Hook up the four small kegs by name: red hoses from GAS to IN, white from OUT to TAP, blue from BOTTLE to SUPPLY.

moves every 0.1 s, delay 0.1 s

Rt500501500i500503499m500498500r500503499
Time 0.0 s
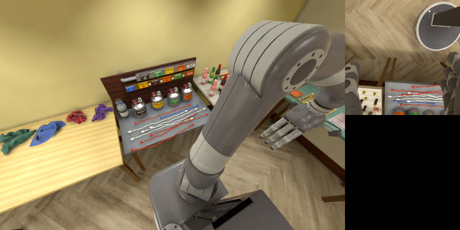C552 R628628324500600500410500457152t500408676i530590678m500590678r470590678e538526300 E474552

Rt500491495i500513494m500500499r500513494
Rt500506503m500487505
Rt500520507i500513493m500487504r500513493
Rt500520508i500512493m500487504r500512493
Rt500520507i500512492m500486503r500512492
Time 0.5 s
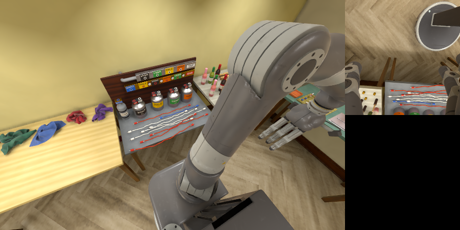C552 R628628324500600500410500457140t500416679i530604672m500579682r470604672e538526300 E474552

Rt500516504i500512492m500486503r500512492
Rt500511503i500511492m500486503r500511492
Ri500511492m500486502r500511492
Rt500506501i500509492m500486501r500509492
Rm500486501
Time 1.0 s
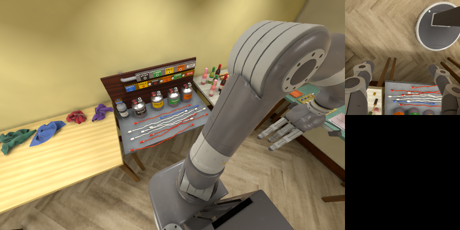C552 R628628324500600500410500457103t500433685i530622660m500559686r470622660e538526300 E474552

Rt500505500i500503497m500486500r500503497
Rt500506500i500502498m500486500r500502498
Rt500507500m500488499
Rt500508500m500491499
R500500502500499500500t500508500m500494499
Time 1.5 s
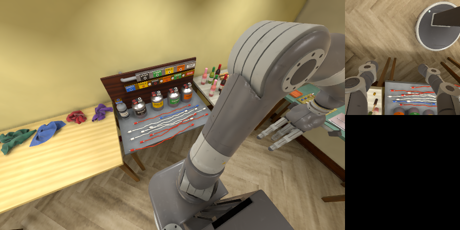C552 R628629324500600500410500457075t500441685i530626655m500539685r470626655e538526300 E474552

R499499504500498500500t500508499m500495498
R498498506500496499500t500508499m500496498
R498498509501494499500t500507498m500496498
R497498511501493499500t500508498m500495498e497500503
R497497514501492499500t500508498m500495498e495500504
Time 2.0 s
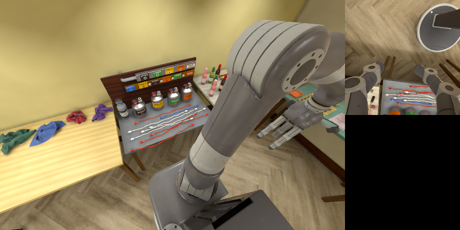C552 R628628327501600501413501451056t500453684i530626655m500532683r470626655e538526299 E475552

R496496517501490499500t500509498m500495498e495500503
R495496519501488498500t500509497m500496498e495500503
R494495520501487498500t500508497m500496498e494500502
R492494523502486498500t500508497m500496498e493500502
R491494525502485498500t500508496m500497498e493500503
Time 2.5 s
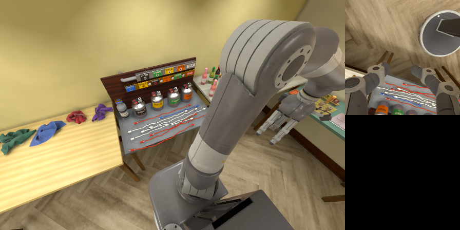C552 R625625337504600503426505433037t500465680i530626655m500525680r470626655e535526301 E474552

R490494527501483497500t500507496e492499503
R489493528502482497500e492499502
R487492530502482497500e491500502
R485492530502481497500e491500502
R483492532502479497500e491499501
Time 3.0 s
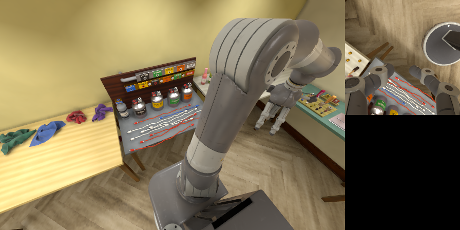C552 R619622353507599508453511412027t500473676i530626655m500523678r470626655e530526303 E474552

R482491532502478496500e490499501
R480491533502478496500e489500501
R477490533502478496500e489500500
R475490533503477496500e489499499
R474489533503477496500e490499499
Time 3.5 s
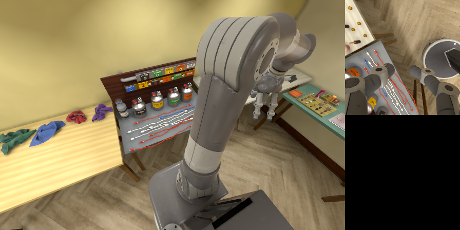C552 R607616372510598515495516401026t500473676i530626655m500523678r470626655e525526303 E474552

R473489532502477496500e490500499
R471489532502477495500e490500498
R469489531503476495500e489499497
R468489529503476496500e489499497
R467489528503477495500e490499497
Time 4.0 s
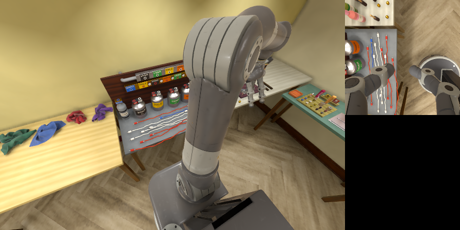C552 R591610390510597524540518410026t500473676i530626655m500523678r470626655e518526303 E474552

R466489527503478495500e490499496
R465488525503478495500e491500495
R466488523503478495500e492500495
R466489522503479495500e492499495
R466489520503480495500e492499495
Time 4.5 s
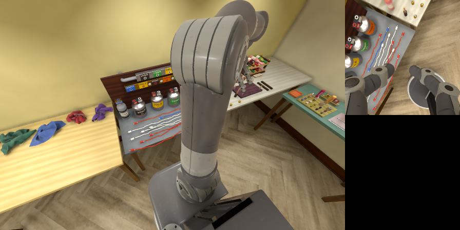C552 R572604404508594533576516437026t500473676i530626655m500523678r470626655e513525301 E474552

R466489518503480496500e492500495
R466490516503481496500e493500495
R468490514503482496500e494499494
R469490513503483496500e495499494
R472491511503485496500e495499494
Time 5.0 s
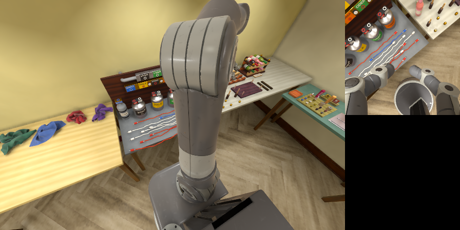C552 R554598413503592540595510470026t500473676i530626655m500523678r470626655e509525298 E474552

R473492510503486496500e495500495
R475492508503487497500e496500495
R477493507503488497500e497499495
R479494506502489497500e497499496
R482495504502491498500e498500497
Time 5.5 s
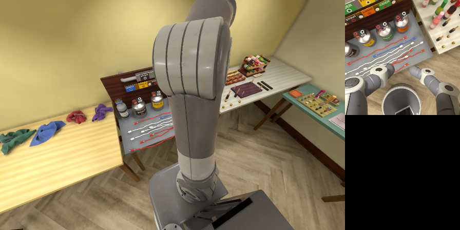C552 R539594419499589545600504495026t500473676i530626655m500523678r470626655e506525296 E474552

R485496504502493498500e498500497
R487496503501494498500e499500498
R490497502501495499500e499500498
R493498501501496500500
R497498501
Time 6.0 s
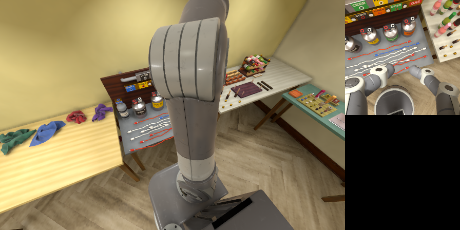C552 R532592420496588547600500508026t500473676i530626655m500523678r470626655e505525294 E474552

R499499500
hold
R500500500
hold
hold
B500500496
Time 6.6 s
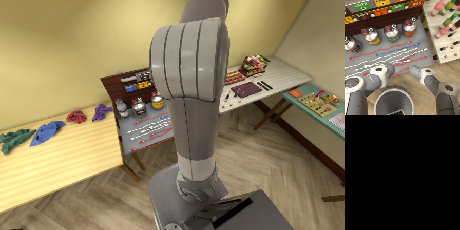C552 R531591420496588547600500509026t500473676i530626655m500523678r470626655e505525294 E474552

B500500488
B500500477
R502500500 B500500467
B500500459
B500500452
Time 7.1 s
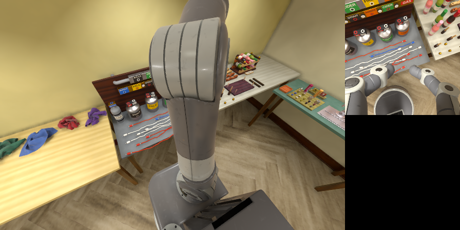C552 R532591420496588547600500509026t500473676i530626655m500523678r470626655e504525294 E474552

B500500444
R501500500 B500500437
B500500432
B500500428
B500500424
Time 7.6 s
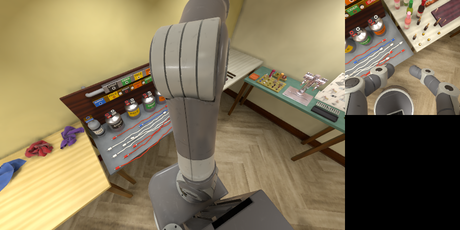C552 R532591420496588547600500509026t500473676i530626655m500523678r470626655e504525293 E474552

B500500422
R501500500 B500500420
B500500421
B500500422
B500500425
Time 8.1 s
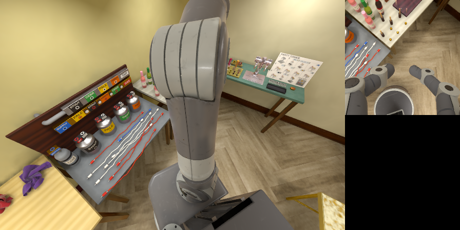C552 R532591420495588547600501509026t500473676i530626655m500523678r470626655e504525294 E474552

B500500428
B500500433
B500500439
B500500445
R499500500 B500500453
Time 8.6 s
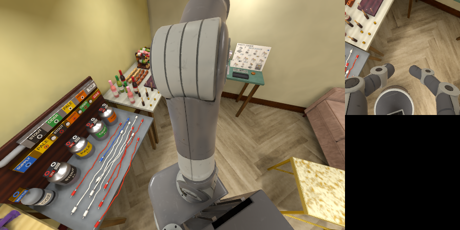C552 R532591420495588547600501509026t500473676i530626655m500523678r470626655e504525294 E474552

B500500461
R499500500 B500500470
R499499500500500499500 B500500478
R499499500 B500500488
R498500500 B503500497
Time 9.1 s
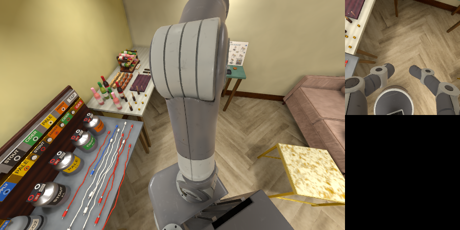C552 R532591420496588547600500509026t500473676i530626655m500523678r470626655e505525294 E474552

B511500501
B524500501
B537500501
B548500501
B555500500
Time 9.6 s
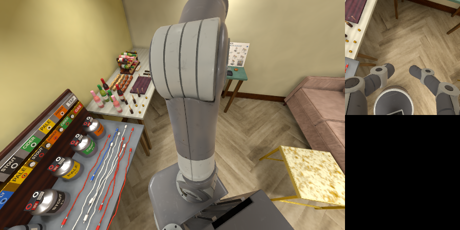C552 R531591421496588547600500509026t500473676i530626655m500523678r470626655e506525292 E474552

R500500500 B559500500
B560500500
B558500500
B552500500
B544500500
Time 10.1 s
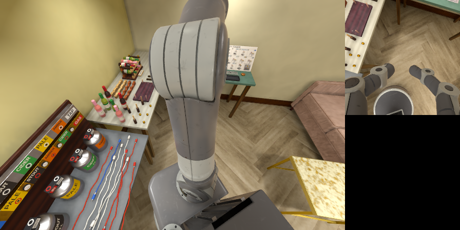C552 R531591420496588546600500509026t500473676i530626655m500523678r470626655e506525291 E475552

B533500500
B520500500
B508500501
B501500505
B499500512
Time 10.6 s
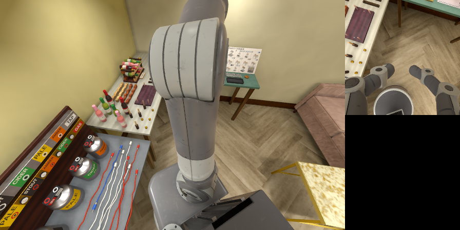C552 R531591420496589546600500509026t500473676i530626655m500523678r470626655e505525294 E475552

B499500520
R498500501 B500500528
B500500536
B500500542
R499500500 B500500548
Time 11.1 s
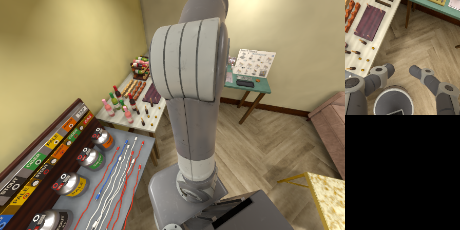C552 R531591420496588547600500509026t500473676i530626655m500523678r470626655e505525294 E474552

B500500555
R499500500500499500500 B500500561
B500500565
R500500500 B500500570
B500500574
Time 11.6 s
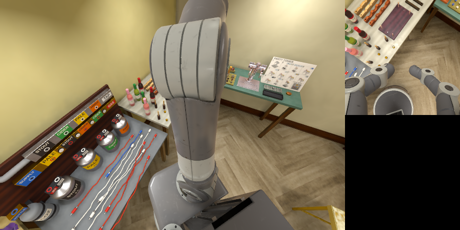C552 R531591420496588547600500510026t500473676i530626655m500523678r470626655e506525295 E474552

R499500500 B500500577
B500500579
B500500581
B500500581
B500500581
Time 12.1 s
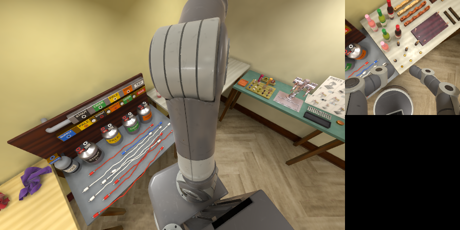C552 R531591420496588546600500510026t500473676i530626655m500523678r470626655e506525295 E474552

B500500581
B500500579
B500500576
B500500574
B500500570
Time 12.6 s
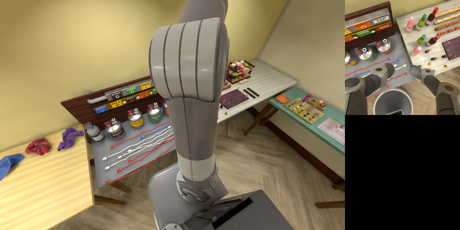C552 R531591420496588546600500510026t500473676i530626655m500523678r470626655e506525295 E474552

B500500565
B500500560
R501500500 B500500555
B500500548
B500500541
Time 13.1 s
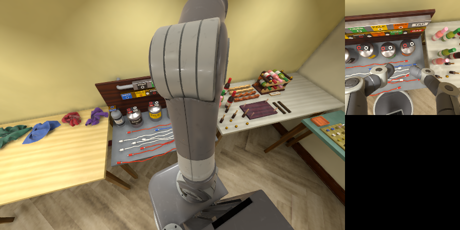C552 R531591421496588547600500510026t500473676i530626655m500523678r470626655e505525294 E474552

R501500500 B500500535
B500500528
B500500519
R501500500 B500500511
R502500500
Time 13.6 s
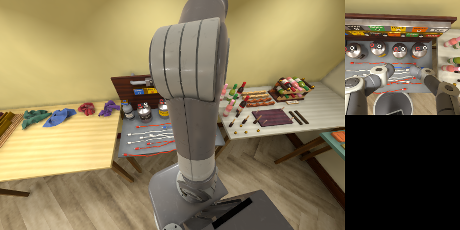C552 R531591421496588547600500510026t500473676i530626655m500523678r470626655e505525294 E474552

hold
hold
hold
hold
R500502500
R500506500e500506500
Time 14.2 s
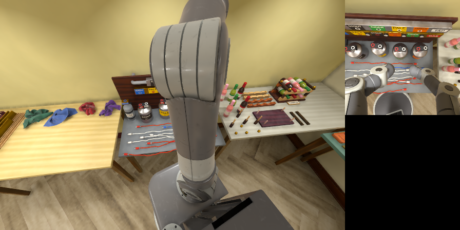C552 R531591421496588547600500510026t500473676i530626655m500523678r470626655e505525294 E474552

R500510500e500511500
R500513500e500515500
R500516500e500517500
R500519500e500519500
R500523500e500520500
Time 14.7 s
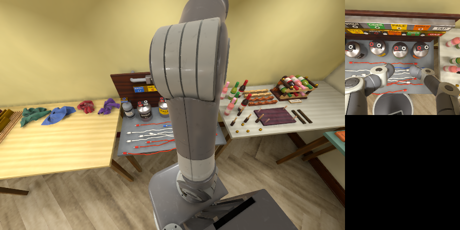C552 R531592421496588547600500510026t500473676i530626655m500523678r470626655e505524294 E474552

R500526500e500520500
R500523500e500520500
R500521500e500520500
R499520500e500520500
R500518500e500520500
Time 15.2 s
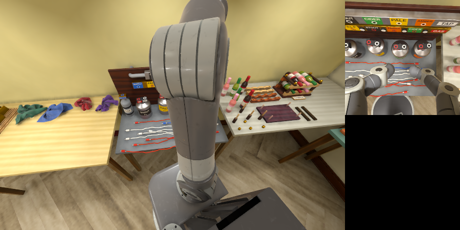C552 R531593421496588547600500510026t500473676i530626655m500523678r470626655e505524294 E474552

R500518500e500520500
R500520500e500520500
R500520500e500520500
R500520500e500520500
R500520499e500520500
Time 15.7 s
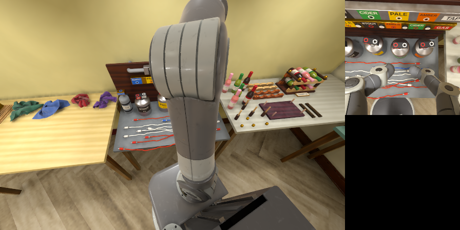C552 R531593421496588547600500510026t500473676i530626655m500523678r470626655e505524294 E474552

R500519500e500520500
R500520500e500520500
R501520500e500520500
R501520500e500520500
R500519500e500520500
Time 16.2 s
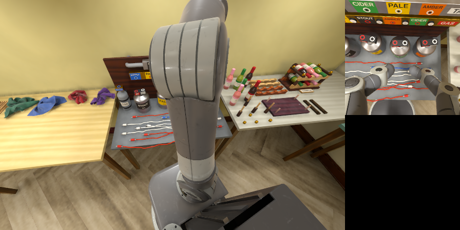C552 R531593421496588547600500510026t500473676i530626655m500523678r470626655e505524294 E474552

R500520500e500520500
R500520500e500520500
R499519500e500520500
R499519500e500520499
R500520500e500520500
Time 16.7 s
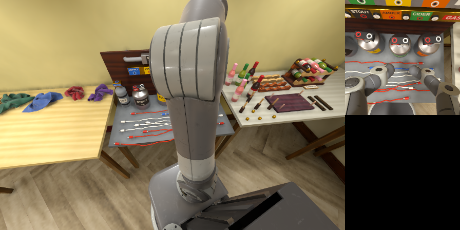C552 R531593421496588547600500510026t500473676i530626655m500523678r470626655e505524294 E474552

R501520500e500520500
R500519500e500520500
R500520499e500520500
R500520500e500520500
R500520500e500520500
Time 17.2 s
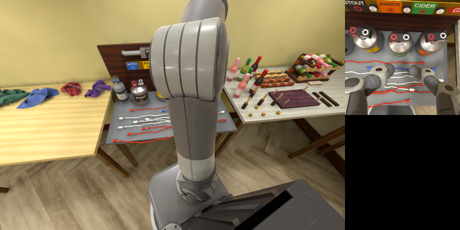C552 R531593420496588547600500510026t500473676i530626655m500523678r470626655e505524294 E474552

R500520500e500520500
R500520500e500520500
R500519500e500520500
R500519500e500520500
R500518500e500520500
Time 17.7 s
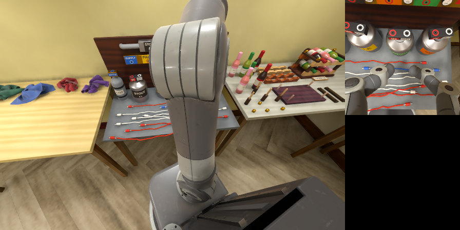C552 R531593421496588547600500510026t500473676i530626655m500523678r470626655e505524294 E474552

R500516500e500520500
R500512500e500517499
R500507500e500510500
R500503500e500504500
hold
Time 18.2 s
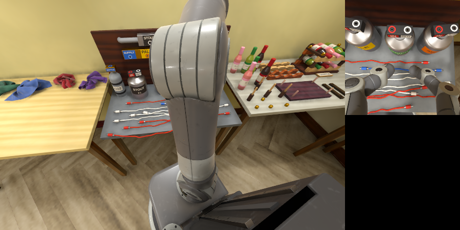C552 R531591421496588547600500510026t500473676i530626655m500523678r470626655e505525294 E474552

hold
R500501499
R500502496500502500500
R501503493500503500500
R501505490501504499500e501498487
R501507488501505499500e494499486
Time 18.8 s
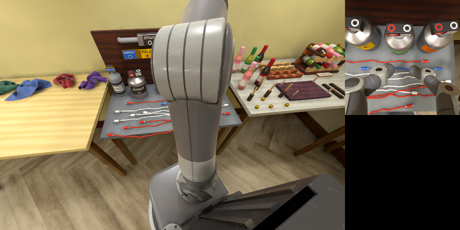C552 R531592419497588547600500507026t500473676i530626655m500523678r470626655e506524292 E474552

R499507486501506500500e485501488
R501509482501508499500e467505488
R502511475501511499500e454510485
R501512469501514499500e450514482
R502514464502516498500e448518479
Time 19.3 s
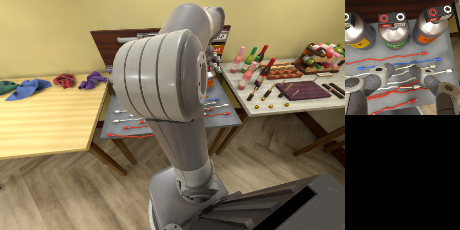C552 R532596409505587549600499493026t500473676i530626655m500523678r470626655e493526284 E474552

R503517462502517498500
R502518462501517499500
R502518462501517499500
R503518462501517498500
R503518462501517498500e459534484
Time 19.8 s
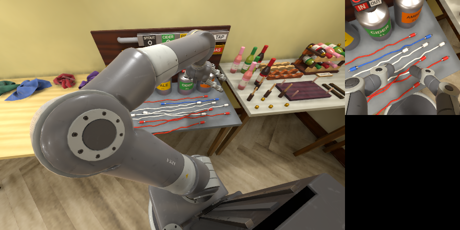C552 R534605389522585549592498462026t500473676i530626655m500523678r470626655e465539272 E474552

R503518463501517498500e463536485
R503520465501518498500e464538489
R501523470501518499500e466539495
R501528477501517499500e469540502
R501531483501517499500e472540507
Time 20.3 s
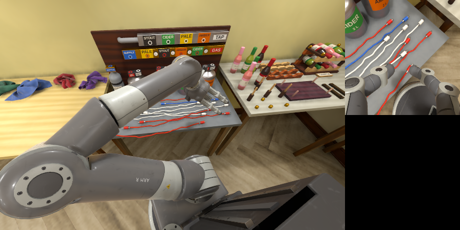C552 R535615369539582542575498434026t500473676i530626655m500523678r470626655e445560264 E475552

R500535488501517499500e475540512
R499538495501517499500e477541517
R499540499501517499500e480541521
R499541501501516499500e483540521
R499540503501514499500
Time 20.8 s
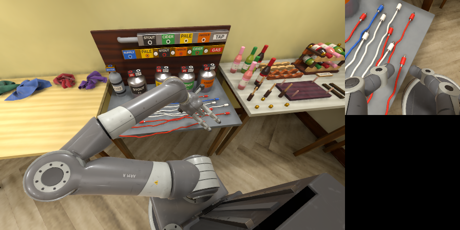C552 R536635363553579529549499413026t500473676i530626655m500523678r470626655e431583271 E474552

R499537504501512499500
R499532504501509500500
R499526504501507500500
R499519503501505500500
R499512502
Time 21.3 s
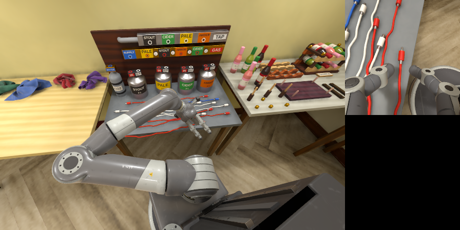C552 R535654365561577519528501404026t500473676i530626655m500523678r470626655e425602281 E474552

R500507501500501501500
R500503501
hold
hold
hold
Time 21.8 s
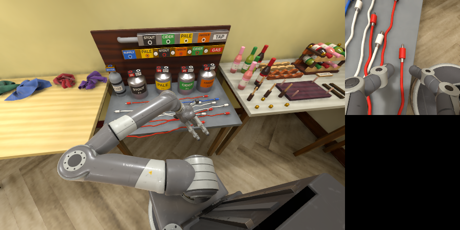C552 R535658366561578517526501403026t500473676i530626655m500523678r470626655e425605283 E474552

R503501501
R507503502500500499500
R512506503
R515508504501500499500
R516510504501500499500
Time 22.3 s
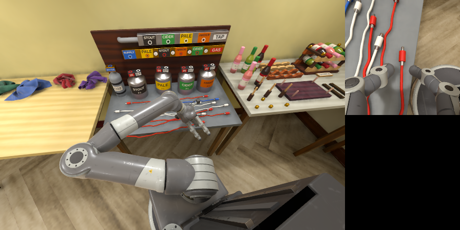C552 R538659367561577517526501403026t500473676i530626655m500523678r470626655e425605286 E474552

R515512503500500498500
R511512503
R506512502
R502511500501499500500
R501509500
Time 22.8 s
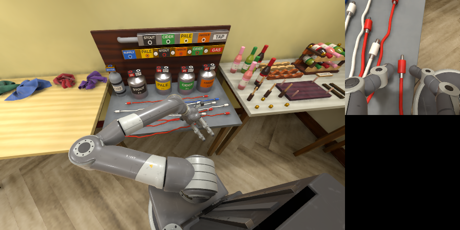C552 R545666368563576517526501403026t500473676i530626655m500523678r470626655e426608293 E474552

R500506500
R500505500
hold
hold
hold
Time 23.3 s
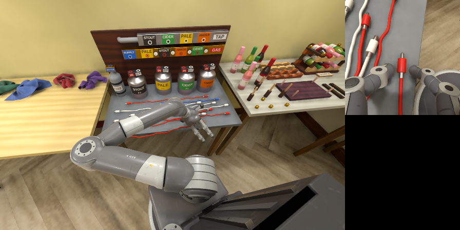C552 R545669368563576518526502404026t500473676i530626655m500523678r470626655e425610293 E474552

Rt500514498m500490498
hold
Rt500514498m500490498
Rt500514497m500491497
Rt500514496m500489496
Rt500515496m500489496
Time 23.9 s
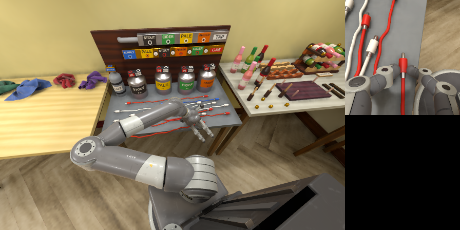C552 R545669368563576518526502404010t500485675i530626655m500518678r470626655e425610293 E474552

Rt500515495
hold
R500501500m500486495
Rt500511496m500484495
hold
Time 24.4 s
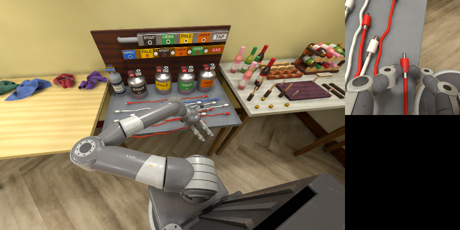C552 R545669368563575518526502404009t500488675i530626655m500521679r470626655e425610293 E474552

hold
hold
hold
R501499500
R500496500
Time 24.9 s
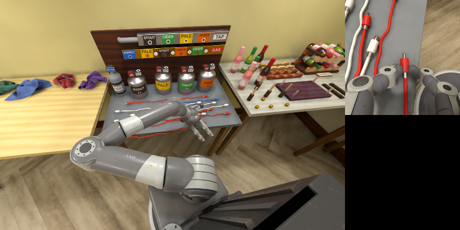C552 R545668368563575518526502404009t500488675i530626655m500521679r470626655e425610293 E474552

R499491500
R497485499500500499500
R493477499500499498500
R489470501501497497500
R484465503501495496500
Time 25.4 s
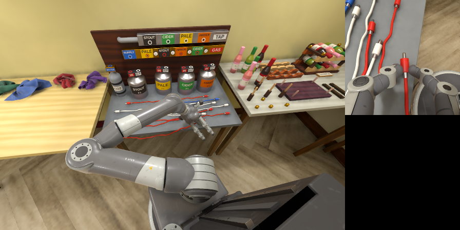C552 R542660368564574520528501404009t500489675i530626655m500521679r470626655e425608289 E474552

R479462505501494495500
R474461508502491494500
R471461512502489494500
R469462515501487495500
R468463518501486495500
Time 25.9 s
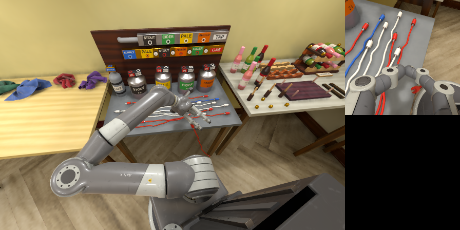C552 R529639373566567533544501410000t500494674i530626655m500512677r470626655e424606274 E474552

R467463518502485495500
R467463518502485495500e505485478
R468464518502485495500
R468464519502485495500
R467464520502485496500
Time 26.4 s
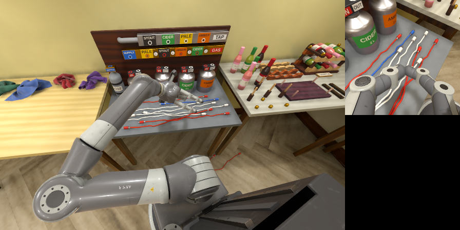C552 R511618384560560553567498426000t500494674i530626655m500512677r470626655e427599261 E474552

R467465520502484496500
R468468522502484496500
R468471525501485497500
R468476529501485497500
R468480532501485498500
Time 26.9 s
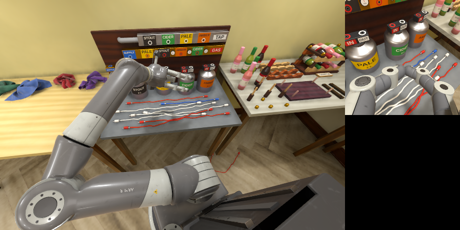C552 R492600397546555569585493448000t500494674i530626655m500512677r470626655e431588257 E474552

R467484535500485499500
R467487538499484499500
R467489539499484499500
R467489539500484500500e518465521
R468490538499485500500e519466524
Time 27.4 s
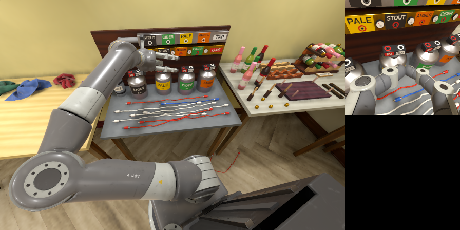C552 R473592417527555579596490475000t500494674i530626655m500512677r470626655e436572266 E474552

R470492537498486500500
R474497535497487500500
R479503532495490500500
R485510529493493500500
R489517526492495501500
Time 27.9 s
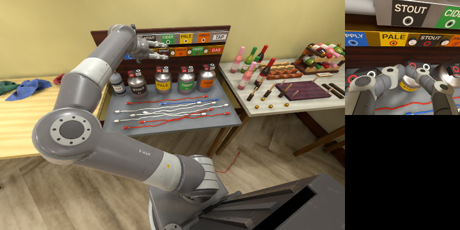C552 R458590437510561579599488497000t500494674i530626655m500512677r470626655e445559282 E474552

R494521522490497501500
R498523519489498500500
R500521516491499500500
R500516512493500501500
R500511508495500500500
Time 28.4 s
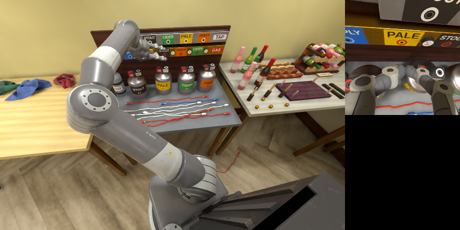C552 R456601447507574567599488503000t500494674i530626655m500512677r470626655e448559301 E474552

R500507505496500500500
R500503502
hold
R500500500
hold
R500500500t500488502m500508501
Rt500489501
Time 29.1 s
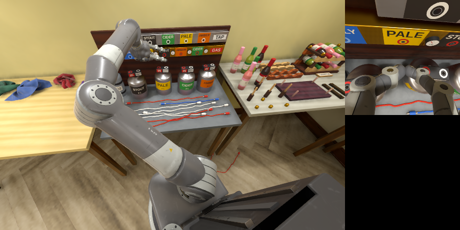C552 R455604449507577563599488504000t500494674i530626655m500512677r470626655e450561307 E474552

Rt500488501m500508501
R500500500t500487501m500506501
Rt500489501
hold
hold
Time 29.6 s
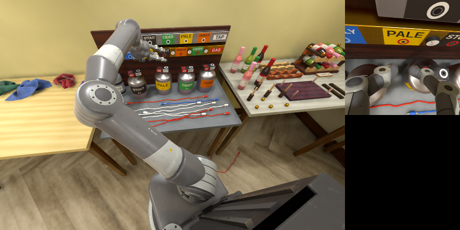C552 R455604449507577563599488504020t500478675i530626655m500522678r470626655e450561307 E474552

hold
hold
hold
R501498497
R502496494
R503493491
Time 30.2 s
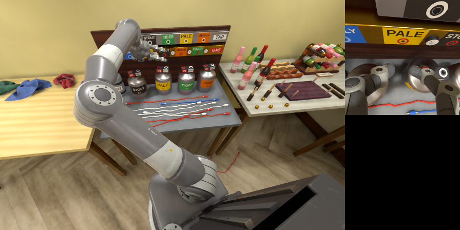C552 R456603448507577563599488504025t500474676i530626655m500522678r470626655e450560306 E474552

R504491488
R508490485499500500500
R513489482498500501500
R521488481497501501500
R526486479496502501500
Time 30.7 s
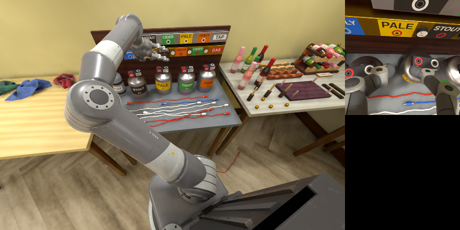C552 R460598440506578562599489504025t500474676i530626655m500522678r470626655e452555300 E474552

R531486478495502502500
R536487477494502502500
R541488478493502502500e519483495
R545490481492503503500
R549491483491504503500
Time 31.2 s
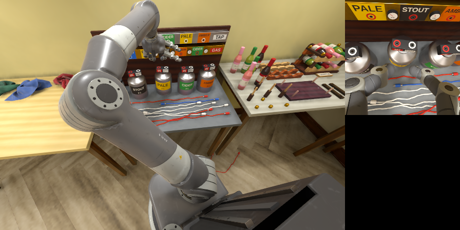C552 R480591428505584554600493501025t500474676i530626655m500522678r470626655e461545293 E474552

R553492484491504503500
R553493484491504503500
R553494485492505502500
R553495486493505502500
R552496486493505502500
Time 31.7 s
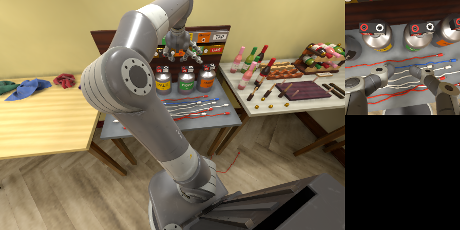C552 R508587418504591541600499494025t500474676i530626655m500522678r470626655e475536297 E474552

R554496486493506502500
R554496486494506501500
R554497486495506500500
R553498487495506501500
R552498488495507501500
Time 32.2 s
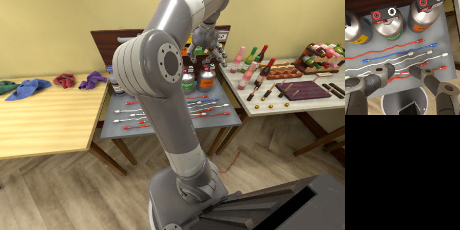C552 R538585410504595530599501483025t500474676i530626655m500522678r470626655e488531303 E474552

R554498487496507500500
R553499486496506500500
R553498486496506501500
R553499485496507501500
R552500484497507500500
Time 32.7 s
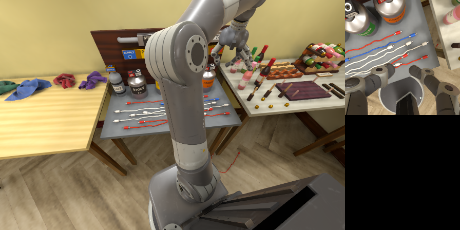C552 R568585402505598521596501471025t500474676i530626655m500522678r470626655e500531311 E474552

R550500482498506500500
R550501480498506500500
R551502479498506500500
R550503478499506500500e521506515
R550502476500506499500
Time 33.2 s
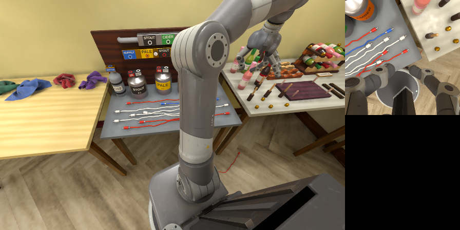C552 R596585392506598516591501459025t500474676i530626655m500522678r470626655e513533320 E474552

R547503474500506499500
R547503474500506499500
R548504474500507499500
R548506474500506499500
R547507473501506499500
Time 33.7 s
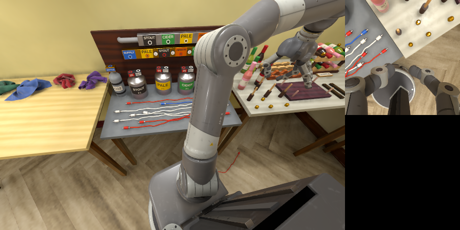C552 R623587377509599515586500449025t500474676i530626655m500522678r470626655e527536326 E474552

R544509472501506499500
R543511471501506499500
R542515471502505498500
R541518470502505497500e522509504
R538521470502506497500
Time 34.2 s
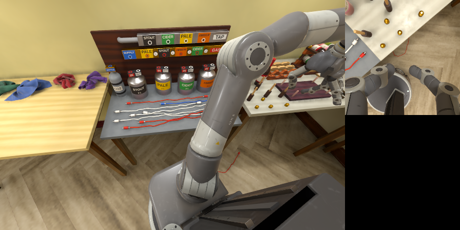C552 R647594361511598516580500440025t500474676i530626655m500522678r470626655e543540328 E474552

R536524472503505497500
R531529474503504497500
R527533476503504497500
R523538481503503497500
R520541484503502496500
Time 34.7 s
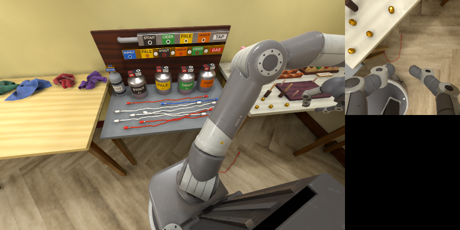C552 R666610347517597520575501434025t500474676i530626655m500522678r470626655e555545329 E475552

R517544487503502496500
R513547491503502497500e510512509
R510551495502501497500
R507553498502501497500
R506554499503500497500
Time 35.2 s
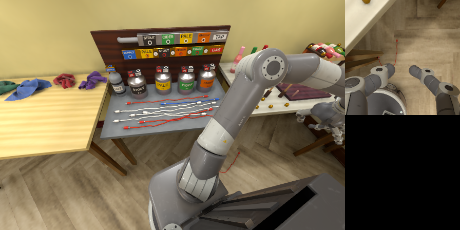C552 R674636341522595524573500432025t500474676i530626655m500522678r470626655e562551332 E474552

R505555499503500496500
R505555501502500496500
R504554505502500497500e513521510
R504554507503501497500e514522510
R502554508503501497500e514522509
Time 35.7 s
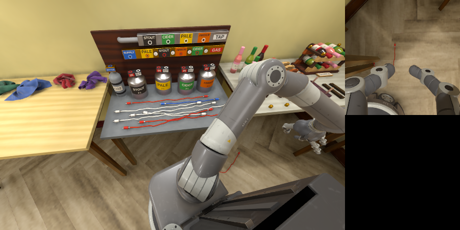C552 R678666342526592529573500432025t500474676i530626655m500522678r470626655e569561336 E474552

R502552510503500496500e514523508
R502552514504500496500e514525508
R501552516504500496500
R501550517503500496500
R501546518503500496500
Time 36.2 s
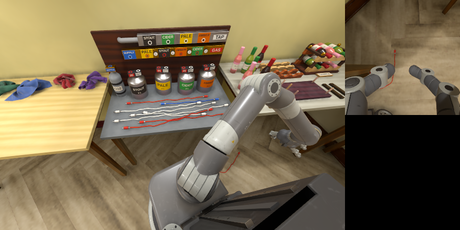C552 R679695348532588534573500432025t500474676i530626655m500522678r470626655e578575340 E474552

R500542518503500497500
R499537515503500497500
R500532513503500497500
R500526512
R500520510502500498500
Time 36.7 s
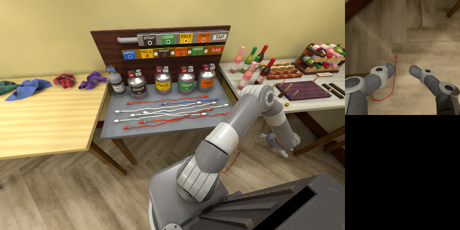C552 R680716356536585538573500432025t500474676i530626655m500522678r470626655e584589343 E474552

R500514507
R499509503
R499504502
hold
hold
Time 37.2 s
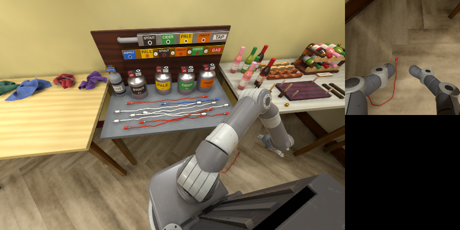C552 R680722358537584540573500432025t500474676i530626655m500522678r470626655e585595344 E474552

hold
Re505494493
R500500500e511487484
Re513485480
Re513486479
Re513487478
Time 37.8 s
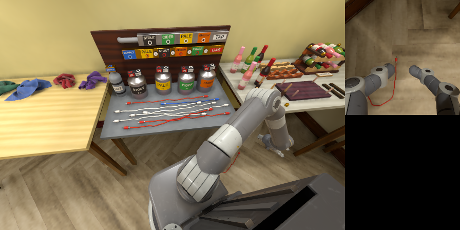C552 R680722358537584540573500432025t500474676i530626655m500522678r470626655e589590338 E474552

Re514489477
Re513489476
Re513492477
Re509495484
hold
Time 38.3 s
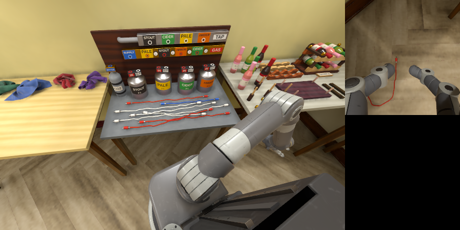C552 R680722358537584540573500432025t500474676i530626655m500522678r470626655e596584326 E474552

hold
hold
R501501499
R500504500e500504499
R500508500e500508499
R500511500e500511500
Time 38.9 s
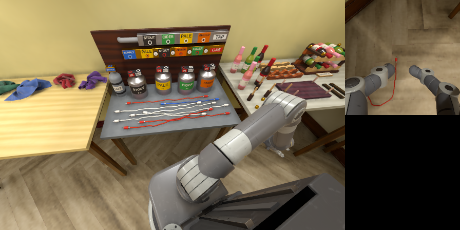C552 R681722358537584540573500432025t500474676i530626655m500522678r470626655e597584324 E474552

R500513500e500514500
R499517501e499517500
R499520501e499520500
R500522500e500522500
R500525500e501524501
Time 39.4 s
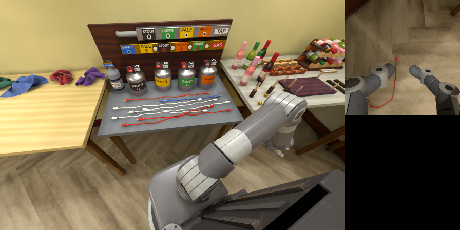C552 R680722358537584540573500432025t500474676i530626655m500522678r470626655e597584324 E474552

R500524500e501524501
R500524500e501523501
R500520500e500520500
R500520500e500520500
R500519500e500519500
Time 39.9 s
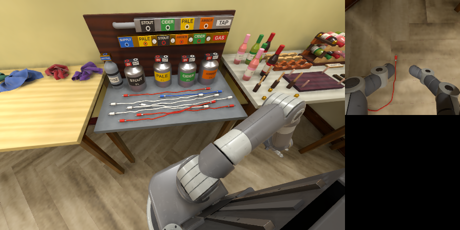C552 R680724358537584540573500432025t500474676i530626655m500522678r470626655e597585325 E474552

R500518500e500518500
R500517500e499517500
R500519500e500519500
R500519500e500519500
R500519499e500519500
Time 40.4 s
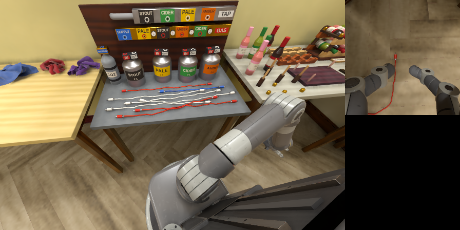C552 R680724358537584540573500432025t500474676i530626655m500522678r470626655e598585325 E474552

R500518500e500518500
R500517500e500517500
R500517500e500517500
R500517500e499517500
R500517500e499518500
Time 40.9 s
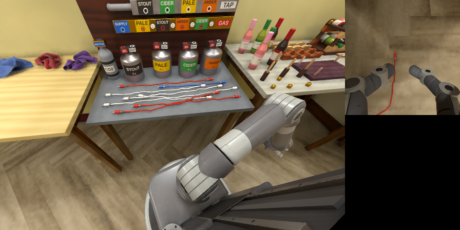C552 R680724358537584540573500432025t500474676i530626655m500522678r470626655e598585325 E474552

R500520500e500520500
R500519500e500519500
R500518500e500518500
R500518500e500518500
R500519500e500519500
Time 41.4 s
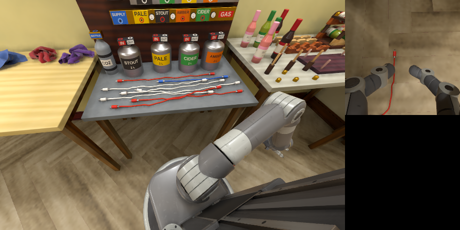C552 R681723358537584540573500432025t500474676i530626655m500522678r470626655e598585325 E474552

R500519500e500519500
R500518500e500518500
R500517500e500517500
R500517500e500517500
R500516500e499516500
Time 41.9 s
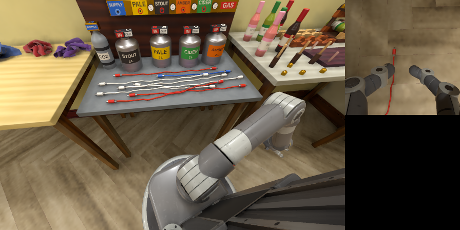C552 R680724358537584540573500432025t500474676i530626655m500522678r470626655e598585325 E474552

R499518500e499518500
R500520500e500520500
R500519500e500519500
R500518500e500518500
R500517500e500518500
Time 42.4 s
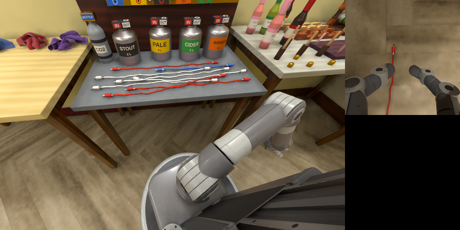C552 R680724358537584540573500432025t500474676i530626655m500522678r470626655e597585325 E474552

R500518500e500518500
R500518500e500518500
R500519500e500519500
R500518500e500519500
R500519500e500519500
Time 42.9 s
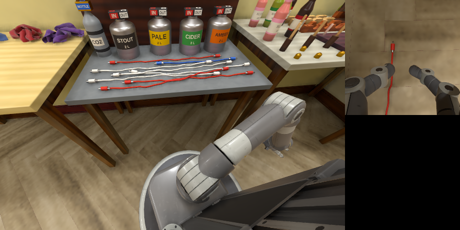C552 R680724358537584540573500432025t500474676i530626655m500522678r470626655e598585325 E474552

R500518500e500518500
R500518500e500518500
R500517500e499517500
R500516500e499516499
R500513500e498514499
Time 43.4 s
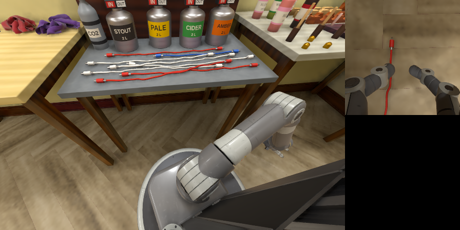C552 R680723358537584540573500432025t500474676i530626655m500522678r470626655e597585325 E474552

R500510500e498511499
R499507500
R500503500
hold
hold
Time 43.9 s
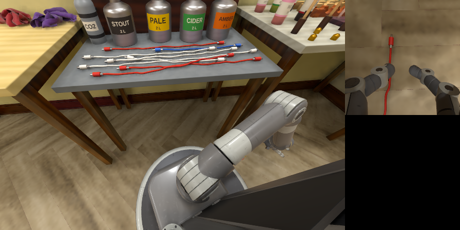C552 R680722358537584540573500432025t500474676i530626655m500522678r470626655e597584324 E474552

hold
R500503502
R500506506
R501511511501500500500
R502515515
R501520519501500499500
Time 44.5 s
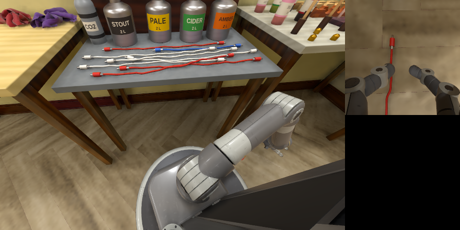C552 R681724361537584540573500432025t500474676i530626655m500522678r470626655e598587325 E474552

R501521523
R502520520501500500500
R502516517501499500500
R502512511
R501507508501500499500
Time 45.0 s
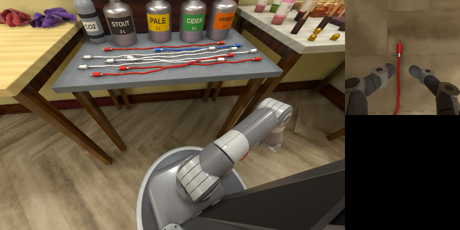C552 R682735372537583542574501433025t500474676i530626655m500522678r470626655e599598330 E474552

R500503504
hold
hold
hold
R503501502
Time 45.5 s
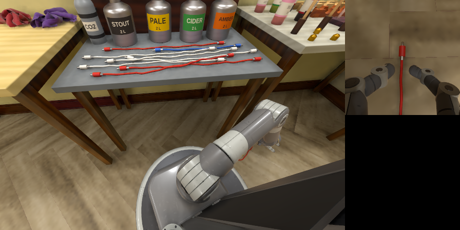C552 R682737374537583542574501433025t500474676i530626655m500522678r470626655e599601331 E474552

R505504505
R508507509
R511510513
R512512514
R511513513
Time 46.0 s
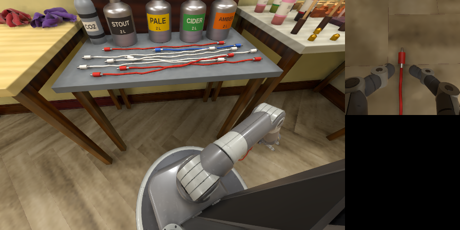C552 R686741378537583542574501433025t500474676i530626655m500522678r470626655e600606331 E474552

R508513509500500500500
R504512504
R502511502
R501510501
R501507500
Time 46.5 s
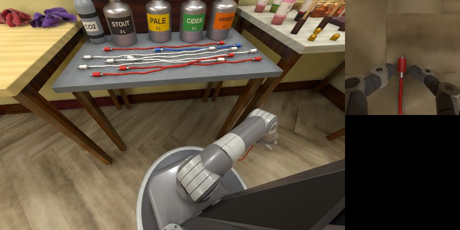C552 R689748382537583542574502433025t500474676i530626655m500522678r470626655e600617332 E474552

R500504500
R500502500
hold
Rt500499500
hold
R500500500
R501500501
R501500502
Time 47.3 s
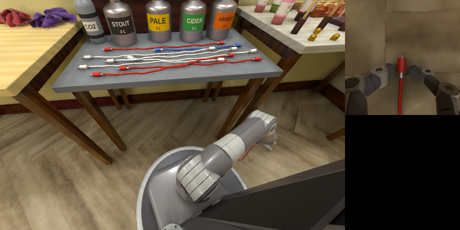C552 R689749382537583542574501433026t500473676i530626655m500522678r470626655e600619332 E474552

R501501501
R501503501
hold
Rt500501501
Rm500501501
Rm500502501
Rt500509501m500495501
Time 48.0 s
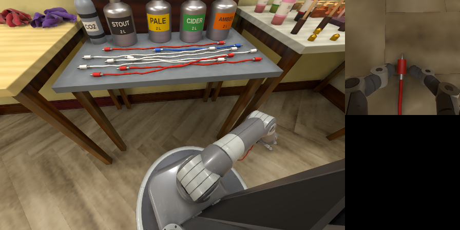C552 R690749382537583543574502433026t500474676i530626655m500522678r470626655e600620332 E474552

Rt500514498m500491498
Rt500513498
R501504498m500494498
R501503497m500496499
hold
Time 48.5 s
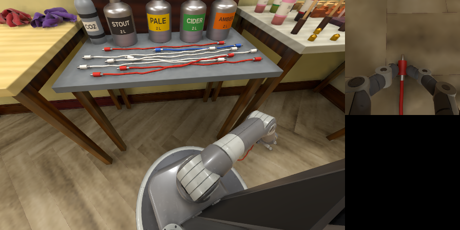C552 R689749383537582543574502433012t500481676i530626655m500517677r470626655e600620332 E474552

Rt500505499m500495499
hold
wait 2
R500502498
R500500497500500498500
R500496497501500497500
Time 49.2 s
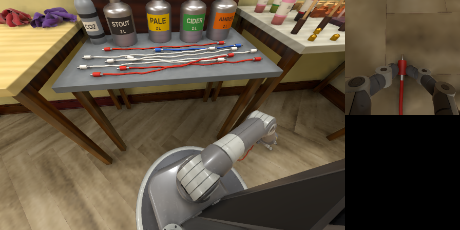C552 R689749383537582543574502433012t500481677i530626655m500516678r470626655e600620332 E474552

R500491498502500497500
R498486499504500496500t500506499
R496484495505500495500t500507499m500494498
R495480491507500493500t500508498
R494476488509500491500t500508498
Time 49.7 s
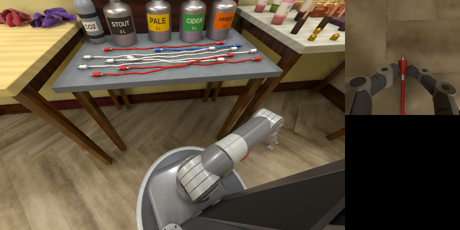C552 R689744381542577547574501433011t500483677i530626655m500517678r470626655e601613329 E474552

R494472483510500490500t500508498
R493470480512501489500
R493469478513501488500
R493469477513501487500
R495467476514501487500
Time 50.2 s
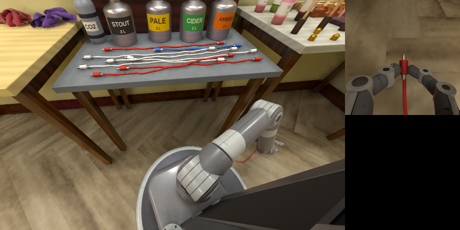C552 R685728372556557560573500432010t500485677i530626655m500519679r470626655e597603334 E474552

R496467475514500488500
R498467475513500488500
R499466477513501488500
R500465477513501489500
R502465477513500489500
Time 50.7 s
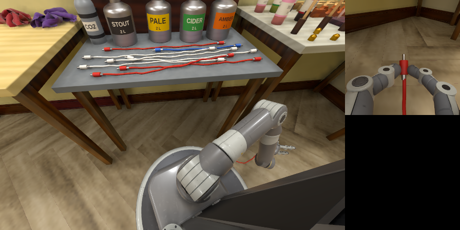C552 R683709358568527568571499430010t500485677i530626655m500519679r470626655e598601331 E474552

R503465477513500489500
R502466477513500489500
R502467478512500489500
R501471481511500490500
R501476484509500492500
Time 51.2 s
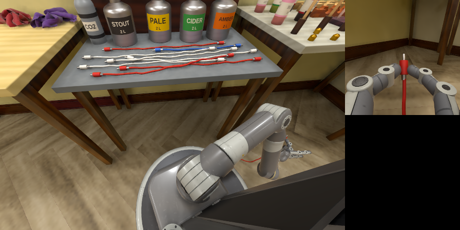C552 R685689345572498570570499428010t500485677i530626655m500519679r470626655e601603327 E474552

R502481487508500493500
R501486491506500495500
R500492494504500497500
R500495498
hold
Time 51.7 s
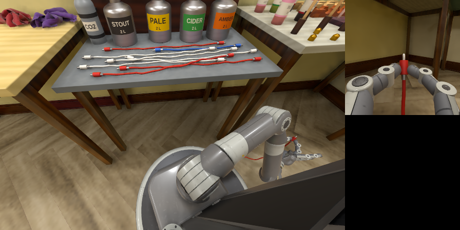C552 R685679339571482568569500428010t500485677i530626655m500519679r470626655e602605327 E474552

hold
hold
R500500500
hold
R500497500
R500494500e501494498
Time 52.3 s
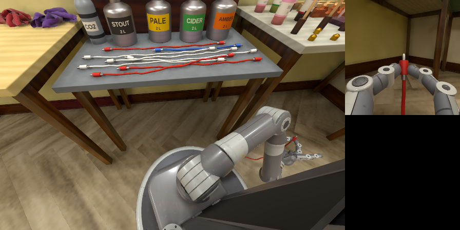C552 R685678339571481568569500428010t500485677i530626655m500519679r470626655e602606327 E474552

R500491500e502490497
R500488500e501488498
R500485500e500486500
R500482500e500483500
R500479500e500480500
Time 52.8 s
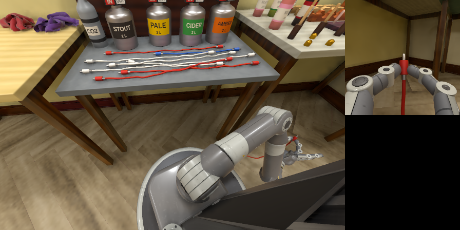C552 R686677339571481568569500428010t500485677i530626655m500519679r470626655e602606326 E474552

R500477500e500478500
R500475500e500476500
R500476500e500477500
R500477500e500478500
R500477500e500478500
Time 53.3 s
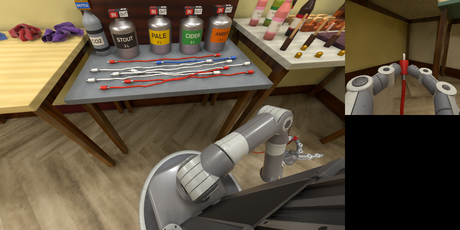C552 R686676339571481568569500428010t500485677i530626655m500519679r470626655e602605326 E474552

R500479500e500479500
R500479500e500480500
R500479500e500480499
R500482500e500483500
R500483500e501484500
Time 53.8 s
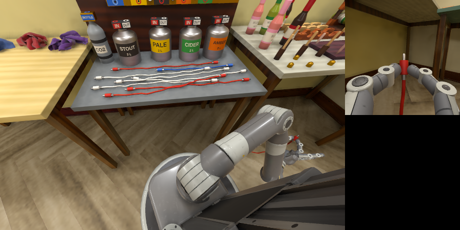C552 R686675339571481568569500428010t500485677i530626655m500519679r470626655e602604326 E474552

R500480500e501481500
R500478500e500478500
R500479500e500480500
R500480500e500481500
R500481500e500481500
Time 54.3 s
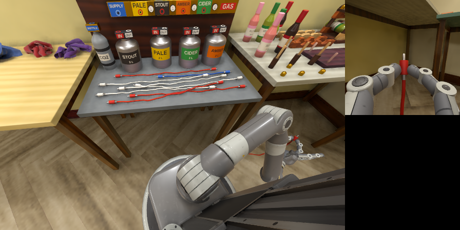C552 R686676338571481568569500428010t500485677i530626655m500519679r470626655e602605326 E474552

R500481500e501481499
R500479500e500479500
R500478500e500480500
R499480500e500481500
R500481500e500481500
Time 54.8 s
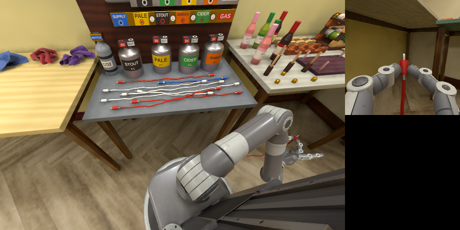C552 R686676339571481568569500428010t500485677i530626655m500519679r470626655e602605326 E474552

R500480500e500481500
R500480500e500481500
R500481500e501482500
R500480500e501481499
R500478500e500479499
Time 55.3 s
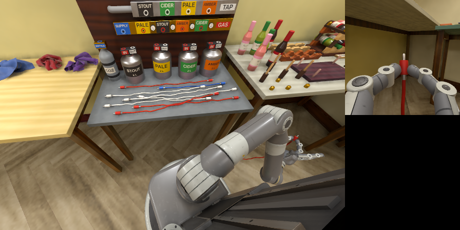C552 R686676339571481568569500428010t500485677i530626655m500519679r470626655e602605326 E474552

R500481500e500482500
R500482500e500482500
R500481500e500482500
R500482500e500483500
R500483500e500484500
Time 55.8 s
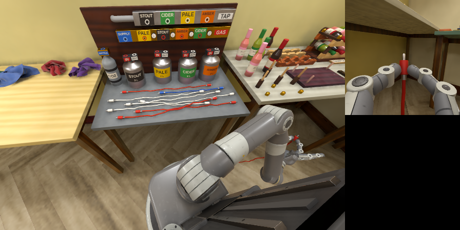C552 R686676338571481568569500428010t500485677i530626655m500519679r470626655e602604326 E474552

R500484500e501485500
R500481500e501482500
R500478500e500479500
R499479500e500480500
R499480500e500481500
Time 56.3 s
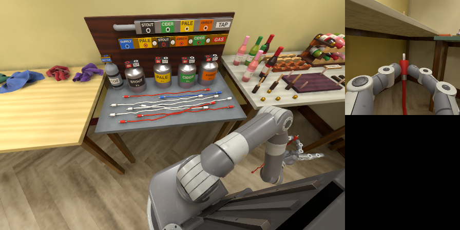C552 R686676338571481568569500428010t500485677i530626655m500519679r470626655e602605326 E474552

R500481500e501482499
R500480500e501481499
R500481500e501482500
R500483500e501484500
R500487500e501487499
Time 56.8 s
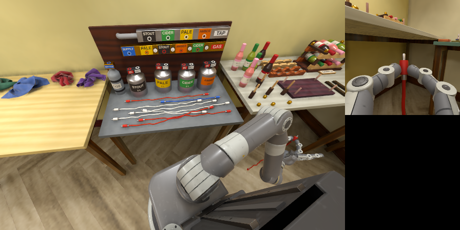C552 R686677339571481568569500428010t500485677i530626655m500519679r470626655e602606326 E474552

R500490500e501491499
R500493500e500494500
R500495500e500497500
Re500499500
hold
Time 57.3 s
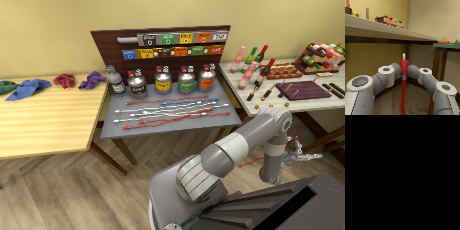C552 R686678338571481568569500428010t500485677i530626655m500519679r470626655e603605326 E474552

hold
hold
hold
hold
hold
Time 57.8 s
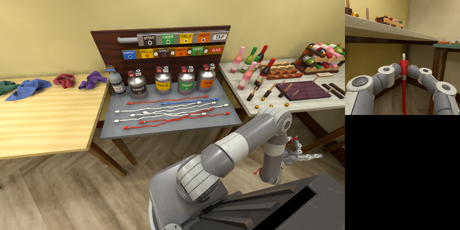C552 R686678339571481568569500428010t500485677i530626655m500519679r470626655e603605326 E474552

hold
hold
hold
hold
hold
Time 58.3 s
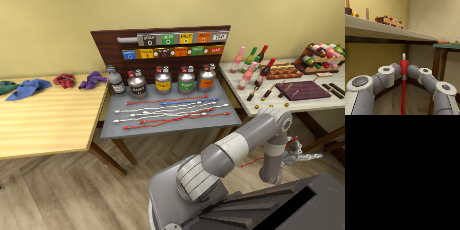C552 R686678339571481568569500428010t500485677i530626655m500519679r470626655e603605326 E474552

hold
hold
hold
hold
hold
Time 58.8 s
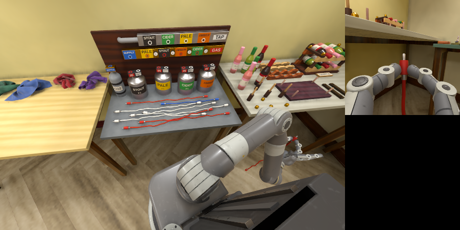C552 R686678339571481568569500428010t500485677i530626655m500519679r470626655e603605326 E474552

hold
hold
hold
hold
hold
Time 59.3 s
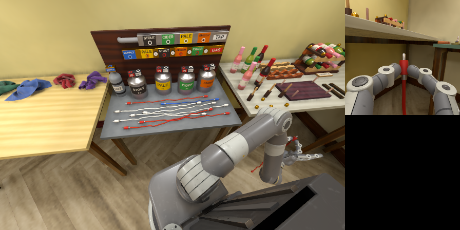C552 R686678339571481568569500428010t500485677i530626655m500519679r470626655e603605326 E474552

hold
hold
hold
hold
hold
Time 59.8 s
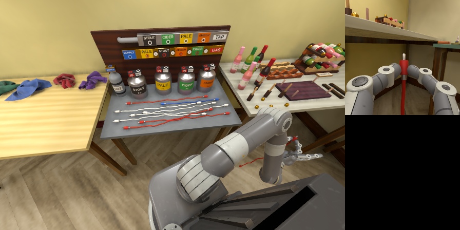C552 R686678339571481568569500428010t500485677i530626655m500519679r470626655e603605326 E474552

hold
hold
hold
hold
hold
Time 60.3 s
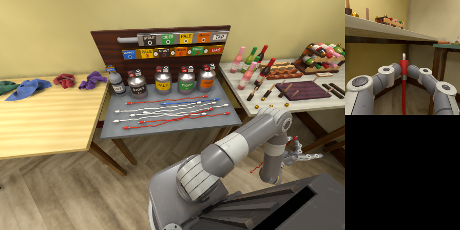C552 R686678339571481568569500428010t500485677i530626655m500519679r470626655e603605326 E474552

hold
hold
hold
hold
hold
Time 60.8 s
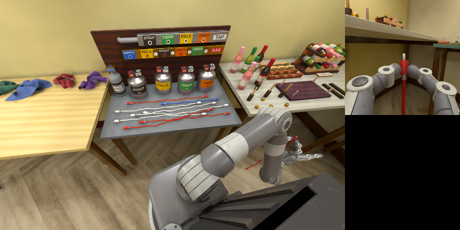C552 R686678339571481568569500428010t500485677i530626655m500519679r470626655e603605326 E474552

hold
hold
hold
hold
hold
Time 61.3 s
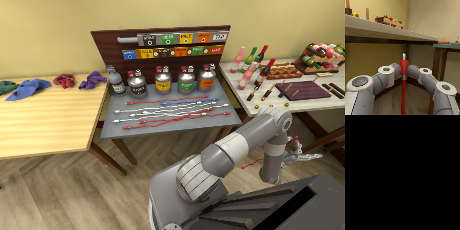C552 R686678339571481568569500428010t500485677i530626655m500519679r470626655e603605326 E474552

hold
hold
hold
hold
hold
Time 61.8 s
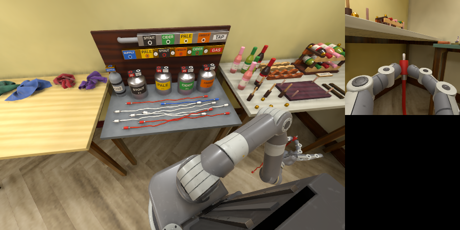C552 R686678339571481568569500428010t500485677i530626655m500519679r470626655e603605326 E474552

hold
hold
hold
hold
hold
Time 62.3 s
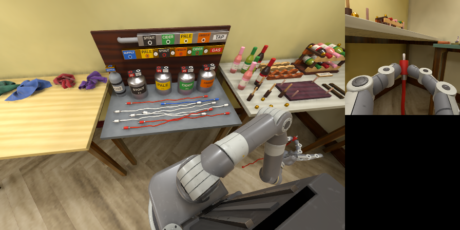C552 R686678339571481568569500428010t500485677i530626655m500519679r470626655e603605326 E474552

hold
hold
hold
hold
hold
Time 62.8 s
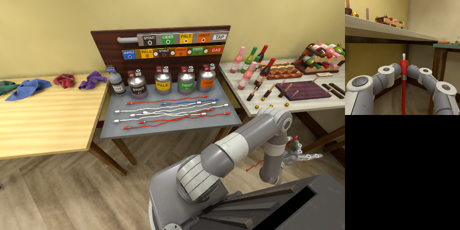C552 R686678339571481568569500428010t500485677i530626655m500519679r470626655e603605326 E474552

hold
hold
hold
hold
hold
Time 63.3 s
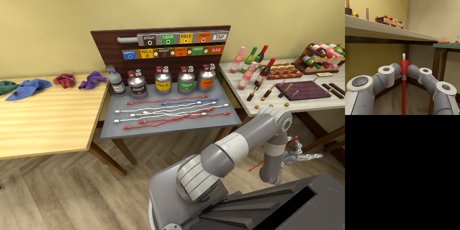C552 R686678339571481568569500428010t500485677i530626655m500519679r470626655e603605326 E474552

hold
hold
hold
hold
hold
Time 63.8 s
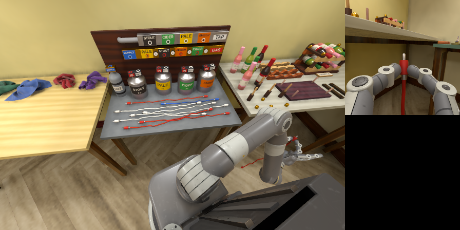C552 R686678339571481568569500428010t500485677i530626655m500519679r470626655e603605326 E474552

hold
hold
hold
hold
hold
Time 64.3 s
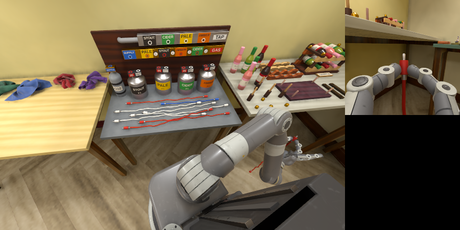C552 R686678339571481568569500428010t500485677i530626655m500519679r470626655e603605326 E474552

hold
hold
hold
hold
hold
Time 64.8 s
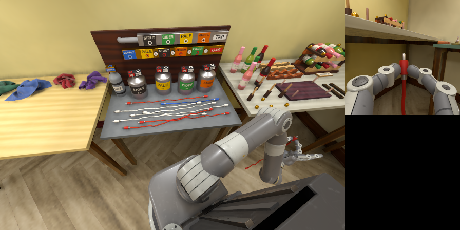C552 R686678339571481568569500428010t500485677i530626655m500519679r470626655e603605326 E474552

hold
hold
hold
hold
hold
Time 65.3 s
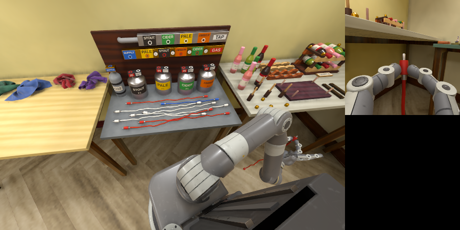C552 R686678339571481568569500428010t500485677i530626655m500519679r470626655e603605326 E474552

hold
hold
Re497505506
Re492511515
Re489514519
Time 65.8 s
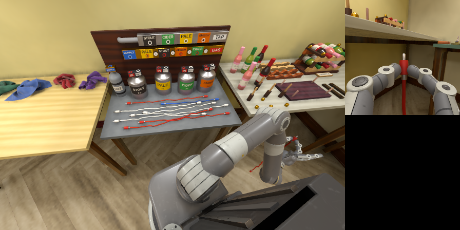C552 R686678338571481568569500428010t500485677i530626655m500519679r470626655e602606327 E474552

Re487516521
R499500500e486517521
Re490513514
hold
hold
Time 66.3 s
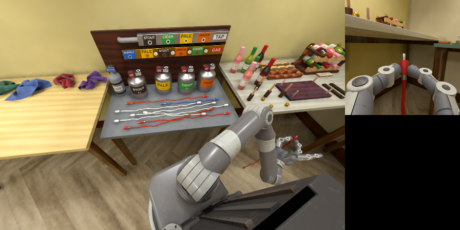C552 R685678338571481568569500428010t500485677i530626655m500519679r470626655e596614337 E474552

hold
hold
hold
hold
hold
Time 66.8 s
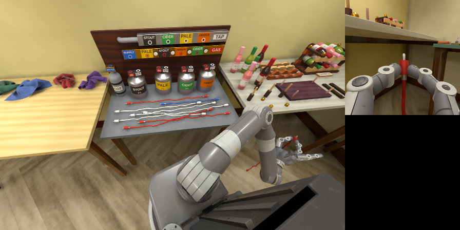C552 R685678338571481568569500428010t500485677i530626655m500519679r470626655e596614337 E474552

hold
R500496501
R500491501500499500500
R500486500
R501481500501499499500
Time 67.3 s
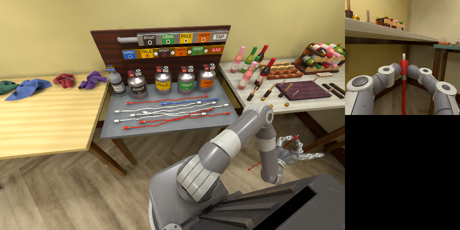C552 R685675339570481568570500428010t500485677i530626655m500519679r470626655e595612337 E474552

R501474501501498499500
R501469501500497499500
R501463501501497499500
R501458501501496499500
R501452501501496499500
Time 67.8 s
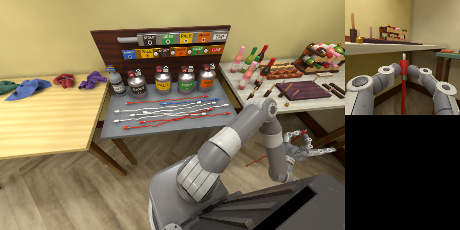C552 R686659339567479571573500431010t500485677i530626655m500519679r470626655e593602338 E474552

R502448502501496499500
R502447502501496499500e489467498
R502447501501496499500e488469498
R501447502501496499500
R502447501501496499500
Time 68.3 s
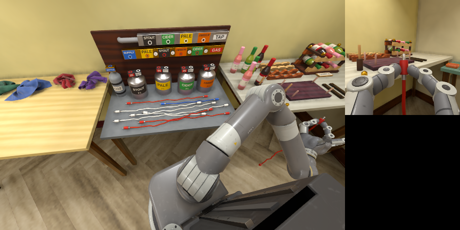C552 R687630340561477576578500437010t500485677i530626655m500519679r470626655e587585337 E474552

R502447501501496499500
R501447502501495499500
R499447502501495499500e486473492
R498448501501496499500e485474492
R497447501501496499500e484474490
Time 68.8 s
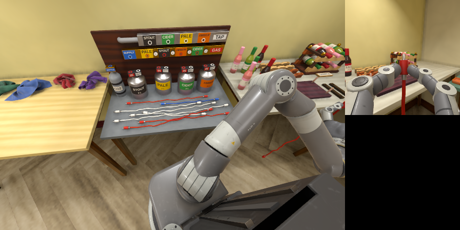C552 R687601341554475580583500444010t500485677i530626655m500519679r470626655e580567332 E474552

R497447500501496499500e484475489
R496447500500496499500e484476489
R495447500500496499500e483477489
R493448500501496500500e483478489
R493448501501496500500e483479489
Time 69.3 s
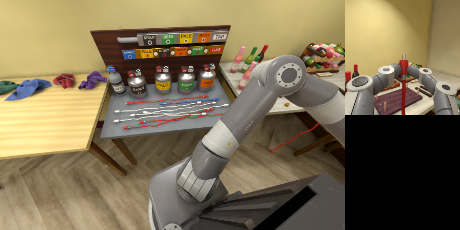C552 R685571342548474584587500450010t500485677i530626655m500519679r470626655e571553326 E474552

R493447500500496499500e484481488
R492448500500496499500e485484488
R492448500501496500500e486485489
R492448500501496500500e488487489
R492448500500496499500e490488489
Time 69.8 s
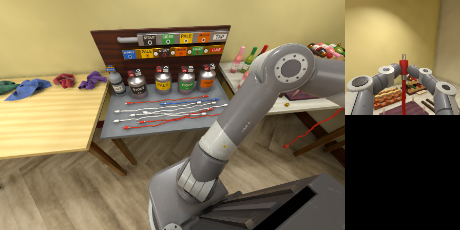C552 R680542342541473587590500457010t500485677i530626655m500519679r470626655e563544320 E474552

R490449501500496499500e490489490
R487453503501496500500e489490491
R484457505501496500500e487490491
R480462507500496499500e484490492
R476464508501496499500e481489493
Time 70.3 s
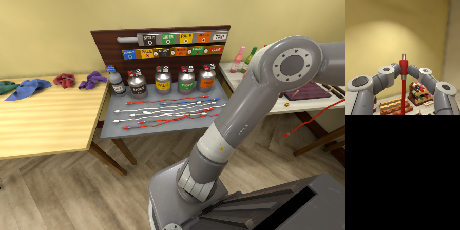C552 R673516344534473590593500465010t500485677i530626655m500519679r470626655e557538314 E474552

R472469510501496500500
R469474513500496500500
R465478515500496500500
R463481516500495500500e469489492
R462484516500495500500e472494500
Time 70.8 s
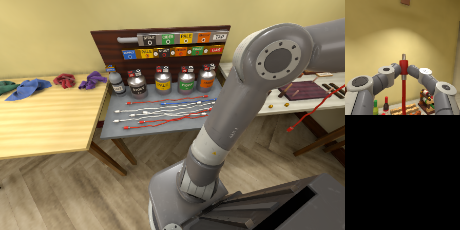C552 R656501351527472592596500472010t500485677i530626655m500519679r470626655e543530309 E474552

R464486517500496500500e472496502
R463486518500496499500e472497502
R462486517500495499500e474500506
R461487518500495500500e474503512
R459486520500495500500e474506516
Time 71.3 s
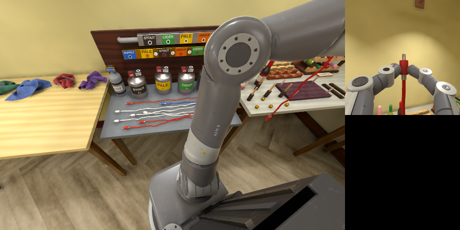C552 R635494360520472594598500479010t500485677i530626655m500519679r470626655e527528311 E474552

R458485520500494499500e475507517
R459487520500494499500
R461490520500494500500
R461492521500494500500
R462494520500495500500
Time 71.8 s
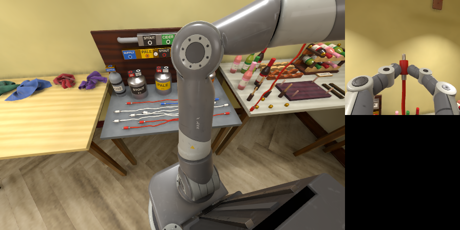C552 R613487371511472595599500488010t500485677i530626655m500519679r470626655e512533320 E474552

R463497520500495500500
R464499521500494500500
R466502521500494500500e481512511
R468504521500495499500
R467506522500495499500
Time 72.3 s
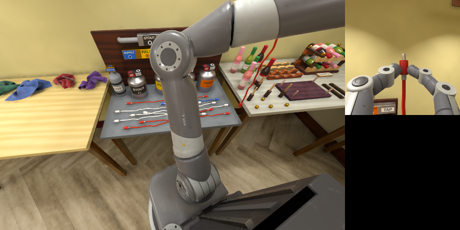C552 R591486383502472596600500498010t500485677i530626655m500519679r470626655e497540328 E474552

R468507521500494500500
R468508521500494500500
R469508521500495500500
R469507521500495500500
R469507521500494500500e483513506
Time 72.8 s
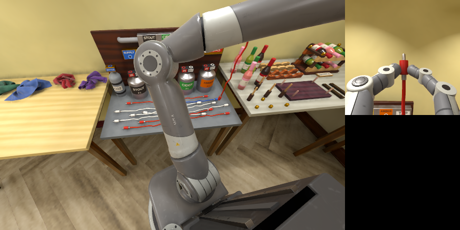C552 R574490394493472596600500507010t500485677i530626655m500519679r470626655e488545330 E474552

R468508522500494500500
R468508522500495500500
R468508521500495500500
R470509520500495500500
R473511519499495500500e485512503
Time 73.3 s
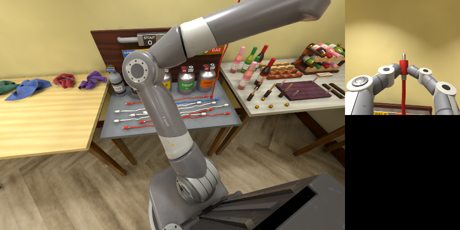C552 R557494406484472595599500517010t500485677i530626655m500519679r470626655e478552332 E474552

R475513516499496500500
R478514514500497499500
R480516512500497499500
R484518511499498500500
R486520509
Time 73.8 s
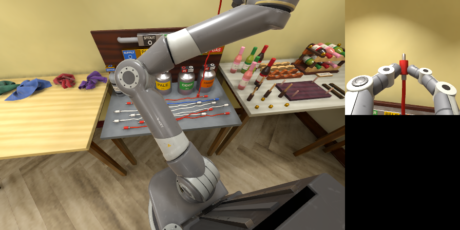C552 R544503414478473594597500523010t500485677i530626655m500519679r470626655e470559333 E474552

R488521506498499500500e488513502
R488522505498499499500
R489523505497500499500
R488523504497500499500
R486522503496499499500
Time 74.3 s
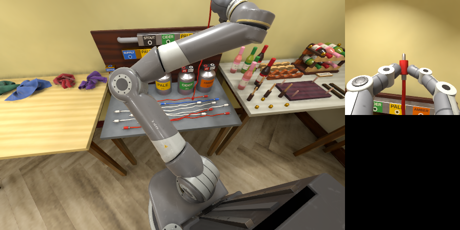C552 R537515417477476594597500524010t500485677i530626655m500519679r470626655e463566333 E474552

R485522504496500499500
R482521504495500499500e485516497
R481520504495500499500
R482518504495500499500
R484516503495500498500
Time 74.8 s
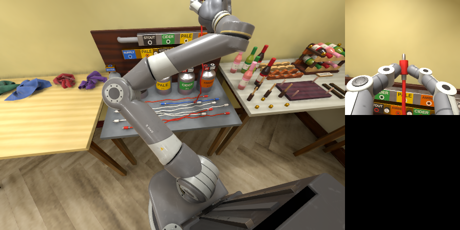C552 R528527419477484596597500524010t500485677i530626655m500519679r470626655e455573331 E474552

R485514503496500498500
R490509502497500499500
R496504501
hold
R500500500
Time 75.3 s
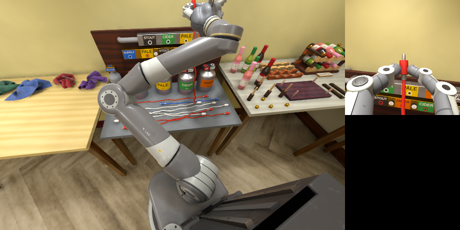C552 R522532421477490597597500523010t500485677i530626655m500519679r470626655e451578329 E474552

hold
hold
hold
R497503501499500500500
R494506501498500500500
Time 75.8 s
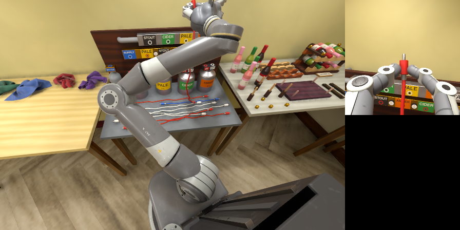C552 R522532421477490597597500524010t500485677i530626655m500519679r470626655e451577329 E474552

R493506501
R496504501499500499500
R498502501
R500500500
hold
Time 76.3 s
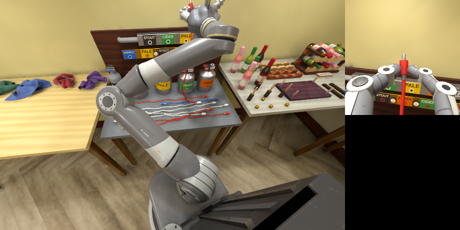C552 R519535421477493597597500524010t500485677i530626655m500519679r470626655e449579328 E474552

R500500500
hold
hold
hold
hold
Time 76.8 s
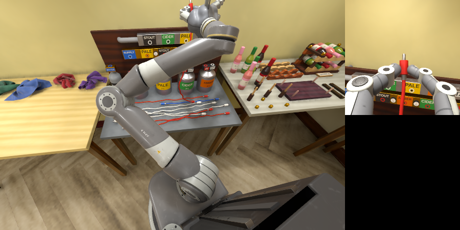C552 R519535421476493597597499524010t500485677i530626655m500519679r470626655e449579328 E474552

hold
hold
hold
hold
hold
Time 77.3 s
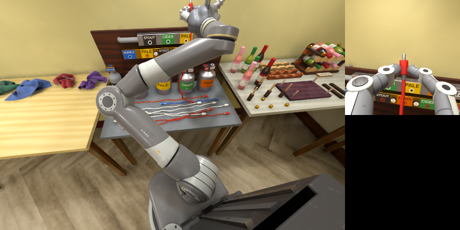C552 R519535421476493597597499524010t500485677i530626655m500519679r470626655e449579328 E474552

hold
R500498497500499501500
R499497494500498501500
R499495489501497500500
R499494485501496500500e503490496
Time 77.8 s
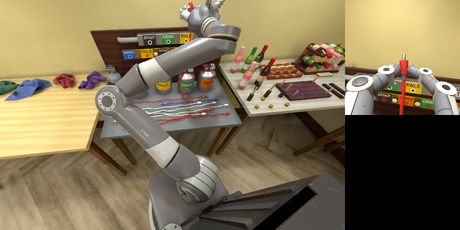C552 R519534419475492596597500526010t500485677i530626655m500519679r470626655e449578327 E474552

R499492480502495501500
R498490477502493501500
R496489473502492500500
R496490471501492500500
R493492471500491500500
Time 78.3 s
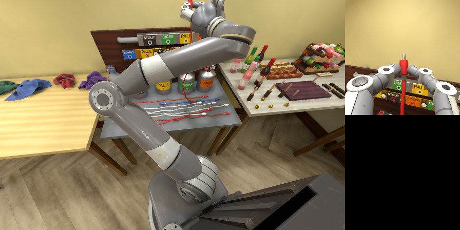C552 R517529406464488592593500537010t500485677i530626655m500519679r470626655e451569321 E474552

R491494472499491499500
R489498475498492499500
R486502479497493498500
R483507486495494497500
R480511492494495496500
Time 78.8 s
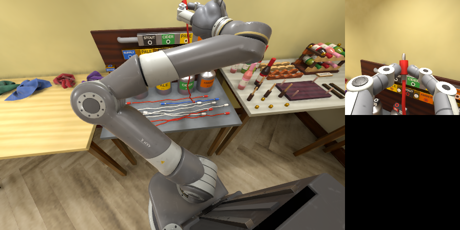C552 R511528393451492587587500549010t500485677i530626655m500519679r470626655e452557307 E475552

R478515500493497496500
R475519506492498495500
R473523512491500494500
R474526516490501494500e482528511
R474528520489502494500
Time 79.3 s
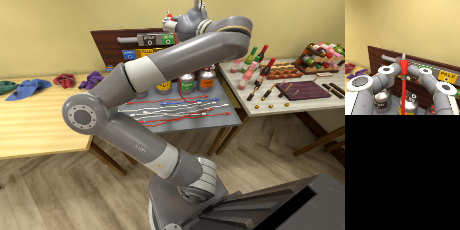C552 R497539395448509585585500552010t500485677i530626655m500519679r470626655e446563303 E474552

R475528522489503494500
R476527522490504494500
R477528523489504495500
R478528524489505495500
R479528525489505495500
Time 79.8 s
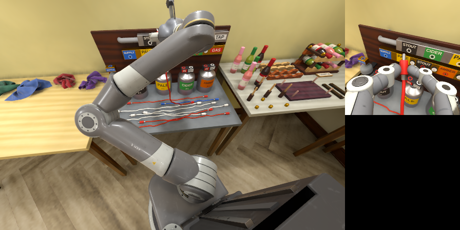C552 R484556407456532584589501546010t500485677i530626655m500519679r470626655e438581311 E475552

R479528525489506495500
R480528525489506495500e496523507
R480528525489506494500e497518504
R480527525489506495500e498520507
R481527525490506495500e499513505
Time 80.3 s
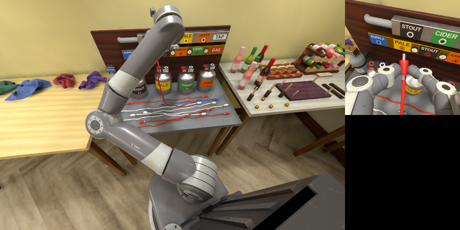C552 R473571421470554579594501535010t500485677i530626655m500519679r470626655e436596317 E474552

R482527525490506495500e499506501
R483525524491506495500e500500500
R485524524491506496500e502502505
R486522523492506496500
R488522523492507496500
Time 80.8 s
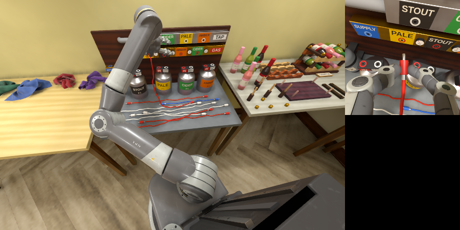C552 R464586435484570570597498524010t500485677i530626655m500519679r470626655e436599320 E474552

R488522522492507496500e506502511
R489520521493506496500e507497511
R490517520494505497500e509499514
R491516519494505497500
R493513515495504497500
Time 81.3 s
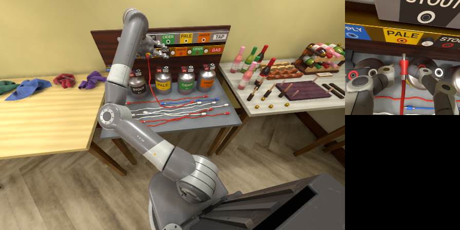C552 R458598447497580560599494513010t500485677i530626655m500519679r470626655e440601327 E474552

R494511511496503498500
R496508507498502499500
R498505505499501500500
hold
R501500501500500500500
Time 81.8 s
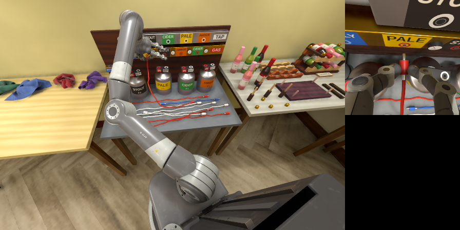C552 R456602452502584555599491509010t500485677i530626655m500519679r470626655e444601333 E475552

hold
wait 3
R499499499
hold
hold
R500500500
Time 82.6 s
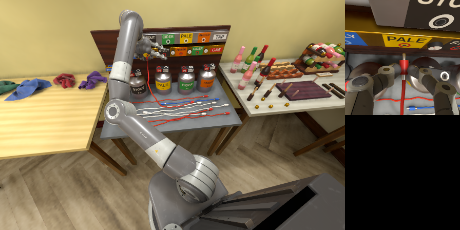C552 R455602452503583555599491509010t500485677i530626655m500519679r470626655e444601333 E474552

hold
R500500500499500500500
R499500502497501499500
R499499505495501499500
R499499507494501499500
R500499508494501499500
R500499508496501499500
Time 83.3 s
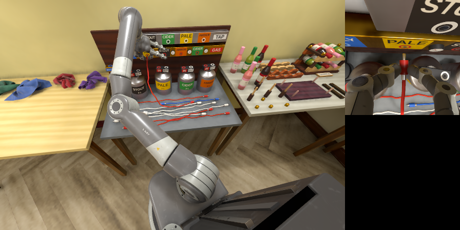C552 R455602453505587549599490508010t500485677i530626655m500519679r470626655e449597337 E474552

R500499507
R499500506
R499500506
R500501505
R501500503
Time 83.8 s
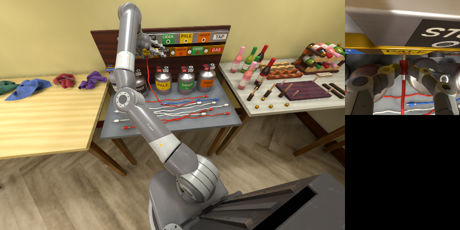C552 R455602457506589546599490507010t500485677i530626655m500519679r470626655e454594342 E474552

hold
hold
hold
R500501502
R500501507
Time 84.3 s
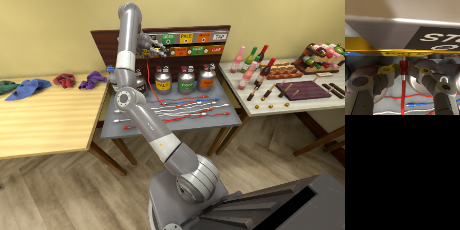C552 R455602458506588546599490507010t500485677i530626655m500519679r470626655e455594343 E474552

R499501512
R500501510
hold
hold
R500501502
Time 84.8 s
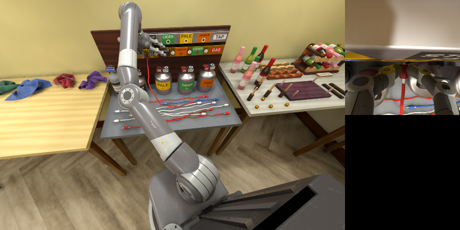C552 R454602461506589546599490507008t500487676i530626655m500518678r470626655e458592345 E474552

hold
hold
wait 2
Rt500501499m500498499
R500501501t500492498i500497503m500507500
Rt500493497i500496504m500506499
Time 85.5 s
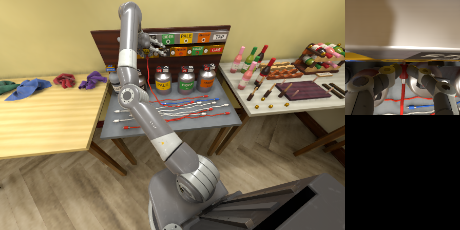C552 R454602461506589546599490507008t500487676i530626655m500518678r470626655e458592345 E474552

Rt500493497m500506499
R500500501t500488500i500496504m500502500
Rt500491502i500497503m500499501
Ri500498502
Rt500498502
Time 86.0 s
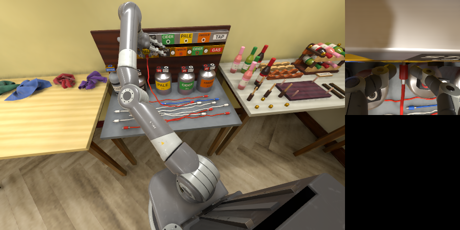C552 R454602461506588547599489506025t500475674i530625656m500524678r470626655e458592345 E474552

Ri500499500
Ri500502498m500499500
Ri500504496
hold
Ri500501498
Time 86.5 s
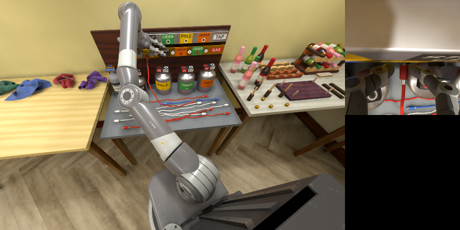C552 R454602461506588546599490507026t500473676i530627654m500522678r470626655e458592345 E474552

Ri500499501
R501500500i500497502
R502501498i500496504
R502502495i500496504e495506499
R503504492i500496504
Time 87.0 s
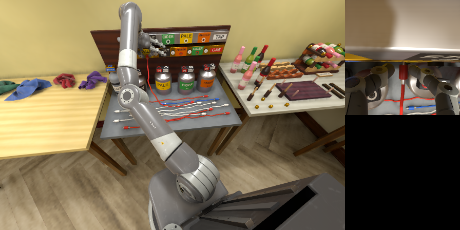C552 R455602461506588546599490507025t500473676i530626655m500522678r470626655e457593345 E474552

R504506490
R504506489i500501499
R503504490i500503498m500501500
R502503494
hold
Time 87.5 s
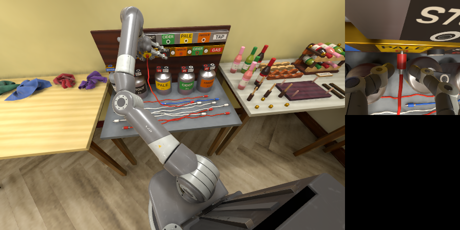C552 R456605456505588547599490507025t500473676i530624657m500522678r470626655e451597340 E474552

R500501500
hold
hold
Rt500510499m500490497
hold
Rm500490498
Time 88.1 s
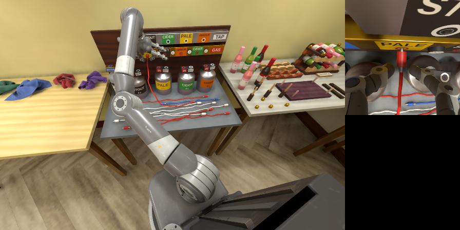C552 R456605455506588546599490507024t500474676i530626656m500521678r470626655e451597340 E474552

Rm500492498
Rt500504500m500492498
R501500500t500506500m500491497
Rt500508500m500491497
R501500500t500510499m500490497
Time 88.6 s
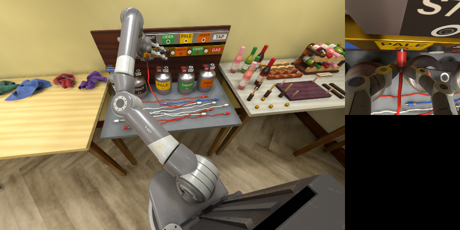C552 R457605455506588546599490507007t500481676i530626656m500511676r470626655e451597340 E474552

Rt500510498m500489496
Rt500510496m500488495
Rt500510494
hold
R501499500
R501497500
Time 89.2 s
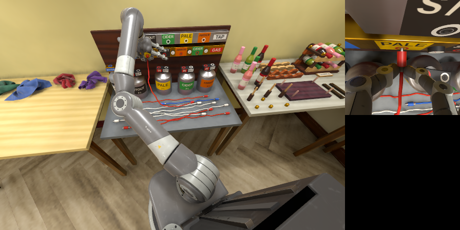C552 R457605455506588546599490507005t500483676i530626656m500511676r470626655e451597340 E474552

R500495501
R500497505
R500499510
R500501513
R501501513t500501500m500489496
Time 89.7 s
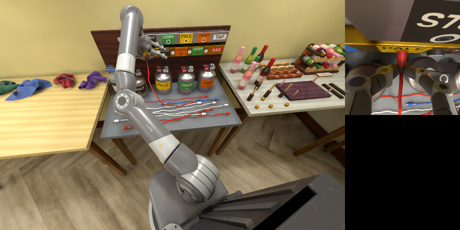C552 R456604457506589546599490507005t500483676i530626656m500511676r470626655e453596342 E474552

R501501512m500488495
R501501510
R501501505t500502500
R501500500t500503500
R500500500t500505500
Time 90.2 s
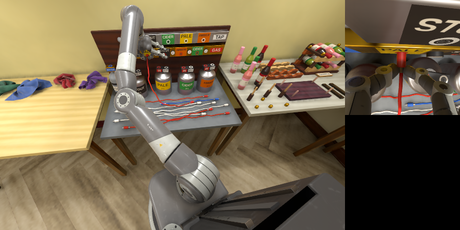C552 R456604457505589546599490508006t500482676i530626656m500511676r470626655e454595342 E474552

R500500501500501500500
R500500502
R500500502
Rt500490499m500505499
Rt500493497
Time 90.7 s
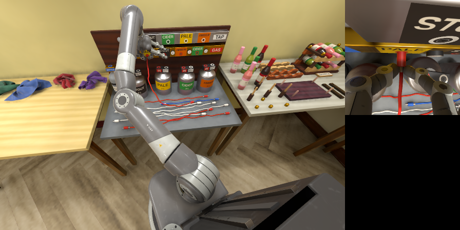C552 R456604457506589546599490507006t500482677i530626656m500511677r470626655e453595341 E474552

Rt500493497m500505499
Rt500491498m500506499
Rt500494501m500509502
Rt500497501m500507502
Rt500501501
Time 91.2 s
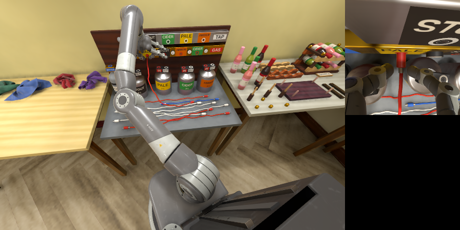C552 R456604457506589546599490507026t500471675i530626656m500520676r470626655e453595342 E474552

Rm500501501
Rm500500501
hold
Rt500501500
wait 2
R501500500
hold
R500497499
R500494497e501500502
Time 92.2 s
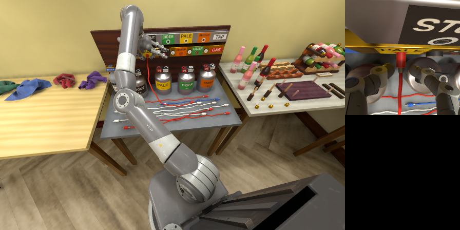C552 R456604457506589546599490507026t500473675i530626656m500523678r470626655e453595341 E474552

R500487494
R501482491
R503476484499499500500
R508474479497498500500
R516474476496497500500
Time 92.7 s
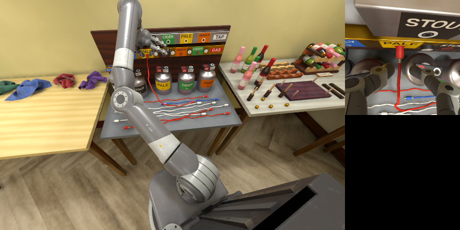C552 R457595451505589545599490508026t500473675i530626656m500523678r470626655e453591340 E474552

R524477473495497501500
R531483469493496501500e501477487
R535488467492495500500e502476486
R538491467492495500500e504472484
R539492466491495500500e508469484
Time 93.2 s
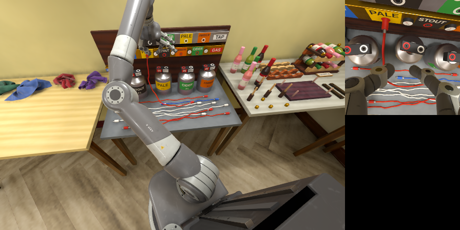C552 R473585434501593536598493517026t500473675i530626656m500523678r470626655e453578332 E474552

R540492466491495500500e511468485
R539492466491495500500e513467484
R539493466491495500500e516468485
R537493469492495500500
R532494474493496500500
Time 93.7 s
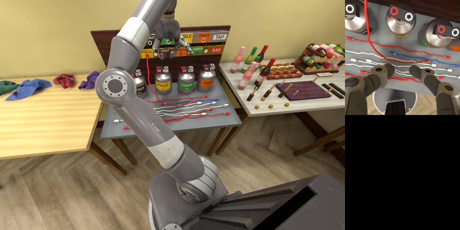C552 R494581415496598522596497527026t500473675i530626656m500523678r470626655e458561322 E474552

R525495479494497500500
R518497485496498500500
R511498491497499499500
R505499495
hold
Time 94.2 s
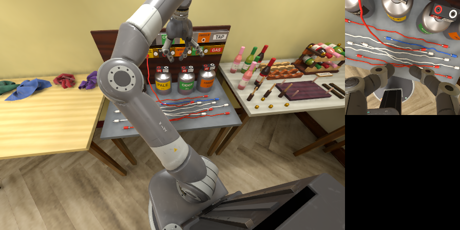C552 R504579406495599514595500531026t500473675i530626656m500523678r470626655e465551317 E474552

R501500500
hold
hold
hold
hold
R499500500e506490493
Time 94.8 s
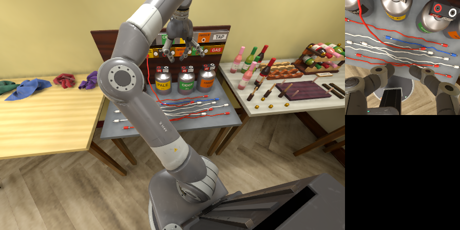C552 R505579406496599514595500531026t500473675i530626656m500523678r470626655e465551317 E474552

Re512483487
Re514482486
Re515483487
R500499500e515483487
Re517484488
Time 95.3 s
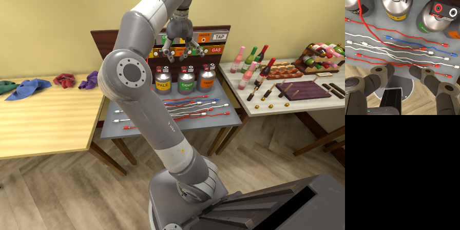C552 R504579406496599513595500531026t500473675i530626656m500523678r470626655e471544311 E474552

R501500500500500500500e518485489
R500500500e519485489
Re520486489
Re520487490
Re521488491
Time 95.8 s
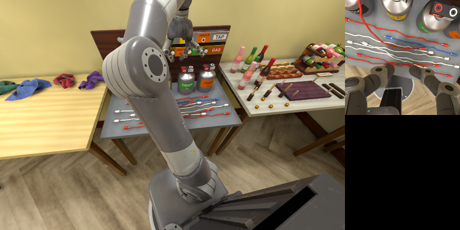C552 R504579406496599513595500531026t500473675i530626656m500523678r470626655e481535305 E474552

Re521489492
Re521490493
Re521491494
R501500500e520492495
R501501500e515494496
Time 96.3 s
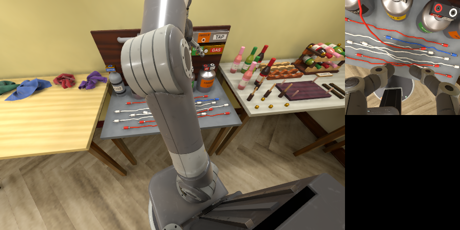C552 R504579406496599513595500532026t500473675i530626656m500523678r470626655e493530301 E474552

R502503500501502500500e508497495
R503508500502505499500
R506512500503507499500
R508517500504510498500
R511521500505513498500
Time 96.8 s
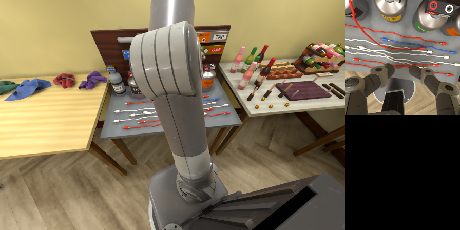C552 R507583406498599517597498523026t500473675i530626656m500523678r470626655e497527298 E475552

R512524500506514497500
R513526501507515497500
R513527501507516497500
R513528500507516497500
R511528500507516497500
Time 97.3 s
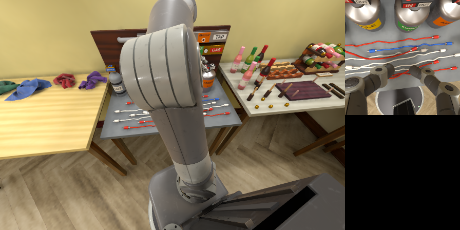C552 R514598407509596527600492494026t500473675i530626656m500523678r470626655e496526291 E474552

R510528501507516496500
R509529501506516496500
R508529501506516497500
R507529501507516497500
R506530500507516497500
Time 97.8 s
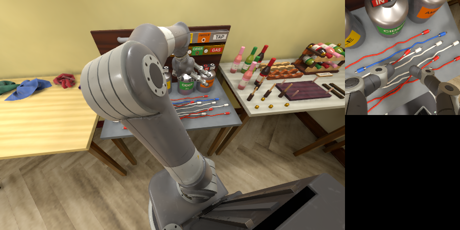C552 R519614408524591533592489463026t500473675i530626656m500523678r470626655e481531290 E474552

R505530500507516497500
R505531500507516497500
R504531501506516497500
R504531501506516497500
R504531501506516497500
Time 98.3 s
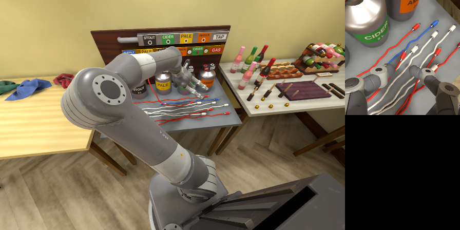C552 R523631408540585534575491435026t500473675i530626656m500523678r470626655e461544295 E474552

R503532501506515497500
R502532503506514497500
R501531504506514497500
R500528504505512497500
R500524504504509498500
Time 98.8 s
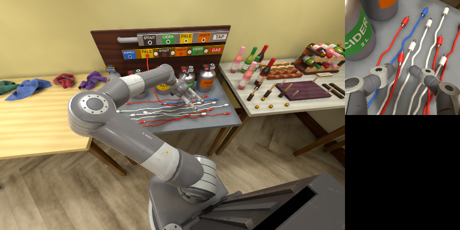C552 R524648409554579530553496415026t500473675i530626656m500523678r470626655e444566303 E474552

R500518503503506499500
R499513502502504500500
R499507501501502500500
hold
R500500500500500500500
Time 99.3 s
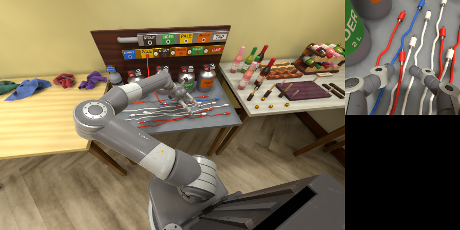C552 R524656410558577528545499411026t500473675i530626656m500523678r470626655e439578307 E474552

hold
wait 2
R503501502500497500500
R507503504500494499500
R512507507501490499500
R516509509502486499500
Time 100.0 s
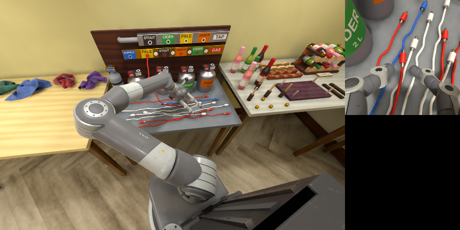C552 R525656411557576531549499413026t500473675i530626656m500523678r470626655e439576308 E474552

R520510510502483498500
R520510510501483498500
R519510509501484499500
R518510508502485499500
R513511506502488499500
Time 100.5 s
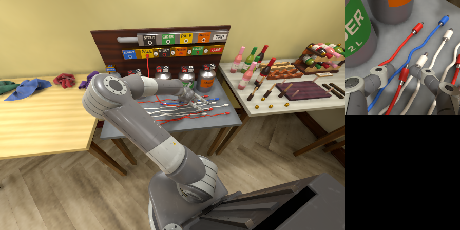C552 R535662417547574548572499431026t500473675i530626656m500523678r470626655e457558315 E474552

R507511505501492499500
R502510502501497500500
R500509500501501501500
R499506498500506500500
R499505496499511500500m500502501
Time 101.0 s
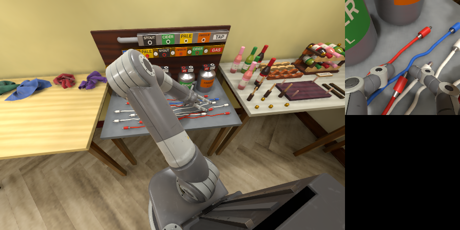C552 R539667420543572555580499439025t500473675i530626656m500521678r470627655e472549322 E474552

R497504495500514501500m500505502e454539494
R497502494501516501500m500507503e454546493
R494501494501517501500m500508503e456551492
R490502495501516500500e463550492
R488503495501514500500m500504500e471545492
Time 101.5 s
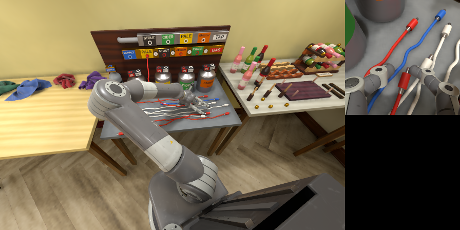C552 R538668417555573542562498422028t500473675i530626656m500525679r470628654e448571319 E474552

R486503495501513501500m500499498r500498502
R488502497501510501500m500496498r500497503
R492502498501507501500m500495498r500496504
Rm500496499r500498502
R497502499
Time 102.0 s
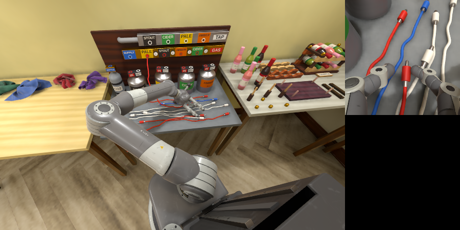C552 R533669415562572530546498411029t500473675i530626656m500525678r470627654e438588316 E474552

R498502500502502501500r500499501
R498502500m500499500
hold
Rm500499500
hold
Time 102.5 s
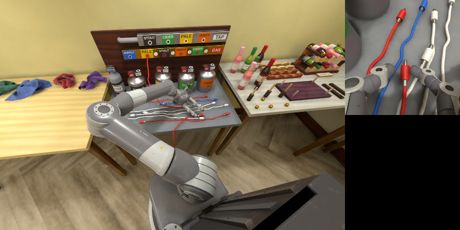C552 R532669415562572529545498411026t500474675i530626656m500523678r470628654e437589316 E474552

R498500500
R499497499m500498500
R498493498502501500500m500499500
R498490497502500499500
R497491496502500498500
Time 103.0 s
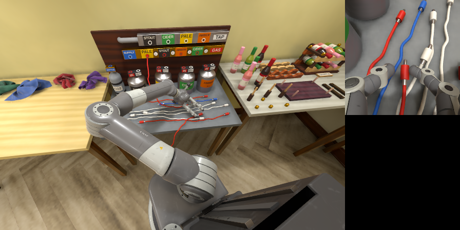C552 R532667414562572530544498410025t500474675i530626656m500522678r470627654e437588315 E474552

R497495495m500501500
R497501495501500498500
R498506496501500498500
R498509498
R499510500r500499501
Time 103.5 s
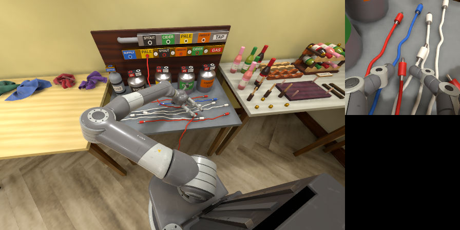C552 R531666412565569531545499411026t500474675i530626656m500523678r470627655e434591310 E474552

R500509500r500498502
R500507500r500495505
R499506500r500495505
Rr500494506
Rr500491508
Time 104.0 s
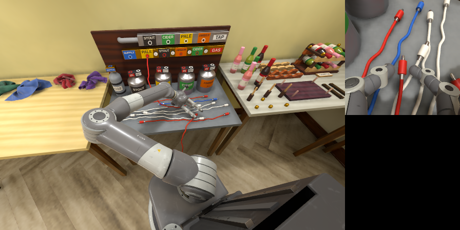C552 R530668412565569530545497411026t500474675i530626656m500523678r470629652e434592311 E474552

Rr500490509
Rr500492508
R499505500r500489509
R499503500
R499502500r500490509
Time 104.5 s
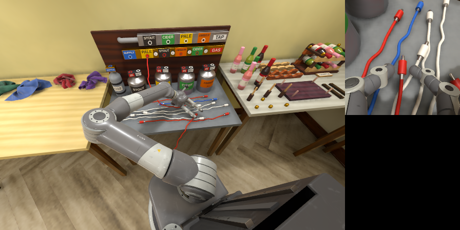C552 R530668412565569530545496411026t500473675i530626656m500523678r470628654e434592312 E474552

Rr500492507
Rr500495505
hold
hold
R500502500r500493506
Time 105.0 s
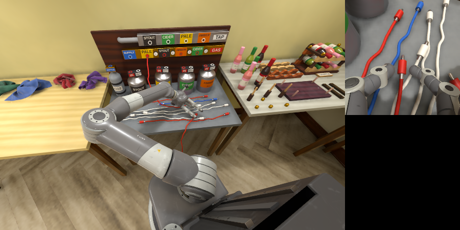C552 R530668412565570530545496411026t500473675i530626656m500523678r470628654e434592311 E474552

Rt500510500m500491498r500492507
Rt500513498r500491508
Rt500514498m500491498r500491508
Rt500514497m500491498
Rt500514497m500491498
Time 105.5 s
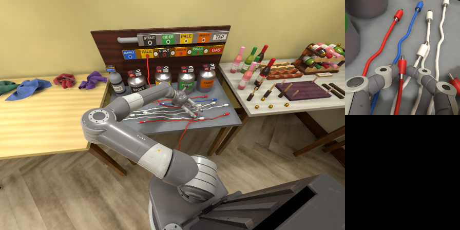C552 R530668412565570530545496411009t500483675i530626656m500515676r470627655e434592311 E474552

Rt500514496
Rt500514496m500490497r500491508
Rt500515494
Rt500516493
Rt500517492m500489496r500492507
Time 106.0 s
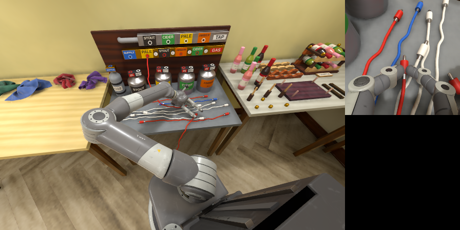C552 R530668412565570530545497411001t500492674i530626656m500516678r470627655e434592311 E474552

Rt500517491r500494505
R500504501
hold
hold
R499504500
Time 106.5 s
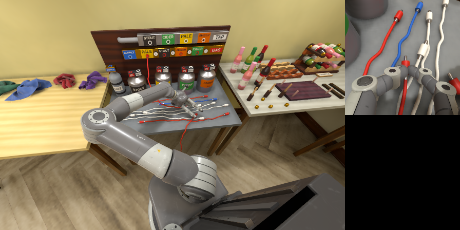C552 R530667412565569530545497411000t500498672i530626656m500518679r470627655e434592311 E474552

hold
hold
hold
hold
hold
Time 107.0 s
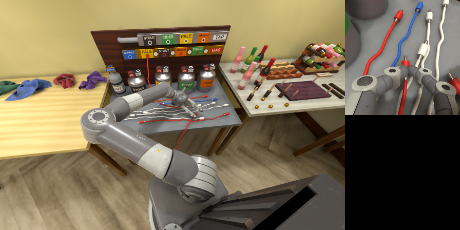C552 R530667412565569531545497411000t500498672i530626656m500518679r470627655e434592311 E474552

hold
hold
hold
hold
hold
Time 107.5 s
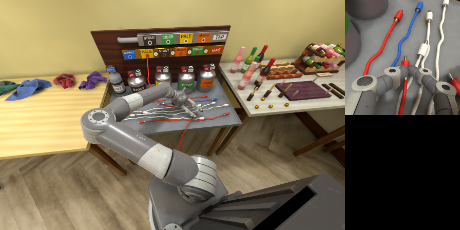C552 R530667412565569531545497411000t500498672i530626656m500518679r470626655e434592311 E474552

hold
hold
hold
hold
hold
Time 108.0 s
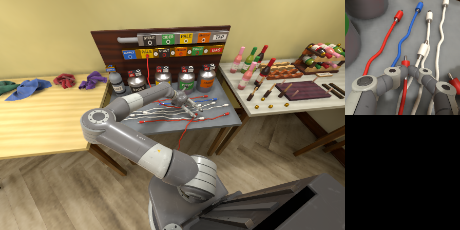C552 R530667412565569531545497411000t500498672i530626656m500518679r470626655e434592311 E474552

hold
hold
hold
hold
hold
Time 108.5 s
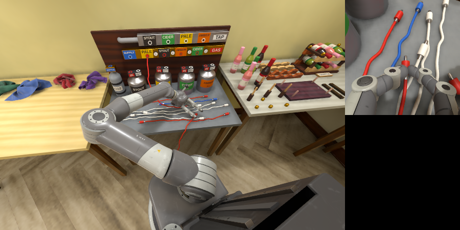C552 R530667412565569531545497411000t500498672i530626656m500518679r470626655e434592311 E474552

hold
hold
hold
hold
hold
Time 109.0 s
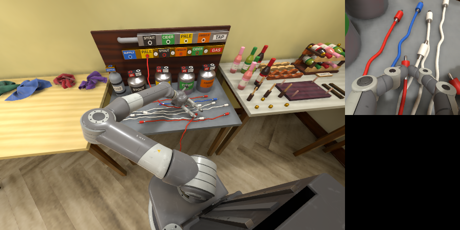C552 R530667412565569531545497411000t500498672i530626656m500518679r470626655e434592311 E474552

hold
hold
hold
hold
hold
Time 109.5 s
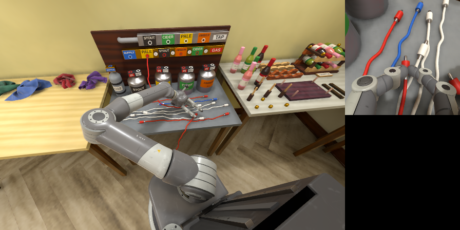C552 R530667412565569531545497411000t500498672i530626656m500518679r470626655e434592311 E474552

hold
hold
hold
hold
hold
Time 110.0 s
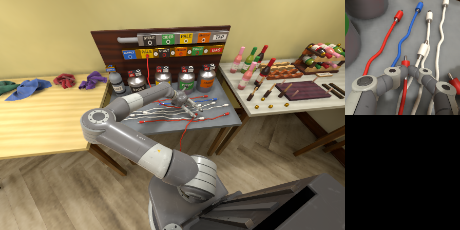C552 R530667412565569531545497411000t500498672i530626656m500518679r470626655e434592311 E474552

hold
hold
hold
hold
hold
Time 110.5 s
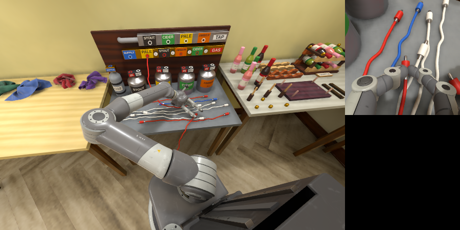C552 R530667412565569531545497411000t500498672i530626656m500518679r470626655e434592311 E474552

hold
hold
hold
hold
hold
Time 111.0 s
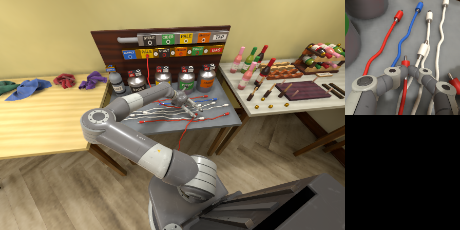C552 R530667412565569531545497411000t500498672i530626656m500518679r470626655e434592311 E474552

hold
hold
hold
hold
hold
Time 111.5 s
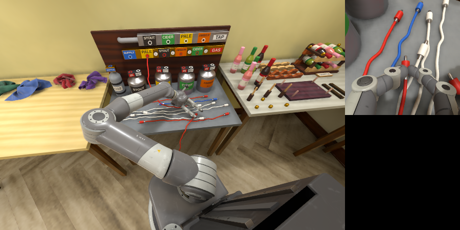C552 R530667412565569531545497411000t500498672i530626656m500518679r470626655e434592311 E474552

hold
hold
hold
hold
hold
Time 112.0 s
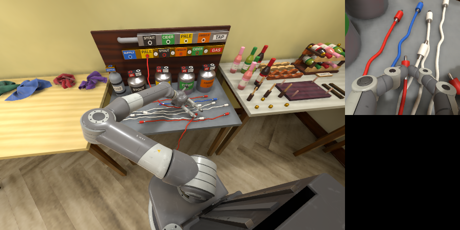C552 R530667412565569531545497411000t500498672i530626656m500518679r470626655e434592311 E474552

hold
hold
hold
hold
hold
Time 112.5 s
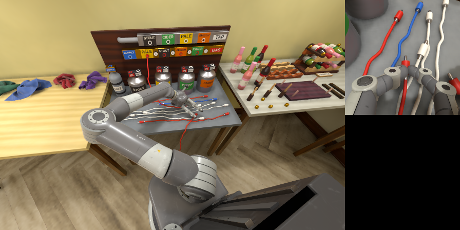C552 R530667412565569531545497411000t500498672i530626656m500518679r470626655e434592311 E474552

hold
hold
hold
hold
hold
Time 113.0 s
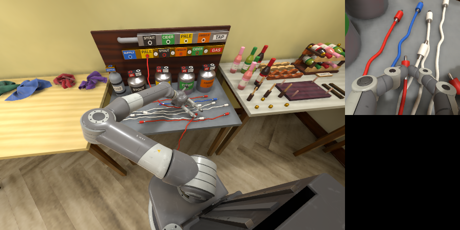C552 R530667412565569531545497411000t500498672i530626656m500518679r470626655e434592311 E474552

hold
hold
hold
hold
hold
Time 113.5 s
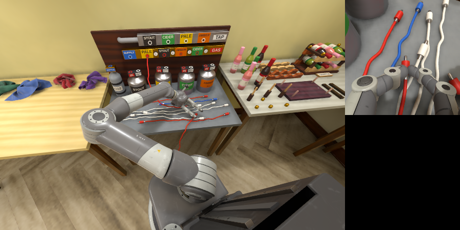C552 R530667412565569531545497411000t500498672i530626656m500518679r470626655e434592311 E474552

hold
hold
hold
hold
hold
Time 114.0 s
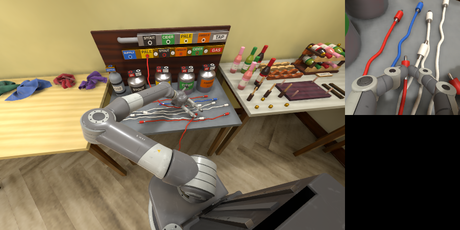C552 R530667412565569531545497411000t500498672i530626656m500518679r470626655e434592311 E474552

hold
hold
hold
hold
hold
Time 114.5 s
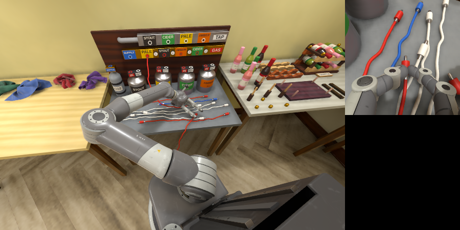C552 R530667412565569531545497411000t500498672i530626656m500518679r470626655e434592311 E474552

R498503502503501502500
R496502504503501503500
R494502504503500504500
R494502504504500504500
R494501504504500504500
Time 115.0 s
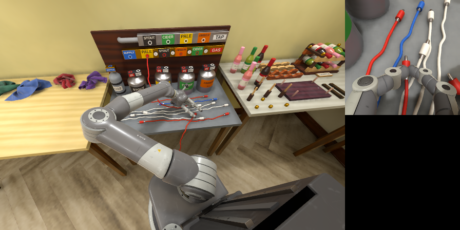C552 R529667413564571531545499411000t500500671i530626656m500519679r470627655e435590311 E474552

R494501505504501504500
R495499504505501506500
R496497503506501509500t500494502r500498502
R498495502507501510500r500496504
R499495502507501509500t500495501
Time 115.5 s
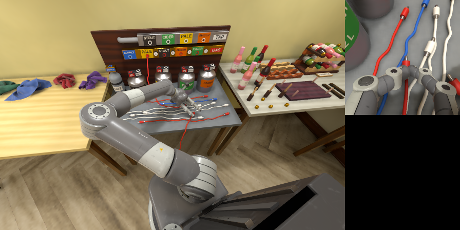C552 R527665414557575534545506411000t500501670i530626656m500518678r470627654e438583311 E475552

R499495501507501509500r500496504
R499496501506501509500r500494506
R499498501r500492507
R499500501503501503500r500490509
Rr500492507
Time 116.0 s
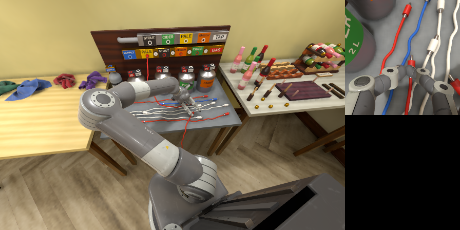C552 R527663414547579539543518412000t500495672i530626656m500513678r470629653e444570311 E474552

Rr500490509
Rr500490509
hold
Rr500491507
Rr500494505
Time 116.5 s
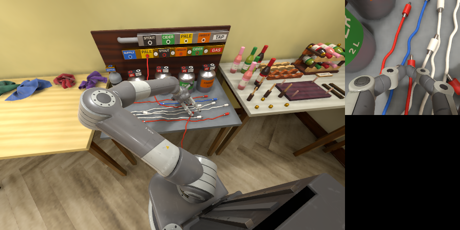C552 R527662414546579539543519412000t500495672i530626656m500513678r470627655e445570311 E474552

Rr500495504
hold
Rr500496504
hold
Rr500496504
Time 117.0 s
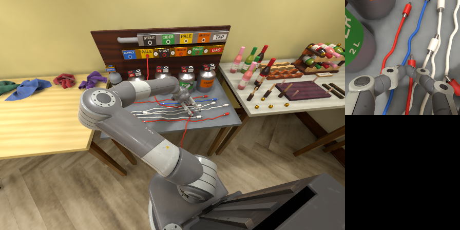C552 R527662415546579539543519412000t500495672i530626656m500513678r470626655e445570311 E474552

R499502501
hold
Rr500495505
hold
Rr500497503
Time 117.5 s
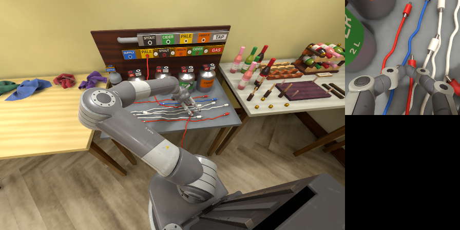C552 R527662415546579539543519412000t500495672i530626656m500513678r470627655e445570311 E474552

Rr500502498
Rr500504496
Rr500504496
Rr500504496
hold
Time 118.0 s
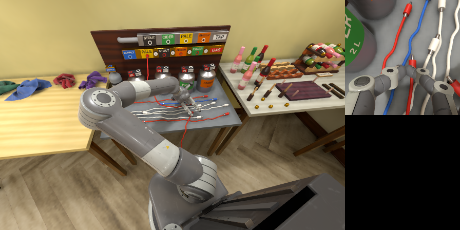C552 R527663415546579540543519412000t500495672i530626656m500513678r470630652e445570311 E474552

hold
hold
hold
hold
Rr500499500
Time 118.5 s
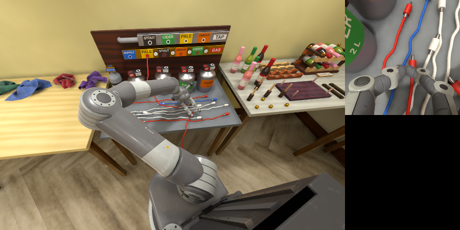C552 R527663415546579540543520412000t500495672i530626656m500513678r470632650e445569311 E474552

Rr500499501
hold
Rr500502498
hold
hold
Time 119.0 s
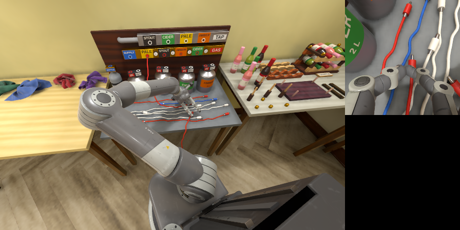C552 R527663415546579540543520412000t500495672i530626656m500513678r470631651e445569311 E474552

hold
Rr500498502
Rr500496504
Rr500494506
Rr500490510
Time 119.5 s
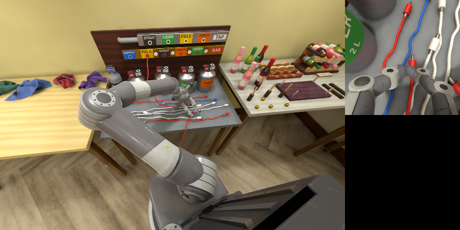C552 R527663415546579540543520412000t500495672i530626656m500513678r470632650e445569311 E474552

Rr500490510
Rr500490510
Rr500492507
Rr500496504
Rr500498502
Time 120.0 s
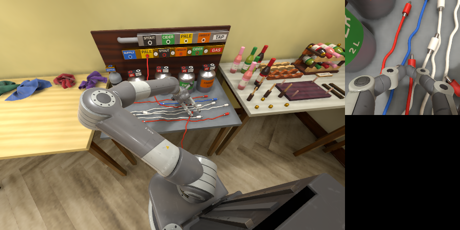C552 R526663414546579540542520412000t500495672i530626656m500513678r470627655e445570311 E474552

Rr500497503
Rr500499500
Rr500502497
Rr500504496
R500501501502501500500
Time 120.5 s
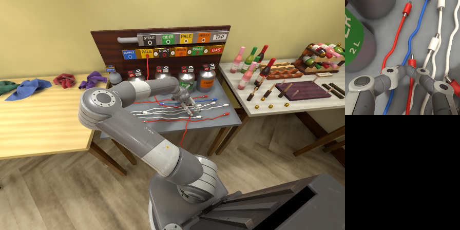C552 R526663415546579540542520412000t500495672i530626656m500513678r470628654e445570311 E474552

R501500501503502497500r500504496
R502498502503504494500
R503497502503505493500
R504497502503505493500
R505496505504506492500r500498502
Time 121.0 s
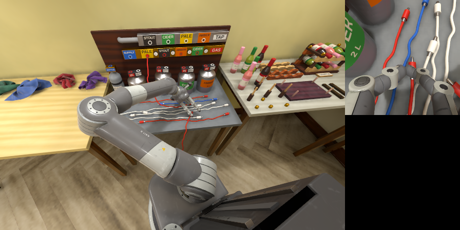C552 R527662415553575539539519410000t500495672i530626656m500513678r470632649e439579310 E475552

R506496507505507491500r500496504
R507496508506507491500r500494505
R507496508506507491500r500490510
R507496507506506492500
R507498506506505494500r500494505
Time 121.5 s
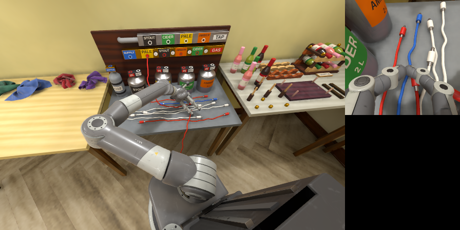C552 R531659419569562537531522407000t500495672i530626656m500513678r470628653e431602310 E474552

R507498505507505495500r500492507
R506498505507505496500r500500499
R506497505508505496500r500504496
R508495506509506496500r500504496
R508494506510506495500r500504496
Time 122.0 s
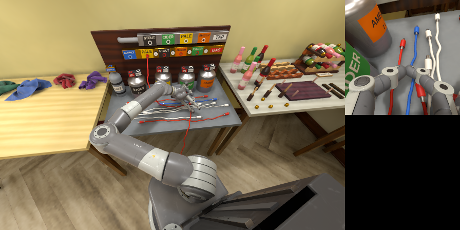C552 R535657421578551536524529407000t500495672i530626656m500513678r470623658e430618311 E474552

R508494506510506495500r500504496
R504497504507504497500
R501499501r500504496
Rr500504496
Rr500504496
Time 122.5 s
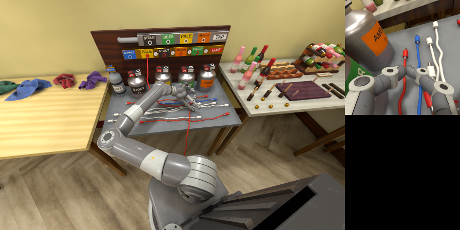C552 R538654423584542535518539410000t500495672i530626656m500513678r470626656e431629313 E474552

hold
Rr500504496
R501501500r500504496
R502501500
hold
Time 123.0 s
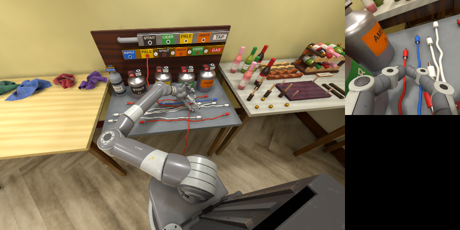C552 R538654423584541535518539410000t500495672i530626656m500513678r470630652e432630313 E474552

hold
Rr500502498
hold
hold
hold
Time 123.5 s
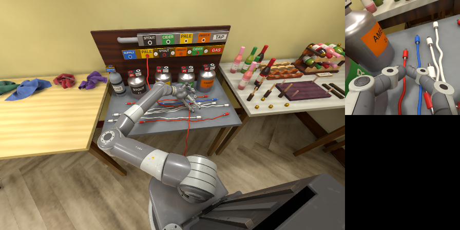C552 R538654423584542535518539410000t500495672i530626656m500513678r470631651e432629313 E474552

hold
Rr500500499
Rr500499500
Rr500497503
Rr500495505
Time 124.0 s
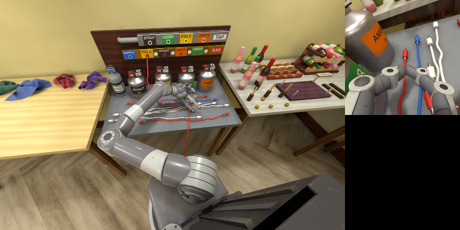C552 R538654423584542535518539410000t500495672i530626656m500513678r470628653e432629313 E474552

Rr500496504
Rr500496504
Rr500496504
Rr500496504
Rr500498502
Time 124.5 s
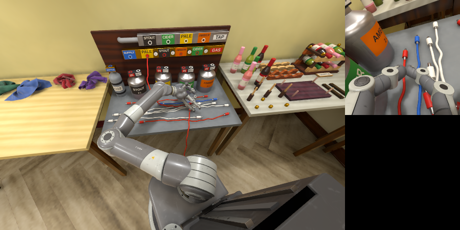C552 R538654423584542535518539410000t500495672i530626656m500513678r470625656e432629313 E474552

Rr500500501
Rr500503497
Rr500504496
Rr500504496
Rr500504496
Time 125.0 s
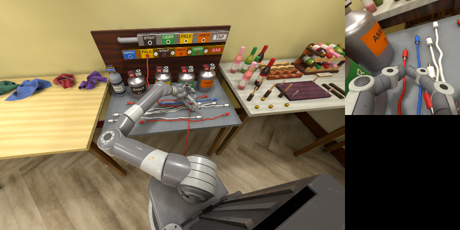C552 R538654423584542535518539410000t500495672i530626656m500513678r470625656e432629313 E474552

Rr500504496
Rr500504496
Rr500504496
Rr500504496
hold
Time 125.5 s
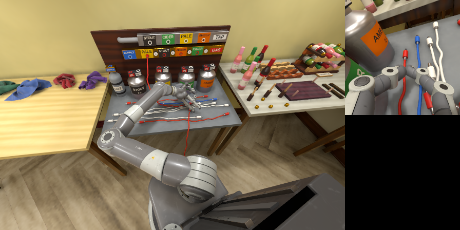C552 R538654423584541535518539410000t500495672i530626656m500513678r470629652e432630313 E474552

hold
hold
hold
hold
hold
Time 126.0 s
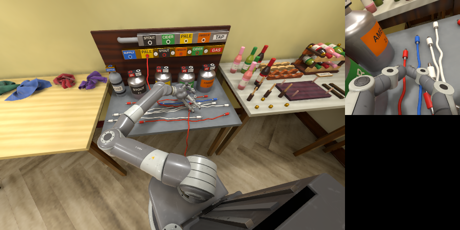C552 R538654423584542535518539410000t500495672i530626656m500513678r470631651e432630313 E474552

hold
R500498500
R500494500
R500490500500500500500
R500488499499499500500r500499500
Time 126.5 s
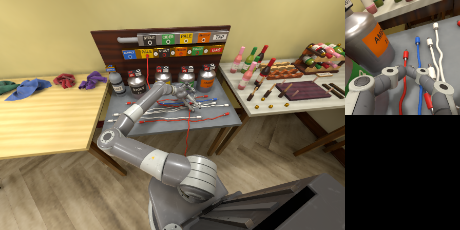C552 R538653423584542535518539410000t500495672i530626656m500513678r470631650e432629313 E474552

R500487496498497500500r500498502
R499486494497494501500r500498502
R498489491495491501500r500501499
R497492488494489501500
R496496486493487501500r500502498e497449479
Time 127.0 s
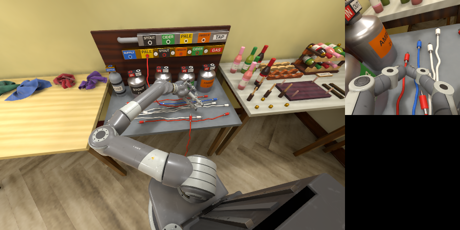C552 R537646420579545541528533410000t500495672i530626656m500513678r470627655e430618309 E474552

R496498484492485502500e503439480
R496500484491485502500r500501499
R497500485491486501500
R497500486492487501500
R496500486493487502500
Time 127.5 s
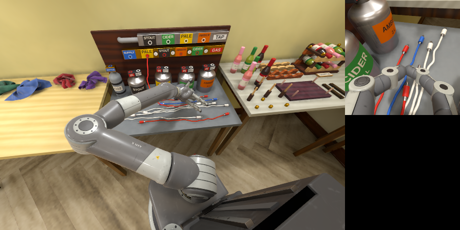C552 R535646412565554553551520417000t500495672i530626656m500513678r470628654e432586299 E474552

R496500486492487502500e531442489
R497501486492486502500e536445489
R497502485492486502500e543445490
R497504484491486502500e548447491
R496506484491486502500e552452493
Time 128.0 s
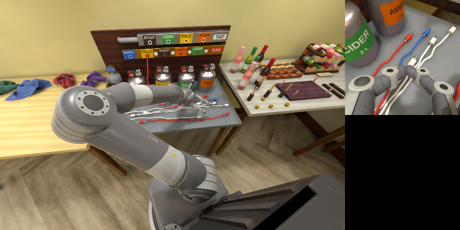C552 R532647404548565559571511431000t500495672i530626656m500513678r470628654e451553292 E474552

R496508484492486502500e555458494
R496509483492485501500
R496510482491485501500
R496510482491485502500
R496511482491485502500
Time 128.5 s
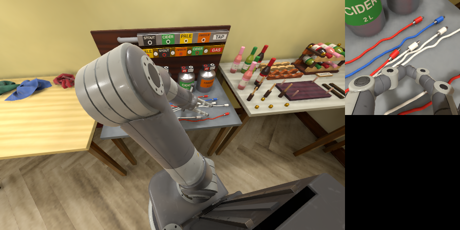C552 R529652394529576559588503453000t500495672i530626656m500513678r470628654e480532289 E474552

R496511483491486502500
R496508488493488502500
R498506492494491502500
R499505495496494501500
R498503498497496500500
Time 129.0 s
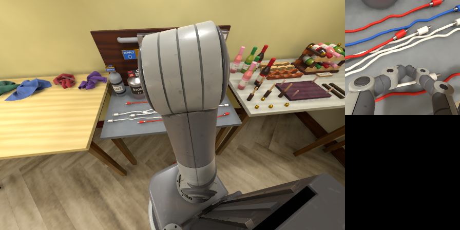C552 R527657387514584553596501474000t500495672i530626656m500513678r470628654e502524287 E474552

hold
hold
hold
Rt500495503m500498499
Rt500486503m500507500
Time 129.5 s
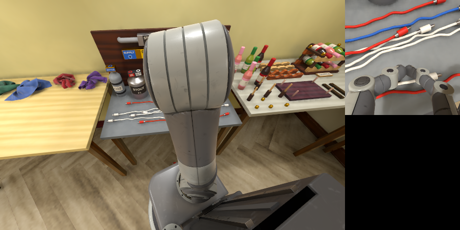C552 R527657387513585552597500476000t500495672i530626656m500513678r470628654e503524288 E474552

R500500499t500486503
Rt500487502m500508501
R500500500t500487502m500505501
Rt500491501
hold
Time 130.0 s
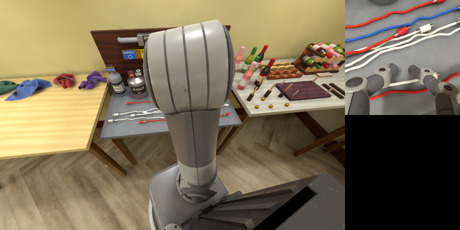C552 R527657387513585552597500476020t500478675i530626656m500521678r470628654e503524288 E474552

Rm500501500
hold
hold
R500500501500501501500
R499499503499503501500
R499498505498505501500
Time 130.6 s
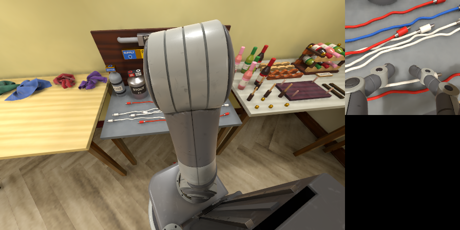C552 R527657387512585552597501476025t500474676i530626656m500522678r470628654e504524288 E474552

R497498507498508502500
R498496509497511503500
R497496511496513503500
R496496512495514504500
R497496513495515504500
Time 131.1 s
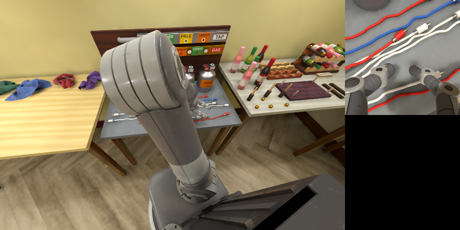C552 R526656391517588544591503459026t500474676i530626656m500522678r470628654e486530292 E474552

R498496514495515504500
R497497514495515504500
R497499513495515504500
R497501513495515504500
R497503514495516504500
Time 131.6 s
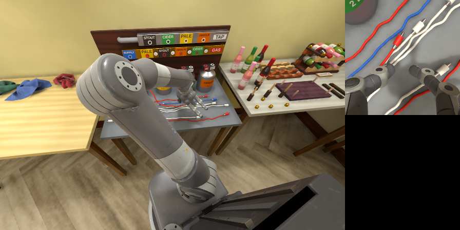C552 R524654398521593530575504434026t500474676i530626656m500522678r470628654e467542302 E474552

R497504514495516504500
R497504513496514504500
R498504511496513504500
R499503510497511503500
R499502508497508502500
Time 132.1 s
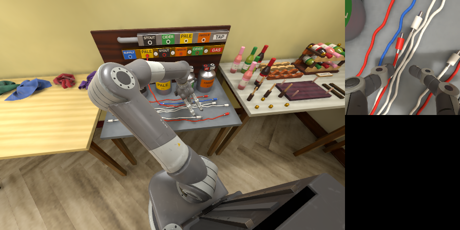C552 R522656405521597515552502415026t500474676i530626656m500522678r470628654e460554316 E474552

R499501505498506502500
R500501504499504501500
hold
hold
hold
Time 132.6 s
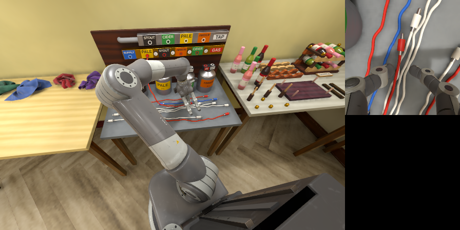C552 R522657407520598510542500409026t500474676i530626656m500522678r470628654e460558321 E474552

R501503500498501502500
R502507501494503503500
R505511502490504505500
R505515503489505506500
R505516502492504504500
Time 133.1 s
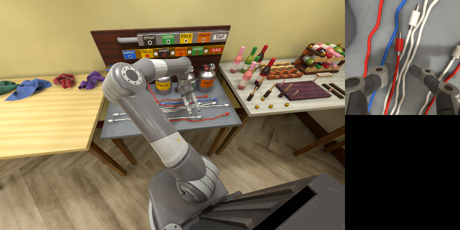C552 R523660407516599500539494408026t500474676i530626656m500522678r470628654e464560327 E474552

R502516501495502503500
R501512501
R503508503
R504504506500500500500
R507501509
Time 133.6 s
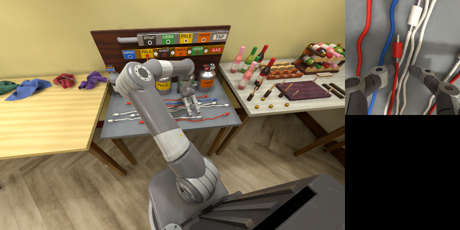C552 R525668409511599491536488407026t500474676i530626656m500522678r470628654e468565337 E474552

R510501509
R511501507
R510501505t500499501
R508501503t500498501
hold
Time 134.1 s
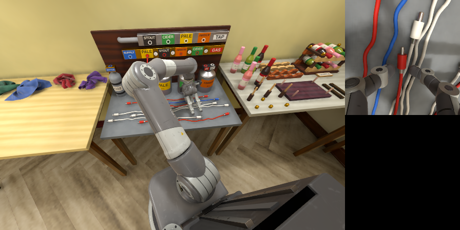C552 R529668412510599491536488407025t500474676i530626656m500522678r470628654e471567341 E474552

Rt500497501
hold
Rt500496501
Rt500497501m500495501
Rt500510501m500490498
Rt500509502m500490498
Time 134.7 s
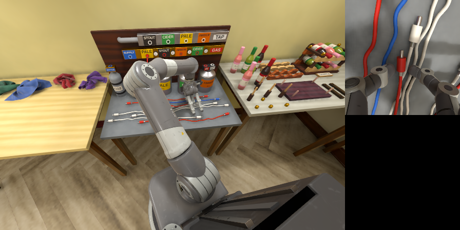C552 R530668413510599491536488407024t500473676i530626656m500521679r470628654e472566341 E474552

Rt500508501m500489496
Rm500490497
Rm500489496
hold
Rm500492497
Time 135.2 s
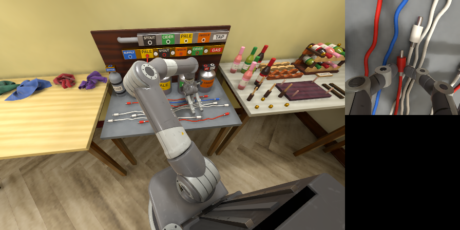C552 R530667413510599492536488407010t500479678i530626656m500512677r470628654e472566341 E474552

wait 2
R499500500
R499498500
R499493499m500493497
R500489497500501500500
R500489492500505500500
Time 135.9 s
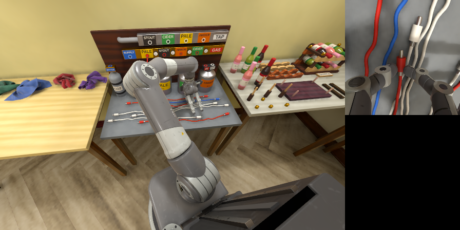C552 R530666413510599491536488407010t500478678i530626656m500511677r470628654e472566340 E474552

R498492487500509500500m500494497
R497495481500512500500
R497497477499514500500
R497498475499516500500
R497500475499516500500
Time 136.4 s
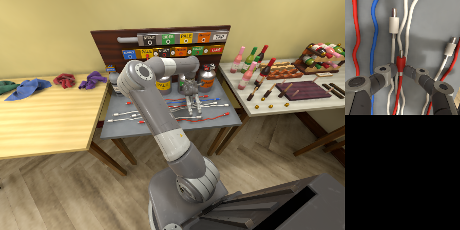C552 R529662404509599490518488402010t500478678i530626656m500511676r470628654e468563335 E474552

R498502478500513500500
R499505483500510500500
R499508489499507500500
R500510495
R500509499499501500500
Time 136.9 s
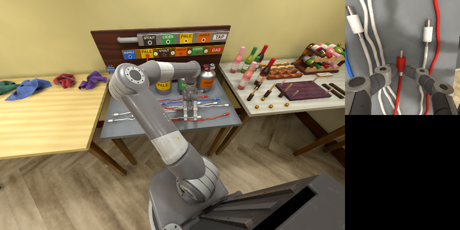C552 R528664394506599488496488401010t500478678i530626656m500511676r470628654e464563331 E474552

R500506500
hold
hold
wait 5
Rt500490499m500505499
Rt500493497
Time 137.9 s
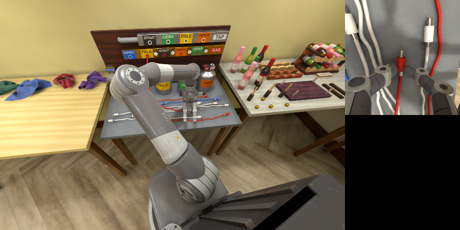C552 R528667393506599487495487401010t500478678i530626656m500511676r470628654e463565332 E474552

Rt500493497m500505499
Rt500493499m500508501
Rt500497500m500508502
Rt500499501m500506503
Rt500502500
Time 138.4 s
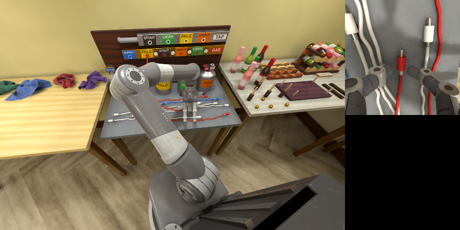C552 R528667393506599487495487401027t500469676i530626656m500520676r470628654e463565332 E474552

hold
hold
R499497500500498500500
R499493500500497500500
R500488500501495500500
R501484500500492500500
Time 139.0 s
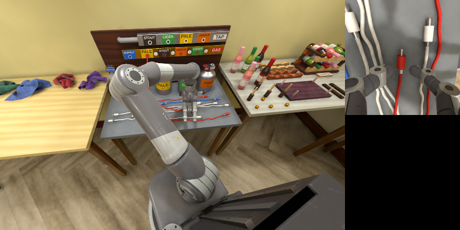C552 R527666393506599487497487401029t500471676i530626656m500523678r470628654e463564331 E474552

R500481499500489500500
R500479498500487500500
R500479496500485500500
R501481496500484500500
R501485495500485500500
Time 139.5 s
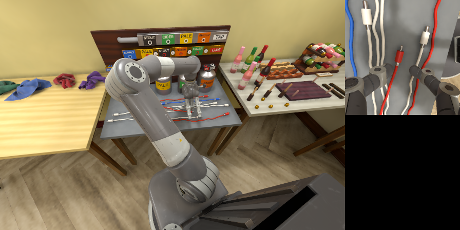C552 R528655393509599490519488403029t500471676i530626656m500523678r470628654e466555324 E474552

R500489494500486500500
R500494494499489500500
R500497495499491499500
R501498496500494500500
R500498497500496500500
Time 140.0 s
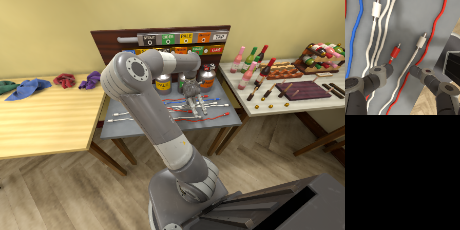C552 R528650390511599492542487410029t500471676i530626656m500523678r470628654e469548318 E474552

hold
hold
hold
hold
R500500500500498500500
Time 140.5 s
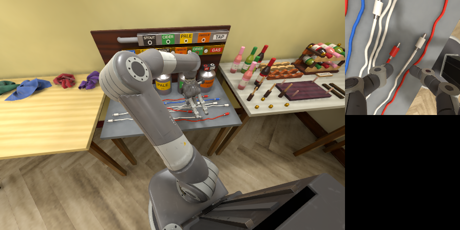C552 R528649389512599492546487412029t500471676i530626656m500523678r470628654e470547317 E474552

R501500500500496500500
R501501500500493501500
R501501500499490501500
R501501501499487501500
R501501502500485501500
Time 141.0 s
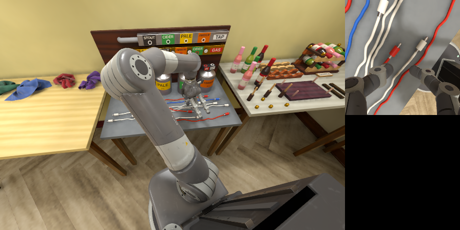C552 R528650389512599493557487419029t500471676i530626656m500523678r470628654e472546316 E474552

R501502501499483501500
R501502501499482501500
R501502501499482501500
R501501500499482501500
R502501501499482501500
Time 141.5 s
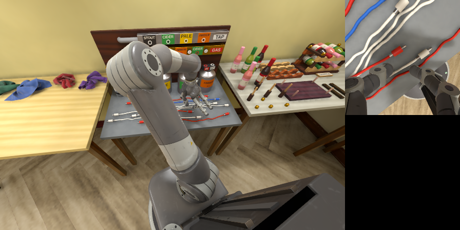C552 R529651390512599495581487443029t500471676i530626656m500523678r470628654e477541315 E474552

R502502501499482501500
R502502501499482501500
R501502500499482501500
R502502501500482501500
R501501501500483501500
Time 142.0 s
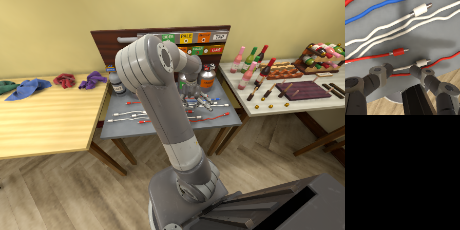C552 R530652390511599497596488475029t500471676i530626656m500523678r470628654e484537314 E474552

R501501501499483501500
R501502501499482501500
R502502501499482501500
R502502501499482501500
R501502501499482501500
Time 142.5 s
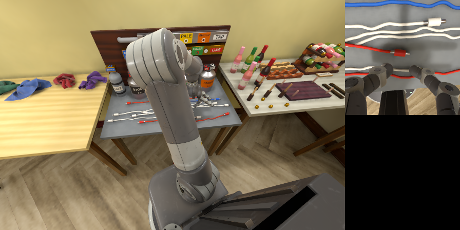C552 R530653391510599499599490509029t500471676i530626656m500523678r470628654e490535313 E474552

R501502501499482501500
R501501501499482501500
R502501501499482501500
R502502501499483501500
R501502501499483501500
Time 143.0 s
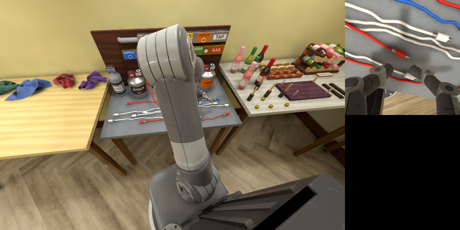C552 R531654392508600500590492544029t500471676i530626656m500523678r470628654e496533313 E474552

R501502501499482502500
R502501500499482502500
R502502501499482501500
R501502501499482501500
R502502501499482501500
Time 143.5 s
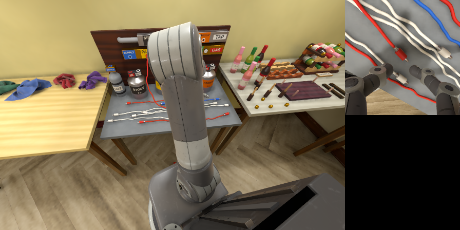C552 R532655392506600501569495572029t500471676i530626656m500523678r470628654e500532314 E474552

R502501501499482501500
R501501501499482501500
R501502501499483501500
R502502501499483501500
R502502502499482501500
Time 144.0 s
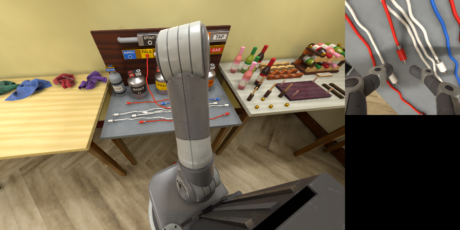C552 R532656393504600500540498591029t500471676i530626656m500523678r470628654e504532315 E474552

R502501502500483501500
R501501501500484501500
R500501500499486501500
R501502501499489501500
R501502501499492501500
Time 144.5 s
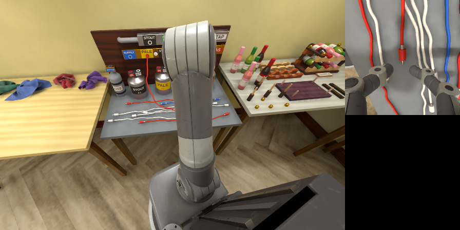C552 R533657394502600500511500599029t500471676i530626656m500523678r470628654e507532316 E474552

R501500500500495500500
R500500500500498500500
hold
R500500500
hold
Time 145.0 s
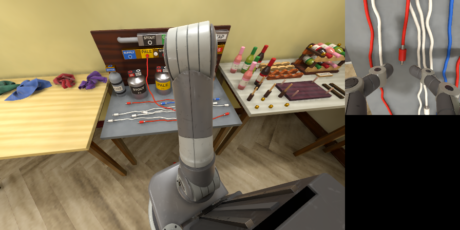C552 R533657394502600499504501600029t500471676i530626656m500523678r470628654e508532317 E474552

hold
hold
R497503500500500498500
R494506501500500496500
R490510501500500494500
R489514501500500493500
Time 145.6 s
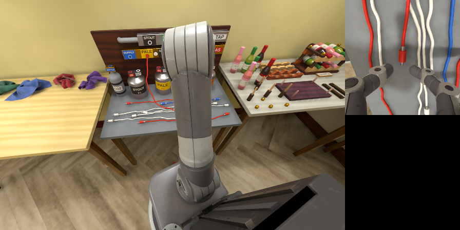C552 R532659394504600499504501600029t500471676i530626656m500523678r470628654e506532317 E474552

R490516501500500494500
R493515501500501496500
R497513500
R500510500500500499500
R500507500
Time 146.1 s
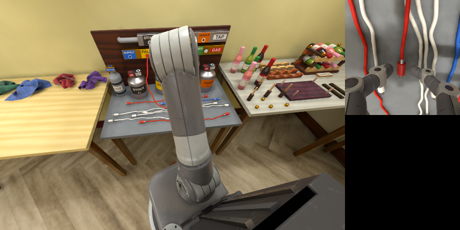C552 R528666394513599499505500600029t500471676i530626656m500523678r470628654e500536321 E474552

R499505500
hold
Rt500501500
Rm500499500
Rt500502500
Rt500512500m500494501
Rt500509502m500490498
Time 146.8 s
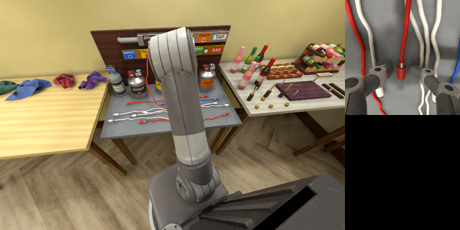C552 R528669394514599499505501600028t500471676i530626656m500522678r470628654e499536322 E474552

Rm500492498
Rt500504501m500494498
Rm500497499
R501503501
hold
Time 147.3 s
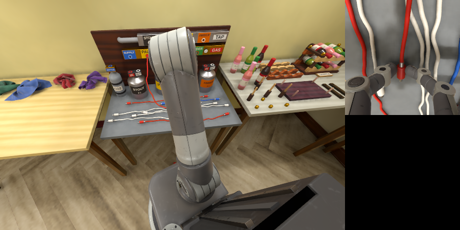C552 R528668394514599498505501600013t500478678i530626656m500515677r470628654e499536322 E474552

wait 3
R501502501m500498499
R501501501
hold
hold
Rt500518494m500490497
Rt500521492
Rt500519492
R500500500t500514494m500486495
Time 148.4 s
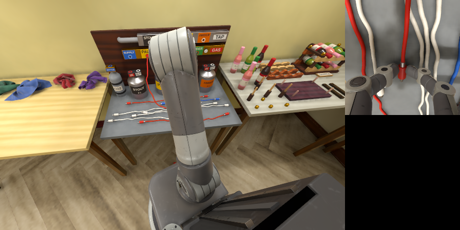C552 R528668394514599498505501600010t500483677i530626656m500516678r470628654e499536322 E474552

Rt500511495m500483493
Rt500510496
Rm500481493
Rt500509496m500481492
hold
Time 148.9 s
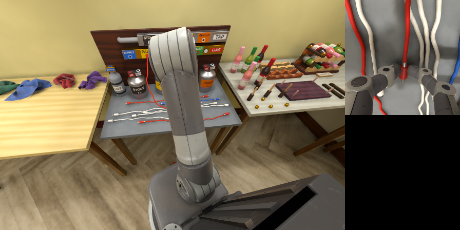C552 R528668394514599499505501600010t500486676i530626656m500519679r470628654e499536322 E474552

hold
R500498500
R499495500
R499490500500500501500
R499485500
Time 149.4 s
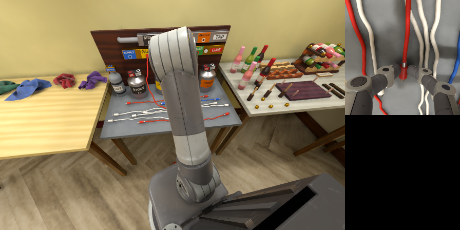C552 R528667394514599499505500600010t500485676i530626656m500518679r470628654e499536321 E474552

R497476500501501502500
R494469500503503504500
R492464501504504507500
R491461503505505509500
R489460505506506510500
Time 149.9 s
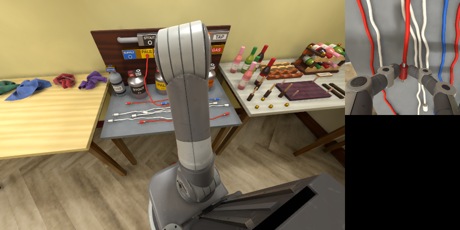C552 R525653395507600503509497600010t500485676i530626656m500518679r470628654e505530312 E474552

R487461506507507512500
R486463507507507513500
R486464509508507514500
R486464510508508515500
R486465510508508515500
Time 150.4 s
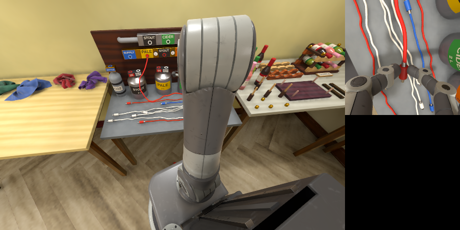C552 R518632399486598517523487596010t500485676i530626656m500518679r470628654e515524297 E474552

R486465509509508514500
R486465509509508514500
R486465509508508514500
R485466510508508514500
R485468511509508514500
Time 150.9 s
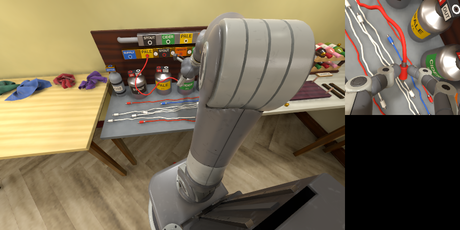C552 R509612404465587536542481589010t500485676i530626656m500518679r470628654e521522286 E474552

R485470513509508515500
R484473517509508515500
R482477520509508514500
R481482523509508514500
R480485527509508514500
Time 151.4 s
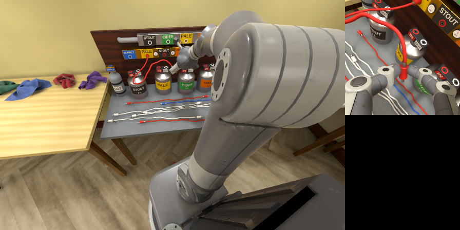C552 R500595413451568555560481577010t500485676i530626656m500518679r470628654e524522281 E474552

R479488530509508514500
R479489530509508514500
R479491530509508514500
R480493530509507514500
R481498528508507512500
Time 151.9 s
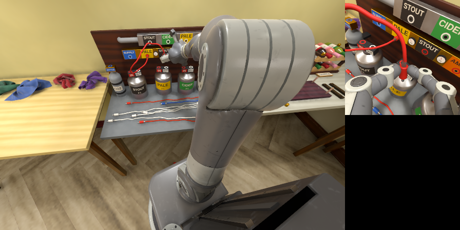C552 R489588430446545571575488565010t500485676i530626656m500518679r470628654e520523288 E474552

R483504525507506510500e481505522
R485511522506505509500
R486517520505504507500
R489521518504504505500
R491523515503503504500
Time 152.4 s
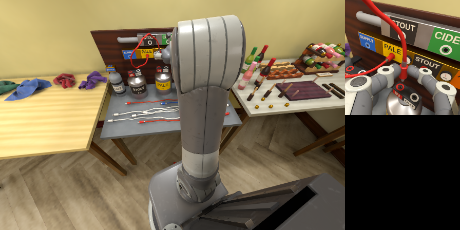C552 R480591443447526581583495556010t500485676i530626656m500518679r470628654e510526301 E475552

R492521512503502503500
R494516510502502503500
R495511506
R497507504501501501500
hold
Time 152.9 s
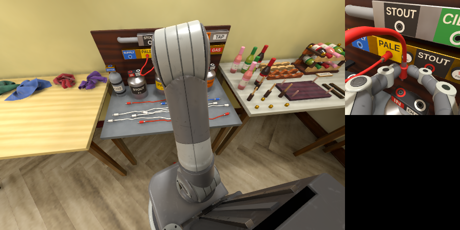C552 R476601450449520584585498553010t500485676i530626656m500518679r470628654e502531311 E474552

hold
hold
hold
hold
R499503500
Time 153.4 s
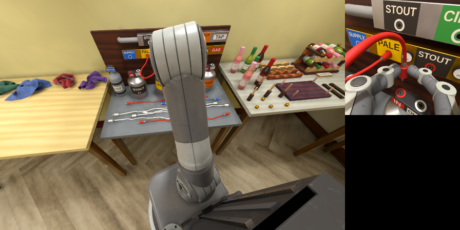C552 R476602450449519584585498552010t500485676i530626656m500518679r470628654e501531312 E474552

R499507500499500500500
R500513500499500499500
R500516500499500499500
R500516500499500499500
R500514500
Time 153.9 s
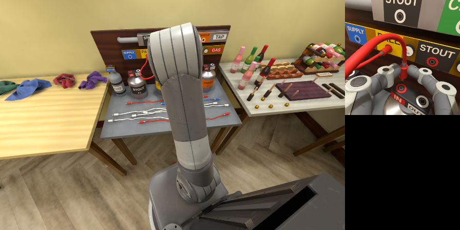C552 R476607450449521584585498552010t500485676i530626656m500518679r470628654e500532315 E474552

R500511500
R500509500
R500507500
R500507500
R500506500
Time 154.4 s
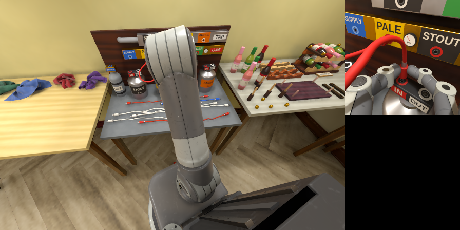C552 R475613450449521584585497552010t500485676i530626656m500518679r470628654e498535318 E474552

R500505501
R500504501499500499500
hold
hold
hold
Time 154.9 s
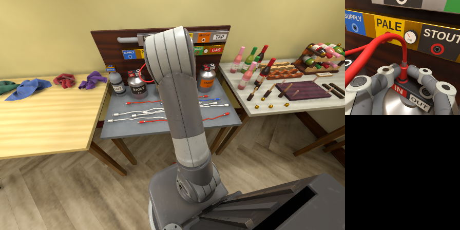C552 R475614450449522584585497552010t500485676i530626656m500518678r470628654e497535319 E474552

hold
R500508501
R501513500
R501512500
hold
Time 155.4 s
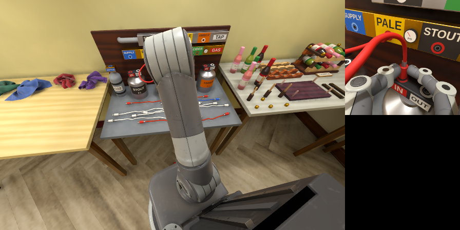C552 R475615451449521584585497552010t500485676i530626656m500518678r470628654e497536320 E474552

R500508501
R500503501
R500502501
hold
hold
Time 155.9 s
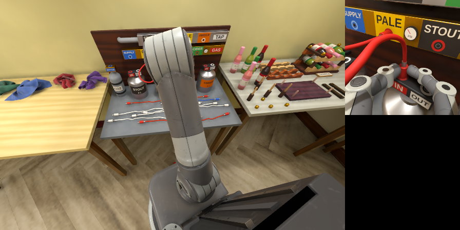C552 R476616450449521584585497552010t500485676i530626656m500518678r470628654e497536320 E474552

Rt500490499m500507500
R499502501t500493498m500506500
Rt500493497m500506499
R499501500t500490500m500504500
Rt500494501m500501500
Rt500496503m500499501
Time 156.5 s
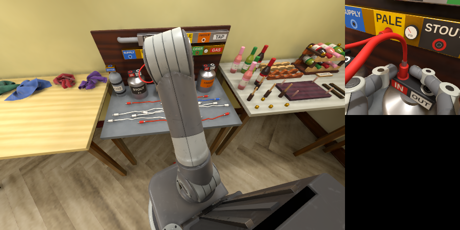C552 R475617450450522584585497552023t500477673i530626656m500524678r470628654e496536320 E474552

Rt500499502
hold
Rm500499500
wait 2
R502499497
R505498492
R508497485499500500500
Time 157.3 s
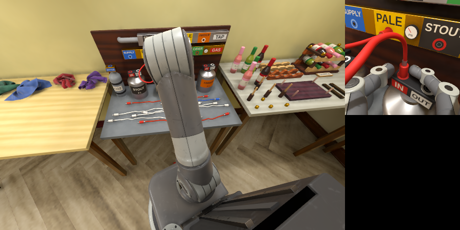C552 R476616450450522584585497552026t500473676i530626656m500523678r470628654e497536319 E474552

R510495480497500498500
R511493474493500496500
R511491470489499494500
R511491469487499492500
R511491470486500491500
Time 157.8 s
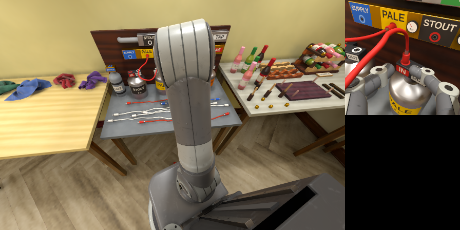C552 R481614438451533581585498553026t500473676i530626656m500523678r470628654e505528306 E474552

R509492474487500492500
R506494479489500493500
R505495482490500494500
R505495483491500494500
R506495484492499495500
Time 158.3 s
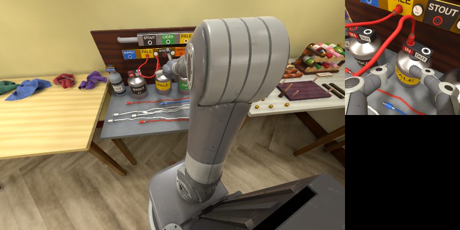C552 R485610424457555571585498553026t500473676i530626656m500523678r470628654e518523289 E474552

R505495484492499495500
R505496484491500495500
R504496483491500495500
R505495481490500494500
R507494478489500493500e502499488
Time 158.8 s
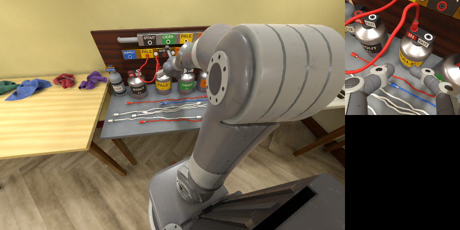C552 R488608414462569562584498553026t500473676i530626656m500523678r470628654e524522281 E474552

R507495479489500493500
R506496483491500494500
R503498489494500497500
R501499495
hold
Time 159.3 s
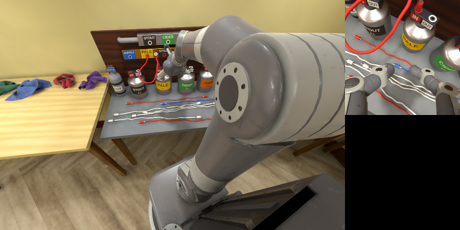C552 R492605404470581550585498553026t500473676i530626656m500523678r470628654e525522276 E474552

hold
hold
hold
R501501501
R504504501498502500500
R507508502497505500500
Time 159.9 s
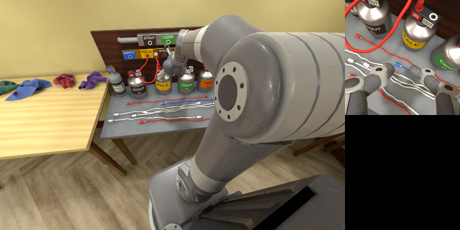C552 R492606404470582549585499553026t500473676i530626656m500523678r470628654e525522276 E474552

R511512504496507501500
R515516505495509501500
R520520506494512501500
R523524505493515502500
R527526505492518501500
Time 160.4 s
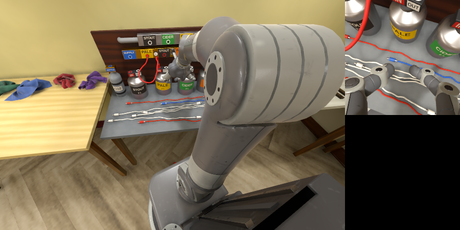C552 R500614407477586546593505537026t500473676i530626656m500523678r470628654e522522281 E474552

R531528504491520501500
R535529503491522500500e488503521
R539530501492524499500e485504522
R544531500492527498500e482505524
R545529498493527497500e481506524
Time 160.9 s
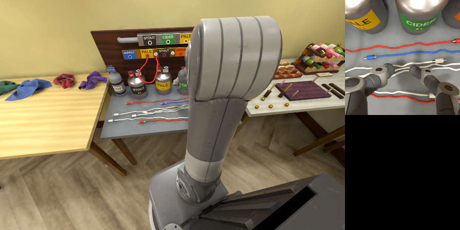C552 R520631408493592537599509495026t500473676i530626656m500523678r470628654e517523292 E474552

R547525495494528496500e481507522
R548521493495529495500e479509522
R549517492497529494500e478510521
R549512491499529492500
R548507489500528491500
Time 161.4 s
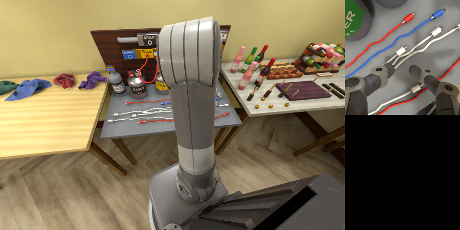C552 R547643404518595526582500443026t500473676i530626656m500523678r470628654e506527305 E474552

R547501489501528491500
R545496488503527490500
R538494486504525489500
R528493484504521489500
R517493485503516490500
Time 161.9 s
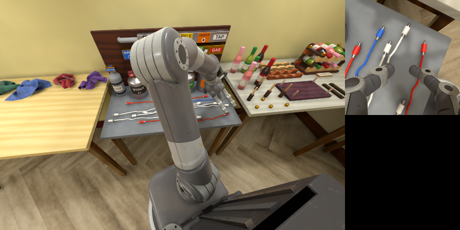C552 R571642397544589514543493410026t500473676i530626656m500523678r470628654e492534314 E474552

R510492486503513492500
R507491487503511492500
R506490488503510492500
R504489490503509493500
R503489492504507494500
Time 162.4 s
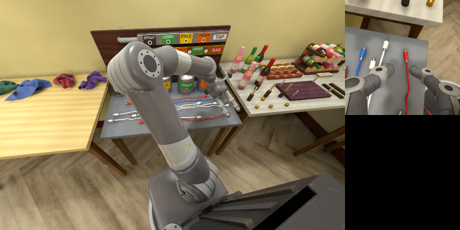C552 R577636389559580508520494402026t500473676i530626656m500523678r470628654e477542315 E474552

R503490494504506495500
R502491495503505496500
R501494497501503497500
R500496498501502498500
hold
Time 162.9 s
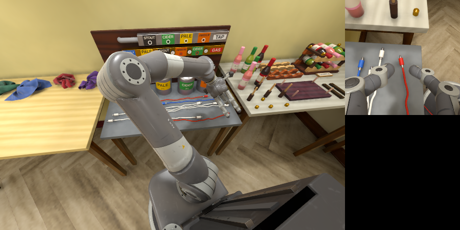C552 R578632386566575507511499401026t500473676i530626656m500523678r470628654e469546314 E474552

hold
R501499499
R501499499
R502504498
R503512498
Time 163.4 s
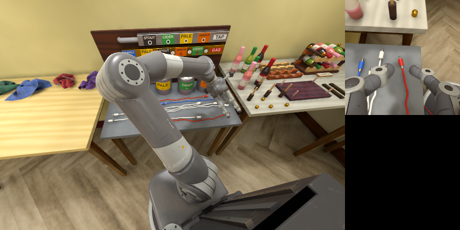C552 R578631386566575507510499401026t500473676i530626656m500523678r470628654e468547314 E474552

R505521499
R506529500
R506535502
R505539503500499501500
R503534503
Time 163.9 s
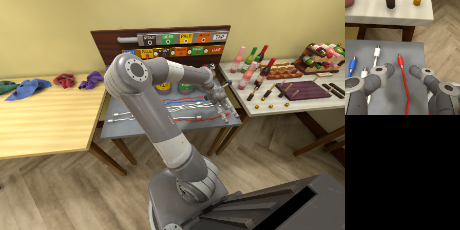C552 R581646386566575506510499401026t500473676i530626656m500523678r470628654e469551321 E474552

R502526504
R501517504500500500500
R500510503
R500505501
hold
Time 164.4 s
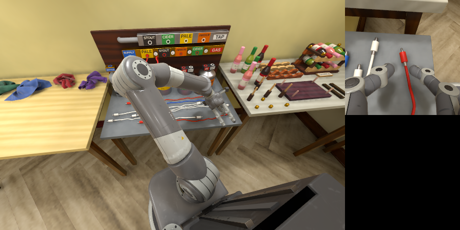C552 R582657388566575506511499401026t500473676i530626656m500523678r470628654e469557330 E474552

hold
hold
R502501500500498501500
R505503499500495501500
R511506498500491502500
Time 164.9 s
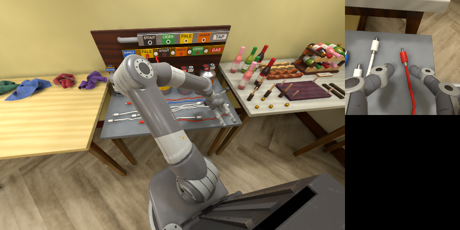C552 R583658388565576508513499401026t500473676i530626656m500523678r470628654e471556330 E475552

R515509497500488503500
R517511497501488503500
R515512497501489503500
R510512498501492502500
R506512499501495502500
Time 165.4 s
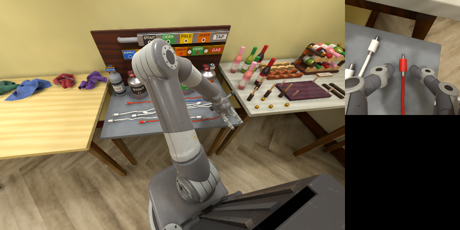C552 R590664387559578521533500406026t500473676i530626656m500523678r470628654e487545330 E475552

R501511500
R500509499
R500507499
R501505499
R501502500
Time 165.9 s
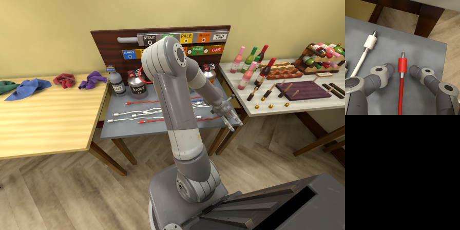C552 R591669387557579523536501407026t500473676i530626656m500523678r470628654e493545332 E474552

hold
hold
Rt500514498m500489497
hold
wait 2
Rt500505499
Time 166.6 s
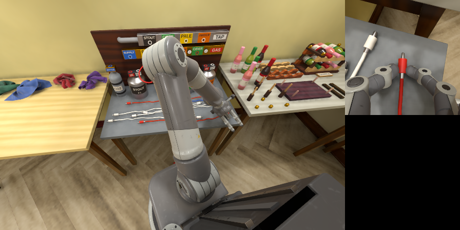C552 R591669387557579523536502407011t500482675i530626656m500516677r470628654e494545332 E474552

Rm500494498
hold
hold
hold
R500499499
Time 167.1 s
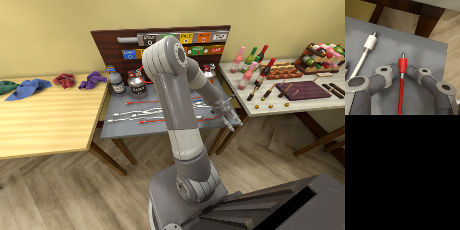C552 R591669387557579523536502407011t500482676i530626656m500516677r470628654e494545332 E474552

R500496499
R499490500500500499500
R496484500
R491476499500499498500
R487469500501499497500
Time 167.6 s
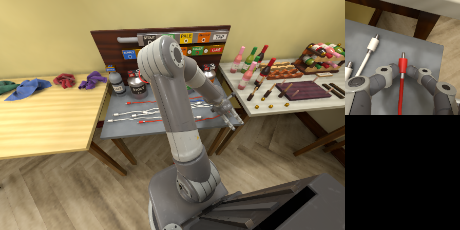C552 R590664386558578523536501407011t500482676i530626656m500517677r470628654e491543329 E475552

R481465501501498496500e475492469
R478463502501496496500e476492465
R476461503502495496500e476493462
R474461505502493496500
R473461506501491496500
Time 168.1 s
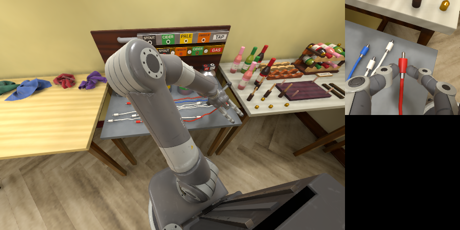C552 R579643387561574530543501410011t500482676i530626656m500517677r470628654e479539311 E474552

R473461508501490496500
R471459509501489496500e484500462
R469457510501489496500e486501461
R468456510501488497500e494498461
R469456510501487497500e500497462
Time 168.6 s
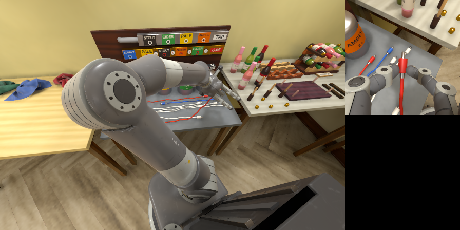C552 R563620392558569544561500420011t500482676i530626656m500517677r470628654e471536288 E475552

R469456510501488496500e503497465
R469456510501488496500e505497469
R469457510501488497500e507497472
R469457510501488497500t500504499
R469457511501487497500
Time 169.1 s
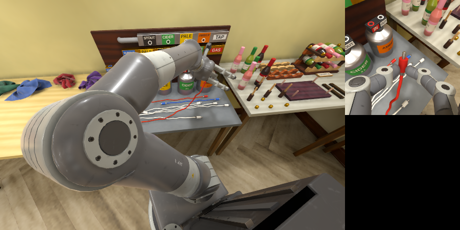C552 R545596398550565558577496437008t500483675i530626656m500515677r470628654e473535269 E474552

R468459513501487497500
R468464516501488497500e513494491
R465470520500488498500e516493498
R463476524500488499500t500503499e517492505
R462481528500488499500t500502499e517491511
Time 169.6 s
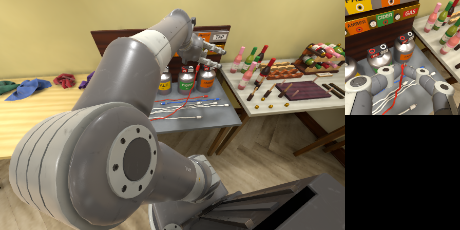C552 R526576407538562569590492457002t500486675i530626656m500511675r470628654e479532262 E474552

R460485531499487499500
R459487532499487499500
R460488532499488500500
R464490530499489500500e522492525
R468492528499489500500
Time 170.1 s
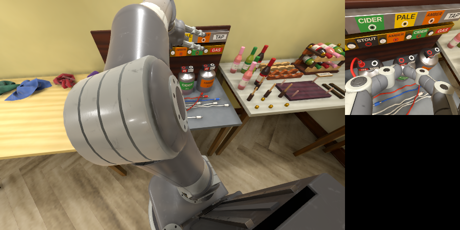C552 R503568424523563574597490479000t500488674i530626656m500511675r470628654e488527273 E474552

R473496524499490500500
R477499521499492500500e502500521
R481504520498493501500e491504521
R484512521496494501500e487507524
R489519521495494500500
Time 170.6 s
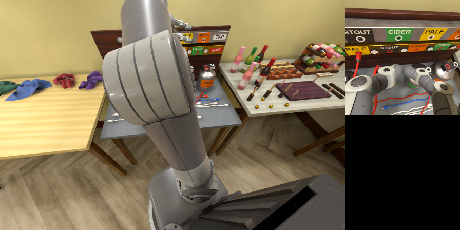C552 R490568437512566574599489494000t500488674i530626656m500511675r470628654e492527286 E474552

R494525519495495500500
R498529516494496500500
R499531515494497500500
R500531515494497500500
R500530515494497500500
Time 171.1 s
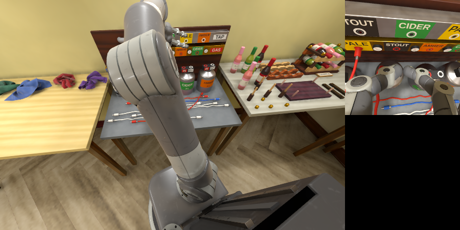C552 R487582446507574567599488503000t500488674i530626656m500511675r470628654e487531300 E474552

R499529515493497500500
R498528514494497500500
R499526513495497500500
R500522511495497500500
R499517509496498500500
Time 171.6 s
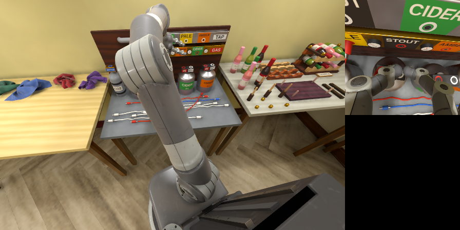C552 R486598454504581558599488510000t500488674i530626656m500511675r470628654e484538314 E474552

R499512506498499500500
R499507503499499500500
R500503501
hold
hold
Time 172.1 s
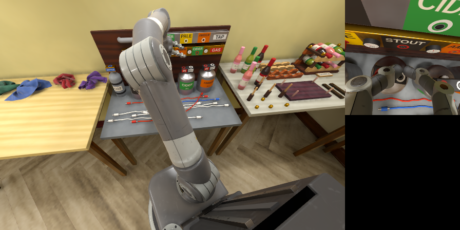C552 R485603456503583555599489512000t500488674i530626656m500511675r470628654e483541319 E474552

hold
hold
hold
hold
hold
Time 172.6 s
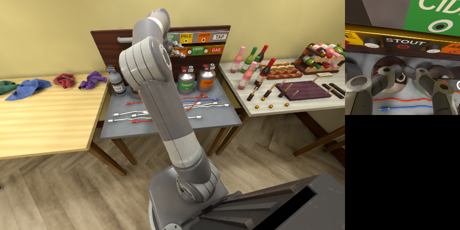C552 R485602456503583555599489512000t500488674i530626656m500511675r470628654e483541319 E474552

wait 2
Rt500487502m500510503
hold
Rt500487502m500510503
hold
R500500500t500496500m500503500
hold
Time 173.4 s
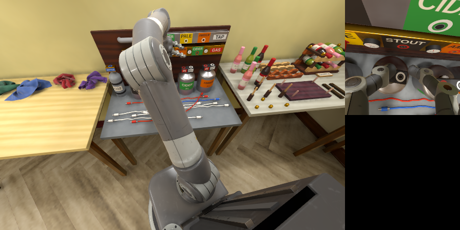C552 R485602456503583555599489512022t500475676i530626656m500521678r470628654e483541319 E474552

hold
hold
hold
hold
R500495498
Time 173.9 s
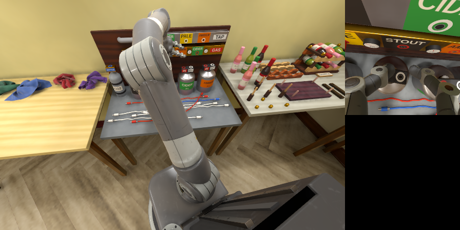C552 R486603456503583555599489512025t500474676i530626656m500522678r470628654e483541319 E474552

R500489495
R500480490
R500473486
R502464482500501500500
R503457479
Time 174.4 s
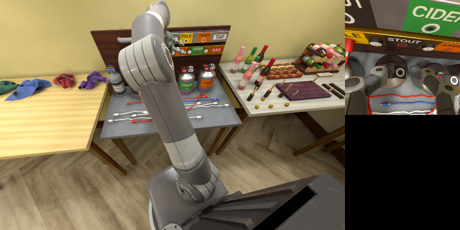C552 R486594452503583555599489512026t500473676i530626656m500522678r470628654e485538315 E474552

R504454477499501500500
R506454477499502500500
R512460477499502501500
R520467478499502501500
R530476480499503501500
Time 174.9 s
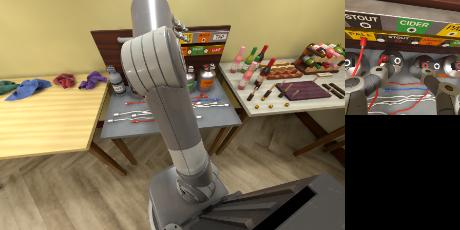C552 R489571440503583555599490510026t500473676i530626656m500522678r470628654e492531304 E474552

R537485481499503501500
R545493482500504501500
R550497482500504501500
R551500483499504501500
R549503484499504501500
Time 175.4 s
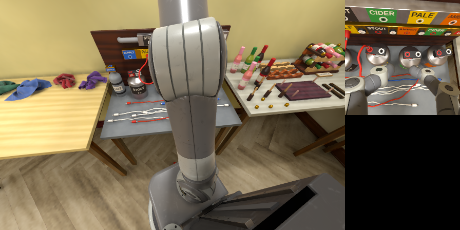C552 R511563429505583555600492503026t500473676i530626656m500522678r470628654e506525294 E474552

R545509485499504501500
R540516486500504501500
R533526488500504501500
R527534489499504501500
R520543490499504501500
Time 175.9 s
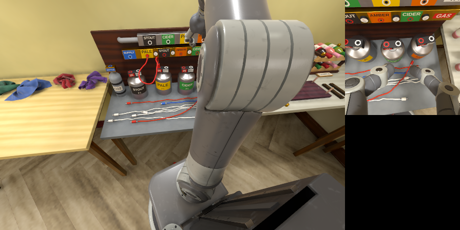C552 R534571421507584554600494496026t500473676i530626656m500522678r470628654e521522286 E474552

R515549492500505501500
R513551493500504500500
R512552494500504501500
R512553496500504501500
R513552498500504501500e469501519
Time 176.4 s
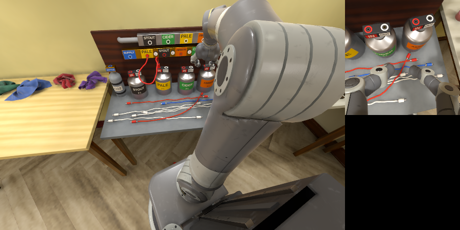C552 R543597416509584553599497489026t500473676i530626656m500522678r470628654e526522283 E474552

R513550501500504501500e461504527
R513547504500504501500
R515548505500504501500
R513548506500503501500
R510547506500503501500
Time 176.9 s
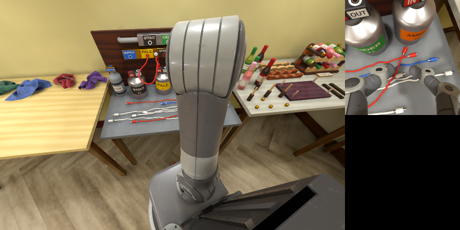C552 R550625417511585552598499481026t500473676i530626656m500522678r470628654e509525298 E474552

R508545507500503500500
R506538506
R503530505501501500500
R501520504
R498513503
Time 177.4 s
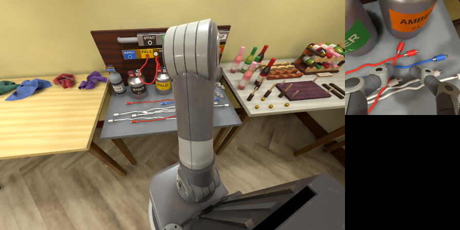C552 R555648420513585551597499477026t500473676i530626656m500522678r470628654e508531314 E474552

R498506501
hold
hold
hold
R501503505500501501500
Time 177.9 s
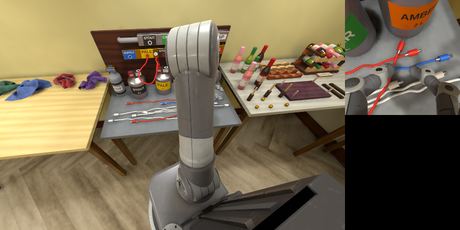C552 R554651421513585551597499477026t500473676i530626656m500522678r470628654e509532317 E474552

R502506510500502501500
R503510516500503500500
R503512520501504499500
R503514522501505500500
R504515523501505500500
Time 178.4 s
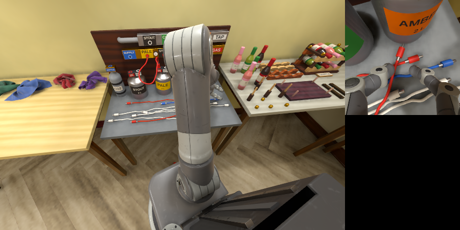C552 R556655427515585551596500473026t500473676i530626656m500522678r470628654e507536324 E474552

R504515523501505500500
R503515522501505500500
R503514517501504500500
R502514511501503499500
R501512505
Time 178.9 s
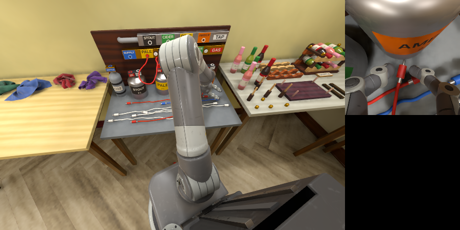C552 R558664439519585550593500464026t500473676i530626656m500522678r470628654e504546337 E474552

R500510500501501500500
R499507496500502500500
R497504493500503500500
R495503493500503500500
R497503494500503500500
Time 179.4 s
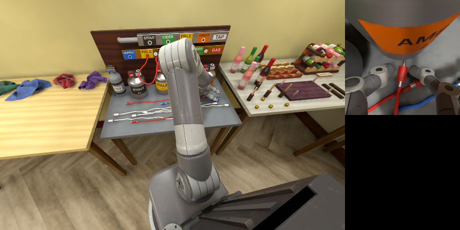C552 R558669439522584550592500460026t500474676i530626656m500522678r470628654e503548339 E474552

hold
Rr500502498
R500503498t500499501m500500501r500501499
Rt500498501
Rm500501501r500499501
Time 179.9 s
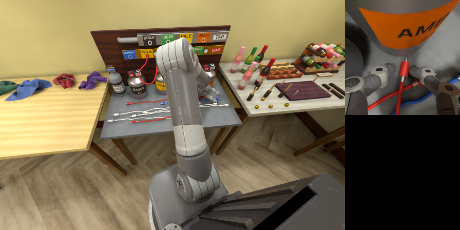C552 R557669438523584550591500458025t500474676i530626656m500522678r470628653e501548339 E474552

Rt500498501
Rm500501500
Rr500499501
Rm500502499
Rt500510501m500493500
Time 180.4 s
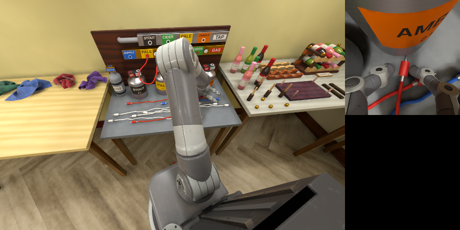C552 R557669437523584550591500458026t500473676i530626656m500522678r470628654e501548339 E474552

Rt500514498m500488496
hold
R502504499
Rt500506498m500495498
R502503499
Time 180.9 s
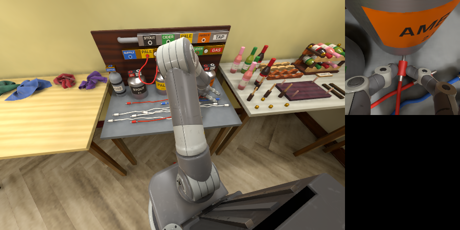C552 R556669438522584550591501458013t500480676i530626656m500516677r470627655e502547339 E474552

hold
hold
hold
Rt500505499
hold
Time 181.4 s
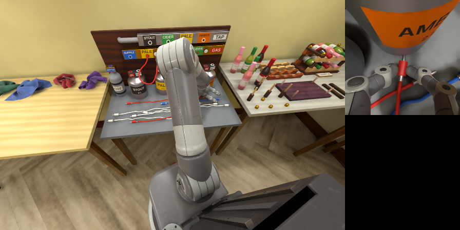C552 R557669438522584550591501458013t500480676i530626656m500516677r470627655e502547339 E474552

hold
Rt500489500m500505499
Rt500491498
Rt500493497m500505499
R499503500t500491498m500507500
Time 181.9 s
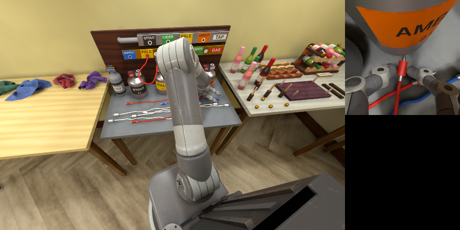C552 R557669437523584550591501458020t500475675i530626656m500518675r470627655e501547339 E474552

R499502500t500490499m500509501
Rt500490502m500510503
Rt500494504m500507503
Rt500501504m500501502
Rm500494501
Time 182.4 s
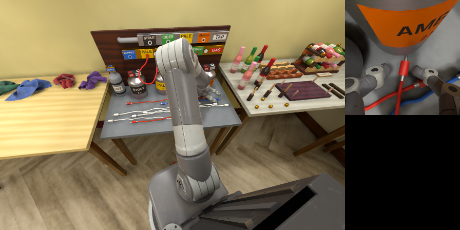C552 R557669437523584549591500458038t500467675i530626656m500528678r470627655e501548339 E474552

Rm500493500
Rm500495499
hold
R502503500
hold
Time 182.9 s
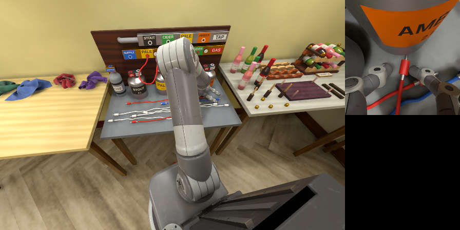C552 R556669437522584550591501458029t500469677i530626656m500522677r470627655e502547339 E474552

hold
R501503500500502499500
R501503500501505498500
R501502500502508497500
R501502500502510497500m500501499
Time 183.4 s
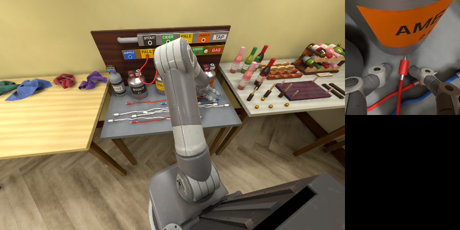C552 R557669437525583550589501454030t500469677i530626656m500521677r470627655e500548338 E474552

R501502500502509497500r500502498
R501503500502506498500m500502499r500501499
R500503500m500502500r500502498
Rr500503496
Rm500502502r500504496
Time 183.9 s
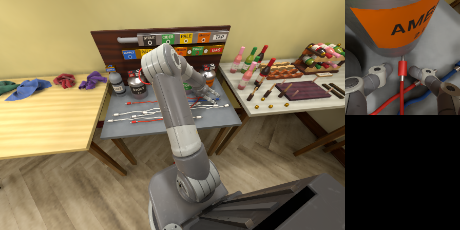C552 R557669437533580550583500445030t500469677i530626656m500522676r470628654e490552339 E474552

Rr500502498
Rm500500502r500502498
Rr500499500
Rm500500501r500498502
Rr500496503
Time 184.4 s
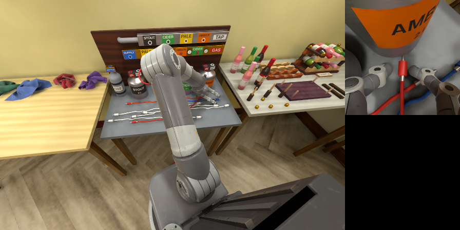C552 R557669437533580550583500445029t500469677i530626656m500522678r470628653e490552339 E474552

Rm500500499r500497503
Rm500500498r500498502
Rt500510501m500492499
R501503499t500514499m500491499
Rt500514498m500492499
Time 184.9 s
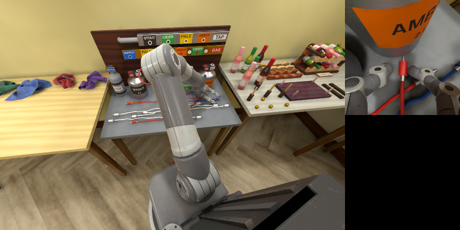C552 R557669437533580550583500445024t500471678i530626656m500519676r470626656e490552339 E474552

hold
Rt500505499m500497499
Rm500496499
hold
Rt500503499
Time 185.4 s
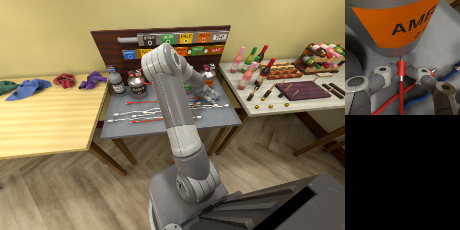C552 R557669437533580550583501444012t500479677i530626656m500515676r470626656e491552339 E474552

hold
hold
R502501498t500503499
R502499497
R501495494
R499490491t500505499
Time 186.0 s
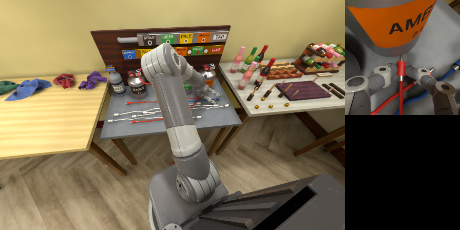C552 R557668436533580549583500444012t500479677i530626656m500514676r470626656e490552339 E474552

R498484485t500507499
R498480479501501499500t500508499m500496498
R497477473502501498500t500508499m500495498
R495474469502500498500t500508499
R493472469503499498500m500492497
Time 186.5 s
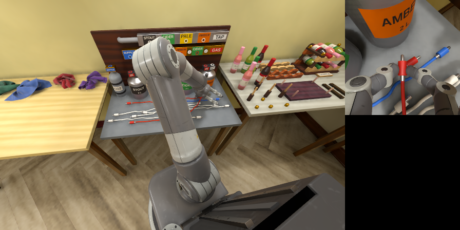C552 R556658425535579551583500444011t500482678i530626656m500516677r470626656e488544328 E474552

R491472473503498498500
R490472479503498498500
R488472485503497497500
R487471489504497497500
R487468493504497497500
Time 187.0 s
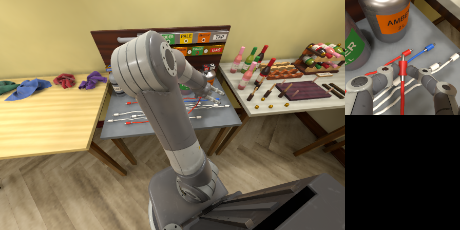C552 R550642413535574558585500448011t500483678i530626656m500517677r470626656e486533306 E474552

R485466497504496497500
R483465498505495497500
R482462499506494496500
R480460499506494496500e482505467
R478457500506494496500e480507467
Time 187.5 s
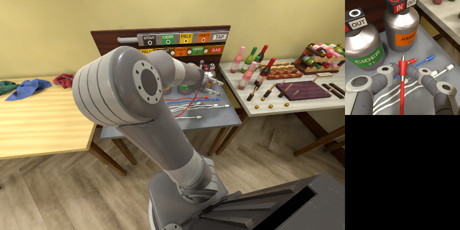C552 R541622411533566568590499456011t500483678i530626656m500517677r470626656e479532287 E474552

R477454500507493496500e485506466
R478453499507493496500e490505467
R477453499507493496500e493506469
R477454500507493496500e494506472
R477455501506493495500e496505476
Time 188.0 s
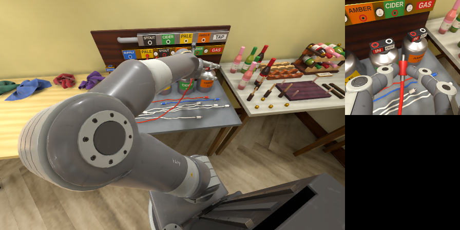C552 R528596411528554579595497468011t500482678i530626656m500517677r470626656e471535269 E474552

R475458505506493496500e498503482
R473463509505493497500e500502490
R471468516504492497500e502500498
R469473521503492498500e502498506
R466479527502493499500e503496514
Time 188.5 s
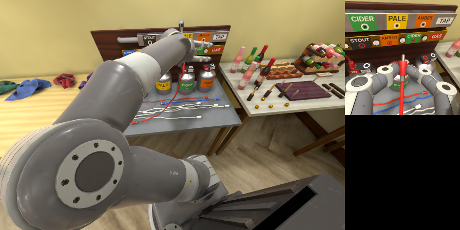C552 R513575416520544587598493481011t500483678i530626656m500517677r470626656e470538261 E474552

R463483531501493498500e506493519
R465486532500492498500e507493522
R467489531500492499500e506495524
R473496528499494499500e505497524
R478504525497495499500e504498524
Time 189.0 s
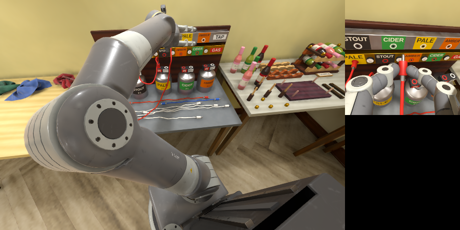C552 R494567433510544589599490494011t500483678i530626656m500517677r470626656e471536272 E474552

R485512521495496500500
R491518518493497500500
R496524517492497499500
R498527515492498499500
R499528514491498500500
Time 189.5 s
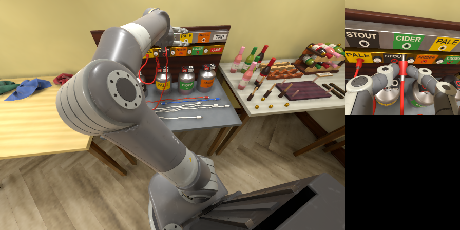C552 R488576444505554584599488501011t500483678i530626656m500517677r470626656e471536287 E475552

R498528514491498500500
R500528515491499499500
R499528514491499499500
R498527514491498499500
R499525513492498500500
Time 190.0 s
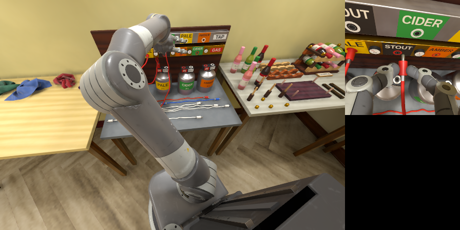C552 R487592452504568573599487506011t500483678i530626656m500517677r470626656e470540302 E475552

R499522511493499500500
R499518509494499499500
R500513506496499500500
R500508504498500500500
R499503502499500500500
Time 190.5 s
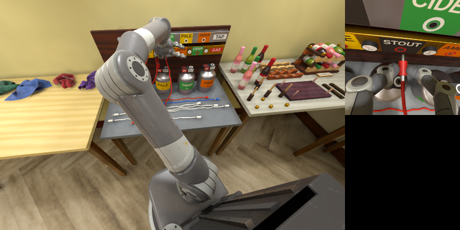C552 R486603457503576565599488509011t500483678i530626656m500517677r470626656e470545313 E475552

hold
hold
hold
hold
R498501501498500500500
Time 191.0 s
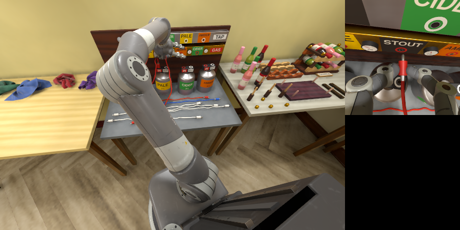C552 R486603457503576565599488509011t500483678i530626656m500517677r470626656e470546315 E474552

R497501503496501499500
R497500506496501499500
R497501507496501500500
R498501507
R499501507
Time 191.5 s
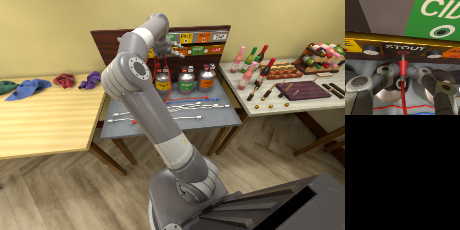C552 R485604459504580560599488509011t500483678i530626656m500517677r470626656e469549319 E474552

R499500505
R500499504
hold
hold
hold
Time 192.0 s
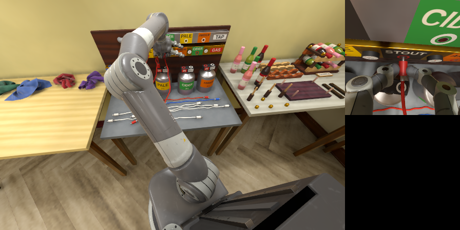C552 R484604461504580560599488509011t500483678i530626656m500517677r470626656e469551322 E474552

R501501502
R500501507
R499502512
R499502510
R500502506
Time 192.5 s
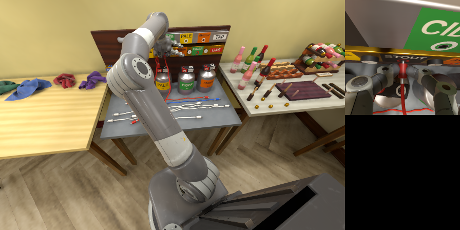C552 R484604464504580560599488509010t500483678i530626656m500516676r470626656e470552325 E474552

R500501504
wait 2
Rt500490499m500507500
Rt500493498m500505499
R500501503t500493498m500505499
Rt500493498m500505500
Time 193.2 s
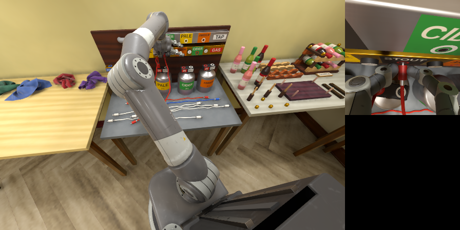C552 R484604464504580560599488509017t500480677i530626656m500519676r470626656e470553325 E474552

R498500501t500490499m500502501
Rt500487500i500501499
R499500500t500482502i500502497
Rt500482504i500502498m500499500
Rt500489504i500500499
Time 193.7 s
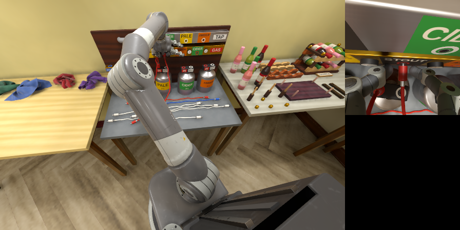C552 R484604464504580560599488509032t500468675i530627655m500523676r470626656e470553325 E474552

Rt500499504i500499501
Rt500506504
Rt500508502i500499501
Rt500513500
R501503500t500515497
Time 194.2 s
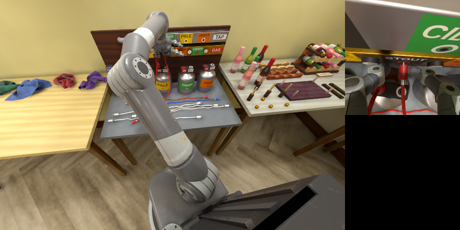C552 R484603464504580560599488510033t500466680i530626655m500522676r470626656e470552325 E474552

R504504497t500511496
R504504492t500502496
R503503488t500495498
R502503489m500500501
R502502492t500496500
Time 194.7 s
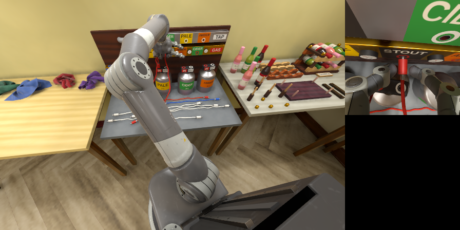C552 R485605461504580560599488509023t500476676i530626655m500522676r470626656e470550321 E474552

Rt500499500
R500501498m500500501
hold
hold
hold
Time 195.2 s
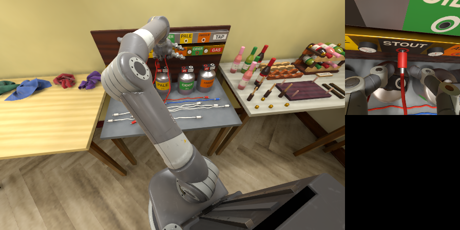C552 R486606459504580560599488509027t500473676i530626655m500523678r470626656e469549319 E474552

hold
Rt500510500m500490498
hold
R500500500m500491498
Rm500491498
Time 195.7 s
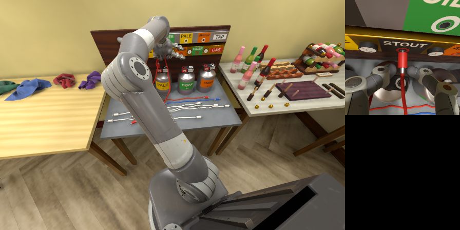C552 R485606459504580560599488509015t500478676i530626655m500516677r470626656e469549319 E474552

Rt500504499m500490497
R501500500t500505498
Rt500508497
Rt500510497
Rt500512496
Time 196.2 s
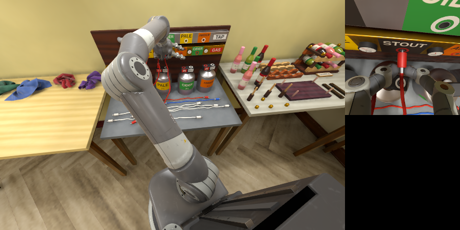C552 R486606459504580560599488509009t500481676i530626655m500513677r470626656e469549320 E474552

Rt500513496
Rt500513495
hold
hold
R501498501
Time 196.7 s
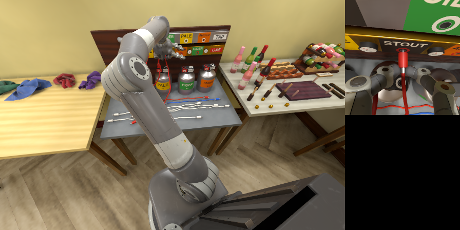C552 R486606459504580560599488509008t500484676i530626655m500515677r470626656e469549319 E474552

R501497501
R500497505
R499499510
R499500513t500497500
R500501516t500495501
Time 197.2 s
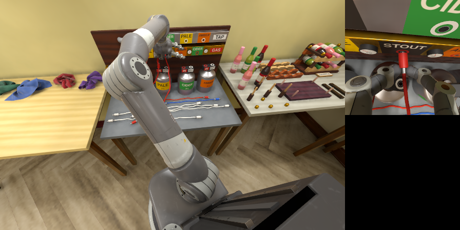C552 R485605460504580559599488509008t500485675i530626655m500516677r470626656e469550322 E474552

R500501513t500495501
R499501511t500498502
R498501504t500504501
R499500493t500511499
R498500493
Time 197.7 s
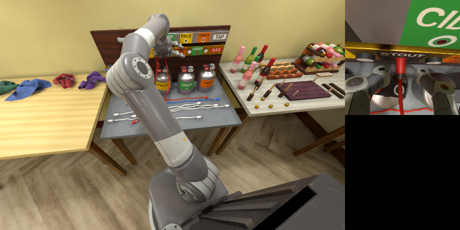C552 R486605462505580560599488509013t500476678i530626655m500513676r470626656e470551323 E474552

hold
R499500497t500506496
Rt500507495
hold
Rt500510494
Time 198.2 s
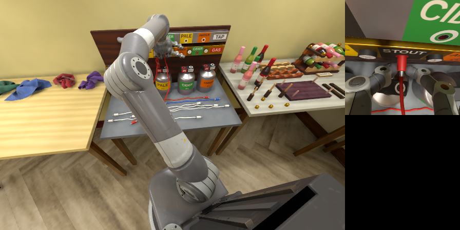C552 R485605461504580560599488509013t500479678i530626655m500515678r470626656e470550321 E474552

Rt500493497m500506499
hold
Rt500490499
Rt500491501m500506500
R501501500t500497502m500503501
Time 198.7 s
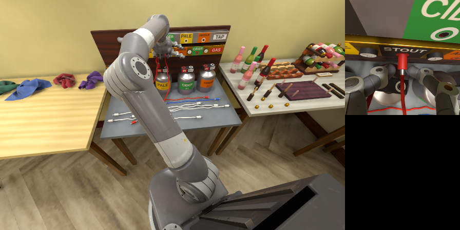C552 R485605461504580560599488509023t500473674i530626655m500520677r470626656e470550321 E474552

R501500500t500501501m500501501
Rt500504501
hold
hold
hold
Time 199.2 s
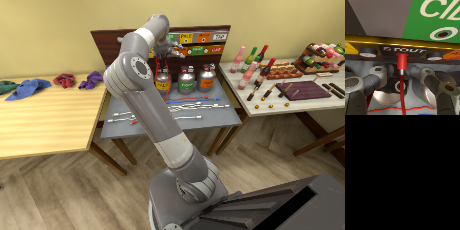C552 R485605461504580560599488509027t500472676i530626655m500522678r470626656e470550321 E474552

hold
R500498499
R499494497
R499487494499500500500
R500481491498501500500
R501473487497501500500e501495494
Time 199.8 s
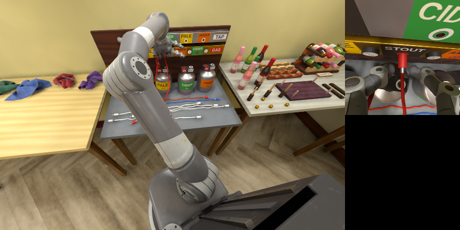C552 R485602459504580559599488509026t500473676i530626655m500522678r470626656e470549320 E474552

R500466484496501501500
R501460481494502501500
R502456479492503501500
R502455478491503502500
R501457476491503502500
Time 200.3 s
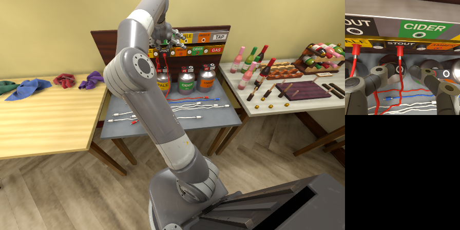C552 R485583450505585552599490506026t500473676i530626655m500522678r470626656e473545318 E474552

R499464473490503502500
R495470468489503502500
R490479464489503502500
R487486460489503502500
R483493456488503502500
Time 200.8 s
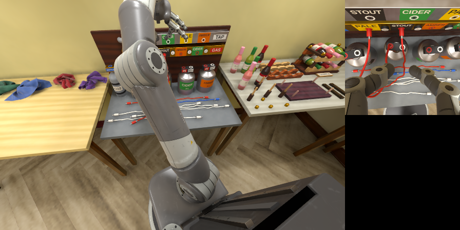C552 R483564431504594534600495501026t500473676i530626655m500522678r470626656e480541317 E474552

R482498453488503502500
R482500452488504502500
R482500452488504502500
R482501455488503502500e498494482
R483501457488503502500e499495484
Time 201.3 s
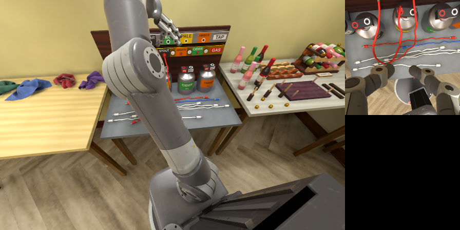C552 R474563408502599517600498495026t500473676i530626655m500522678r470626656e480537307 E474552

R485501463490502501500
R489500470492502501500
R492501479494501501500
R494501486495501500500
R497501493
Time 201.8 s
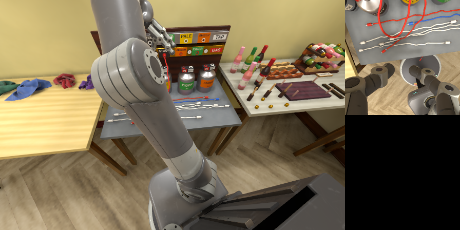C552 R467563389500600502600500491026t500473676i530626655m500522678r470626656e480534298 E474552

hold
hold
hold
R495500497500501501500
R490500494500502501500
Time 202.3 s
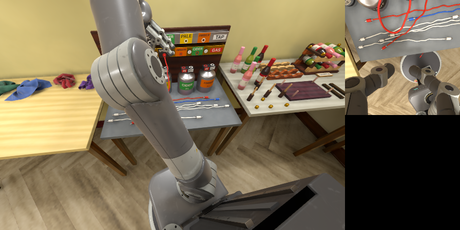C552 R466563387500600500600500491026t500473676i530626655m500522678r470626656e480534298 E474552

R483500489500504500500
R475501485499507500500
R468504480499509500500
R466508478499511501500
R469516479499512501500e479509480
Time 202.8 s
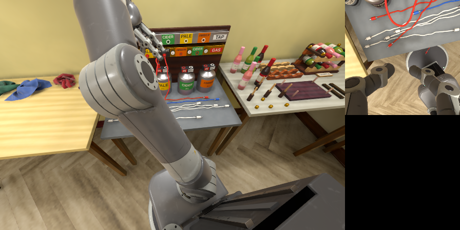C552 R455564380499600499598500480026t500473676i530626655m500522678r470626656e476534293 E474552

R475525482499512501500e475512479
R481535485498512501500
R488543487498512501500
R493549490499512500500
R494552491499512500500
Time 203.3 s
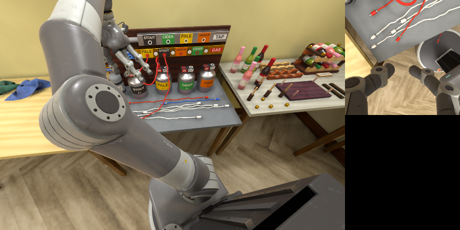C552 R442580371497600497591502458026t500473676i530626655m500522678r470626656e463541281 E474552

R495553492499512501500
R496553493499512501500
R495553495499513500500
R494553497499513500500
R494553499499512500500
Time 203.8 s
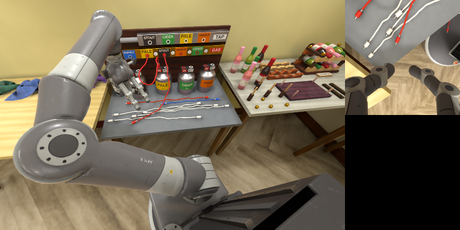C552 R439609367495600496578501437026t500473676i530626655m500522678r470626656e446557272 E474552

R494552501499512501500
R493552503499512501500e474545503
R493551504499511500500e477545504
R494548505500509500500
R496543505500508501500
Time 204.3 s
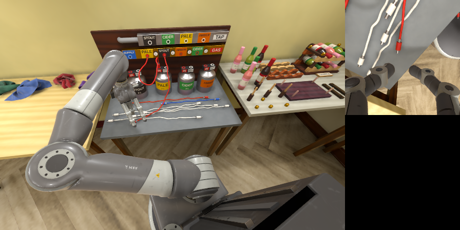C552 R435639367493600495561500421026t500473676i530626655m500522678r470626656e432580273 E474552

R497535504500506501500
R498527503500504500500
R499517502500502500500
R499510502
R500504501
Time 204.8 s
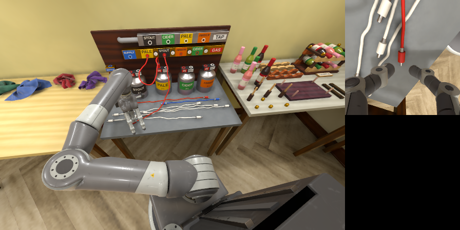C552 R434657370492600496553500415026t500473676i530626655m500522678r470626656e427595275 E474552

hold
hold
R500504499498501503500
R500508498497500506500
R500513497496500508500
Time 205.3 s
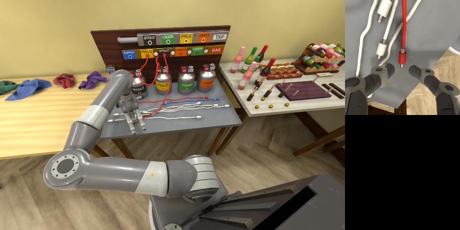C552 R434658370490599495552500415026t500473676i530626655m500522678r470626656e427595276 E474552

R499516496495500509500
R499517497495499507500
R500515499
R501511501499500501500
R503507502
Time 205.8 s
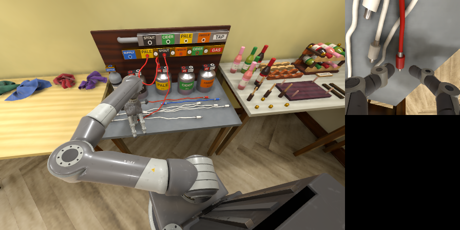C552 R433667368478597487553501415026t500473676i530626655m500522678r470626656e427594280 E474552

R506504505
R508503507
R507503507
R505503505t500499500
R503503503t500498500
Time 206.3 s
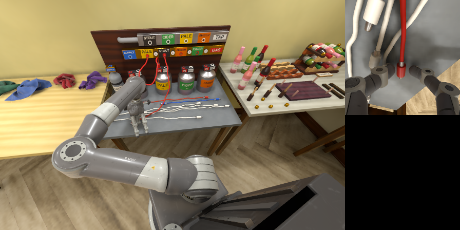C552 R436669371477597487553501415025t500474676i530626655m500522678r470626656e427594284 E474552

Rt500496501
Rt500495501m500501501
Rt500494502
Rt500506502m500495501
Rt500512499m500492499
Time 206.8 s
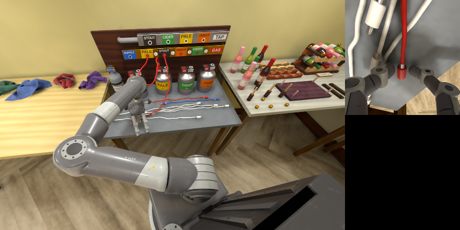C552 R436669371477597487553501415025t500474675i530626655m500522678r470626656e427594285 E474552

hold
Rt500510498
Rt500506499m500497499
Rt500504499m500495499
Rm500494499
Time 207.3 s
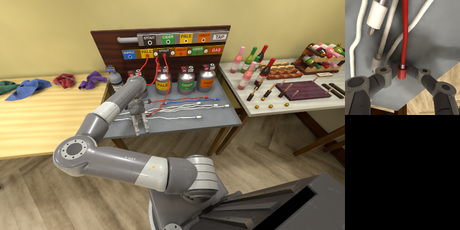C552 R436669372477597488553501415013t500481676i530626655m500517678r470626656e427594285 E474552

hold
hold
Rt500504499m500494498
hold
Rt500503499
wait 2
R500501499t500503500
R500498499
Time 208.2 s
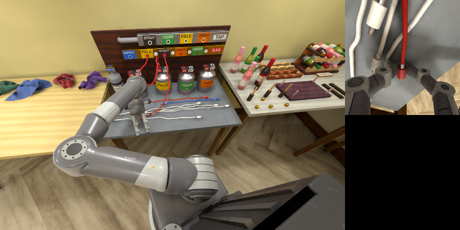C552 R436669372477597488553501415012t500480676i530626655m500516678r470626656e427594285 E474552

R500492498
R500484497t500505499
R500475496501500499500t500506499e503488493
R499466495t500507499m500494498
R497459494503498497500
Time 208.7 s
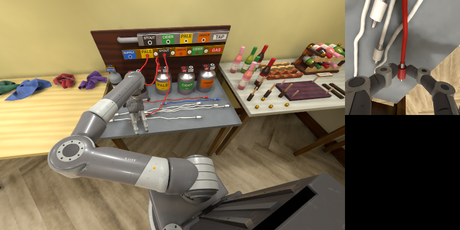C552 R436660370479597488553501415012t500481677i530626655m500516678r470626656e428590283 E474552

R496455497505497495500t500507499m500493498
R494452500507497493500
R493451505509496492500
R492450509511494490500
R491450512513494488500
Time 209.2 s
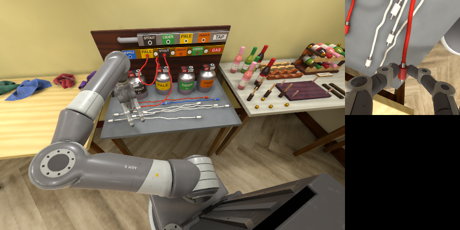C552 R434634371490600500558506419011t500482678i530626655m500517679r470626656e432580274 E474552

R490450513513494488500
R490451512513494488500e500501496
R491451513514494489500
R491452513514494489500
R491453514513494488500
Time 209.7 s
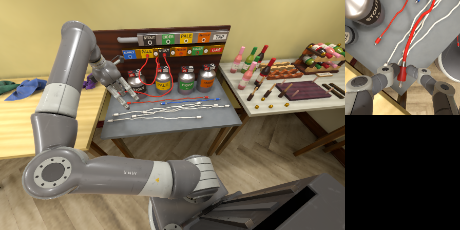C552 R429606378511596525569511428005t500485677i530626655m500513678r470626656e433578271 E475552

R491456517513494488500
R491460522514494489500
R491465528514494489500
R491472535514494489500
R492479540514494489500
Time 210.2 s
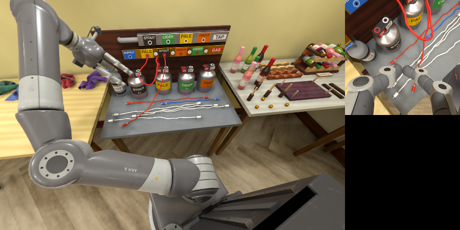C552 R424582391527582550579511439000t500487676i530626655m500510676r470626656e432578276 E474552

R492483544514493488500
R492487547513493489500
R494493546513494490500
R497499542512495491500
R499507535510495492500e493527514
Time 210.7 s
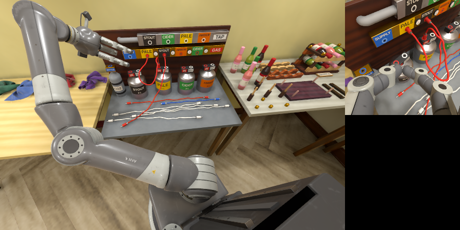C552 R421574415536561571587506451000t500487676i530626655m500510676r470626656e431585290 E474552

R501514530509496493500e492530507
R504522524508497495500e492530499
R506528518506497496500e492532495
R507531516505497496500
R507531515505498496500
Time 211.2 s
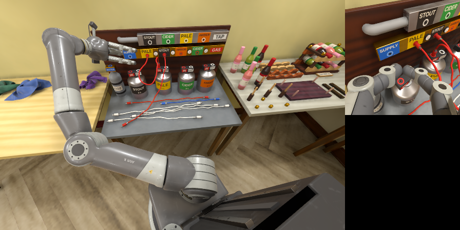C552 R422583429537546580590502457000t500487676i530626655m500510676r470626656e427599294 E474552

R507530514504498496500
R506528513504498497500
R505524511504499497500
R504520509503499497500
R503513506
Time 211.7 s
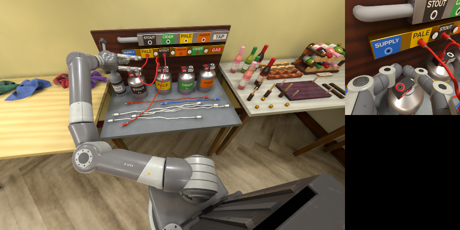C552 R425598436538537585592499460000t500487676i530626655m500510676r470626656e425614292 E474552

R502508504501499499500
hold
hold
hold
hold
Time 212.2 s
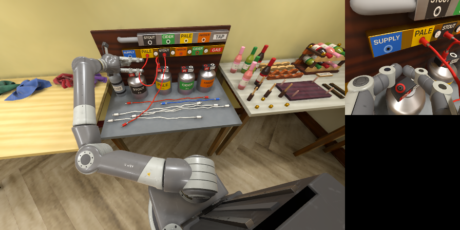C552 R425601437537536586592498461000t500487676i530626655m500510676r470626656e425618292 E474552

hold
R501500500t500491499m500508501
hold
Rt500490499m500508501
Rt500491500m500508501
hold
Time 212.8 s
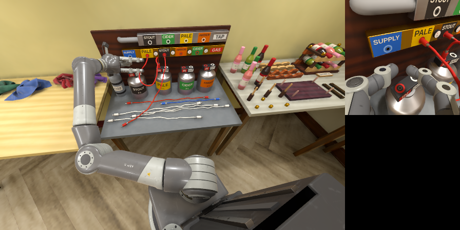C552 R426601437537536586592498461015t500479675i530626655m500518677r470626656e425618292 E474552

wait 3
Rt500499500
hold
hold
R498497497
R496493492
R493486486
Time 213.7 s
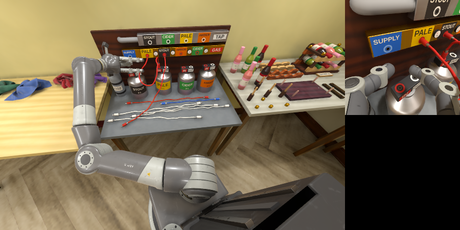C552 R425601437537536586592498461026t500473676i530626655m500523678r470626656e425618292 E474552

R489481482
R485475477
R482470473499501501500
R481466471498501502500e501480493
R482465471497502503500e503475495
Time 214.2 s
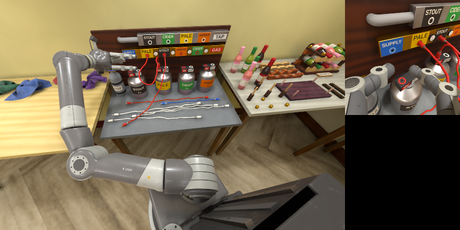C552 R418589426537536585592499461026t500473676i530626655m500523678r470626656e424611286 E474552

R484469471495503504500e504468497
R487474469493503506500e505467497
R493483467491503508500
R498493465489504509500
R503502463487505510500
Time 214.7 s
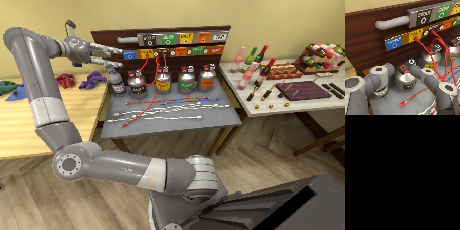C552 R411575408537548579590503456026t500473676i530626655m500523678r470626656e426596283 E474552

R507510462486506511500
R510516461486506511500
R511519461486506511500
R512521461486506511500
R512522463486506511500
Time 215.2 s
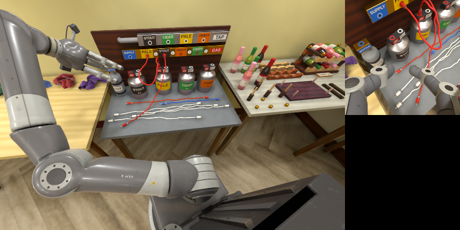C552 R414580387531572562584509446026t500473676i530626655m500523678r470626656e429586271 E474552

R510526467486506511500
R509530471486506511500
R509534476486506510500
R508538480485505510500e502498493
R506541486486505511500
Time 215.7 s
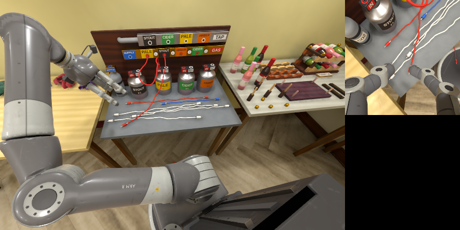C552 R419596369519590539575512435026t500473676i530626655m500523678r470626656e432582260 E474552

R505544491486506511500
R504545496486506511500
R504545499487505511500
R504545502487505511500
R503546504487505511500
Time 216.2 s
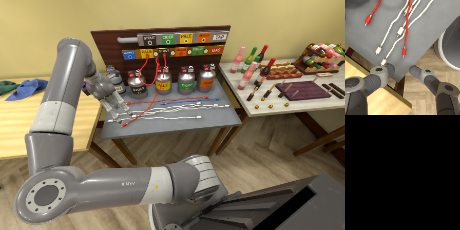C552 R421620363502599513566509425026t500473676i530626655m500523678r470626656e431584261 E474552

R503546506487505510500
R503544506489505509500
R502541506491504508500
R502538506493503507500
R501531505495502505500
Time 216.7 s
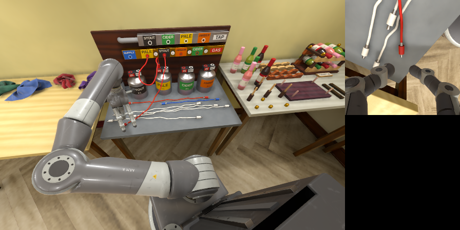C552 R422645366484598492557503418026t500473676i530626655m500523678r470626656e429587273 E474552

R501524504497502503500
R501516503498501501500
R501510502
R500504502
R500501500
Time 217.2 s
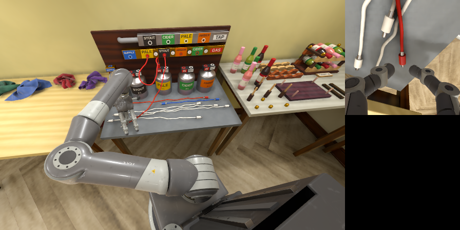C552 R423657368478597486555500417026t500473676i530626655m500523678r470626656e427592279 E474552

hold
hold
R499502499501499499500e498508497
R498506498502498497500
R496510497504496495500
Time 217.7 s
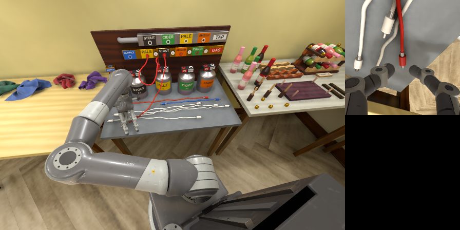C552 R422658367479597487556501417026t500473676i530626655m500523678r470626656e427593278 E474552

R495513497505495494500
R496516497504495495500
R498515498502496497500
R499513499501498498500
R500511499
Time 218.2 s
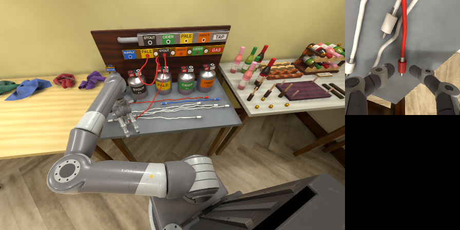C552 R421665366488599492562501422026t500473676i530626655m500523678r470626656e425602274 E475552

R500507500
R500504500
hold
hold
R500501500t500504500m500494501
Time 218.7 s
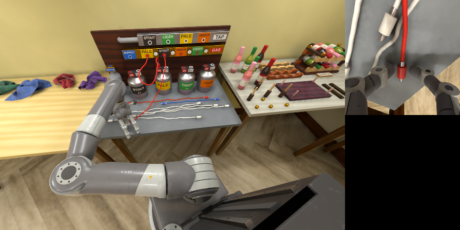C552 R420669366489599492563501422026t500473676i530626655m500523678r470626656e425605273 E474552

Rt500508502m500490498
hold
hold
hold
Rm500497499
hold
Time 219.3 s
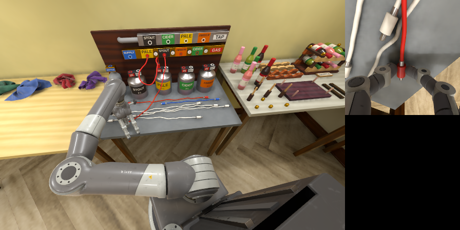C552 R420668366489599493563501422014t500478678i530626655m500515677r470626656e425605273 E474552

hold
hold
R501501499
R501500499
hold
hold
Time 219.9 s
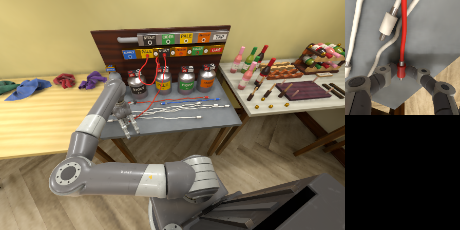C552 R420668366489599493563501422013t500478678i530626655m500515677r470626656e425605273 E474552

Rt500519494m500490497
Rt500522491
Rt500520491m500489496
R500500501t500515493m500485494
Rt500511495m500481492
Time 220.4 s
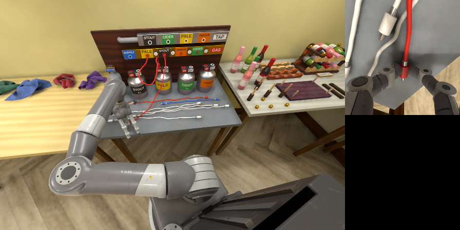C552 R421668366489599492563500422010t500487675i530626655m500520679r470626656e425604273 E474552

Rt500509496
hold
Rm500480492
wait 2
R500498499
R500495499
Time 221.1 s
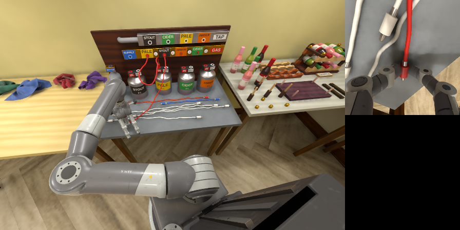C552 R420668366489599492563500422010t500486675i530626655m500519679r470626656e425604273 E474552

R500490500
R500484500501500500500
R501476500502499499500
R501468501503499498500
R501461504505498497500
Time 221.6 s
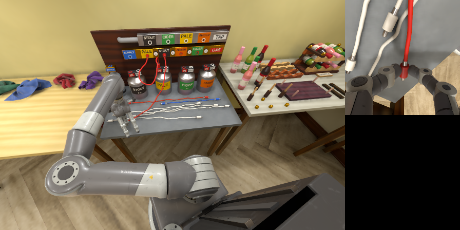C552 R421661366490599494563501422010t500486675i530626655m500519679r470626656e426600272 E474552

R502457505507497495500
R502454507509496493500e504487492
R501453510511494492500e503491493
R502454513512494492500e503492494
R502454514513494491500e502496495
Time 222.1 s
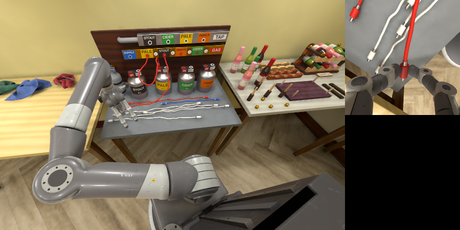C552 R422637370500600508569506428010t500486675i530626655m500519679r470626656e428591268 E474552

R502454514514494490500
R501455513514493491500
R501455513514493491500
R502455514515494491500
R502456515515494491500
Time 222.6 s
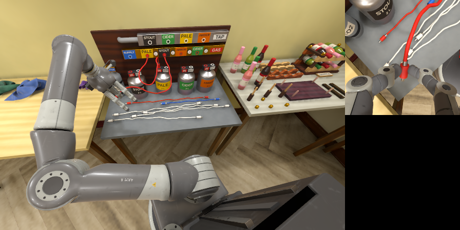C552 R423611378514593534579510439010t500486675i530626655m500519679r470626656e429588266 E474552

R502458517514493491500
R501462522514493490500
R500467526515494490500
R498473531515494491500
R498477536515493491500
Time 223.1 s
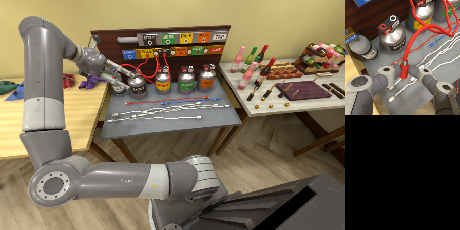C552 R424588389524577559587510452010t500486675i530626655m500519679r470626656e428589269 E474552

R497482541515493491500
R497486543515493491500e493523523
R497491542514494492500
R499497539513494493500
R500504534511494494500
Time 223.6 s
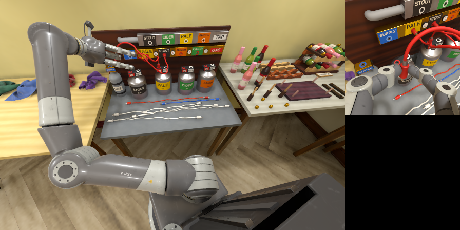C552 R422578412527554579593505465010t500486675i530626655m500519679r470626656e426599280 E474552

R501511529510495494500
R503519524508497495500
R504525519507497496500
R505528517506497497500
R505529516505498497500
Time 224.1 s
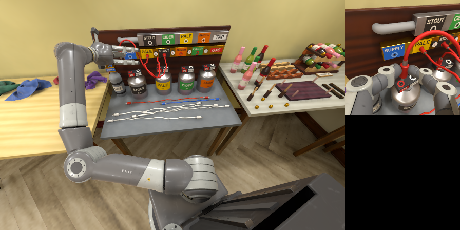C552 R423585427525538589596500473010t500486675i530626655m500519679r470626656e424612285 E474552

R504528515505498497500e501533503
R504526513505498497500
R504522511504498498500
R503518509503498499500
R502512507502499499500
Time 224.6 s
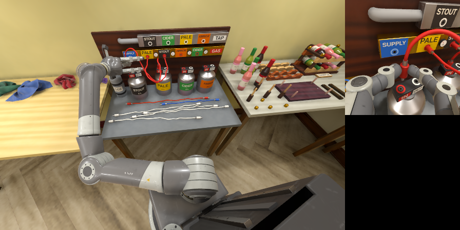C552 R425600435523528593597497476010t500486675i530626655m500519679r470626656e425629286 E474552

R502508504
R500504501
hold
hold
hold
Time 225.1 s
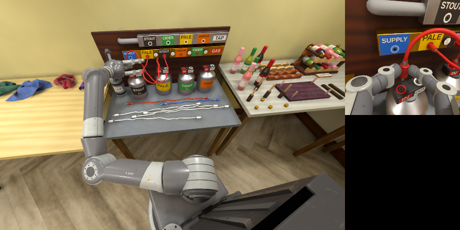C552 R425604437523526594597497477010t500486675i530626655m500519679r470626656e425633286 E474552

hold
hold
Re499495497
Re498488492
R500499500e497483492
R500500500500500499500e498486492
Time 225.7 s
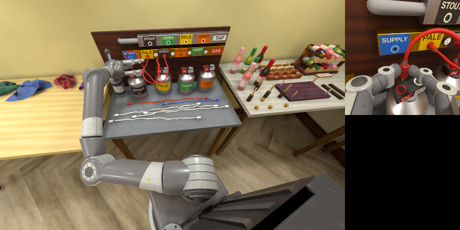C552 R425604437523526594597497477010t500486675i530626655m500519679r470626656e425630285 E474552

R500503500501500499500e499494494
R501507500503500499500e500504494
R500514500504500498500e501516496
R499516499504500498500e503524495
R499516499504500498500
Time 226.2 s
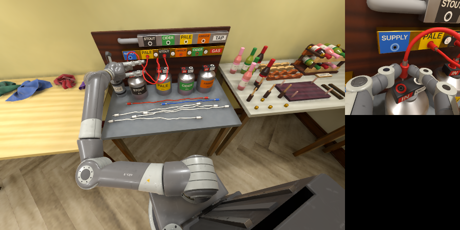C552 R425607437523523595597495477010t500486675i530626655m500519679r470626656e424629281 E474552

R500513500503500499500
R500511500
R500508500
R501507500
R501506501
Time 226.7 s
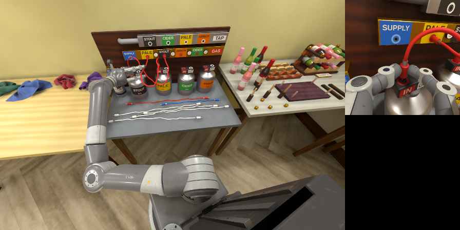C552 R425614437523518596597495477010t500486676i530626655m500519679r470626656e426639280 E474552

R501505501
R500505501
R500504501
R501503502
hold
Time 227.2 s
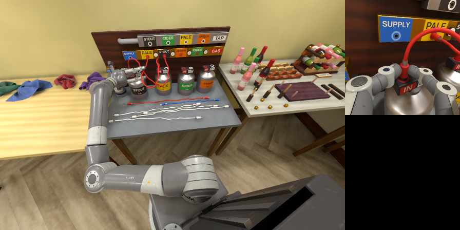C552 R425616437523518596597495477010t500486675i530626655m500519679r470626656e426640280 E474552

R500502501
R501502501
R501504501
R501510501
R501513501e499503498
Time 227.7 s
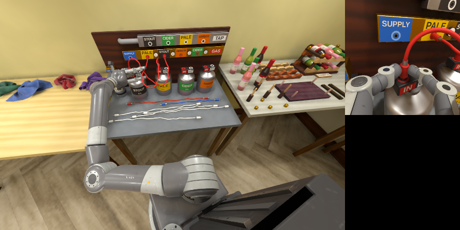C552 R425616437523518596597495477010t500486675i530626655m500519679r470626656e426640280 E474552

R501512502e499502497
R501507502e499499499
R501504502e499494498
R501503502e498491500
hold
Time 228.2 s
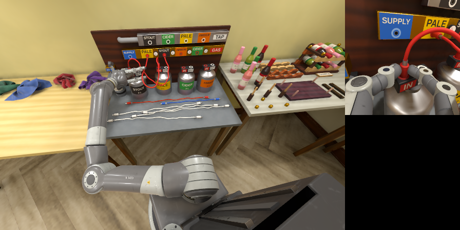C552 R425616437523517596597495477010t500486675i530626655m500519679r470626656e425638279 E474552

R501503502
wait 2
Rt500491499m500507500
Rt500493498
Rt500493497m500506499
Rt500490499i500500501m500504500
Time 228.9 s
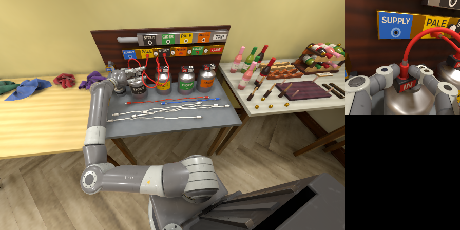C552 R425617437524518595597494477017t500482675i530626655m500522678r470626656e425636279 E474552

R499499499t500492501m500501500
Rt500495502m500499500
R499500500t500498502m500499500
hold
Rt500500501
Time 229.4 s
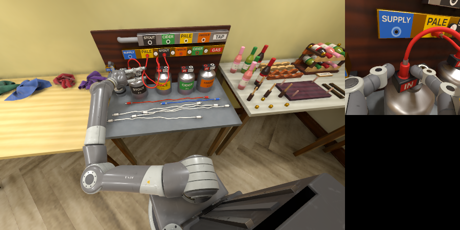C552 R425617437524518595597495477028t500473675i530626655m500525678r470626656e425637279 E474552

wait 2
R500499497
R499498493
R497497486499500500500
R497496481498500501500
R498494476494500502500
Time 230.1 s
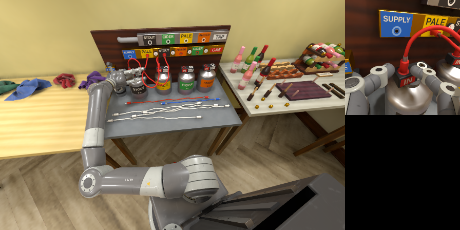C552 R424616432523519595597494477028t500473676i530626656m500525678r470626656e425636276 E474552

R499493472490501502500
R499492470487500503500
R500491469484500504500
R501490469483501504500
R501490469483501504500
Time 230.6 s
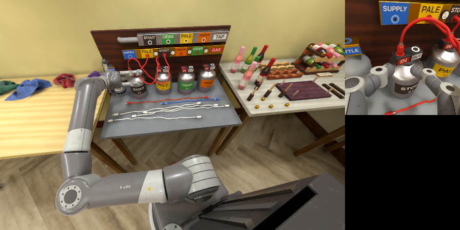C552 R423612416521541589598495479028t500473676i530626656m500525678r470626656e424619264 E474552

R500491469483500504500
R500491469483500504500
R500491470482501504500
R500491470482500504500
R501491471484500503500
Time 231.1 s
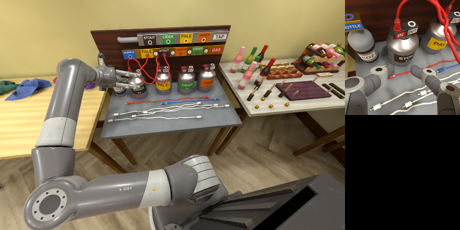C552 R423608398517568571598496480028t500473676i530626656m500525678r470626656e429594257 E474552

R500492474486500503500
R500494481489501503500
R501496489492501502500
R500498495
hold
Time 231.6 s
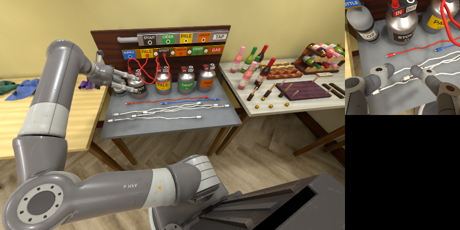C552 R423605387513582556598497481028t500473676i530626656m500525678r470626656e434578256 E474552

hold
hold
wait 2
R506500501500501500500
R512500501500502500500
R521500502500504500500
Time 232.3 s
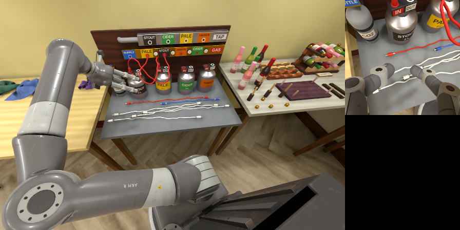C552 R424605387514582556598497480028t500473676i530626656m500525678r470626656e435578257 E474552

R530500502500505500500
R541500503500507500500e499501501
R549500504500509500500
R552500505501510500500
R554500504501510499500
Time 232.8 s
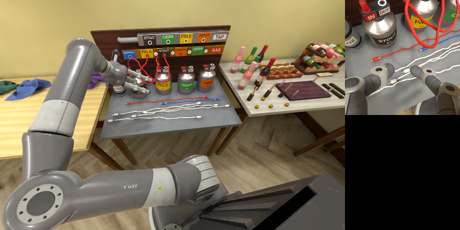C552 R443606389520582554595497469028t500473676i530626656m500525678r470626656e435578257 E474552

R554499504501510499500
R554500504500510500500
R555500504500511500500
R555500504501511499500
R554500505501510499500
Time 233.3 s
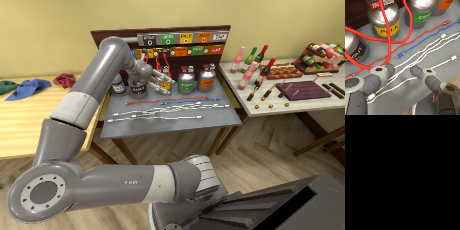C552 R473606391529582550587498451028t500473676i530626656m500525678r470626656e435575263 E474552

R555499505501510499500
R555500504500510500500
R554501503501510500500
R554504501501510499500
R552506499501510499500
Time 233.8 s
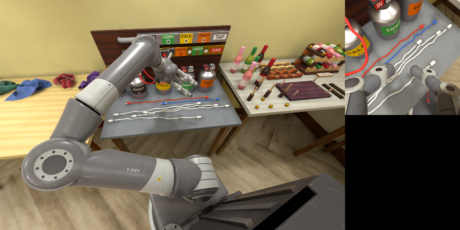C552 R504606393538581544577499436028t500473676i530626656m500525678r470626656e436572275 E475552

R551511497501511500500
R550515496501511500500e503499526
R546522497501510499500e503502527
R541529499501510499500e501507529
R535535504501510499500
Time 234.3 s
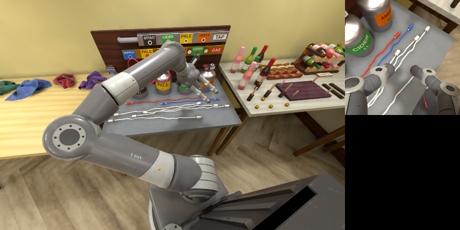C552 R532614391546580537562500422028t500473676i530626656m500525678r470626656e437571290 E474552

R531539509500510499500
R528543513500510500500
R524545516501510500500
R521544519501508499500
R517541522501507500500
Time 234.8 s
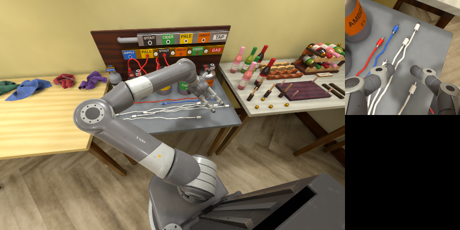C552 R550636396553580528546500411028t500473676i530626656m500525678r470626656e439580312 E474552

R512535525501505500500
R506530528501504500500
R501524531
R498520533
R496515528
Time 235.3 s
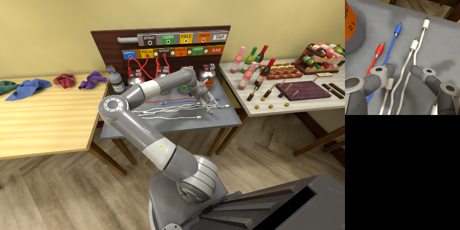C552 R556654410556580523537501407028t500473676i530626656m500525678r470626656e444594329 E474552

R496511523
R497507516
R498504510
R498502505
hold
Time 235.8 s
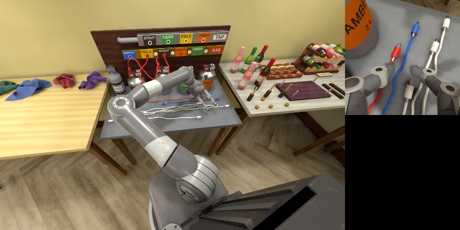C552 R555659421556580523537501407028t500473676i530626656m500525678r470626656e446599335 E474552

hold
hold
R501502504500499500500
R502505509500498501500
R504508515499497501500
R505510518499496501500
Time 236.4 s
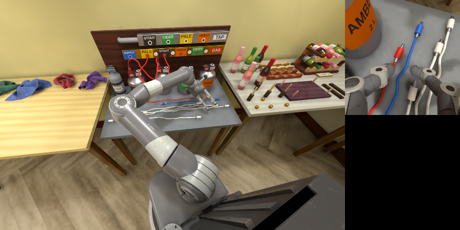C552 R555661424555580524539501408028t500473676i530626656m500525678r470626656e448599337 E474552

R504513515500497501500
R503514510500498501500
R501512505
R500510500
R500505495501501500500
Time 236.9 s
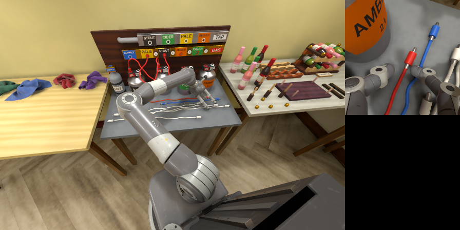C552 R557667430553581525543500410028t500473676i530626656m500525678r470626656e452601342 E474552

R501502492501502500500
R503500488500503500500
R503500487500504500500
R503500488500503500500
R502500492500503500500
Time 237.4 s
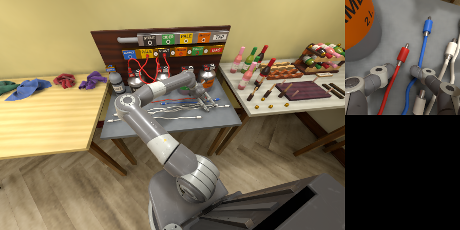C552 R557669426554581524539501408027t500473676i530626656m500524678r470626656e450602340 E474552

R502500499500504500500
R503501505499504500500
R506501508499504500500
R508500509500504500500
R506500506
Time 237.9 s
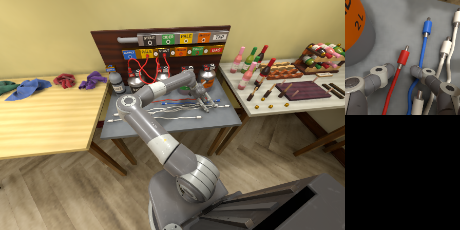C552 R559669426555581520532501405028t500473676i530626656m500524678r470626656e452605342 E474552

R505500503
R503500501
hold
hold
R501500499500503500500
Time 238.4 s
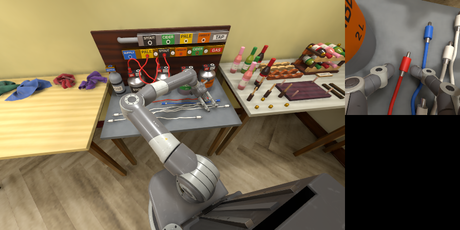C552 R562669427556581519531501405028t500473676i530626656m500524678r470626656e454605345 E474552

R501500498500507500500
R502500498500511499500
R503500498500514499500
R504501497500514499500
R504501497500513499500
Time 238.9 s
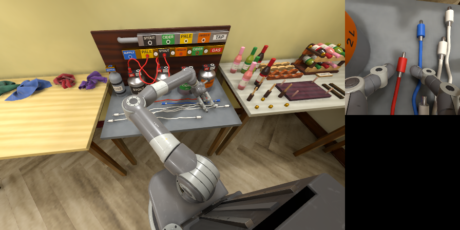C552 R563669426558581510515501401028t500473676i530626656m500524678r470626656e455610347 E474552

R502502498500509500500
R501503500500505500500
R502503499
hold
Rt500500501
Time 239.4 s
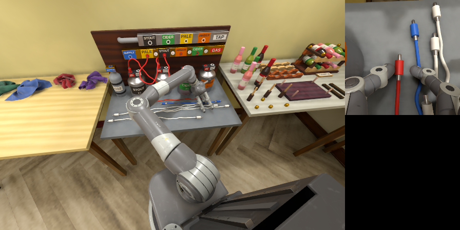C552 R564669425560580502501502400027t500473676i530626656m500524678r470626656e458614349 E474552

Rm500502500
Rt500509501m500495501
Rt500510501m500491499
Rt500515497
Rt500517495m500490497
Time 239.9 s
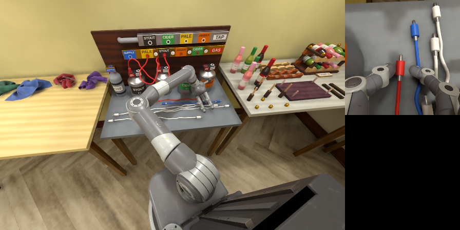C552 R564669425560580502501502400021t500477677i530626656m500521678r470626656e458614349 E474552

Rm500490497
Rm500489496
R499503500m500488496
hold
hold
Rt500509497
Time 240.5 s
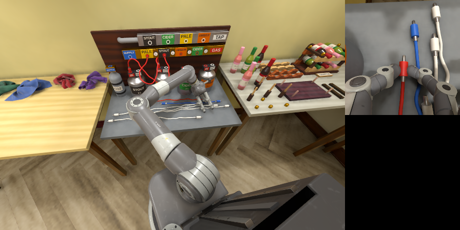C552 R564669425560580502500502400010t500485675i530626656m500518678r470626656e458614350 E474552

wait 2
R499501499
R499499497
R500494494
R500489492
R500483486500499499500e491494491
R499479480500498497500
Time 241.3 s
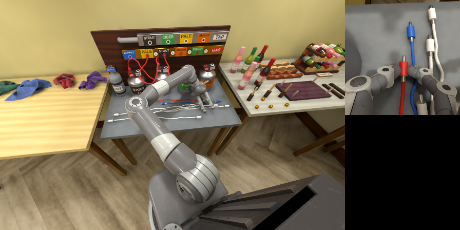C552 R564667423560580502501501400010t500485676i530626656m500518678r470626656e456612348 E474552

R498475475500498496500
R497471473500497495500
R494470474500495493500
R491469479501493492500
R488470487502490492500
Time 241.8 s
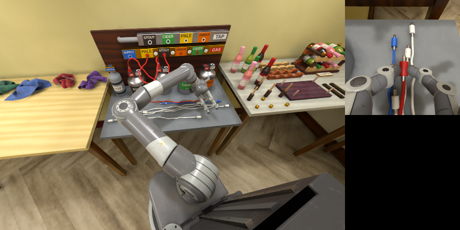C552 R562652410566575506508502400010t500485676i530626656m500518678r470626656e446607337 E474552

R487471494502489492500
R486470500503487491500
R486470504503486490500
R486471505503486490500
R485471506503485491500
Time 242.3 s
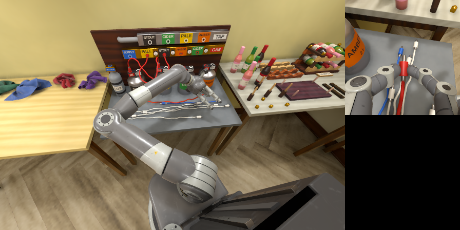C552 R555634408574562526531504405010t500485676i530626656m500518678r470626656e435605320 E474552

R485471506504485491500
R485471506504485491500
R485471506504485491500
R486471506504485491500
R486471507504485491500
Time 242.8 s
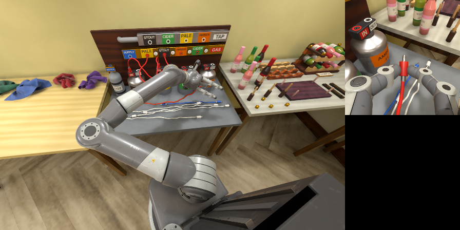C552 R547618411572547551557502418010t500485676i530626656m500518678r470626656e430598304 E474552

R486471507504485491500
R487474507503486492500e511454473
R487478508503487493500e516452476
R489482509502488495500e520455481
R491486509501490497500e516469489
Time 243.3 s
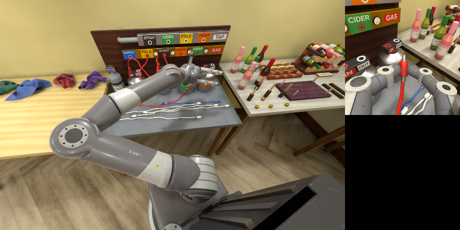C552 R539603416561533572577496437010t500485676i530626656m500518678r470626656e435576290 E474552

R492489510501491497500e504493499
R489488511501491497500e493513506
R485486517501488498500e490520513
R481486524500484499500e497512519
R481486529499482499500e507494519
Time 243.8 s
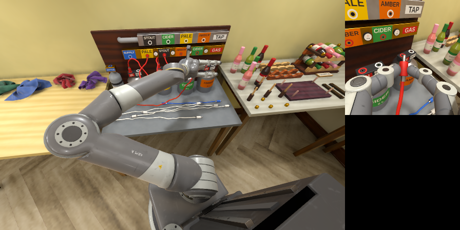C552 R533596423547529583588492453010t500485676i530626656m500518678r470626656e437572290 E474552

R480486530499481499500e514484520
R480487530498481499500
R481489530498482500500
R483492528496484500500
R486495526493487500500
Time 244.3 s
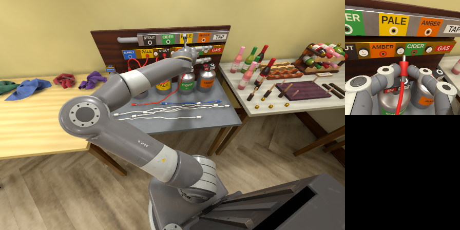C552 R522589439518531593598490485010t500485676i530626656m500518678r470626656e444565301 E474552

R489500522490490500500
R492505519488492500500
R495509516485495500500
R498512514483498499500
R499513513482499499500
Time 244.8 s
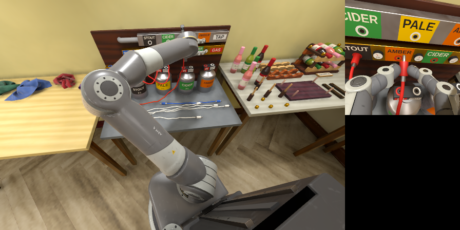C552 R515591451502549587599489504010t500485676i530626656m500518678r470626656e457554310 E474552

R499514513482499499500
R500514512483499499500
R499514512483499499500
R499512510485500499500
R500510508488500499500
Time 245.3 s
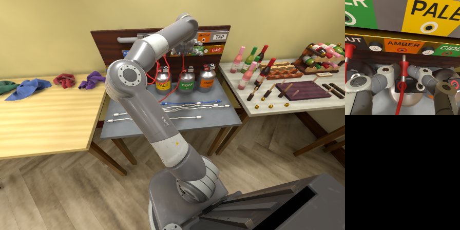C552 R515599458502575566599489510010t500485676i530626656m500518678r470626656e466557326 E474552

R500506505492499499500
R500504504495499500500
R499502502
R499501500499500500500
hold
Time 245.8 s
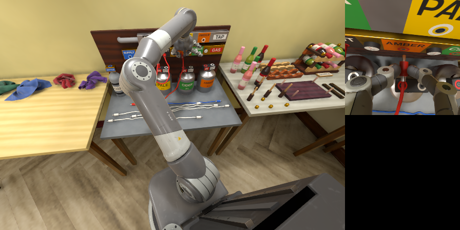C552 R515603461502583555599490511010t500485676i530626656m500518678r470626656e470560335 E474552

hold
hold
R499499502499500499500
R498499504498501498500
R498501506498502498500
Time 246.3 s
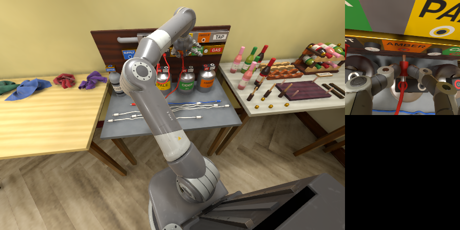C552 R514602461504584554599489511010t500485676i530626656m500518678r470626656e471561335 E474552

R498501507
R498500507499500499500
R499499506
R500500505
R500500504
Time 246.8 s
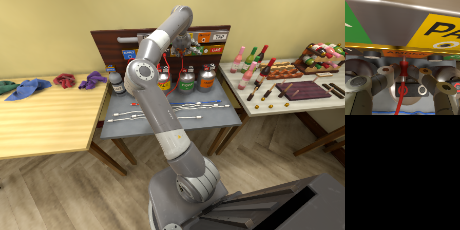C552 R513603465506585552599487510010t500485676i530626656m500518678r470626656e472564339 E474552

hold
hold
hold
R500501505
R500501509
hold
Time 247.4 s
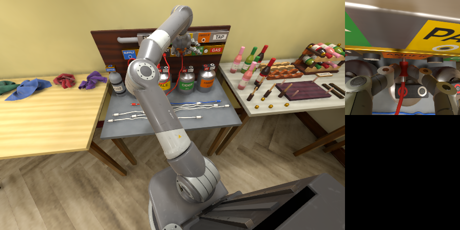C552 R513603466506585552599487510010t500485676i530626656m500518678r470626656e473564341 E474552

R500500502
hold
hold
hold
hold
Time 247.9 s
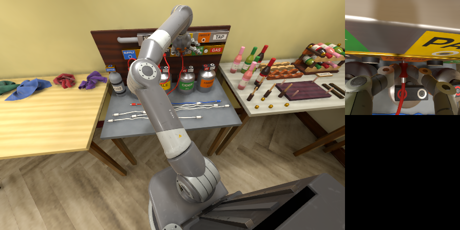C552 R514603467506585552599487510009t500486675i530626656m500517678r470626656e474565341 E474552

Rt500491499m500507500
Rt500493497m500506499
Rt500493497i500500499
Rt500489499i500502497m500503500
R499500500t500493502i500503497m500500501
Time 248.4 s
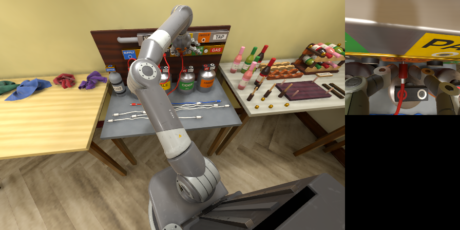C552 R514603467506585552599487510019t500480673i530626656m500522677r470626656e474565341 E474552

Rm500499501
Rt500499502i500499501
Ri500498502
R500499500i500496504m500499500
Ri500496504
Ri500496504
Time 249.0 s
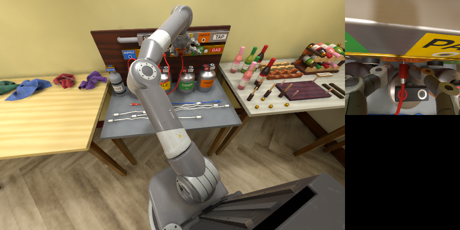C552 R513603467506585552599487510025t500473675i530626656m500522678r470626656e474565341 E474552

Ri500498502
Ri500501499
R501501497i500503497
R502503495i500504496
R503504492
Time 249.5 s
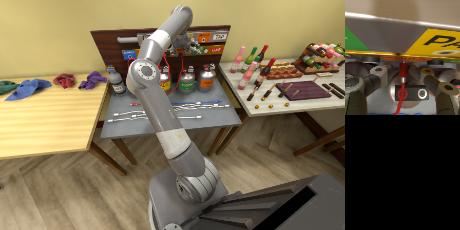C552 R514603466506585552599487510025t500473675i530625656m500522678r470626656e473565341 E474552

R504506490i500501499
R503505491m500501500
R503503493i500499501e494501496
hold
R501501499
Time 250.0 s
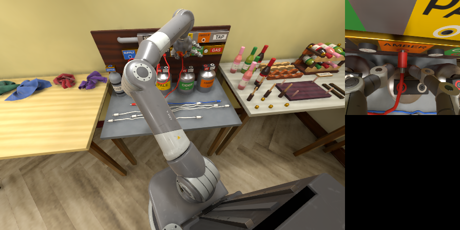C552 R515605462506585552599487510026t500473675i530627655m500522678r470626656e470563337 E474552

hold
hold
Rt500509500m500495501
Rt500510500m500491498
Rt500509501m500490498
Rm500489496
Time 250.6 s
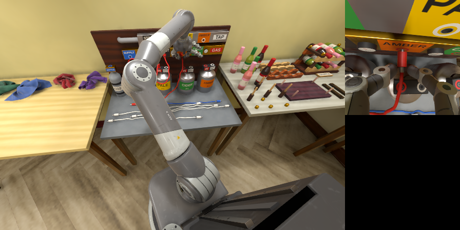C552 R515606462506585552599487510014t500480675i530627655m500517678r470626656e470564338 E474552

R499500500t500503500m500491497
Rt500504499m500490497
R501500500t500506499m500490497
R500500500t500507498m500490496
Rt500509498m500488495
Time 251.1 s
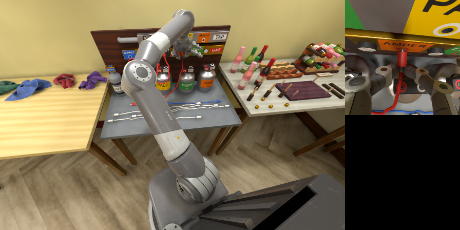C552 R515606462506585552599487510006t500481677i530627655m500511676r470626656e470564338 E474552

Rt500510496
Rt500511496
hold
R500499500
R500498500
R501496501
R501497505
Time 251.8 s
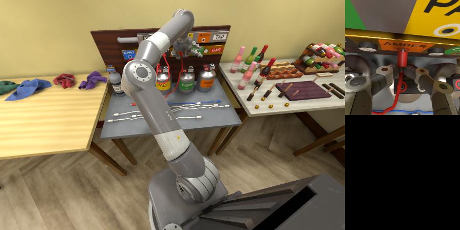C552 R515605462506585552599487510005t500483677i530627655m500511676r470626656e470564337 E474552

R500499510
R500501513t500501498m500489495
R500502513t500502498m500488495
R499502512t500503498m500488495
R498501510t500506498m500489495
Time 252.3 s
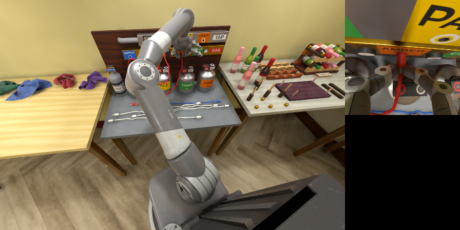C552 R515605465506586551599487510006t500480676i530627655m500509675r470626656e472565341 E474552

R498500505t500509498m500489495
R499500500t500512498
R498499500
hold
Rt500502499m500490496
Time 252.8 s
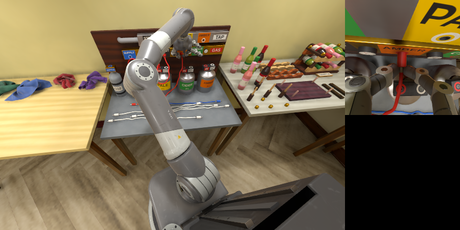C552 R515605463506585552599487510006t500482677i530627655m500511676r470626656e472564339 E474552

Rt500503498
Rt500491498m500505499
Rt500493497
Rt500493497
Rt500489499m500505499
Rt500493501m500506499
Rt500497502m500508501
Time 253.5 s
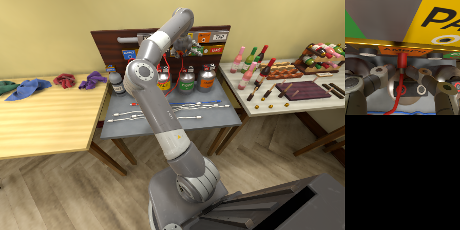C552 R515604464506585552599487510019t500474674i530627655m500516675r470626656e472564339 E474552

R501500500t500502502m500505503
Rm500501502
Rm500500502
R500500499t500502500
hold
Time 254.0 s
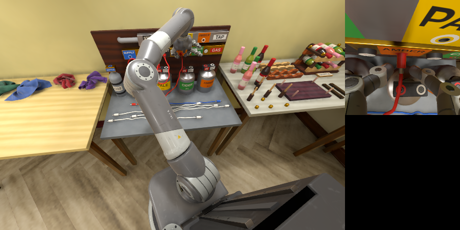C552 R515605464506585552599487510027t500472676i530627655m500522677r470626656e472564339 E474552

R500500500
hold
R500500500
R500497498
R500493497
R499487494
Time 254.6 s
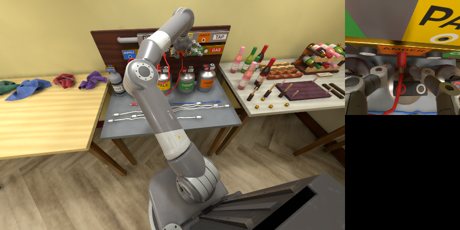C552 R515604463506585552599487510027t500473676i530627655m500523678r470626656e472564338 E474552

R498482490
R496475484499501501500
R493471480498502501500
R487470475497502501500e496489485
R481473470495502501500
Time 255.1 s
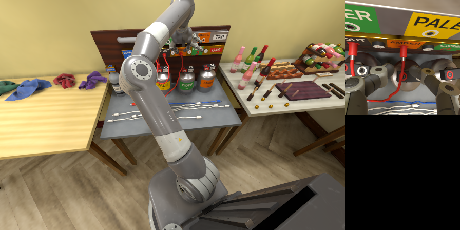C552 R512591455506586551599488508027t500473676i530627655m500523678r470626656e471558333 E474552

R475476467494503502500
R471479465493504503500
R469481465493504502500
R467482464493504502500
R465482463492504503500e492494481
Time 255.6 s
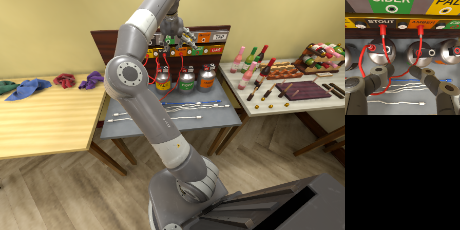C552 R498579436506591542600492503027t500473676i530627655m500523678r470626656e467552321 E474552

R465483463492504503500e494495483
R466484464492504502500e497494483
R465483463492504502500e499493483
R466483464492503503500e500492484
R469484467493503503500
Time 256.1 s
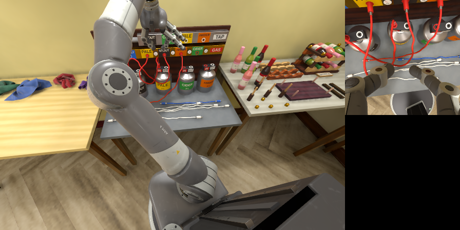C552 R479569416504595529600497496027t500473676i530627655m500523678r470626656e463548309 E474552

R474486472494503502500
R478489477495503502500
R484493484496502501500
R491496490497500501500
R495498496498500501500
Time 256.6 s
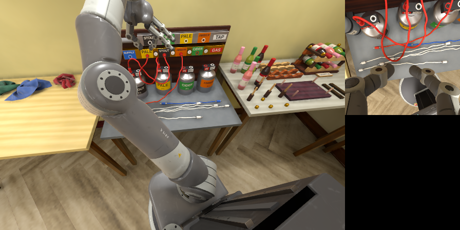C552 R467563403503598522600499491027t500473676i530627655m500523678r470626656e463545302 E474552

hold
hold
hold
R498500495
R494500491499501500500
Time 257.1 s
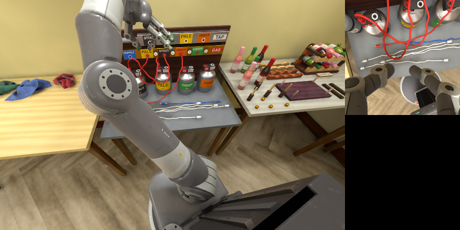C552 R466563402502598520600500490027t500473676i530627655m500523678r470626656e464545303 E474552

R488500484498503501500
R483500478498505501500
R478500469498507501500
R473500463497507501500
R471502461496508501500e489504474
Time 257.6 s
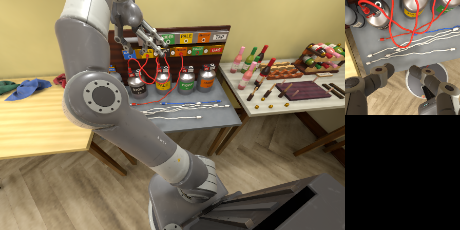C552 R457563389502598518598502482027t500473676i530627655m500523678r470626656e460545294 E474552

R472505461496508501500e488506475
R474512465496508502500
R478519470495509502500
R484530477495509501500
R487539482496508501500
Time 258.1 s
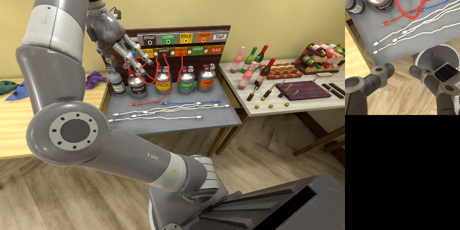C552 R443570370501599511594503466027t500473676i530627655m500523678r470626656e453549279 E474552

R490545486496508502500
R493549490496508502500
R495552493496508501500
R495552493496509501500e476537496
R495552496496509502500e477539500
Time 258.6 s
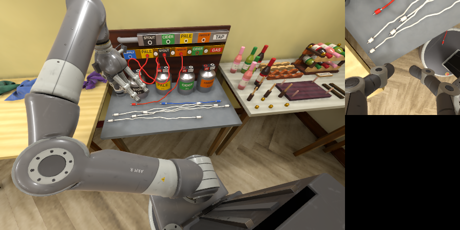C552 R438596364499600504587503451027t500473676i530627655m500523678r470626656e440566271 E474552

R494551499496508502500
R493551503496508501500
R492551506497508501500e486535508
R492551510497508502500e489531510
R491548513497508502500
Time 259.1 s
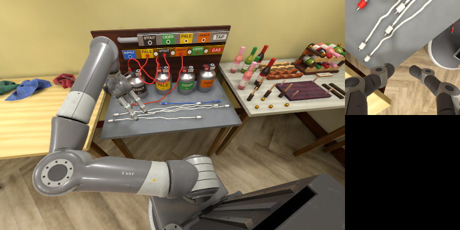C552 R434625365496600498578502438027t500473676i530627655m500523678r470626656e429587273 E474552

R491544517497508501500
R492539520498507501500
R493532524498505502500
R494525528499503501500e500516528
R495518532e503506529
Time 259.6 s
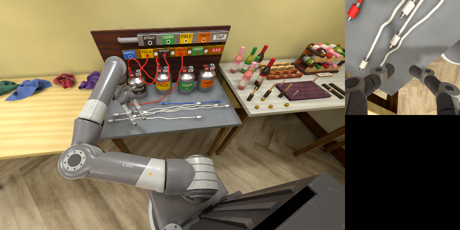C552 R430647376493600493569500428027t500473676i530627655m500523678r470626656e425604284 E474552

R495513534e504507531
R495509537501500501500e505511533
R495509537
R496509536
R497508534
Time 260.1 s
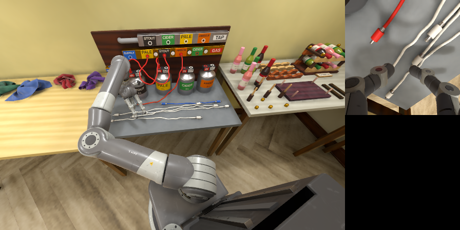C552 R427655395493599492569499428027t500473676i530627655m500523678r470626656e428609302 E474552

R497505529
R497503523
R498502516
R499501510
R500500505
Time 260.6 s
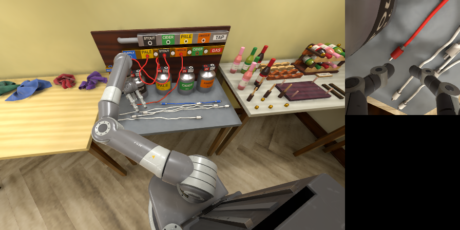C552 R426658408493599493569500428027t500473676i530627655m500523678r470626656e433612316 E474552

hold
hold
hold
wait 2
R499499499
hold
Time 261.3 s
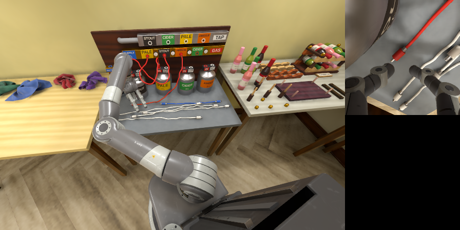C552 R426658409492599493569500428027t500473676i530627655m500523678r470626656e433613317 E474552

hold
hold
R500501501500503500500
R500503501501507499500
R499506502503511498500
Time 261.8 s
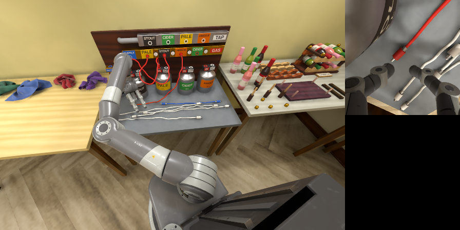C552 R425658409492600494567500425027t500473676i530627655m500523678r470626656e433613317 E474552

R499507502504514498500
R499508503504516498500
R500508503504517498500e498517496
R500509503504515498500e498515494
R499509502503512499500e500518496
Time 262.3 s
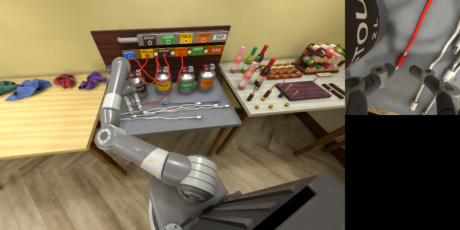C552 R425662410496600503543504410027t500473676i530627655m500523678r470626656e432622315 E474552

R500512501502508499500e500516498
R501514501e501514499
R500511499
R501507497499500501500
R502504494
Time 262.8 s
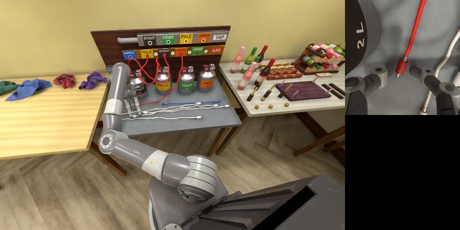C552 R425668411498600505534506406027t500473676i530627655m500523678r470626656e432631314 E474552

R503501491498500501500
R504500489497500502500m500501501
R504500489497500502500t500501500
R504500488497500501500
R504500489497500501500t500502500m500502501
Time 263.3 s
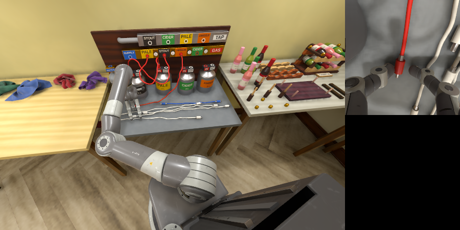C552 R427669405494600501534503406026t500473676i530627655m500522678r470626656e430629310 E474552

R503501492498500501500t500501500m500502501
R502501494498500501500m500503501
Rt500499500
Rm500505501
Rt500498500
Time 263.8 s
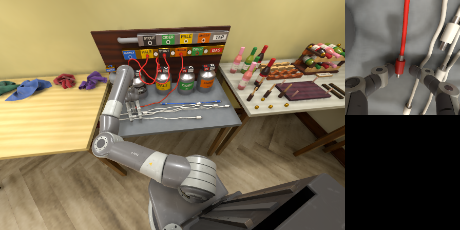C552 R428669402493600498534501406025t500474676i530627655m500522678r470626656e429627308 E474552

hold
Rt500498500
Rm500502501
R502501502500501501500m500501501
R503501503500503501500t500501501m500500501
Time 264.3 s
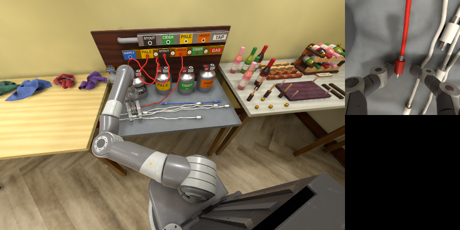C552 R428669402493600498533500406028t500472676i530627655m500524678r470626656e429626308 E474552

R506501505500505501500m500499500
R507502506500506502500t500501500m500497500
R505503505m500497499
R503503503500502500500t500501499m500496499
R502503502500501500500
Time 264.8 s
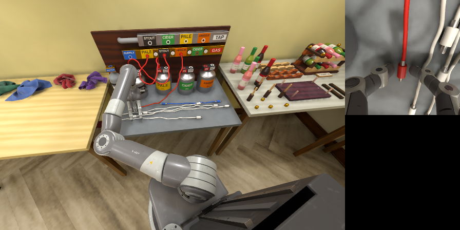C552 R430669404490599498526501404025t500473676i530627655m500522678r470626656e430627310 E474552

hold
Rt500499500m500501500
Rm500503501
Rt500510501m500491498
Rt500513499
hold
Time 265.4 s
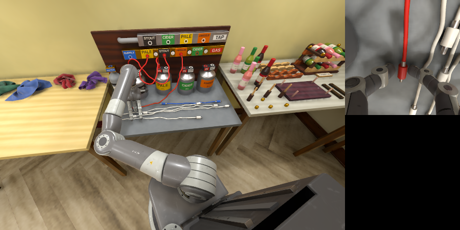C552 R430669404490599499526501403018t500476676i530627655m500517677r470626656e430627310 E474552

R500503500t500508498
Rt500505498m500494498
Rt500504499
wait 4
R500501500
R500498499
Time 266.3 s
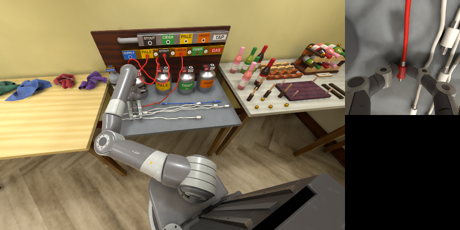C552 R430669404490599499526501403012t500481676i530627655m500516677r470626656e430627310 E474552

R501493497
R504487494
R508483488
R511480481
R515478471
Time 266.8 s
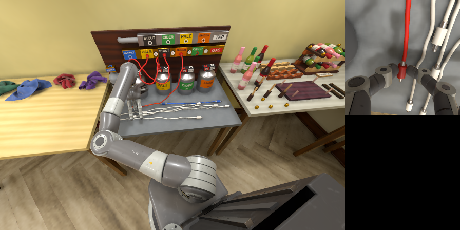C552 R432664401490599498526501403012t500481676i530627655m500516677r470626656e429622307 E474552

R519478465e492479469
R523478463500499499500e494478470
R526478466501498498500
R531477473504496498500
R535478481506494497500
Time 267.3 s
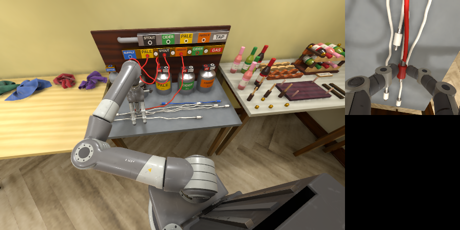C552 R443652383490599500527503404012t500481676i530627655m500516677r470626656e425610291 E474552

R539479491508491495500
R542480499510489494500
R543479504511488494500
R544479507512488494500
R545479508513488494500e501497505
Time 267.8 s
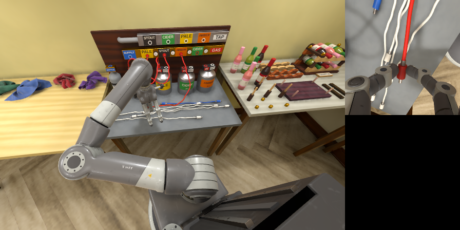C552 R465641379495599516544516412012t500481676i530627655m500516677r470626656e425603285 E474552

R546480508513488494500t500504499
R546480508513488494500
R546480508513488494500
R545480507513488494500
R546480507514488494500t500501500
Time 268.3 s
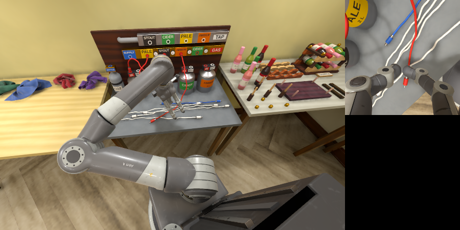C552 R490629383498592538566530431001t500485675i530627655m500510675r470626656e427597289 E474552

R546480508514488495500
R546480508513488495500
R547479508513488494500e519465520
R547479508514489494500
R547480508514489494500
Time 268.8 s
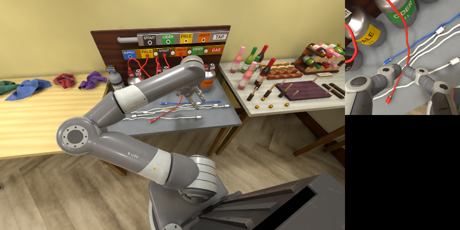C552 R515618388494581559583537457001t500486675i530627655m500510675r470626656e435579297 E474552

R547480508514488495500
R546480508513488495500
R547480508513489495500
R545480508513489495500e550462521
R545480509513488494500e550474530
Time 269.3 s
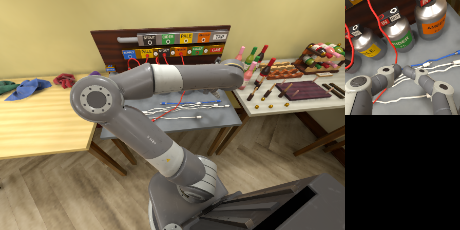C552 R540608392485565574593535487001t500486675i530627655m500510675r470626656e458551306 E474552

R542482513513488494500e556472520
R538483517513489495500e563467504
R530484522513489496500e560471497
R522486527512490496500
R515488531511491495500
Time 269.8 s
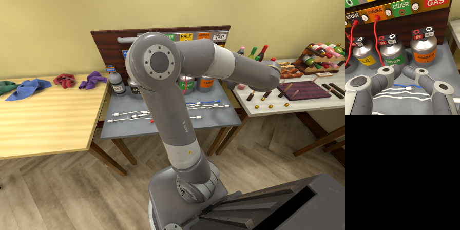C552 R560598401472548583595526517001t500486675i530627655m500510675r470626656e491534313 E474552

R509489533510491496500e533498512
R505491534510491496500e524507524
R506492537510491496500e521511530
R506492539510491496500e521515533
R505492542511490496500e522519535
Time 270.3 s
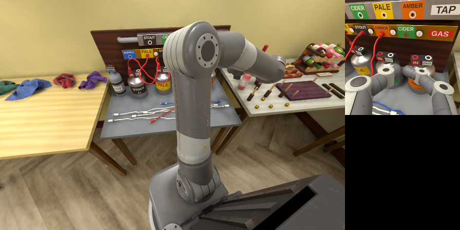C552 R566591419459534585591513539000t500486675i530627655m500510675r470626656e510534322 E474552

R504493545512490496500e524523536
R503495544511490497500e523525535
R501500540510491497500
R497506535508494498500
R494513529505496499500
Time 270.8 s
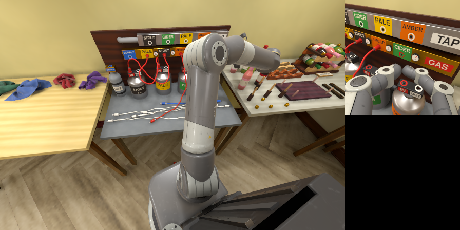C552 R568588442444521580582496558000t500486675i530627655m500510675r470626656e523546340 E474552

R491519523503498499500
R490524519
R489523515
R490520511e493511510
R493514508
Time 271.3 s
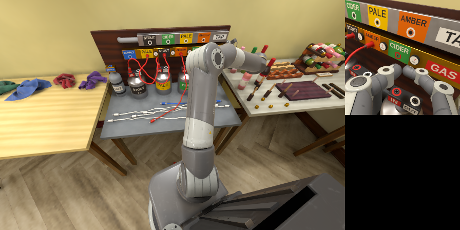C552 R563598454441518579579492561000t500486675i530627655m500510675r470626656e525555349 E474552

R495510506
R497505503
hold
hold
hold
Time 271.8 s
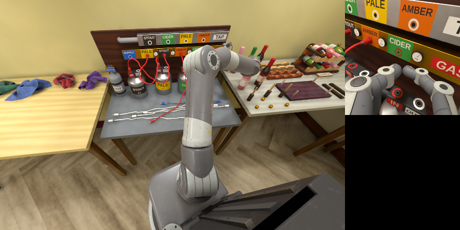C552 R561603457442518579579492560000t500486675i530627655m500510675r470626656e523558351 E474552

R500500500
hold
R501501500
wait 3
Rt500487501m500510502
R501499500
Rm500510503
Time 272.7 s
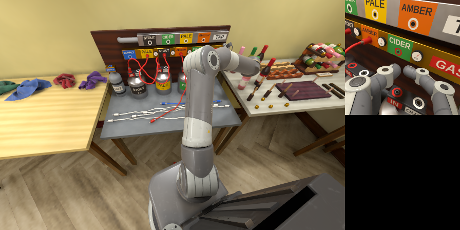C552 R561603457442518579579492560009t500482675i530627655m500514676r470626656e523558351 E474552

R500500500m500506501
Rm500504501
hold
R499500500
hold
hold
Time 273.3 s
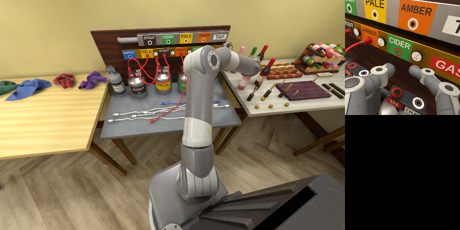C552 R561603457442518579579492560026t500474676i530627655m500522678r470626656e523558351 E474552

hold
R502496496
R504492492
R504485486
R503479481
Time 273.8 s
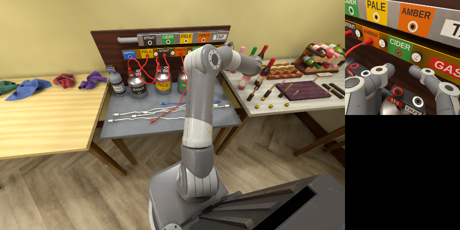C552 R562601455442518579579492560026t500473676i530627655m500523678r470626656e524557350 E474552

R501472474
R501466469499500500500e494475475
R501462467497501500500e491474471
R499462467495502501500
R495466466493504501500
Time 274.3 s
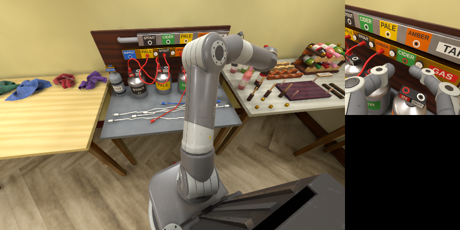C552 R563583439443520580581494559026t500473676i530627655m500523678r470626656e521544338 E474552

R491472467491506501500
R489482473491506501500
R488490480492504501500e489483464
R488494483492504501500
R488494483492504501500
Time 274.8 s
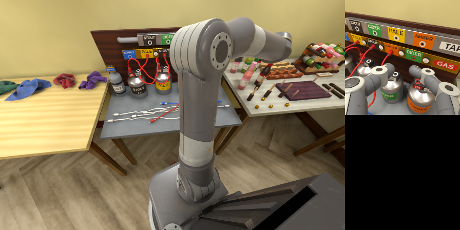C552 R558573424451531582586504550026t500473676i530627655m500523678r470626656e513531315 E474552

R486497485493504501500e484494478
R485499487494504501500e476500489
R484500487494503501500e470504497
R483499487494503501500e467508502
R484499488495503500500e468509502
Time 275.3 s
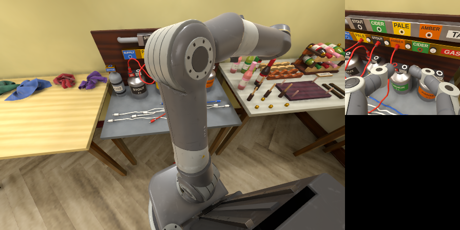C552 R551571416457540581590512542026t500473676i530627655m500523678r470626656e501528305 E475552

R478499483493504501500e462512499
R470499475489506502500
R463499470487508502500
R459499468486508502500
R459499466485509503500
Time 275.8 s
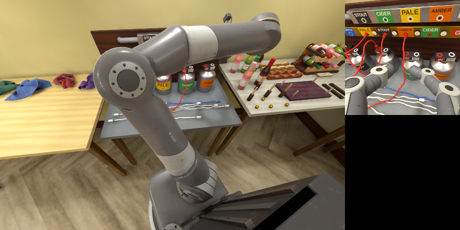C552 R536571403467554578594521526026t500473676i530627655m500523678r470626656e475538303 E475552

R459499465484509503500
R458499466484509503500
R459500466484509503500e471520473
R460503467483508503500e477517472
R463507469483508503500e481518478
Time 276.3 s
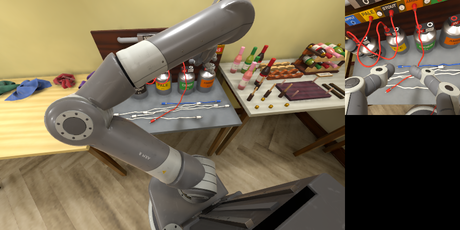C552 R513571383477572565596530501026t500473676i530627655m500523678r470626656e451554292 E474552

R466514474483509502500e483518482
R470522478484509502500
R473531482484509503500
R477541487483509503500
R480547490483509503500
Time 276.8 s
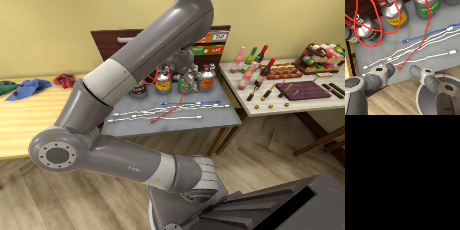C552 R496582369484587546592531474026t500473676i530627655m500523678r470626656e440565282 E474552

R482550491483510503500
R482550492484510502500
R482549495484509502500
R482549497484509503500
R481549500485510503500
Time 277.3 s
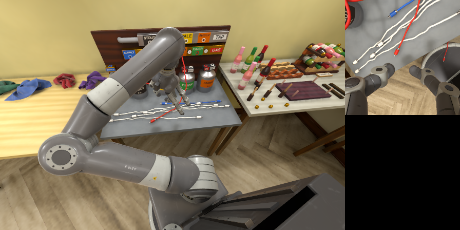C552 R486610365486597520583523449026t500473676i530627655m500523678r470626656e433578283 E475552

R480549502485510503500
R479548505485510503500
R480547508486509502500
R482545510487508502500
R484542512489507502500e500512518
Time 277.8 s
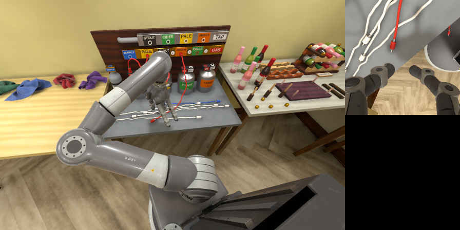C552 R474637366483598495571509430026t500473676i530627655m500523678r470626656e429591291 E474552

R488538515491506502500e501511519
R490532515494505502500e501516520
R494525515497503501500e501514516
R497517513e501508510
R499511510500500500500e502503508
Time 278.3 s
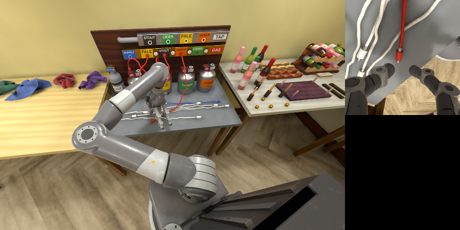C552 R469655374480596484564500423026t500473676i530627655m500523678r470626656e430598302 E474552

R499506506e501501504
R500502502e500501501
hold
hold
R497503498500502500500
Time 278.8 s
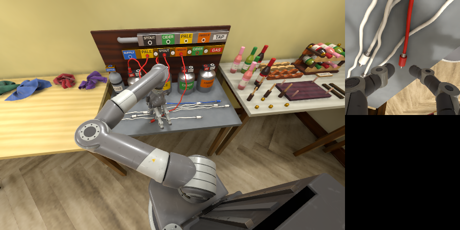C552 R468658376480597484564500423026t500473676i530627655m500523678r470626656e430599304 E474552

R494507495500503500500
R491512491500504500500
R490515489500505500500
R491516492500504500500
R495516495500503500500
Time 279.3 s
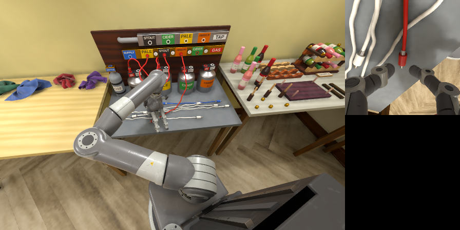C552 R464663372479597485558500419026t500473676i530627655m500523678r470626656e428606300 E474552

R500513499
R503509501
R505505504
R507503507
R507502507
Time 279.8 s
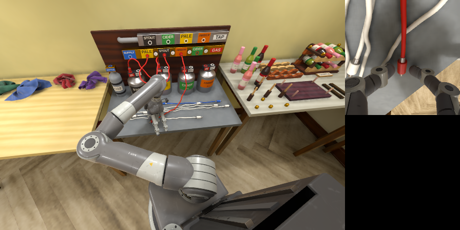C552 R465669373478597486557500418026t500474676i530627655m500523678r470626656e427612299 E474552

R505502505500500500500
R503502503t500498501
R502502501
Rt500497501
Rm500501501
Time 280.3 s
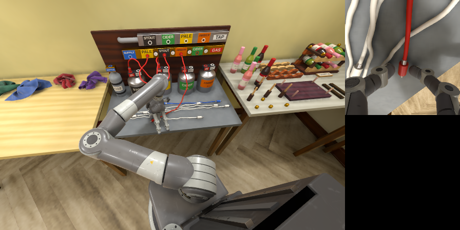C552 R467669375478596486557501418025t500474676i530627655m500522678r470626656e428611303 E474552

Rt500508501m500495501
Rt500513499m500491499
Rm500492498
hold
Rt500505499
Rm500496499
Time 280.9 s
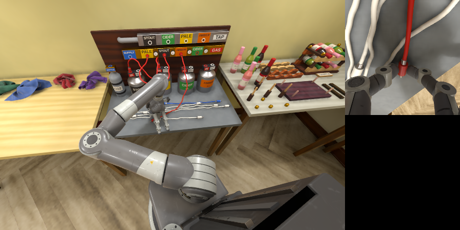C552 R467669375478596486557501418013t500481676i530627655m500517678r470626656e428611303 E474552

R500503499
hold
Rt500503499
hold
hold
R500501499
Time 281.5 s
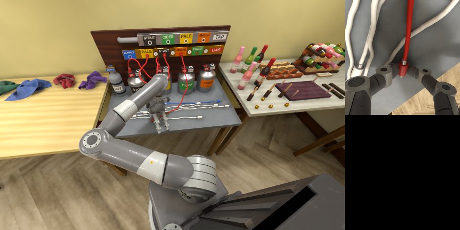C552 R466669375478597486557502418013t500482676i530627655m500518678r470626656e428611302 E474552

R500500499
hold
Rt500504499
Rt500506499
Rt500507499
Rt500513496m500491498
Rt500517494m500488496
hold
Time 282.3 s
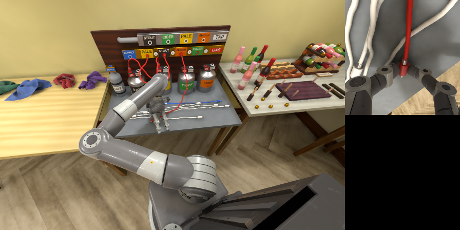C552 R467668374478597486557501418012t500484676i530627655m500518678r470626656e428611302 E474552

Rt500514495m500486495
Rt500512495
hold
Rm500485494
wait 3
R501498500
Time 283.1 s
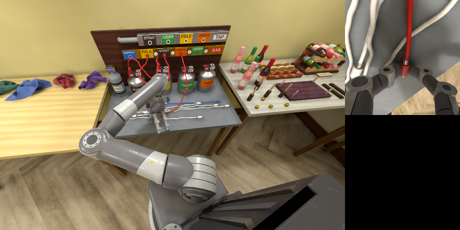C552 R467668374478597486557501418010t500486676i530627655m500520679r470626656e428611302 E474552

R501495500
R501491500
R502486498
R506480496
R510476494
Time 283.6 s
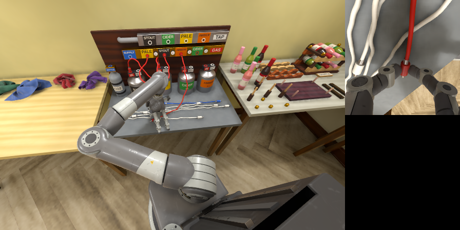C552 R467665374478597486557501418010t500486676i530627655m500520679r470626656e428607302 E474552

R515473493501499500500
R520472493502498499500
R524472496504497499500
R528473500506495499500
R532475503508493498500e507484506
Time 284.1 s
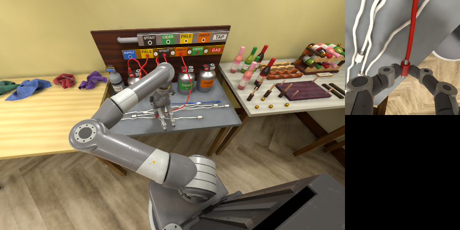C552 R476650371479597489559504419010t500486676i530627655m500520679r470626656e431593301 E474552

R534477507511491497500
R534478510512490497500
R536478511513489497500
R537478512514489497500
R536479512514489496500
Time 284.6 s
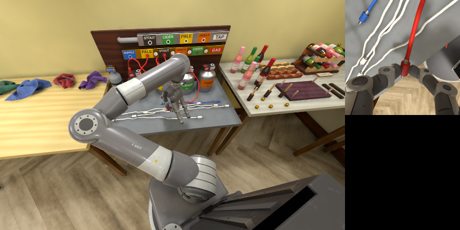C552 R495637375483598506572516433010t500486676i530627655m500520679r470626656e435583305 E474552

R536480512513490496500
R534480511512490497500
R529483509511492497500
R523486507509494498500
R515491505506495498500
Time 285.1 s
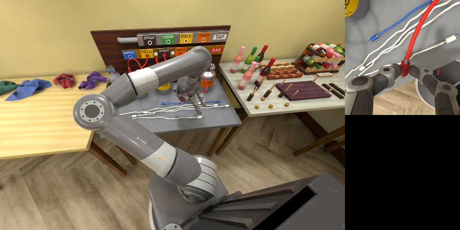C552 R514626382485595526585526453010t500486676i530627655m500520679r470626656e442573311 E474552

R510494504504497499500e503498504
R504497502503499499500
R501499501
hold
hold
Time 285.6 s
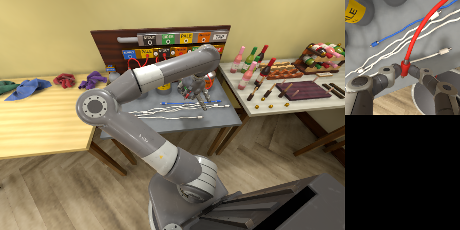C552 R519623384485594532587528460010t500486676i530627655m500520679r470626656e445570312 E474552

hold
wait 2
R503498501501499500500
R508496502503498499500
R515492504505496499500
R520489506507494499500
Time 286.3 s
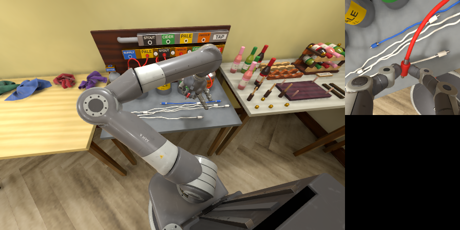C552 R522622384485593534588528462010t500486676i530627655m500520679r470626656e446569313 E474552

R526485509510492498500
R531482510512491497500
R535480511512490497500
R537479512513489497500
R537479511514490497500
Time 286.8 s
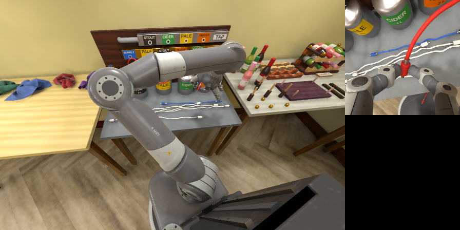C552 R540611391480584550595530487010t500486676i530627655m500520679r470626656e463552316 E474552

R536479511514490497500
R535480513514490497500e542473502
R534481515513490497500
R529483519513490497500
R524484524514490497500
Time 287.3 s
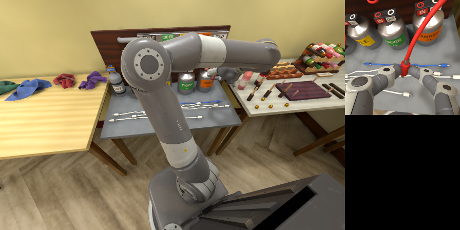C552 R557601398473572564596526511010t500486676i530627655m500520679r470626656e482540317 E474552

R518486529514490497500
R513487534514490497500
R508488538514490497500e531500514
R506490541514490497500e526507522
R505492542513490497500e524511527
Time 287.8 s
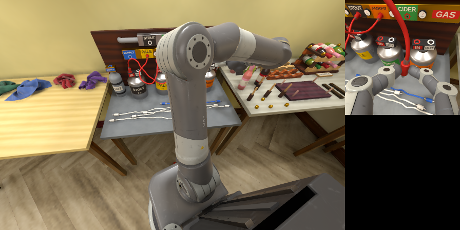C552 R565593416462555574592514537010t500487676i530627655m500520679r470626656e505533319 E474552

R505492542513490497500e524515530
R504493542514490498500e523518531
R502495541513490498500
R501500537511492499500
R498506532510494500500
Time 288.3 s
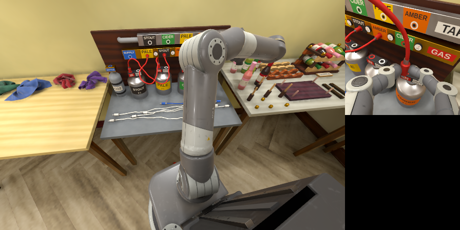C552 R567588439449539576583498556010t500487676i530627655m500520679r470626656e518542334 E474552

R494513527509495500500
R492519523507497500500
R490524519505499500500
R489525516504499501500e496514514
R490521512503499501500e496513512
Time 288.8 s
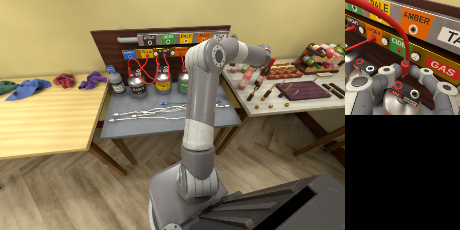C552 R564596452443529577578489561010t500487676i530627655m500520679r470626656e524550344 E474552

R492518509502500500500
R495512506
R497507504501500501500
R498504501
R499501500
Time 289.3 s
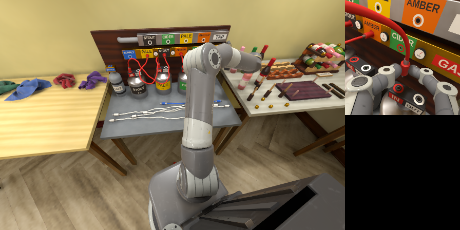C552 R561604456442526578578488562010t500487676i530627655m500520679r470626656e523555349 E474552

hold
hold
hold
R500503500499500499500
R500507500497500499500
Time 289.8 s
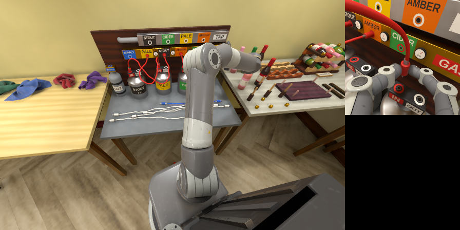C552 R560604456443526578578488562010t500487676i530627655m500520679r470626656e523555349 E474552

R500512500495500499500
R500515499494500498500
R500515500495500499500
R499512500497500499500
R500510500498500499500
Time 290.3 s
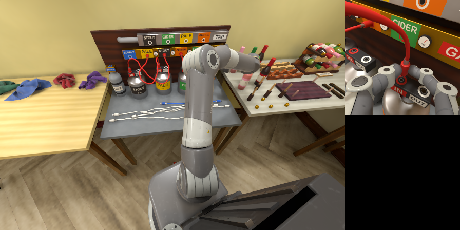C552 R561611456443534575578492563010t500487676i530627655m500520679r470626656e523557351 E475552

R500508499
R500508500
R499507501
R499505501
R500504500
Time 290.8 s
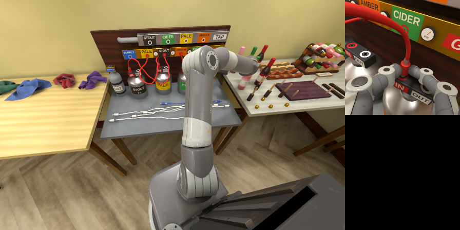C552 R560615456443535575577492563010t500487676i530627655m500520679r470626656e523559352 E474552

hold
hold
hold
R500508500
R500513500e499507506
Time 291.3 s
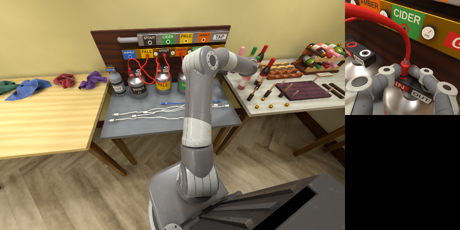C552 R560616456443535575577492563010t500487676i530627655m500520679r470626656e523559352 E474552

R501512500
R500509501
R501505501
R501503501
R501502501
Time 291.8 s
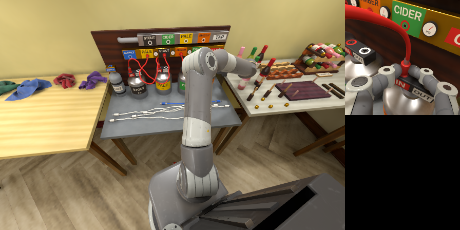C552 R560618456443534575577492563010t500487675i530627655m500520679r470626656e523560353 E474552

hold
hold
Rt500491499m500504500
Rt500493497m500505500
Rt500493497m500507500
Rt500492497m500504500
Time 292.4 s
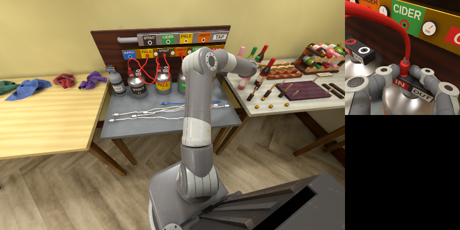C552 R560618456443535575577492563018t500483673i530627655m500523678r470626656e522560353 E474552

R500501499t500488500m500499500
Rt500484503m500497500
R499501500t500484505m500496500
Rt500493504
Rt500501504m500499500
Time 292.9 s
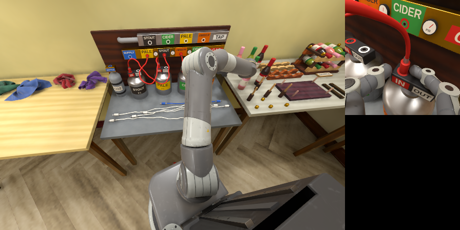C552 R560618456443535574577492563033t500466675i530627655m500523679r470626656e522560353 E474552

Rt500507501m500501500
Rt500507500
Rt500505499m500502500
Rt500506498
R502498498t500508497
R504495495t500510496
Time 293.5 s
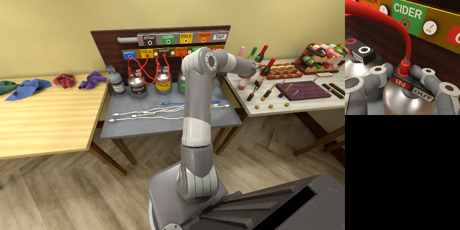C552 R560618456443535575577492563030t500471677i530627655m500524679r470626656e522560353 E474552

R506490490499501500500t500510496
R504485486t500503499
R502477480498501499500t500496501
R501472474497502498500t500494502
R499466469495503498500t500494502e485472472
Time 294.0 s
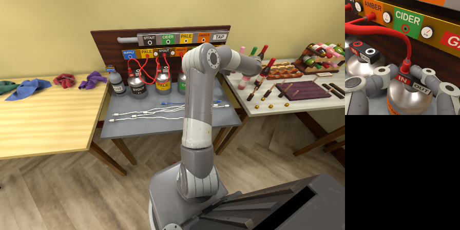C552 R562612449445537575579493561022t500480673i530627655m500524679r470626656e521554348 E474552

R498464466493504498500t500496502
R499466465491505497500
R502468462490506496500
R504471461488507495500e482478462
R507474459487508495500e481483465
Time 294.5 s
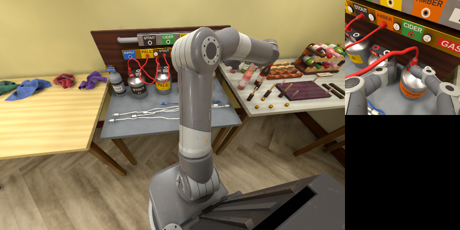C552 R563594430454549574584496554028t500473676i530627655m500524679r470626656e512538328 E474552

R508476459486509495500e481486469
R509477459485509494500e481490475
R509478461485509494500e481496482
R508480463485509495500e483500489
R507483468487507496500e486501494
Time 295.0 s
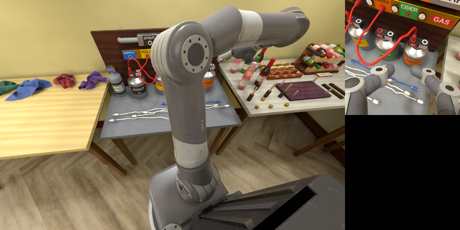C552 R568581408473570566592499539028t500473676i530627655m500524679r470626656e501531313 E474552

R505486475490505496500
R504490483493504497500
R502493490495502498500
R501497496
R500499499499500500500
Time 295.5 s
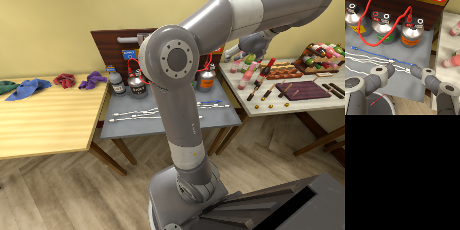C552 R571574395484582556596499529028t500473676i530627655m500524679r470626656e496532310 E474552

hold
hold
E501500
E509501
E524501
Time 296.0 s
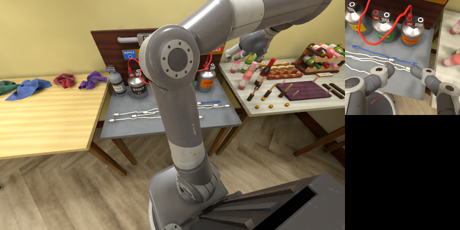C552 R571574394484582555596500528028t500473676i530627655m500524679r470626656e496532310 E475552

E544503
E565504
R501500500 E587505
E607507
E626508
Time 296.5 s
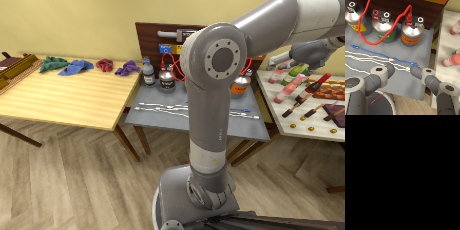C553 R618574364502582557600500498028t500473676i530627655m500524679r470626656e521531307 E493553

E642509
R499500500 E656509
E668510
E676511
E681511
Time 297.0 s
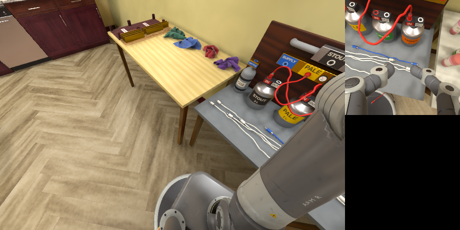C556 R676573234543582537566500425028t500473676i530627655m500524679r470626656e569530268 E540556

E683511
E682511
E679511
E672511
E662510
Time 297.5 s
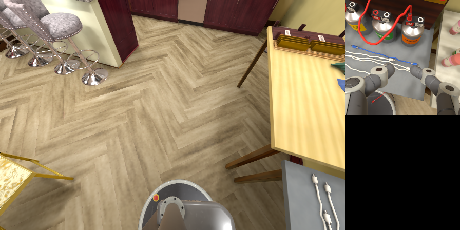C559 R596572085555582484473500404028t500473676i530627655m500524679r470626656e566529193 E597559

E649510
E633509
E616507
E596506
E575504
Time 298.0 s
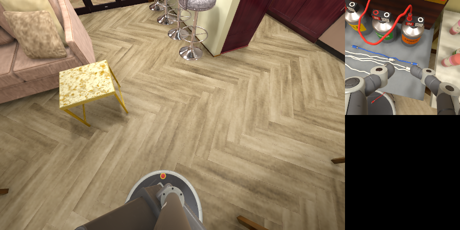C562 R465571059528582450413500450028t500473676i530627655m500524679r470626656e519529159 E641562

E553503
hold
hold
hold
hold
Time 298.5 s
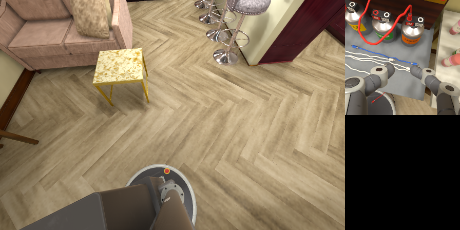C563 R426571072516582445404500471028t500473676i530627655m500524679r470626656e501528156 E654563

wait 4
E492500
E477499
E456497
E434496
E413495
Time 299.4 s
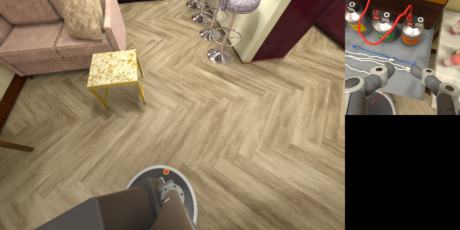C563 R439571067520582447407500464028t500473676i530627655m500524679r470626656e507528156 E650563

E393494
E374492
E357491
E343490
E333490
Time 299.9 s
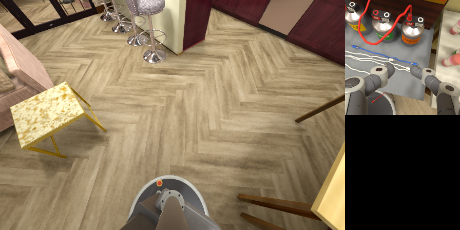C561 R543571062547582467443500418028t500473676i530627655m500524679r470626656e549529174 E616561

E324489
E319489
E316489
E317489
E321489
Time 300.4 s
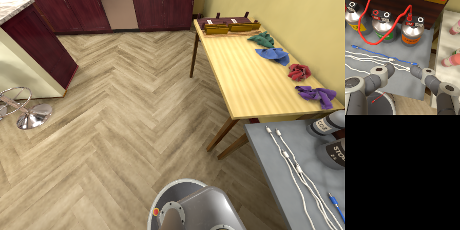C557 R666572172554582520535500406028t500473676i530627655m500524679r470626656e576530241 E560557

E328489
E339490
E351491
E367492
E384493
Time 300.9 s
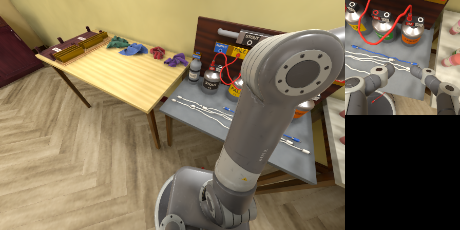C554 R647573330516582555596500473028t500473676i530627655m500524679r470626656e538531300 E507554

E404494
E425495
E447497
hold
hold
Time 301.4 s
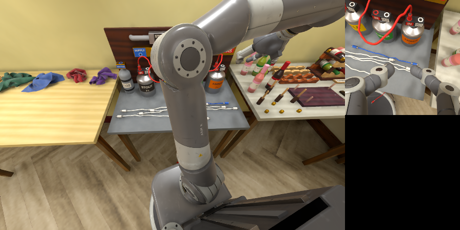C552 R579574391487582556597500524028t500473676i530627655m500524679r470626656e500532310 E477552

hold
hold
hold
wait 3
B495500501
B487500501
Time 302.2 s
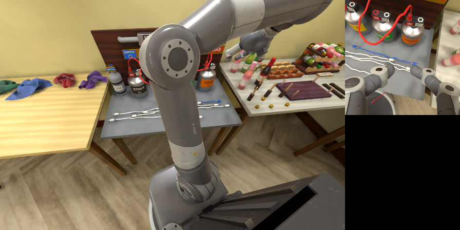C552 R571574394484582555596500529028t500473676i530627655m500524679r470626656e496532310 E475552

B478500500
B470500500
B462500500
B454500500
B447500500
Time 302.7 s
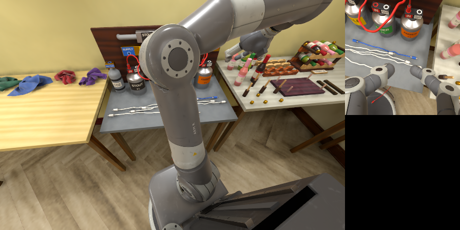C552 R571574394484582555596499529028t500473676i530627655m500524679r470626656e496532310 E475552

B442500500
B438500500
B436500500
B433500500
B432500500
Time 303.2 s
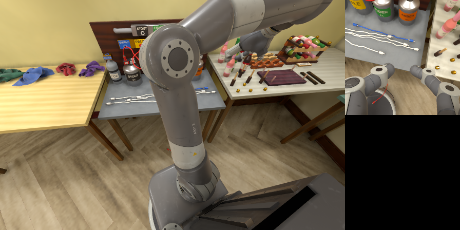C552 R571574394484582555596500529028t500473676i530627655m500524679r470626656e496532310 E475552

B432500500
B434500500
B437500500
B441500500
B446500500
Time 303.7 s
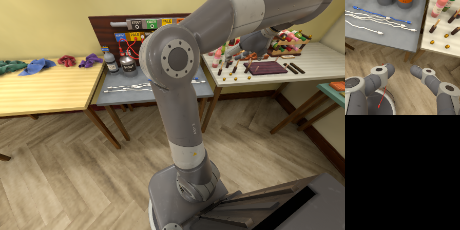C552 R571574394484582555596500529028t500473676i530627655m500524679r470626656e496532311 E475552

B452500500
B459500500
B467500500
B475500500
B484500500
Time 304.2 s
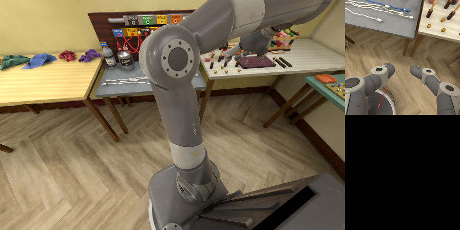C552 R571574394484582555596500529028t500473676i530627655m500524679r470626656e496532311 E475552

B493500500
hold
hold
hold
hold
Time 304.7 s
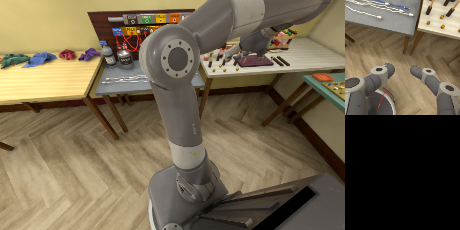C552 R571574394484582555596500529028t500473676i530627655m500524679r470626656e496532310 E475552

hold
hold
R500501500
R500504500e500504500
R500508500e500509500
R500512500e500513500
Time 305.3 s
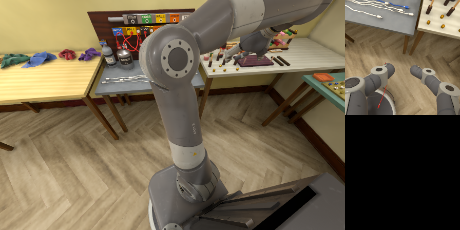C552 R571574394484582555596500529028t500473676i530627655m500524679r470626656e496531310 E475552

R500515500e500515500
R500518500e500518500
R500521500e500520500
R500524500e499521500
R500525500e499521501
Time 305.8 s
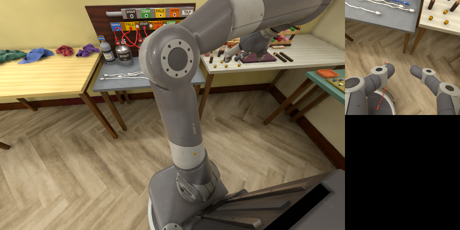C552 R571575394484582555596500529028t500473676i530627655m500524679r470626656e496531311 E475552

R500522500e499521500
R500520500e500521500
R500519500e500521500
R500520500e500520500
R500520500e500520500
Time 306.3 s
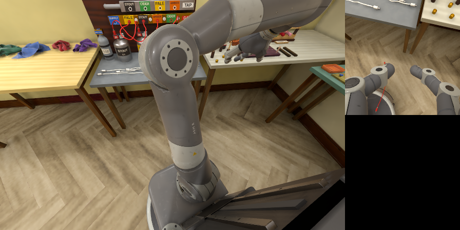C552 R571576394484582555596500529028t500473676i530627655m500524679r470626656e496531311 E475552

R500521500e500520500
R500520500e500520500
R500518500e500520500
R500520500e500520500
R500520500e500520500
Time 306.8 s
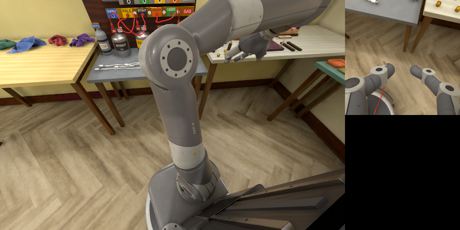C552 R571576394484582555596499529028t500473676i530627655m500524679r470626656e496531311 E475552

R500519500e500520500
R500519500e500520500
R500521500e500520500
R500520500e500520500
R500519500e500520500
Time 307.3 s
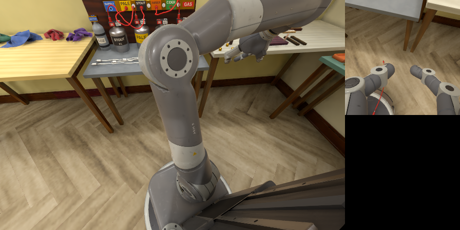C552 R571576394484582555596500529028t500473676i530627655m500524679r470626656e496531311 E475552

R500519500e500520500
R500520500e500520500
R500519500e500520500
R500520500e500520500
R500520500e500520500
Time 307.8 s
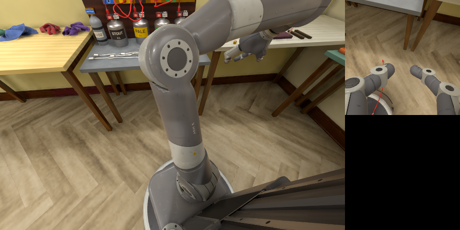C552 R571576394484582555596500529028t500473676i530627655m500524679r470626656e496531311 E475552

R500520500e500520500
R500520500e500520500
R500519499e500520500
R500520500e500520500
R500520500e500520500
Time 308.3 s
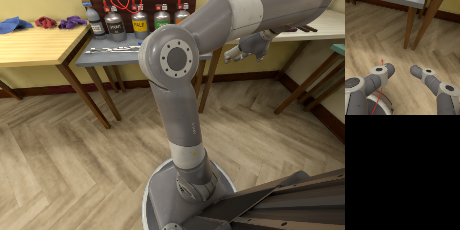C552 R571576394484582555596500529028t500473676i530627655m500524679r470626656e496531311 E475552

R500519500e500520500
R500519500e500520500
R500521500e500520500
R500520500e500520500
R500518500e500520499
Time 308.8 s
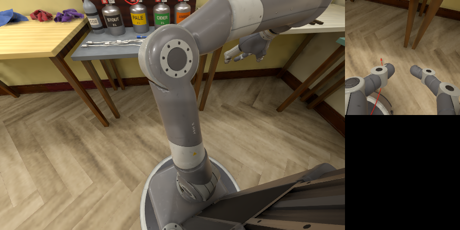C552 R571576394484582555596500529028t500473676i530627655m500524679r470626656e496531311 E475552

R500516500e501520499
R500513500e501518499
R500510500e501513500
R500506499e500506500
R500503500
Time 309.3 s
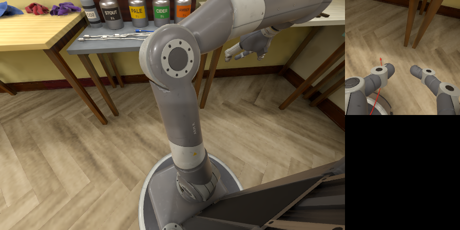C552 R571574394484582555596500529028t500473676i530627655m500524679r470626656e496531310 E475552

hold
R500501500
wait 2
R498505500
R496511501
R493519502500499500500
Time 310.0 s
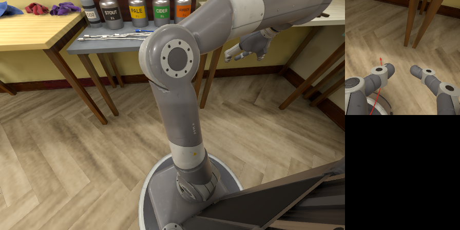C552 R571575394484582555596500529028t500473676i530627655m500524679r470626656e495532311 E475552

R490526502
R487535503500498500500
R485542503
R483546504500498500500
R481548504499498500500e484512510
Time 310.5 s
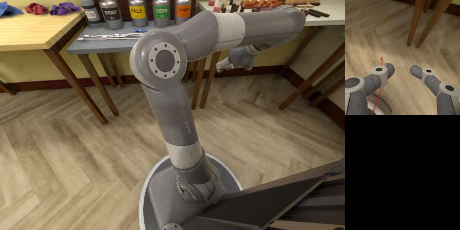C552 R565591396482582555595500531028t500473676i530627655m500524679r470626656e489535313 E475552

R482548504499498500500e485513511
R481549504500498500500e486512510
R482548504500498500500e488511511
R482548504500498500500e489511512
R482549504500498500500e490513513
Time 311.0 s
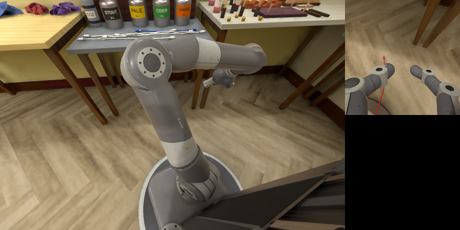C552 R554618398480582553594500535028t500473676i530627655m500524679r470626656e482541318 E475552

R482549503500498500500e491514514
R482548503499498500500
R482547504499498499500
R482548505500498499500
R481549504500498500500e491521520
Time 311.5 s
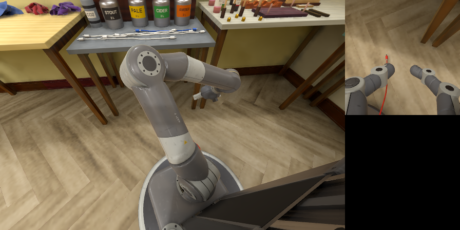C552 R544645400478583552592500539028t500473676i530627655m500524679r470626656e477549327 E475552

R481549503500498500500e490525522
R482548504500498500500e490527521
R482547504500498500500e491528520
R482548504500498500500e491530520
R482548504e490533519
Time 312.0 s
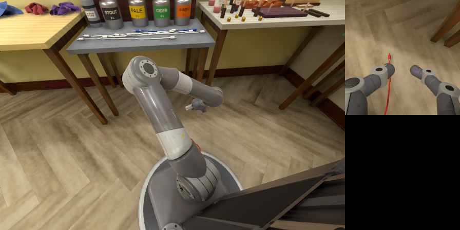C552 R534672403475583550590501543028t500473676i530627655m500524679r470626656e473562338 E475552

R482548504500498500500e489535517
R481548504e490537515
R481548504500498500500e491539514
R481548504500498500500e490539512
R482548504500498500500e490539510
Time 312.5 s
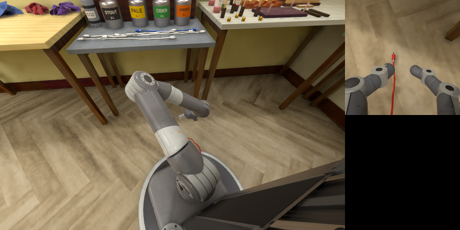C552 R524699405473583549588501547028t500473676i530627655m500524679r470626656e467582348 E475552

R483547504501498500500e491540508
R484547503
R487545502500499500500
R490543502
R494540502500499500500
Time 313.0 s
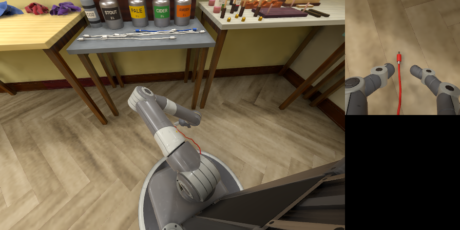C552 R515726407471583548587501550028t500473676i530627655m500524679r470626656e463604353 E475552

R497536501
R499530500
R499524499
R500516500
R500510500
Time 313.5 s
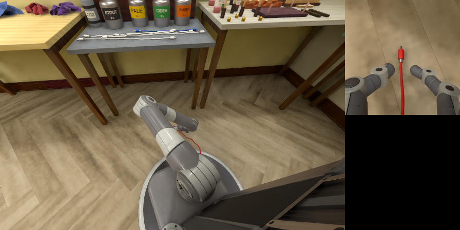C552 R513745407471583547586501551028t500473676i530627655m500524679r470626656e465619355 E475552

hold
R500501500
hold
hold
R499501502
R497503504
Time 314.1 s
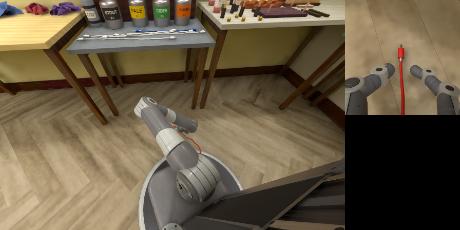C552 R513748407471583548586501550028t500473676i530627655m500524679r470626656e465621355 E475552

R494507507501500501500
R492510511e498511498
R491512513502501500500e497513497
R490513514502501501500
R491514511
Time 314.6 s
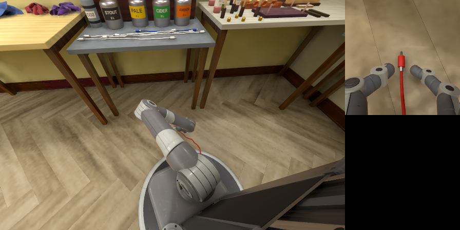C552 R509752413470582550587501550028t500473676i530627655m500524679r470626656e465625355 E475552

R493513509501501500500
R496512506501501500500
R499511502
R500510501
R500508500
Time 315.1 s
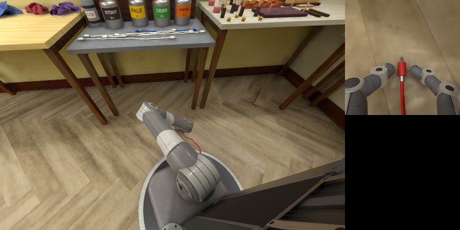C552 R506759416470581551587501549028t500473676i530627655m500524679r470626656e466630355 E475552

R500506499
R500504500
R500502500
Rm500501499
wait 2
Rt500502500m500491498
Rt500514498m500492499
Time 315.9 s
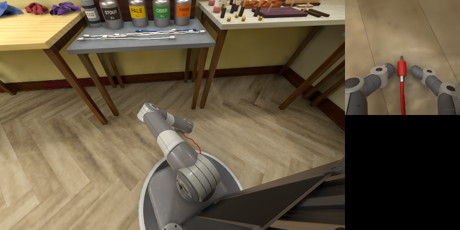C552 R506761416470581551587502549028t500473676i530627655m500525677r470626656e467632355 E475552

Rm500492499
Rm500492499
Rt500509498m500492499
hold
Rt500507498m500491498
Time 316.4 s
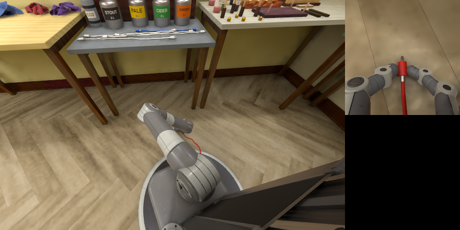C552 R506761416470581551587502549013t500481676i530627655m500517677r470626656e467632355 E475552

hold
R501502500
hold
hold
R501501500
R501500500
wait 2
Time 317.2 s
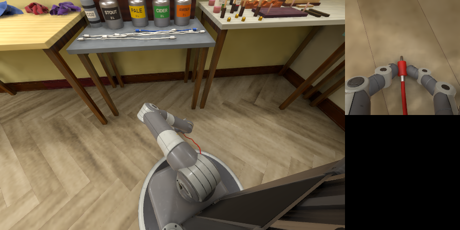C552 R506761416470581551587502549013t500481676i530627655m500517678r470626656e467632355 E475552

Rt500515496m500491498
Rt500517495m500488496
Rt500515495m500487495
Rm500485493
Rm500484493
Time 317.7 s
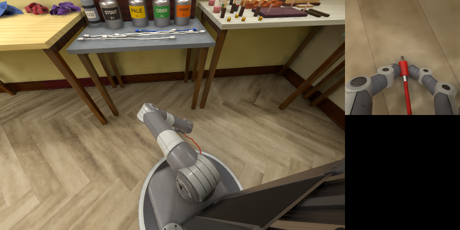C552 R506761416470581551587501549011t500485676i530627655m500519679r470626656e466632355 E475552

Rm500483493
Rt500511496
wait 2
R500499500
R500497500e499498499
R500493500e499494499
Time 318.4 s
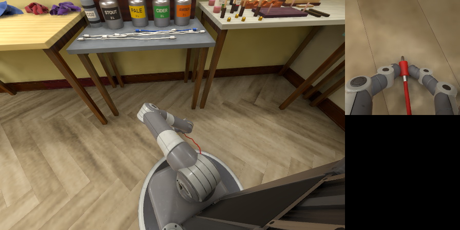C552 R507761416470581551587501549012t500485676i530627655m500520679r470626656e466632355 E475552

R500489500e500490500
R500486500e500486500
R500483501e500483500
R500480501e500480500
R500477500e499477500
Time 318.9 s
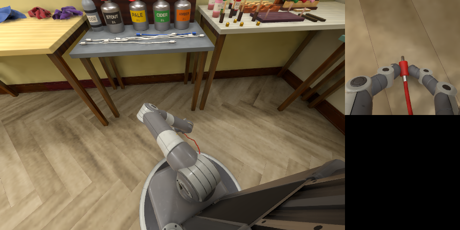C552 R507761416470581551587501549012t500485676i530627655m500520679r470626656e466633355 E475552

R500477500e499478500
R500481500e500481500
R500481500e500481500
R500481499e500481500
R500482499e500482500
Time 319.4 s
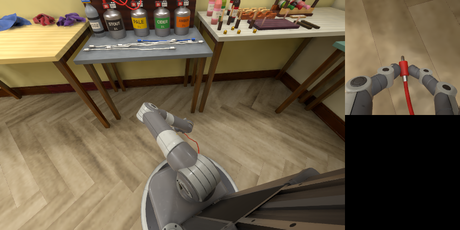C552 R506759416470581551587501549012t500485676i530627655m500520679r470626656e466632355 E475552

R500481500e500482500
R500481500e500482500
R500482500e500482500
R500483500e500482500
R500482500e500482500
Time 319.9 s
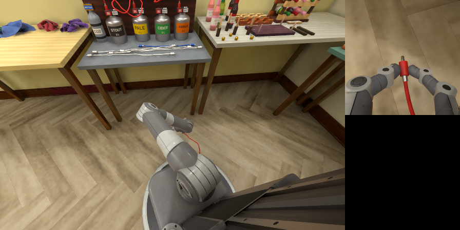C552 R506759416470581551587501549012t500485676i530627655m500520679r470626656e466632355 E475552

R500483500e500483500
R500483500e500483500
R500483500e500483500
R500482500e500482500
R500482500e500482500
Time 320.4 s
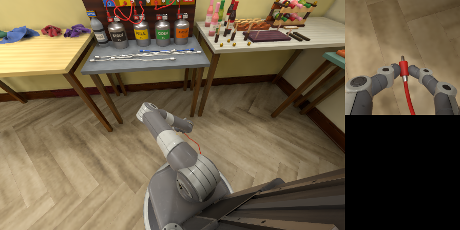C552 R506759416470581551587501549012t500485676i530627655m500520679r470626656e466631355 E475552

R500483500e500483500
R500484500e500484500
R500485500e500484500
R500483500e500483500
R500483500e500483500
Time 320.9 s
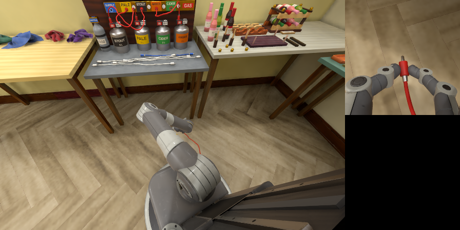C552 R506759416470581551587501549012t500485676i530627655m500520679r470626656e466632355 E475552

R500482500e500483500
R500484500e500484500
R500483500e500483500
R500482500e500482500
R500482500e500482500
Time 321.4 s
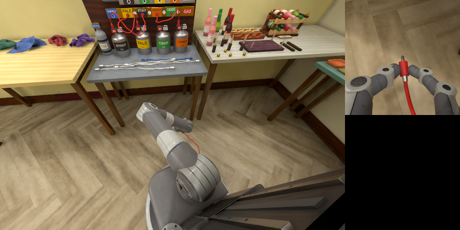C552 R506759416470581551587501549012t500485676i530627655m500520679r470626656e466632355 E475552

R500483500e500483500
R500483499e500483500
R500483500e500483500
R500484500e500484500
R501484500e500484500
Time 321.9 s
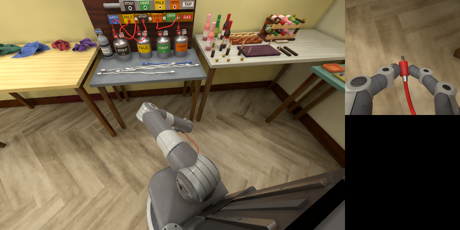C552 R506759416470581551587501549012t500485676i530627655m500520679r470626656e466631355 E475552

R501483500e500484500
R500483500e500483500
R500484500e500483500
R500484500e500483500
R500483500e500483500
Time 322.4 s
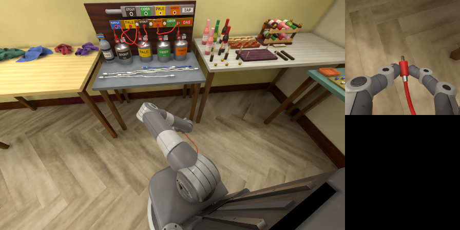C552 R507759416470581551587501549012t500485676i530627655m500520679r470626656e466632355 E475552

R500482500e500482500
R500482500e500482500
R500485500e501485500
R500489500e501488500
R500492499e501492500
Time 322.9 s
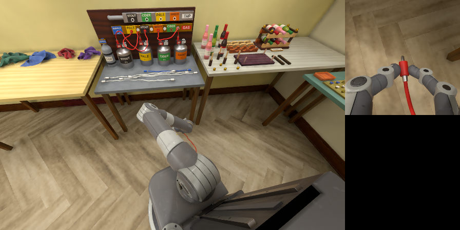C552 R506761417470581551587501549012t500485676i530627655m500520679r470626656e466632355 E475552

hold
R500498500
hold
hold
hold
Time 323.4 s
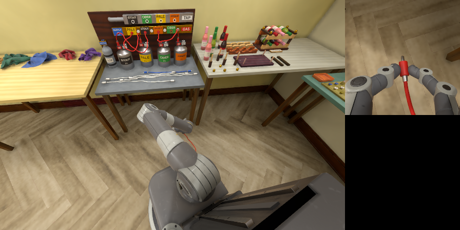C552 R507761416470581551587501549012t500485676i530627655m500520679r470626656e466632355 E475552

hold
Re505495504
Re515484512
Re523477517
Re526477517
Re528479516
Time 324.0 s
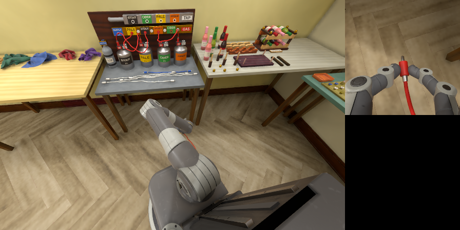C552 R506761416470581551587501549012t500485676i530627655m500520679r470626656e472627359 E475552

Re529479515
Re531480514
Re531482512
Re533483511
Re534487510
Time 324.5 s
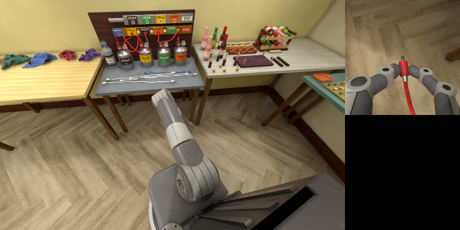C552 R506762417470581551587501549011t500485676i530627655m500520679r470626656e488616367 E475552

Re532488508
Re534490507
R500500500e535492506
Re532491504
Re523494502
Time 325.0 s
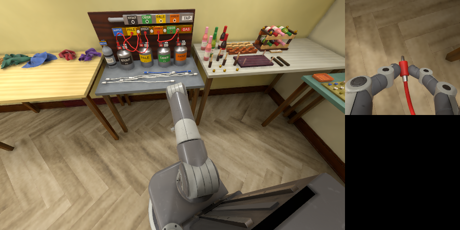C552 R506762416470581551587501549011t500485676i530627655m500520679r470626656e506610371 E475552

hold
hold
hold
hold
R500496500501500500500
R500491499502501501500
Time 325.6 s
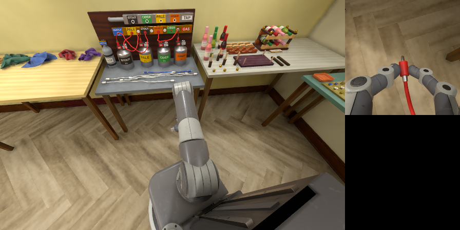C552 R506761416470581551587501549011t500485676i530627655m500520679r470626656e512608372 E475552

R499485499502501501500
R499480499503501501500e501485498
R498474498505502502500
R498468498506502503500
R497462498506502503500
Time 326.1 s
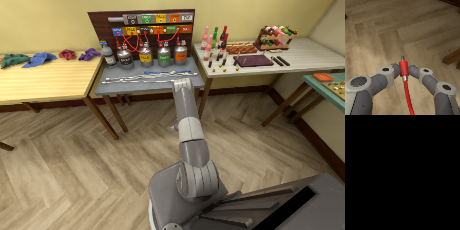C552 R506752416469577556588500547011t500485676i530627655m500520679r470626656e511601371 E475552

R497456498507502503500e501469492
R497453498508503504500e503469491
R497452498509503504500e502469489
R496452498509503504500e501470488
R496452497509503504500e501469487
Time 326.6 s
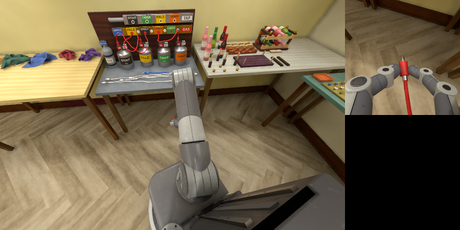C552 R504728415468566568590499543011t500485676i530627655m500520679r470626656e511584366 E475552

R496452498508502504500
R496452499508502505500
R495452500509502505500
R494452501508501504500
R494452503508500504500e506470479
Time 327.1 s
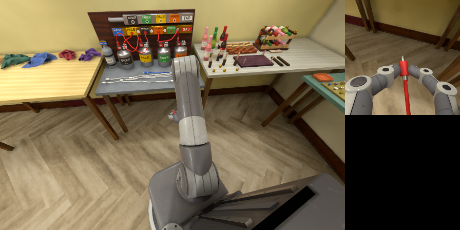C552 R502701414468552579592500538011t500485676i530627655m500520679r470626656e511567357 E475552

R494452504508499504500
R493453505508498504500
R491453506507497504500
R491453508507497504500
R492453509507497504500
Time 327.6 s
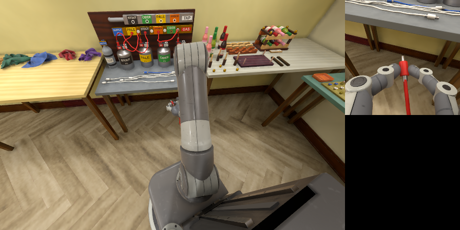C552 R498674416463538584592501540011t500485676i530627655m500520679r470626656e513550344 E475552

R491453508507496503500
R491453508507496503500
R492453508507497503500
R491453509507497504500e508483474
R491453508507496504500
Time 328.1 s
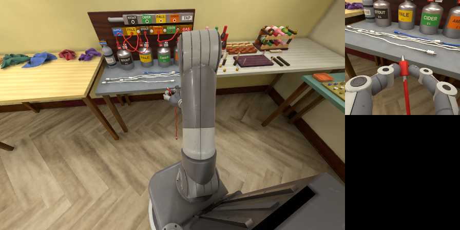C552 R493647421456525586589501546011t500485676i530627655m500520679r470626656e515538328 E475552

R492453507506496503500
R492453505506496503500
R492453502506496503500
R493453499505496503500
R493453497505495503500
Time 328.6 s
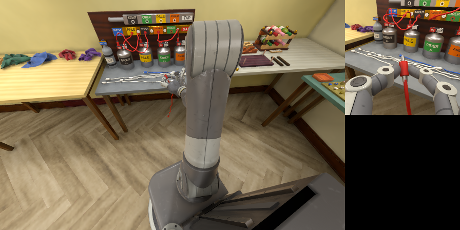C552 R488621424448512585585500552011t500485676i530627655m500520679r470626656e518529313 E475552

R493453494504495503500
R494453492504495503500
R494452489504494503500
R495453489503494503500
R495454489503494502500
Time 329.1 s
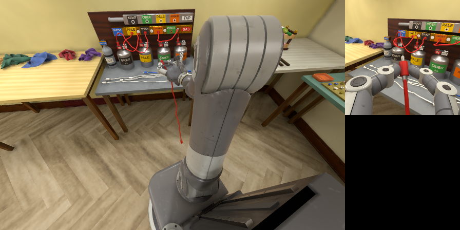C552 R485594420440502580580501560011t500485676i530627655m500520679r470626656e520524295 E475552

R495453488503494502500
R495453488503494503500
R496454487503494503500
R496455486503494502500
R497455485503493502500
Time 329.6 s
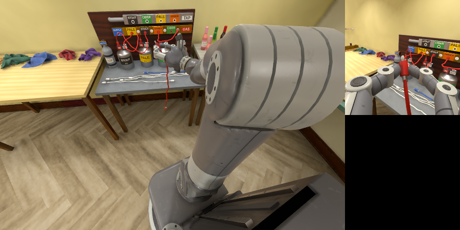C552 R482569413432495573573501569011t500485676i530627655m500520679r470626656e522522278 E475552

R497457484502493502500
R498458483502493502500
R498459480502492502500
R498460479502492502500
R499461479502492502500
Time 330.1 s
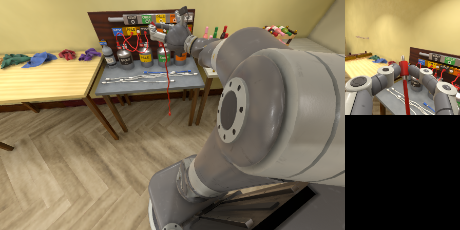C552 R480545404423490563563501578011t500485676i530627655m500520679r470626656e524522266 E475552

R499462478501492502500
R500462478501492502500
R499462478501491501500e494501493
R499463479501492501500e489500496
R499465480501492502500e491500497
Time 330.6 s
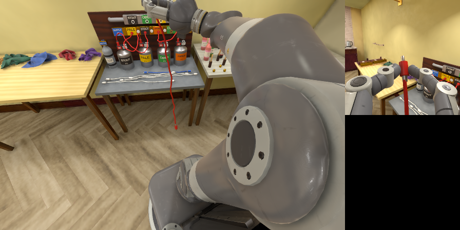C552 R479523391415486550551501586011t500485676i530627655m500520679r470626656e523523259 E475552

R500468481502493502500e494500499
R500472485502494501500e493500500
R499477487501495501500e495500501
R499482490500496501500e498500501
R500487493500497501500
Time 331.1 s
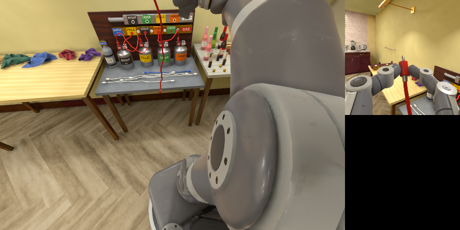C552 R479507381410484540540500592011t500485676i530627655m500520679r470626656e520523258 E475552

R500493496501498501500
R500496498
hold
hold
hold
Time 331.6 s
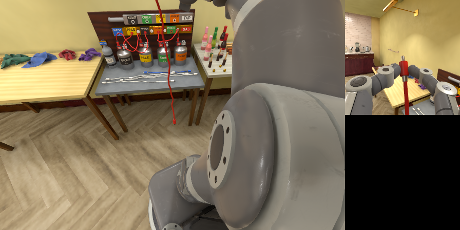C552 R479503379409482537537500593011t500485676i530627655m500520679r470626656e519523258 E475552

hold
hold
hold
hold
hold
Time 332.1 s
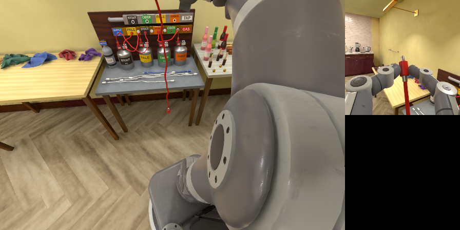C552 R479503379409482537537500593011t500485676i530627655m500520679r470626656e519523258 E475552

Re496500502
hold
Re492500502
hold
hold
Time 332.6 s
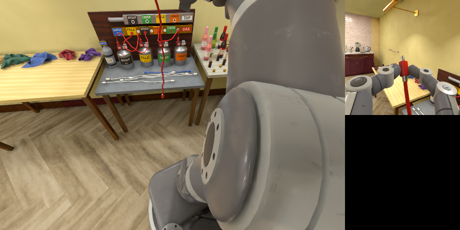C552 R479503379409482537537500593011t500485676i530627655m500520679r470626656e517523258 E475552

hold
hold
hold
B504500500
B515500500
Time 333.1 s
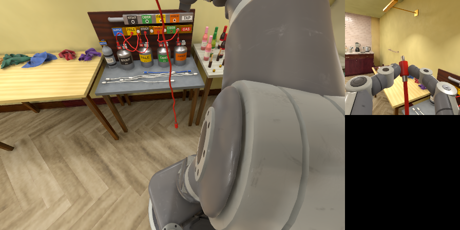C552 R479503379409482537537500593011t500485676i530627655m500520679r470626656e517523258 E475552

B530500500
B540500500
B539500501
B527500501
B511500500
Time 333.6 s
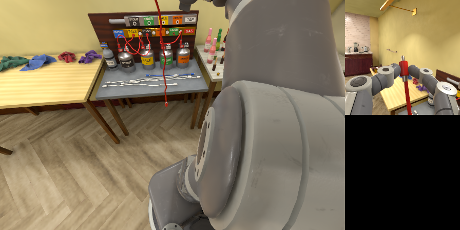C552 R479503379409482537537500593011t500485676i530627655m500520679r470626656e517523258 E475552

hold
B500500500
B503500500
B504500500
B505500500
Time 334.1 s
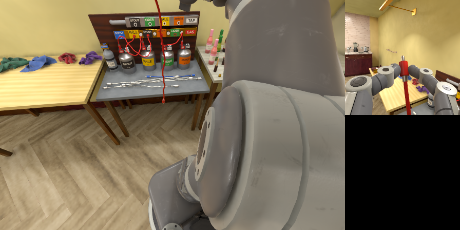C552 R479503379409482537537500593011t500485676i530627655m500520679r470626656e517523259 E475552

B505500500
B506500500
B507500500
B508500500
B509500500
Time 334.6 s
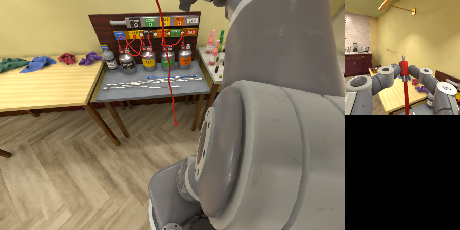C552 R479503379409482537537500593011t500485676i530627655m500520679r470626656e517523259 E475552

B509500500
B510500500
B510500500
B510500500
B510500500
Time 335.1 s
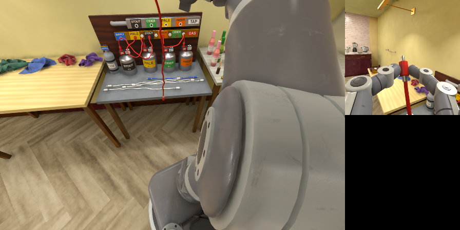C552 R479503379409482537537500593011t500485676i530627655m500520679r470626656e517523258 E475552

B511500500
B511500500
B510500501
B510500501
B510500500
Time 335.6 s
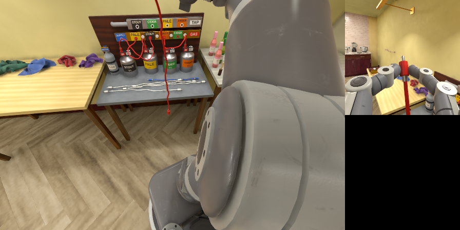C552 R479503379409482537537500593011t500485676i530627655m500520679r470626656e517523258 E475552

B509500500
B509500500
B508500500
B508500500
B507500500
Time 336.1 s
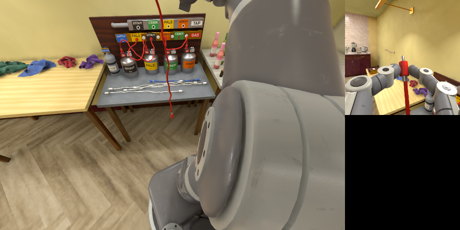C552 R479503379409482537537500593011t500485676i530627655m500520679r470626656e517523258 E475552

B506500500
B505500500
B504500500
B503500500
B503500500
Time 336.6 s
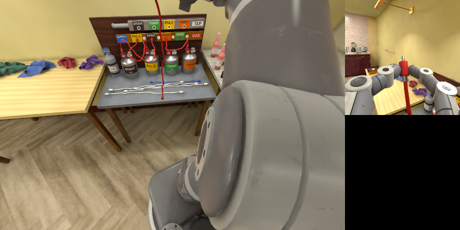C552 R479503379409482537537500593011t500485676i530627655m500520679r470626656e517523258 E475552

hold
hold
hold
hold
B501500500
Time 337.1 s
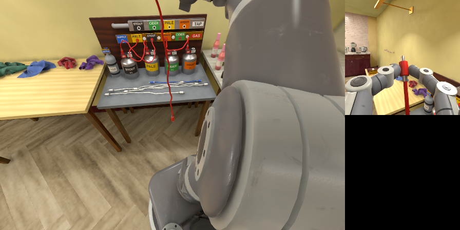C552 R479503379409482537537500593011t500485676i530627655m500520679r470626656e517523259 E475552

hold
B502500500
B503500500
hold
B502500500
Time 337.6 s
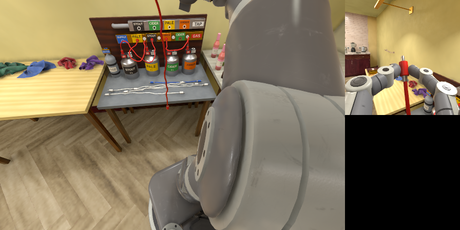C552 R479503379409482537537500593011t500485676i530627655m500520679r470626656e517523259 E475552

B503500500
B504500500
B504500500
B504500500
B504500500
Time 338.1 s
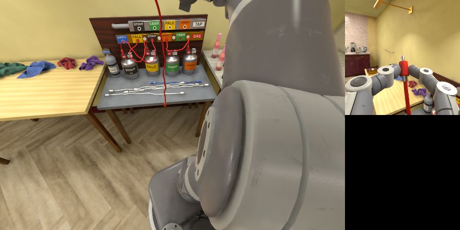C552 R479503379409482537537500593011t500485676i530627655m500520679r470626656e517523258 E475552

B504500500
B504500500
B505500500
B505500500
B505500500
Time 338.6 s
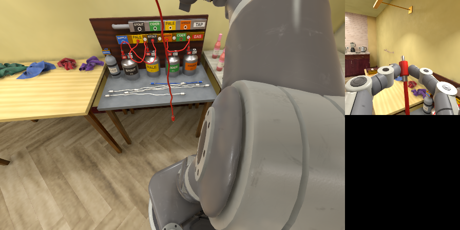C552 R479503379409482537537500593011t500485676i530627655m500520679r470626656e517523259 E475552

B505500500
B505500500
B505500500
B506500500
B506500500
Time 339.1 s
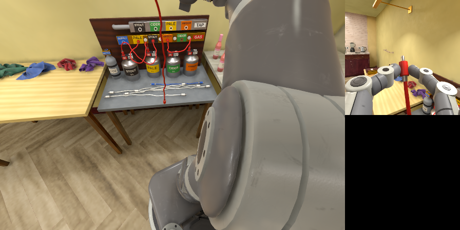C552 R479503379409482537537500593011t500485676i530627655m500520679r470626656e517523259 E475552

B505500500
B505500500
B505500500
B505500500
B505500500
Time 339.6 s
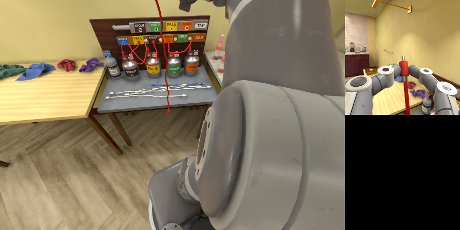C552 R479503379409482537537500593011t500485676i530627655m500520679r470626656e517523258 E475552

B505500500
B505500500
B505500500
B505500500
B504500500
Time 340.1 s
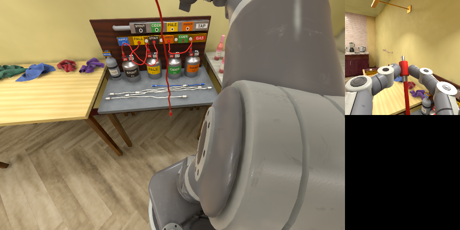C552 R479503379409482537537500593011t500485676i530627655m500520679r470626656e517523259 E475552

B504500500
B504500500
B503500501
B503500501
B503500500
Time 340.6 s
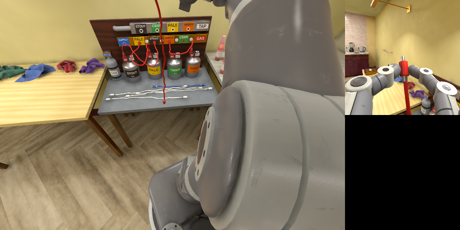C552 R479503379409482537537500593011t500485676i530627655m500520679r470626656e517523258 E475552

B503500500
hold
B502500500
hold
hold
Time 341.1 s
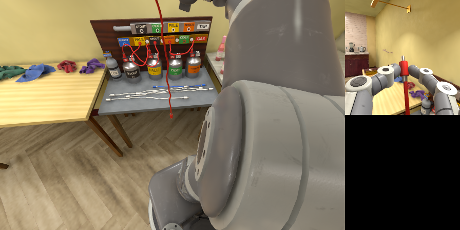C552 R479503379409482537537500593011t500485676i530627655m500520679r470626656e517523259 E475552

B501500500
hold
B503500500
B511500500
B524500500
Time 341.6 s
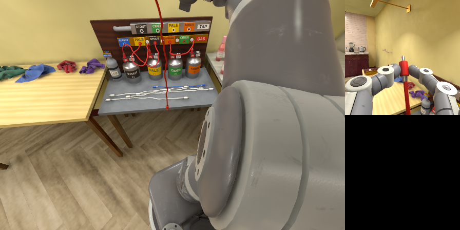C552 R479503379409482537537500593011t500485676i530627655m500520679r470626656e517523259 E475552

B538500500
B549500500
B556500501
B558500501
B558500501
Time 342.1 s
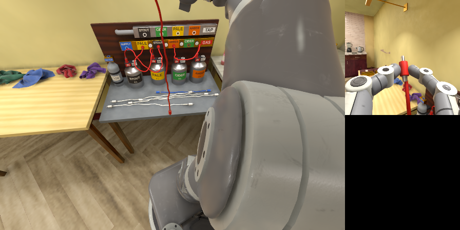C552 R479503379409482537537500593011t500485676i530627655m500520679r470626656e517523258 E475552

B553500500
B545500500
B534500500
B521500500
hold
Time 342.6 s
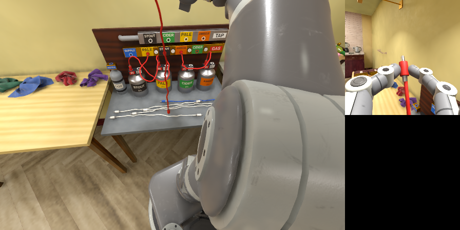C552 R479503379409482537537500593011t500485676i530627655m500520679r470626656e517523258 E475552

hold
R501499498 B500500500
hold
hold
hold
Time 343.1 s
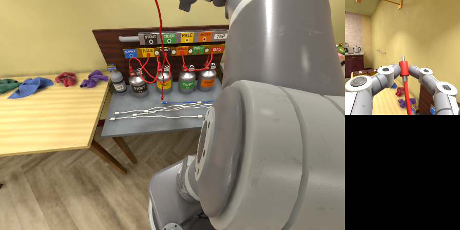C552 R479503379409482537537500593011t500485676i530627655m500520679r470626656e517523258 E475552

hold
hold
hold
hold
hold
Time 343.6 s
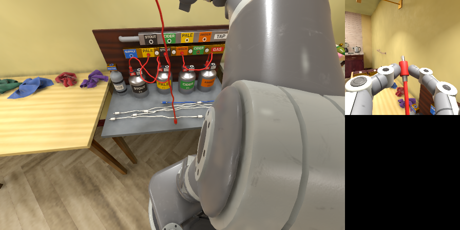C552 R479503379409482537537500593011t500485676i530627655m500520679r470626656e517523259 E475552

hold
hold
hold
hold
hold
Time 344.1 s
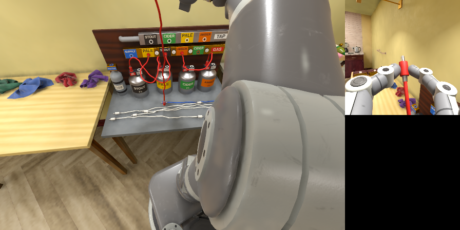C552 R479503379409482537537500593011t500485676i530627655m500520679r470626656e517523259 E475552

hold
hold
hold
hold
hold
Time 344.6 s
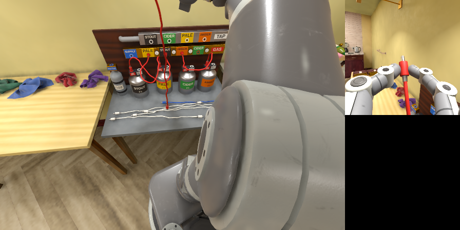C552 R479503379409482537537500593011t500485676i530627655m500520679r470626656e517523259 E475552

hold
hold
hold
hold
hold
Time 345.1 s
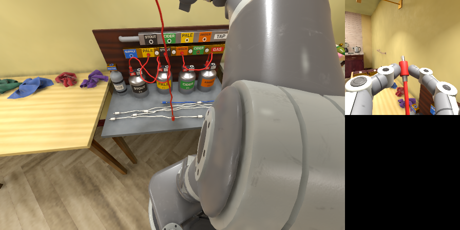C552 R479503379409482537537500593011t500485676i530627655m500520679r470626656e517523259 E475552

hold
hold
hold
hold
hold
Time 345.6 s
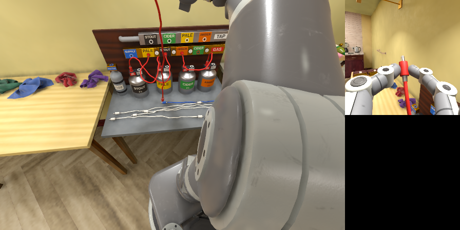C552 R479503379409482537537500593011t500485676i530627655m500520679r470626656e517523259 E475552

hold
hold
hold
hold
hold
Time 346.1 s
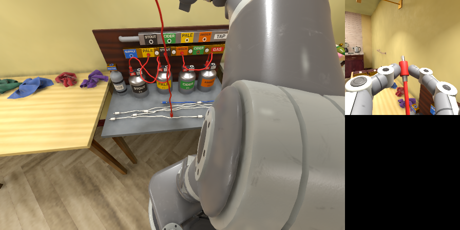C552 R479503379409482537537500593011t500485676i530627655m500520679r470626656e517523259 E475552

hold
hold
hold
hold
hold
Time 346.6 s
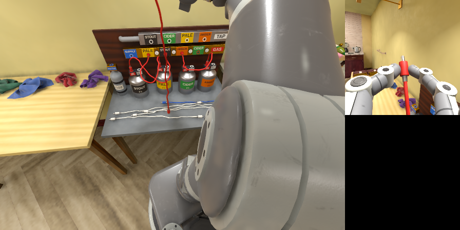C552 R479503379409482537537500593011t500485676i530627655m500520679r470626656e517523259 E475552

hold
hold
hold
hold
hold
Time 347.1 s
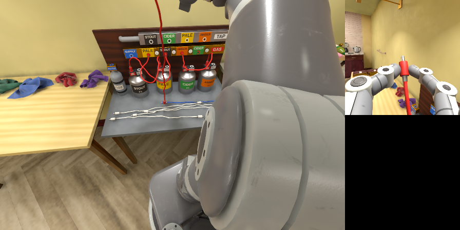C552 R479503379409482537537500593011t500485676i530627655m500520679r470626656e517523259 E475552

hold
hold
hold
hold
hold
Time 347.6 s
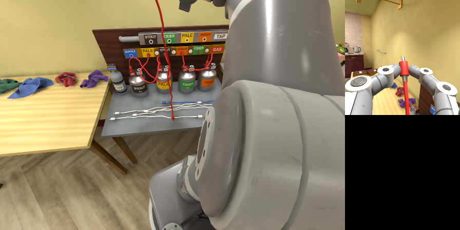C552 R479503379409482537537500593011t500485676i530627655m500520679r470626656e517523259 E475552

hold
hold
hold
R502501500
R504503501
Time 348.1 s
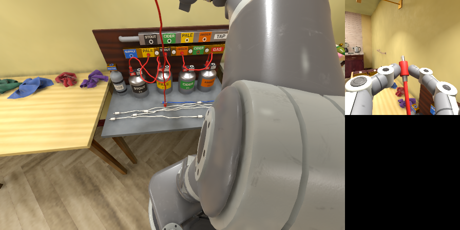C552 R479503379409482537537500593011t500485676i530627655m500520679r470626656e517523259 E475552

R506506501500501500500
R508508502500502500500
R511510502500503500500
R514513503500503499500
R515515504500503499500
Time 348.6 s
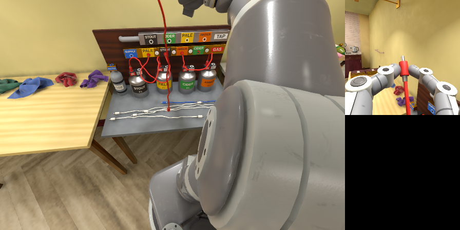C552 R483506380410482539540500592011t500485676i530627655m500520679r470626656e517523258 E475552

R514517505500504499500
R512519506500504499500
R511520507499504499500
R511520510499505498500
R511521512499506498500
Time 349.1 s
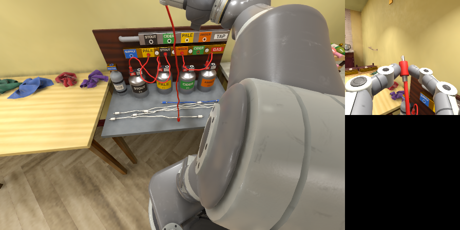C552 R490516383413483546547500589011t500485676i530627655m500520679r470626656e517523259 E475552

R513520515498508498500
R516520519498509498500
R519518523498510497500
R521517527497511497500
R523516529497511497500
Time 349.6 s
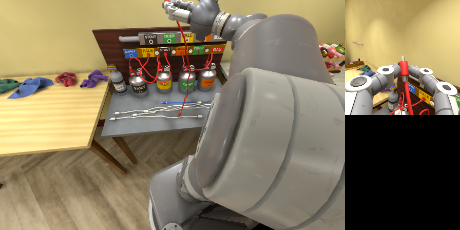C552 R498527393420488559559500580011t500485676i530627655m500520679r470626656e517523261 E475552

R525516530497512497500
R526516531496513496500
R524516531496513496500
R523517530496512497500
R524520529496512497500
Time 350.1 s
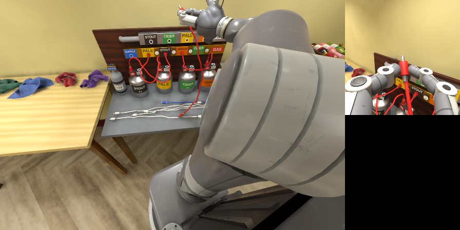C552 R512537410434497575575500566011t500485676i530627655m500520679r470626656e519522269 E475552

R523522528495512497500
R521524527494512497500
R520526527494512496500
R520527526493512496500
R520528526493511497500
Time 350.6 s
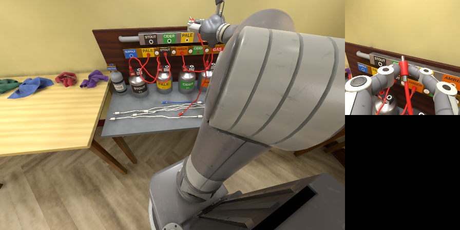C552 R525550426452509587588501548011t500485676i530627655m500520679r470626656e522522277 E475552

R519528526493511497500
R519528525493511497500
R517527524492511498500
R515527523490510499500
R512527522489508501500
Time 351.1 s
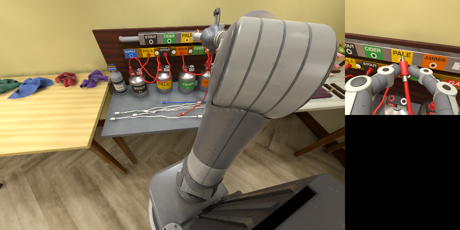C552 R536566440471523593595502530011t500485676i530627655m500520679r470626656e525522287 E475552

R509527519488507503500
R507527518487507504500
R507527516486506504500
R506528516486505505500
R506528516486505505500
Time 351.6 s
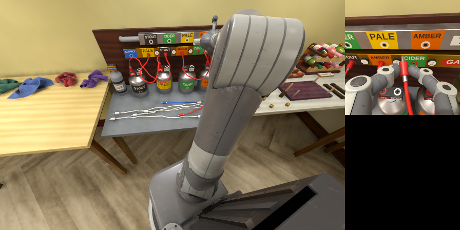C552 R542582451481544588598512516011t500485676i530627655m500520679r470626656e528525299 E475552

R506527516485506505500
R505526516485506505500
R505526515487505505500
R505522512489504504500
R504517510491503503500
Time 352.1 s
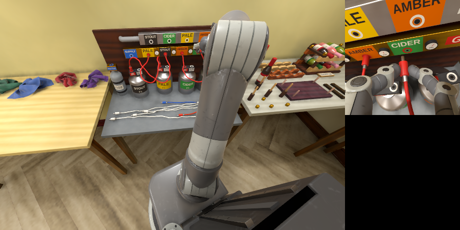C552 R545597459483564575597525501011t500485676i530627655m500520679r470626656e528531315 E475552

R502513507494502502500e503508516
R501510506496501502500e504506510
hold
R499502501500500501500
hold
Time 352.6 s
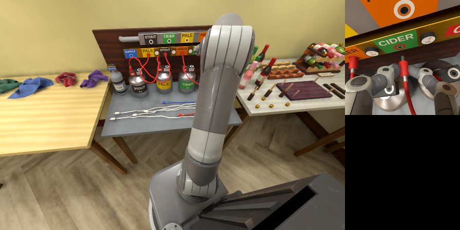C552 R547603462484571568596528494011t500485676i530627655m500520679r470626656e529534323 E475552

hold
R499502504500499501500
R498503506
R497504509499498501500
R496504511
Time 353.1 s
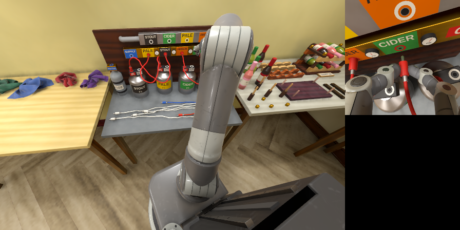C552 R547603464484571568596528494011t500485676i530627655m500520679r470626656e529535324 E475552

R497503511
R498503510
R498504509
R498504508
R497504507
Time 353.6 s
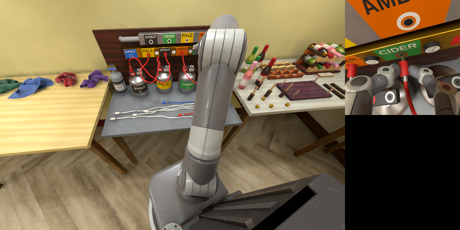C552 R546603468484572567596527494012t500485676i530627655m500520679r470626656e528538329 E475552

hold
R498504504
hold
hold
R498505511
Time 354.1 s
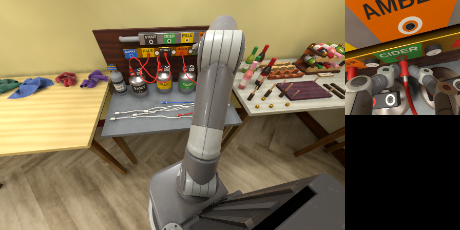C552 R546603470484572567596527494012t500485676i530627655m500520679r470626656e528539330 E475552

R497505517
R498506515
hold
R499504507
R499503506
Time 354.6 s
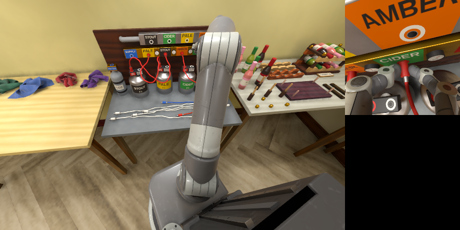C552 R545604473483573567596527494011t500486675i530627655m500521679r470626656e529541334 E475552

hold
hold
R500503504
R500503503
R500503502
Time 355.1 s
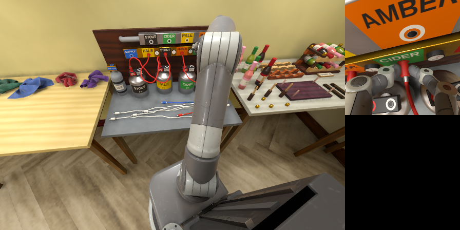C552 R545604472483573567596527494011t500486675i530627655m500520679r470626656e528540333 E475552

hold
hold
Rt500491499m500504500
Rt500493497m500505500
R499503503t500493497m500507500
Rt500492497m500503500
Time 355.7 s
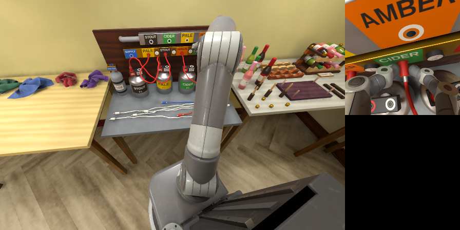C552 R546604472484572567596527494018t500482674i530627655m500522679r470626655e529540332 E475552

Rt500489499m500499500
Rt500485502m500496500
Rt500486504
Rt500494505
Rt500503504
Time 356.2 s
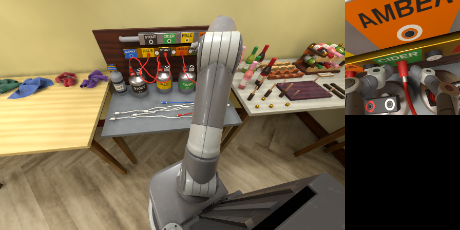C552 R546604472484572567596527494030t500470673i530627655m500524679r470626655e529540332 E475552

Rt500506504
Rt500506503
R499504504500499501500t500507502
Rt500506500
Rt500503498m500498499
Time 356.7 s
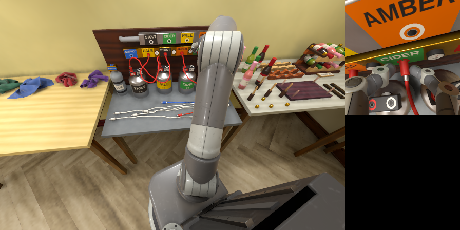C552 R545603472482572567596528495024t500476677i530627655m500523679r470626655e529540332 E475552

Rt500499496m500497499
R501499502t500493497m500496499
R501492498t500493497m500496500
R501482493500500501500t500493499m500499500
R502473487t500498501m500501500
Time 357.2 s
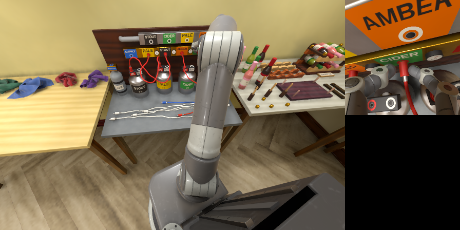C552 R546602471483572567596528495023t500474674i530627655m500521678r470626655e529540331 E475552

R503463482499501501500t500500502m500503500
R504457478498502502500m500503500
R502454476497502502500m500503500
R501455474496503501500t500501501
R498461470495504502500
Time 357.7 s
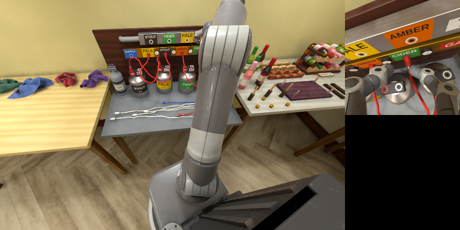C552 R547582461483574565595530491027t500472675i530627655m500523679r470626656e527534322 E475552

R495469465495505503500
R492478459494506503500
R489486454492507503500
R486493451490508503500
R485498449490509504500
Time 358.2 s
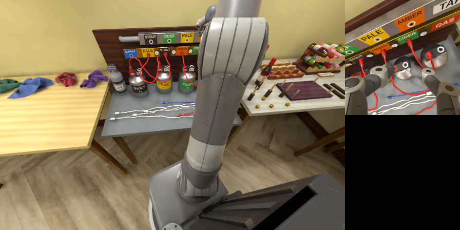C552 R544567440486579560592533477028t500473676i530627655m500524679r470626656e524527306 E475552

R485499447490510504500
R485500447489509504500
R484500448489509504500
R484501448489509504500
R484502448489509504500
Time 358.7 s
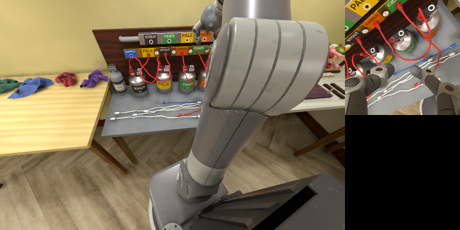C552 R536566411489588547583534455028t500473676i530627655m500524679r470626656e523522284 E475552

R485505451489509504500
R486513458489509504500
R487522465490509505500
R489533474490509505500
R492541480489509504500
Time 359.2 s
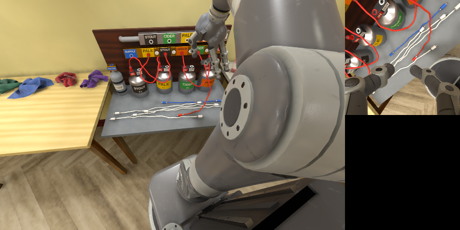C552 R529572387489594533570531435028t500473676i530627655m500524679r470626656e525522267 E475552

R493548487489509504500
R494552490490509504500
R494553492490509504500
R493553494491509504500
R493554496491509504500
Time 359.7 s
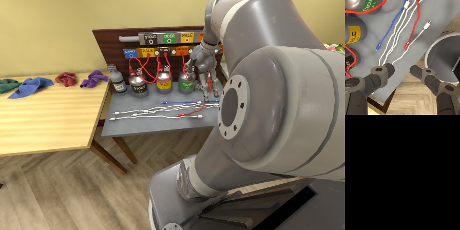C552 R525598379486598517554522419028t500473676i530627655m500524679r470626656e524522269 E475552

R493553498491509504500
R493553502491510504500
R492553504491510504500
R492552507492509504500
R492550509493508503500
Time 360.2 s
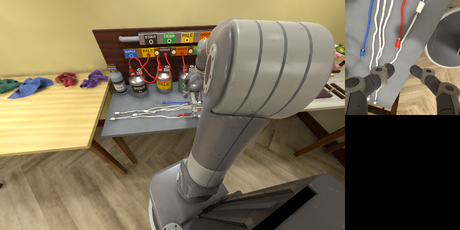C552 R520628378480598502537510408028t500473676i530627655m500524679r470626656e522522286 E475552

R493545510494506503500
R495540512496505502500
R497532512498503501500
R498524511499502501500
R499515508
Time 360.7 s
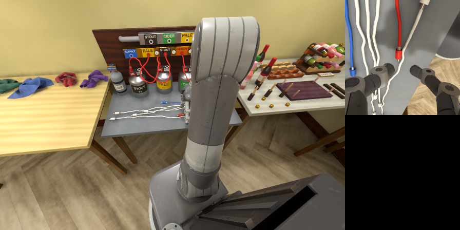C552 R517652384475597494526501403028t500473676i530627655m500524679r470626656e520528309 E475552

R499508505
R499503502
R500501501
hold
hold
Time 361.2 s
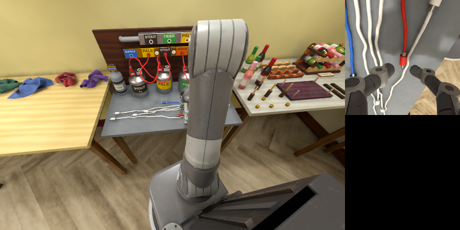C552 R516657386475597494525501403028t500473676i530627655m500524679r470626656e519530314 E475552

R503502501500500499500
R507504503500501497500
R513507506501501495500
R518510507502501494500
R520512507502502494500
R518513507502502494500
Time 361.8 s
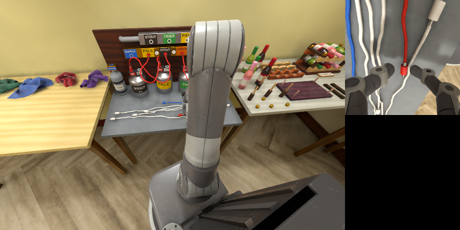C552 R522660389481598496524501403028t500473676i530627655m500524679r470626656e519531316 E475552

R512513505501501495500
R506513503
R502511501
R500508498
R498505494
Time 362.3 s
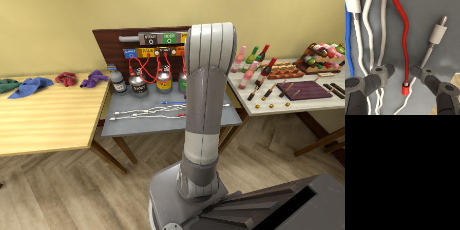C552 R528667391487599497522500403028t500473676i530627655m500524679r470626656e518533321 E475552

R496502492
R493500492
R490500493
R487500495m500501499
R486500496m500501500
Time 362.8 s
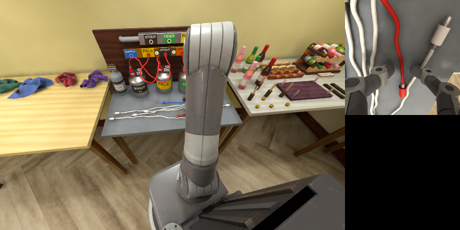C552 R525669387487599498522501403028t500473676i530627655m500524678r470626656e518532319 E475552

R486500497e499498496
R486500498
R486500498
R486501497
R490501497
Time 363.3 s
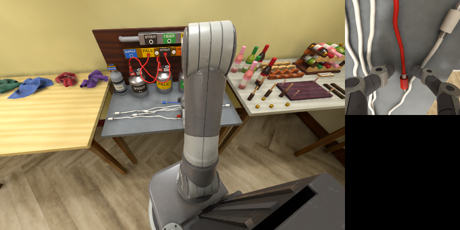C552 R517669386487599498522501403029t500473676i530627655m500525678r470626656e516531317 E475552

R494500498500500500500t500501500
R496501499
R499501500
hold
hold
R500498500t500499500
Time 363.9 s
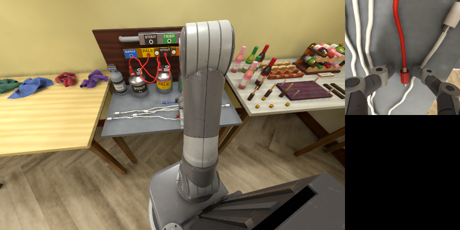C552 R514669385487599498522501403028t500474676i530627655m500525678r470626656e515531316 E475552

R500496500m500499499
R499492500500500501500
R499490499499499502500m500499500
R498490498499497505500m500501500
R497492497498496508500m500501501
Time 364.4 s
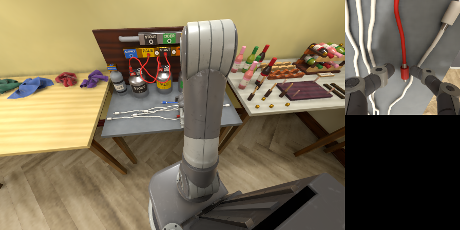C552 R513665385486599497523501403028t500473676i530627655m500524677r470626656e515530315 E475552

R497497497497495510500
R497502498497495510500
R498506499498497507500
R499508499499498504500
R500510499
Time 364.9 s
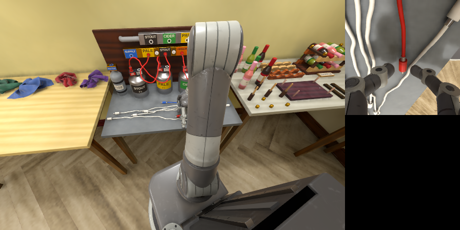C552 R511665383472595491531501405029t500473676i530627655m500525678r470626656e519531318 E475552

R501510500
R500507500
R500506500500500500500
hold
hold
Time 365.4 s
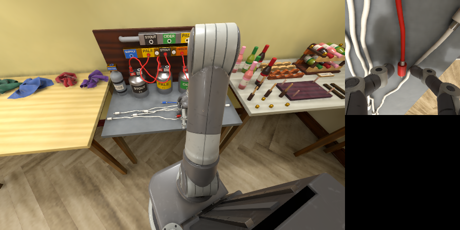C552 R512668383470595490531500405029t500473676i530627655m500525677r470626656e520533321 E475552

Rm500500501
hold
R500504501
R500502501
hold
hold
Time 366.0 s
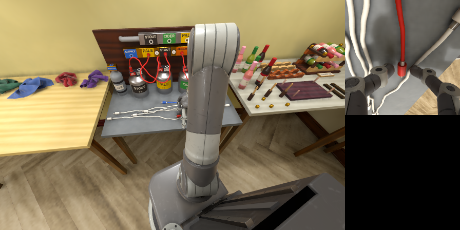C552 R512668383470595490531500405029t500473676i530627655m500525677r470626656e520533321 E475552

hold
Rt500511500m500495501
Rt500514498m500492499
Rt500515497m500491499
Rt500515496m500491498
Rt500513496m500491498
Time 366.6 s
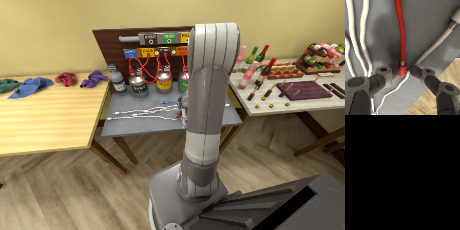C552 R512668383470595490531500405016t500484675i530627655m500523678r470626656e520533321 E475552

Rt500510497m500491498
Rt500514496m500490498
hold
Rt500513496
Rt500513495
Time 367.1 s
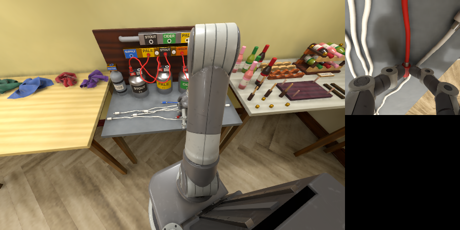C552 R512668384470595491531501405006t500493673i530627655m500522679r470626656e520533321 E475552

hold
Rt500511494
Rt500489501m500498498
Rt500492499m500499498
Rt500493498m500500498
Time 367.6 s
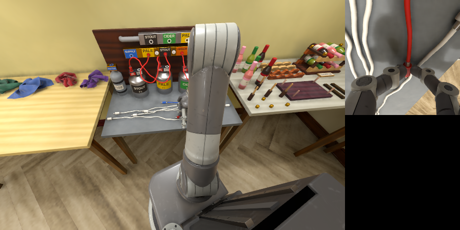C552 R511668384470595491531501405006t500495673i530627655m500524680r470626656e520533321 E475552

Rt500492498m500500498
Rt500491499
Rt500488502m500499500
Rt500491503m500500501
Rt500493504
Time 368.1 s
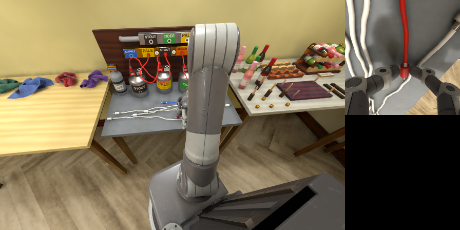C552 R512668383470595491531501405018t500482672i530627655m500523676r470626656e520533321 E475552

Rm500500501
Rt500497502
Rt500498501
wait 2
R500501500
R500502500
hold
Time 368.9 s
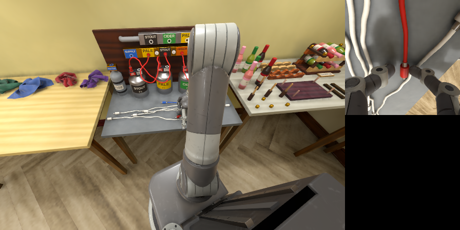C552 R512668383470595491531501405025t500474676i530627655m500523678r470626656e520533321 E475552

hold
hold
Rt500513498m500490497
hold
Rt500513498m500490497
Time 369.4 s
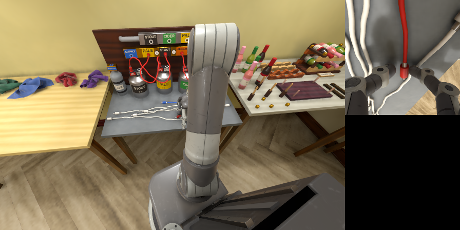C552 R512668383470595490531500405017t500478675i530627655m500519677r470626656e520533321 E475552

Rt500513498m500491497
Rt500513498m500490497
hold
Rt500514497
Rt500516495
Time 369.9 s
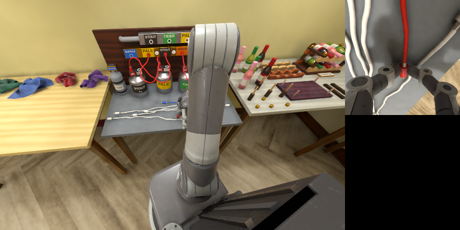C552 R512668384470595491531501405009t500486676i530627655m500518677r470626656e520533321 E475552

Rt500518492
Rt500521489
hold
hold
hold
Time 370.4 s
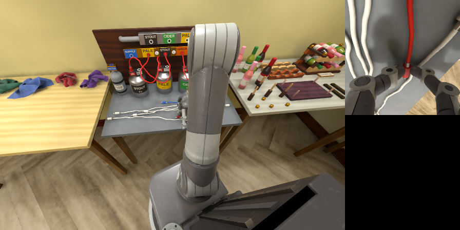C552 R512668384470595491531501405008t500493674i530627655m500524679r470626656e520533321 E475552

hold
R500499499
R500496500
R501494505
R503493511
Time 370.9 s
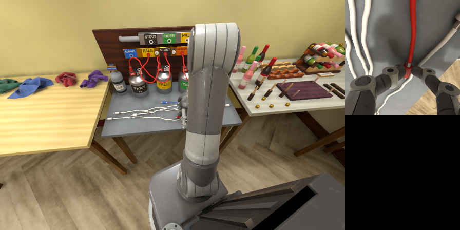C552 R512667384470595491531501405008t500494673i530627655m500526679r470626656e520533321 E475552

R504497514
R503501513500501500500
R502504509
R501504504
hold
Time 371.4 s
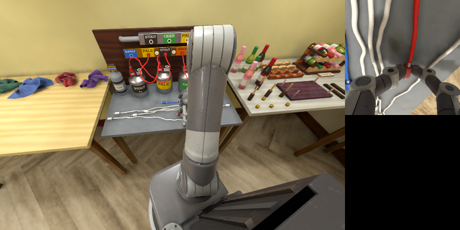C552 R513667389470595491531500405008t500495673i530627655m500526679r470626656e520535324 E475552

hold
hold
Rt500488501m500504500
Rt500490500m500505500
Rt500491499m500507500
Rt500488501m500504500
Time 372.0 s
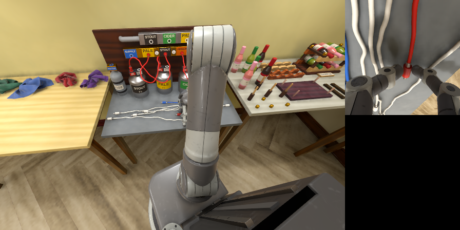C552 R513667390470595491531501405018t500488673i530627655m500529679r470626656e520535324 E475552

Rt500486502m500501499
Rt500488503m500499499
hold
hold
Rt500499501
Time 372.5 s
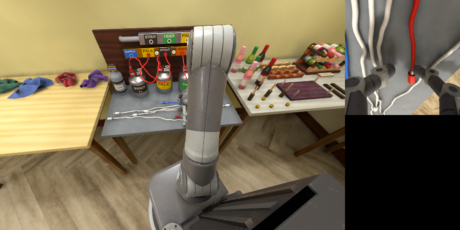C552 R513667390470595491531501405033t500474675i530627655m500531679r470626656e520535324 E475552

hold
hold
R499501498500499500500
R497501496500499499500
R495500494501499498500
R494500492501498498500
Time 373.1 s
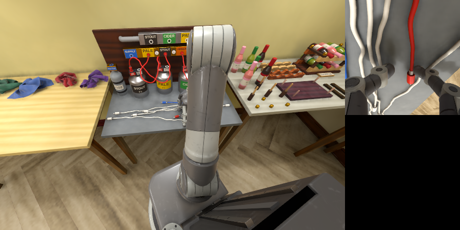C552 R512668389471595491532501405034t500473676i530627655m500531678r470626656e519535324 E475552

R494501491501497497500
R494501491501498497500
R494501490501498497500
R495501492501498498500
R496502494500498499500
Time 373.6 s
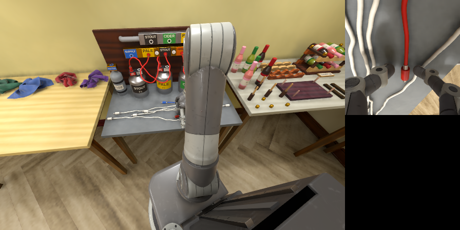C552 R509668384476597492535501406034t500473676i530627655m500530678r470626656e517532320 E475552

R497503497500499499500
R498503498
hold
hold
hold
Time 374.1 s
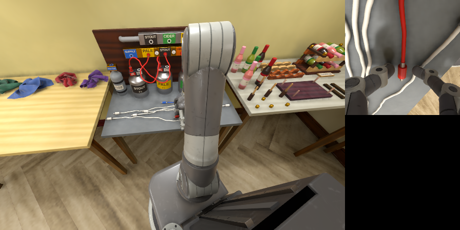C552 R508669382478597492537501407032t500473676i530627655m500529677r470626656e516532318 E475552

Rt500504500m500492500
Rt500514498
Rt500514498
Rt500515497m500491499
Rt500514497m500491499
Rm500491498
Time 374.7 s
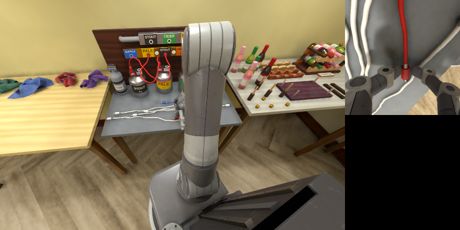C552 R508669382478597491537500407012t500488674i530627655m500523678r470626656e516532319 E475552

Rt500514495m500491498
Rt500515494m500490498
Rt500515494
hold
Rt500512495m500488497
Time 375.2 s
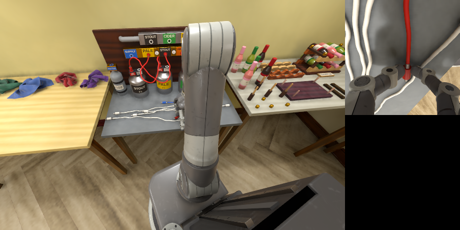C552 R508668383478597492537501407009t500493674i530627655m500525679r470626656e516532318 E475552

hold
Rt500491501m500497499
Rt500491499m500494498
Rt500493498m500492498
Rt500493498m500492498
Rt500491499
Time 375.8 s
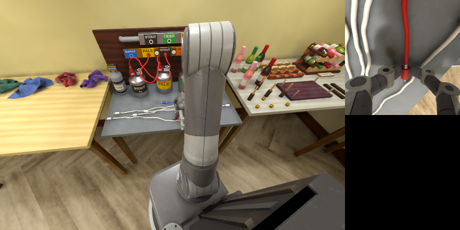C552 R508669382478597492537501407013t500486673i530627655m500522677r470626656e516532318 E475552

R500501501t500488500m500496499
Rt500485502m500501501
Rt500494503m500506503
Rt500500502m500510503
Rm500512503
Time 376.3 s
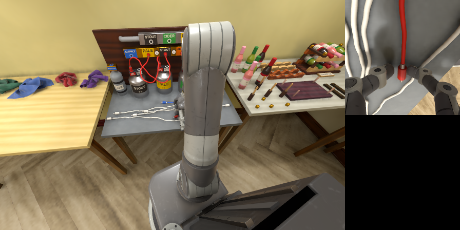C552 R508669382478597492537501407023t500471674i530627655m500518677r470626656e516532319 E475552

Rt500507502m500512503
Rt500505501m500512502
Rt500502501m500511503
Rm500507502
R499502498499500498500t500499499m500503501
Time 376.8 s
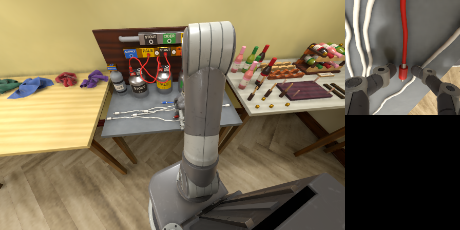C552 R508668383477597492537501407026t500477676i530627655m500526679r470626656e516532318 E475552

R497501498499501497500t500498499m500499501
R496501498499501497500t500498498m500496500
R496501498499500497500t500498499m500492499
Rt500499500m500490498
Rt500500501m500491498
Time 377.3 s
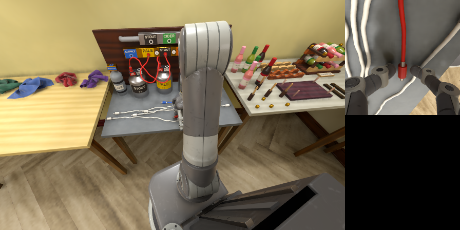C552 R507669382482598491536498407025t500475675i530627655m500524679r470626656e514532318 E475552

Rt500501502m500498499
Rt500502502m500504500
Rt500502502
Rt500500501m500491497
Rt500515497m500491498
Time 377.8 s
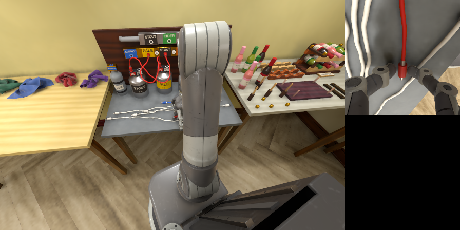C552 R507668382482598491536498407020t500476676i530627655m500520677r470626656e514532318 E475552

Rt500516495m500491498
Rt500515496m500492499
hold
Rm500489496
Rm500488495
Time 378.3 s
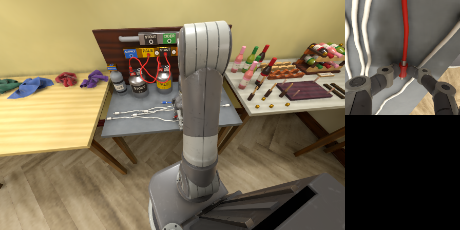C552 R507668382482598491537498407009t500485675i530627655m500517678r470626656e514532318 E475552

Rm500487495
hold
hold
hold
Re495501501
Re489501501
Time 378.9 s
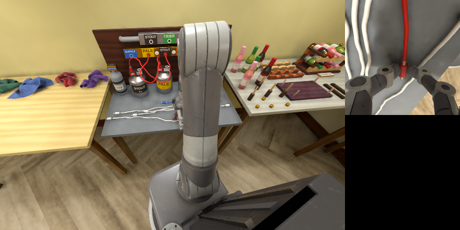C552 R507668382482598491536498407009t500485675i530627655m500517678r470626656e514532318 E475552

Re486502501
Re486502501
Re486502501
Re485503501
Re484503501
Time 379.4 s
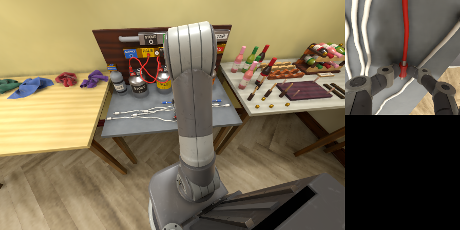C552 R507668382482598491536498407009t500485675i530627655m500517678r470626656e508532318 E475552

Re484504501
Re484504501
Re483505501
Re482505501
Re482506501
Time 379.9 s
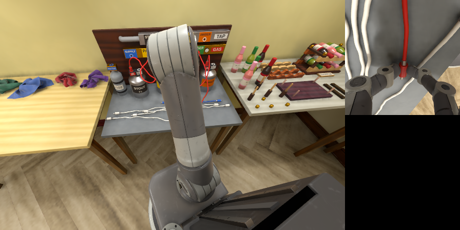C552 R507668382482598491536498407009t500485675i530627655m500517678r470626656e499534318 E475552

Re481506501
Re480507502
Re480508502
Re479509502
Re479510502
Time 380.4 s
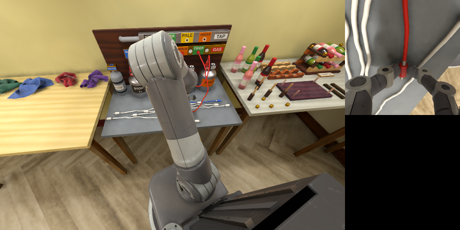C552 R507668382482598491536498407009t500485675i530627655m500517678r470626656e489538318 E475552

Re478511502
Re477513502
Re477514502
Re477515502
Re478515503
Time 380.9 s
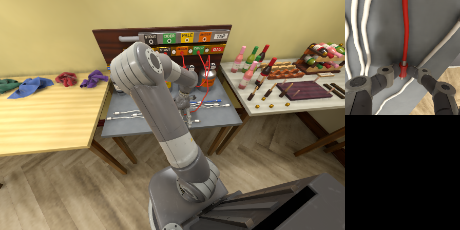C552 R507668382482598491536498407009t500485675i530627655m500517678r470626656e478544319 E475552

R499499500
R500497500
R500491500
R500484499e501494490
R501475498501500500500e503490484
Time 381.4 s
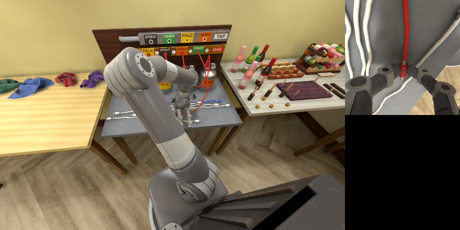C552 R507666382482598491536498407009t500485676i530627655m500517678r470626656e473546319 E475552

R502467497501500499500e506485478
R503459497502498497500
R503454498504497495500
R503451500507495494500
R503450503508494492500e497490462
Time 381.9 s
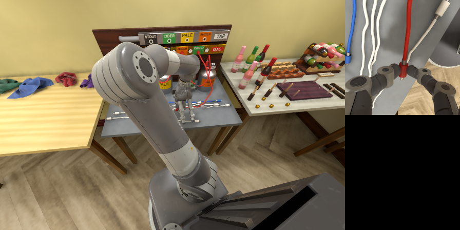C552 R508644381488599496539501408009t500485676i530627655m500517678r470626656e476538304 E475552

R503450505509493490500e487498464
R501449507511492488500e485502463
R502448507512492488500
R503448507512492488500
R503449508511492488500
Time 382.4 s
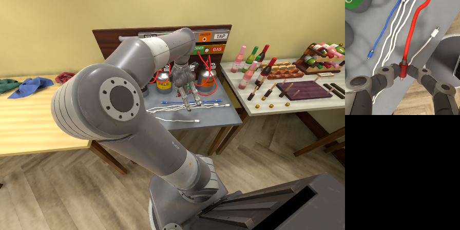C552 R510616384506598516553511416009t500485676i530627655m500517678r470626656e471536283 E475552

R502448508512492488500e487507475
R503449508512492488500e489507476
R502449507512492488500e490508479
R503451509512492487500e491508482
R503454511512492488500e493507485
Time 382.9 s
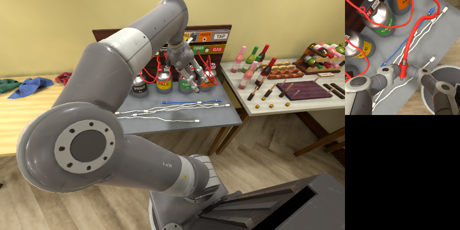C552 R512587389523589540568515428009t500485676i530627655m500517678r470626656e465540270 E475552

R502462517512492488500e493507490
R502472523513492488500e493506495
R501484531513492488500e493505500
R501494537513492488500e494504506
R501503545513492488500e495503512
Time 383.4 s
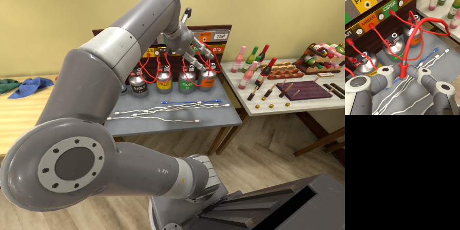C552 R513571402533570563581513443009t500485676i530627655m500517678r470626656e462542266 E475552

R501509548513492488500e497501517
R501513549513492489500
R501514547512492489500
R503516543511493490500
R505519537510494492500
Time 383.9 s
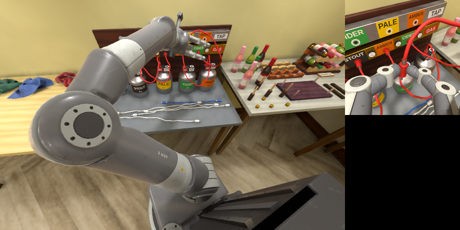C552 R514575428536547581590504458009t500485676i530627655m500517678r470626656e461542277 E475552

R507522531508495494500
R508525526507496495500
R509527522506496496500
R510528518504497496500
R510528515503498497500
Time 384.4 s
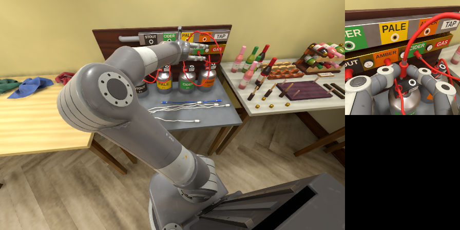C552 R518587444533532589594499465009t500485676i530627655m500517678r470626656e466540290 E475552

R508528514503498498500
R507525512502498498500
R506523508501498499500
R503521505501499499500
R501518502e497506510
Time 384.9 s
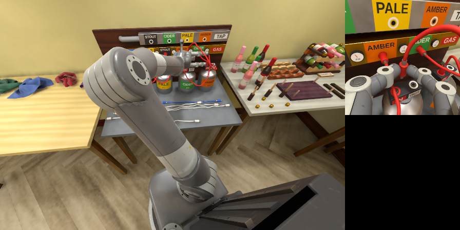C552 R522601451532527591595497468009t500484676i530627655m500517678r470626656e472539302 E475552

R497516500e495506507
R496513499e495505505
R496510499e495504503
R495509499e495504501
R495506499e496503500
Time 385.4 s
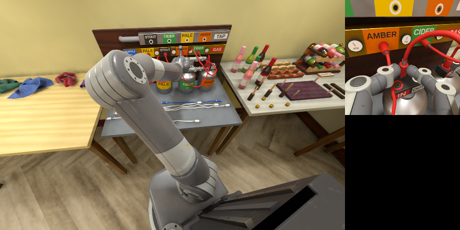C552 R520608451532526591595497468009t500485676i530627655m500517678r470626656e470542306 E475552

R496503499e497502500
Re499500500
R499501500
hold
R499501500
hold
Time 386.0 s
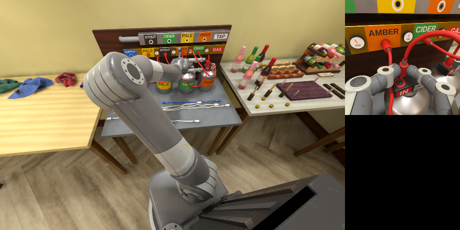C552 R519609451532527591595497468009t500485676i530627655m500517678r470626656e468543306 E475552

R499501500
R498503500499499498500
R497504500499499496500
R497507500498500495500
R497508501498500496500
R498508501
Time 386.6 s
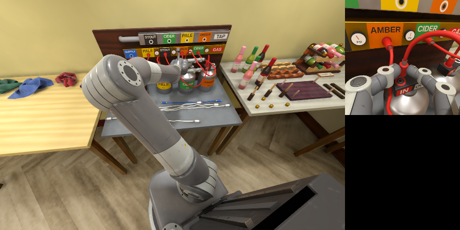C552 R518611451533526591594492468009t500485676i530627655m500517678r470626656e465545307 E475552

R500508500
R500508500
R500507501
R500506501
R500506502
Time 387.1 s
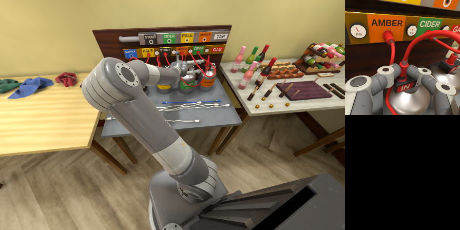C552 R518614451533526591594491468009t500485675i530627655m500517678r470626656e464547309 E475552

hold
R500503501
hold
hold
R500509501
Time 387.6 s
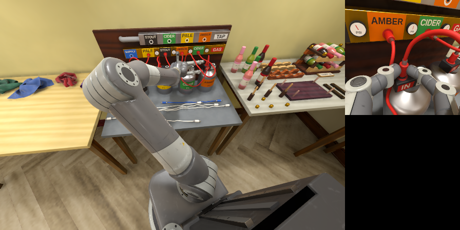C552 R518615451533526591594491468009t500485675i530627655m500517678r470626656e464547309 E475552

R499514500
R499514500
hold
R500504502
R500502503
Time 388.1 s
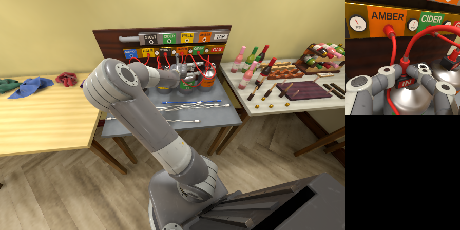C552 R518617451533525591594491468006t500488674i530627655m500517678r470626656e463548310 E475552

hold
R500502502
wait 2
Rt500491499m500506500
Rt500493497m500505499
Rt500493498m500505499
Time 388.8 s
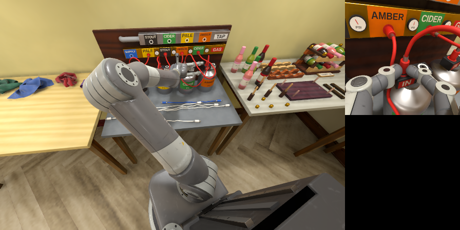C552 R518617451533526591594491468007t500487674i530627655m500517678r470626656e464548310 E475552

Rt500489500m500506499
Rt500490502m500505500
Rt500492503m500502501
Rt500494503m500499501
Rt500495503m500498501
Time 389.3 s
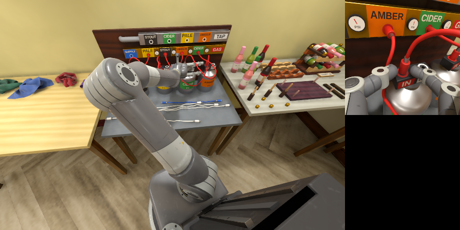C552 R518618451533526591594491468023t500478672i530627655m500525677r470626656e464548310 E475552

Rt500496503
hold
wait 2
R499498502
R500494502
R501489503
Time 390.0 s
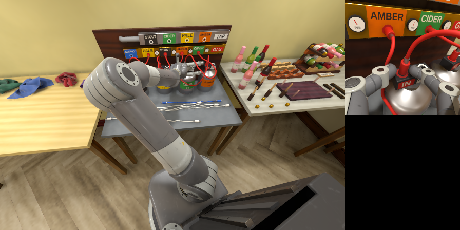C552 R518617451533526591594491468023t500477675i530627655m500523678r470626656e464548310 E475552

R502486503
R503486504t500497501
R503488503
R502492503
hold
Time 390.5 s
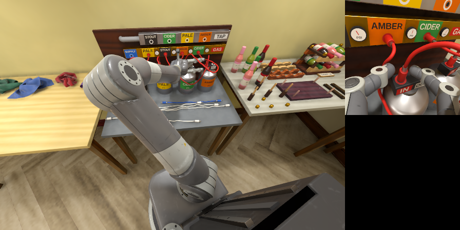C552 R519612451533527591595490469026t500473676i530627655m500523678r470626656e466545308 E475552

R502497503501501500500
hold
R502497502
Rt500510500m500495501
Rm500491498
Rm500490498
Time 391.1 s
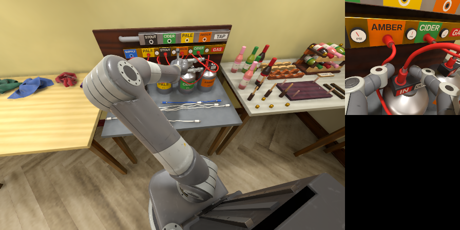C552 R519612451533527591594490469025t500474676i530627655m500522678r470626656e466545308 E475552

Rm500489497
Rm500489496
Rt500503500m500489496
Rt500505499m500488495
Rt500508499m500488495
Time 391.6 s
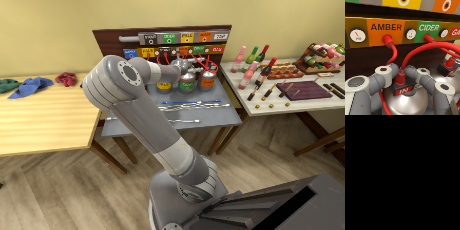C552 R519612451533527591594490469009t500481676i530627655m500513676r470626656e466545308 E475552

Rt500510498
Rt500512497
Rt500514496
Rt500514495
hold
hold
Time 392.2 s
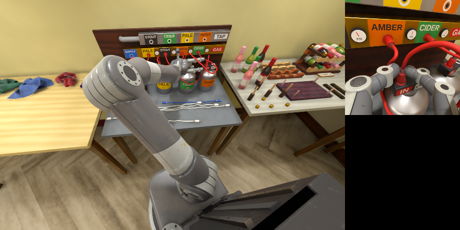C552 R518612451533527591594490469007t500483677i530627655m500514677r470626656e466546308 E475552

R504497503
R505498504
R504503504e497505505
R504508503t500500499e495507507
R503513503t500499498
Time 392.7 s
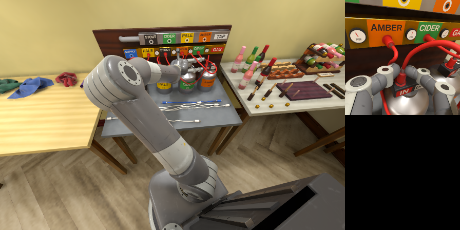C552 R519612452533526591595490469007t500484677i530627655m500514677r470626656e466546309 E475552

R503515503t500500497
R502513502t500503497
R501511502t500506497
R501505501t500510497
R501499501
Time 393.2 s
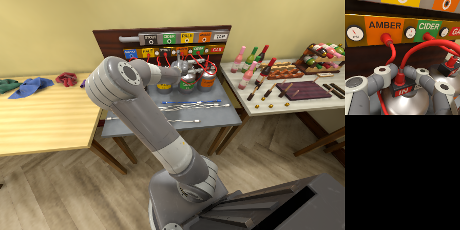C552 R519613453533525591594490468009t500480675i530627655m500511675r470626656e465547311 E475552

R501499501
R501499501t500504501
Rt500507501
Rt500509501
R501500502t500511500
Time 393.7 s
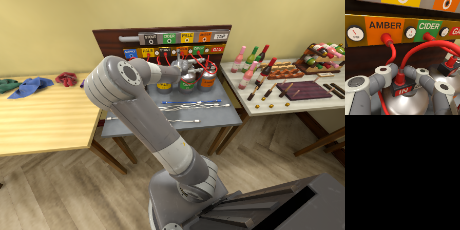C552 R519613452533526591594490469008t500480677i530627655m500512676r470626656e465547309 E475552

R502503502t500513497
R502507503t500514494
R503510503
R503512503
R504512504t500499497
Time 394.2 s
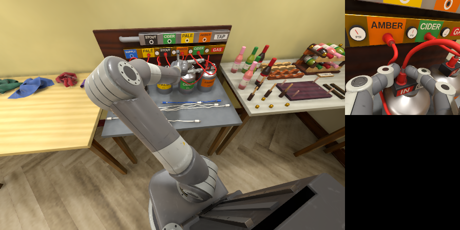C552 R519613453533525591595490469008t500484677i530627655m500515676r470626656e465547310 E475552

R504512505t500498496
R502514504t500498496
R499514503t500502496
R498514501t500507498
R499514499t500510500
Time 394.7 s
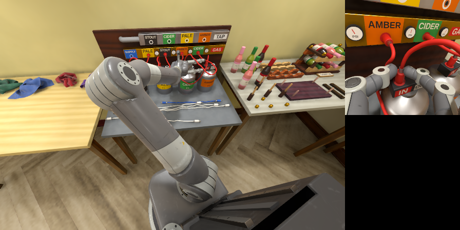C552 R519614453533525591594490468010t500478674i530627655m500512674r470626656e464548311 E475552

R501514500
R503512501
R503506502
R501499502
R501498502
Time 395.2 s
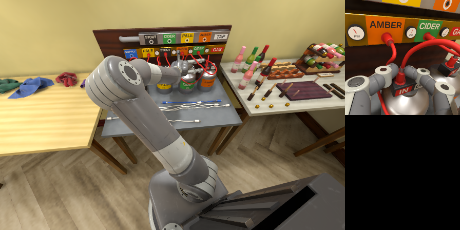C552 R519613452533525591594490469009t500481676i530627655m500513676r470626656e465547310 E475552

hold
hold
Rt500489499m500505499
Rt500491498
Rm500505499
Rt500493500m500506500
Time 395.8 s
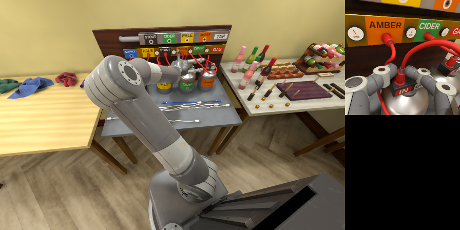C552 R519613452533527591594490469015t500476675i530627655m500515675r470626656e465546309 E475552

Rt500497501m500507501
Rt500499502m500505503
Rm500502502
Rt500500501m500500502
hold
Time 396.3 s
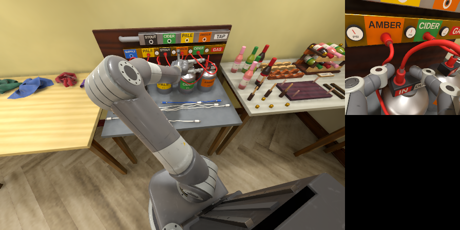C552 R519613452533526591594490468026t500474675i530627655m500523678r470626656e465546309 E475552

hold
R499498498
R498497493
R496496486499500500500
R494496480497500501500
R494494473494500503500
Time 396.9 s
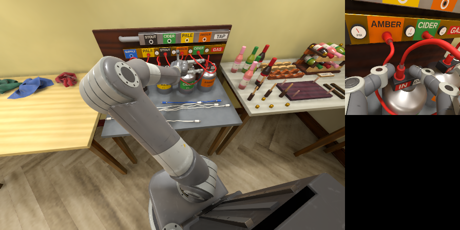C552 R518612448533528590594490469025t500474675i530627655m500522678r470626656e465545306 E475552

R496493467490501504500
R497493464486501505500
R496493463484500506500
R498493462483500506500
R498493462483500506500
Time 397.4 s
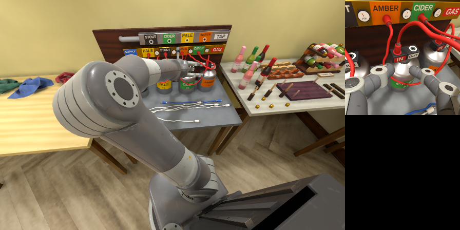C552 R515609428529550581595492471026t500473676i530626655m500522678r470626656e470537286 E475552

R497493462482500506500e511493473
R498493463482500506500e512494478
R499493465483501506500e510495483
R498494468485501505500e508496487
R499495476488500504500
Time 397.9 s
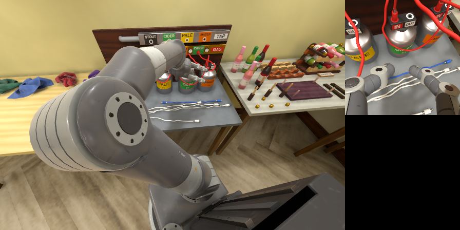C552 R514606408522576562596494473026t500473676i530627655m500522678r470626656e476533272 E475552

R500497485492500502500
R500498493496500501500
hold
hold
hold
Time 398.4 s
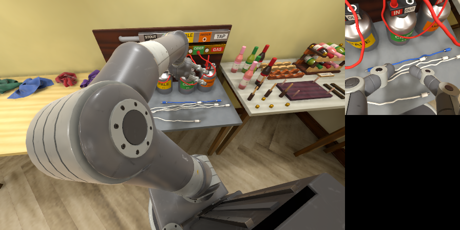C552 R513605402520582554596494474026t500473676i530626655m500522678r470626656e478532269 E475552

hold
hold
hold
hold
R501500497500502500500
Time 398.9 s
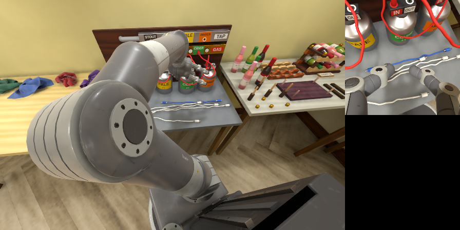C552 R513605402520582554596494474026t500473676i530626655m500522678r470626656e478532269 E475552

R503500493500504500500
R504500487500506500500
R506500482500509500500
R508500476501513500500
R509500472501515500500e471521483
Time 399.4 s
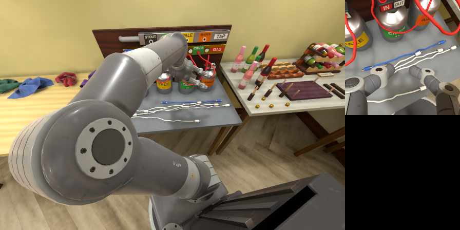C552 R516605395526582552592495462026t500473676i530626655m500522678r470626656e472536266 E475552

R510501468501516500500e472523484
R512502467500517500500e471526486
R511505468500518500500e471528491
R510509470500518500500e472528494
R509514475500518500500e474526500
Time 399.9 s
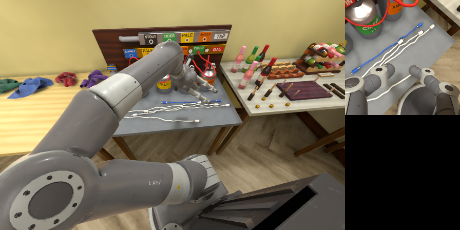C552 R522606377540580543576497435026t500473676i530627655m500522678r470626656e456549257 E475552

R508520479500518500500e475526506
R506526486500518499500e475526513
R505530492500518499500
R503534497501518500500
R502535501501518501500
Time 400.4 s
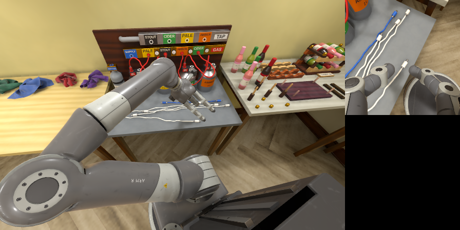C552 R526620368553580528549498413026t500473676i530626655m500522678r470626656e442564261 E475552

R501536503501517501500
R501536505501517500500e486525531
R501536505501516500500e489525531
R500536505501515501500
R500534505501514501500
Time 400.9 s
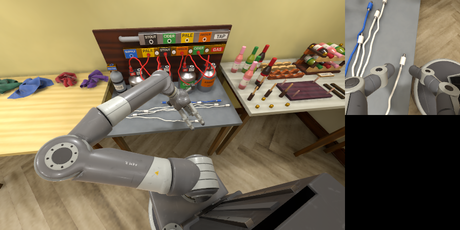C552 R527640370560579511518500402026t500473676i530626655m500522678r470626656e432580278 E475552

R500532505500513501500
R500528505500510501500
R500522504501507501500
R500515503501505501500
R500510502500503500500
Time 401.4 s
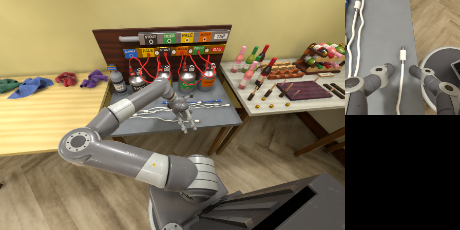C552 R527655372560580499497501400026t500473676i530626655m500522678r470626656e428593291 E475552

hold
hold
hold
hold
R503502500
R507504499
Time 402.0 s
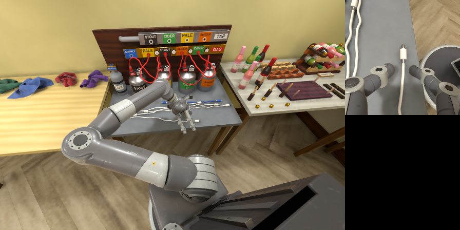C552 R526657373561580498496501400026t500473676i530626655m500522678r470626656e428595293 E475552

R513507499
R516510499
R517512499
R516513499
R511513499500501500500
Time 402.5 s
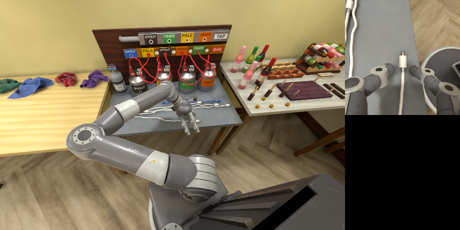C552 R533662372560580498496501400026t500473676i530626655m500522678r470626656e429596298 E475552

R506512499
R502511500
R501510500
R500507500
R500505500
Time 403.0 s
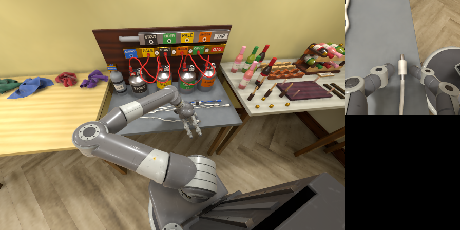C552 R537668372561580498495501400026t500473676i530626655m500522678r470626656e429599301 E475552

hold
R500503500500500500500
Rt500499501
hold
Rt500509502m500495501
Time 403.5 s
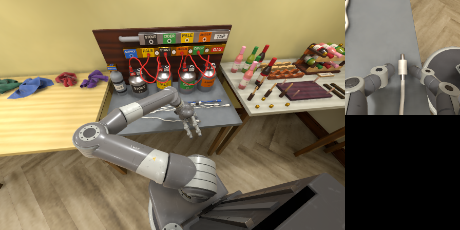C552 R537669372561579498495502400025t500474676i530626655m500522678r470626656e429600301 E475552

Rt500513499m500491498
R500503499
hold
Rt500506498m500496499
hold
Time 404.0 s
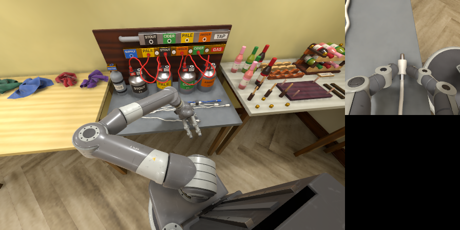C552 R537669372561579499495502400012t500481676i530626655m500516677r470626656e429600301 E475552

Rt500505499
Rt500504499
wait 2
R500502499
R500501499
Rt500504499
hold
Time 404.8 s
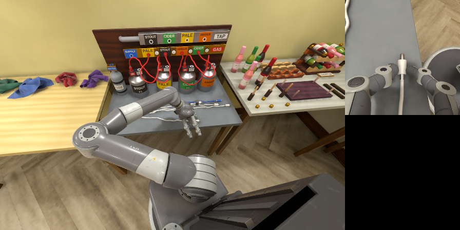C552 R537669372561579498495502400012t500481676i530626655m500516677r470626656e429600301 E475552

R500501499t500505499
hold
Rt500515496m500490497
Rt500517494
Rm500489496
Rt500513495m500487495
Rm500485494
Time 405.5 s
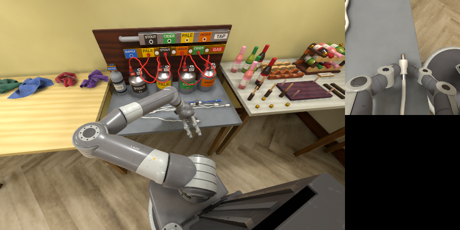C552 R537669372561579498495502400010t500485676i530626655m500518678r470626656e429600301 E475552

hold
hold
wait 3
R500499499
R500496499
R499490500500500499500
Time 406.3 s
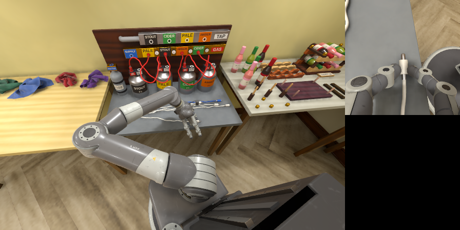C552 R537669372561579498495501400009t500486676i530626655m500518678r470626656e429600301 E475552

R498484500
R494476500500499497500e499491488
R491469500500498495500e497495482
R487463501500496494500e496498478
R485458502500494492500e495501473
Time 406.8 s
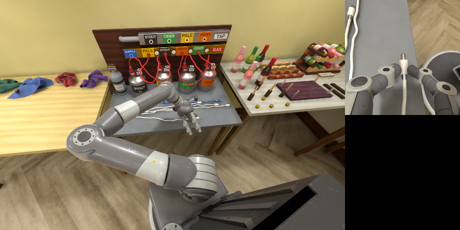C552 R534658372564577499497502400009t500486676i530627655m500519678r470626656e428597295 E475552

R482455503501492491500e495501468
R480454504502490490500e496502466
R480454506502487490500
R480454507502485490500
R479454507502485490500
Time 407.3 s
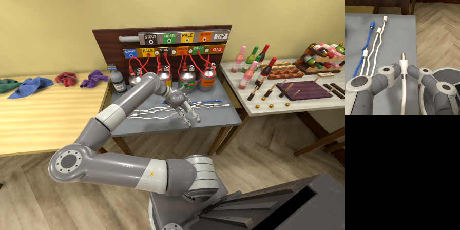C552 R525633374575565514515504401009t500486676i530626655m500519678r470626656e426596278 E475552

R479454507503485490500
R480454507503485490500
R481454507502485490500e504496471
R481454507502485490500e506493473
R481455507503485490500e507493475
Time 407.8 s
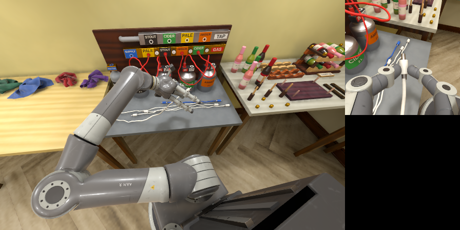C552 R513607378577550539544502410009t500486676i530626655m500519678r470626656e428595261 E475552

R480455507503484490500e507494477
R480454508503484491500e508490478
R481456509503485491500e509487481
R481460512502485491500
R480466518502484493500
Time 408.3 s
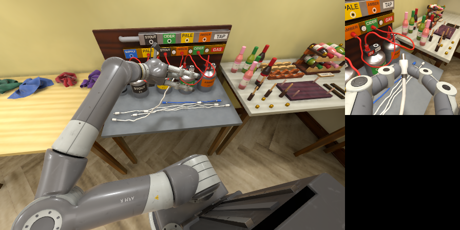C552 R502581383570535563568496427009t500486676i530626655m500519678r470626656e432589249 E475552

R479472525502484495500
R478481532501484496500
R476488538500484497500
R477493543499483499500e520458513
R476495546498483500500e525452518
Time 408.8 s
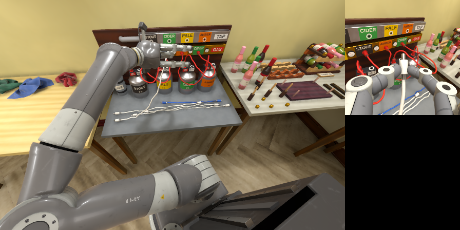C552 R489568399551528581586489450009t500486676i530626655m500519678r470626656e439575249 E475552

R476496547498483500500e528453523
R475497547499483500500e531454527
R477497547499483500500e535455531
R478498546498483500500
R479500542496485501500
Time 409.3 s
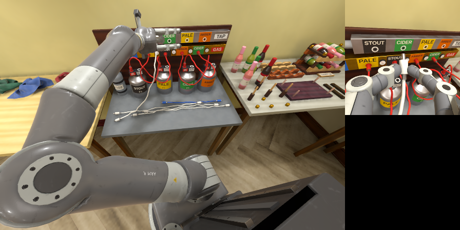C552 R475565425525530592597487479009t500486676i530626655m500519678r470626656e453550263 E475552

R482502537493488501500
R486505531490491501500
R491509526488494501500
R494512520485497501500
R497514515483500501500
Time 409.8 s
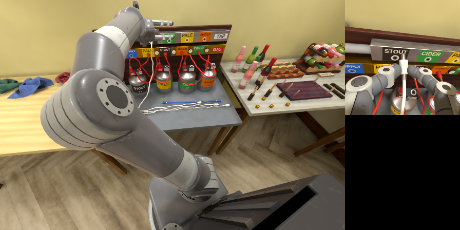C552 R466567444507544589599486499009t500486676i530626655m500519678r470626656e469537284 E475552

R498516513482501500500
R498517513482501500500
R499516514482501500500
R500514513483501500500
R499513511486501500500
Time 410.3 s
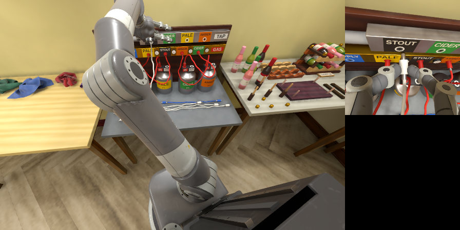C552 R465576452509571570599486502009t500486676i530626655m500519678r470626656e471542306 E475552

R499511509489501500500
R500507506492500500500
R500504503495500501500
R500502501497500501500
hold
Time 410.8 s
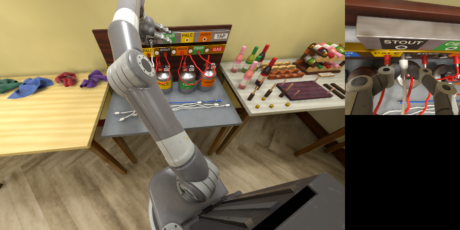C552 R465581455509583555599487503009t500486676i530626655m500519678r470626656e472549323 E475552

hold
hold
hold
hold
R499500501501501500500
R498501503501501501500
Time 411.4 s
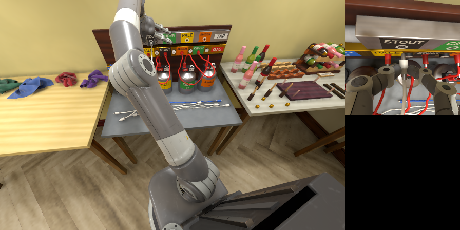C552 R465581456509584554599487503009t500486676i530626655m500519678r470626656e473550324 E475552

R497502506501501501500
R499502508
R498501507
R499500507
R500500506
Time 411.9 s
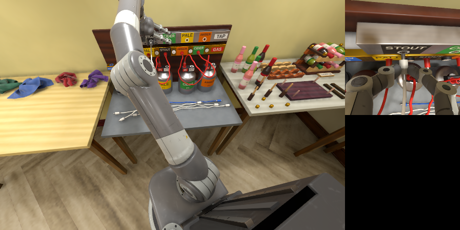C552 R463582459509583555599488502009t500486676i530626655m500519678r470626656e472552327 E475552

R500500504500500501500
hold
hold
hold
R499501505
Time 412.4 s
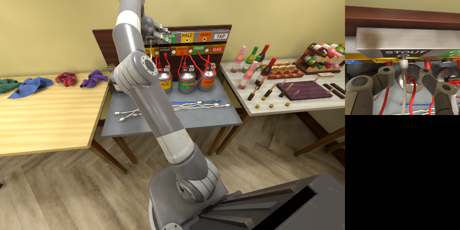C552 R463582460509583555599489501009t500486676i530626655m500519678r470626656e473553329 E475552

R499501509
hold
R500500502
hold
hold
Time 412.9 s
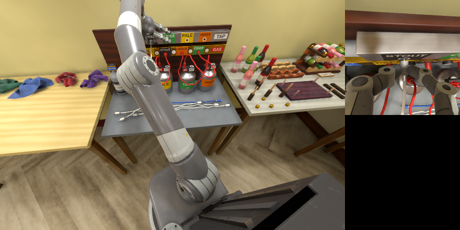C552 R463582462509583555599489501008t500487675i530626655m500519678r470626656e474555331 E475552

Rt500491499m500507500
Rt500493497
Rt500493497m500506499
Rt500489500m500504500
Rt500491502m500501500
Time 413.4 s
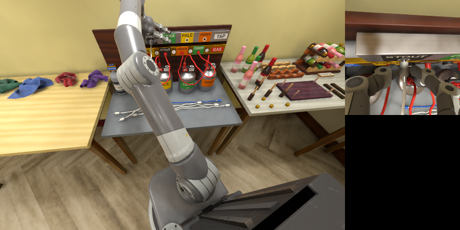C552 R463582462509583555599489501019t500482673i530626655m500524678r470626656e474555331 E475552

Rt500494503m500500501
hold
Rm500499500
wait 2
R501501498
R502502496
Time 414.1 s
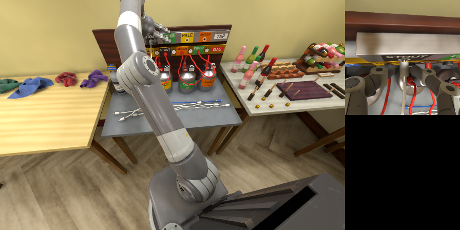C552 R463582462509583555599489502028t500473676i530626655m500525678r470626656e474555331 E475552

R503503493
R503503491
R502503491
R502503494
hold
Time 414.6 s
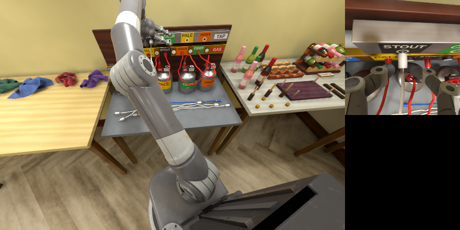C552 R464584458508583556599489502028t500474676i530626655m500525678r470626656e472551326 E475552

hold
hold
Rt500510500m500491498
hold
Rm500491498
Rm500492499
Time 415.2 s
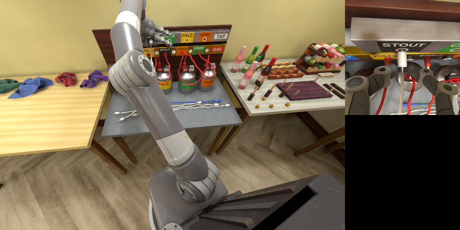C552 R465584458509583555599489502014t500481676i530626655m500518677r470626656e472551325 E475552

Rt500503500m500492499
Rt500504500m500492499
Rt500505499m500491497
Rt500506498m500491497
R500500500t500507498
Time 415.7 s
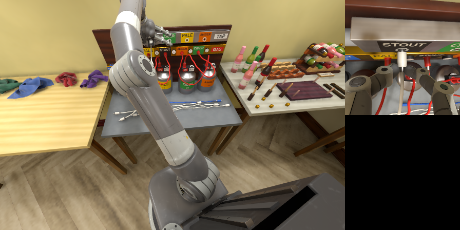C552 R465584458509583555599489502007t500482677i530626655m500513677r470626656e472551325 E475552

Rt500508497
Rt500509496
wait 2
R501499500
R501498501
R501498505
R500499509
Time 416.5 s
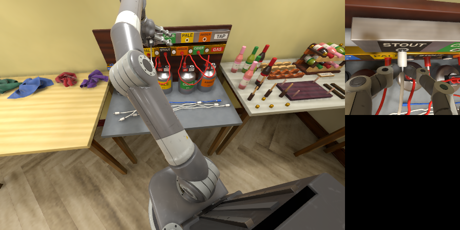C552 R464584458508583555599489502006t500484676i530626655m500513677r470626656e472551325 E475552

R501501513t500499500
R501501516t500498501
Rt500497501
Rt500498502
R500502505t500500501
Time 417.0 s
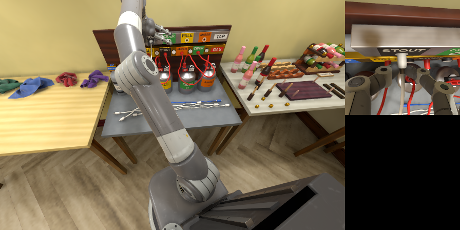C552 R464583461509583555599489501008t500481676i530626655m500513676r470626656e473553330 E475552

R500502499501500499500t500502501
R500502499
Rt500506497
Rt500509495
Rt500512494
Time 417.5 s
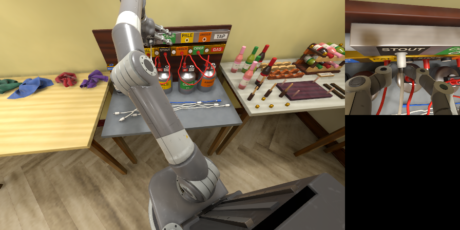C552 R465583460509583555599488501009t500480677i530626655m500512677r470626656e473552327 E475552

Rt500496497m500505499
Rt500493497m500505499
Rm500505499
Rt500487501m500506499
Rt500493502m500507501
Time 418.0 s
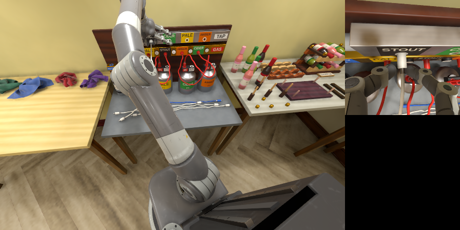C552 R465584460509583555599488501018t500476674i530626655m500517675r470626656e473552327 E475552

Rt500497502m500505502
Rt500502501m500502502
Rm500500502
Rt500503500m500500501
hold
hold
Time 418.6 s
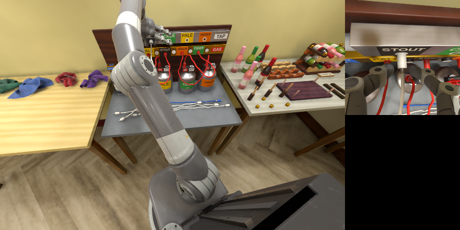C552 R465584460509583555599488501027t500472676i530626655m500523678r470626656e473552327 E475552

R500497498
R499494497
R499488494
R500483491499500501500
R500476487498500501500
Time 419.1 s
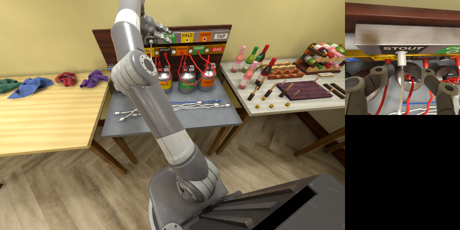C552 R464580458509583555599488501026t500473675i530626655m500523678r470626656e473551326 E475552

R499472483497501501500
R497472477495502501500
R496474471494502501500
R495479465492502502500
R492485460491502502500
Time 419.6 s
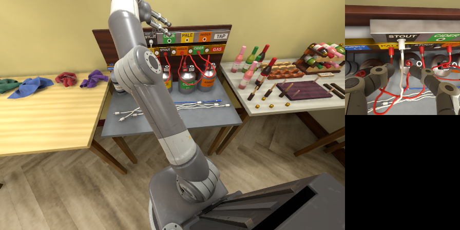C552 R463566445508587549600491499026t500473675i530627655m500523678r470626656e476548325 E475552

R490492457490502502500
R488498453489503502500
R488499452489503503500
R487500451489503503500
R488501451488503502500
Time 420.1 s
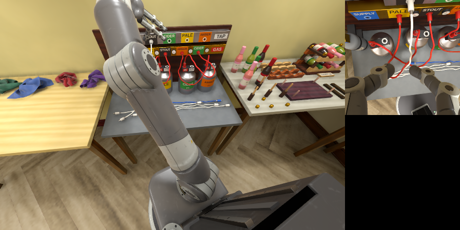C552 R457562420505595532600496496026t500473675i530626655m500523678r470626656e476541314 E475552

R487501452488503502500
R488500454489503502500
R489500456490503502500
R491501463491502502500e501495486
R493501471492502502500e500497490
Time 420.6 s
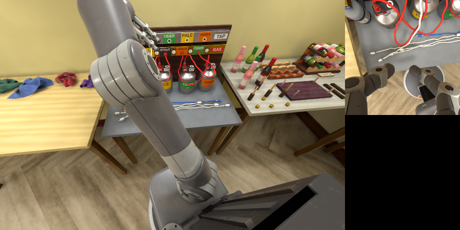C552 R450562395502599515600499491026t500473675i530626655m500523678r470626656e478535301 E475552

R495502480494501501500e501497494
R497501487496500500500
R498501494
hold
hold
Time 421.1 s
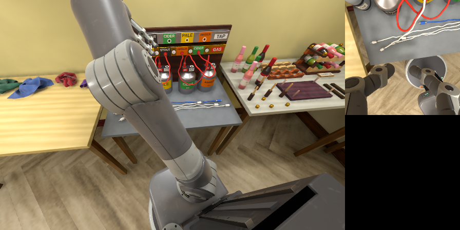C552 R448563387501600507599500490026t500473675i530626655m500523678r470626656e479534297 E475552

R501500500
hold
hold
R495500498500502500500
R489501496500503500500
R480502494500505500500
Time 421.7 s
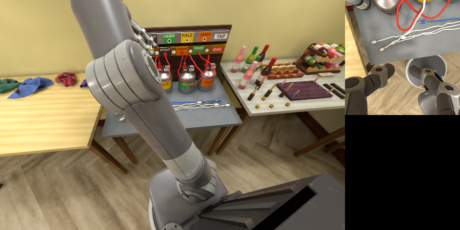C552 R447563386501600507599500489026t500473675i530626655m500523678r470626656e478534297 E475552

R474503492500507500500
R467506489500509500500
R462510487500511500500
R463517486500513500500
R469525487500513500500
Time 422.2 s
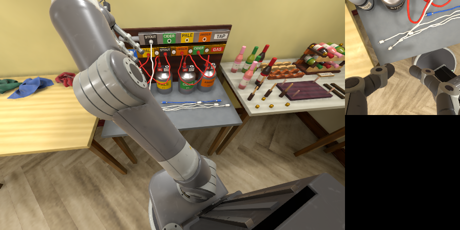C552 R432565381502600507597500474026t500473675i530626655m500523678r470626656e470539297 E475552

R477533487501513500500
R484540489501513500500
R489545490500513500500
R493549491500513500500e480513474
R495551491501513500500
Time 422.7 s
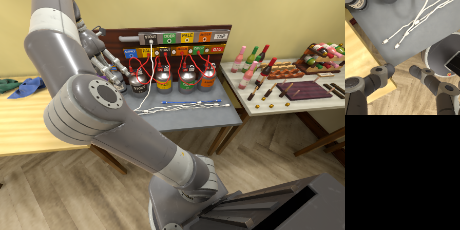C552 R420585375504600507587499450026t500473675i530626655m500523678r470626656e460544286 E475552

R494552492501513500500
R494551495500513500500
R493552497500513499500
R492551499500513499500
R492551501501513500500
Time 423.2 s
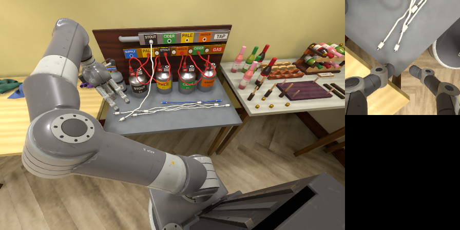C552 R416614371506600506571499430026t500473675i530626655m500523678r470626656e448555276 E475552

R493551504501512500500
R492549504500512500500
R493546505500510500500
R495541504501508500500
R497533503501506500500
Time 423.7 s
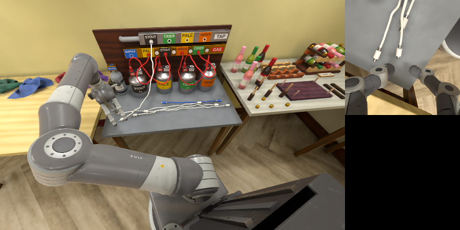C552 R412642373508600504553499415026t500473675i530626655m500523678r470626656e436572276 E475552

R499525504500504500500
R500517503500502501500
R500510502500501501500
R499504500
hold
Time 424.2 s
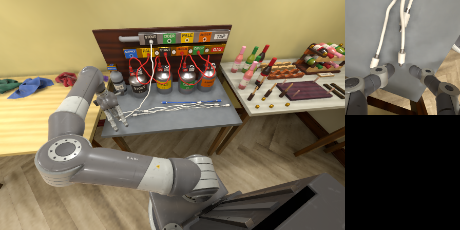C552 R411655375509600504546500411026t500473675i530626655m500523678r470626656e432580277 E475552

hold
hold
R501501501499500502500
R502503501498501504500
R504506502497501508500
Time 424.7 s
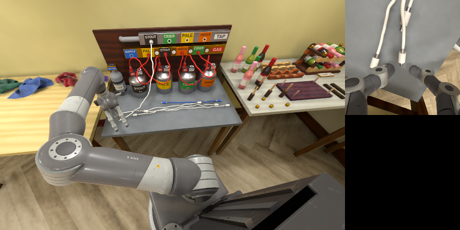C552 R411656375507600503546500411026t500473675i530626655m500523678r470626656e432580277 E475552

R505508502495501511500e504493509
R506510504493501513500
R506513504493501514500
R506512503494501513500
R505512502495501511500
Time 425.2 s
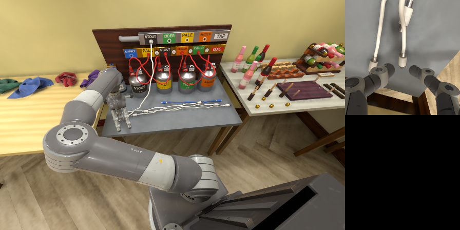C552 R413661376484598492544500410026t500473675i530626655m500523678r470626656e434575284 E475552

R504512503497500507500
R503512502499500503500
R502511501
R502509501
R502506501
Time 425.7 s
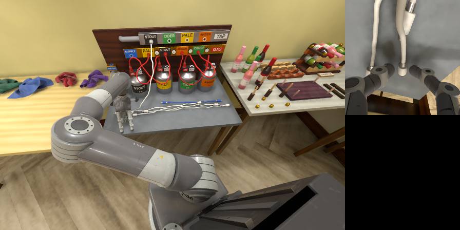C552 R415668377476596489544501410026t500473675i530626655m500523678r470626656e436574289 E475552

R501504500
hold
Rt500500501
R501502500499500500500
Rt500499502m500499501
Rm500500501
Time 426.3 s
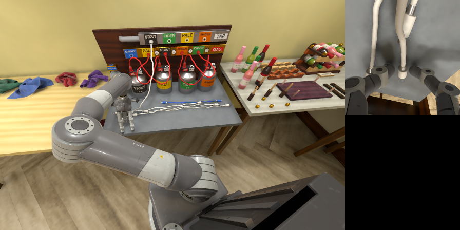C552 R415669377475596489544501410026t500474676i530626655m500523678r470626656e435575290 E475552

Rt500499501m500495501
Rt500512500m500489497
Rt500516497m500488496
Rt500516496m500490496
Rt500510496
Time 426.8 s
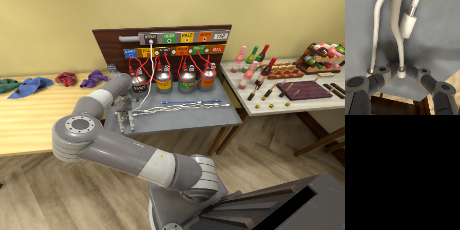C552 R415668377475596489544501410013t500480677i530626655m500516677r470626656e435575290 E475552

Rt500507497m500491496
Rt500506498m500490496
hold
hold
hold
R500501499
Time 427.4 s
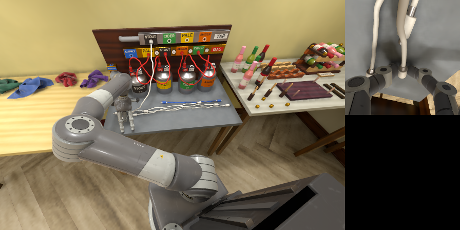C552 R415668377475596489544501410013t500481676i530626655m500517677r470626656e435575290 E475552

R500500499
hold
R499500499500500500500
hold
R500500500
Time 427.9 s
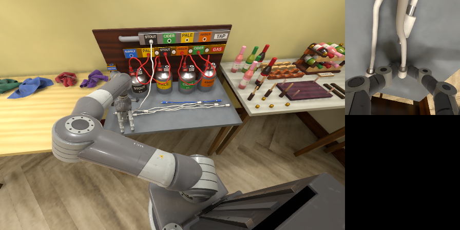C552 R415668377475596489544501410013t500481676i530626655m500517677r470626656e435575290 E475552

Rt500512497m500492499
Rt500517494m500490497
Rt500516495
Rt500513496m500486495
Rt500511496m500484494
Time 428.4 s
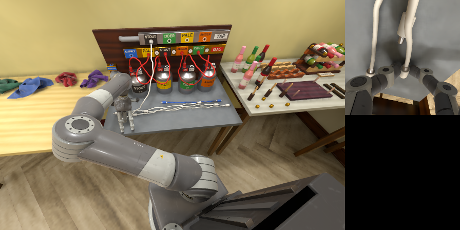C552 R415668377475596489544501410012t500486675i530626655m500521679r470626656e435575290 E475552

Rt500510496
hold
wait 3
R500498500
R500496499
R500490498
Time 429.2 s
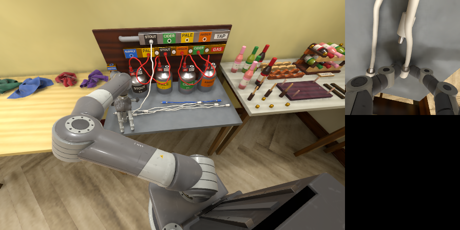C552 R415668377475596489544501410012t500486676i530626655m500521679r470626656e436575290 E475552

R501484497
R503476495
R504470493500500499500
R505462491501499497500
R506456492502499495500
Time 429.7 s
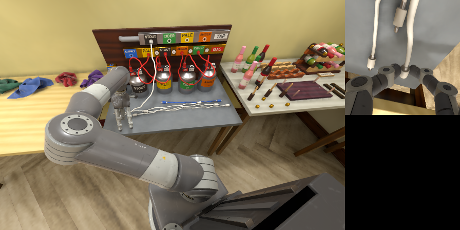C552 R416655374476597489544501410012t500486676i530627655m500521679r470626656e439568286 E475552

R507452494504499493500
R507449497505499490500e508487485
R507447501505498488500e506491491
R507447505506498487500e506491497
R508448507507498486500
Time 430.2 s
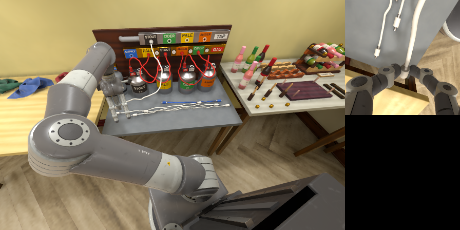C552 R421628373493600497546501411012t500486676i530627655m500521679r470626656e444559278 E475552

R508447507507498485500
R508447507506498485500
R508448507507499486500
R508450506507498486500
R507452506506498487500
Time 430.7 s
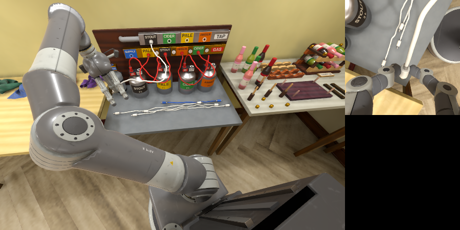C552 R426599376519598511549500413012t500486676i530627655m500521679r470626656e448555279 E475552

R506460506505499489500
R505469505504499491500
R503478503503499493500
R502487502502499496500
R501494501501500498500
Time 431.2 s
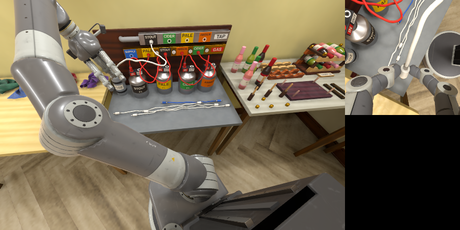C552 R429581379534592519551499414012t500486676i530627655m500521679r470626656e450553285 E475552

hold
hold
hold
B502500500
B512500500
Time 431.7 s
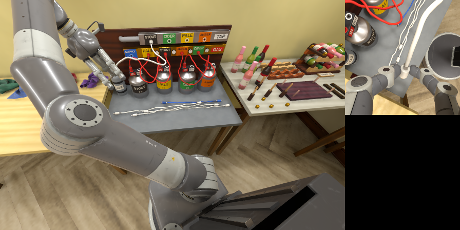C552 R429580379536591520551499414012t500486676i530627655m500521679r470626656e450553286 E475552

R500500501 B525500500
B532500500
B528500501
B514500501
hold
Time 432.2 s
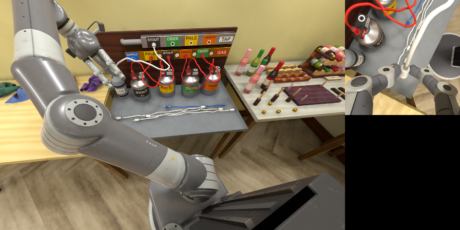C552 R429580379536591519551498414012t500486676i530627655m500521679r470626656e450553285 E475552

hold
hold
hold
hold
hold
R500499505501500499500
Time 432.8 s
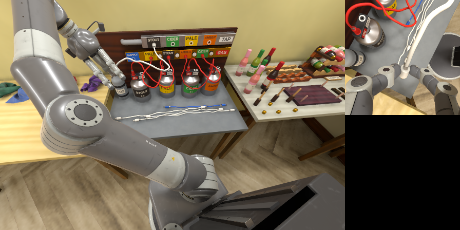C552 R429580379535591520551499414012t500486676i530627655m500521679r470626656e450553286 E475552

R500499511501500497500
R501498520502499495500
R501497529504498493500
R501496537505498491500
R501496545506498489500
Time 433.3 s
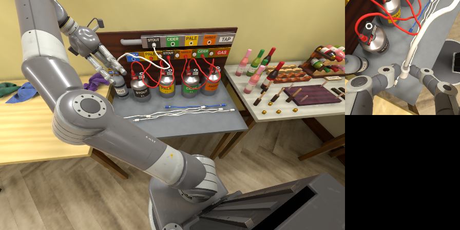C552 R429578390543587524552498415012t500486676i530627655m500521679r470626656e448559300 E475552

R501496550509496488500
R502495550512494489500
R503496546513493490500
R504500544512492490500
R504505537510494491500
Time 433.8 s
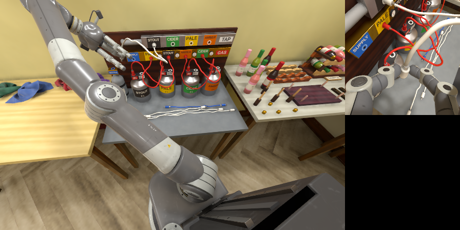C552 R431576414556572541558501418012t500486676i530626655m500521679r470626656e448569316 E475552

R506511530507497492500
R509517522503500493500
R511522516500502495500
R512525512499504496500
R513527510498505496500
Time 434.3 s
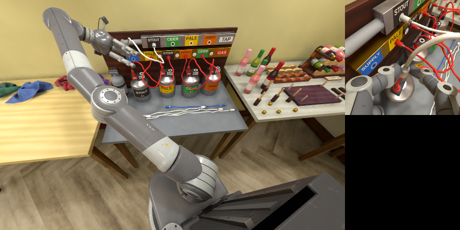C552 R435584429564559548561499421012t500486676i530627655m500521679r470626656e446577321 E475552

R512527508498504496500
R512524507499503496500
R510520506
R508517505501500498500
R506512503
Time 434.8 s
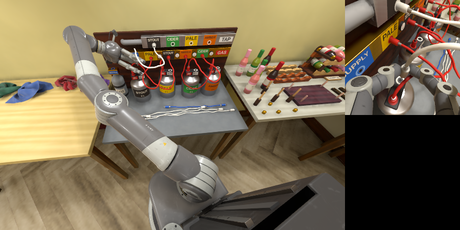C552 R442598433571556542555493417012t500486676i530627655m500521679r470626656e444584323 E475552

R503507501
R502504501
hold
R500500500
hold
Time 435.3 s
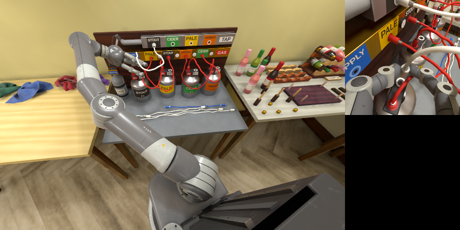C552 R444602434572554543555493417012t500486676i530627655m500521679r470626656e442585321 E475552

hold
hold
hold
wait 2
R500503500
R500507500499500499500
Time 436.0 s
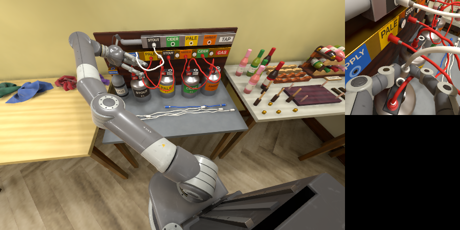C552 R444602434572554543555493417012t500486676i530627655m500521679r470626656e442585321 E475552

R500512500498500498500
R500516501497500498500
R500516501
R500514501498500499500
R500511500
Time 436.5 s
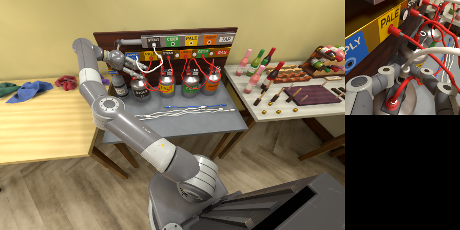C552 R444609434573554541555489417012t500486676i530627655m500521679r470626656e441588321 E475552

R500509500
R500508500
R501507500
R501505500
R500505500
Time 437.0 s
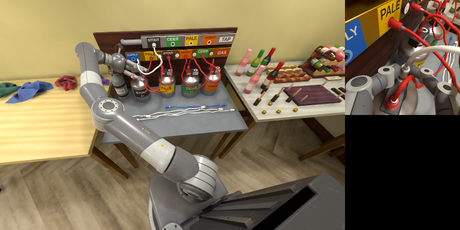C552 R444613435574554541555488417012t500486676i530627655m500521679r470626656e440590321 E475552

hold
hold
hold
R501502500
R501503500
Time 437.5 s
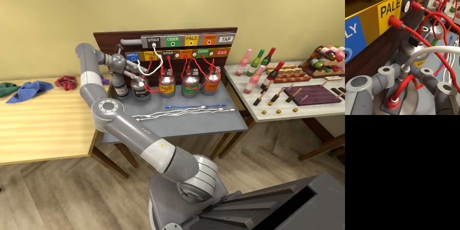C552 R444613435574554541555488417012t500486675i530627655m500521679r470626656e440590321 E475552

R500508500
R500513500
R500512501
hold
R501505500
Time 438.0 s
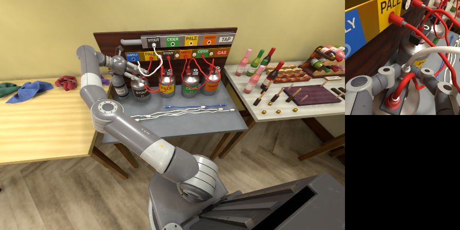C552 R444616435574553541555488417012t500487675i530626655m500522679r470626656e439591320 E475552

R501503500
hold
R501503500
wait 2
Rt500491499m500507500
Rt500493497
Rt500493497m500506499
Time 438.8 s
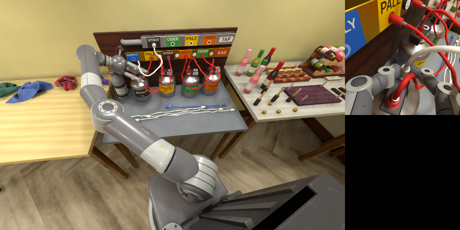C552 R444615435574554541555488417013t500486675i530627655m500522679r470626656e439591320 E475552

Rt500489500m500504500
R500499500t500492502m500500499
Rt500494503m500499500
Rt500498502
hold
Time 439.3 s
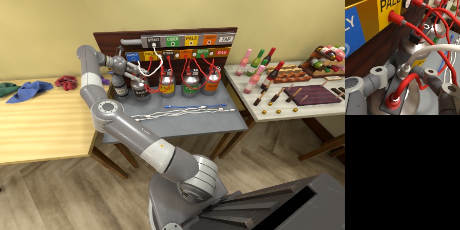C552 R444616435574554541555488417031t500473675i530627655m500528678r470626656e439591320 E475552

Rm500499500
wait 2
R498498499
R494495497
R489491494
R484486491
R479480488
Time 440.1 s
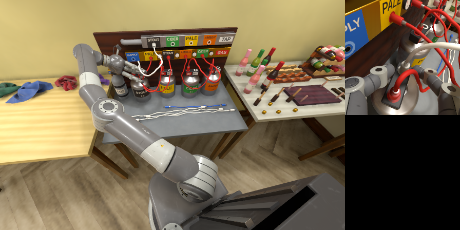C552 R440613433574554541555488417032t500473675i530627655m500528679r470626656e439590321 E475552

R476477487
R479479489
R484483492
R488487492
R493494495e513503517
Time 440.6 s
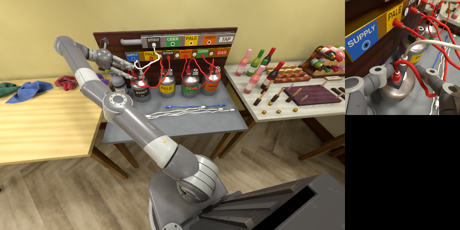C552 R430602427573554541555488417036t500472676i530626655m500531679r470626656e446591330 E475552

Rt500501500e506502507
R500502500499500500500e503502502
Re502501500
hold
hold
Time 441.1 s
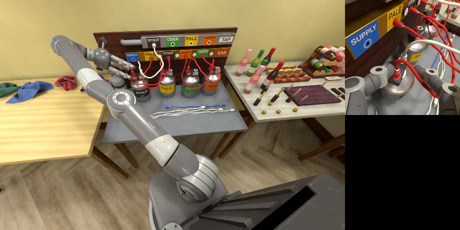C552 R428602426573554541555488417034t500473676i530626655m500530679r470626656e449592335 E475552

hold
Re496501494
hold
hold
hold
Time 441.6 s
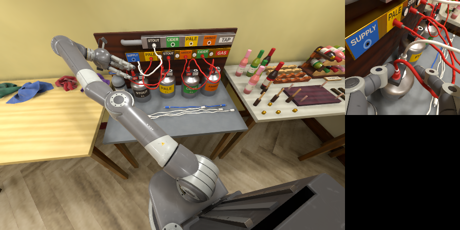C552 R429602426573554541555488417034t500473676i530626655m500530679r470626656e448592334 E475552

hold
hold
R500496497
R501491492
R502483485e482489467
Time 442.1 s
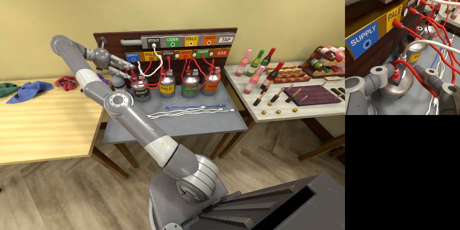C552 R429601425573554541555488417033t500473676i530626655m500530679r470626656e447592333 E475552

R503476479
R506469473
R509464468501501500500
R511461464501502501500
R514461463
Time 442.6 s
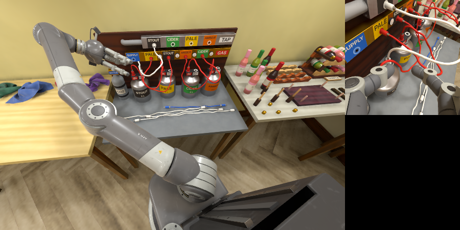C552 R432585412573555541555489417031t500473676i530626655m500527678r470626656e438583313 E475552

R519464464500502500500
R523468466500503501500
R529474471500503501500
R536480476500503501500
R543488480500504502500
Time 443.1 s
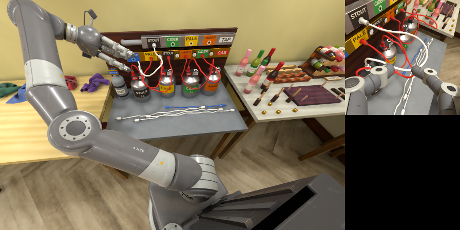C552 R444568394573557539552490415031t500473676i530626655m500527678r470626656e437571291 E475552

R549493484500505502500
R553496488500505502500
R554499489500505502500
R555500489500505502500
R556499489500505502500
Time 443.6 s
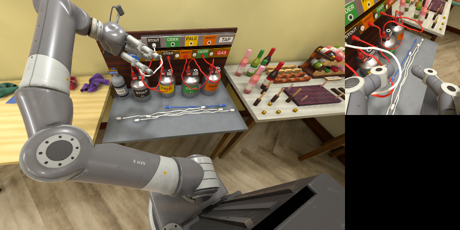C552 R472566386573560533546493412031t500473676i530626655m500527678r470626656e441564275 E475552

R556499489500505502500
R555499490500505503500
R554499490500505503500
R555499489500504502500e511487495
R555500489500504502500e512487496
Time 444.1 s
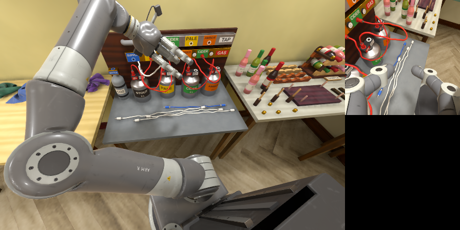C552 R502566380572564527539495408031t500473676i530626655m500527678r470626656e446557269 E475552

R555500489500505502500e511488500
R555500490500505502500e511488503
R555500490501504502500e512487504
R553502489501504502500e512488505
R550506490500505502500e511489507
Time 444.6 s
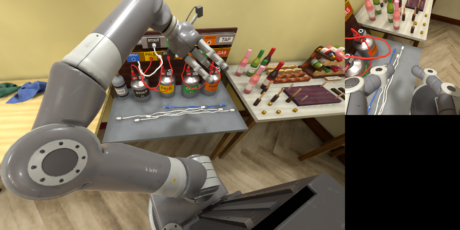C552 R533566374570568522532497405031t500473676i530626655m500527678r470626656e453550269 E475552

R545514491500505502500
R541522492500504502500
R535531493500504502500
R530539494501504502500e504496509
R526545496501504502500e504496509
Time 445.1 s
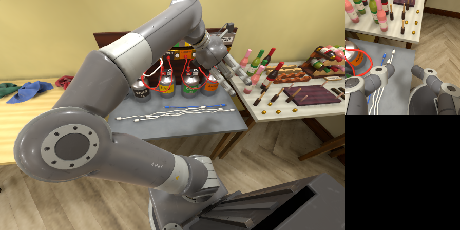C552 R556578369568571516524498403031t500473676i530626655m500527678r470626656e458545274 E475552

R525548495500504502500e504497513
R524550496500504503500e505497516
R524549497501504503500e507496520
R525548499501504502500e511494524
R526548502500504502500e515492530
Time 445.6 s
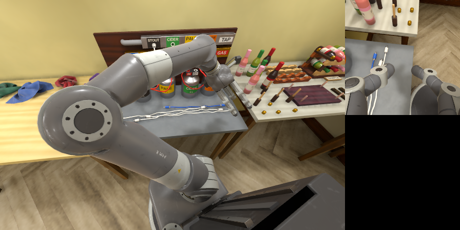C552 R570605367566574511516500401031t500473676i530626655m500527678r470626656e461543282 E475552

R526548506500504503500e519493536
R526546509501504503500e522494540
R525542512501503503500e523497540
R523538513501503502500e523500540
R522536514500503502500e521504540
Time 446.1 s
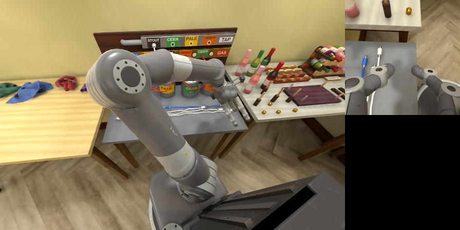C552 R584630370563578506509501400031t500473676i530626655m500527678r470626656e471539302 E475552

R520535517500502502500e516511544
R518534520501502502500e513515543
R513532524501502502500
R509529528
R503524531
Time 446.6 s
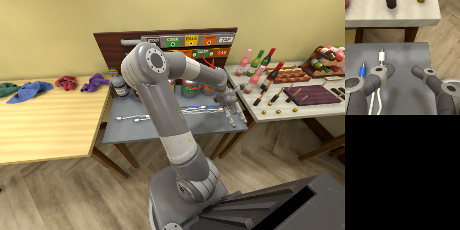C552 R593649381560580503503501400031t500473676i530626655m500527678r470626656e480546326 E475552

R499520530
R497515526
R498510521
R498506514
R499504508
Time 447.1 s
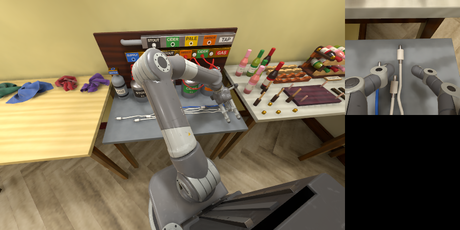C552 R593657395560580503503501400031t500473676i530626655m500527678r470626656e483556339 E475552

R500502503
hold
hold
Rm500496500
hold
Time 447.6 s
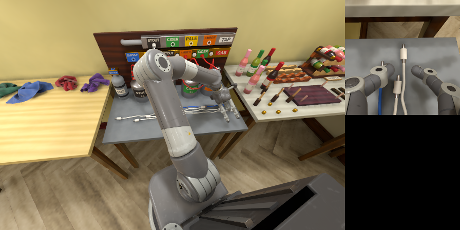C552 R593658396560580503504502400031t500473676i530626655m500527678r470626656e483557340 E475552

hold
Rm500498500
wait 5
R503502501
R506504501
R512507500499501499500
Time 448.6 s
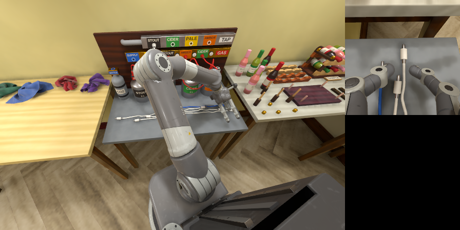C552 R594658396560580504504502400026t500473676i530626655m500523678r470626656e483557340 E475552

R516509500499501498500
R517511501499500498500
R515512500
R511513499500500499500
R506513499
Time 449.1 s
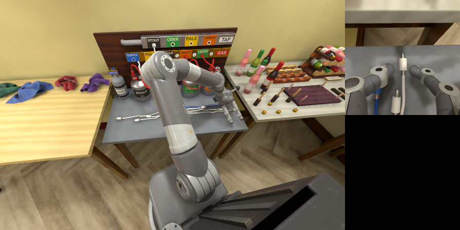C552 R602664396562578502503500400026t500473676i530626655m500523678r470626656e487561347 E475552

R502511500
R500509500
R500507499
R500505499
hold
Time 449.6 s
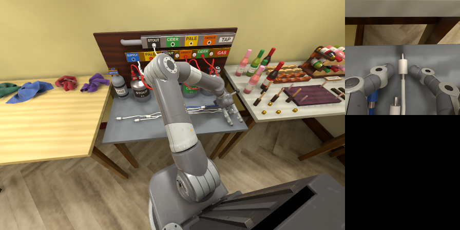C552 R603669396563578502503500400026t500473676i530626655m500523678r470626656e489565349 E475552

R500502500499501500500
hold
Rt500500501
Rm500494501
Rt500510501m500490498
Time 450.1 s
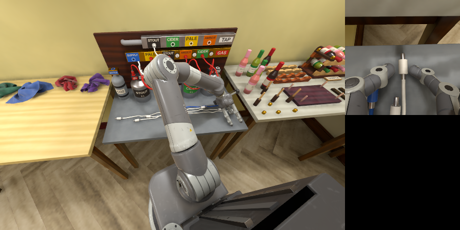C552 R603670396563578501502500400026t500473676i530626655m500523678r470626656e488565350 E475552

Rt500514498m500489497
Rt500514498m500488496
Rt500516496m500490497
Rt500517495m500489496
hold
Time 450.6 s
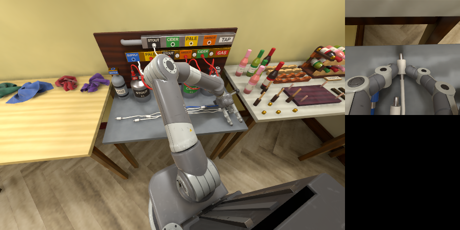C552 R603669397563578502502500400011t500481676i530626655m500515677r470626656e488565350 E475552

Rm500487495
Rt500513495m500486494
Rm500485494
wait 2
R500501498
hold
R501500499
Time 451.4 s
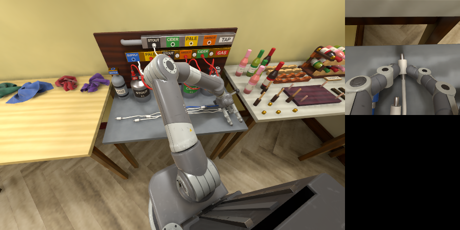C552 R603669396563578501502500400010t500484676i530626655m500516678r470626656e488565350 E475552

hold
hold
hold
Rt500518492m500488495
Rt500519492
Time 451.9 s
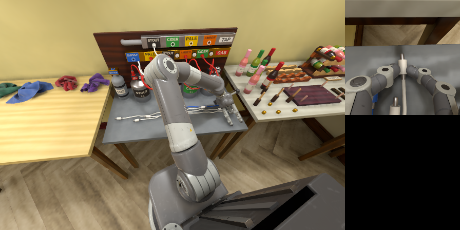C552 R603669396563578501502499400009t500484676i530626655m500517678r470626656e488565350 E475552

hold
Rt500515493m500484494
Rt500513494m500482493
Rm500481493
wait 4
Re496504501
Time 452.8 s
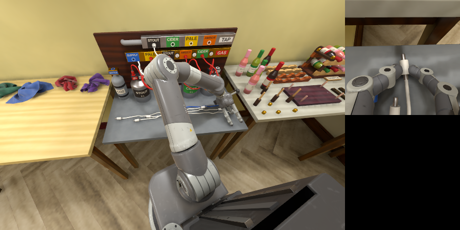C552 R603669396563578501502499400009t500488675i530626655m500521679r470626656e488565350 E475552

Re491509503
Re489512503
Re488513503
Re489514504
Re489515504
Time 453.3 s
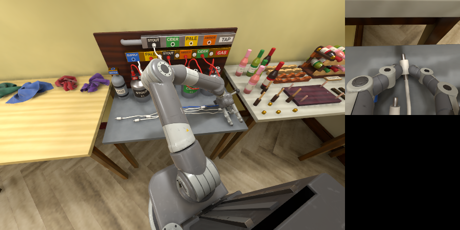C552 R603669396563578501502499400009t500488675i530626655m500521679r470626656e484570351 E475552

R499501500e489517504
Re489517504
Re489518504
Re489520504
Re490521504
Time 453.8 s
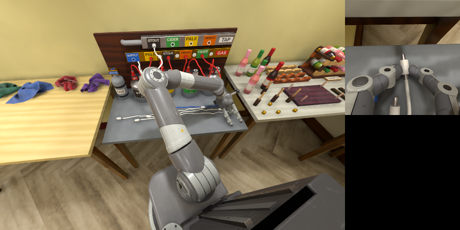C552 R603669396563578501502499400009t500488675i530626655m500521679r470626656e478579354 E475552

Re490522504
Re489523503
Re491523503
Re491525503
Re493528504
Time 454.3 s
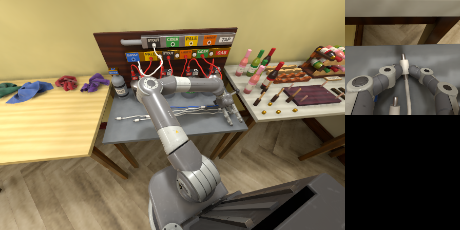C552 R603669396563578501502499400009t500488675i530626655m500521679r470626656e473592356 E475552

Re493528503
Re495529503
Re495528502
R500499500e497518501
R500496500e499504500
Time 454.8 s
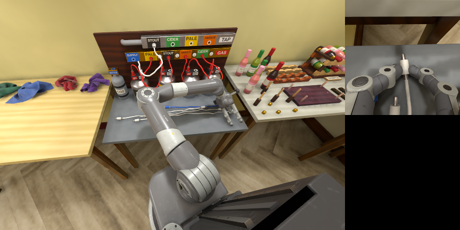C552 R603669396563578501502499400009t500488675i530626655m500521679r470626656e469607357 E475552

R500491498e499496499
R500487494e496494497
R498482486500500498500e492491493
R497477479500499497500e487488489
R494473472501499496500
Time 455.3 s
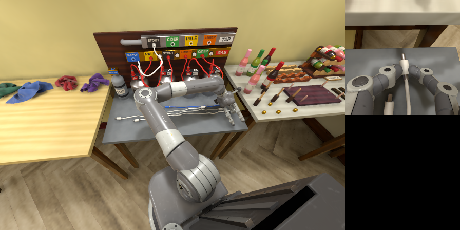C552 R602662392564577501502499400009t500488675i530626655m500521679r470626656e467606355 E475552

R493471467500499495500
R489467468500497494500
R486464473501495493500
R483460482502492492500
R481456490502489491500
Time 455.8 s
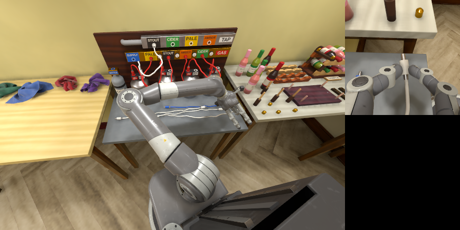C552 R597644376572569508510501400009t500488675i530626655m500521679r470626656e454598343 E475552

R478453496502487490500
R476452500503486490500
R476451502503486490500
R477451502503486490500
R477451503503485490500
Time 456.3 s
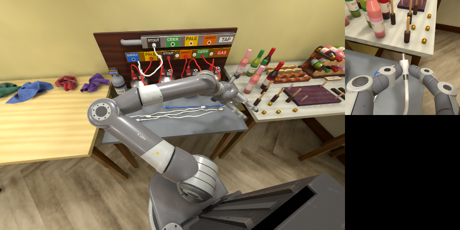C552 R584617376578554531536502407009t500488675i530626655m500521679r470626656e440588320 E475552

R477450503503485491500
R477451502503485491500
R477452503503485490500
R477453504504485490500
R476456507503485491500
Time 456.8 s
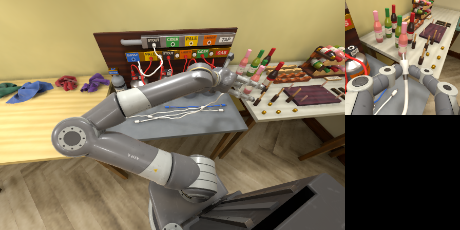C552 R571590378573538556562498421009t500488675i530626655m500521679r470626656e435577294 E475552

R476463514502485493500
R476469522502485495500
R476478530501485497500
R475485537500484498500
R474490543500484499500e532460487
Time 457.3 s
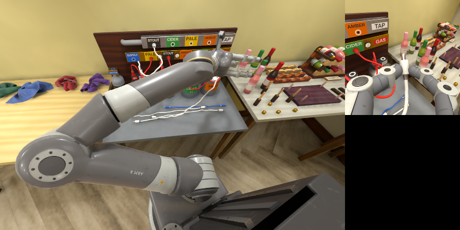C552 R557573390557530576581493442009t500488675i530626655m500521679r470626656e441564275 E475552

R474494546500484500500
R474496548499484501500
R473495548499484501500e537467509
R473495547499484501500e539469512
R474495547498484501500e540471517
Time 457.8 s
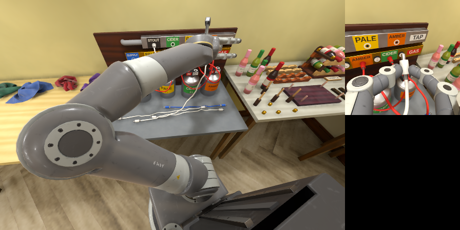C552 R542569416533532589594492468009t500488675i530626655m500521679r470626656e459544274 E475552

R477497545497485501500
R480499540495487501500
R484502533492490501500
R487505528489493502500
R492508522486497502500
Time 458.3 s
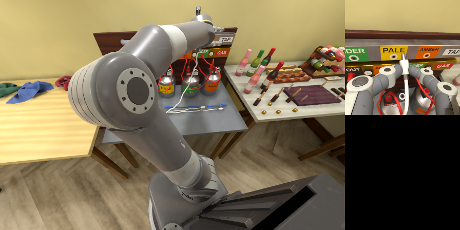C552 R531569438511542590599492492009t500488675i530626655m500521679r470626656e477533286 E475552

R496511517483500501500
R498514514482501501500
R500515513481501501500
R500514512482501501500
R499513512483501501500
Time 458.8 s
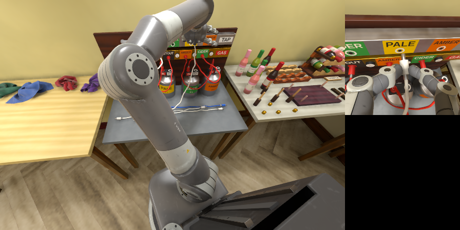C552 R529576446510569572600492494009t500488675i530626655m500521679r470626656e475540308 E475552

R499511511485501501500
R500509509488501501500
R500506506491500501500
R499504503494500501500
R500502502
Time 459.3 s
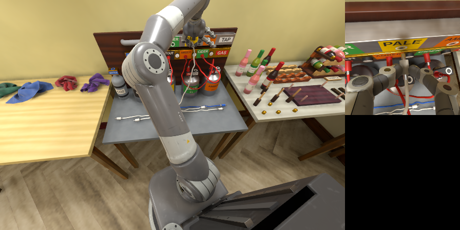C552 R529582451510584554600492494009t500488675i530626655m500521679r470626656e480546326 E475552

hold
hold
hold
hold
R499500501498500499500
R499500503496501499500
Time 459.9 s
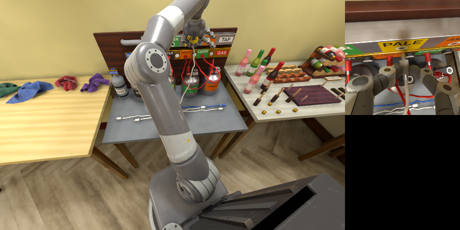C552 R528582451509584553600493494009t500488675i530626655m500521679r470626656e481547328 E475552

R498501505496501500500
R498501507497500500500
R499500507
R500500507
R499500505
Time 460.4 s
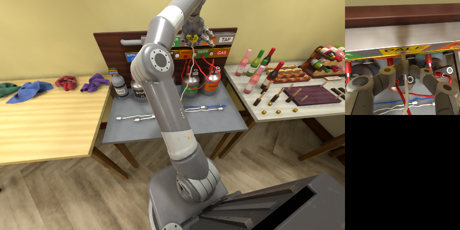C552 R528583454511587548599491494009t500488675i530626655m500521679r470626656e484550333 E475552

R500500503
hold
hold
hold
R499501505
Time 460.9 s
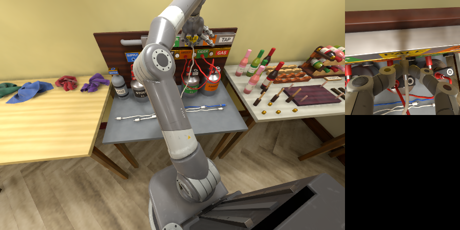C552 R528582455510587548599492494009t500488675i530626655m500521679r470626656e485551335 E475552

R499501509
R499501507
R500500502
hold
hold
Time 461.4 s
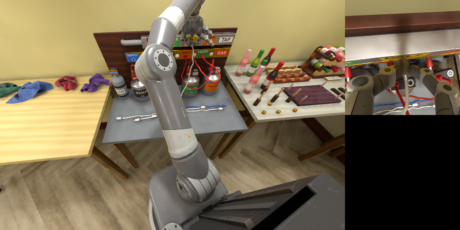C552 R528583457510587548599492494009t500489675i530626655m500521679r470626656e486552336 E475552

hold
Rt500492498m500507500
Rt500493498
Rt500493497m500506499
Rt500488500m500504500
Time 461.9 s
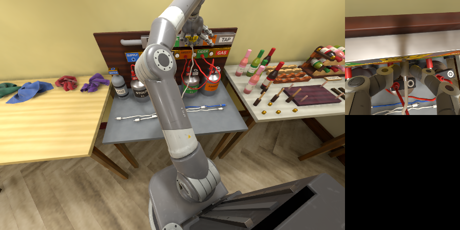C552 R527583457510587548599492494018t500484673i530626655m500525678r470626656e486552336 E475552

Rt500489502m500501500
Rt500492503
Rt500496503m500499500
hold
hold
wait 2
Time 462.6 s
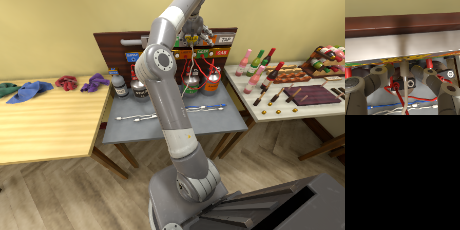C552 R527583457510587548599492494030t500473676i530626655m500527678r470626656e486552336 E475552

R501501496
R503502491
R504502489
R503503490
R501503494
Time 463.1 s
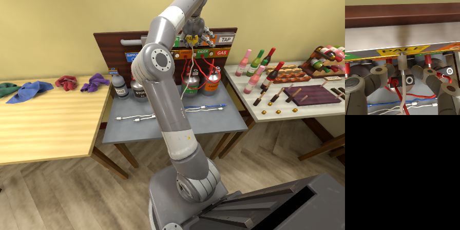C552 R529583454510587548599492494030t500473676i530626655m500526678r470626656e484550333 E475552

hold
hold
hold
Rt500510500m500491498
hold
Rm500491499
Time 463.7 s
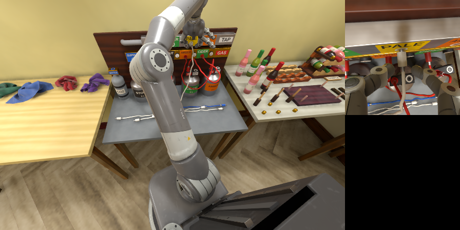C552 R529584453510587548599492494028t500474676i530626655m500525678r470626656e483549332 E475552

Rm500492499
Rm500492499
Rm500491498
Rt500501500m500491498
Rt500502500m500491497
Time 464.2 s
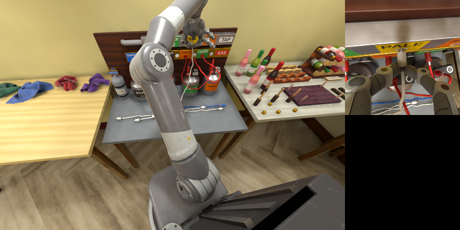C552 R529584453510587548599492494008t500482676i530626655m500513676r470626656e483549332 E475552

Rt500503500
Rt500505499
Rt500506498
Rt500507497
R501500500t500508497
R502500501
R504500501
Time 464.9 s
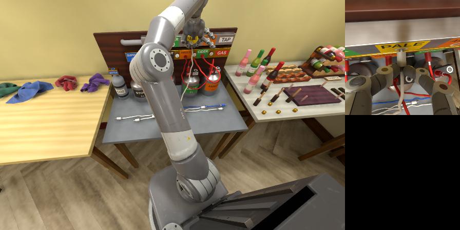C552 R529584453510587548599492494005t500483676i530626655m500511676r470626656e483549332 E475552

R503501505t500500499
R501501510
R500501514
R501502516t500503499
R499504513t500506499
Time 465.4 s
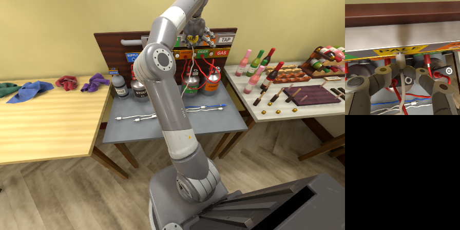C552 R530583455510587548599492494007t500480676i530626655m500511676r470626656e485550335 E475552

R499505508t500509499
R499504503
R500503499
R501504498
hold
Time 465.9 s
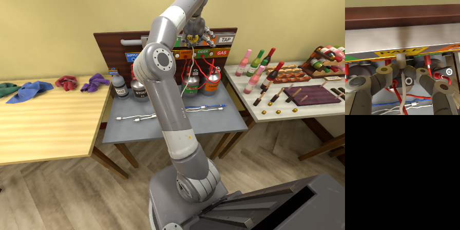C552 R529583455510587548599492494007t500482677i530626655m500512676r470626656e485550334 E475552

Rt500503498
Rt500504497
Rt500492498m500505499
R501503500t500493497
Rt500492498
Rt500491500m500507500
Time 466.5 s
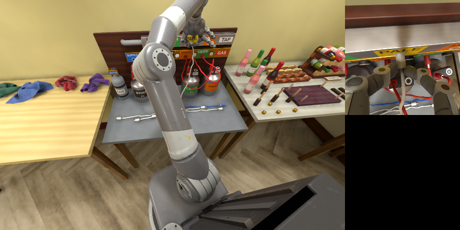C552 R530584455510587548599492494014t500477675i530626655m500514675r470626656e485550334 E475552

Rt500496502m500507502
Rt500499501
Rt500502501m500503502
hold
Rm500500501
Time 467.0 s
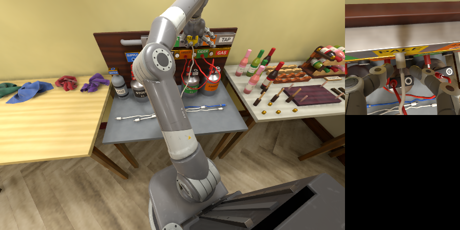C552 R530584454510587548599492494028t500472676i530626655m500523677r470626656e485550334 E475552

Rt500501500
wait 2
R500497499
R499493497
R499487493e500498498
R499481489499500500500
R497476484498500501500
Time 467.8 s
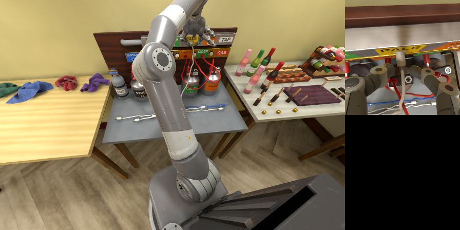C552 R529581453510587548599492494027t500473676i530626655m500523678r470626656e485549333 E475552

R495473478497501501500
R491474472495501501500
R486478467494501502500
R482485461493501502500
R478491457491501502500
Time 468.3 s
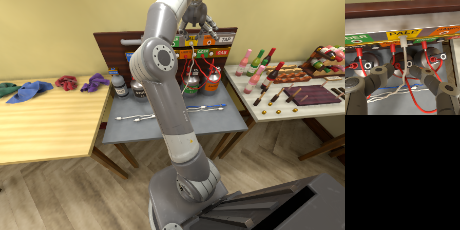C552 R525568440509590543600493493027t500473676i530626655m500523678r470626656e486543325 E475552

R474494456490501503500
R474496455490501503500e491491474
R474497454490501503500
R472498454490501503500
R474498455490501502500
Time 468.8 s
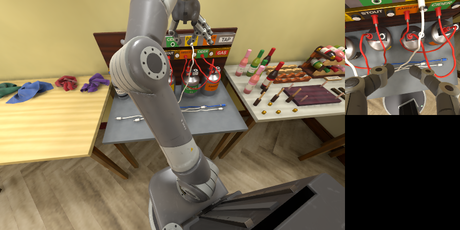C552 R512564415505596528600497491027t500473676i530626655m500523678r470626656e481537309 E475552

R476498457490501502500
R479498464491501502500
R483499471492501502500
R488500480494501502500
R492500487496500501500
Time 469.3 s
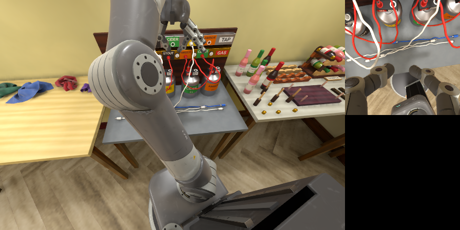C552 R500563394502599514599499489027t500473676i530626655m500523678r470626656e480533295 E475552

R496500494
hold
hold
R505500498500501500500
R511500495500503499500
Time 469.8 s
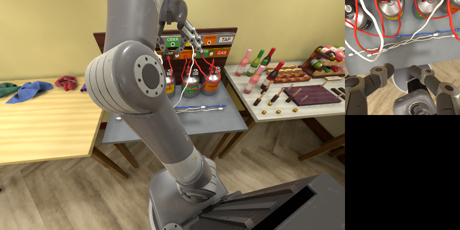C552 R498563390501599511599500489027t500473676i530626655m500523678r470626656e480532293 E475552

R519500492501506498500
R527501490502509498500
R536500486503511497500e489504491
R544500483504513495500e486506492
R547500481504515495500
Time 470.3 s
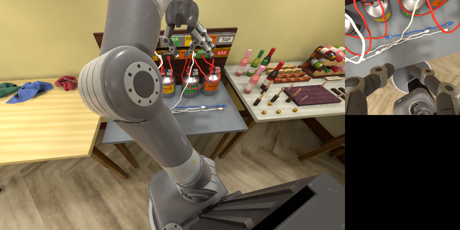C552 R510563385506599514597497476027t500473676i530626655m500523678r470626656e478533289 E475552

R549500480504515495500
R551500480504516495500
R549501481504516494500
R546506483503516494500
R541513484503515495500
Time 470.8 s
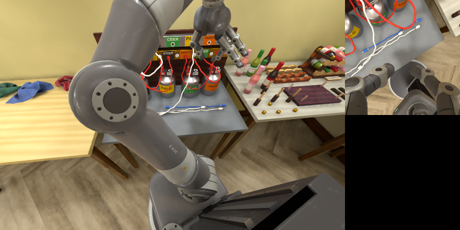C552 R538563375520596518585493448027t500473676i530626655m500523678r470626656e471536289 E475552

R535522486504516495500
R528530488504516494500e476520514
R520540491504516494500e472525515
R516547493504516494500
R513552494504516494500
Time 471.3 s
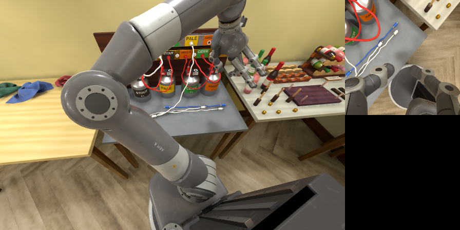C552 R556577367533593517565491425027t500473676i530626655m500523678r470626656e461545296 E475552

R512554495504515494500
R512553496504515495500
R512553497504516495500
R512554501504516495500
R512553505504515495500e487545529
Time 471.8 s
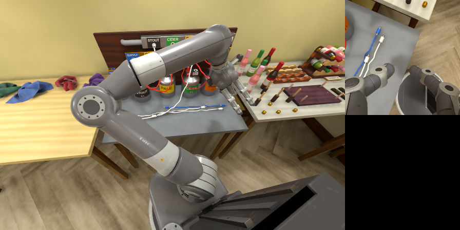C552 R564605364546588513539492408027t500473676i530626655m500523678r470626656e446566310 E475552

R513552509504515495500e491547530
R513551513504515495500e494551532
R513550516504515495500e499552532
R512548519504514496500
R509542522503511497500
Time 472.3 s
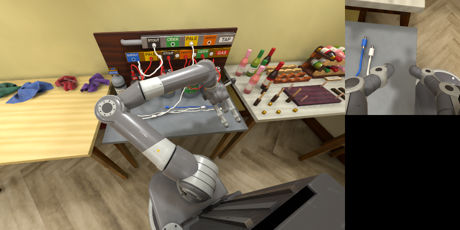C552 R571634369557582503510497401027t500473676i530626655m500523678r470626656e443593328 E475552

R506536526502508497500
R502529529502505498500
R499524532502503499500
R498518534
R497514534
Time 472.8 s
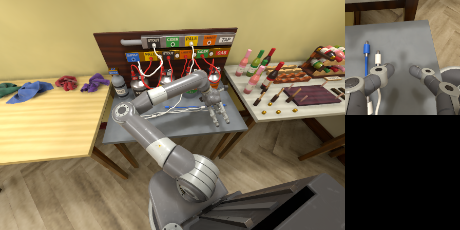C552 R574652384561579498494501400027t500473676i530626655m500523678r470626656e447614338 E475552

R497511528
R497509522
R498506516
R499504510
hold
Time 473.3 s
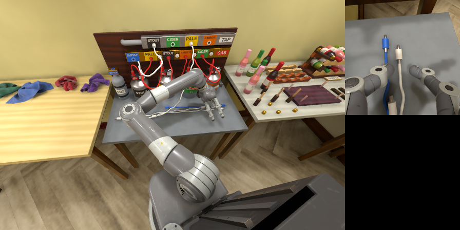C552 R573658398561579498494501400027t500473676i530626655m500523678r470626656e451618343 E475552

R500500501
hold
hold
R503501500
R507504500500499500500
R512507500500498500500
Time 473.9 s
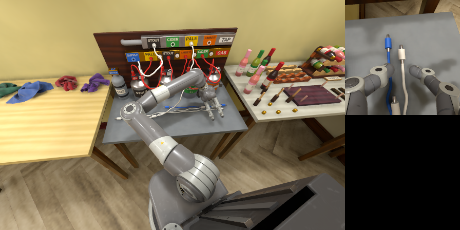C552 R574659400561579498495502400027t500473676i530626655m500523678r470626656e452618344 E475552

R516509500500498500500
R518511500500498500500
R516512500500498499500
R511513500
R506513499500499500500
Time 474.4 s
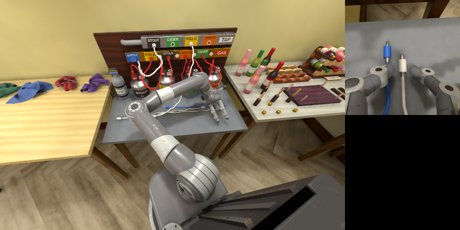C552 R582665400562579500499501400027t500473676i530626655m500523678r470626656e455620348 E475552

R503511499e500509500
R500510500
R499507500
R500506500
hold
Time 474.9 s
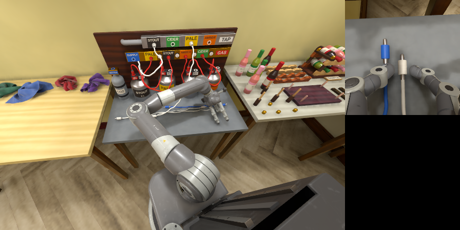C552 R583669400562578501499502400026t500473676i530626655m500523678r470626656e456624348 E475552

hold
Rt500510501m500494501
Rt500513498m500491498
Rt500514498m500490498
Rt500515496m500489496
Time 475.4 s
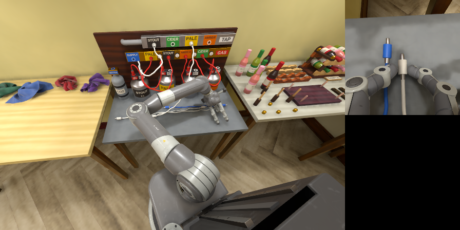C552 R583669400562579502499502400013t500480675i530626655m500517678r470626656e456624348 E475552

Rt500515496m500489496r500501499
Rm500488495
R500503499m500487495
Rt500511496
Rm500485494
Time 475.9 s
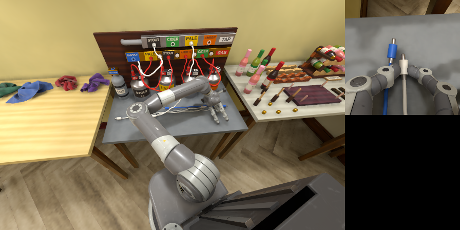C552 R583669400562579501500502400010t500485675i530626655m500518678r470627655e456624348 E475552

hold
hold
R500501499
R500498499
R501494498
R501489496500500500500
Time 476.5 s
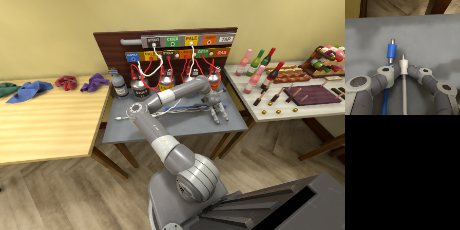C552 R583668399562579501499502400010t500485675i530626655m500518678r470627655e456623348 E475552

R503485491500500499500
R505482487500500498500
R507480481500500497500
R508480476500500497500
R509480472500500496500
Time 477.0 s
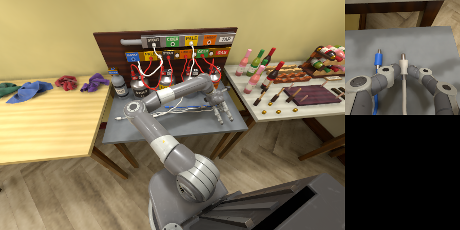C552 R586659392564577501500502400010t500485675i530626655m500518678r470627655e455619347 E475552

R510479471500500496500
R509478474500498495500e493497493
R508475478501496494500
R506472483501493493500
R505469487502490492500
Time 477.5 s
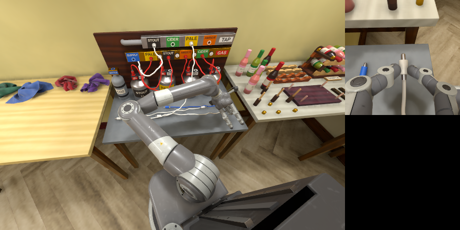C552 R591647378571571506505503400010t500485675i530626655m500518678r470627655e450615343 E475552

R503467492503488491500
R502465495503487490500
R502464497503486490500
R502464497503486490500e492481485
R502463497504486490500e495481487
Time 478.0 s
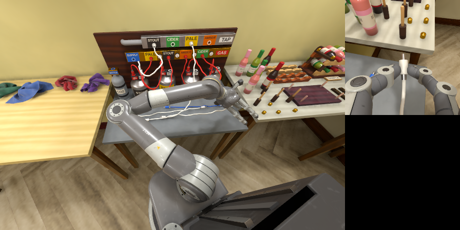C552 R592627375577557528530505405010t500485675i530626655m500518678r470627655e444605334 E475552

R503463498504486490500
R503463500503485489500
R502464503503485489500
R501464508504485490500
R502464511504486490500
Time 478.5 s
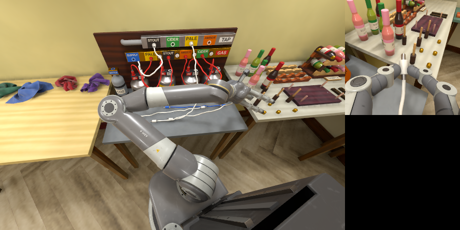C552 R594607376575540553556503417010t500485675i530626655m500518678r470627655e444592329 E475552

R502465510503486490500
R502467507503487491500
R502472503503489492500
R502478501503491493500
R501485500502493495500
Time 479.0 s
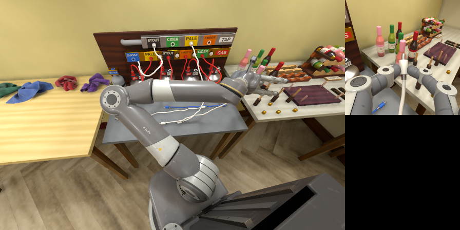C552 R594589380566525571574496433010t500485676i530626655m500518678r470627655e450582331 E475552

R501490499501496497500
R501495499501498499500
hold
hold
hold
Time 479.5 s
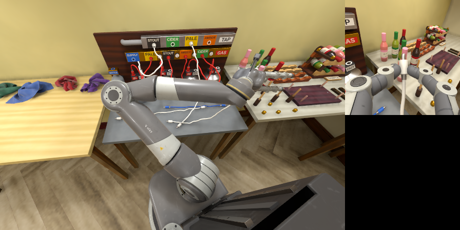C552 R595585380562521575578494437010t500485675i530626655m500518678r470627655e453577331 E475552

hold
hold
hold
hold
hold
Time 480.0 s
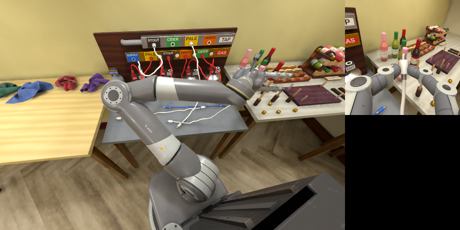C552 R595585380563521575578494437010t500485676i530626655m500518678r470627655e453577331 E475552

R497499504499498500500
R494497510499496500500
R490495518500494500500
R486493525500492499500
R481490534499489499500
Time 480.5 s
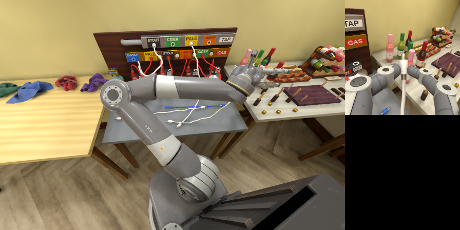C552 R591584386557521579582494443010t500485675i530626655m500518678r470627655e453575330 E475552

R478488540499486499500
R476487543499485499500
R475487545499484499500
R474487546499484499500
R475486545499484499500
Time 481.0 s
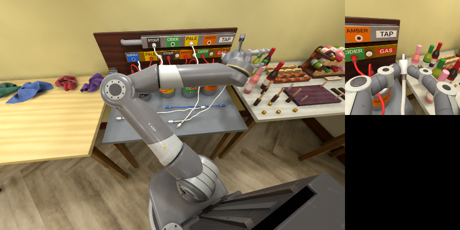C552 R578577410535522591594491467010t500485675i530626655m500518678r470627655e456569329 E475552

R475487545499484499500
R475487545499484500500
R478489542497486500500
R481493537495489499500
R485497532492492500500
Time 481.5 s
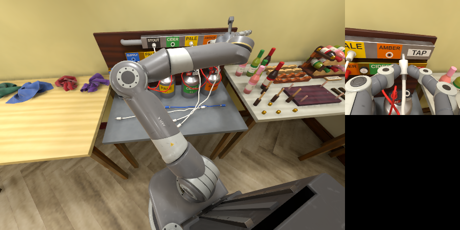C552 R564570434509526596599489494010t500485675i530626655m500518678r470627655e466560330 E475552

R489502527489495500500
R493506520486498500500
R495509515483500499500
R498511513482501499500
R499512513482502499500e514508518
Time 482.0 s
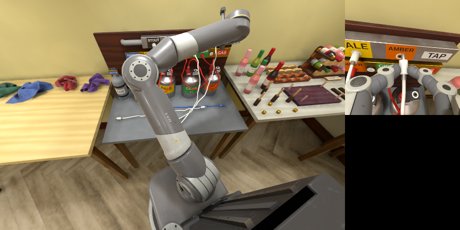C552 R559574446503550587599488503010t500485675i530626655m500518678r470627655e474558335 E475552

R499512513482502499500
R499512512483502499500
R500510509486502500500
R500508507488502500500
R499505505492501499500
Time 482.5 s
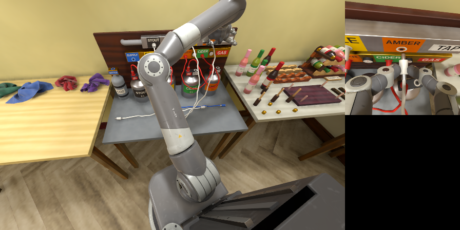C552 R559581452507574567599489503010t500485675i530626655m500518678r470627655e483562344 E475552

R500503503495500499500
hold
R500500501
hold
hold
hold
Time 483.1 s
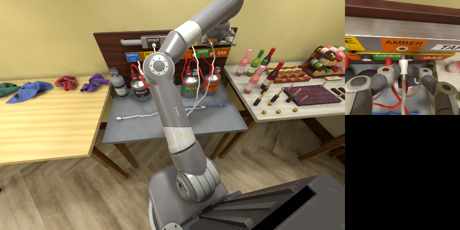C552 R559582454508578562599488503010t500485675i530626655m500518678r470627655e486563347 E475552

R500500500498500500500
R499500502496500499500
R499500504494500498500
R498500505494500499500
R499500506496500499500
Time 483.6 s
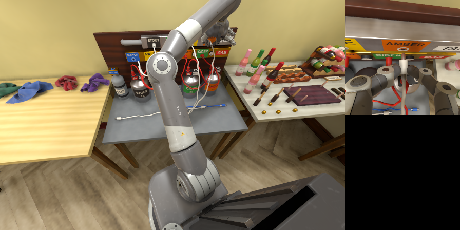C552 R558582455509582557599487504010t500485675i530626655m500518678r470627655e489563348 E475552

R499500506
R499500506
R500500506
R500500505
hold
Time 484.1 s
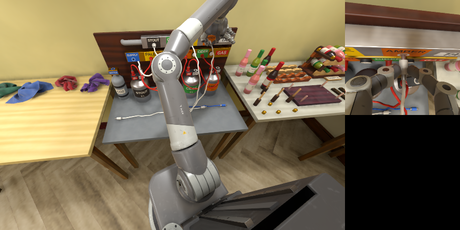C552 R558582458509583555599486504010t500485675i530626655m500518678r470627655e493564351 E475552

R499500502
hold
hold
R499501505
R499501508
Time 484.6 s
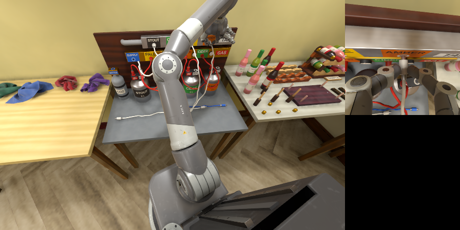C552 R558582458509583555599486504010t500485675i530626655m500518678r470627655e493564351 E475552

hold
hold
hold
Rt500491500m500507500r500499501
Rt500491498m500505499
Rt500493497m500505498
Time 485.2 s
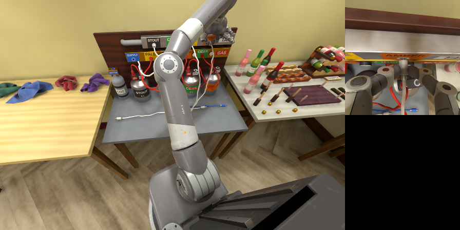C552 R558582460509583555599486504011t500485675i530626655m500519678r470627655e494565352 E475552

Rt500490500m500505500
Rt500494501m500503501
Rt500496502m500501502
hold
Rt500500501
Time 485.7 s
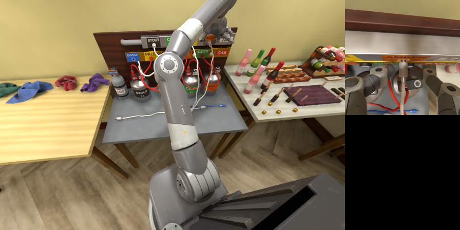C552 R558583460509583555599486504029t500473675i530626655m500525678r470626656e494565352 E475552

hold
hold
hold
R500501497
R501502495
R502503492
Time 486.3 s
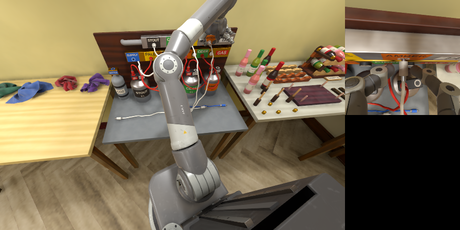C552 R558583459509583555599486504028t500473676i530626655m500525678r470626656e494565352 E475552

R503504491
R502503492e494501499
R501502494
R500502497
hold
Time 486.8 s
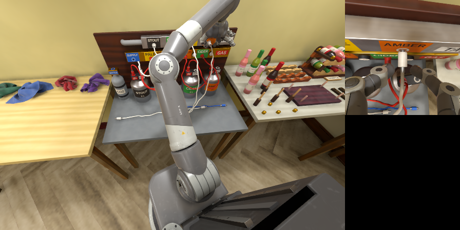C552 R559585456509583555599486504028t500473676i530626655m500525678r470626656e491565350 E475552

hold
hold
Rt500510500m500491498
hold
Rm500491498
Rm500491498
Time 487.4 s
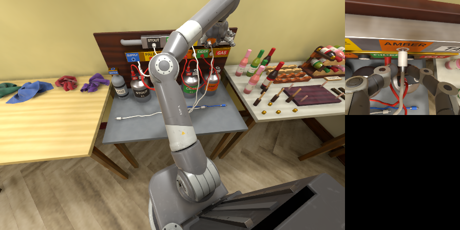C552 R559585455509583555599486504014t500480676i530626655m500518677r470626656e490565350 E475552

Rm500492498
Rm500492498
Rm500492498
Rt500503500m500492498
Rt500504500m500491498
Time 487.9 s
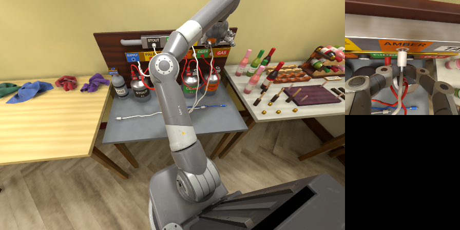C552 R559585455509583555599486504006t500482676i530626655m500512676r470626656e490565350 E475552

Rt500505500m500490497
Rt500506499m500489495
Rt500507497m500488495
hold
R501500500
R501499501
R501499505
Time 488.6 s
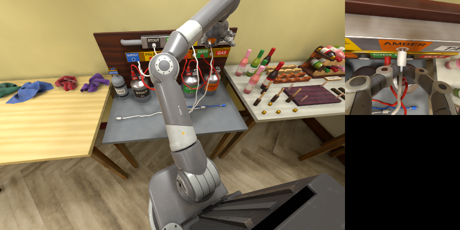C552 R559585455509583555599486504005t500482677i530626655m500510677r470626656e490565350 E475552

R500500509t500502499m500491496
R498501513t500503498m500488495
R498502515t500504498m500488495
R498503512t500506497
Rt500509497m500488494
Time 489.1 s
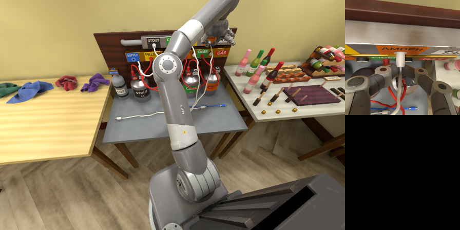C552 R560584458510583554599486504005t500480676i530626655m500509676r470626656e493565353 E475552

R497503505t500511497
R498502500
R498501500
Rt500503500m500490496
hold
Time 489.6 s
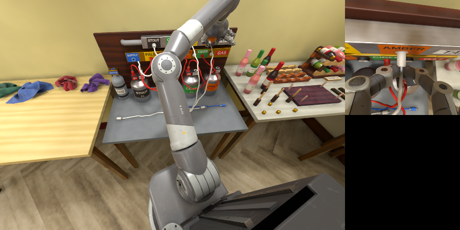C552 R559584457509583555599486504005t500482676i530626655m500511676r470626656e492565351 E475552

Rt500504500m500488495
Rt500491500m500505499
Rt500491499
Rt500493497m500505499
Rt500491498m500505499
Rt500495500m500506499
Rt500498501m500508501
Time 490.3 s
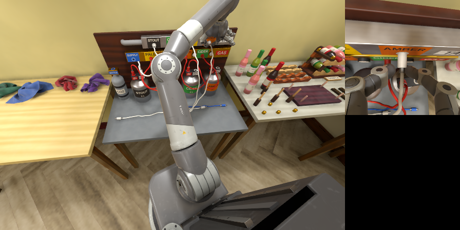C552 R559584457509583555599486504018t500474674i530626655m500516675r470626656e492565351 E475552

Rm500506502
Rt500502501m500502502
Rm500500502
Rm500500502
Rt500501500
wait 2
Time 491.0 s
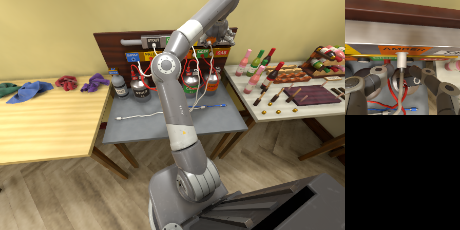C552 R559584457509583555599486504027t500473676i530626655m500523678r470626656e492565351 E475552

R500498498
R500494497
R499488494
R499484491499500500500
R498479486498500501500e504491494
R497475481497501501500
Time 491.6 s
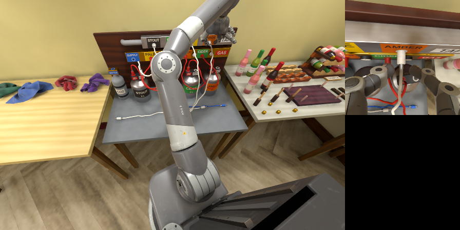C552 R559580455510583554599486504027t500473676i530626655m500523678r470626656e493562349 E475552

R495476475496502501500
R493479469495502502500
R490485463493502503500
R488490459491503503500
R485495456491503503500e486488480
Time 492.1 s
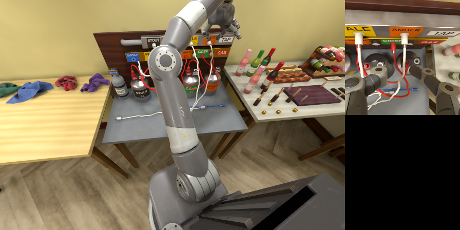C552 R555568439508588547599490502027t500473676i530626655m500523678r470626656e491554342 E475552

R483498454490503503500e484489479
R483499453489503503500
R484499453489503503500
R484500453489504503500
R484500454489504503500
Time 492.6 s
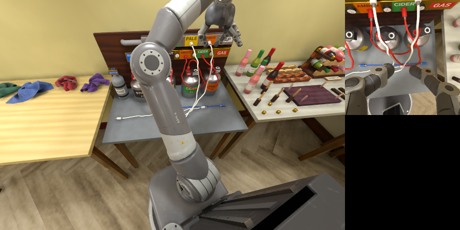C552 R547566414506595532600495497027t500473676i530626655m500523678r470626656e482547328 E475552

R484500456489503503500
R486500459490503503500e494490476
R488500465492502503500e496492480
R490500472493502503500
R493500480494501502500
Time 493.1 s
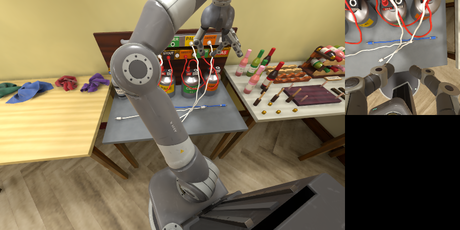C552 R539566390503599517600499491027t500473676i530626655m500523678r470626656e477542314 E475552

R496501488496501501500
R498501495
hold
hold
R497500496499500500500
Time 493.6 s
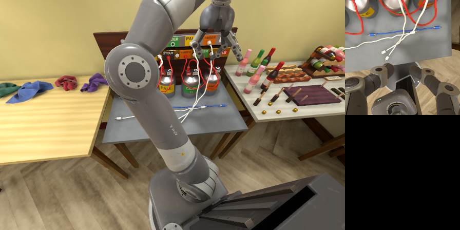C552 R537566384501599511599500489027t500473676i530626655m500523678r470626656e476540310 E475552

R493500490499501500500
R489500483498503501500
R485500477497504501500
R481501470497504501500
R477502464496505502500
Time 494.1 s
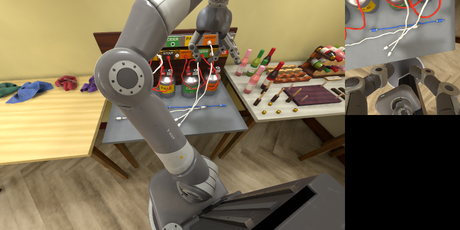C552 R532566377501600509599501485027t500473676i530626655m500523678r470626656e472540305 E475552

R477508464495507502500
R480516468495507502500
R483525474494507502500
R488533478494507502500
R492542485495506502500e476522505
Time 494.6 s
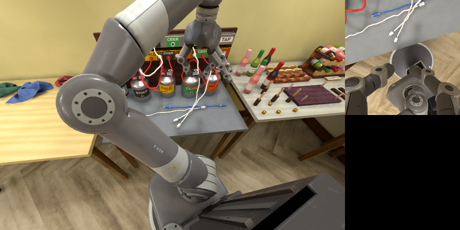C552 R521573359498600502596502473027t500473676i530626655m500523678r470626656e461545293 E475552

R494548489495506502500e475526513
R496551491495507502500e478528516
R497552492495507502500e480530517
R497551495495507502500
R495551498496507501500
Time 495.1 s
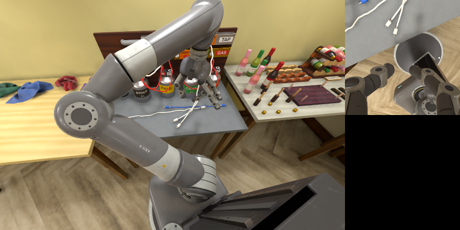C552 R517599352494600493592503461027t500473676i530626655m500523678r470626656e447559299 E475552

R495551500496507501500
R494551502496507501500
R495551505496506502500
R494550507496506502500e491538524
R495547510496507501500
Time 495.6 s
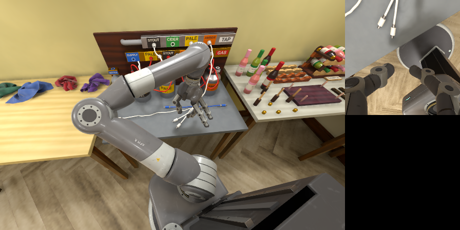C552 R514628353489598486586503449027t500473676i530626655m500523678r470626656e440578310 E475552

R495544513497506501500
R495539515498505501500
R496533517498504501500
R497525517499503501500
R498518514500502501500
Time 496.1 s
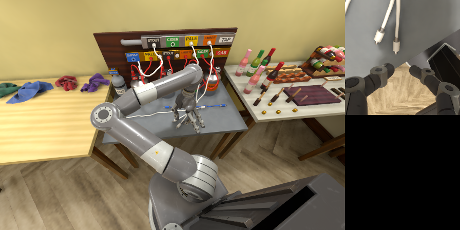C552 R511652360485597481580501440027t500473676i530626655m500523678r470626656e438597322 E475552

R499511510500501500500
R500507507
R500503503
hold
hold
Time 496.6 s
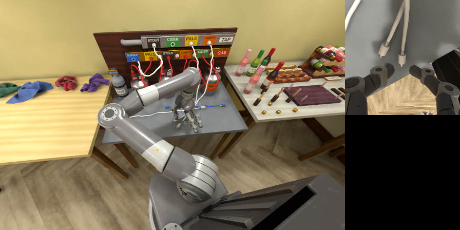C552 R511658365484597480579500438027t500473676i530626655m500523678r470626656e439602326 E475552

R499503500
R499507500501501500500
R499512499501501499500e497516499
R498515498501500499500e496521498
R498516499
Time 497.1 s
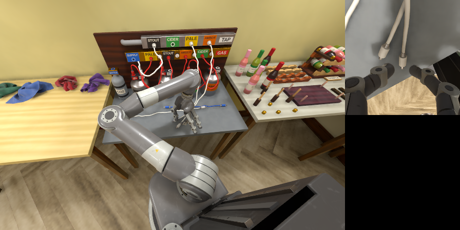C552 R510661365484597481578501438027t500473676i530626655m500523678r470626656e438606326 E475552

R500515500
R501513501
R501510501
R500507501
R500505500
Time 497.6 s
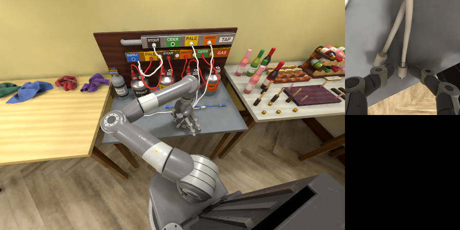C552 R510669365485597482579501438027t500473676i530626655m500523678r470626656e438614326 E475552

hold
Rm500499500
Rt500501501
Rm500499501
Rt500509501m500495501
Rt500514498m500491499
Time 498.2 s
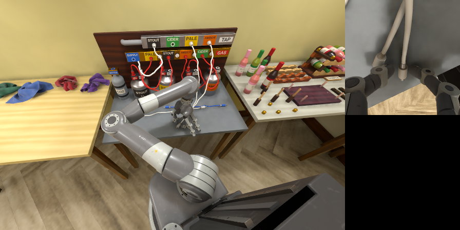C552 R510669365484597482579501438026t500473676i530626655m500523678r470626656e438614326 E475552

Rt500515498
Rt500516496
R501503499t500516495
Rt500516494
Rt500514495m500494498
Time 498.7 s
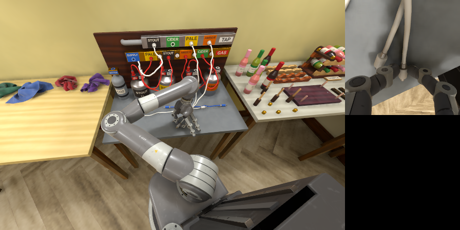C552 R510669365484597483579502438011t500484676i530626655m500518678r470626656e438614326 E475552

hold
Rt500512496
Rt500511496m500492498
hold
Rm500491498
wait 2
R501501499
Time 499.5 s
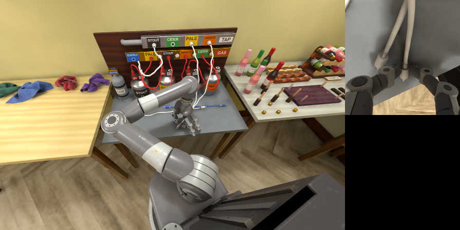C552 R510669365485597482578501438011t500486675i530626655m500521678r470626656e438615326 E475552

R501498498
R501492497
R500485496t500510496
R499477493501500500500t500511495m500488496
R499469490501500499500t500512495
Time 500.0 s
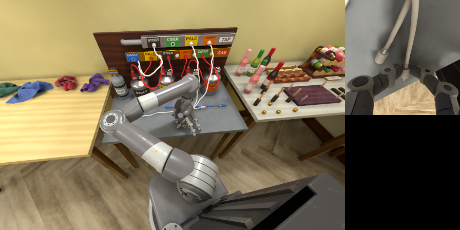C552 R510666364485597482578501438011t500488675i530626655m500523680r470626656e438611325 E475552

R498463490503499498500t500512495
R497459493505498498500t500512495e495476482
R495456497508497497500t500512495m500486495
R493455502510496496500
R492454508512495495500
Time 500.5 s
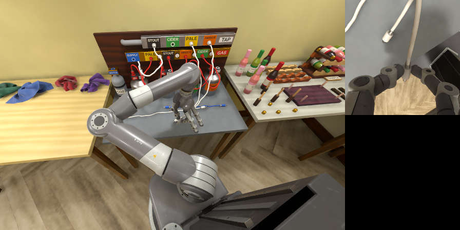C552 R509645360489599491580504440011t500491674i530626655m500525680r470626656e435598316 E475552

R491454513515494494500
R490454515516494494500
R489454515516495494500
R490455516516494494500
R490456516516494494500e496499486
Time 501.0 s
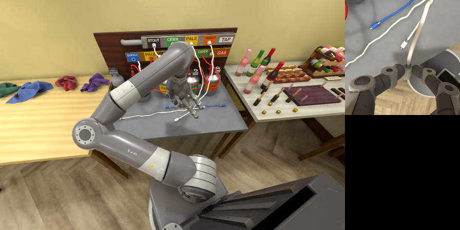C552 R504619367499598518586509450011t500492674i530626655m500526680r470626656e431594304 E475552

R490455516516494494500
R491455516517494494500
R491459520517494494500
R491464523516495494500e498508502
R492469530516495494500e499511508
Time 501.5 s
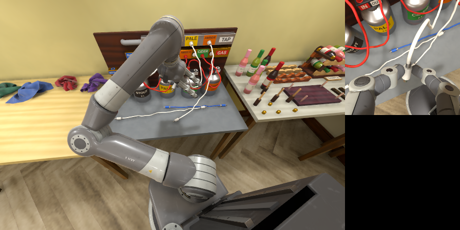C552 R499594377507588547593512464011t500492674i530626655m500526680r470626656e430594301 E475552

R493474536517494494500e501519519
R494482543516495494500e501521519
R495487548516495494500e501515512
R495490550516495494500e500513507
R496492551516495495500e500512506
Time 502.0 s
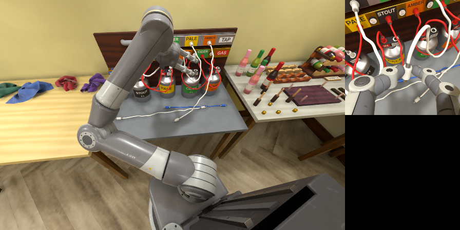C552 R495580399510570571597509477011t500492674i530626655m500526680r470626656e431600307 E475552

R497496549515495495500e500510505
R499500544514496495500e500520510
R500507538512497496500e502532518
R502515533510497497500
R505521527508498498500
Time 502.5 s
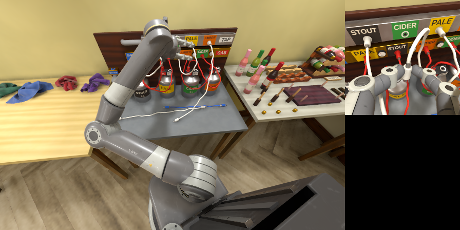C552 R493578424509550586599504487011t500492674i530626655m500526680r470626656e432607313 E475552

R506525522507499498500
R506528520506499498500
R507529518505499499500e507537511
R506528515504499499500
R505526513503499499500
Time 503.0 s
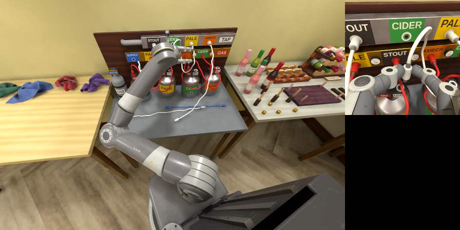C552 R496591437507539592600502491011t500492674i530626655m500526680r470626656e435626320 E475552

R504523510503499499500
R503522507
R500520504e504520499
R498517501
R497514500
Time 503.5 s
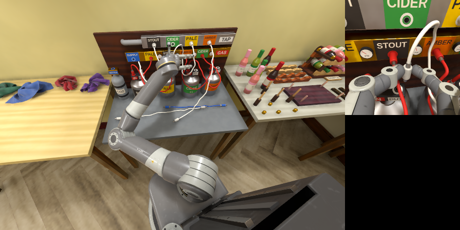C552 R497603442507535593600500493011t500492674i530627655m500526680r470626656e437639321 E475552

R495513499
R494512499
R494511499
R494510499
R494508500
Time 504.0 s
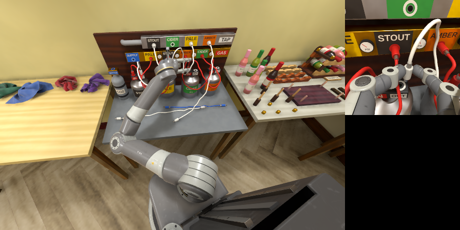C552 R495608442507534594600501492010t500495673i530627655m500528680r470626656e437644319 E475552

hold
hold
R496507499
R497507499
hold
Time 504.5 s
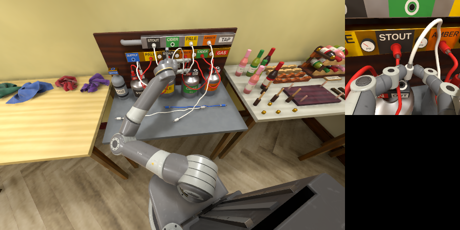C552 R494608442507534594600501492010t500496673i530627655m500529680r470626656e437645318 E475552

hold
R497504501
hold
hold
Re497495497
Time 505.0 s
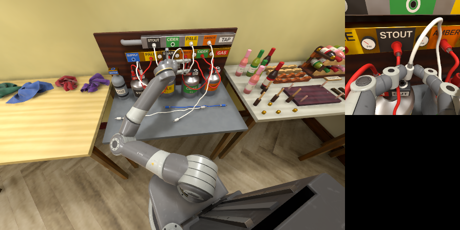C552 R494609441507535594600501492010t500496672i530627655m500529681r470626656e437645318 E475552

Re493488493
Re491484490
Re492482491
R497503501500499499500e494489492
R497504501
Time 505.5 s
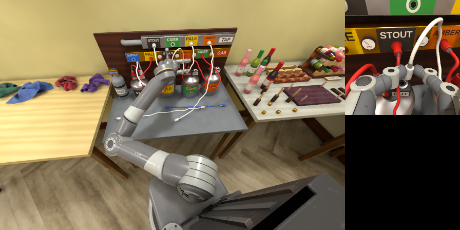C552 R494609441507535594600501492010t500496672i530627655m500529681r470626656e434638315 E475552

R497505501501499498500
R496506501501499497500
R496506501502499497500
R495506501502499497500
R495507501502499497500
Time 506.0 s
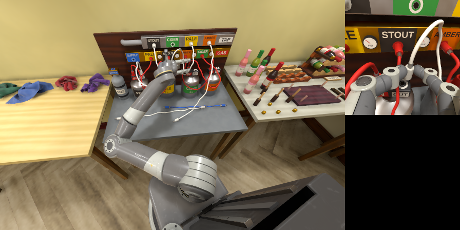C552 R494609442507531595600498493010t500497672i530627655m500530681r470626656e434641313 E475552

R495507501503499497500e500510493
R495507501503499496500e498505491
R495507501502498497500e497502492
R495507501501498498500e497500493
R496506501501499498500e497497493
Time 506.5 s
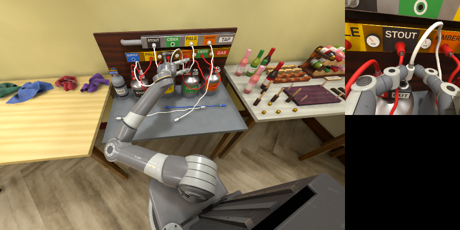C552 R493610442507525597600493495009t500498671i530627655m500531681r470626656e433644310 E475552

R496506501e498497495
R496506502
hold
hold
hold
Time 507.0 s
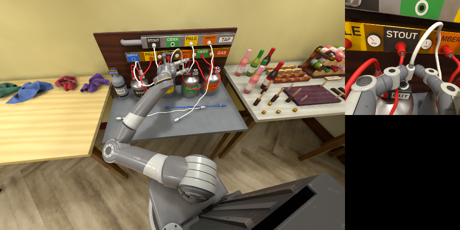C552 R493610442507523597599491495009t500498671i530627655m500531681r470626656e432643308 E475552

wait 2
R496506501
R495507502499499499500
R495508502499499498500e498500495
R495509502e496496493
R494509502499500499500e496495492
R494509503499500498500e497495494
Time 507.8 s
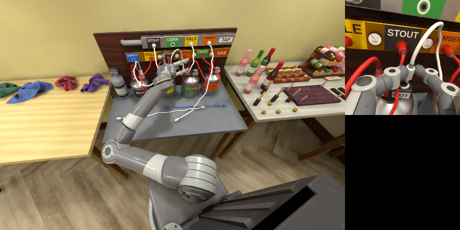C552 R492611442507522597599490495009t500499671i530627655m500531681r470626656e431642307 E475552

R494509503e498499495
R495508503499499499500e499502497
Rt500502500
Rt500501500
Rm500477493
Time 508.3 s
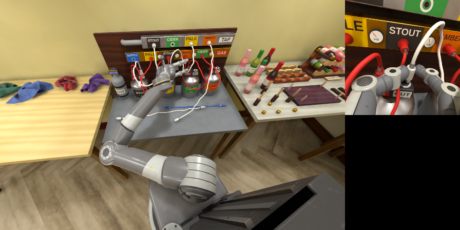C552 R492613442508522597599488494009t500500670i530627655m500532681r470626656e431641305 E475552

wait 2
R495507502
hold
R495508503
R494509503
R494511503
R495512503
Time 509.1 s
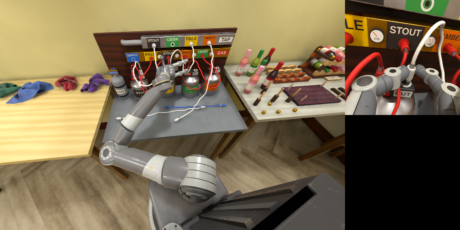C552 R491613442508521597599488494009t500500670i530627655m500532681r470626656e431642305 E475552

R495512503
R495512503
R496512504
R496512504
R496512504
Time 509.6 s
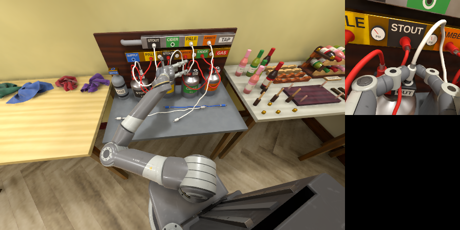C552 R491614442508521597599488494009t500501669i530627655m500533681r470626656e431643305 E475552

hold
hold
hold
hold
R496512504e499500498
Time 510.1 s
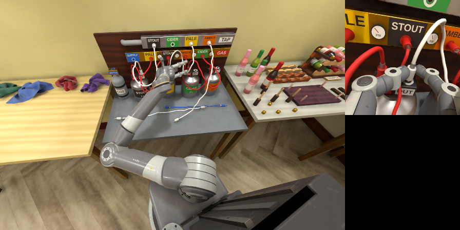C552 R491615442508521597599488494008t500501669i530627655m500533681r470626656e431644304 E475552

R496514504e498497496
R496516504e497495495
R496517505e497496495
R496517505e499498498
Re499500498
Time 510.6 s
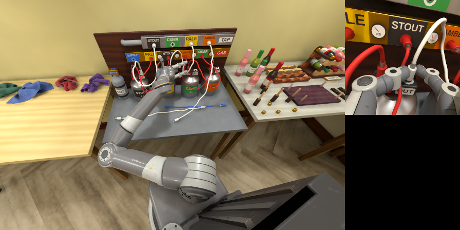C552 R491616442508520598599488494008t500502669i530627655m500533681r470626656e430641303 E475552

hold
hold
R497520504
R497523504
R497523505
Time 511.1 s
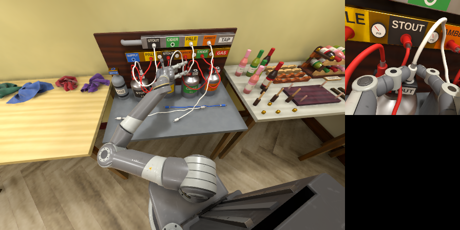C552 R490616442508520598599488494008t500502668i530627655m500534681r470626656e429641303 E475552

R497521505
R497517505
R497514505
R497513505
hold
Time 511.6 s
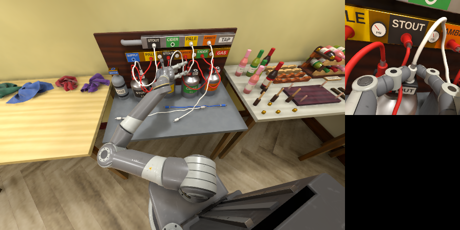C552 R490616442508520598599488494008t500502668i530627655m500534681r470626656e430641303 E475552

hold
Rt500494504m500488498
Rt500480509m500510500
Rt500478510
Rm500509500
Rt500478510
Rt500477509m500499500
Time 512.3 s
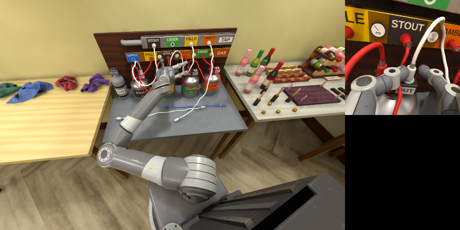C552 R491616442508520598599488494019t500499670i530627655m500542681r470626656e429641303 E475552

Rm500497500
Rt500477509
Rt500477509
Rt500477509
Rt500477509m500499500
Rt500477509
Rt500477509
hold
R494513505t500477509
R494510505
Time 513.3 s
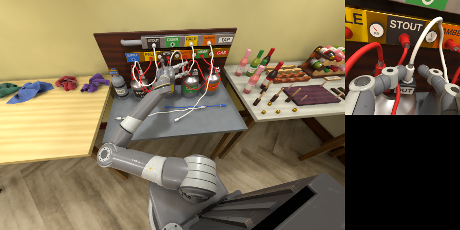C552 R491616442508520598599489494021t500496671i530627655m500540681r470626656e429641303 E475552

R495505505t500477509
R495500504t500477509
R495497504t500476508
R495496504t500481507
R495497504t500493503m500501499
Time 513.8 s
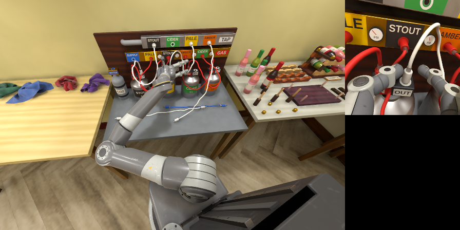C552 R492613442508521597599488494029t500488676i530627655m500540681r470626656e429637303 E475552

Rt500499501m500503498
Rt500500499
Rt500498501m500502498
Rt500497501
R498501503
Rt500487502m500496499
hold
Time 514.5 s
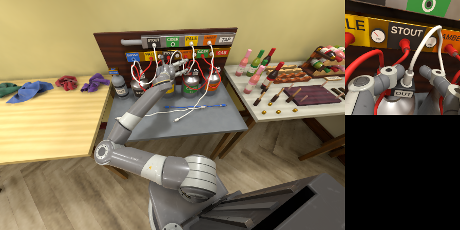C552 R491613442507522597599488495027t500492674i530627655m500542679r470626656e429635303 E475552

Rt500486503
Rt500488503
hold
hold
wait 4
R499500503
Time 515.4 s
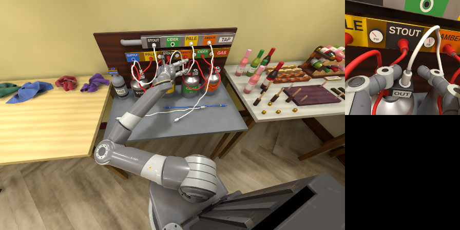C552 R492613442508522597599488495029t500486673i530627655m500539678r470626656e429635304 E475552

R503499504
R506499504
R507498503
R504498503
hold
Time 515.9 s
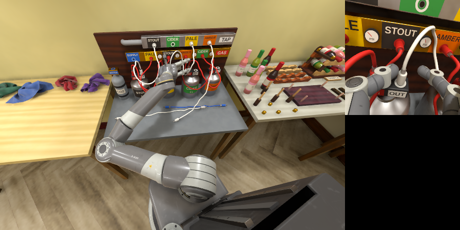C552 R495612442507522597599488496035t500480675i530627655m500539678r470626656e430634306 E475552

hold
hold
Rt500502501m500496500
Rt500508501m500495502
Rm500492501
Rm500491500
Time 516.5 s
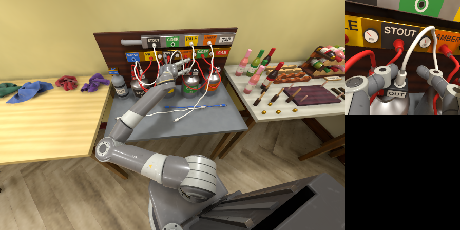C552 R495612442507523597599487496031t500482675i530627655m500536678r470626656e430634306 E475552

Rt500506501m500490499
Rt500506501m500490499
Rt500507500m500490498
Rt500507499m500490498
Rt500505498m500490498
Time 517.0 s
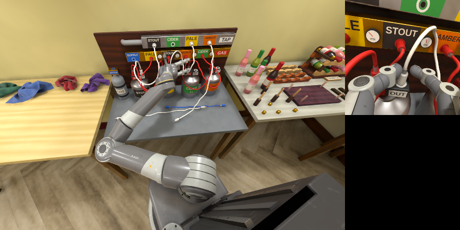C552 R494612442506523597599487496012t500488677i530627655m500523678r470626656e430634306 E475552

Rt500504497m500491499
Rt500502496m500491498
Rt500501496
R502499504t500501496
R501501504t500503496
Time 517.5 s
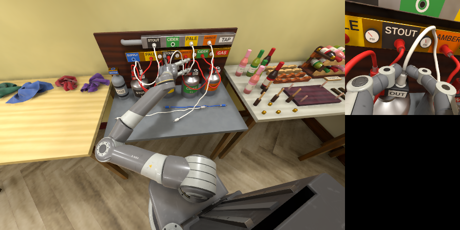C552 R494612442507523597599488496006t500486675i530627655m500516677r470626656e430634306 E475552

R501505503t500505498
R501508503t500507500
R501512504
R501512504t500503503
R502512505t500505503
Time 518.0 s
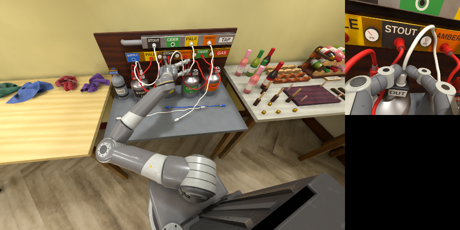C552 R494613442506521597599488496005t500487674i530627655m500516677r470626656e430636306 E475552

R503509505
R503504506t500502503
R504501507t500500501e501499505
Rt500498499e502500506
hold
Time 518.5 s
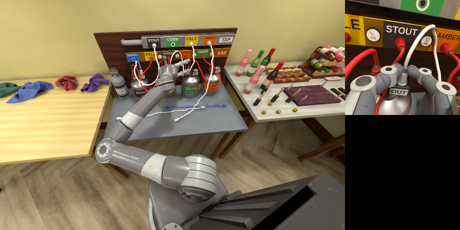C552 R494613441506522597599488496005t500489678i530627655m500517678r470626656e430636306 E475552

R502502506
hold
hold
Rt500501499
Rt500492498m500506499
Rt500493498m500505499
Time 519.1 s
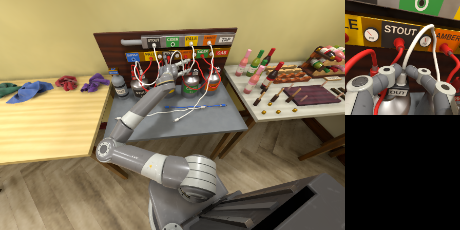C552 R495613442507522597599488496006t500486676i530627655m500515677r470626656e430635306 E475552

Rt500493498m500505499
R500502503500501500500t500491499m500505501
Rt500487501m500502501
R499501503t500482504
Rt500486505
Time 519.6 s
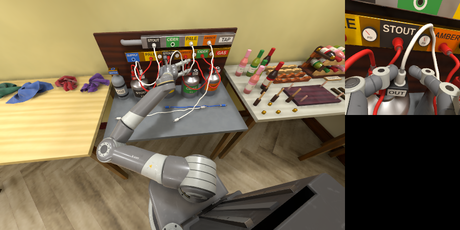C552 R495613442507522597599488495020t500479672i530627655m500522677r470626656e430636306 E475552

Rt500493505m500500501
Rt500497504
Rt500498503
Rt500497502
hold
hold
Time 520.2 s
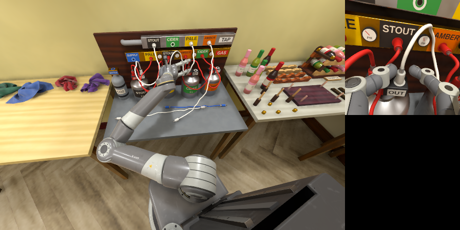C552 R495613442507522597599488495020t500478674i530627655m500522678r470626656e430636306 E475552

R498500500
R497498495
R496495487
R494493479
R491490472
R489489466t500496501
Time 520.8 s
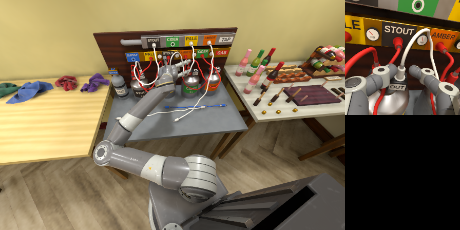C552 R494611436507522597599488495021t500477675i530627655m500522678r470626656e428634301 E475552

R489489464
R488489464
R488490465
R490491468e498498466
R493494476
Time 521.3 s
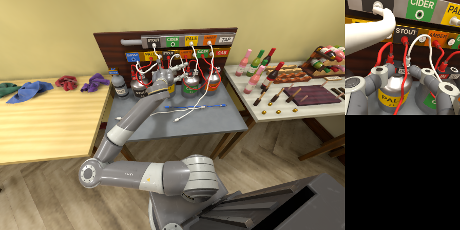C552 R488605416507522597599488495025t500474676i530627655m500522678r470626656e424631281 E475552

R495496485
R497498493
hold
hold
hold
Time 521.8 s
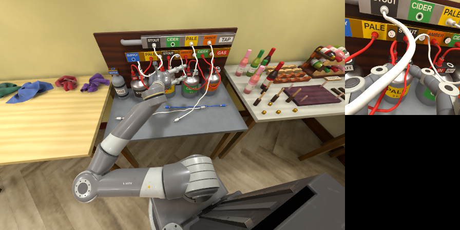C552 R486603409508522597599488495025t500474676i530627655m500522678r470626656e424631272 E475552

hold
hold
hold
Re500497499
Re499484492
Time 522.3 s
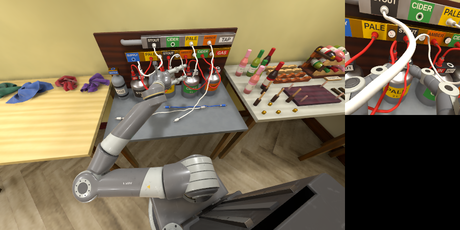C552 R486603409508522597599488495025t500474676i530627655m500522678r470626656e424631272 E475552

Re499469485
hold
Re502462483
Re504449478
Re506456482
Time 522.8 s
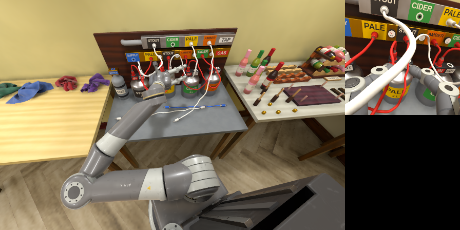C552 R486604409507522597599488495025t500474676i530627655m500522678r470626656e424617266 E475552

R500500500e507463486
Re509464489
Re510465489
Re511466490
Re512468492
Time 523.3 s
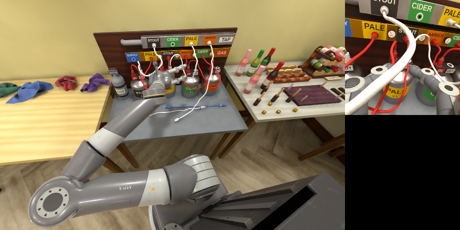C552 R486603409507523597599488495025t500474676i530627655m500522678r470626656e428595258 E475552

Re512470493
Re512472494
Re513473495
Re513474496
R500499500e513476497
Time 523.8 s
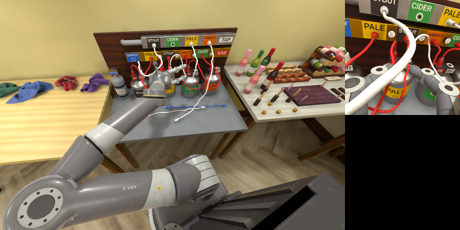C552 R486603409507523597599488495025t500474676i530627655m500522678r470626656e435579254 E475552

Re513478498
Re513480498
Re510486499
hold
Re502498501
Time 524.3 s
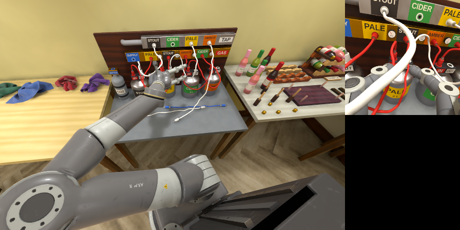C552 R485603409507523597599488495025t500474676i530627655m500522678r470626656e441568253 E475552

hold
hold
hold
Re493511501
Re488518502
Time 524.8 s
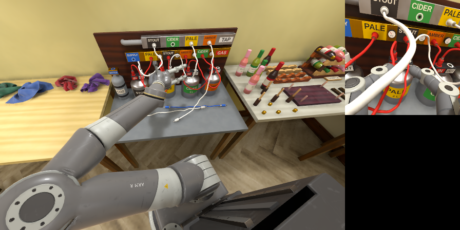C552 R485603409507523597599488495025t500474676i530627655m500522678r470626656e442567253 E475552

Re488519502
Re489519503
Re489520503
Re489521503
Re490522504
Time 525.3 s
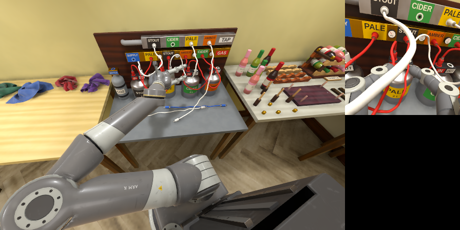C552 R486603409507523597599488495025t500474676i530627655m500522678r470626656e436577254 E475552

Re490523505
Re489525505
Re489526505
Re490527507
Re491528508
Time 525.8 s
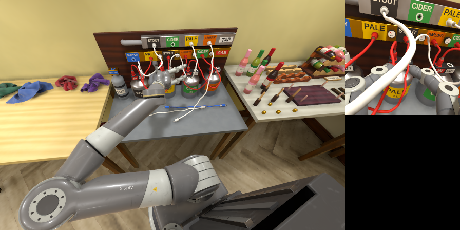C552 R486603409508523597599488495025t500474676i530627655m500522678r470626656e430590257 E475552

Re492529510
Re492531510
R500500500e493531510
Re495527510
R501501499499500501500
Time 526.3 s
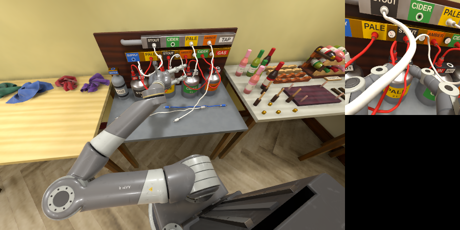C552 R486603409508523597599488495025t500474676i530627655m500522678r470626656e425607262 E475552

R502501497498501502500e500497497
R502502493496503503500e503486489
R502503490493504505500e506473485
R503503487490506507500
R504504485488507508500
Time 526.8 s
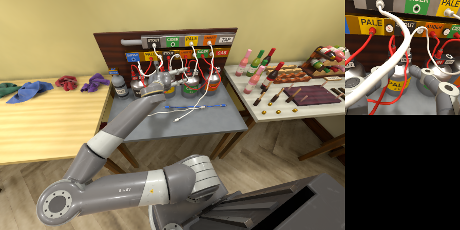C552 R487605405511531594599494491025t500474676i530627655m500522678r470626656e426604259 E475552

R504505483487507509500
R504505482487508509500
R505506482487508509500
R505507483486508509500
R506508484486508510500
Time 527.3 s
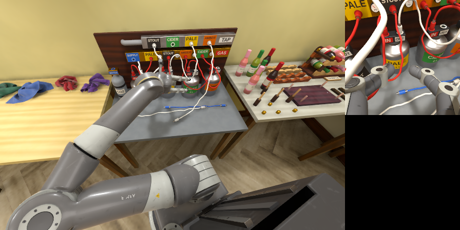C552 R489608395516554582597507477025t500474676i530627655m500522678r470626656e433586251 E475552

R506509485486508510500
R506511486486508509500
R506512487486508509500
R505513487486507510500
R506513487486507510500
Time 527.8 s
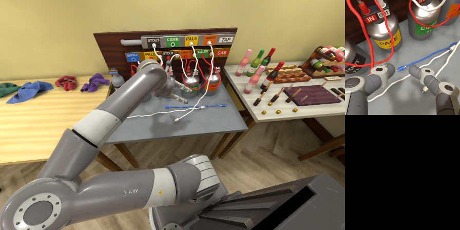C552 R492615386515576563590517459025t500474676i530627655m500522678r470626656e436577255 E475552

R507513488486508510500
R506513488486508510500
R507513488486508510500
R507514487486508510500
R507514488486507510500
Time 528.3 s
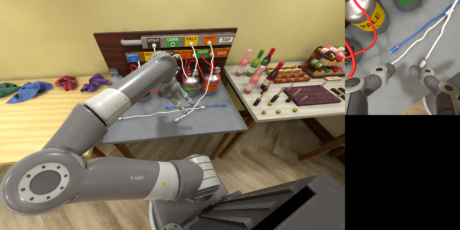C552 R495622379506592540578520441025t500474676i530627655m500522678r470626656e441565265 E475552

R507514489487507509500
R508517491487507509500
R508520493486508510500
R510523498486508510500
R511526501487507510500
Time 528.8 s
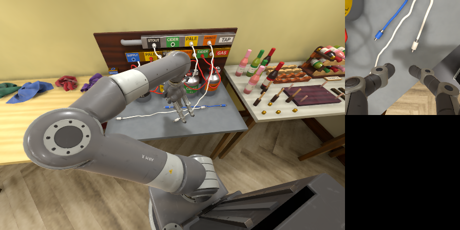C552 R499632373493599515565516426025t500474676i530627655m500522678r470626656e449554279 E475552

R512528503488507509500e518493548
R512530505488508509500
R512531506488508509500
R513529506488507509500
R511525505490506508500e525501543
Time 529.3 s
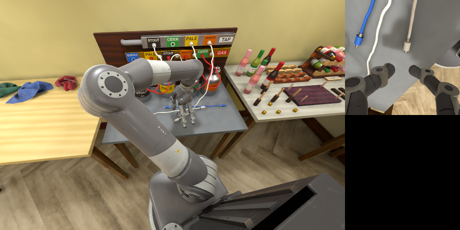C552 R505649374475597493551507414025t500474676i530627655m500522678r470626656e460549306 E475552

R508521504492505506500e522502533
R506515503495504504500
R504510502497502503500
R502505501498501501500
hold
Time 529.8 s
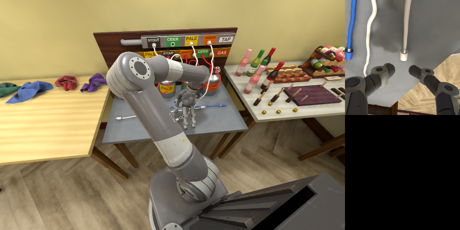C552 R508657376465592483544501410025t500474676i530627655m500522678r470626656e470551323 E475552

hold
R499503498502500498500
R498507498502500496500
R496511497503500494500
R496515497504500493500
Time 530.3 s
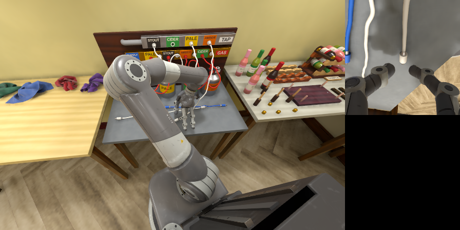C552 R508660376469594485544500410025t500474676i530627655m500522678r470626656e467553322 E475552

R497516497503500495500
R499516498502500496500
R501514500
R501511501
R502507501
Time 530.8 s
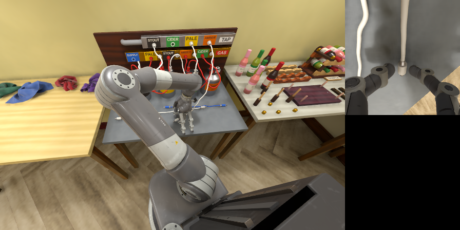C552 R507668375477597489544501410025t500474676i530627655m500522678r470626656e459559320 E475552

R501504500
Rt500499500m500501500
hold
Rt500498500m500502500
Rm500502501
Rt500509501m500495501
Rt500513499m500491499
hold
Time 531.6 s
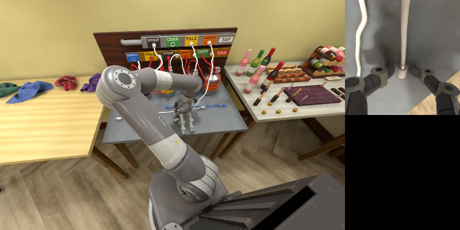C552 R508669375476597490544501410025t500474676i530627655m500522678r470626656e459559322 E475552

hold
hold
Rt500505498
Rt500504498
Rt500504499
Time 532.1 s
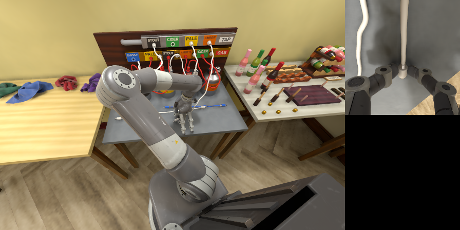C552 R508669375476597490544502410013t500481676i530627655m500518678r470626656e459559321 E475552

hold
hold
R500501499
R500500499
Rt500504499m500495498
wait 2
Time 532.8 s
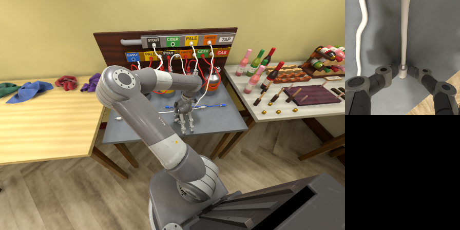C552 R508669375476597490544501410013t500481676i530627655m500518678r470626656e459559321 E475552

Rt500516495m500489496
hold
Rm500488496
Rt500512496m500486495
Rm500485494
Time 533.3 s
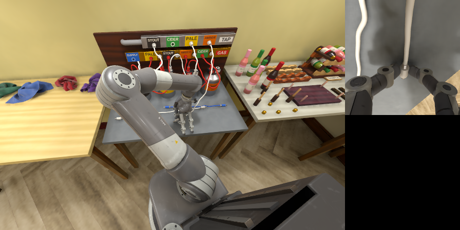C552 R508669375477597489544501410012t500485675i530627655m500520678r470626656e459559321 E475552

Rm500484494
hold
hold
hold
Re504496501
Re513486499
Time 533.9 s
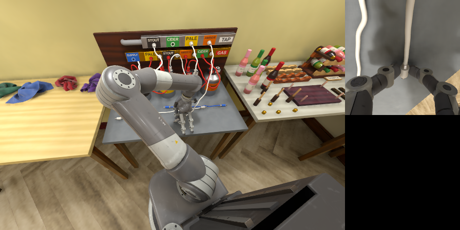C552 R508669375477597489544501410012t500485676i530627655m500520678r470626656e459559321 E475552

Re520480497
Re522479496
Re522480496
Re522482497
Re523483497
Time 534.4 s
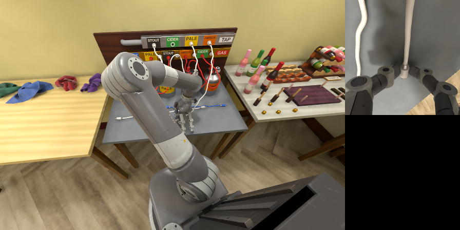C552 R508669375476597489544501410011t500485676i530627655m500520678r470626656e469550320 E475552

Re523484498
Re523485498
Re523487498
Re523488498
R501501500e522489498
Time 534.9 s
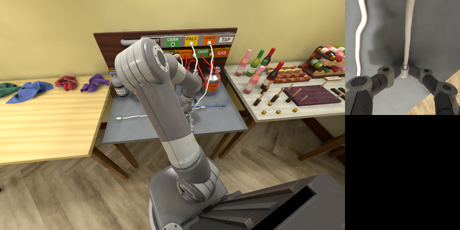C552 R507669375476597489544501410011t500485676i530627655m500520679r470626656e481541318 E475552

Re521491498
Re521492498
Re520492499
Re519493500
Re518494499
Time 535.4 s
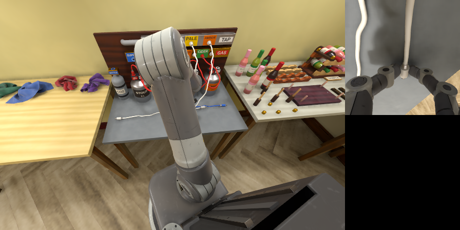C552 R508669375477597489544501410011t500485676i530627655m500520678r470626656e493535317 E475552

Re517495499
Re517496500
Re516496500
Re515497500
Re515498500
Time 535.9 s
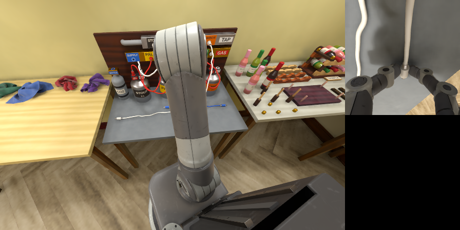C552 R508669375477597489544501410011t500485676i530627655m500520678r470626656e503532316 E475552

Re515498500
Re514498500
Re513499500
Re513499500
Re513499501
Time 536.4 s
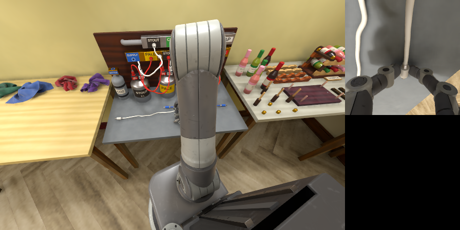C552 R508669375477597489544501410011t500485676i530627655m500520678r470626656e511531315 E475552

Re512499501
Re512500501
Re512500501
Re512500501
Re512500501
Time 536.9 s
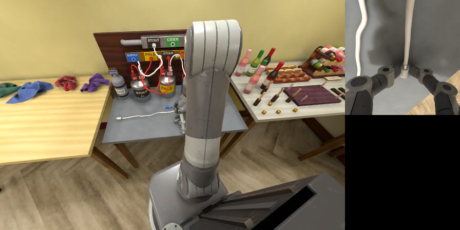C552 R508669375477597489544501410011t500485676i530627655m500520678r470626656e517530315 E475552

Re512501500
Re512501500
Re512501501
R500500499
R500498499
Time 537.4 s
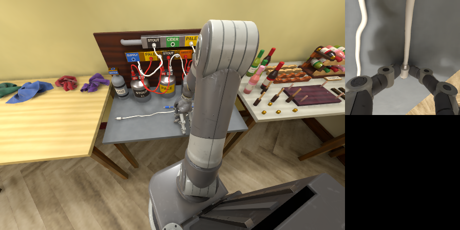C552 R508669375477597489544501410011t500485676i530627655m500520679r470626656e524530315 E475552

R500494499
R502489498
R505483494
R508477489
R512471486
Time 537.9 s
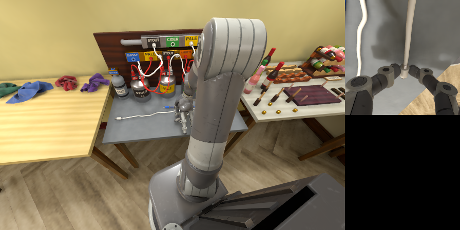C552 R509663373477597490544501410011t500485676i530627655m500520679r470626656e524528310 E475552

R518468484501498500500
R524466485503496499500
R530465490505495498500
R534465496507493497500
R538466503508491496500
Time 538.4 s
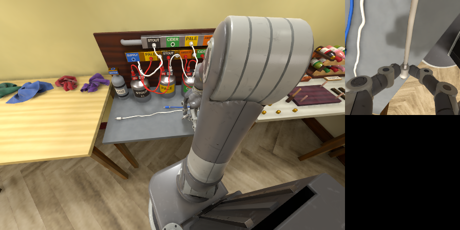C552 R522645366479598495550506413011t500485676i530627655m500520679r470626656e523523290 E475552

R540466508509489496500
R542467510511489496500
R542467511511489496500
R542467510511489495500
R541467511511489495500
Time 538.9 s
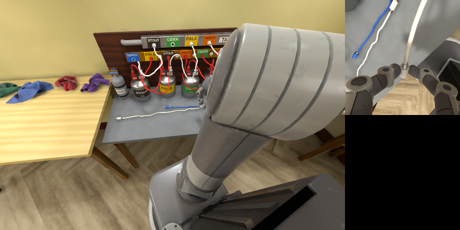C552 R545626371486598511567518428011t500485676i530627655m500520679r470626656e522522278 E475552

R541467511512490496500
R541467511512490496500
R542468510511489495500
R542468511511489495500
R542467511512489496500
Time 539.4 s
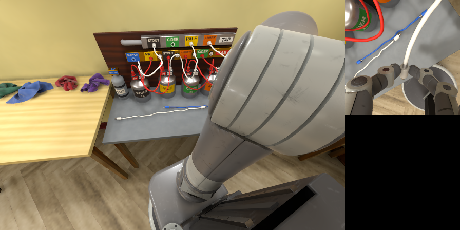C552 R568608377489595529582525448011t500485676i530627655m500520679r470626656e523522275 E475552

R542467510512489496500
R542468511512489496500
R541468511512489496500
R540469511512489495500
R536471514512490495500
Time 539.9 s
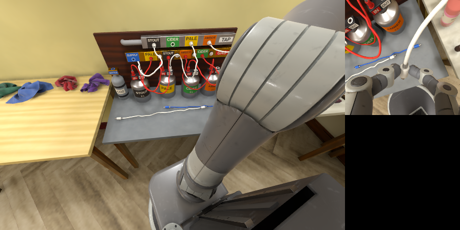C552 R591589384488587547592528473011t500485676i530627655m500520679r470626656e527522282 E475552

R528475519512489496500
R518480525513489496500e515504516
R507485531513489496500e513504513
R497490537513488495500e510504513
R487495544514488495500
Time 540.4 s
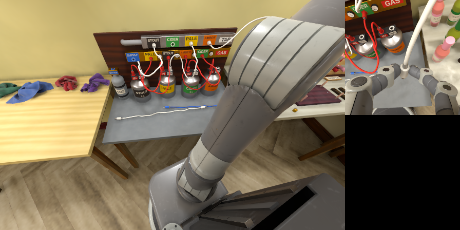C552 R602577397482576563597523500011t500485676i530627655m500520679r470626656e535524293 E475552

R482498547514489496500
R479498548513488496500
R479500547513488495500
R480503545513489496500
R481506540511491497500
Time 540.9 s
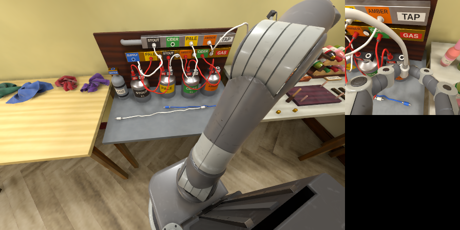C552 R592576423472561574596511528011t500485676i530627655m500520679r470626656e540527302 E475552

R484511535509493497500
R486516529507494498500
R488522523506496499500
R490526519504497499500
R491528516503498499500
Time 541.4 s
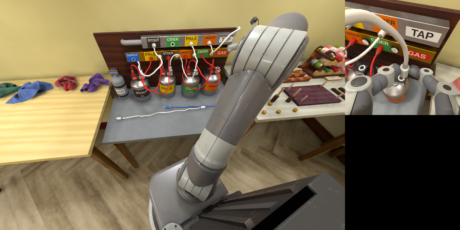C552 R584584440465552578592502540011t500485676i530627655m500520679r470626656e545532312 E475552

R493528514503498499500
R493528513502498500500
R493525512502499500500
R494521510502499499500
R496515508
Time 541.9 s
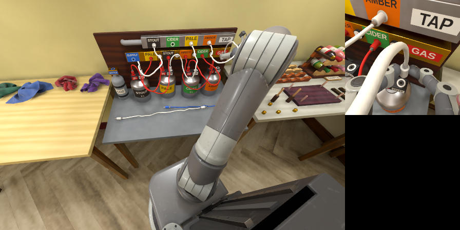C552 R580599448462548579590499544012t500486676i530627655m500520679r470626656e548536318 E475552

R498510505
R498506503
hold
R499500500500500500500
hold
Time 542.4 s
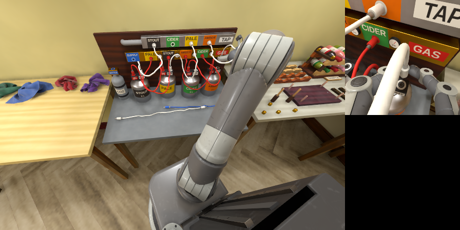C552 R579603450462548579590498544012t500486676i530627655m500520679r470626656e549538321 E475552

hold
R500503500
R500507499499500499500
R500512499
R500515499498500499500
R500515499498500499500
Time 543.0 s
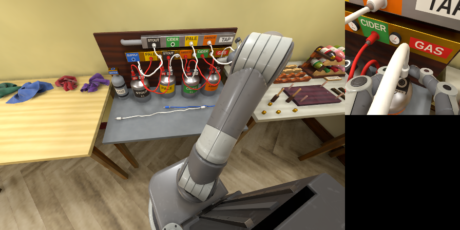C552 R579607450462549578590498544012t500485676i530627655m500520679r470626656e549538321 E475552

R500513499499500499500
R499510499499500499500
R500508500
R500507500
R500506500
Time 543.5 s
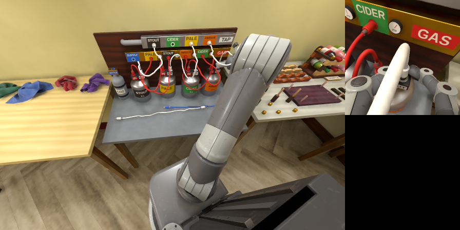C552 R579613449463551577589497545012t500485676i530627655m500520679r470626656e550539323 E475552

R500505500
R500505501
R500505501
hold
hold
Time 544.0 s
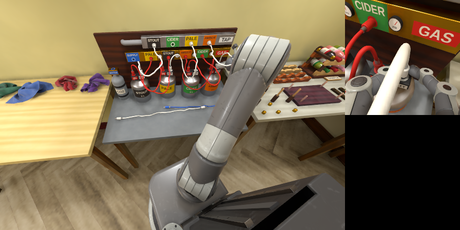C552 R579614450463551577589497545011t500486676i530627655m500520679r470626656e551540324 E475552

hold
R500508500
R500513500
R501513500
R501511500
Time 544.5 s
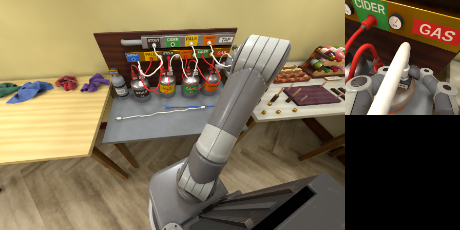C552 R579616450463551578589497545011t500486676i530627655m500520679r470626656e551540324 E475552

R500505501
R500503501
hold
hold
Rt500491499m500507500
Rt500493497
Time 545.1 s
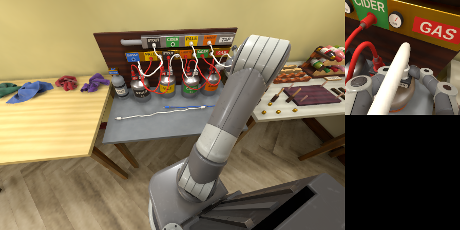C552 R579616450463551578589497545012t500485676i530627655m500520678r470626656e551540324 E475552

Rt500493497m500506499
Rt500490499m500504500
Rt500492502m500499500
Rt500495502
Rt500498502
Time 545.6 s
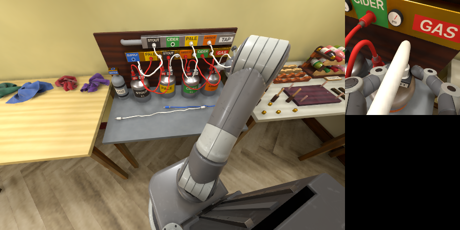C552 R579617450463551577589497545029t500474674i530627655m500526678r470626656e551540324 E475552

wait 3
R501498497
R503495494
R505491488
R506488482
R507485477
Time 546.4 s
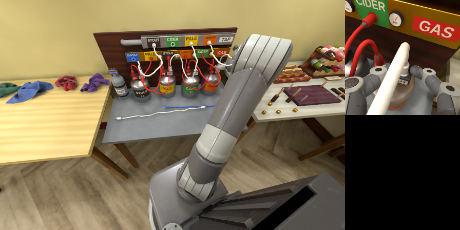C552 R580615447463551577589497545029t500473675i530627655m500525678r470626656e551539322 E475552

R507483473
R506481471
R506480470
R506481471
R505483474
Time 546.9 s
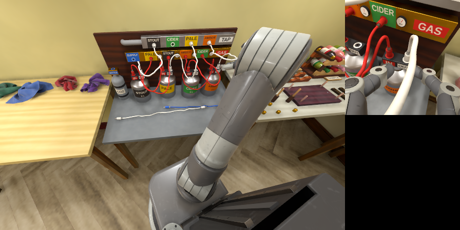C552 R584605432463551578590497544029t500473675i530627655m500525678r470626656e547532311 E475552

R504488480
R502492488
R501497495
hold
hold
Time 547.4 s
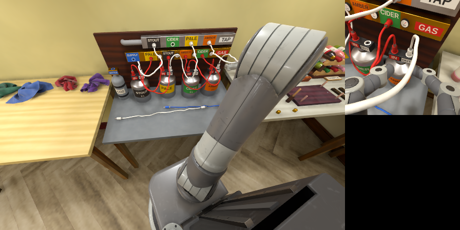C552 R586599423463551578590497544029t500473675i530627655m500525678r470626656e545529305 E475552

hold
hold
hold
Re496500505
Re493501508
Re492501508
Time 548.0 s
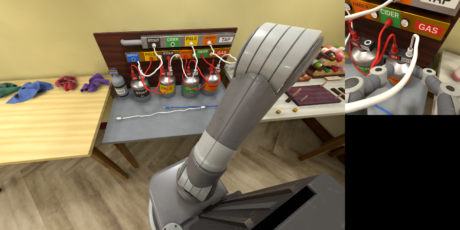C552 R586600422463551577589497545029t500473675i530627655m500525678r470626656e544530306 E475552

Re493501508
Re493501508
Re492502508
Re492502509
Re492502509
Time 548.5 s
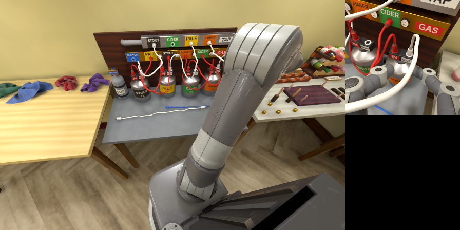C552 R586600422463552577589497545029t500473675i530627655m500525678r470626656e540530310 E475552

Re492502509
Re492503510
Re492503510
Re491504511
Re491504512
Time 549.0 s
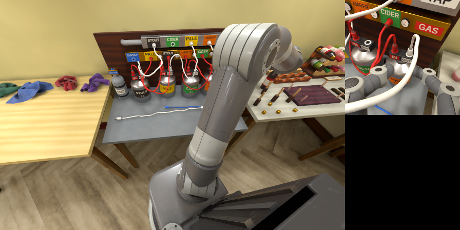C552 R586600422463551577590497545029t500473675i530627655m500525678r470626656e535531315 E475552

Re491504512
Re491505513
Re490506514
Re490507514
R500500497e492505509
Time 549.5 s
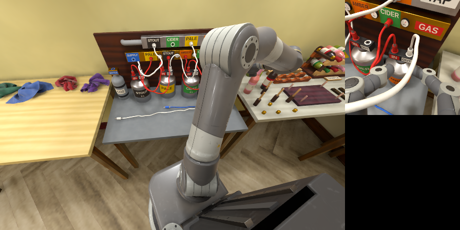C552 R586600422463552577590497545029t500473675i530627655m500525678r470626656e530534322 E475552

R500501493498501499500
R501501486495502499500
R502502478492503498500
R502505472489505497500
R499507467486506496500
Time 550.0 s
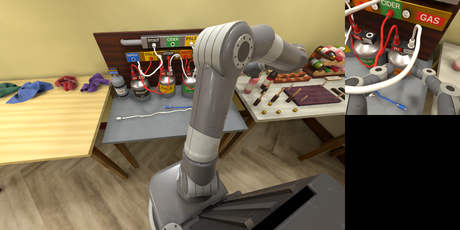C552 R587601415468559574591499541029t500473675i530627655m500525678r470626656e526533321 E475552

R496508465484506496500
R494509466483506496500e483490476
R491511469482506496500e485490473
R487512472482507495500e493489466
R487511475484506496500e500490464
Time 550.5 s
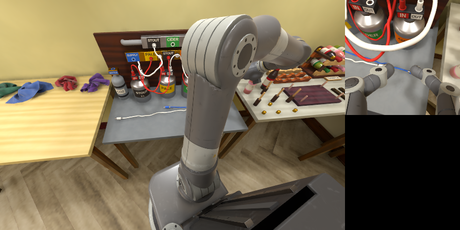C552 R584607396481581556596503528029t500473675i530627655m500525678r470626656e518527306 E475552

R488509480486505496500e505493469
R490509483487505496500e504496478
R489509484488505497500e492499493
R488509484488505497500e479502506
R488510484488505497500e472504512
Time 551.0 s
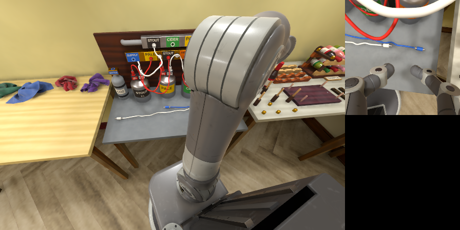C552 R578613385492593536598502517029t500473675i530627655m500525678r470626656e518523292 E475552

R487511484490507497500
R487513485491510497500
R486513488495512496500
R487514491498514496500
R487513495502515496500
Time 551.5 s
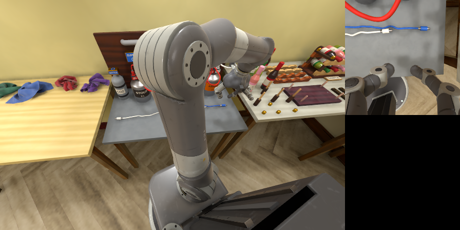C552 R571619377503597523600497499029t500473675i530627655m500525678r470626656e498527298 E475552

R489514498504516496500
R489514498505517496500
R488514499506517496500
R488515499506517496500
R489515498505517496500
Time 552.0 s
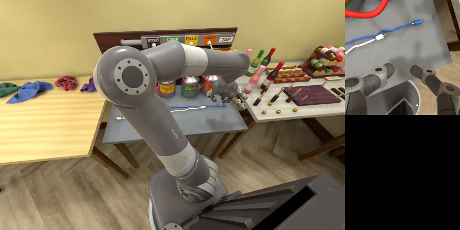C552 R565627376519594528594492466029t500473675i530627655m500525678r470626656e475538303 E475552

R488514499505517496500
R488514499506517496500
R488515499506516495500
R489515499505516495500
R488514499505517496500
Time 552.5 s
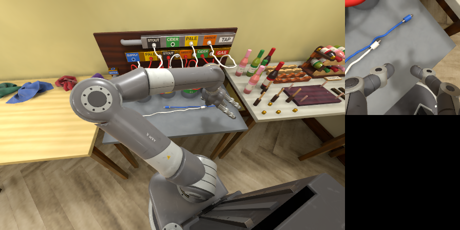C552 R559635375536589529577490437029t500473675i530627655m500525678r470626656e452557305 E475552

R488515499505517496500
R489515500506517496500
R488515500506517496500
R488515502505516497500
R488514506504515497500
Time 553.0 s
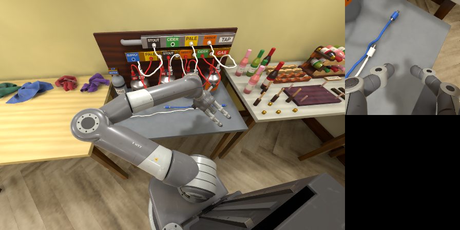C552 R553643375552582524551493414029t500473675i530627655m500525678r470626656e435586306 E475552

R489515512504513497500
R488515518504512497500
R488516524503511497500
R488516530503509498500
R488516532503508499500
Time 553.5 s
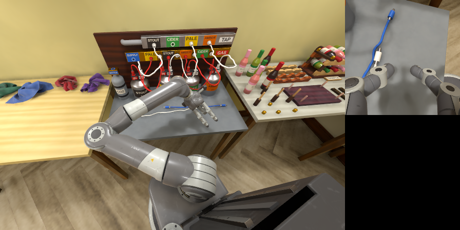C552 R547652384562577516528497404029t500473675i530627655m500525678r470626656e430611309 E475552

R488515531503507499500
R490513528502506499500
R493510522502505499500
R495506516502503499500
R496504510501502500500
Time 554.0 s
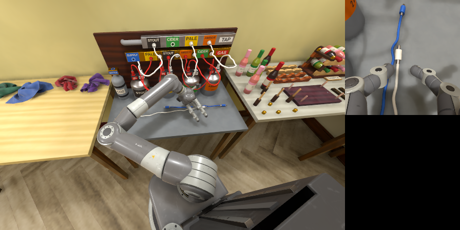C552 R541659399566575511515501401029t500473675i530627655m500525678r470626656e433623317 E475552

R498502505
hold
hold
R496501498
R491503497
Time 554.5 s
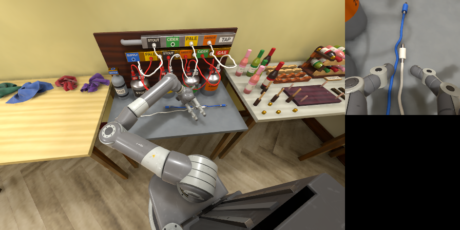C552 R540659401565575510514501401029t500473675i530627655m500525678r470626656e434624318 E475552

R484505494
R479506492499500500500
R477507491498500501500
R477508491
R481510493499501501500
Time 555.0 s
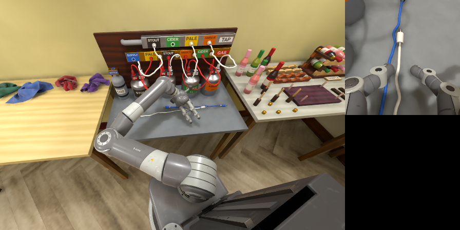C552 R530663397565575510515500401029t500473675i530627655m500525678r470626656e431626311 E475552

R486511495
R493512497
R498511499
R502508502
R506504503
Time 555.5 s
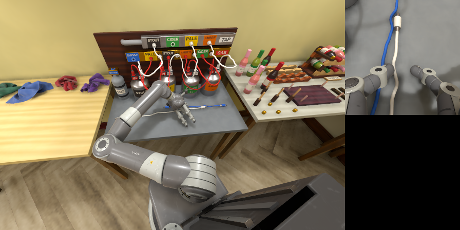C552 R525669395565576509514500401029t500473675i530627655m500525678r470626656e429630306 E475552

R509501505
R512500507
R513500507
R513500507
R513499507
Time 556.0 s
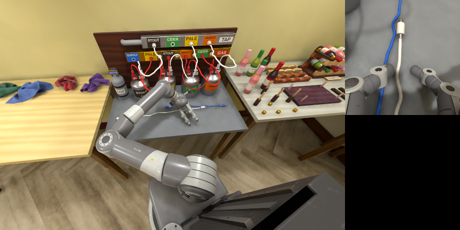C552 R531669398564576508514499401029t500473675i530627655m500525678r470626656e431630311 E475552

R513500507
R513500507
R513500507
R514500505
R514500503
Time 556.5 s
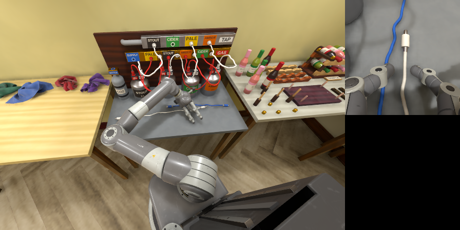C552 R538669402564576508514499401029t500473675i530627655m500525678r470626656e434629318 E475552

R515500502
R515500502
R515500501
R515500500
R514501500
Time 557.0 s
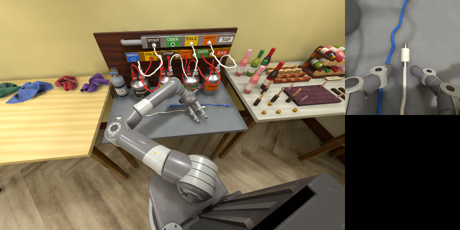C552 R546669403564576508514499401029t500473675i530627655m500525678r470626656e437628323 E475552

R513502499
R510502499
R507503499
hold
R502502499499500500500
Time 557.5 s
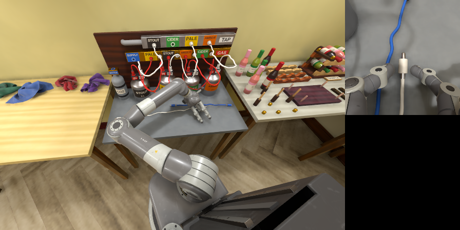C552 R551669403564576509514500401029t500473675i530627655m500525678r470626656e438628326 E475552

Rt500501501
hold
R500502500t500501502
hold
Rt500500501m500494501
Rt500513498m500491498
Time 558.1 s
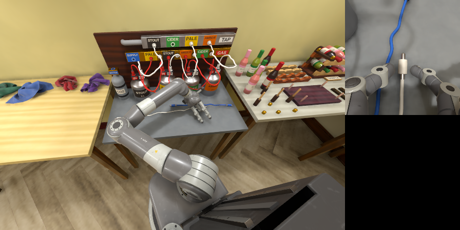C552 R552669403564576509514500401028t500474677i530627655m500525678r470626656e438627326 E475552

Rt500517496m500490498
Rm500489497
Rt500511496m500491497
Rm500490497
Rt500508497
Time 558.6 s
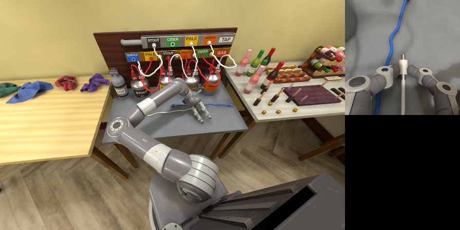C552 R552669403565576509514500401011t500484675i530627655m500518678r470626656e438627326 E475552

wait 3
R500501499m500489496
R500500500
Re501503501
hold
hold
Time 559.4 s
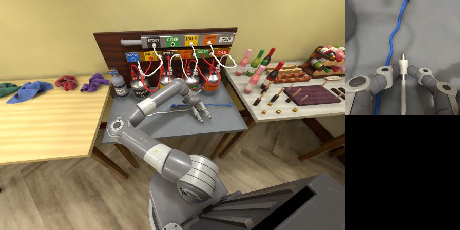C552 R552669403564576508514499401011t500484675i530627655m500518678r470626656e439628327 E475552

Rt500511496m500491498
Rt500516495m500489497
Rm500489496
Rt500513496m500486495
Rt500511496m500484494
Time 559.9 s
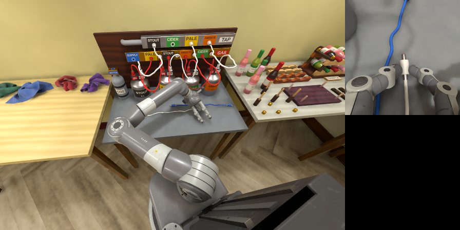C552 R552669403564576508514499401010t500488675i530627655m500521679r470626656e439628327 E475552

Rt500510496
hold
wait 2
R500498499
R500496499
R500492497
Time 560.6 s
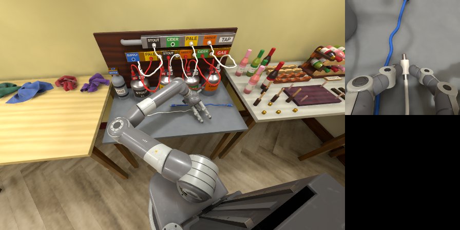C552 R552669403564576508514499401010t500488675i530627655m500521679r470626656e439628327 E475552

R500488494
R499484486500500499500
R499481478500500498500
R499480469501500497500
R500480461501500496500
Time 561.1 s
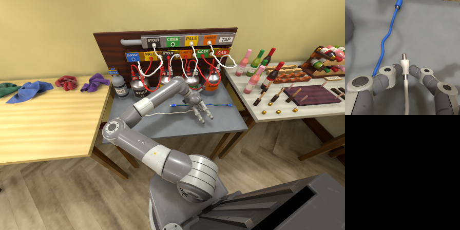C552 R551661395566575509514499401010t500488675i530627655m500521679r470626656e436624323 E475552

R499478457500500496500
R497476458500499495500
R495472464501496494500
R492467473502494493500
R489461483502492493500
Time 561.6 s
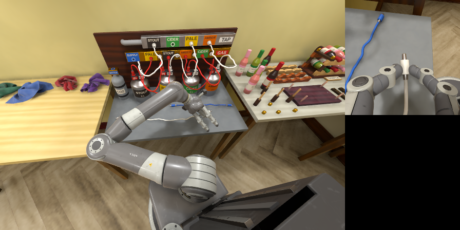C552 R549645372573567516521501402010t500488675i530627655m500521679r470626656e426623299 E475552

R487456492502489492500
R485452498503487491500
R484450503504486490500
R483449505504485490500
R483449505504485490500
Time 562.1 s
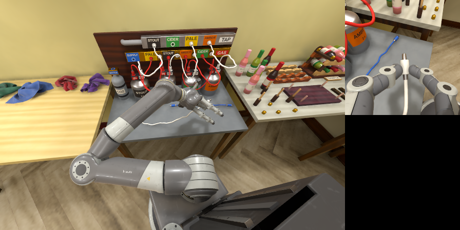C552 R542621371575555536542501409010t500488675i530627655m500521679r470626656e424619283 E475552

R484450504504485490500
R484450504504485491500
R484449505504485491500
R484448505505485490500
R484451507505485490500
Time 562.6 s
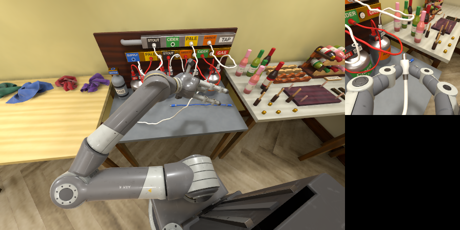C552 R533593374569539561567498425010t500488675i530627655m500521679r470626656e424610268 E475552

R483454509504485491500
R483461515503485493500
R483469522503485494500
R482478531502485496500
R481486538500485498500
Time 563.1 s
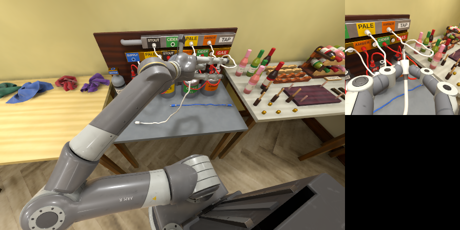C552 R523571383553527580584491447010t500488675i530627655m500521679r470626656e429592256 E475552

R480493544500485499500
R479498548499484499500e526447508
R480500548499484500500e525453518
R481499548499485500500
R480499548499485500500
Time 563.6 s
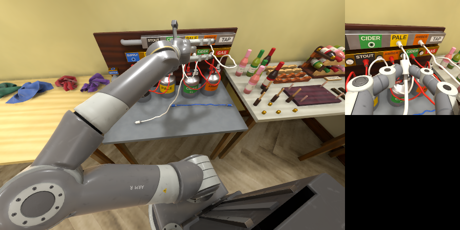C552 R512568408529528591596489473010t500488675i530627655m500521679r470626656e441565259 E475552

R480500548498485500500
R482502545496486501500
R484503540494489501500
R487504533492492501500
R489506527489494501500
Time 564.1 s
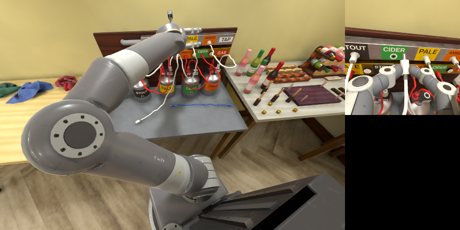C552 R502569432508536593599488496010t500488675i530627655m500521679r470626656e458544275 E475552

R493509521485497501500
R497512516483500500500
R498513513482502499500
R499513512482502500500
R500513512482502500500
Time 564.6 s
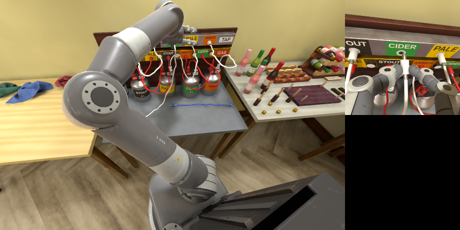C552 R499575442506561579599488502010t500488675i530627655m500521679r470626656e460546294 E475552

R500511512483502500500
R499509510485502500500
R499508508488501500500
R500506506492501500500
R500503504495500500500
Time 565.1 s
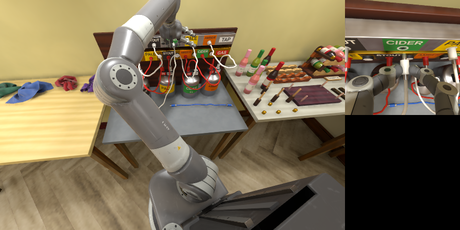C552 R499581447509580559599488501010t500488675i530627655m500521679r470626656e464550314 E475552

R499501501
R500500500
R500500500500500500500
R500500500
hold
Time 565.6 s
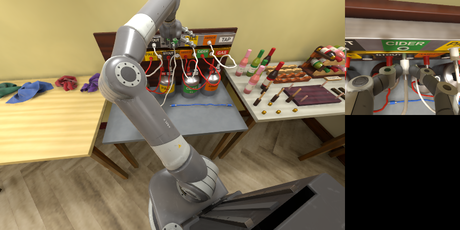C552 R499582448509582556599488501010t500488675i530627655m500521679r470626656e466551317 E475552

R499500501498500500500
R499500503497501500500
R499501506496502500500
R499501506497501500500
R499501507
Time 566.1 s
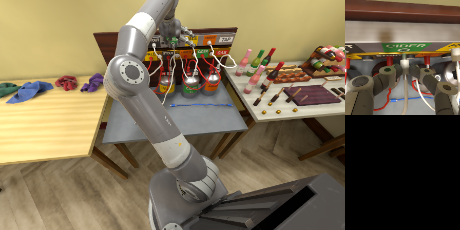C552 R498582449510585552599488500010t500488675i530627655m500521679r470626656e467552321 E475552

R499500507
R500500506
R500500504
hold
hold
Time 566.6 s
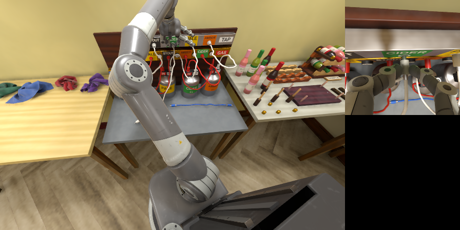C552 R498582452510585552599488500009t500488675i530627655m500521679r470626656e469553325 E475552

hold
R499501505
R499501508
hold
hold
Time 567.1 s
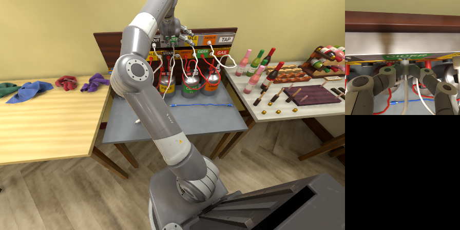C552 R498582454510585552599489500009t500489675i530627655m500521679r470626656e469554326 E475552

hold
R500501502
hold
Rt500492499m500505500
Rt500493498m500507500
Rt500493497
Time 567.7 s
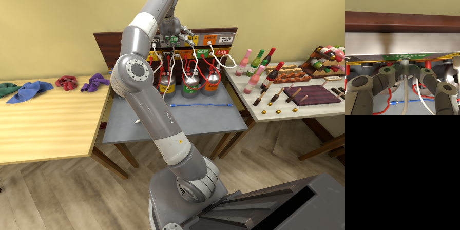C552 R498582454510585552599488500013t500487674i530627655m500523679r470626656e469554326 E475552

Rt500490499
Rt500489502m500501499
Rt500492503m500499499
hold
hold
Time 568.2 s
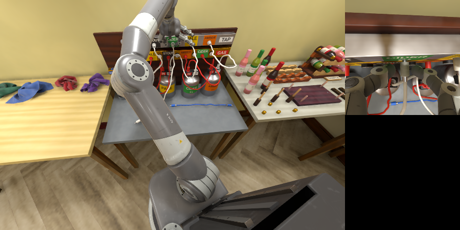C552 R498583454510585552599488500030t500474675i530627655m500527678r470626656e469554327 E475552

hold
hold
hold
R501501498
R502502495
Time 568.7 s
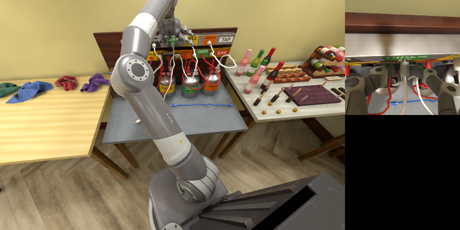C552 R498583454510585552599488500031t500473675i530627655m500527678r470626656e469554327 E475552

R503503492
R503504491
R504504493
R503503495
R501501497
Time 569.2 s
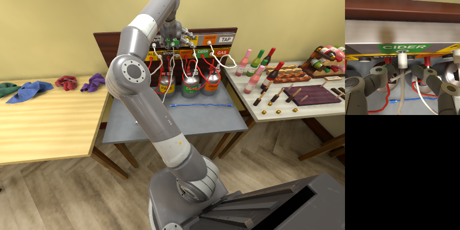C552 R500585450510585552599489500031t500473675i530627655m500527678r470626656e468552323 E475552

hold
hold
hold
Rt500510500m500491498
hold
Rm500491498
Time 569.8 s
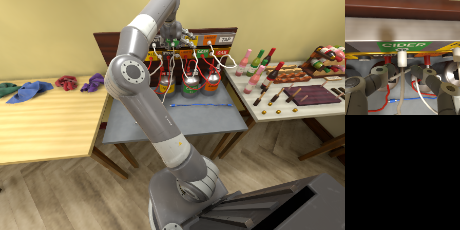C552 R500585450510585552599488500023t500477676i530627655m500523678r470626656e467552322 E475552

Rm500492499
Rm500492499
Rt500502501m500492499
Rt500503500m500492498
Rt500504501m500491498
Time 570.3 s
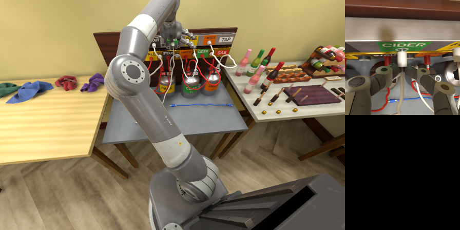C552 R500585450510585552599488500008t500482676i530627655m500513676r470626656e467552322 E475552

Rt500505499
Rt500506498
Rt500507497m500492497
Rt500507496
hold
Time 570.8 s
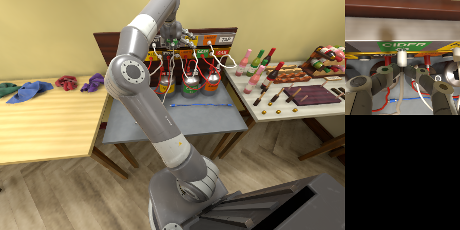C552 R500585449510585552599488500006t500483677i530627655m500512677r470626656e467552322 E475552

R501499501
R502498501
R502498503
R501499507
R501500511t500501500
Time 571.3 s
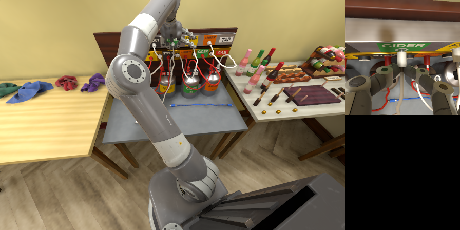C552 R500584450510585552599489500006t500483676i530627655m500512677r470626656e468552323 E475552

R500501514
R500502513
hold
R500502509t500503501
R500501503t500504501
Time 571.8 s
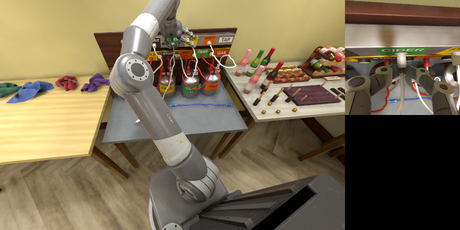C552 R500584453509585551599489501007t500482676i530627655m500512677r470626656e469553326 E475552

R500501500
R501502501500501500500
R501502502t500501498
Rt500501497
Rt500501496
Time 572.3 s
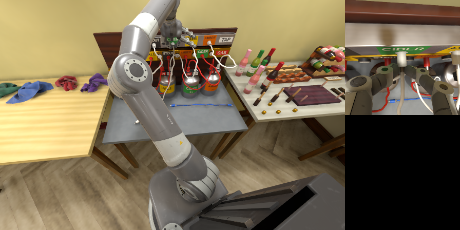C552 R500584451509585552599489500007t500482677i530627655m500513677r470626656e469552324 E475552

Rt500492497m500505499
Rt500491498
Rt500489499m500505499
Rt500489502m500507500
Rt500496502m500507501
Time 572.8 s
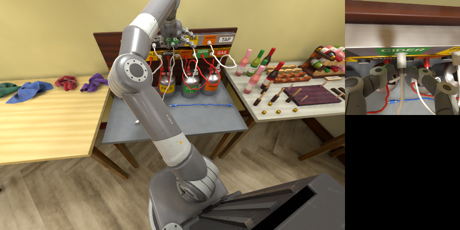C552 R500584451510585552599489500021t500473674i530627655m500517676r470626656e469553324 E475552

Rt500501502m500506502
Rm500503502
Rt500503500
Rt500502500
Rm500499500
hold
Rt500501500
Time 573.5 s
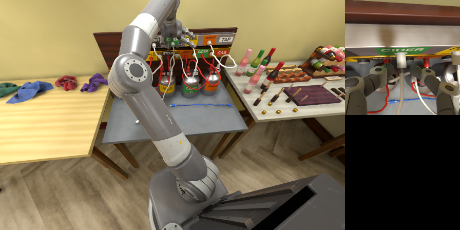C552 R500584451510585552599489500027t500473676i530627655m500523678r470626656e469553324 E475552

hold
R500497499
R500493496
R499486493
R499479489
R498473484499501501500e503493493
R497468477498502501500
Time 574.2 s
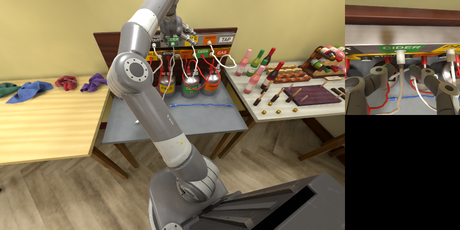C552 R500578448510585552599489500026t500473676i530627655m500523678r470626656e470550322 E475552

R494470471497503501500
R491474465496504502500
R487482460495505503500
R483490455494506503500
R480496452493507503500
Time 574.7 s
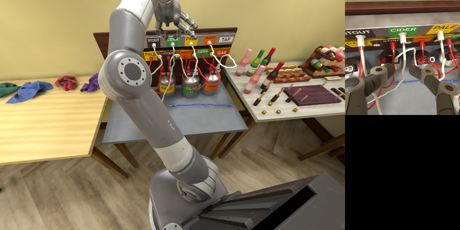C552 R496564431510588547599492494026t500473676i530627655m500523678r470626656e470544311 E475552

R479499451492507504500
R479500450492507504500e489498469
R479500450493507503500
R477501450493507503500
R479501450492506504500
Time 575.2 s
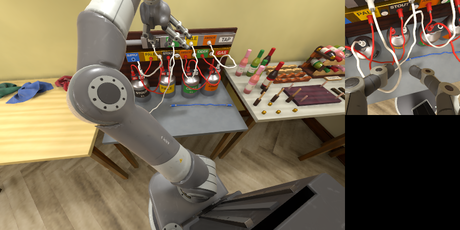C552 R484563404509593536598498481026t500473676i530627655m500523678r470626656e463543292 E475552

R479500450492507504500
R479500450492507503500
R478501450492507503500
R479502451492507504500
R480507454492506504500
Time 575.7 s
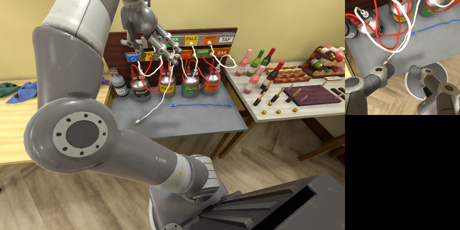C552 R473563376506597524595502469026t500473676i530627655m500523678r470626656e460543274 E475552

R482514460492506503500
R484522468492507503500
R486531475492507504500
R487540481493507504500
R489548486493507503500
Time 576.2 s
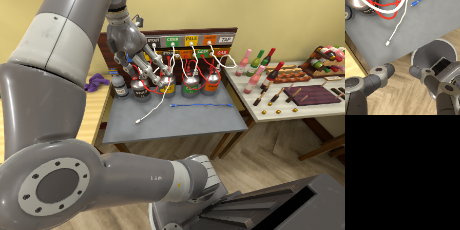C552 R463572356501599511590504456026t500473676i530627655m500523678r470626656e456548260 E475552

R490552490493506503500
R492552493493506504500
R492552494494507504500
R490553495494507503500
R489552498494507503500
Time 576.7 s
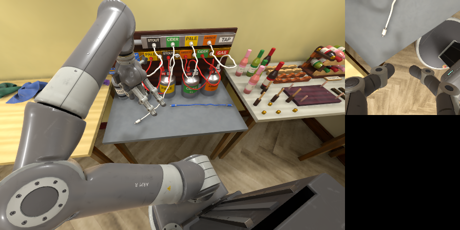C552 R457600350495600499583504445026t500473676i530627655m500523678r470626656e444562258 E475552

R489551503494507504500
R488550506494506504500
R487550509494506504500
R487549512495506503500
R487546516496506503500
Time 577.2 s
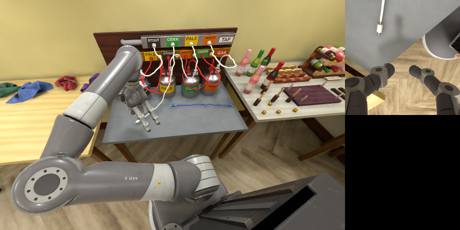C552 R450629351487598488575502434026t500473676i530627655m500522678r470626656e433577266 E475552

R489541519496505503500
R491535523497504503500
R493528526
R494523529500501501500
R496517529
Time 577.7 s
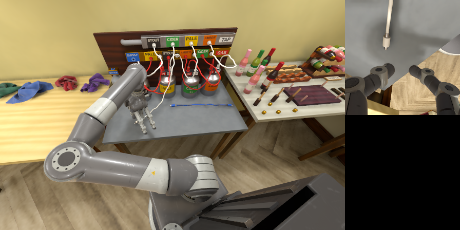C552 R445651363482597483569500428026t500473676i530627655m500522678r470626656e428592281 E475552

R497512526
R498508519
R499505513
R500503507
R499501503
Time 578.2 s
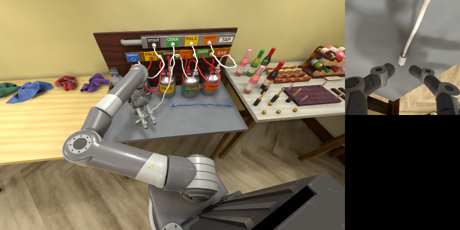C552 R443658375481597482569500428026t500473676i530627655m500522678r470626656e427598293 E475552

hold
hold
hold
hold
R500502499500502499500e498508498
R499504497501504498500
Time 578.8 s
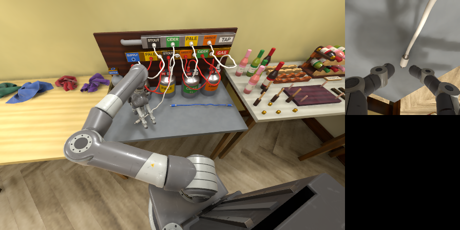C552 R443658376481597483569501428026t500473676i530627655m500522678r470626656e427599293 E475552

R498507495502506497500
R497510493503507497500
R497513494503507497500
R498514495502506497500
R500513498501504498500
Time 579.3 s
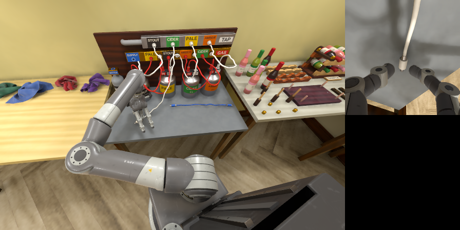C552 R442663373485598489561501420026t500473676i530627655m500522678r470626656e425610287 E475552

R501512500501502499500
R501510500
R501508500
R501506501
R501504501
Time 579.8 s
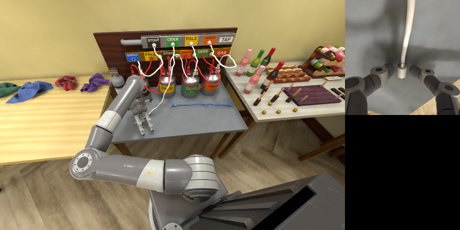C552 R442669373486599491557501418026t500473676i530627655m500522678r470626656e424618286 E475552

hold
Rt500500501m500500501
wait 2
Rt500513498m500491498
Rm500490498
Rm500492498
Rt500507499m500495499
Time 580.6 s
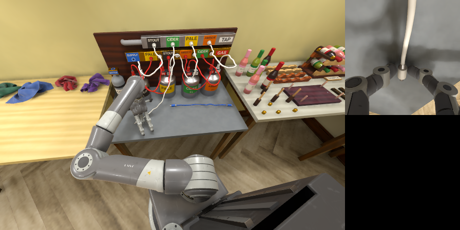C552 R442669373486599491557501418015t500480675i530627655m500517677r470626656e424618286 E475552

Rm500493498
hold
R501503499t500505499
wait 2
R501502499
R501500499
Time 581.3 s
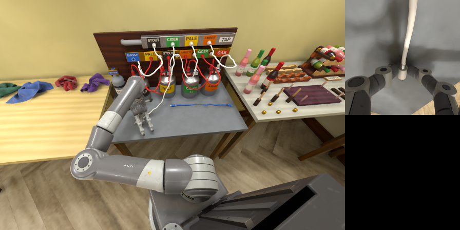C552 R442669373486599492557501418013t500481676i530627655m500518678r470626656e424619286 E475552

Rt500505499
hold
hold
Rt500517494m500489496
hold
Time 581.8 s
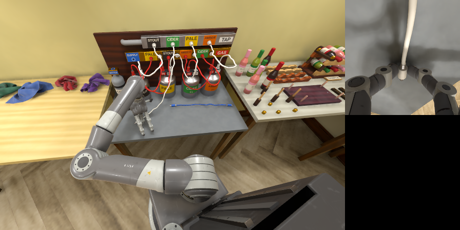C552 R442669373486599491557501418013t500481676i530627655m500518678r470626656e424618286 E475552

Rt500516495
Rt500512496m500485495
hold
Rt500510496
hold
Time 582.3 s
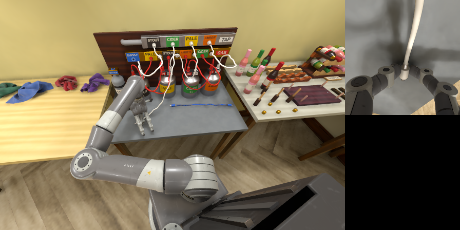C552 R442669373486599491557500418012t500486676i530627655m500521679r470626656e424618286 E475552

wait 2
R500498500
R500496500
R501491498
R503486495
R507480490501499500500
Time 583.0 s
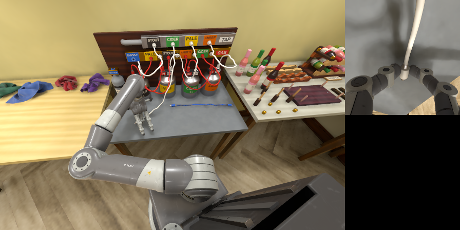C552 R443666372486599491557501418012t500486676i530627655m500521679r470626656e424616285 E475552

R511476485502499499500
R516471480503498498500
R520468479504497498500e502479478
R525465481506495497500
R528462486507494495500
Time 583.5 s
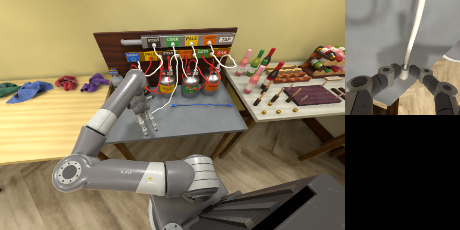C552 R451651363489599497561505421012t500486676i530627655m500521679r470626656e425605276 E475552

R529460493509493494500
R530459500511492494500
R532457504512491494500
R532456507512491493500
R532457507513491493500
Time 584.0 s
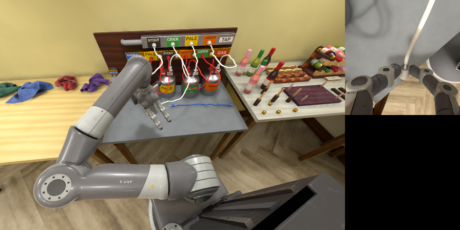C552 R468628361497599516573513433012t500486676i530627655m500521679r470626656e427594268 E475552

R532457507513491493500
R533458507513491493500
R532459509513491493500
R533461509513491493500
R536464510514491493500
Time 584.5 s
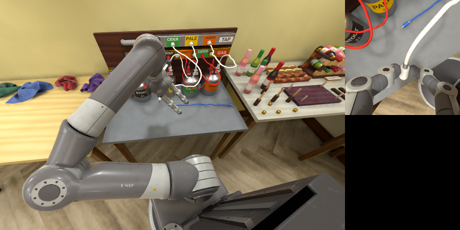C552 R486605366504592539585518451012t500486676i530627655m500521679r470626656e430584267 E475552

R540469512514491493500
R542474513513492493500
R545479515513492494500
R547482517514491494500
R548484518514491493500
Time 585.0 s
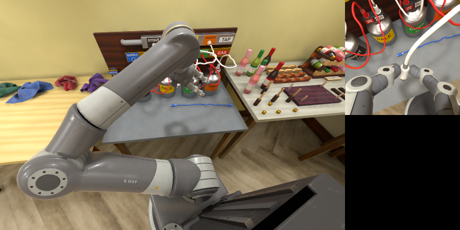C552 R509589374505579561594517471012t500486676i530627655m500521679r470626656e435573271 E475552

R549485518514491493500
R549486518514492493500
R548486519514492494500
R543489523513492494500
R538493527512492494500
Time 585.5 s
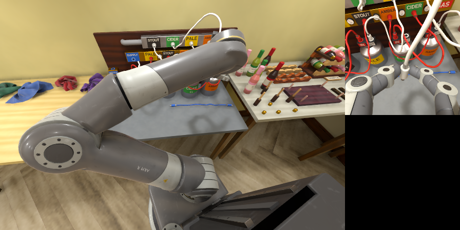C552 R536581385500561579599510492012t500486676i530627655m500521679r470626656e449553279 E475552

R531497534512492494500
R524501540512493495500
R516506544511494496500
R509510546509495496500
R504512544507496497500
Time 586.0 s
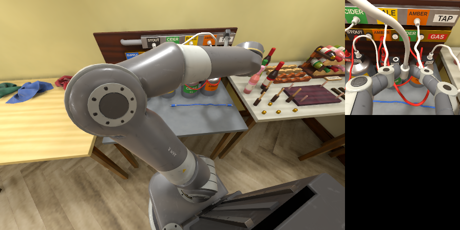C552 R550581406493544589600500508012t500486676i530627655m500521679r470626656e472535287 E475552

R501514540506497498500e536485512
R498516535504499498500e533488511
R496518531502500499500e527492512
R493519529501500500500e521497514
R492519526
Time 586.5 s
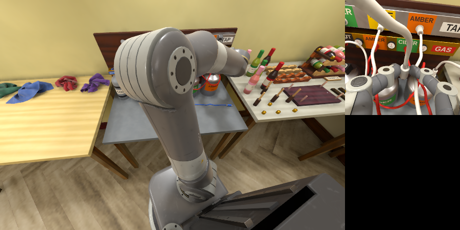C552 R550590425491538592599496512012t500486676i530627655m500521679r470626656e492528294 E475552

R491517523
R489515520
R488513517
R487511515
R486510513
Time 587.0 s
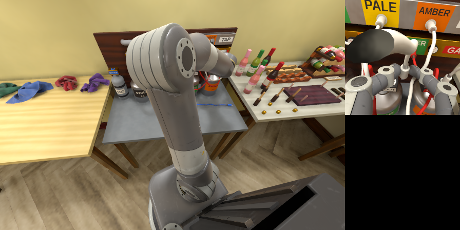C552 R545598437491538592599496512012t500486676i530627655m500521679r470626656e494530304 E475552

R486509511
R488507509
R490506508
R493504506
R495503505
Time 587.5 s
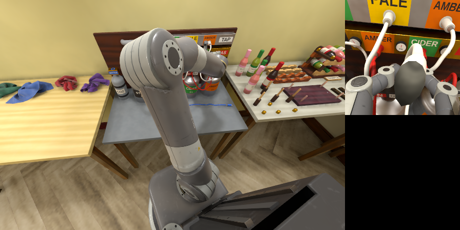C552 R539602441490538592599496512012t500486676i530627655m500521679r470626656e489534309 E475552

hold
hold
hold
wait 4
R498503501
R497507501
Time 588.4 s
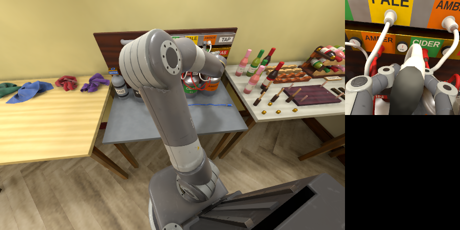C552 R539602442490538592599496512012t500486676i530627655m500521679r470626656e488534310 E475552

R497511501499500499500
R497514501498500498500
R498514500498501498500
R498514500498501499500
R497512501498500499500
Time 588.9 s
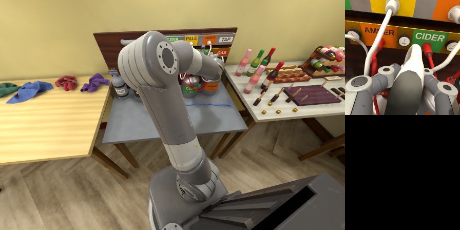C552 R538607442491539592599495512012t500486676i530627655m500521679r470626656e486536313 E475552

R498509501
R497506501
hold
hold
hold
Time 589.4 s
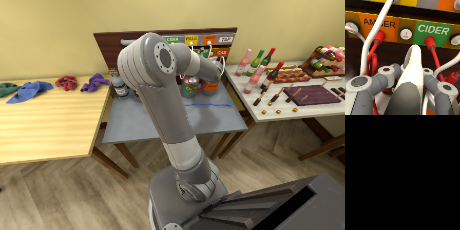C552 R538611442491541591599494512012t500486676i530627655m500521679r470626656e485537314 E475552

R498502502
R498503502
R498505502
R499506502
R499506502
R499505501
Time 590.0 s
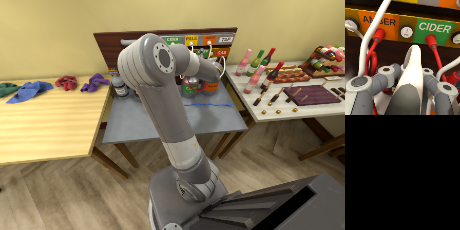C552 R538613442491541591599494512012t500486676i530627655m500521679r470626656e484538315 E475552

R498506501
R498506502
R498506502
R498506501
hold
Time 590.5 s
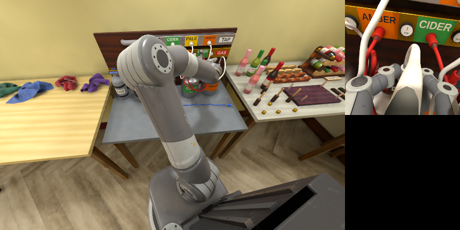C552 R538614442492540591599493512012t500486676i530627654m500521679r470626656e483539317 E475552

hold
R499511502
R499517502
R499515502
R499511501
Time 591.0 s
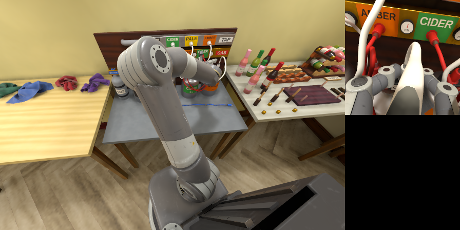C552 R538616442492540591599493512012t500486675i530628654m500521679r470626656e483540318 E475552

R499505501
R499504502
R499503502
hold
hold
Rt500491499m500507500
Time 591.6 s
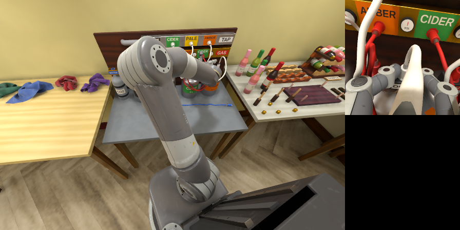C552 R538616442492540591599493512012t500486675i530628654m500521679r470626656e483540318 E475552

Rt500493498
Rt500493497m500506499
Rt500490500m500505500
R499502500t500491502m500501500
Rt500494503m500499500
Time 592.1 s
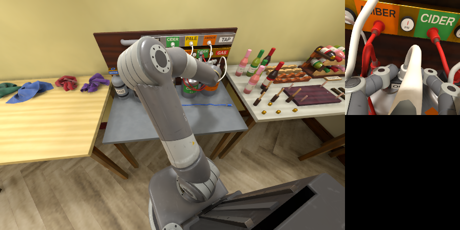C552 R538617442492541591599493512027t500478673i530628654m500528678r470626656e483540318 E475552

hold
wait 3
R500500497
R501499492
R502498484t500499500
R504496478
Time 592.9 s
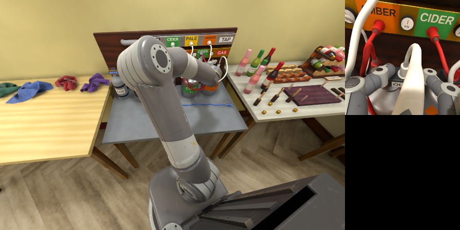C552 R538616440492541591599494512029t500474676i530627654m500527678r470626656e483539317 E475552

R507496472
R508497471
R507498477
R505499485
R502500493
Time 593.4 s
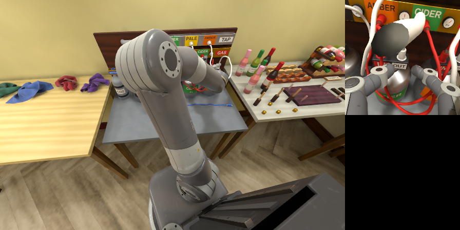C552 R541615427492541591599494512030t500473676i530627655m500527678r470626656e488533306 E475552

hold
hold
hold
hold
hold
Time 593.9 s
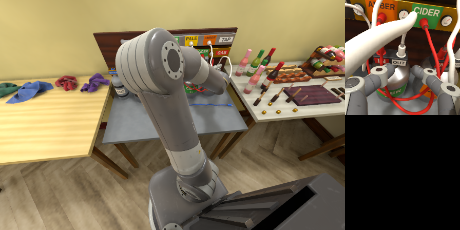C552 R542615425491541591599494512030t500473676i530627655m500527678r470626656e489532304 E475552

hold
hold
hold
hold
hold
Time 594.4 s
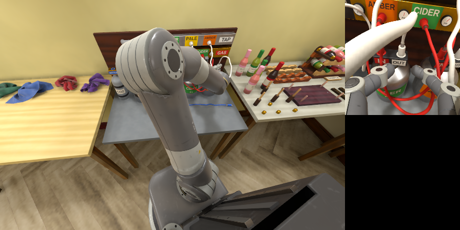C552 R542615425491541591599494512030t500473676i530627655m500527678r470626656e489532304 E475552

hold
hold
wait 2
R501500495499500500500
R502500490497500500500
R503501482495501500500
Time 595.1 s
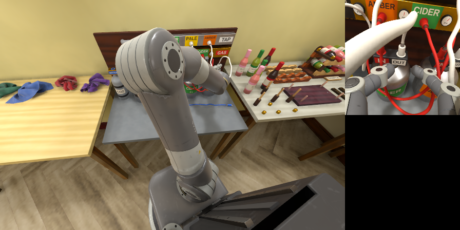C552 R542615424492542590599494512030t500473676i530627655m500527678r470626656e489531303 E475552

R504502474493501499500
R505503467490500499500
R507503462487500500500
R509504462485501500500
R510505464484501500500r500501499
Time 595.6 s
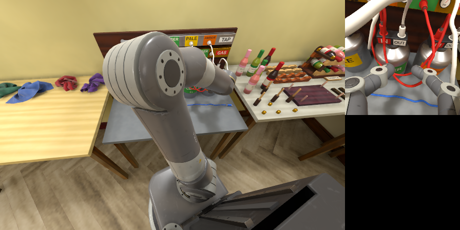C552 R544616409493556583599495513030t500473676i530627655m500527678r470625656e487529292 E475552

R512506468483501499500
R514507469482503500500
R516509468481505501500
R518511466480508502500
R520512464479512503500
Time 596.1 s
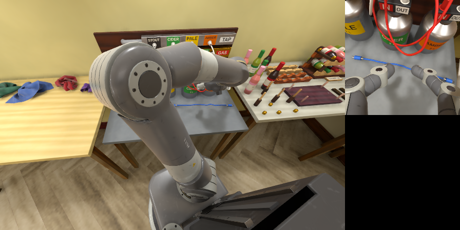C552 R550618393493578562598492521030t500473676i530627655m500527678r470618662e483531291 E475552

R521514461479516505500
R498497502506501502500 B500500500
R501498499503501501500
hold
hold
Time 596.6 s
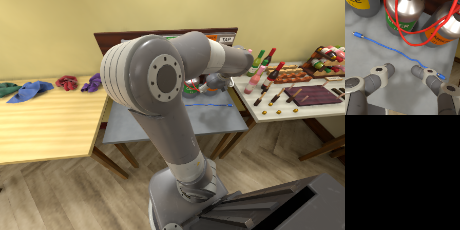C552 R552618391494588548591485538030t500473676i530627655m500527678r470626656e486529293 E475552

R502503493
R502501494
R502502496
hold
R503502496
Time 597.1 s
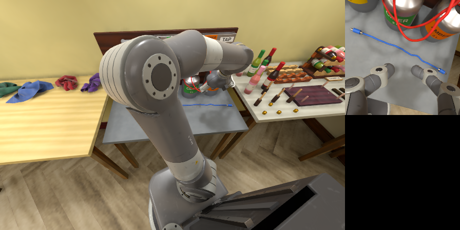C552 R552618390495589545592486536030t500473676i530627655m500527678r470626656e486530293 E475552

R502502497
R502501497
R501501497
R501501497
R501501498
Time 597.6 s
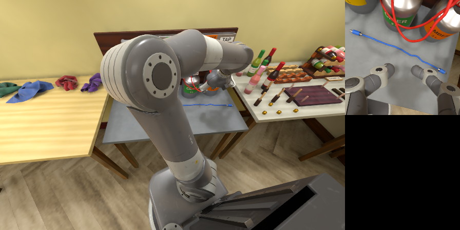C552 R552618391495589545593487535030t500473676i530627655m500527678r470626656e486530294 E475552

hold
R501500499
R500498501
R499495504
R498491509
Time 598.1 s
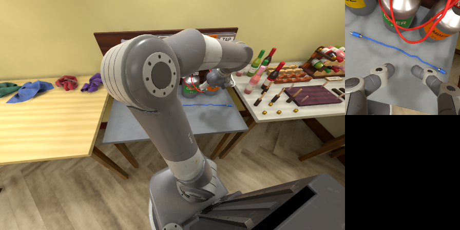C552 R552617392495589545594488533030t500473676i530627655m500527678r470626656e486530295 E475552

R497486512
R495482513501504502500
R495477510501504502500
R496474506501505502500
R496472503501504503500
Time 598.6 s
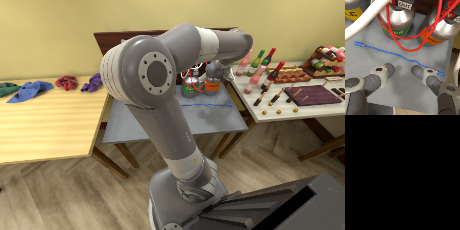C552 R550608397496589546595490528030t500473676i530627655m500527678r470626656e484532297 E475552

R496471502501504503500
R497471501500504502500
R496470501500503502500
R497470501501504502500
R498471500501504502500
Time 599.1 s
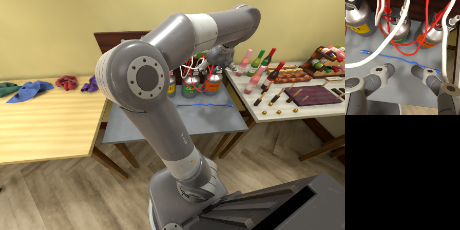C552 R548592398496588547598494521030t500473676i530627655m500527678r470625656e482532296 E475552

R497471500501504502500
R498473499500504502500
R499478498500504501500
R500485498500504500500
R500491499
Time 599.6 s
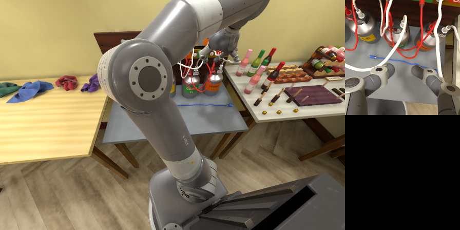C552 R547578399494587548599498517030t500473676i530627655m500527678r470622659e483532295 E475552

hold
hold
hold
R500499498
hold
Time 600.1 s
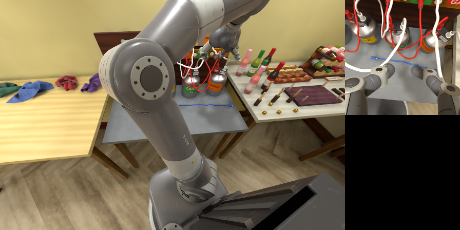C552 R546576399493587548599499516030t500473676i530627655m500527678r470622659e483531295 E475552

R501499499
R501499502
R501499507
R502500514
R503500519
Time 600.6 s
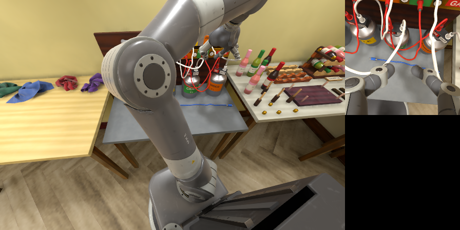C552 R547575402494587548599498515030t500473676i530627655m500527678r470624658e484531296 E475552

R503499522
R502497523
R502493521
R501489519
R501487517
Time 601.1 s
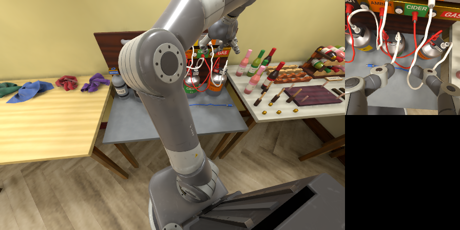C552 R548573413496588548599497514030t500473676i530627655m500527678r470626656e489532305 E475552

R501487514
R501490509
R500494505
hold
hold
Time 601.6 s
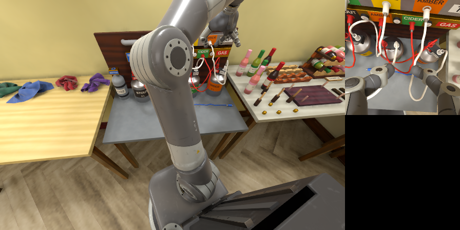C552 R548568419496588548599497514030t500473676i530627655m500527678r470626656e493532310 E475552

R500500500
hold
hold
hold
hold
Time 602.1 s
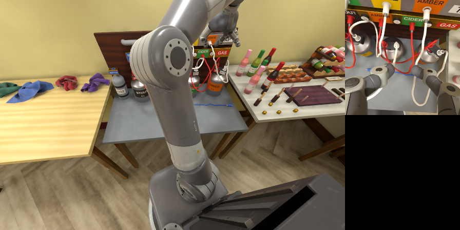C552 R548568419496588548599497514030t500473676i530627655m500527678r470626656e493532310 E475552

hold
hold
R500500499502500501500
R501500498505501502500
R502500495508502502500
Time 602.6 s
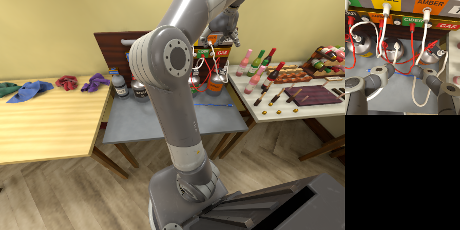C552 R548568419495586550599498514030t500473676i530627655m500527678r470626656e493532309 E475552

R502501494511502502500
R502501493514502503500
R503501492515502504500
R504502492515503504500
R503502493515503504500
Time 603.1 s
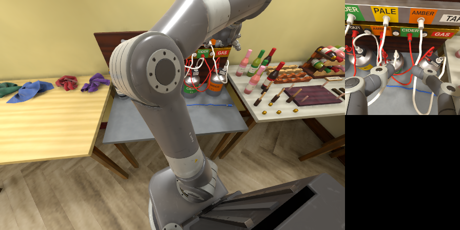C552 R550568416492572569600501510030t500473676i530627655m500527678r470626655e488530298 E475552

R502502493514503504500
R503501493513502503500
R502501496509502502500
R502501498505501502500
R501501499503500501500
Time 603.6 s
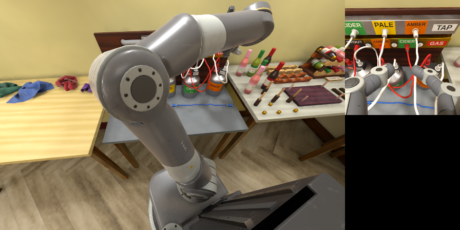C552 R551569413492554584600505506030t500473676i530627655m500527678r470626655e482531290 E475552

R501500499
hold
hold
R502501505498500500500
R503502510497500500500
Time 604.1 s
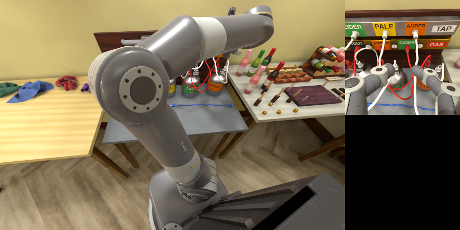C552 R551569413492553585600506506030t500473676i530627655m500527678r470626655e481531290 E475552

R506503518495500500500
R508503524494500499500e525492513
R510502526493501499500e531491510
R509502523494501499500
R508502522494500499500
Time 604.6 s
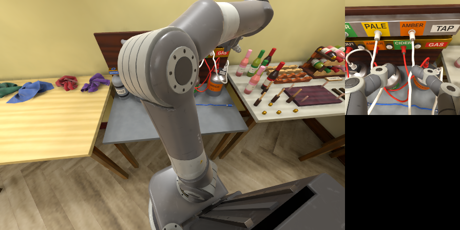C552 R555571424493562578600506505030t500473676i530627655m500527678r470626655e493528295 E475552

R507502523494500499500e519500520
R507502522495500499500e513504523
R507502521496500499500e505508528
R506503522496501499500
R506505524495501499500
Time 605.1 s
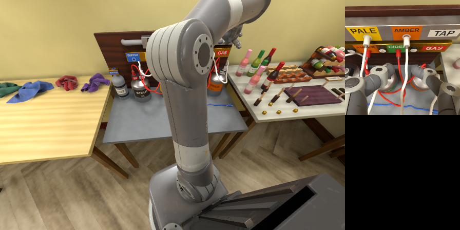C552 R559572436493569572600505505030t500473676i530627655m500527678r470626655e502529308 E475552

R505506528495500500500
R504508529497500500500
R501509525
R498507519500500500500
R498506516
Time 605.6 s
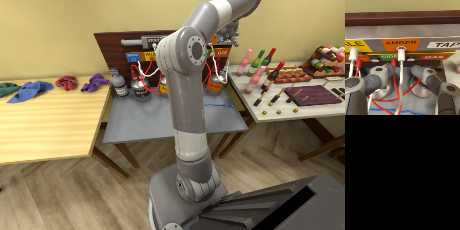C552 R561576450494574567600504504030t500473676i530627655m500527678r470626655e504538327 E475552

R500505512
R499503508
hold
R500500501
hold
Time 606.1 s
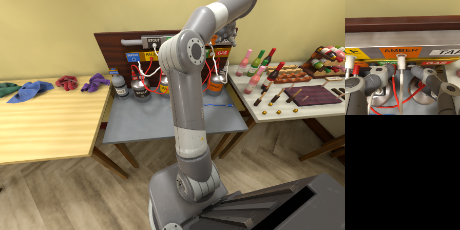C552 R560578455494574567600505504030t500473676i530627655m500527678r470626655e505541332 E475552

hold
R500503500
R500507500
R500512500
R500514500
R500512501
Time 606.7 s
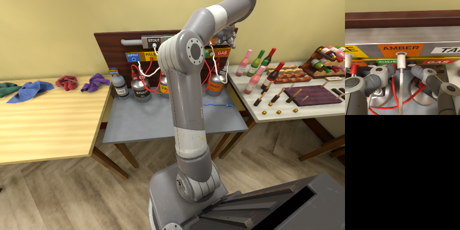C552 R560582455494574567600504504030t500473676i530627655m500527678r470626655e504541332 E475552

R500509500
R500505500
hold
hold
Rt500510500m500490498
hold
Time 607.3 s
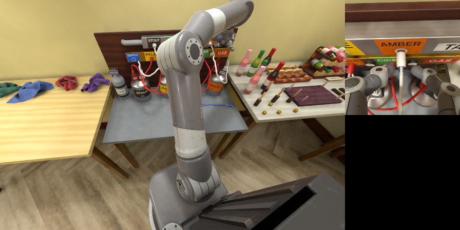C552 R560585455494574567600504504030t500473676i530627655m500526678r470626655e503542332 E475552

Rm500491498
Rm500491499
Rt500506500m500492499
Rt500507499m500492498
Rt500509499m500490497
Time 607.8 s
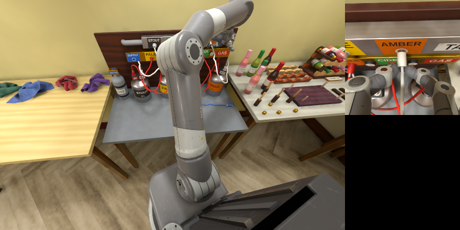C552 R560585455494574567600505504009t500482677i530627655m500514677r470626655e503542332 E475552

Rt500509498
Rt500509497
Rt500509495
Rt500509494
Rt500507494
hold
R501499500
R501498501
R501498505
R500500509
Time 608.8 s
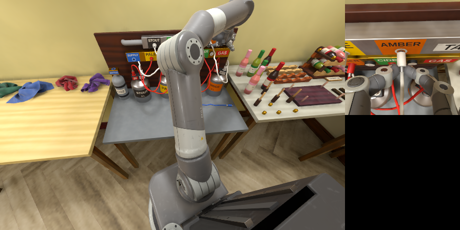C552 R561585456494574567600504504006t500483674i530627655m500512677r470626655e504542332 E475552

R499501513t500500502
R498502515t500502503
R498503515t500506502
R499502510t500507502e498506506
R500502506
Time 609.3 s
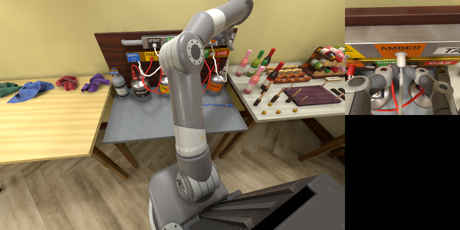C552 R560584458493574566600505505006t500482676i530627655m500512677r470626655e505543335 E475552

R501501502
R501502502
R501502503
hold
hold
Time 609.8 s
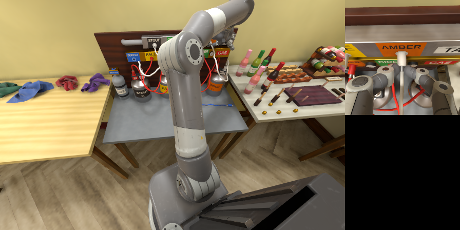C552 R560584456493574567600505505006t500483678i530627655m500512677r470626655e504542334 E475552

hold
Rt500498500m500502500
Rt500493498m500505499
Rm500505499
Rt500493497m500505499
Rt500492498m500508501
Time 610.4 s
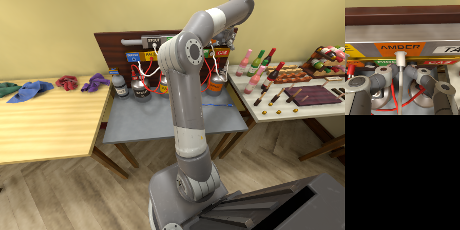C552 R561584457494574567600505504013t500480676i530627655m500516676r470626655e504543334 E475552

Rt500489499m500506501
Rt500490501m500504501
Rt500497502m500501501
Rt500502501
Rt500505501
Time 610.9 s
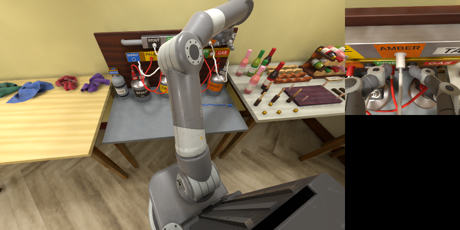C552 R561584457494574567600504504031t500468676i530627655m500522677r470626655e504543334 E475552

Rt500504500
hold
hold
R500497499
R500494497
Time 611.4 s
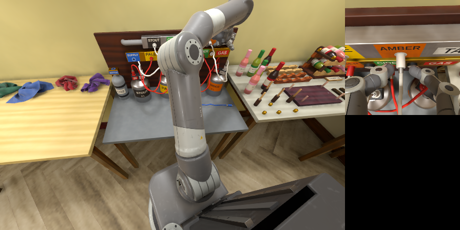C552 R560584457494574567600504504027t500472676i530627655m500522678r470626655e504543334 E475552

R500490494
R500487490
R502485484
R504484477
R505484470
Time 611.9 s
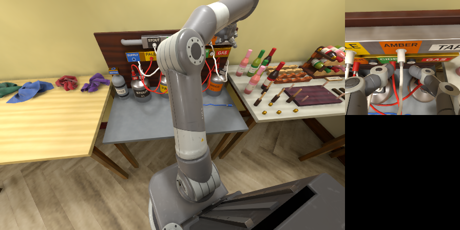C552 R561578451494574567600504504027t500473676i530627655m500522678r470626655e504540329 E475552

R506487464e499483470
R508491458e500481464
R509494454e503480459
R511497454e506483458
R511501456e505488464
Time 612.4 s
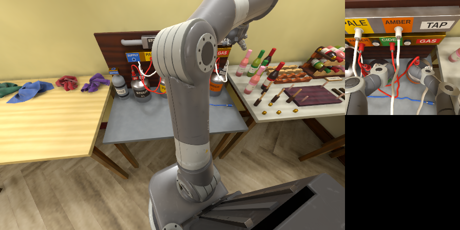C552 R565573429494573568600504504027t500473676i530627655m500522678r470626655e504530311 E475552

R512505457498500500500e493495477
R513507455e485499486
R513510454498499499500e483501491
R515513454e486501493
R515517457498500500500e490501493
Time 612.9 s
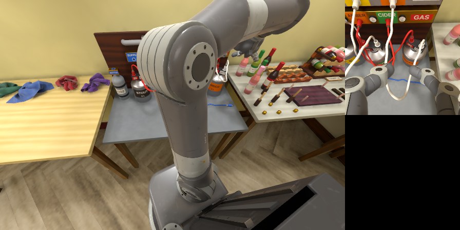C552 R572577404494574567600504504027t500473676i530627655m500522678r470626655e500527297 E475552

R514521460497500500500e494500494
R512525463e496500495
R510528467
R508527474
R507524481
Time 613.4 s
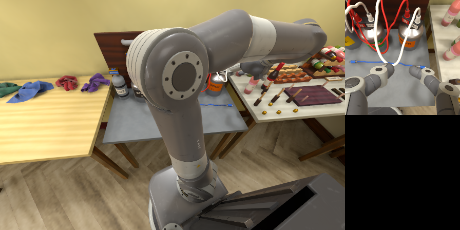C552 R579590384494576565600504504027t500473676i530627655m500522678r470626655e496527294 E475552

R505518487
R503512491
R501507495
hold
hold
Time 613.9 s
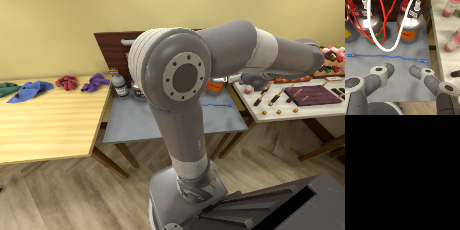C552 R581597378494576565600504504027t500473676i530627655m500522678r470626655e497526293 E475552

hold
hold
Re496502506
Re493505513
Re492506517
Re492507518
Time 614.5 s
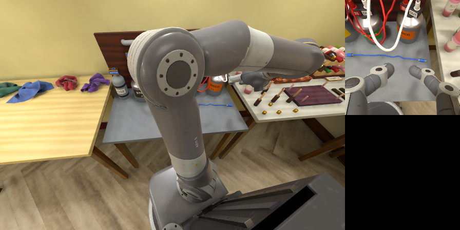C552 R581597378494576564600504504027t500473676i530627655m500522678r470626655e495527296 E475552

Re492507518
Re493508518
Re493508518
Re493509519
Rt500493500i500489509m500510501r500489509e494509519
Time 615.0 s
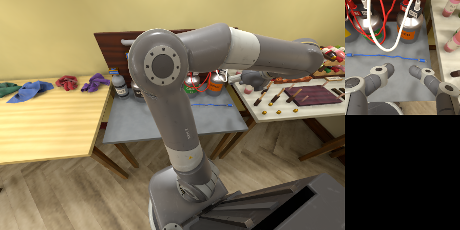C552 R581597378494576565600504504027t500473676i530627655m500522678r470626655e491532306 E475552

R500503500t500471500i500436522m500530501r500431523
R500508500t500463500i500441521m500541500r500442521e499503506
R500514499501500500500t500463499i500463511m500537500r500464510
R500520500t500464499i500502502m500533499r500505501
R500528501502501500500t500466498i500518501m500530499r500519500
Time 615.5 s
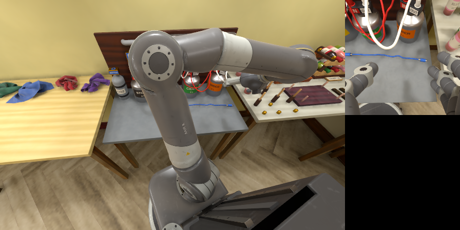C552 R581602378494576565600504505103t500437677i530572678m500563679r470571678e489535312 E475552

R500535502503501501500t500475499i500513501m500519500r500513501
R500540503504501501500t500489500r500506500
R500541504505502500500t500497501i500504500m500505500r500504500
R499542508506503500500t500497499m500504499
R498543511506504500500t500497499
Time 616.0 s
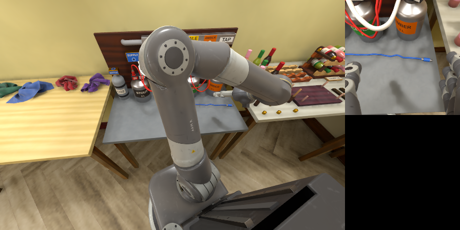C552 R581622381495571571600505503152t500410677i530589678m500589679r470589678e495534314 E475552

R499543514508505500500e517505519
R497543518509505500500e518510528
R497541522511506499500e516517536
R497536525512506499500e511525542
R497530527513507499500e509527539
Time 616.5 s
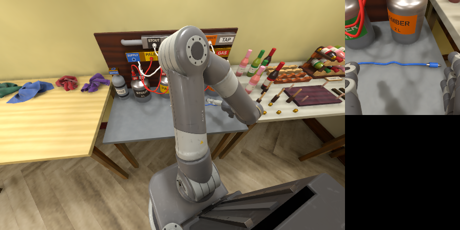C552 R579645391501557582600505495152t500407676i530591678m500591678r470591678e505538327 E475552

R497525529515507499500e507531539
R497518531516507499500
R497513534515507498500
R497509535514507498500
R497507535513507498500
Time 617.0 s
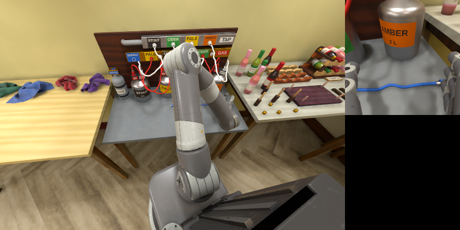C552 R578655408513533593599506484152t500407676i530591678m500591678r470591678e506555347 E475552

R498506532511506499500
R499505527509505499500
R500503520506504499500
R499501514503502499500
R499499507502501500500
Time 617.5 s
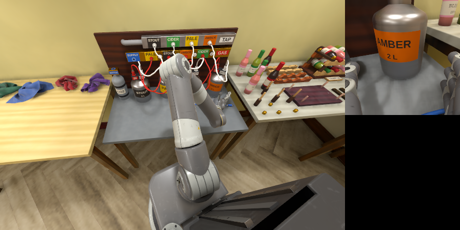C552 R578658422523518596597507476152t500407676i530591678m500591678r470591678e502568356 E475552

hold
R500500501
hold
hold
R500500501
R501500503
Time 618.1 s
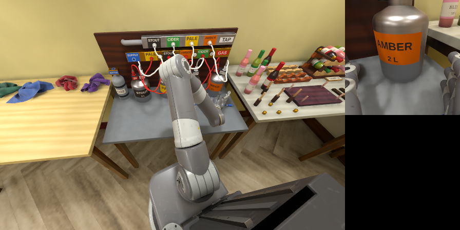C552 R578658424523517596597507475152t500407676i530591678m500591678r470591678e501568356 E475552

R501501506
R502501510
R503500515
R504500518
R504501521
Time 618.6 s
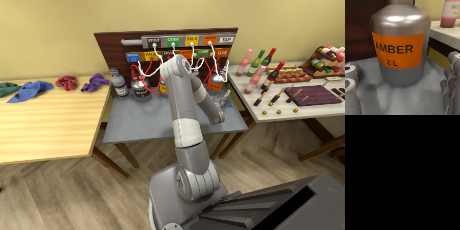C552 R579658429523517596597507475152t500407676i530591678m500591678r470591678e502569357 E475552

R505501524500501500500
R505501525
R506501525
R505501523
R504501519500501500500
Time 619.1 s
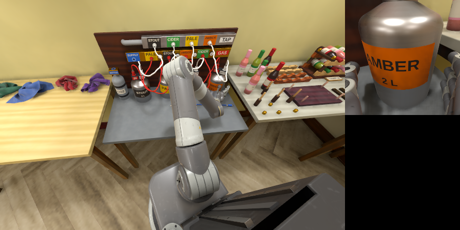C552 R582659442524517596596507475152t500407676i530591678m500591678r470591678e505571359 E475552

R503500513
R502500509
R501500505
hold
hold
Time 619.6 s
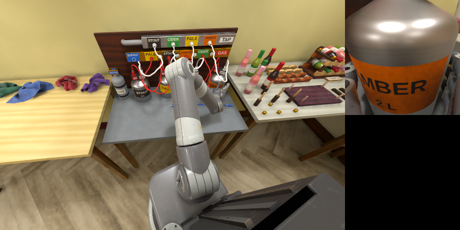C552 R583659449525517595596507474152t500407676i530591678m500591678r470591678e506573360 E475552

R500499499499500498500t500502500i500498500m500498500r500498500
R500499500498500496500t500511500i500490500m500490500r500490500
R500500500498500495500t500512500i500488500m500488500r500489500
R500500500498500495500t500511500i500490500m500489500r500489500
Rt500509499i500490499m500489499r500490499
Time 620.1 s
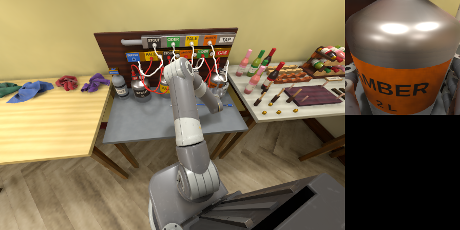C552 R584659449526517595596502474143t500416676i530582679m500582679r470582679e505573360 E475552

Rt500507500i500492500m500496500r500497500
R500500500t500506500i500497500m500496500r500497500
Rt500499501i500501500m500499500
Rt500504503i500497501m500494501r500494501
Rt500513503i500492501m500490501r500490501
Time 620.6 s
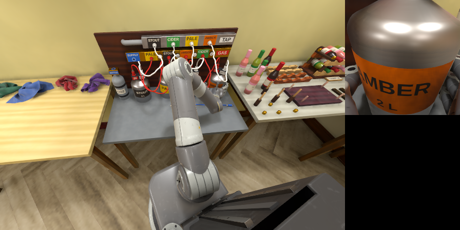C552 R583659449526518595596499474126t500424676i530573679m500573678r470574678e504573360 E475552

Rt500520503i500489501m500488501r500488501
R499500500500499500500m500489501
R498500500500497500500t500521501i500489500m500486501r500486501
R498500500500494500500t500520501
R497500500500491500500t500518501m500486501
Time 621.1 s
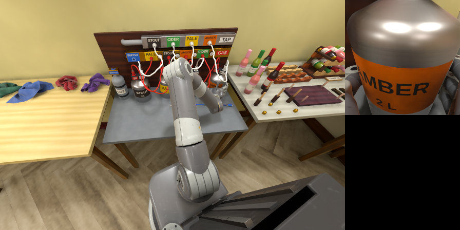C552 R583659449524518595597499475122t500426678i530570679m500571678r470572678e504573360 E475552

R495500500500489500500t500515501i500490501m500487501r500487501
R494500500500487500500t500513501i500492501m500488501r500488501
R493500500500485500500t500509501i500492501m500490501r500490501
R492500500500485500500t500507501i500493501m500491501r500491501
R491500500500485500500t500505500i500493501
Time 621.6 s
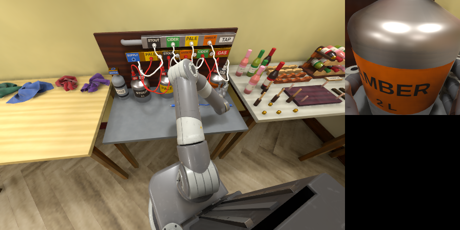C552 R582659449508518598600499492122t500426677i530571678m500572677r470573678e510576362 E475552

R491500500500485500500t500504500i500493501
R491500500501485500500i500493501
R491500499500485500500t500503500
R491500499500485500500t500503501
R491499500500486500500
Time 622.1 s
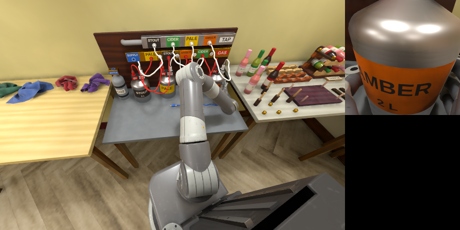C552 R579659449485518597599499515123t500427677i530572678m500573677r470574677e518581365 E475552

R492500500500488500500
R492500500500490500500t500505501m500489502
R493499500500492500500i500492502r500489502
Rt500506501
Ri500491502m500488502
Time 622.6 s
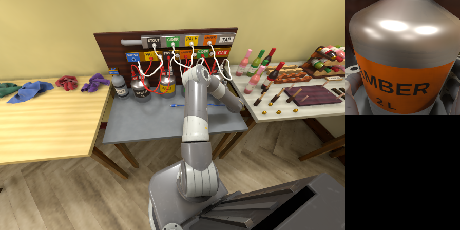C552 R577659449468518593595499532123t500426677i530572678m500573677r470574677e525584366 E475552

R495500500500497500500t500507501i500491501r500488502
Rt500508501i500491501
hold
Rt500506501i500495501m500493501r500493501
Rt500502500i500499500m500499500r500499500
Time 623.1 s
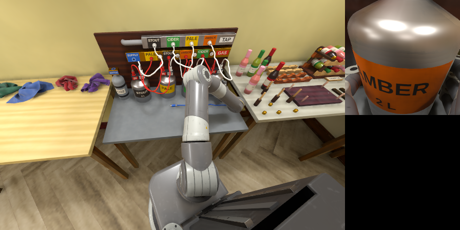C552 R577659449466518592594499535123t500425677i530571678m500572678r470573678e526584366 E475552

Rt500499500i500502500m500502500r500502500
Rt500498500i500503500m500503500r500503500
Rt500497500i500504500m500504500r500504500
Rt500495500i500506500m500506500r500505500
Rt500491501i500508501m500513500r500511500
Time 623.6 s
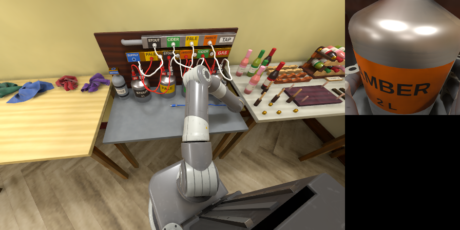C552 R576659449465518592594499535130t500422677i530574678m500576678r470577678e526584366 E475552

Rt500492500i500508500r500510500
Rt500494500i500509500
Rt500495499
Rt500496499
hold
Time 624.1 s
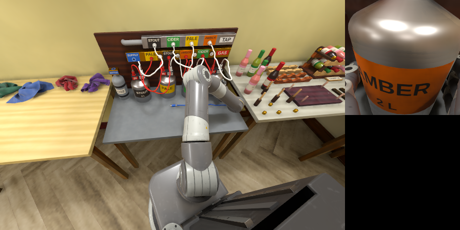C552 R576659449465518592594499535152t500412676i530587678m500588678r470588678e526585366 E475552

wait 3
R501500500
R501500500500501500500
R501500497500502500500
R501499493500503500500
R502499489500504500500
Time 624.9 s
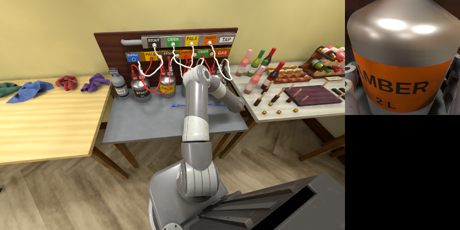C552 R577659449467518593594499534152t500410676i530588678m500588678r470588678e525584366 E475552

R502499484500506500500
R503499480500507500500
R503499476500508500500e489491496
R502499474500509500500
R501498471499509500500
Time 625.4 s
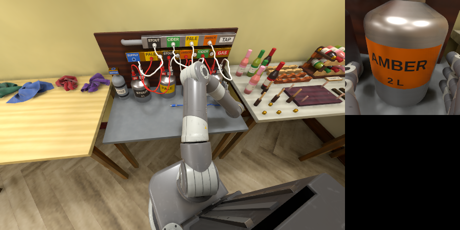C552 R578659439478518596597499522152t500410676i530588678m500588678r470588678e521579364 E475552

R502496467497509500500
R503495463496509500500
R502494460494508500500
R502492459491507500500e485475484
R502490459489506500500e483471479
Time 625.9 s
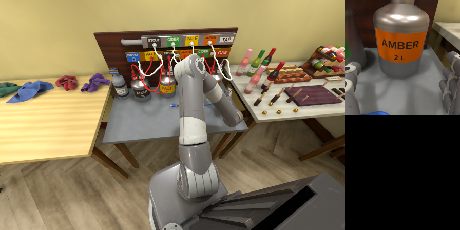C552 R580657420495524597600500505152t500410676i530588678m500588678r470588678e515568358 E475552

R502489460487505500500e484468474
R502489465486503500500
R502490472487501500500
R502493481491501500500
R502495489494501500500
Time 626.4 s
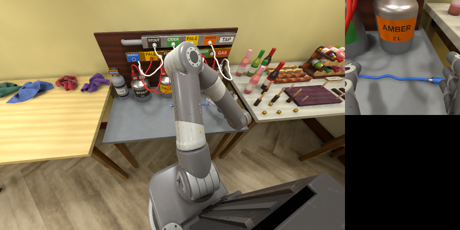C552 R581652400503546589600500497152t500410676i530588678m500588678r470588678e507553346 E475552

R500498495
hold
hold
Rt500502500i500503499m500497500
Rt500501500i500513495m500493502r500510496
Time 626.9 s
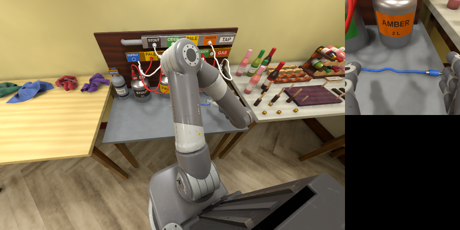C552 R581651396504550586600499496152t500410676i530588678m500588678r470588678e505550342 E475552

Rt500520507i500513495m500487504r500513495
Rt500520507i500513494m500487504r500513495
Rt500520506i500512493m500487503r500512493
Rt500521505i500512493m500486503r500512493
Rt500516503i500512492m500486502r500512493
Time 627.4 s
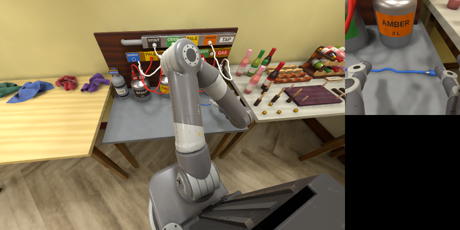C552 R581650396504550586600499496118t500430682i530605671m500572682r470603671e505550342 E475552

Rt500513502i500512492m500486502r500511493
Ri500511491m500486501r500509493
Rt500505500i500510492m500486500r500508494
Rt500505499i500508493m500486500
Rt500506500i500504497m500487500r500502499
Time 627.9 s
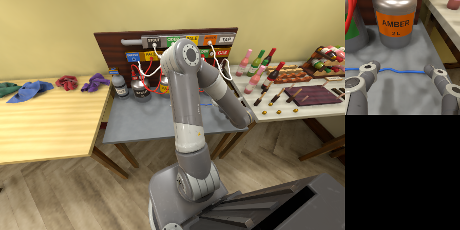C552 R581650396504550586600499496083t500445685i530622659m500550684r470619661e505550342 E475552

Rt500508499i500503498m500503498r500502499
Rt500509499m500487499r500502499
Rm500487499r500503498
Rt500507498i500501499m500487499r500504497
Rt500507498m500490498r500504497
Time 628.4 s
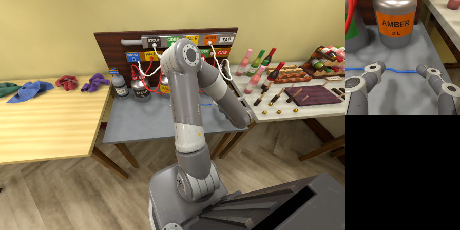C552 R581650396504550586600499496057t500455684i530626656m500535683r470623658e505550342 E475552

Rt500507498m500494498
Rt500507497m500494498
Rt500507497m500495498r500501499
Rt500507497m500496498r500502498
Rt500507496m500497498
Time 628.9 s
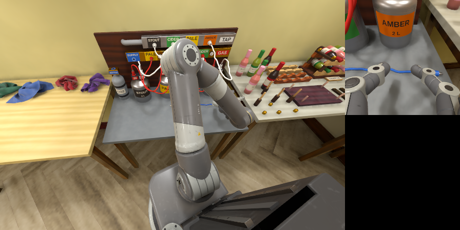C552 R581650396504550586600499496037t500465680i530627655m500525680r470626656e505550342 E475552

Rt500507496
Rm500499499
hold
hold
R501500498498500500500
R501501496496501500500
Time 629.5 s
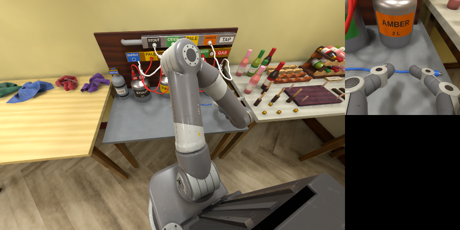C552 R581650396504550586600499496026t500473676i530627655m500523678r470626656e505550342 E475552

R500502494493501501500
R500503491490502501500
R501503488487503501500
R501503487484503501500
R501503486483503501500
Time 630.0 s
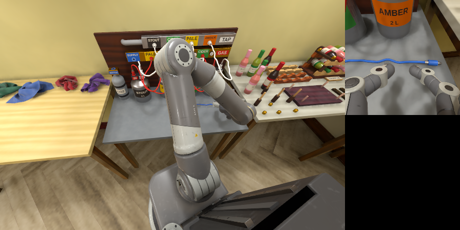C552 R581652392506563577600500493026t500473676i530627655m500523678r470626655e499549339 E475552

R502504486483504501500
R502504488485506502500
R502504491486507502500
R502504495488509502500
R503504498491512502500
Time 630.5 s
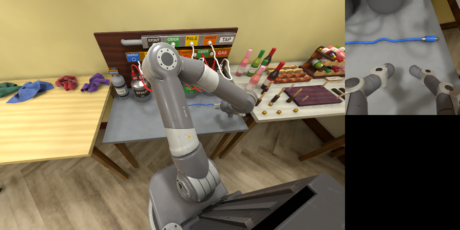C552 R583654385509583555599500483026t500473676i530627655m500523678r470626655e489552339 E475552

R503504501493514502500
R503504502493515502500
R503504503494515502500
R503504503495515503500
R503504503495513502500e491523512
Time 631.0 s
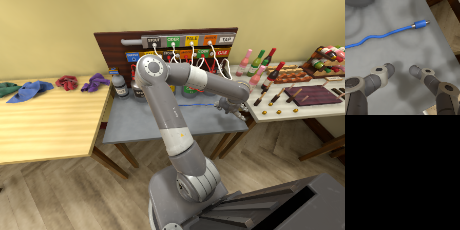C552 R585657384518591539591500458026t500473676i530627655m500523678r470626655e479564344 E475552

R503503502496511501500
R501502501497508501500
R502501500498505501500
hold
hold
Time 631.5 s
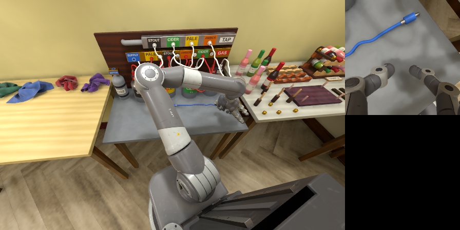C552 R586658385521593529581499441026t500473676i530627655m500523678r470626655e476573348 E475552

hold
hold
Re504487494
Re509474487
Re512470485
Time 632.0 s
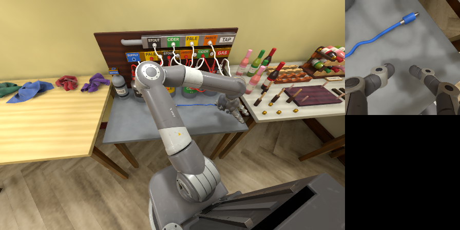C552 R586659385521593529581500441026t500473676i530627655m500523678r470626655e477570347 E475552

Re513471484
Re514473484
Re514474484
Re516475484
Re517477484
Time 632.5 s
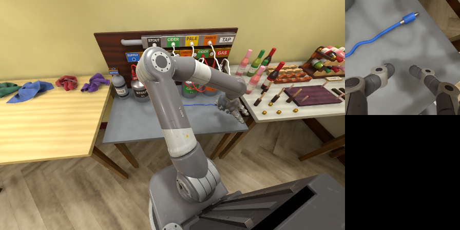C552 R586659385521593529581500441026t500473676i530627655m500523678r470626655e485555339 E475552

Re517479484
Re518480484
Re518481484
Re518483485
Re518485486
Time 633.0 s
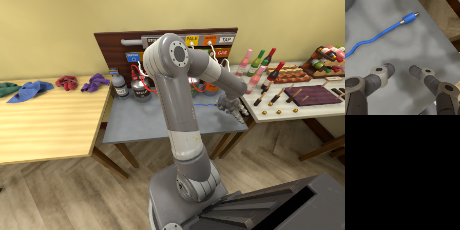C552 R586658385521593529581500441026t500473676i530627655m500523678r470626655e494543330 E475552

Re518486486
Re517488487
Re514491490
hold
hold
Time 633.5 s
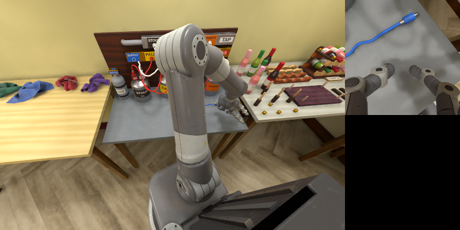C552 R586658385521593529581500441026t500473676i530627655m500523678r470626655e504536323 E475552

R500500501500502500500
R501500503500504499500
R502501505501507499500
R503501507502511498500
R504501509502514497500
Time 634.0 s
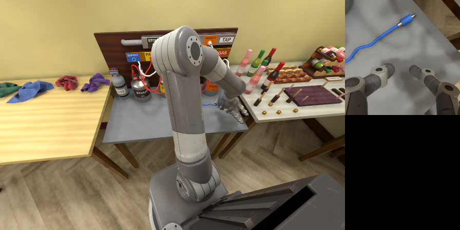C552 R587659386525593528576499435026t500473676i530627655m500523678r470626655e501537325 E475552

R503501511502515497500
R504501511502516497500
R505501510502517497500
R504502511502517497500
R504502511502517496500
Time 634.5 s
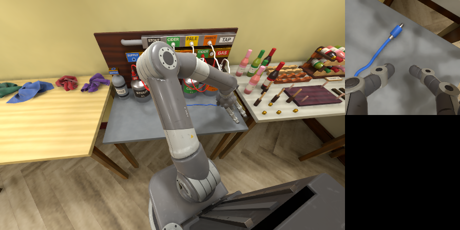C552 R589659392537590521552499415026t500473676i530627655m500523678r470626655e488549335 E475552

R504502512502516496500
R504502513502516495500
R504502514502515494500
R504501516502514493500
R504502518503513491500
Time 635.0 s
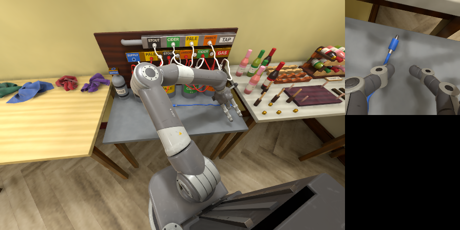C552 R592660399550586511523499403026t500473676i530627655m500523678r470626655e474571346 E475552

R503503519503513490500
R501502518502511491500
R502501515501509492500
R502501510501506494500
R501501507501504496500
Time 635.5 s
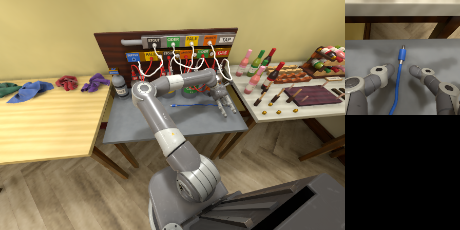C552 R594661408565576502502501400026t500473676i530627655m500523678r470626655e467596353 E475552

hold
hold
hold
hold
R503501500500501501500
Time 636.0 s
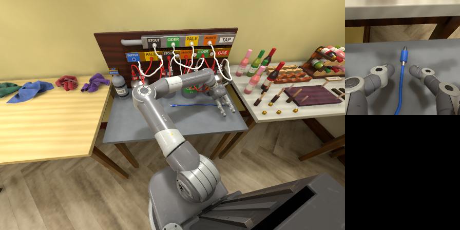C552 R594661409567574501499501400026t500473676i530627655m500523678r470626655e466601354 E475552

R507502499500502502500
R513504499500503503500
R516506499500504504500
R517508499500505504500
R515509498500504503500
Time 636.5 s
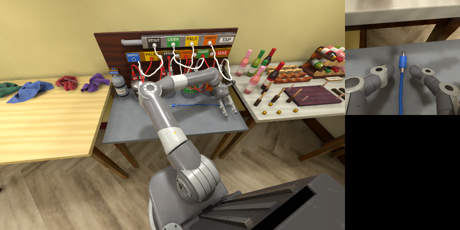C552 R600663409563578497494501400026t500473676i530627655m500523678r470626655e472600358 E475552

R510510499500502502500
R505511500501501501500
R502510500
R500509500500500500500
R500506500
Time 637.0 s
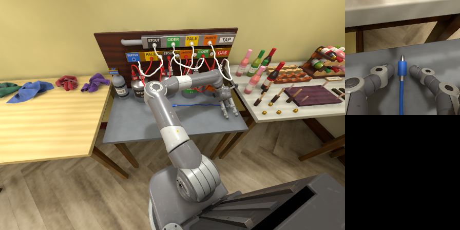C552 R604669408561579495490501400026t500473676i530627655m500523678r470626655e478601361 E475552

R500504500
hold
Rt500499501
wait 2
Rt500513499m500491498
hold
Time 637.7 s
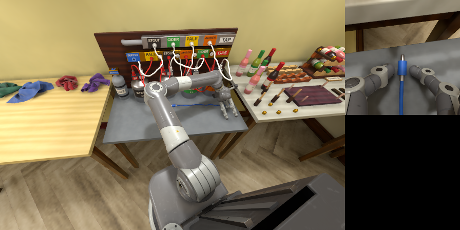C552 R604670409561579496490502400026t500474676i530627655m500523678r470626655e478602361 E475552

hold
Rm500496499
Rt500505499
Rt500504499m500496499
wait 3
R500502499
R500501499t500503499
hold
hold
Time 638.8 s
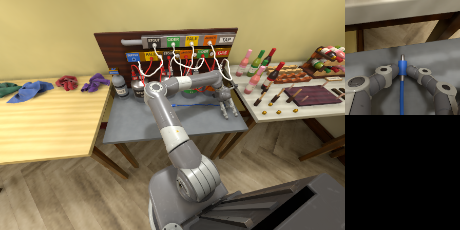C552 R604669409561579496490502400012t500481676i530627655m500517677r470626655e478602361 E475552

Rt500516495m500490497
hold
hold
Rm500488496
Rt500511496m500486495
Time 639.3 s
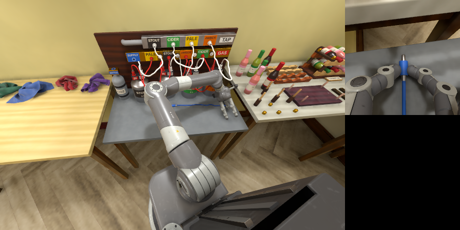C552 R604669409561579495490502400010t500486675i530627655m500519678r470626655e478602361 E475552

hold
Rt500510496
hold
hold
R500499499
R500496499
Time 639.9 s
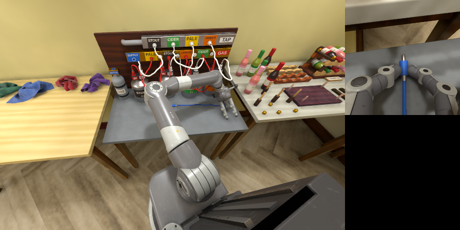C552 R604669409561579495490501400009t500486676i530627655m500519678r470626655e478602361 E475552

R499492498
R497488495500499500500
R493485490500497500500
R490482485501495499500
R485481479501493498500
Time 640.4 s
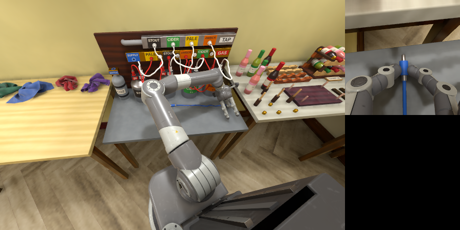C552 R601664405561579497494502400009t500486675i530627655m500519678r470626655e475598359 E475552

R481482473501492498500
R478481470501491498500
R475481470501490498500
R471479472501489497500
R468477475501489496500
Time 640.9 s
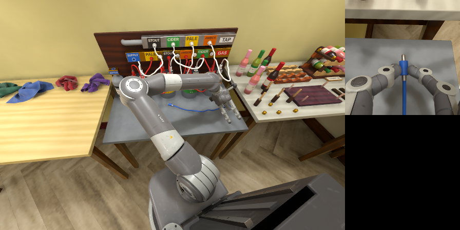C552 R590653391563577511512504401009t500486675i530627655m500519678r470626655e461582343 E475552

R465475479501489496500
R462474483501489496500
R459473485502489496500
R458472486502488496500
R458471487501488495500
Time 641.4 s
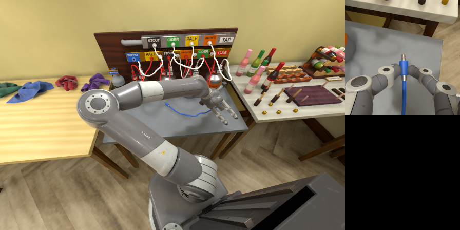C552 R569638380565571528534506406009t500486675i530627655m500519678r470626655e444572312 E475552

R458471488501489495500
R456472489502489495500
R456473490502489496500
R455475492502490496500
R454476494503491495500e491530445
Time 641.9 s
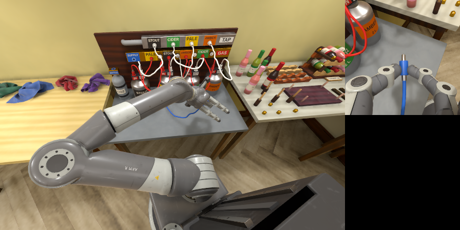C552 R545623374562564545555506417009t500486675i530627655m500519678r470626655e433578276 E475552

R452477496504492495500e495532449
R451478497504492495500
R451479498504492495500
R451480498505492495500
R451480499505492496500
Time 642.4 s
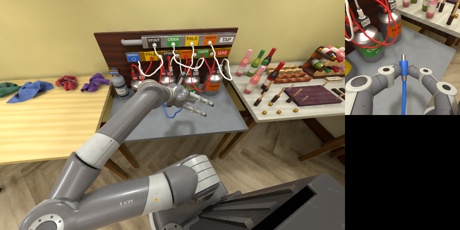C552 R519611372560554560568505427009t500486675i530627655m500519678r470626655e431595248 E475552

R450480499504492496500
R451480499504493495500
R451481499504493495500e506519482
R451483502503492496500e506510486
R452483504502492496500e504507490
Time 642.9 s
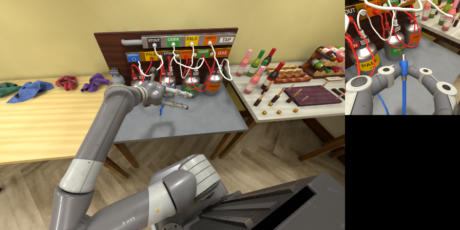C552 R491600371554543572578504438009t500486675i530627655m500519678r470626655e433610234 E475552

R451485507501493495500
R451486509500493495500
R451488512499493495500
R452488513498493495500
R451488513498493495500
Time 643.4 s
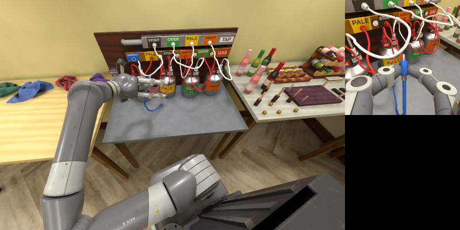C552 R464592376549538579586496449009t500486675i530627655m500519678r470626655e433612234 E475552

R452488513499493495500
R455490516499493496500
R458492519498493497500
R463494524498493498500
R468495530498493498500
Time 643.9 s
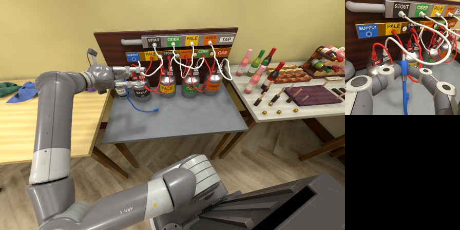C552 R438587385542537583591488460009t500486675i530627655m500519678r470626655e430608242 E475552

R474498536497493499500
R479500540496493501500
R483502542497493502500
R485502541497493502500
R488502535497494501500
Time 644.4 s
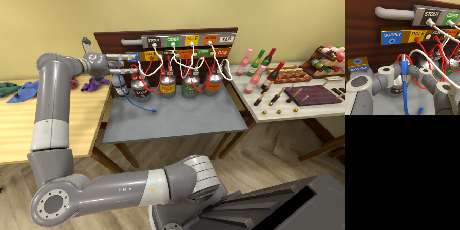C552 R425586406533542585595485471009t500486675i530627655m500519678r470626655e427598259 E475552

R491501528498495501500
R494501520
R497501513499498501500
R499500506
hold
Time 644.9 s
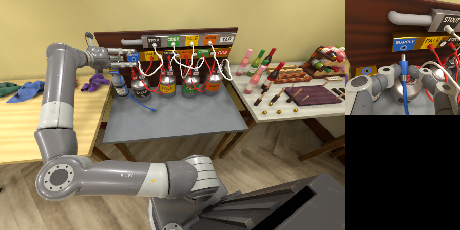C552 R420587418527545585596485477009t500486675i530627655m500519678r470626655e427593271 E475552

R500500500
hold
hold
hold
R501502502499499500500
R502503505497499501500
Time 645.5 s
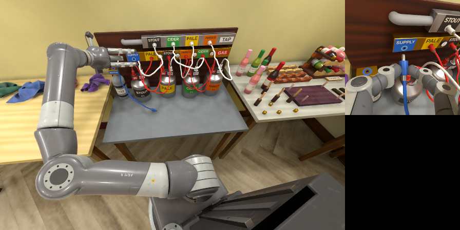C552 R420587418527545585596485478009t500486675i530627655m500519678r470626655e428592271 E475552

R504506509493500501500
R506509513490499502500
R507511517488499502500
R508513519486499502500
R508515521485498503500
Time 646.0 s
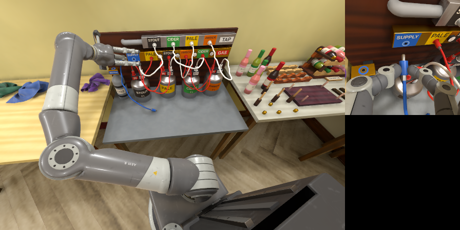C552 R423592425524560576597484481009t500486675i530627655m500519678r470626655e430584280 E475552

R509514521485498503500
R509512519486498503500
R508510517488497502500
R509508515490496502500
R510506514492495502500
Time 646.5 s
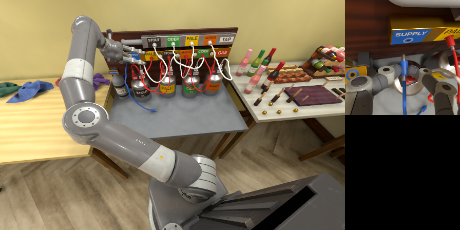C552 R427600435519578559598484489009t500486675i530627655m500519678r470627654e438574300 E475552

R510505512494495501500
R509504510496495501500
R507503509497495501500
R507502507497496500500
R506501505498497500500
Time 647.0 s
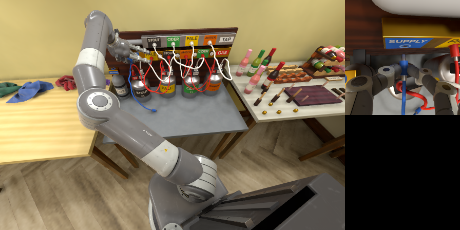C552 R432602440513584553599485499009t500486675i530627655m500519678r470628654e444570310 E475552

R503501503
R502500502499499500500
hold
hold
hold
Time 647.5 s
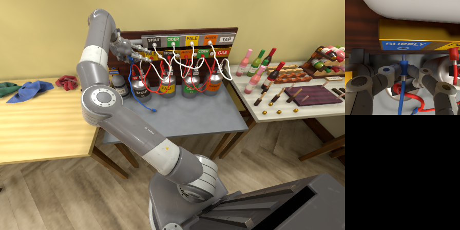C552 R433603441512585551599485501009t500486676i530627655m500519678r470627654e446569313 E475552

hold
hold
R501501501502498501500
R501502501505497501500
R501501501507497500500
R500501503508496500500
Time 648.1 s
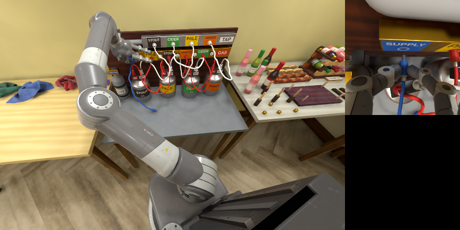C552 R433603442510582556599486503009t500486676i530627655m500519678r470627654e445569310 E475552

R500502505506497500500
R501501506
R500501507501499500500
R500501507
R500501505
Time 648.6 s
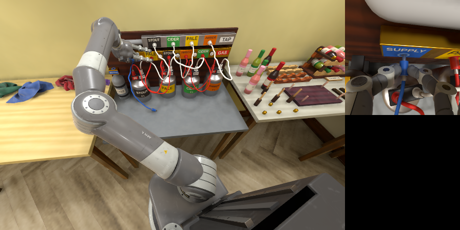C552 R433603445508578562599485505009t500486676i530627655m500519678r470627654e443569306 E475552

R500501503
hold
hold
R500501506
R500501510
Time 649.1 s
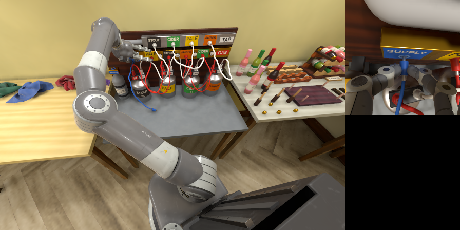C552 R433603445508578562599485505009t500486676i530627655m500519678r470627654e443569307 E475552

hold
R501500503
hold
hold
hold
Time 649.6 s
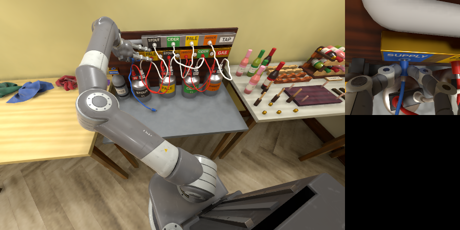C552 R432603447508578562599485505009t500486675i530627655m500518678r470627654e444570309 E475552

Rt500491499m500507500
Rt500493497m500506499
Rt500493497
Rt500491499m500504500
Rt500492502m500500501
Rt500494503m500499501
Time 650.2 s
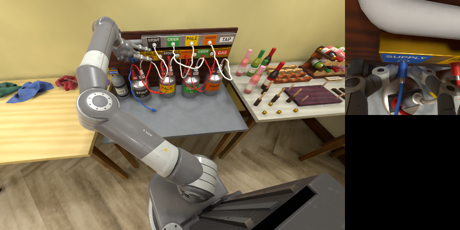C552 R433604447508578562599485506024t500477673i530627655m500524677r470627654e444570310 E475552

hold
Rt500500501
Rm500499500
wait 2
R501501498
R502502495
R503503492
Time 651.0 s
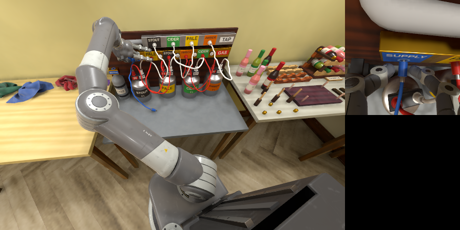C552 R433604447508578562599485506026t500473675i530627655m500523678r470627654e444570309 E475552

R503504490
R503503492
R502502494
hold
R500501499
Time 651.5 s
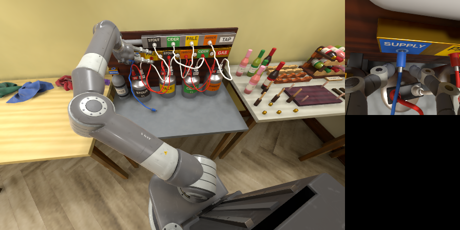C552 R434605443508578562599485506026t500473675i530627655m500523678r470627655e443568304 E475552

hold
hold
hold
Rt500510500m500494501
Rm500490498
Rm500490497
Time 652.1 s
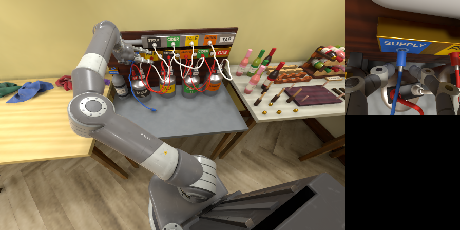C552 R434605443508578562599485506024t500475676i530627655m500522678r470627655e443568303 E475552

Rm500489496
Rt500506500m500490497
Rt500507500m500492498
Rt500509499m500491497
Rt500510498m500490496
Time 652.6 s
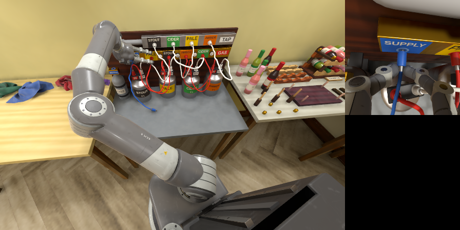C552 R434605442508578562599485506006t500482677i530627655m500511676r470627655e443568303 E475552

Rt500510496m500489495
Rt500510495m500488495
Rt500510494
Rt500508494
hold
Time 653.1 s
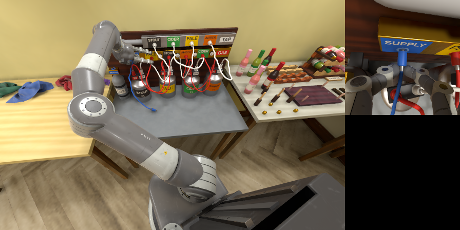C552 R434605442508578562599485506005t500483677i530627655m500511676r470627655e443568303 E475552

R501499501
R502499501
R501499505
R501500509
R501501513
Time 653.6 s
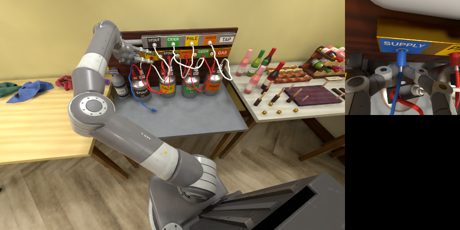C552 R434605443508578562599485506005t500482675i530627655m500510675r470627655e443568304 E475552

R501501516t500503501m500491497
R500501514t500504503
Rt500507502
R501501506t500507502
R502501502m500488495
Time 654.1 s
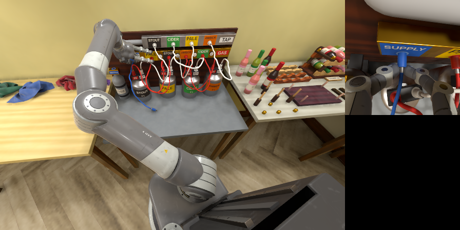C552 R434605445508579561599485506005t500484677i530627655m500512676r470627655e444569308 E475552

R502501502t500505499m500488495
R503501503
hold
hold
hold
Rt500490499m500506499
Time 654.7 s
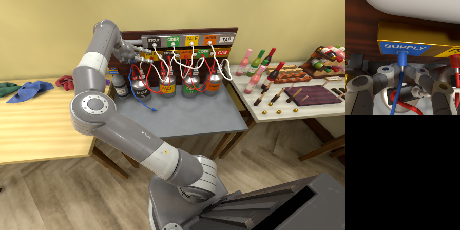C552 R434605444508578562599485506005t500484678i530627655m500512677r470627655e443568305 E475552

Rt500493497
R502501503t500493497
Rt500493497m500507500
Rt500489499m500506501
Rt500489501m500504501
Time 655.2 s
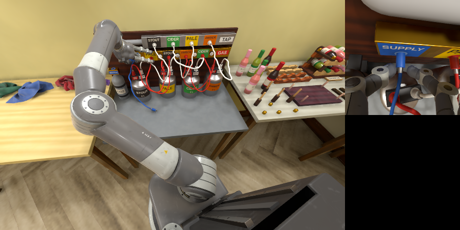C552 R435605444508578562599485506021t500475675i530627655m500519676r470627655e443568305 E475552

Rt500496502
Rt500502502m500501501
Rt500505501
hold
hold
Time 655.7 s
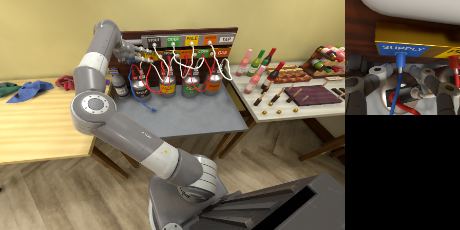C552 R435605444508578562599485506028t500471676i530627655m500523678r470627655e443568305 E475552

hold
Re497503500
Re493511501
Re490518502
Re490520503
Re491521505
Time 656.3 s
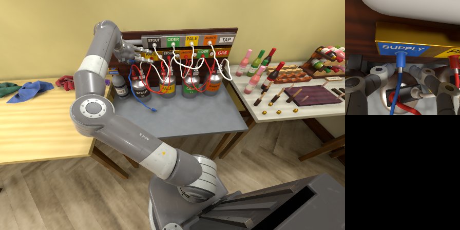C552 R435605444508578562599485506027t500473676i530627655m500523678r470627655e440573306 E475552

Re491523506
Re492522506
Re494521507
Re495523508
R500500501e496521508
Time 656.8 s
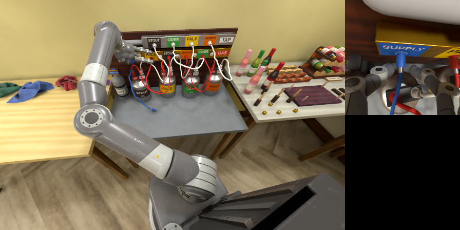C552 R435605444508578562599485506027t500473676i530627655m500523678r470627655e436585309 E475552

R499497500e498511505
R499494497
R498489494
R497484492
R495478488
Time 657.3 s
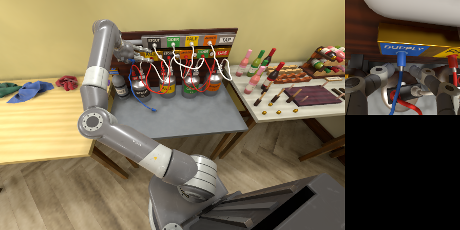C552 R434603443508578562599485506027t500473676i530627655m500523678r470627655e435590311 E475552

R493473484
R493471478500500501500
R494473474
R495478467501499502500e495492472
R497483462502499504500e492496464
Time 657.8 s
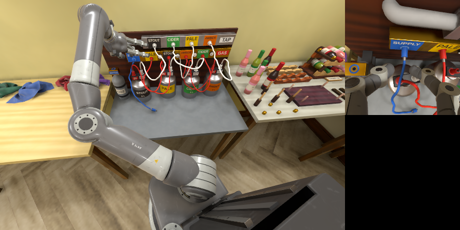C552 R431589433507578562599486506027t500473676i530627655m500523678r470627655e435582303 E475552

R499489456502499505500e492497455
R501495452502498505500e493498449
R503501450502498505500e494504447
R504506449501498505500e496507447
R507510450501497504500e499509448
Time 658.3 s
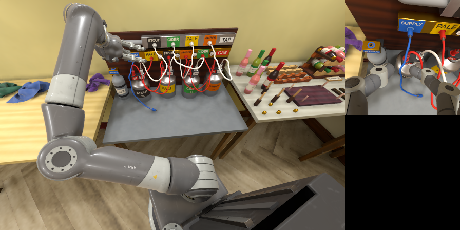C552 R430584408497575566600496509027t500473676i530627655m500523678r470627655e431582277 E475552

R509513452501497502500
R511517453501496501500
R512521455501496500500
R515525459500495500500
R516528466500495499500
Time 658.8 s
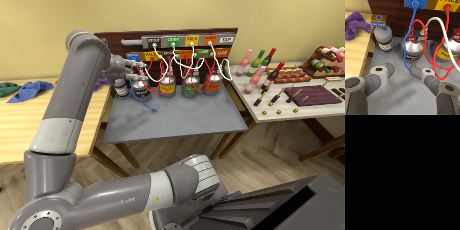C552 R435592382489572568599500516027t500473676i530627655m500523678r470627655e432589248 E475552

R518532473500495499500e507518471
R518535478500494500500e504521479
R520536485499494500500
R520536491499495499500
R517532494499496499500
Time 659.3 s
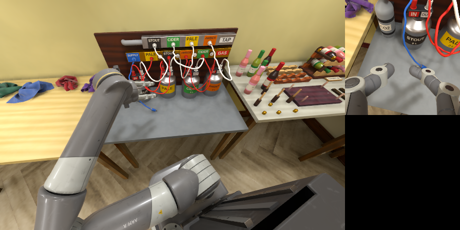C552 R445610367481571567596500527027t500473676i530627655m500523678r470627655e436598232 E475552

R513525495500496500500
R510516496500497500500
R506510498
R503505499
hold
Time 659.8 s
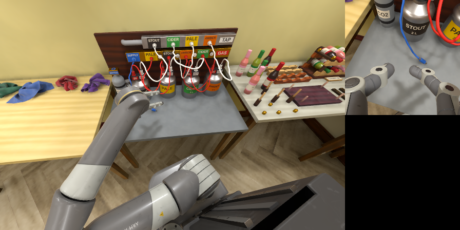C552 R451622365477572566594500533027t500473676i530627655m500523678r470627655e438600229 E475552

hold
hold
R501503501499498499500
R502506500499496498500
R503510500498494496500
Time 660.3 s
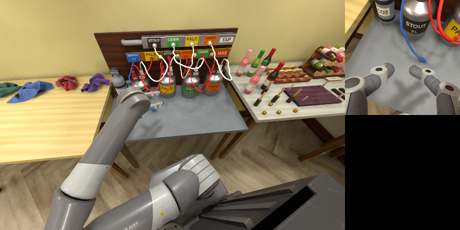C552 R452623365476573565594499535027t500473676i530627655m500523678r470627655e438599229 E475552

R504514500497492494500
R506519501497489493500
R507522501496487492500
R508524501495486490500
R508525501495486490500
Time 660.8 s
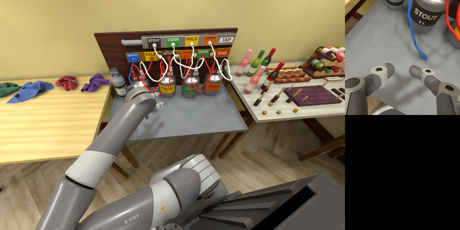C552 R454633365474579555584490553027t500473676i530627655m500523678r470627655e439589233 E475552

R508525500496486490500
R508524500496486490500
R507524501495486491500
R508523504495486491500
R508521507496486490500
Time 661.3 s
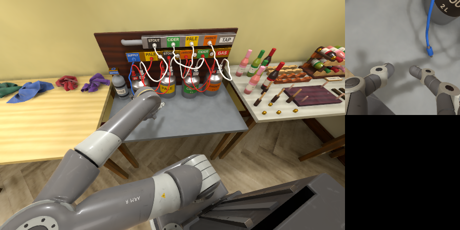C552 R459647365477588541563482575027t500473676i530627655m500523678r470627655e439577243 E475552

R508519510496486490500
R508516513496486490500
R509514517496486491500
R508512520496487491500
R508510522496489492500e497498536
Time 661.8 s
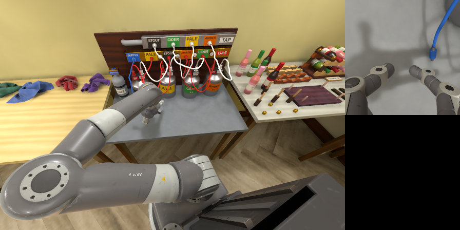C552 R463657372484595528536479591027t500473676i530627655m500523678r470627655e439569261 E475552

R507508524497491494500
R507506526498493495500
R506504528499495496500
R505502528500497497500
R504501524500498498500
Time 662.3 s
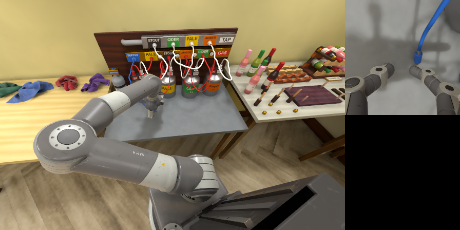C552 R467661386490597521520481596027t500473676i530627655m500523678r470627655e438568281 E475552

R504501519500498499500
R503501514
R501500509500499500500
R501499504
hold
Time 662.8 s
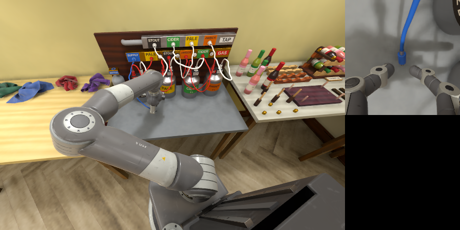C552 R468661394491597521517481597027t500473676i530627655m500523678r470626655e439569291 E475552

hold
hold
R498502501500499499500
R496504501500499498500
R495506501500499498500
R494507502500499498500e494511499
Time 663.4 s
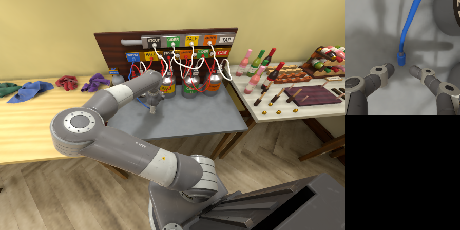C552 R468662394492598521516481597027t500473676i530627655m500523678r470626655e438570291 E475552

R493508502500499498500e494511500
R493509502e495509500
R495508502
R496506502500499500500
R496504501
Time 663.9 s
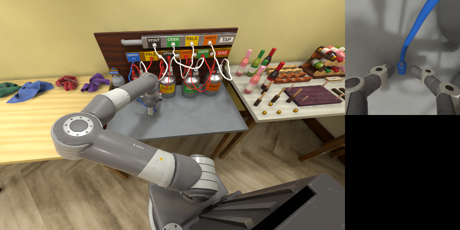C552 R464666395495598521514480597027t500473676i530627655m500523678r470626655e436575291 E475552

R498503501
hold
Rt500501499
hold
hold
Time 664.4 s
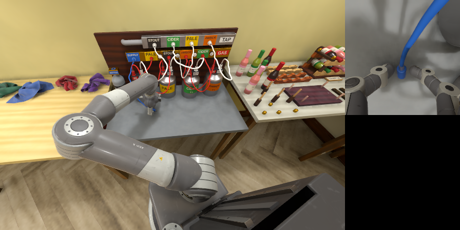C552 R463668396495598521513480597027t500473676i530627655m500523678r470626655e435575291 E475552

hold
Rt500510500m500491498
hold
Rm500491498
Rt500506500m500492498
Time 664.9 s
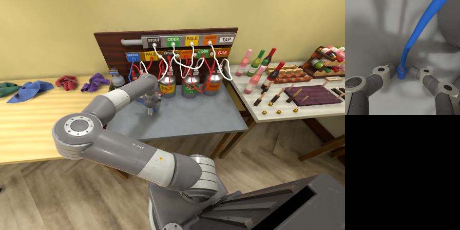C552 R463668396495598521513480597015t500479676i530627655m500517677r470626655e435575291 E475552

Rt500508499
Rt500510499m500492498
Rt500512497
Rt500513496
Rt500513495
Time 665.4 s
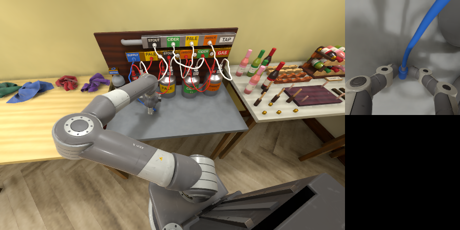C552 R463668396495598521513480597013t500483677i530627655m500519678r470626655e435575291 E475552

Rt500512494m500490497
hold
hold
hold
hold
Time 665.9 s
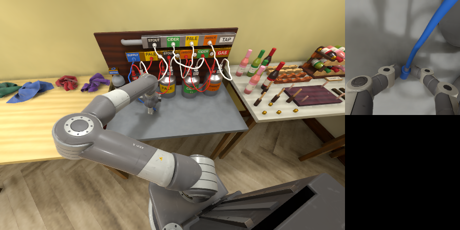C552 R463668396495598521513480597012t500487675i530627655m500522679r470626655e435575291 E475552

R500498499
R499497497
R498495494501501500500
R497493491501502501500
R496491488502505502500
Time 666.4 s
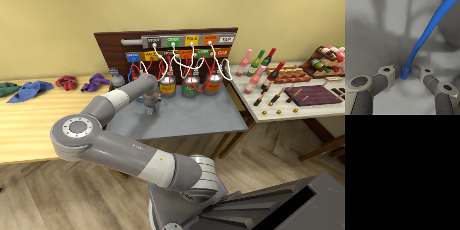C552 R463667394495597522514479597012t500487675i530627655m500522679r470626655e435575289 E475552

R494492485504507503500
R489493482505509504500
R487494480506512505500e491516459
R486495480508514505500e491523455
R485495481508515506500e493525453
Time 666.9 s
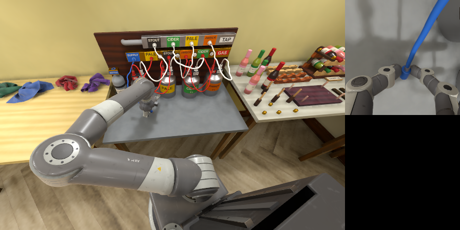C552 R458663386492595530530473591012t500487675i530627655m500522679r470626655e433577273 E475552

R484494483508515506500
R482494486508515506500
R479493489508515506500
R478492493509515506500
R476491496509515506500
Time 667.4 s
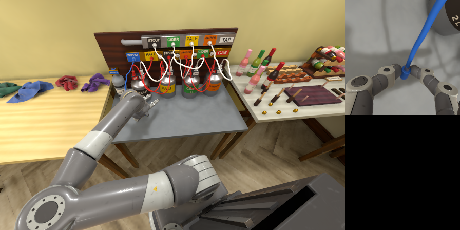C552 R449659378494588548558465573012t500487675i530627655m500522679r470626655e431594249 E475552

R475490497508515506500
R475490498508515506500
R475489498509515506500
R475486499509515507500
R475483501508514507500
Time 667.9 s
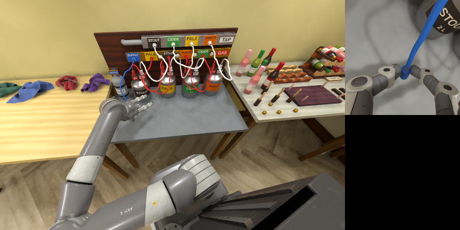C552 R435653376500578563580462546012t500487675i530627655m500522679r470626655e432615236 E475552

R474478503508514506500e500524502
R474472505508514506500e497520510
R474465508508514506500
R475460511508514505500
R475457511507513505500
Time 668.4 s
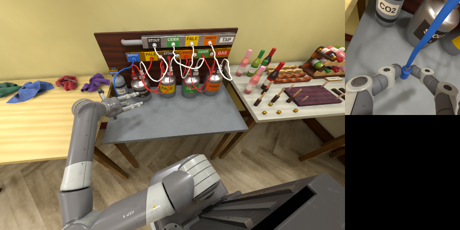C552 R421639379511568573593468516012t500487675i530627655m500522679r470626655e432627238 E475552

R474455512507513506500
R474456514508513506500
R475458517508512505500e490491536
R476459521507511505500e490486541
R477460525506511505500
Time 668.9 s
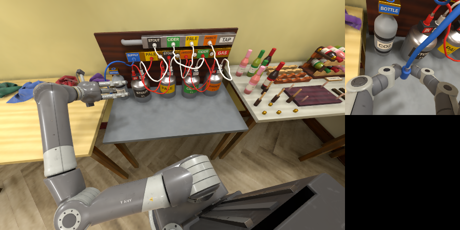C552 R407614386524559577597477487012t500487675i530627655m500522679r470626655e426622254 E475552

R478463528506510505500
R480467529506509504500
R483473526505507503500
R487478522504505503500
R491485516503503502500e504480523
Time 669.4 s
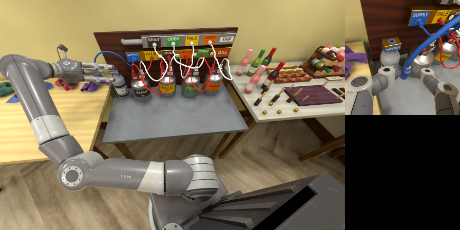C552 R395594400536553577593487466012t500487675i530627655m500522679r470626655e424608281 E475552

R494491510501501502500e504484511
R496496504e502492504
R499499501
hold
hold
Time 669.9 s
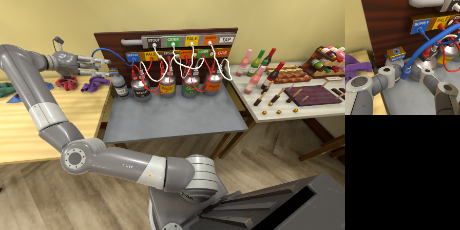C552 R392590405537552577592490462012t500487675i530627655m500523679r470626655e426602289 E475552

R501500505501500499500
R502500512
R504500521500500499500
R506500528500499498500
R508501535500499498500
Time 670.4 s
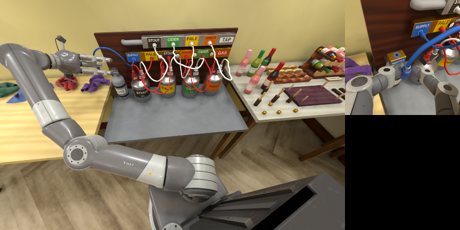C552 R393590410538551577592489462012t500487675i530627655m500523679r470626655e427601293 E475552

R508502538500499498500
R508504536
R507507531500499499500
R506508524
R505508518
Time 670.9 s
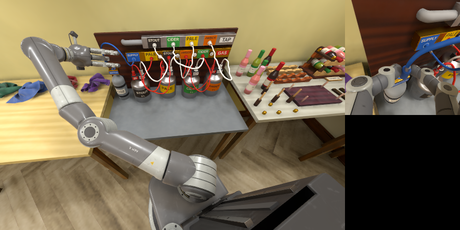C552 R397592429539550578592486463012t500487675i530627655m500523679r470626655e432598309 E475552

R503506511
R502504507
R501502503
hold
hold
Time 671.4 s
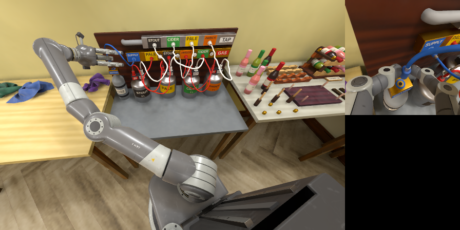C552 R399595435539550578592486463012t500487675i530627655m500522679r470626655e434599314 E475552

hold
R501502500499500500500
R501506500498500500500
R501510500497500501500
R501513500497500501500
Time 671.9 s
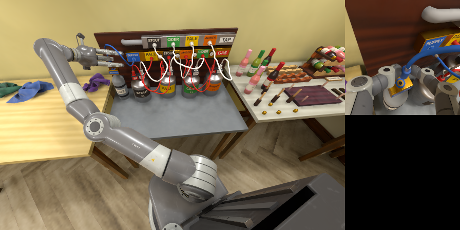C552 R399596435539551577592486463012t500487675i530627655m500522679r470626655e434599314 E475552

R501513500
R501511500498500500500
R500509500
R501507500
R501507500
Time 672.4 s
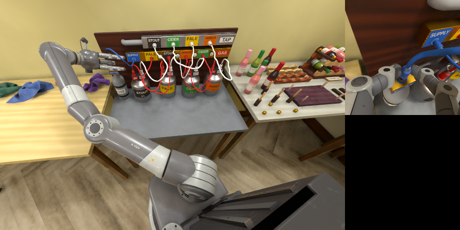C552 R399603435538554575592485464012t500487675i530627655m500522679r470626655e433601313 E475552

R501506500
R501504501
R500504501
hold
hold
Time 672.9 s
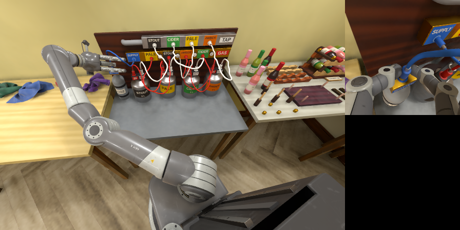C552 R400605435538554575592485464012t500487675i530627655m500522679r470626655e432603312 E475552

hold
R500508500e498508500
R500513500
R500511500
hold
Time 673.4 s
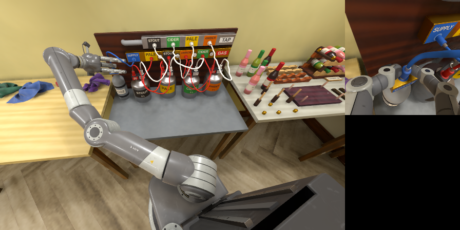C552 R399607435538553575592485464012t500488675i530627655m500523679r470626655e431606311 E475552

R500504501t500492502
R500502501t500488503
Rt500486504
hold
Rt500501500
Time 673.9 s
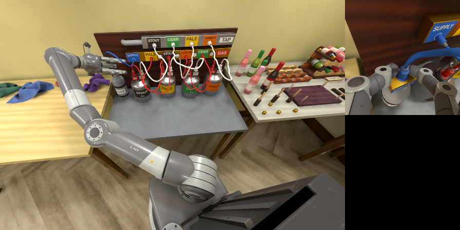C552 R400608435539554575592485464017t500478677i530627655m500519678r470626655e431606311 E475552

Rt500507498
Rt500498498m500507500
Rt500496498m500506499
hold
Rm500506498
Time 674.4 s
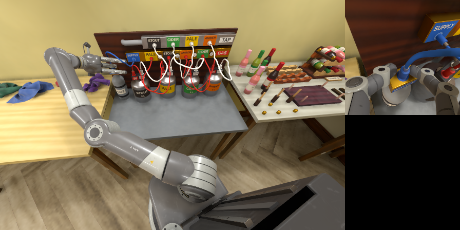C552 R400608435538554575592485464024t500476676i530627655m500523678r470626655e431606311 E475552

Rt500498500m500506500
Rt500499500m500503501
hold
hold
Rm500499500
Rm500499500
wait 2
R499499498
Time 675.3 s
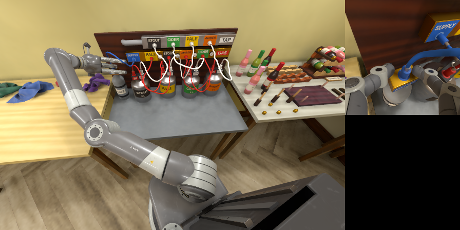C552 R400608435538554575592485464032t500473676i530627655m500528678r470626655e431606311 E475552

R498499495m500501500
R495498491
R492498488500499500500
R489497485500497500500
R485497483500495500500
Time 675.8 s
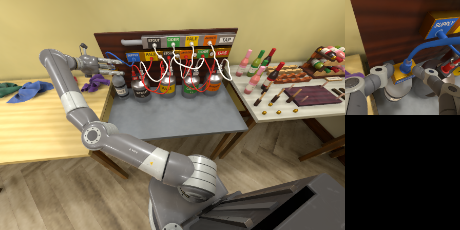C552 R397607430537554576593485465033t500473676i530627655m500529678r470626655e430606308 E475552

R481496482501493500500
R479496481502493500500
R480497479504493499500
R481497477506494498500
R484497477508496498500e494522473
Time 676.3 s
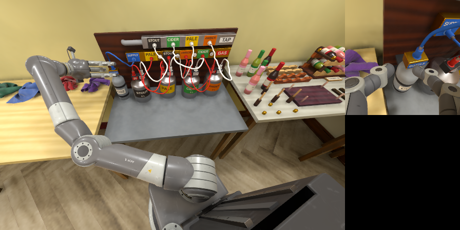C552 R386606420527550582596485477033t500473676i530627655m500529678r470626655e426608295 E475552

R488498479509497498500e495525475
R492499484507498498500
R495498489505500499500
hold
hold
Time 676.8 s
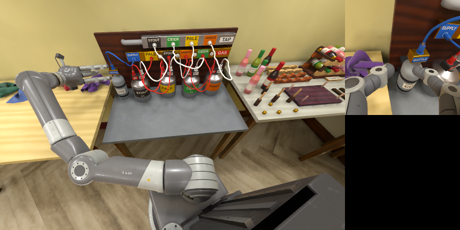C552 R380604411525539589597485479033t500473676i530627655m500529678r470626655e424617284 E475552

hold
R502499497
R503497492
R504494487
R506492483
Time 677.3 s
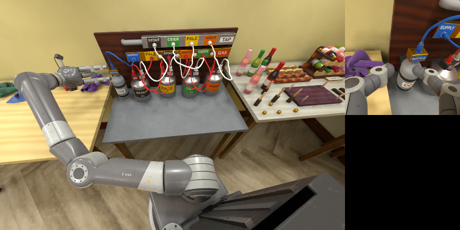C552 R381603409526539589597485478033t500473676i530627655m500529678r470626655e424618282 E475552

R509490476
R512487472500500500500
R517483471500500501500
R522480472500500502500
R527477474500499502500e504497469
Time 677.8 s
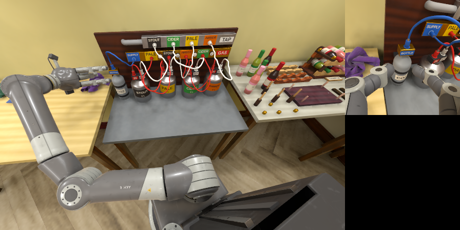C552 R388596395524539589597487479033t500473676i530627655m500529678r470626655e424617267 E475552

R531476477500499503500
R536475482500499504500
R540472485500499504500
R543473489500498504500
R545476492500498505500
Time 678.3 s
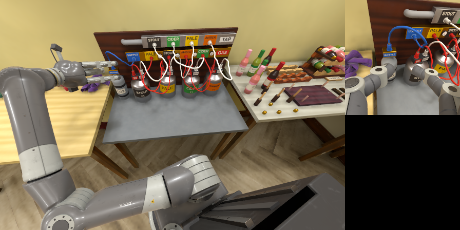C552 R407582384518540590598493483033t500473676i530627655m500529678r470626655e427613250 E475552

R547480495500498504500
R547483498500498503500
R548487502499498502500
R550491505499497501500e508476492
R552494508499497500500
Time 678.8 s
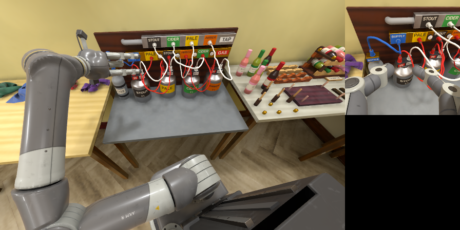C552 R433573383510542590599500489033t500473676i530627655m500529678r470626655e433600240 E475552

R552497509499497500500
R552498510498497500500
R552498510498496500500
R552498511499496500500
R553498510499497500500
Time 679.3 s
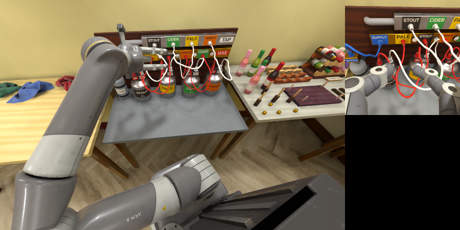C552 R462571388503545589600500497033t500473676i530627655m500529678r470626655e440582238 E475552

R552498510499497500500
R552498510499497500500
R553498511498497500500
R552498511498497500500e524464521
R548498509499497500500e517473524
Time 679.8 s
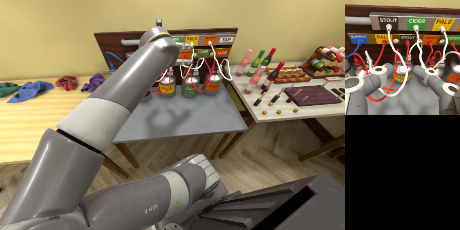C552 R491571394497548588600500504033t500473676i530627655m500529678r470626655e454557243 E475552

R541498508499497500500e511479525
R535498506499498500500e512482521
R528499506500498500500
R519499504500499500500
R511500502
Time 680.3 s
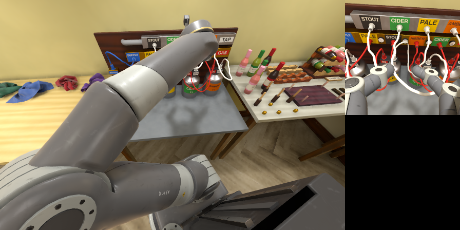C552 R511570398492549587600500510033t500473676i530627655m500529678r470626655e463544254 E475552

R505500501500500500500
hold
hold
hold
R499497496
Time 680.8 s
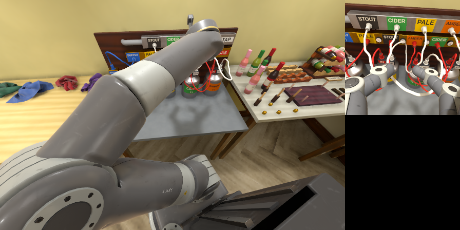C552 R513570398492549587600500510033t500473676i530627655m500529678r470626655e466542255 E475552

R499493492501500500500e489508498
R497487486503500500500e482514497
R497484483503500500500e481517495
R498486484502500501500e476520505
R499491489502500500500e469524520
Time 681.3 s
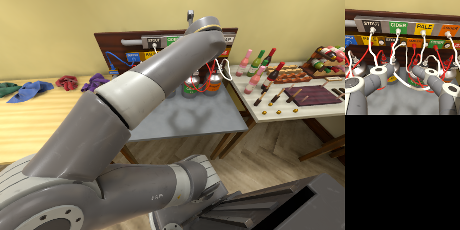C552 R512564392492546588600500509033t500473676i530627655m500529678r470626655e459547254 E475552

R499494493501500500500e463530536
R499495494e463535550
R499497498500499500500e476525540
Re492509518
hold
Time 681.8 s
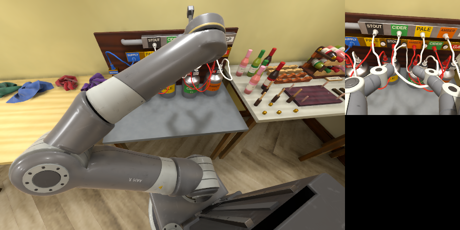C552 R511561388492544589600500509033t500473676i530627655m500529678r470626655e442563271 E475552

hold
hold
hold
hold
hold
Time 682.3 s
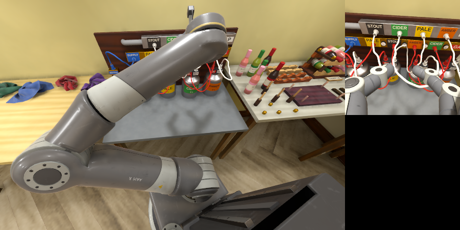C552 R511561388491544589600500510033t500473676i530627655m500529678r470626655e441563273 E475552

hold
hold
hold
hold
hold
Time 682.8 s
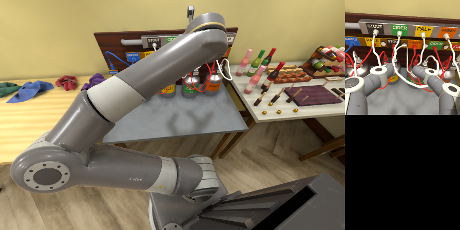C552 R511561388491545589600500510033t500473676i530627655m500529678r470626655e441563272 E475552

done
